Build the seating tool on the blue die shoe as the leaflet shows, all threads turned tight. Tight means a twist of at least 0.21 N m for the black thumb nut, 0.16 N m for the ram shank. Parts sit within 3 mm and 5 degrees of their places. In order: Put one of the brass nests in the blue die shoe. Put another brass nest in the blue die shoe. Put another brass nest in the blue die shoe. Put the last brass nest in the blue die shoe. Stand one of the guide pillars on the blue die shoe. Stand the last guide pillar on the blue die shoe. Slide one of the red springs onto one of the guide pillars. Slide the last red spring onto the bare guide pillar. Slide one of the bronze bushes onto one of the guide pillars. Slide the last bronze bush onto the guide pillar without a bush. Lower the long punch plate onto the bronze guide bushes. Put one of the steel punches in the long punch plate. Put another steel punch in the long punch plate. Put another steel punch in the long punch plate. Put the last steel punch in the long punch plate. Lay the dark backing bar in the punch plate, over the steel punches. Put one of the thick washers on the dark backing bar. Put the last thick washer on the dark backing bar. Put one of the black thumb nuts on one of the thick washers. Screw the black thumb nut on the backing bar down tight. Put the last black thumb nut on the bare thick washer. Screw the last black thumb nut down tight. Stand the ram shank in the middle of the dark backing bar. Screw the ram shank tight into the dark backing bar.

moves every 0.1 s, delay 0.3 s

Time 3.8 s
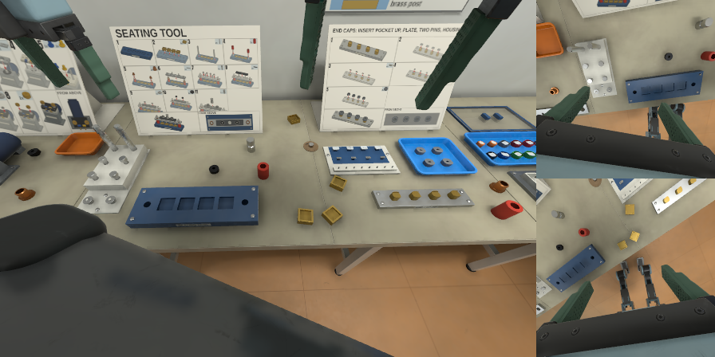C553 R526529301500600500594500466110e586508266 L421544332500600500594500466110e371506275 E520552

hold
R500497500 L500497500
R500490499e499490498 L500490500e501485496
R499480499501500500500e499480497 L500481499501500500500e502473493
R500474499e497475496 L500474499e503468493
R500474499e496477496 L500473499e504470495
R500478500e497479497 L500477500e503473496
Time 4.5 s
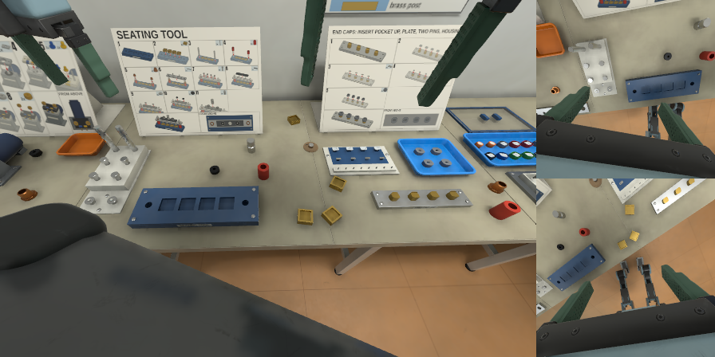C553 R526528302500600501594500466110e585509267 L422543333500600501594500466110e372505275 E520552

R500480501e498480497 L500481500e502474496
R500481501e498480497 L500481501e502474497
R500485500e499482497 L500484501e502475498
R500495501499500500500e501490499 L500494501499500500500e501482499
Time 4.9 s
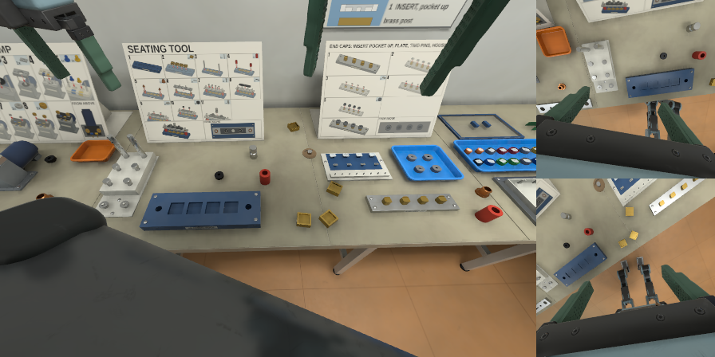C553 R528527305500600501594500466110e585508268 L423543335500600501594500466110e374502276 E520552

hold
L500502501
hold
hold
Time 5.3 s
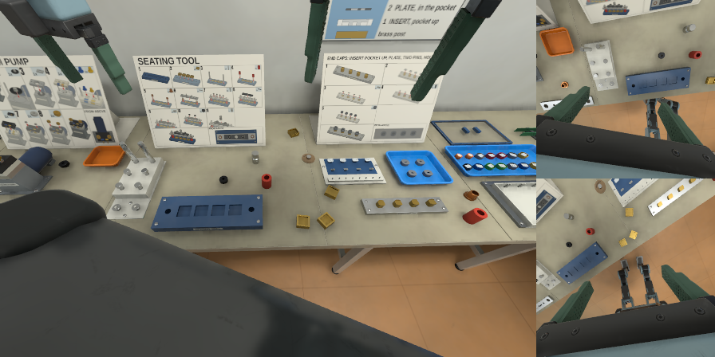C553 R528531308500600500594500466110e586510269 L424546338500600500594500466110e376500278 E520552

hold
L500500499
L497502499500499500500
L491505497500498500500
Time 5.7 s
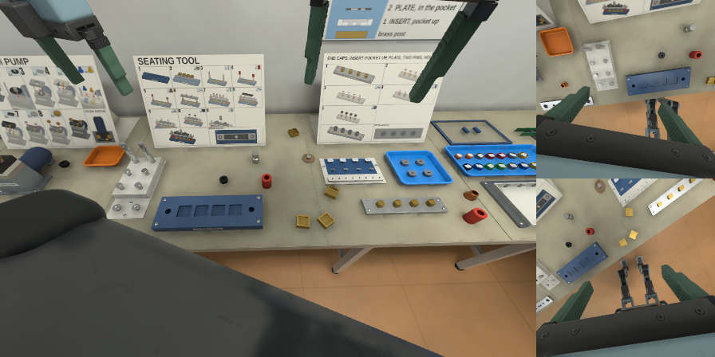C553 R528531307500600500594500466110e586510270 L424546338500600500594500466110e376500278 E520552

R500500500 L486508494499496500500
L484512492499495500500e489512492
L482517491499494500500e487516491
L482521489498494500500e484522491
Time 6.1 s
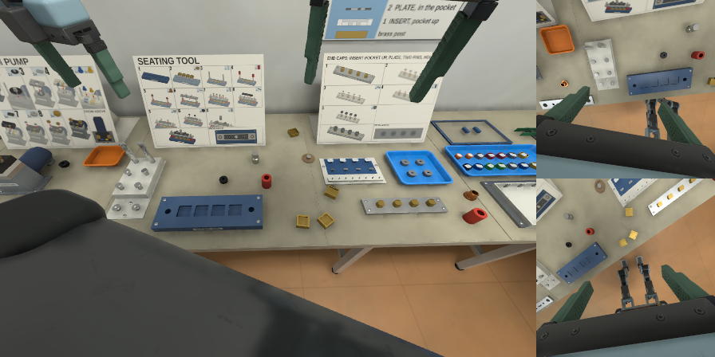C553 R528531307500600500594500466110e586510269 L420548336500600499595500469110e373503276 E520552

L484524488498494500500e484527492
L487528487498494500500e485530493
L493531487497496499500e487534497
L499532487497497499500e489536499
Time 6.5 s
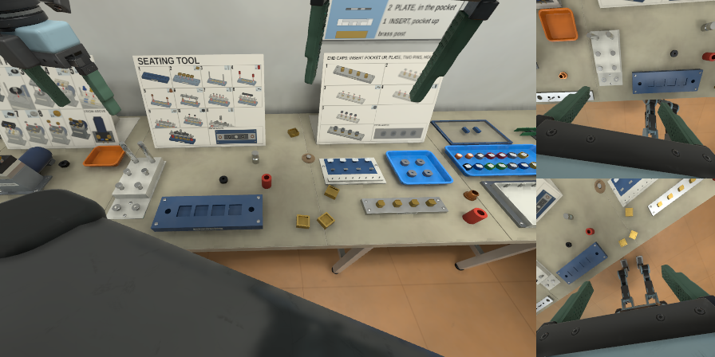C553 R528530307500600500594500466110e586510269 L413557332501600497597499477110e366513272 E520552

L506532488e493537503
L513531489498501500500e496538507
L519528490499502500500e499538511
L523525491500503500500e503536514
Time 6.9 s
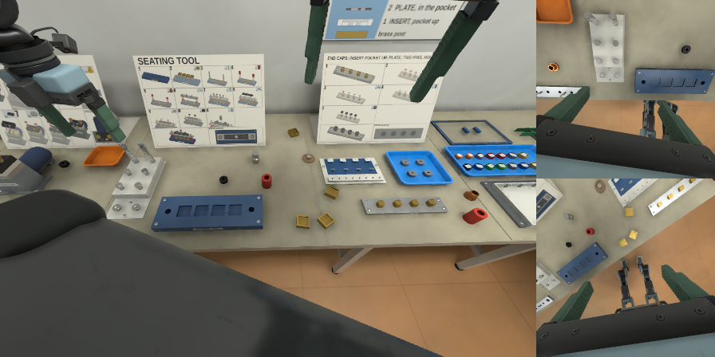C553 R528530307500600500594500466110e586510269 L413572326502600494598497482110e361528272 E520552

L526521493501505500500e506533516
L527518494501506500500e510527518
L527513495502506500500e511522518
L525510496503505501500e511517517
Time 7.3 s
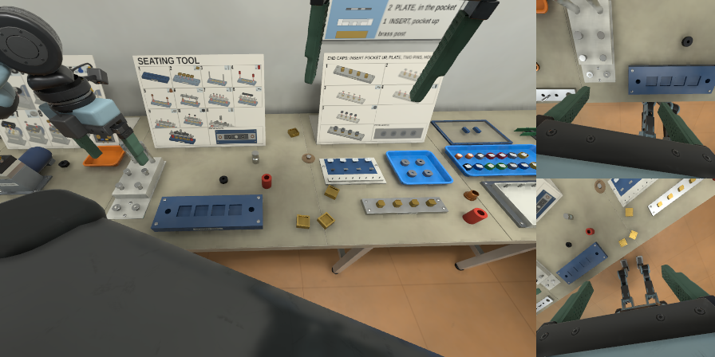C553 R528531308500600500594500466110e586510269 L423583322502600494597496476110e363544277 E520552

L522507496503505501500e510514515
L519504497503504500500e509510512
R500500500 L515503498502503500500e509507511
L509502499501503500500
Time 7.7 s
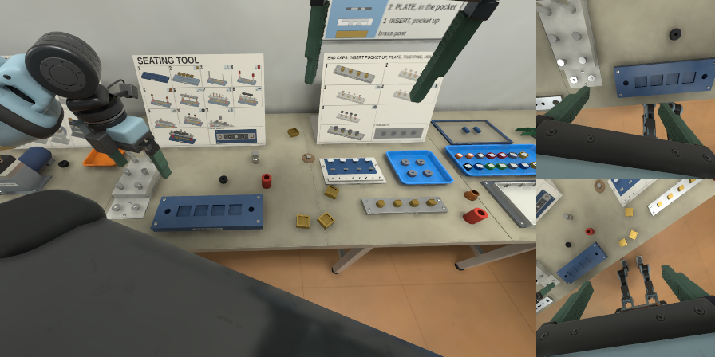C553 R528530307500600500594500466110e586509269 L432586320501600497595499469110e367552285 E520552

L504501500
L501500500
hold
hold
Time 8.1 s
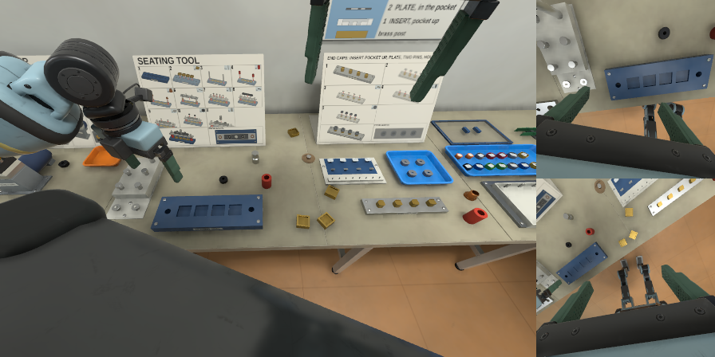C553 R528530307500600500594500466110e586509269 L437587320501600499594499465110e370554288 E520552

E499500
E484498
E457495
E432492
E424491
E440493
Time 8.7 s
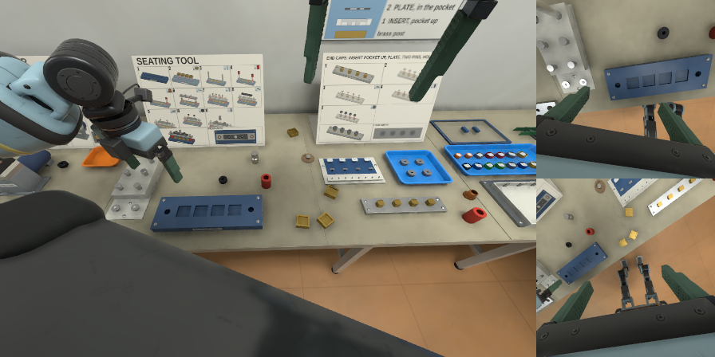C552 R524531309500600500596500472110e583510274 L432587316501600499596499471110e367554280 E517552

hold
hold
hold
hold
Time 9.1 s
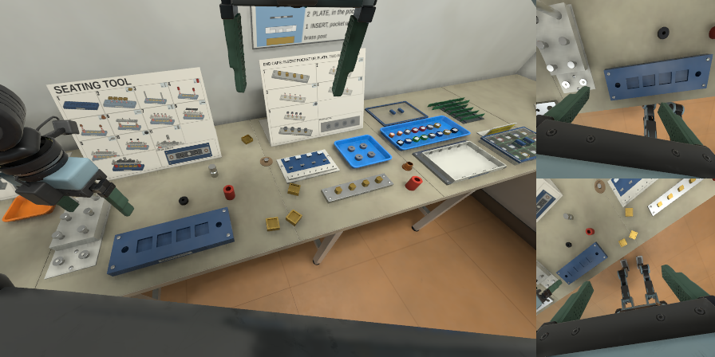C551 R503531312500600500600500497110e569510294 L412588294501600499600499497110e359555243 E502550

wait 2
R500502500500499500460
R502514500500495500460e508501500
R505528501500490500460e516500499
R508541502500486500466e523501498
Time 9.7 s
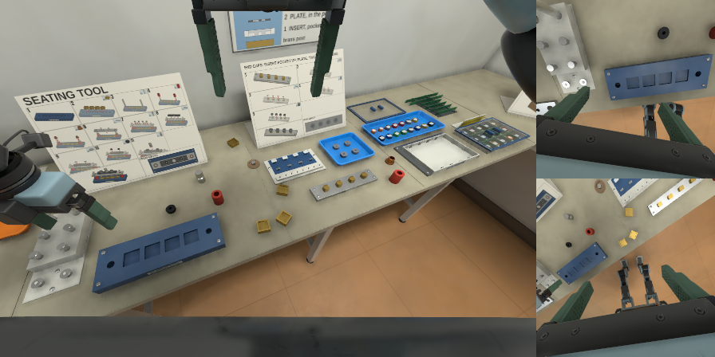C550 R501531312500600500600500500110e568510296 L410588292501600499600499500110e358555239 E500550

R509549503500483500500e523508500
R509553503500481501500e519521505
R509554502500481501500e517529507 L500500500
R509553502500481500500
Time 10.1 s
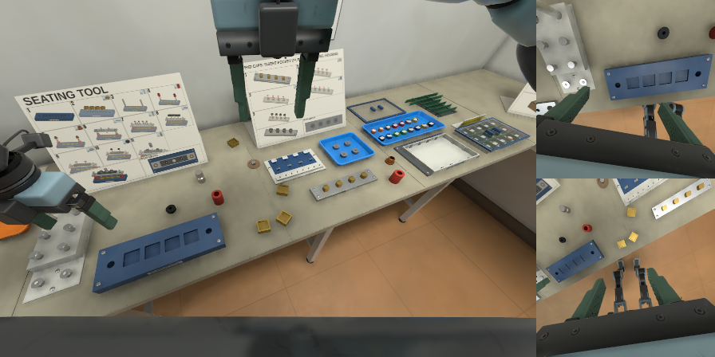C550 R503545312501600500599499517055e576512295 L410588292501600500600499500110e358555239 E500550

R510554503500481500500
R509553503500481500500
R509554502500481500500
R509553502500481500500e512527500
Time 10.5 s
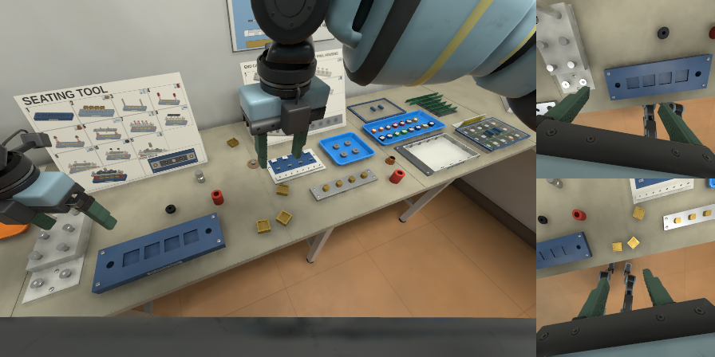C550 R507568313500600500589500545055e583525298 L410587292501600499600499500110e358555239 E500550

R509553503500482500500e511531499
R509549503500483500500e508533499
R508547502500484500500e508529498 L500501500500500501500
R506534502501487501500
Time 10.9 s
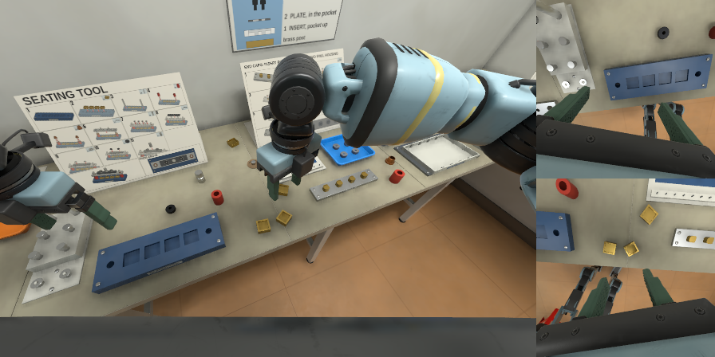C550 R511592314500600500573500569055e587539299 L410588292501600500600499500110e358555239 E500550

R505524501500491500500
R502512500500496500500
hold
hold
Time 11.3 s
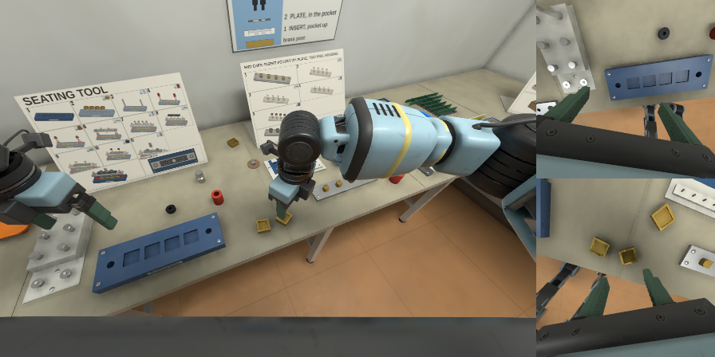C550 R514611315500600500555500584055e590549298 L410588292500600500600500500110e358555240 E500550

hold
R500500500500479500500
R500500500500457500500
R500500500500448500500e501496500
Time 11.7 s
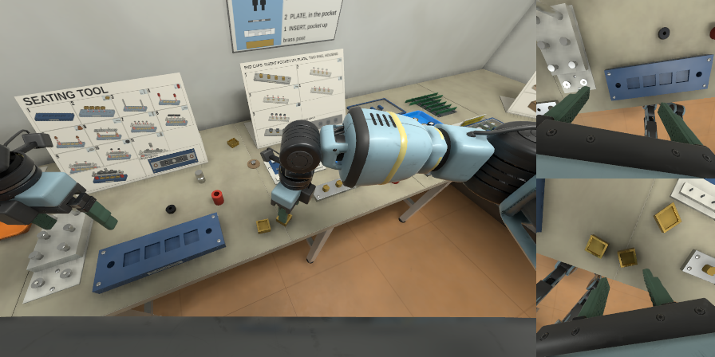C550 R514612315500600500554500584055e590549298 L410588292500600500600500500110e358555240 E500550

R500500500501448500500
R500500500501448500500
R500500500500447500500e499495501
R500499500500448500500
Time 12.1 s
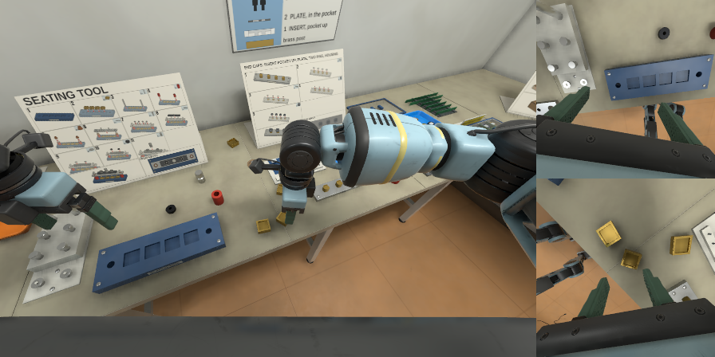C550 R514612315500600500488500599055e590548298 L410588292500600500600500500110e358555240 E500550

R499501501501452500500
R498510504501470500500
R496521507500489500500
R495528508
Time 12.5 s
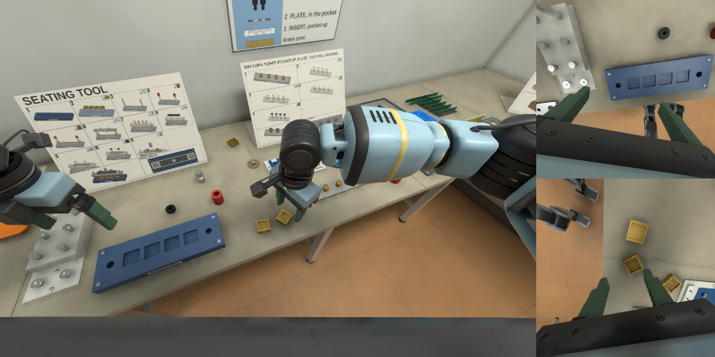C550 R514612315500600500422500563055e589547298 L410588292500600500600500500110e359555240 E500550

R496530508e491513501
R497525505
R499517502
R500510500
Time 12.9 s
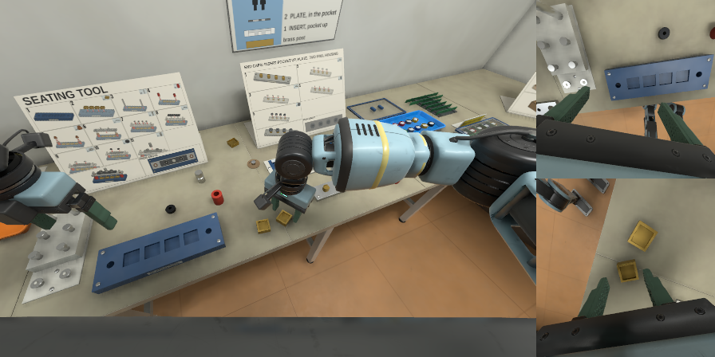C550 R512623318500600500416500555055e586553299 L410588292500600500600500500110e359555240 E500550

hold
hold
R500500499500500500460
R500500500500500500460
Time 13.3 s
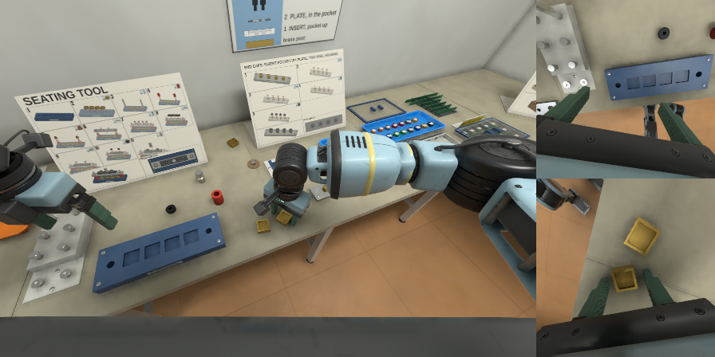C550 R512628319500600500417500555055e585555299 L410588292500600500600500500110e358555240 E500550

R500500500500500500460
R500499500500500500461
hold
hold
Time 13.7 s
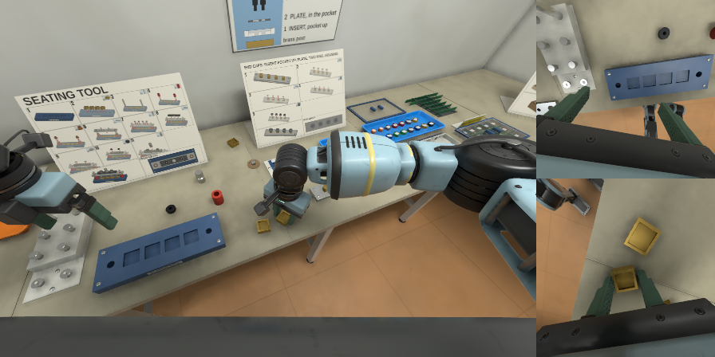C550 R512628318500600500417500555034e585555299 L410588292500600500600500500110e358555240 E500550

hold
R500500500
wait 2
R500487500 L513502502500499500460
R501474500 L526505505500498500460e509509524
R506463499 L538508508500497500460e513506534
R512458497 L545509509501497500465e518504540
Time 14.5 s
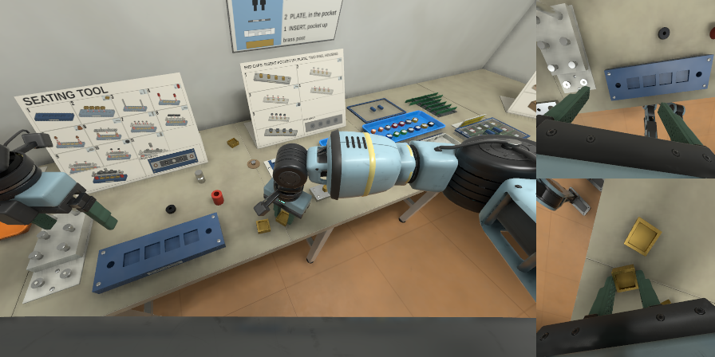C550 R512624318500600500417500555034e586554299 L414588292500600500600500501098e359557242 E500550

R525462495 L550510509501497500500e522502543
R537471493 L550509509500496500500e524497543
R544482491 L549510509500496500500e527494542
R546488491 L549510509501497500500e530494540
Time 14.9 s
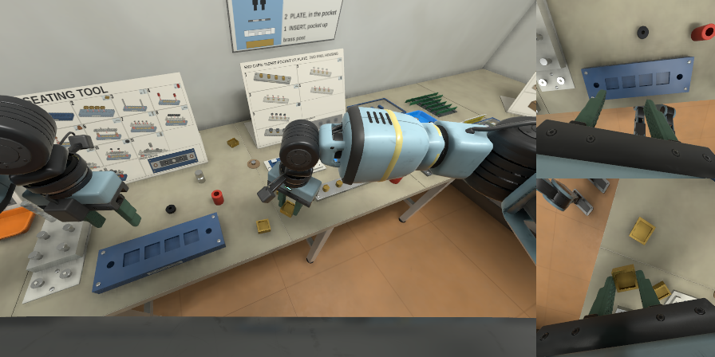C550 R520608317500600501417499555034e593546297 L434593296500600500600500506055e367559259 E500550

R547490491 L549509509501497500500e533497538
R548490491 L549509509500496499500e539501536
R548491490 L549510509500496499500e540505532
R547490490500500500500 L550510509500497500500e542497531
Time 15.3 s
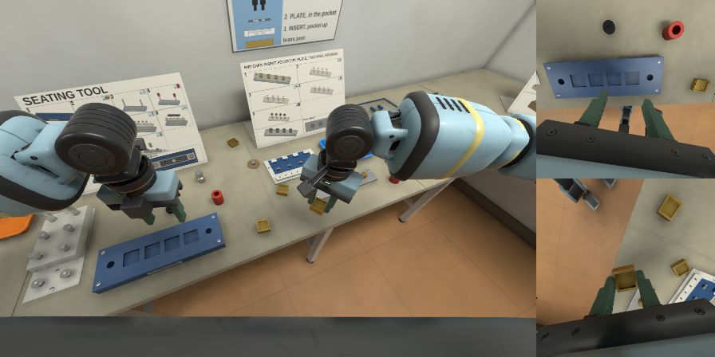C550 R540603313500600500417499555034e611542288 L455597300499600500599501511055e381556277 E500550

R543491491 L549509508501497500500e543496527
R539492493 L549509509501496499500e544501523
R530494495 L549510509500496499500
R520496496 L548511509500497500500
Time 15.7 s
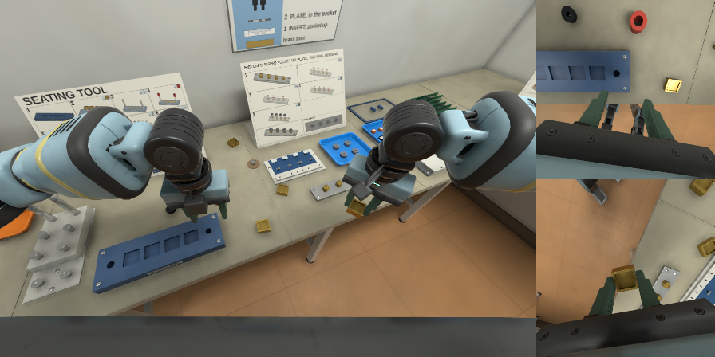C550 R558599310499600500417499555034e627540274 L473601304499600500599501516055e399556290 E500550

R511498498 L543514508501497500500
L534517506
L520518504500499499500
L508517501500499499500
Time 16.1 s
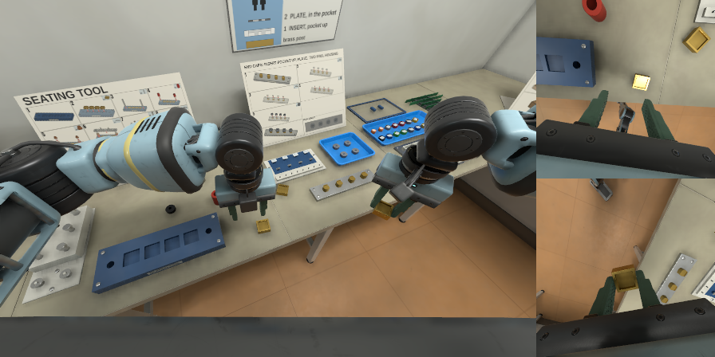C550 R568597308500600500417500555034e633540266 L494605307499600500598501521055e418559298 E500550

R499499500 L502511500
hold
hold
hold
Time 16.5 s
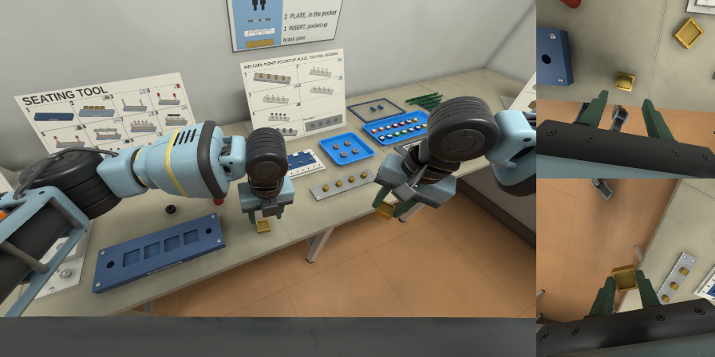C550 R568597308500600500417500555034e633540266 L500612308500600500597500523055e424563298 E500550

L500500500500522500500
L500500500500544501500e500490502
L500500500500552501500
L500499500499552501500
L499500500499552501500
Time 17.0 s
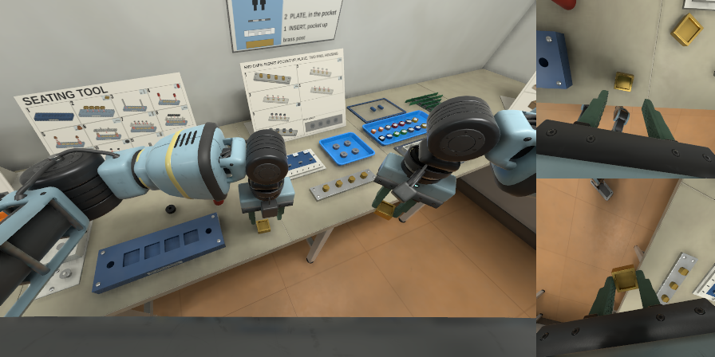C550 R568597308500600500417500555034e633540266 L500612308500600501600500491055e424561298 E500550

L500500500499552500500
L500500500499552500500e499491501
L500501501499548501500
L498510503500530501500
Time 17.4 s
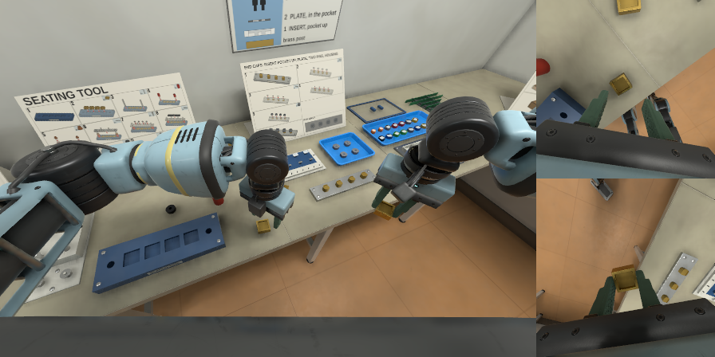C550 R568597308500600500417500555034e633540266 L500612308500600500564500423055e423558299 E500550

L496521505500511500500
L495528506
L495530506
L497525503
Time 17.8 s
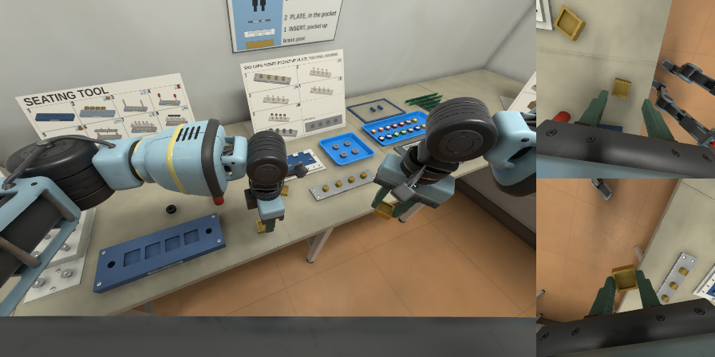C550 R568598308500600500417500555034e633540266 L499616310499600500523501403055e423559299 E500550

L499518501
L500509500
hold
L500500500
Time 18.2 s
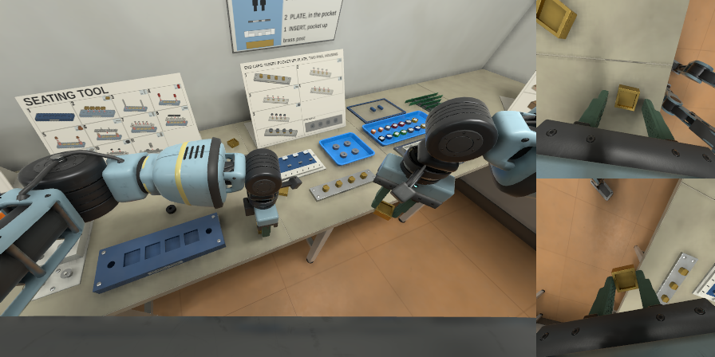C550 R568598308500600500417500555034e633540266 L497627311500600500523500403055e423564297 E500550

L500500500500500500460
L500500500500500500460
L500500500500500500460
L500500500500500500464
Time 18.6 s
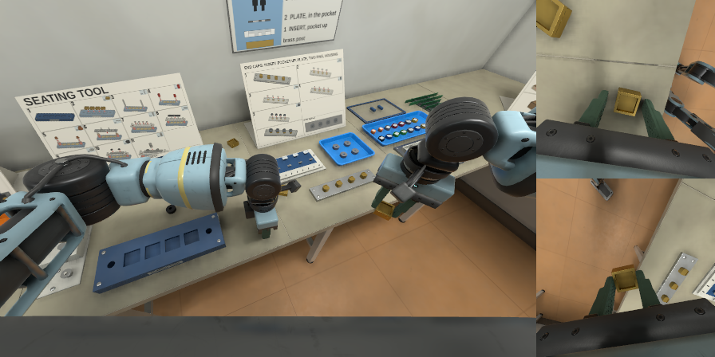C550 R568598308500600500417500555034e633540266 L497629311500600500523500403050e422565297 E500550

hold
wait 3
L500486500
L499471500e497482504
L493458500
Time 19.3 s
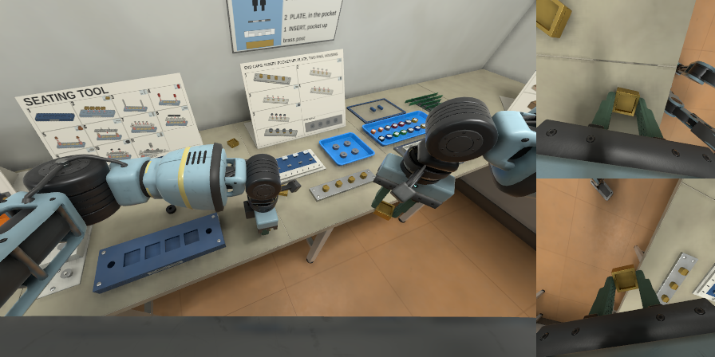C550 R568598308500600500417500555034e633540266 L497629311500600500523500403034e422565297 E500550

L483455498
L468463497
L455476497
L448485497
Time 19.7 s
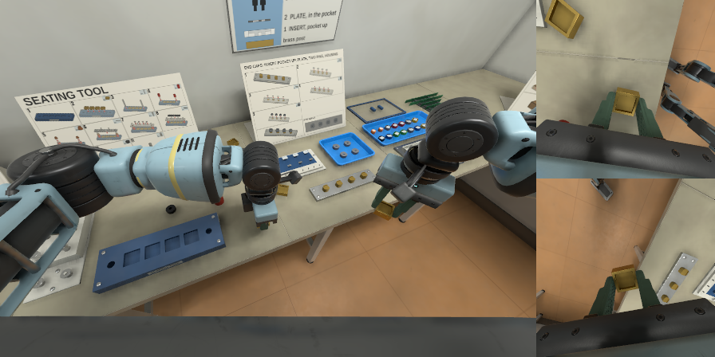C550 R568598308500600500417500555034e633540266 L495615311500600501523501403034e418556298 E500550

L447489497e452490479
L446491497e453490475
L446491497e453492471
L446491497e456493468
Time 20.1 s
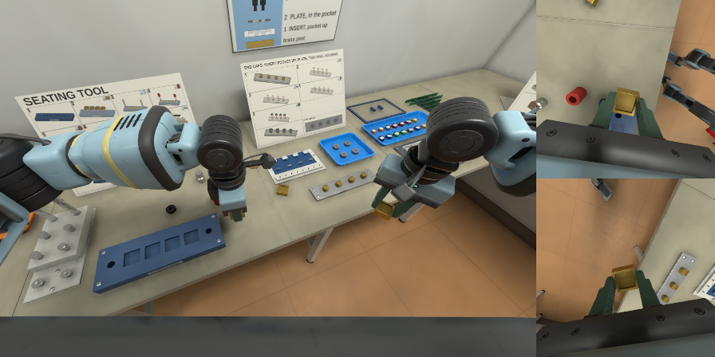C550 R568598308500600500417500555034e633540266 L473605310500600501523501403034e398551291 E500550

L447491496e460493466
L449491497e463493464
L454493497
L465494498
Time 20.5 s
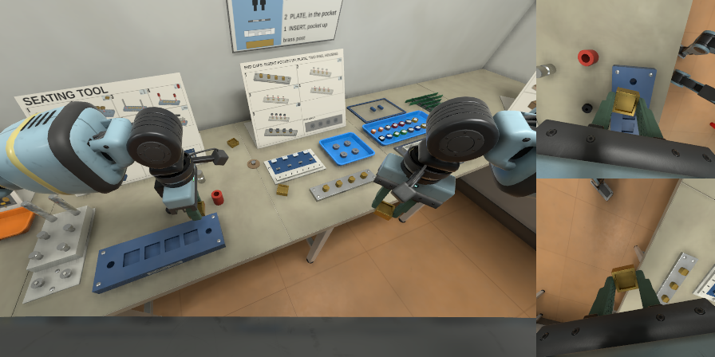C550 R568597308500600500417500555034e633540266 L453601308500600501523501403034e379548277 E500550

L475496498
L487498499
hold
hold
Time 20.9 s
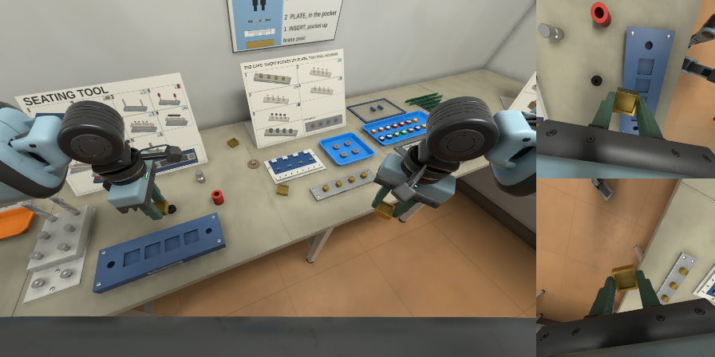C550 R568597308500600500417500555034e633540266 L434598307500600501523501403034e369546265 E500550

hold
B501500503
B502501512
B505501525
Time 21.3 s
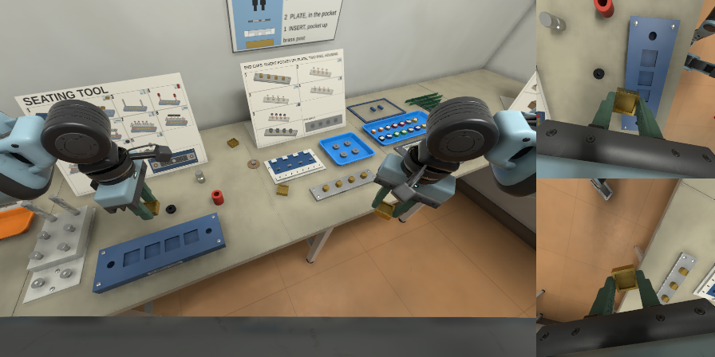C550 R568597308500600500417500555034e633540266 L433598307500600501523501403034e369546264 E500550

B508502538
B510503549
B512504559
B513504566
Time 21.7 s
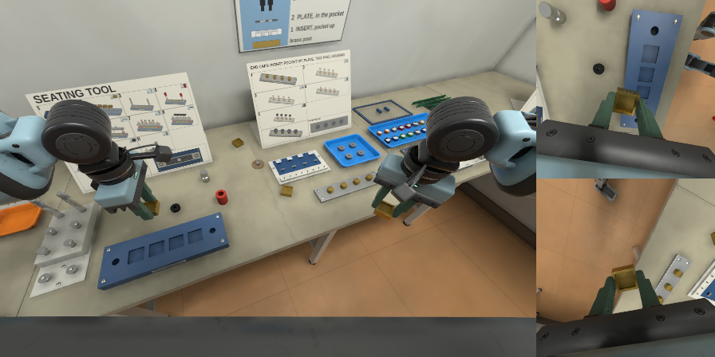C550 R568597308500600500417500555034e632540269 L433598307500600501523501403034e368546263 E500550

L500499500 B515504572
B515504575
B515505575
B515505574
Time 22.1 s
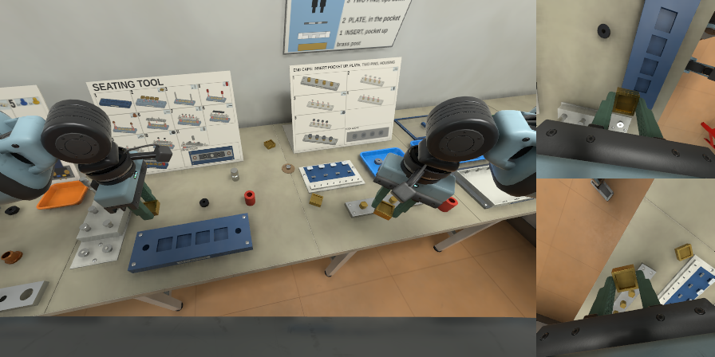C550 R568597308500600500417500555034e631540271 L433598307500600501523501403034e367546261 E500550

B514504570
B512504563
B511503554
B509502543
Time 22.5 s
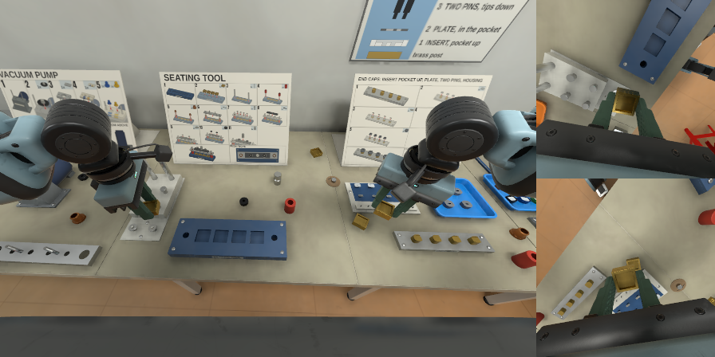C550 R568597308500600500417500555034e631540270 L433598307500600501523501403034e367546261 E500550

B506502532
B504501519
hold
hold
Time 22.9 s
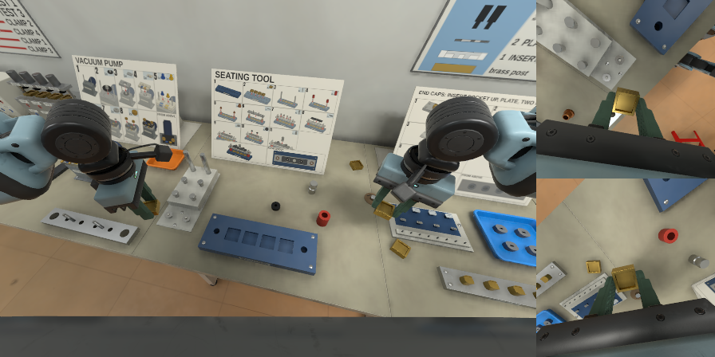C550 R568597308500600500417500555034e632540267 L433598307500600501523501403034e368546263 E500550

R489502497500508500500 B500500500
R476504495500517500500
R465505493500525500500
R458507491499530500500
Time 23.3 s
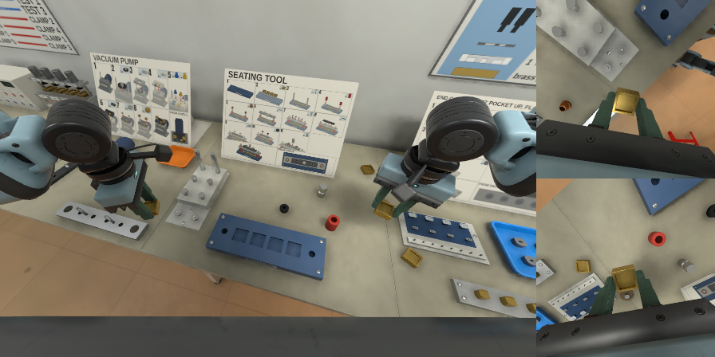C550 R567597308500600500418500557034e632540267 L433598307500600501523501403034e369546264 E500550

R455508490499532500500
R454508491500533500500e468501531
R453507491500534500500e465501530
R454508491500534500500e462503528
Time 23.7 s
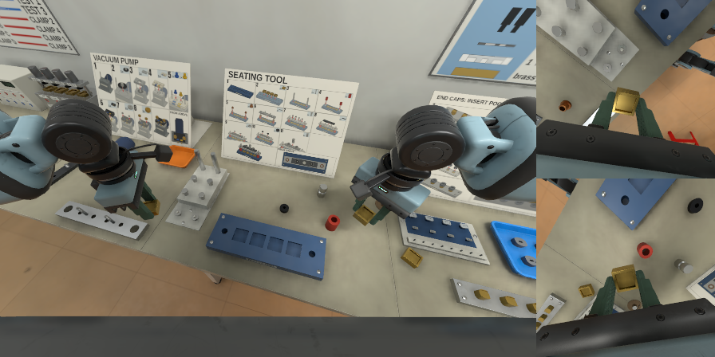C550 R549601304500600500450500587034e622542279 L433598307500600501523501403034e369546264 E500550

R456510491500532500500
R459514491500530500500
R468521493500524501500
R478527495499517501500
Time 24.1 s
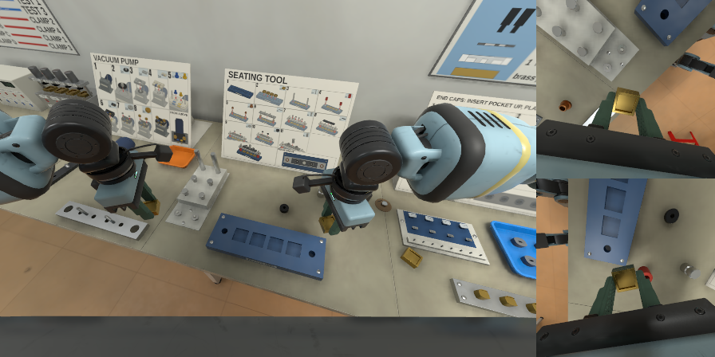C550 R531604301500600500492500600034e605544292 L433598307500600501523501403034e369546264 E500550

R489526498500509500500
R496520500
R500510500
hold
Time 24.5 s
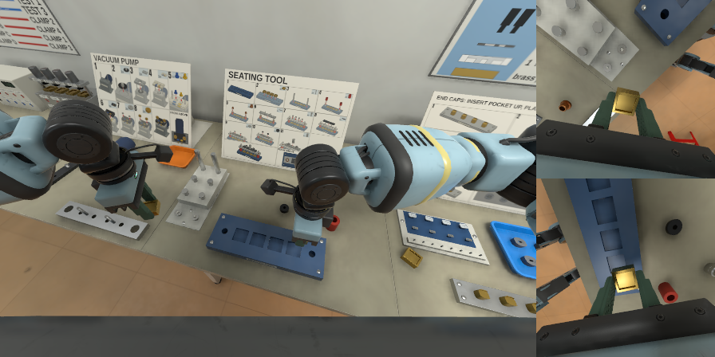C550 R519614298500600500524500597034e595551296 L433598307500600501523501403034e369546264 E500550

hold
hold
R498501495
R497503490499501500500
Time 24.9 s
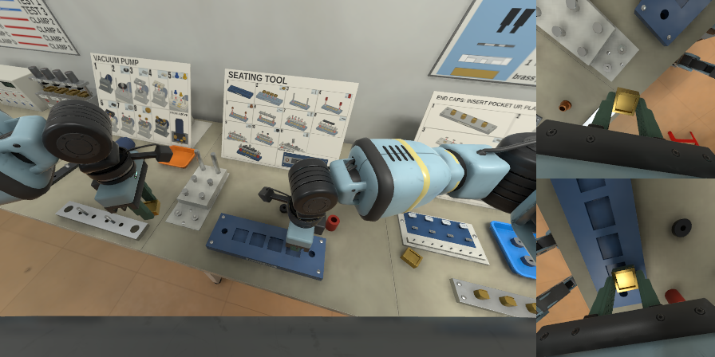C550 R518618298500600500524500597034e595552296 L433598307500600501523501403034e369546264 E500550

R498506490
R499508495500500500500
R499510498e498502501
R500510500
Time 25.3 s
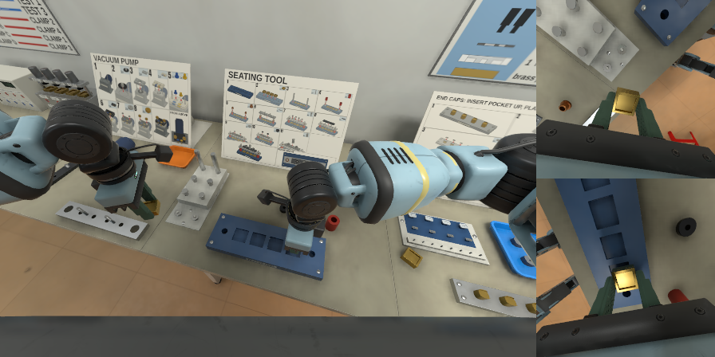C550 R518619295500600500525500597034e594554296 L433598307500600501523501403034e369546264 E500550

hold
hold
hold
R500500500500500500512
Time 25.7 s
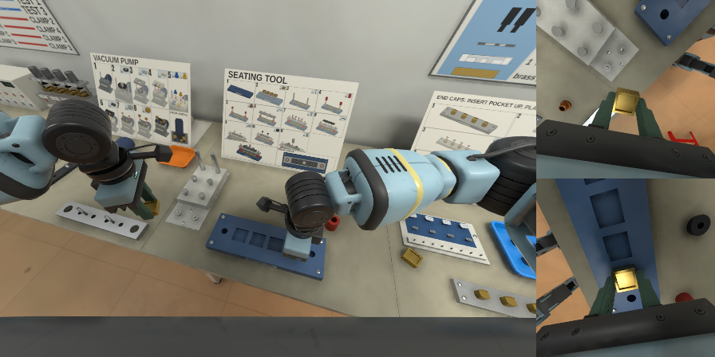C550 R517623294500600500525500597034e594554296 L433598307500600501523501403034e369546264 E500550

hold
hold
hold
R501493499
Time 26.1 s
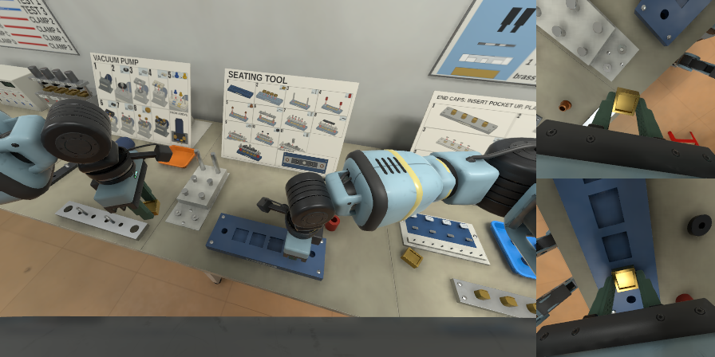C550 R517623294500600500525500597046e594555296 L433598307500600501523501403034e369546264 E500550

R502481499
R509471500500497500509
R521468499500492500500
R535475498500487500500
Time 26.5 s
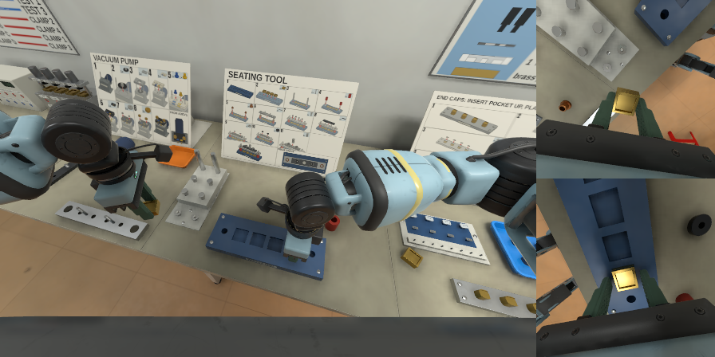C550 R518621294500600500525500597046e594553296 L433598307500600501523501403034e369546264 E500550

R545488498500483500500
R551496498500481500500e548492469
R553500497500480500500e546492464
R552500497500480500500
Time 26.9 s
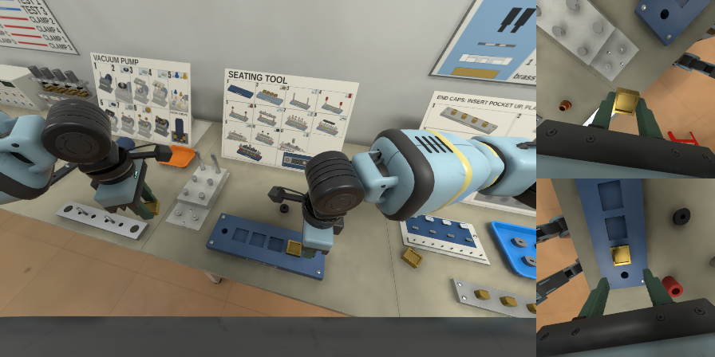C550 R531609294500600500507500600055e608546290 L433598307500600501523501403034e369546264 E500550

R552500497500480500500
R552500498500481500500
R552501498500481499500
R551501498500480499500
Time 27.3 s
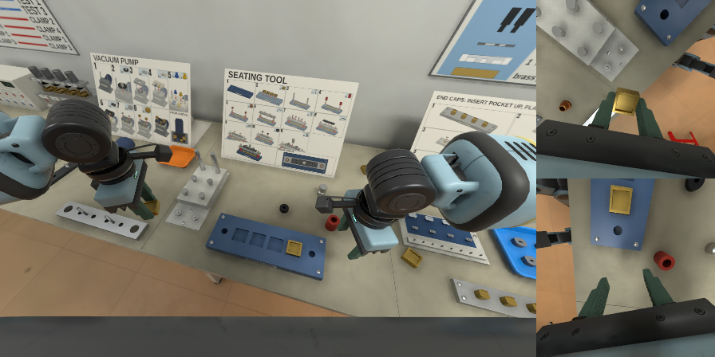C550 R552609293499600500481500598055e629544272 L433598307500600501523501403034e369546264 E500550

R552500498501480500500
R549500498501481500500
R544501498500483500500
R533505499500487499500
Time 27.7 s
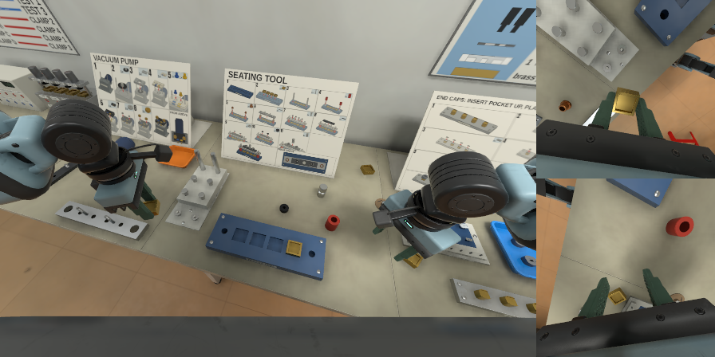C550 R574609292500600500453500588055e642544250 L433598307500600501523501403034e369546264 E500550

R519511500500493499500
R508512500500497500500
R503506500500499500500
hold
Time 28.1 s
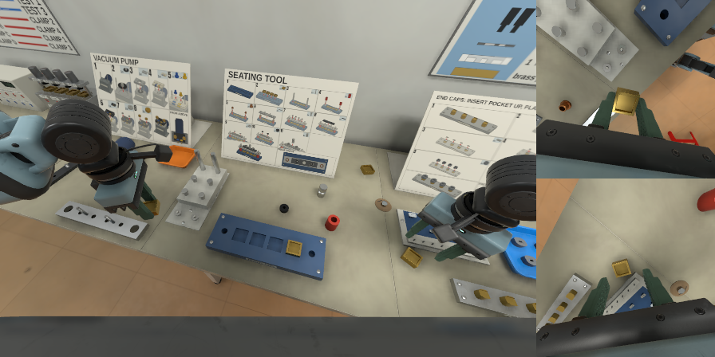C550 R591611291500600500435500576055e646545237 L433598307500600501523501403034e369546264 E500550

hold
hold
hold
R500510500
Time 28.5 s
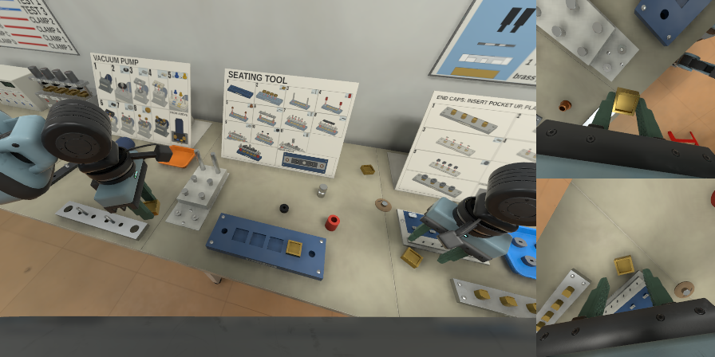C550 R593613291500600500434500575055e646545236 L433598307500600501523501403034e369546264 E500550

R500521499
R501528498500499500500
R501529499
R500524499e498502507
R500517499
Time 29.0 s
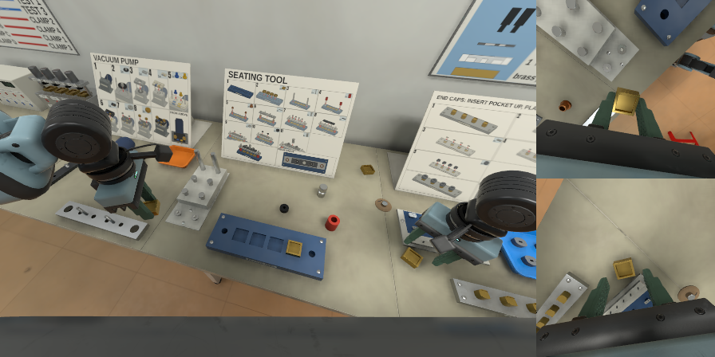C550 R593622291500600500433500574055e646546237 L433598307500600501523501403034e369546264 E500550

R500508501
hold
hold
R500500499500500500460
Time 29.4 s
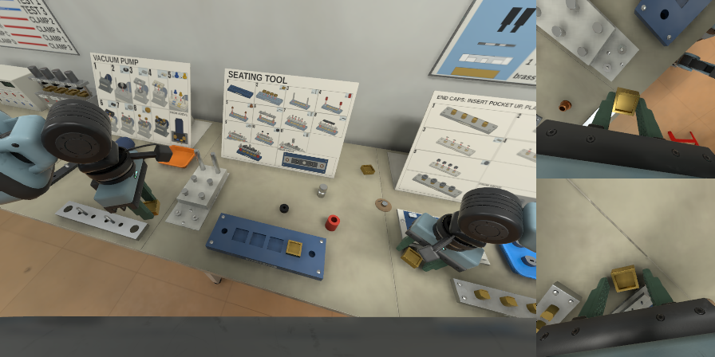C550 R593628291500600500433500574055e645547240 L433598307500600501523501403034e369546264 E500550

R500500499500500500460
R500500500500500500460
R500500500500500500464
hold
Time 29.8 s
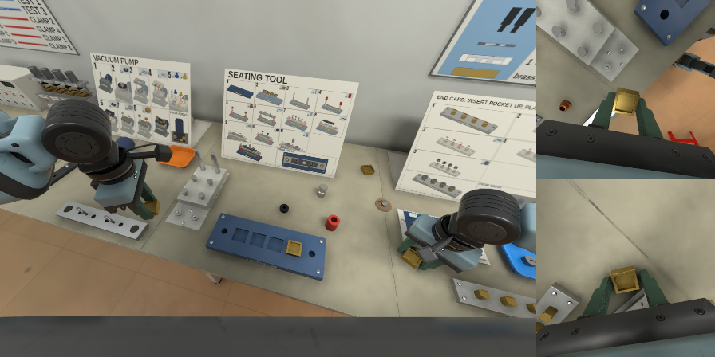C550 R593628290500600500433500574036e645547239 L433598307500600501523501403034e369546264 E500550

hold
R500487500
R500471500
R499458500
R497451500
R486454501500497500500
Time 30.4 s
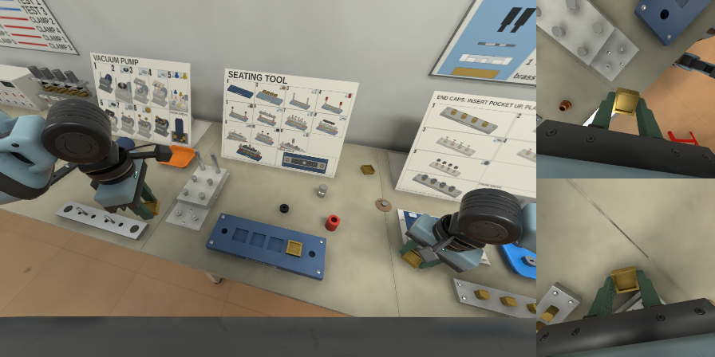C550 R593625290500600500433500575036e645546238 L433598307500600501523501403034e369546264 E500550

R473463502499495500500
R460478504499493500500
R452491506500492500500e482492549
R448498505500491500500
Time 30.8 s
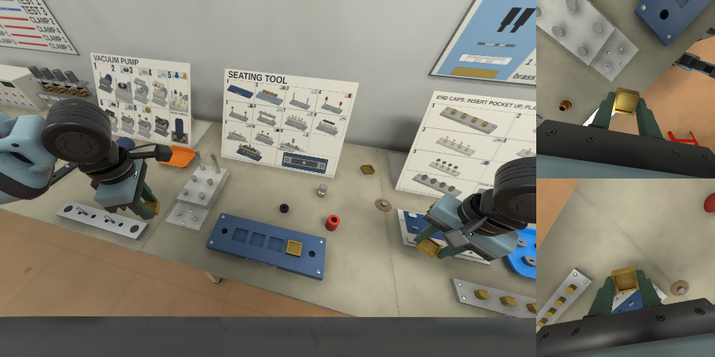C550 R589605291500600501431499573036e645543240 L433598307500600501523501403034e369546264 E500550

R447499505500491500500
R447500505500491500500
R448499506500491500500e462496550
R448499506500491501500e461495545
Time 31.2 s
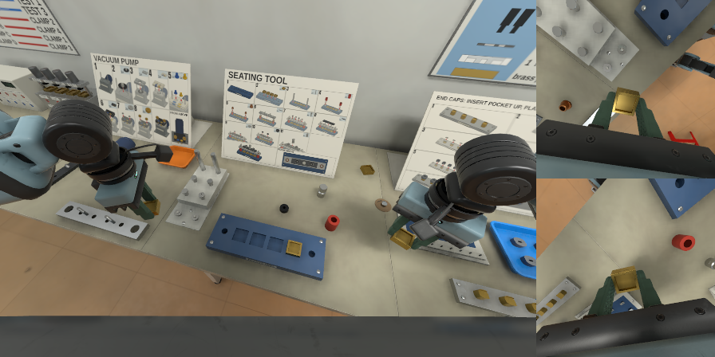C550 R568602293500600500423500564036e635541263 L433599307500600501523501403034e369547264 E500550

R447499506500491501500e456497542
R448499505500491500500e454499538
R447500505500490500500e452499534
R447500505500491500500e449500530
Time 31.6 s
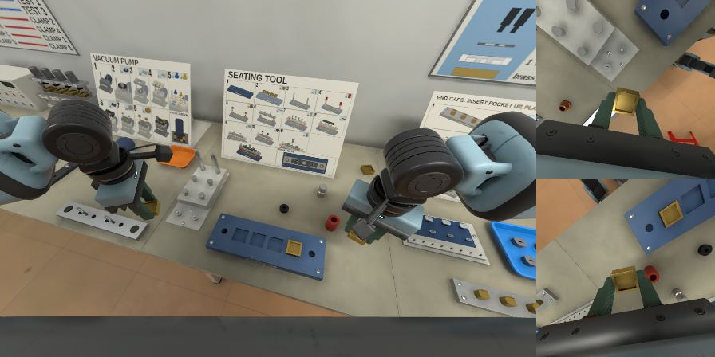C550 R542601296500600500414500551036e618539283 L433598307500600501523501403034e369546264 E500550

R447499506500491501500e449500525
R448499506500491501500e450501520
R448500506501491501500e449501516
R452509505501492500500e452506512
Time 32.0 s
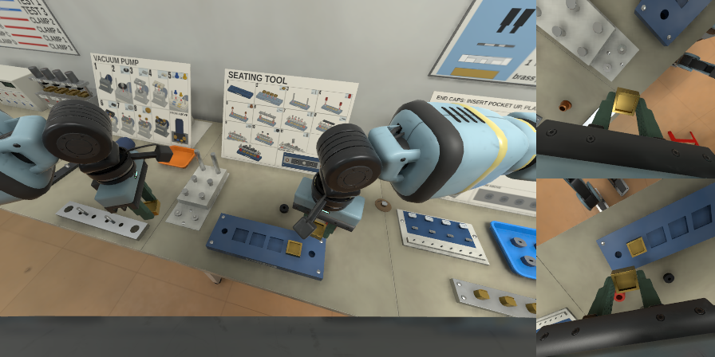C550 R521601297501600499408501540036e595539296 L433598307500600501523501403034e369546264 E500550

R459518504500493500500e459511508
R474527503500495501500
R487533502
R496529502
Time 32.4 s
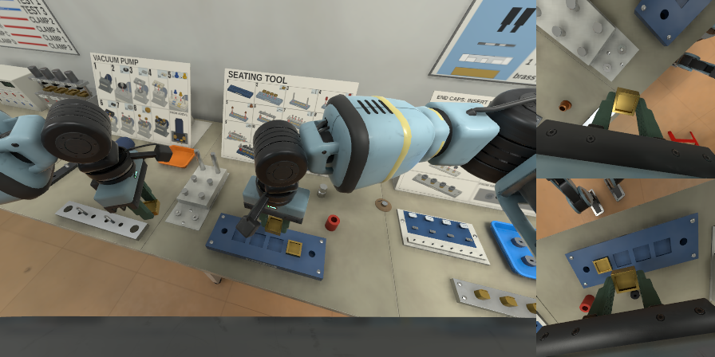C550 R498605300501600500404501527036e575542302 L433598307500600501523501403034e369546264 E500550

R499522500
R500512500
hold
hold
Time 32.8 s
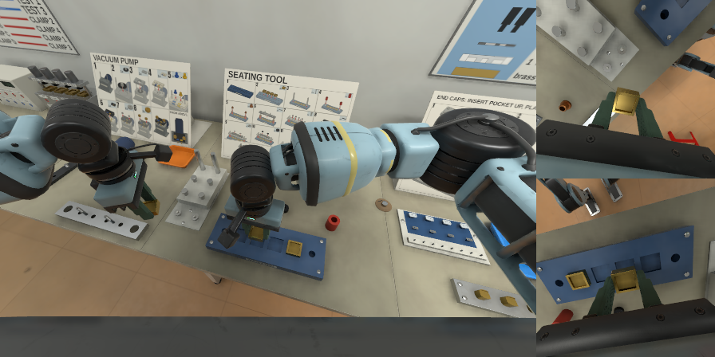C550 R494617300500600500403500525036e570549302 L433598307500600501523501403034e369546264 E500550

hold
R500506500
R500512500501500499500
R500513500
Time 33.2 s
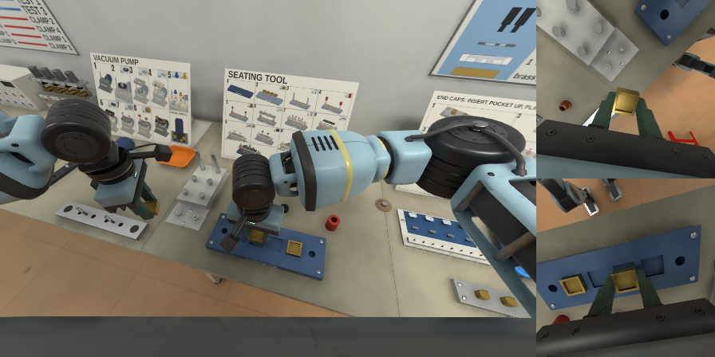C550 R494618300500600500403500525036e570550302 L433598307500600501523501403034e369546264 E500550

R500510500
R500505500
hold
R500500500
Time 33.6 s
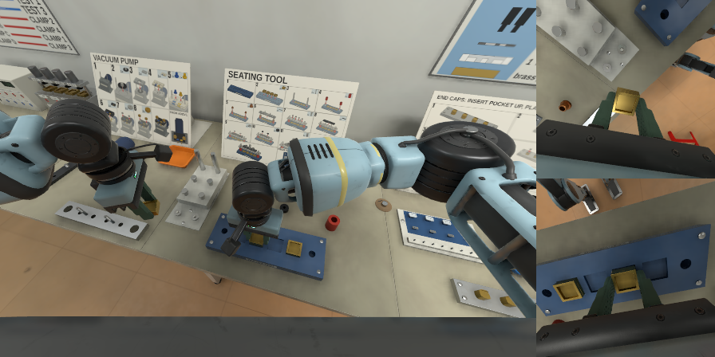C550 R494623300500600501403500525036e570552302 L433598307500600501523501403034e369546264 E500550

hold
R500500500500500500510
hold
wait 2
R500498500
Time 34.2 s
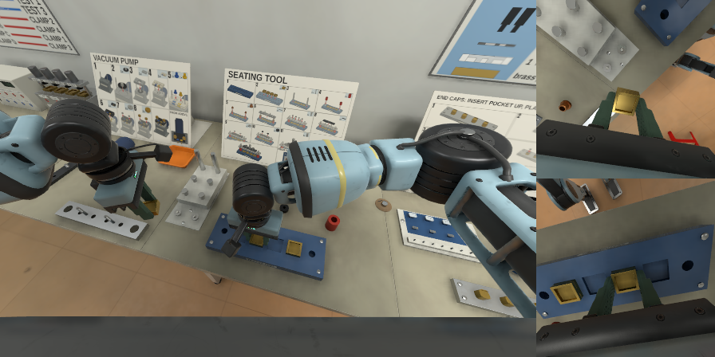C550 R494624300500600501403500525046e570553301 L433598307500600501523501403034e369546264 E500550

R501487500
R503475502500502500509e505483501 L502500500
R511468508500509500500e513479500 L513503500500504500500
R521469514500517500500e523481498 L526508499500508500500
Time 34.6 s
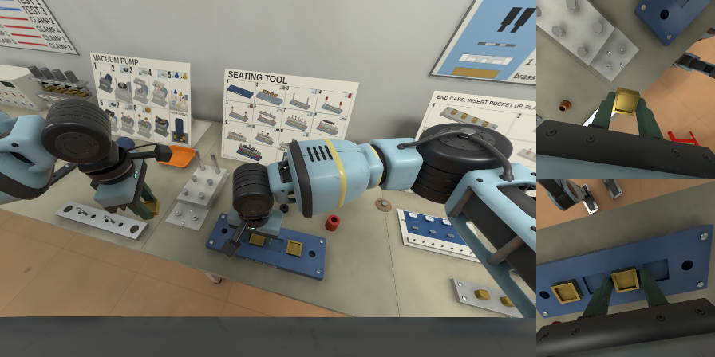C550 R494621300500600501403500525046e570552302 L433598307500600501523501403034e369546264 E500550

R532480521500526500500e531488496 L539512499500511500500
R539491527500532500500e537495493 L548514500500513500500
R541498529500534500500e537499491 L551515500500514500500
R541499529500534500500e534499490 L551515499500514500500
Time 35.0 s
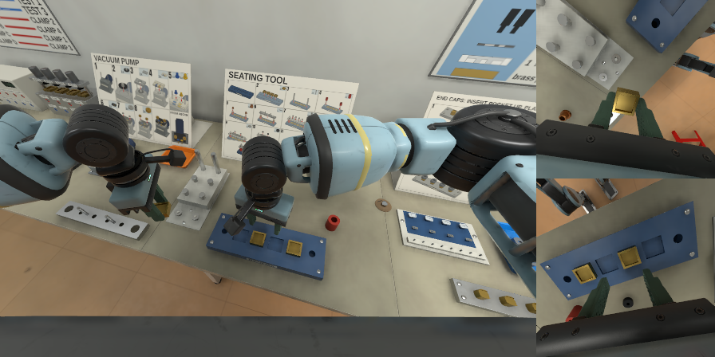C550 R503610306500600501412500548055e579544301 L443601307500600501512501401034e375548272 E500550

R540500528500534500500e530500490 L550516498500514500500
R541500529500534500500e528500489 L550515499500514500500
R541500529500534500500e525500489 L546515500500513500500
R541500529500534500500e523500489 L538517499500511500500
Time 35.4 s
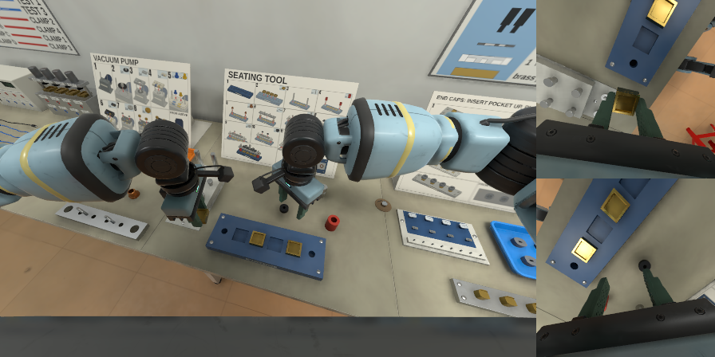C550 R520609319500600501447500585055e594544297 L465608306500600500491500400034e391553286 E500550

R540500528500534500500e520500490 L523519499500507500500
R540499528500534500500e518500490 L509517500
R541500529500534500500e515500491 L502511500
R541500529500534500500 L500503500500500499500
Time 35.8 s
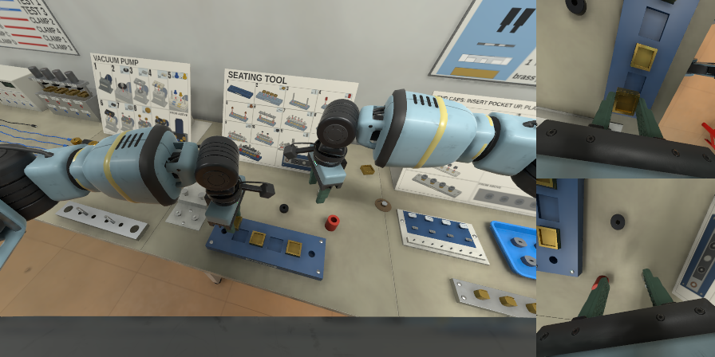C550 R538609331500600500496500600055e604544292 L481616306499600500476500403034e405557293 E500550

R541500528500534500500 L500500500
R540500528500534500500
R540500529500534500500
R541500529500534500500
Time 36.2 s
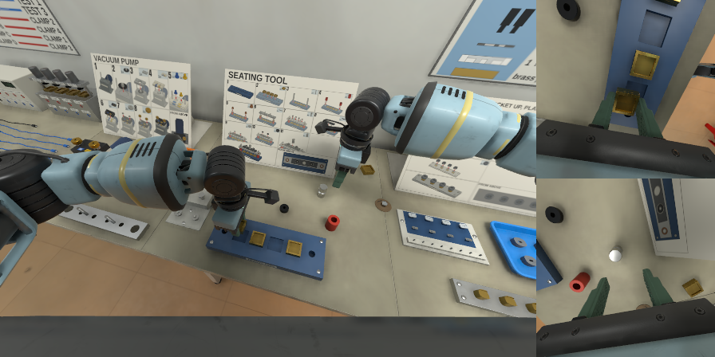C550 R556609344500600500547500588055e609545289 L482619306500600500475500403034e406559293 E500550

R542499529500534500500e498499502
R540500528500533500500e494498504
R536500526501531500500
R531502522501526500500
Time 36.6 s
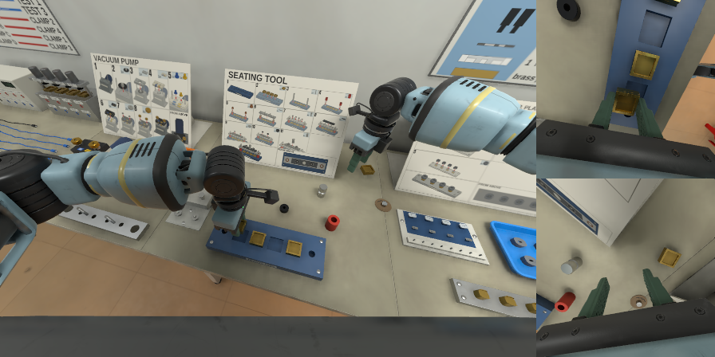C550 R574609357500600499584500554055e610545289 L482619306500600500475500403034e406559293 E500550

R521508515500517500500
R510512508500509500500
R503509504
hold
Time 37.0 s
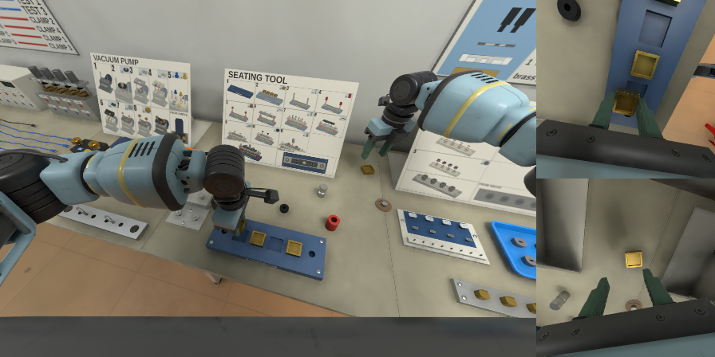C550 R588611366499600499599501517055e605546291 L482619306500600500475500403034e406559293 E500550

hold
hold
L502501494
L503502489500501501500
L503505489
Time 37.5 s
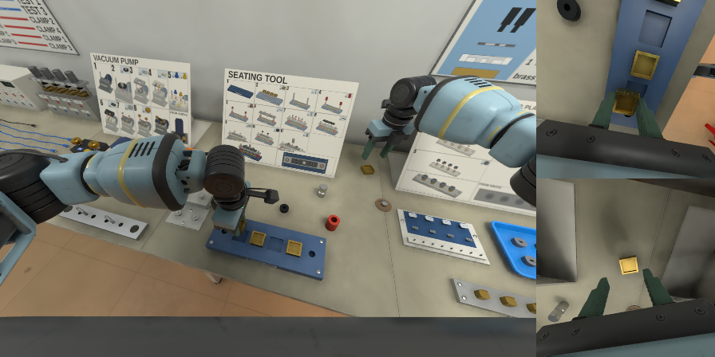C550 R588613367499600500599501515055e604548292 L482619306500600500475500403034e406559293 E500550

L502508494
L501511497
L500510499
L500506500
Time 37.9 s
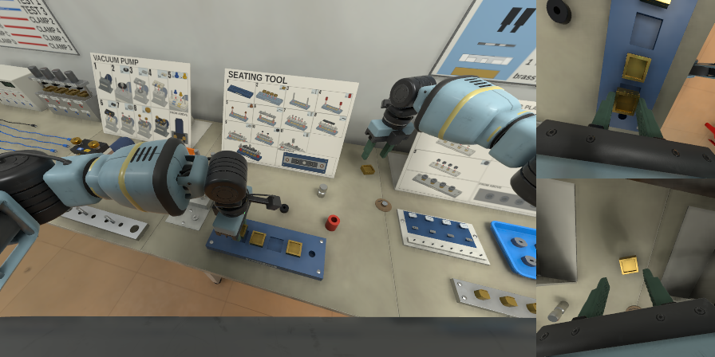C550 R588613367500600500599500515055e604548292 L483620303499600500474500403034e407560293 E500550

hold
R500501500
R500501500
R500500500500503500500
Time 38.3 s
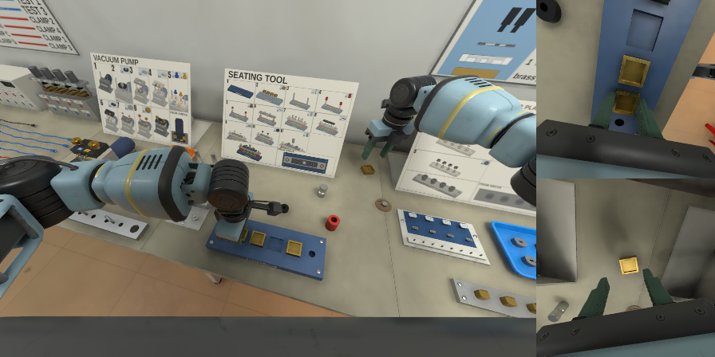C550 R588613367500600500599500515055e604548292 L483623302499600500474500403034e407562293 E500550

R500500500500518500500
R500500500500534500500
R500500500499541500500e500497499
R500500500499543500500
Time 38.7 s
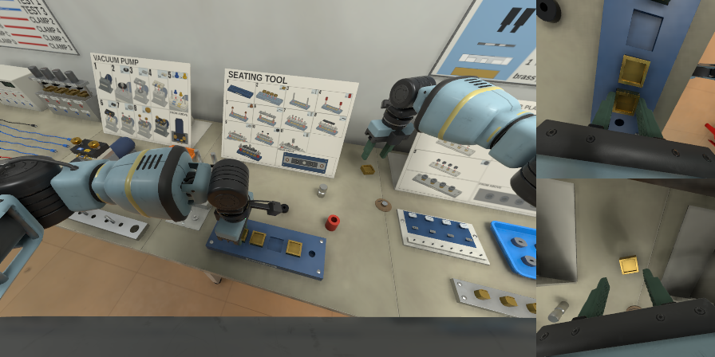C550 R588613367500600500599500510055e605548292 L483623302499600500474500403034e407562293 E500550

R500500501499543500500
R500501500499543500500
R500500500500542500500
R500500500500542501500e502497499
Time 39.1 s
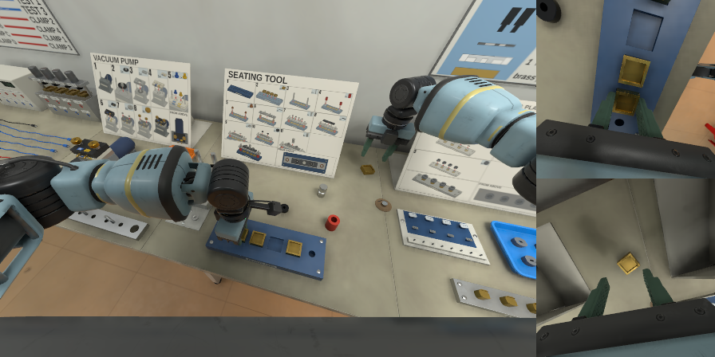C550 R588613367500600500583500444055e604547292 L483623302499600500474500403034e407562293 E500550

R500500500500543501500
R501501500499540500500
R502510500499525500500
R503520500500509500500
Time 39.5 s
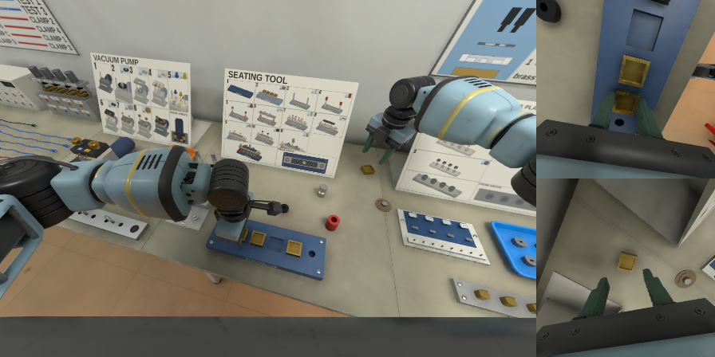C550 R588613367500600500541500409055e605547292 L483623302499600500474500403034e407562293 E500550

R504528500
R504530500
R503524500
R501517500
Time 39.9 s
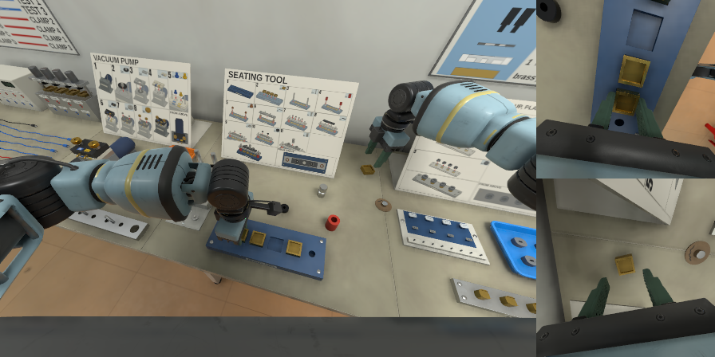C550 R589619367500600500511500401055e604551292 L483623302499600500474500403034e407562293 E500550

R500509500
hold
hold
R500500500500500500460
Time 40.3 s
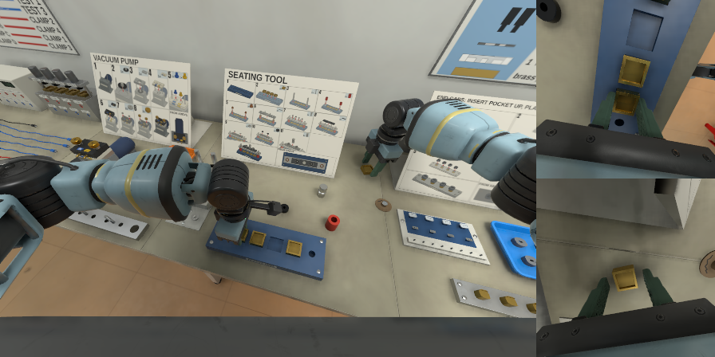C550 R590628366500600500512500401055e602555292 L483623302499600500474500403034e407562293 E500550

R500500500500500500460
R500500500500500500460
R500500501500500500461
hold
hold
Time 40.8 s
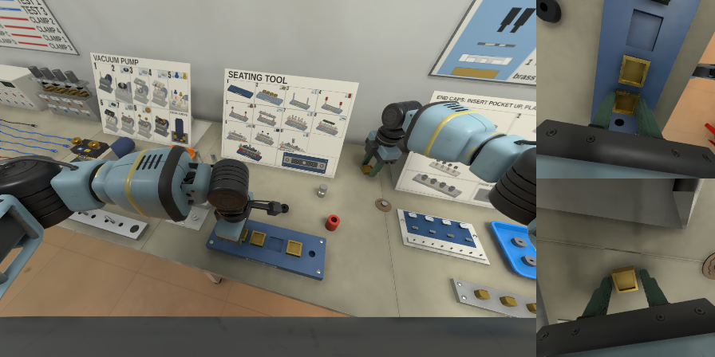C550 R590628366500600500512500401034e602555292 L483623302499600500474500403034e407562293 E500550

R500500500
hold
hold
L500500500500500500500
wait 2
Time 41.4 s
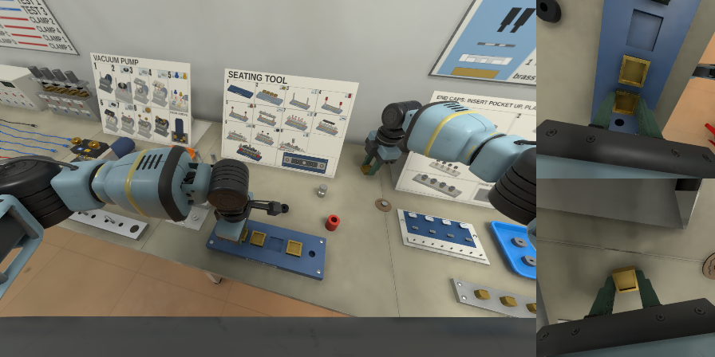C550 R590628366500600500512500401034e602555292 L483623302499600500474500403034e407562293 E500550

hold
L500500500500500500512
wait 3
R500495500 L500496500
R500483500 L500484500
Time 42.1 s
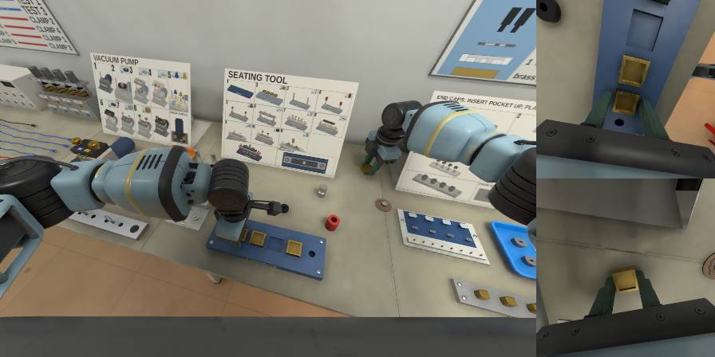C550 R590628366500600500512500401034e602555292 L483623302499600500474499403046e407562293 E500550

R500468500 L499471502
R500456499 L497461504
R496453496500496500500 L493458511500500500488
R487456489500488500500 L485465523
R478466481500479500500e514481493 L477476534
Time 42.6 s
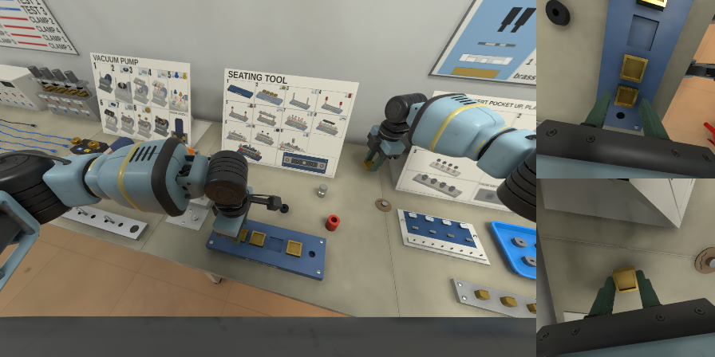C550 R590619366500600500512500401034e605550291 L482614303499600500474500403046e406556294 E500550

R469481475500471500500e514487491 L473486540
R464493471499467500500e511494492 L472492542
R463499469499465500500e508498494 L473495543
R464500470500465500500e505499497 L473494543
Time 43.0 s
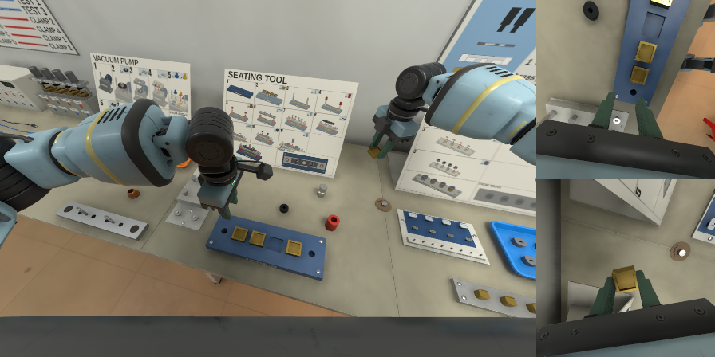C550 R583602361500600501533501406034e611542288 L475601314499600500474500403034e401550292 E500550

R463501470500465500500e502500499 L473494542
R462501469499465500500e499500501 L472494542500499499500
R462499470500465500500e497499502 L472493543
R463500470500465500500e494500504 L473495542
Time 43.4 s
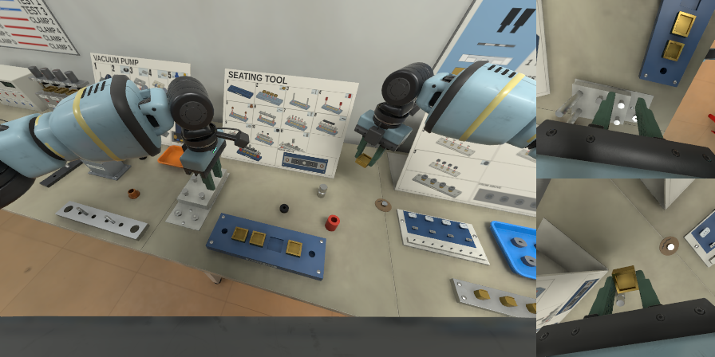C550 R565601346500600501580500440034e614541286 L461598335499600500474500403034e399547291 E500550

R463500470500466500500e491500506 L476495538
R463500470499466500500e490499507 L480495532
R463501470499465500500e487500509 L485497525
R463500470500465500500e484500510 L491499516
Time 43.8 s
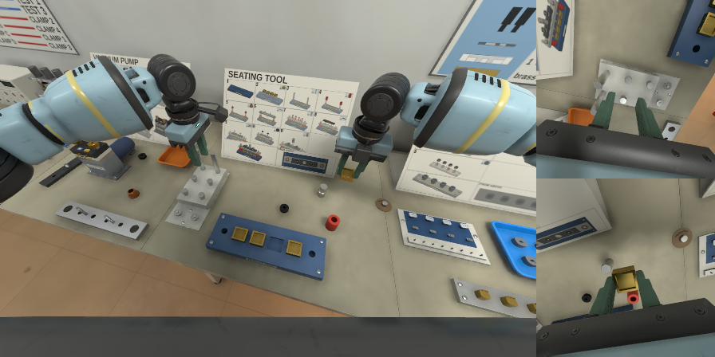C550 R551601335500600501598500482034e612541287 L451596351500600500475500403034e402545293 E500550

R464499470500466500500e483499510 L496499507
R464500470500466500500e480499511
R464500470500466500500e477500512
R463500470500465500500e475500512 L500500500500500500500
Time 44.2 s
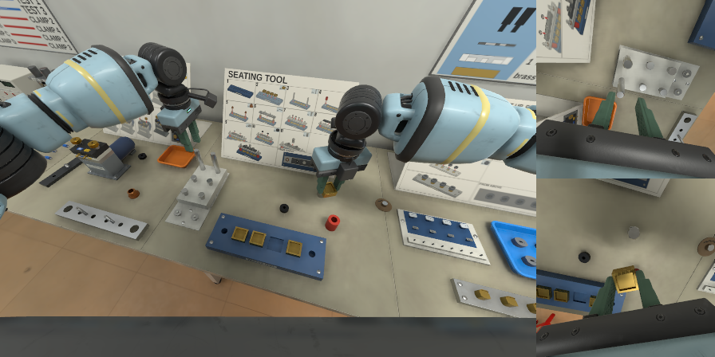C550 R535601322500600500594500534034e605541292 L445595360500600500475500403034e405544295 E500550

R463500471500465500500e473500512
R465504472500467500500e472502511
R468512474499470500500e471507510
R474521479499476500500e475512508
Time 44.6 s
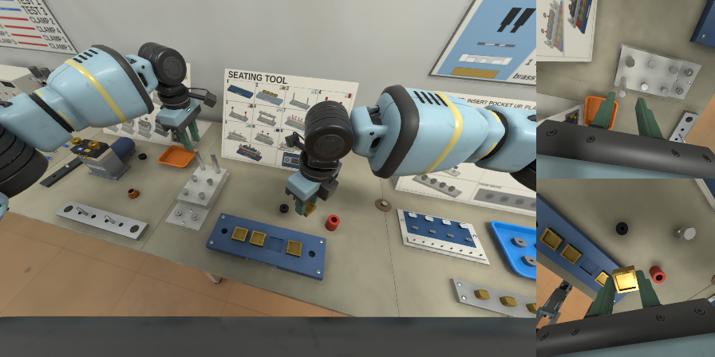C550 R519601309500600501564499577034e594541297 L445595361500600500475500403034e405544295 E500550

R484530487500485500500e483518504
R493531494500493501500e492518501
R498526499500498501500
R500518500
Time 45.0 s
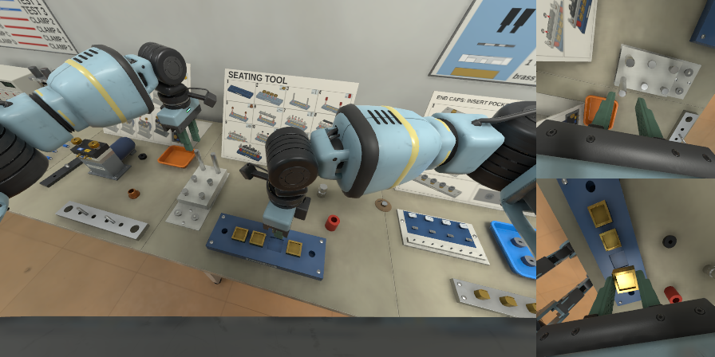C550 R507608298500600500528500596034e583546300 L445595360500600500475500403034e405544295 E500550

R499507500
R500502500
R500500500
hold
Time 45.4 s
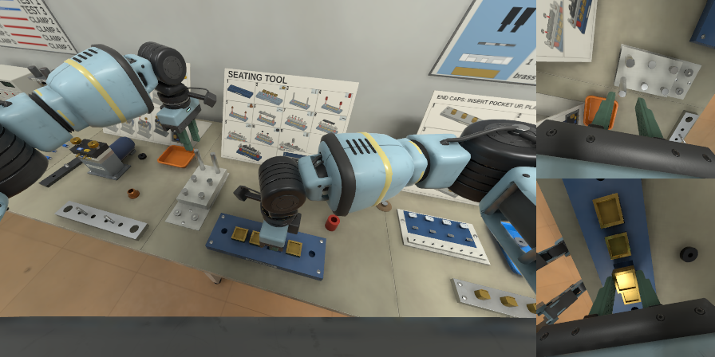C550 R505618297500600500525500597034e582551300 L445594360500600500475500403034e405544295 E500550

R500502500
R500506500500500499500
R500510500
R500511500
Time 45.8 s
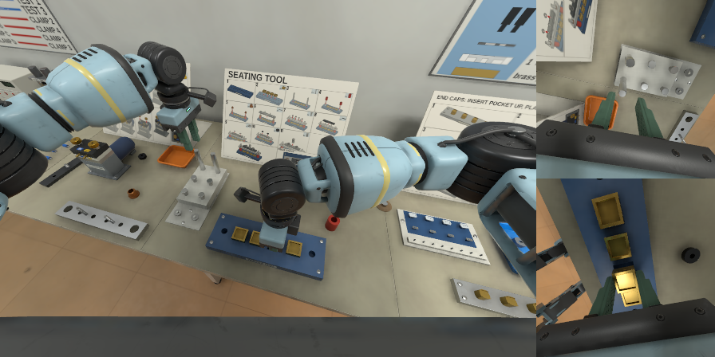C550 R505619297500600500525500597034e582551300 L445595360500600500475500403034e405544295 E500550

R500508500
R500504500
hold
hold
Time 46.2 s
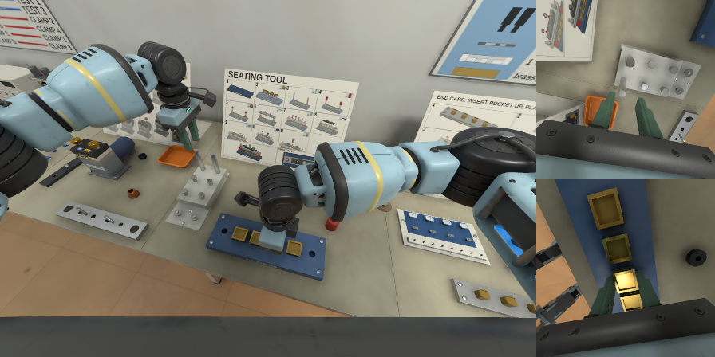C550 R505623297500600500525500597034e581553300 L445595360500600500475500403034e405544295 E500550

L501510503
L502520505
L501526504
L501524502
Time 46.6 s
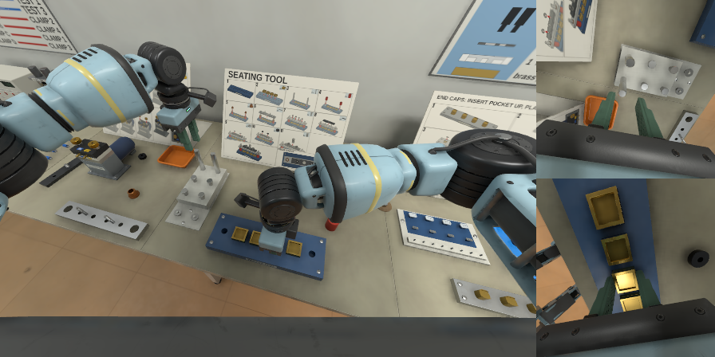C550 R505623297500600500525500597034e581554300 L445596361500600500475500403034e406545295 E500550

L500522500
L500517500
L500510500
hold
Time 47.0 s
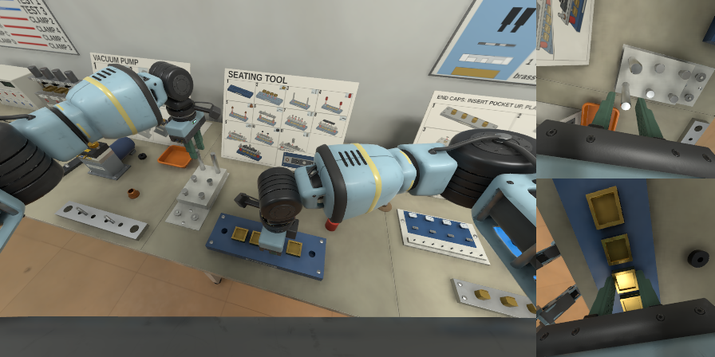C550 R505623297500600500525500597034e581554300 L446606362500600500475500403034e407550295 E500550

hold
L500500500500500500466
hold
hold
hold
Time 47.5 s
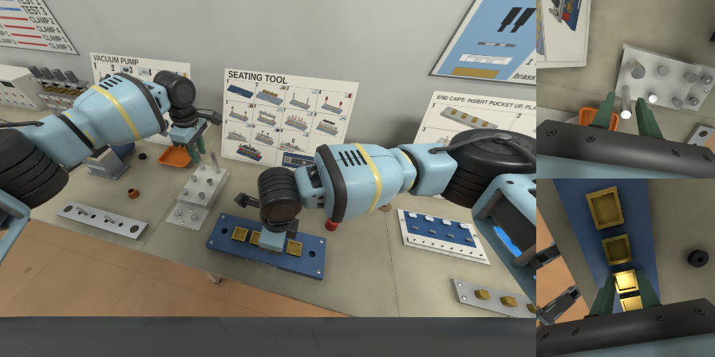C550 R505623297500600500525500597034e581554300 L446609362500600500475500403033e407552295 E500550

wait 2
R500500500500501500512
hold
R500500501500500500500
hold
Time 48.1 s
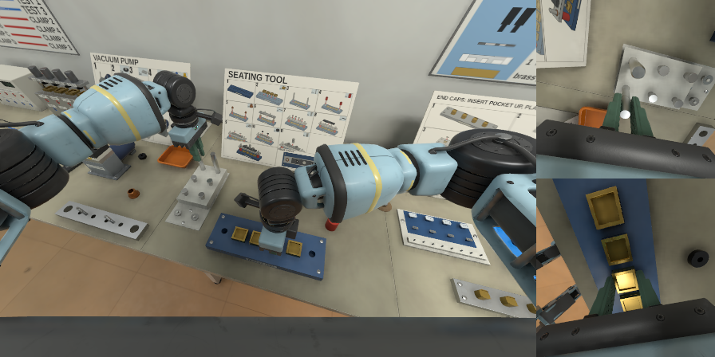C550 R505623297500600500525500597034e581554300 L446609362500600500475500403016e407552295 E500550

R501493500 L500492500e499493500
R502479500500499500500 L500479500e498486500
R509470503500496500505 L501464497500498500500
R522468507500492500500 L504456492500494500500
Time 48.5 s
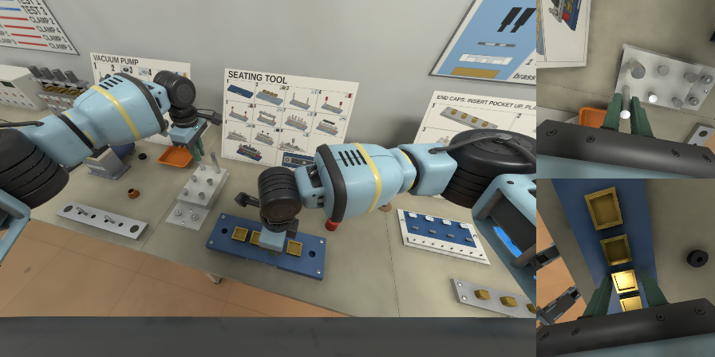C550 R505623297500600500525500597046e581553300 L446609362500600500475500403016e407551295 E500550

R535475513500487500500 L509460482500486500500
R545487517500483500500e542487485 L515473469500475500500
R549497519500482500500e545492481 L518487459500468500500
R550500519500481500500e544496478 L519496456500465500500
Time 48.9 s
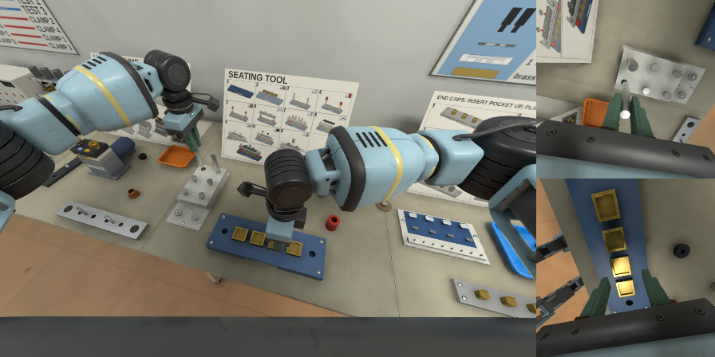C550 R512611300500600500517500599051e591546298 L447593360500600500482500402016e405543294 E500550

R548501518500482500500e538498478 L520500455500464500500
R544500517500484500500 L521500454500464500500e489500494
R534504513500487500500 L521501454499463500500e493500496
R519511508500492500500 L521500455499463499500e497500498
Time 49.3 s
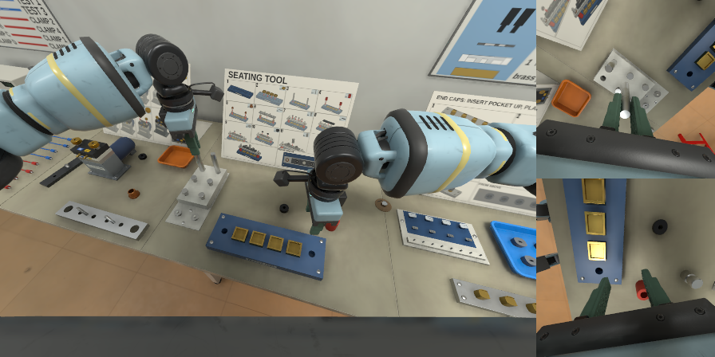C550 R533609308500600500489500599051e610543289 L455589342500600501529501404016e397543291 E500550

R508512504 L521501455500464499500e498501499
R503506501 L521503455500464499500e502502501
R501501500501500500500 L519510459500468500500e503505502
R500500500 L516520467500474500500
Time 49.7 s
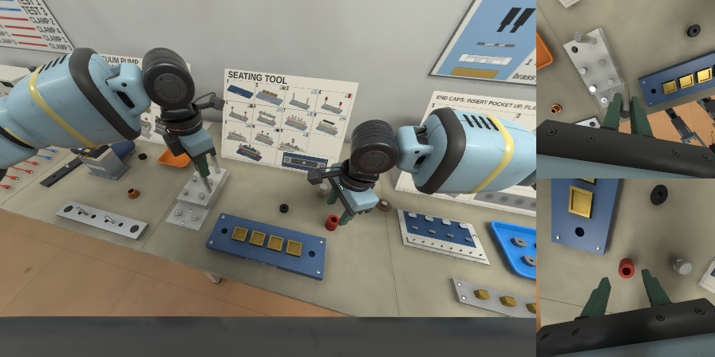C550 R546612313500600500473500596051e616544284 L465588320500600501579501438016e395543289 E500550

L511526479499483499500
L505525490499492499500
L501517497
hold
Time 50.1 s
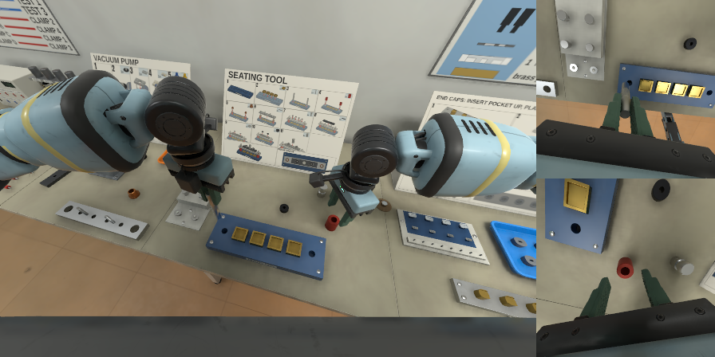C550 R546613313499600500473500596051e616545284 L471596306500600500596500473016e396547290 E500550

L500501500
hold
hold
L500504501
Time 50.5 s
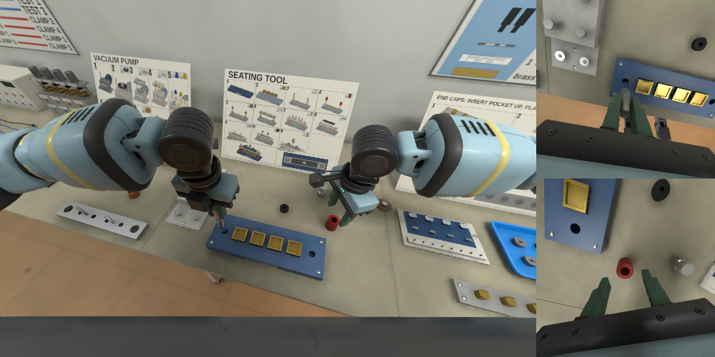C550 R546613313500600500473499596051e616545284 L472600305500600500597500475016e396550290 E500550

L500509502
L501511501
L501509500
L500505500
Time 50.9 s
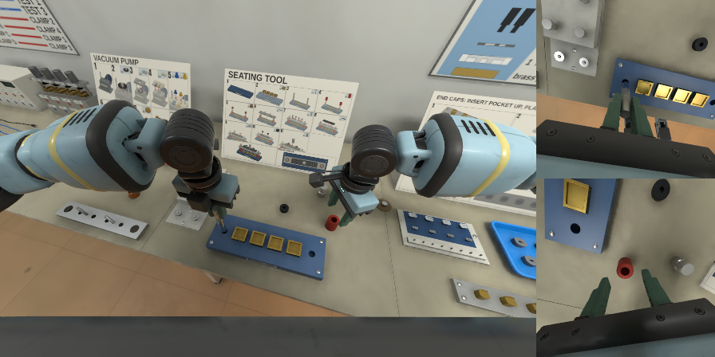C550 R546613313500600500473500596051e617545284 L472603306500600500597500475016e396551290 E500550

hold
hold
hold
L500507500
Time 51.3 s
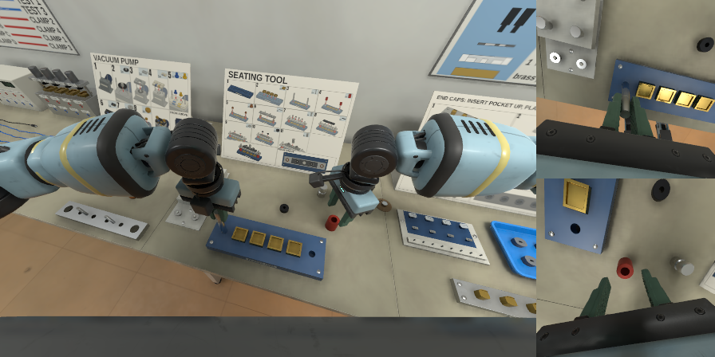C550 R546613313500600500473500596051e617545284 L472605306500600500597500475016e397552290 E500550

L500513500
L500510500
hold
hold
R500510500
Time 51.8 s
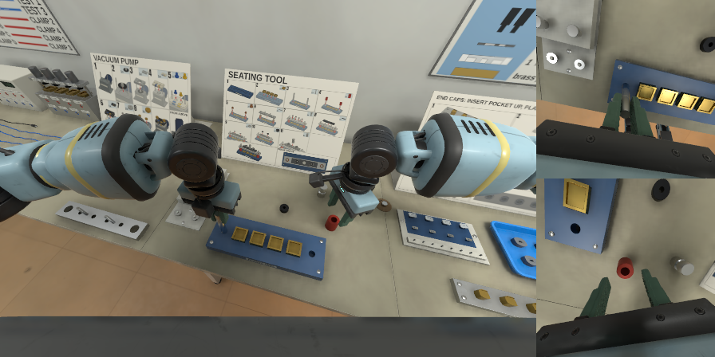C550 R546613313500600500473500596051e617545284 L472609306500600500597500475016e397554289 E500550

R500520500
R500524499
R500523500 L501499500
R500520500
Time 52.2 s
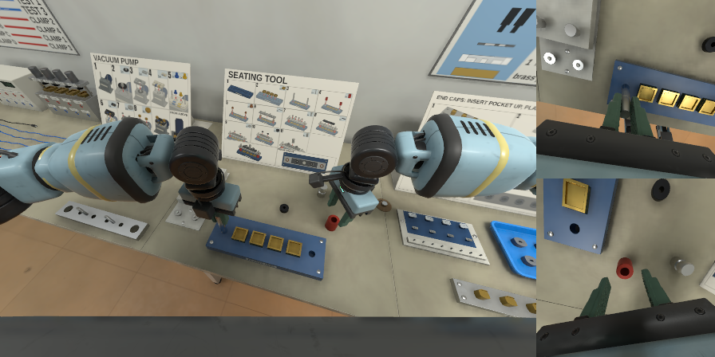C550 R546616313500600500473500596051e616547284 L472609306500600500597500475016e397554290 E500550

R500516500
R500508500
hold
R500500500
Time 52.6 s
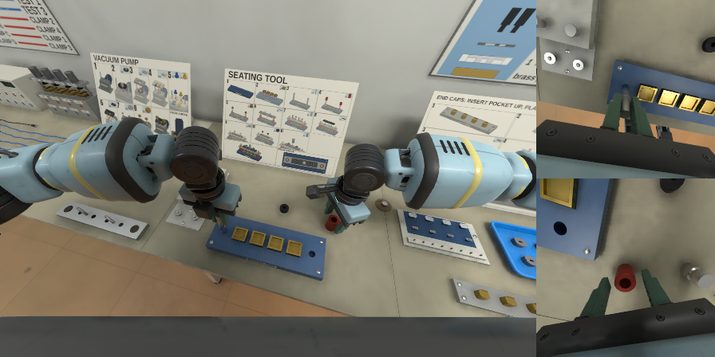C550 R546626313500600500473500596051e615552284 L472609306500600500597500475016e397554290 E500550

R500500500500500500460
R500500500500500500460
R500500500500500500460
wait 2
R500500500500500500460
R500500500500500500466
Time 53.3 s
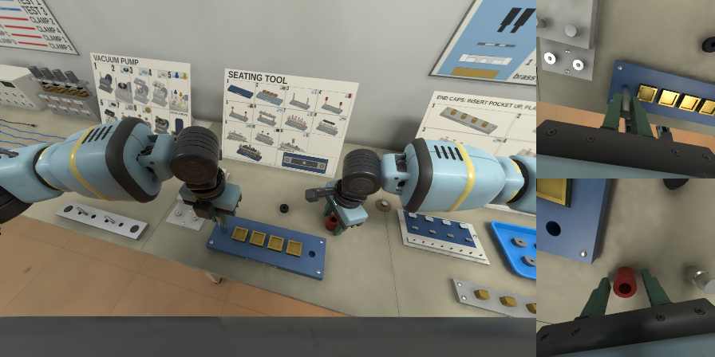C550 R546627313500600500473500596051e615552284 L472609306500600500597500475016e397554290 E500550

hold
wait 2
L500500500500500500513
hold
hold
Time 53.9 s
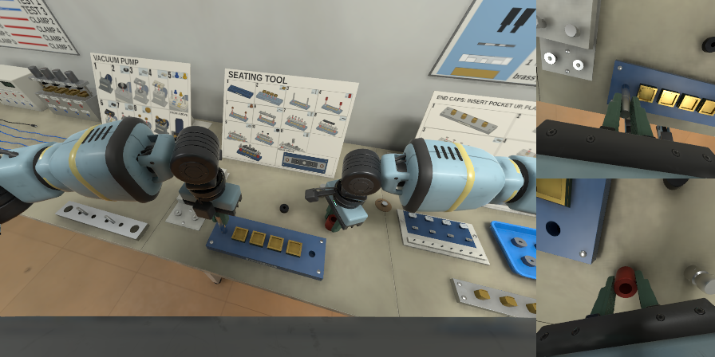C550 R546627313500600500473500596031e615552284 L472609306500600500597500475016e397554290 E500550

hold
R501493500 L500493500
R502482499 L500479500e500485502
R509472497 L499469503500500500506
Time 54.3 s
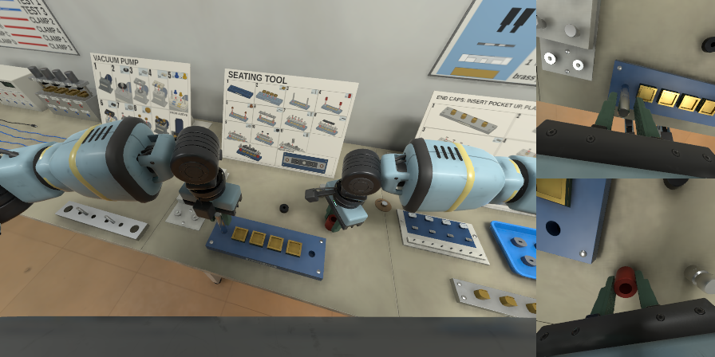C550 R546627313500600500473500596031e615552284 L472609306500600500597500475029e397554290 E500550

R519466494e518480486 L497467509
R528464492 L495476522
R531465492 L491489538
R531468492 L489498549
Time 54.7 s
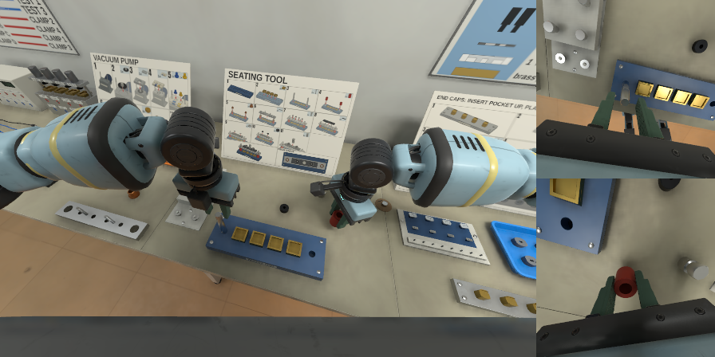C550 R550616312500600501473499596031e620546281 L471597308500600500597500475035e397547290 E500550

R528471492 L488500553
R524476493 L487500554500500500500
R517483495 L487500553
R510490498 L487500552e519495509
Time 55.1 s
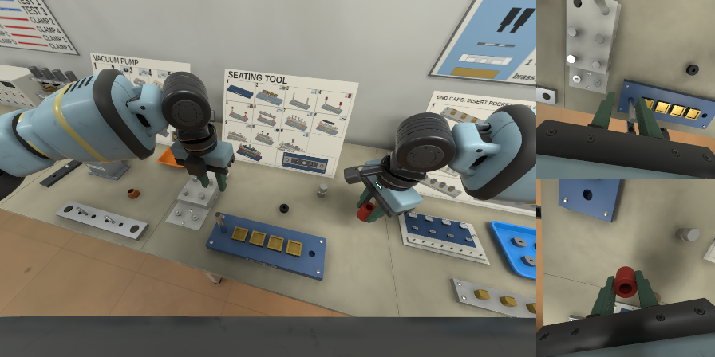C550 R563601309499600501473499596031e630540270 L467595327500600500597500475035e399546292 E500550

R504496499 L488500550501501500500e521494509
L490500543e522496509
R500500500 L493501530e518498507
L496501518
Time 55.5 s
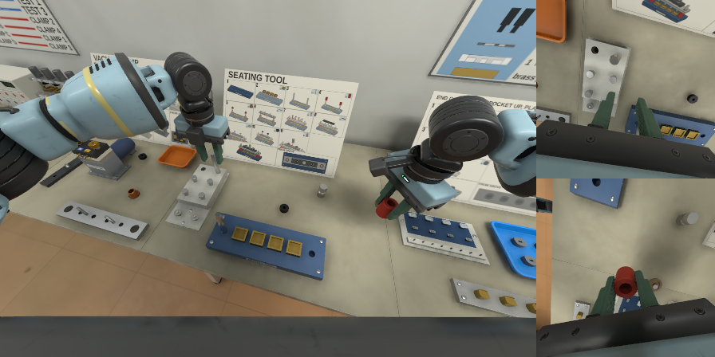C550 R568596307500600500473500596031e633539265 L461595352500600499597500474035e407545295 E500550

L498501508
hold
hold
hold
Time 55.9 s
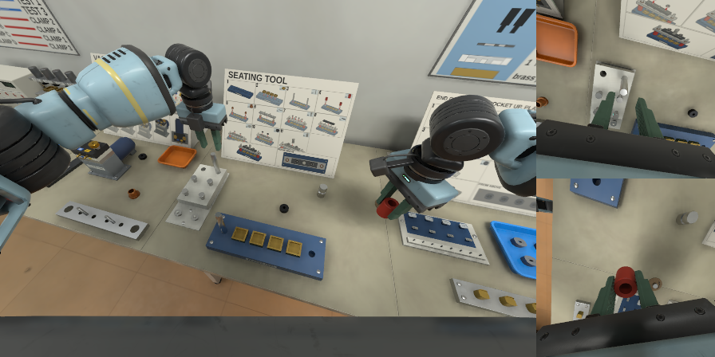C550 R568596307500600500473500596031e633539265 L459595359500600500596500474035e412544297 E500550

L499510500
L499520500
L499525501
L499524501
L500522500
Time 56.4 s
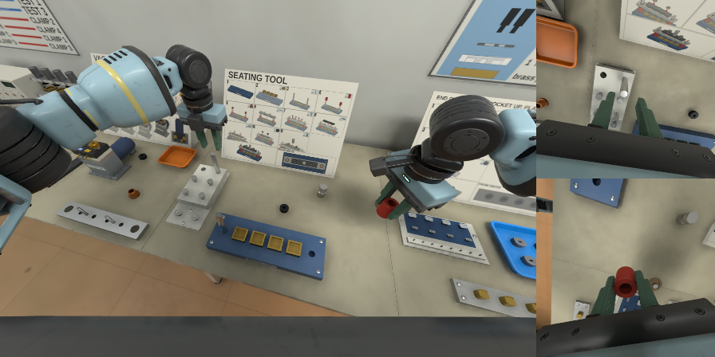C550 R568597307500600500473500596031e633539266 L459599358500600500597500474035e412547297 E500550

L500516500
L500509500
L500503500
hold
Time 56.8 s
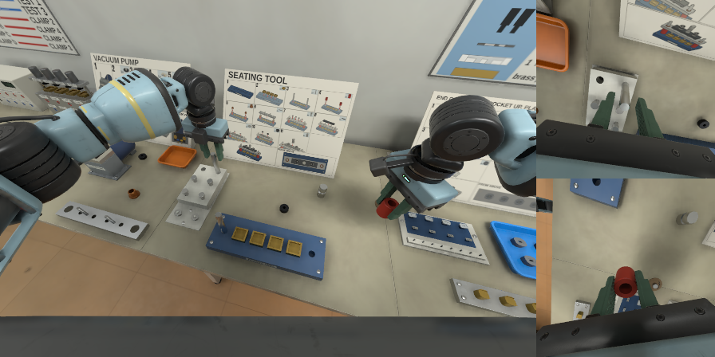C550 R568597307500600500473500596031e633539265 L459608359500600500597500474035e412551297 E500550

L500500500500500500466
hold
hold
hold
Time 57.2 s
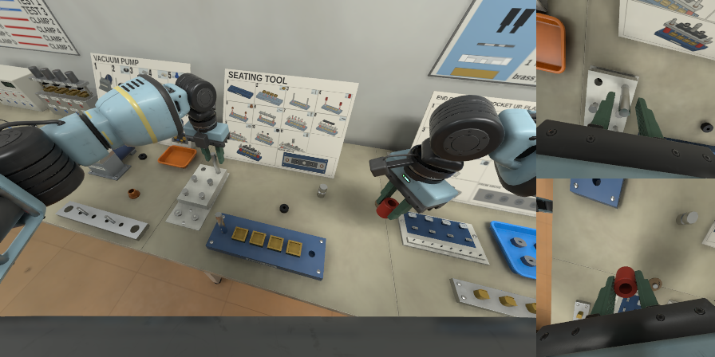C550 R568596307500600500473500596031e633539266 L459609359500600500597500474025e412552297 E500550

hold
hold
L500486500
L501472499
L504459496e499478502
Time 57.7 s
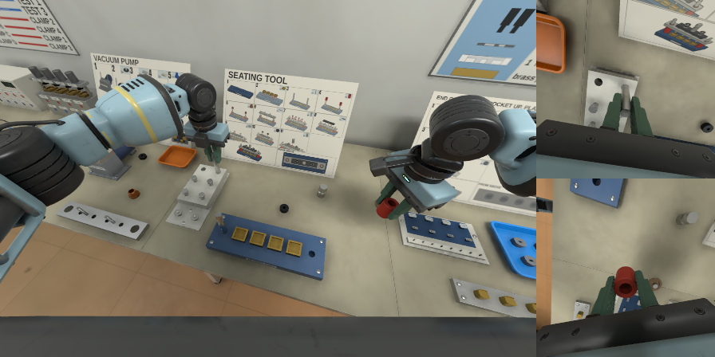C550 R568597307500600500473500596031e633539265 L459609359500600500597500474016e412552297 E500550

L509457491e499476501
L518465482
L528479472
L535491467
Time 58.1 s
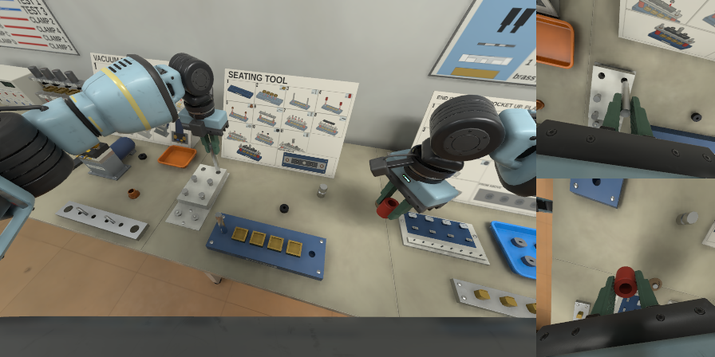C550 R568596307500600500473500596031e633539265 L461594357500600501597500474016e412544297 E500550

L537497465
L538500463
L537500463e511499503
L538500463500499500500e516498504
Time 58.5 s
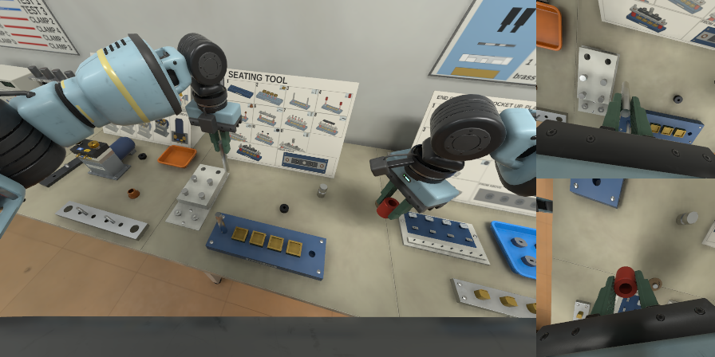C550 R568596307500600500473500596031e633539265 L475588343500600501597500474016e413542298 E500550

L537500464e520499505
L538500464e523500505
L538500463e526500505
L538499463e527500504
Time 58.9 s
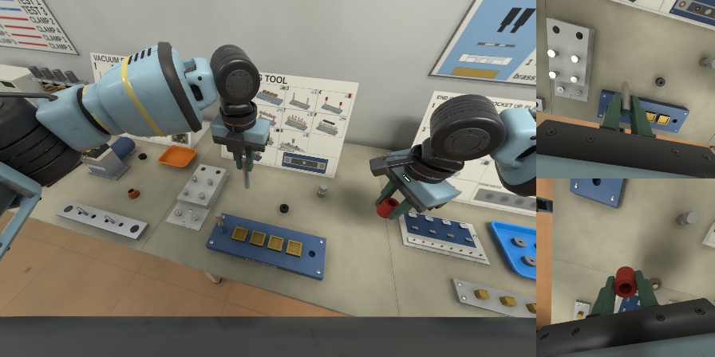C550 R568596307500600500473500596031e633539265 L493589325500600500597501475016e420542299 E500550

L537500464e529500503
L538499464e532499502
L538500463e535499501
Re500497500 L537501463e535500499
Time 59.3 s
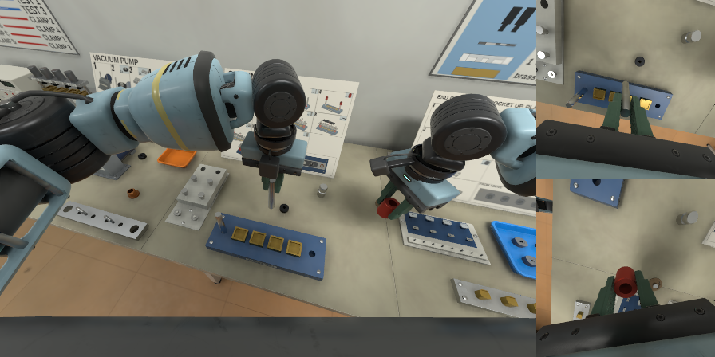C550 R568596307500600500473500596031e633539265 L507588311500600500597500475016e432542301 E500550

L536504465501500499500e535501497
R500500500500499500500 L528515473
L520525481
L510525491
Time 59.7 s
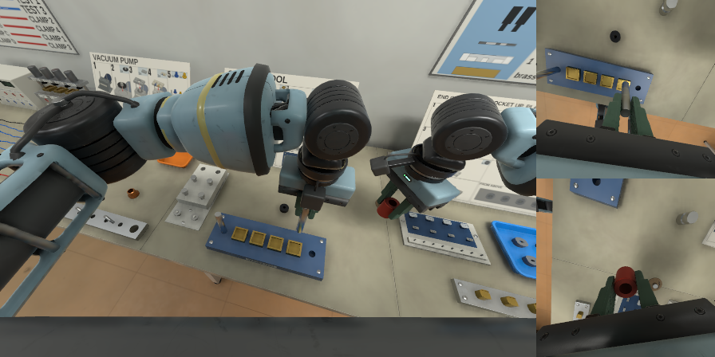C550 R568596307500600500473500596031e633538265 L523589296500600501597500475016e447542301 E500550

L504520496
L500511499
L500503500
hold
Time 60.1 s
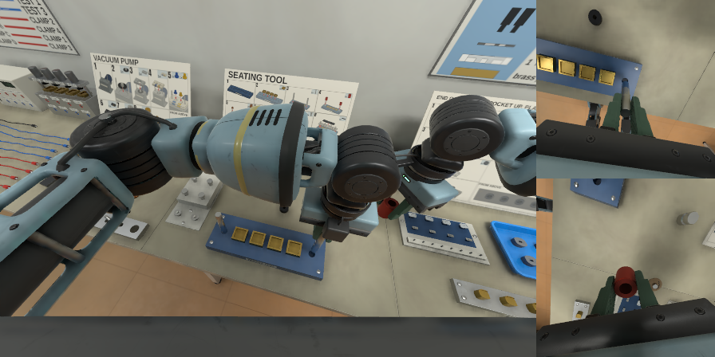C550 R568596307500600500473500596031e633538265 L529600290500600501597500475016e453548300 E500550

hold
L499505500
L498510500
L498511500
L500509501499500500500
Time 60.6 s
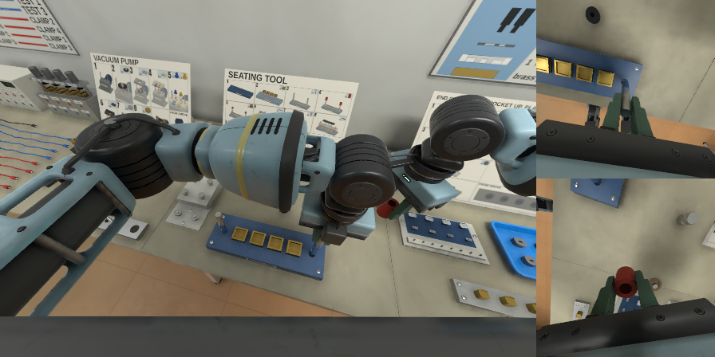C550 R568596307500600500473500596031e633538265 L529601290500600501597500475016e453549300 E500550

L500505501
L500502500
hold
hold
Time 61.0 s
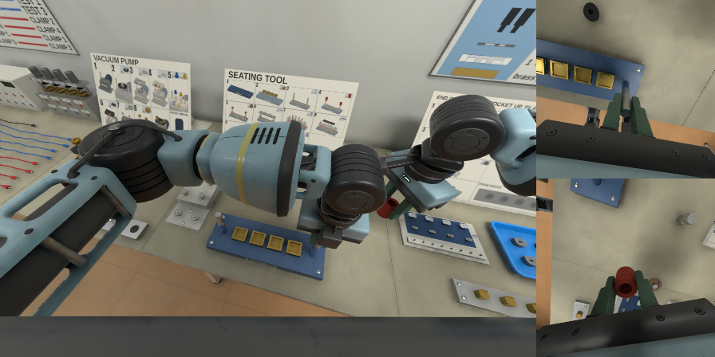C550 R568596307500600500473500596031e633538265 L529605291500600500597500475016e452551300 E500550

L500506500
L500512500
L500510500
hold
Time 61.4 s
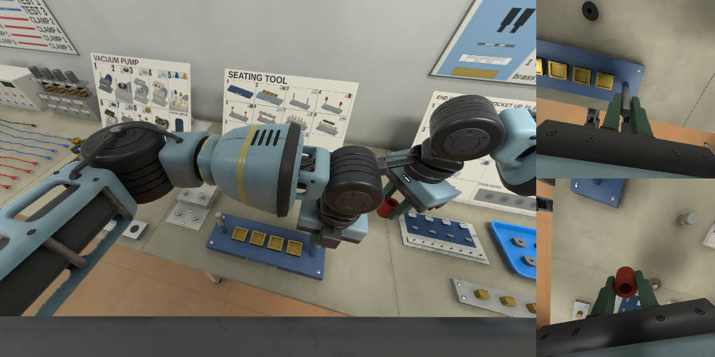C550 R568596307500600500473500596031e633538265 L529606291500600500597500475016e452552300 E500550

hold
L500501500500500500513
hold
hold
hold
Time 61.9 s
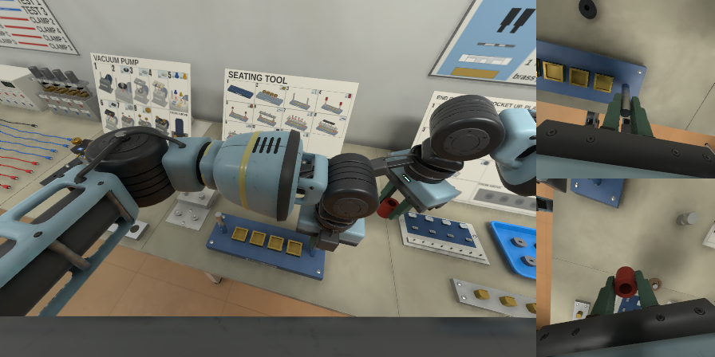C550 R568596307500600500473500596031e633538265 L529609291500600500597500475016e452553300 E500550

L500492500
L500479500
L496470501500500500514e498482502
L490469503e491480503
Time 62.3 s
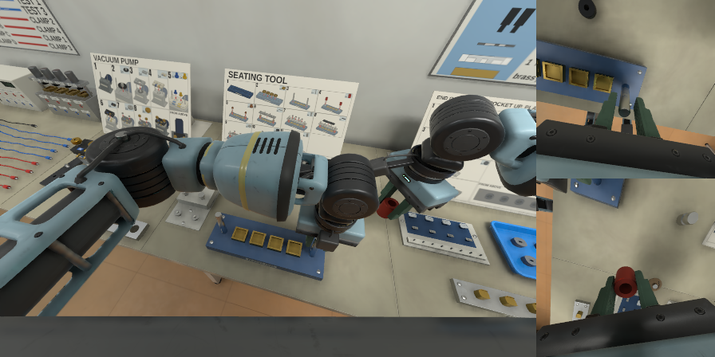C550 R568596307500600500473500596031e633538265 L529608291500600500597500475029e452553300 E500550

R494499498 L478477508e478486504
R484497494 L463488513e463494504
R472494489 L452496517e452499502
R463492486 L449499518e449500499
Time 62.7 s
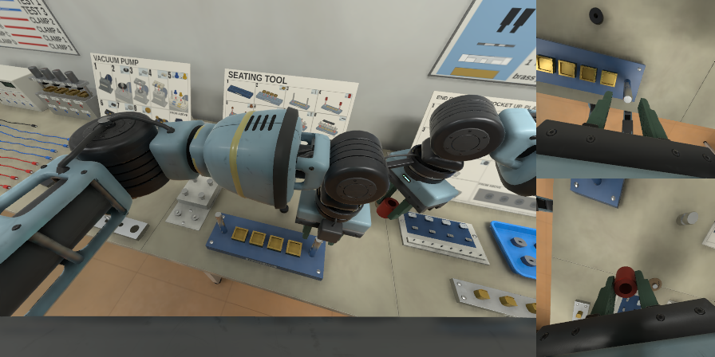C550 R568596307500600500473500596031e633538266 L525597292500600500597500475043e447546301 E500550

R458492483 L448500519
R456492482 L448500519
R456492483 L448499518
R457492483499500500500e466489528 L448499518
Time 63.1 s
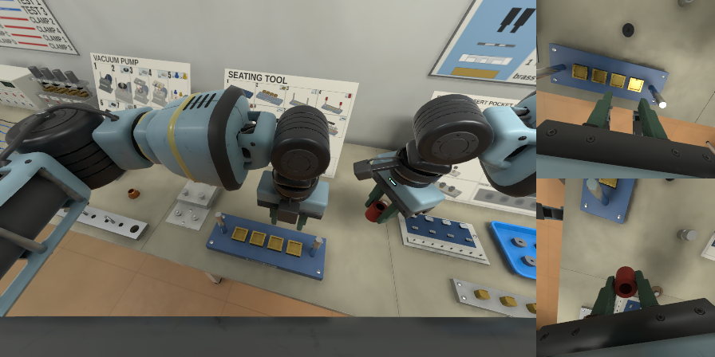C550 R555594302500600500473499596031e626536275 L505595299501600500597499475043e425545300 E500550

R462495485 L449499518
R469499488 L449499518
R480506491 L449499518e460497479
R490512496 L448499519e462495477
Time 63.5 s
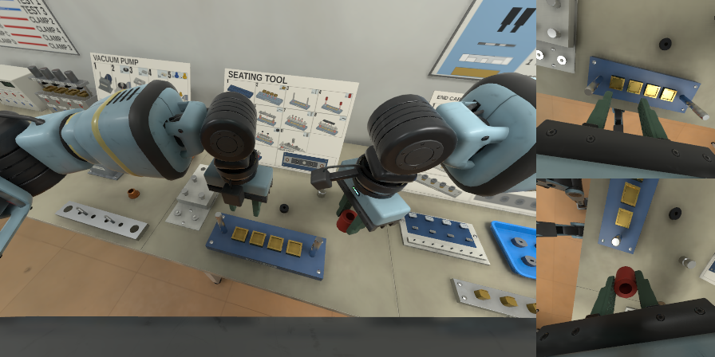C550 R536590295500600500473500596031e611532287 L483594306501600500597499475043e404546294 E500550

R496512499 L449499519
L449499518
L449499517
L448499518
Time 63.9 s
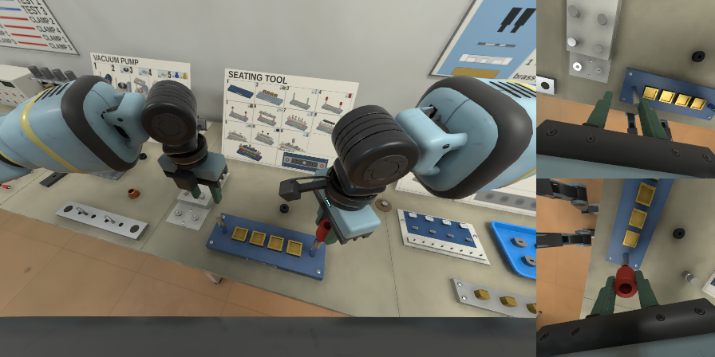C550 R529593292500600500473500596031e606534291 L460594314501600500597499475043e387545284 E500550

L448499518
L449499518e482496480
L449499518
L449499518
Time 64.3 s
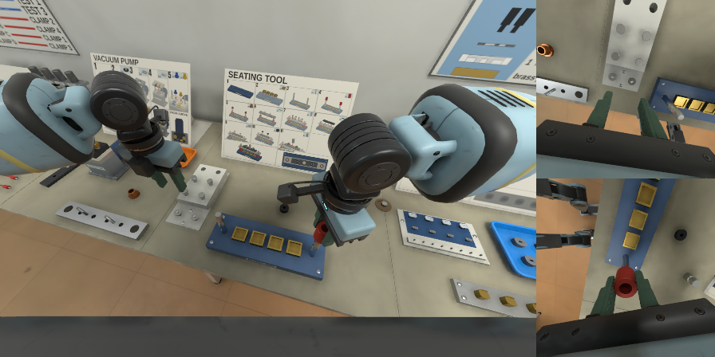C550 R528594292500600500473500596031e606534291 L435594323501600500597499475043e376546274 E500550

L449499518
L449499518
L452505517
L457515515
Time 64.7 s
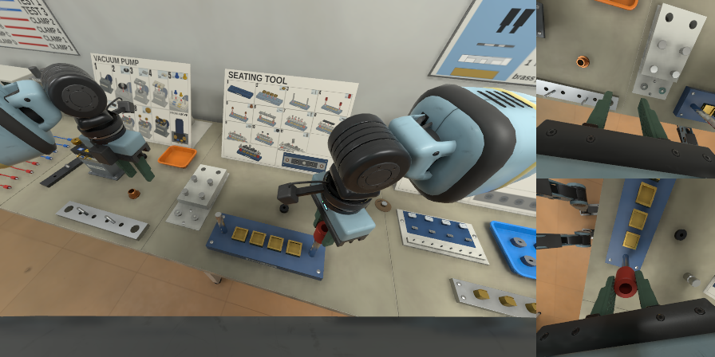C550 R528594292500600500473500596031e606534291 L413593331501600501597500475043e370545267 E500550

L466527512e499505499
L481538507
L493538503
L499530501500500500500
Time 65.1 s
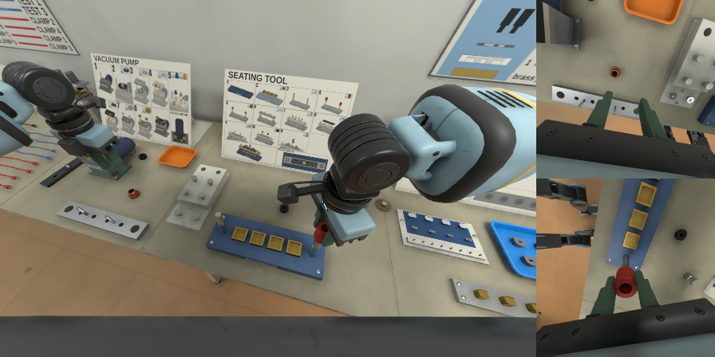C550 R528594292500600500473500596031e606534291 L395598337500600501597500475043e369547265 E500550

L501518500
L501508499
hold
L500500500
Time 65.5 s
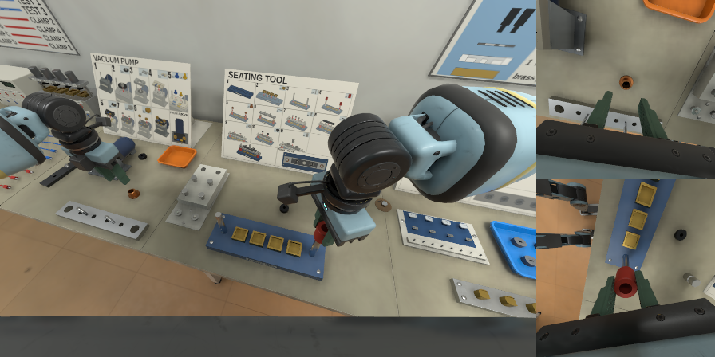C550 R528594292500600500473500596031e606534291 L392612338500600500597500475043e370551265 E500550

hold
R500503500
R499509500
R499512500
R499511500
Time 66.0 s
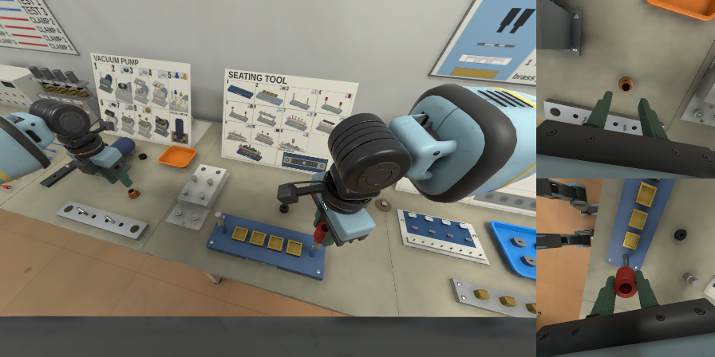C550 R528595292500600500473500596031e606534291 L392613338500600501597500475043e370551265 E500550

R500508500
hold
hold
hold
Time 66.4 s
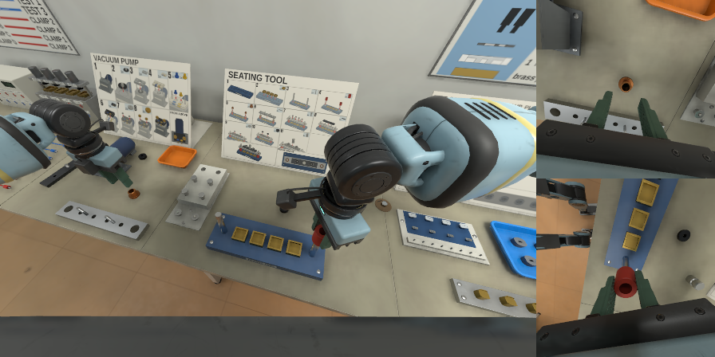C550 R528599292500600500473500596031e605537291 L392613338500600500597500475043e369551265 E500550

R500510500
R500520500
R500526500
R500527500
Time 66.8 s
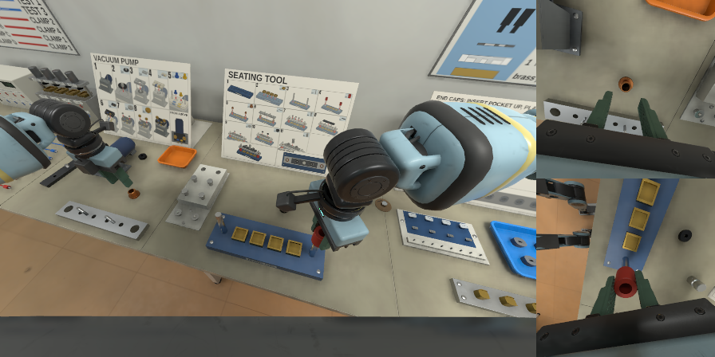C550 R528600292500600500473500596031e605538291 L392613338500600501597500475043e370551265 E500550

R499528500e497514502
R500528500e498513501
R500523500
R500517500
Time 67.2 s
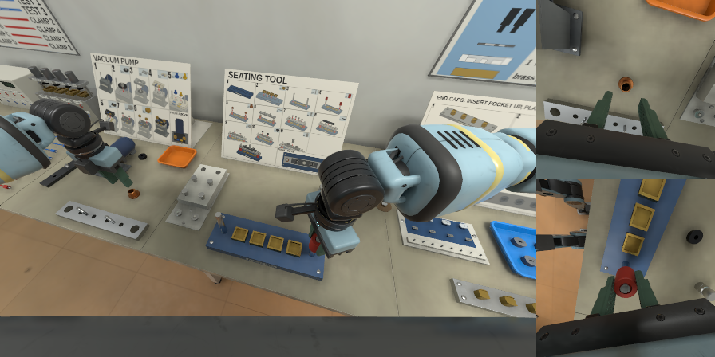C550 R528613291500600500473500596031e604544292 L392613338500600500597500475043e369551265 E500550

R500509500
hold
hold
R500500500 L500510502
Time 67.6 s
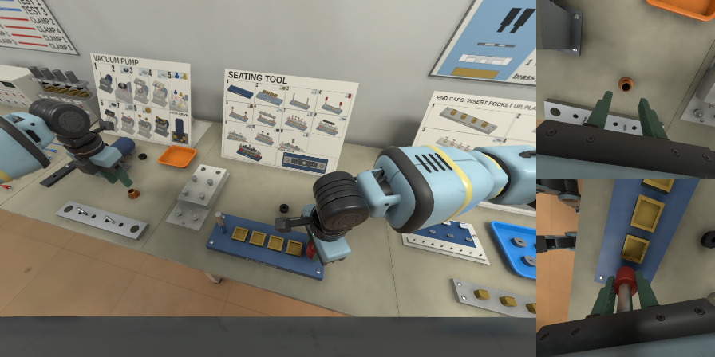C550 R528620291500600500472500596031e604549292 L392613338500600500597500475043e369551265 E500550

L501520503
L501527503
L501527503
L500523501
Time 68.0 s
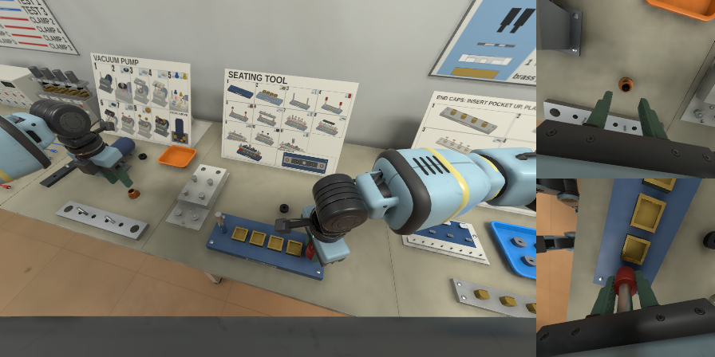C550 R528621292500600500473500596031e604549292 L392616339500600500597500475043e370553266 E500550

L500516500e502503503
L500509500
hold
L500500500
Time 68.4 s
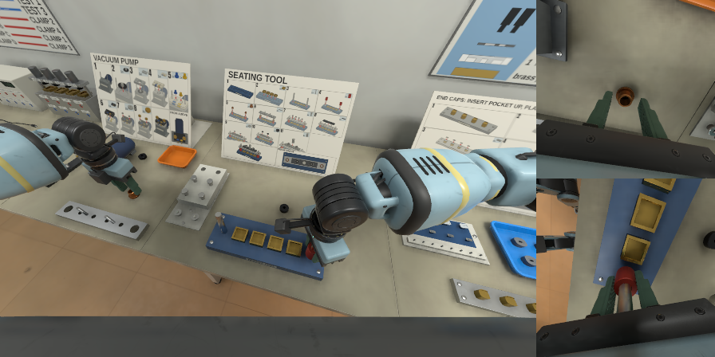C550 R528620291500600500473500596031e604549292 L392626339500600500597500475043e372556267 E500550

L500500500500500500460
L500500500500500500460
L500500500500500500463
hold
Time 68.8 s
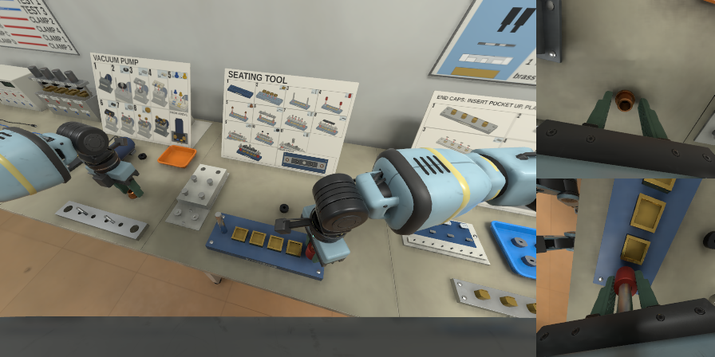C550 R528620291500600500472500596031e604549292 L392628339500600500597500475037e372556267 E500550

hold
hold
R500500500500500500514
hold
hold
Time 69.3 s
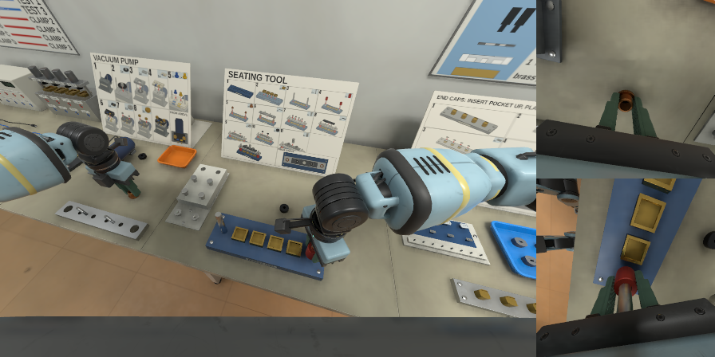C550 R528620291500600500473500596031e604549292 L392628339500600500597500475022e372556267 E500550

hold
R500493500 L500494500
R500479500 L500483499
R500464500 L499471494
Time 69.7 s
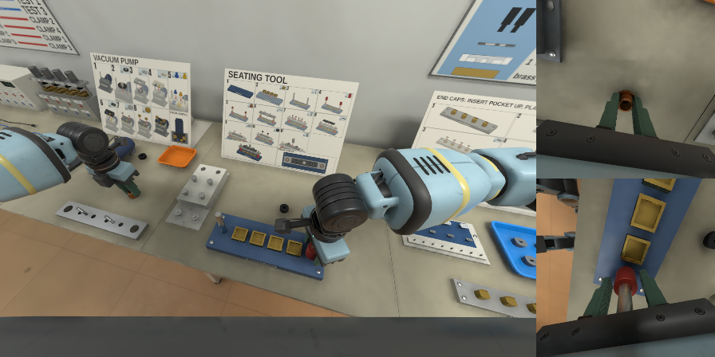C550 R528620291500600500473500596045e604549292 L392628339500600500597500475022e372556267 E500550

R500453499e504471498 L498464486
R500447499e503466497 L497464476
R500446499 L496468468
R500447499 L494475462499500500500
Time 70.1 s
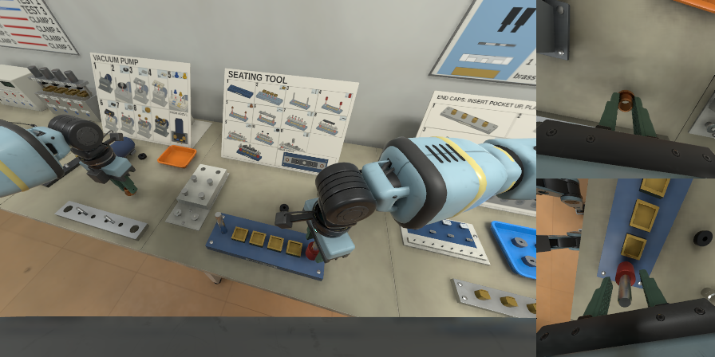C550 R528606292499600500473500596045e605541291 L392617336500600501597500475022e369552263 E500550

R500445500 L494477459
R502446499 L495480460
R504446498e503469490 L495482464
R514454495500502500507 L496485471
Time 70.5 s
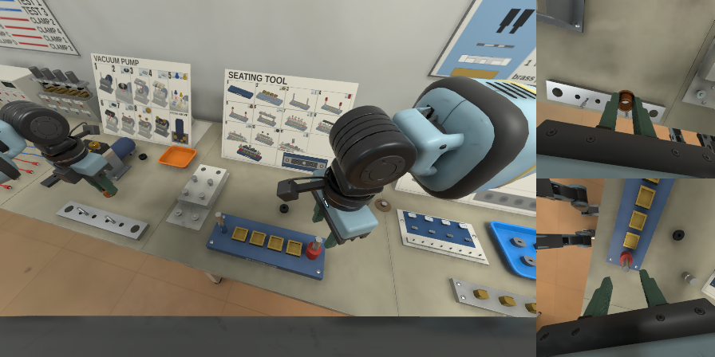C550 R528586292499600500473500596045e606528290 L390606324500600501597500475022e361547250 E500550

R529466491500503500500 L497489479
R542480487500504500500 L499493487
R550492485500505500500
R552499484500505499500 L500499499
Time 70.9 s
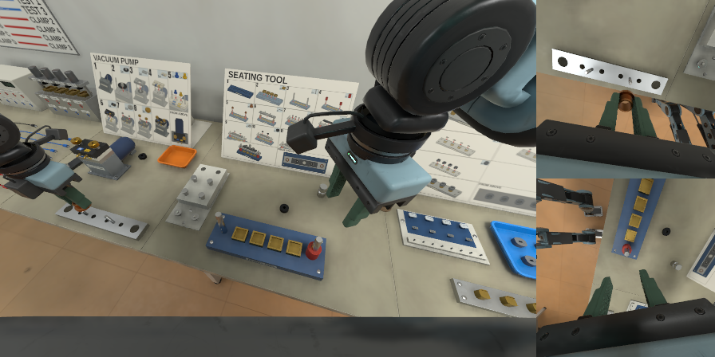C550 R533564290499600500474500597052e612518283 L389598309500600501597500475022e357545238 E500550

R552501484499505499500e543514454
R553501483499505499500e540516449
R553501483500506500500e535519445 L500500500
R552501483500506500500
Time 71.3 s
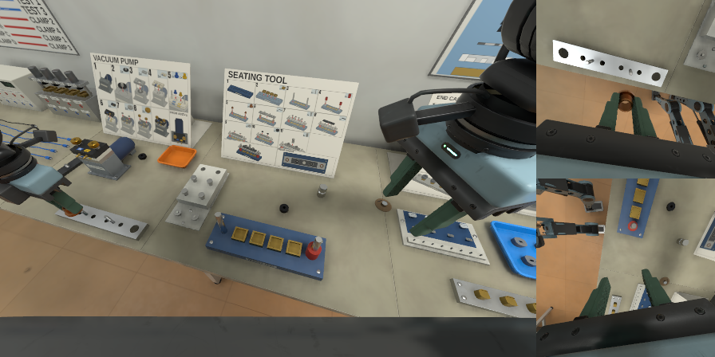C550 R554560284499600501481499598052e630523266 L388597307500600500597500475022e357544236 E500550

R552501483500505499500
R551501484500505499500
R553501484499505499500
R546500486499505499500
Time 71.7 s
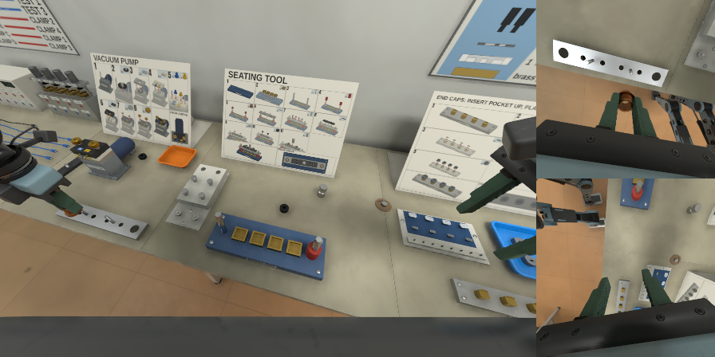C550 R579560275499600501490499600052e644532241 L388597307500600500597500475022e357544236 E500550

R536500489500504499500
R528501492500503500500
R526501493500502500500e499503471 Le499500500
R531500491500503499500e497499466
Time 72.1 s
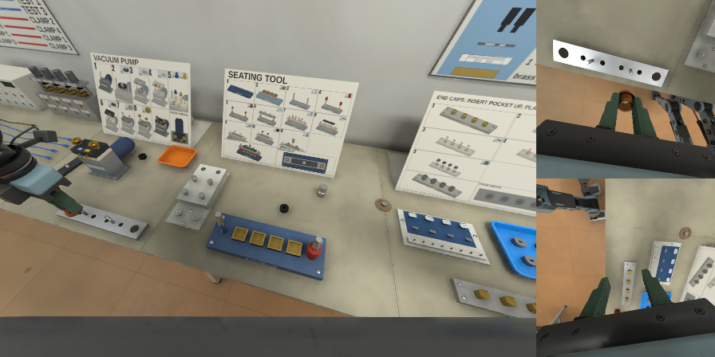C550 R597560270499600500497500600052e648540220 L388597307500600500597500475022e357544237 E500550

R541500487500504499500e494497457
R549500484500505500500e490492450
R552500483500506500500e487487451
R552500484501506499500e484480457
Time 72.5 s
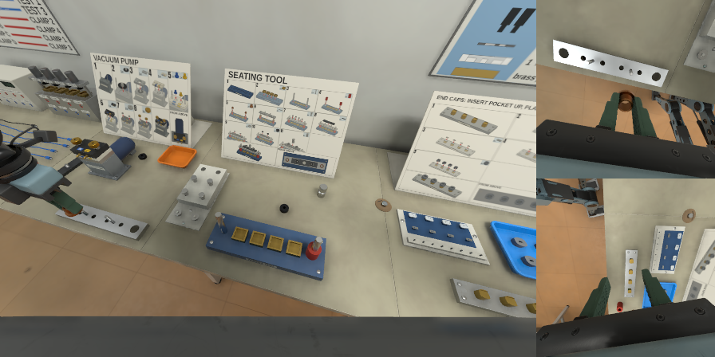C550 R611561266499600500501500600052e647541205 L388597307500600500597500475022e357545236 E500550

R552500485501505499500e483475463
R552499484500505499500e483471470
R553500484500505500500e483469477
R553501485501505500500e485469486
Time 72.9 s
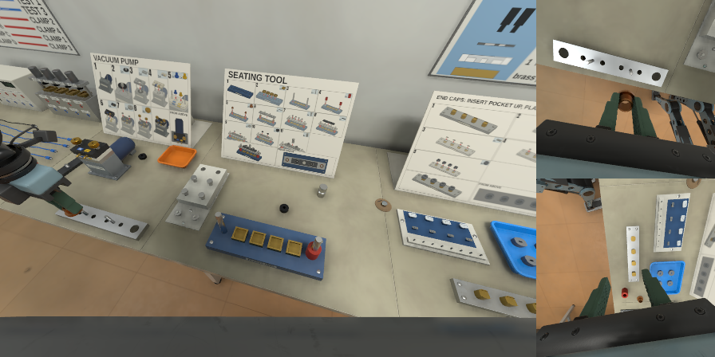C550 R633560259499600500509500600052e640533185 L388597307500600500597500475022e357544236 E500550

R552500485501506499500e491480494
R553503485500506499500
R551509485500505499500
R543520488500504500500
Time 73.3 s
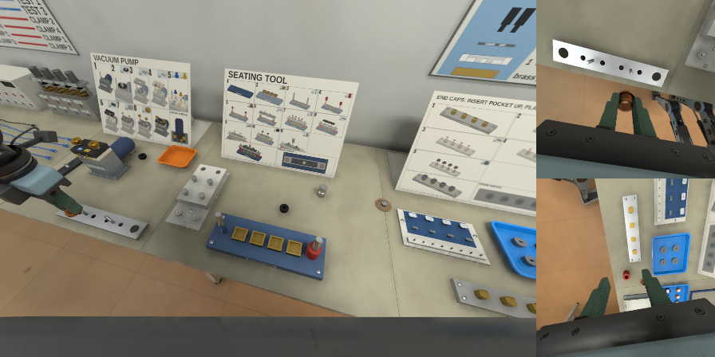C550 R656560252499600500517500599052e635521179 L388597307500600500597500475022e357544236 E500550

R529536492500503500500
R515548497500502499500
R506554500
R501555501
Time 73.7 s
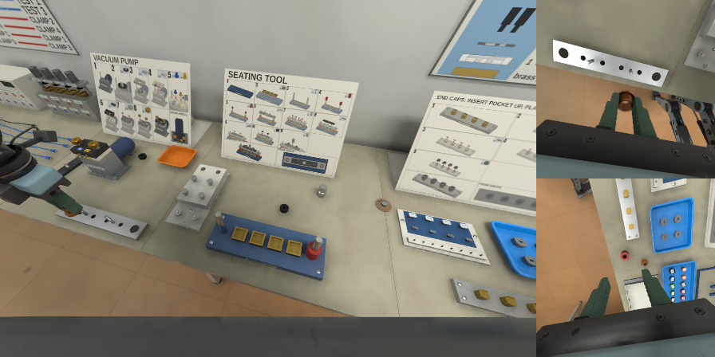C550 R676566245499600500524501597052e636523180 L388597307500600500597500475022e357544236 E500550

R499556501501500500500
R500554501e504514502
R500550501
R499542501500501500500
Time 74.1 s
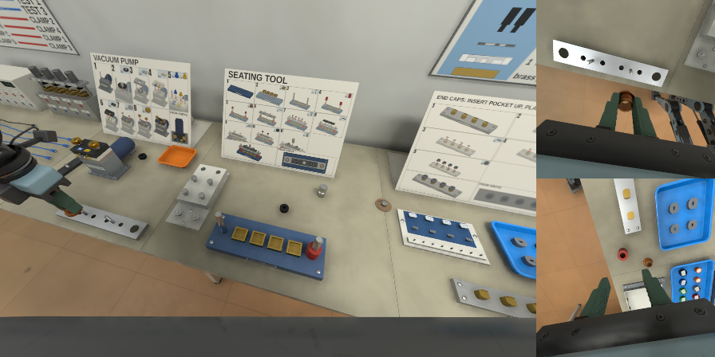C550 R679589245500600500524500597052e637527180 L388597307500600500597500475022e357544236 E500550

R499531500
R500520500
hold
hold
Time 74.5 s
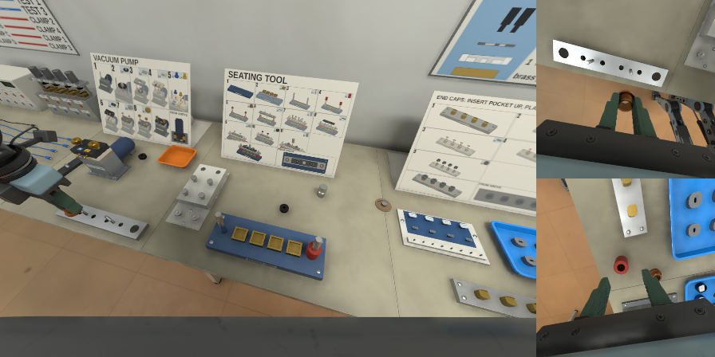C550 R678610245500600500525500597052e639531183 L388597307500600500597500475022e357544236 E500550

hold
R500500499
R500501499
R499508496
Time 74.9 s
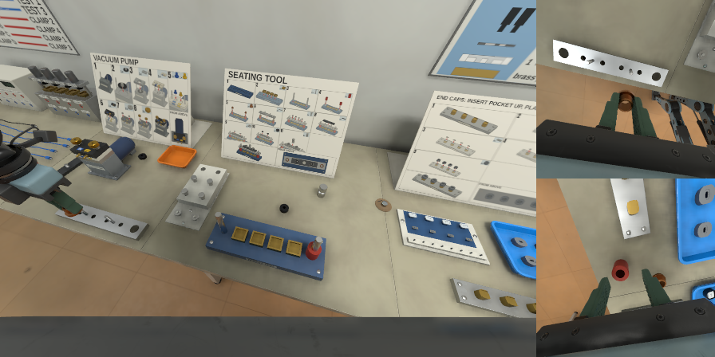C550 R678613245500600500525500597052e639532183 L388597307500600500597500475022e357544236 E500550

R499517493
R500522494
R500523497
R500520500
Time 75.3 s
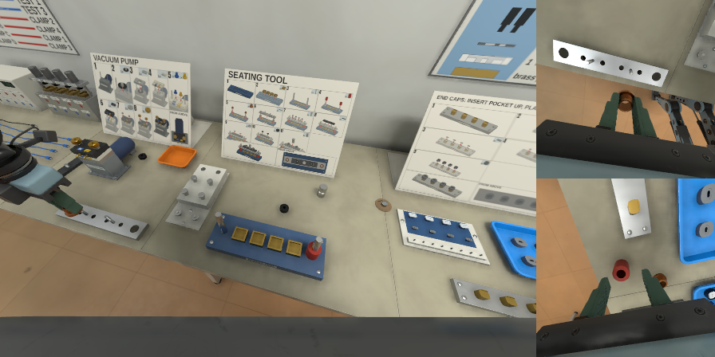C550 R678617243500600500525500597052e639532183 L388597307500600500597500475022e357544236 E500550

R500516501e503506505
R500509500e501506501
hold
R500500499
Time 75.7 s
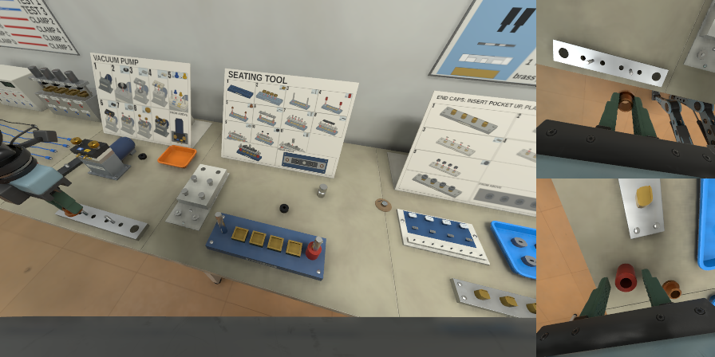C550 R678625242500600500525500597052e640534185 L388597307500600500597500475022e357544236 E500550

R500500500500500500460
R500500500500500500460
R500500500500500500460
R500500500500500500466
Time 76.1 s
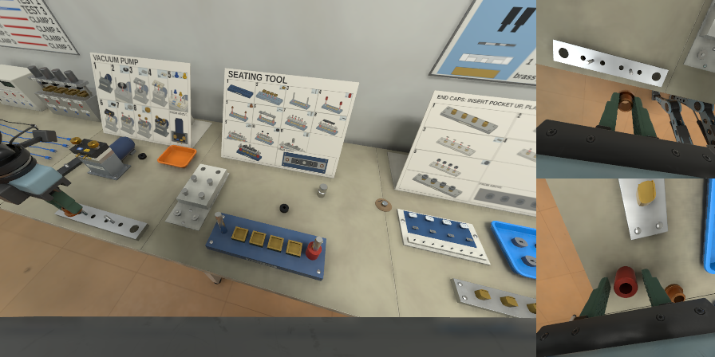C550 R678626242500600500525500597049e640535185 L388597307500600500597500475022e357544236 E500550

hold
hold
R500486500
R498470501
R491459503
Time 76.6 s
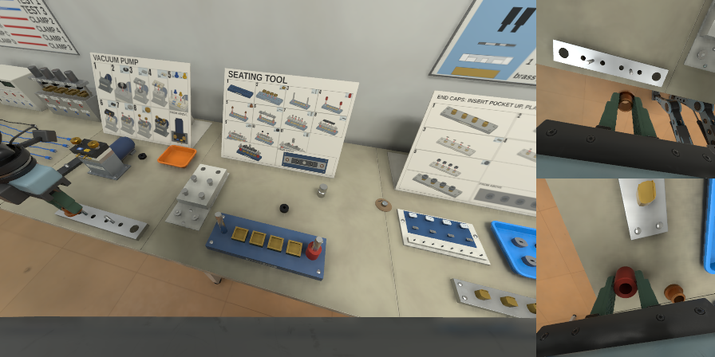C550 R678626242500600500525500597031e640535185 L388597307500600500597500475022e357544236 E500550

R482457507500499500500
R469467514500498500500e494492491
R457480519499498501500e497496495
R451490521499498501500e500497501
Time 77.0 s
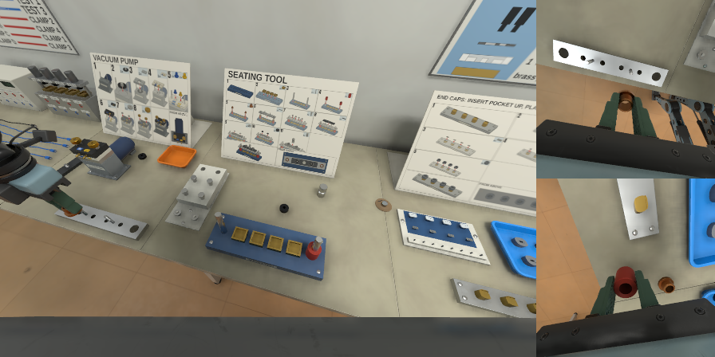C550 R674610244500600500524499597031e637530180 L388597307500600500597500475022e357544236 E500550

R450494522500498501500e502498505
R449495523500498501500e505500509
R450495522500498500500e507502513
R449495523500497500500e509503518
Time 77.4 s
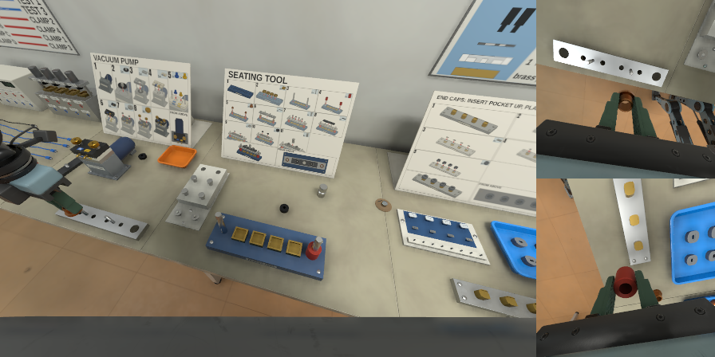C550 R657604251500600500522500598031e637528180 L388597307500600500597500475022e357544236 E500550

R449495522500497501500e511507522
R450495522500498501500
R451495523500498500500
R450496522500498500500
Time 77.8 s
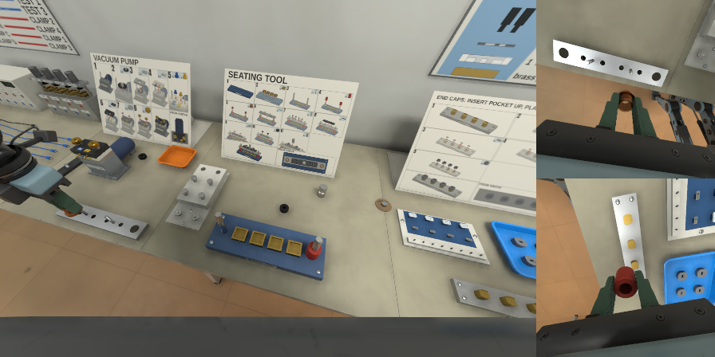C550 R635602261501600500518500598031e641530188 L388597307500600500597500475022e357544236 E500550

R450495522500498501500
R450495522499498501500
R450495523499497500500
R450495523500497500500
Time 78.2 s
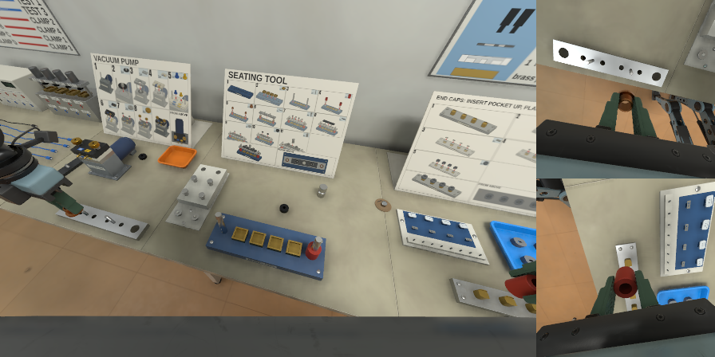C550 R613600271500600500516500599031e646535205 L388598307500600500597500475022e357545237 E500550

R449495523
R450495522500498500500
R451494522500498500500e480518568
R450494523500498500500e474513567
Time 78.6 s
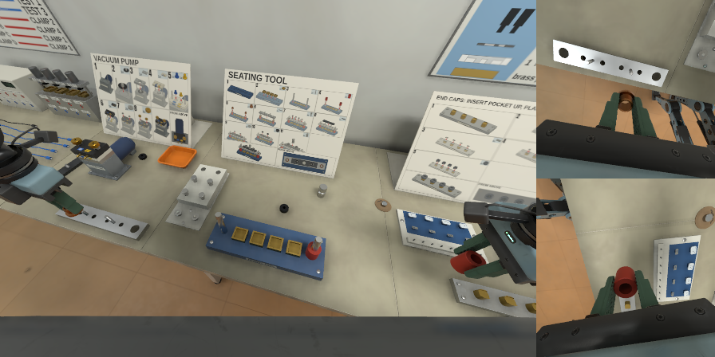C550 R591598281500600500512500599031e647545232 L388598307500600500597500475022e357545237 E500550

R450495523500498500500e469511563
R450495523500497501500e465510557
R449495523e461507553
R450495522500498500500
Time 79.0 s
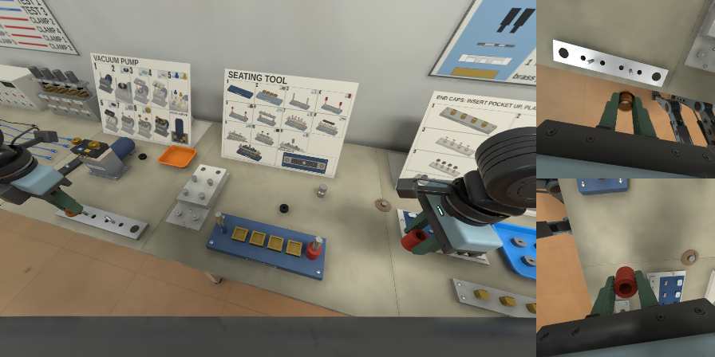C550 R566595292500600500509500600031e636551261 L388597307500600500597500475022e357544236 E500550

R450495522500497500500
R450494523e455489538
R450495523501498501500e457484532
R450494523501498501500
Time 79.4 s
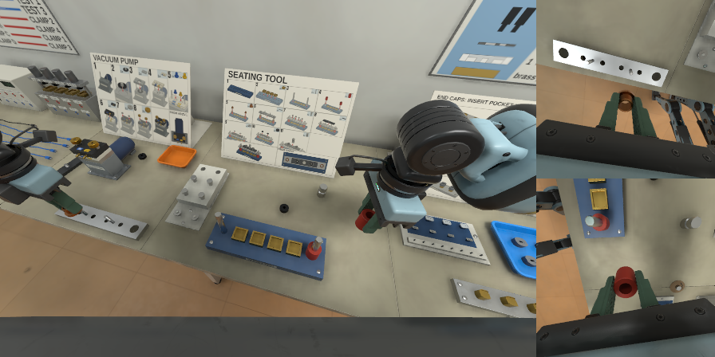C550 R547593301500600499506501600031e617554283 L388597307500600500597500475022e357544236 E500550

R450495522500498500500
R452495522501498500500
R456495520501498501500
R466496516501498501500
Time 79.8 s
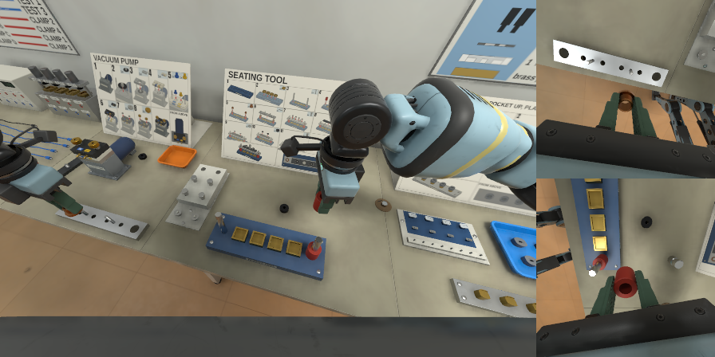C550 R522591312500600499502501600031e596549296 L388597307500600500597500475022e357544237 E500550

R478497511
R490499506
R497500502
hold
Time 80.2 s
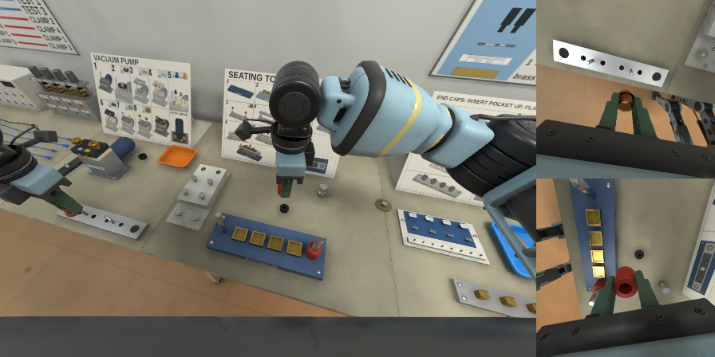C550 R508589318500600500500500600031e581548300 L388598307500600500597500475022e357544236 E500550

hold
B500500501
B498501510
B493503527
B489505545
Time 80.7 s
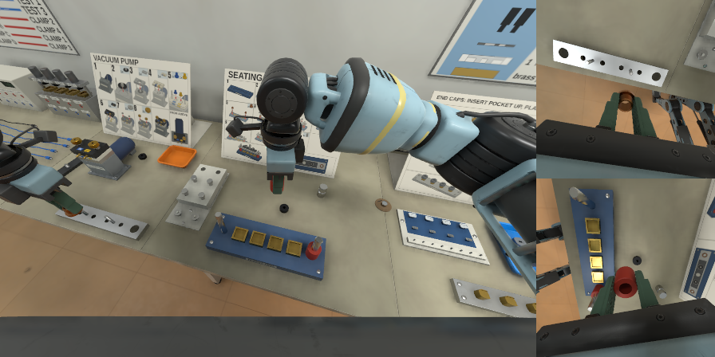C550 R506589319500600501500499600031e580548301 L388597307500600500597500475022e357544236 E500550

B486507557
B485507561
B486506557
B489505548
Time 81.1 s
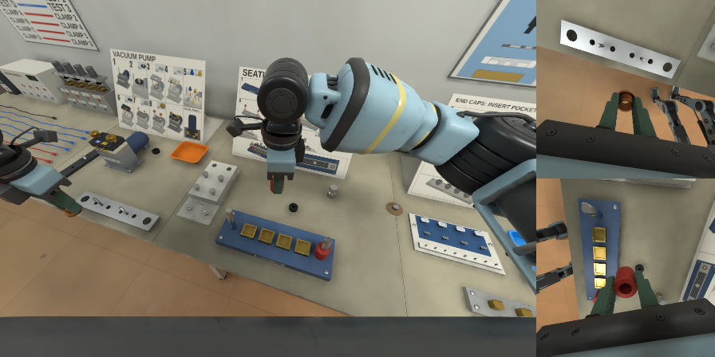C550 R506589319500600500500500600031e580548301 L388597307500600500597500475022e357544236 E500550

B493503531
B497501512
hold
hold
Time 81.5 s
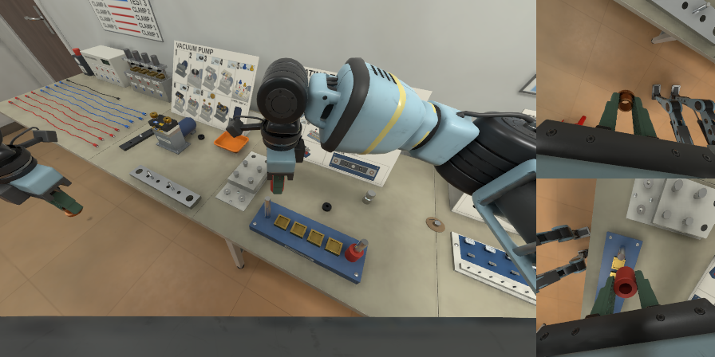C550 R506589319500600501500499600031e580548301 L388597307500600501597500475022e357545237 E500550

hold
hold
hold
hold
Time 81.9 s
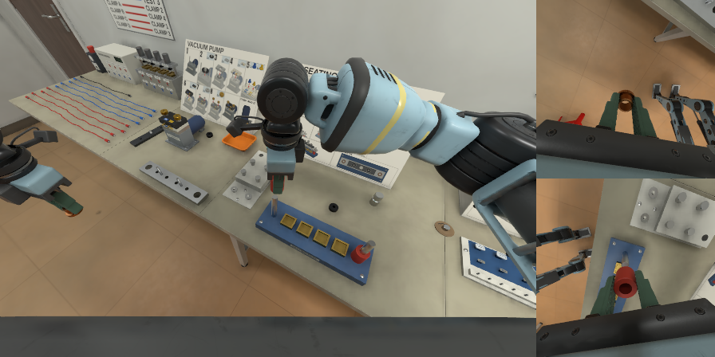C550 R506589319500600500500500600031e580548300 L388597307500600500597500475022e357544236 E500550

R500501500
R499505500
R498510499
R499511499
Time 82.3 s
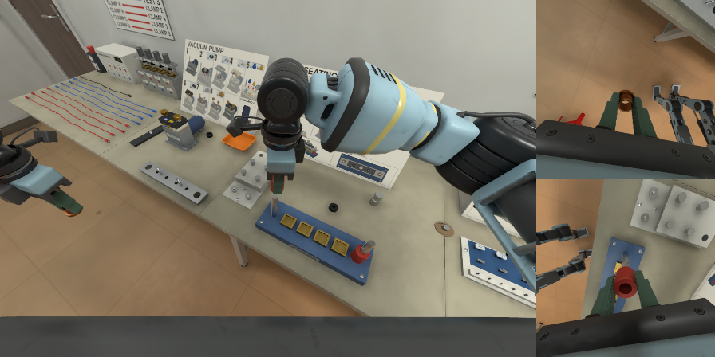C550 R506589319500600500500500600031e580548301 L388597307500600500597500475022e357544236 E500550

R500510500
R500506501
hold
hold
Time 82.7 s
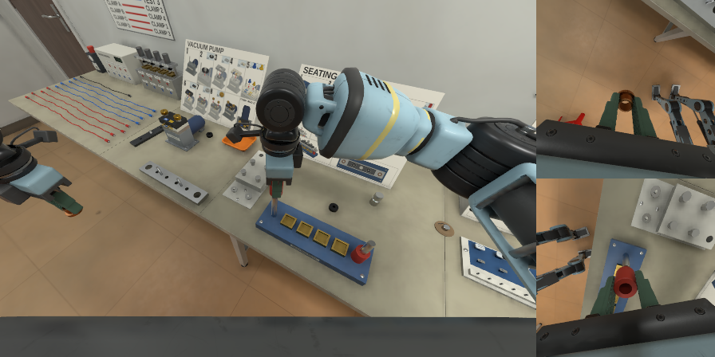C550 R505594319500600500500500600031e580550300 L388597307500600500597500475022e357544236 E500550

hold
R499506500
R498512501
R499513500499500501500
R500510500
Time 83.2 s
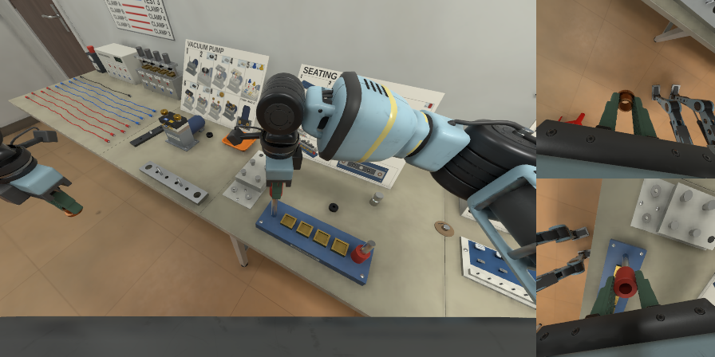C550 R505595319500600501500499600031e580551300 L388597307500600500597500475022e357544237 E500550

R500506500500500500500
hold
R500499500
hold
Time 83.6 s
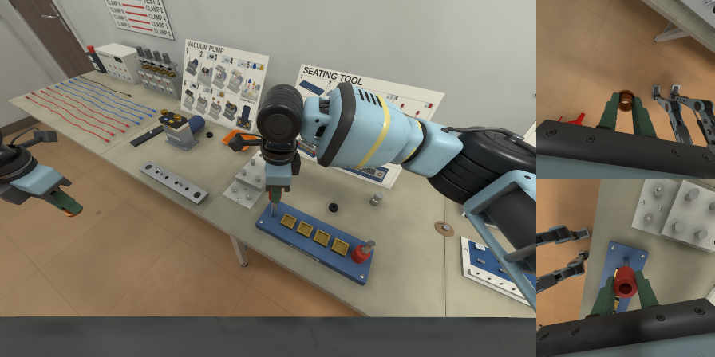C550 R505600319499600500500500600031e580554300 L388597307500600500597500475022e357544236 E500550

hold
hold
R500510500
R500521500
R500527500
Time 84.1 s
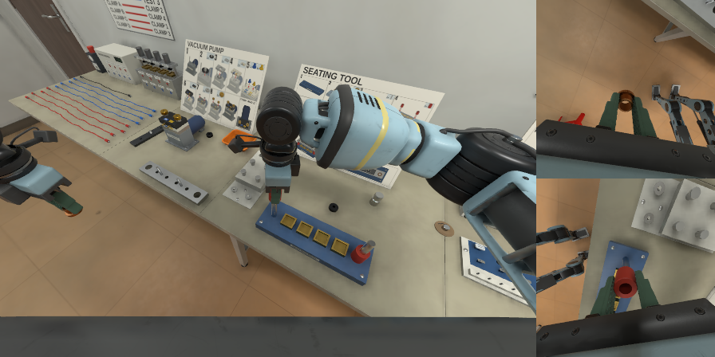C550 R505600319499600500500500600031e580554300 L388597307500600500597500475022e357544236 E500550

R500528501
R500528500
R500528499
R500523500e500508498
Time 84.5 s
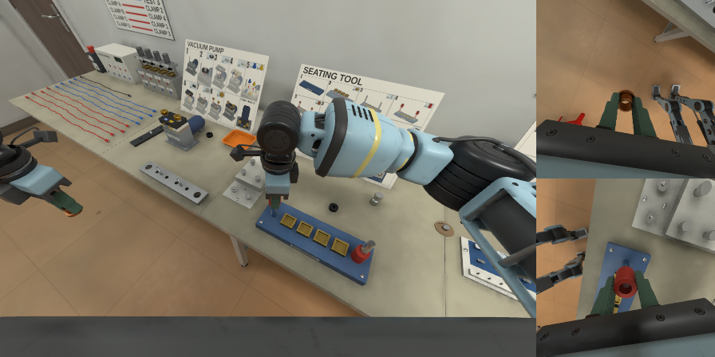C550 R505608319499600500500500600031e580559299 L388598307500600500597500475022e357544236 E500550

R500517501
R500509501
hold
hold
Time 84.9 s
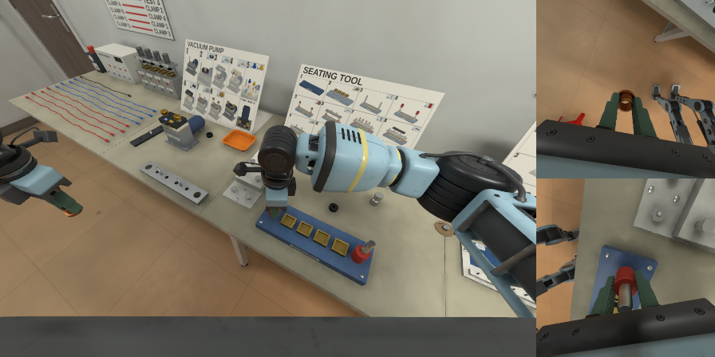C550 R505620319500600500500500600031e580563298 L388597307500600500597500475022e357544236 E500550

R500500500500500500513
hold
hold
hold
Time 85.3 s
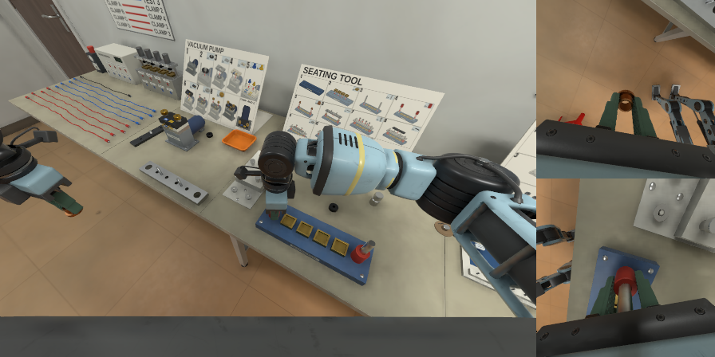C550 R505621319499600500500500600032e580564298 L388598307500600500597500475022e357544237 E500550

R500498499 L502500500
R500486499 L513499501500501500500
R500471500 L527498503500502500500
R500457501 L540497504500503500500
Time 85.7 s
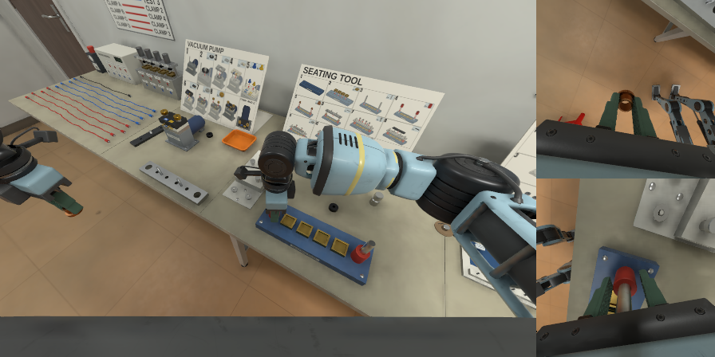C550 R505621319499600500500500600044e580564298 L389598307500600500597500475022e357545237 E500550

R501449500 L548497504500503500500
R502445498 L551496504500503500500
R505447497500500500497e503470503 L552496505500503500500
R517456491500502500500e516467499 L553497505500503500500e518501538
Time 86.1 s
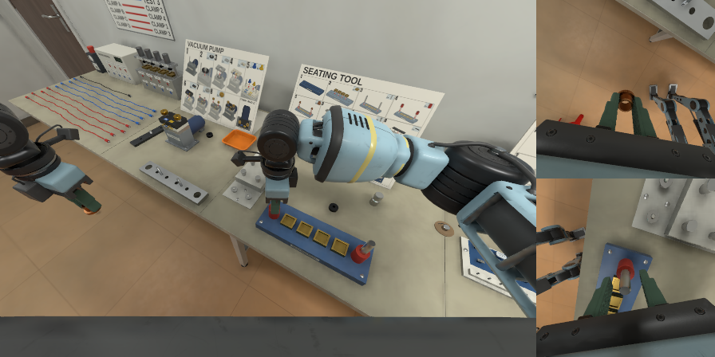C550 R505604319499600500500500600044e580556300 L404597308500600500596500471022e360546246 E500550

R530468484500505500500e531471493 L553497505500503499500e521500538
R542482479499506500500e542484487 L553495505500504499500e525501538
R548494476499507500500 L553495505500504500500e529501539
R550501474499508499500 L553497504500503500500e532501538
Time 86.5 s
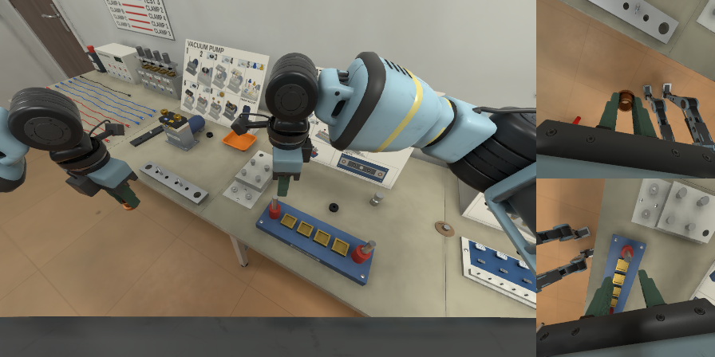C550 R514583314499600501504499600041e587543299 L430595311500600500594500466022e368547262 E500550

R550502473499508499500 L553497504501503500500e535501536
R550501474500507500500 L552496505501503500500e537500534
R550501474500507500500 L551496505500504499500e539499531
R550501474499507500500 L552497504500504499500e542499529
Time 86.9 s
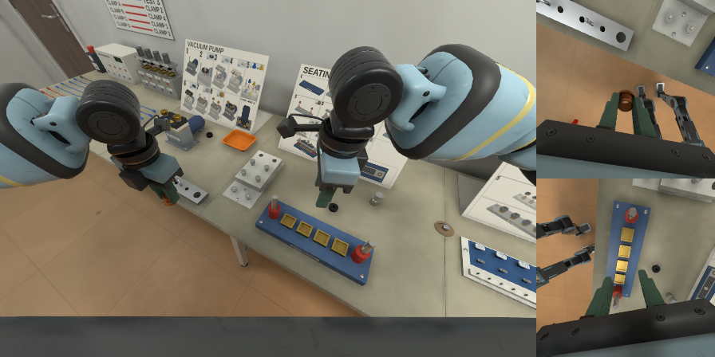C550 R533583305499600500514500599041e608542290 L450594312500600500592500462022e381547279 E500550

R549501474499508500500 L553496504500503500500e546497527
R550501474499508499500 L553497504500503500500
R550501474499507499500 L552496504501504500500
R549501474499507500500 L551497504501504500500
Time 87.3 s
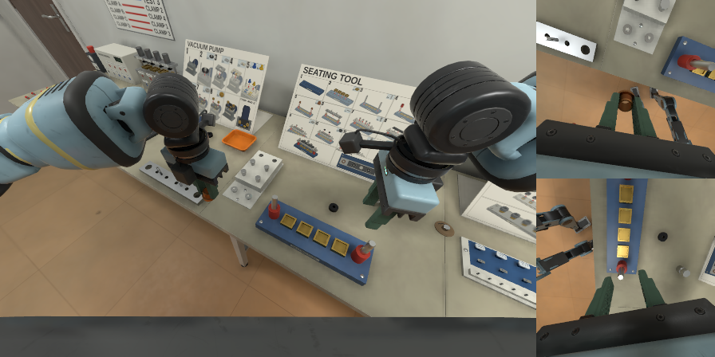C550 R557583292499600501526500596041e628543273 L475592315500600500590500457022e400547292 E500550

R549500474500507500500 L550497504500503499500
R549500474500507500500 L545499504500503499500
R548500475500507500500 L535503503e532497505
R548500475500508499500 L521510502
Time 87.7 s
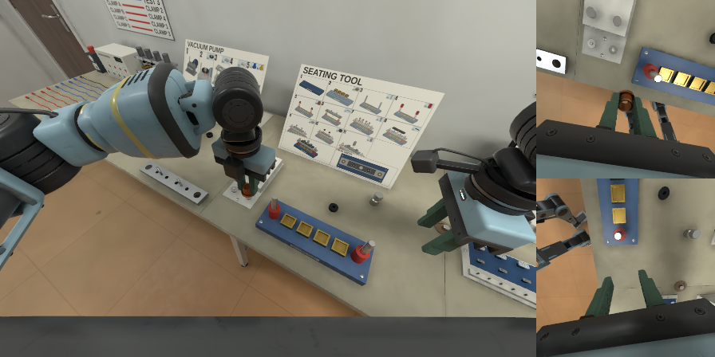C550 R579583281499600500536500593041e643542246 L497591317500600500588500452022e420546300 E500550

R548500474499508499500 L509514501500501500500
R548500475499507500500 L502511500
R548500475500507500500e488495435
R549500475500508499500e485498440
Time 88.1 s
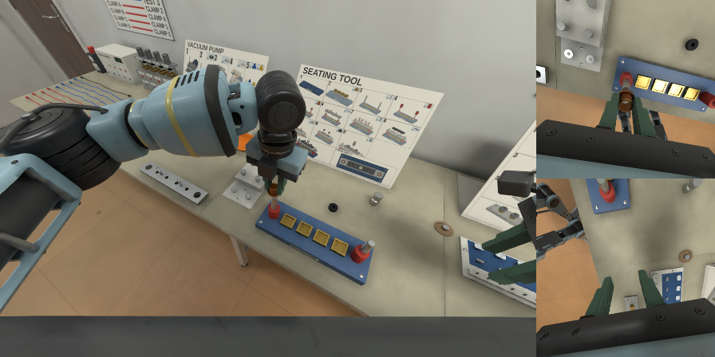C550 R598583272499600500546500589041e647539214 L505595318500600500587500451022e430547301 E500550

R550500475500508499500e482498449
R549500475500507500500e481499456 L500500500
R549500475500507500500e482501463
R549500475500507499500e483500469
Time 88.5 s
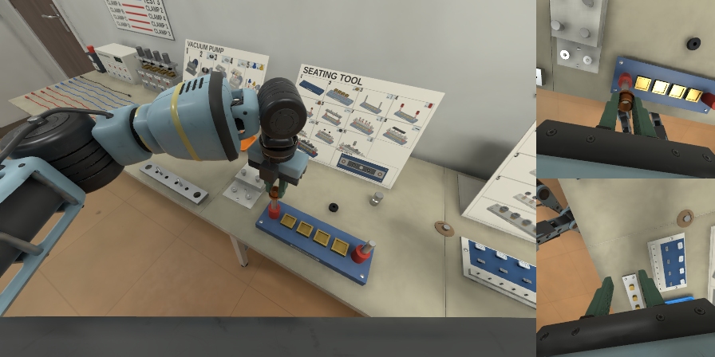C550 R622582259499600500556501583041e641537187 L505595317500600500587500450022e430547301 E500550

R549500475500507499500e485499475
R549500475500508499500e487500480
R550500475500508499500e490500486
R550500475500507500500e493500491
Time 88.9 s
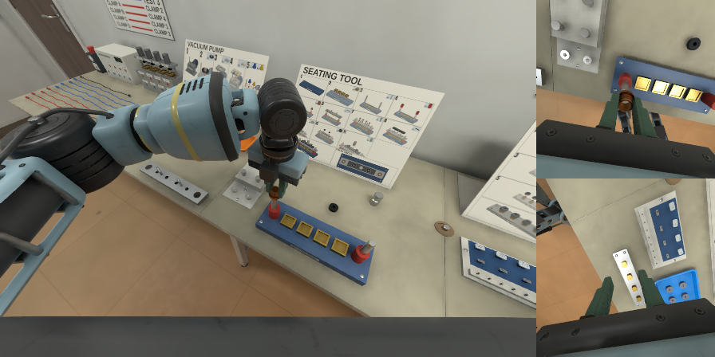C550 R641583250499600500564500577041e634538173 L505596318500600500587500450022e430548301 E500550

R549500476500507500500e497499496
R549500476500507499500e499499499
R550500475500508499500e501500501
R549500475500508499500e504499505
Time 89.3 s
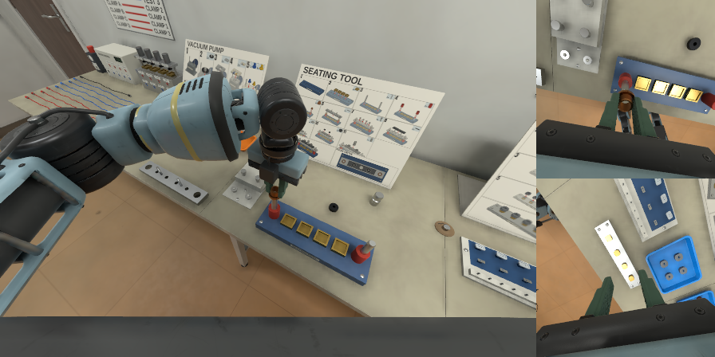C550 R662583239499600500572501570041e631538169 L505595317500600500587500450022e430548301 E500550

R550500476499507499500e507497510
R550500476499507499500e509498513
R549501477500507499500e511499516
R547507478500507499500e512501519
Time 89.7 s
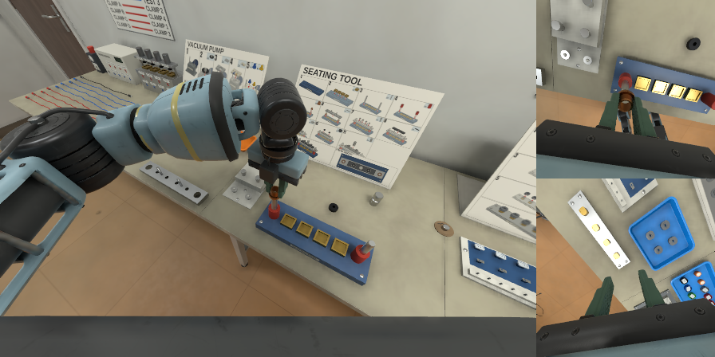C550 R684583227499600500579501561041e632537171 L505596318500600500587500450022e430548301 E500550

R543516480500507499500
R530531487500505499500
R518545494
R508550499
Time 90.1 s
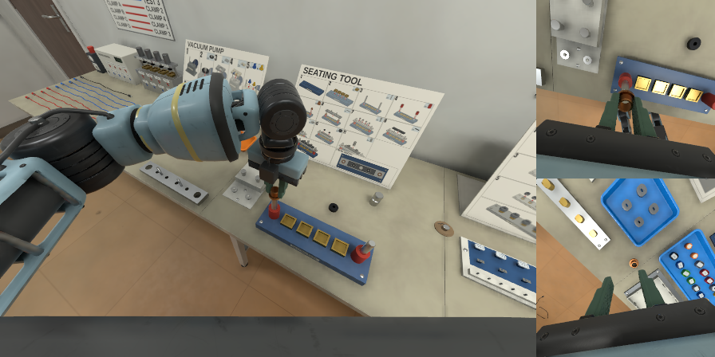C550 R704586217499600500585501552041e637538178 L505596317500600500587500450022e430548301 E500550

R503547501
R500537502
R500524502
R500512501
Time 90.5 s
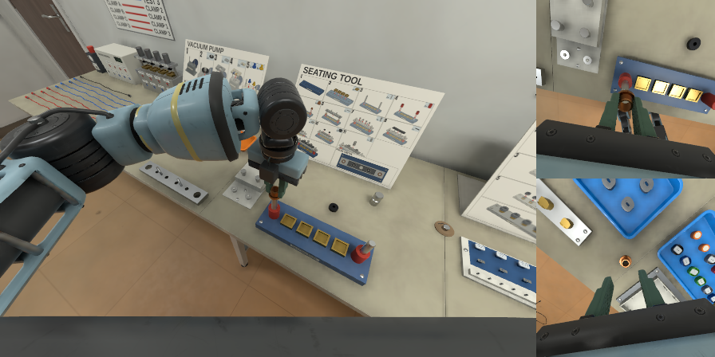C550 R708606214500600500586500551041e639544182 L505595317500600500587500450022e430548301 E500550

R500504500500501500500
hold
hold
L500505501
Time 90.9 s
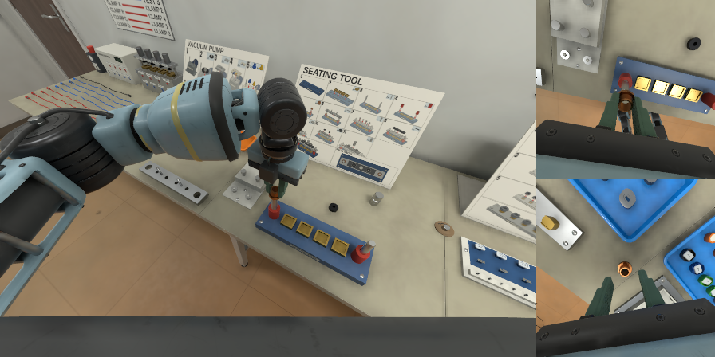C550 R708613215500600500586500551041e639546182 L505595317500600500587500450022e430548301 E500550

L501510503
L501511502
L500509501
hold
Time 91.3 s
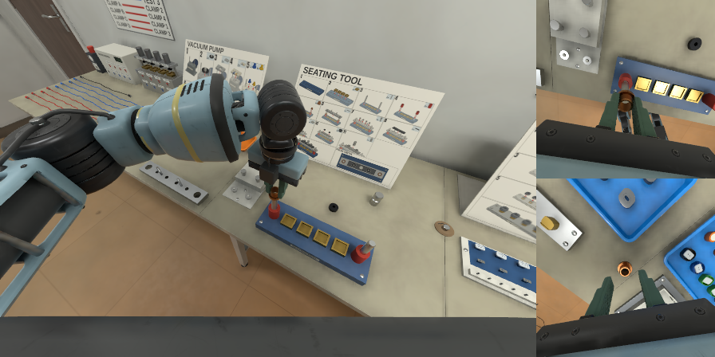C550 R708613215500600500586500550041e639546182 L506598318500600500587500450022e431549301 E500550

hold
L500500500
hold
L500502500
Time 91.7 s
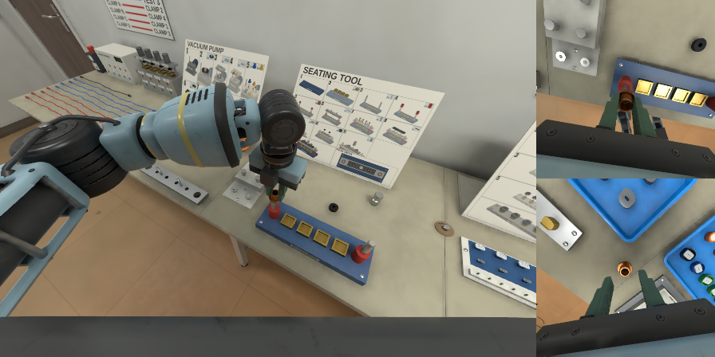C550 R708613215500600500586500550041e639546182 L505600318500600500587500450022e431550301 E500550

L500513500
L500524500
L500526500
L500521500
L500512500
L500504500
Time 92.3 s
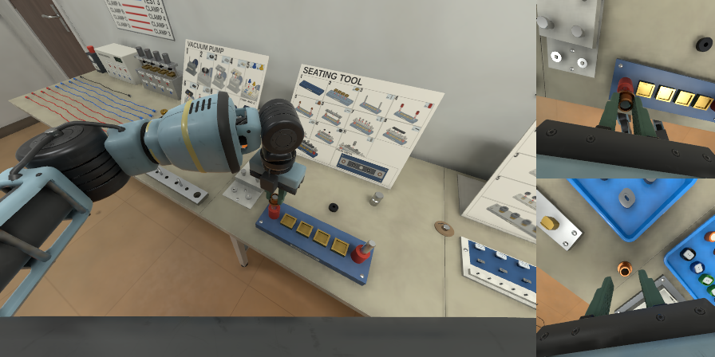C550 R708613215500600500586500550041e639546182 L505608318500600500587500450022e431555300 E500550

hold
hold
R500510498
R501521495
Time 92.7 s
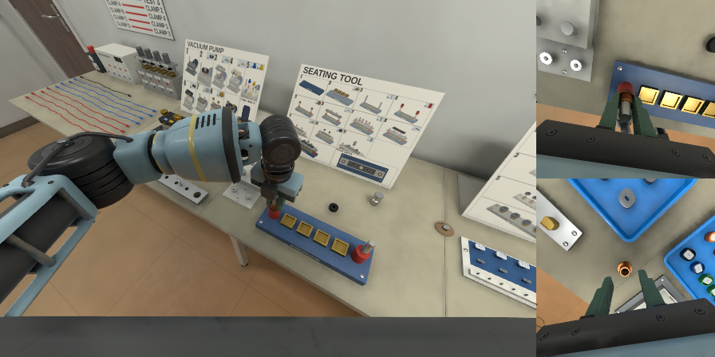C550 R708613215500600500586500550041e639546182 L505611318500600500587500450022e431556300 E500550

R501527495
R501527497
R500523499
R500516500
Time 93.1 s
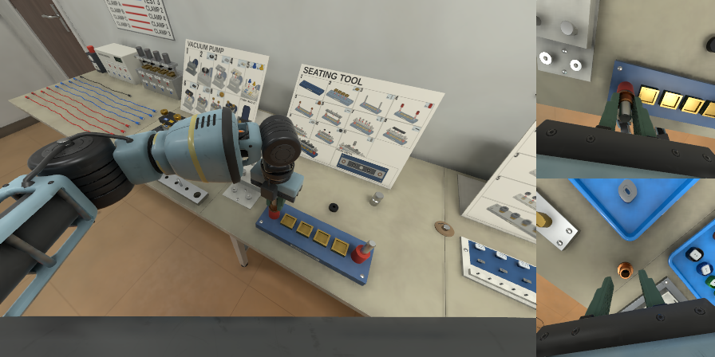C550 R709620213500600500586500550041e640549183 L505611318500600500587500450022e431556300 E500550

R500509500
hold
hold
R500500500500500500460
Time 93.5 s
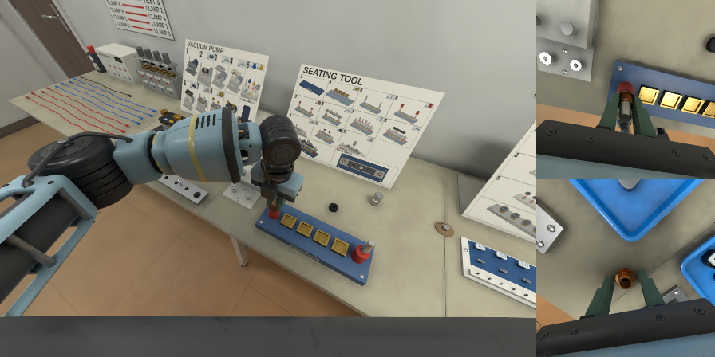C550 R709628213500600500586500550041e640552185 L505611318500600500587500450022e431556300 E500550

hold
hold
hold
hold
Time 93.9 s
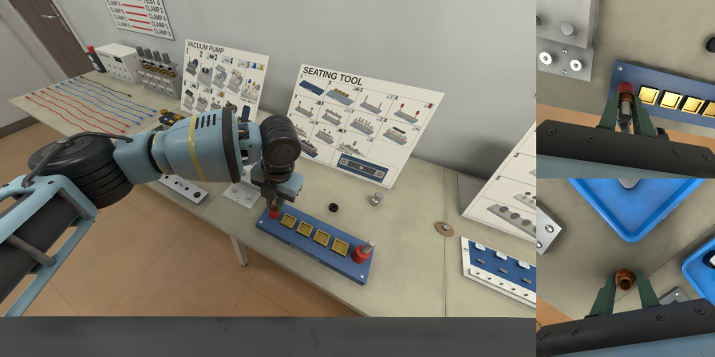C550 R709628213500600500586500550031e640552185 L505611318500600500587500450022e431556300 E500550

hold
R500499500500500500512
hold
R500502499
hold
R500495500
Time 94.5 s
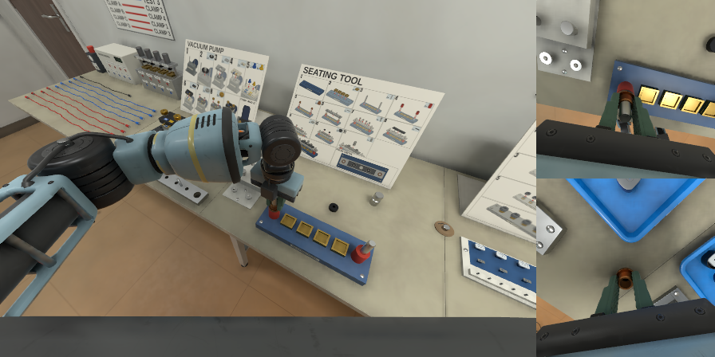C550 R709627213500600500586500550042e640552185 L505611318500600500587500450022e431556300 E500550

R500484500
R500476499
R500472499
R500474500e498494495
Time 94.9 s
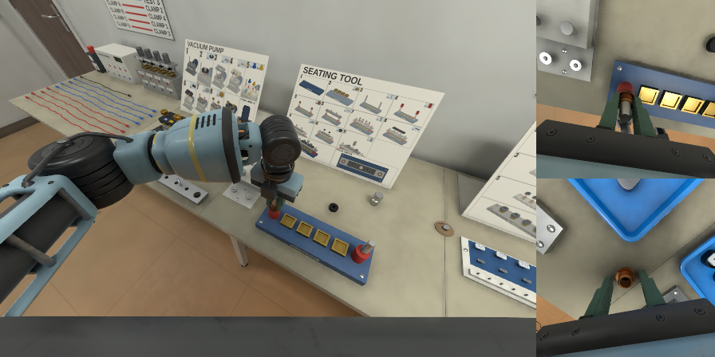C550 R709623213500600500586500550042e640551184 L505611318500600500587500450022e431556300 E500550

R500480500
R500488500
hold
R500499500
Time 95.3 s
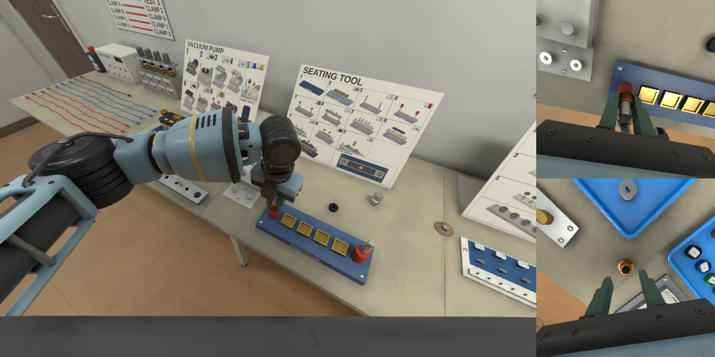C550 R709614213500600500586500550042e639548182 L505612318500600500587500450022e431557300 E500550

hold
hold
R500510501
R500521501
R500527501
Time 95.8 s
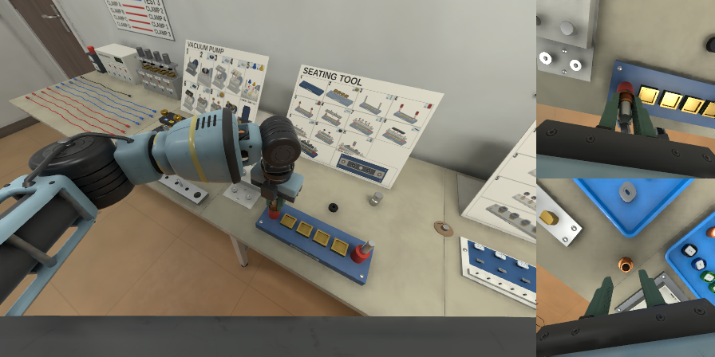C550 R709613213500600500586500550042e639547182 L505612318500600500587500450022e431557300 E500550

R500528501
R500523501
R500516501
R500509500
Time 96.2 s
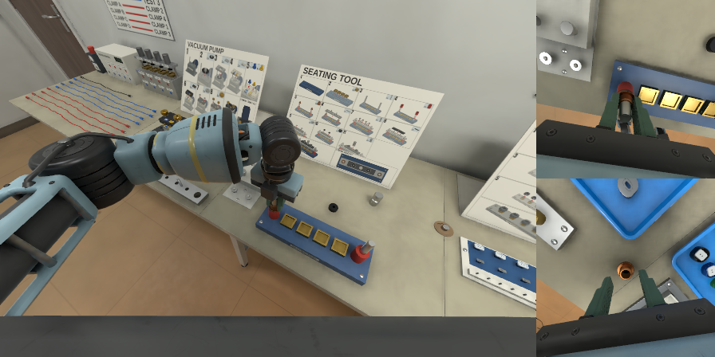C550 R709624213500600500586500550042e640551184 L505612318500600500587500450022e431557300 E500550

hold
hold
R500500500500500500460
R500500500500500500460
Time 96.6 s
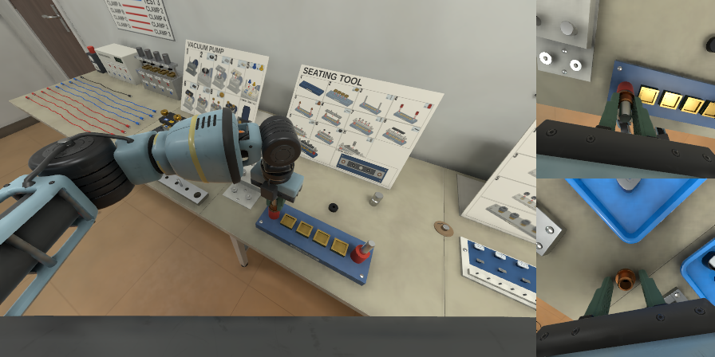C550 R709628213500600500586500550042e640553185 L505612318500600500587500450022e431557300 E500550

R500500500500500500462
hold
hold
hold
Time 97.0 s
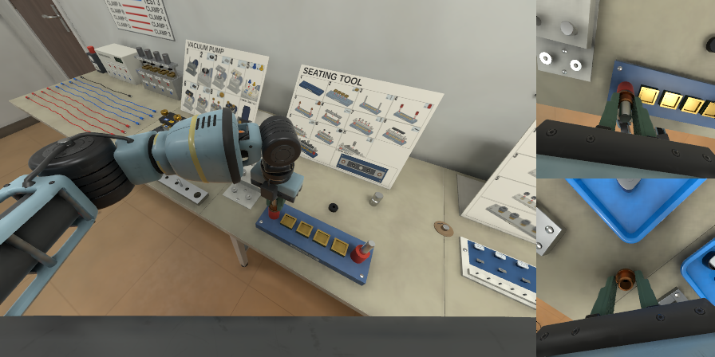C550 R709628213500600500586500550030e640553185 L505612318500600500587500450022e431557300 E500550

R500500500500500500512
hold
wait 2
R500494500
R500485500
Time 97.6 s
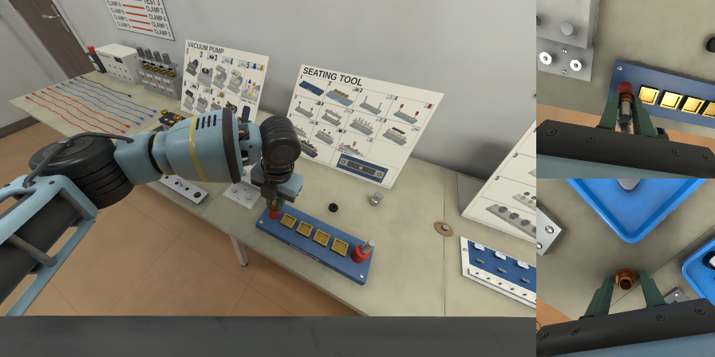C550 R709628213500600500586500550042e640553185 L505612318500600500587500450022e431557300 E500550

R500477499
R500472500
R500473500
R500479500
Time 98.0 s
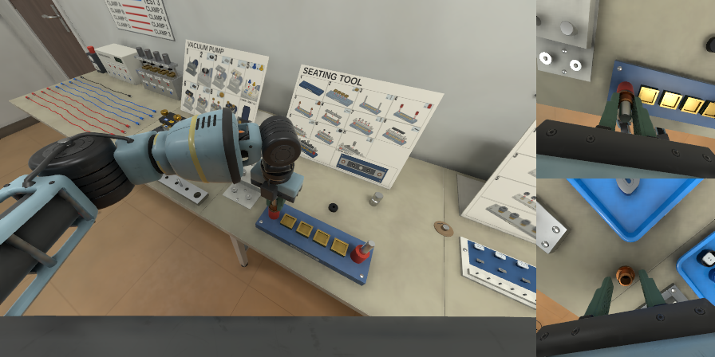C550 R709622213500600500586500550042e640551184 L505612318500600500587500450022e431557300 E500550

R500488499
R500495500
hold
hold
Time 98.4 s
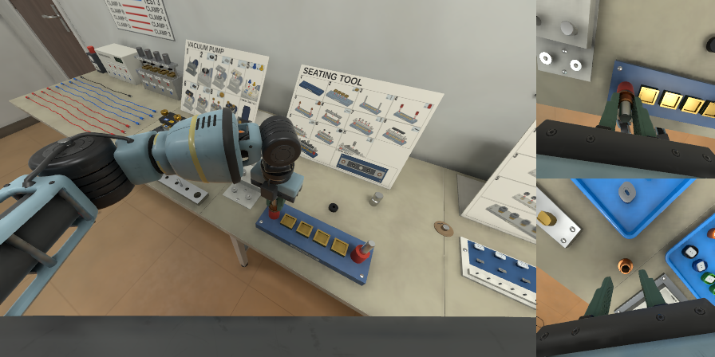C550 R709613213500600500586500550042e639547182 L505612318500600500587500450022e431557300 E500550

hold
R500511500
R500522501
R500527501
R501527501
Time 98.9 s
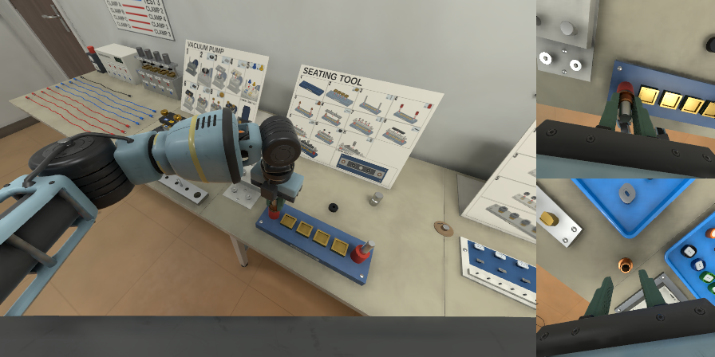C550 R709615213500600500586500550042e639547182 L505612318500600500587500450022e431557300 E500550

R500523501
R500516500
R500509499
R500503500
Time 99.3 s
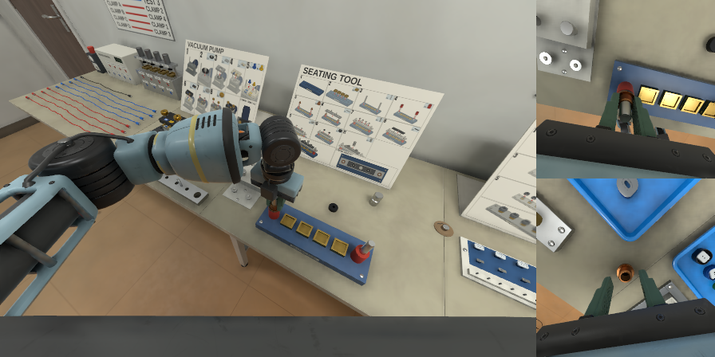C550 R709625214500600500586501550042e640551185 L505612318500600500587500450022e431557300 E500550

hold
R500500500500500500460
R500500500500500500460
R500500500500500500466
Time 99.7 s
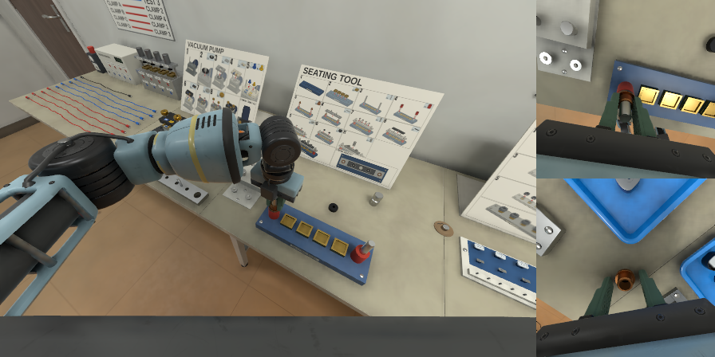C550 R709628214500600500586500550042e640552185 L505612318500600500587500450022e431557300 E500550

hold
hold
hold
hold
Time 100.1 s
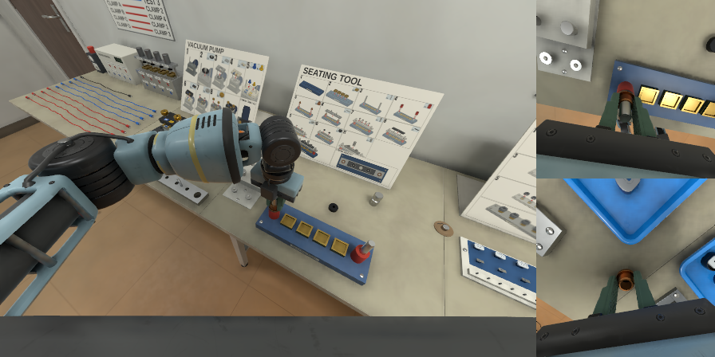C550 R709628214500600500586500550022e640552185 L506612318500600500587500450022e431557300 E500550

R501501500
hold
hold
L500500500500500500513
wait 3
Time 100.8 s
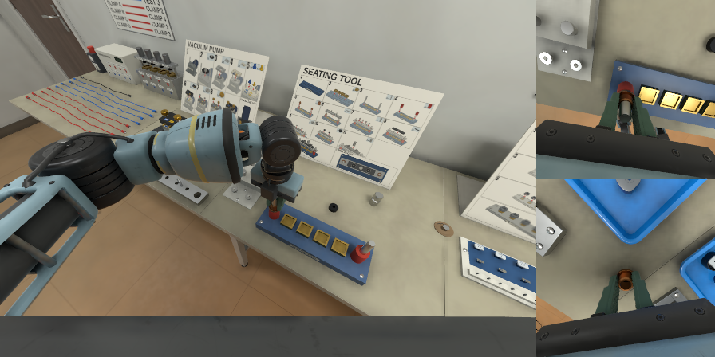C550 R709628214499600500586501550022e640552186 L505612318500600500587500450030e431557300 E500550

R501494500 L501493500
R501480500 L501479500
R500465499 L499466500e499480503
R499453499 L495459501500502500500e496475503
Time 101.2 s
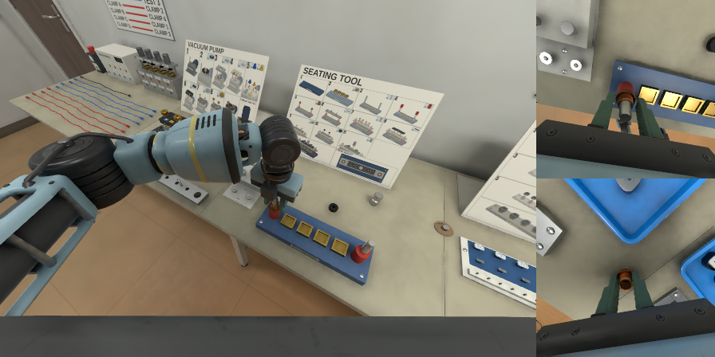C550 R709628214499600500586501550022e640552185 L505612318500600500587500450035e431556300 E500550

R499447500 L486463505500507500535
R500446500 L474478510500514500500
R500446500 L463493515500520500500
R500446500 L455505518499523501500
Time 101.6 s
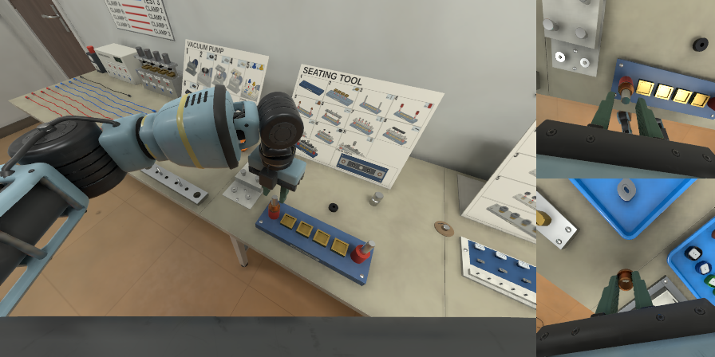C550 R709611213500600500586500550022e639544182 L504596319500600500586500448035e428547301 E500550

R498446500e500485502 L452510519499525501500
R496446501500500500500 L450512519500526500500
R488454506500502500500 L451512518500526500500
R475465513500505500500e491482488 L452512518500526500500e469502487
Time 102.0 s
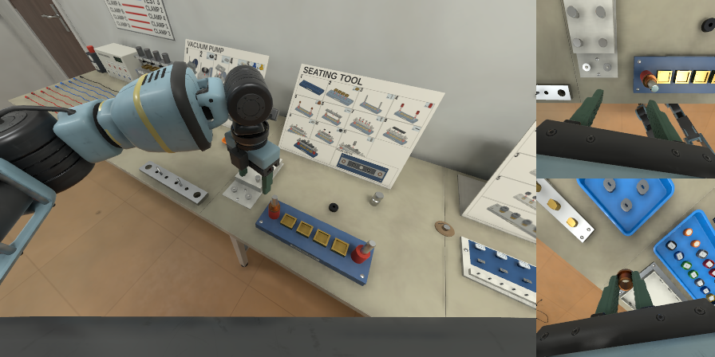C550 R709584213500600500587500550022e639536181 L485595326500600500562500422070e414547298 E500550

R463478519500507500500e486483481 L452511519500526500500e471500486
R455490522500508501500 L451511519500526501500e474501486
R451498524500509502500 L451511519500526501500e478503487
R450501525500510502500 L452511519500526500500e479502487
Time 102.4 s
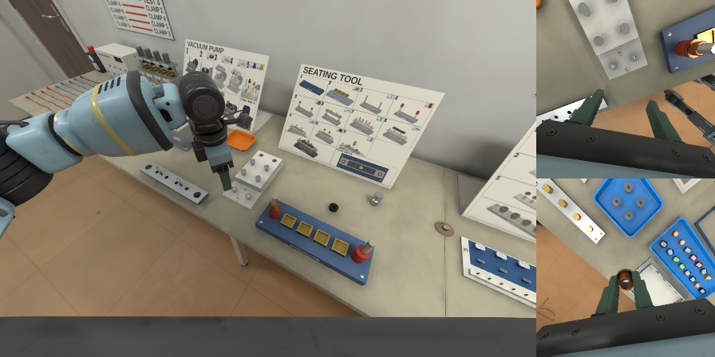C550 R701569217501600500589499546022e635529177 L466599333501600500532500405070e399549292 E500550

R451501524500510501500 L452512518500525500500e482502488
R451500524500510501500 L451511519500526500500e485503489
R451500525500510501500 L453510518500525500500e488502491
R451501525500510501500 L457511517500523500500e491502493
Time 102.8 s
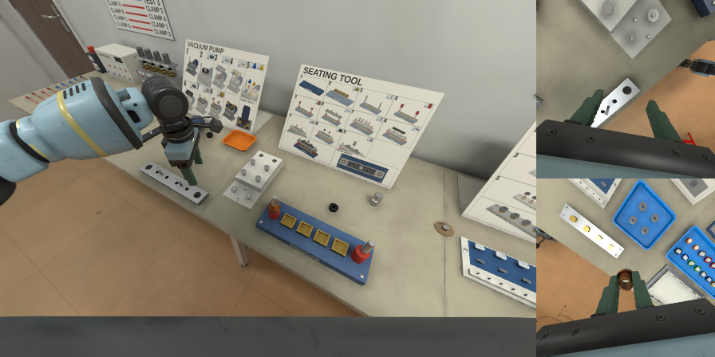C550 R678568229501600499595499531022e630528170 L442605342501600500490500401070e390550286 E500550

R451501525501510501500 L464509514500520501500e494501495
R451501525501509501500 L473506510500515501500
R451501524500509502500 L484503506500509500500
R451500525500510502500 L494501503
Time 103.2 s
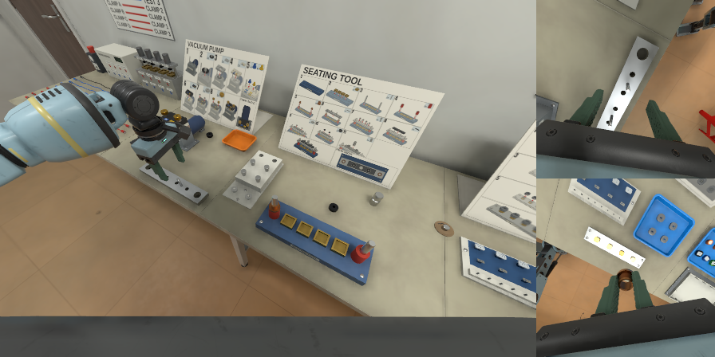C550 R660568238501600499598499519022e629527168 L425609349501600500460500408070e386551283 E500550

R451500526500510501500e512497518
R451501525500510501500e514499522
R451501525500510501500e516498527
R452500524500509501500e518498533
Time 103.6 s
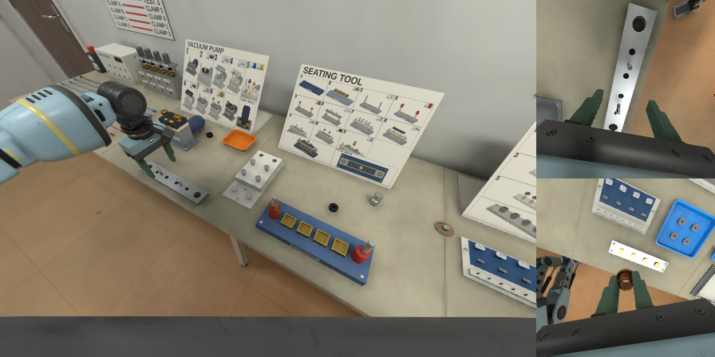C550 R639568249501600500600499505022e632524174 L419610351500600499449500414070e386551282 E500550

R451500525500509501500e520501541
R451501525500510501500e522509551
R452501524500510501500e523520561
R456499523500509501500e519526569
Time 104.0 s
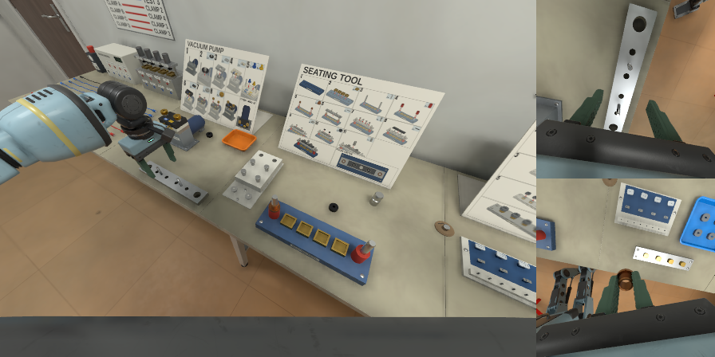C550 R618568259501600500600499491022e640524188 L419610351500600500450500414070e386551283 E500550

R459500522500508501500e513535576
R460501521500508501500e504542583
R461500520500508500500e493536581
R459500521500508500500e484524577
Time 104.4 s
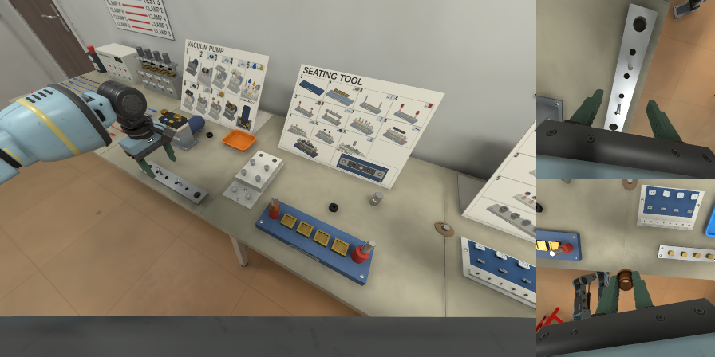C550 R598568269500600500597500477022e647535218 L419610351500600500450500414070e386551283 E500550

R455499523500509500500e477509572
R452500524500509500500e473496565
R452502525500509500500e472486554
R458510521500509501500e476484538
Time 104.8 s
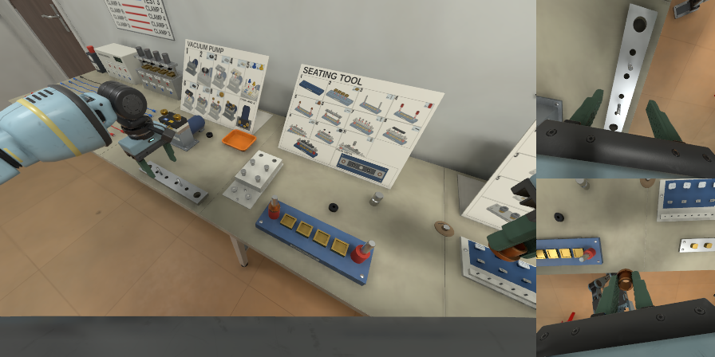C550 R577568280500600500593500463022e641546252 L419610351500600500450500414070e386551282 E500550

R467521517501507501500e483486523
R479530511501504501500e490496512
R490535506500502501500e499510503
R497537502500501501500e502516498
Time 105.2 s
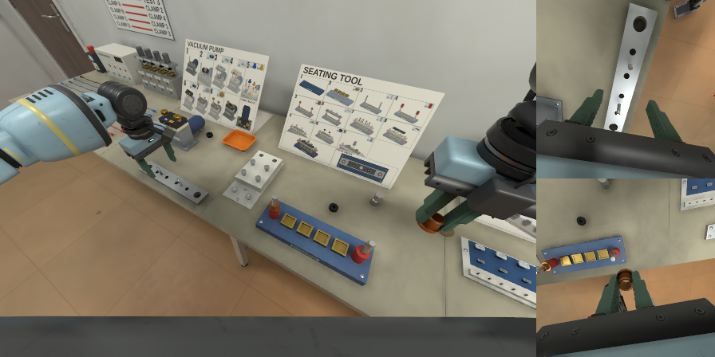C550 R559573289501600500588499452022e630540270 L419611351500600500450500414070e386551282 E500550

R500535500
R500531499
R500524500
R500515500
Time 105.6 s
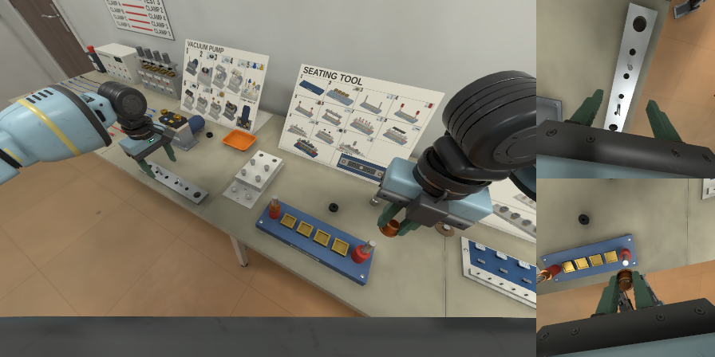C550 R556588290500600500587500451022e630545270 L419610351500600500450500414070e386551282 E500550

hold
R500501500
hold
hold
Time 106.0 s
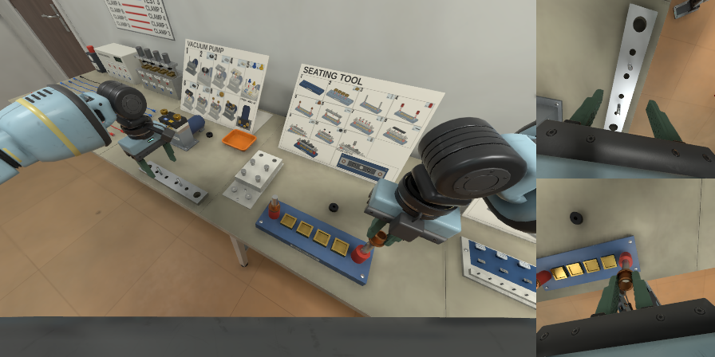C550 R556595290500600500587500451022e630548270 L419610351500600500450500414070e386551282 E500550

R500503500
R500509500
R500512500
R500510500
R500506500
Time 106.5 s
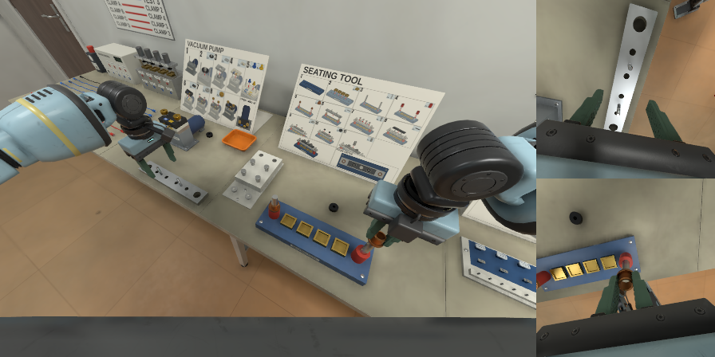C550 R556596290500600500587500451022e630549270 L419610351500600500450500414070e386551282 E500550

hold
hold
R500512500
R500524501
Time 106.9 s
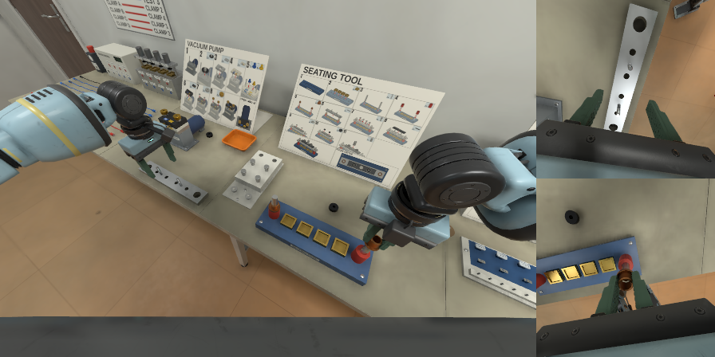C550 R556600290500600500587500451022e630551269 L419610351500600500450500414070e386551282 E500550

R500527500
R500522500
R500512500
hold
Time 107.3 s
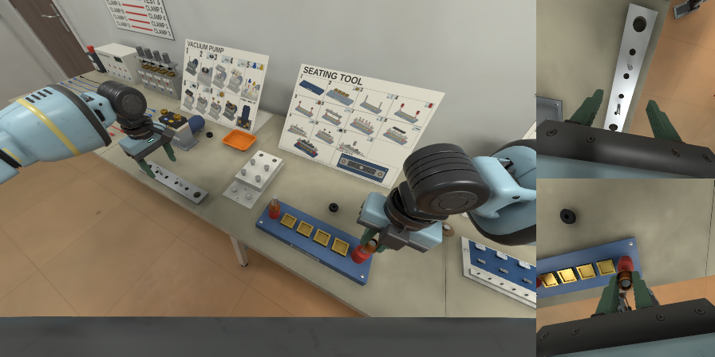C550 R556607290500600500587500451022e630555268 L419610351500600500450500414070e386551282 E500550

R500500500
hold
L500502500
L500510502
L500519504500501500500
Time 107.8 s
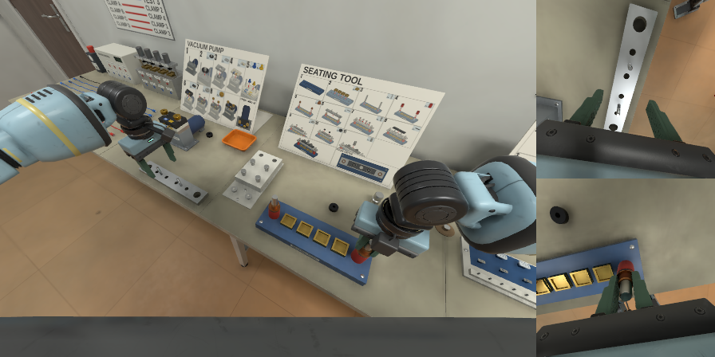C550 R556611290500600500587500451022e630556268 L419610351500600500450500414070e386551282 E500550

L500524503
L500524501
L499524500
L500523500
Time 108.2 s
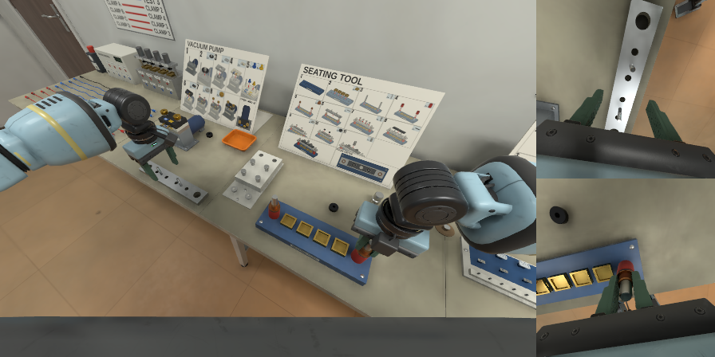C550 R556611290500600500587500451022e630556268 L420617352500600499449500414070e387554283 E500550

L500521500
L500517500e502504500
L500509500
L500502500
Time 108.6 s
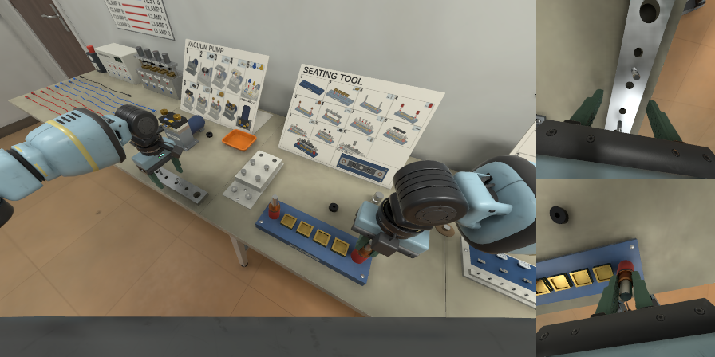C550 R556611290500600500587500451022e630556268 L419627352500600500449500414070e389559283 E500550

hold
L500500500500500500460
L500500500500500500460
L500500500500500500460
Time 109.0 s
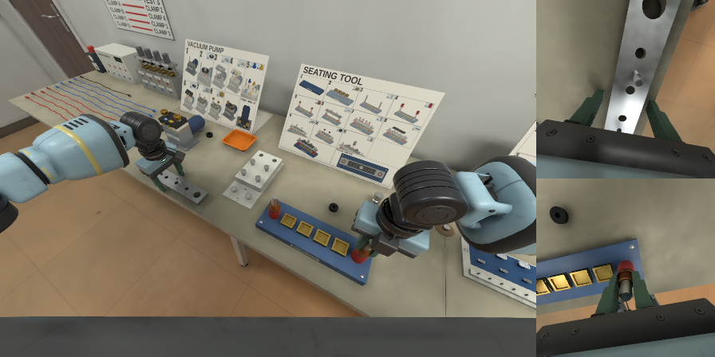C550 R556611290500600500587500451022e630556268 L419629352500600500449500414070e389559283 E500550

L500500500500500500460
L500500500500500500490
L500500500500500500490
L500500500500500500490
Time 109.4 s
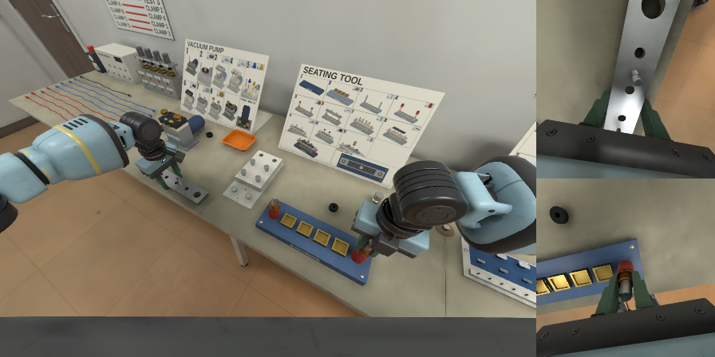C550 R556611290500600500587500451022e630556268 L419629352500600500449500414048e389559283 E500550

hold
hold
hold
hold
R500500500500500500513
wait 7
R500492500 L500493500
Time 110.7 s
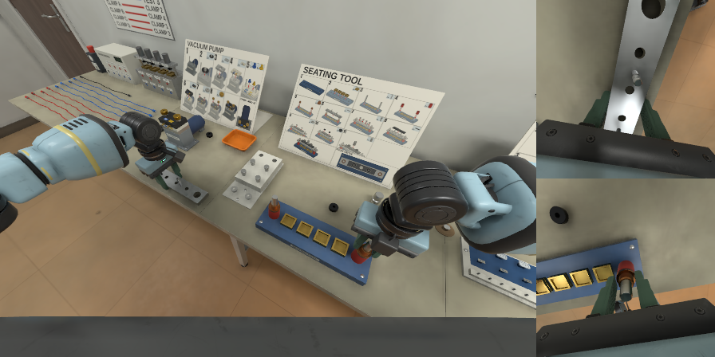C550 R556611290500600500587500451035e630556268 L419629352500600500449500414048e389559283 E500550

R500479500 L500479500
R502469501e502483501 L504463499
R505466501e502480500 L510453493
R513473507 L519456485
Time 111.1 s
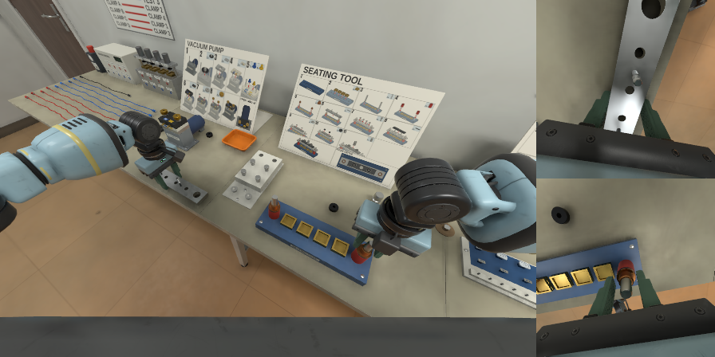C550 R556607290500600500587500451035e630554268 L419626352500600499449500414048e388558283 E500550

R526487515 L530470476
R536499522 L539483471500500500500
R543505525 L542489468e500497500
R544506526501500500500 L542492467e503496503
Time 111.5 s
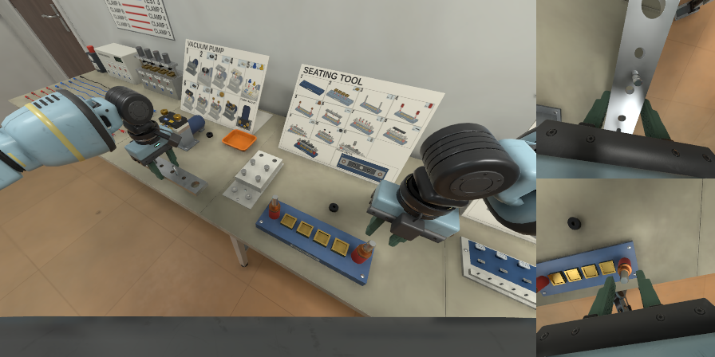C550 R562596294500600500587500451035e634548265 L427610346500600500449500414048e385551282 E500550

R542506525 L543494467500500500500e507498506
R535506521 L544494466e510500508
R525504515 L543493467e512500509
R515502509 L543493467e517500512
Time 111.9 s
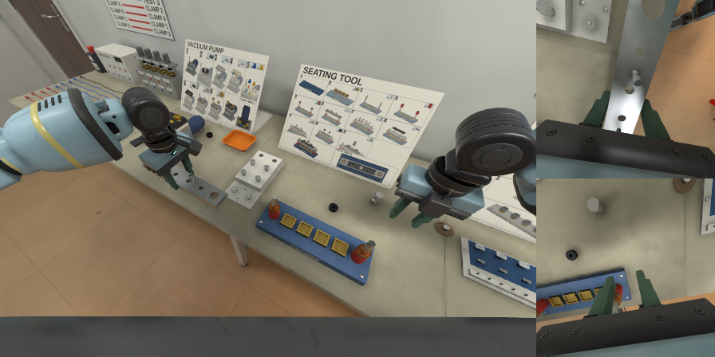C550 R583599306500600500587500451035e640548255 L448606330500600500450500414048e386550283 E500550

R507501504 L543493467e521500514
L544493467e524500515
L543493467e526501515
L543493467500499500500e530499516
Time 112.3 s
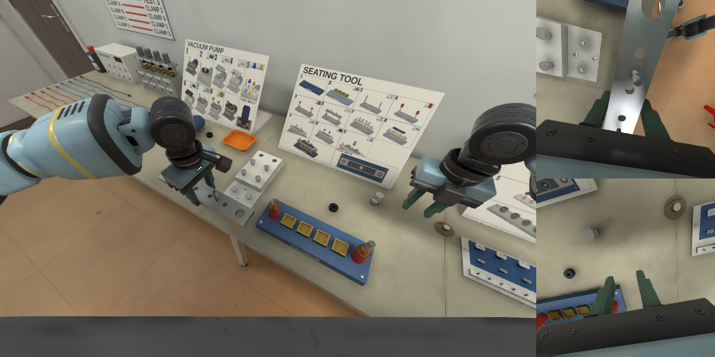C550 R588600309500600500587500451035e641548252 L464604318500600500450500414048e393550288 E500550

L543493466e534499516
L543493467e537499515
L542493468e539499513
L542494467e542498512
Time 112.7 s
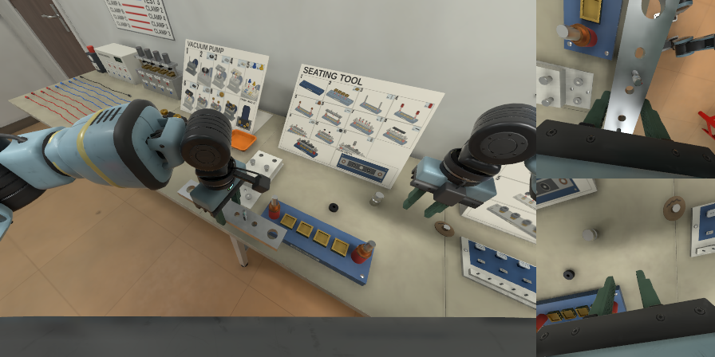C550 R588600309500600500587500451035e641548252 L483601303500600500451500413048e407550295 E500550

L542494467500500499500e543498510
L542493467e546498507
L539492470e544497504
L531494475e537498501
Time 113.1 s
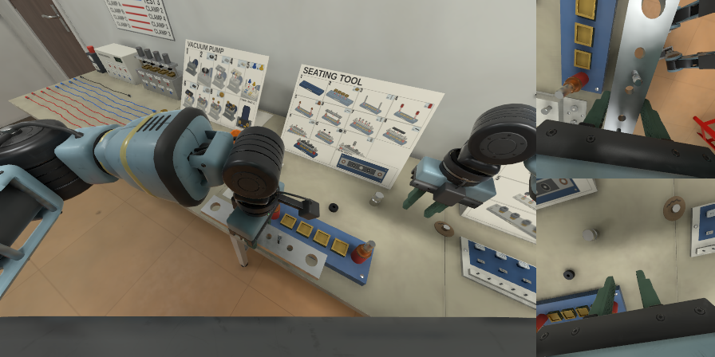C550 R588600309500600500587500451035e641548252 L501599289500600500451500413048e425550300 E500550

L522496482e527499500
L514497490e516498500
L506498496
L501498499
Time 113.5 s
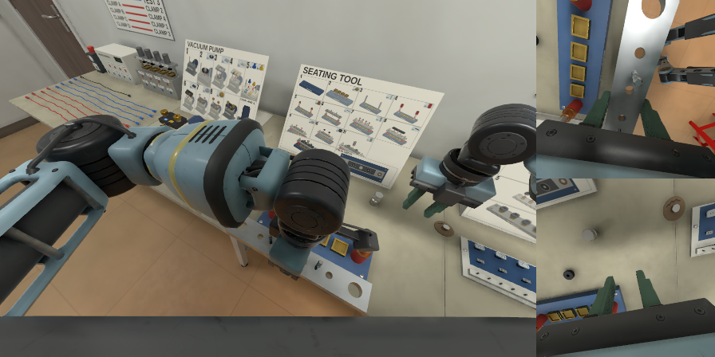C550 R588600309500600500587500451035e640548252 L515597278500600500451500413048e441549301 E500550

hold
hold
L506499511
L514499524
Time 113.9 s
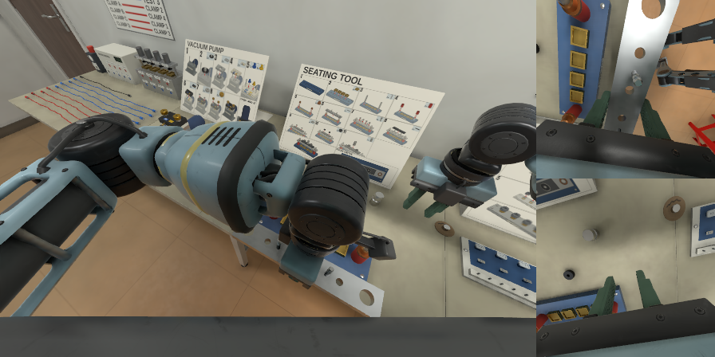C550 R588600309500600501587500451035e641548252 L516597277500600500451500413048e443549301 E500550

R500500500 L521499536
L524499541
L523499540
L520500535
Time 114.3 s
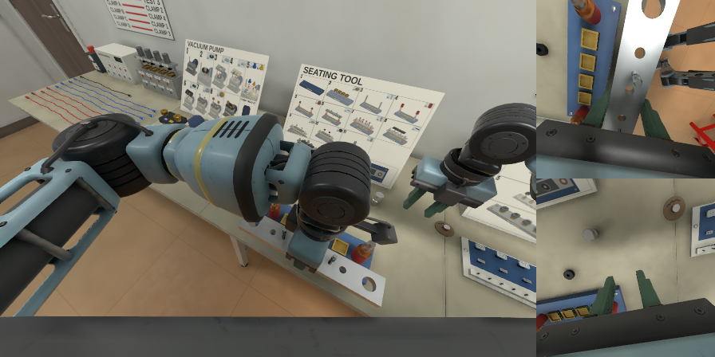C550 R588600309500600500587500451035e641548252 L522597286500600499450500413048e446549301 E500550

L514506524
L508513513
L503519505
L501520501
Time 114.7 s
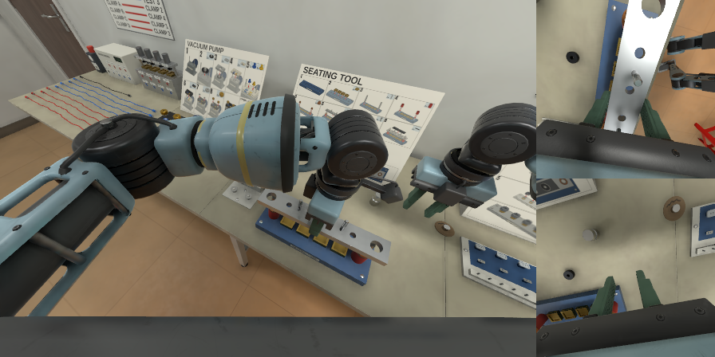C550 R588600309500600500587500451035e640548252 L530600302500600500451500413048e453549300 E500550

L500516500e501506499
L500510500e501501500
L500505500
hold
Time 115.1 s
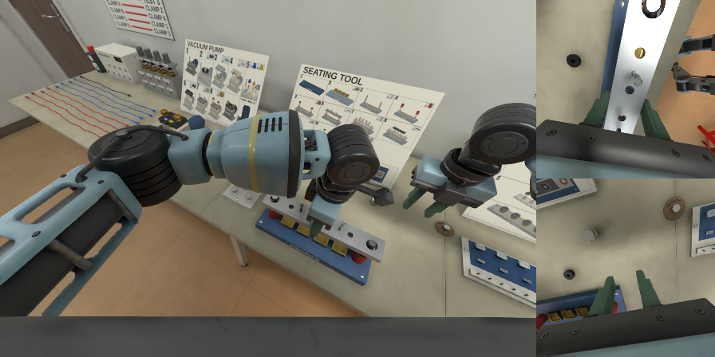C550 R588600309500600501587500451035e641548252 L531607303500600500451500413048e454553299 E500550

hold
hold
L500505500
L500509500
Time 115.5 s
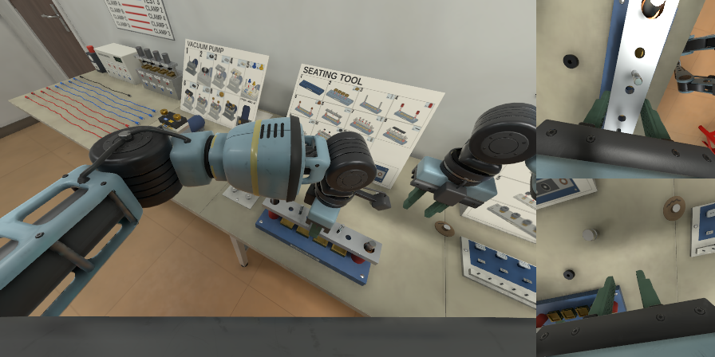C550 R588600309500600501587500451035e641548252 L531609303500600500451500413048e454553299 E500550

L500507499
L499507500499500500500
hold
hold
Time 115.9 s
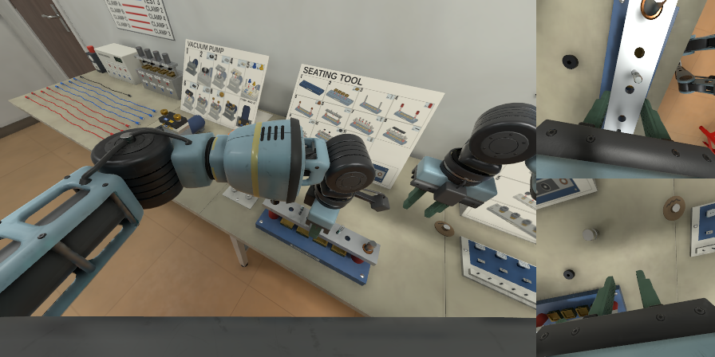C550 R588600309500600501587500451035e641548253 L531610303500600501450501413048e454554300 E500550

L500500500
L500495501
L501494501
L501494501500500499500
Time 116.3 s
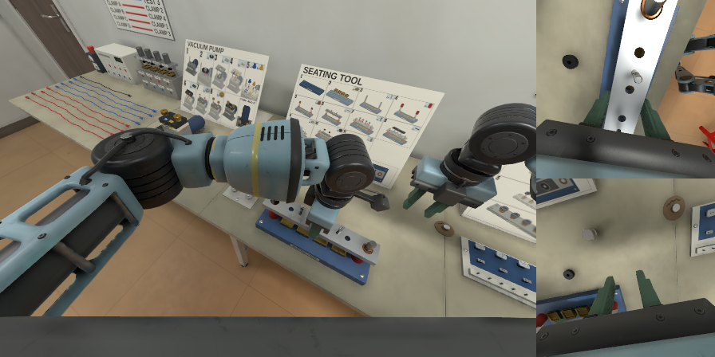C550 R588600309500600500587500451035e641548252 L531609303500600500450500413048e454553299 E500550

hold
hold
L500499500
L500500500499500499500
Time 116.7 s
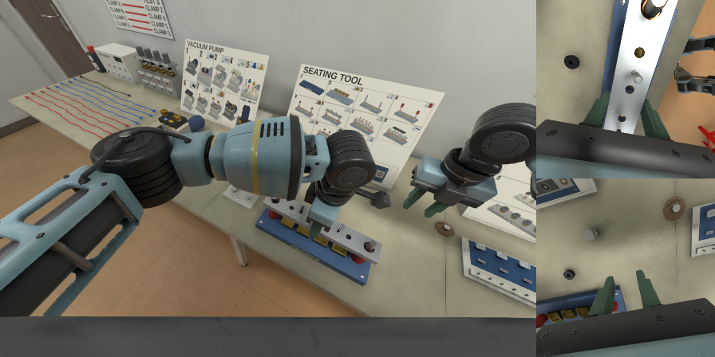C550 R588600309500600501587500451035e641548252 L531608303501600500450500413048e454553299 E500550

L500501500499500498500
L500501500
hold
hold
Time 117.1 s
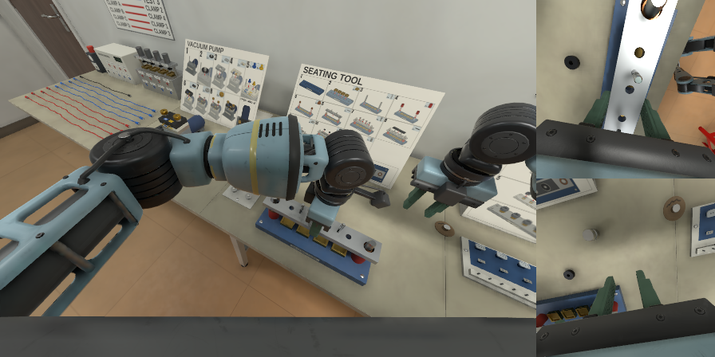C550 R588600309500600501587500451035e641548252 L531609303502600499450500413048e453554299 E500550

hold
L500502500499500499500
L500504500
L499505500499500499500
L499503500
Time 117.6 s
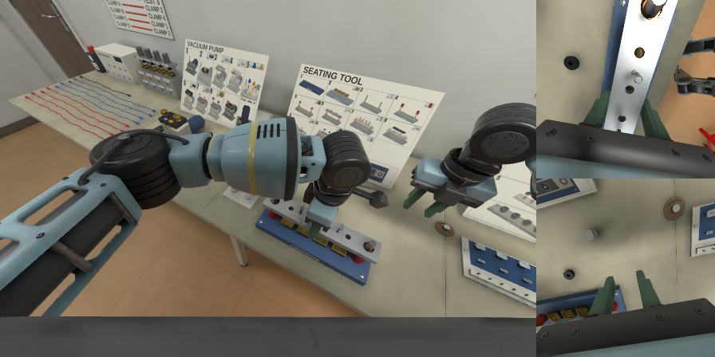C550 R588600309500600501587500451035e641548252 L531610303503600498450500413048e453555299 E500550

L500502500
L500500500
hold
hold
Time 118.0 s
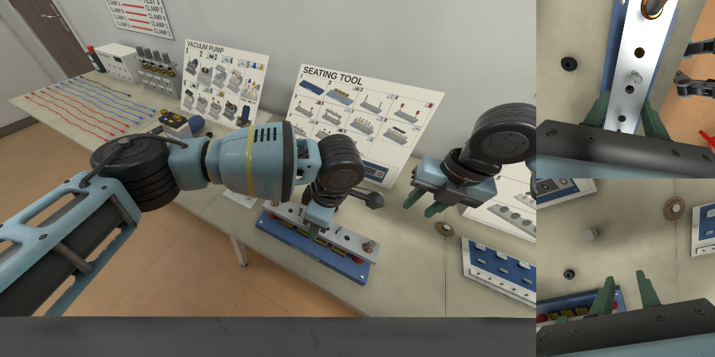C550 R588600309500600501587500451035e641548252 L531612303505600497450500413048e452556299 E500550

L500501500501500500512
hold
hold
hold
L499493500
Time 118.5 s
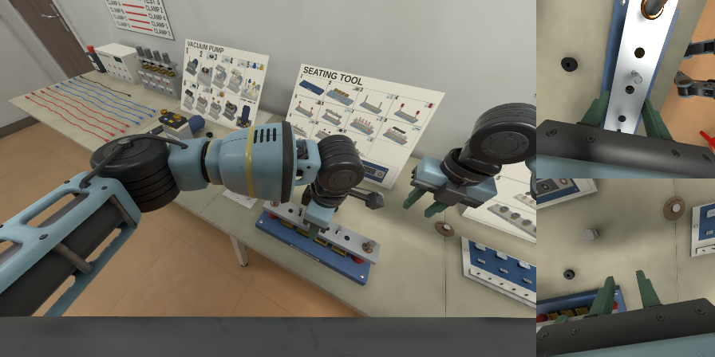C550 R588600309500600501587500451035e641548252 L531612303505600498450501413060e452556299 E500550

L499479499
L500464500
L500453500
L497452502499499501474e500471502
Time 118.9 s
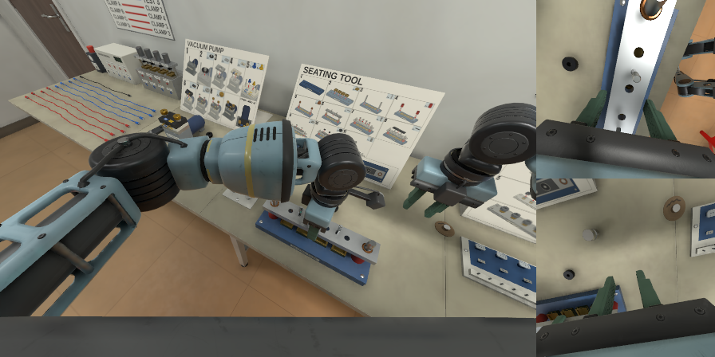C550 R588600309500600500587500451035e641548252 L531608303505600498450501413060e452554300 E500550

L492457507499496501500
L484473517500490501500
L475493527500484500500
L468509533500481501500
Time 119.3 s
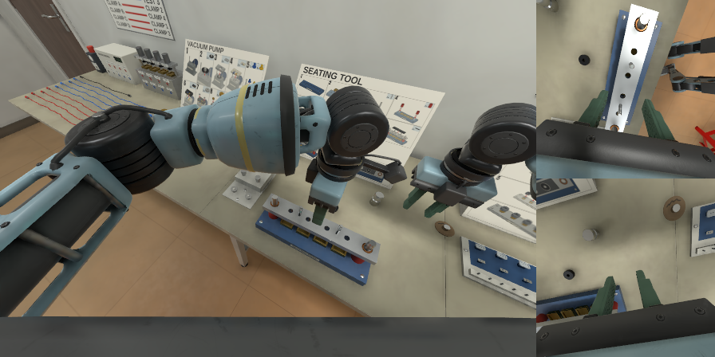C550 R588600309500600501587500451035e640548252 L529588305504600498453500412041e451543301 E500550

L465518535500480501500
L465521536500479501500
L465521536500479501500
L464521536500479501500e478506499
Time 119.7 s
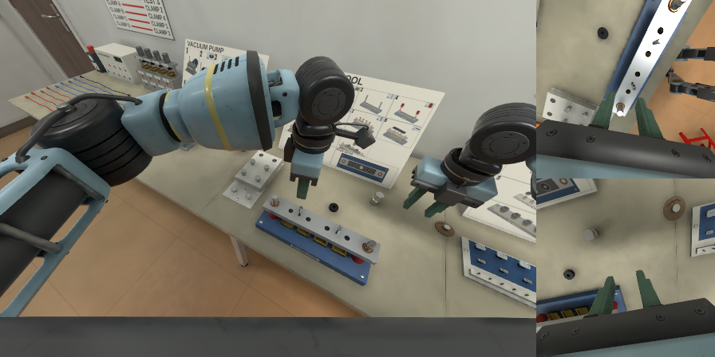C550 R588600309500600501587500451035e641548252 L515591320503600499481499402034e440544301 E500550

L464521536500479501500
L464521536501479501500
L465522535501479501500
L466520534500479501500
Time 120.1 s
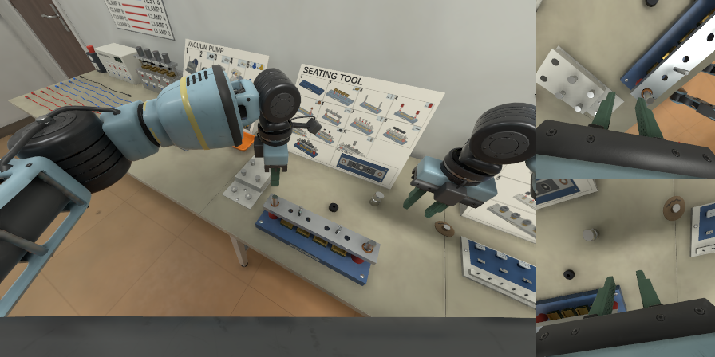C550 R588600309500600501587500451035e641548252 L501599334502600499510499400034e431548301 E500550

L468519532500481501500
L474515527500484501500
L481511520500488501500
L489507512501493501500
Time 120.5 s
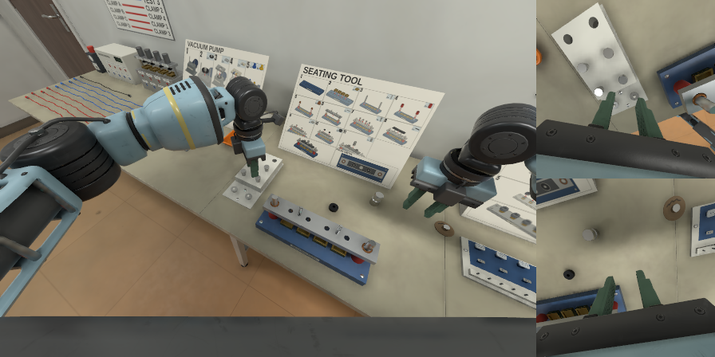C550 R588600309500600501587500451035e641548252 L486608348501600499539499408034e426553300 E500550

L495503505
hold
hold
hold
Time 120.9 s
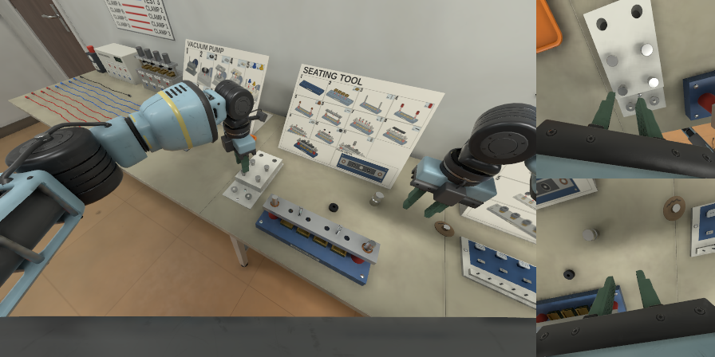C550 R588600309500600501587500451035e641548252 L480611354500600500550500414034e426554300 E500550

L501509503
L501518505
L501520503
L500516502
L500510500
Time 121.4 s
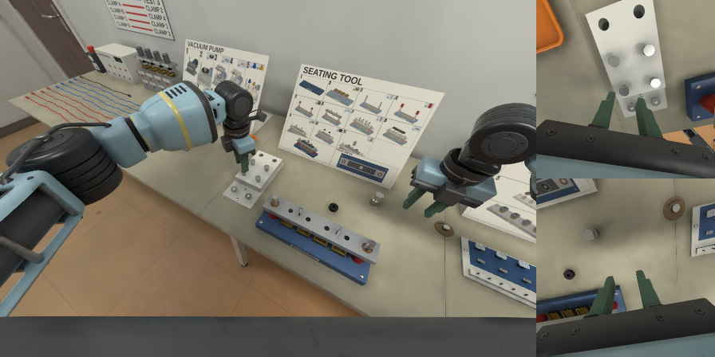C550 R588600309500600501587500451035e641548252 L481615355500600500550500413034e428556300 E500550

hold
hold
L500500500500500500466
hold
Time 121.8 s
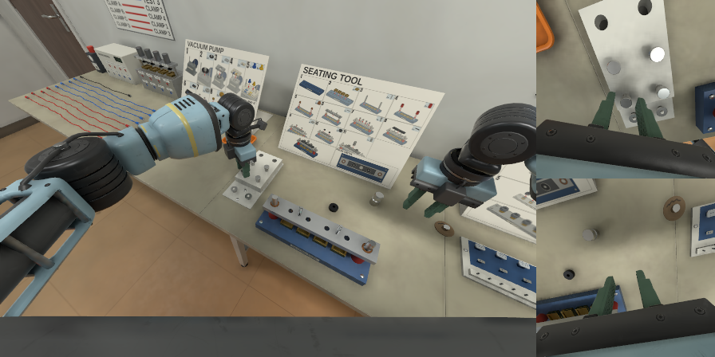C550 R588600309500600501587500451035e641548252 L481620356500600500550500413034e428558300 E500550

hold
hold
hold
hold
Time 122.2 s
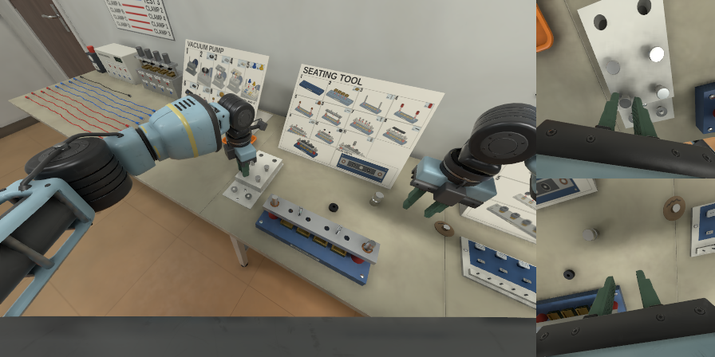C550 R588600309500600501587500451035e641548252 L481620356500600500550500413017e428558300 E500550

L500487500e498490501
L500474499
L503464496500503500500
L508462489499507500500
L517465480500514500500
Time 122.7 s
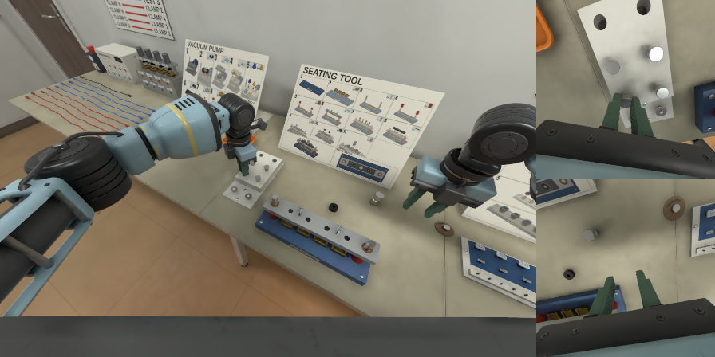C550 R588600309500600501587500451035e641548252 L481616356500600500550500413017e428555300 E500550

L524472470500520500500
L527476465499523500500e501487501
L527476465499524500500
L527476465499524500500
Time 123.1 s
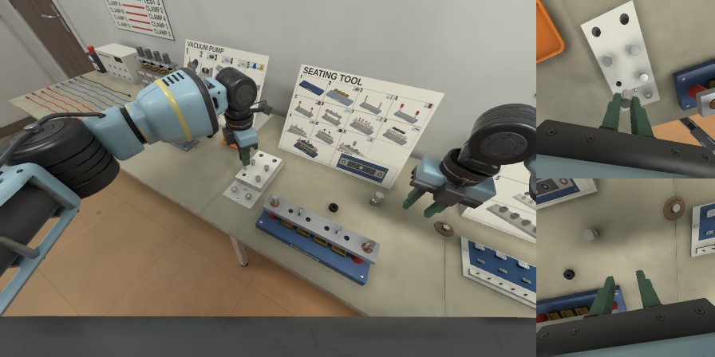C550 R588600309500600500587500451035e641548252 L487600347500600500532500405017e426549300 E500550

L528475465500524500500
L528476464500524500500
L528477465500524500500
L527480466499523500500
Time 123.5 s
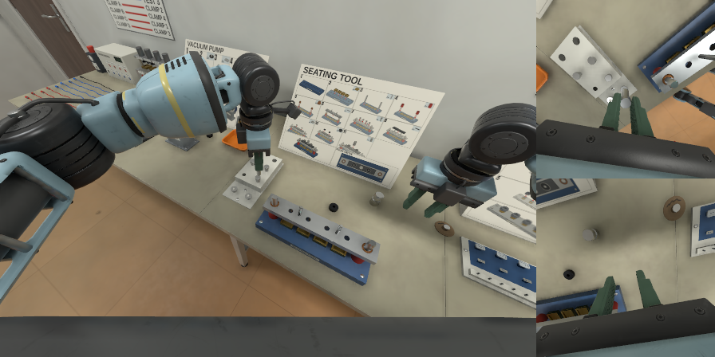C550 R588600309500600501587500451035e641548252 L498590334500600500501500400017e429543301 E500550

L525485468499522500500e518489500
L520499474500518500500
L515514481500513500500
L508526489499507500500
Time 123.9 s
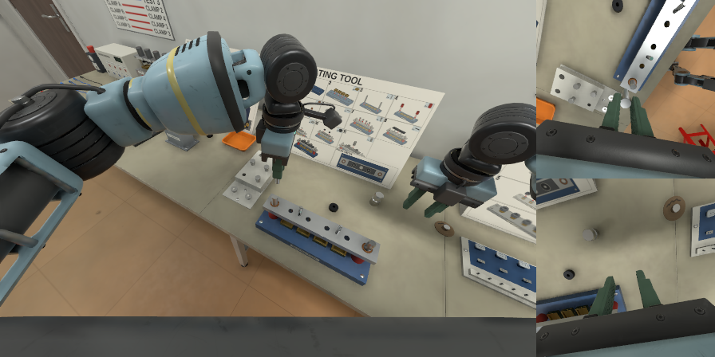C550 R588600309500600500587500451035e641548252 L510581319500600500466500406017e437539301 E500550

L503531496
L501527499
L500520500
L500511500
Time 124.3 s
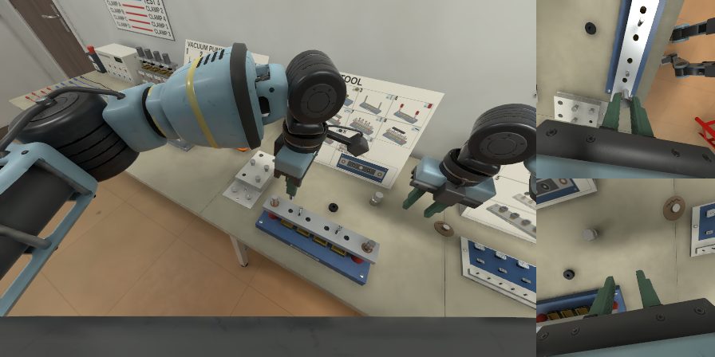C550 R588600309500600500587500451035e641548252 L515590312500600500451500413017e439544302 E500550

hold
L500500500500501500500
hold
hold
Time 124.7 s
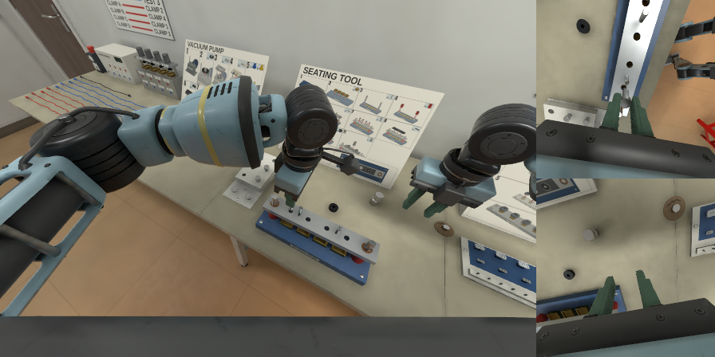C550 R588600309500600501587500451035e641548252 L515596312500600500451500413017e439547301 E500550

L501506502
L502512503
L501513502
L500510501501500500500
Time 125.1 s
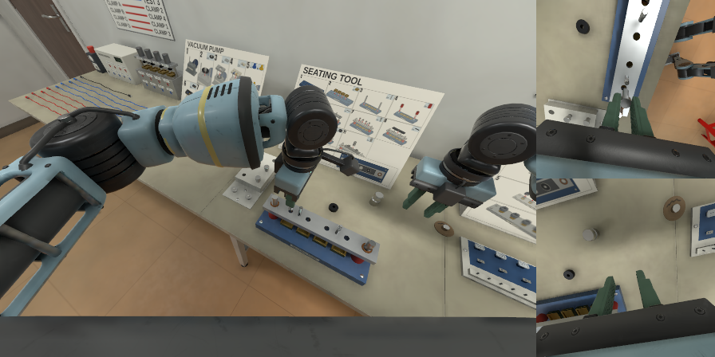C550 R588600309500600501587500451035e641548253 L515597312500600500450500413017e439548301 E500550

L500506500
hold
hold
hold
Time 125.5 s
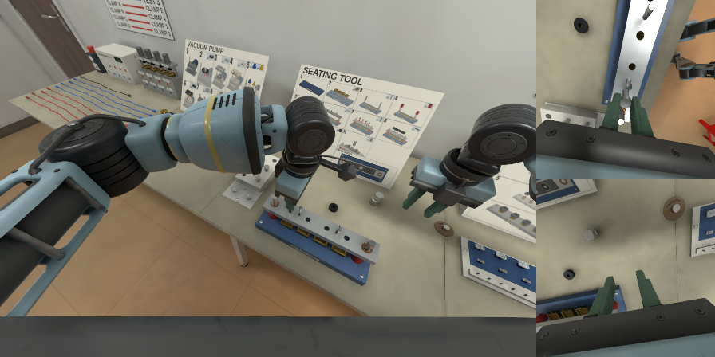C550 R588600309500600501587500451035e641548252 L516601312500600500450500413017e440550301 E500550

L500509500
L500518500
L500520500
L500515501
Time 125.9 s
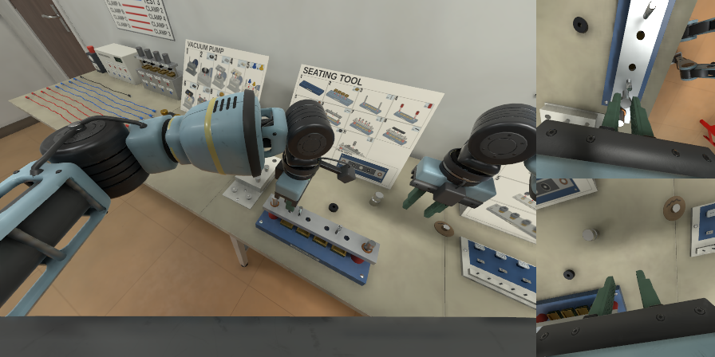C550 R588600309500600501587500451035e641548253 L516602312500600500450500413017e440551301 E500550

L500508500
hold
L500502500
hold
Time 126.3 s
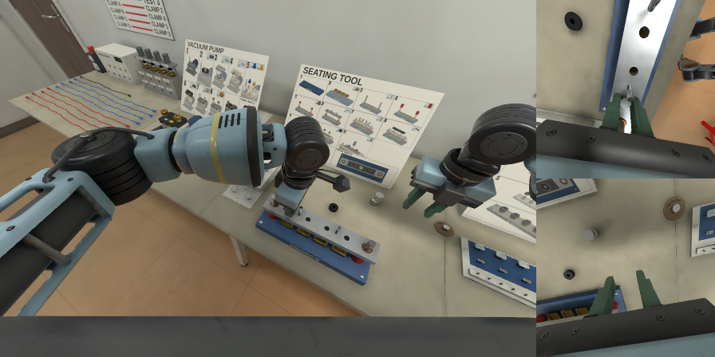C550 R588600309500600501587500451035e641548253 L516609313500600500450500413017e440555301 E500550

L500500500
hold
hold
hold
L500500500500500500513
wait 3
R499500500 L500499500
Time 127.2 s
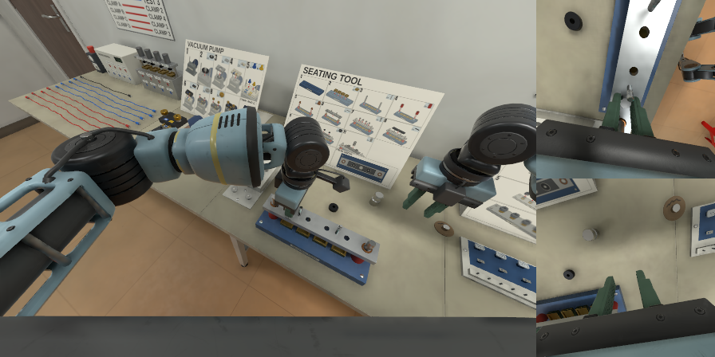C550 R588600309500600501587500451035e641548252 L516609312500600500450500413025e440554301 E500550

R491500504 L499490500
R479501509 L497477500
R467502515 L486470500
R458503519 L472471499
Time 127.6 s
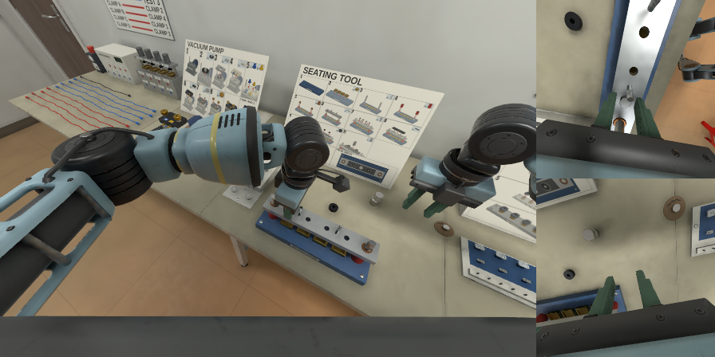C550 R585600310500600501587500451035e640548254 L515606312500600500450500413030e439554301 E500550

R454502520 L459482498
R453502520e470504539 L449494497
R454502521e467502537 L446502497e448500490
R454502521500501500500e464503535 L446504497e448500486
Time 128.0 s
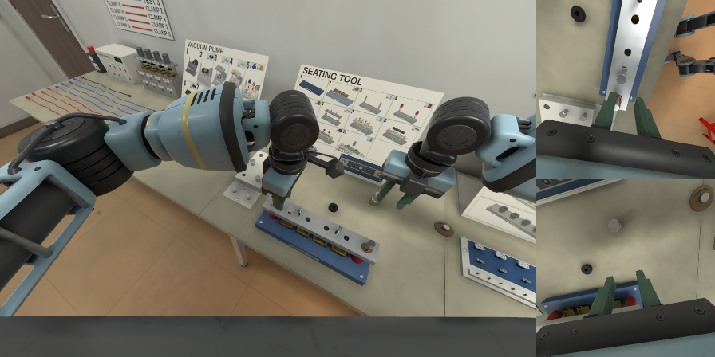C550 R567601318500600500587500451035e630551269 L502596312500600501450501413030e429549301 E500550

R453503520e462503533 L445504497e449501482
R453503520 L445504497e451502479
R453502521 L445503497e451501475
R454502521 L446503497e455500472
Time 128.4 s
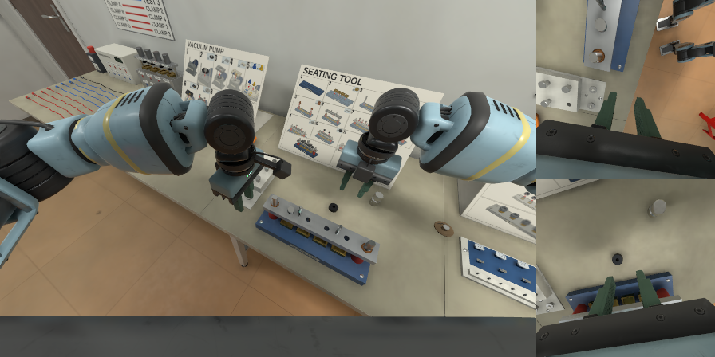C550 R547603327501600500586499450035e614552285 L478597310500600501450501413030e406549295 E500550

R454503521500500501500 L445504497e456500468
R454502521 L446503497e458499465
R453503520 L448503497e462498464
R453502520 L451503497
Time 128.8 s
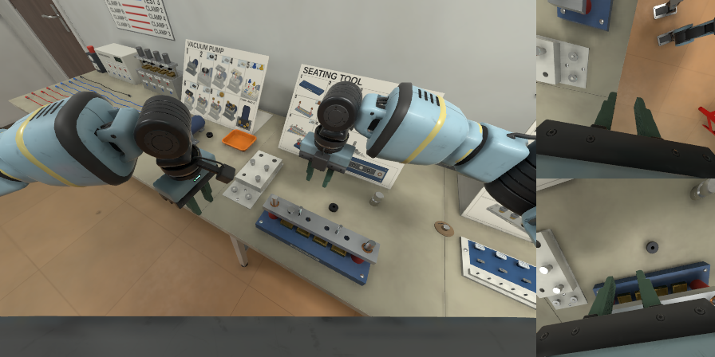C550 R529604335500600500587500450035e595553296 L457598309500600500450501413030e385550282 E500550

R453503521 L461503497
R454503521 L473502498
R459506519 L486501499
R464510517 L495500500
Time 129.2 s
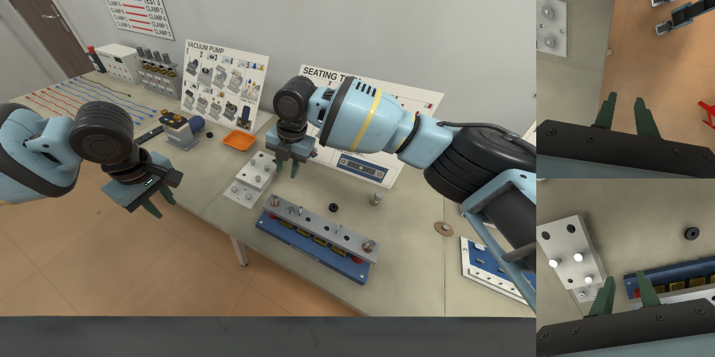C550 R508605344500600499586499450035e573553301 L437600308500600500450501413030e371549267 E500550

R477514511
R489517505
R498513502
hold
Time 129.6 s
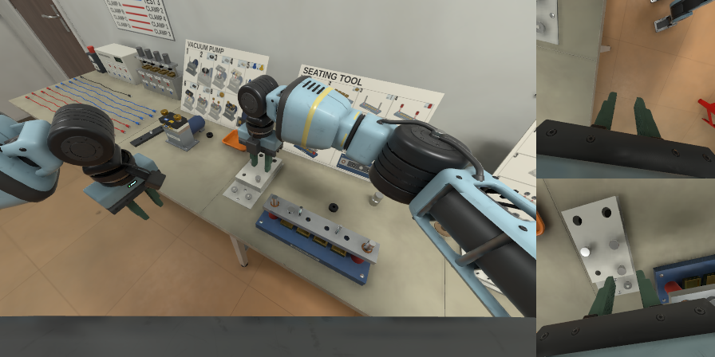C550 R493609350500600499587499450035e552553301 L433600307500600500450500413030e369549264 E500550

hold
R501509497
R501518495
R501521496e502508499
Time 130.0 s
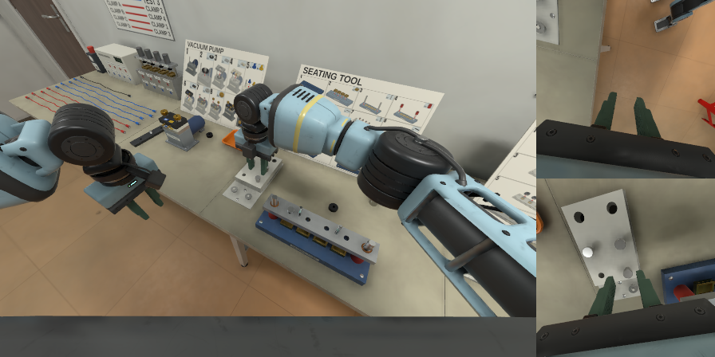C550 R493612351500600500587500450035e551555300 L433600307500600500450500413030e369549264 E500550

R500516499
R500509500
hold
hold
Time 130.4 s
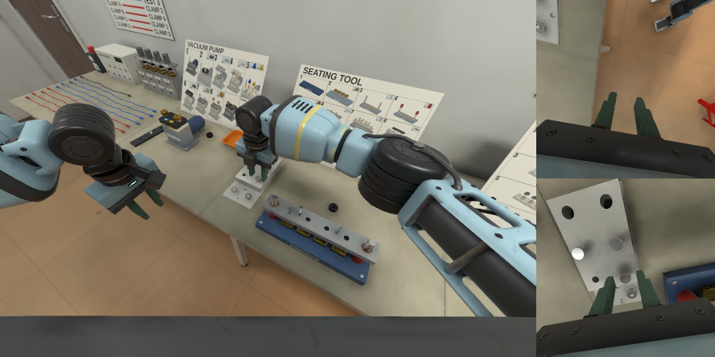C550 R493620349500600500587500450035e552558300 L433600307500600501450500413030e369549264 E500550

R500500500500500500465
hold
hold
hold
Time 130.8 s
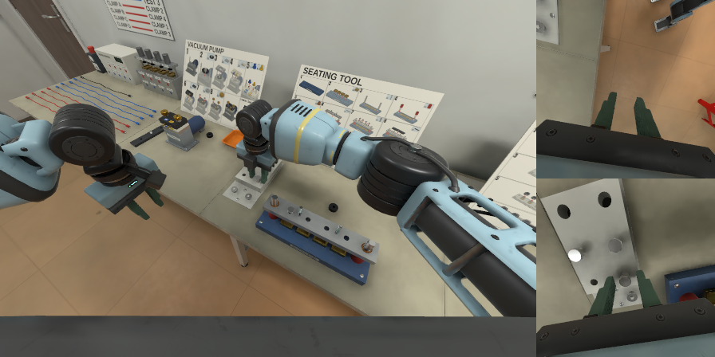C550 R493620349500600500587500450026e552559300 L433600307500600500450500413030e369549265 E500550

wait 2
R500487500
R501472500
R506459497
R512456493
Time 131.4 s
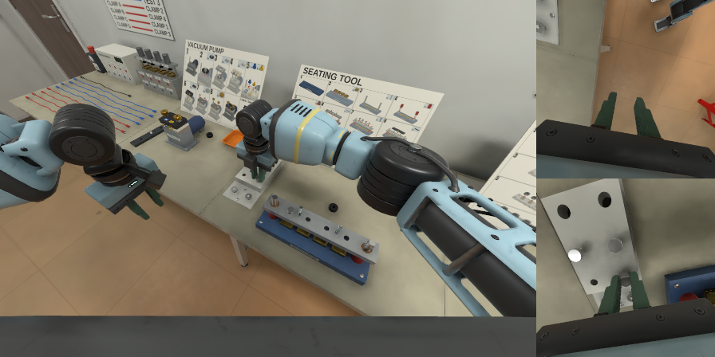C550 R493620349500600500587500450017e552558300 L433600307500600500450500413030e369549264 E500550

R525464486e536484504
R537477480e550491501 L500500500
R545487476e556497497
R547492475
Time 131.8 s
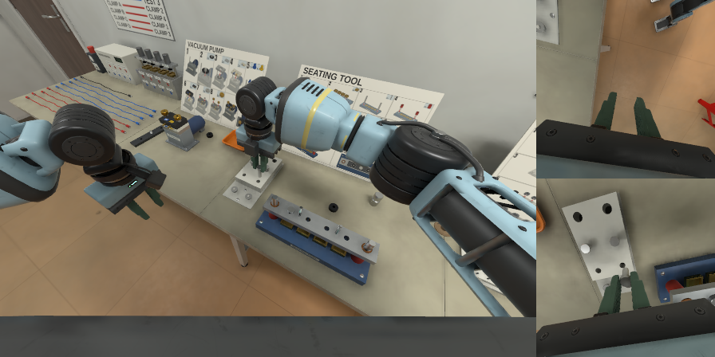C550 R496603347500600501587501450017e562551302 L433600307500600500450500413030e369549264 E500550

R547494474
R547496474
R547496474
R547495474e548498479
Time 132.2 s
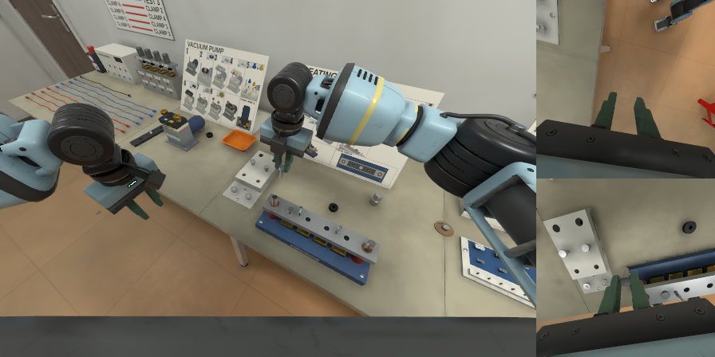C550 R516597337499600501587501450017e586550299 L433600307500600500450500413030e369549264 E500550

R547495474e546496476
R547495474
R547495474
R547495475
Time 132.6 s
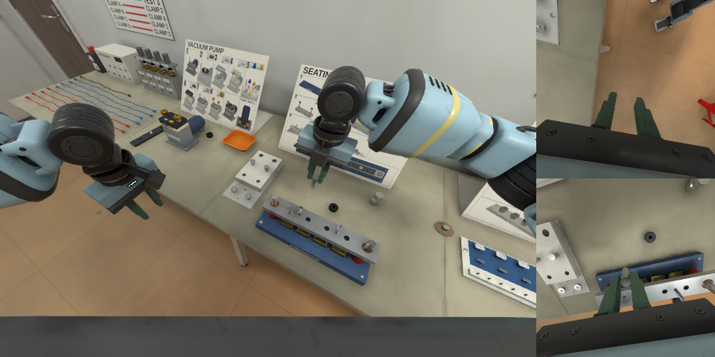C550 R538594325500600501586501450017e607550290 L433600307500600500450500413030e369549264 E500550

R544495476
R540496478
R530497483
R520498489
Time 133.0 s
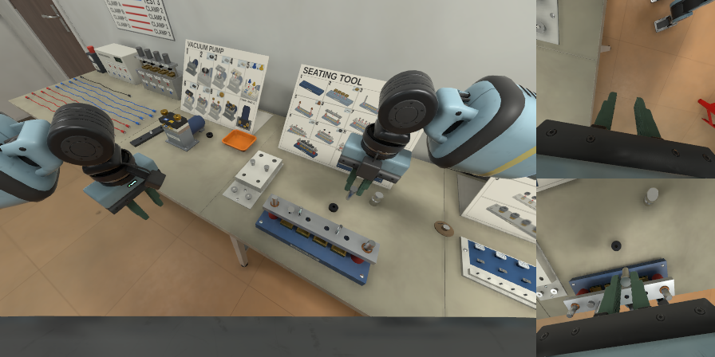C550 R558592314499600500586501450017e625549276 L433600307500600500450500413030e369549264 E500550

R510499495
hold
R500500500
hold
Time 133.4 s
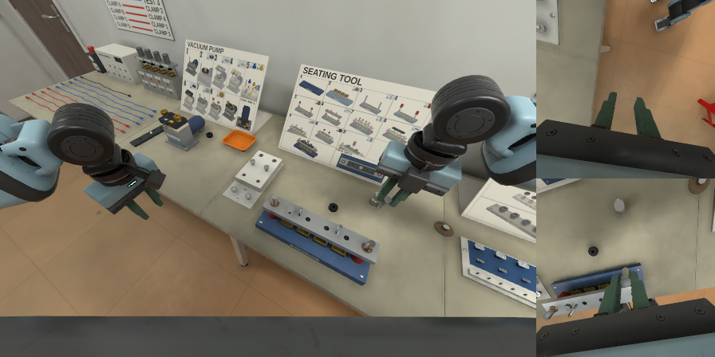C550 R568591309500600500587500450017e632548267 L433600307500600500450500413030e369549264 E500550

B500500499
B502503493
B506509480
B511515465
B515521452
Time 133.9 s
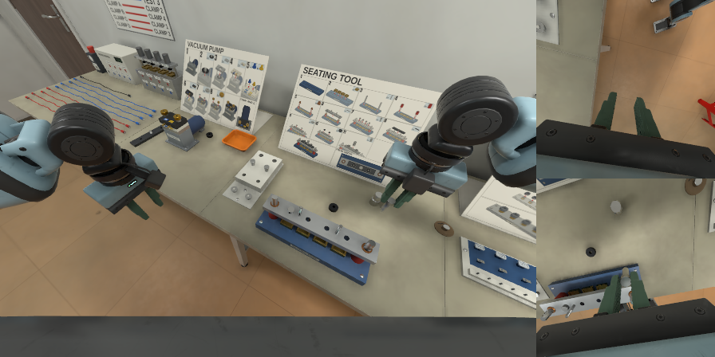C550 R568591309500600500587500450017e632548267 L433600307500600500450500413030e369549265 E500550

B519526442
B521529434
B523530429
B523530427
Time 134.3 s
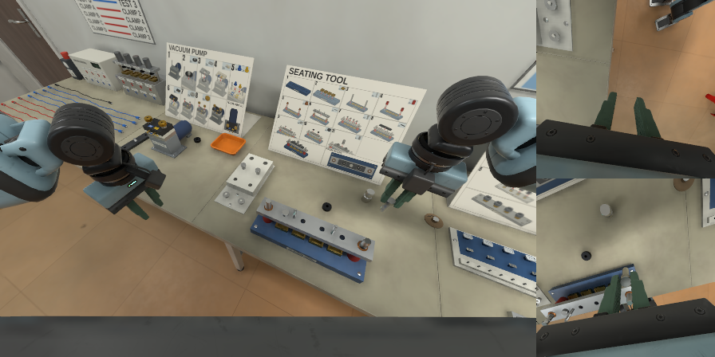C550 R568591309500600500586500450017e632548267 L433600307500600501450500413030e369549265 E500550

B523530428
B522528432
B519526440
B515521450
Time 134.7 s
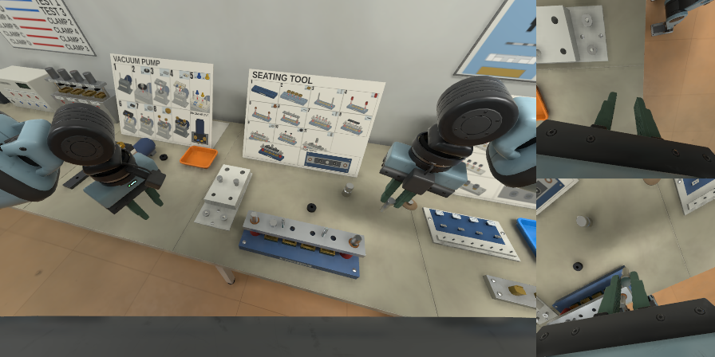C550 R568591309500600500586500450017e632548265 L433600307500600500450500413030e369549269 E500550

B511516463
B507510477
B503504490
hold
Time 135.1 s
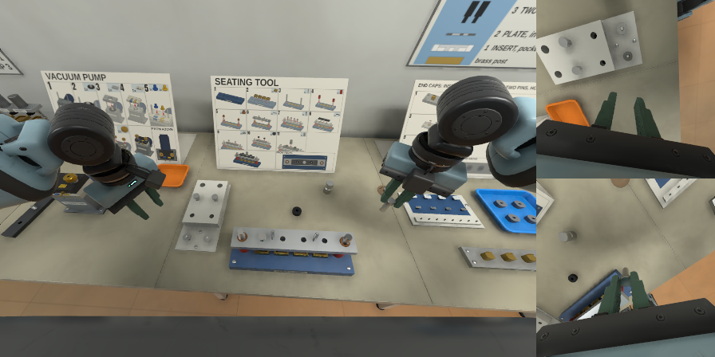C550 R568591309500600500587500450017e633548266 L433600307500600500450500413030e370549266 E500550

hold
hold
hold
hold
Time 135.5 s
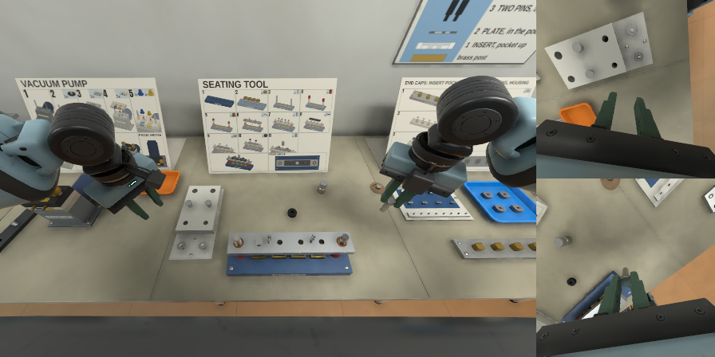C550 R568591309500600500587500450017e632548267 L433600307500600500450500413030e369549265 E500550

hold
hold
L505505507500500500504
L510510515
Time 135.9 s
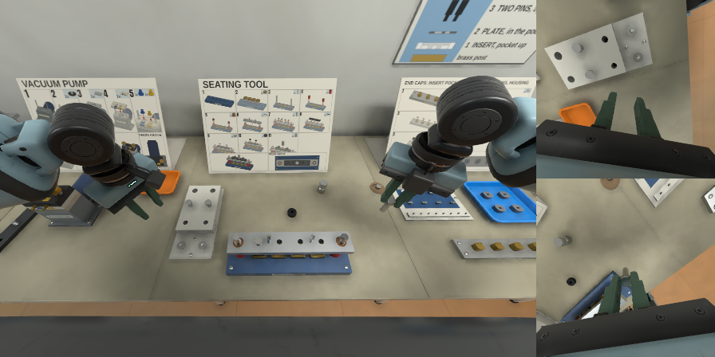C550 R568591309500600500586500450017e632548267 L433600307500600500450500413030e369549264 E500550

L515516523
L518518528
L518518527500499500500
L515515523
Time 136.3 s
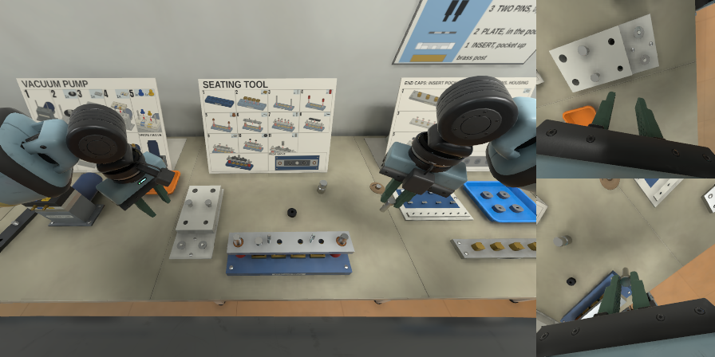C550 R568591309500600500587500450017e632548267 L438605315500600500450500413034e373551270 E500550

L512512517
L508508512
L504504506500500500500
hold
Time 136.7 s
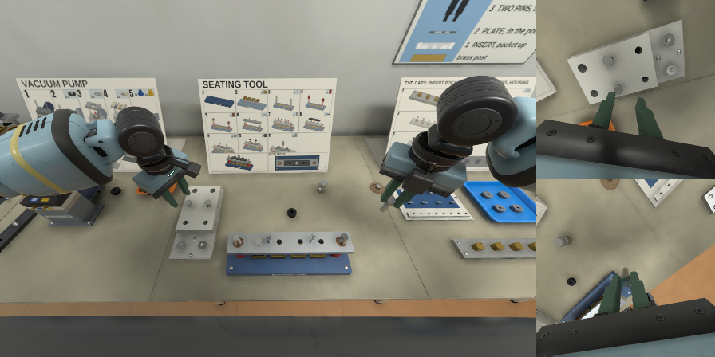C550 R568591309500600500587500450017e632548267 L443611323500600500451500413034e381555278 E500550

hold
hold
L499509500
L499518500
L499520499
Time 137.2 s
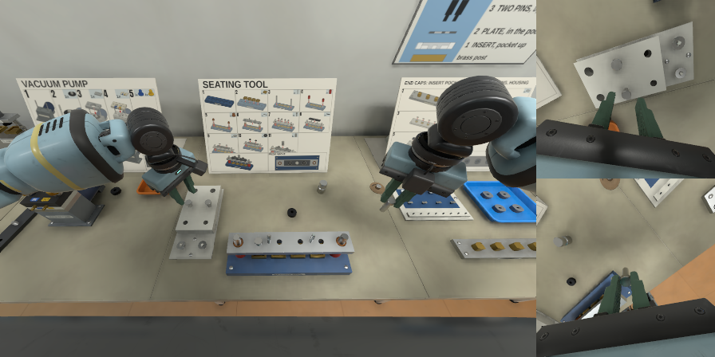C550 R568591309500600500587500450017e632548267 L444612325500600500451500413034e383556279 E500550

L500515500
L500508500
hold
L500500500
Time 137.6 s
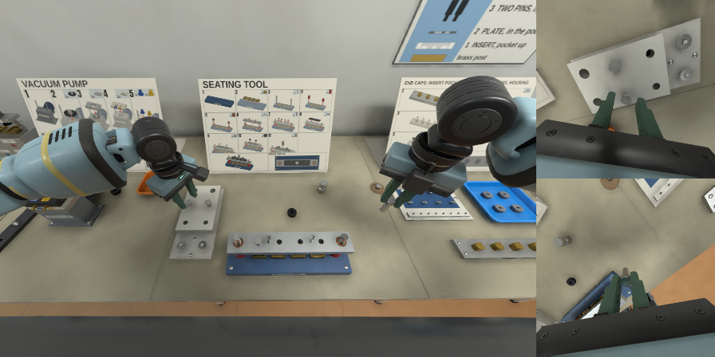C550 R568591309500600500586500450017e632548267 L444618325500600500451500413034e383559278 E500550

L500500500500500500466
hold
hold
L500500500
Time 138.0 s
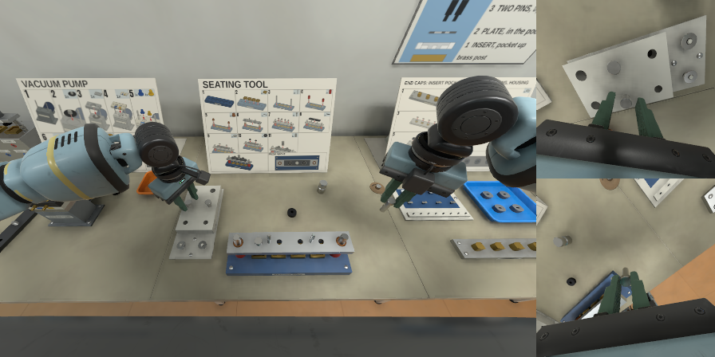C550 R568591309500600500586500450017e632548267 L444620325500600500451500413028e383559278 E500550

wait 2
L500487500e499491501
L501473499e498485502
L506464497500499500500
L513465493500497500500
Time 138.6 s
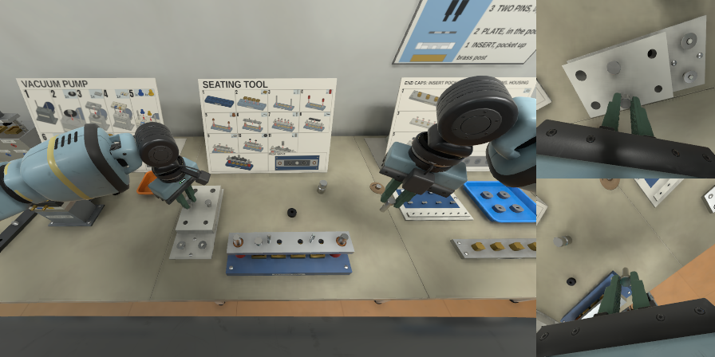C550 R568591309500600500587500450017e632548267 L444618325500600500451500413017e383558279 E500550

L526468487500494500500
L536476481500491500500
L542480479500490500500
L543480479500490500500e526491519
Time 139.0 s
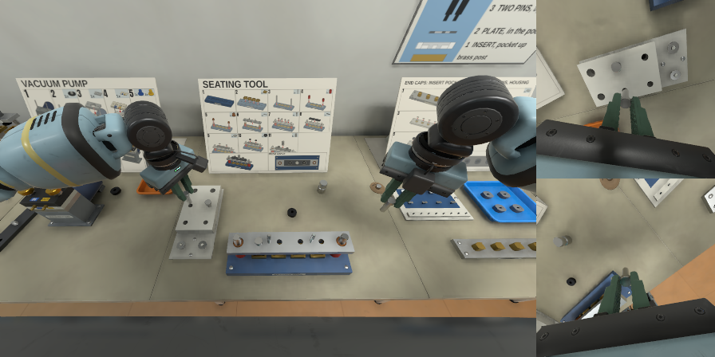C550 R568591309500600500586500450017e632548267 L450603321500600500455500411017e385552281 E500550

L543480479500490500500e528489519
L543480478500490500500
L543481477500490500500
L543480478500490499500
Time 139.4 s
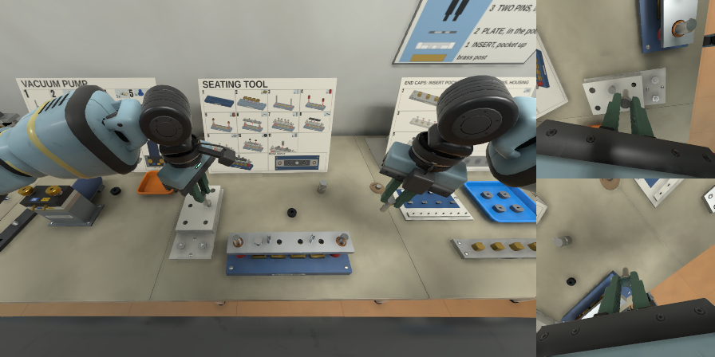C550 R568591309500600500587500450017e632548267 L466595314500600501468500405017e396549290 E500550

L543480478500490499500e538479515
L543480478500490500500e537470512
L542482478500490500500e540477510
L541486479500491499500e540485507
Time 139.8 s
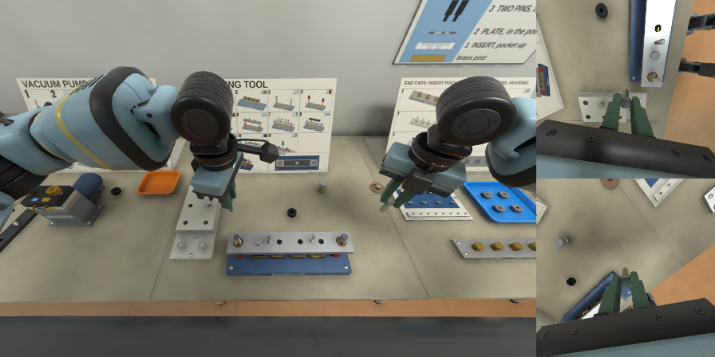C550 R568591309500600500586500450017e632548267 L487585303500600500484500401017e411543297 E500550

L534500483499492499500
L526512488500494499500
L514527492500496500500
L506531497
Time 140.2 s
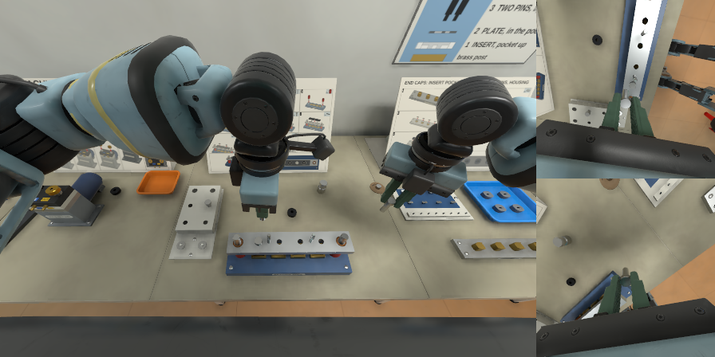C550 R568591309500600500586500450017e632548267 L503580295500600500496500400017e428535301 E500550

L501528499
L500521500
L500511500
hold
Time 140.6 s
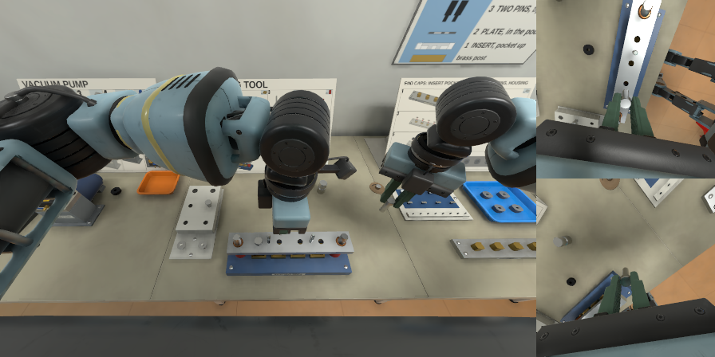C550 R568591309500600500587500450017e632548267 L508593292500600500502500400017e432542301 E500550

hold
L499506500
L499512500
L499513500
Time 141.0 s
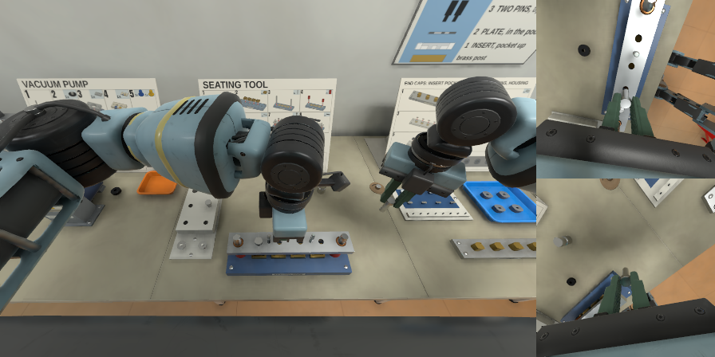C550 R568591309500600500587500450017e632548267 L508595292500600500501500400017e432544301 E500550

L499510500
L500506500
L500502500
hold
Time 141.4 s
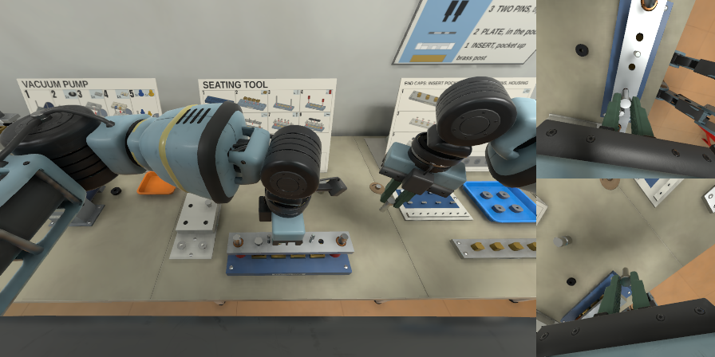C550 R568591309500600500586500450017e632548267 L508600292500600500501500400017e432547301 E500550

hold
L500509500
L500518500
L500520500
L500516500
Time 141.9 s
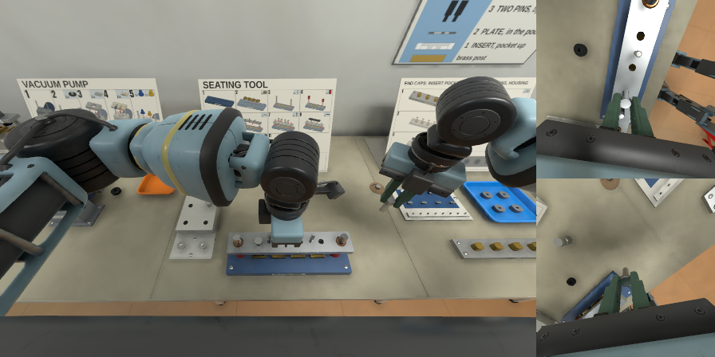C550 R568591309500600500586500450017e632548267 L508601292500600500501500400017e432548301 E500550

L500508500
hold
L500501500
hold
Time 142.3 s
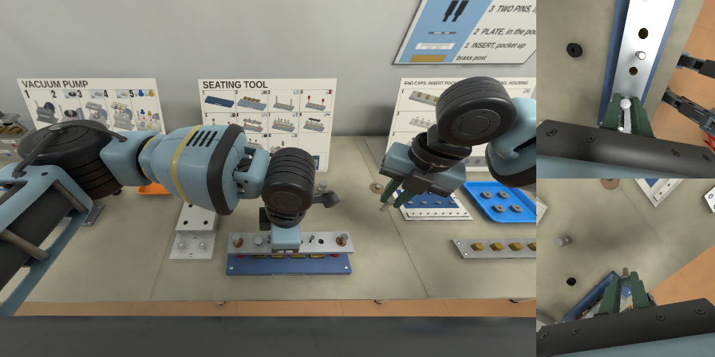C550 R568591309500600500586500450017e632548267 L508609292500600500501500400017e432552301 E500550

L500501500500500500513
hold
hold
hold
R499500500500499500500 L500499499
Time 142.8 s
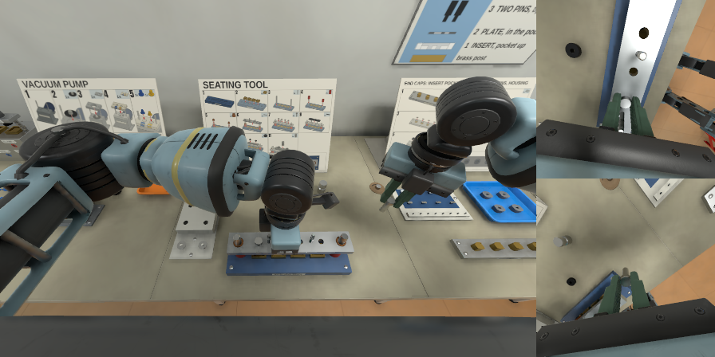C550 R568591309500600500587500450017e632548267 L508609292500600500501500400029e431552301 E500550

R495499498500492500500 L500488499e501491501
R490498495500483500500 L499475501500500500504e498482502
R484497493500474500500 L493468505500502500500
R481496492500468500500 L484470510500505500500
R479496492500466500500 L473484517500508500500
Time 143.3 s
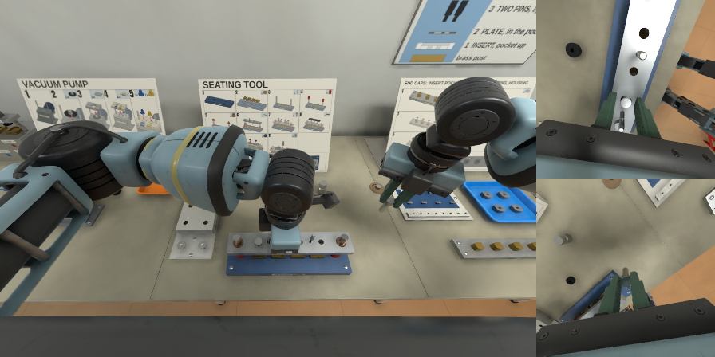C550 R567591308500600500590500457017e631548269 L508605292500600500501500400034e431548301 E500550

R479497492500467500500 L464500523500510500500
R479497492500466500500e489498513 L460510526499512500500
R479496491500466500500e489497513 L459515527500513501500
R479496491500466500500e487498514 L458517527500513501500
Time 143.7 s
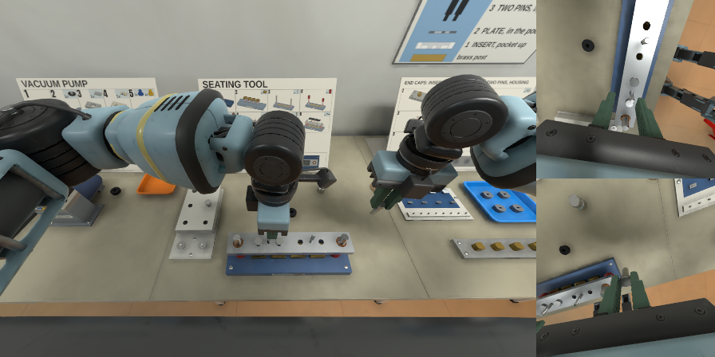C550 R557589304500600500600500509017e627549274 L497596299500600500490500400034e420544300 E500550

R480497491500466500500 L459517526500512500500
R480496492500466500500 L459516526500512500500
R480496492500466500500 L459516526500512501500
R480497492500466500500e485492513 L462515525500512500500e477502487
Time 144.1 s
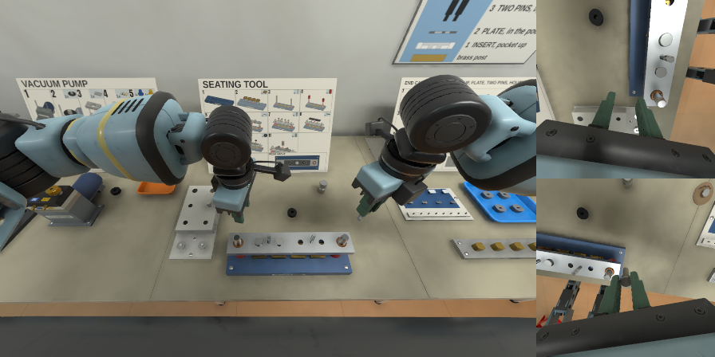C550 R549588301500600500585500552017e621548280 L481602309500600500474500404034e404548294 E500550

R480498492500467500500e486486512 L466513522500511500500
R480500492500468500500e484491512 L474510517500508500500
R481504492500469501500e486501510 L483507511500505500500
R484512493500473501500 L491504506
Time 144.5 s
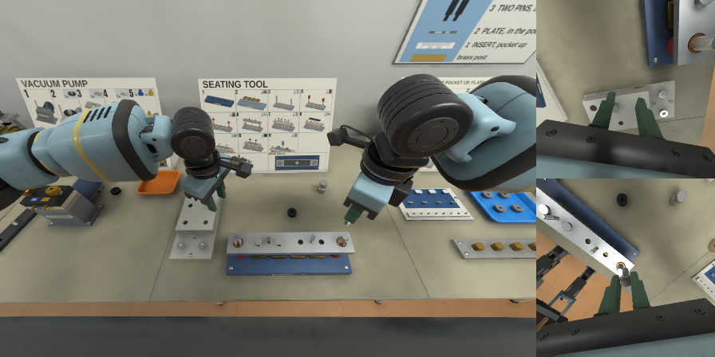C550 R540586297500600500548500588017e614545286 L464609320500600500457500410034e393549288 E500550

R488519494500479500500 L497501502501501501500
R492520497500487500500
R496518499501494500500 L501500499500500500500
R499511500
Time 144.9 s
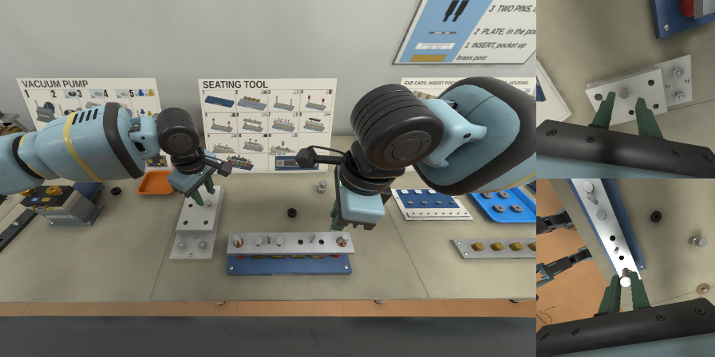C550 R533590294500600500507500600017e608548290 L458612324500600500451500413034e391550286 E500550

L500500500
hold
R501500500
R501501500
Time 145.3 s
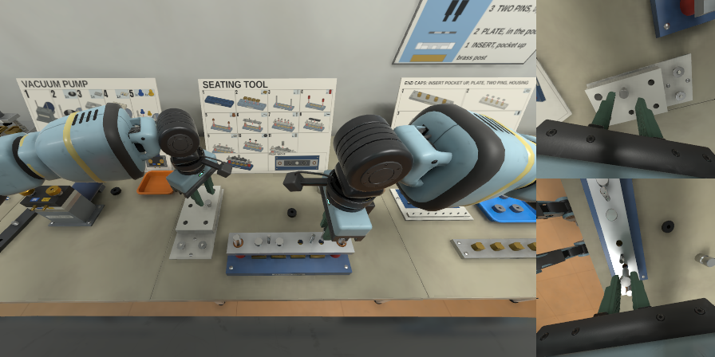C550 R531596294500600500498500600017e607551290 L458612324500600500451500413034e391550287 E500550

R500505499500500501500
R500510498
R500512499
R500510500
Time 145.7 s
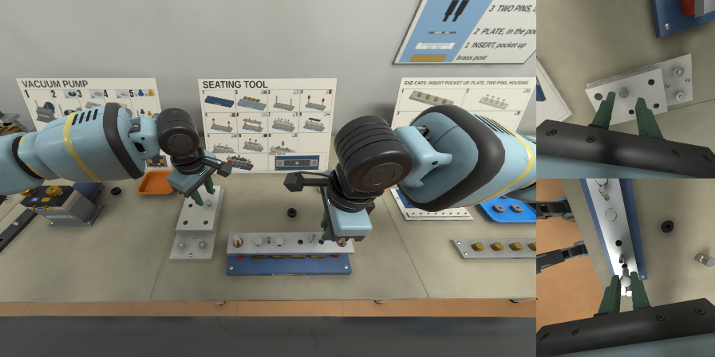C550 R531597293499600500498500600017e608551289 L458612324500600500451500413034e391550287 E500550

R500505500
R500502500
hold
hold
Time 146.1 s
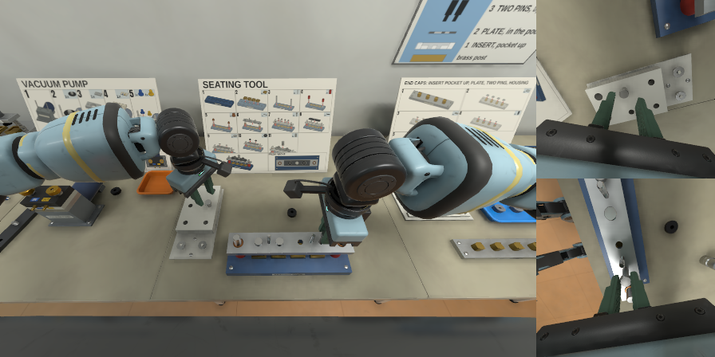C550 R531601293499600500498500600017e608554289 L458612324500600500451500413034e391550286 E500550

R500509500
R500518500
R500519500
R500515500
R501508500
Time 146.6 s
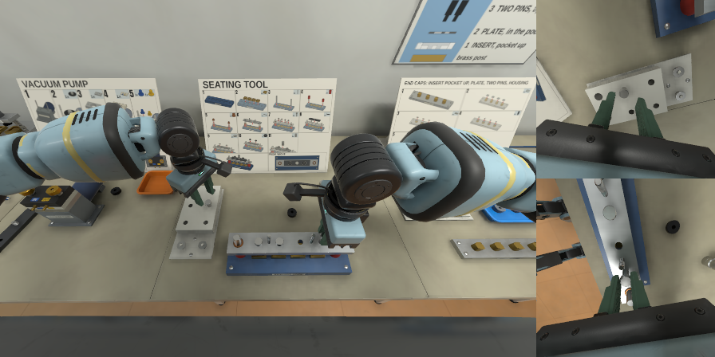C550 R531605293499600500498500600017e608556288 L458612324500600500451500413034e391550287 E500550

R501503500
hold
hold
L500509502
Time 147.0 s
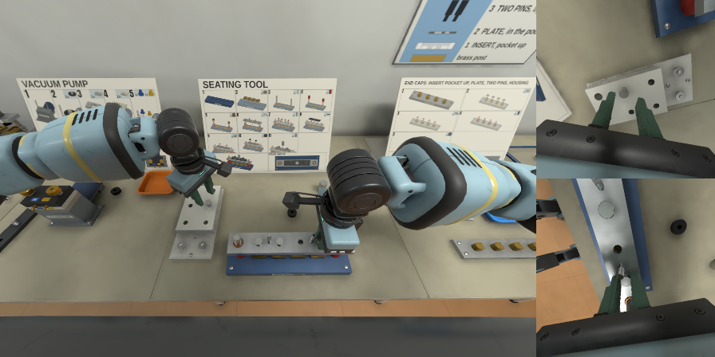C550 R531609293499600500498500600017e609558288 L458612324500600500451500413034e391550287 E500550

L501518503
L501520502
L500515501
L500509500
hold
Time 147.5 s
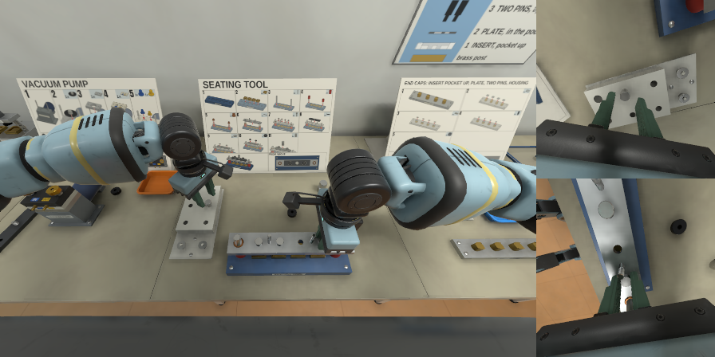C550 R531609293499600500498500600017e609558288 L458617325500600500451500413034e392553287 E500550

hold
L500500500500500500466
hold
hold
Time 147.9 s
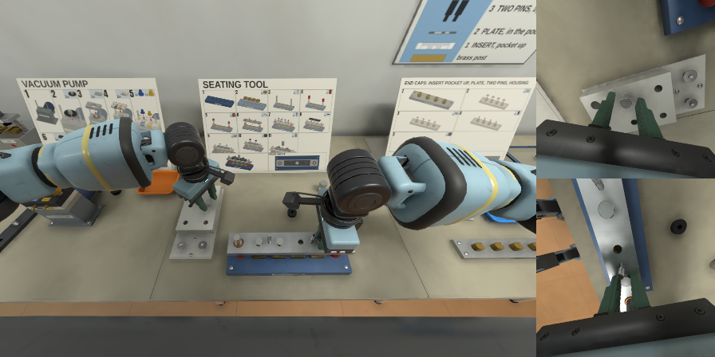C550 R531609293499600500498500600017e609558288 L458620325500600500451500413034e392554287 E500550

hold
hold
hold
R500501500500500500513
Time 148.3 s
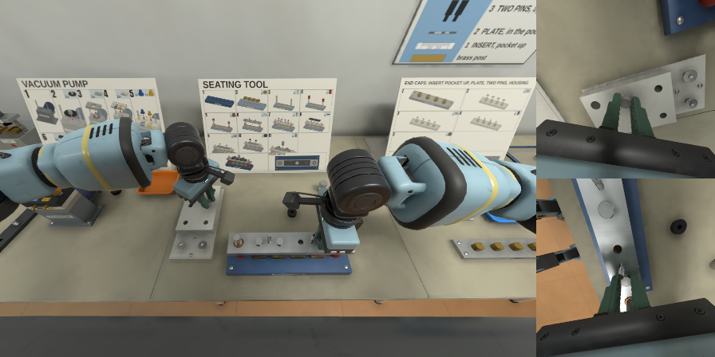C550 R531609293499600500498500600017e609558288 L458620325500600500451500413017e392554287 E500550

hold
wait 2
R500494500 L500492500
R501482500 L500479500
R507473502e506482499 L503465498500499500500
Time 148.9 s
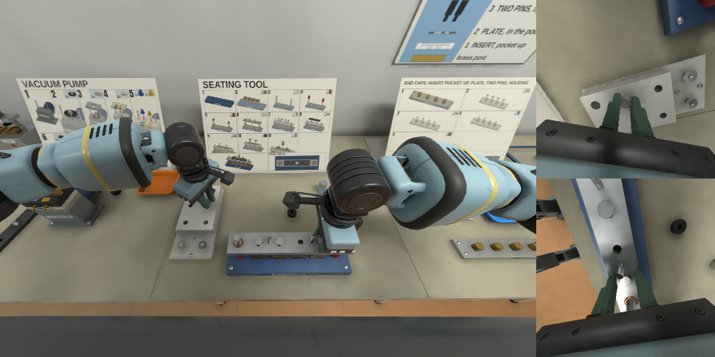C550 R531609293499600500498500600030e609558288 L458620325500600500451500413017e392554287 E500550

R517471506e515479493 L509455495500498500500
R528478511 L520457489500496500500
R538491515 L534470482500492500500
R544501518 L544482477500489500500e527490516
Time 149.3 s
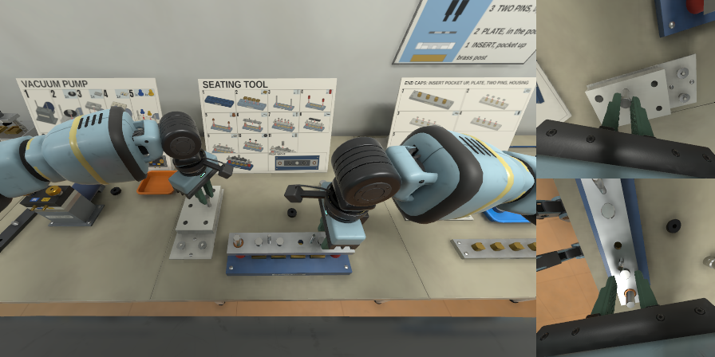C550 R533601294499600500498500600030e612552287 L459609324500600500452500412017e392548287 E500550

R546506519 L547489475500489500500e532492517
R544506518 L547492475500489500500e535495516
R540505516500500500500 L547493475500488500500e539496515
R533505513 L548493474500488499500e540496513
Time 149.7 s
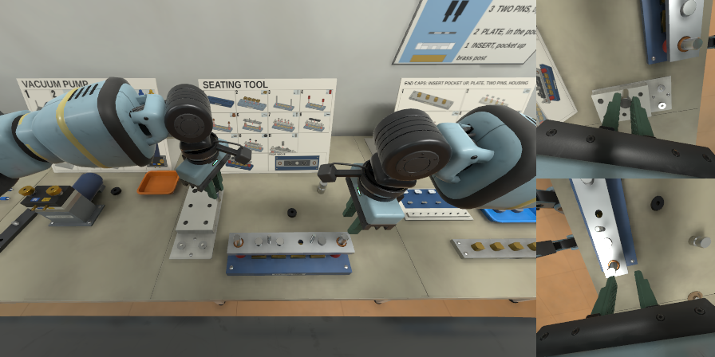C550 R553598302499600500498500600030e625550275 L476596315500600500465500406017e402543293 E500550

R525504510 L548493473500488499500e542496511
R514502506 L547493474500489499500e545495509
L548493475500489500500
R501500501 L544495476500489500500
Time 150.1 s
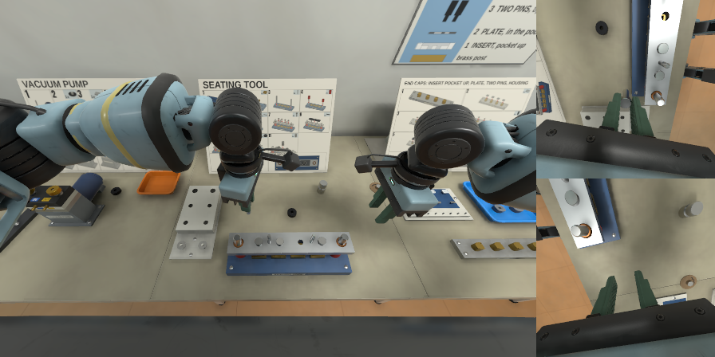C550 R566600307499600500498500600030e633550266 L495594305500600500480500402017e420542300 E500550

L537497479500490499500
L527504485500493499500
L514513493
L505514498
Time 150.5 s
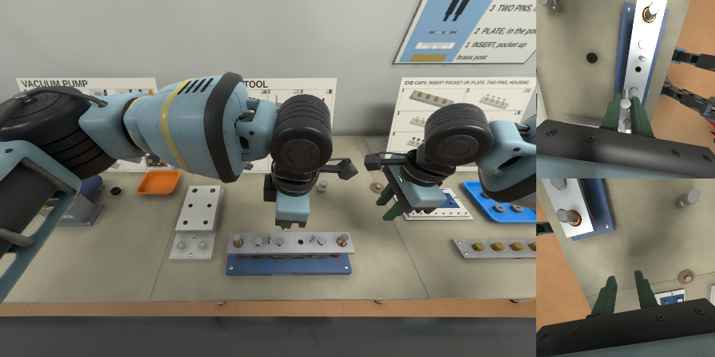C550 R569600309499600500498500600030e633550265 L514591294499600500497500400017e440540301 E500550

L501507500
hold
L500500500500499500500
hold
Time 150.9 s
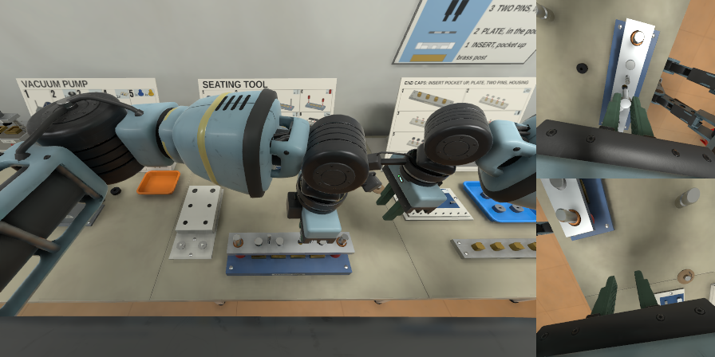C550 R569600309499600500498500600030e633550265 L520595291500600500501500400017e444542301 E500550

hold
L499506500
L499511501
L500513501
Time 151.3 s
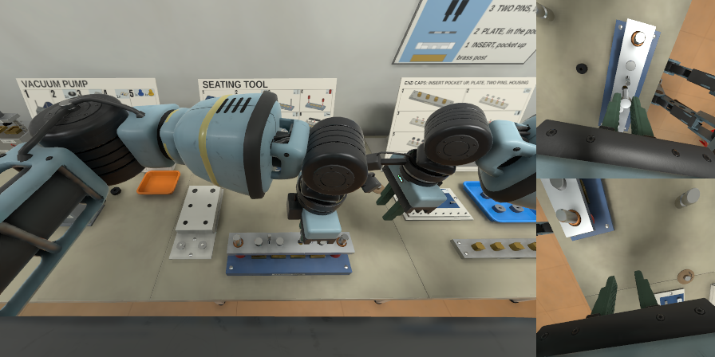C550 R569600309499600500498500600030e633550265 L520595292500600500502500400017e444542301 E500550

L500510501
L500506500
hold
hold
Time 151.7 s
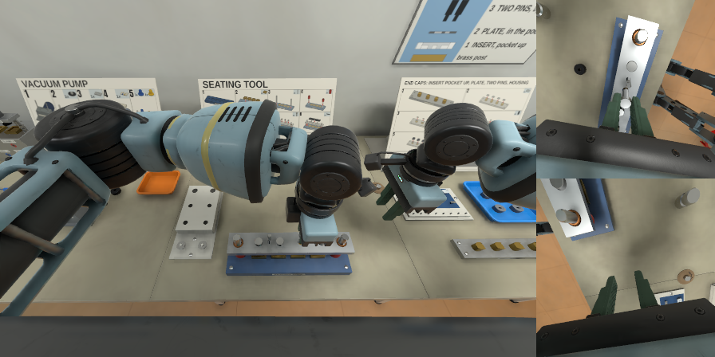C550 R569600309499600500498500600030e633550265 L520600292500600500502500400017e443545301 E500550

hold
L500509500
L500518500e500507500
L500519500e499507500
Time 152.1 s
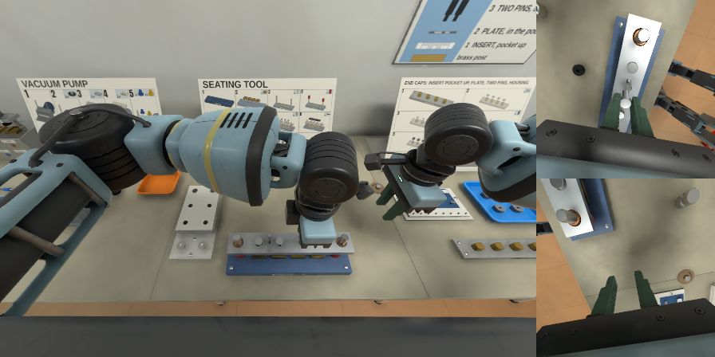C550 R569600309499600500498500600030e633550265 L520601292500600500502500400017e443545301 E500550

L500515500
L500508500
L500503500
hold
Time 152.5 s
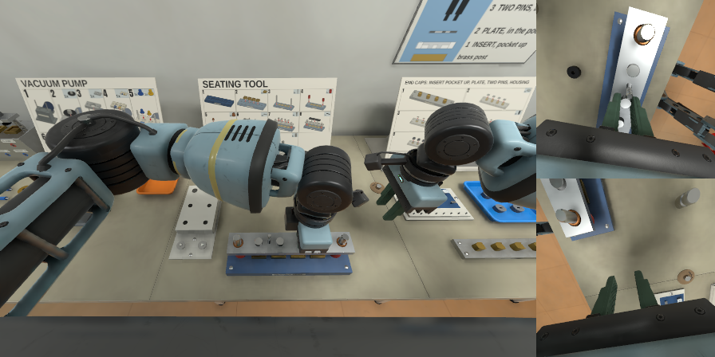C550 R569600309499600500498500600030e633550265 L520608292500600500502500400017e443548301 E500550

hold
L500500500
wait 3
L500500500500500500513
hold
hold
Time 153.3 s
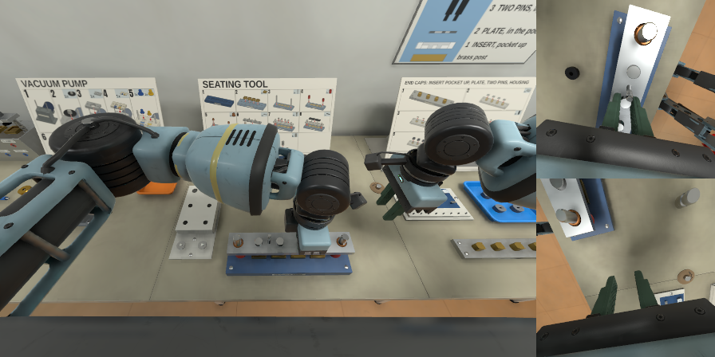C550 R569600309499600500498500600030e633550265 L520608292500600500502500400017e443549301 E500550

hold
R495501501500497500517 L500495500
R483502505500490500500 L499482500
R469504509500482500500 L493470500500499500528
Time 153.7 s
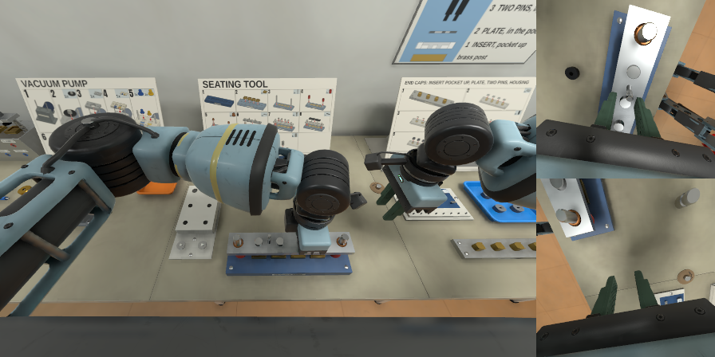C550 R569600309499600500498500600030e633550265 L520608292500600500502500400030e443549301 E500550

R457505512500475500500 L481465501500496500500
R450506514500470500500 L467469501500494500500
R449506515501469500500e460503536 L454482502500491500500
R448507515501469500500e457501534 L447494503500489500500e446495494
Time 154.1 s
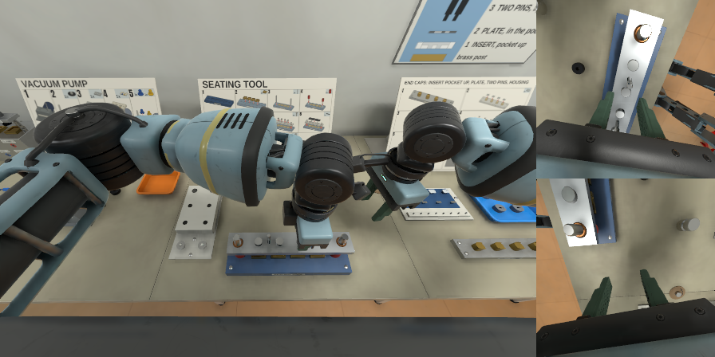C550 R556602312499600500474500596047e625552276 L516597292500600500504500400052e439543302 E500550

R448506516501469500500 L444499503500489500500e443498490
R450507515501470500500 L443500502499489500500e442500485
R455510513501474500500 L444500502499489500500e444501480
R464514510500479500500 L444500502500489501500e445501476
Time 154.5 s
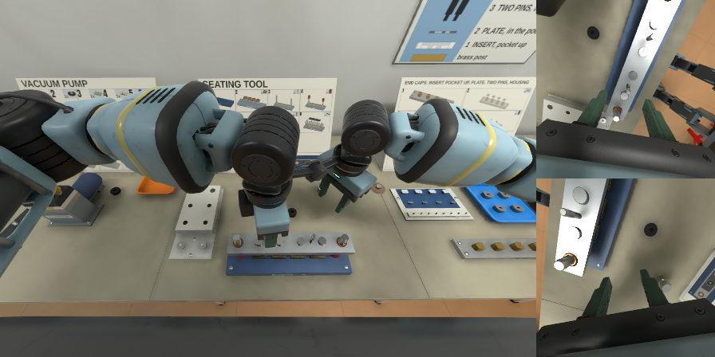C550 R534604318500600500432500574047e606553290 L494592293501600501519501402058e417540299 E500550

R480518506500488500500 L444500502500488501500e446500471
R493517502501495500500 L445500502499488500500
R499508501501499501500 L445499502500489500500
L444501502500489501500
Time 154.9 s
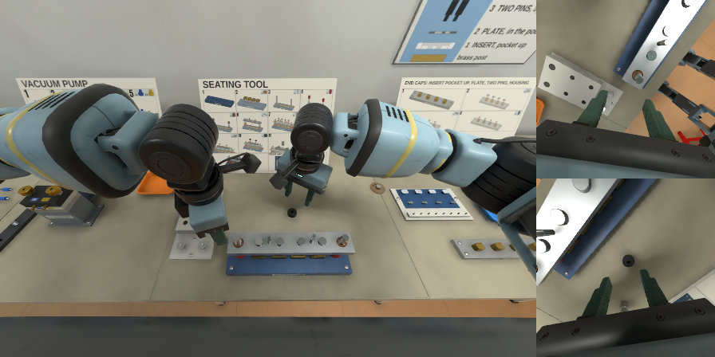C550 R519610322501600499413501550047e592556297 L470593293501600500536500407058e393541288 E500550

L444500502500489501500
L445500502500489501500
R500500500 L444500502500489500500
L444500502499489500500
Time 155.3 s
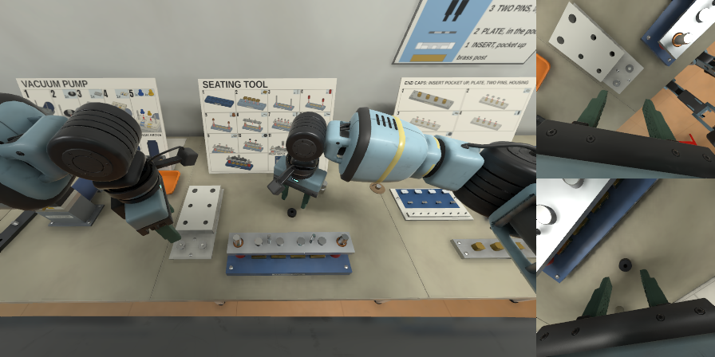C550 R519613323500600500413500549047e591557297 L446593294501600500551500414058e373542270 E500550

L444500502499489501500
L444500502500489501500
L444500502500488500500
L444500502500488500500
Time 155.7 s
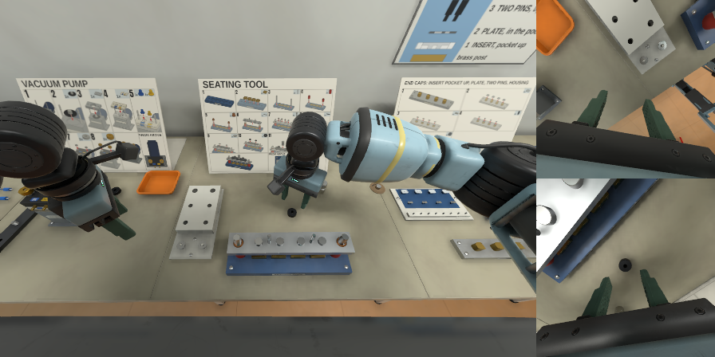C550 R518613323500600500413500549047e591557297 L422593295501600500565499424058e361543249 E500550

L444500502500489501500
L445500502500489501500
L445500502500489500500
L445500502500489500500
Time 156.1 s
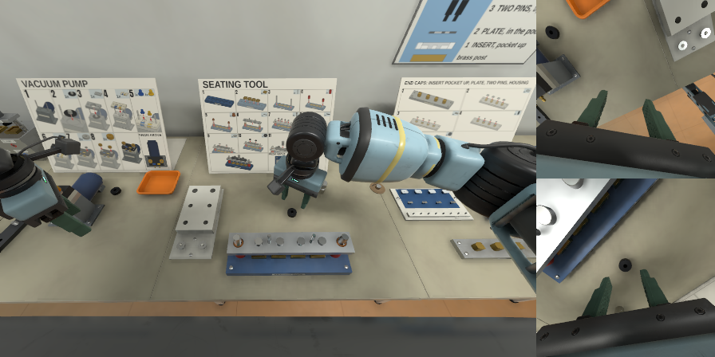C550 R518613323500600500413500549047e591557297 L397593296500600500577500436058e356543231 E500550

L444500502500488501500
L445500502500488501500
L445500502500489500500
L444500502500489500500
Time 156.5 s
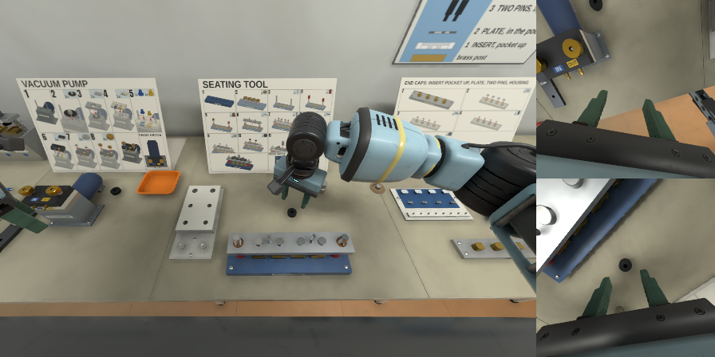C550 R518613323500600500413500549047e591557297 L373593297500600500587500450058e355542222 E500550

L445500502500489501500
L446500503500489501500
L445500505500488501500
L449500509500488500500
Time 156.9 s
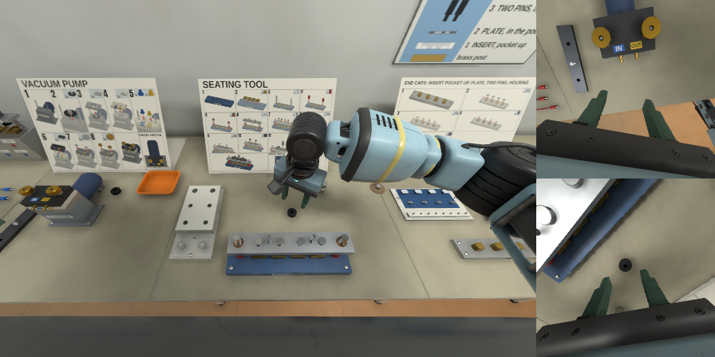C550 R518613323500600500413500549047e591557297 L346593298500600500595499467058e355542221 E500550

L458500515500489500500
L470504521500490501500e505500533
L486512526501492501500e506499532
L496522525501495502500
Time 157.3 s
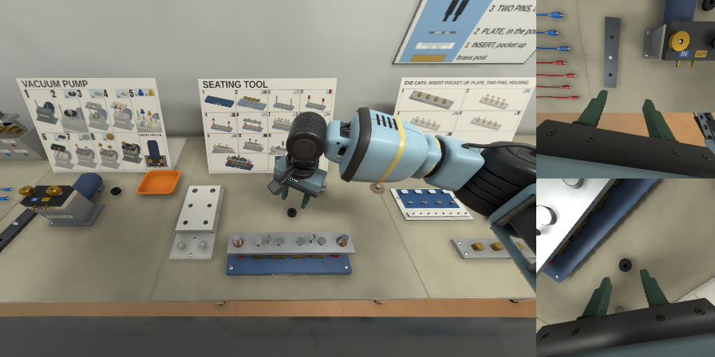C550 R519613323500600500413500549047e591557297 L325593302501600499599499484058e356543231 E500550

L501536517500497501500
L501541508
L500534503
L500521501
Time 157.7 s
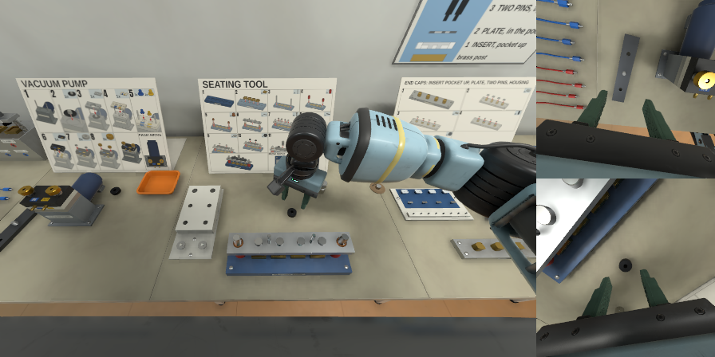C550 R518613323500600500413500549047e591557296 L322605310501600500600499492058e358545242 E500550

L501509500
L500502500
hold
hold
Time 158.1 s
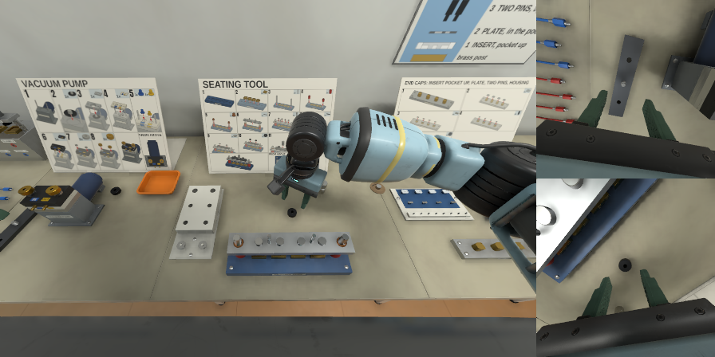C550 R518613323500600500413500549047e591557296 L322613310500600500600500492058e359547243 E500550

L498512503
L497523505
L497529505
L498528503
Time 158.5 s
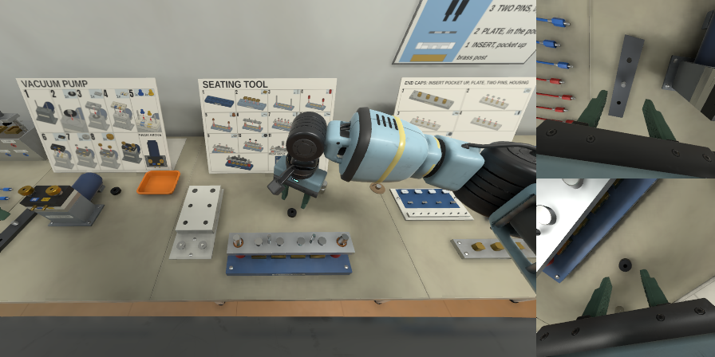C550 R518613323500600500413500549047e591557297 L322614311500600500600500492058e359548245 E500550

L499525501
L500519500
L500510500
hold
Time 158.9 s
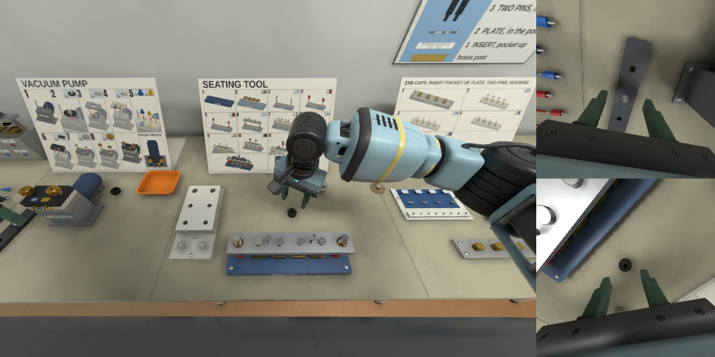C550 R518613323500600500413500549047e591557297 L321626312500600500600500492058e362553249 E500550

L500500500
L500500500500500501460
L500500500500500500460
L500500500500501500460
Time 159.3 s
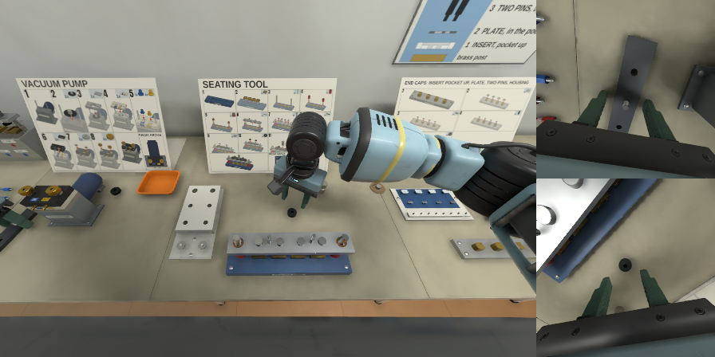C550 R518613323500600500413500549047e591557297 L321629312500600500600500492058e362554250 E500550

L500500500500501500460
L500500500500500500490
L500500500500500500490
L500500500500500500490
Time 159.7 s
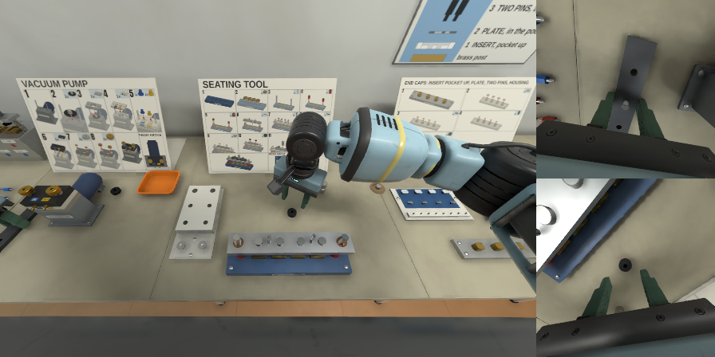C550 R518613323500600500413500549047e591557297 L321629312500600500600500491036e362554250 E500550

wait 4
R505489499 L500486500
R512478496 L500470500e495485493
R528479491 L500454500e494480491
R543488487 L501446499
R551492485 L501442499
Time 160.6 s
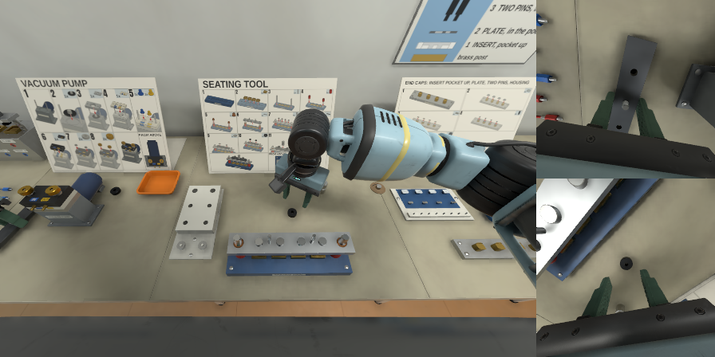C550 R522607322500600500413500549047e594554296 L321621312500600500600500491036e361551248 E500550

R552493485 L502443500
R553494484 L504445500
R552494485e542491465 L510449500500502500500
R549494485 L525461499500506500500
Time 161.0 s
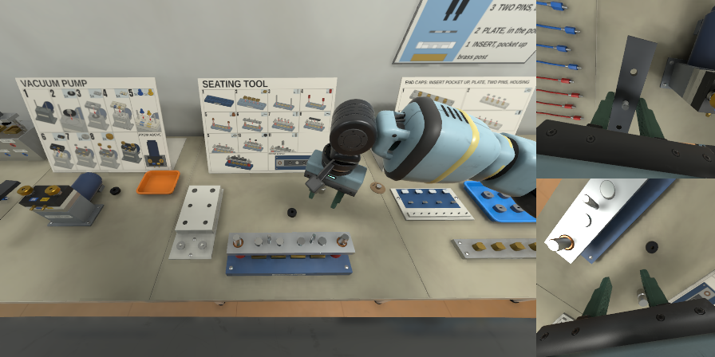C550 R544603315500600500413500549047e613552286 L321597312500600500600500491036e359544245 E500550

R545494487 L539475499500509500500
R535496489 L548490498500510500500
R524497493 L553498498500511500500
R512499497 L554503498500512500500
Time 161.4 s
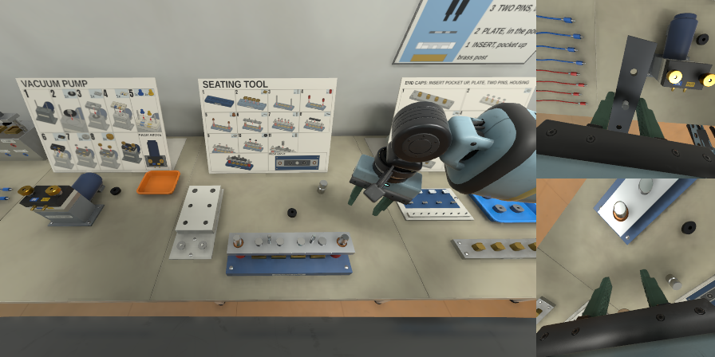C550 R562601310500600500413500549047e629550271 L331583312500600500599500484036e358540240 E500550

L555503498500513499500
L555503498499512499500
L556503498499512499500
L556503499500512499500e500498505
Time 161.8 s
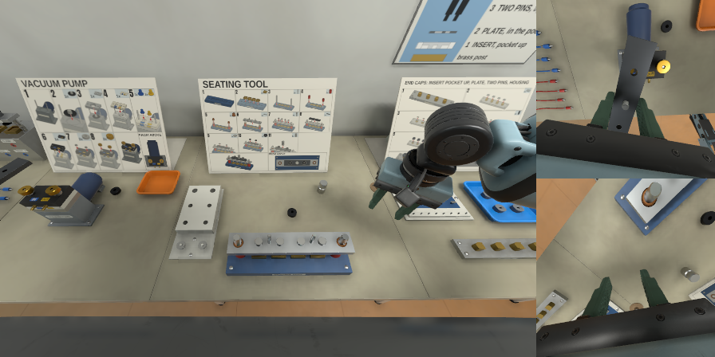C550 R569600308500600500413500549047e633549265 L357584310499600500593501464036e356541234 E500550

L556503498500512499500e502497509
L556503498500513500500e503498513
L557503498500513500500e505498519
L556502499500512499500
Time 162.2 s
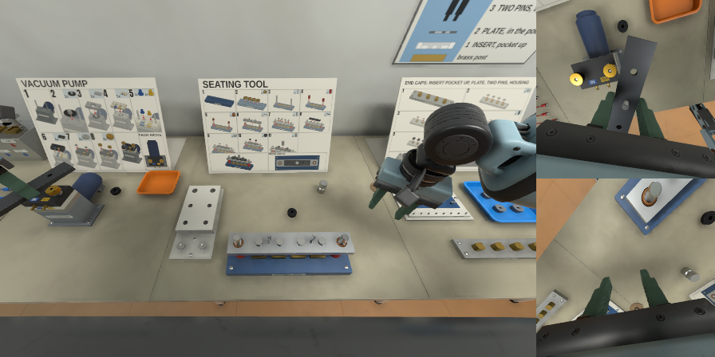C550 R569600309500600500413500549047e633549266 L378586310500600500587500451036e357541236 E500550

L555502499500512499500
L556503498500512500500
L555503498500512500500
L555503498500512499500
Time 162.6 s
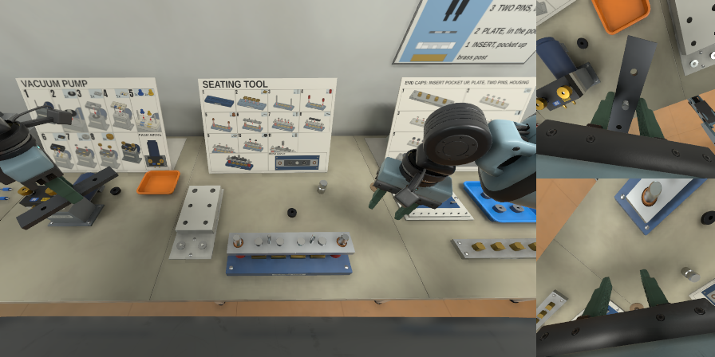C550 R569600308500600500413500549047e633549266 L402587309500600500576500435036e359541245 E500550

L555502498500512499500e519496535
L555502497500512500500e521496536
L555502497500512500500e526497538
L554503498500512500500e530499538
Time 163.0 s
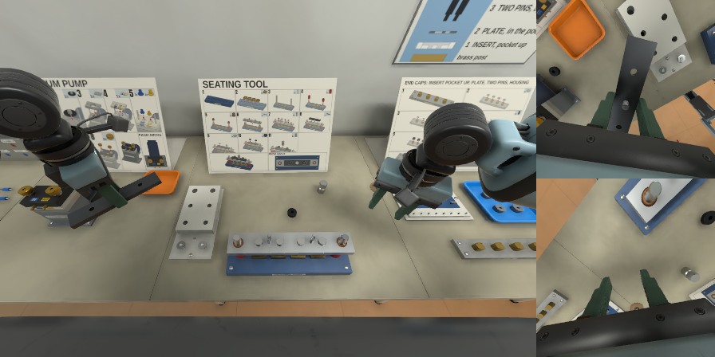C550 R569600309500600500413500549047e633549266 L426589308500600500564500423036e366541260 E500550

L555502498500512500500e533500538
L555502497500512500500e538500537
L555502497500512500500e541500535
L555501498500512499500e542499531
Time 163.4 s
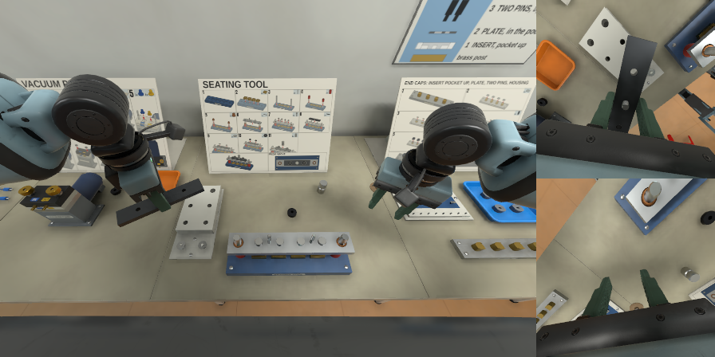C550 R569600308500600500413500549047e633549266 L452591307500600500546500411036e379540277 E500550

L555503498500512499500e547501529
L555501498500512500500e548500526
L554502497500512500500e550500522
L555502497500512500500e551500518
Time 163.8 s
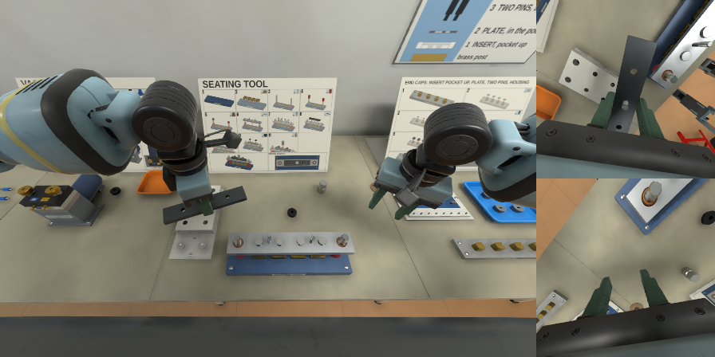C550 R569600308500600500413500549047e633549266 L476592306500600500530500405036e398540291 E500550

L554502497500511499500e551501514
L551502497500511499500e549501510
L545502498500510500500e543501506
L535501498501508500500e535500503
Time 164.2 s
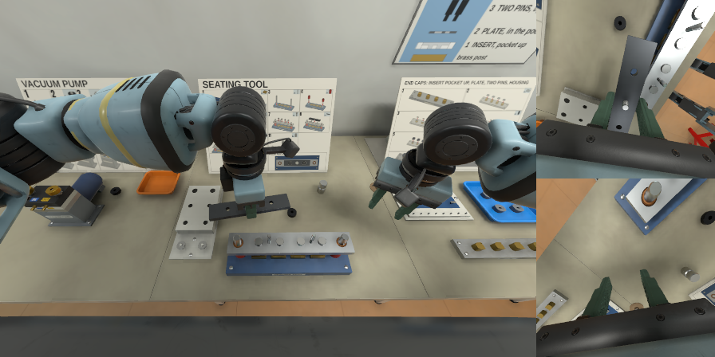C550 R569600309500600500413500549047e633549266 L497594305500600500514500401036e420541300 E500550

L525501499501505500500e525500502
L512499500500503499500e511500501
Le502500500
hold
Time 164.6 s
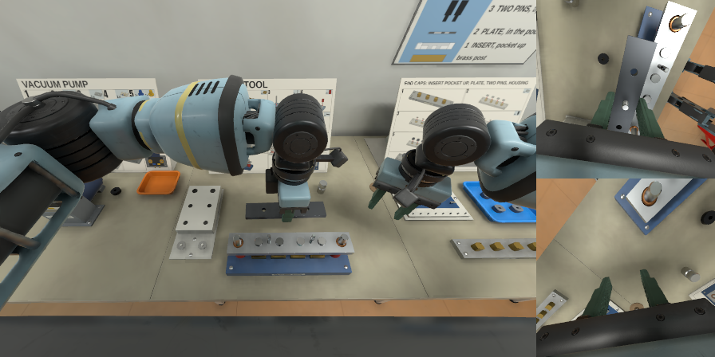C550 R569600308500600500413500549047e633549266 L513595304500600500502500400036e436541301 E500550

hold
hold
hold
L500499490
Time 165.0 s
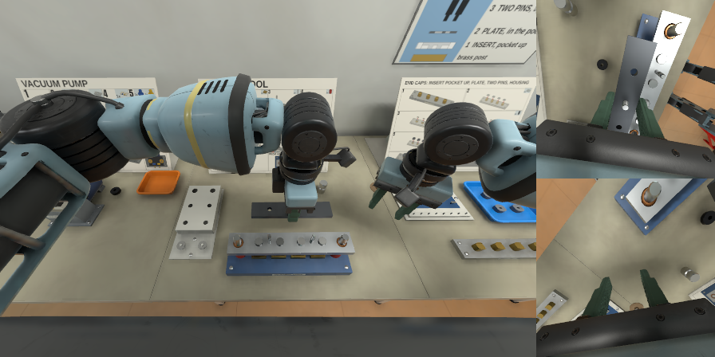C550 R569600308500600500413500549047e633549266 L514595304501600500501500400036e437541301 E500550

L500499480500500501500
L500499474
L500500474500500501500
L500505480
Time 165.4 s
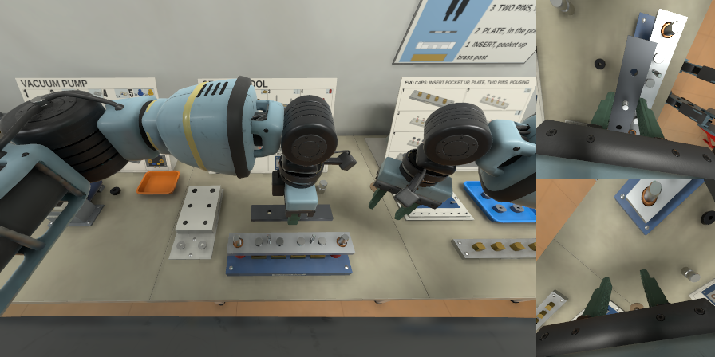C550 R569600308500600500413500549047e633549266 L514595300500600500501500400036e437541301 E500550

L500509489
L500509496
L500508499
hold
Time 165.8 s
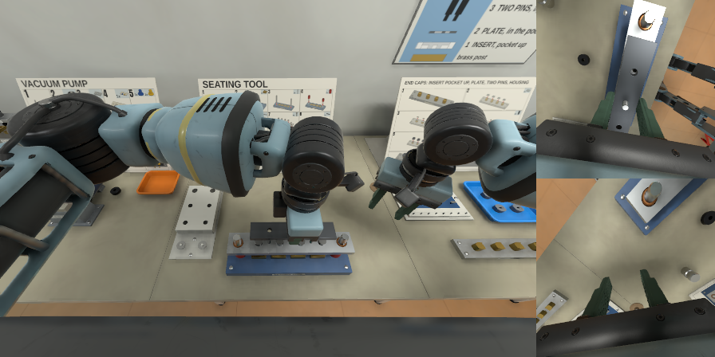C550 R569600309500600500413500549047e633549266 L514597292499600500501500400036e438543302 E500550

hold
hold
L500506500
L500513500e501504500
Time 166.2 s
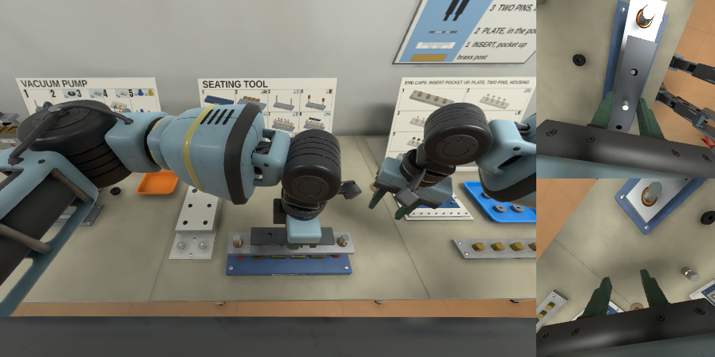C550 R569600308500600500413500549047e633549266 L514600291499600500501500400036e438544301 E500550

L500514500
L500510500
L500505500
L500501500
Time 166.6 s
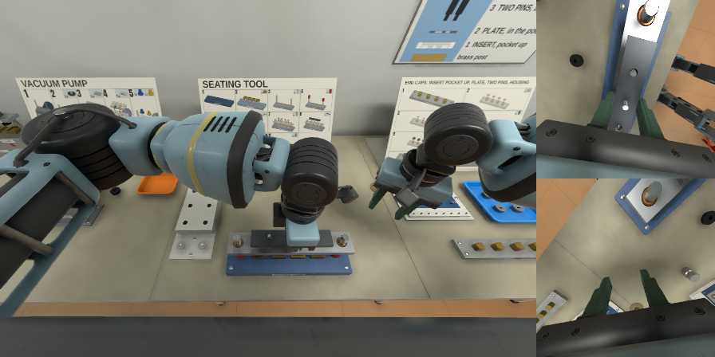C550 R569600308500600500413500549047e633549266 L514604291499600500501500400036e438546301 E500550

hold
hold
L500499500
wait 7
L500500500500500500512
hold
hold
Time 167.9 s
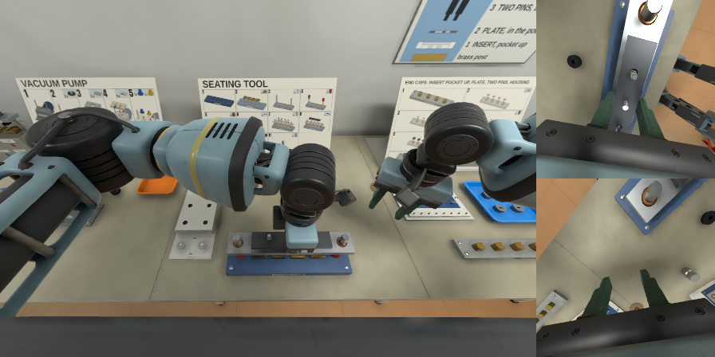C550 R569600308500600500413500549047e633549266 L514606291499600500501500400036e438547301 E500550

hold
R497500501500499500500 L500497500
R485502504500495500500 L499487500
R472503508500491500500 L496477500500500500490
R460505512500488500500 L486472501
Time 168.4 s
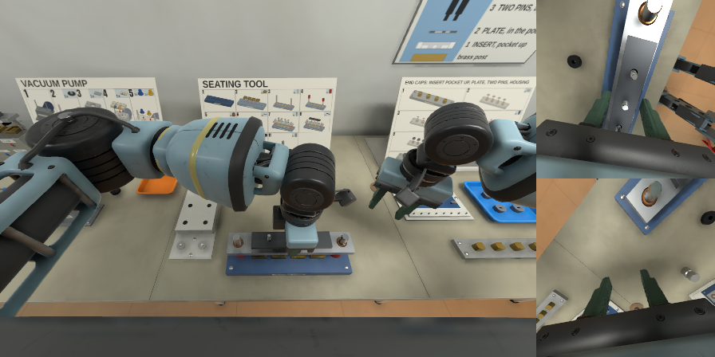C550 R569600308500600500413500549047e633549266 L514606292499600500501500400048e438547301 E500550

R452506515500486500500 L475472502
R448507515500485500500 L462482503
R448506514501485500500e458503534 L454494504
R447506515501484500500e455501531 L449499504e449498490
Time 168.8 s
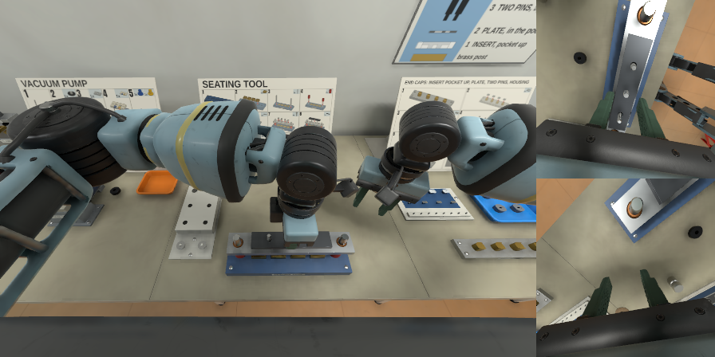C550 R552602313500600500406500533047e621552279 L508594292499600500501500400038e432541301 E500550

R449506515500485500500e455502526 L449500504e449498486
R454510513500486500500e458505521 L449500504e448499482
R462514511500489501500e465507515 L449500503
R477517507501493501500 L449500503
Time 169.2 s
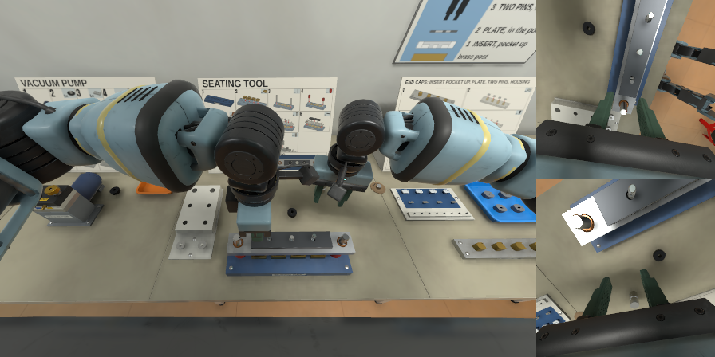C550 R532604319500600500401500513047e602553293 L490592293500600500501500400038e411540297 E500550

R490517503 L449500504
R498511501 L449501504
R500503500500500500500 L451504504500500500500
L457515503
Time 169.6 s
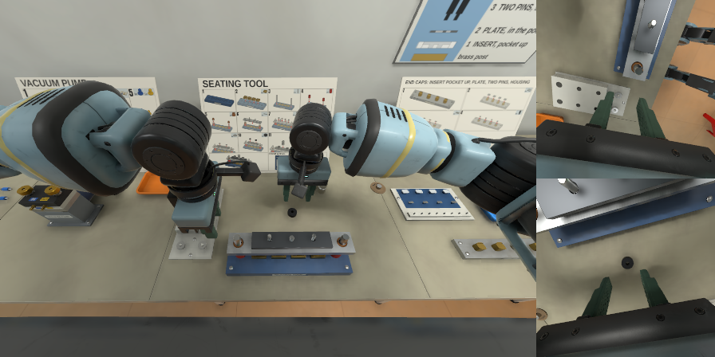C550 R519611322500600500400500499047e591556297 L468592294500600500501500400038e389541285 E500550

L466526502
L480535501e486512483
L491538501
L498530501
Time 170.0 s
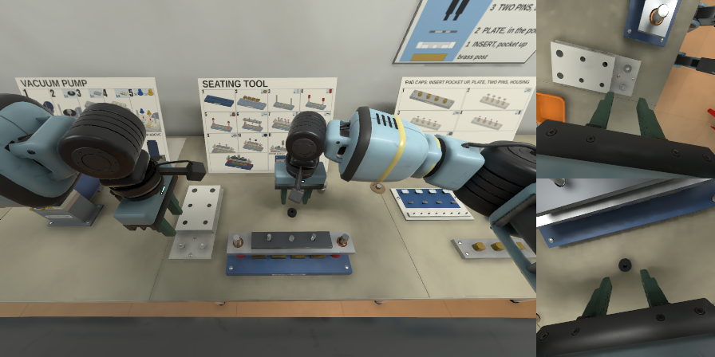C550 R518612323500600500400500498047e591557297 L448597296500600500501500400038e374545271 E500550

L500521500
L500510500
L500503500
hold
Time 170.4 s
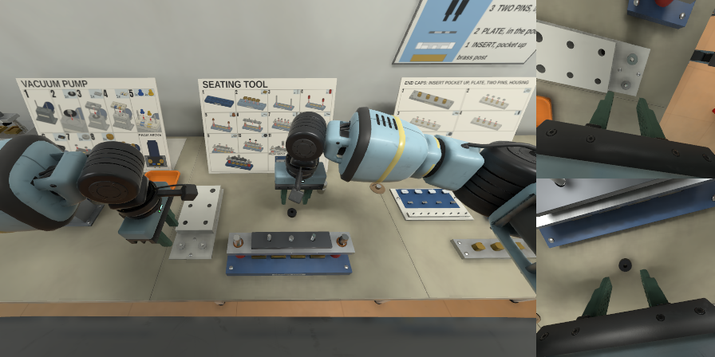C550 R518613323500600500400500498047e591557297 L444611296500600500501500400038e372550269 E500550

hold
L500509500
L500519500
L500525500
L501526499
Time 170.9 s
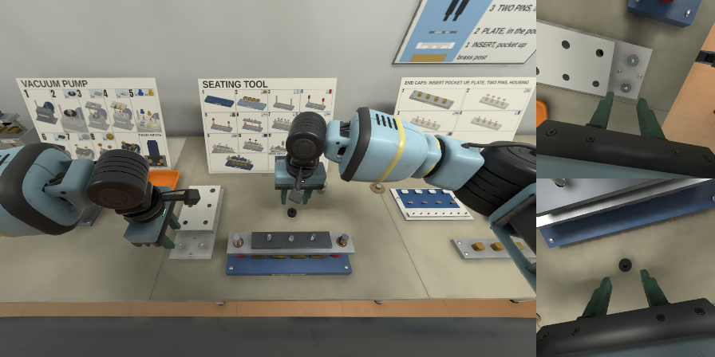C550 R518613323500600500400500498047e591557297 L444613296500600500501500400038e373551269 E500550

L501521499
L500515500
L500508500
hold
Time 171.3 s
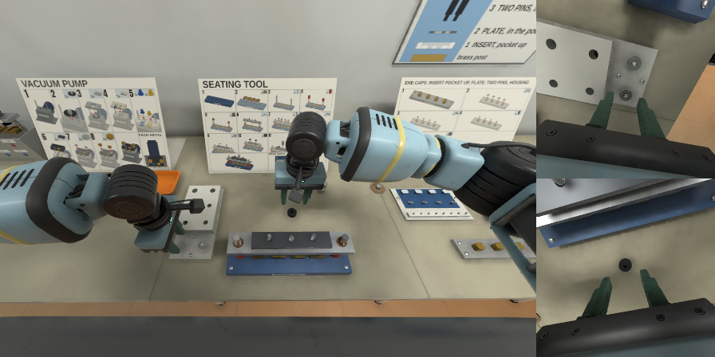C550 R518613323500600500400500498047e591557297 L444624296500600500501500400038e374556269 E500550

hold
L500499500500500500462
hold
hold
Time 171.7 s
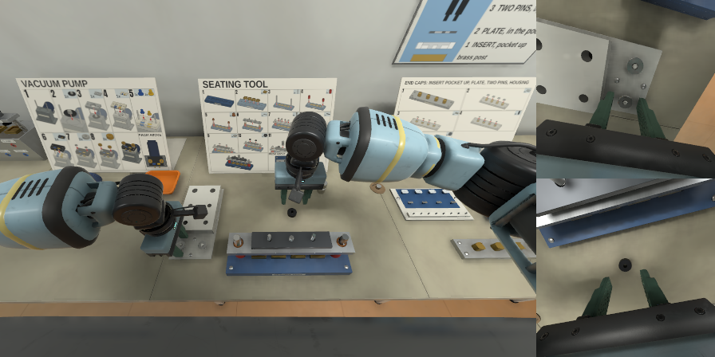C550 R518613323500600500400500498047e591557297 L444626296500600500501500400038e374557269 E500550

hold
hold
hold
R502487499 L500487500
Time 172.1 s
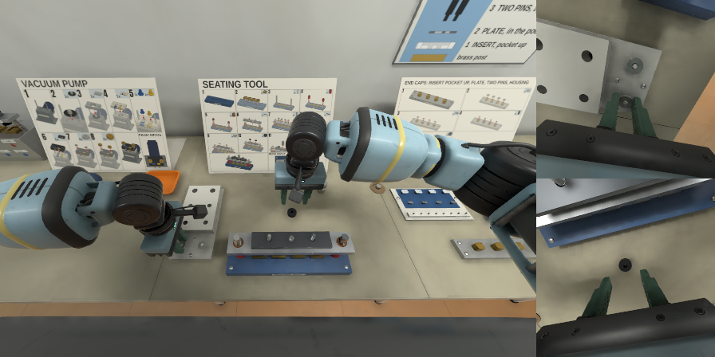C550 R518613323500600500400500498047e591557297 L444626296500600500501500400021e374557269 E500550

R506474497 L500473500e498485501
R517470490 L500459500e497479501
R529476482 L502453500e500478503
R539485477 L512451499
R544495474 L523457498
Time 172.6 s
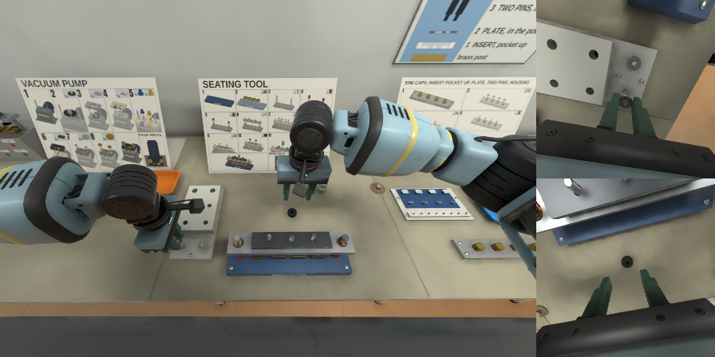C550 R522604321500600500400500499047e595553296 L444616296500600500501500400021e373552269 E500550

R546500473 L535469497
R546500474 L545481496
R545501473e542495464 L550489495e543492536
R545501473 L552492495
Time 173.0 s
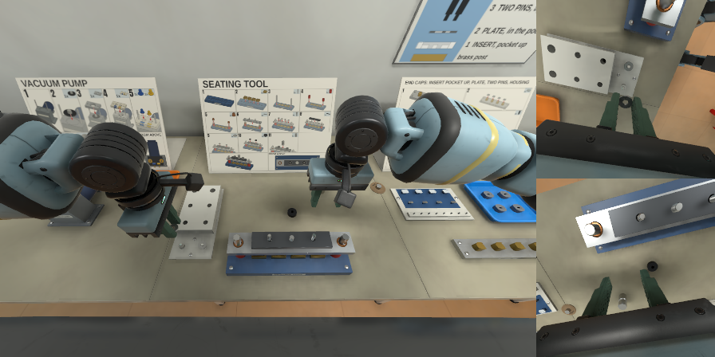C550 R542600309500600501400500499047e613551286 L456597295500600500501500400021e379544277 E500550

R542500475 L552493496
R538500477 L552492496
R529500483 L551492495
R520500488 L549494495e549494517
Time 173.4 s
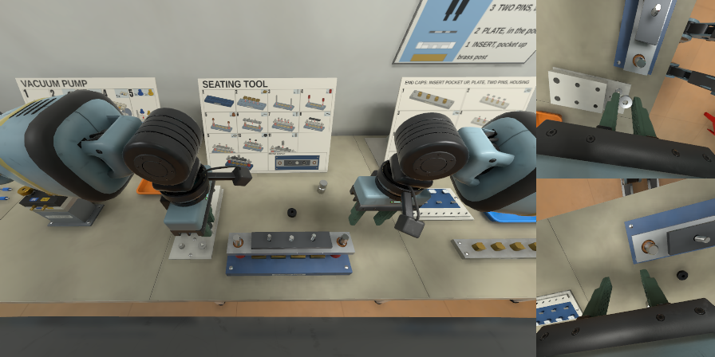C550 R559600299500600500400500499047e631549269 L475593293499600500501500400021e399542292 E500550

R510500494 L543497496e542496512
L534501497e534498507
L520509499
L508515500
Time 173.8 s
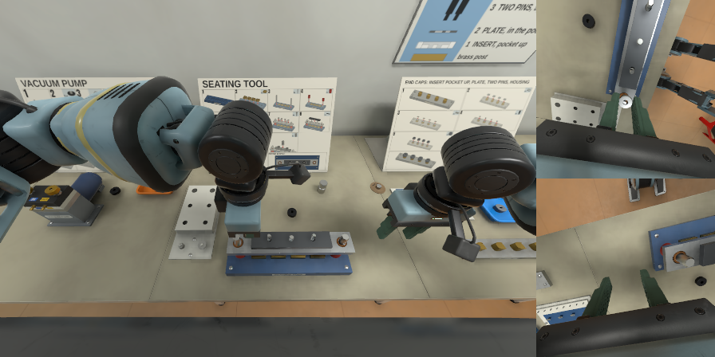C550 R569599293500600500400500498047e638548258 L498591291499600500501500400021e420539300 E500550

L502511500500500499500
hold
hold
hold
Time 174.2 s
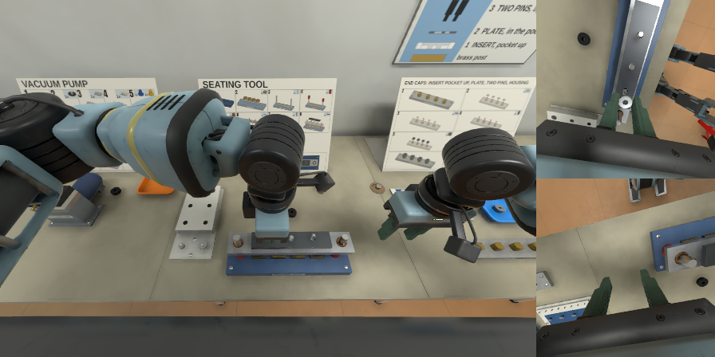C550 R569600293500600500400500498047e638548258 L502595291500600500501500400021e426542301 E500550

L500506500
L501512501
L501513500
L500510500
L500506500
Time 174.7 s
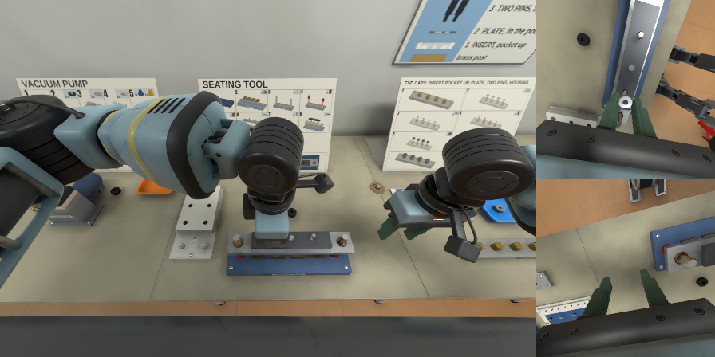C550 R569600294500600500400500498047e638548258 L502597291500600500501500400021e426544301 E500550

L500504499500500500500
hold
hold
L500507500
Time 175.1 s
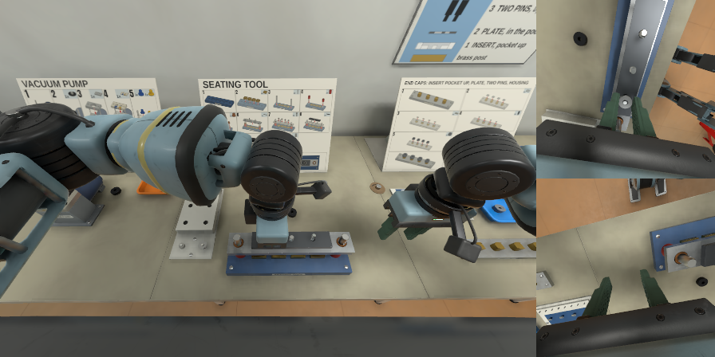C550 R569600294500600500400500498047e638548258 L502601291500600500501500400021e426545301 E500550

L500513500
L501510500
hold
hold
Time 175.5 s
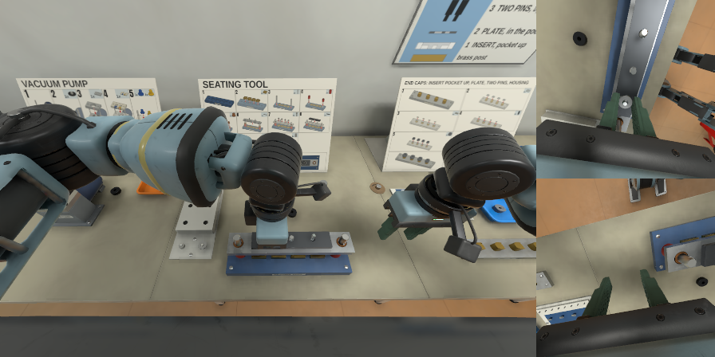C550 R569600294500600500400500498047e638548258 L502603291500600500501500400021e426547301 E500550

L500500500
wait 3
L500500500500500500513
hold
hold
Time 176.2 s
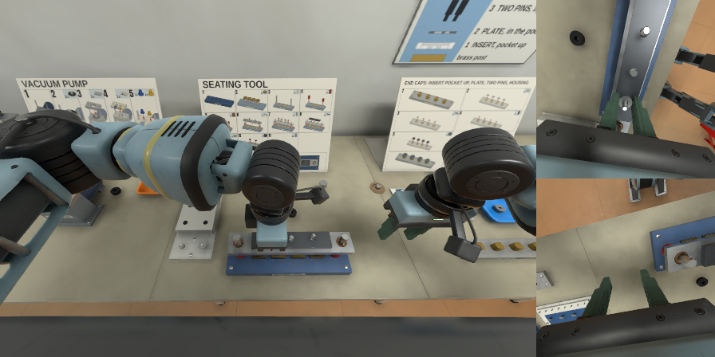C550 R569600294500600500400500498047e638548258 L502604291500600500501500400021e426547300 E500550

hold
L500499500
R491500505 L500490500
R479500512 L500479500500500500504
R467500520 L492476501
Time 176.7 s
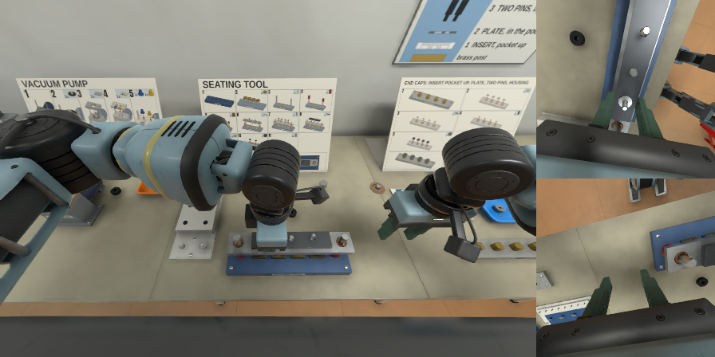C550 R569600294500600500400500498047e638548258 L502604291500600500501500400034e426547300 E500550

R460500525 L482481502
R455500527 L469491504
R454500527 L456502505
R454500527e458500536 L449508506
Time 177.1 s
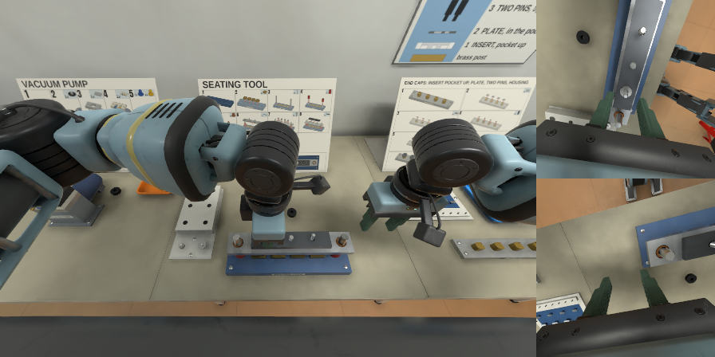C550 R556600301500600500400500498047e627551273 L498595292500600500501500400038e422543300 E500550

R454500527e457498532 L448509505
R454501526e456499528 L449510505
R456505525 L450513506
R463514522 L458522505
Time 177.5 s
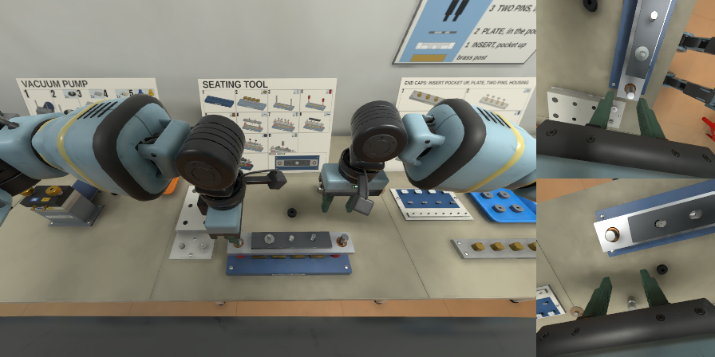C550 R534601314500600499400500498047e609551289 L476598294501600500501500400038e401545293 E500550

R473525517 L469530503
R486528510 L483530502500500501500e487511489
R495523504 L494523501
R500514501 L500513501
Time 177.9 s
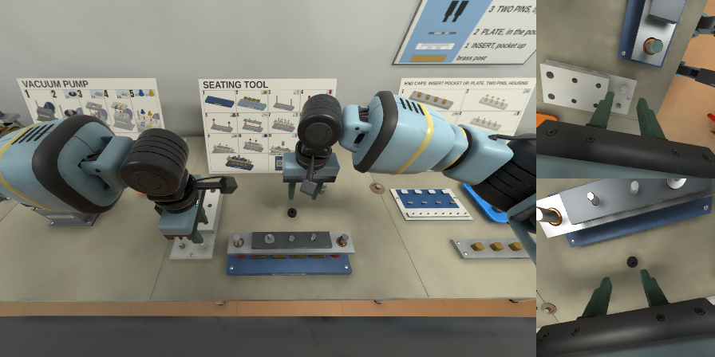C550 R520607322501600499400501499047e593555297 L460607296501600500501500400038e385549282 E500550

hold
hold
hold
R501512500
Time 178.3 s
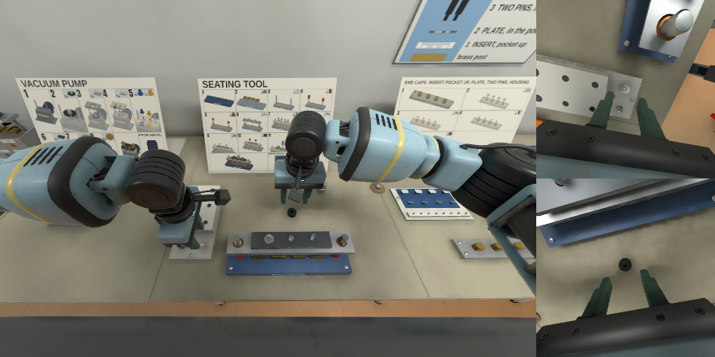C550 R518612323500600500400500498047e591558297 L459613296500600500501500400038e384551281 E500550

R501523500
R501530499
R500530500e499511497
R500526500
R500518501
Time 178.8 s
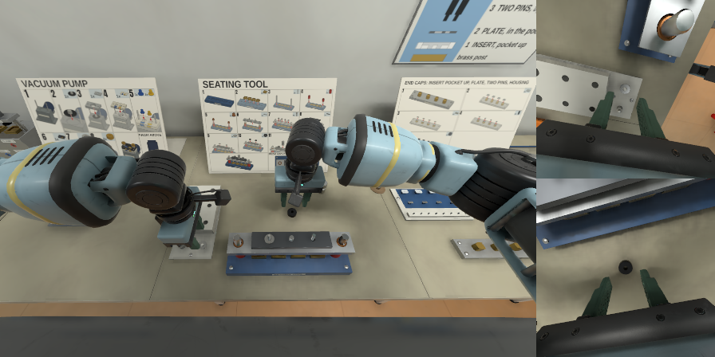C550 R519619323500600500400500498047e591562296 L459613296500600500501500400038e384551281 E500550

R500510499
R500503500
hold
R500500500500500500460
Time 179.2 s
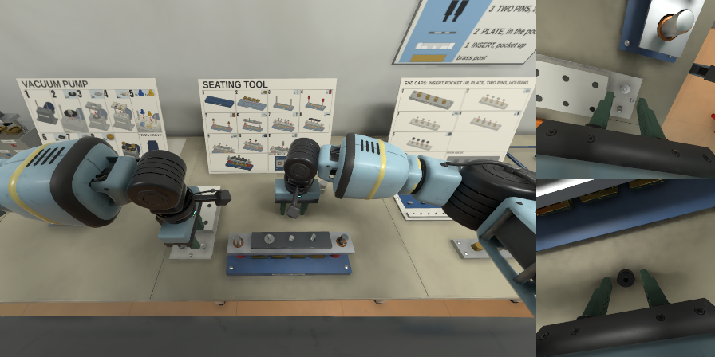C550 R519629323500600500400500498047e590565295 L459613296500600500501500400038e384551281 E500550

R500500500500500500460
R500500500500500500460
hold
hold
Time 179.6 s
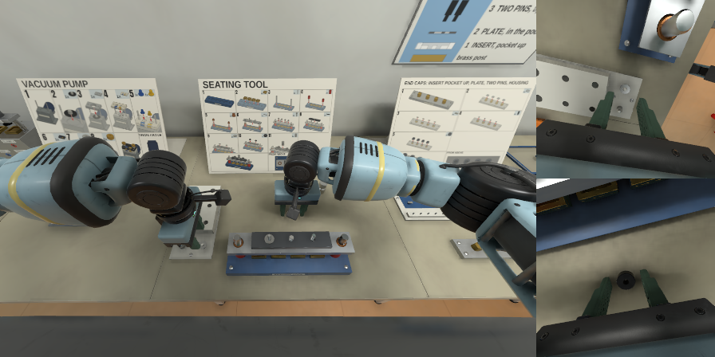C550 R519629323500600500400500498028e590565295 L459613296500600500501500400038e384551281 E500550

hold
L499509500
L499519500
L499525500
L499526501
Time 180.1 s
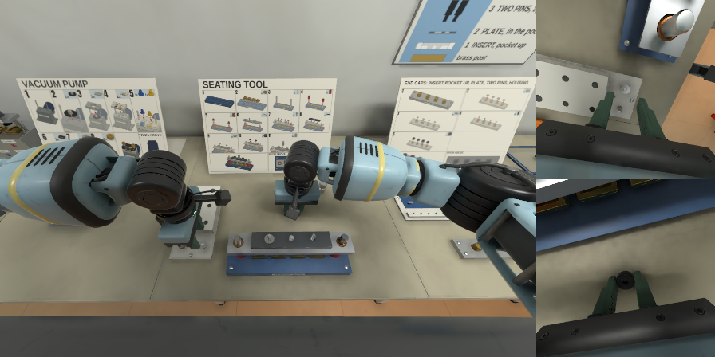C550 R519629323500600500400500498027e590565295 L459614296500600500501500400038e384552281 E500550

L499522501
L500516500
L500507500
hold
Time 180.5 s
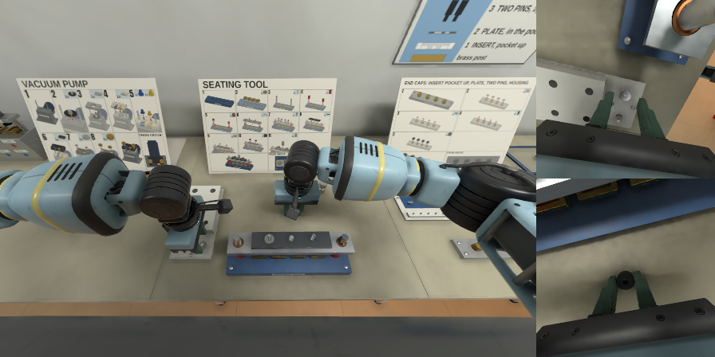C550 R519629323500600500400500498027e590565295 L458625296500600500501500400038e384558280 E500550

L500500500
L500500500500500500462
hold
hold
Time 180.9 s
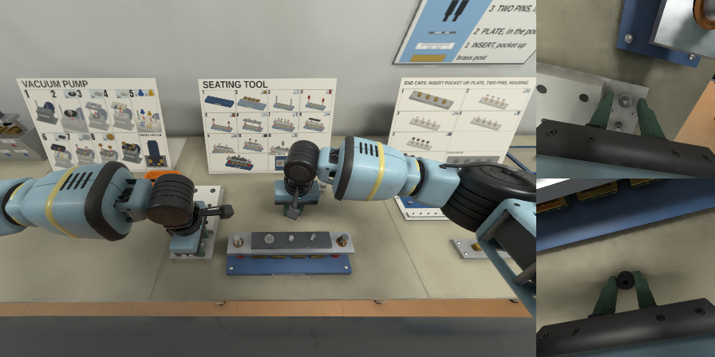C550 R519629323500600500400500498027e590565295 L458627296500600500501500400038e384559280 E500550

hold
hold
hold
R500487500 L500485500
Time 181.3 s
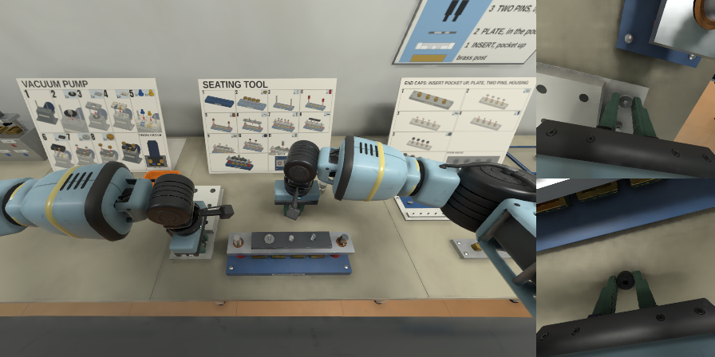C550 R519629323500600500400500498027e590565295 L458627296500600500501500400021e384559280 E500550

R501473499 L500469500
R505461497 L500456500e497476502
R511459492 L501449499e498472503
R523463487 L502445499e500471503
R534473480 L506447499e505473506
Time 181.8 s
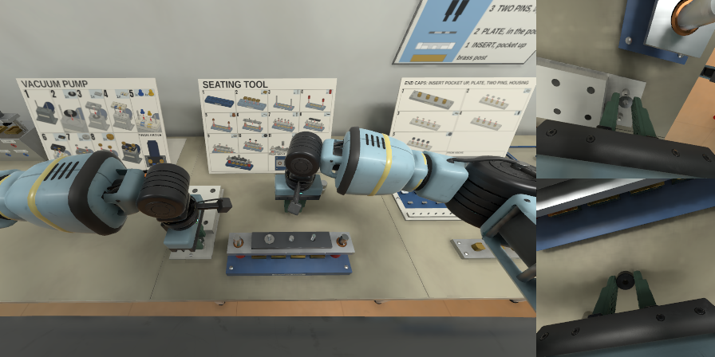C550 R520617322500600500400500498027e592561295 L458612296500600500501500400021e383553280 E500550

R541483476 L520455498e518478515
R542490475 L535469497e533483524
R543491475 L547483497e545488529
R544492474 L554496497e549493528
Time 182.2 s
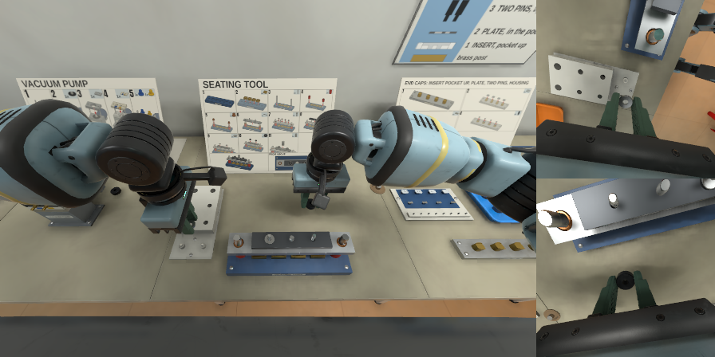C550 R533607315500600501400500498027e606555290 L462593296500600500501500400021e386541283 E500550

R544491474 L556501496e553497525
R542491475 L556502495
R539493476 L556503495
R535492479 L556501496
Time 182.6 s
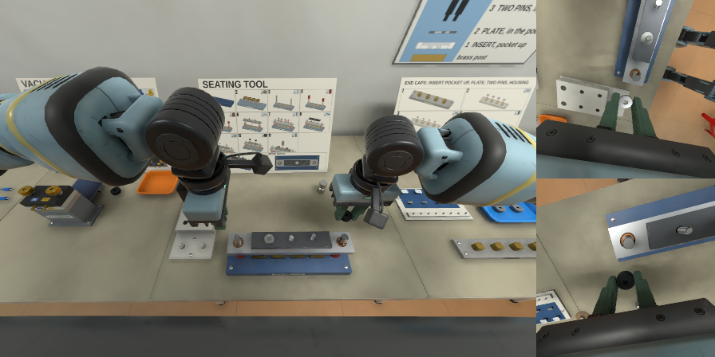C550 R551603304500600500400500498027e624552277 L484589295499600500501500400021e407538295 E500550

R527494484 L555501495
R518496489 L554502495
R509499495 L548504496e547499500
L540507497e538501498
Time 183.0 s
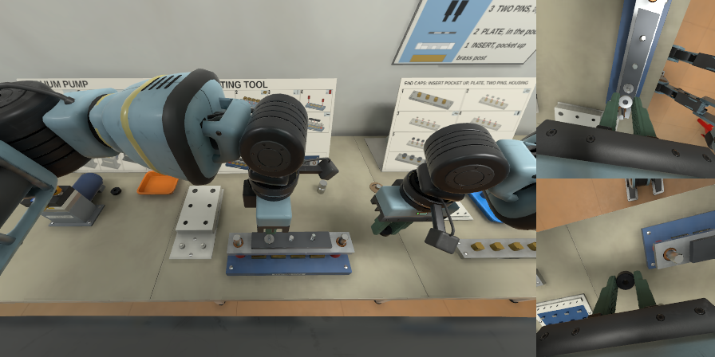C550 R566600295500600500400500498027e636549261 L508590293499600500501500400021e432538301 E500550

L525512499e523505498
R499499500 L511515500
L503511500
L500504500
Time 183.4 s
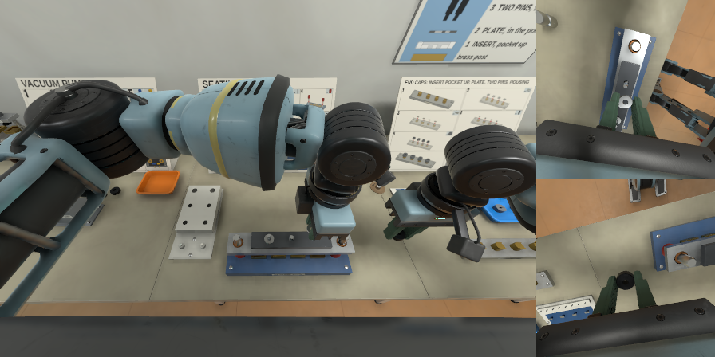C550 R569599294500600500400500498027e637548258 L526594291499600500501500400021e449539301 E500550

hold
hold
L500506501
L499512502
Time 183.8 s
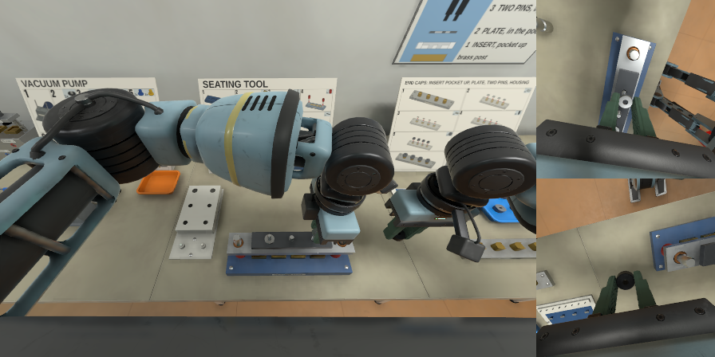C550 R569599293500600500400500498027e638548258 L526596291500600500501500400021e450540301 E500550

L499513502
L500510501
L500506500
hold
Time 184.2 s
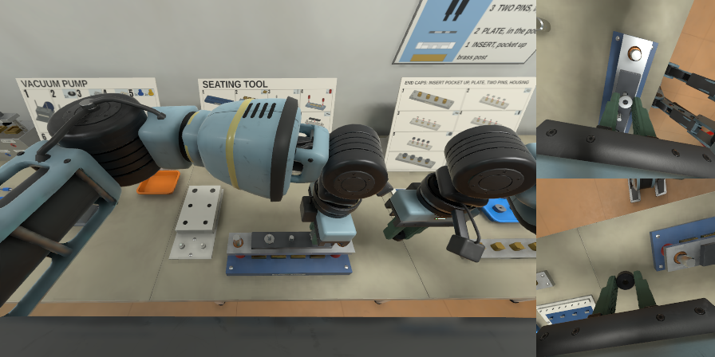C550 R569599293500600500400500498027e638548258 L526599292499600500501500400021e450543301 E500550

hold
hold
L500506500
L500512500
L500510500
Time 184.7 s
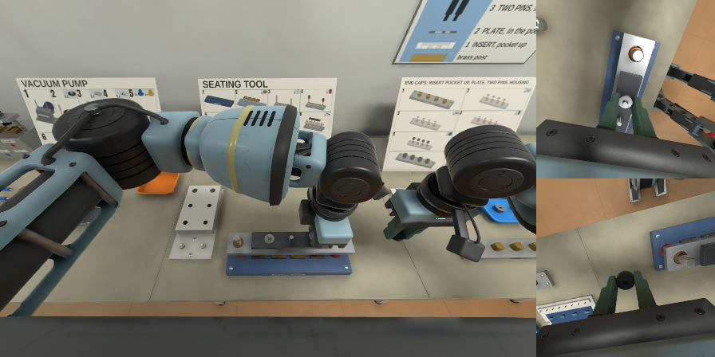C550 R569599293500600500400500498027e638548258 L526601292500600500501500400021e450543301 E500550

hold
hold
L500500500
hold
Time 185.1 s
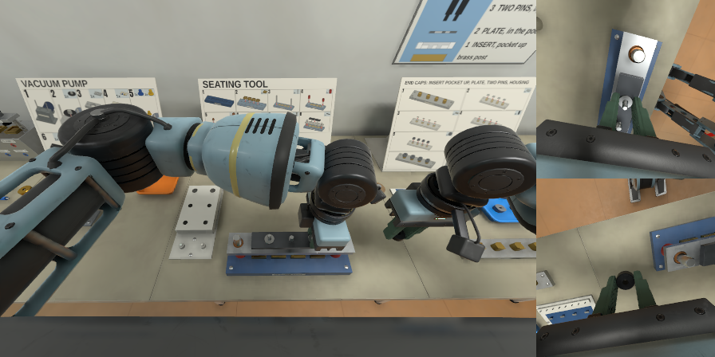C550 R569599293500600500400500498027e638548258 L526604292500600500501500400021e450545301 E500550

hold
hold
L500500500500500500513
hold
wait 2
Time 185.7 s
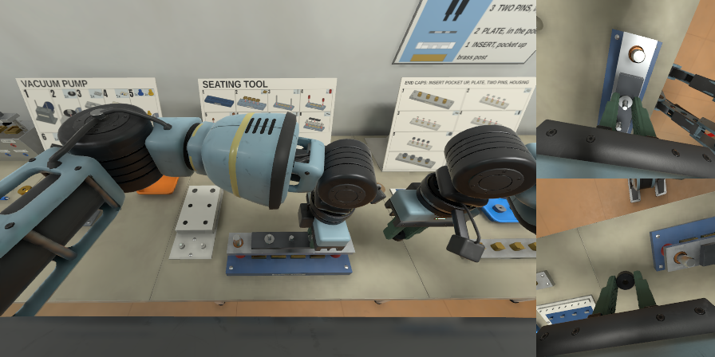C550 R569599293500600500400500498027e638548258 L526604292500600500501500400031e450545301 E500550

L500496500
L500484500
L495475502500500500513
L485477505
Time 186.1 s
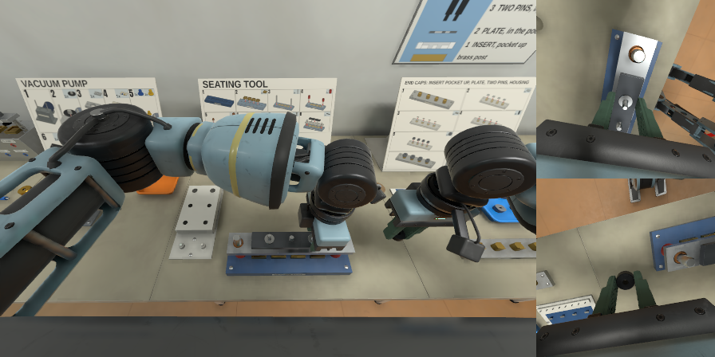C550 R569599293500600500400500498027e638548258 L526603292500600500501500400034e450545301 E500550

R496499500500497500500 L472484509500500501500
R485496500500490500500 L460494514500500502500
R472493500500481500500 L451500517500500503500e456497500
R461492500500473500500 L447503517500500503500e453497497
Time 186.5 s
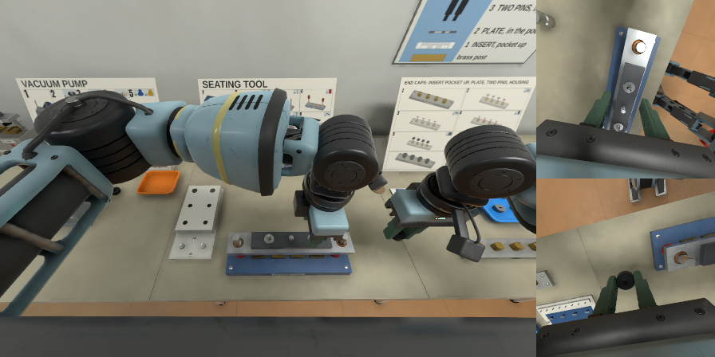C550 R568599293500600500400500497027e637549259 L519594294499600500501500400047e443540301 E500550

R455490500500469500500 L447502518500500503500e452498494
R453490500500467500500 L448502517500500503500e455500492
R452490500500467500500 L447503517500500504500e454500489
R453490500500468500500 L447503517e458501487
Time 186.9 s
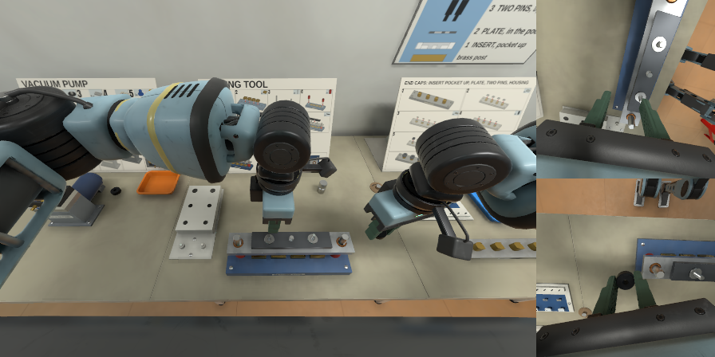C550 R553596293500600500408500461027e627549273 L498595301496600500501500400047e423540300 E500550

R457490500500470500500 L447501518500499503500e458499484
R465497499500475500500 L448502517499499503500e462501483
R474502500501482501500 L449501517500500503500e464499481
R486511500500490501500 L448503517500500503500e466501480
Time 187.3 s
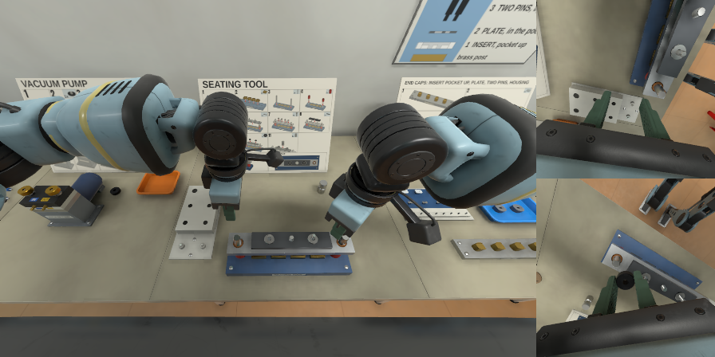C550 R533591293501600499437500423027e609548289 L475596308491600500502500400047e404540294 E500550

R495512500 L448502518500500503500e468499479
R499508500 L448503517500500503500e472500479
L447502517500500503500e473500478
R500500500500500500500 L448503517500500503500e476500479
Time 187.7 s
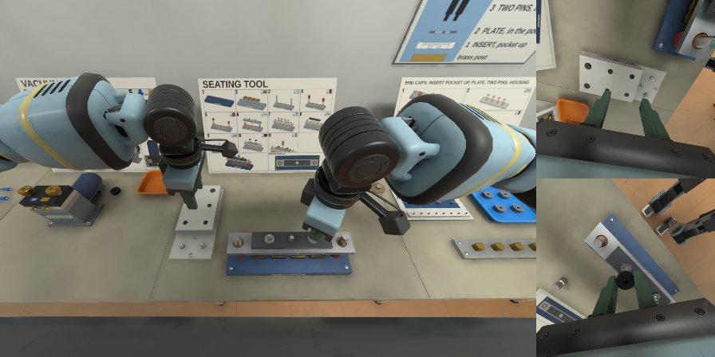C550 R526594293500600500451500413027e602549293 L452597316488599500501500400047e389540285 E500550

L448502517500500503500
R500499500 L449501517500500503500
L448502517500500503500
L448503517500500503500
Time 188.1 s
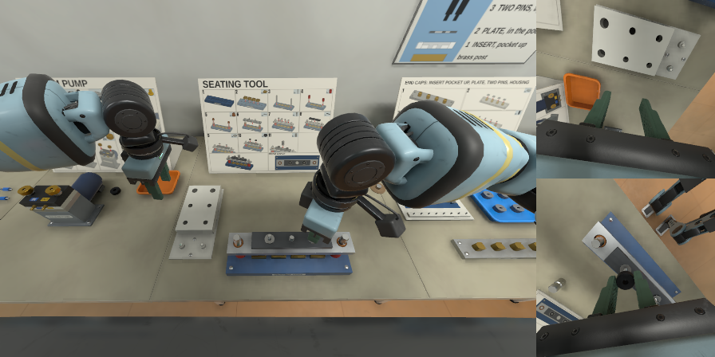C550 R525595293500600500451500413027e602550293 L429598323484599500501500400047e378540276 E500550

L448502517500500503500e490500488
L448502517500500503500e493498491
L448502517500500503500e494499492
L448505517501500503500e496500495
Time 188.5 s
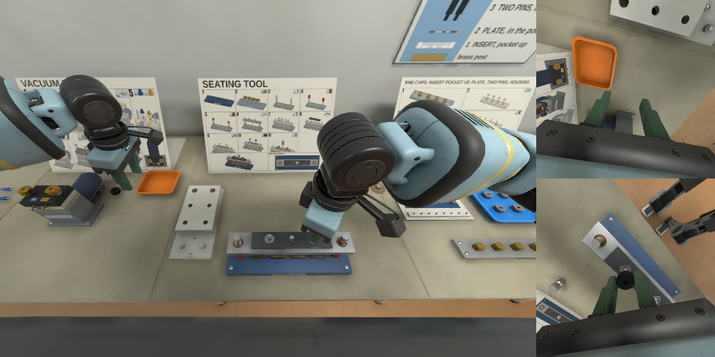C550 R525595293500600500451500413027e602550293 L407599331480598499501500400047e372541269 E500550

L453511515501500503500
L463520513
L475528509500500502500
L488527505
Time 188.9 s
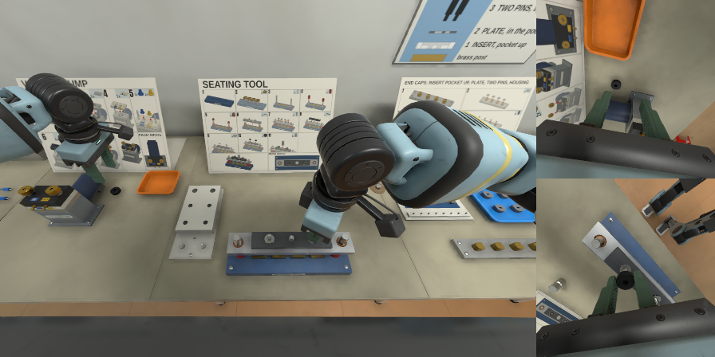C550 R525595293500600500451500413027e602550293 L385601338476597500501500400047e370541267 E500550

L497520501
L500509500
hold
hold
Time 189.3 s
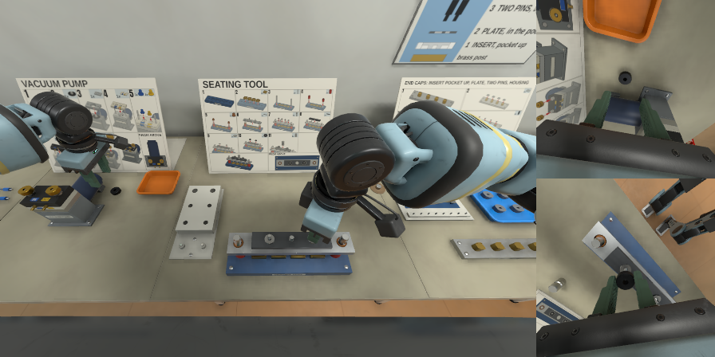C550 R525595293500600500451500413027e602550293 L377613340474597499501500400047e371545268 E500550

R500506500
R500511500
R501512500
R500509500
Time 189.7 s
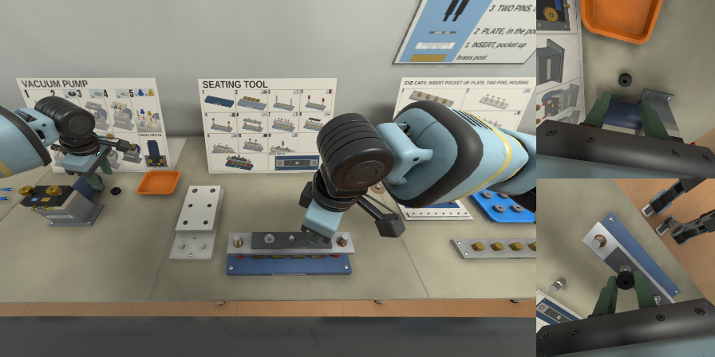C550 R525596293500600500451500413027e602550293 L378613340474597500501500400047e371546268 E500550

R500505500
hold
hold
R501504500
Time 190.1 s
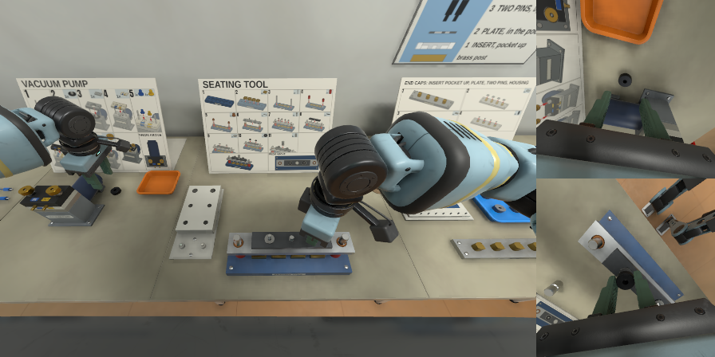C550 R525600293500600500451500413027e602553292 L378613340474597500501500400047e371546268 E500550

R501507500
R501506500500505500500
R501503500500512500500
R501502500500528500500
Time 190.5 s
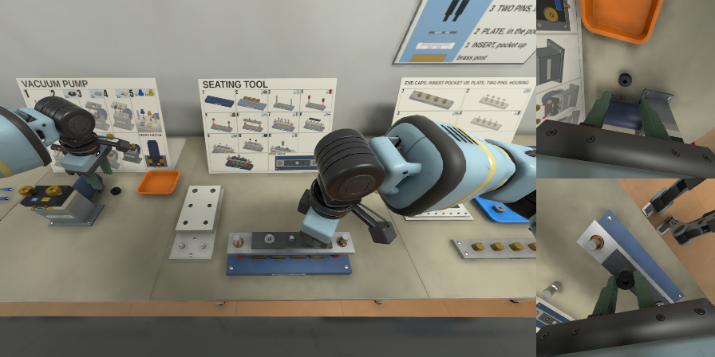C550 R525601293500600500451500413027e603554292 L378613340474597500501500400047e371546268 E500550

R501502500500544500500
R501502499500552500500
R501502499500553500500e500502500
R501502499499553500500
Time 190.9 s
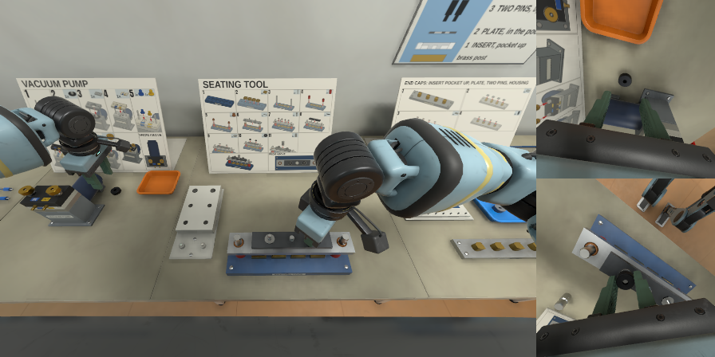C550 R525602293499600500421500438027e603555292 L378613340474597500501500400047e371546268 E500550

R501502500499553500500
R500502499499554500500
R500502499499553500500
R500502499499554500500
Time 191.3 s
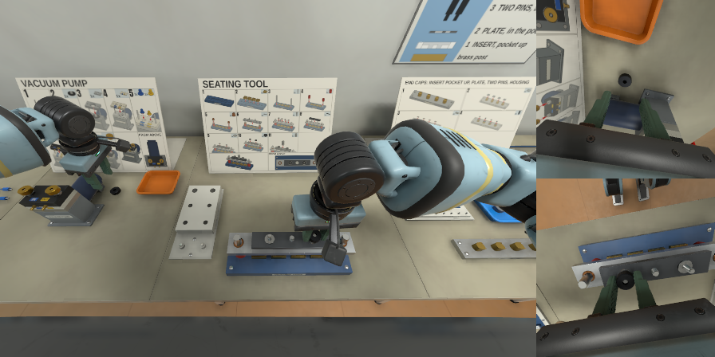C550 R525601293500600501401500512027e602556292 L378612340474597500501500400047e371546267 E500550

R500502499499554500500
R500502500500553500500
R500502500500553500500e500503499
R500502500499553500500
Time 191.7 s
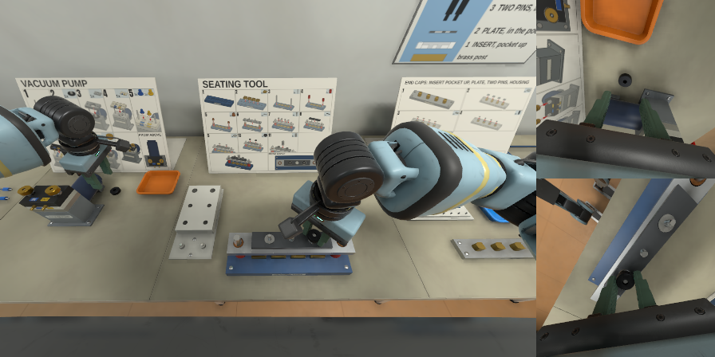C550 R525601293500600500447500585027e602558292 L378612340474597500501500400047e371546267 E500550

R500502500499553500500e501501500
R500502500500553500500e502492501
R500502500500553500500
R500502500500553501500
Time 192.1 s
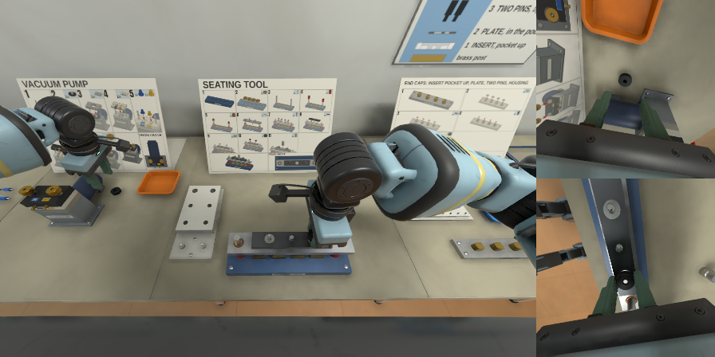C550 R526602293500600500513500599027e602559292 L378613340474597500501500400047e371546268 E500550

R500502500500553501500e500504499
R500502500500553500500
R500502500499553500500
R500502501499554501500
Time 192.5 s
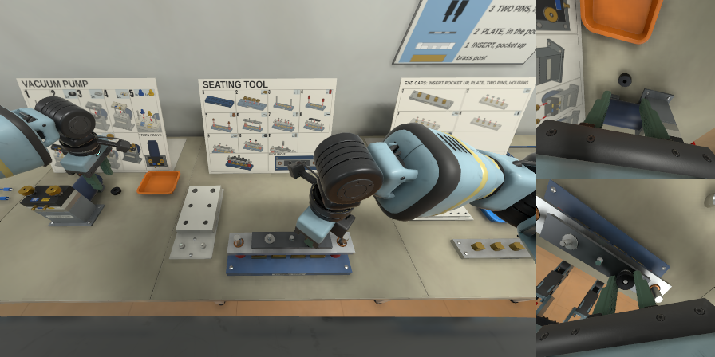C550 R525602293500600501585500553027e602558292 L378613340474597500501500400047e371546268 E500550

R500502501500553500500e501495501
R500502500500553500500e502488502
R501502500500553500500
R501502501500553500500
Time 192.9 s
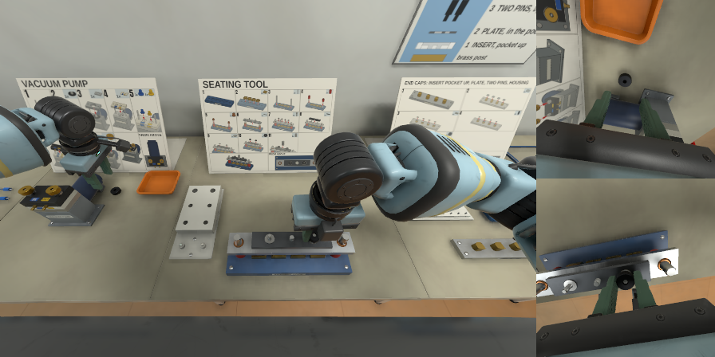C550 R525602293500600500599500486027e602559292 L378612340474597500501500400047e371546268 E500550

R501502501500551500500
R501502500500542500500
R501502500500530500500
R501502500500516500500
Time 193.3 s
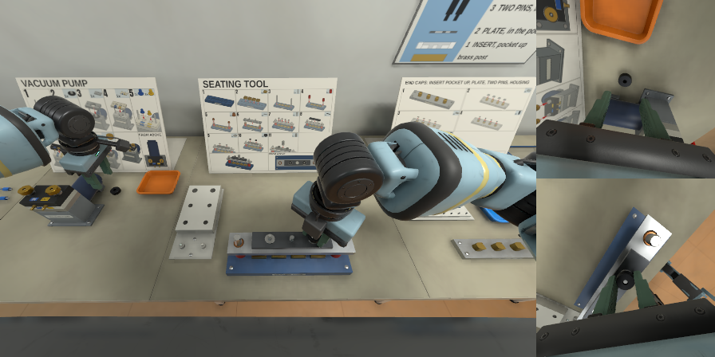C550 R525602293500600500561500421027e602558292 L378612340474597500501500400047e371546268 E500550

hold
hold
R500500500
hold
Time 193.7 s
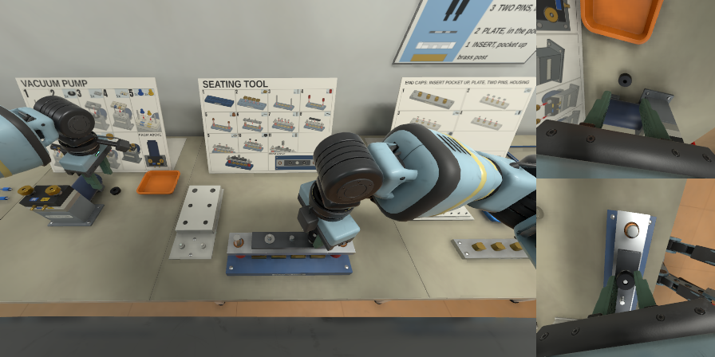C550 R525602293500600500536500407027e602559292 L378612340474597500501500400047e371546268 E500550

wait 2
R501501500500495500510
R501502500500487500509
R501501500500472500500
R500500500500457500500
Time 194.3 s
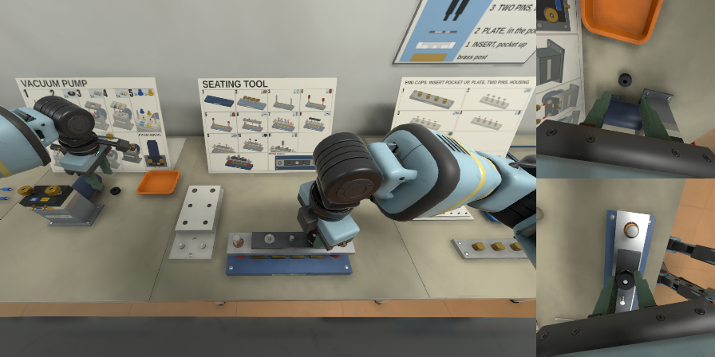C550 R525602293500600500539500408035e602559292 L378612340474597500501500400047e371546267 E500550

R500500500500450500500
R500500500500448500500e501493501
R500500500500448500500
R500500500500448500500
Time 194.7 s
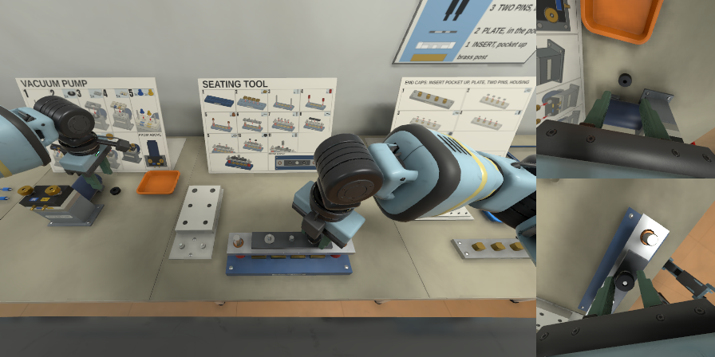C550 R526602293500600500587500451036e602559292 L378612340474597500501500400047e371546267 E500550

R500500500500448500500
R500500500500448500500e500494501
R500500500500448500500
R500500500500448500500
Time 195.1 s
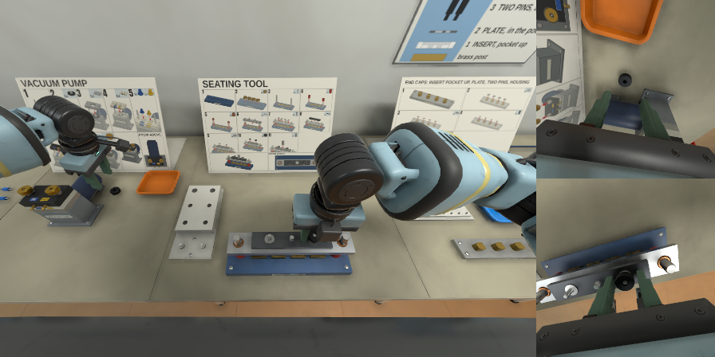C550 R526602293500600500598500517036e602557292 L378612340474597500501500400047e371545267 E500550

R500500500500449500500
R500500500500449500500e500495500
R500500500501448500500
R500500500501448500500
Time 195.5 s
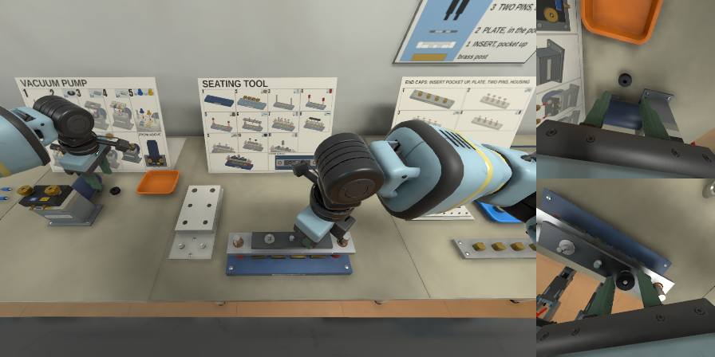C550 R526602293500600500558500581036e603555292 L378612340474597500501500400047e371545267 E500550

R500500500500448500500
R500499500500448500500e500494501
R500500500500448500500
R500500500500448500500
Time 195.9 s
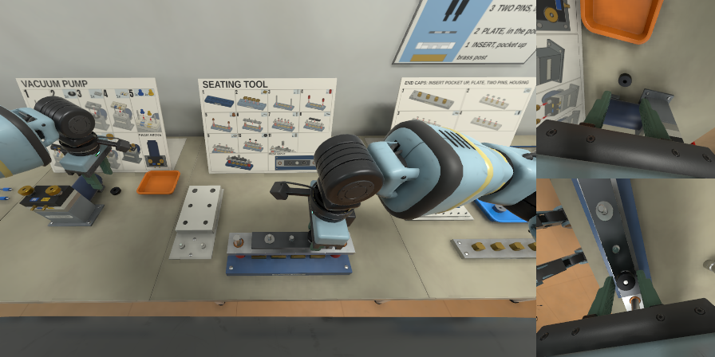C550 R526602293500600500475500597036e603554292 L378612340474597500501500400047e371546268 E500550

R500500500500449500500 L500500500
R500500500501448500500e501495500
R500500500501448500500
R500500500500448500500
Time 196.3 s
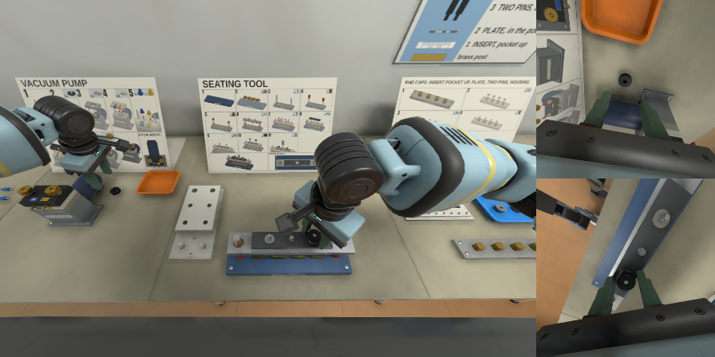C550 R526602293500600500420500560036e603552292 L378612340474597500501500400047e371545267 E500550

R500500500500449500500
R500500501500449500500
R500500500500448500500e500495501
R500500500500448500500
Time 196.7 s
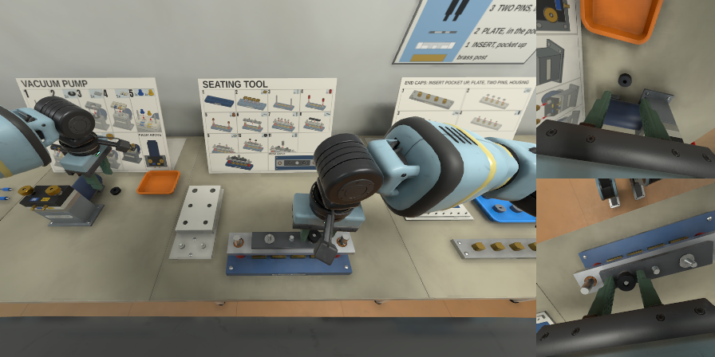C550 R526602293500600500401500486036e603551292 L378613340474597500501500400047e371546267 E500550

R500499500500448500500
R500499500500450500500
R500500500500460500500e501496500
R500501500500471500500
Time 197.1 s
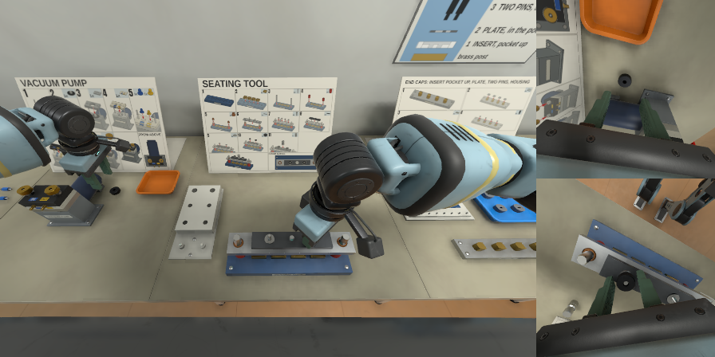C550 R526602293500600500440500420036e603549293 L378612340474597500501500400047e371545267 E500550

R500500500500484501500
hold
R500500500500499500500
hold
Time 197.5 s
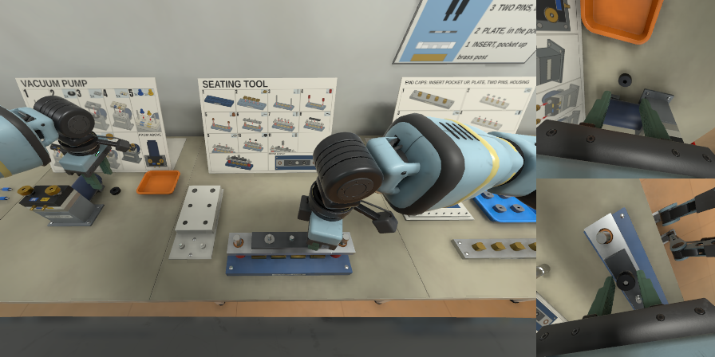C550 R526602293500600500481500402036e603549293 L378612340474597500501500400047e371546267 E500550

hold
R500500500500505500464
R500500500500513500500
R500500500500529500500
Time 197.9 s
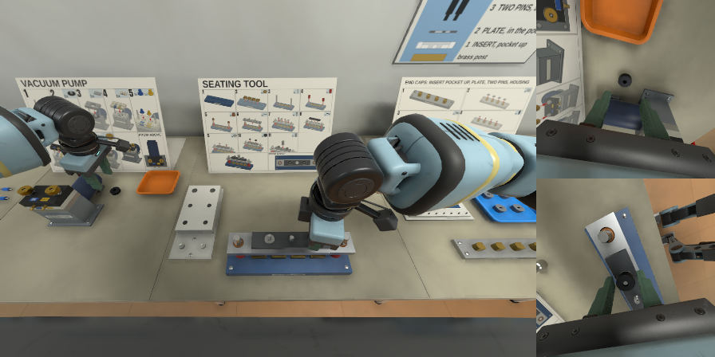C550 R526602293500600500482500402036e603549293 L378612340474597500501500400047e371546267 E500550

R500500500500544500500
R500500500500550500500
R500500500500552500500e500500500
R500500500500551500500
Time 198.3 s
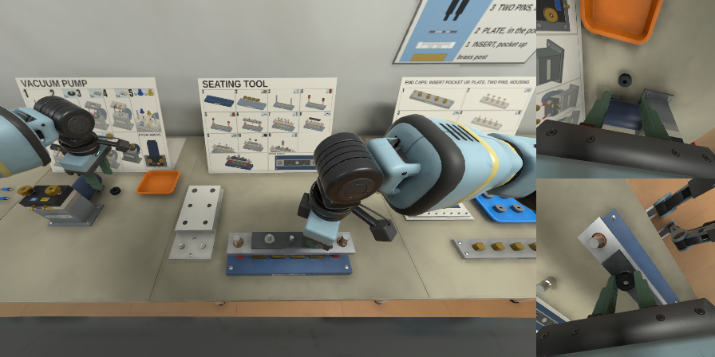C550 R525602293500600500436500423027e603550292 L378612340474597500501500400047e371546267 E500550

R500500500500552500500
R500500500500552500500
R500500500500552500500
R500500500500552500500
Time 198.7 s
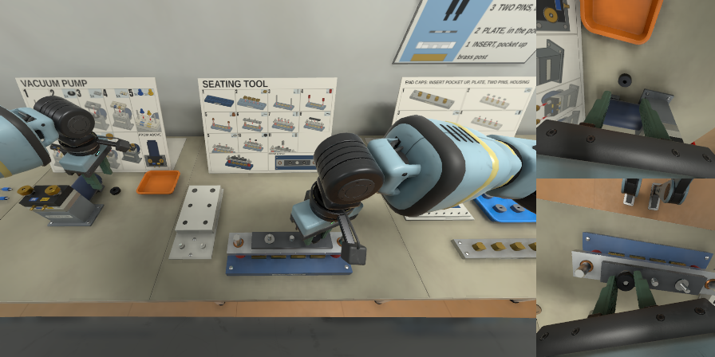C550 R525602293500600500401500489027e603550292 L378612340474597500501500400047e371546267 E500550

R500500501500552500500e499500500
R500500500499552500500
R500500500500552500500
R500500500500551500500
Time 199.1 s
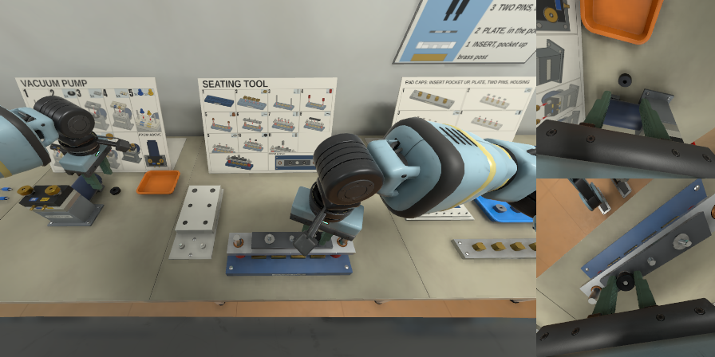C550 R525602293500600500416500554027e603552292 L378612340474597500501500400047e371546267 E500550

R500500500500552500500
R500500500500552500500e500501500
R500500500500551500500
R500500500499552500500
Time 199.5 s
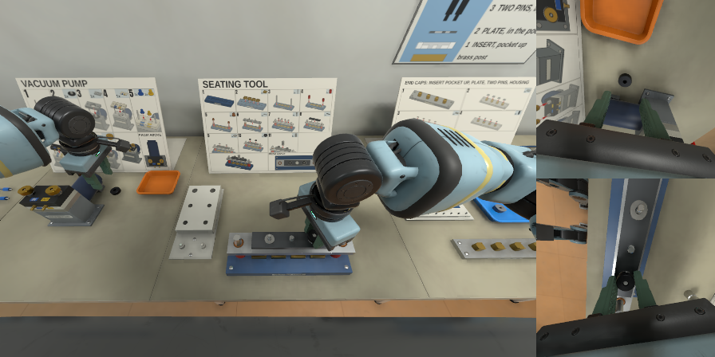C550 R525602293500600501488499599027e602554292 L378613340474597500501500400047e371546267 E500550

R500500500499552501500
R500500500500551500500
R499500500500552500500e501503500
R499500500500552501500
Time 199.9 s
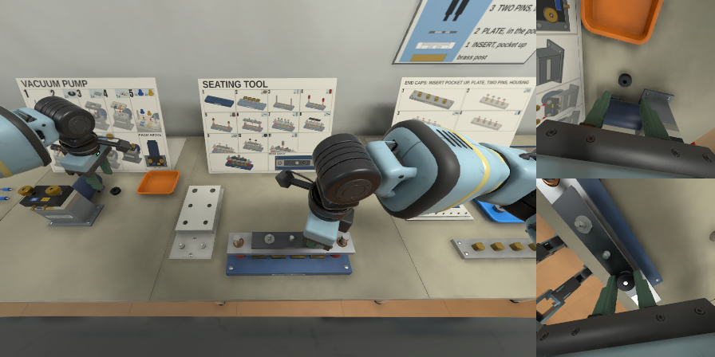C550 R525602293500600500553500585027e602555292 L378613340474597500501500400047e371546267 E500550

R499500499500552501500
R499500499500552500500
R499500500499552501500e500502500
R499500500499552501500
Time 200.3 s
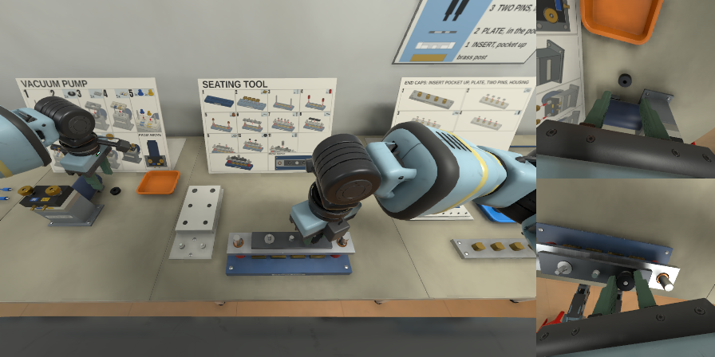C550 R525602293500600501599500513027e602557292 L378613340474597500501500400047e371546267 E500550

R499500500500551500500
R499500500500551500500
R499500500500550501500
R499500500500541500500
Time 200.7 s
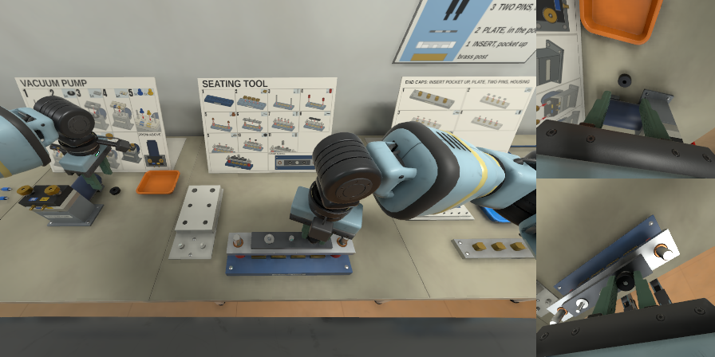C550 R525602293500600500586500448027e601558292 L378612340474597500501500400047e371545267 E500550

R499500500500530500500
R498500500500516501500
hold
hold
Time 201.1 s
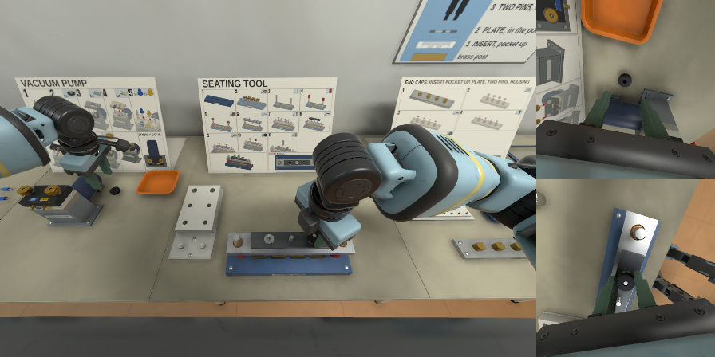C550 R525602293500600500540500409027e601560292 L378612340474597500501500400047e371545267 E500550

R500500500500500500500
hold
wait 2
R499500500500495500510
R499500500500487500509
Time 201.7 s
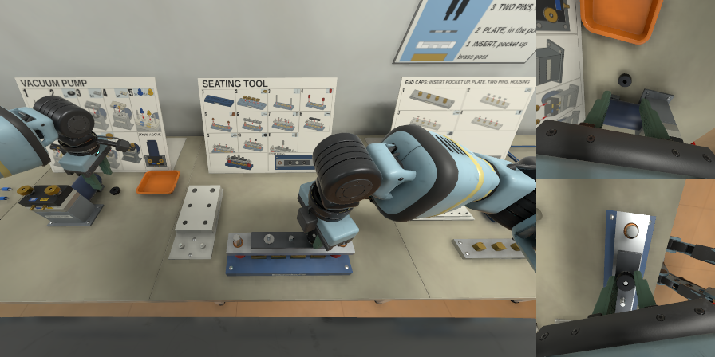C550 R525602293500600500536500407027e601560291 L378612340474597500501500400047e371545267 E500550

R499500500500471500500
R500500500500457500500
R500500500500450500500
R500500500500449500500e502493501
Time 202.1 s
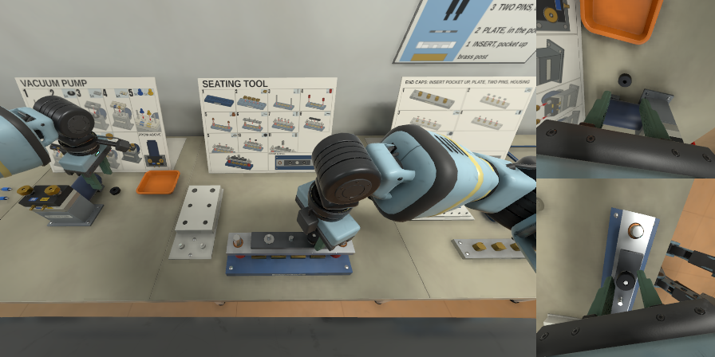C550 R525602293500600500555500417036e601560292 L378612340474597500501500400047e371545267 E500550

R500500500500448500500
R500500500500448500500
R500500500500448500500
R500499501500448500500
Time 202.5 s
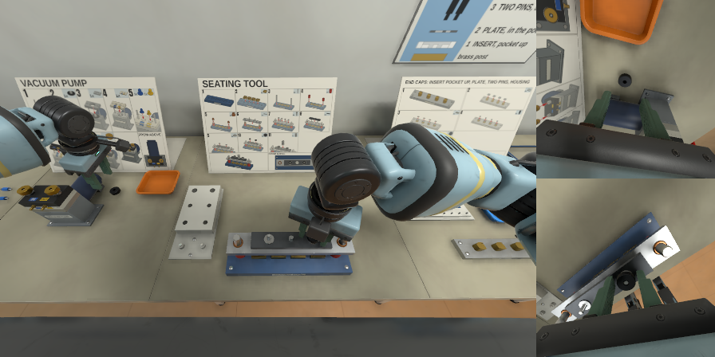C550 R525602293500600500598500478036e601558292 L378612340474597500501500400047e371545267 E500550

R500500500500448500500e502492501
R500500500500449500500
R500500500500449500500
R500500500500448500500
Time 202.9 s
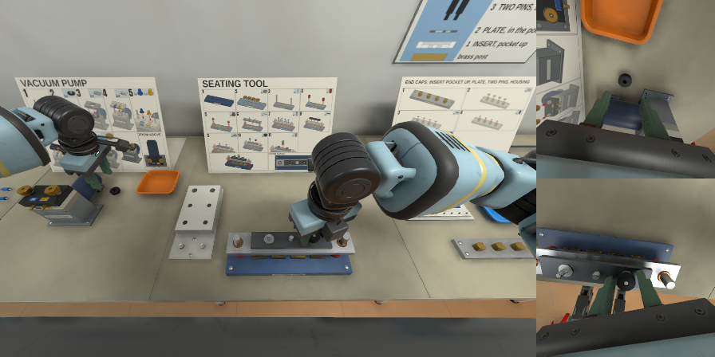C550 R525602293500600500585500553036e602556292 L378612340474597500501500400047e371545267 E500550

R500500500500448500500
R500500500500448500500
R500500500500448500500e501494500
R500500500500448500500
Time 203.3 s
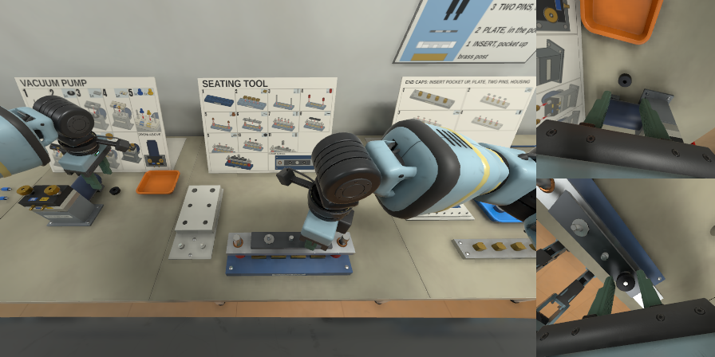C550 R525602293500600500514500599036e602555292 L378612340474597500501500400047e371545267 E500550

R500500500500448500500
R500500500500449500500
R500500500501448501500
R500500500501448501500e501494500
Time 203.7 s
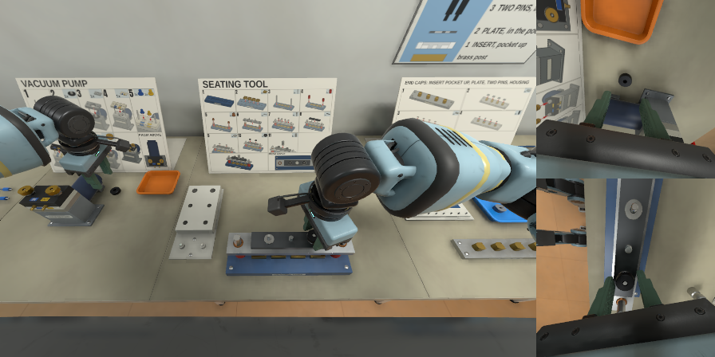C550 R525602293500600500441500580036e602553293 L378612340474597500501500400047e371546267 E500550

R500500500500448500500
R500500500500448499500
R500500500500449500500
R500500500500448500500
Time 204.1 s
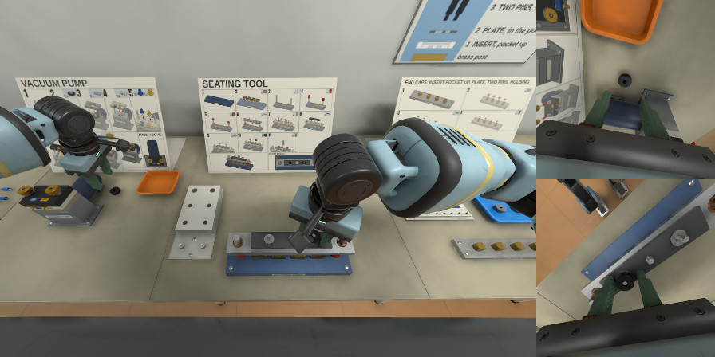C550 R525602293500600500401500515036e602551293 L378612340474597500501500400047e371546267 E500550

R500500500500448500500e502496500
R500500500500448500500
R500499500500448500500
R500500500500450500500
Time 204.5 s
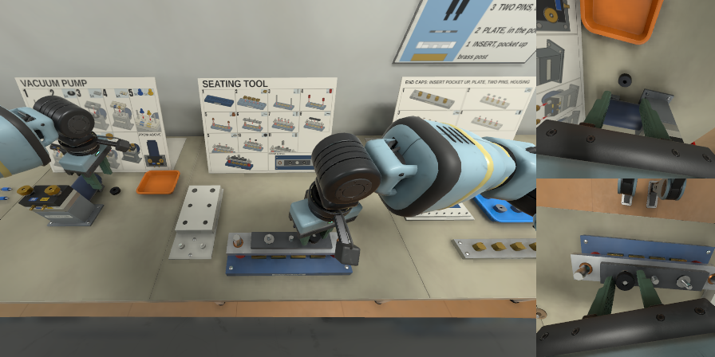C550 R525602293500600500419500441036e602551293 L378612340474597500501500400047e371546267 E500550

R500500500500460501500e501496500
R500500500500471501500
R500500500500484500500
hold
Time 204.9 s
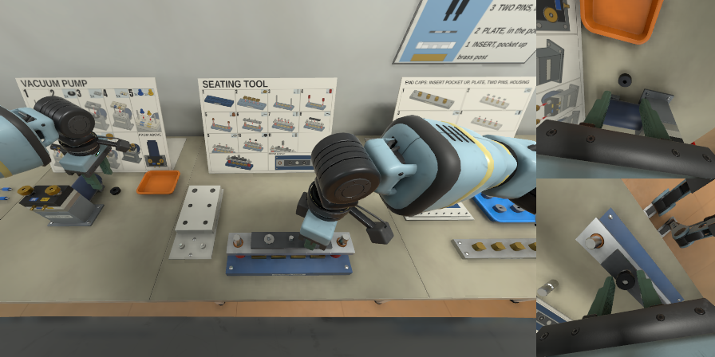C550 R525602293500600500472500404036e602549293 L378612340474597500501500400047e371545267 E500550

hold
hold
R500500500500505500464
R500500500500513500500
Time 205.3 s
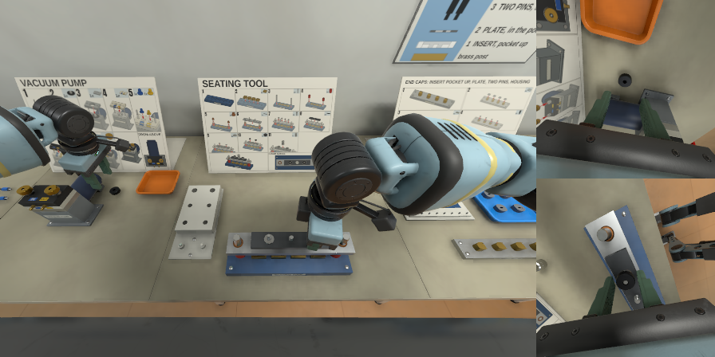C550 R525602293500600500481500402036e602549293 L378612340474597500501500400047e371545267 E500550

R500500500500529500500
R500500500500543500500
R500500500500550500500
R500500500500551500500
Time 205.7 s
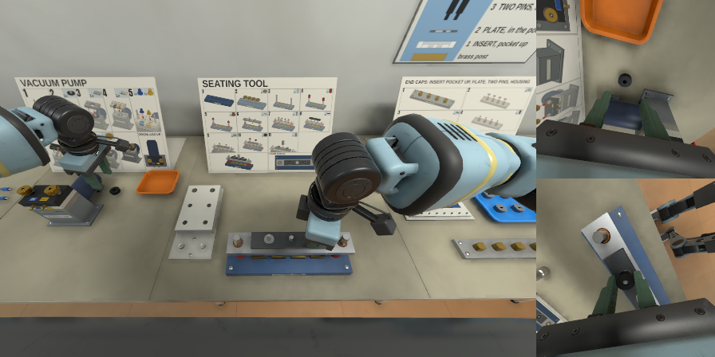C550 R525602293500600500460500408027e602549293 L378612340474597500501500400047e371545267 E500550

R500500500500553500500e500500500
R500500500500553500500
R500500499500552500500
R500500499500552500500
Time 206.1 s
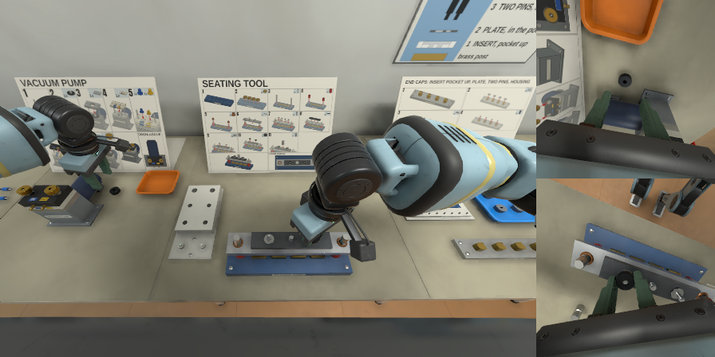C550 R525602293500600500408500461027e602550293 L378612340474597500501500400047e371545267 E500550

R499500500499551500500
R499500500499551500500
R499500499500552500500e500501500
R499500500500553500500
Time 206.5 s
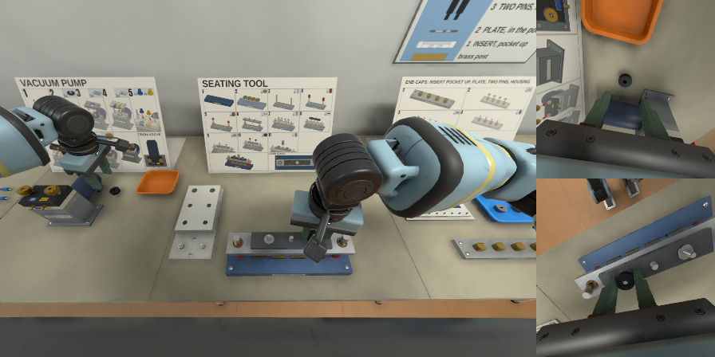C550 R525602293500600500407500537027e602552292 L378612340474597500501500400047e371545267 E500550

R499500500500552500500
R499500500500552500500
R499500500500552501500
R499500500500551501500e500502499
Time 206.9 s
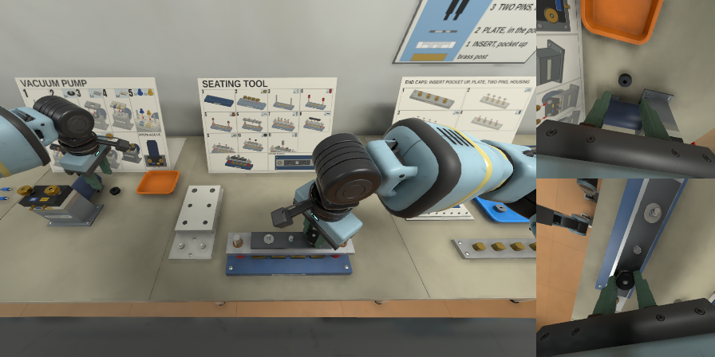C550 R525602293500600500469500595027e602553292 L378612340474597500501500400047e371545267 E500550

R499500500500552500500
R499500501500552500500
R499500501500552500500
R499500501500552501500e500502500
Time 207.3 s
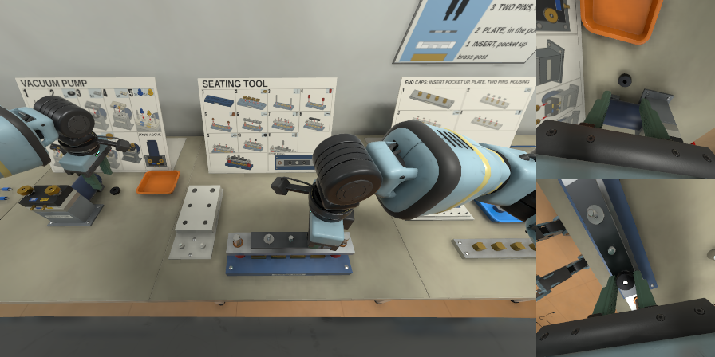C550 R525602293500600500535500594027e602555292 L378612340474597500501500400047e371546267 E500550

R499500501500553501500
R499500501500552500500
R500500501500551500500
R500500501500552500500
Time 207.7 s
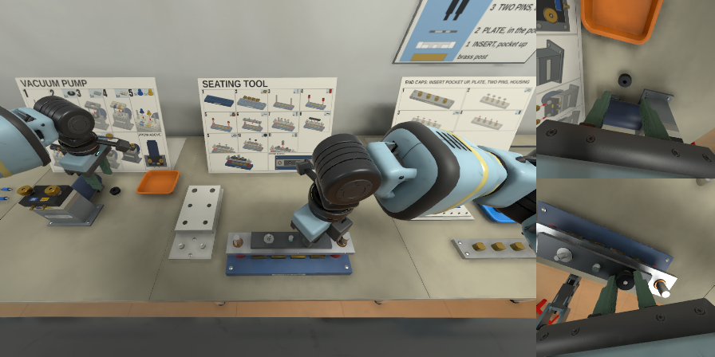C550 R525602293500600500595500533027e602556292 L378612340474597500501500400047e371545267 E500550

R500500501500553500500
R500500501500552501500
R500500500500552501500e501503498
R501500500500551500500
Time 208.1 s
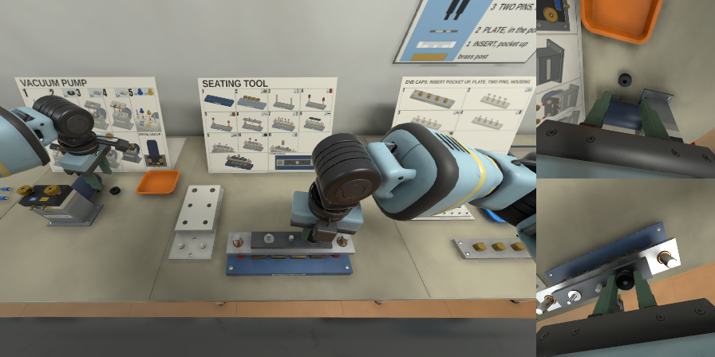C550 R525602293500600500594500466027e601559292 L378612340474597500501500400047e371545267 E500550

R501500501500541500500
R501500501500529500500
R501500500500516500500
hold
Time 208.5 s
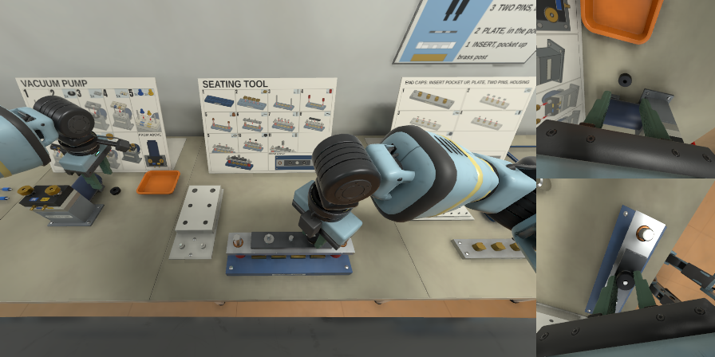C550 R525602293500600500549500413027e601561291 L378612340474597500501500400047e371546267 E500550

hold
R501500501500495500510
R501500501500487500509
R501500500500471500500
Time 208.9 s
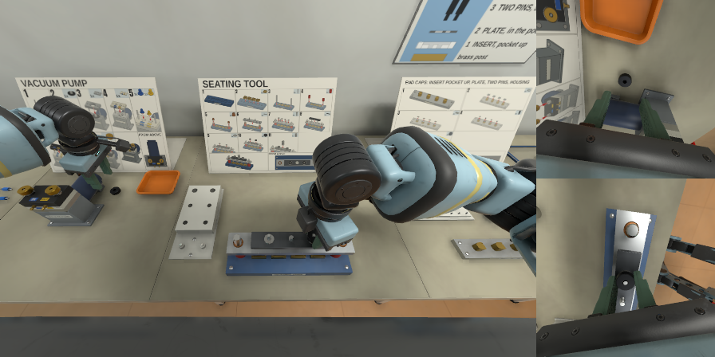C550 R525602293499600500536500407027e601561291 L378612340474597500501500400047e371546267 E500550

R500500499500456500500e501494501
R500500500501449500500
R500500500501448500500
R500500500500448500500
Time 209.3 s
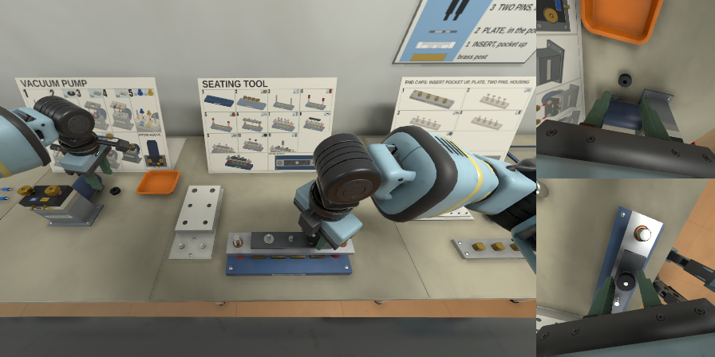C550 R525602293499600500570500428036e601560291 L378612340474597500501500400047e371546267 E500550

R500500500500448499500e500493502
R500500500500448500500
R499500500500448500500
R500500500500448500500
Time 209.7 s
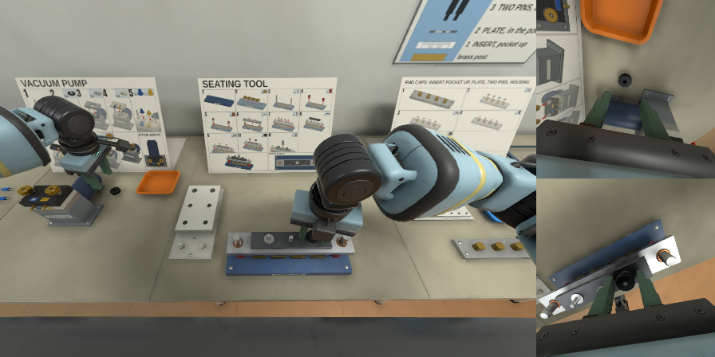C550 R525602293500600500600500498036e602558292 L378612340474597500501500400047e371546267 E500550

R500500500500448500500e500494501
R500500500501449500500
R500500500501449500500
R500500500500448500500
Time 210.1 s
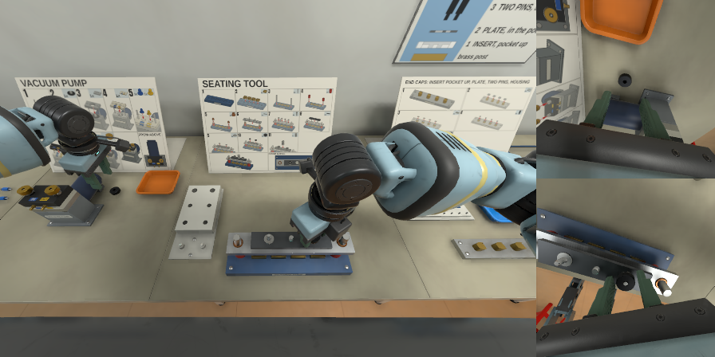C550 R525602293500600500566500575036e602556292 L378612340474597500501500400047e371545267 E500550

R500500500500447500500e501494500
R500500500500448500500
R500500500500449500500
R500500500500448500500
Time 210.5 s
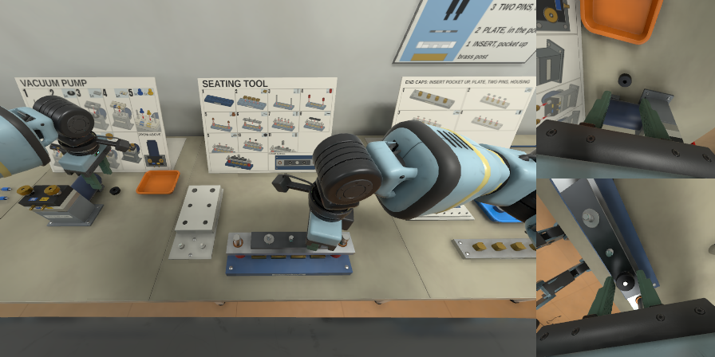C550 R525602293500600500494500600036e602554292 L378612340474597500501500400047e371546267 E500550

R500499500501448500500
R500500500501448500500e500494501
R500500500500448500500
R500500500500448500500
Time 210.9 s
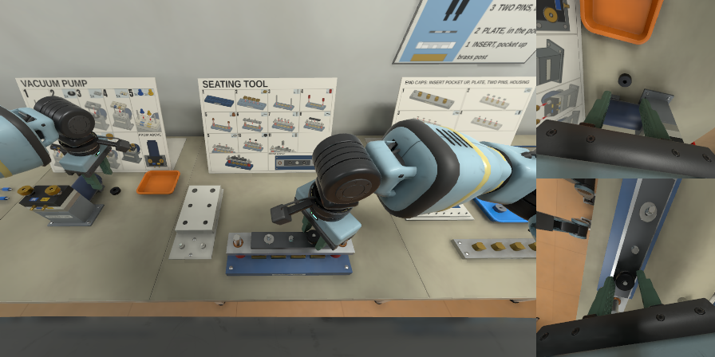C550 R525602293500600500432500574036e602553292 L378612340474597500501500400047e371546267 E500550

R500500500501449500500
R500500500501449500500
R500500500500448500500e501495500
R500500500500448500500
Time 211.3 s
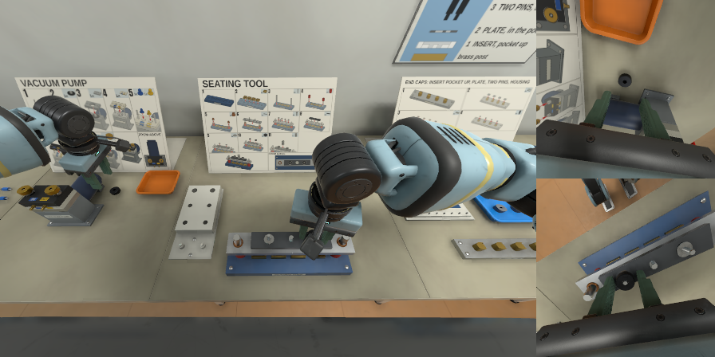C550 R525602293500600500400500505036e602552292 L378612340474597500501500400047e371545267 E500550

R500500500500448500500
R500500500500448500500
R500500500500450500500e500495501
R500500500500460500500
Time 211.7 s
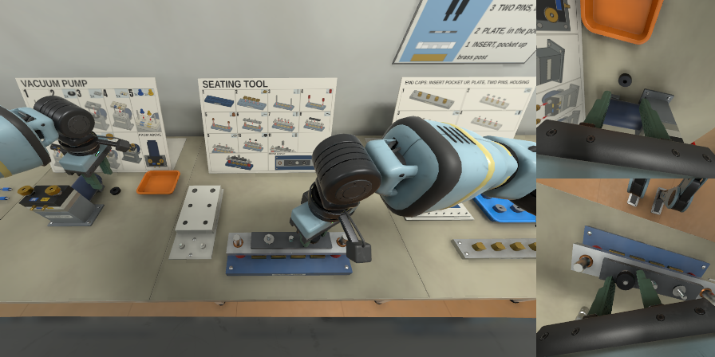C550 R525602293500600500432500426036e602550293 L378612340474597500501500400047e371546267 E500550

R500500500500471500500
R500499500500484500500
hold
hold
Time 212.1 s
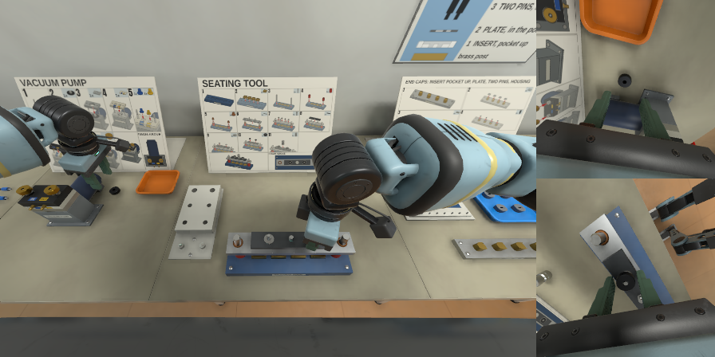C550 R525602293500600500480500402036e602549293 L378612340474597500501500400047e371545267 E500550

R500500500500505500464
R500500500500513500500
R500500500500529500500
R500500500500543500500
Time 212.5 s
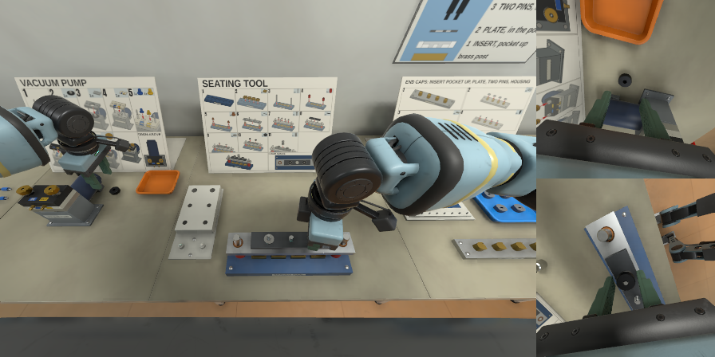C550 R525602293500600500479500402030e602549293 L378612340474597500501500400047e371545267 E500550

R500500500500550500500
R500500500500551500500e501502499
R500500500500552500500
R500500500500552500500
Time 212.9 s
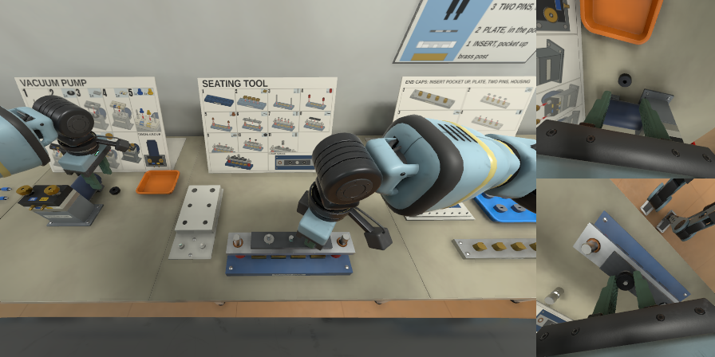C550 R525602293500600500430500429027e602550293 L378612340474597500501500400047e371545267 E500550

R500500500500552500500e501502500
R500500500500552500500
R500500500500552500500
R500500500500552500500
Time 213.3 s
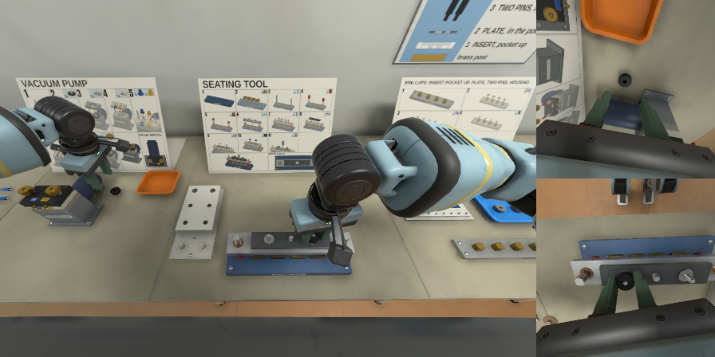C550 R525602293500600500400500498027e602551293 L378612340474597500501500400047e371546267 E500550

R500500500500552500500e500501500
R500500500500551500500
R500501500500551500500
R500500500500552500500
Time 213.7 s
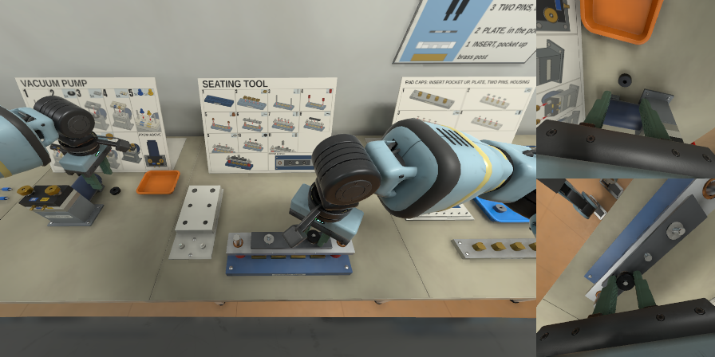C550 R525602293500600500428500570027e602553293 L378612340474597500501500400047e371546267 E500550

R500500500500552500500
R500500500500552501500
R500500500500552501500e500502499
R500500500500552500500
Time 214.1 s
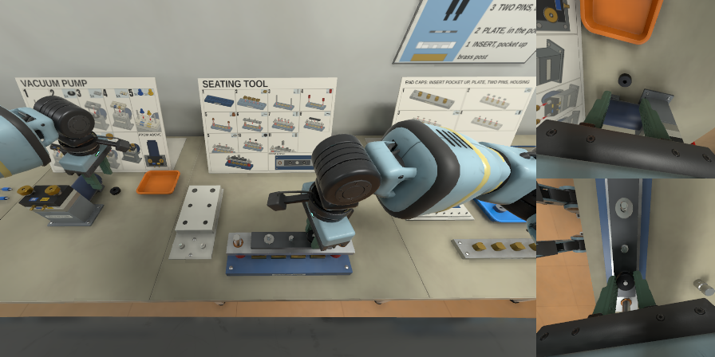C550 R525602293500600500497500600027e602554292 L378612340474597500501500400047e371546267 E500550

R500500500499552500500
R500500500500552500500
R499500500500552500500
R499500500500551500500e501503500
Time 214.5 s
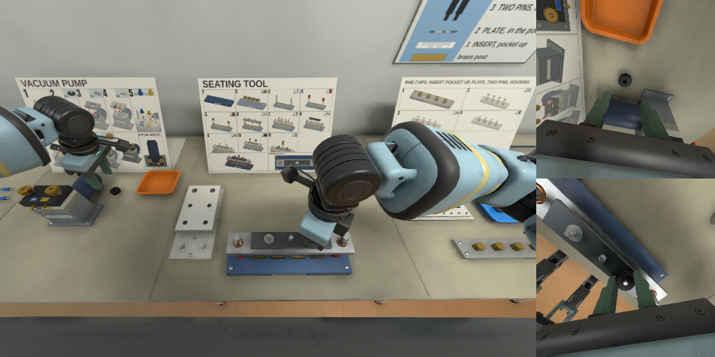C550 R525602293500600500568500573027e602556292 L378612340474597500501500400047e371546267 E500550

R499500500500552500500
R499500500500552501500
R499500500500552501500
R499500500500551501500e499502500
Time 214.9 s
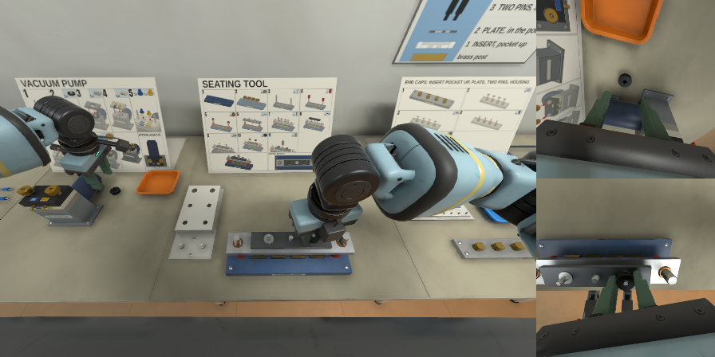C550 R525602293500600500600500505026e601558292 L378612340474597500501500400047e371546267 E500550

R499500500500551501500
R499500500500550501500
R499500500500541501500
R499500500500529501500
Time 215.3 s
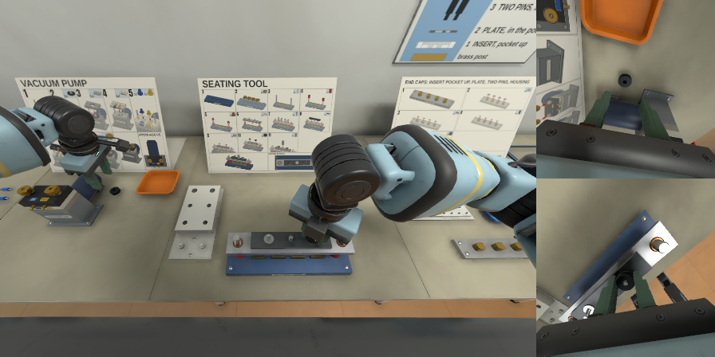C550 R525602293500600500575500433026e601559292 L378612340474597500501500400047e371545267 E500550

R499500500500516501500
hold
hold
R499500500500495500510
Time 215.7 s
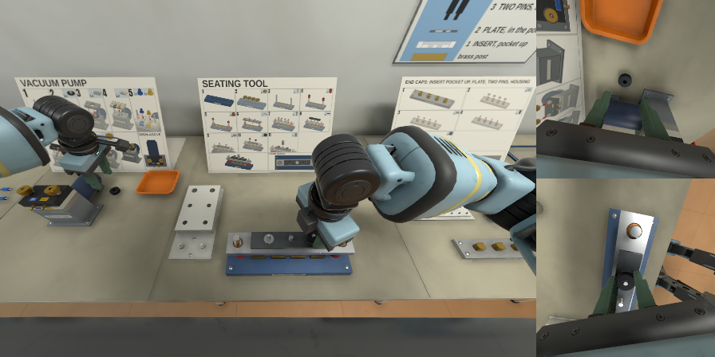C550 R525602293500600500537500407026e601561291 L378612340474597500501500400047e371545267 E500550

R499500500500488500500
R500501500500472500500
R501501500500456501500e503495499
R500500500500449501500
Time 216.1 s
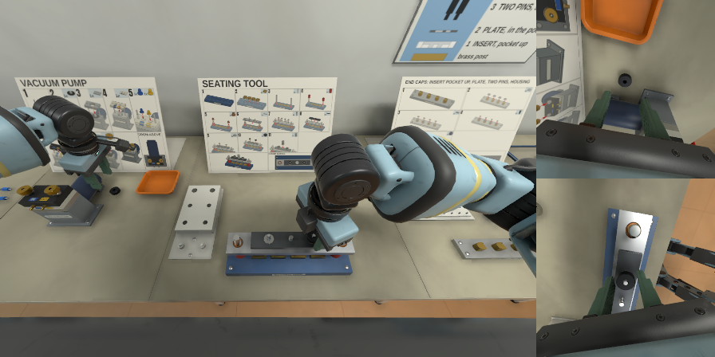C550 R525602293500600500544500410036e601561292 L378612340474597500501500400047e371545267 E500550

R500499500500449500500
R500500500500448500500e500493501
R500500500500448500500
R500500500500448500500
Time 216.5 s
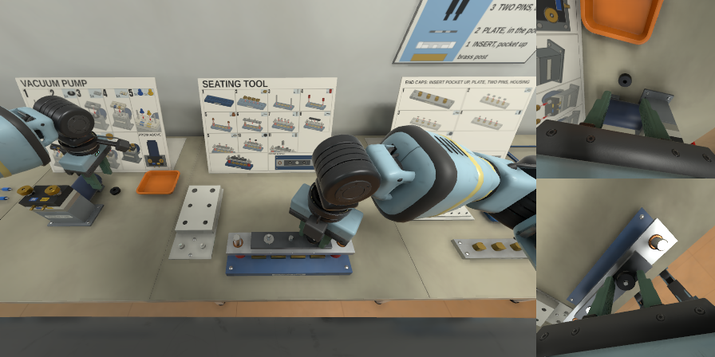C550 R525602293500600500595500470036e601559292 L378612340474597500501500400047e371546267 E500550

R500500500501448500500
R500500500501448500500
R500500500500448500500e501493501
R500500500500448500500
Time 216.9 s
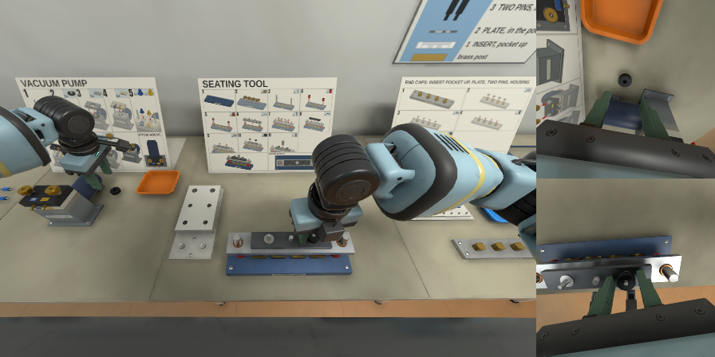C550 R525603293500600500589500545036e602557292 L378612340474597500501500400047e371546267 E500550

R500500500500449500500
R500500500500448500500
R500500500500448500500
R500500500501449500500e500494501
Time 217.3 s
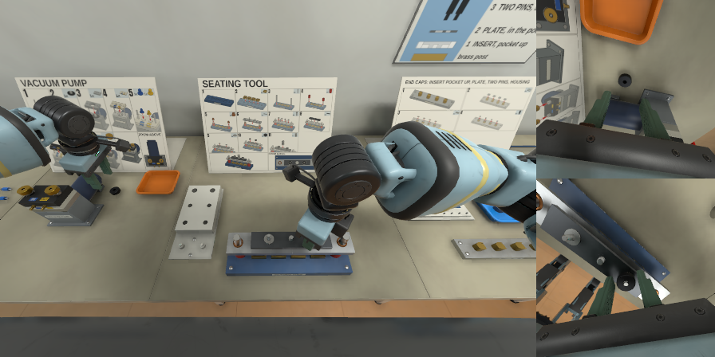C550 R525602293500600500531500595036e602555292 L378612340474597500501500400047e371545267 E500550

R500500500501449500500
R500500500500449500500
R500499500500448500500
R500500500500448500500e500494500
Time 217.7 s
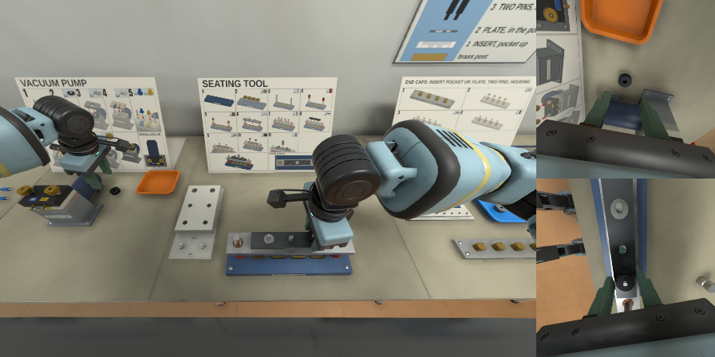C550 R525602293500600500465500594036e602553292 L378612340474597500501500400047e371545267 E500550

R500500500501448500500
R500500500501448500500
R500500500500448500500
R500500500500448500500
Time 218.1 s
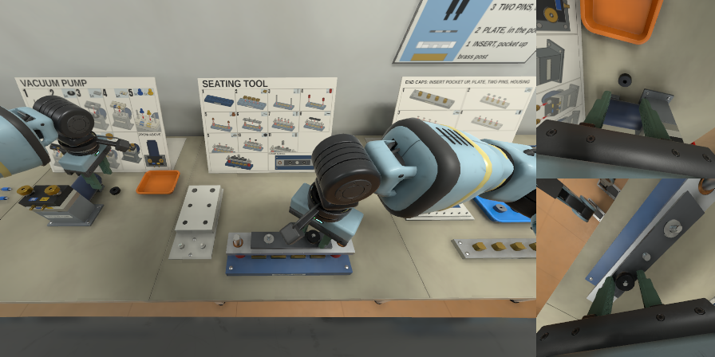C550 R525603293500600500409500542036e602552293 L378612340474597500501500400047e371545267 E500550

R500500500500448500500e500495501
R500500500500448500500
R500500500500449500500
R500500500500448500500
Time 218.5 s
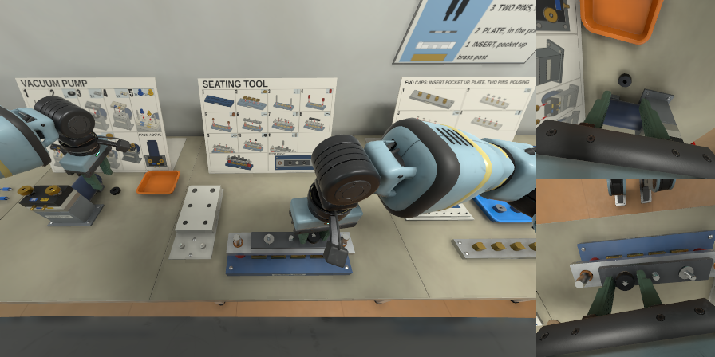C550 R525603293500600500406500466036e602551293 L378612340474597500501500400047e371546267 E500550

R500500500500450500500e500495500
R500500500500459500500
R500500500500471500500
R500500500500484500500
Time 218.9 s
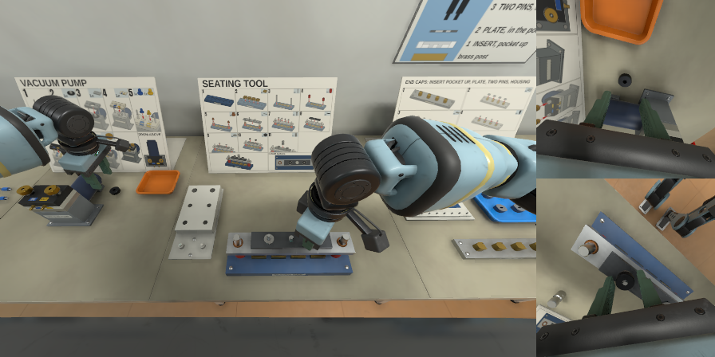C550 R525603293500600500456500410036e602549293 L378612340474597500501500400047e371545267 E500550

R500500500
hold
hold
R500500500500505501464
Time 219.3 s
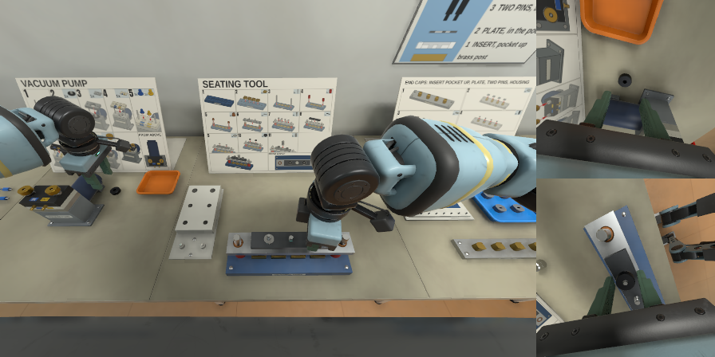C550 R525603293500600500482500402036e602549293 L378612340474597500501500400047e371546267 E500550

R500500500500513500500
R500500500500529500500
R500500500500544500500
R500500500500551500500e500501500
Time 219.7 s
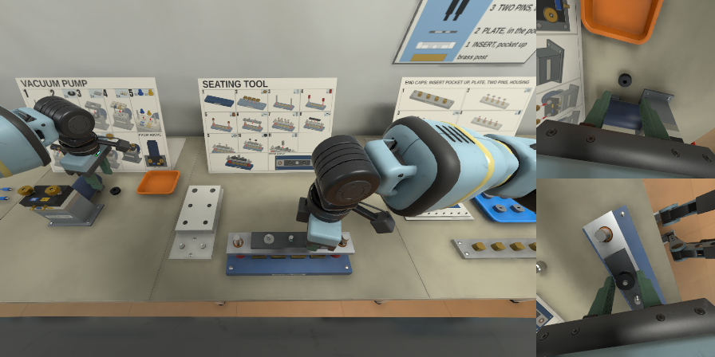C550 R525603293500600500473500404027e602549293 L378612340474597500501500400047e371546267 E500550

R500500499500553500500
R500500499500553500500
R500500499500552500500
R499500500499552500500
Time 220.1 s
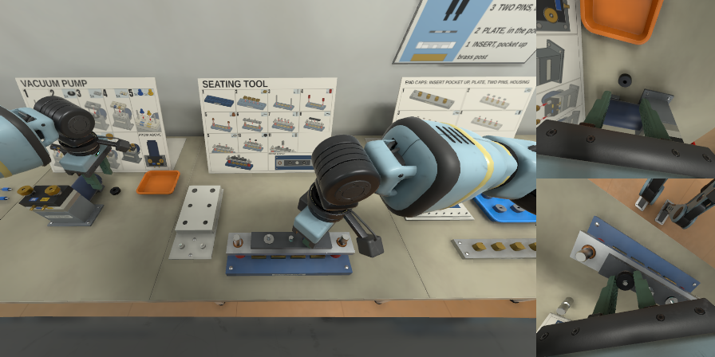C550 R525603293500600500417500444027e602550293 L378612340474597500501500400047e371546267 E500550

R499500500499553500500e499500501
R499499499500553500500
R499499499500552500500
R499499500500552500500
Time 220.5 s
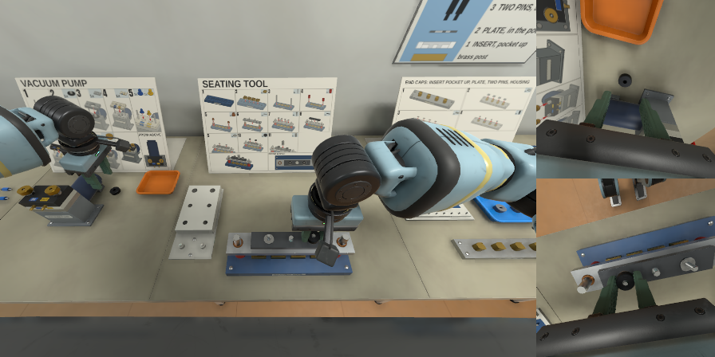C550 R525602293500600500404500530027e602551292 L378612340474597500501500400047e371545267 E500550

R499499500500553500500
R499499500500553500500
R499499500500552501500
R499499501500553501500e500502499
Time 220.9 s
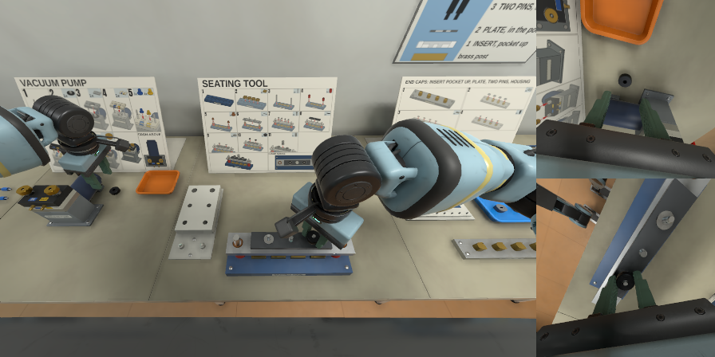C550 R525602293500600501453500588027e602553292 L378612340474597500501500400047e371545267 E500550

R499499501500550500500
R499499501500538500500
R499499500500525501500
R499499500500519501500
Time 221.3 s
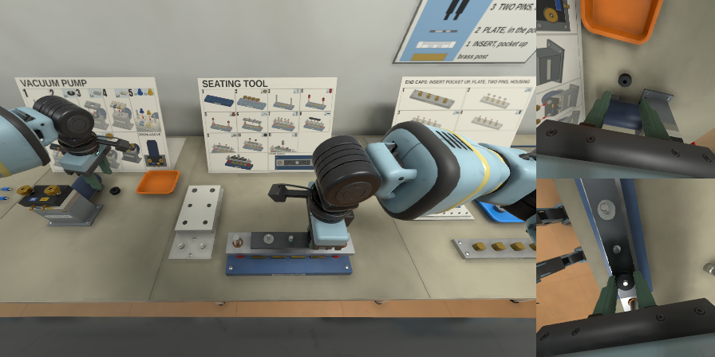C550 R525603293500600500525500597027e602555292 L378612340474597500501500400047e371545267 E500550

R499499501500518500500
R499499501500518500500
R500500500500495500500
hold
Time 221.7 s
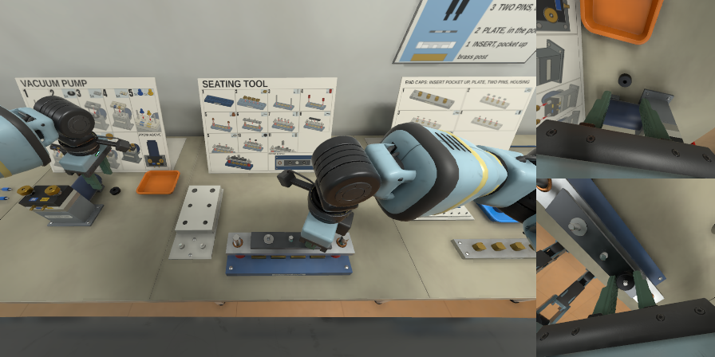C550 R525603293500600500552500585027e602556292 L378612340474597500501500400047e371546267 E500550

hold
R500500500500499500500
hold
R500500500500502500500
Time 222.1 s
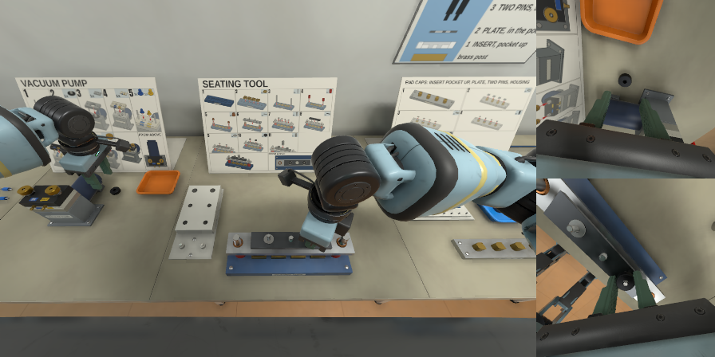C550 R525603293500600500546500589027e602556292 L378612340474597500501500400047e371546267 E500550

R500500500500507500500
R500500500500513500500
R500500500500516500500
R500500500500514500500
hold
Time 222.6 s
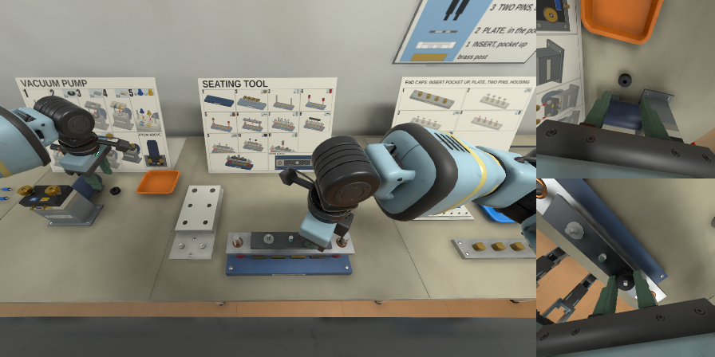C550 R525603293500600500554500584027e602556292 L378612340474597500501500400047e371546267 E500550

hold
R500500500500508500500
R500500500500514500500
R500500500500517500500
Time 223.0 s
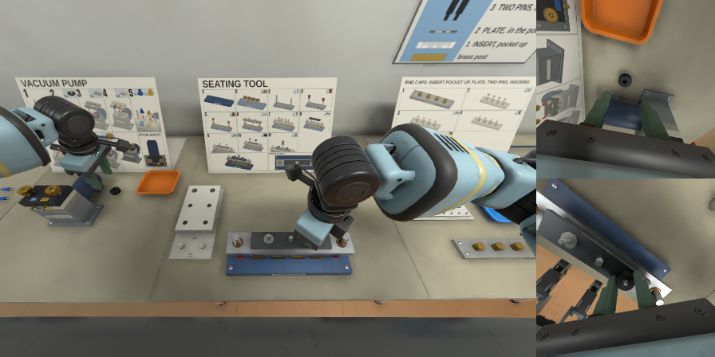C550 R525603293500600500563500577027e602557292 L378612340474597500501500400047e371546267 E500550

R500500500500516500500
R500500500500510500500
hold
hold
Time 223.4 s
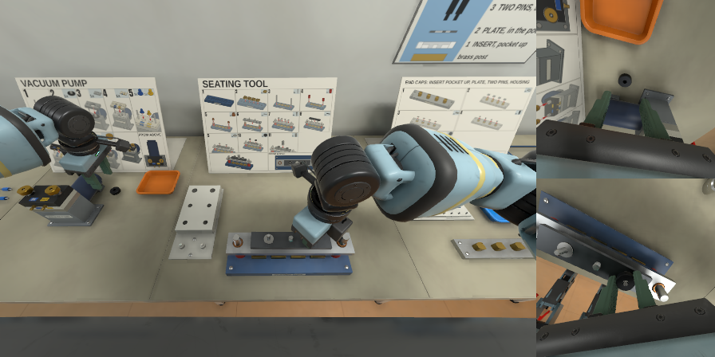C550 R525603293500600500579500562026e601557292 L378612340474597500501500400047e371546267 E500550

R500500500500506500500
R500500500500511500500
R500500500500513500500
R500500500500513500500
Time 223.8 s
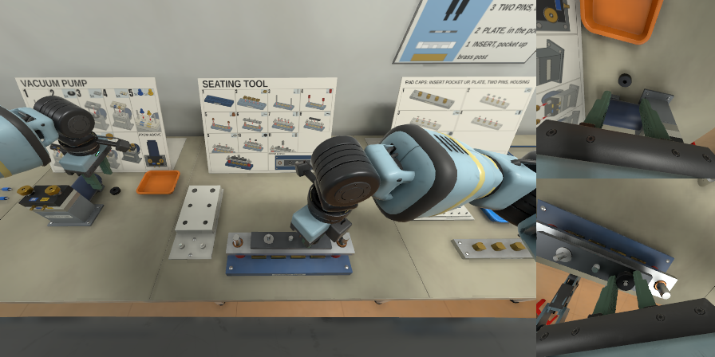C550 R525603293500600500583500555027e601558292 L378612340474597500501500400047e371546267 E500550

R500500500500509500500
hold
hold
L499511501
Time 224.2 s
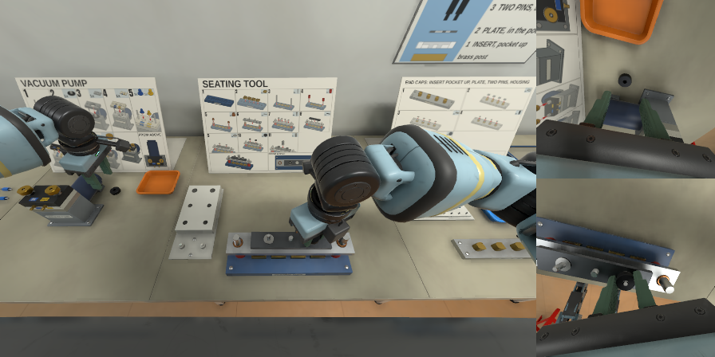C550 R525603293500600500590500544027e601558292 L378612340474597500501500400047e371546267 E500550

L498522502
L498529502
L499530503
L500525502
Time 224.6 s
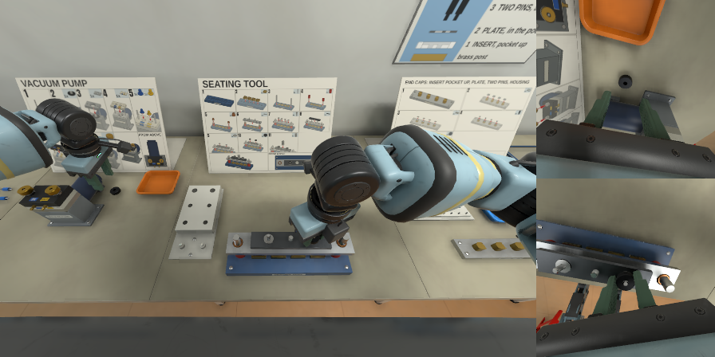C550 R525603293500600500590500543027e601558292 L377617340474597500501500400047e372547268 E500550

L500518500
L500509500
L500503500
hold
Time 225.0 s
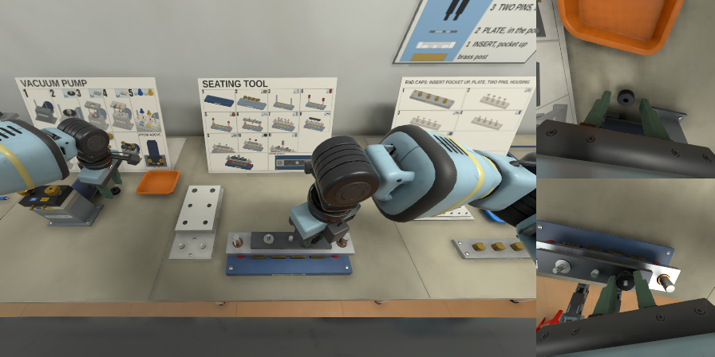C550 R525603293500600500590500543027e601558292 L377628341474597500501500400047e373552270 E500550

L500500500500500500460
L500500500500500500460
L500500500500500500460
L500500500500500500467
hold
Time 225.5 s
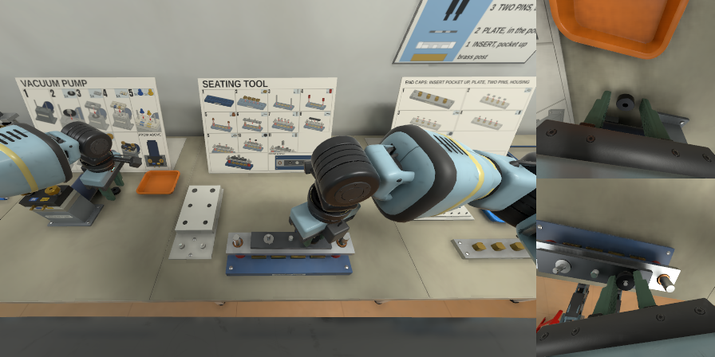C550 R525603293500600500590500543027e601558292 L377628341474597500501500400040e374552270 E500550

hold
hold
hold
R500500500500500500514
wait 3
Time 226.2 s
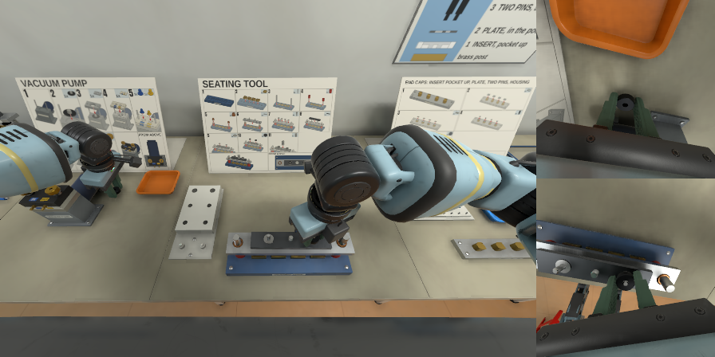C550 R525603293500600500590500543027e601558292 L377628341474597500501500400027e374552270 E500550

R500493500e501492501 L500492500
R501481500 L500478500
R503476506500505500504 L504464498500497500500
R505482515500513500500 L512456494500493500500e496482498
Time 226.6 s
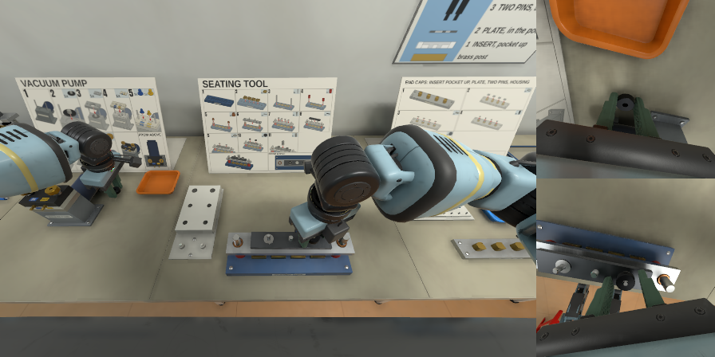C550 R525602292500600500590500543041e601557292 L377627341474597500501500400027e373552270 E500550

R509493526500521500500 L524459489500486500500e498483499
R513503536500529500500 L537470483500477500500e503489505
R516509542500534500500 L547482480500471500500e506494508
R516512544500535500500 L551490478499469500500e509498511
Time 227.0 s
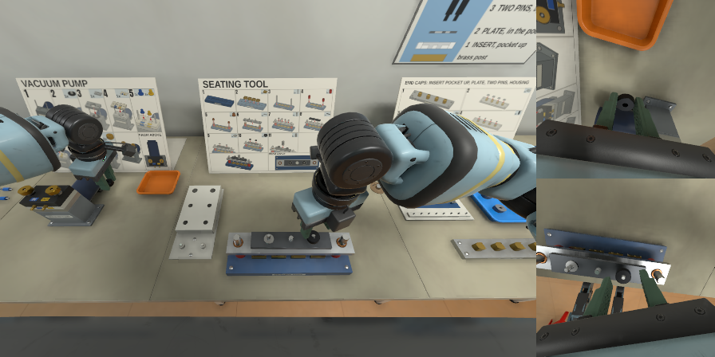C550 R527594299500600500597500526045e603553292 L382610339474597498512501401027e372545268 E500550

R516512544500536500500 L552492477499469500500e510500512
R516510544501536500500 L552492478500469499500e511499513
R516511544501535501500 L552493477500468499500
R515510544501535501500 L553491477500468500500
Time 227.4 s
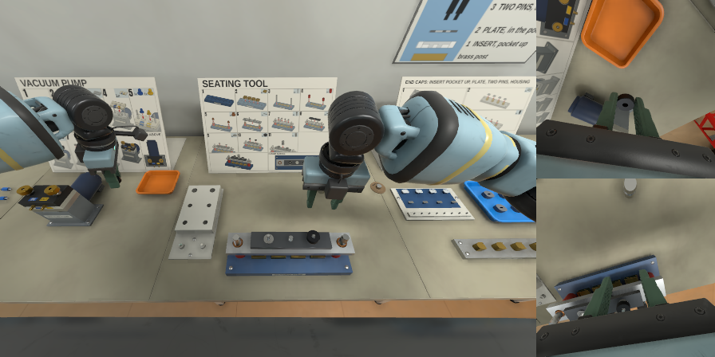C550 R534599318500600500597499474045e605554290 L403604330478597487554501416027e375543272 E500550

R514513542500534500500 L554492478499468500500
R513516539500531500500 L554493478500468499500
R510519529501524500500 L554493478500468499500e513498512
R505519515501512500500 L553493478500468499500e514496512
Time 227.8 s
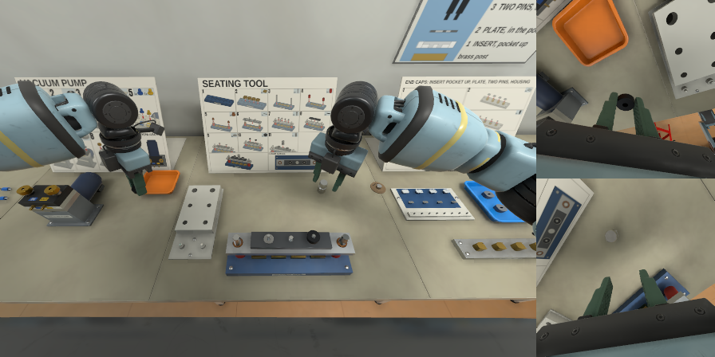C550 R540603334500600500575500433045e603556291 L423601321485597479583501444027e379544277 E500550

R501515506501504500500 L554492478500468499500
L554492479500469499500
R499502500 L554493479500468499500
L554492479500468499500e520496514
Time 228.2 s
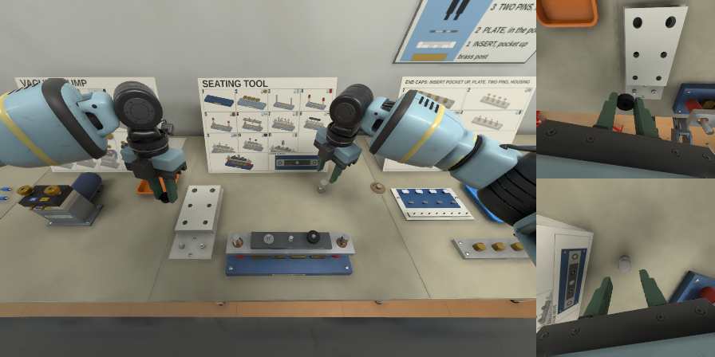C550 R544611344500600499552500415045e600560292 L445598312496597475599501489027e385543282 E500550

L554492479500468499500e521494514
L554492480500468499500e522494514
L553492480500469499500e527494515
L552492481500469499500e530493515
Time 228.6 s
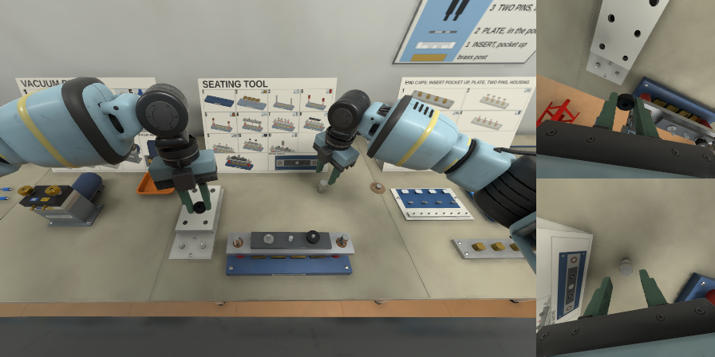C550 R544612345500600500552500415045e600560292 L469594303508597476594501535027e394542289 E500550

L549494482501471499500e529490513
L542497485501475499500
L530503489500481499500
L516512494500490499500
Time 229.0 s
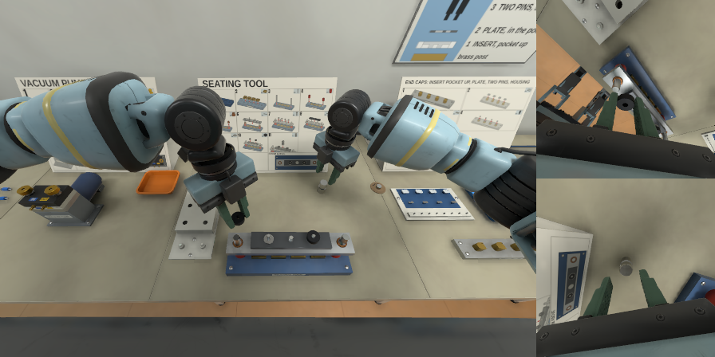C550 R544612344500600500552500415045e600560292 L493590294519597484564500577027e406538295 E500550

L506513498500496499500
L501507500
hold
hold
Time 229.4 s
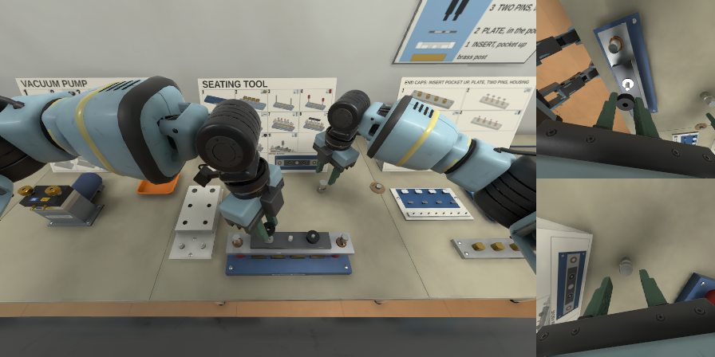C550 R544612344500600500552500415045e600560292 L502593291522597487550500587027e413539297 E500550

L500500500
L499503501
L498508501
L498510501500500501500
L499510501
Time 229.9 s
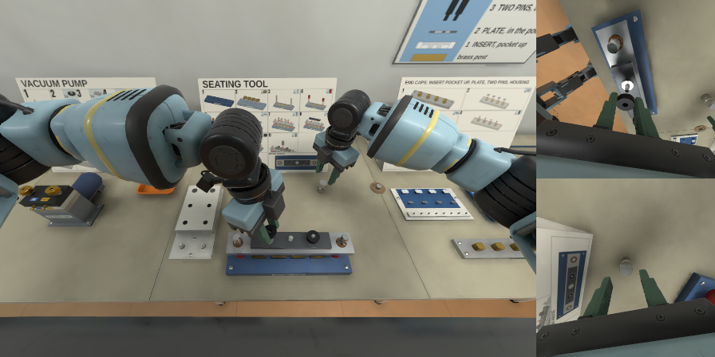C550 R544612345500600500552500415045e600560292 L502594291523597487549500587027e412540297 E500550

L500508501
hold
hold
hold
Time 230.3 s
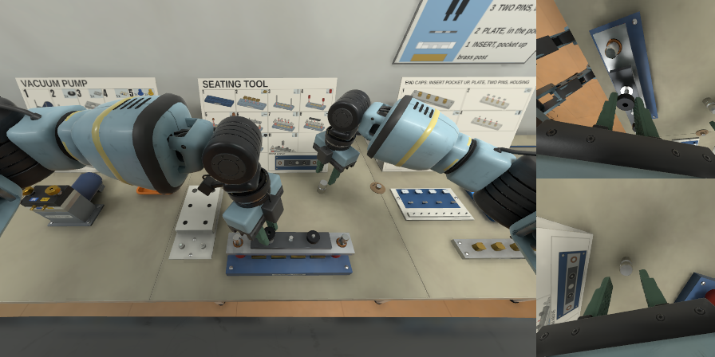C550 R544612344500600500552500415045e600560292 L501599291522597487549500587027e412542297 E500550

L500503500
L500507500500500500514
L500506500
hold
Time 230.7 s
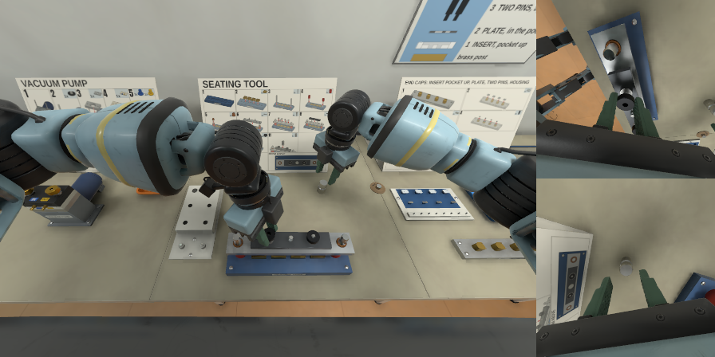C550 R544612345500600500552500415045e600560292 L501599291522597487549500587027e412542297 E500550

hold
hold
L500500500503500504500
L500501500505500508500
L501500500507500511500
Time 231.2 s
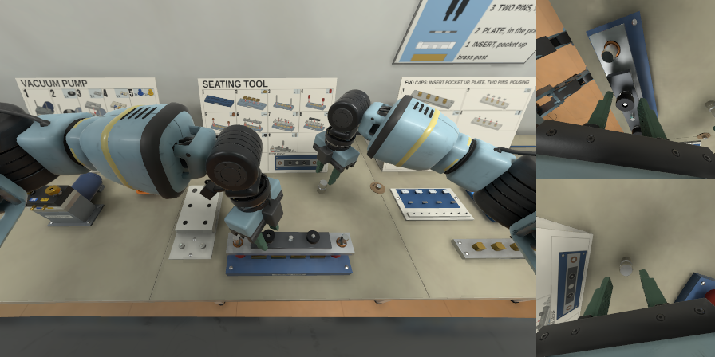C550 R544612345500600500552500415045e600560292 L501601291522597487549500587041e413543297 E500550

L500500500507500513500
L500500500506500511500
L500501500504500507500
L500500500502500504500
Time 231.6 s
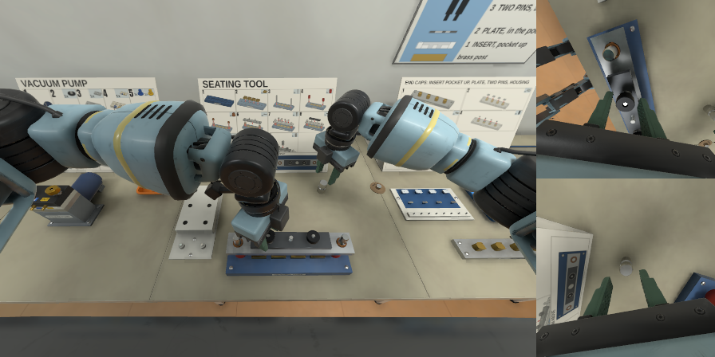C550 R544612345500600500552500415045e600560292 L501601291507600496549500587041e421538300 E500550

hold
hold
L499500500
L498501500500500500460
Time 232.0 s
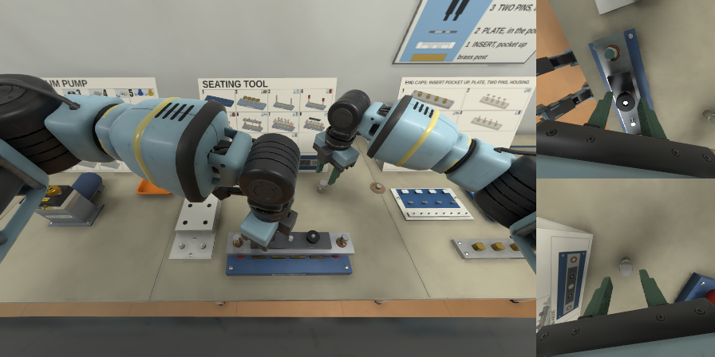C550 R544612344500600500552500415045e600560292 L501601291500600500549500587041e426536300 E500550

hold
hold
hold
L500500499500501500500
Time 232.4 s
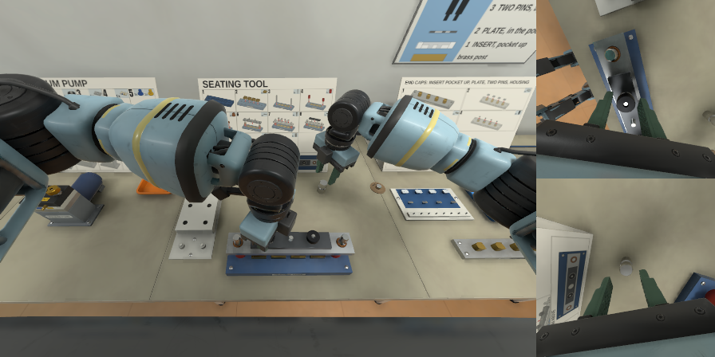C550 R544612344500600500552500415045e600560292 L501602291500600500549500587027e425536300 E500550

L500500499500505500500e500496500
L500500499500512500500
L500500499500528500500
L500500499500543500500
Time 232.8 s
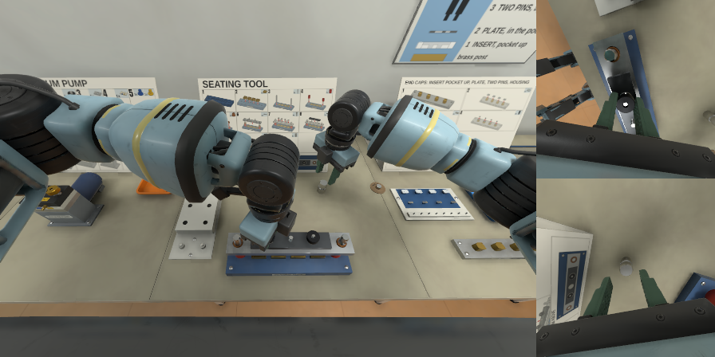C550 R544612344500600500552500415045e600560292 L501601291500600500552500586027e426535300 E500550

L500500499499550501500
L500500500499552501500e500500500
L500500500499552501500
L500500499499552501500
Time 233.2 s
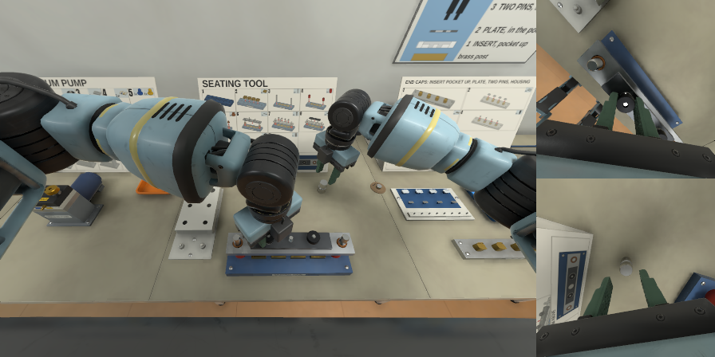C550 R544612344500600500552500415045e600560292 L501601291500600501589500545027e425536300 E500550

L499500499499551501500e500500500
L499500499500552501500
L499500499500552501500
L499500500499552501500
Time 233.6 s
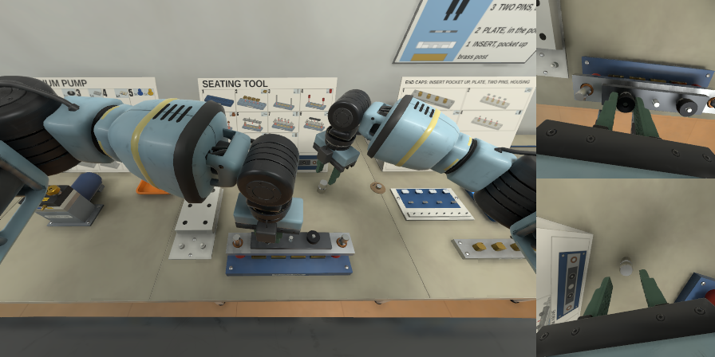C550 R544612344500600500552500415045e600560292 L501601291500600500595500470026e425536300 E500550

L499500500499552501500e500500500
L499500500500552501500
L499500499500552501500
L499500499500552501500e501499500
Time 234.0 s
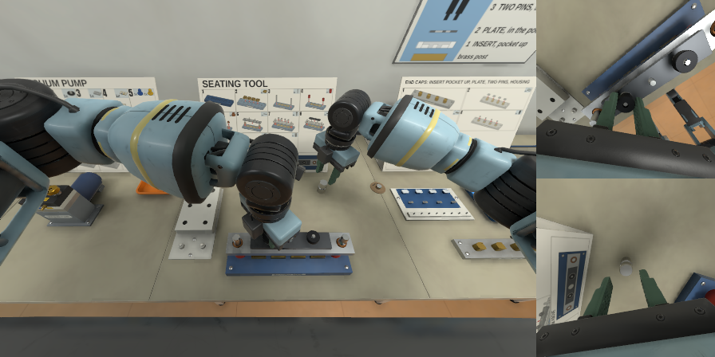C550 R544612344500600500552500415045e600560292 L501601291501600500547499412026e425537300 E500550

L499500500500551501500
L499500500500551501500
L499500500500551501500
L499500500500552501500e501499500
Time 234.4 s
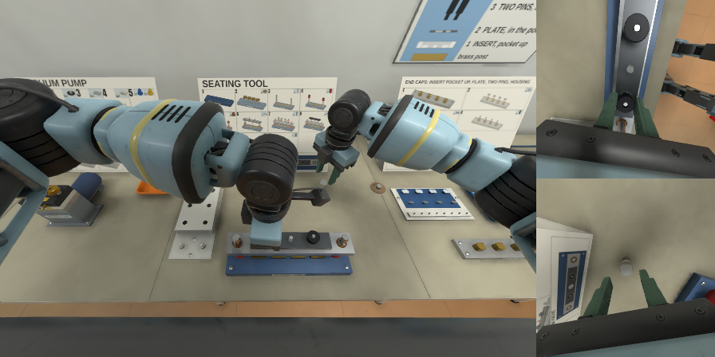C550 R544612344500600500552500415045e600560292 L501601291501600500471500404026e425537300 E500550

L499500500500552501500
L499500500500551501500
L499500500500551501500e501499500
L499500500500551501500
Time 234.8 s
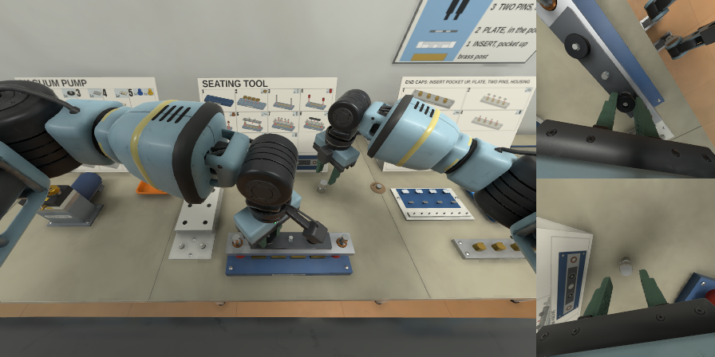C550 R544612344500600500552500415045e600560292 L501601291501600500412500452026e425538300 E500550

L499500499500551501500
L499500500500552501500
L500500500500553502500e503498500
L500500500500552502500
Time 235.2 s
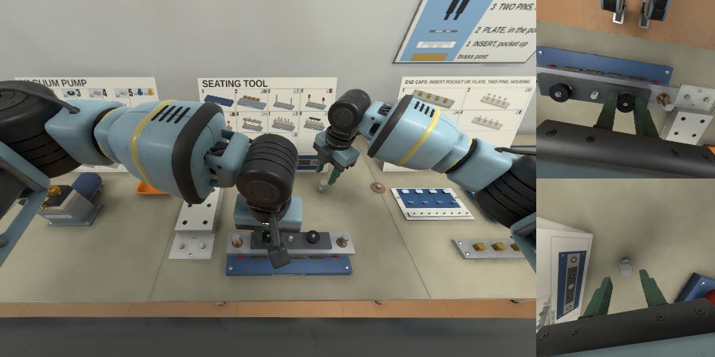C550 R544612344500600500552500415045e600560292 L501601291501600500403501526026e424538300 E500550

R500500500 L500500500500551501500
L500500500500550501500
L500500499500541501500e502498500
L500500499500529501500
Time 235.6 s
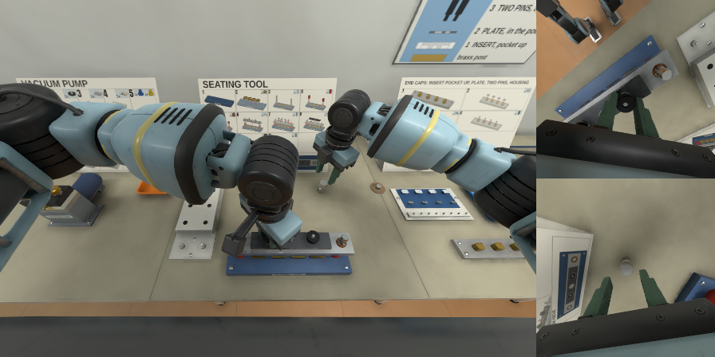C550 R544612345500600500552500415045e600560292 L501602291500600500450500586026e425539300 E500550

L500500500500516500500
hold
hold
L500500499500495500514
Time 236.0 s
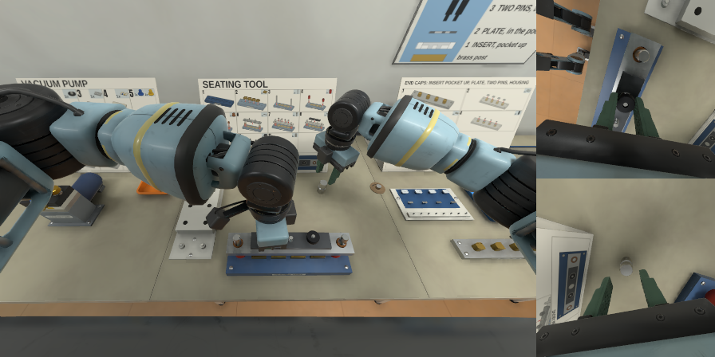C550 R544612345500600500552500415045e600560292 L501602291500600500494500600026e425539300 E500550

L500500499500487500500
L500500500500472500500
L500500501500457500500e501498500
L500500500501449499500
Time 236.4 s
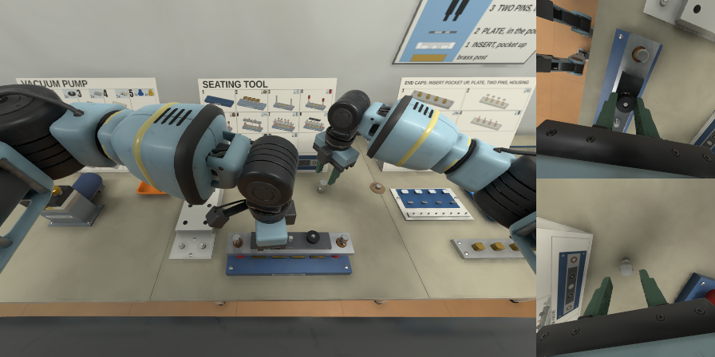C550 R544612345500600500552500415045e600560292 L501602291500600500485500599040e425539300 E500550

L500500500501448499500
L500500500500448499500e500498500
L500500500500448500500
L500499500500449500500
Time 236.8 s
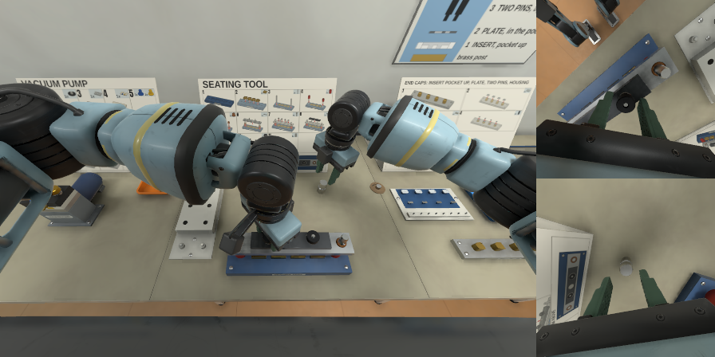C550 R544612345500600500552500415045e600560292 L501602291500600500419500558040e425539300 E500550

L500499500501449500500
L499500500501448499500e499499500
Re501497500 L500500500500448499500
L500500500500448500500
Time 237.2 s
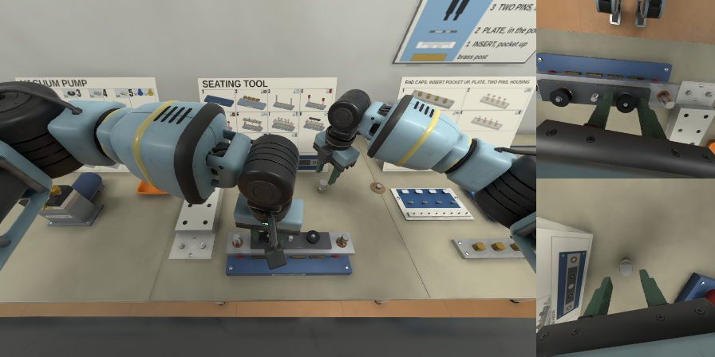C550 R544612344500600500552500415045e600560292 L501602291500600500400500494040e425538300 E500550

L500500500500448500500
L500501500501449499500e500499500
L500500501501448499500
L500500500500448500500
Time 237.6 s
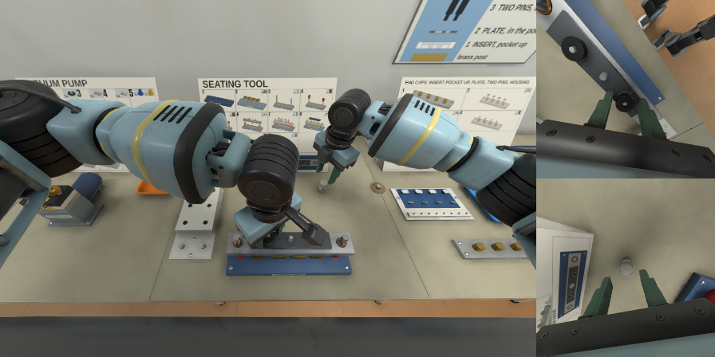C550 R544612345500600500552500415045e601559292 L501602291500600500433500426040e425538300 E500550

L500500500500449500500e501498500
L500500500500448499500
L500499500501448499500
L500500500500449499500e499499500
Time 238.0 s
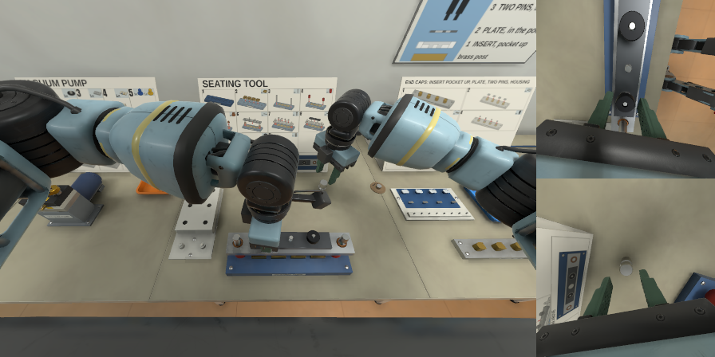C550 R544612344500600500552500415045e601559292 L501602291500600500504500400040e425537300 E500550

L500500500500449499500
L500500500500448500500
L500500500500448500500e501498500
L500500500501448499500
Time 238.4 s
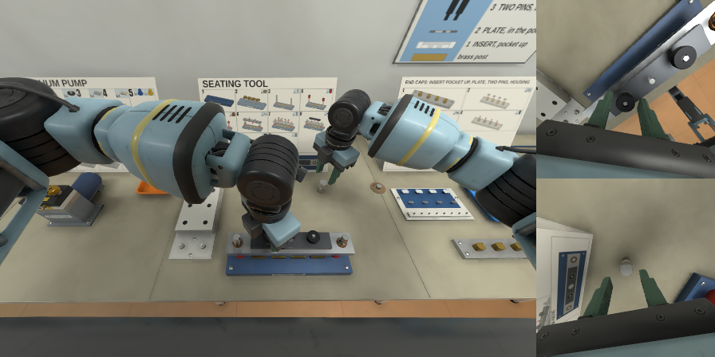C550 R544612344500600500552500415045e601559292 L501601291500600500580500439040e425537300 E500550

L500500500501448499500
L500500500500448499500e500499500
L500500500500448500500
L500500500500449500500
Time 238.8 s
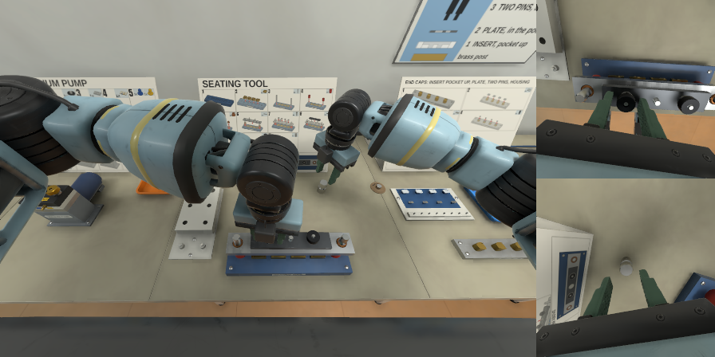C550 R544612344500600500552500415045e601559292 L501602291500600500600500503040e425537300 E500550

L500500500501450499500e501495499
L500500500501458499500
L500500500500470499500
L500501500500484500500
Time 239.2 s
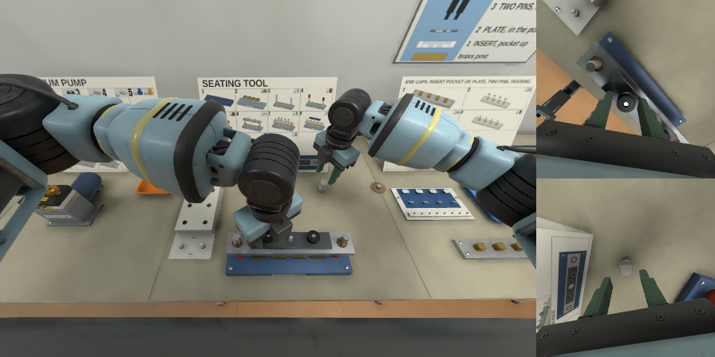C550 R544612344500600500552500415045e601559292 L501602291500600500570500571040e425536300 E500550

L500499500500495500500
hold
L500500500
L500500500500501500460
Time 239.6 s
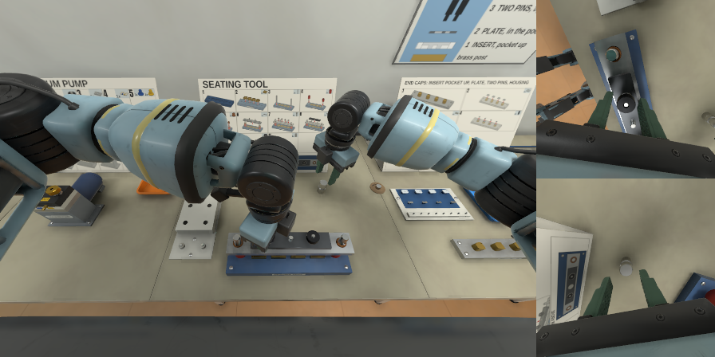C550 R544613345500600500552500415045e601559292 L501602291500600500547500588040e425536300 E500550

L500500500500505500500
L500500500500512500500
L500500500500528501500
L500500500500544501500
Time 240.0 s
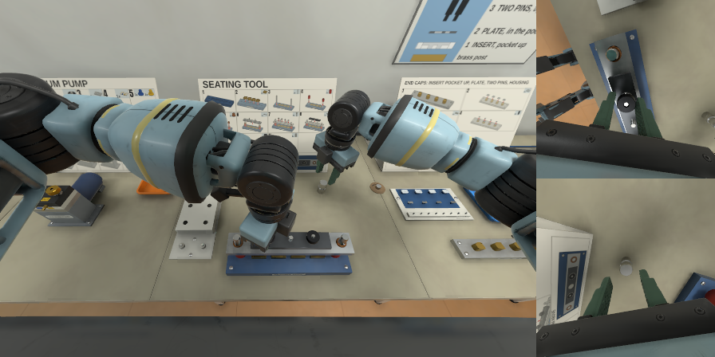C550 R544612345500600500552500415045e600559292 L501602291500600500550500587027e425536300 E500550

L500500500500551500500e500500500
L500500499499551500500
L500500499499551501500
L500500499499552501500
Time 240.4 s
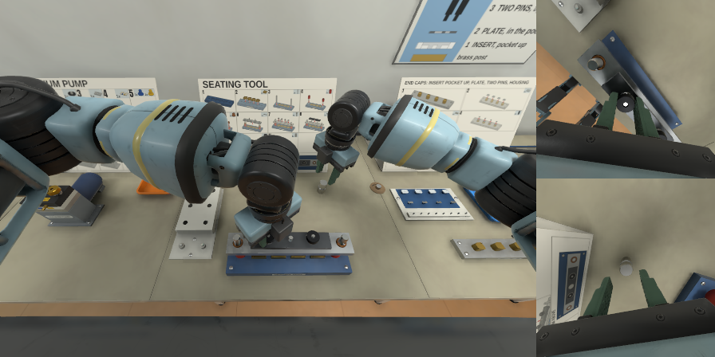C550 R544612345500600500552500415045e601559292 L501602291500600500589500546026e425536300 E500550

L500500499500553501500e501499500
L500500500500552501500
L500500500500552501500
L500500500500552502500
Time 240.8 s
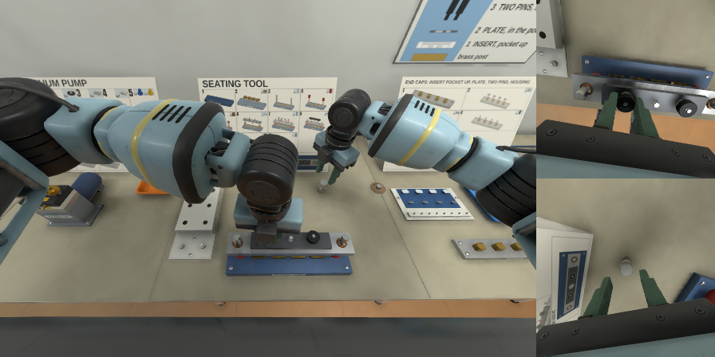C550 R544612344500600500552500415045e601559292 L501602291501600500596499471026e425537300 E500550

L500500500500552502500e503498500
L500500500500552501500
L500500500500552501500
L500500500500551501500
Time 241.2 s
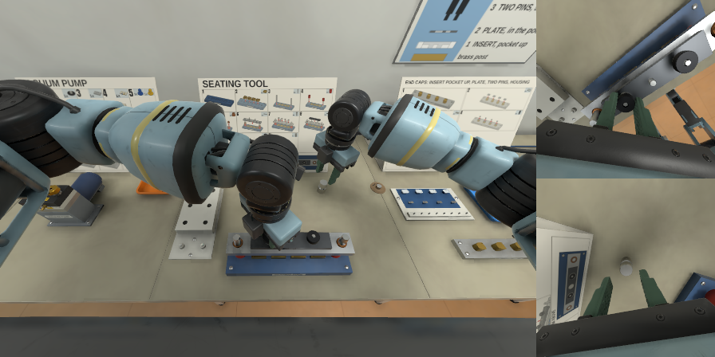C550 R544612345500600500552500415045e601559292 L501602291500600500547500412026e425537300 E500550

L500500500500551501500e502498500
L500500500500552501500
L500500500500552501500
L500500500499552501500
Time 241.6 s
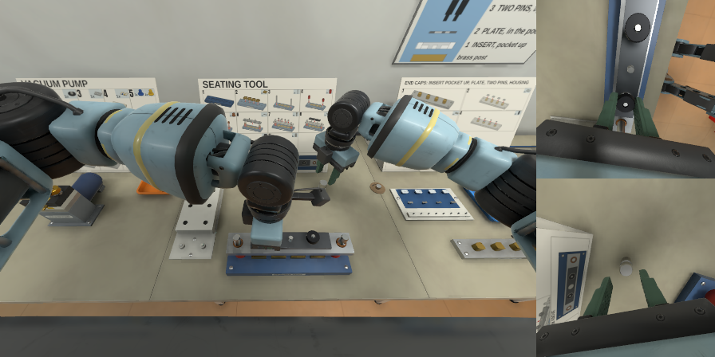C550 R544613345500600500552500415045e601559292 L501602291500600500472500404026e425538300 E500550

L500500500499552501500e502499500
L500500499500552501500
L501500499500552501500
L501500500499552501500
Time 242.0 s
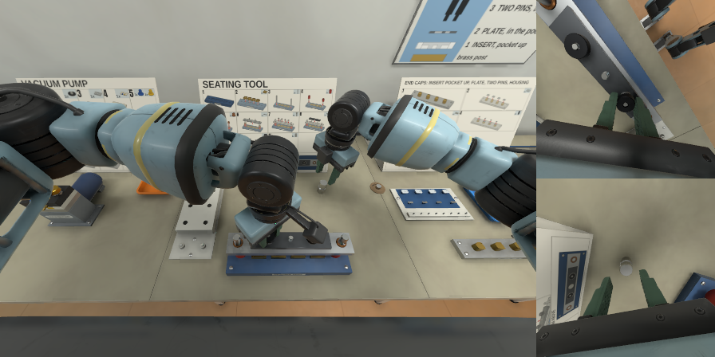C550 R544612345500600500552500415045e601559292 L501602291500600500413500451026e425538300 E500550

L501500500499552501500e502499500
L501500500499552501500
L501500500500552501500
L501500500500552501500
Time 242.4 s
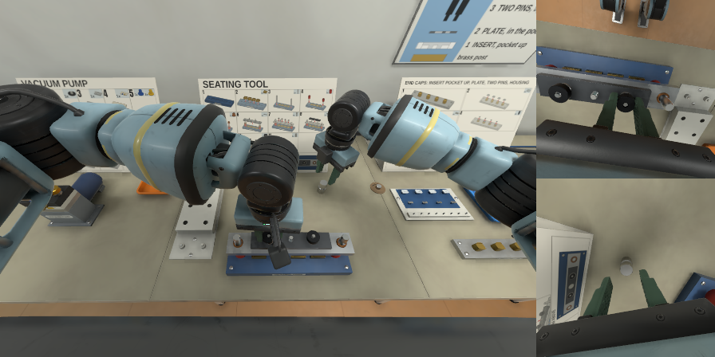C550 R544612345500600500552500415045e601559292 L501602291500600500407500536026e425539300 E500550

L501500500500552501500e500499501
L501500500500550501500
L501500500500541501500
L501500500500529500500
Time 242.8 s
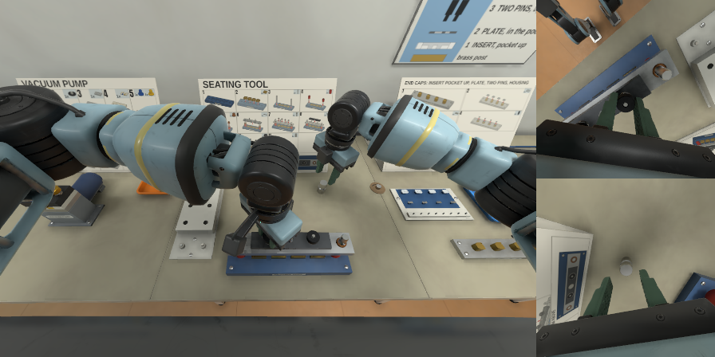C550 R544612344500600500552500415045e601559292 L501602291500600500450500587026e425539300 E500550

L501500500500516500500
hold
hold
L501500500500495500514
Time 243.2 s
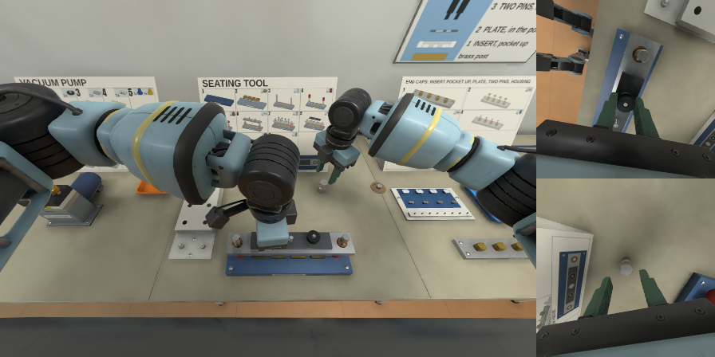C550 R544611344500600500552500415045e601559292 L501601291500600500494500600026e425539300 E500550

L501500500500487500500e499497500
L501500500500471499500
L500500500500457499500
L499501500500450499500e501498499
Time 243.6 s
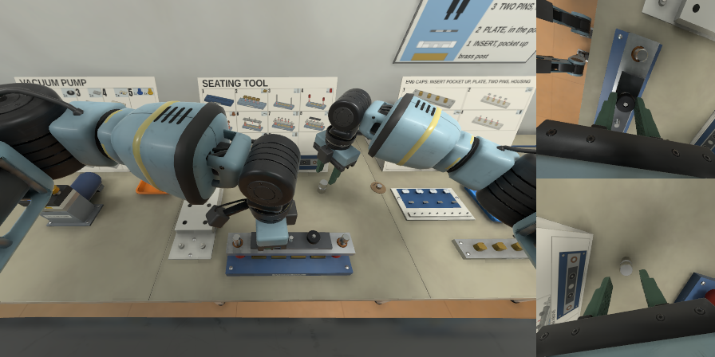C550 R544612344500600500552500415045e601559292 L501601291500600500486500599040e426538300 E500550

L500500500501448500500
L500500500501448500500
L500501499500448499500
L500500500500448499500e500498500
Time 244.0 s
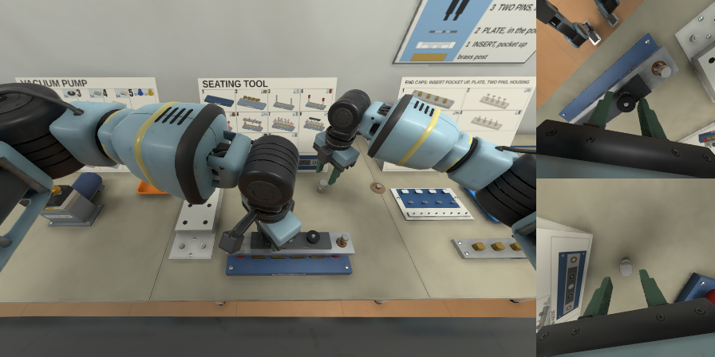C550 R544612345500600500552500415045e601559292 L501602292500600500425500566040e426538300 E500550

L500500500500448500500
L500499500501448500500
L500499500501448499500
L500500500500448499500e500498500
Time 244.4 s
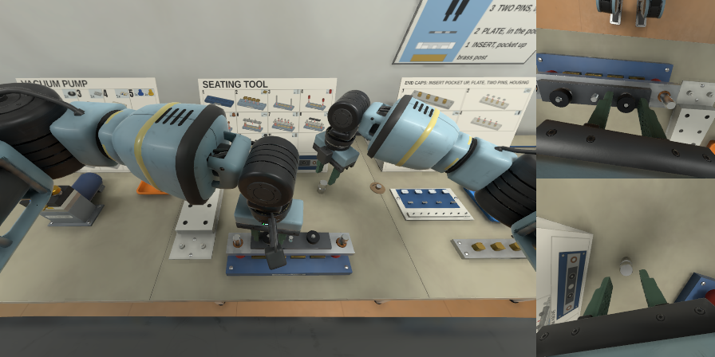C550 R544612345500600500552500415045e601559292 L501602291500600500400500495040e426538300 E500550

L500500500500448500500
L500500500500449500500
L500500500501449499500
L500500500501448499500e499499500
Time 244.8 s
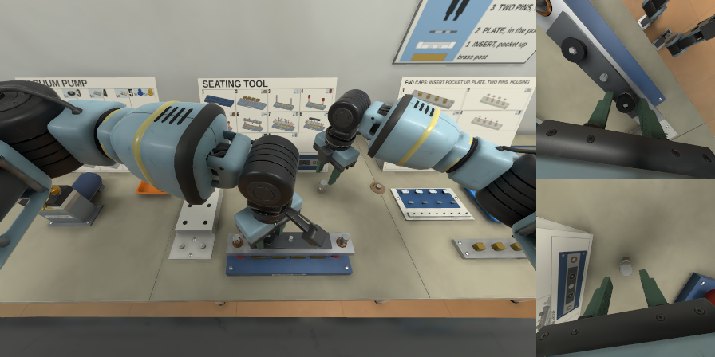C550 R544612344500600500552500415045e601559292 L501601291500600500440500420040e426537300 E500550

L500500500500448499500
L500500500500448500500e501497500
L500500500500448500500
L500500500500448499500
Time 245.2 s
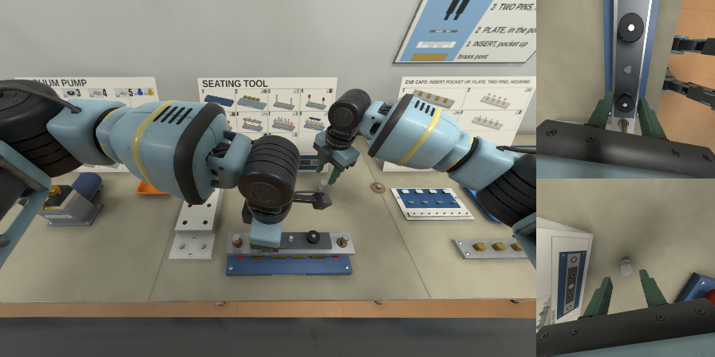C550 R544612344500600500552500415045e601559292 L501602291500600500514500401040e425537300 E500550

L500501500500448499500e498500500
L500500500501448500500
L500499500501448500500
L500500500500448499500e499498500
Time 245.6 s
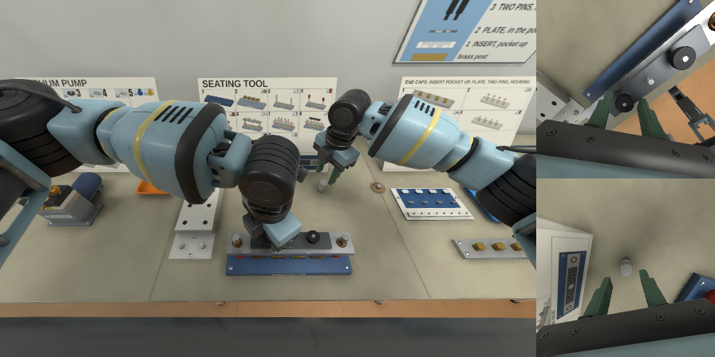C550 R544612344500600500552500415045e601559292 L501602291500600500573500431040e425537300 E500550

L500500500500448499500
L500500500500448499500
L500500500501448499500e501497499
L500500500501449500500
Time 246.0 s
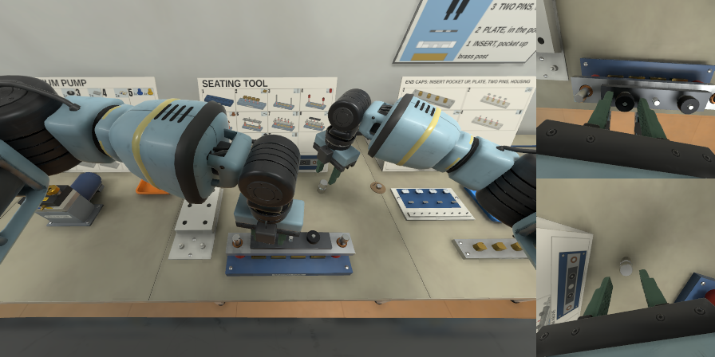C550 R544611344500600500552500415045e601559292 L501601291500600500599500512040e426536300 E500550

L500500500500450499500
L500501500500459499500
L500500501500471500500
L500500500500484500500e501497500
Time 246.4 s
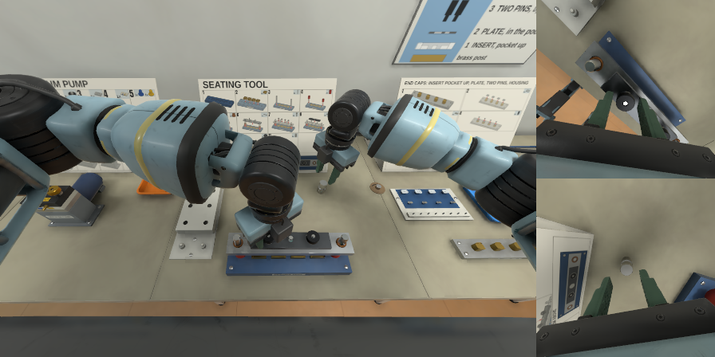C550 R544613345500600500552500415045e600559292 L501602291500600500565500576040e426537300 E500550

hold
hold
hold
L500500500500505500460
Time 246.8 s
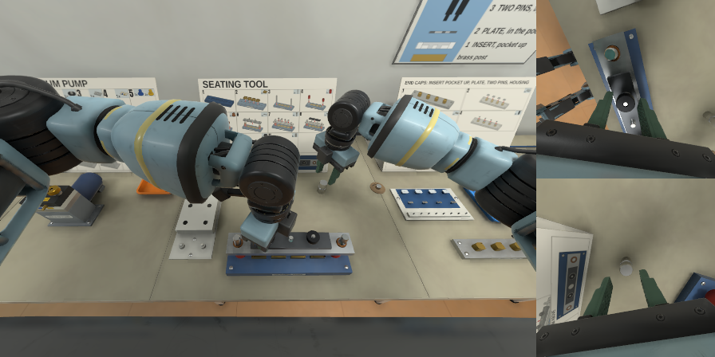C550 R544612345500600500552500415045e601559292 L501602291500600500548500588040e426536300 E500550

L500500500500512500500
L500500500500528500500
L500500500500543501500
L500500500500551501500e501499500
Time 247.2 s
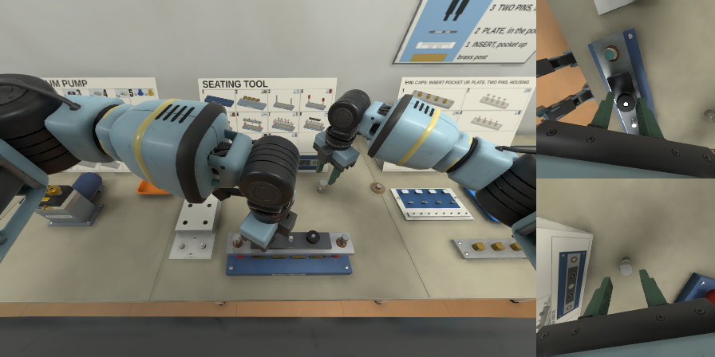C550 R544612345500600500552500415045e601559292 L501602291500600500559500580027e426536300 E500550

L500500500499552501500
L500500500499552501500
L501500500499552501500
L501500500500552501500e502498500
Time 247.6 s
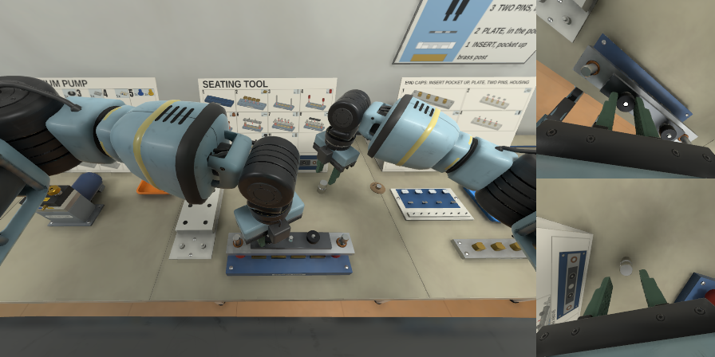C550 R544612345500600500552500415045e601559292 L501602291500600500596500528027e426537300 E500550

L501500500500552501500
L501500501500552501500
L501500500500552501500
L501500500500552501500
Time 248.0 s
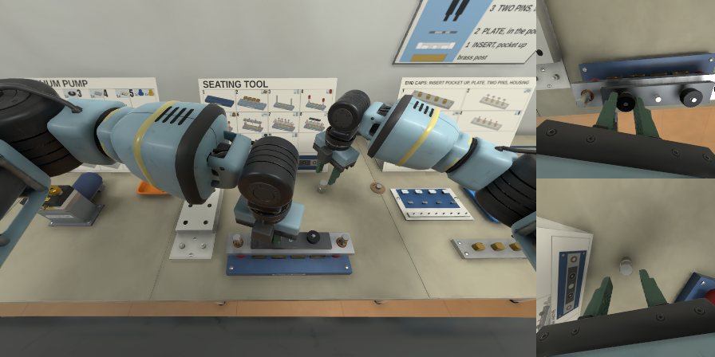C550 R544613345500600500552500415045e601559292 L501602291500600500583500444027e425537300 E500550

L501500500500552501500e502498500
L502500500500552501500
L502500500500552500500
L502500500499552500500
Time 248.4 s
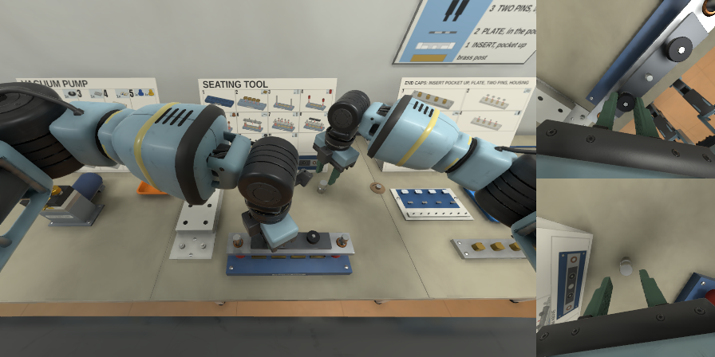C550 R544613345500600500552500415045e601559292 L501603291500600500529500404027e425538300 E500550

L501500500499552501500e500499501
L501500499499552501500
L501500499500552501500
L501500499500552500500e501499499
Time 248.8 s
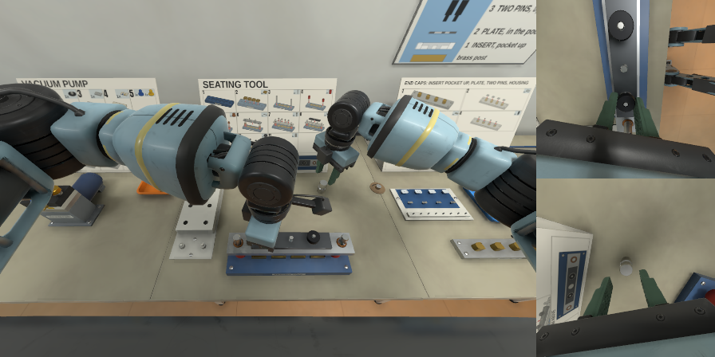C550 R544612344500600500552500415045e601559292 L501602291500600500454500411027e425538300 E500550

L501500499499552500500
L501500499499552501500
L500500499499552501500
L500500499499552501500e502499500
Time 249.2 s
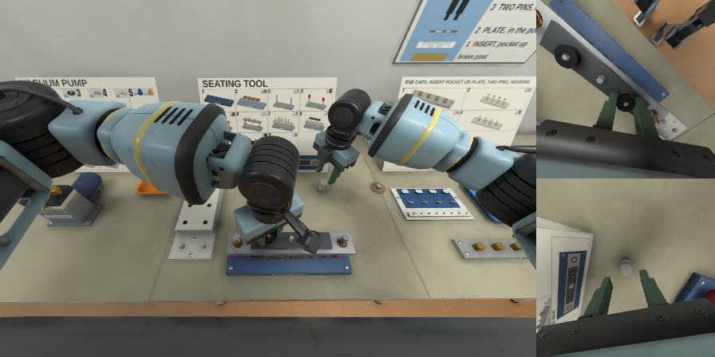C550 R544612345500600500552500415045e601559292 L501603292500600500405500469027e425539300 E500550

L500500499500552501500
L500500499500552501500
L500500500500551501500
L500500500499552501500e501499500
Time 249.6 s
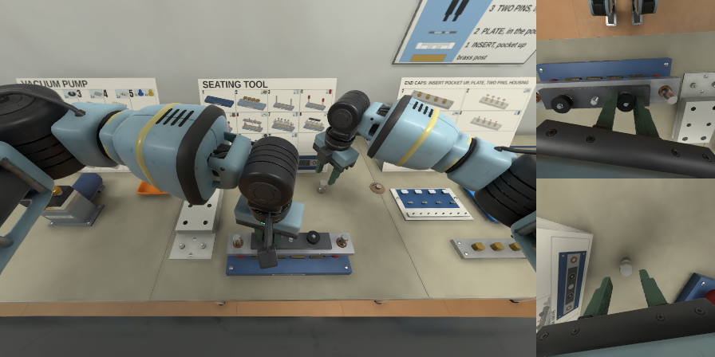C550 R544613345500600500552500415045e600559292 L501603291500600500415500553027e425539300 E500550

L499500500500550501500
L499500500500542501500
L499500500500529501500
L499500500500515500500
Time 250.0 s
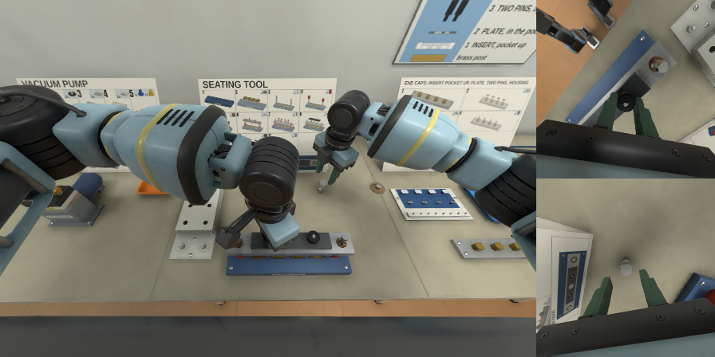C550 R544613345500600500552500415045e600559292 L501603291500600500474500597027e425539300 E500550

L499500500500505500500
hold
hold
L499500500500495500514
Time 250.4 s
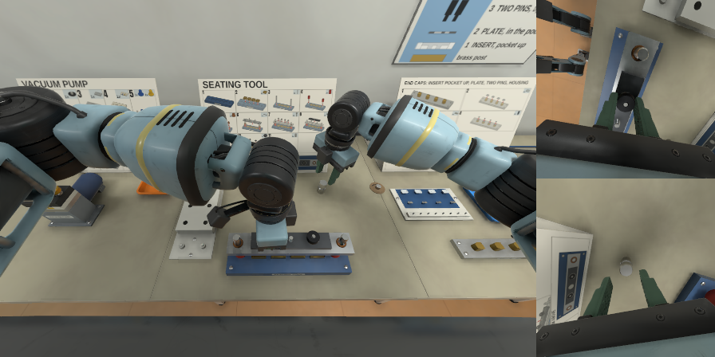C550 R544613345500600500552500415045e600559292 L501603291500600500494500600027e425540300 E500550

L499500500500487500500
L500500500500471500500e502497500
L500500500501456500500
L500500500501450500500
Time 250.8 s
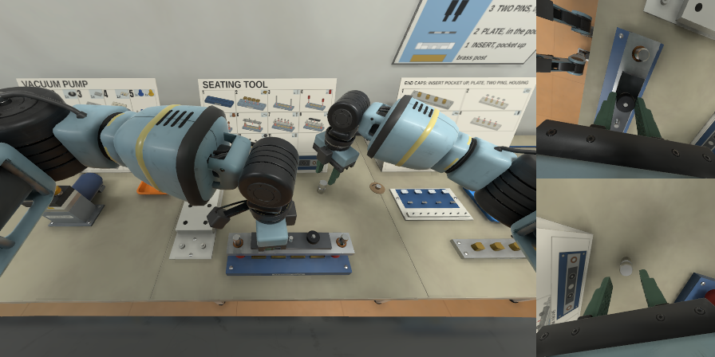C550 R544613345500600500552500415045e600559292 L501603291500600500485500599041e425540300 E500550

L500500500500449499500e500499500
L500500500500448499500
L500500500500448500500
L500499500501449500500
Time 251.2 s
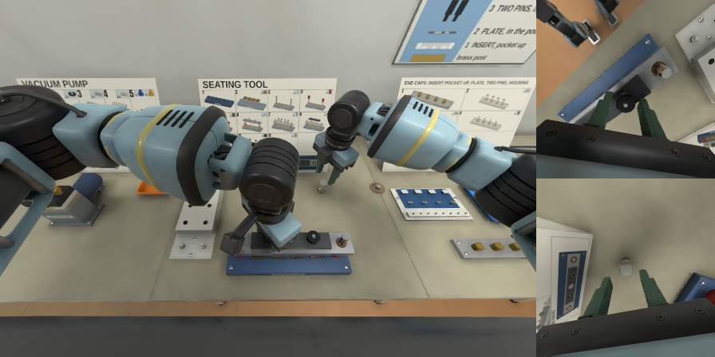C550 R544613345500600500552500415045e600559292 L501603291500600500425500566041e425539300 E500550

L500500500501449499500e501497500
L500500500500448499500
L500500500500447499500
L500499500500448500500
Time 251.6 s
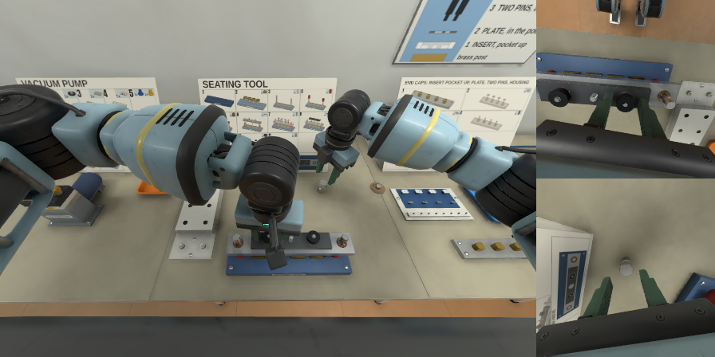C550 R544612345500600500552500415045e601559292 L501602291500600500400500495041e425538300 E500550

L500500500500448500500e501497500
L500500500501449500500
L500500500501448500500
L500500500500448499500
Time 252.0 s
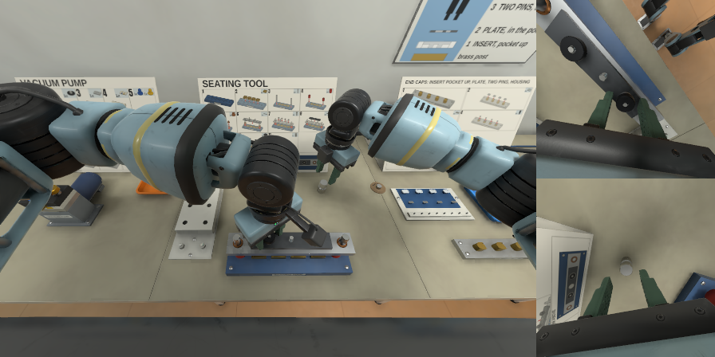C550 R544612344500600500552500415045e601559292 L501602291500600500441500420041e425538300 E500550

L500500501500448499500e499499500
L500500500500448499500
L500500500501449500500
L500500500501449500500e500499500
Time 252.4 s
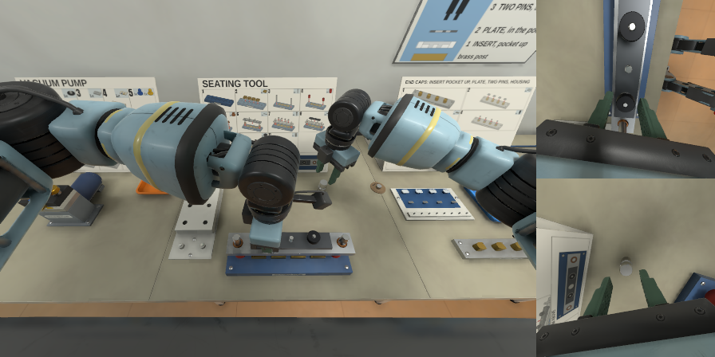C550 R544612344500600500552500415045e601559292 L501602291500600500514500401041e425537300 E500550

L500500500500448499500
L500500500500448499500e501497499
L500501500500448499500
L501500500501448499500
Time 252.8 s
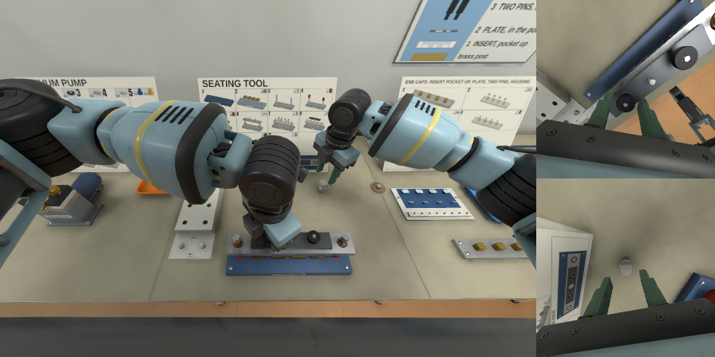C550 R544612344500600500552500415045e601559292 L501602291500600500573500432041e425538300 E500550

L500501500500448500500e500499501
L500499500500448500500
L500500500501448499500
L500499500501448499500e501496499
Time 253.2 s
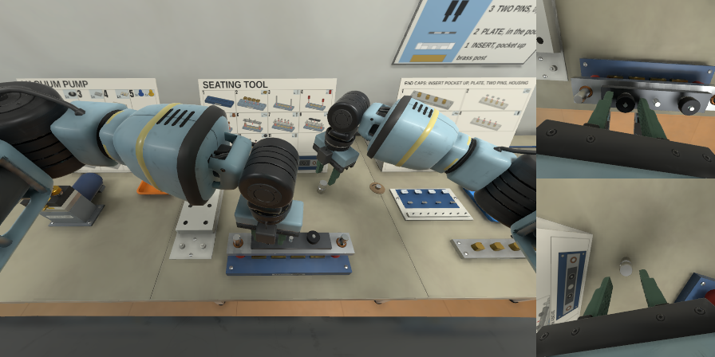C550 R544612345500600500552500415045e601559292 L501602291500600500600500503041e426537300 E500550

L500500500500451499500
L500500500500459499500
L500501500500470500500
L500500500500484500500
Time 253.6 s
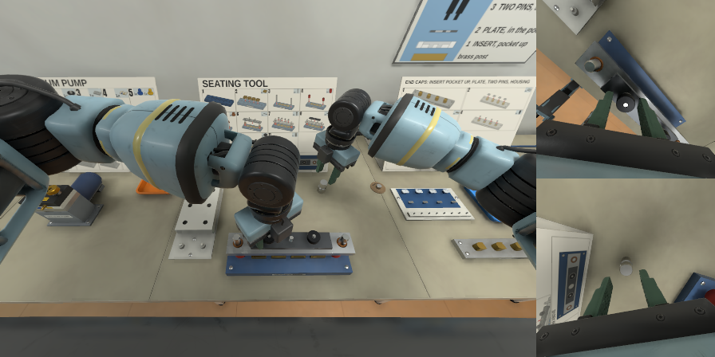C550 R544612345500600500552500415045e601559292 L501602291500600500570500571041e426536300 E500550

hold
hold
hold
L500500500500505500460
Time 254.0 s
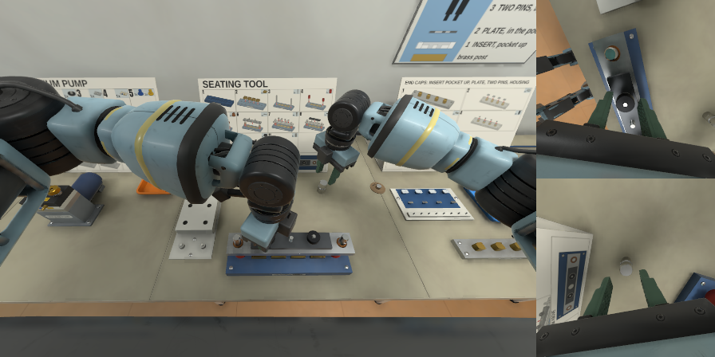C550 R544612345500600500552500415045e601559292 L501602291500600500547500588041e426537300 E500550

L500500500500512500500
L500500500500528500500
L500500500500544501500e501498500
L500500500500551501500
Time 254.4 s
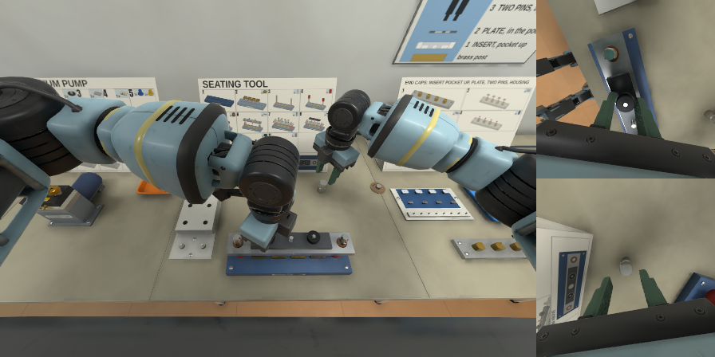C550 R544612345500600500552500415045e601559292 L501602291500600500555500584027e426537300 E500550

L500500500499552501500
L500500500499552501500
L500500500499552501500e501498500
L500500500500552501500
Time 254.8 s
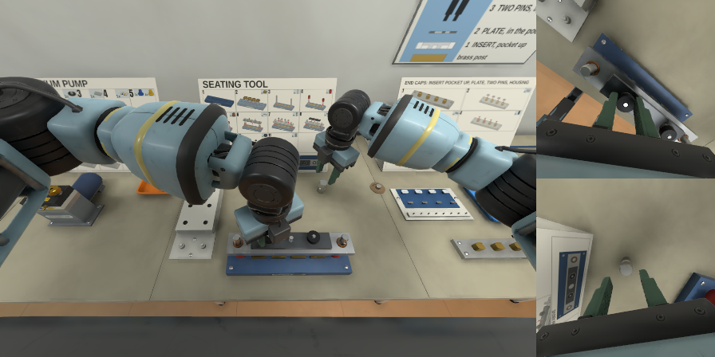C550 R544612345500600500552500415045e601559292 L501602291500600500598500519027e425537300 E500550

L500500500500551501500
L500500501500551501500
L500500501500552501500
L500500500500552501500e503497500
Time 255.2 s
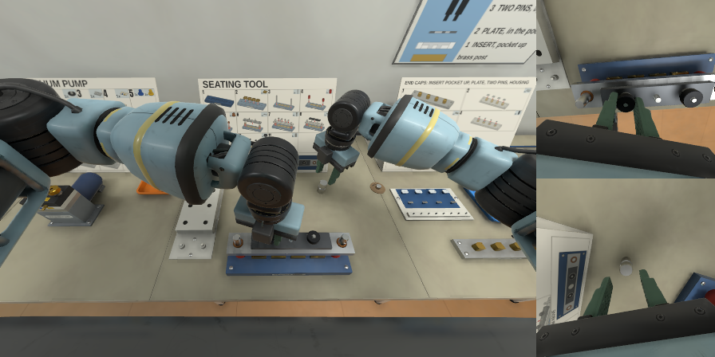C550 R544612345500600500552500415045e601559292 L501603291501600500588499453027e425538300 E500550

L500500500500552501500
L500500500500552501500
L500500500500552501500
L500500500500552501500
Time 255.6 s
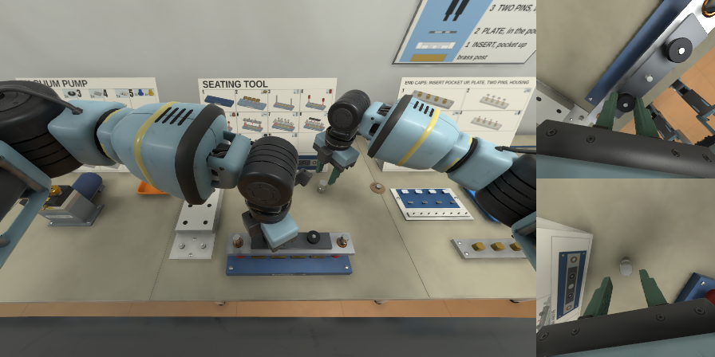C550 R544612345500600500552500415045e601559292 L501602291500600500529500404027e425538300 E500550

L500500500500552501500e501498500
L500500500500552501500
L500500500500552501500
L500500500499552501500
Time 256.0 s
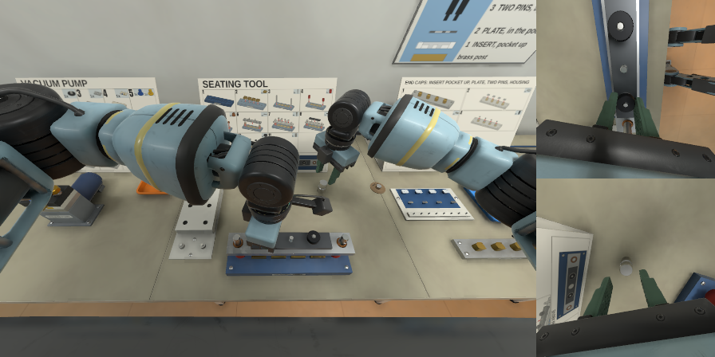C550 R544612345500600500552500415045e601559292 L501602291500600500454500411027e425538300 E500550

L500500500499552501500e501499500
L500500500499552501500
L500500500500552501500
L499500500500552501500e500499500
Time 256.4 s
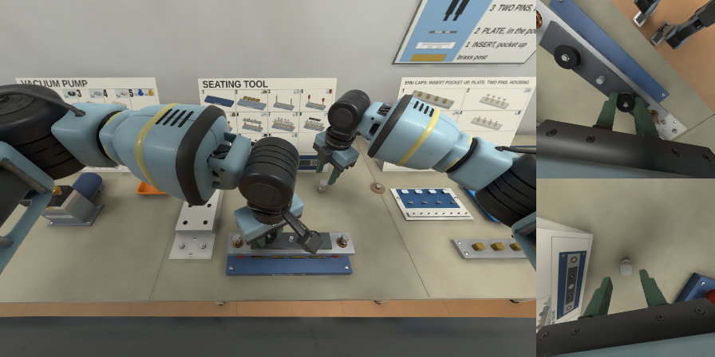C550 R544612345500600500552500415045e601559292 L501603291500600500402500479027e425539300 E500550

L499500500500552501500
L499500500500551501500
L499500500500552501500
L499500500500552502500e503498500
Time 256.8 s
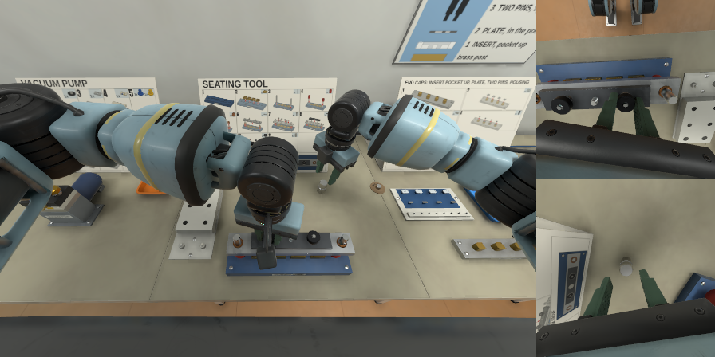C550 R544612345500600500552500415045e600559292 L501602291501600500410501544027e425539300 E500550

L499500500500550502500
L499500500500541501500
L499500500500529500500
L499500500500516500500
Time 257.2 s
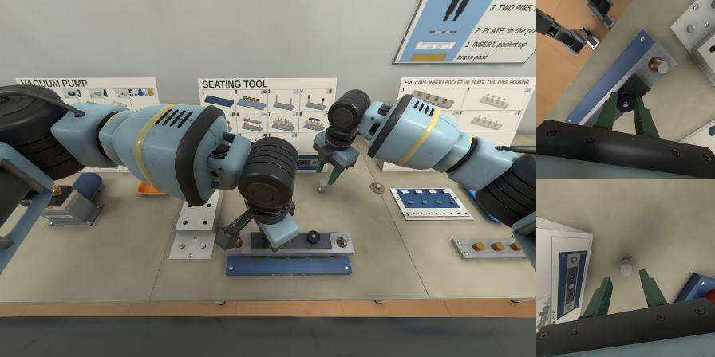C550 R544612345500600500552500415045e600559292 L501603291500600500474500597027e425539300 E500550

hold
hold
L499500500500495500513
L499500500500487500500
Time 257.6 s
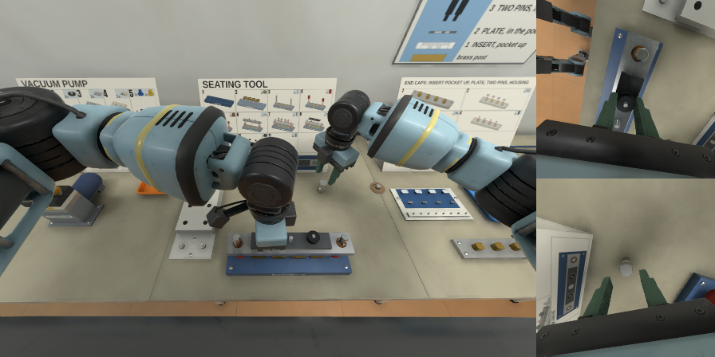C550 R544613345500600500552500415045e600559292 L501603291500600500494500600027e425540300 E500550

L500500500500471500500e502496500
L500500500501456500500
L500500500501450500500
L500500500500449499500e500499500
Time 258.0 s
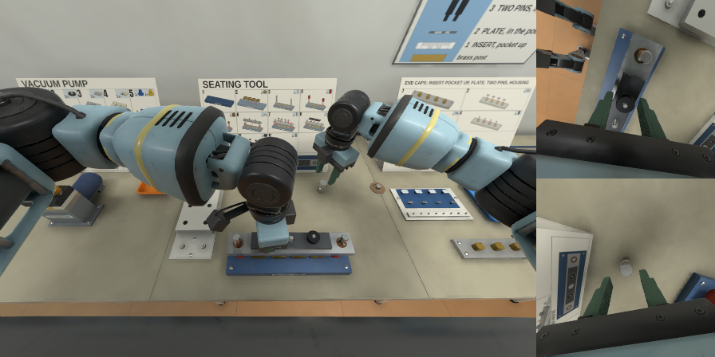C550 R544612345500600500552500415045e601559292 L501603291500600500472500596040e425539300 E500550

L500500501500448499500
L500500500500448500500
L500500500501448500500
L501500500501449499500e500498500
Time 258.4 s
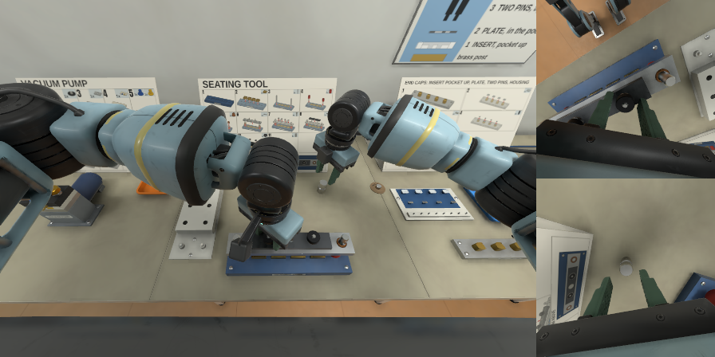C550 R544612344500600500552500415045e601559292 L501602291500600500409500541040e425538300 E500550

L500500500500449499500
L500500500500448500500
L500500500500448500500e501498500
L500500500501448499500
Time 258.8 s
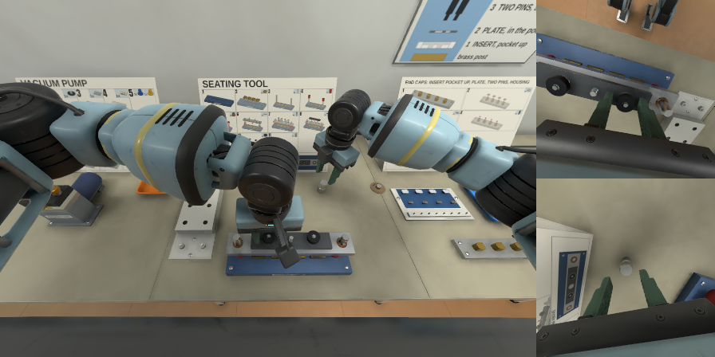C550 R544612344500600500552500415045e601559292 L501602291500600500403500475040e425538300 E500550

L500500500501448499500
L500500500500448499500e500499500
L500500500500448500500
L500500500500448500500
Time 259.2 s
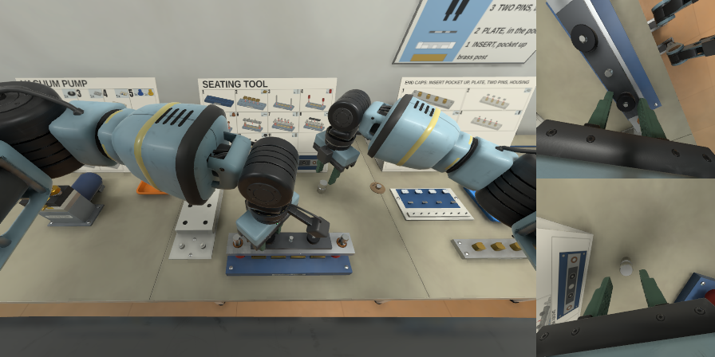C550 R544612345500600500552500415045e601559292 L501603291500600500457500410040e425538300 E500550

L500500500500448499500
L500500500501448499500e499499500
L500500500501449500500
L500499500500449500500e501497500
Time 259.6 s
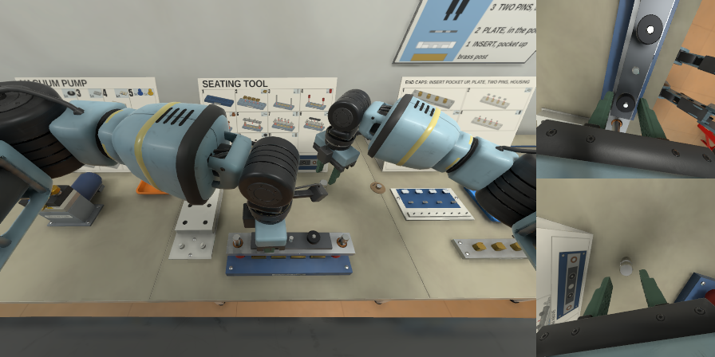C550 R544612344500600500552500415045e601559292 L501602291500600500524500403040e425538300 E500550

L500500500500448499500
L500500500500448499500
L500500500500448499500e499499500
L500500500501448499500
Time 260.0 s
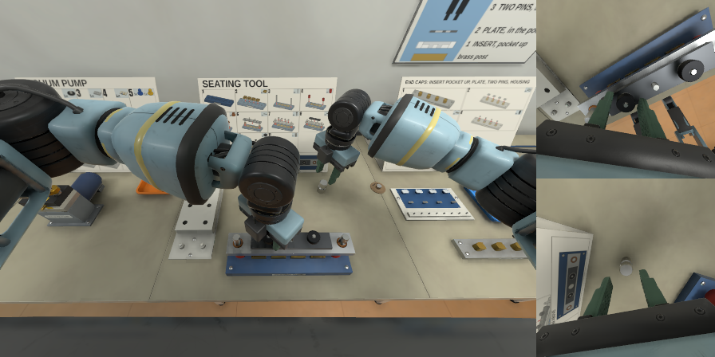C550 R544612344500600500552500415045e601559292 L501602291500600500585500447040e425537300 E500550

L500500500501449500500
L500500500500449500500e500498500
L500500500500448499500
L500500500501449499500
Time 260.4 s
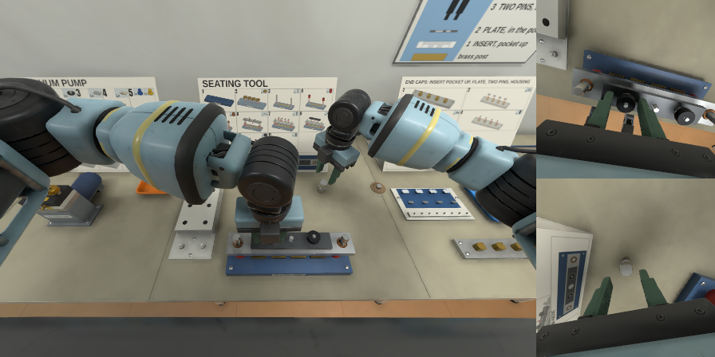C550 R544612344500600500552500415045e601559292 L501602291500600500598500522040e425537300 E500550

L500501500500459499500e499500500
L500500500500471500500
L500500500500484500500
hold
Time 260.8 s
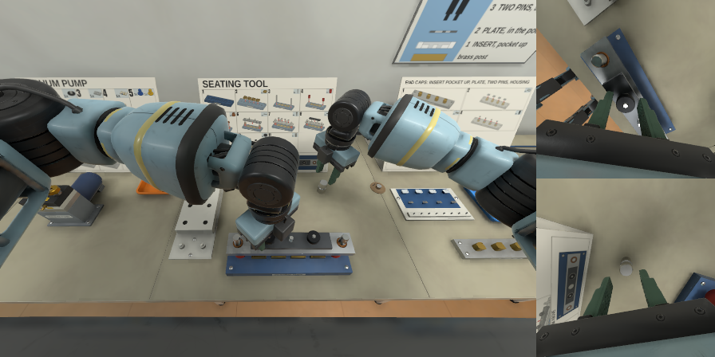C550 R544612344500600500552500415045e601559292 L501602291500600500560500580040e425537300 E500550

hold
L500500500500505500460
L500500500500513500500
L500500500500529500500
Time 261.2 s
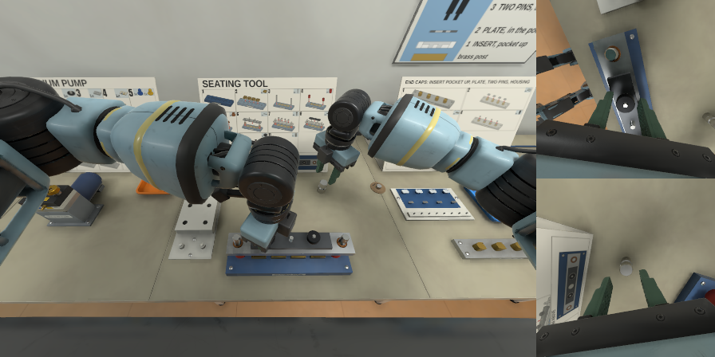C550 R544612344500600500552500415045e601559292 L501602291500600500548500588039e425537300 E500550

L500500500500544501500e500499500
L500500500500551501500
L500500500499552501500
L500500500499553501500e500500500
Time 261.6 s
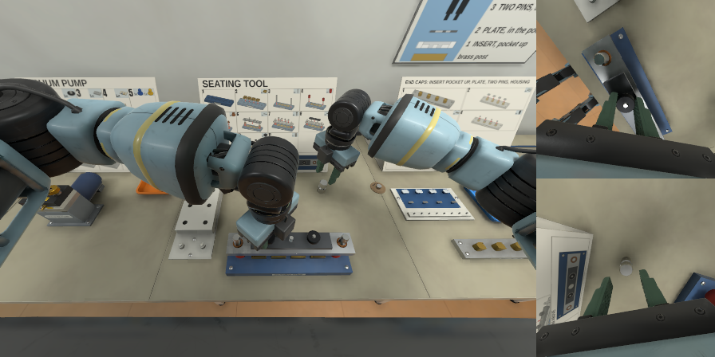C550 R544612345500600500552500415045e601559292 L501603291500600501584500554027e425537300 E500550

L500500500499553501500
L500500500500552501500
L499500500500552501500e501499500
L499500500500553502500
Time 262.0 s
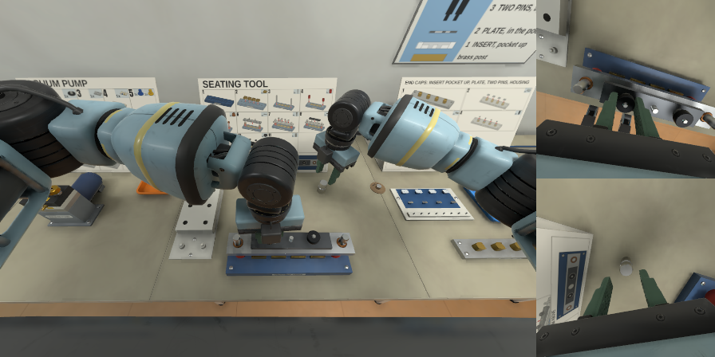C550 R544612345500600500552500415045e601559292 L501603291501600500599499488027e425538300 E500550

L499500500500553502500
L499500500500552502500
L499500500500552501500e501498500
L499500500500553501500
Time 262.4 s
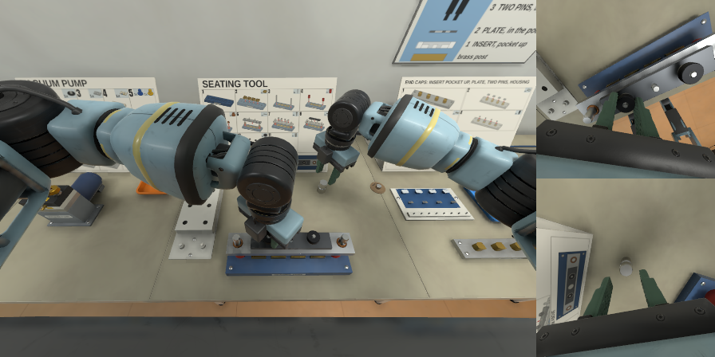C550 R544612344500600500552500415045e600559292 L501603291501600500561500421027e425538300 E500550

L499500500500552501500
L499500500500552501500
L500500500500498500500
hold
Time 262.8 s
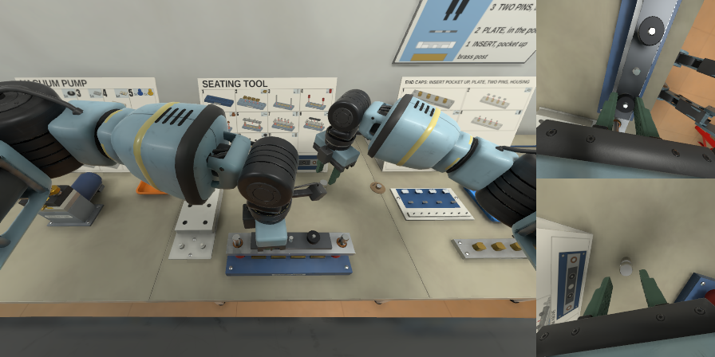C550 R544612344500600500552500415045e600559292 L501602291500600500488500401027e425538300 E500550

hold
hold
hold
L501500500500506500500e500496500
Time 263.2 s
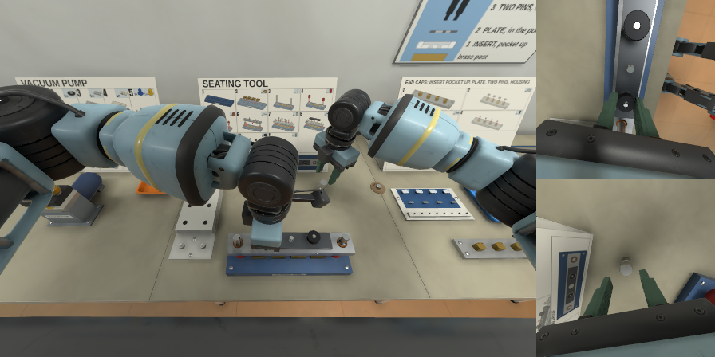C550 R544612344500600500552500415045e601559292 L501602291500600500490500401026e425539300 E500550

L501500500500512500500
L501500500500515500500
L501500500500515500500
L501500500500510500500
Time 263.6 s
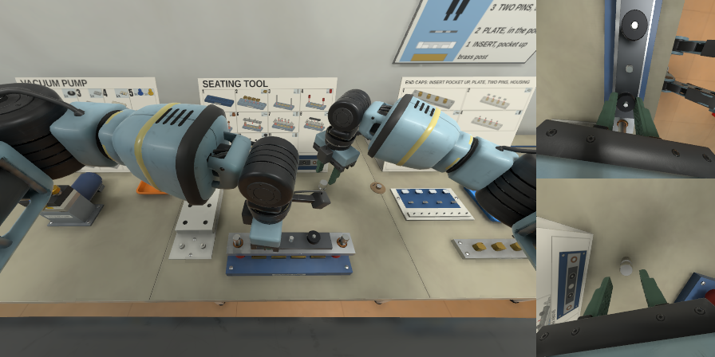C550 R544612344500600500552500415045e601559292 L501603291500600500482500402026e425538300 E500550

hold
hold
L501500500500508499500
L501500500500515500500
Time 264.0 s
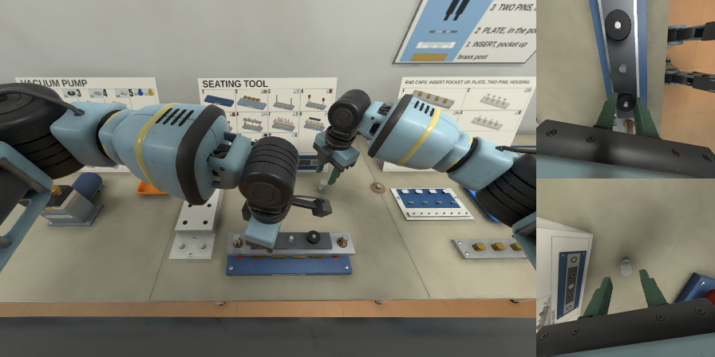C550 R544612344500600500552500415045e601559292 L501603291500600500469500405026e425539300 E500550

L501500500500517500500
L500500500500516500500
L500500500500511500500
hold
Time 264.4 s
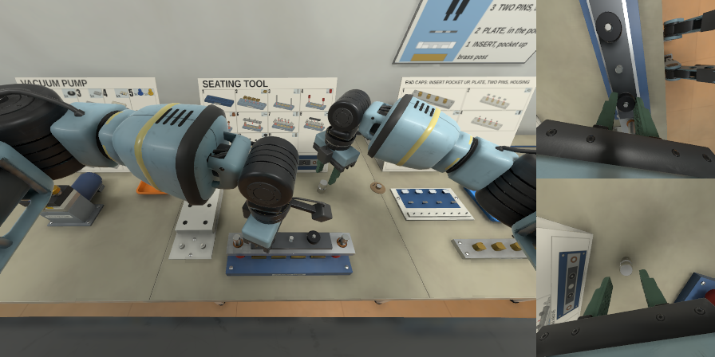C550 R544612344500600500552500415045e601559292 L501603291500600500454500411026e425539300 E500550

hold
R501508500
R501517500
R501521500
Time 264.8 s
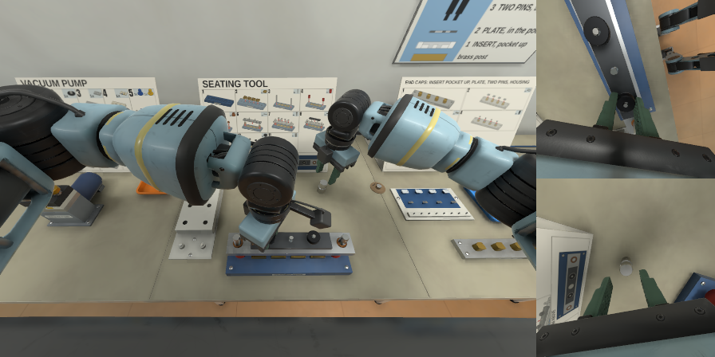C550 R544612345500600500552500415045e601559292 L501603291500600500447500415026e425539300 E500550

R500520500
R500517500
R500513501
R500508500
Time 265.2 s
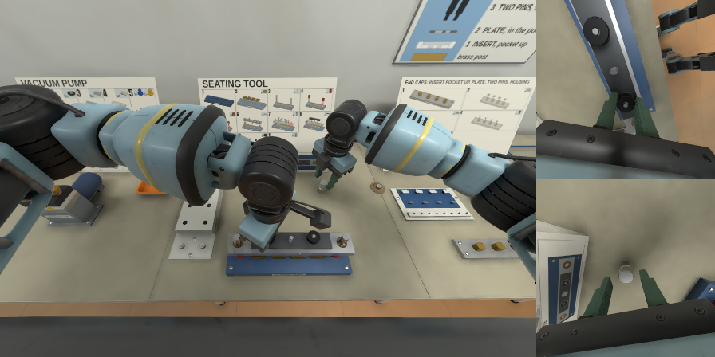C550 R544621344500600500552500415045e600563291 L501603291500600500447500415026e425539300 E500550

hold
hold
R500499500500500500460
R500499500500500500460
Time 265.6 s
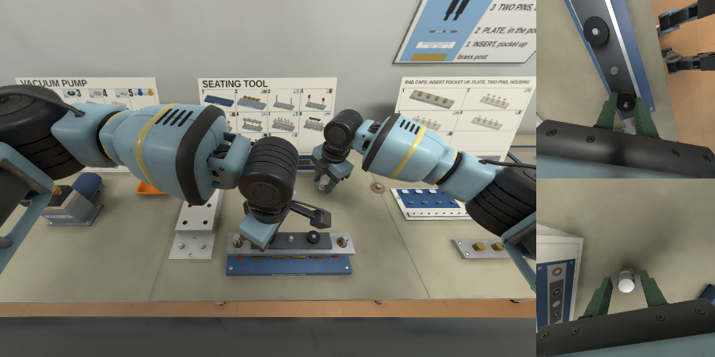C550 R544624344500600500552500415045e600565291 L501603291500600500446500416026e425539300 E500550

R500500500500500500463
hold
hold
hold
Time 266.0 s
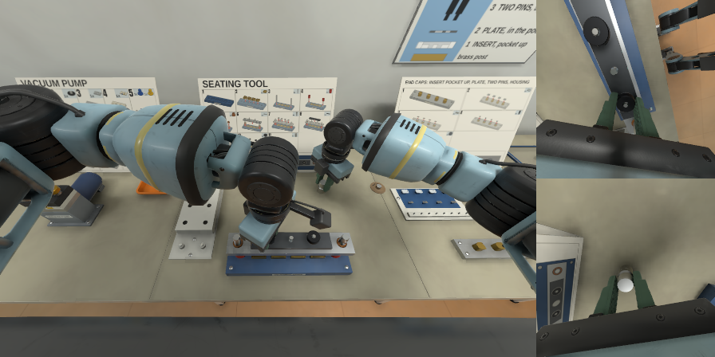C550 R544623344500600500552500415024e600565291 L501603291500600500446500416026e425539300 E500550

L500500500500500500514
hold
hold
hold
R500493500 L500493500
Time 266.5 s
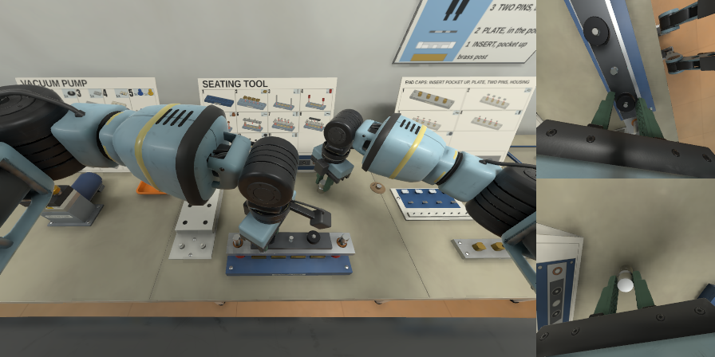C550 R544623344500600500552500415024e600565291 L501603291500600500447500416040e425539300 E500550

R500480500 L499480500
R498467499500496500500 L492475502e491482497
R497461495500488500500 L481480504
R495464491500478500500e504481502 L467491508
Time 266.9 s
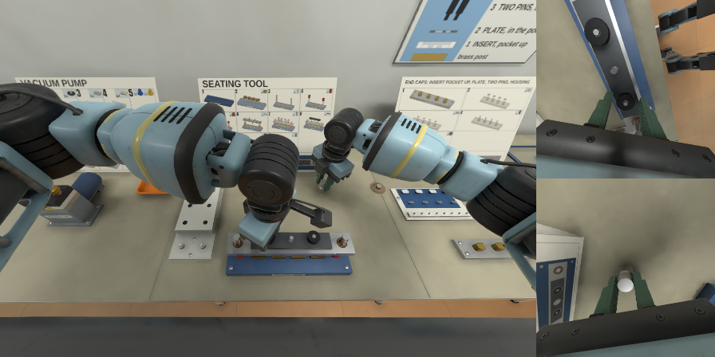C550 R544618344500600500553500415024e600563291 L501597291500600500446500416040e425537300 E500550

R493473488500470500500e503484502 L455500512
R492482487500466500500e502489501 L448504514
R492487486500465499500e501493501 L447506513
R492490486500464500500e501494501 L447506513
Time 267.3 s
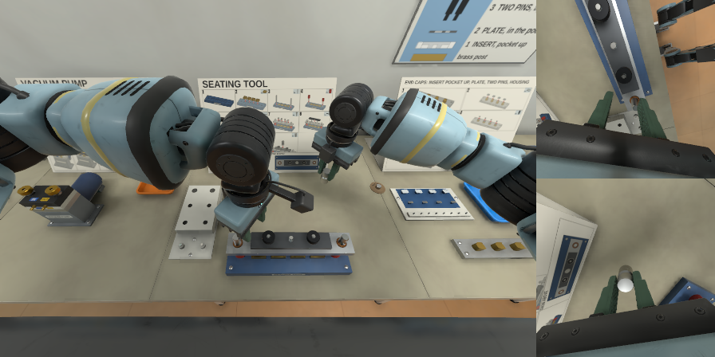C550 R542605341500600501575501434024e602556292 L488594295500600500446500416040e411534296 E500550

R492493486500464500500e501496500 L446506513
R492493487500465500500e500496500 L447505513
R491494486500464500500e499496501 L447506514
R491495486500464500500e500497501 L448506513
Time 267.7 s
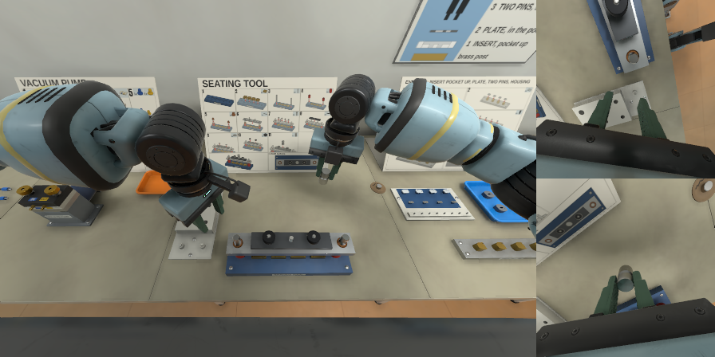C550 R539601335500600500598500482024e603553292 L465596300501600500446500416040e389536285 E500550

R492495486500464500500e499497501 L451505512
R493495486500464499500e499496501 L459504511
R492495486500464499500e498496501 L471503508
R492496486500464500500e498497501 L482502505
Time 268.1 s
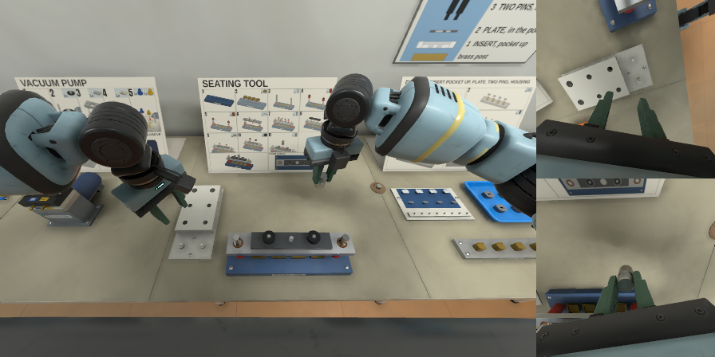C550 R535598329500600500594500535024e603552292 L443599306501600500446500416040e374538271 E500550

R492495487500465500500
R492495487500465500500 L499501500499500500500
R491494487500464500500
R492495486500464500500
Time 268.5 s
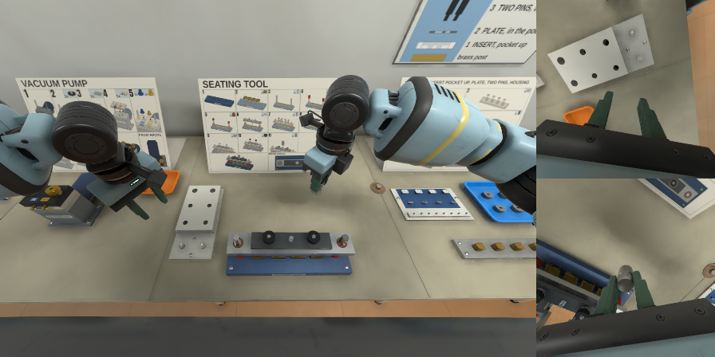C550 R532597323500600500562500578024e602551293 L434600308501600500446501416040e370539265 E500550

R492495486500465500500
R492495486500464500500e497494502
R492495487500464500500
R492495486500464500500
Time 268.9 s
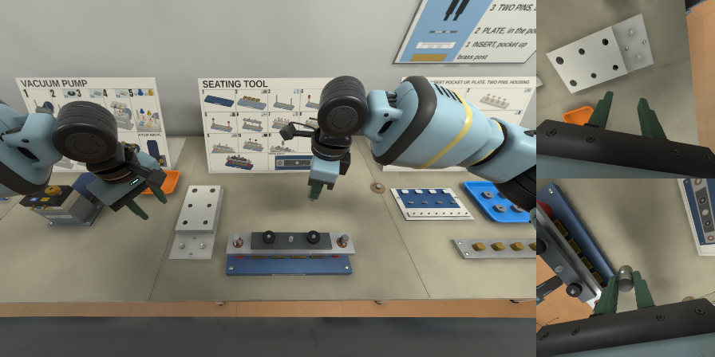C550 R527594317500600500506500600024e601550294 L434600308501600499446500416040e370539266 E500550

R492495486500465500500
R492495486500465500500
R492495487500465500500
R492495487500464500500e495495503
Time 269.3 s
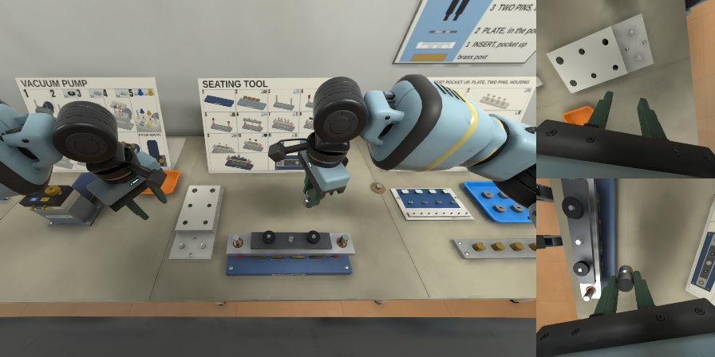C550 R524593311500600500459500591024e599549294 L434600308501600499446500416040e370539266 E500550

R492495487500464500500e494494503
R492495486500465500500
R492494486500465500500
R492495486500464500500
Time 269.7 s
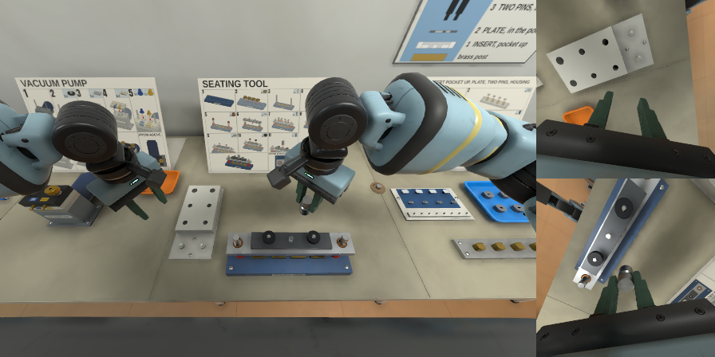C550 R521590305500600500418500558024e597547296 L434600308501600499446500416040e370539266 E500550

R492495487500464500500
R492495486500464500500
R492495486500465500500e492496503
R492497487500467500500e492496503
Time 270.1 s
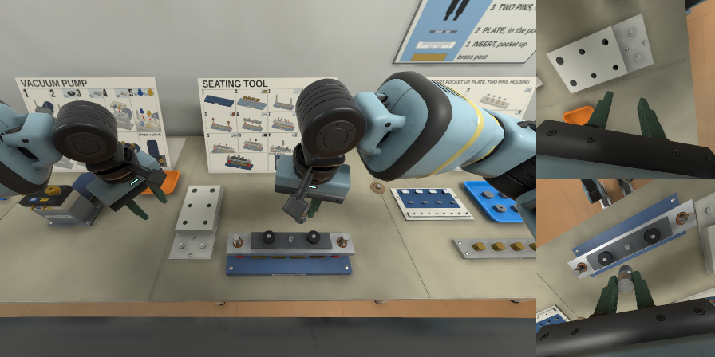C550 R517588299500600500400500507024e593547297 L434600308501600500446500416040e370539266 E500550

R494501489500471500500
R495506492500478500500
R497512496500487500500
R499512498500494500500
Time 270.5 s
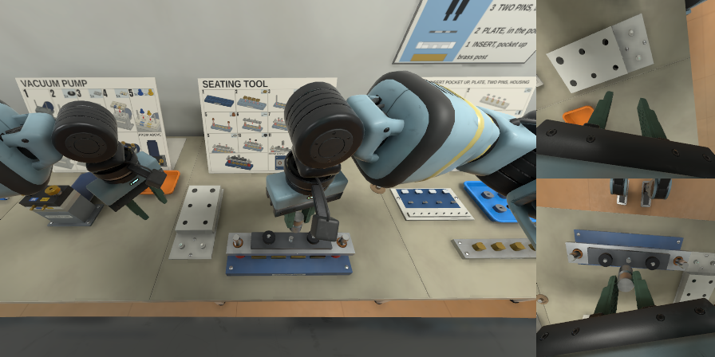C550 R514587294500600500409500459024e590546298 L434600308501600499446500416040e370539266 E500550

hold
hold
R500499500500500500500
hold
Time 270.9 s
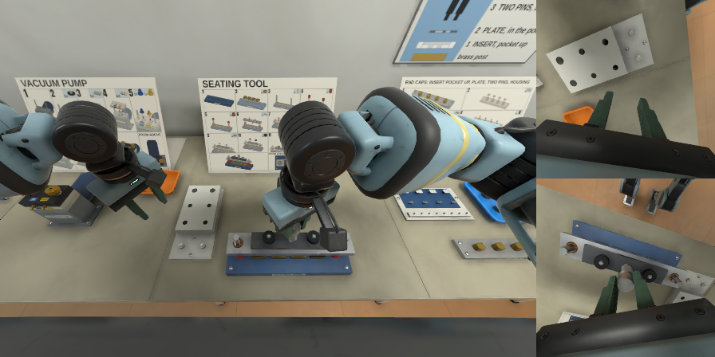C550 R513591292500600500415500448024e589549298 L434600308501600500446500416040e370539266 E500550

R499502500
R499507500
R499510500500500499500
R500510500
R500507500
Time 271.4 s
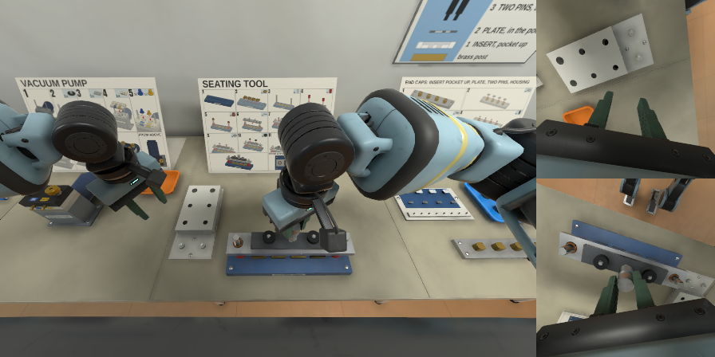C550 R513593292500600500415500448024e589549298 L434600308501600500446500416040e370539266 E500550

hold
R500501500
hold
hold
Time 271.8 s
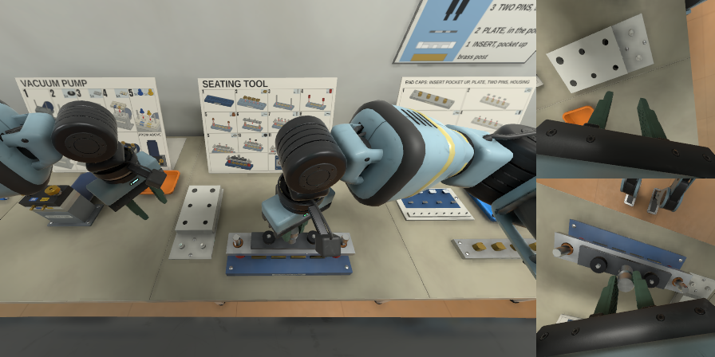C550 R513596292501600500415501448024e589551298 L434600308501600500446500416040e370539266 E500550

R500500500
R500501500
R500501500500504500500
R500501500500512500500
R500501500500530500500 L500500500
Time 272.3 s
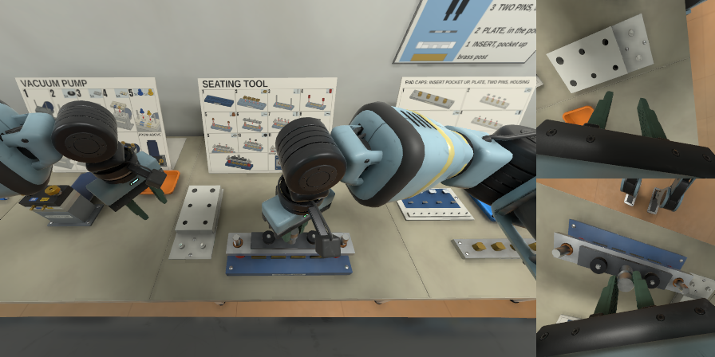C550 R513596293501600501415501448024e589551298 L434600308501600500446500416040e370539266 E500550

R500501500500546501500
R500501500500554501500
R499501500500556500500e500500500
R499501500501555500500
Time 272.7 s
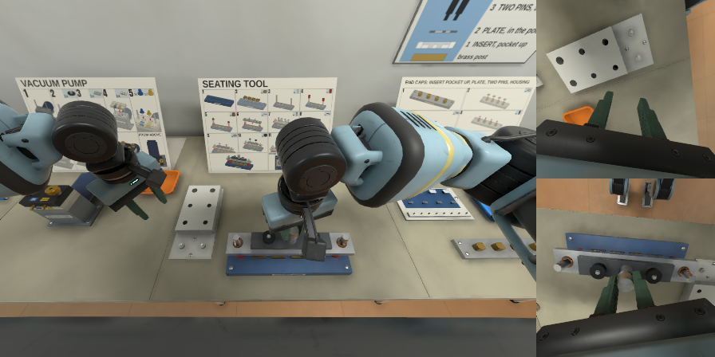C550 R513596292501600500401501486024e589552298 L434600308501600500446500416040e370539266 E500550

R499501500501554500500
R499501500501555500500
R499501500500556500500
R499501500501555501500e500499500
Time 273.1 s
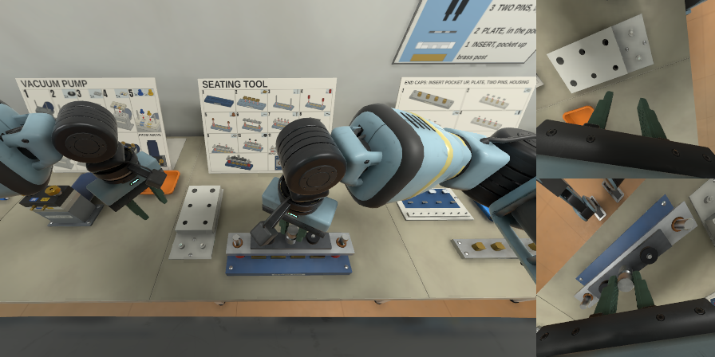C550 R513596293501600500430501571024e589553298 L434600308501600500446500416040e370539266 E500550

R499501500501556501500e502487501
R499501501501555500500
R499501501500555500500
R499501501501555500500
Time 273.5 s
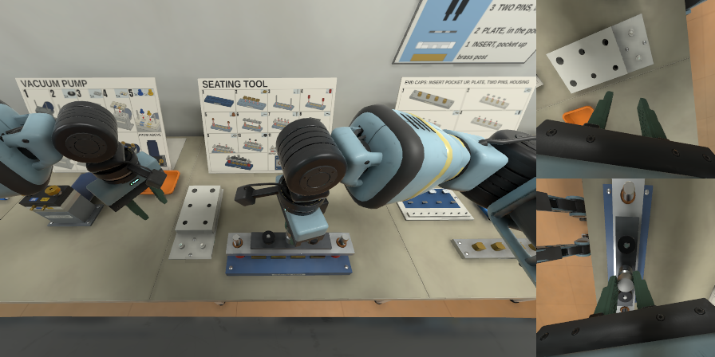C550 R513596292501600500505500600024e589551298 L434600308501600499446500416040e370539266 E500550

R499501501501555500500e500500500
R499501501501555500500
R499501501501555500500
R499501501501555500500
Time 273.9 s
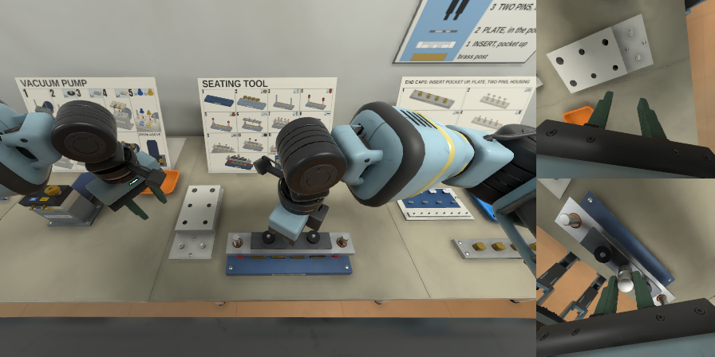C550 R513596292501600500569500572024e589551298 L434599308501600500446500416040e370539266 E500550

R499501501501555500500
R499501501501555500500
R500501501501555500500e499500500
R500501501501556500500
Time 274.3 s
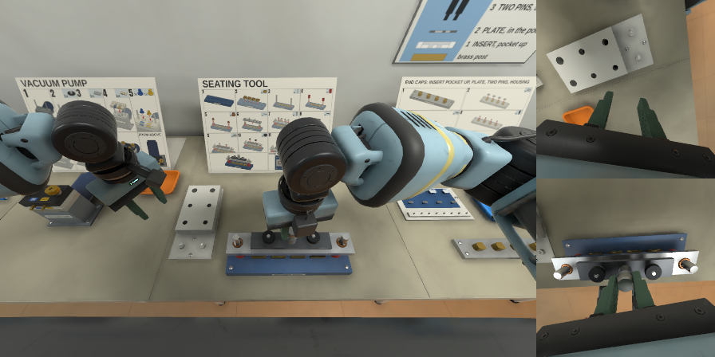C550 R513596292501600499600499498024e589552298 L434600308501600500446500416040e370539266 E500550

R500501501501553500500
R500501501501542500500
R500501501501529499510
R500501501501512499509
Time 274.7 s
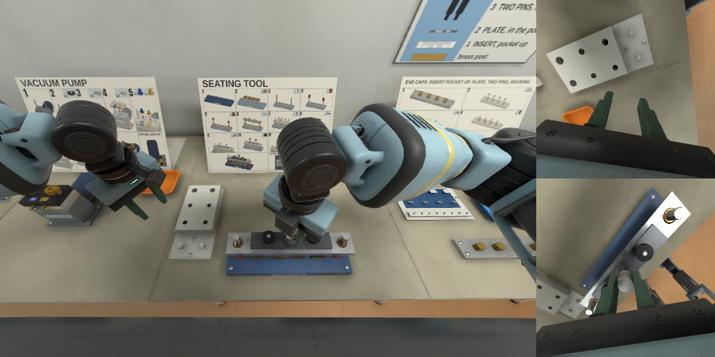C550 R513596292500600500567500426024e589553298 L434599308501600500446500416040e370539266 E500550

R500501501500493500500
R500500500500472500500
R500500500500457500500e501495500
R500500500500450500500
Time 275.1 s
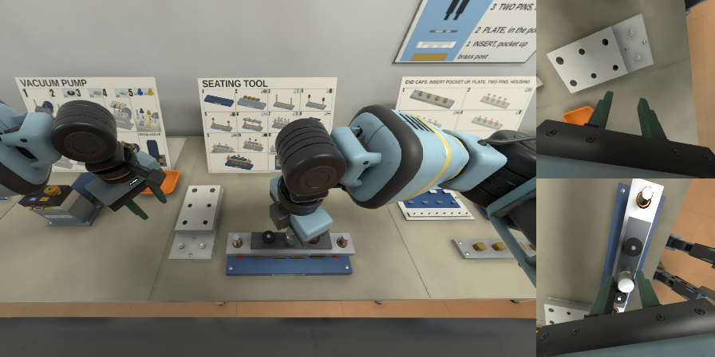C550 R513596292501600500552500414033e589553298 L434599308501600500446500416040e370539265 E500550

R500500500500448500500
R500500500499447500500
R500500500499448500500
R500500500500449500500e501495500
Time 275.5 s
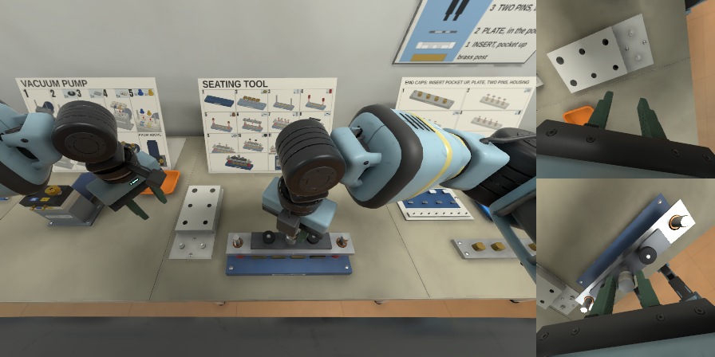C550 R513597292501600501595499468033e589552298 L434600308501600500446500416040e370539266 E500550

R500500500500448500500
R500500500500448500500
R500500500500448500500
R500500500500448500500
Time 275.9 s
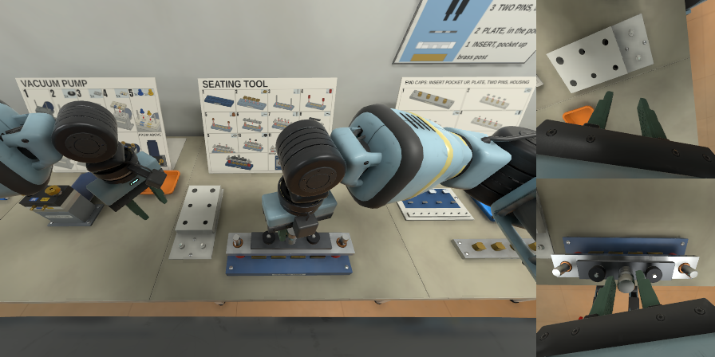C550 R513597293501600501590499543033e589551298 L434600308501600500446500416040e370539266 E500550

R500500500500448499500e500496501
R500500500500448499500
R500499500499448500500
R500500500499448500500
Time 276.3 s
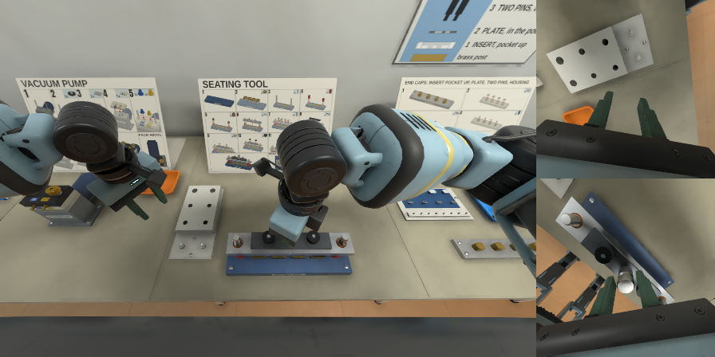C550 R513597292501600501533499594033e589551298 L434600308501600499446500416040e370539266 E500550

R500500500500448500500e500497500
R500500500500448500500
R500500500500448500500
R500500500500448500500
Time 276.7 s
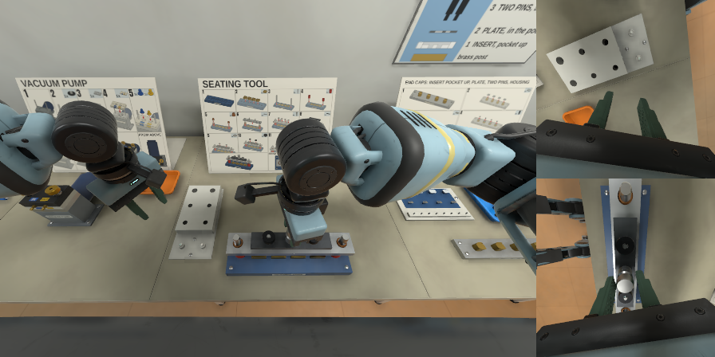C550 R513597293501600501449500586033e589550298 L434600308501600500446500416040e370539266 E500550

R500500500500448500500e500496500
R500500500500449499500
R500500500500448499500
R500500500499448500500
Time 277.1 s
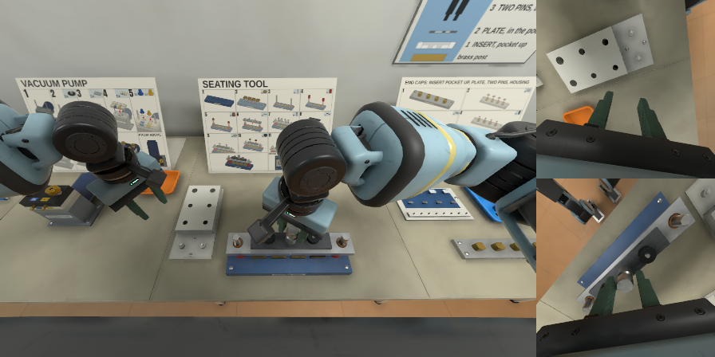C550 R513597293500600501406500535033e589549298 L434600308501600500446500416040e370539266 E500550

R500500500499448500500
R500500500500449500500e501497500
R500500500500448500500
R500499500500448500500
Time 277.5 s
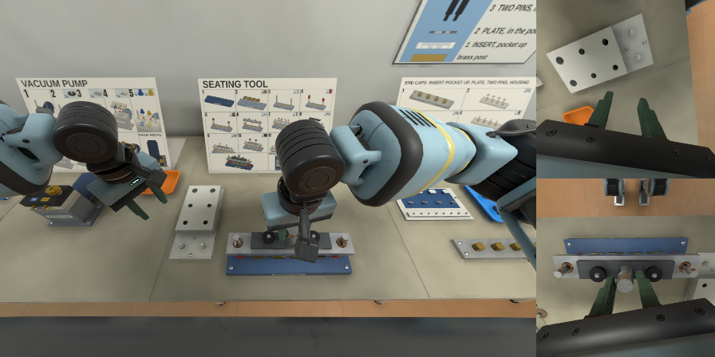C550 R513597293501600500409501459033e589549298 L434600308501600500446500416040e370539266 E500550

R500500500499451500500
R500500500499459500500
R500500500500471500500
R500500500500484500500
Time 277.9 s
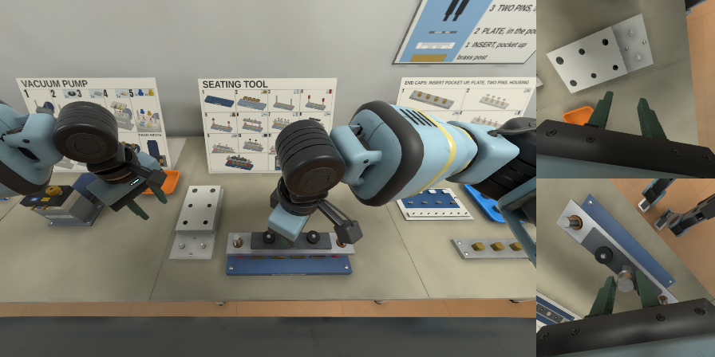C550 R513597293501600500470500405033e589548298 L434600308501600500446500416040e370539266 E500550

hold
hold
hold
R500500500500505500467e501496501
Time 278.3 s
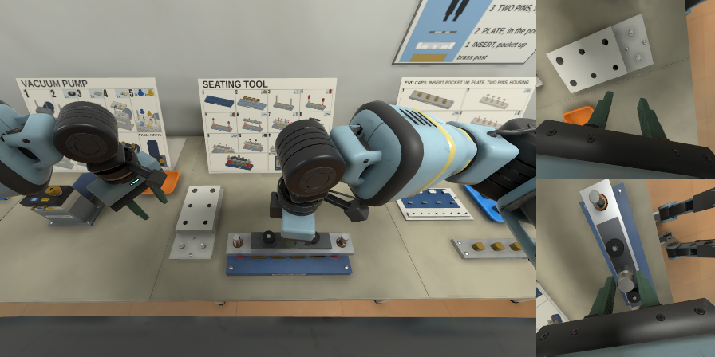C550 R513597293501600500490500400033e589549298 L434600308501600500446500416040e370539266 E500550

R500500500500513500500
R500500500500529500500
R500499500501543500500
R500499501501550500500
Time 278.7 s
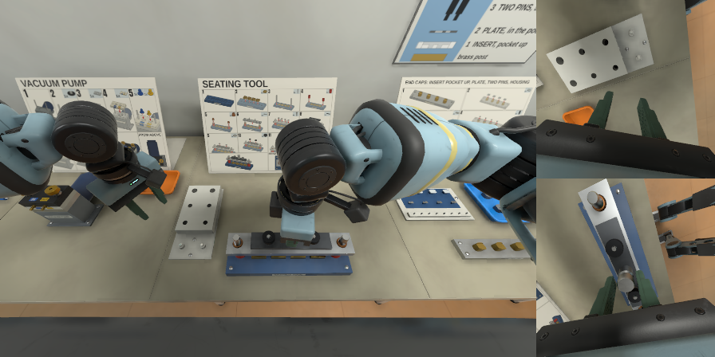C550 R513596292501600500481500402025e589547298 L434599308501600499446500416040e370539265 E500550

R500499501501552500500
R500499501501553500500
R500499501501552500500
R500499500501552500500e500498500
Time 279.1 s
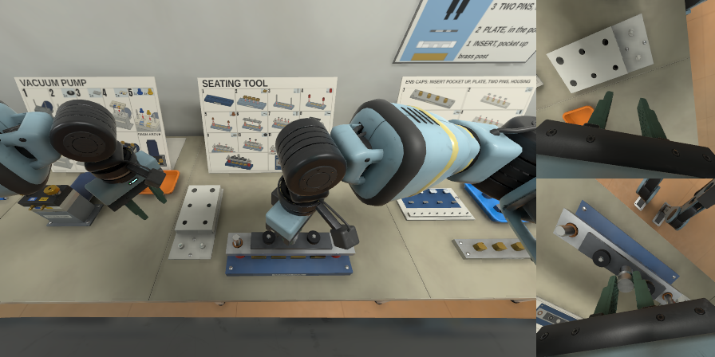C550 R513596292501600500422501437024e589548298 L434599308501600500446500416040e370539265 E500550

R500499500501551500500
R500499501501552500500
R499499501500553500500
R499499500501552500500
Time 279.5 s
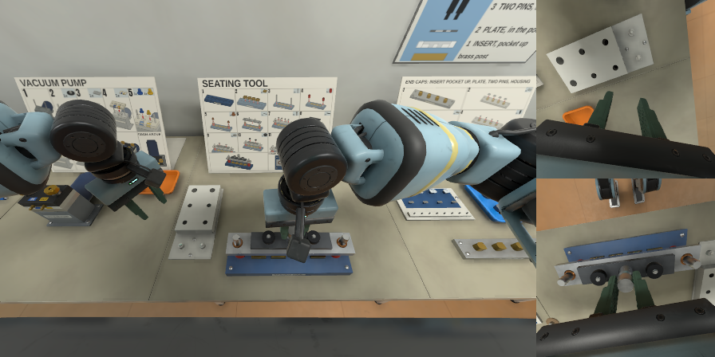C550 R513596292501600500400500510024e590548298 L434599308501600500446500416040e370539265 E500550

R499499500501552500500
R499499501501552500500e500498500
R499499501500552500500
R499499501501552500500
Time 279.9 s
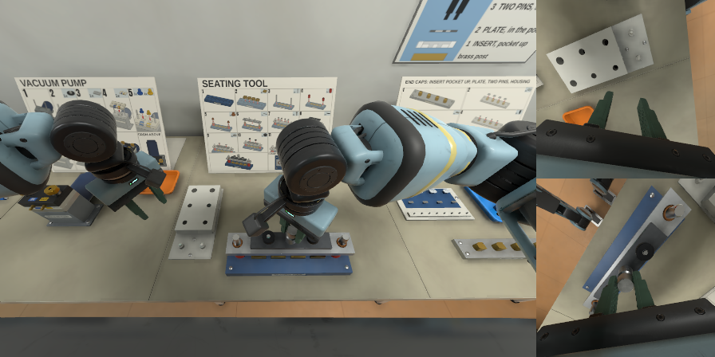C550 R513596292501600500437500577024e589550298 L434599308501600500446500416040e370539265 E500550

R499499500501552500500
R499499500501552500500
R499499501501552500500
R499499501501551500500e501499500
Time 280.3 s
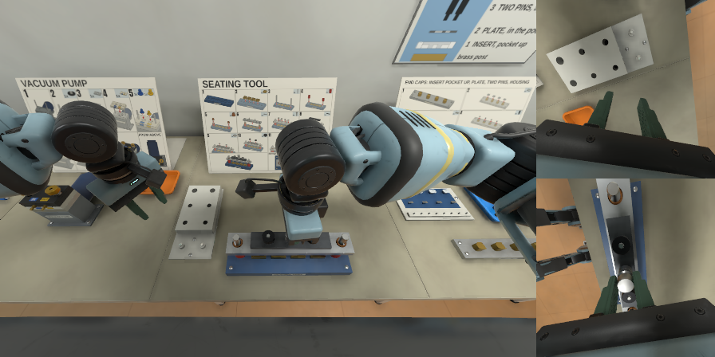C550 R513597292501600500509500600024e589550298 L434600308501600500446500416040e370539266 E500550

R500499501501552500500
R500499501501552500500
R500499501501552500500
R500499501502552500500
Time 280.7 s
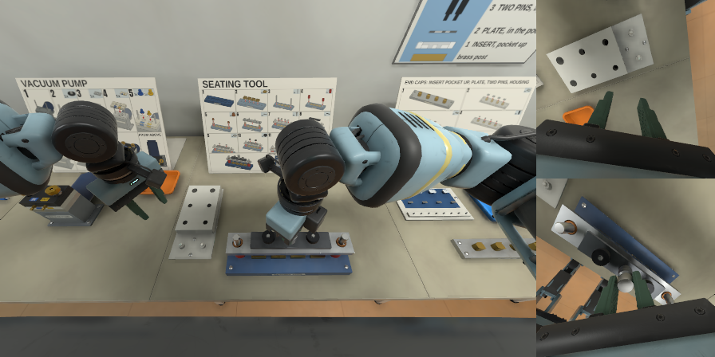C550 R513597293501600499582500557024e589551298 L434600308501600500446500416040e370539266 E500550

R500499501501552500500e500499500
R500499501501552500500
R500499501501552500500
R500499501501552500500
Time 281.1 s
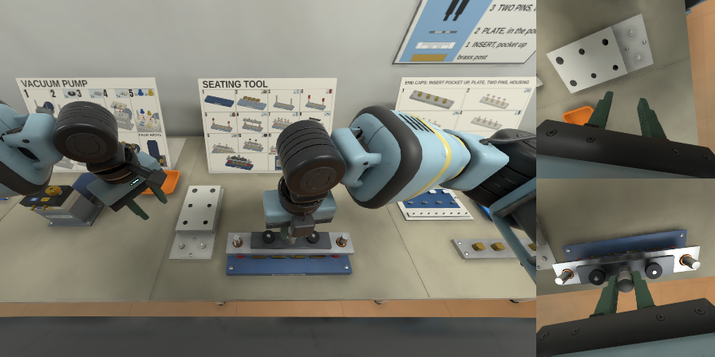C550 R513597293500600500600500492024e589552298 L434600308501600500446500416040e370539266 E500550

R500499501501550500500
R500499501501541500500
R501499501501530500500e501499500
R501499501501516500500
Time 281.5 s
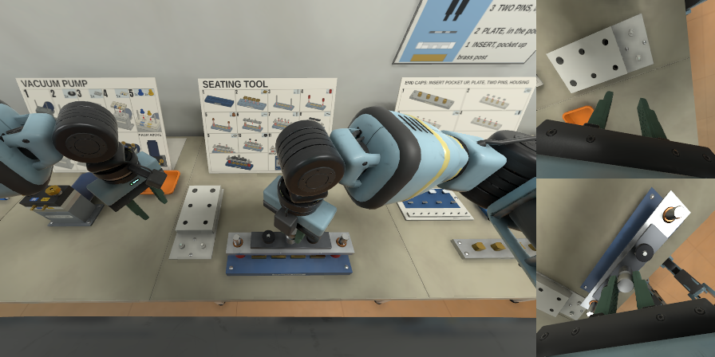C550 R513597293501600500567499425024e589554298 L434600308501600500446500416040e370539266 E500550

hold
hold
R500499501500495500510
R500499501500487500509
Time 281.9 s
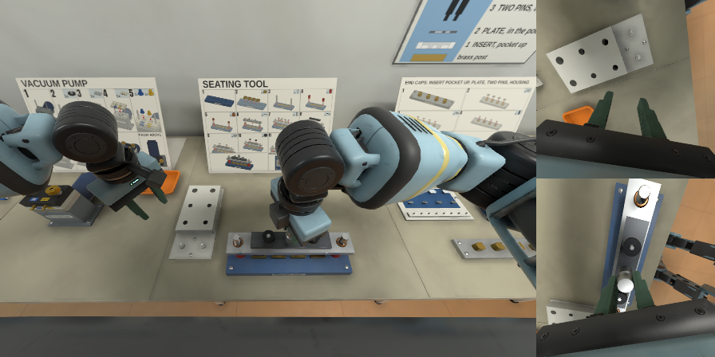C550 R513597293501600500543500410024e589554298 L434600308501600500446500416040e370539266 E500550

R500499501500471500500
R501500500500456500500
R500501499500450500500e502495501
R500501499500448500500
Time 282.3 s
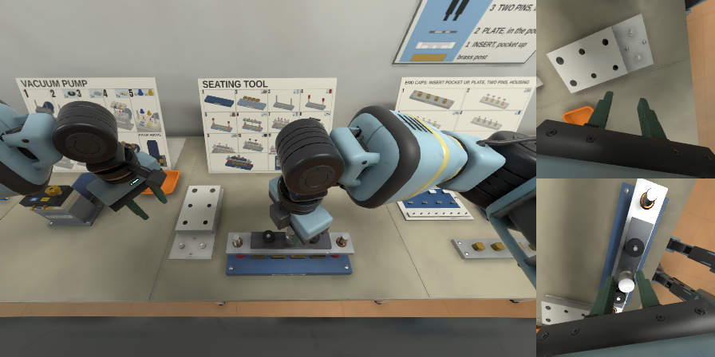C550 R513597293501600500568499427033e589553298 L434600308501600500446500416040e370539266 E500550

R500500500500448500500
R500499501500448500500
R500500500499449500500
R500500500499448500500e500496500
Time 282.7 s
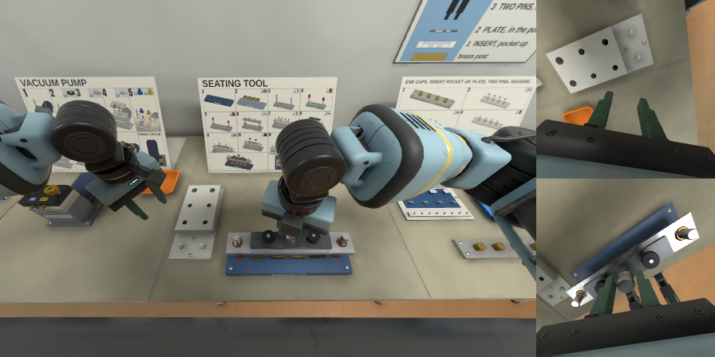C550 R513596293501600501600499496033e589552298 L434599308501600500446500416040e370539265 E500550

R500500500500448500500
R500500500500449500500
R500500499500448499500
R500500500500448499500e500496501
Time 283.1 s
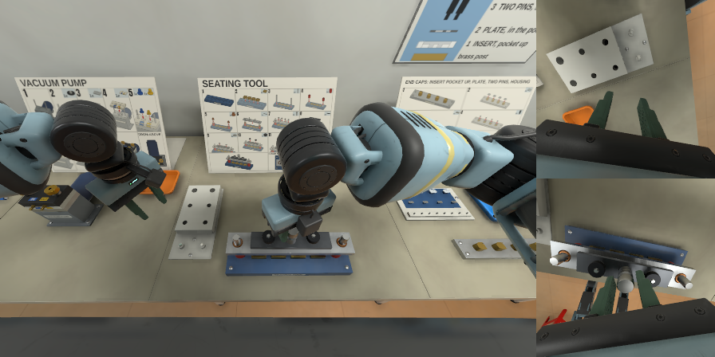C550 R513597293500600500574499567033e589551298 L434599308501600500446500416040e370539265 E500550

R500500500500448500500
R500500500499448500500
R500500500499448500500
R500500500500448500500e500496500
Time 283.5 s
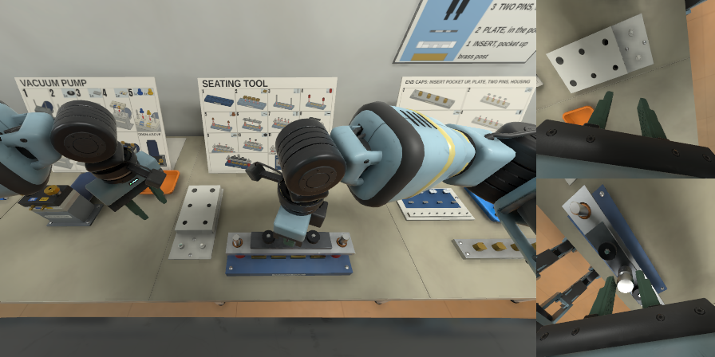C550 R513596293501600501506499600033e589550298 L434599308501600499446500416040e370539265 E500550

R500500500500448500500
R500500500500448500500
R500500500500448500500
R500500500500448500500e500497500
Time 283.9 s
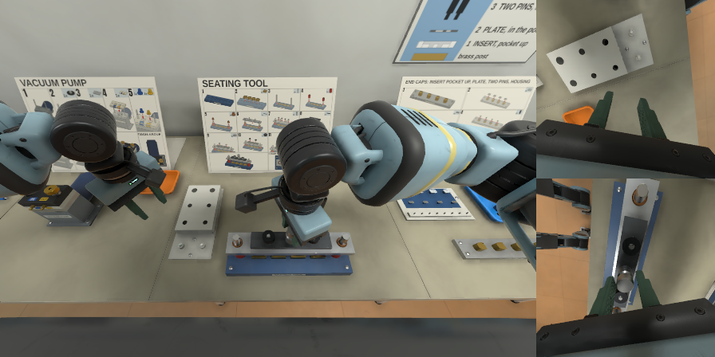C550 R513597293501600500434500575033e589549298 L434599308501600500446500416040e370539265 E500550

R500500500500448500500
R500500500500448500500
R500500500500448500500
R500500500500449500500e500497500
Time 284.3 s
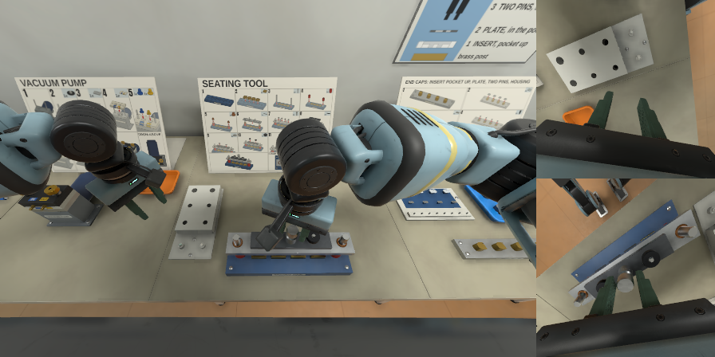C550 R513597293501600501400500507033e590548298 L434599308501600500446500416040e370539265 E500550

R500500500500448500500
R500500500500448500500
R500500500499448499500
R500500500499449499500e499497500
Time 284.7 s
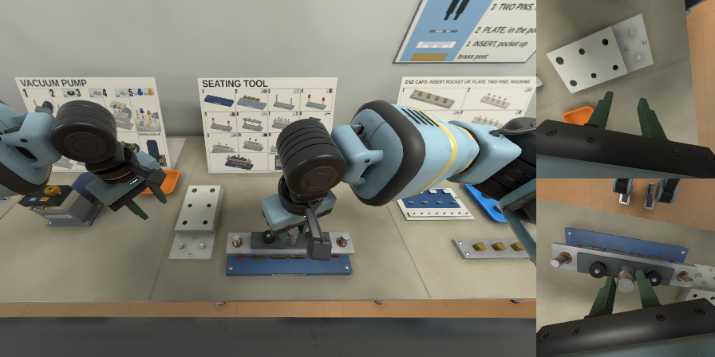C550 R513597293500600501418501443033e590548298 L434599308501600500446500416040e370539265 E500550

R500500500500459500500
R500500500500471501500
R500501500500485500500
R500500500500495500500
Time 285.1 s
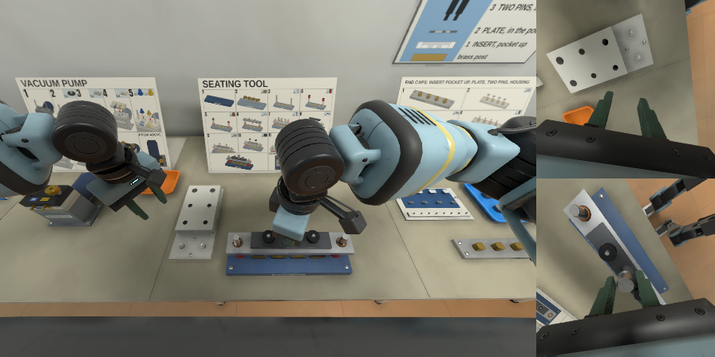C550 R513597293501600501475501403033e589548298 L434600308501600500446500416040e370539266 E500550

hold
hold
R500500500500505500467
R500500500500513500500
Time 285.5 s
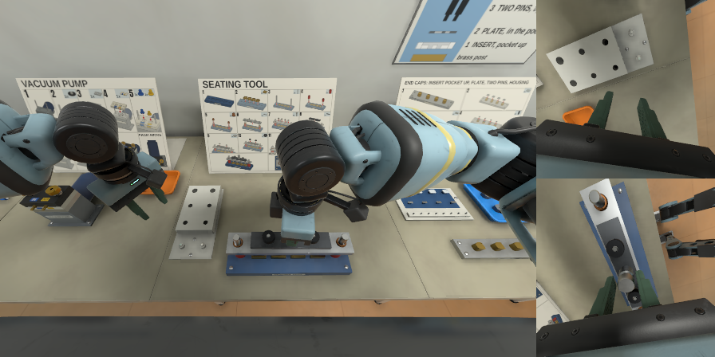C550 R513597293501600500489501401033e590548298 L434600308501600500446500416040e370539266 E500550

R500500500500529500500
R500500500500544500500
R500500500500550500500e500499501
R500500501501552500500
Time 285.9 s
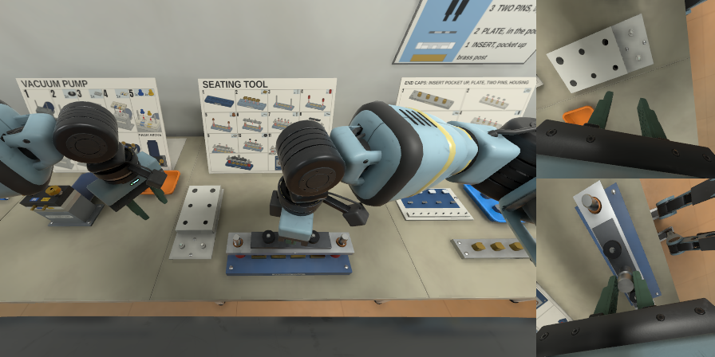C550 R513597293501600500467501405024e590548298 L434600308501600500446500416040e370539266 E500550

R500500501501552500500
R500500501501552500500
R500500501501551500500
R500500501501552500500
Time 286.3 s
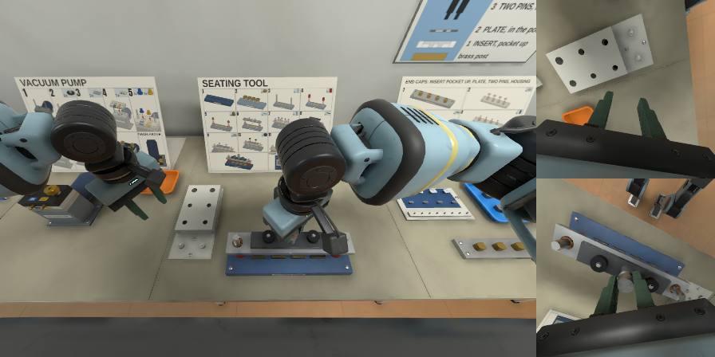C550 R513597292501600500407501463024e589548298 L434599308501600500446500416040e370539265 E500550

R500500500501553500500e500499500
R500500500501552500500
R500500501500551500500
R500500501500552500500
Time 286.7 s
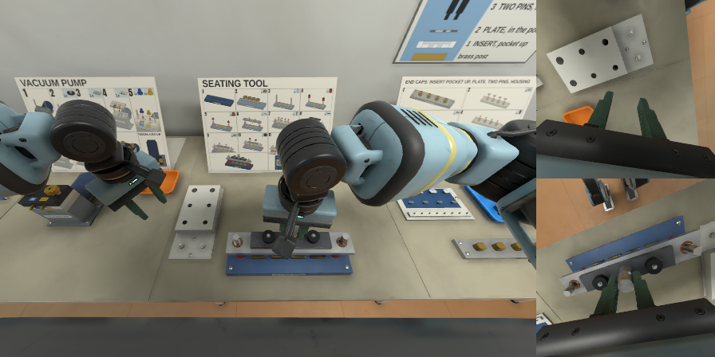C550 R513597292501600500408500539024e589549298 L434599308501600500446500416040e370539265 E500550

R500500500501552500500
R500500500501552500500
R500500501501552500500e500498500
R500500501501552500500
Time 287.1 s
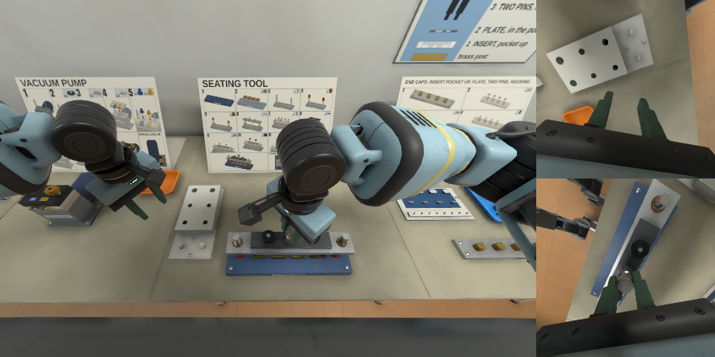C550 R513597292501600500453500588024e589550298 L434599308501600500446500416040e370539266 E500550

R500500500501552500500
R500500500501552500500
R500500501501552500500
R500500501501552500500
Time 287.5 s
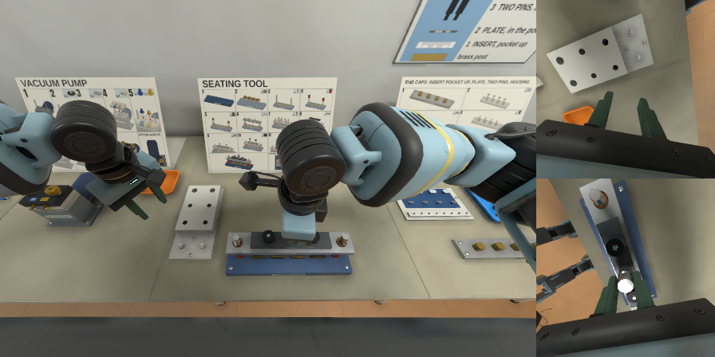C550 R513597293501600500528500596024e589550298 L434600308501600500446500416040e370539266 E500550

R500500500501552500500e500499500
R500500500501552500500
R500500501501552500500
R500500500501552500500
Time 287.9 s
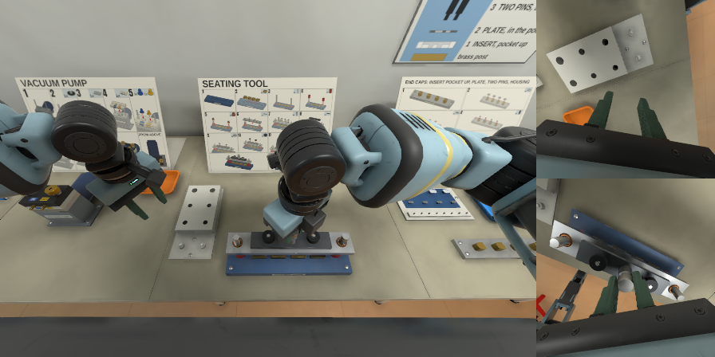C550 R513597292500600500588500548024e589551298 L434600308501600500446500416040e370539266 E500550

R500500500500552500500
R500500500500551500500
R500500500500552500500
R500500500501551500500e500499500
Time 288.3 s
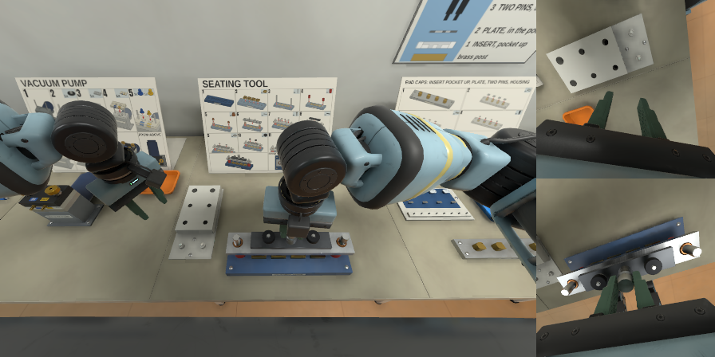C550 R513597293500600500596500473024e589553298 L434600308501600500446500416040e370539266 E500550

R500500500500542500500
R500500500500529500500
R500500500500515500500
R500500500500505500500
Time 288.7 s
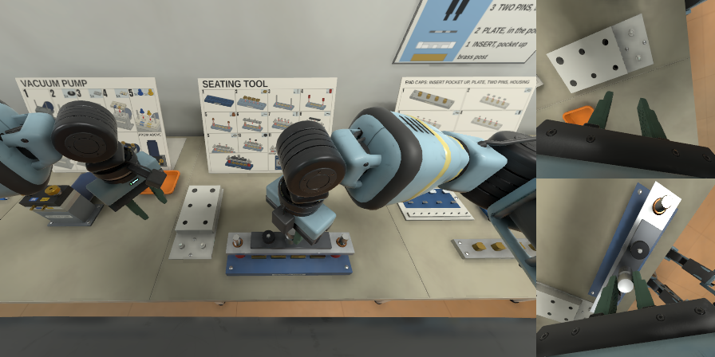C550 R513597293500600500555500416024e589553298 L434600308501600500446500416040e370539266 E500550

hold
hold
R500500500500495500510
R500500500500487500509
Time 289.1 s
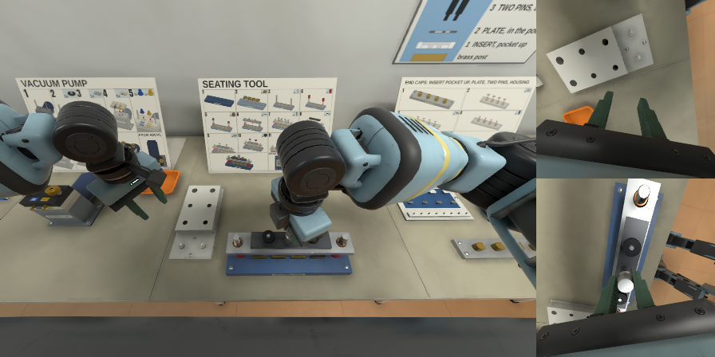C550 R513597293501600500543500410024e589554298 L434600308501600500446500416040e370539266 E500550

R500500500500472500500
R500500500500457500500
R500500500500450500500
R500500500500448500500e501494501
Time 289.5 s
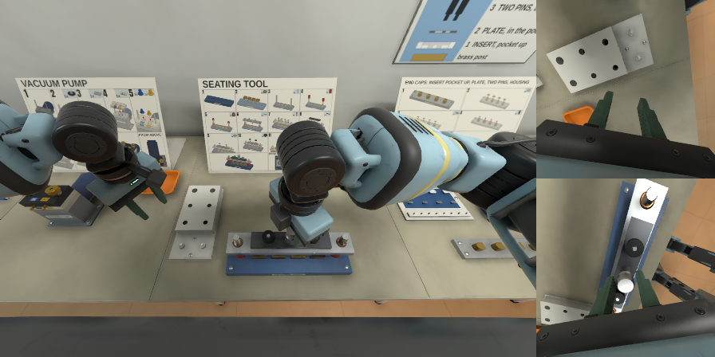C550 R513597293500600500568500427033e589554298 L434600308501600500446500416040e370539266 E500550

R500500500500448499500
R501500500500448499500
R500499500500448500500
R500500500499449500500
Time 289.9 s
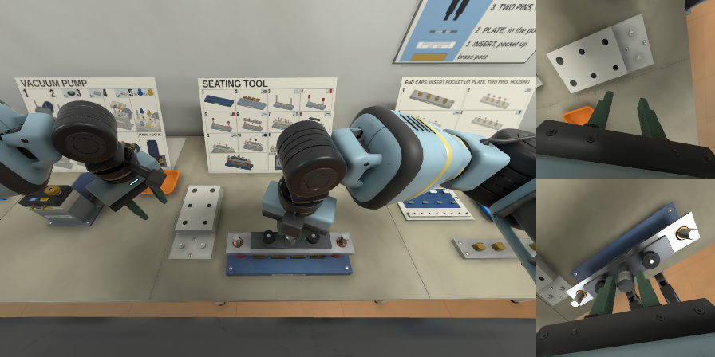C550 R513597292501600501599499486033e589552298 L434599308501600499446500416040e370539265 E500550

R500500500499448500500e500496500
R500500500500448500500
R500500500500448500500
R500501500500448500500
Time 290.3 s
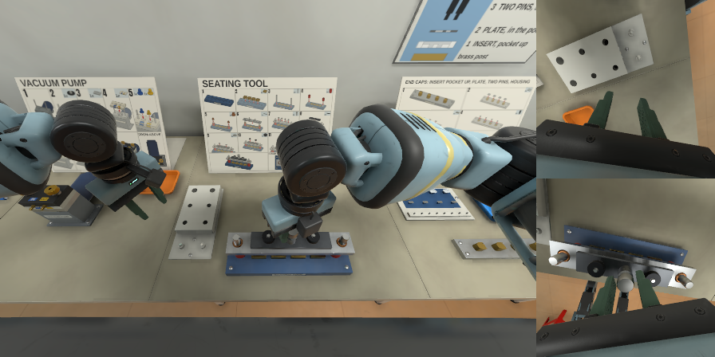C550 R513597292501600500581499559033e589551298 L434599308501600500446500416040e370539265 E500550

R500500500500448500500
R500500500500449500500e500495500
R500500500500448499500
R500500500500448499500
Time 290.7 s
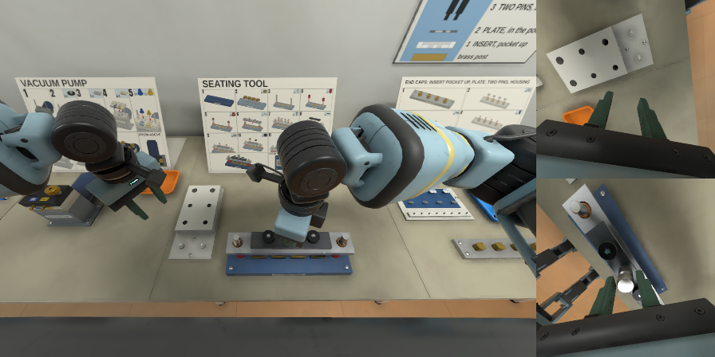C550 R513597292500600500506499600033e589551298 L434600308501600500446500416040e370539266 E500550

R500500500499448500500
R500500500499448500500
R500500500500448500500e500496500
R500500500500448500500
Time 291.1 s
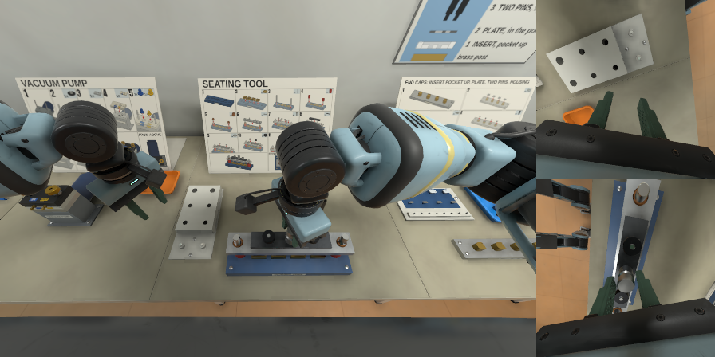C550 R513597293501600500442500581033e589550298 L434600308501600500446500416040e370539266 E500550

R500499500500449500500
R500500500500449500500
R500500500500448500500
R500500500500448500500e500496500
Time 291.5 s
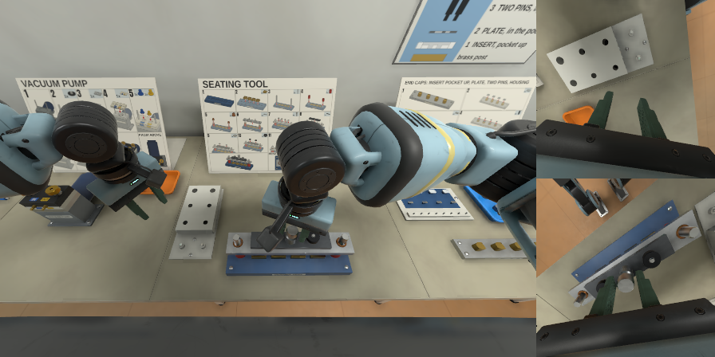C550 R513597293501600500402501518033e590549298 L434600308501600500446500416040e370539266 E500550

R500500500500448500500
R500500500499448500500
R500500500499448500500
R500500500500450500500
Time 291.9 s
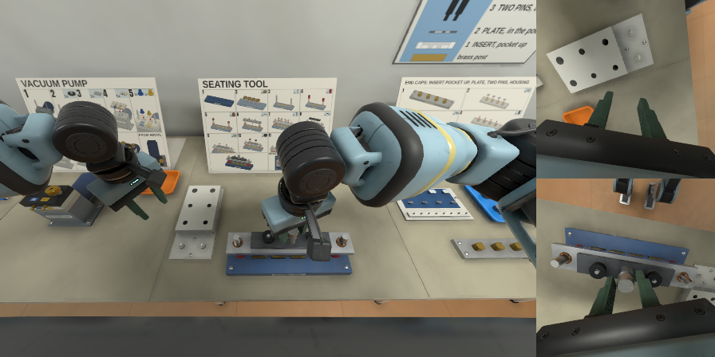C550 R513597293501600501418501443033e590548298 L434600308501600500446500416040e370539266 E500550

R500500500500459500500e500496501
R500500500500470500500
R500500500500485500500
R500499500500495500500
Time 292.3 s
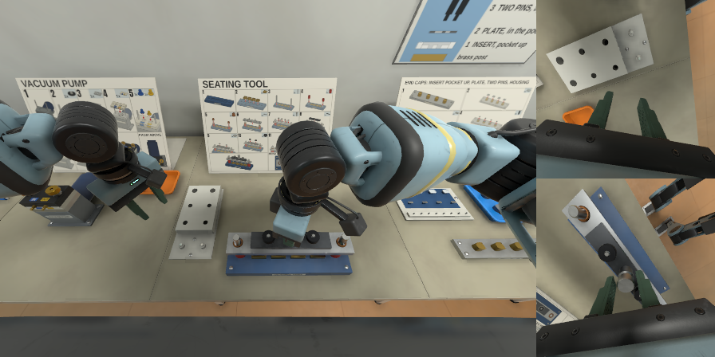C550 R513597292501600500480500402033e590547298 L434599308501600499446500416040e370539265 E500550

hold
hold
R500500500500505500467
R500500500500513500500
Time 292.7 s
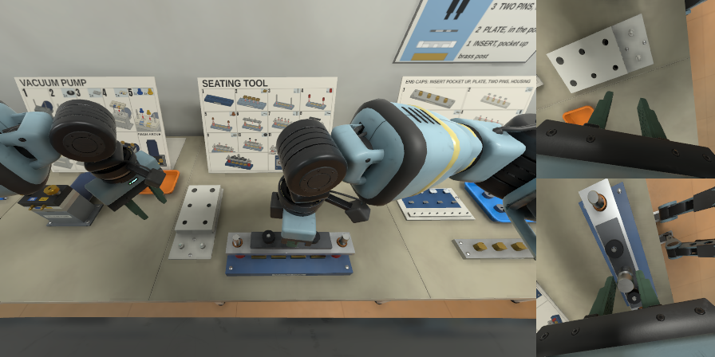C550 R513597292501600500489500401033e590547298 L434599308501600500446500416040e370539265 E500550

R500500500500529500500
R500501500500543500500
R500501500501550500500
R500501500501552500500
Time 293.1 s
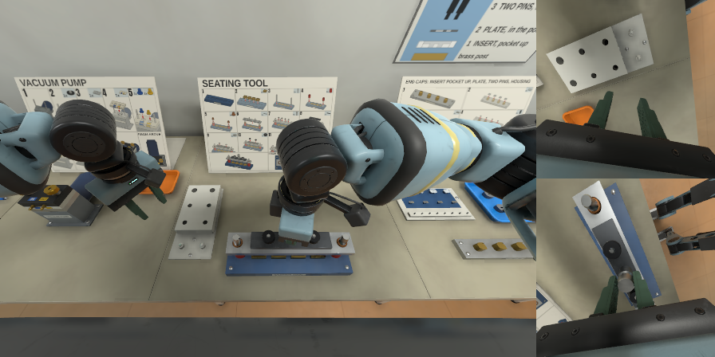C550 R513597292501600500467500406024e590547298 L434599308501600500446500416040e370539265 E500550

R500501501501552500500
R500501501500552500500e500498500
R500501500501552500500
R500501500501552499500
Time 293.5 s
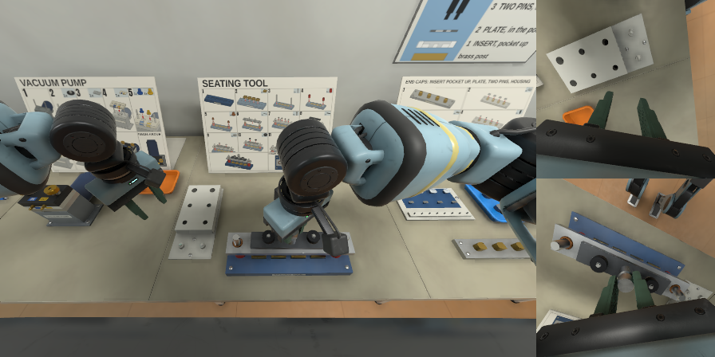C550 R513597292500600500407500463024e590548298 L434599308501600500446500416040e370539265 E500550

R501501501500552500500
R501501500500551500500
R500501500500552500500
R500501500500552500500
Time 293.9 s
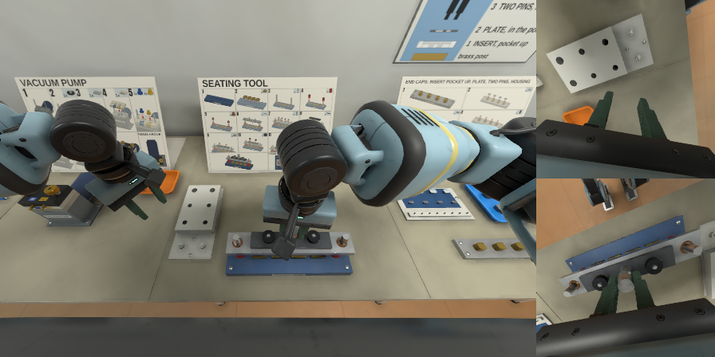C550 R513597292500600500405500530024e590548298 L434599308501600500446500416040e370539265 E500550

R501501500500552500500
R501501501500552500500e500499499
R501501501500552500500
R501501500501552500500
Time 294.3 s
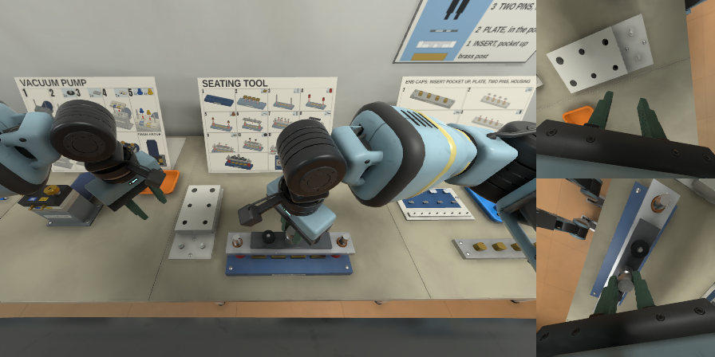C550 R513597292500600500461500592024e590550298 L434599308501600500446500416040e370539265 E500550

R501501500501551499500
R501501501500552499500
R501501501500552500500
R501501500501551500500
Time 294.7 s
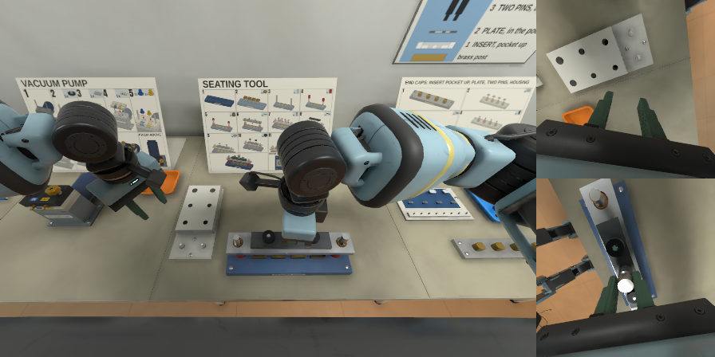C550 R513597293500600500528500596024e590551298 L434600308501600500446500416040e370539266 E500550

R501501500501552500500e500499500
R501500501501552500500
R501500501501551499500
R501500501500552499500
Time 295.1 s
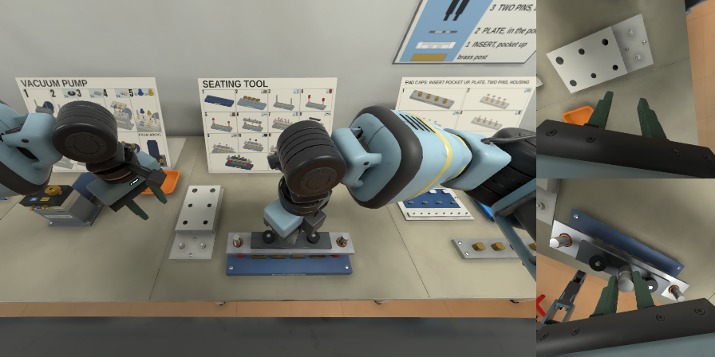C550 R513597293500600500588500548024e590552298 L434600308501600500446500416040e370539266 E500550

R501500500500552500500
R501500500501551500500
R501500500501552499500
R501500501500550500500e499500500
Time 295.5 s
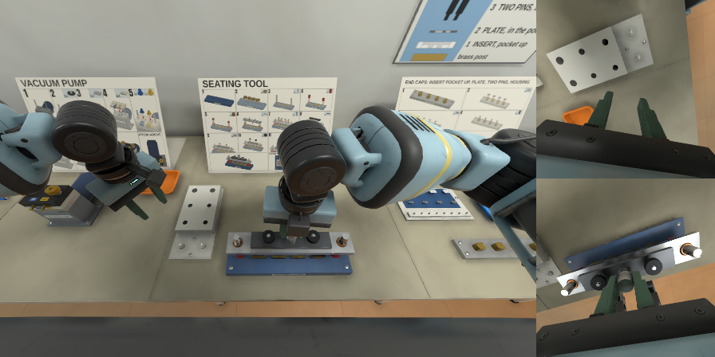C550 R513597293500600500596500474024e589553298 L434600308501600500446500416040e370539266 E500550

R501500501500541500500
R500501500501530500500
R500500500501516500500
hold
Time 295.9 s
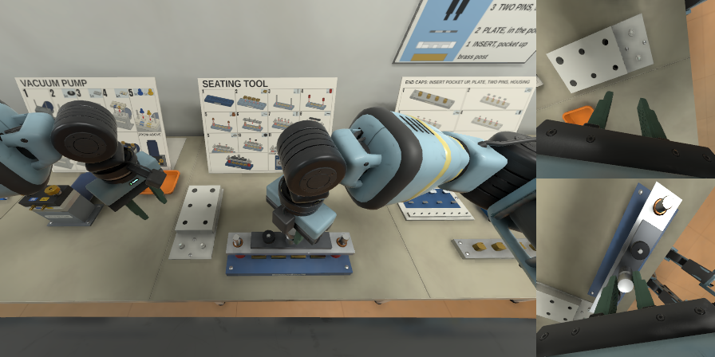C550 R513597293501600500551500414024e589554298 L434599308501600500446500416040e370539266 E500550

hold
R501500501500495500510
R501500501500488500509
R500500500500472500500
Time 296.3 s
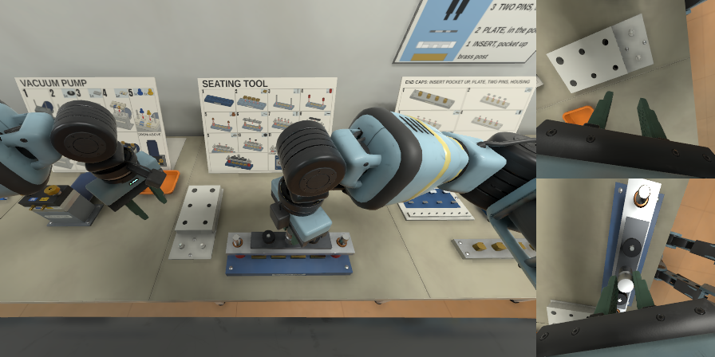C550 R513597292501600500543500410024e589554298 L434599308501600500446500416040e370539266 E500550

R500500500500456500500
R500500500500449500500e501495500
R500500500500448500500
R500500500500448500500
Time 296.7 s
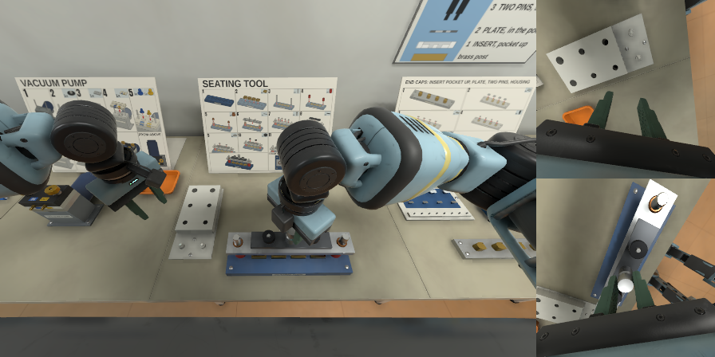C550 R513597293501600500575500434033e589554298 L434599308501600500446500416040e370539265 E500550

R500501500500449500500
R500500500500448500500e500496501
R500500500500448499500
R500500500500448499500
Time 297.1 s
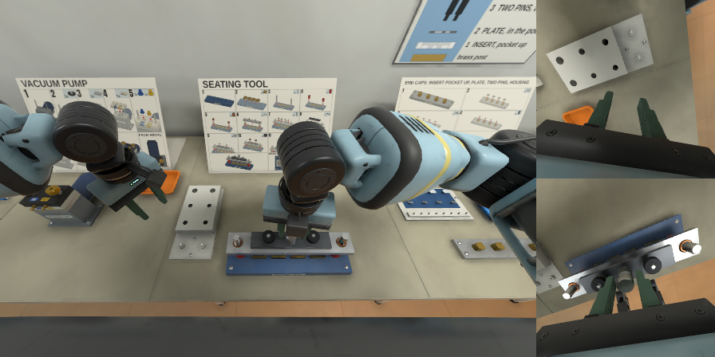C550 R513598293500600501600500505033e589553298 L434600308501600500446500416040e370539266 E500550

R500500500499448500500
R500500500499448500500e501496500
R500500500500448500500
R500500500500449500500
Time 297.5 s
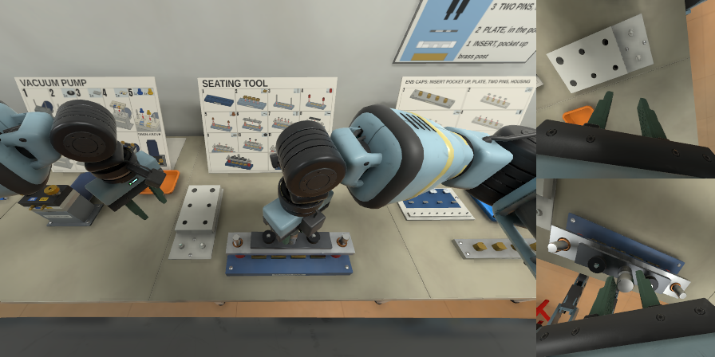C550 R513597292501600500567499574033e589551298 L434599308501600500446500416040e370539265 E500550

R500501500500449500500
R500500500500448500500e500496500
R500500500500448500500
R500500500500448499500
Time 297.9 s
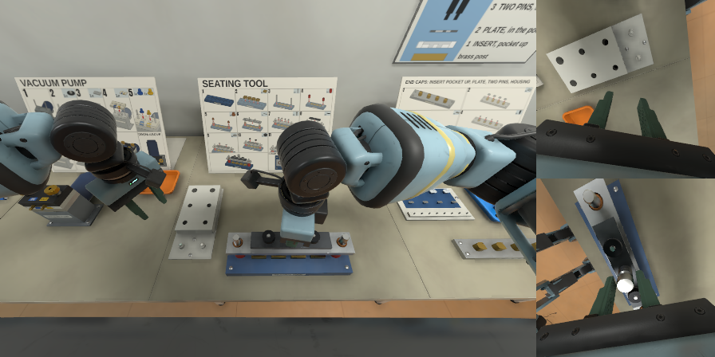C550 R513597293500600501496499600033e590550298 L434599308501600500446500416040e370539265 E500550

R500500500500448499500
R500499500499448500500
R500499500499448500500e501496500
R500500500500448500500
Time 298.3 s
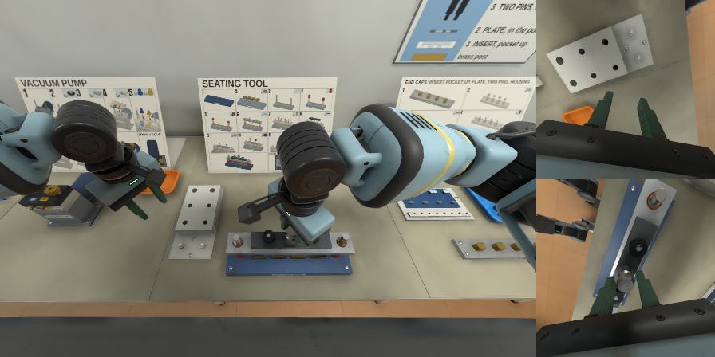C550 R513597293501600501427500569033e589550298 L434600308501600500446500416040e370539265 E500550

R500500500500448500500
R500501500500448500500
R500500500500448500500e501497500
R500500500499449500500
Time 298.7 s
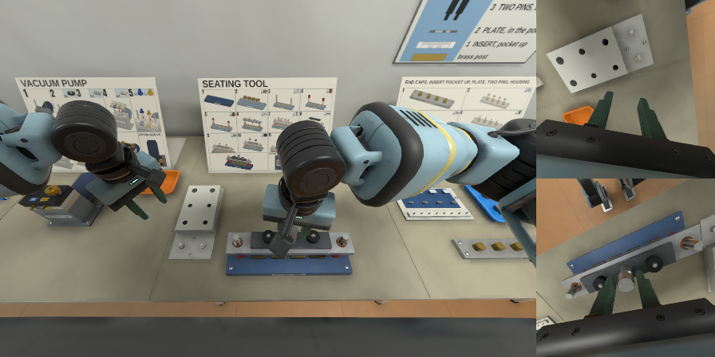C550 R513597293501600500400501498033e590549298 L434600308501600500446500416040e370539266 E500550

R500500500499448500500
R500500500500448500500
R500500500500451500500e500496500
R500500500500459500500
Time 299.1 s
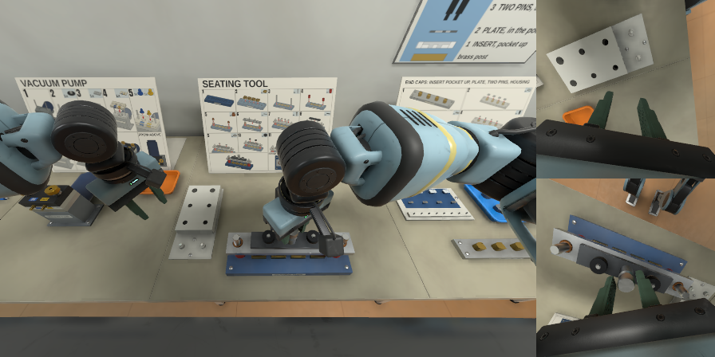C550 R513597293501600500438501421033e590548298 L434600308501600500446500416040e370539266 E500550

R500500500500470500500
R500500500500484500500
hold
hold
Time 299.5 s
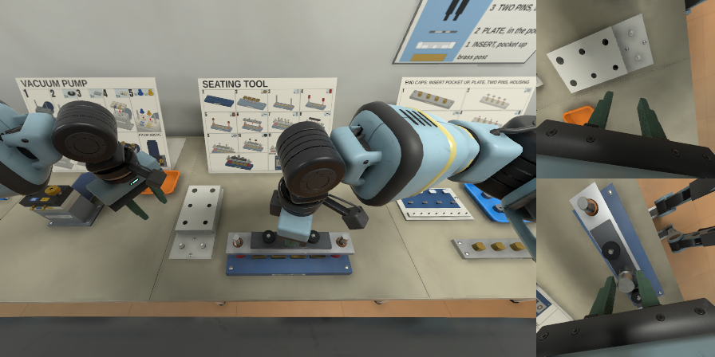C550 R513598293501600501485501401033e590547298 L434600308501600500446500416040e370539266 E500550

R500500500500505500467
R500500500500513500500
R500500500500529500500
R500500500500544500500
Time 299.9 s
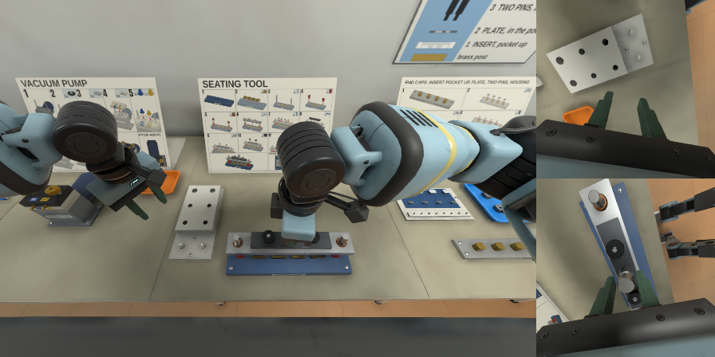C550 R513598293501600501487501401025e590548298 L434600308501600500446500416040e370539266 E500550

R500500500500551500500
R500500501500552500500e501499500
R500500501501553500500
R500500501501553500500
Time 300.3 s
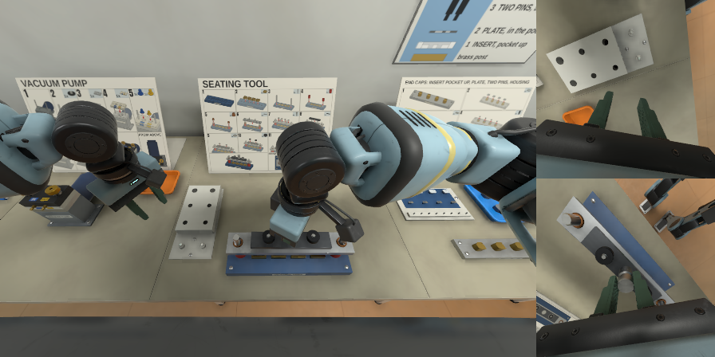C550 R513598293501600500435501424024e590549298 L434600308501600500446500416040e370539266 E500550

R500500501501553500500
R500500501501552500500
R501500501501552500500
R501500501501553500500e501499500
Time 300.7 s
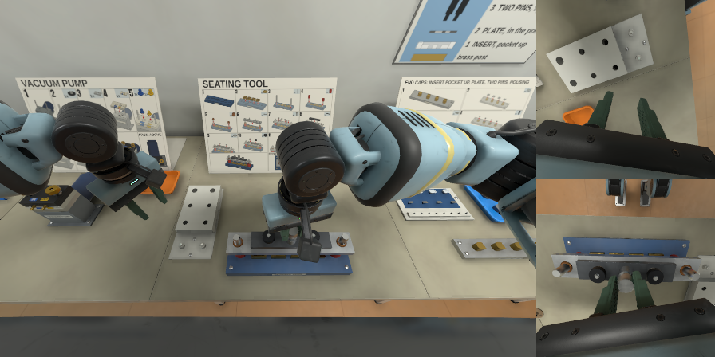C550 R513598293501600500400501493024e589549298 L434600308501600500446500416040e370539266 E500550

R501500501501553500500
R501500501501553500500
R501500501501553500500
R501500501501553500500
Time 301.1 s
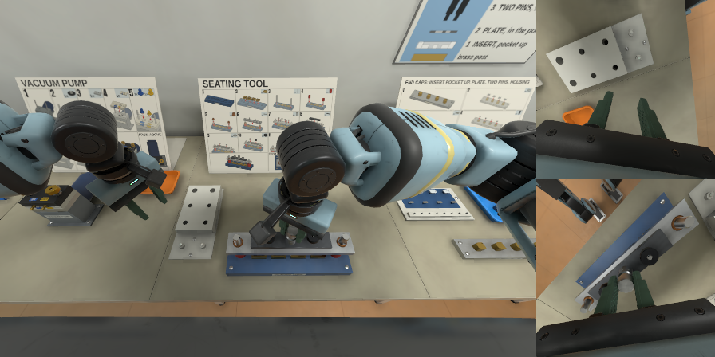C550 R513597292501600500424501565024e590549298 L434600308501600499446500416040e370539266 E500550

R501500501501552500500
R501500501501552499500e500498500
R501500501501552499500
R501500501501553500500
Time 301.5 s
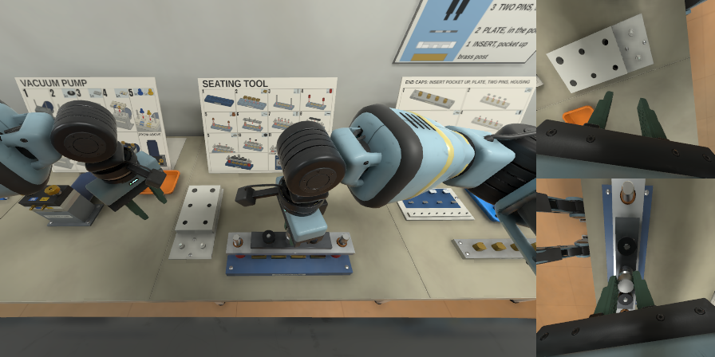C550 R513597293500600500494500600024e590551298 L434599308501600500446500416040e370539266 E500550

R501500501501553500500
R500500500500489500500
hold
hold
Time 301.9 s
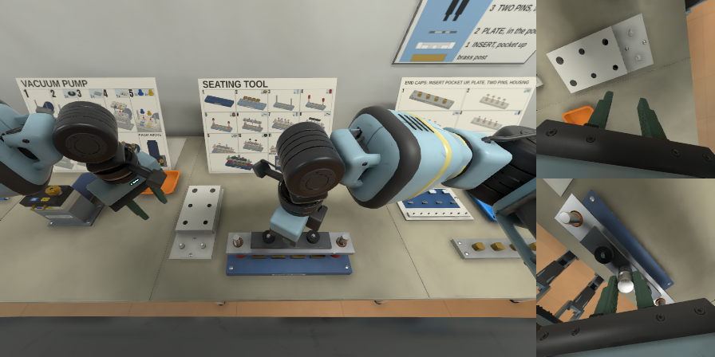C550 R513598293501600500565499576025e589552298 L434600308501600500446500416040e370539266 E500550

hold
hold
R500500500500505500500
R500500500500512500500
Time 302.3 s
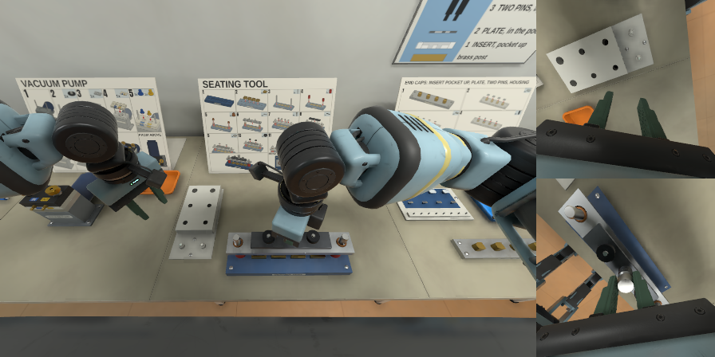C550 R513598293500600500541500591024e589552298 L434600308501600500446500416040e370539266 E500550

R500500500500516500500
R500500500500515500500
R500500500500510500500
hold
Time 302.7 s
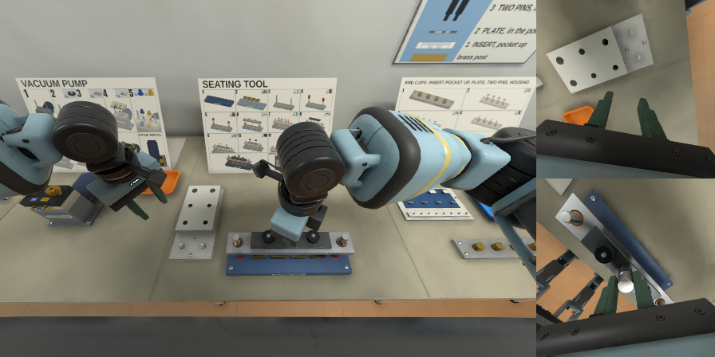C550 R513598293501600500553500585024e589552298 L434600308501600500446500416040e370539266 E500550

hold
R500500500500501500513
hold
hold
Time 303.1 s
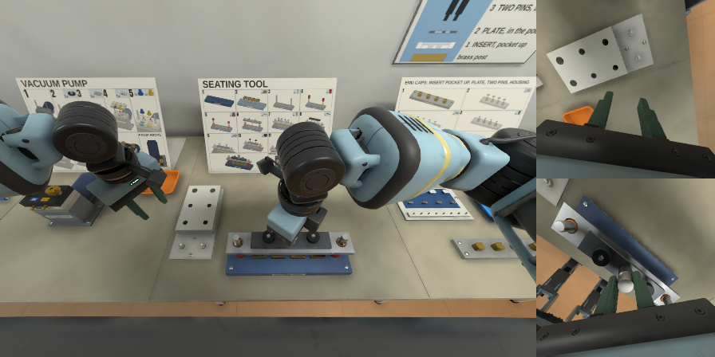C550 R513598293500600500559500580024e589552298 L434600308501600500446500416040e370539266 E500550

hold
R500498500
R500486500e500488501
R502474501
R512474503
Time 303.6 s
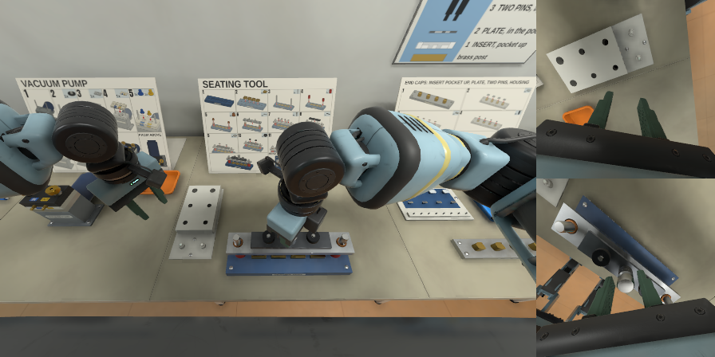C550 R513598293501600500560500580037e589552298 L434600308501600500446500416040e370539266 E500550

R525482506
R539490511
R549497514
R553501515
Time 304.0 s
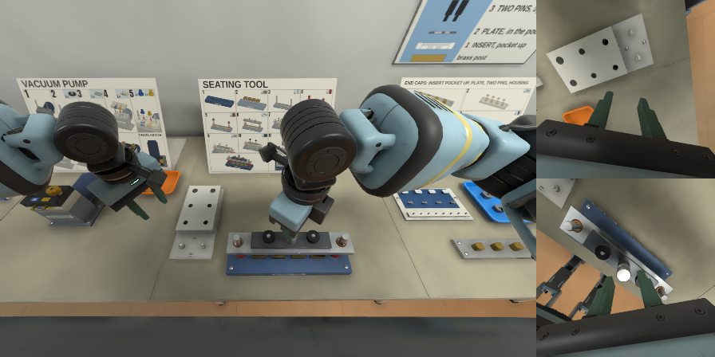C550 R517589294500600500560500580037e594546297 L434600308501600500446500416040e370539266 E500550

R553501515
R552501515
R553501515e539497466
R550500514
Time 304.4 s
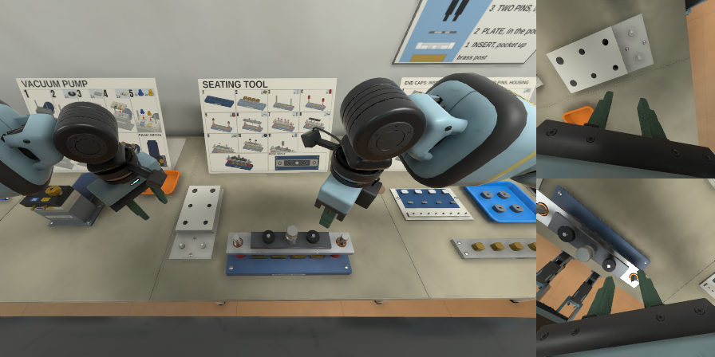C550 R540587301500600500560500580037e614547285 L434600308501600500446500416040e370539266 E500550

R546500513
R535500511
R524500508
R512500504
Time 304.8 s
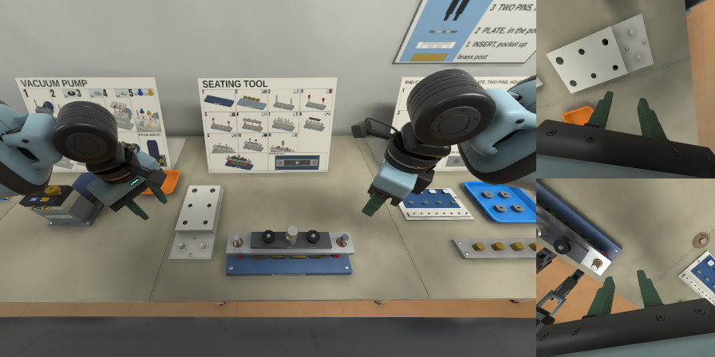C550 R560587306500600500560500580037e629546271 L434600308501600500446500416040e370539266 E500550

hold
hold
hold
hold
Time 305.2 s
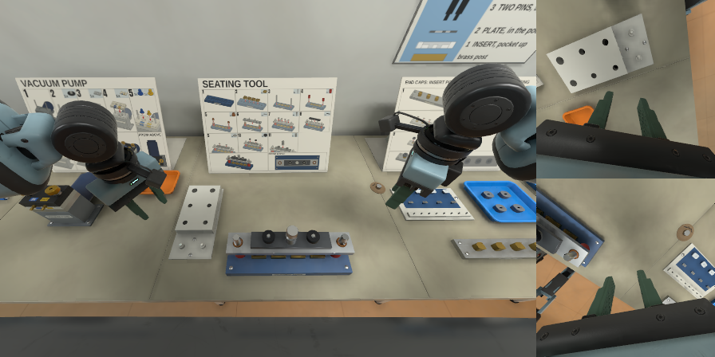C550 R569587309501600500560500580037e632546268 L434600308501600500446500416040e370539266 E500550

hold
R500500500
hold
hold
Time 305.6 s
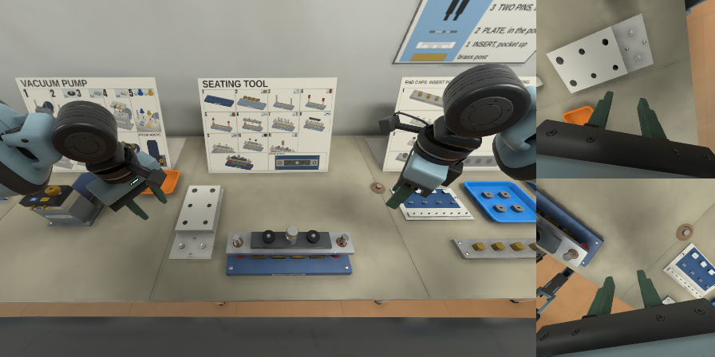C550 R569587309501600500560500580037e632546268 L434600308501600500446500416040e370539266 E500550

hold
hold
hold
hold
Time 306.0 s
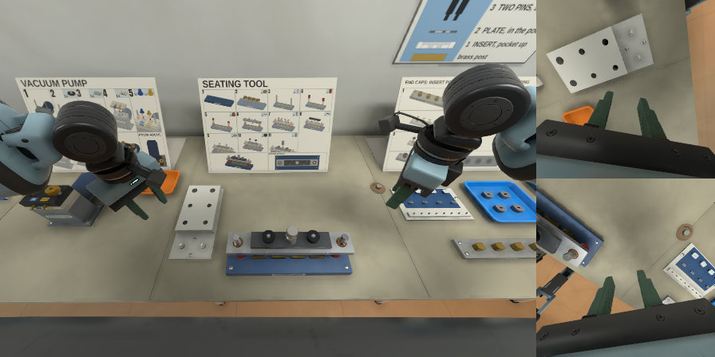C550 R569587309501600500560500580037e632546268 L434600308501600500446500416040e370539266 E500550

done
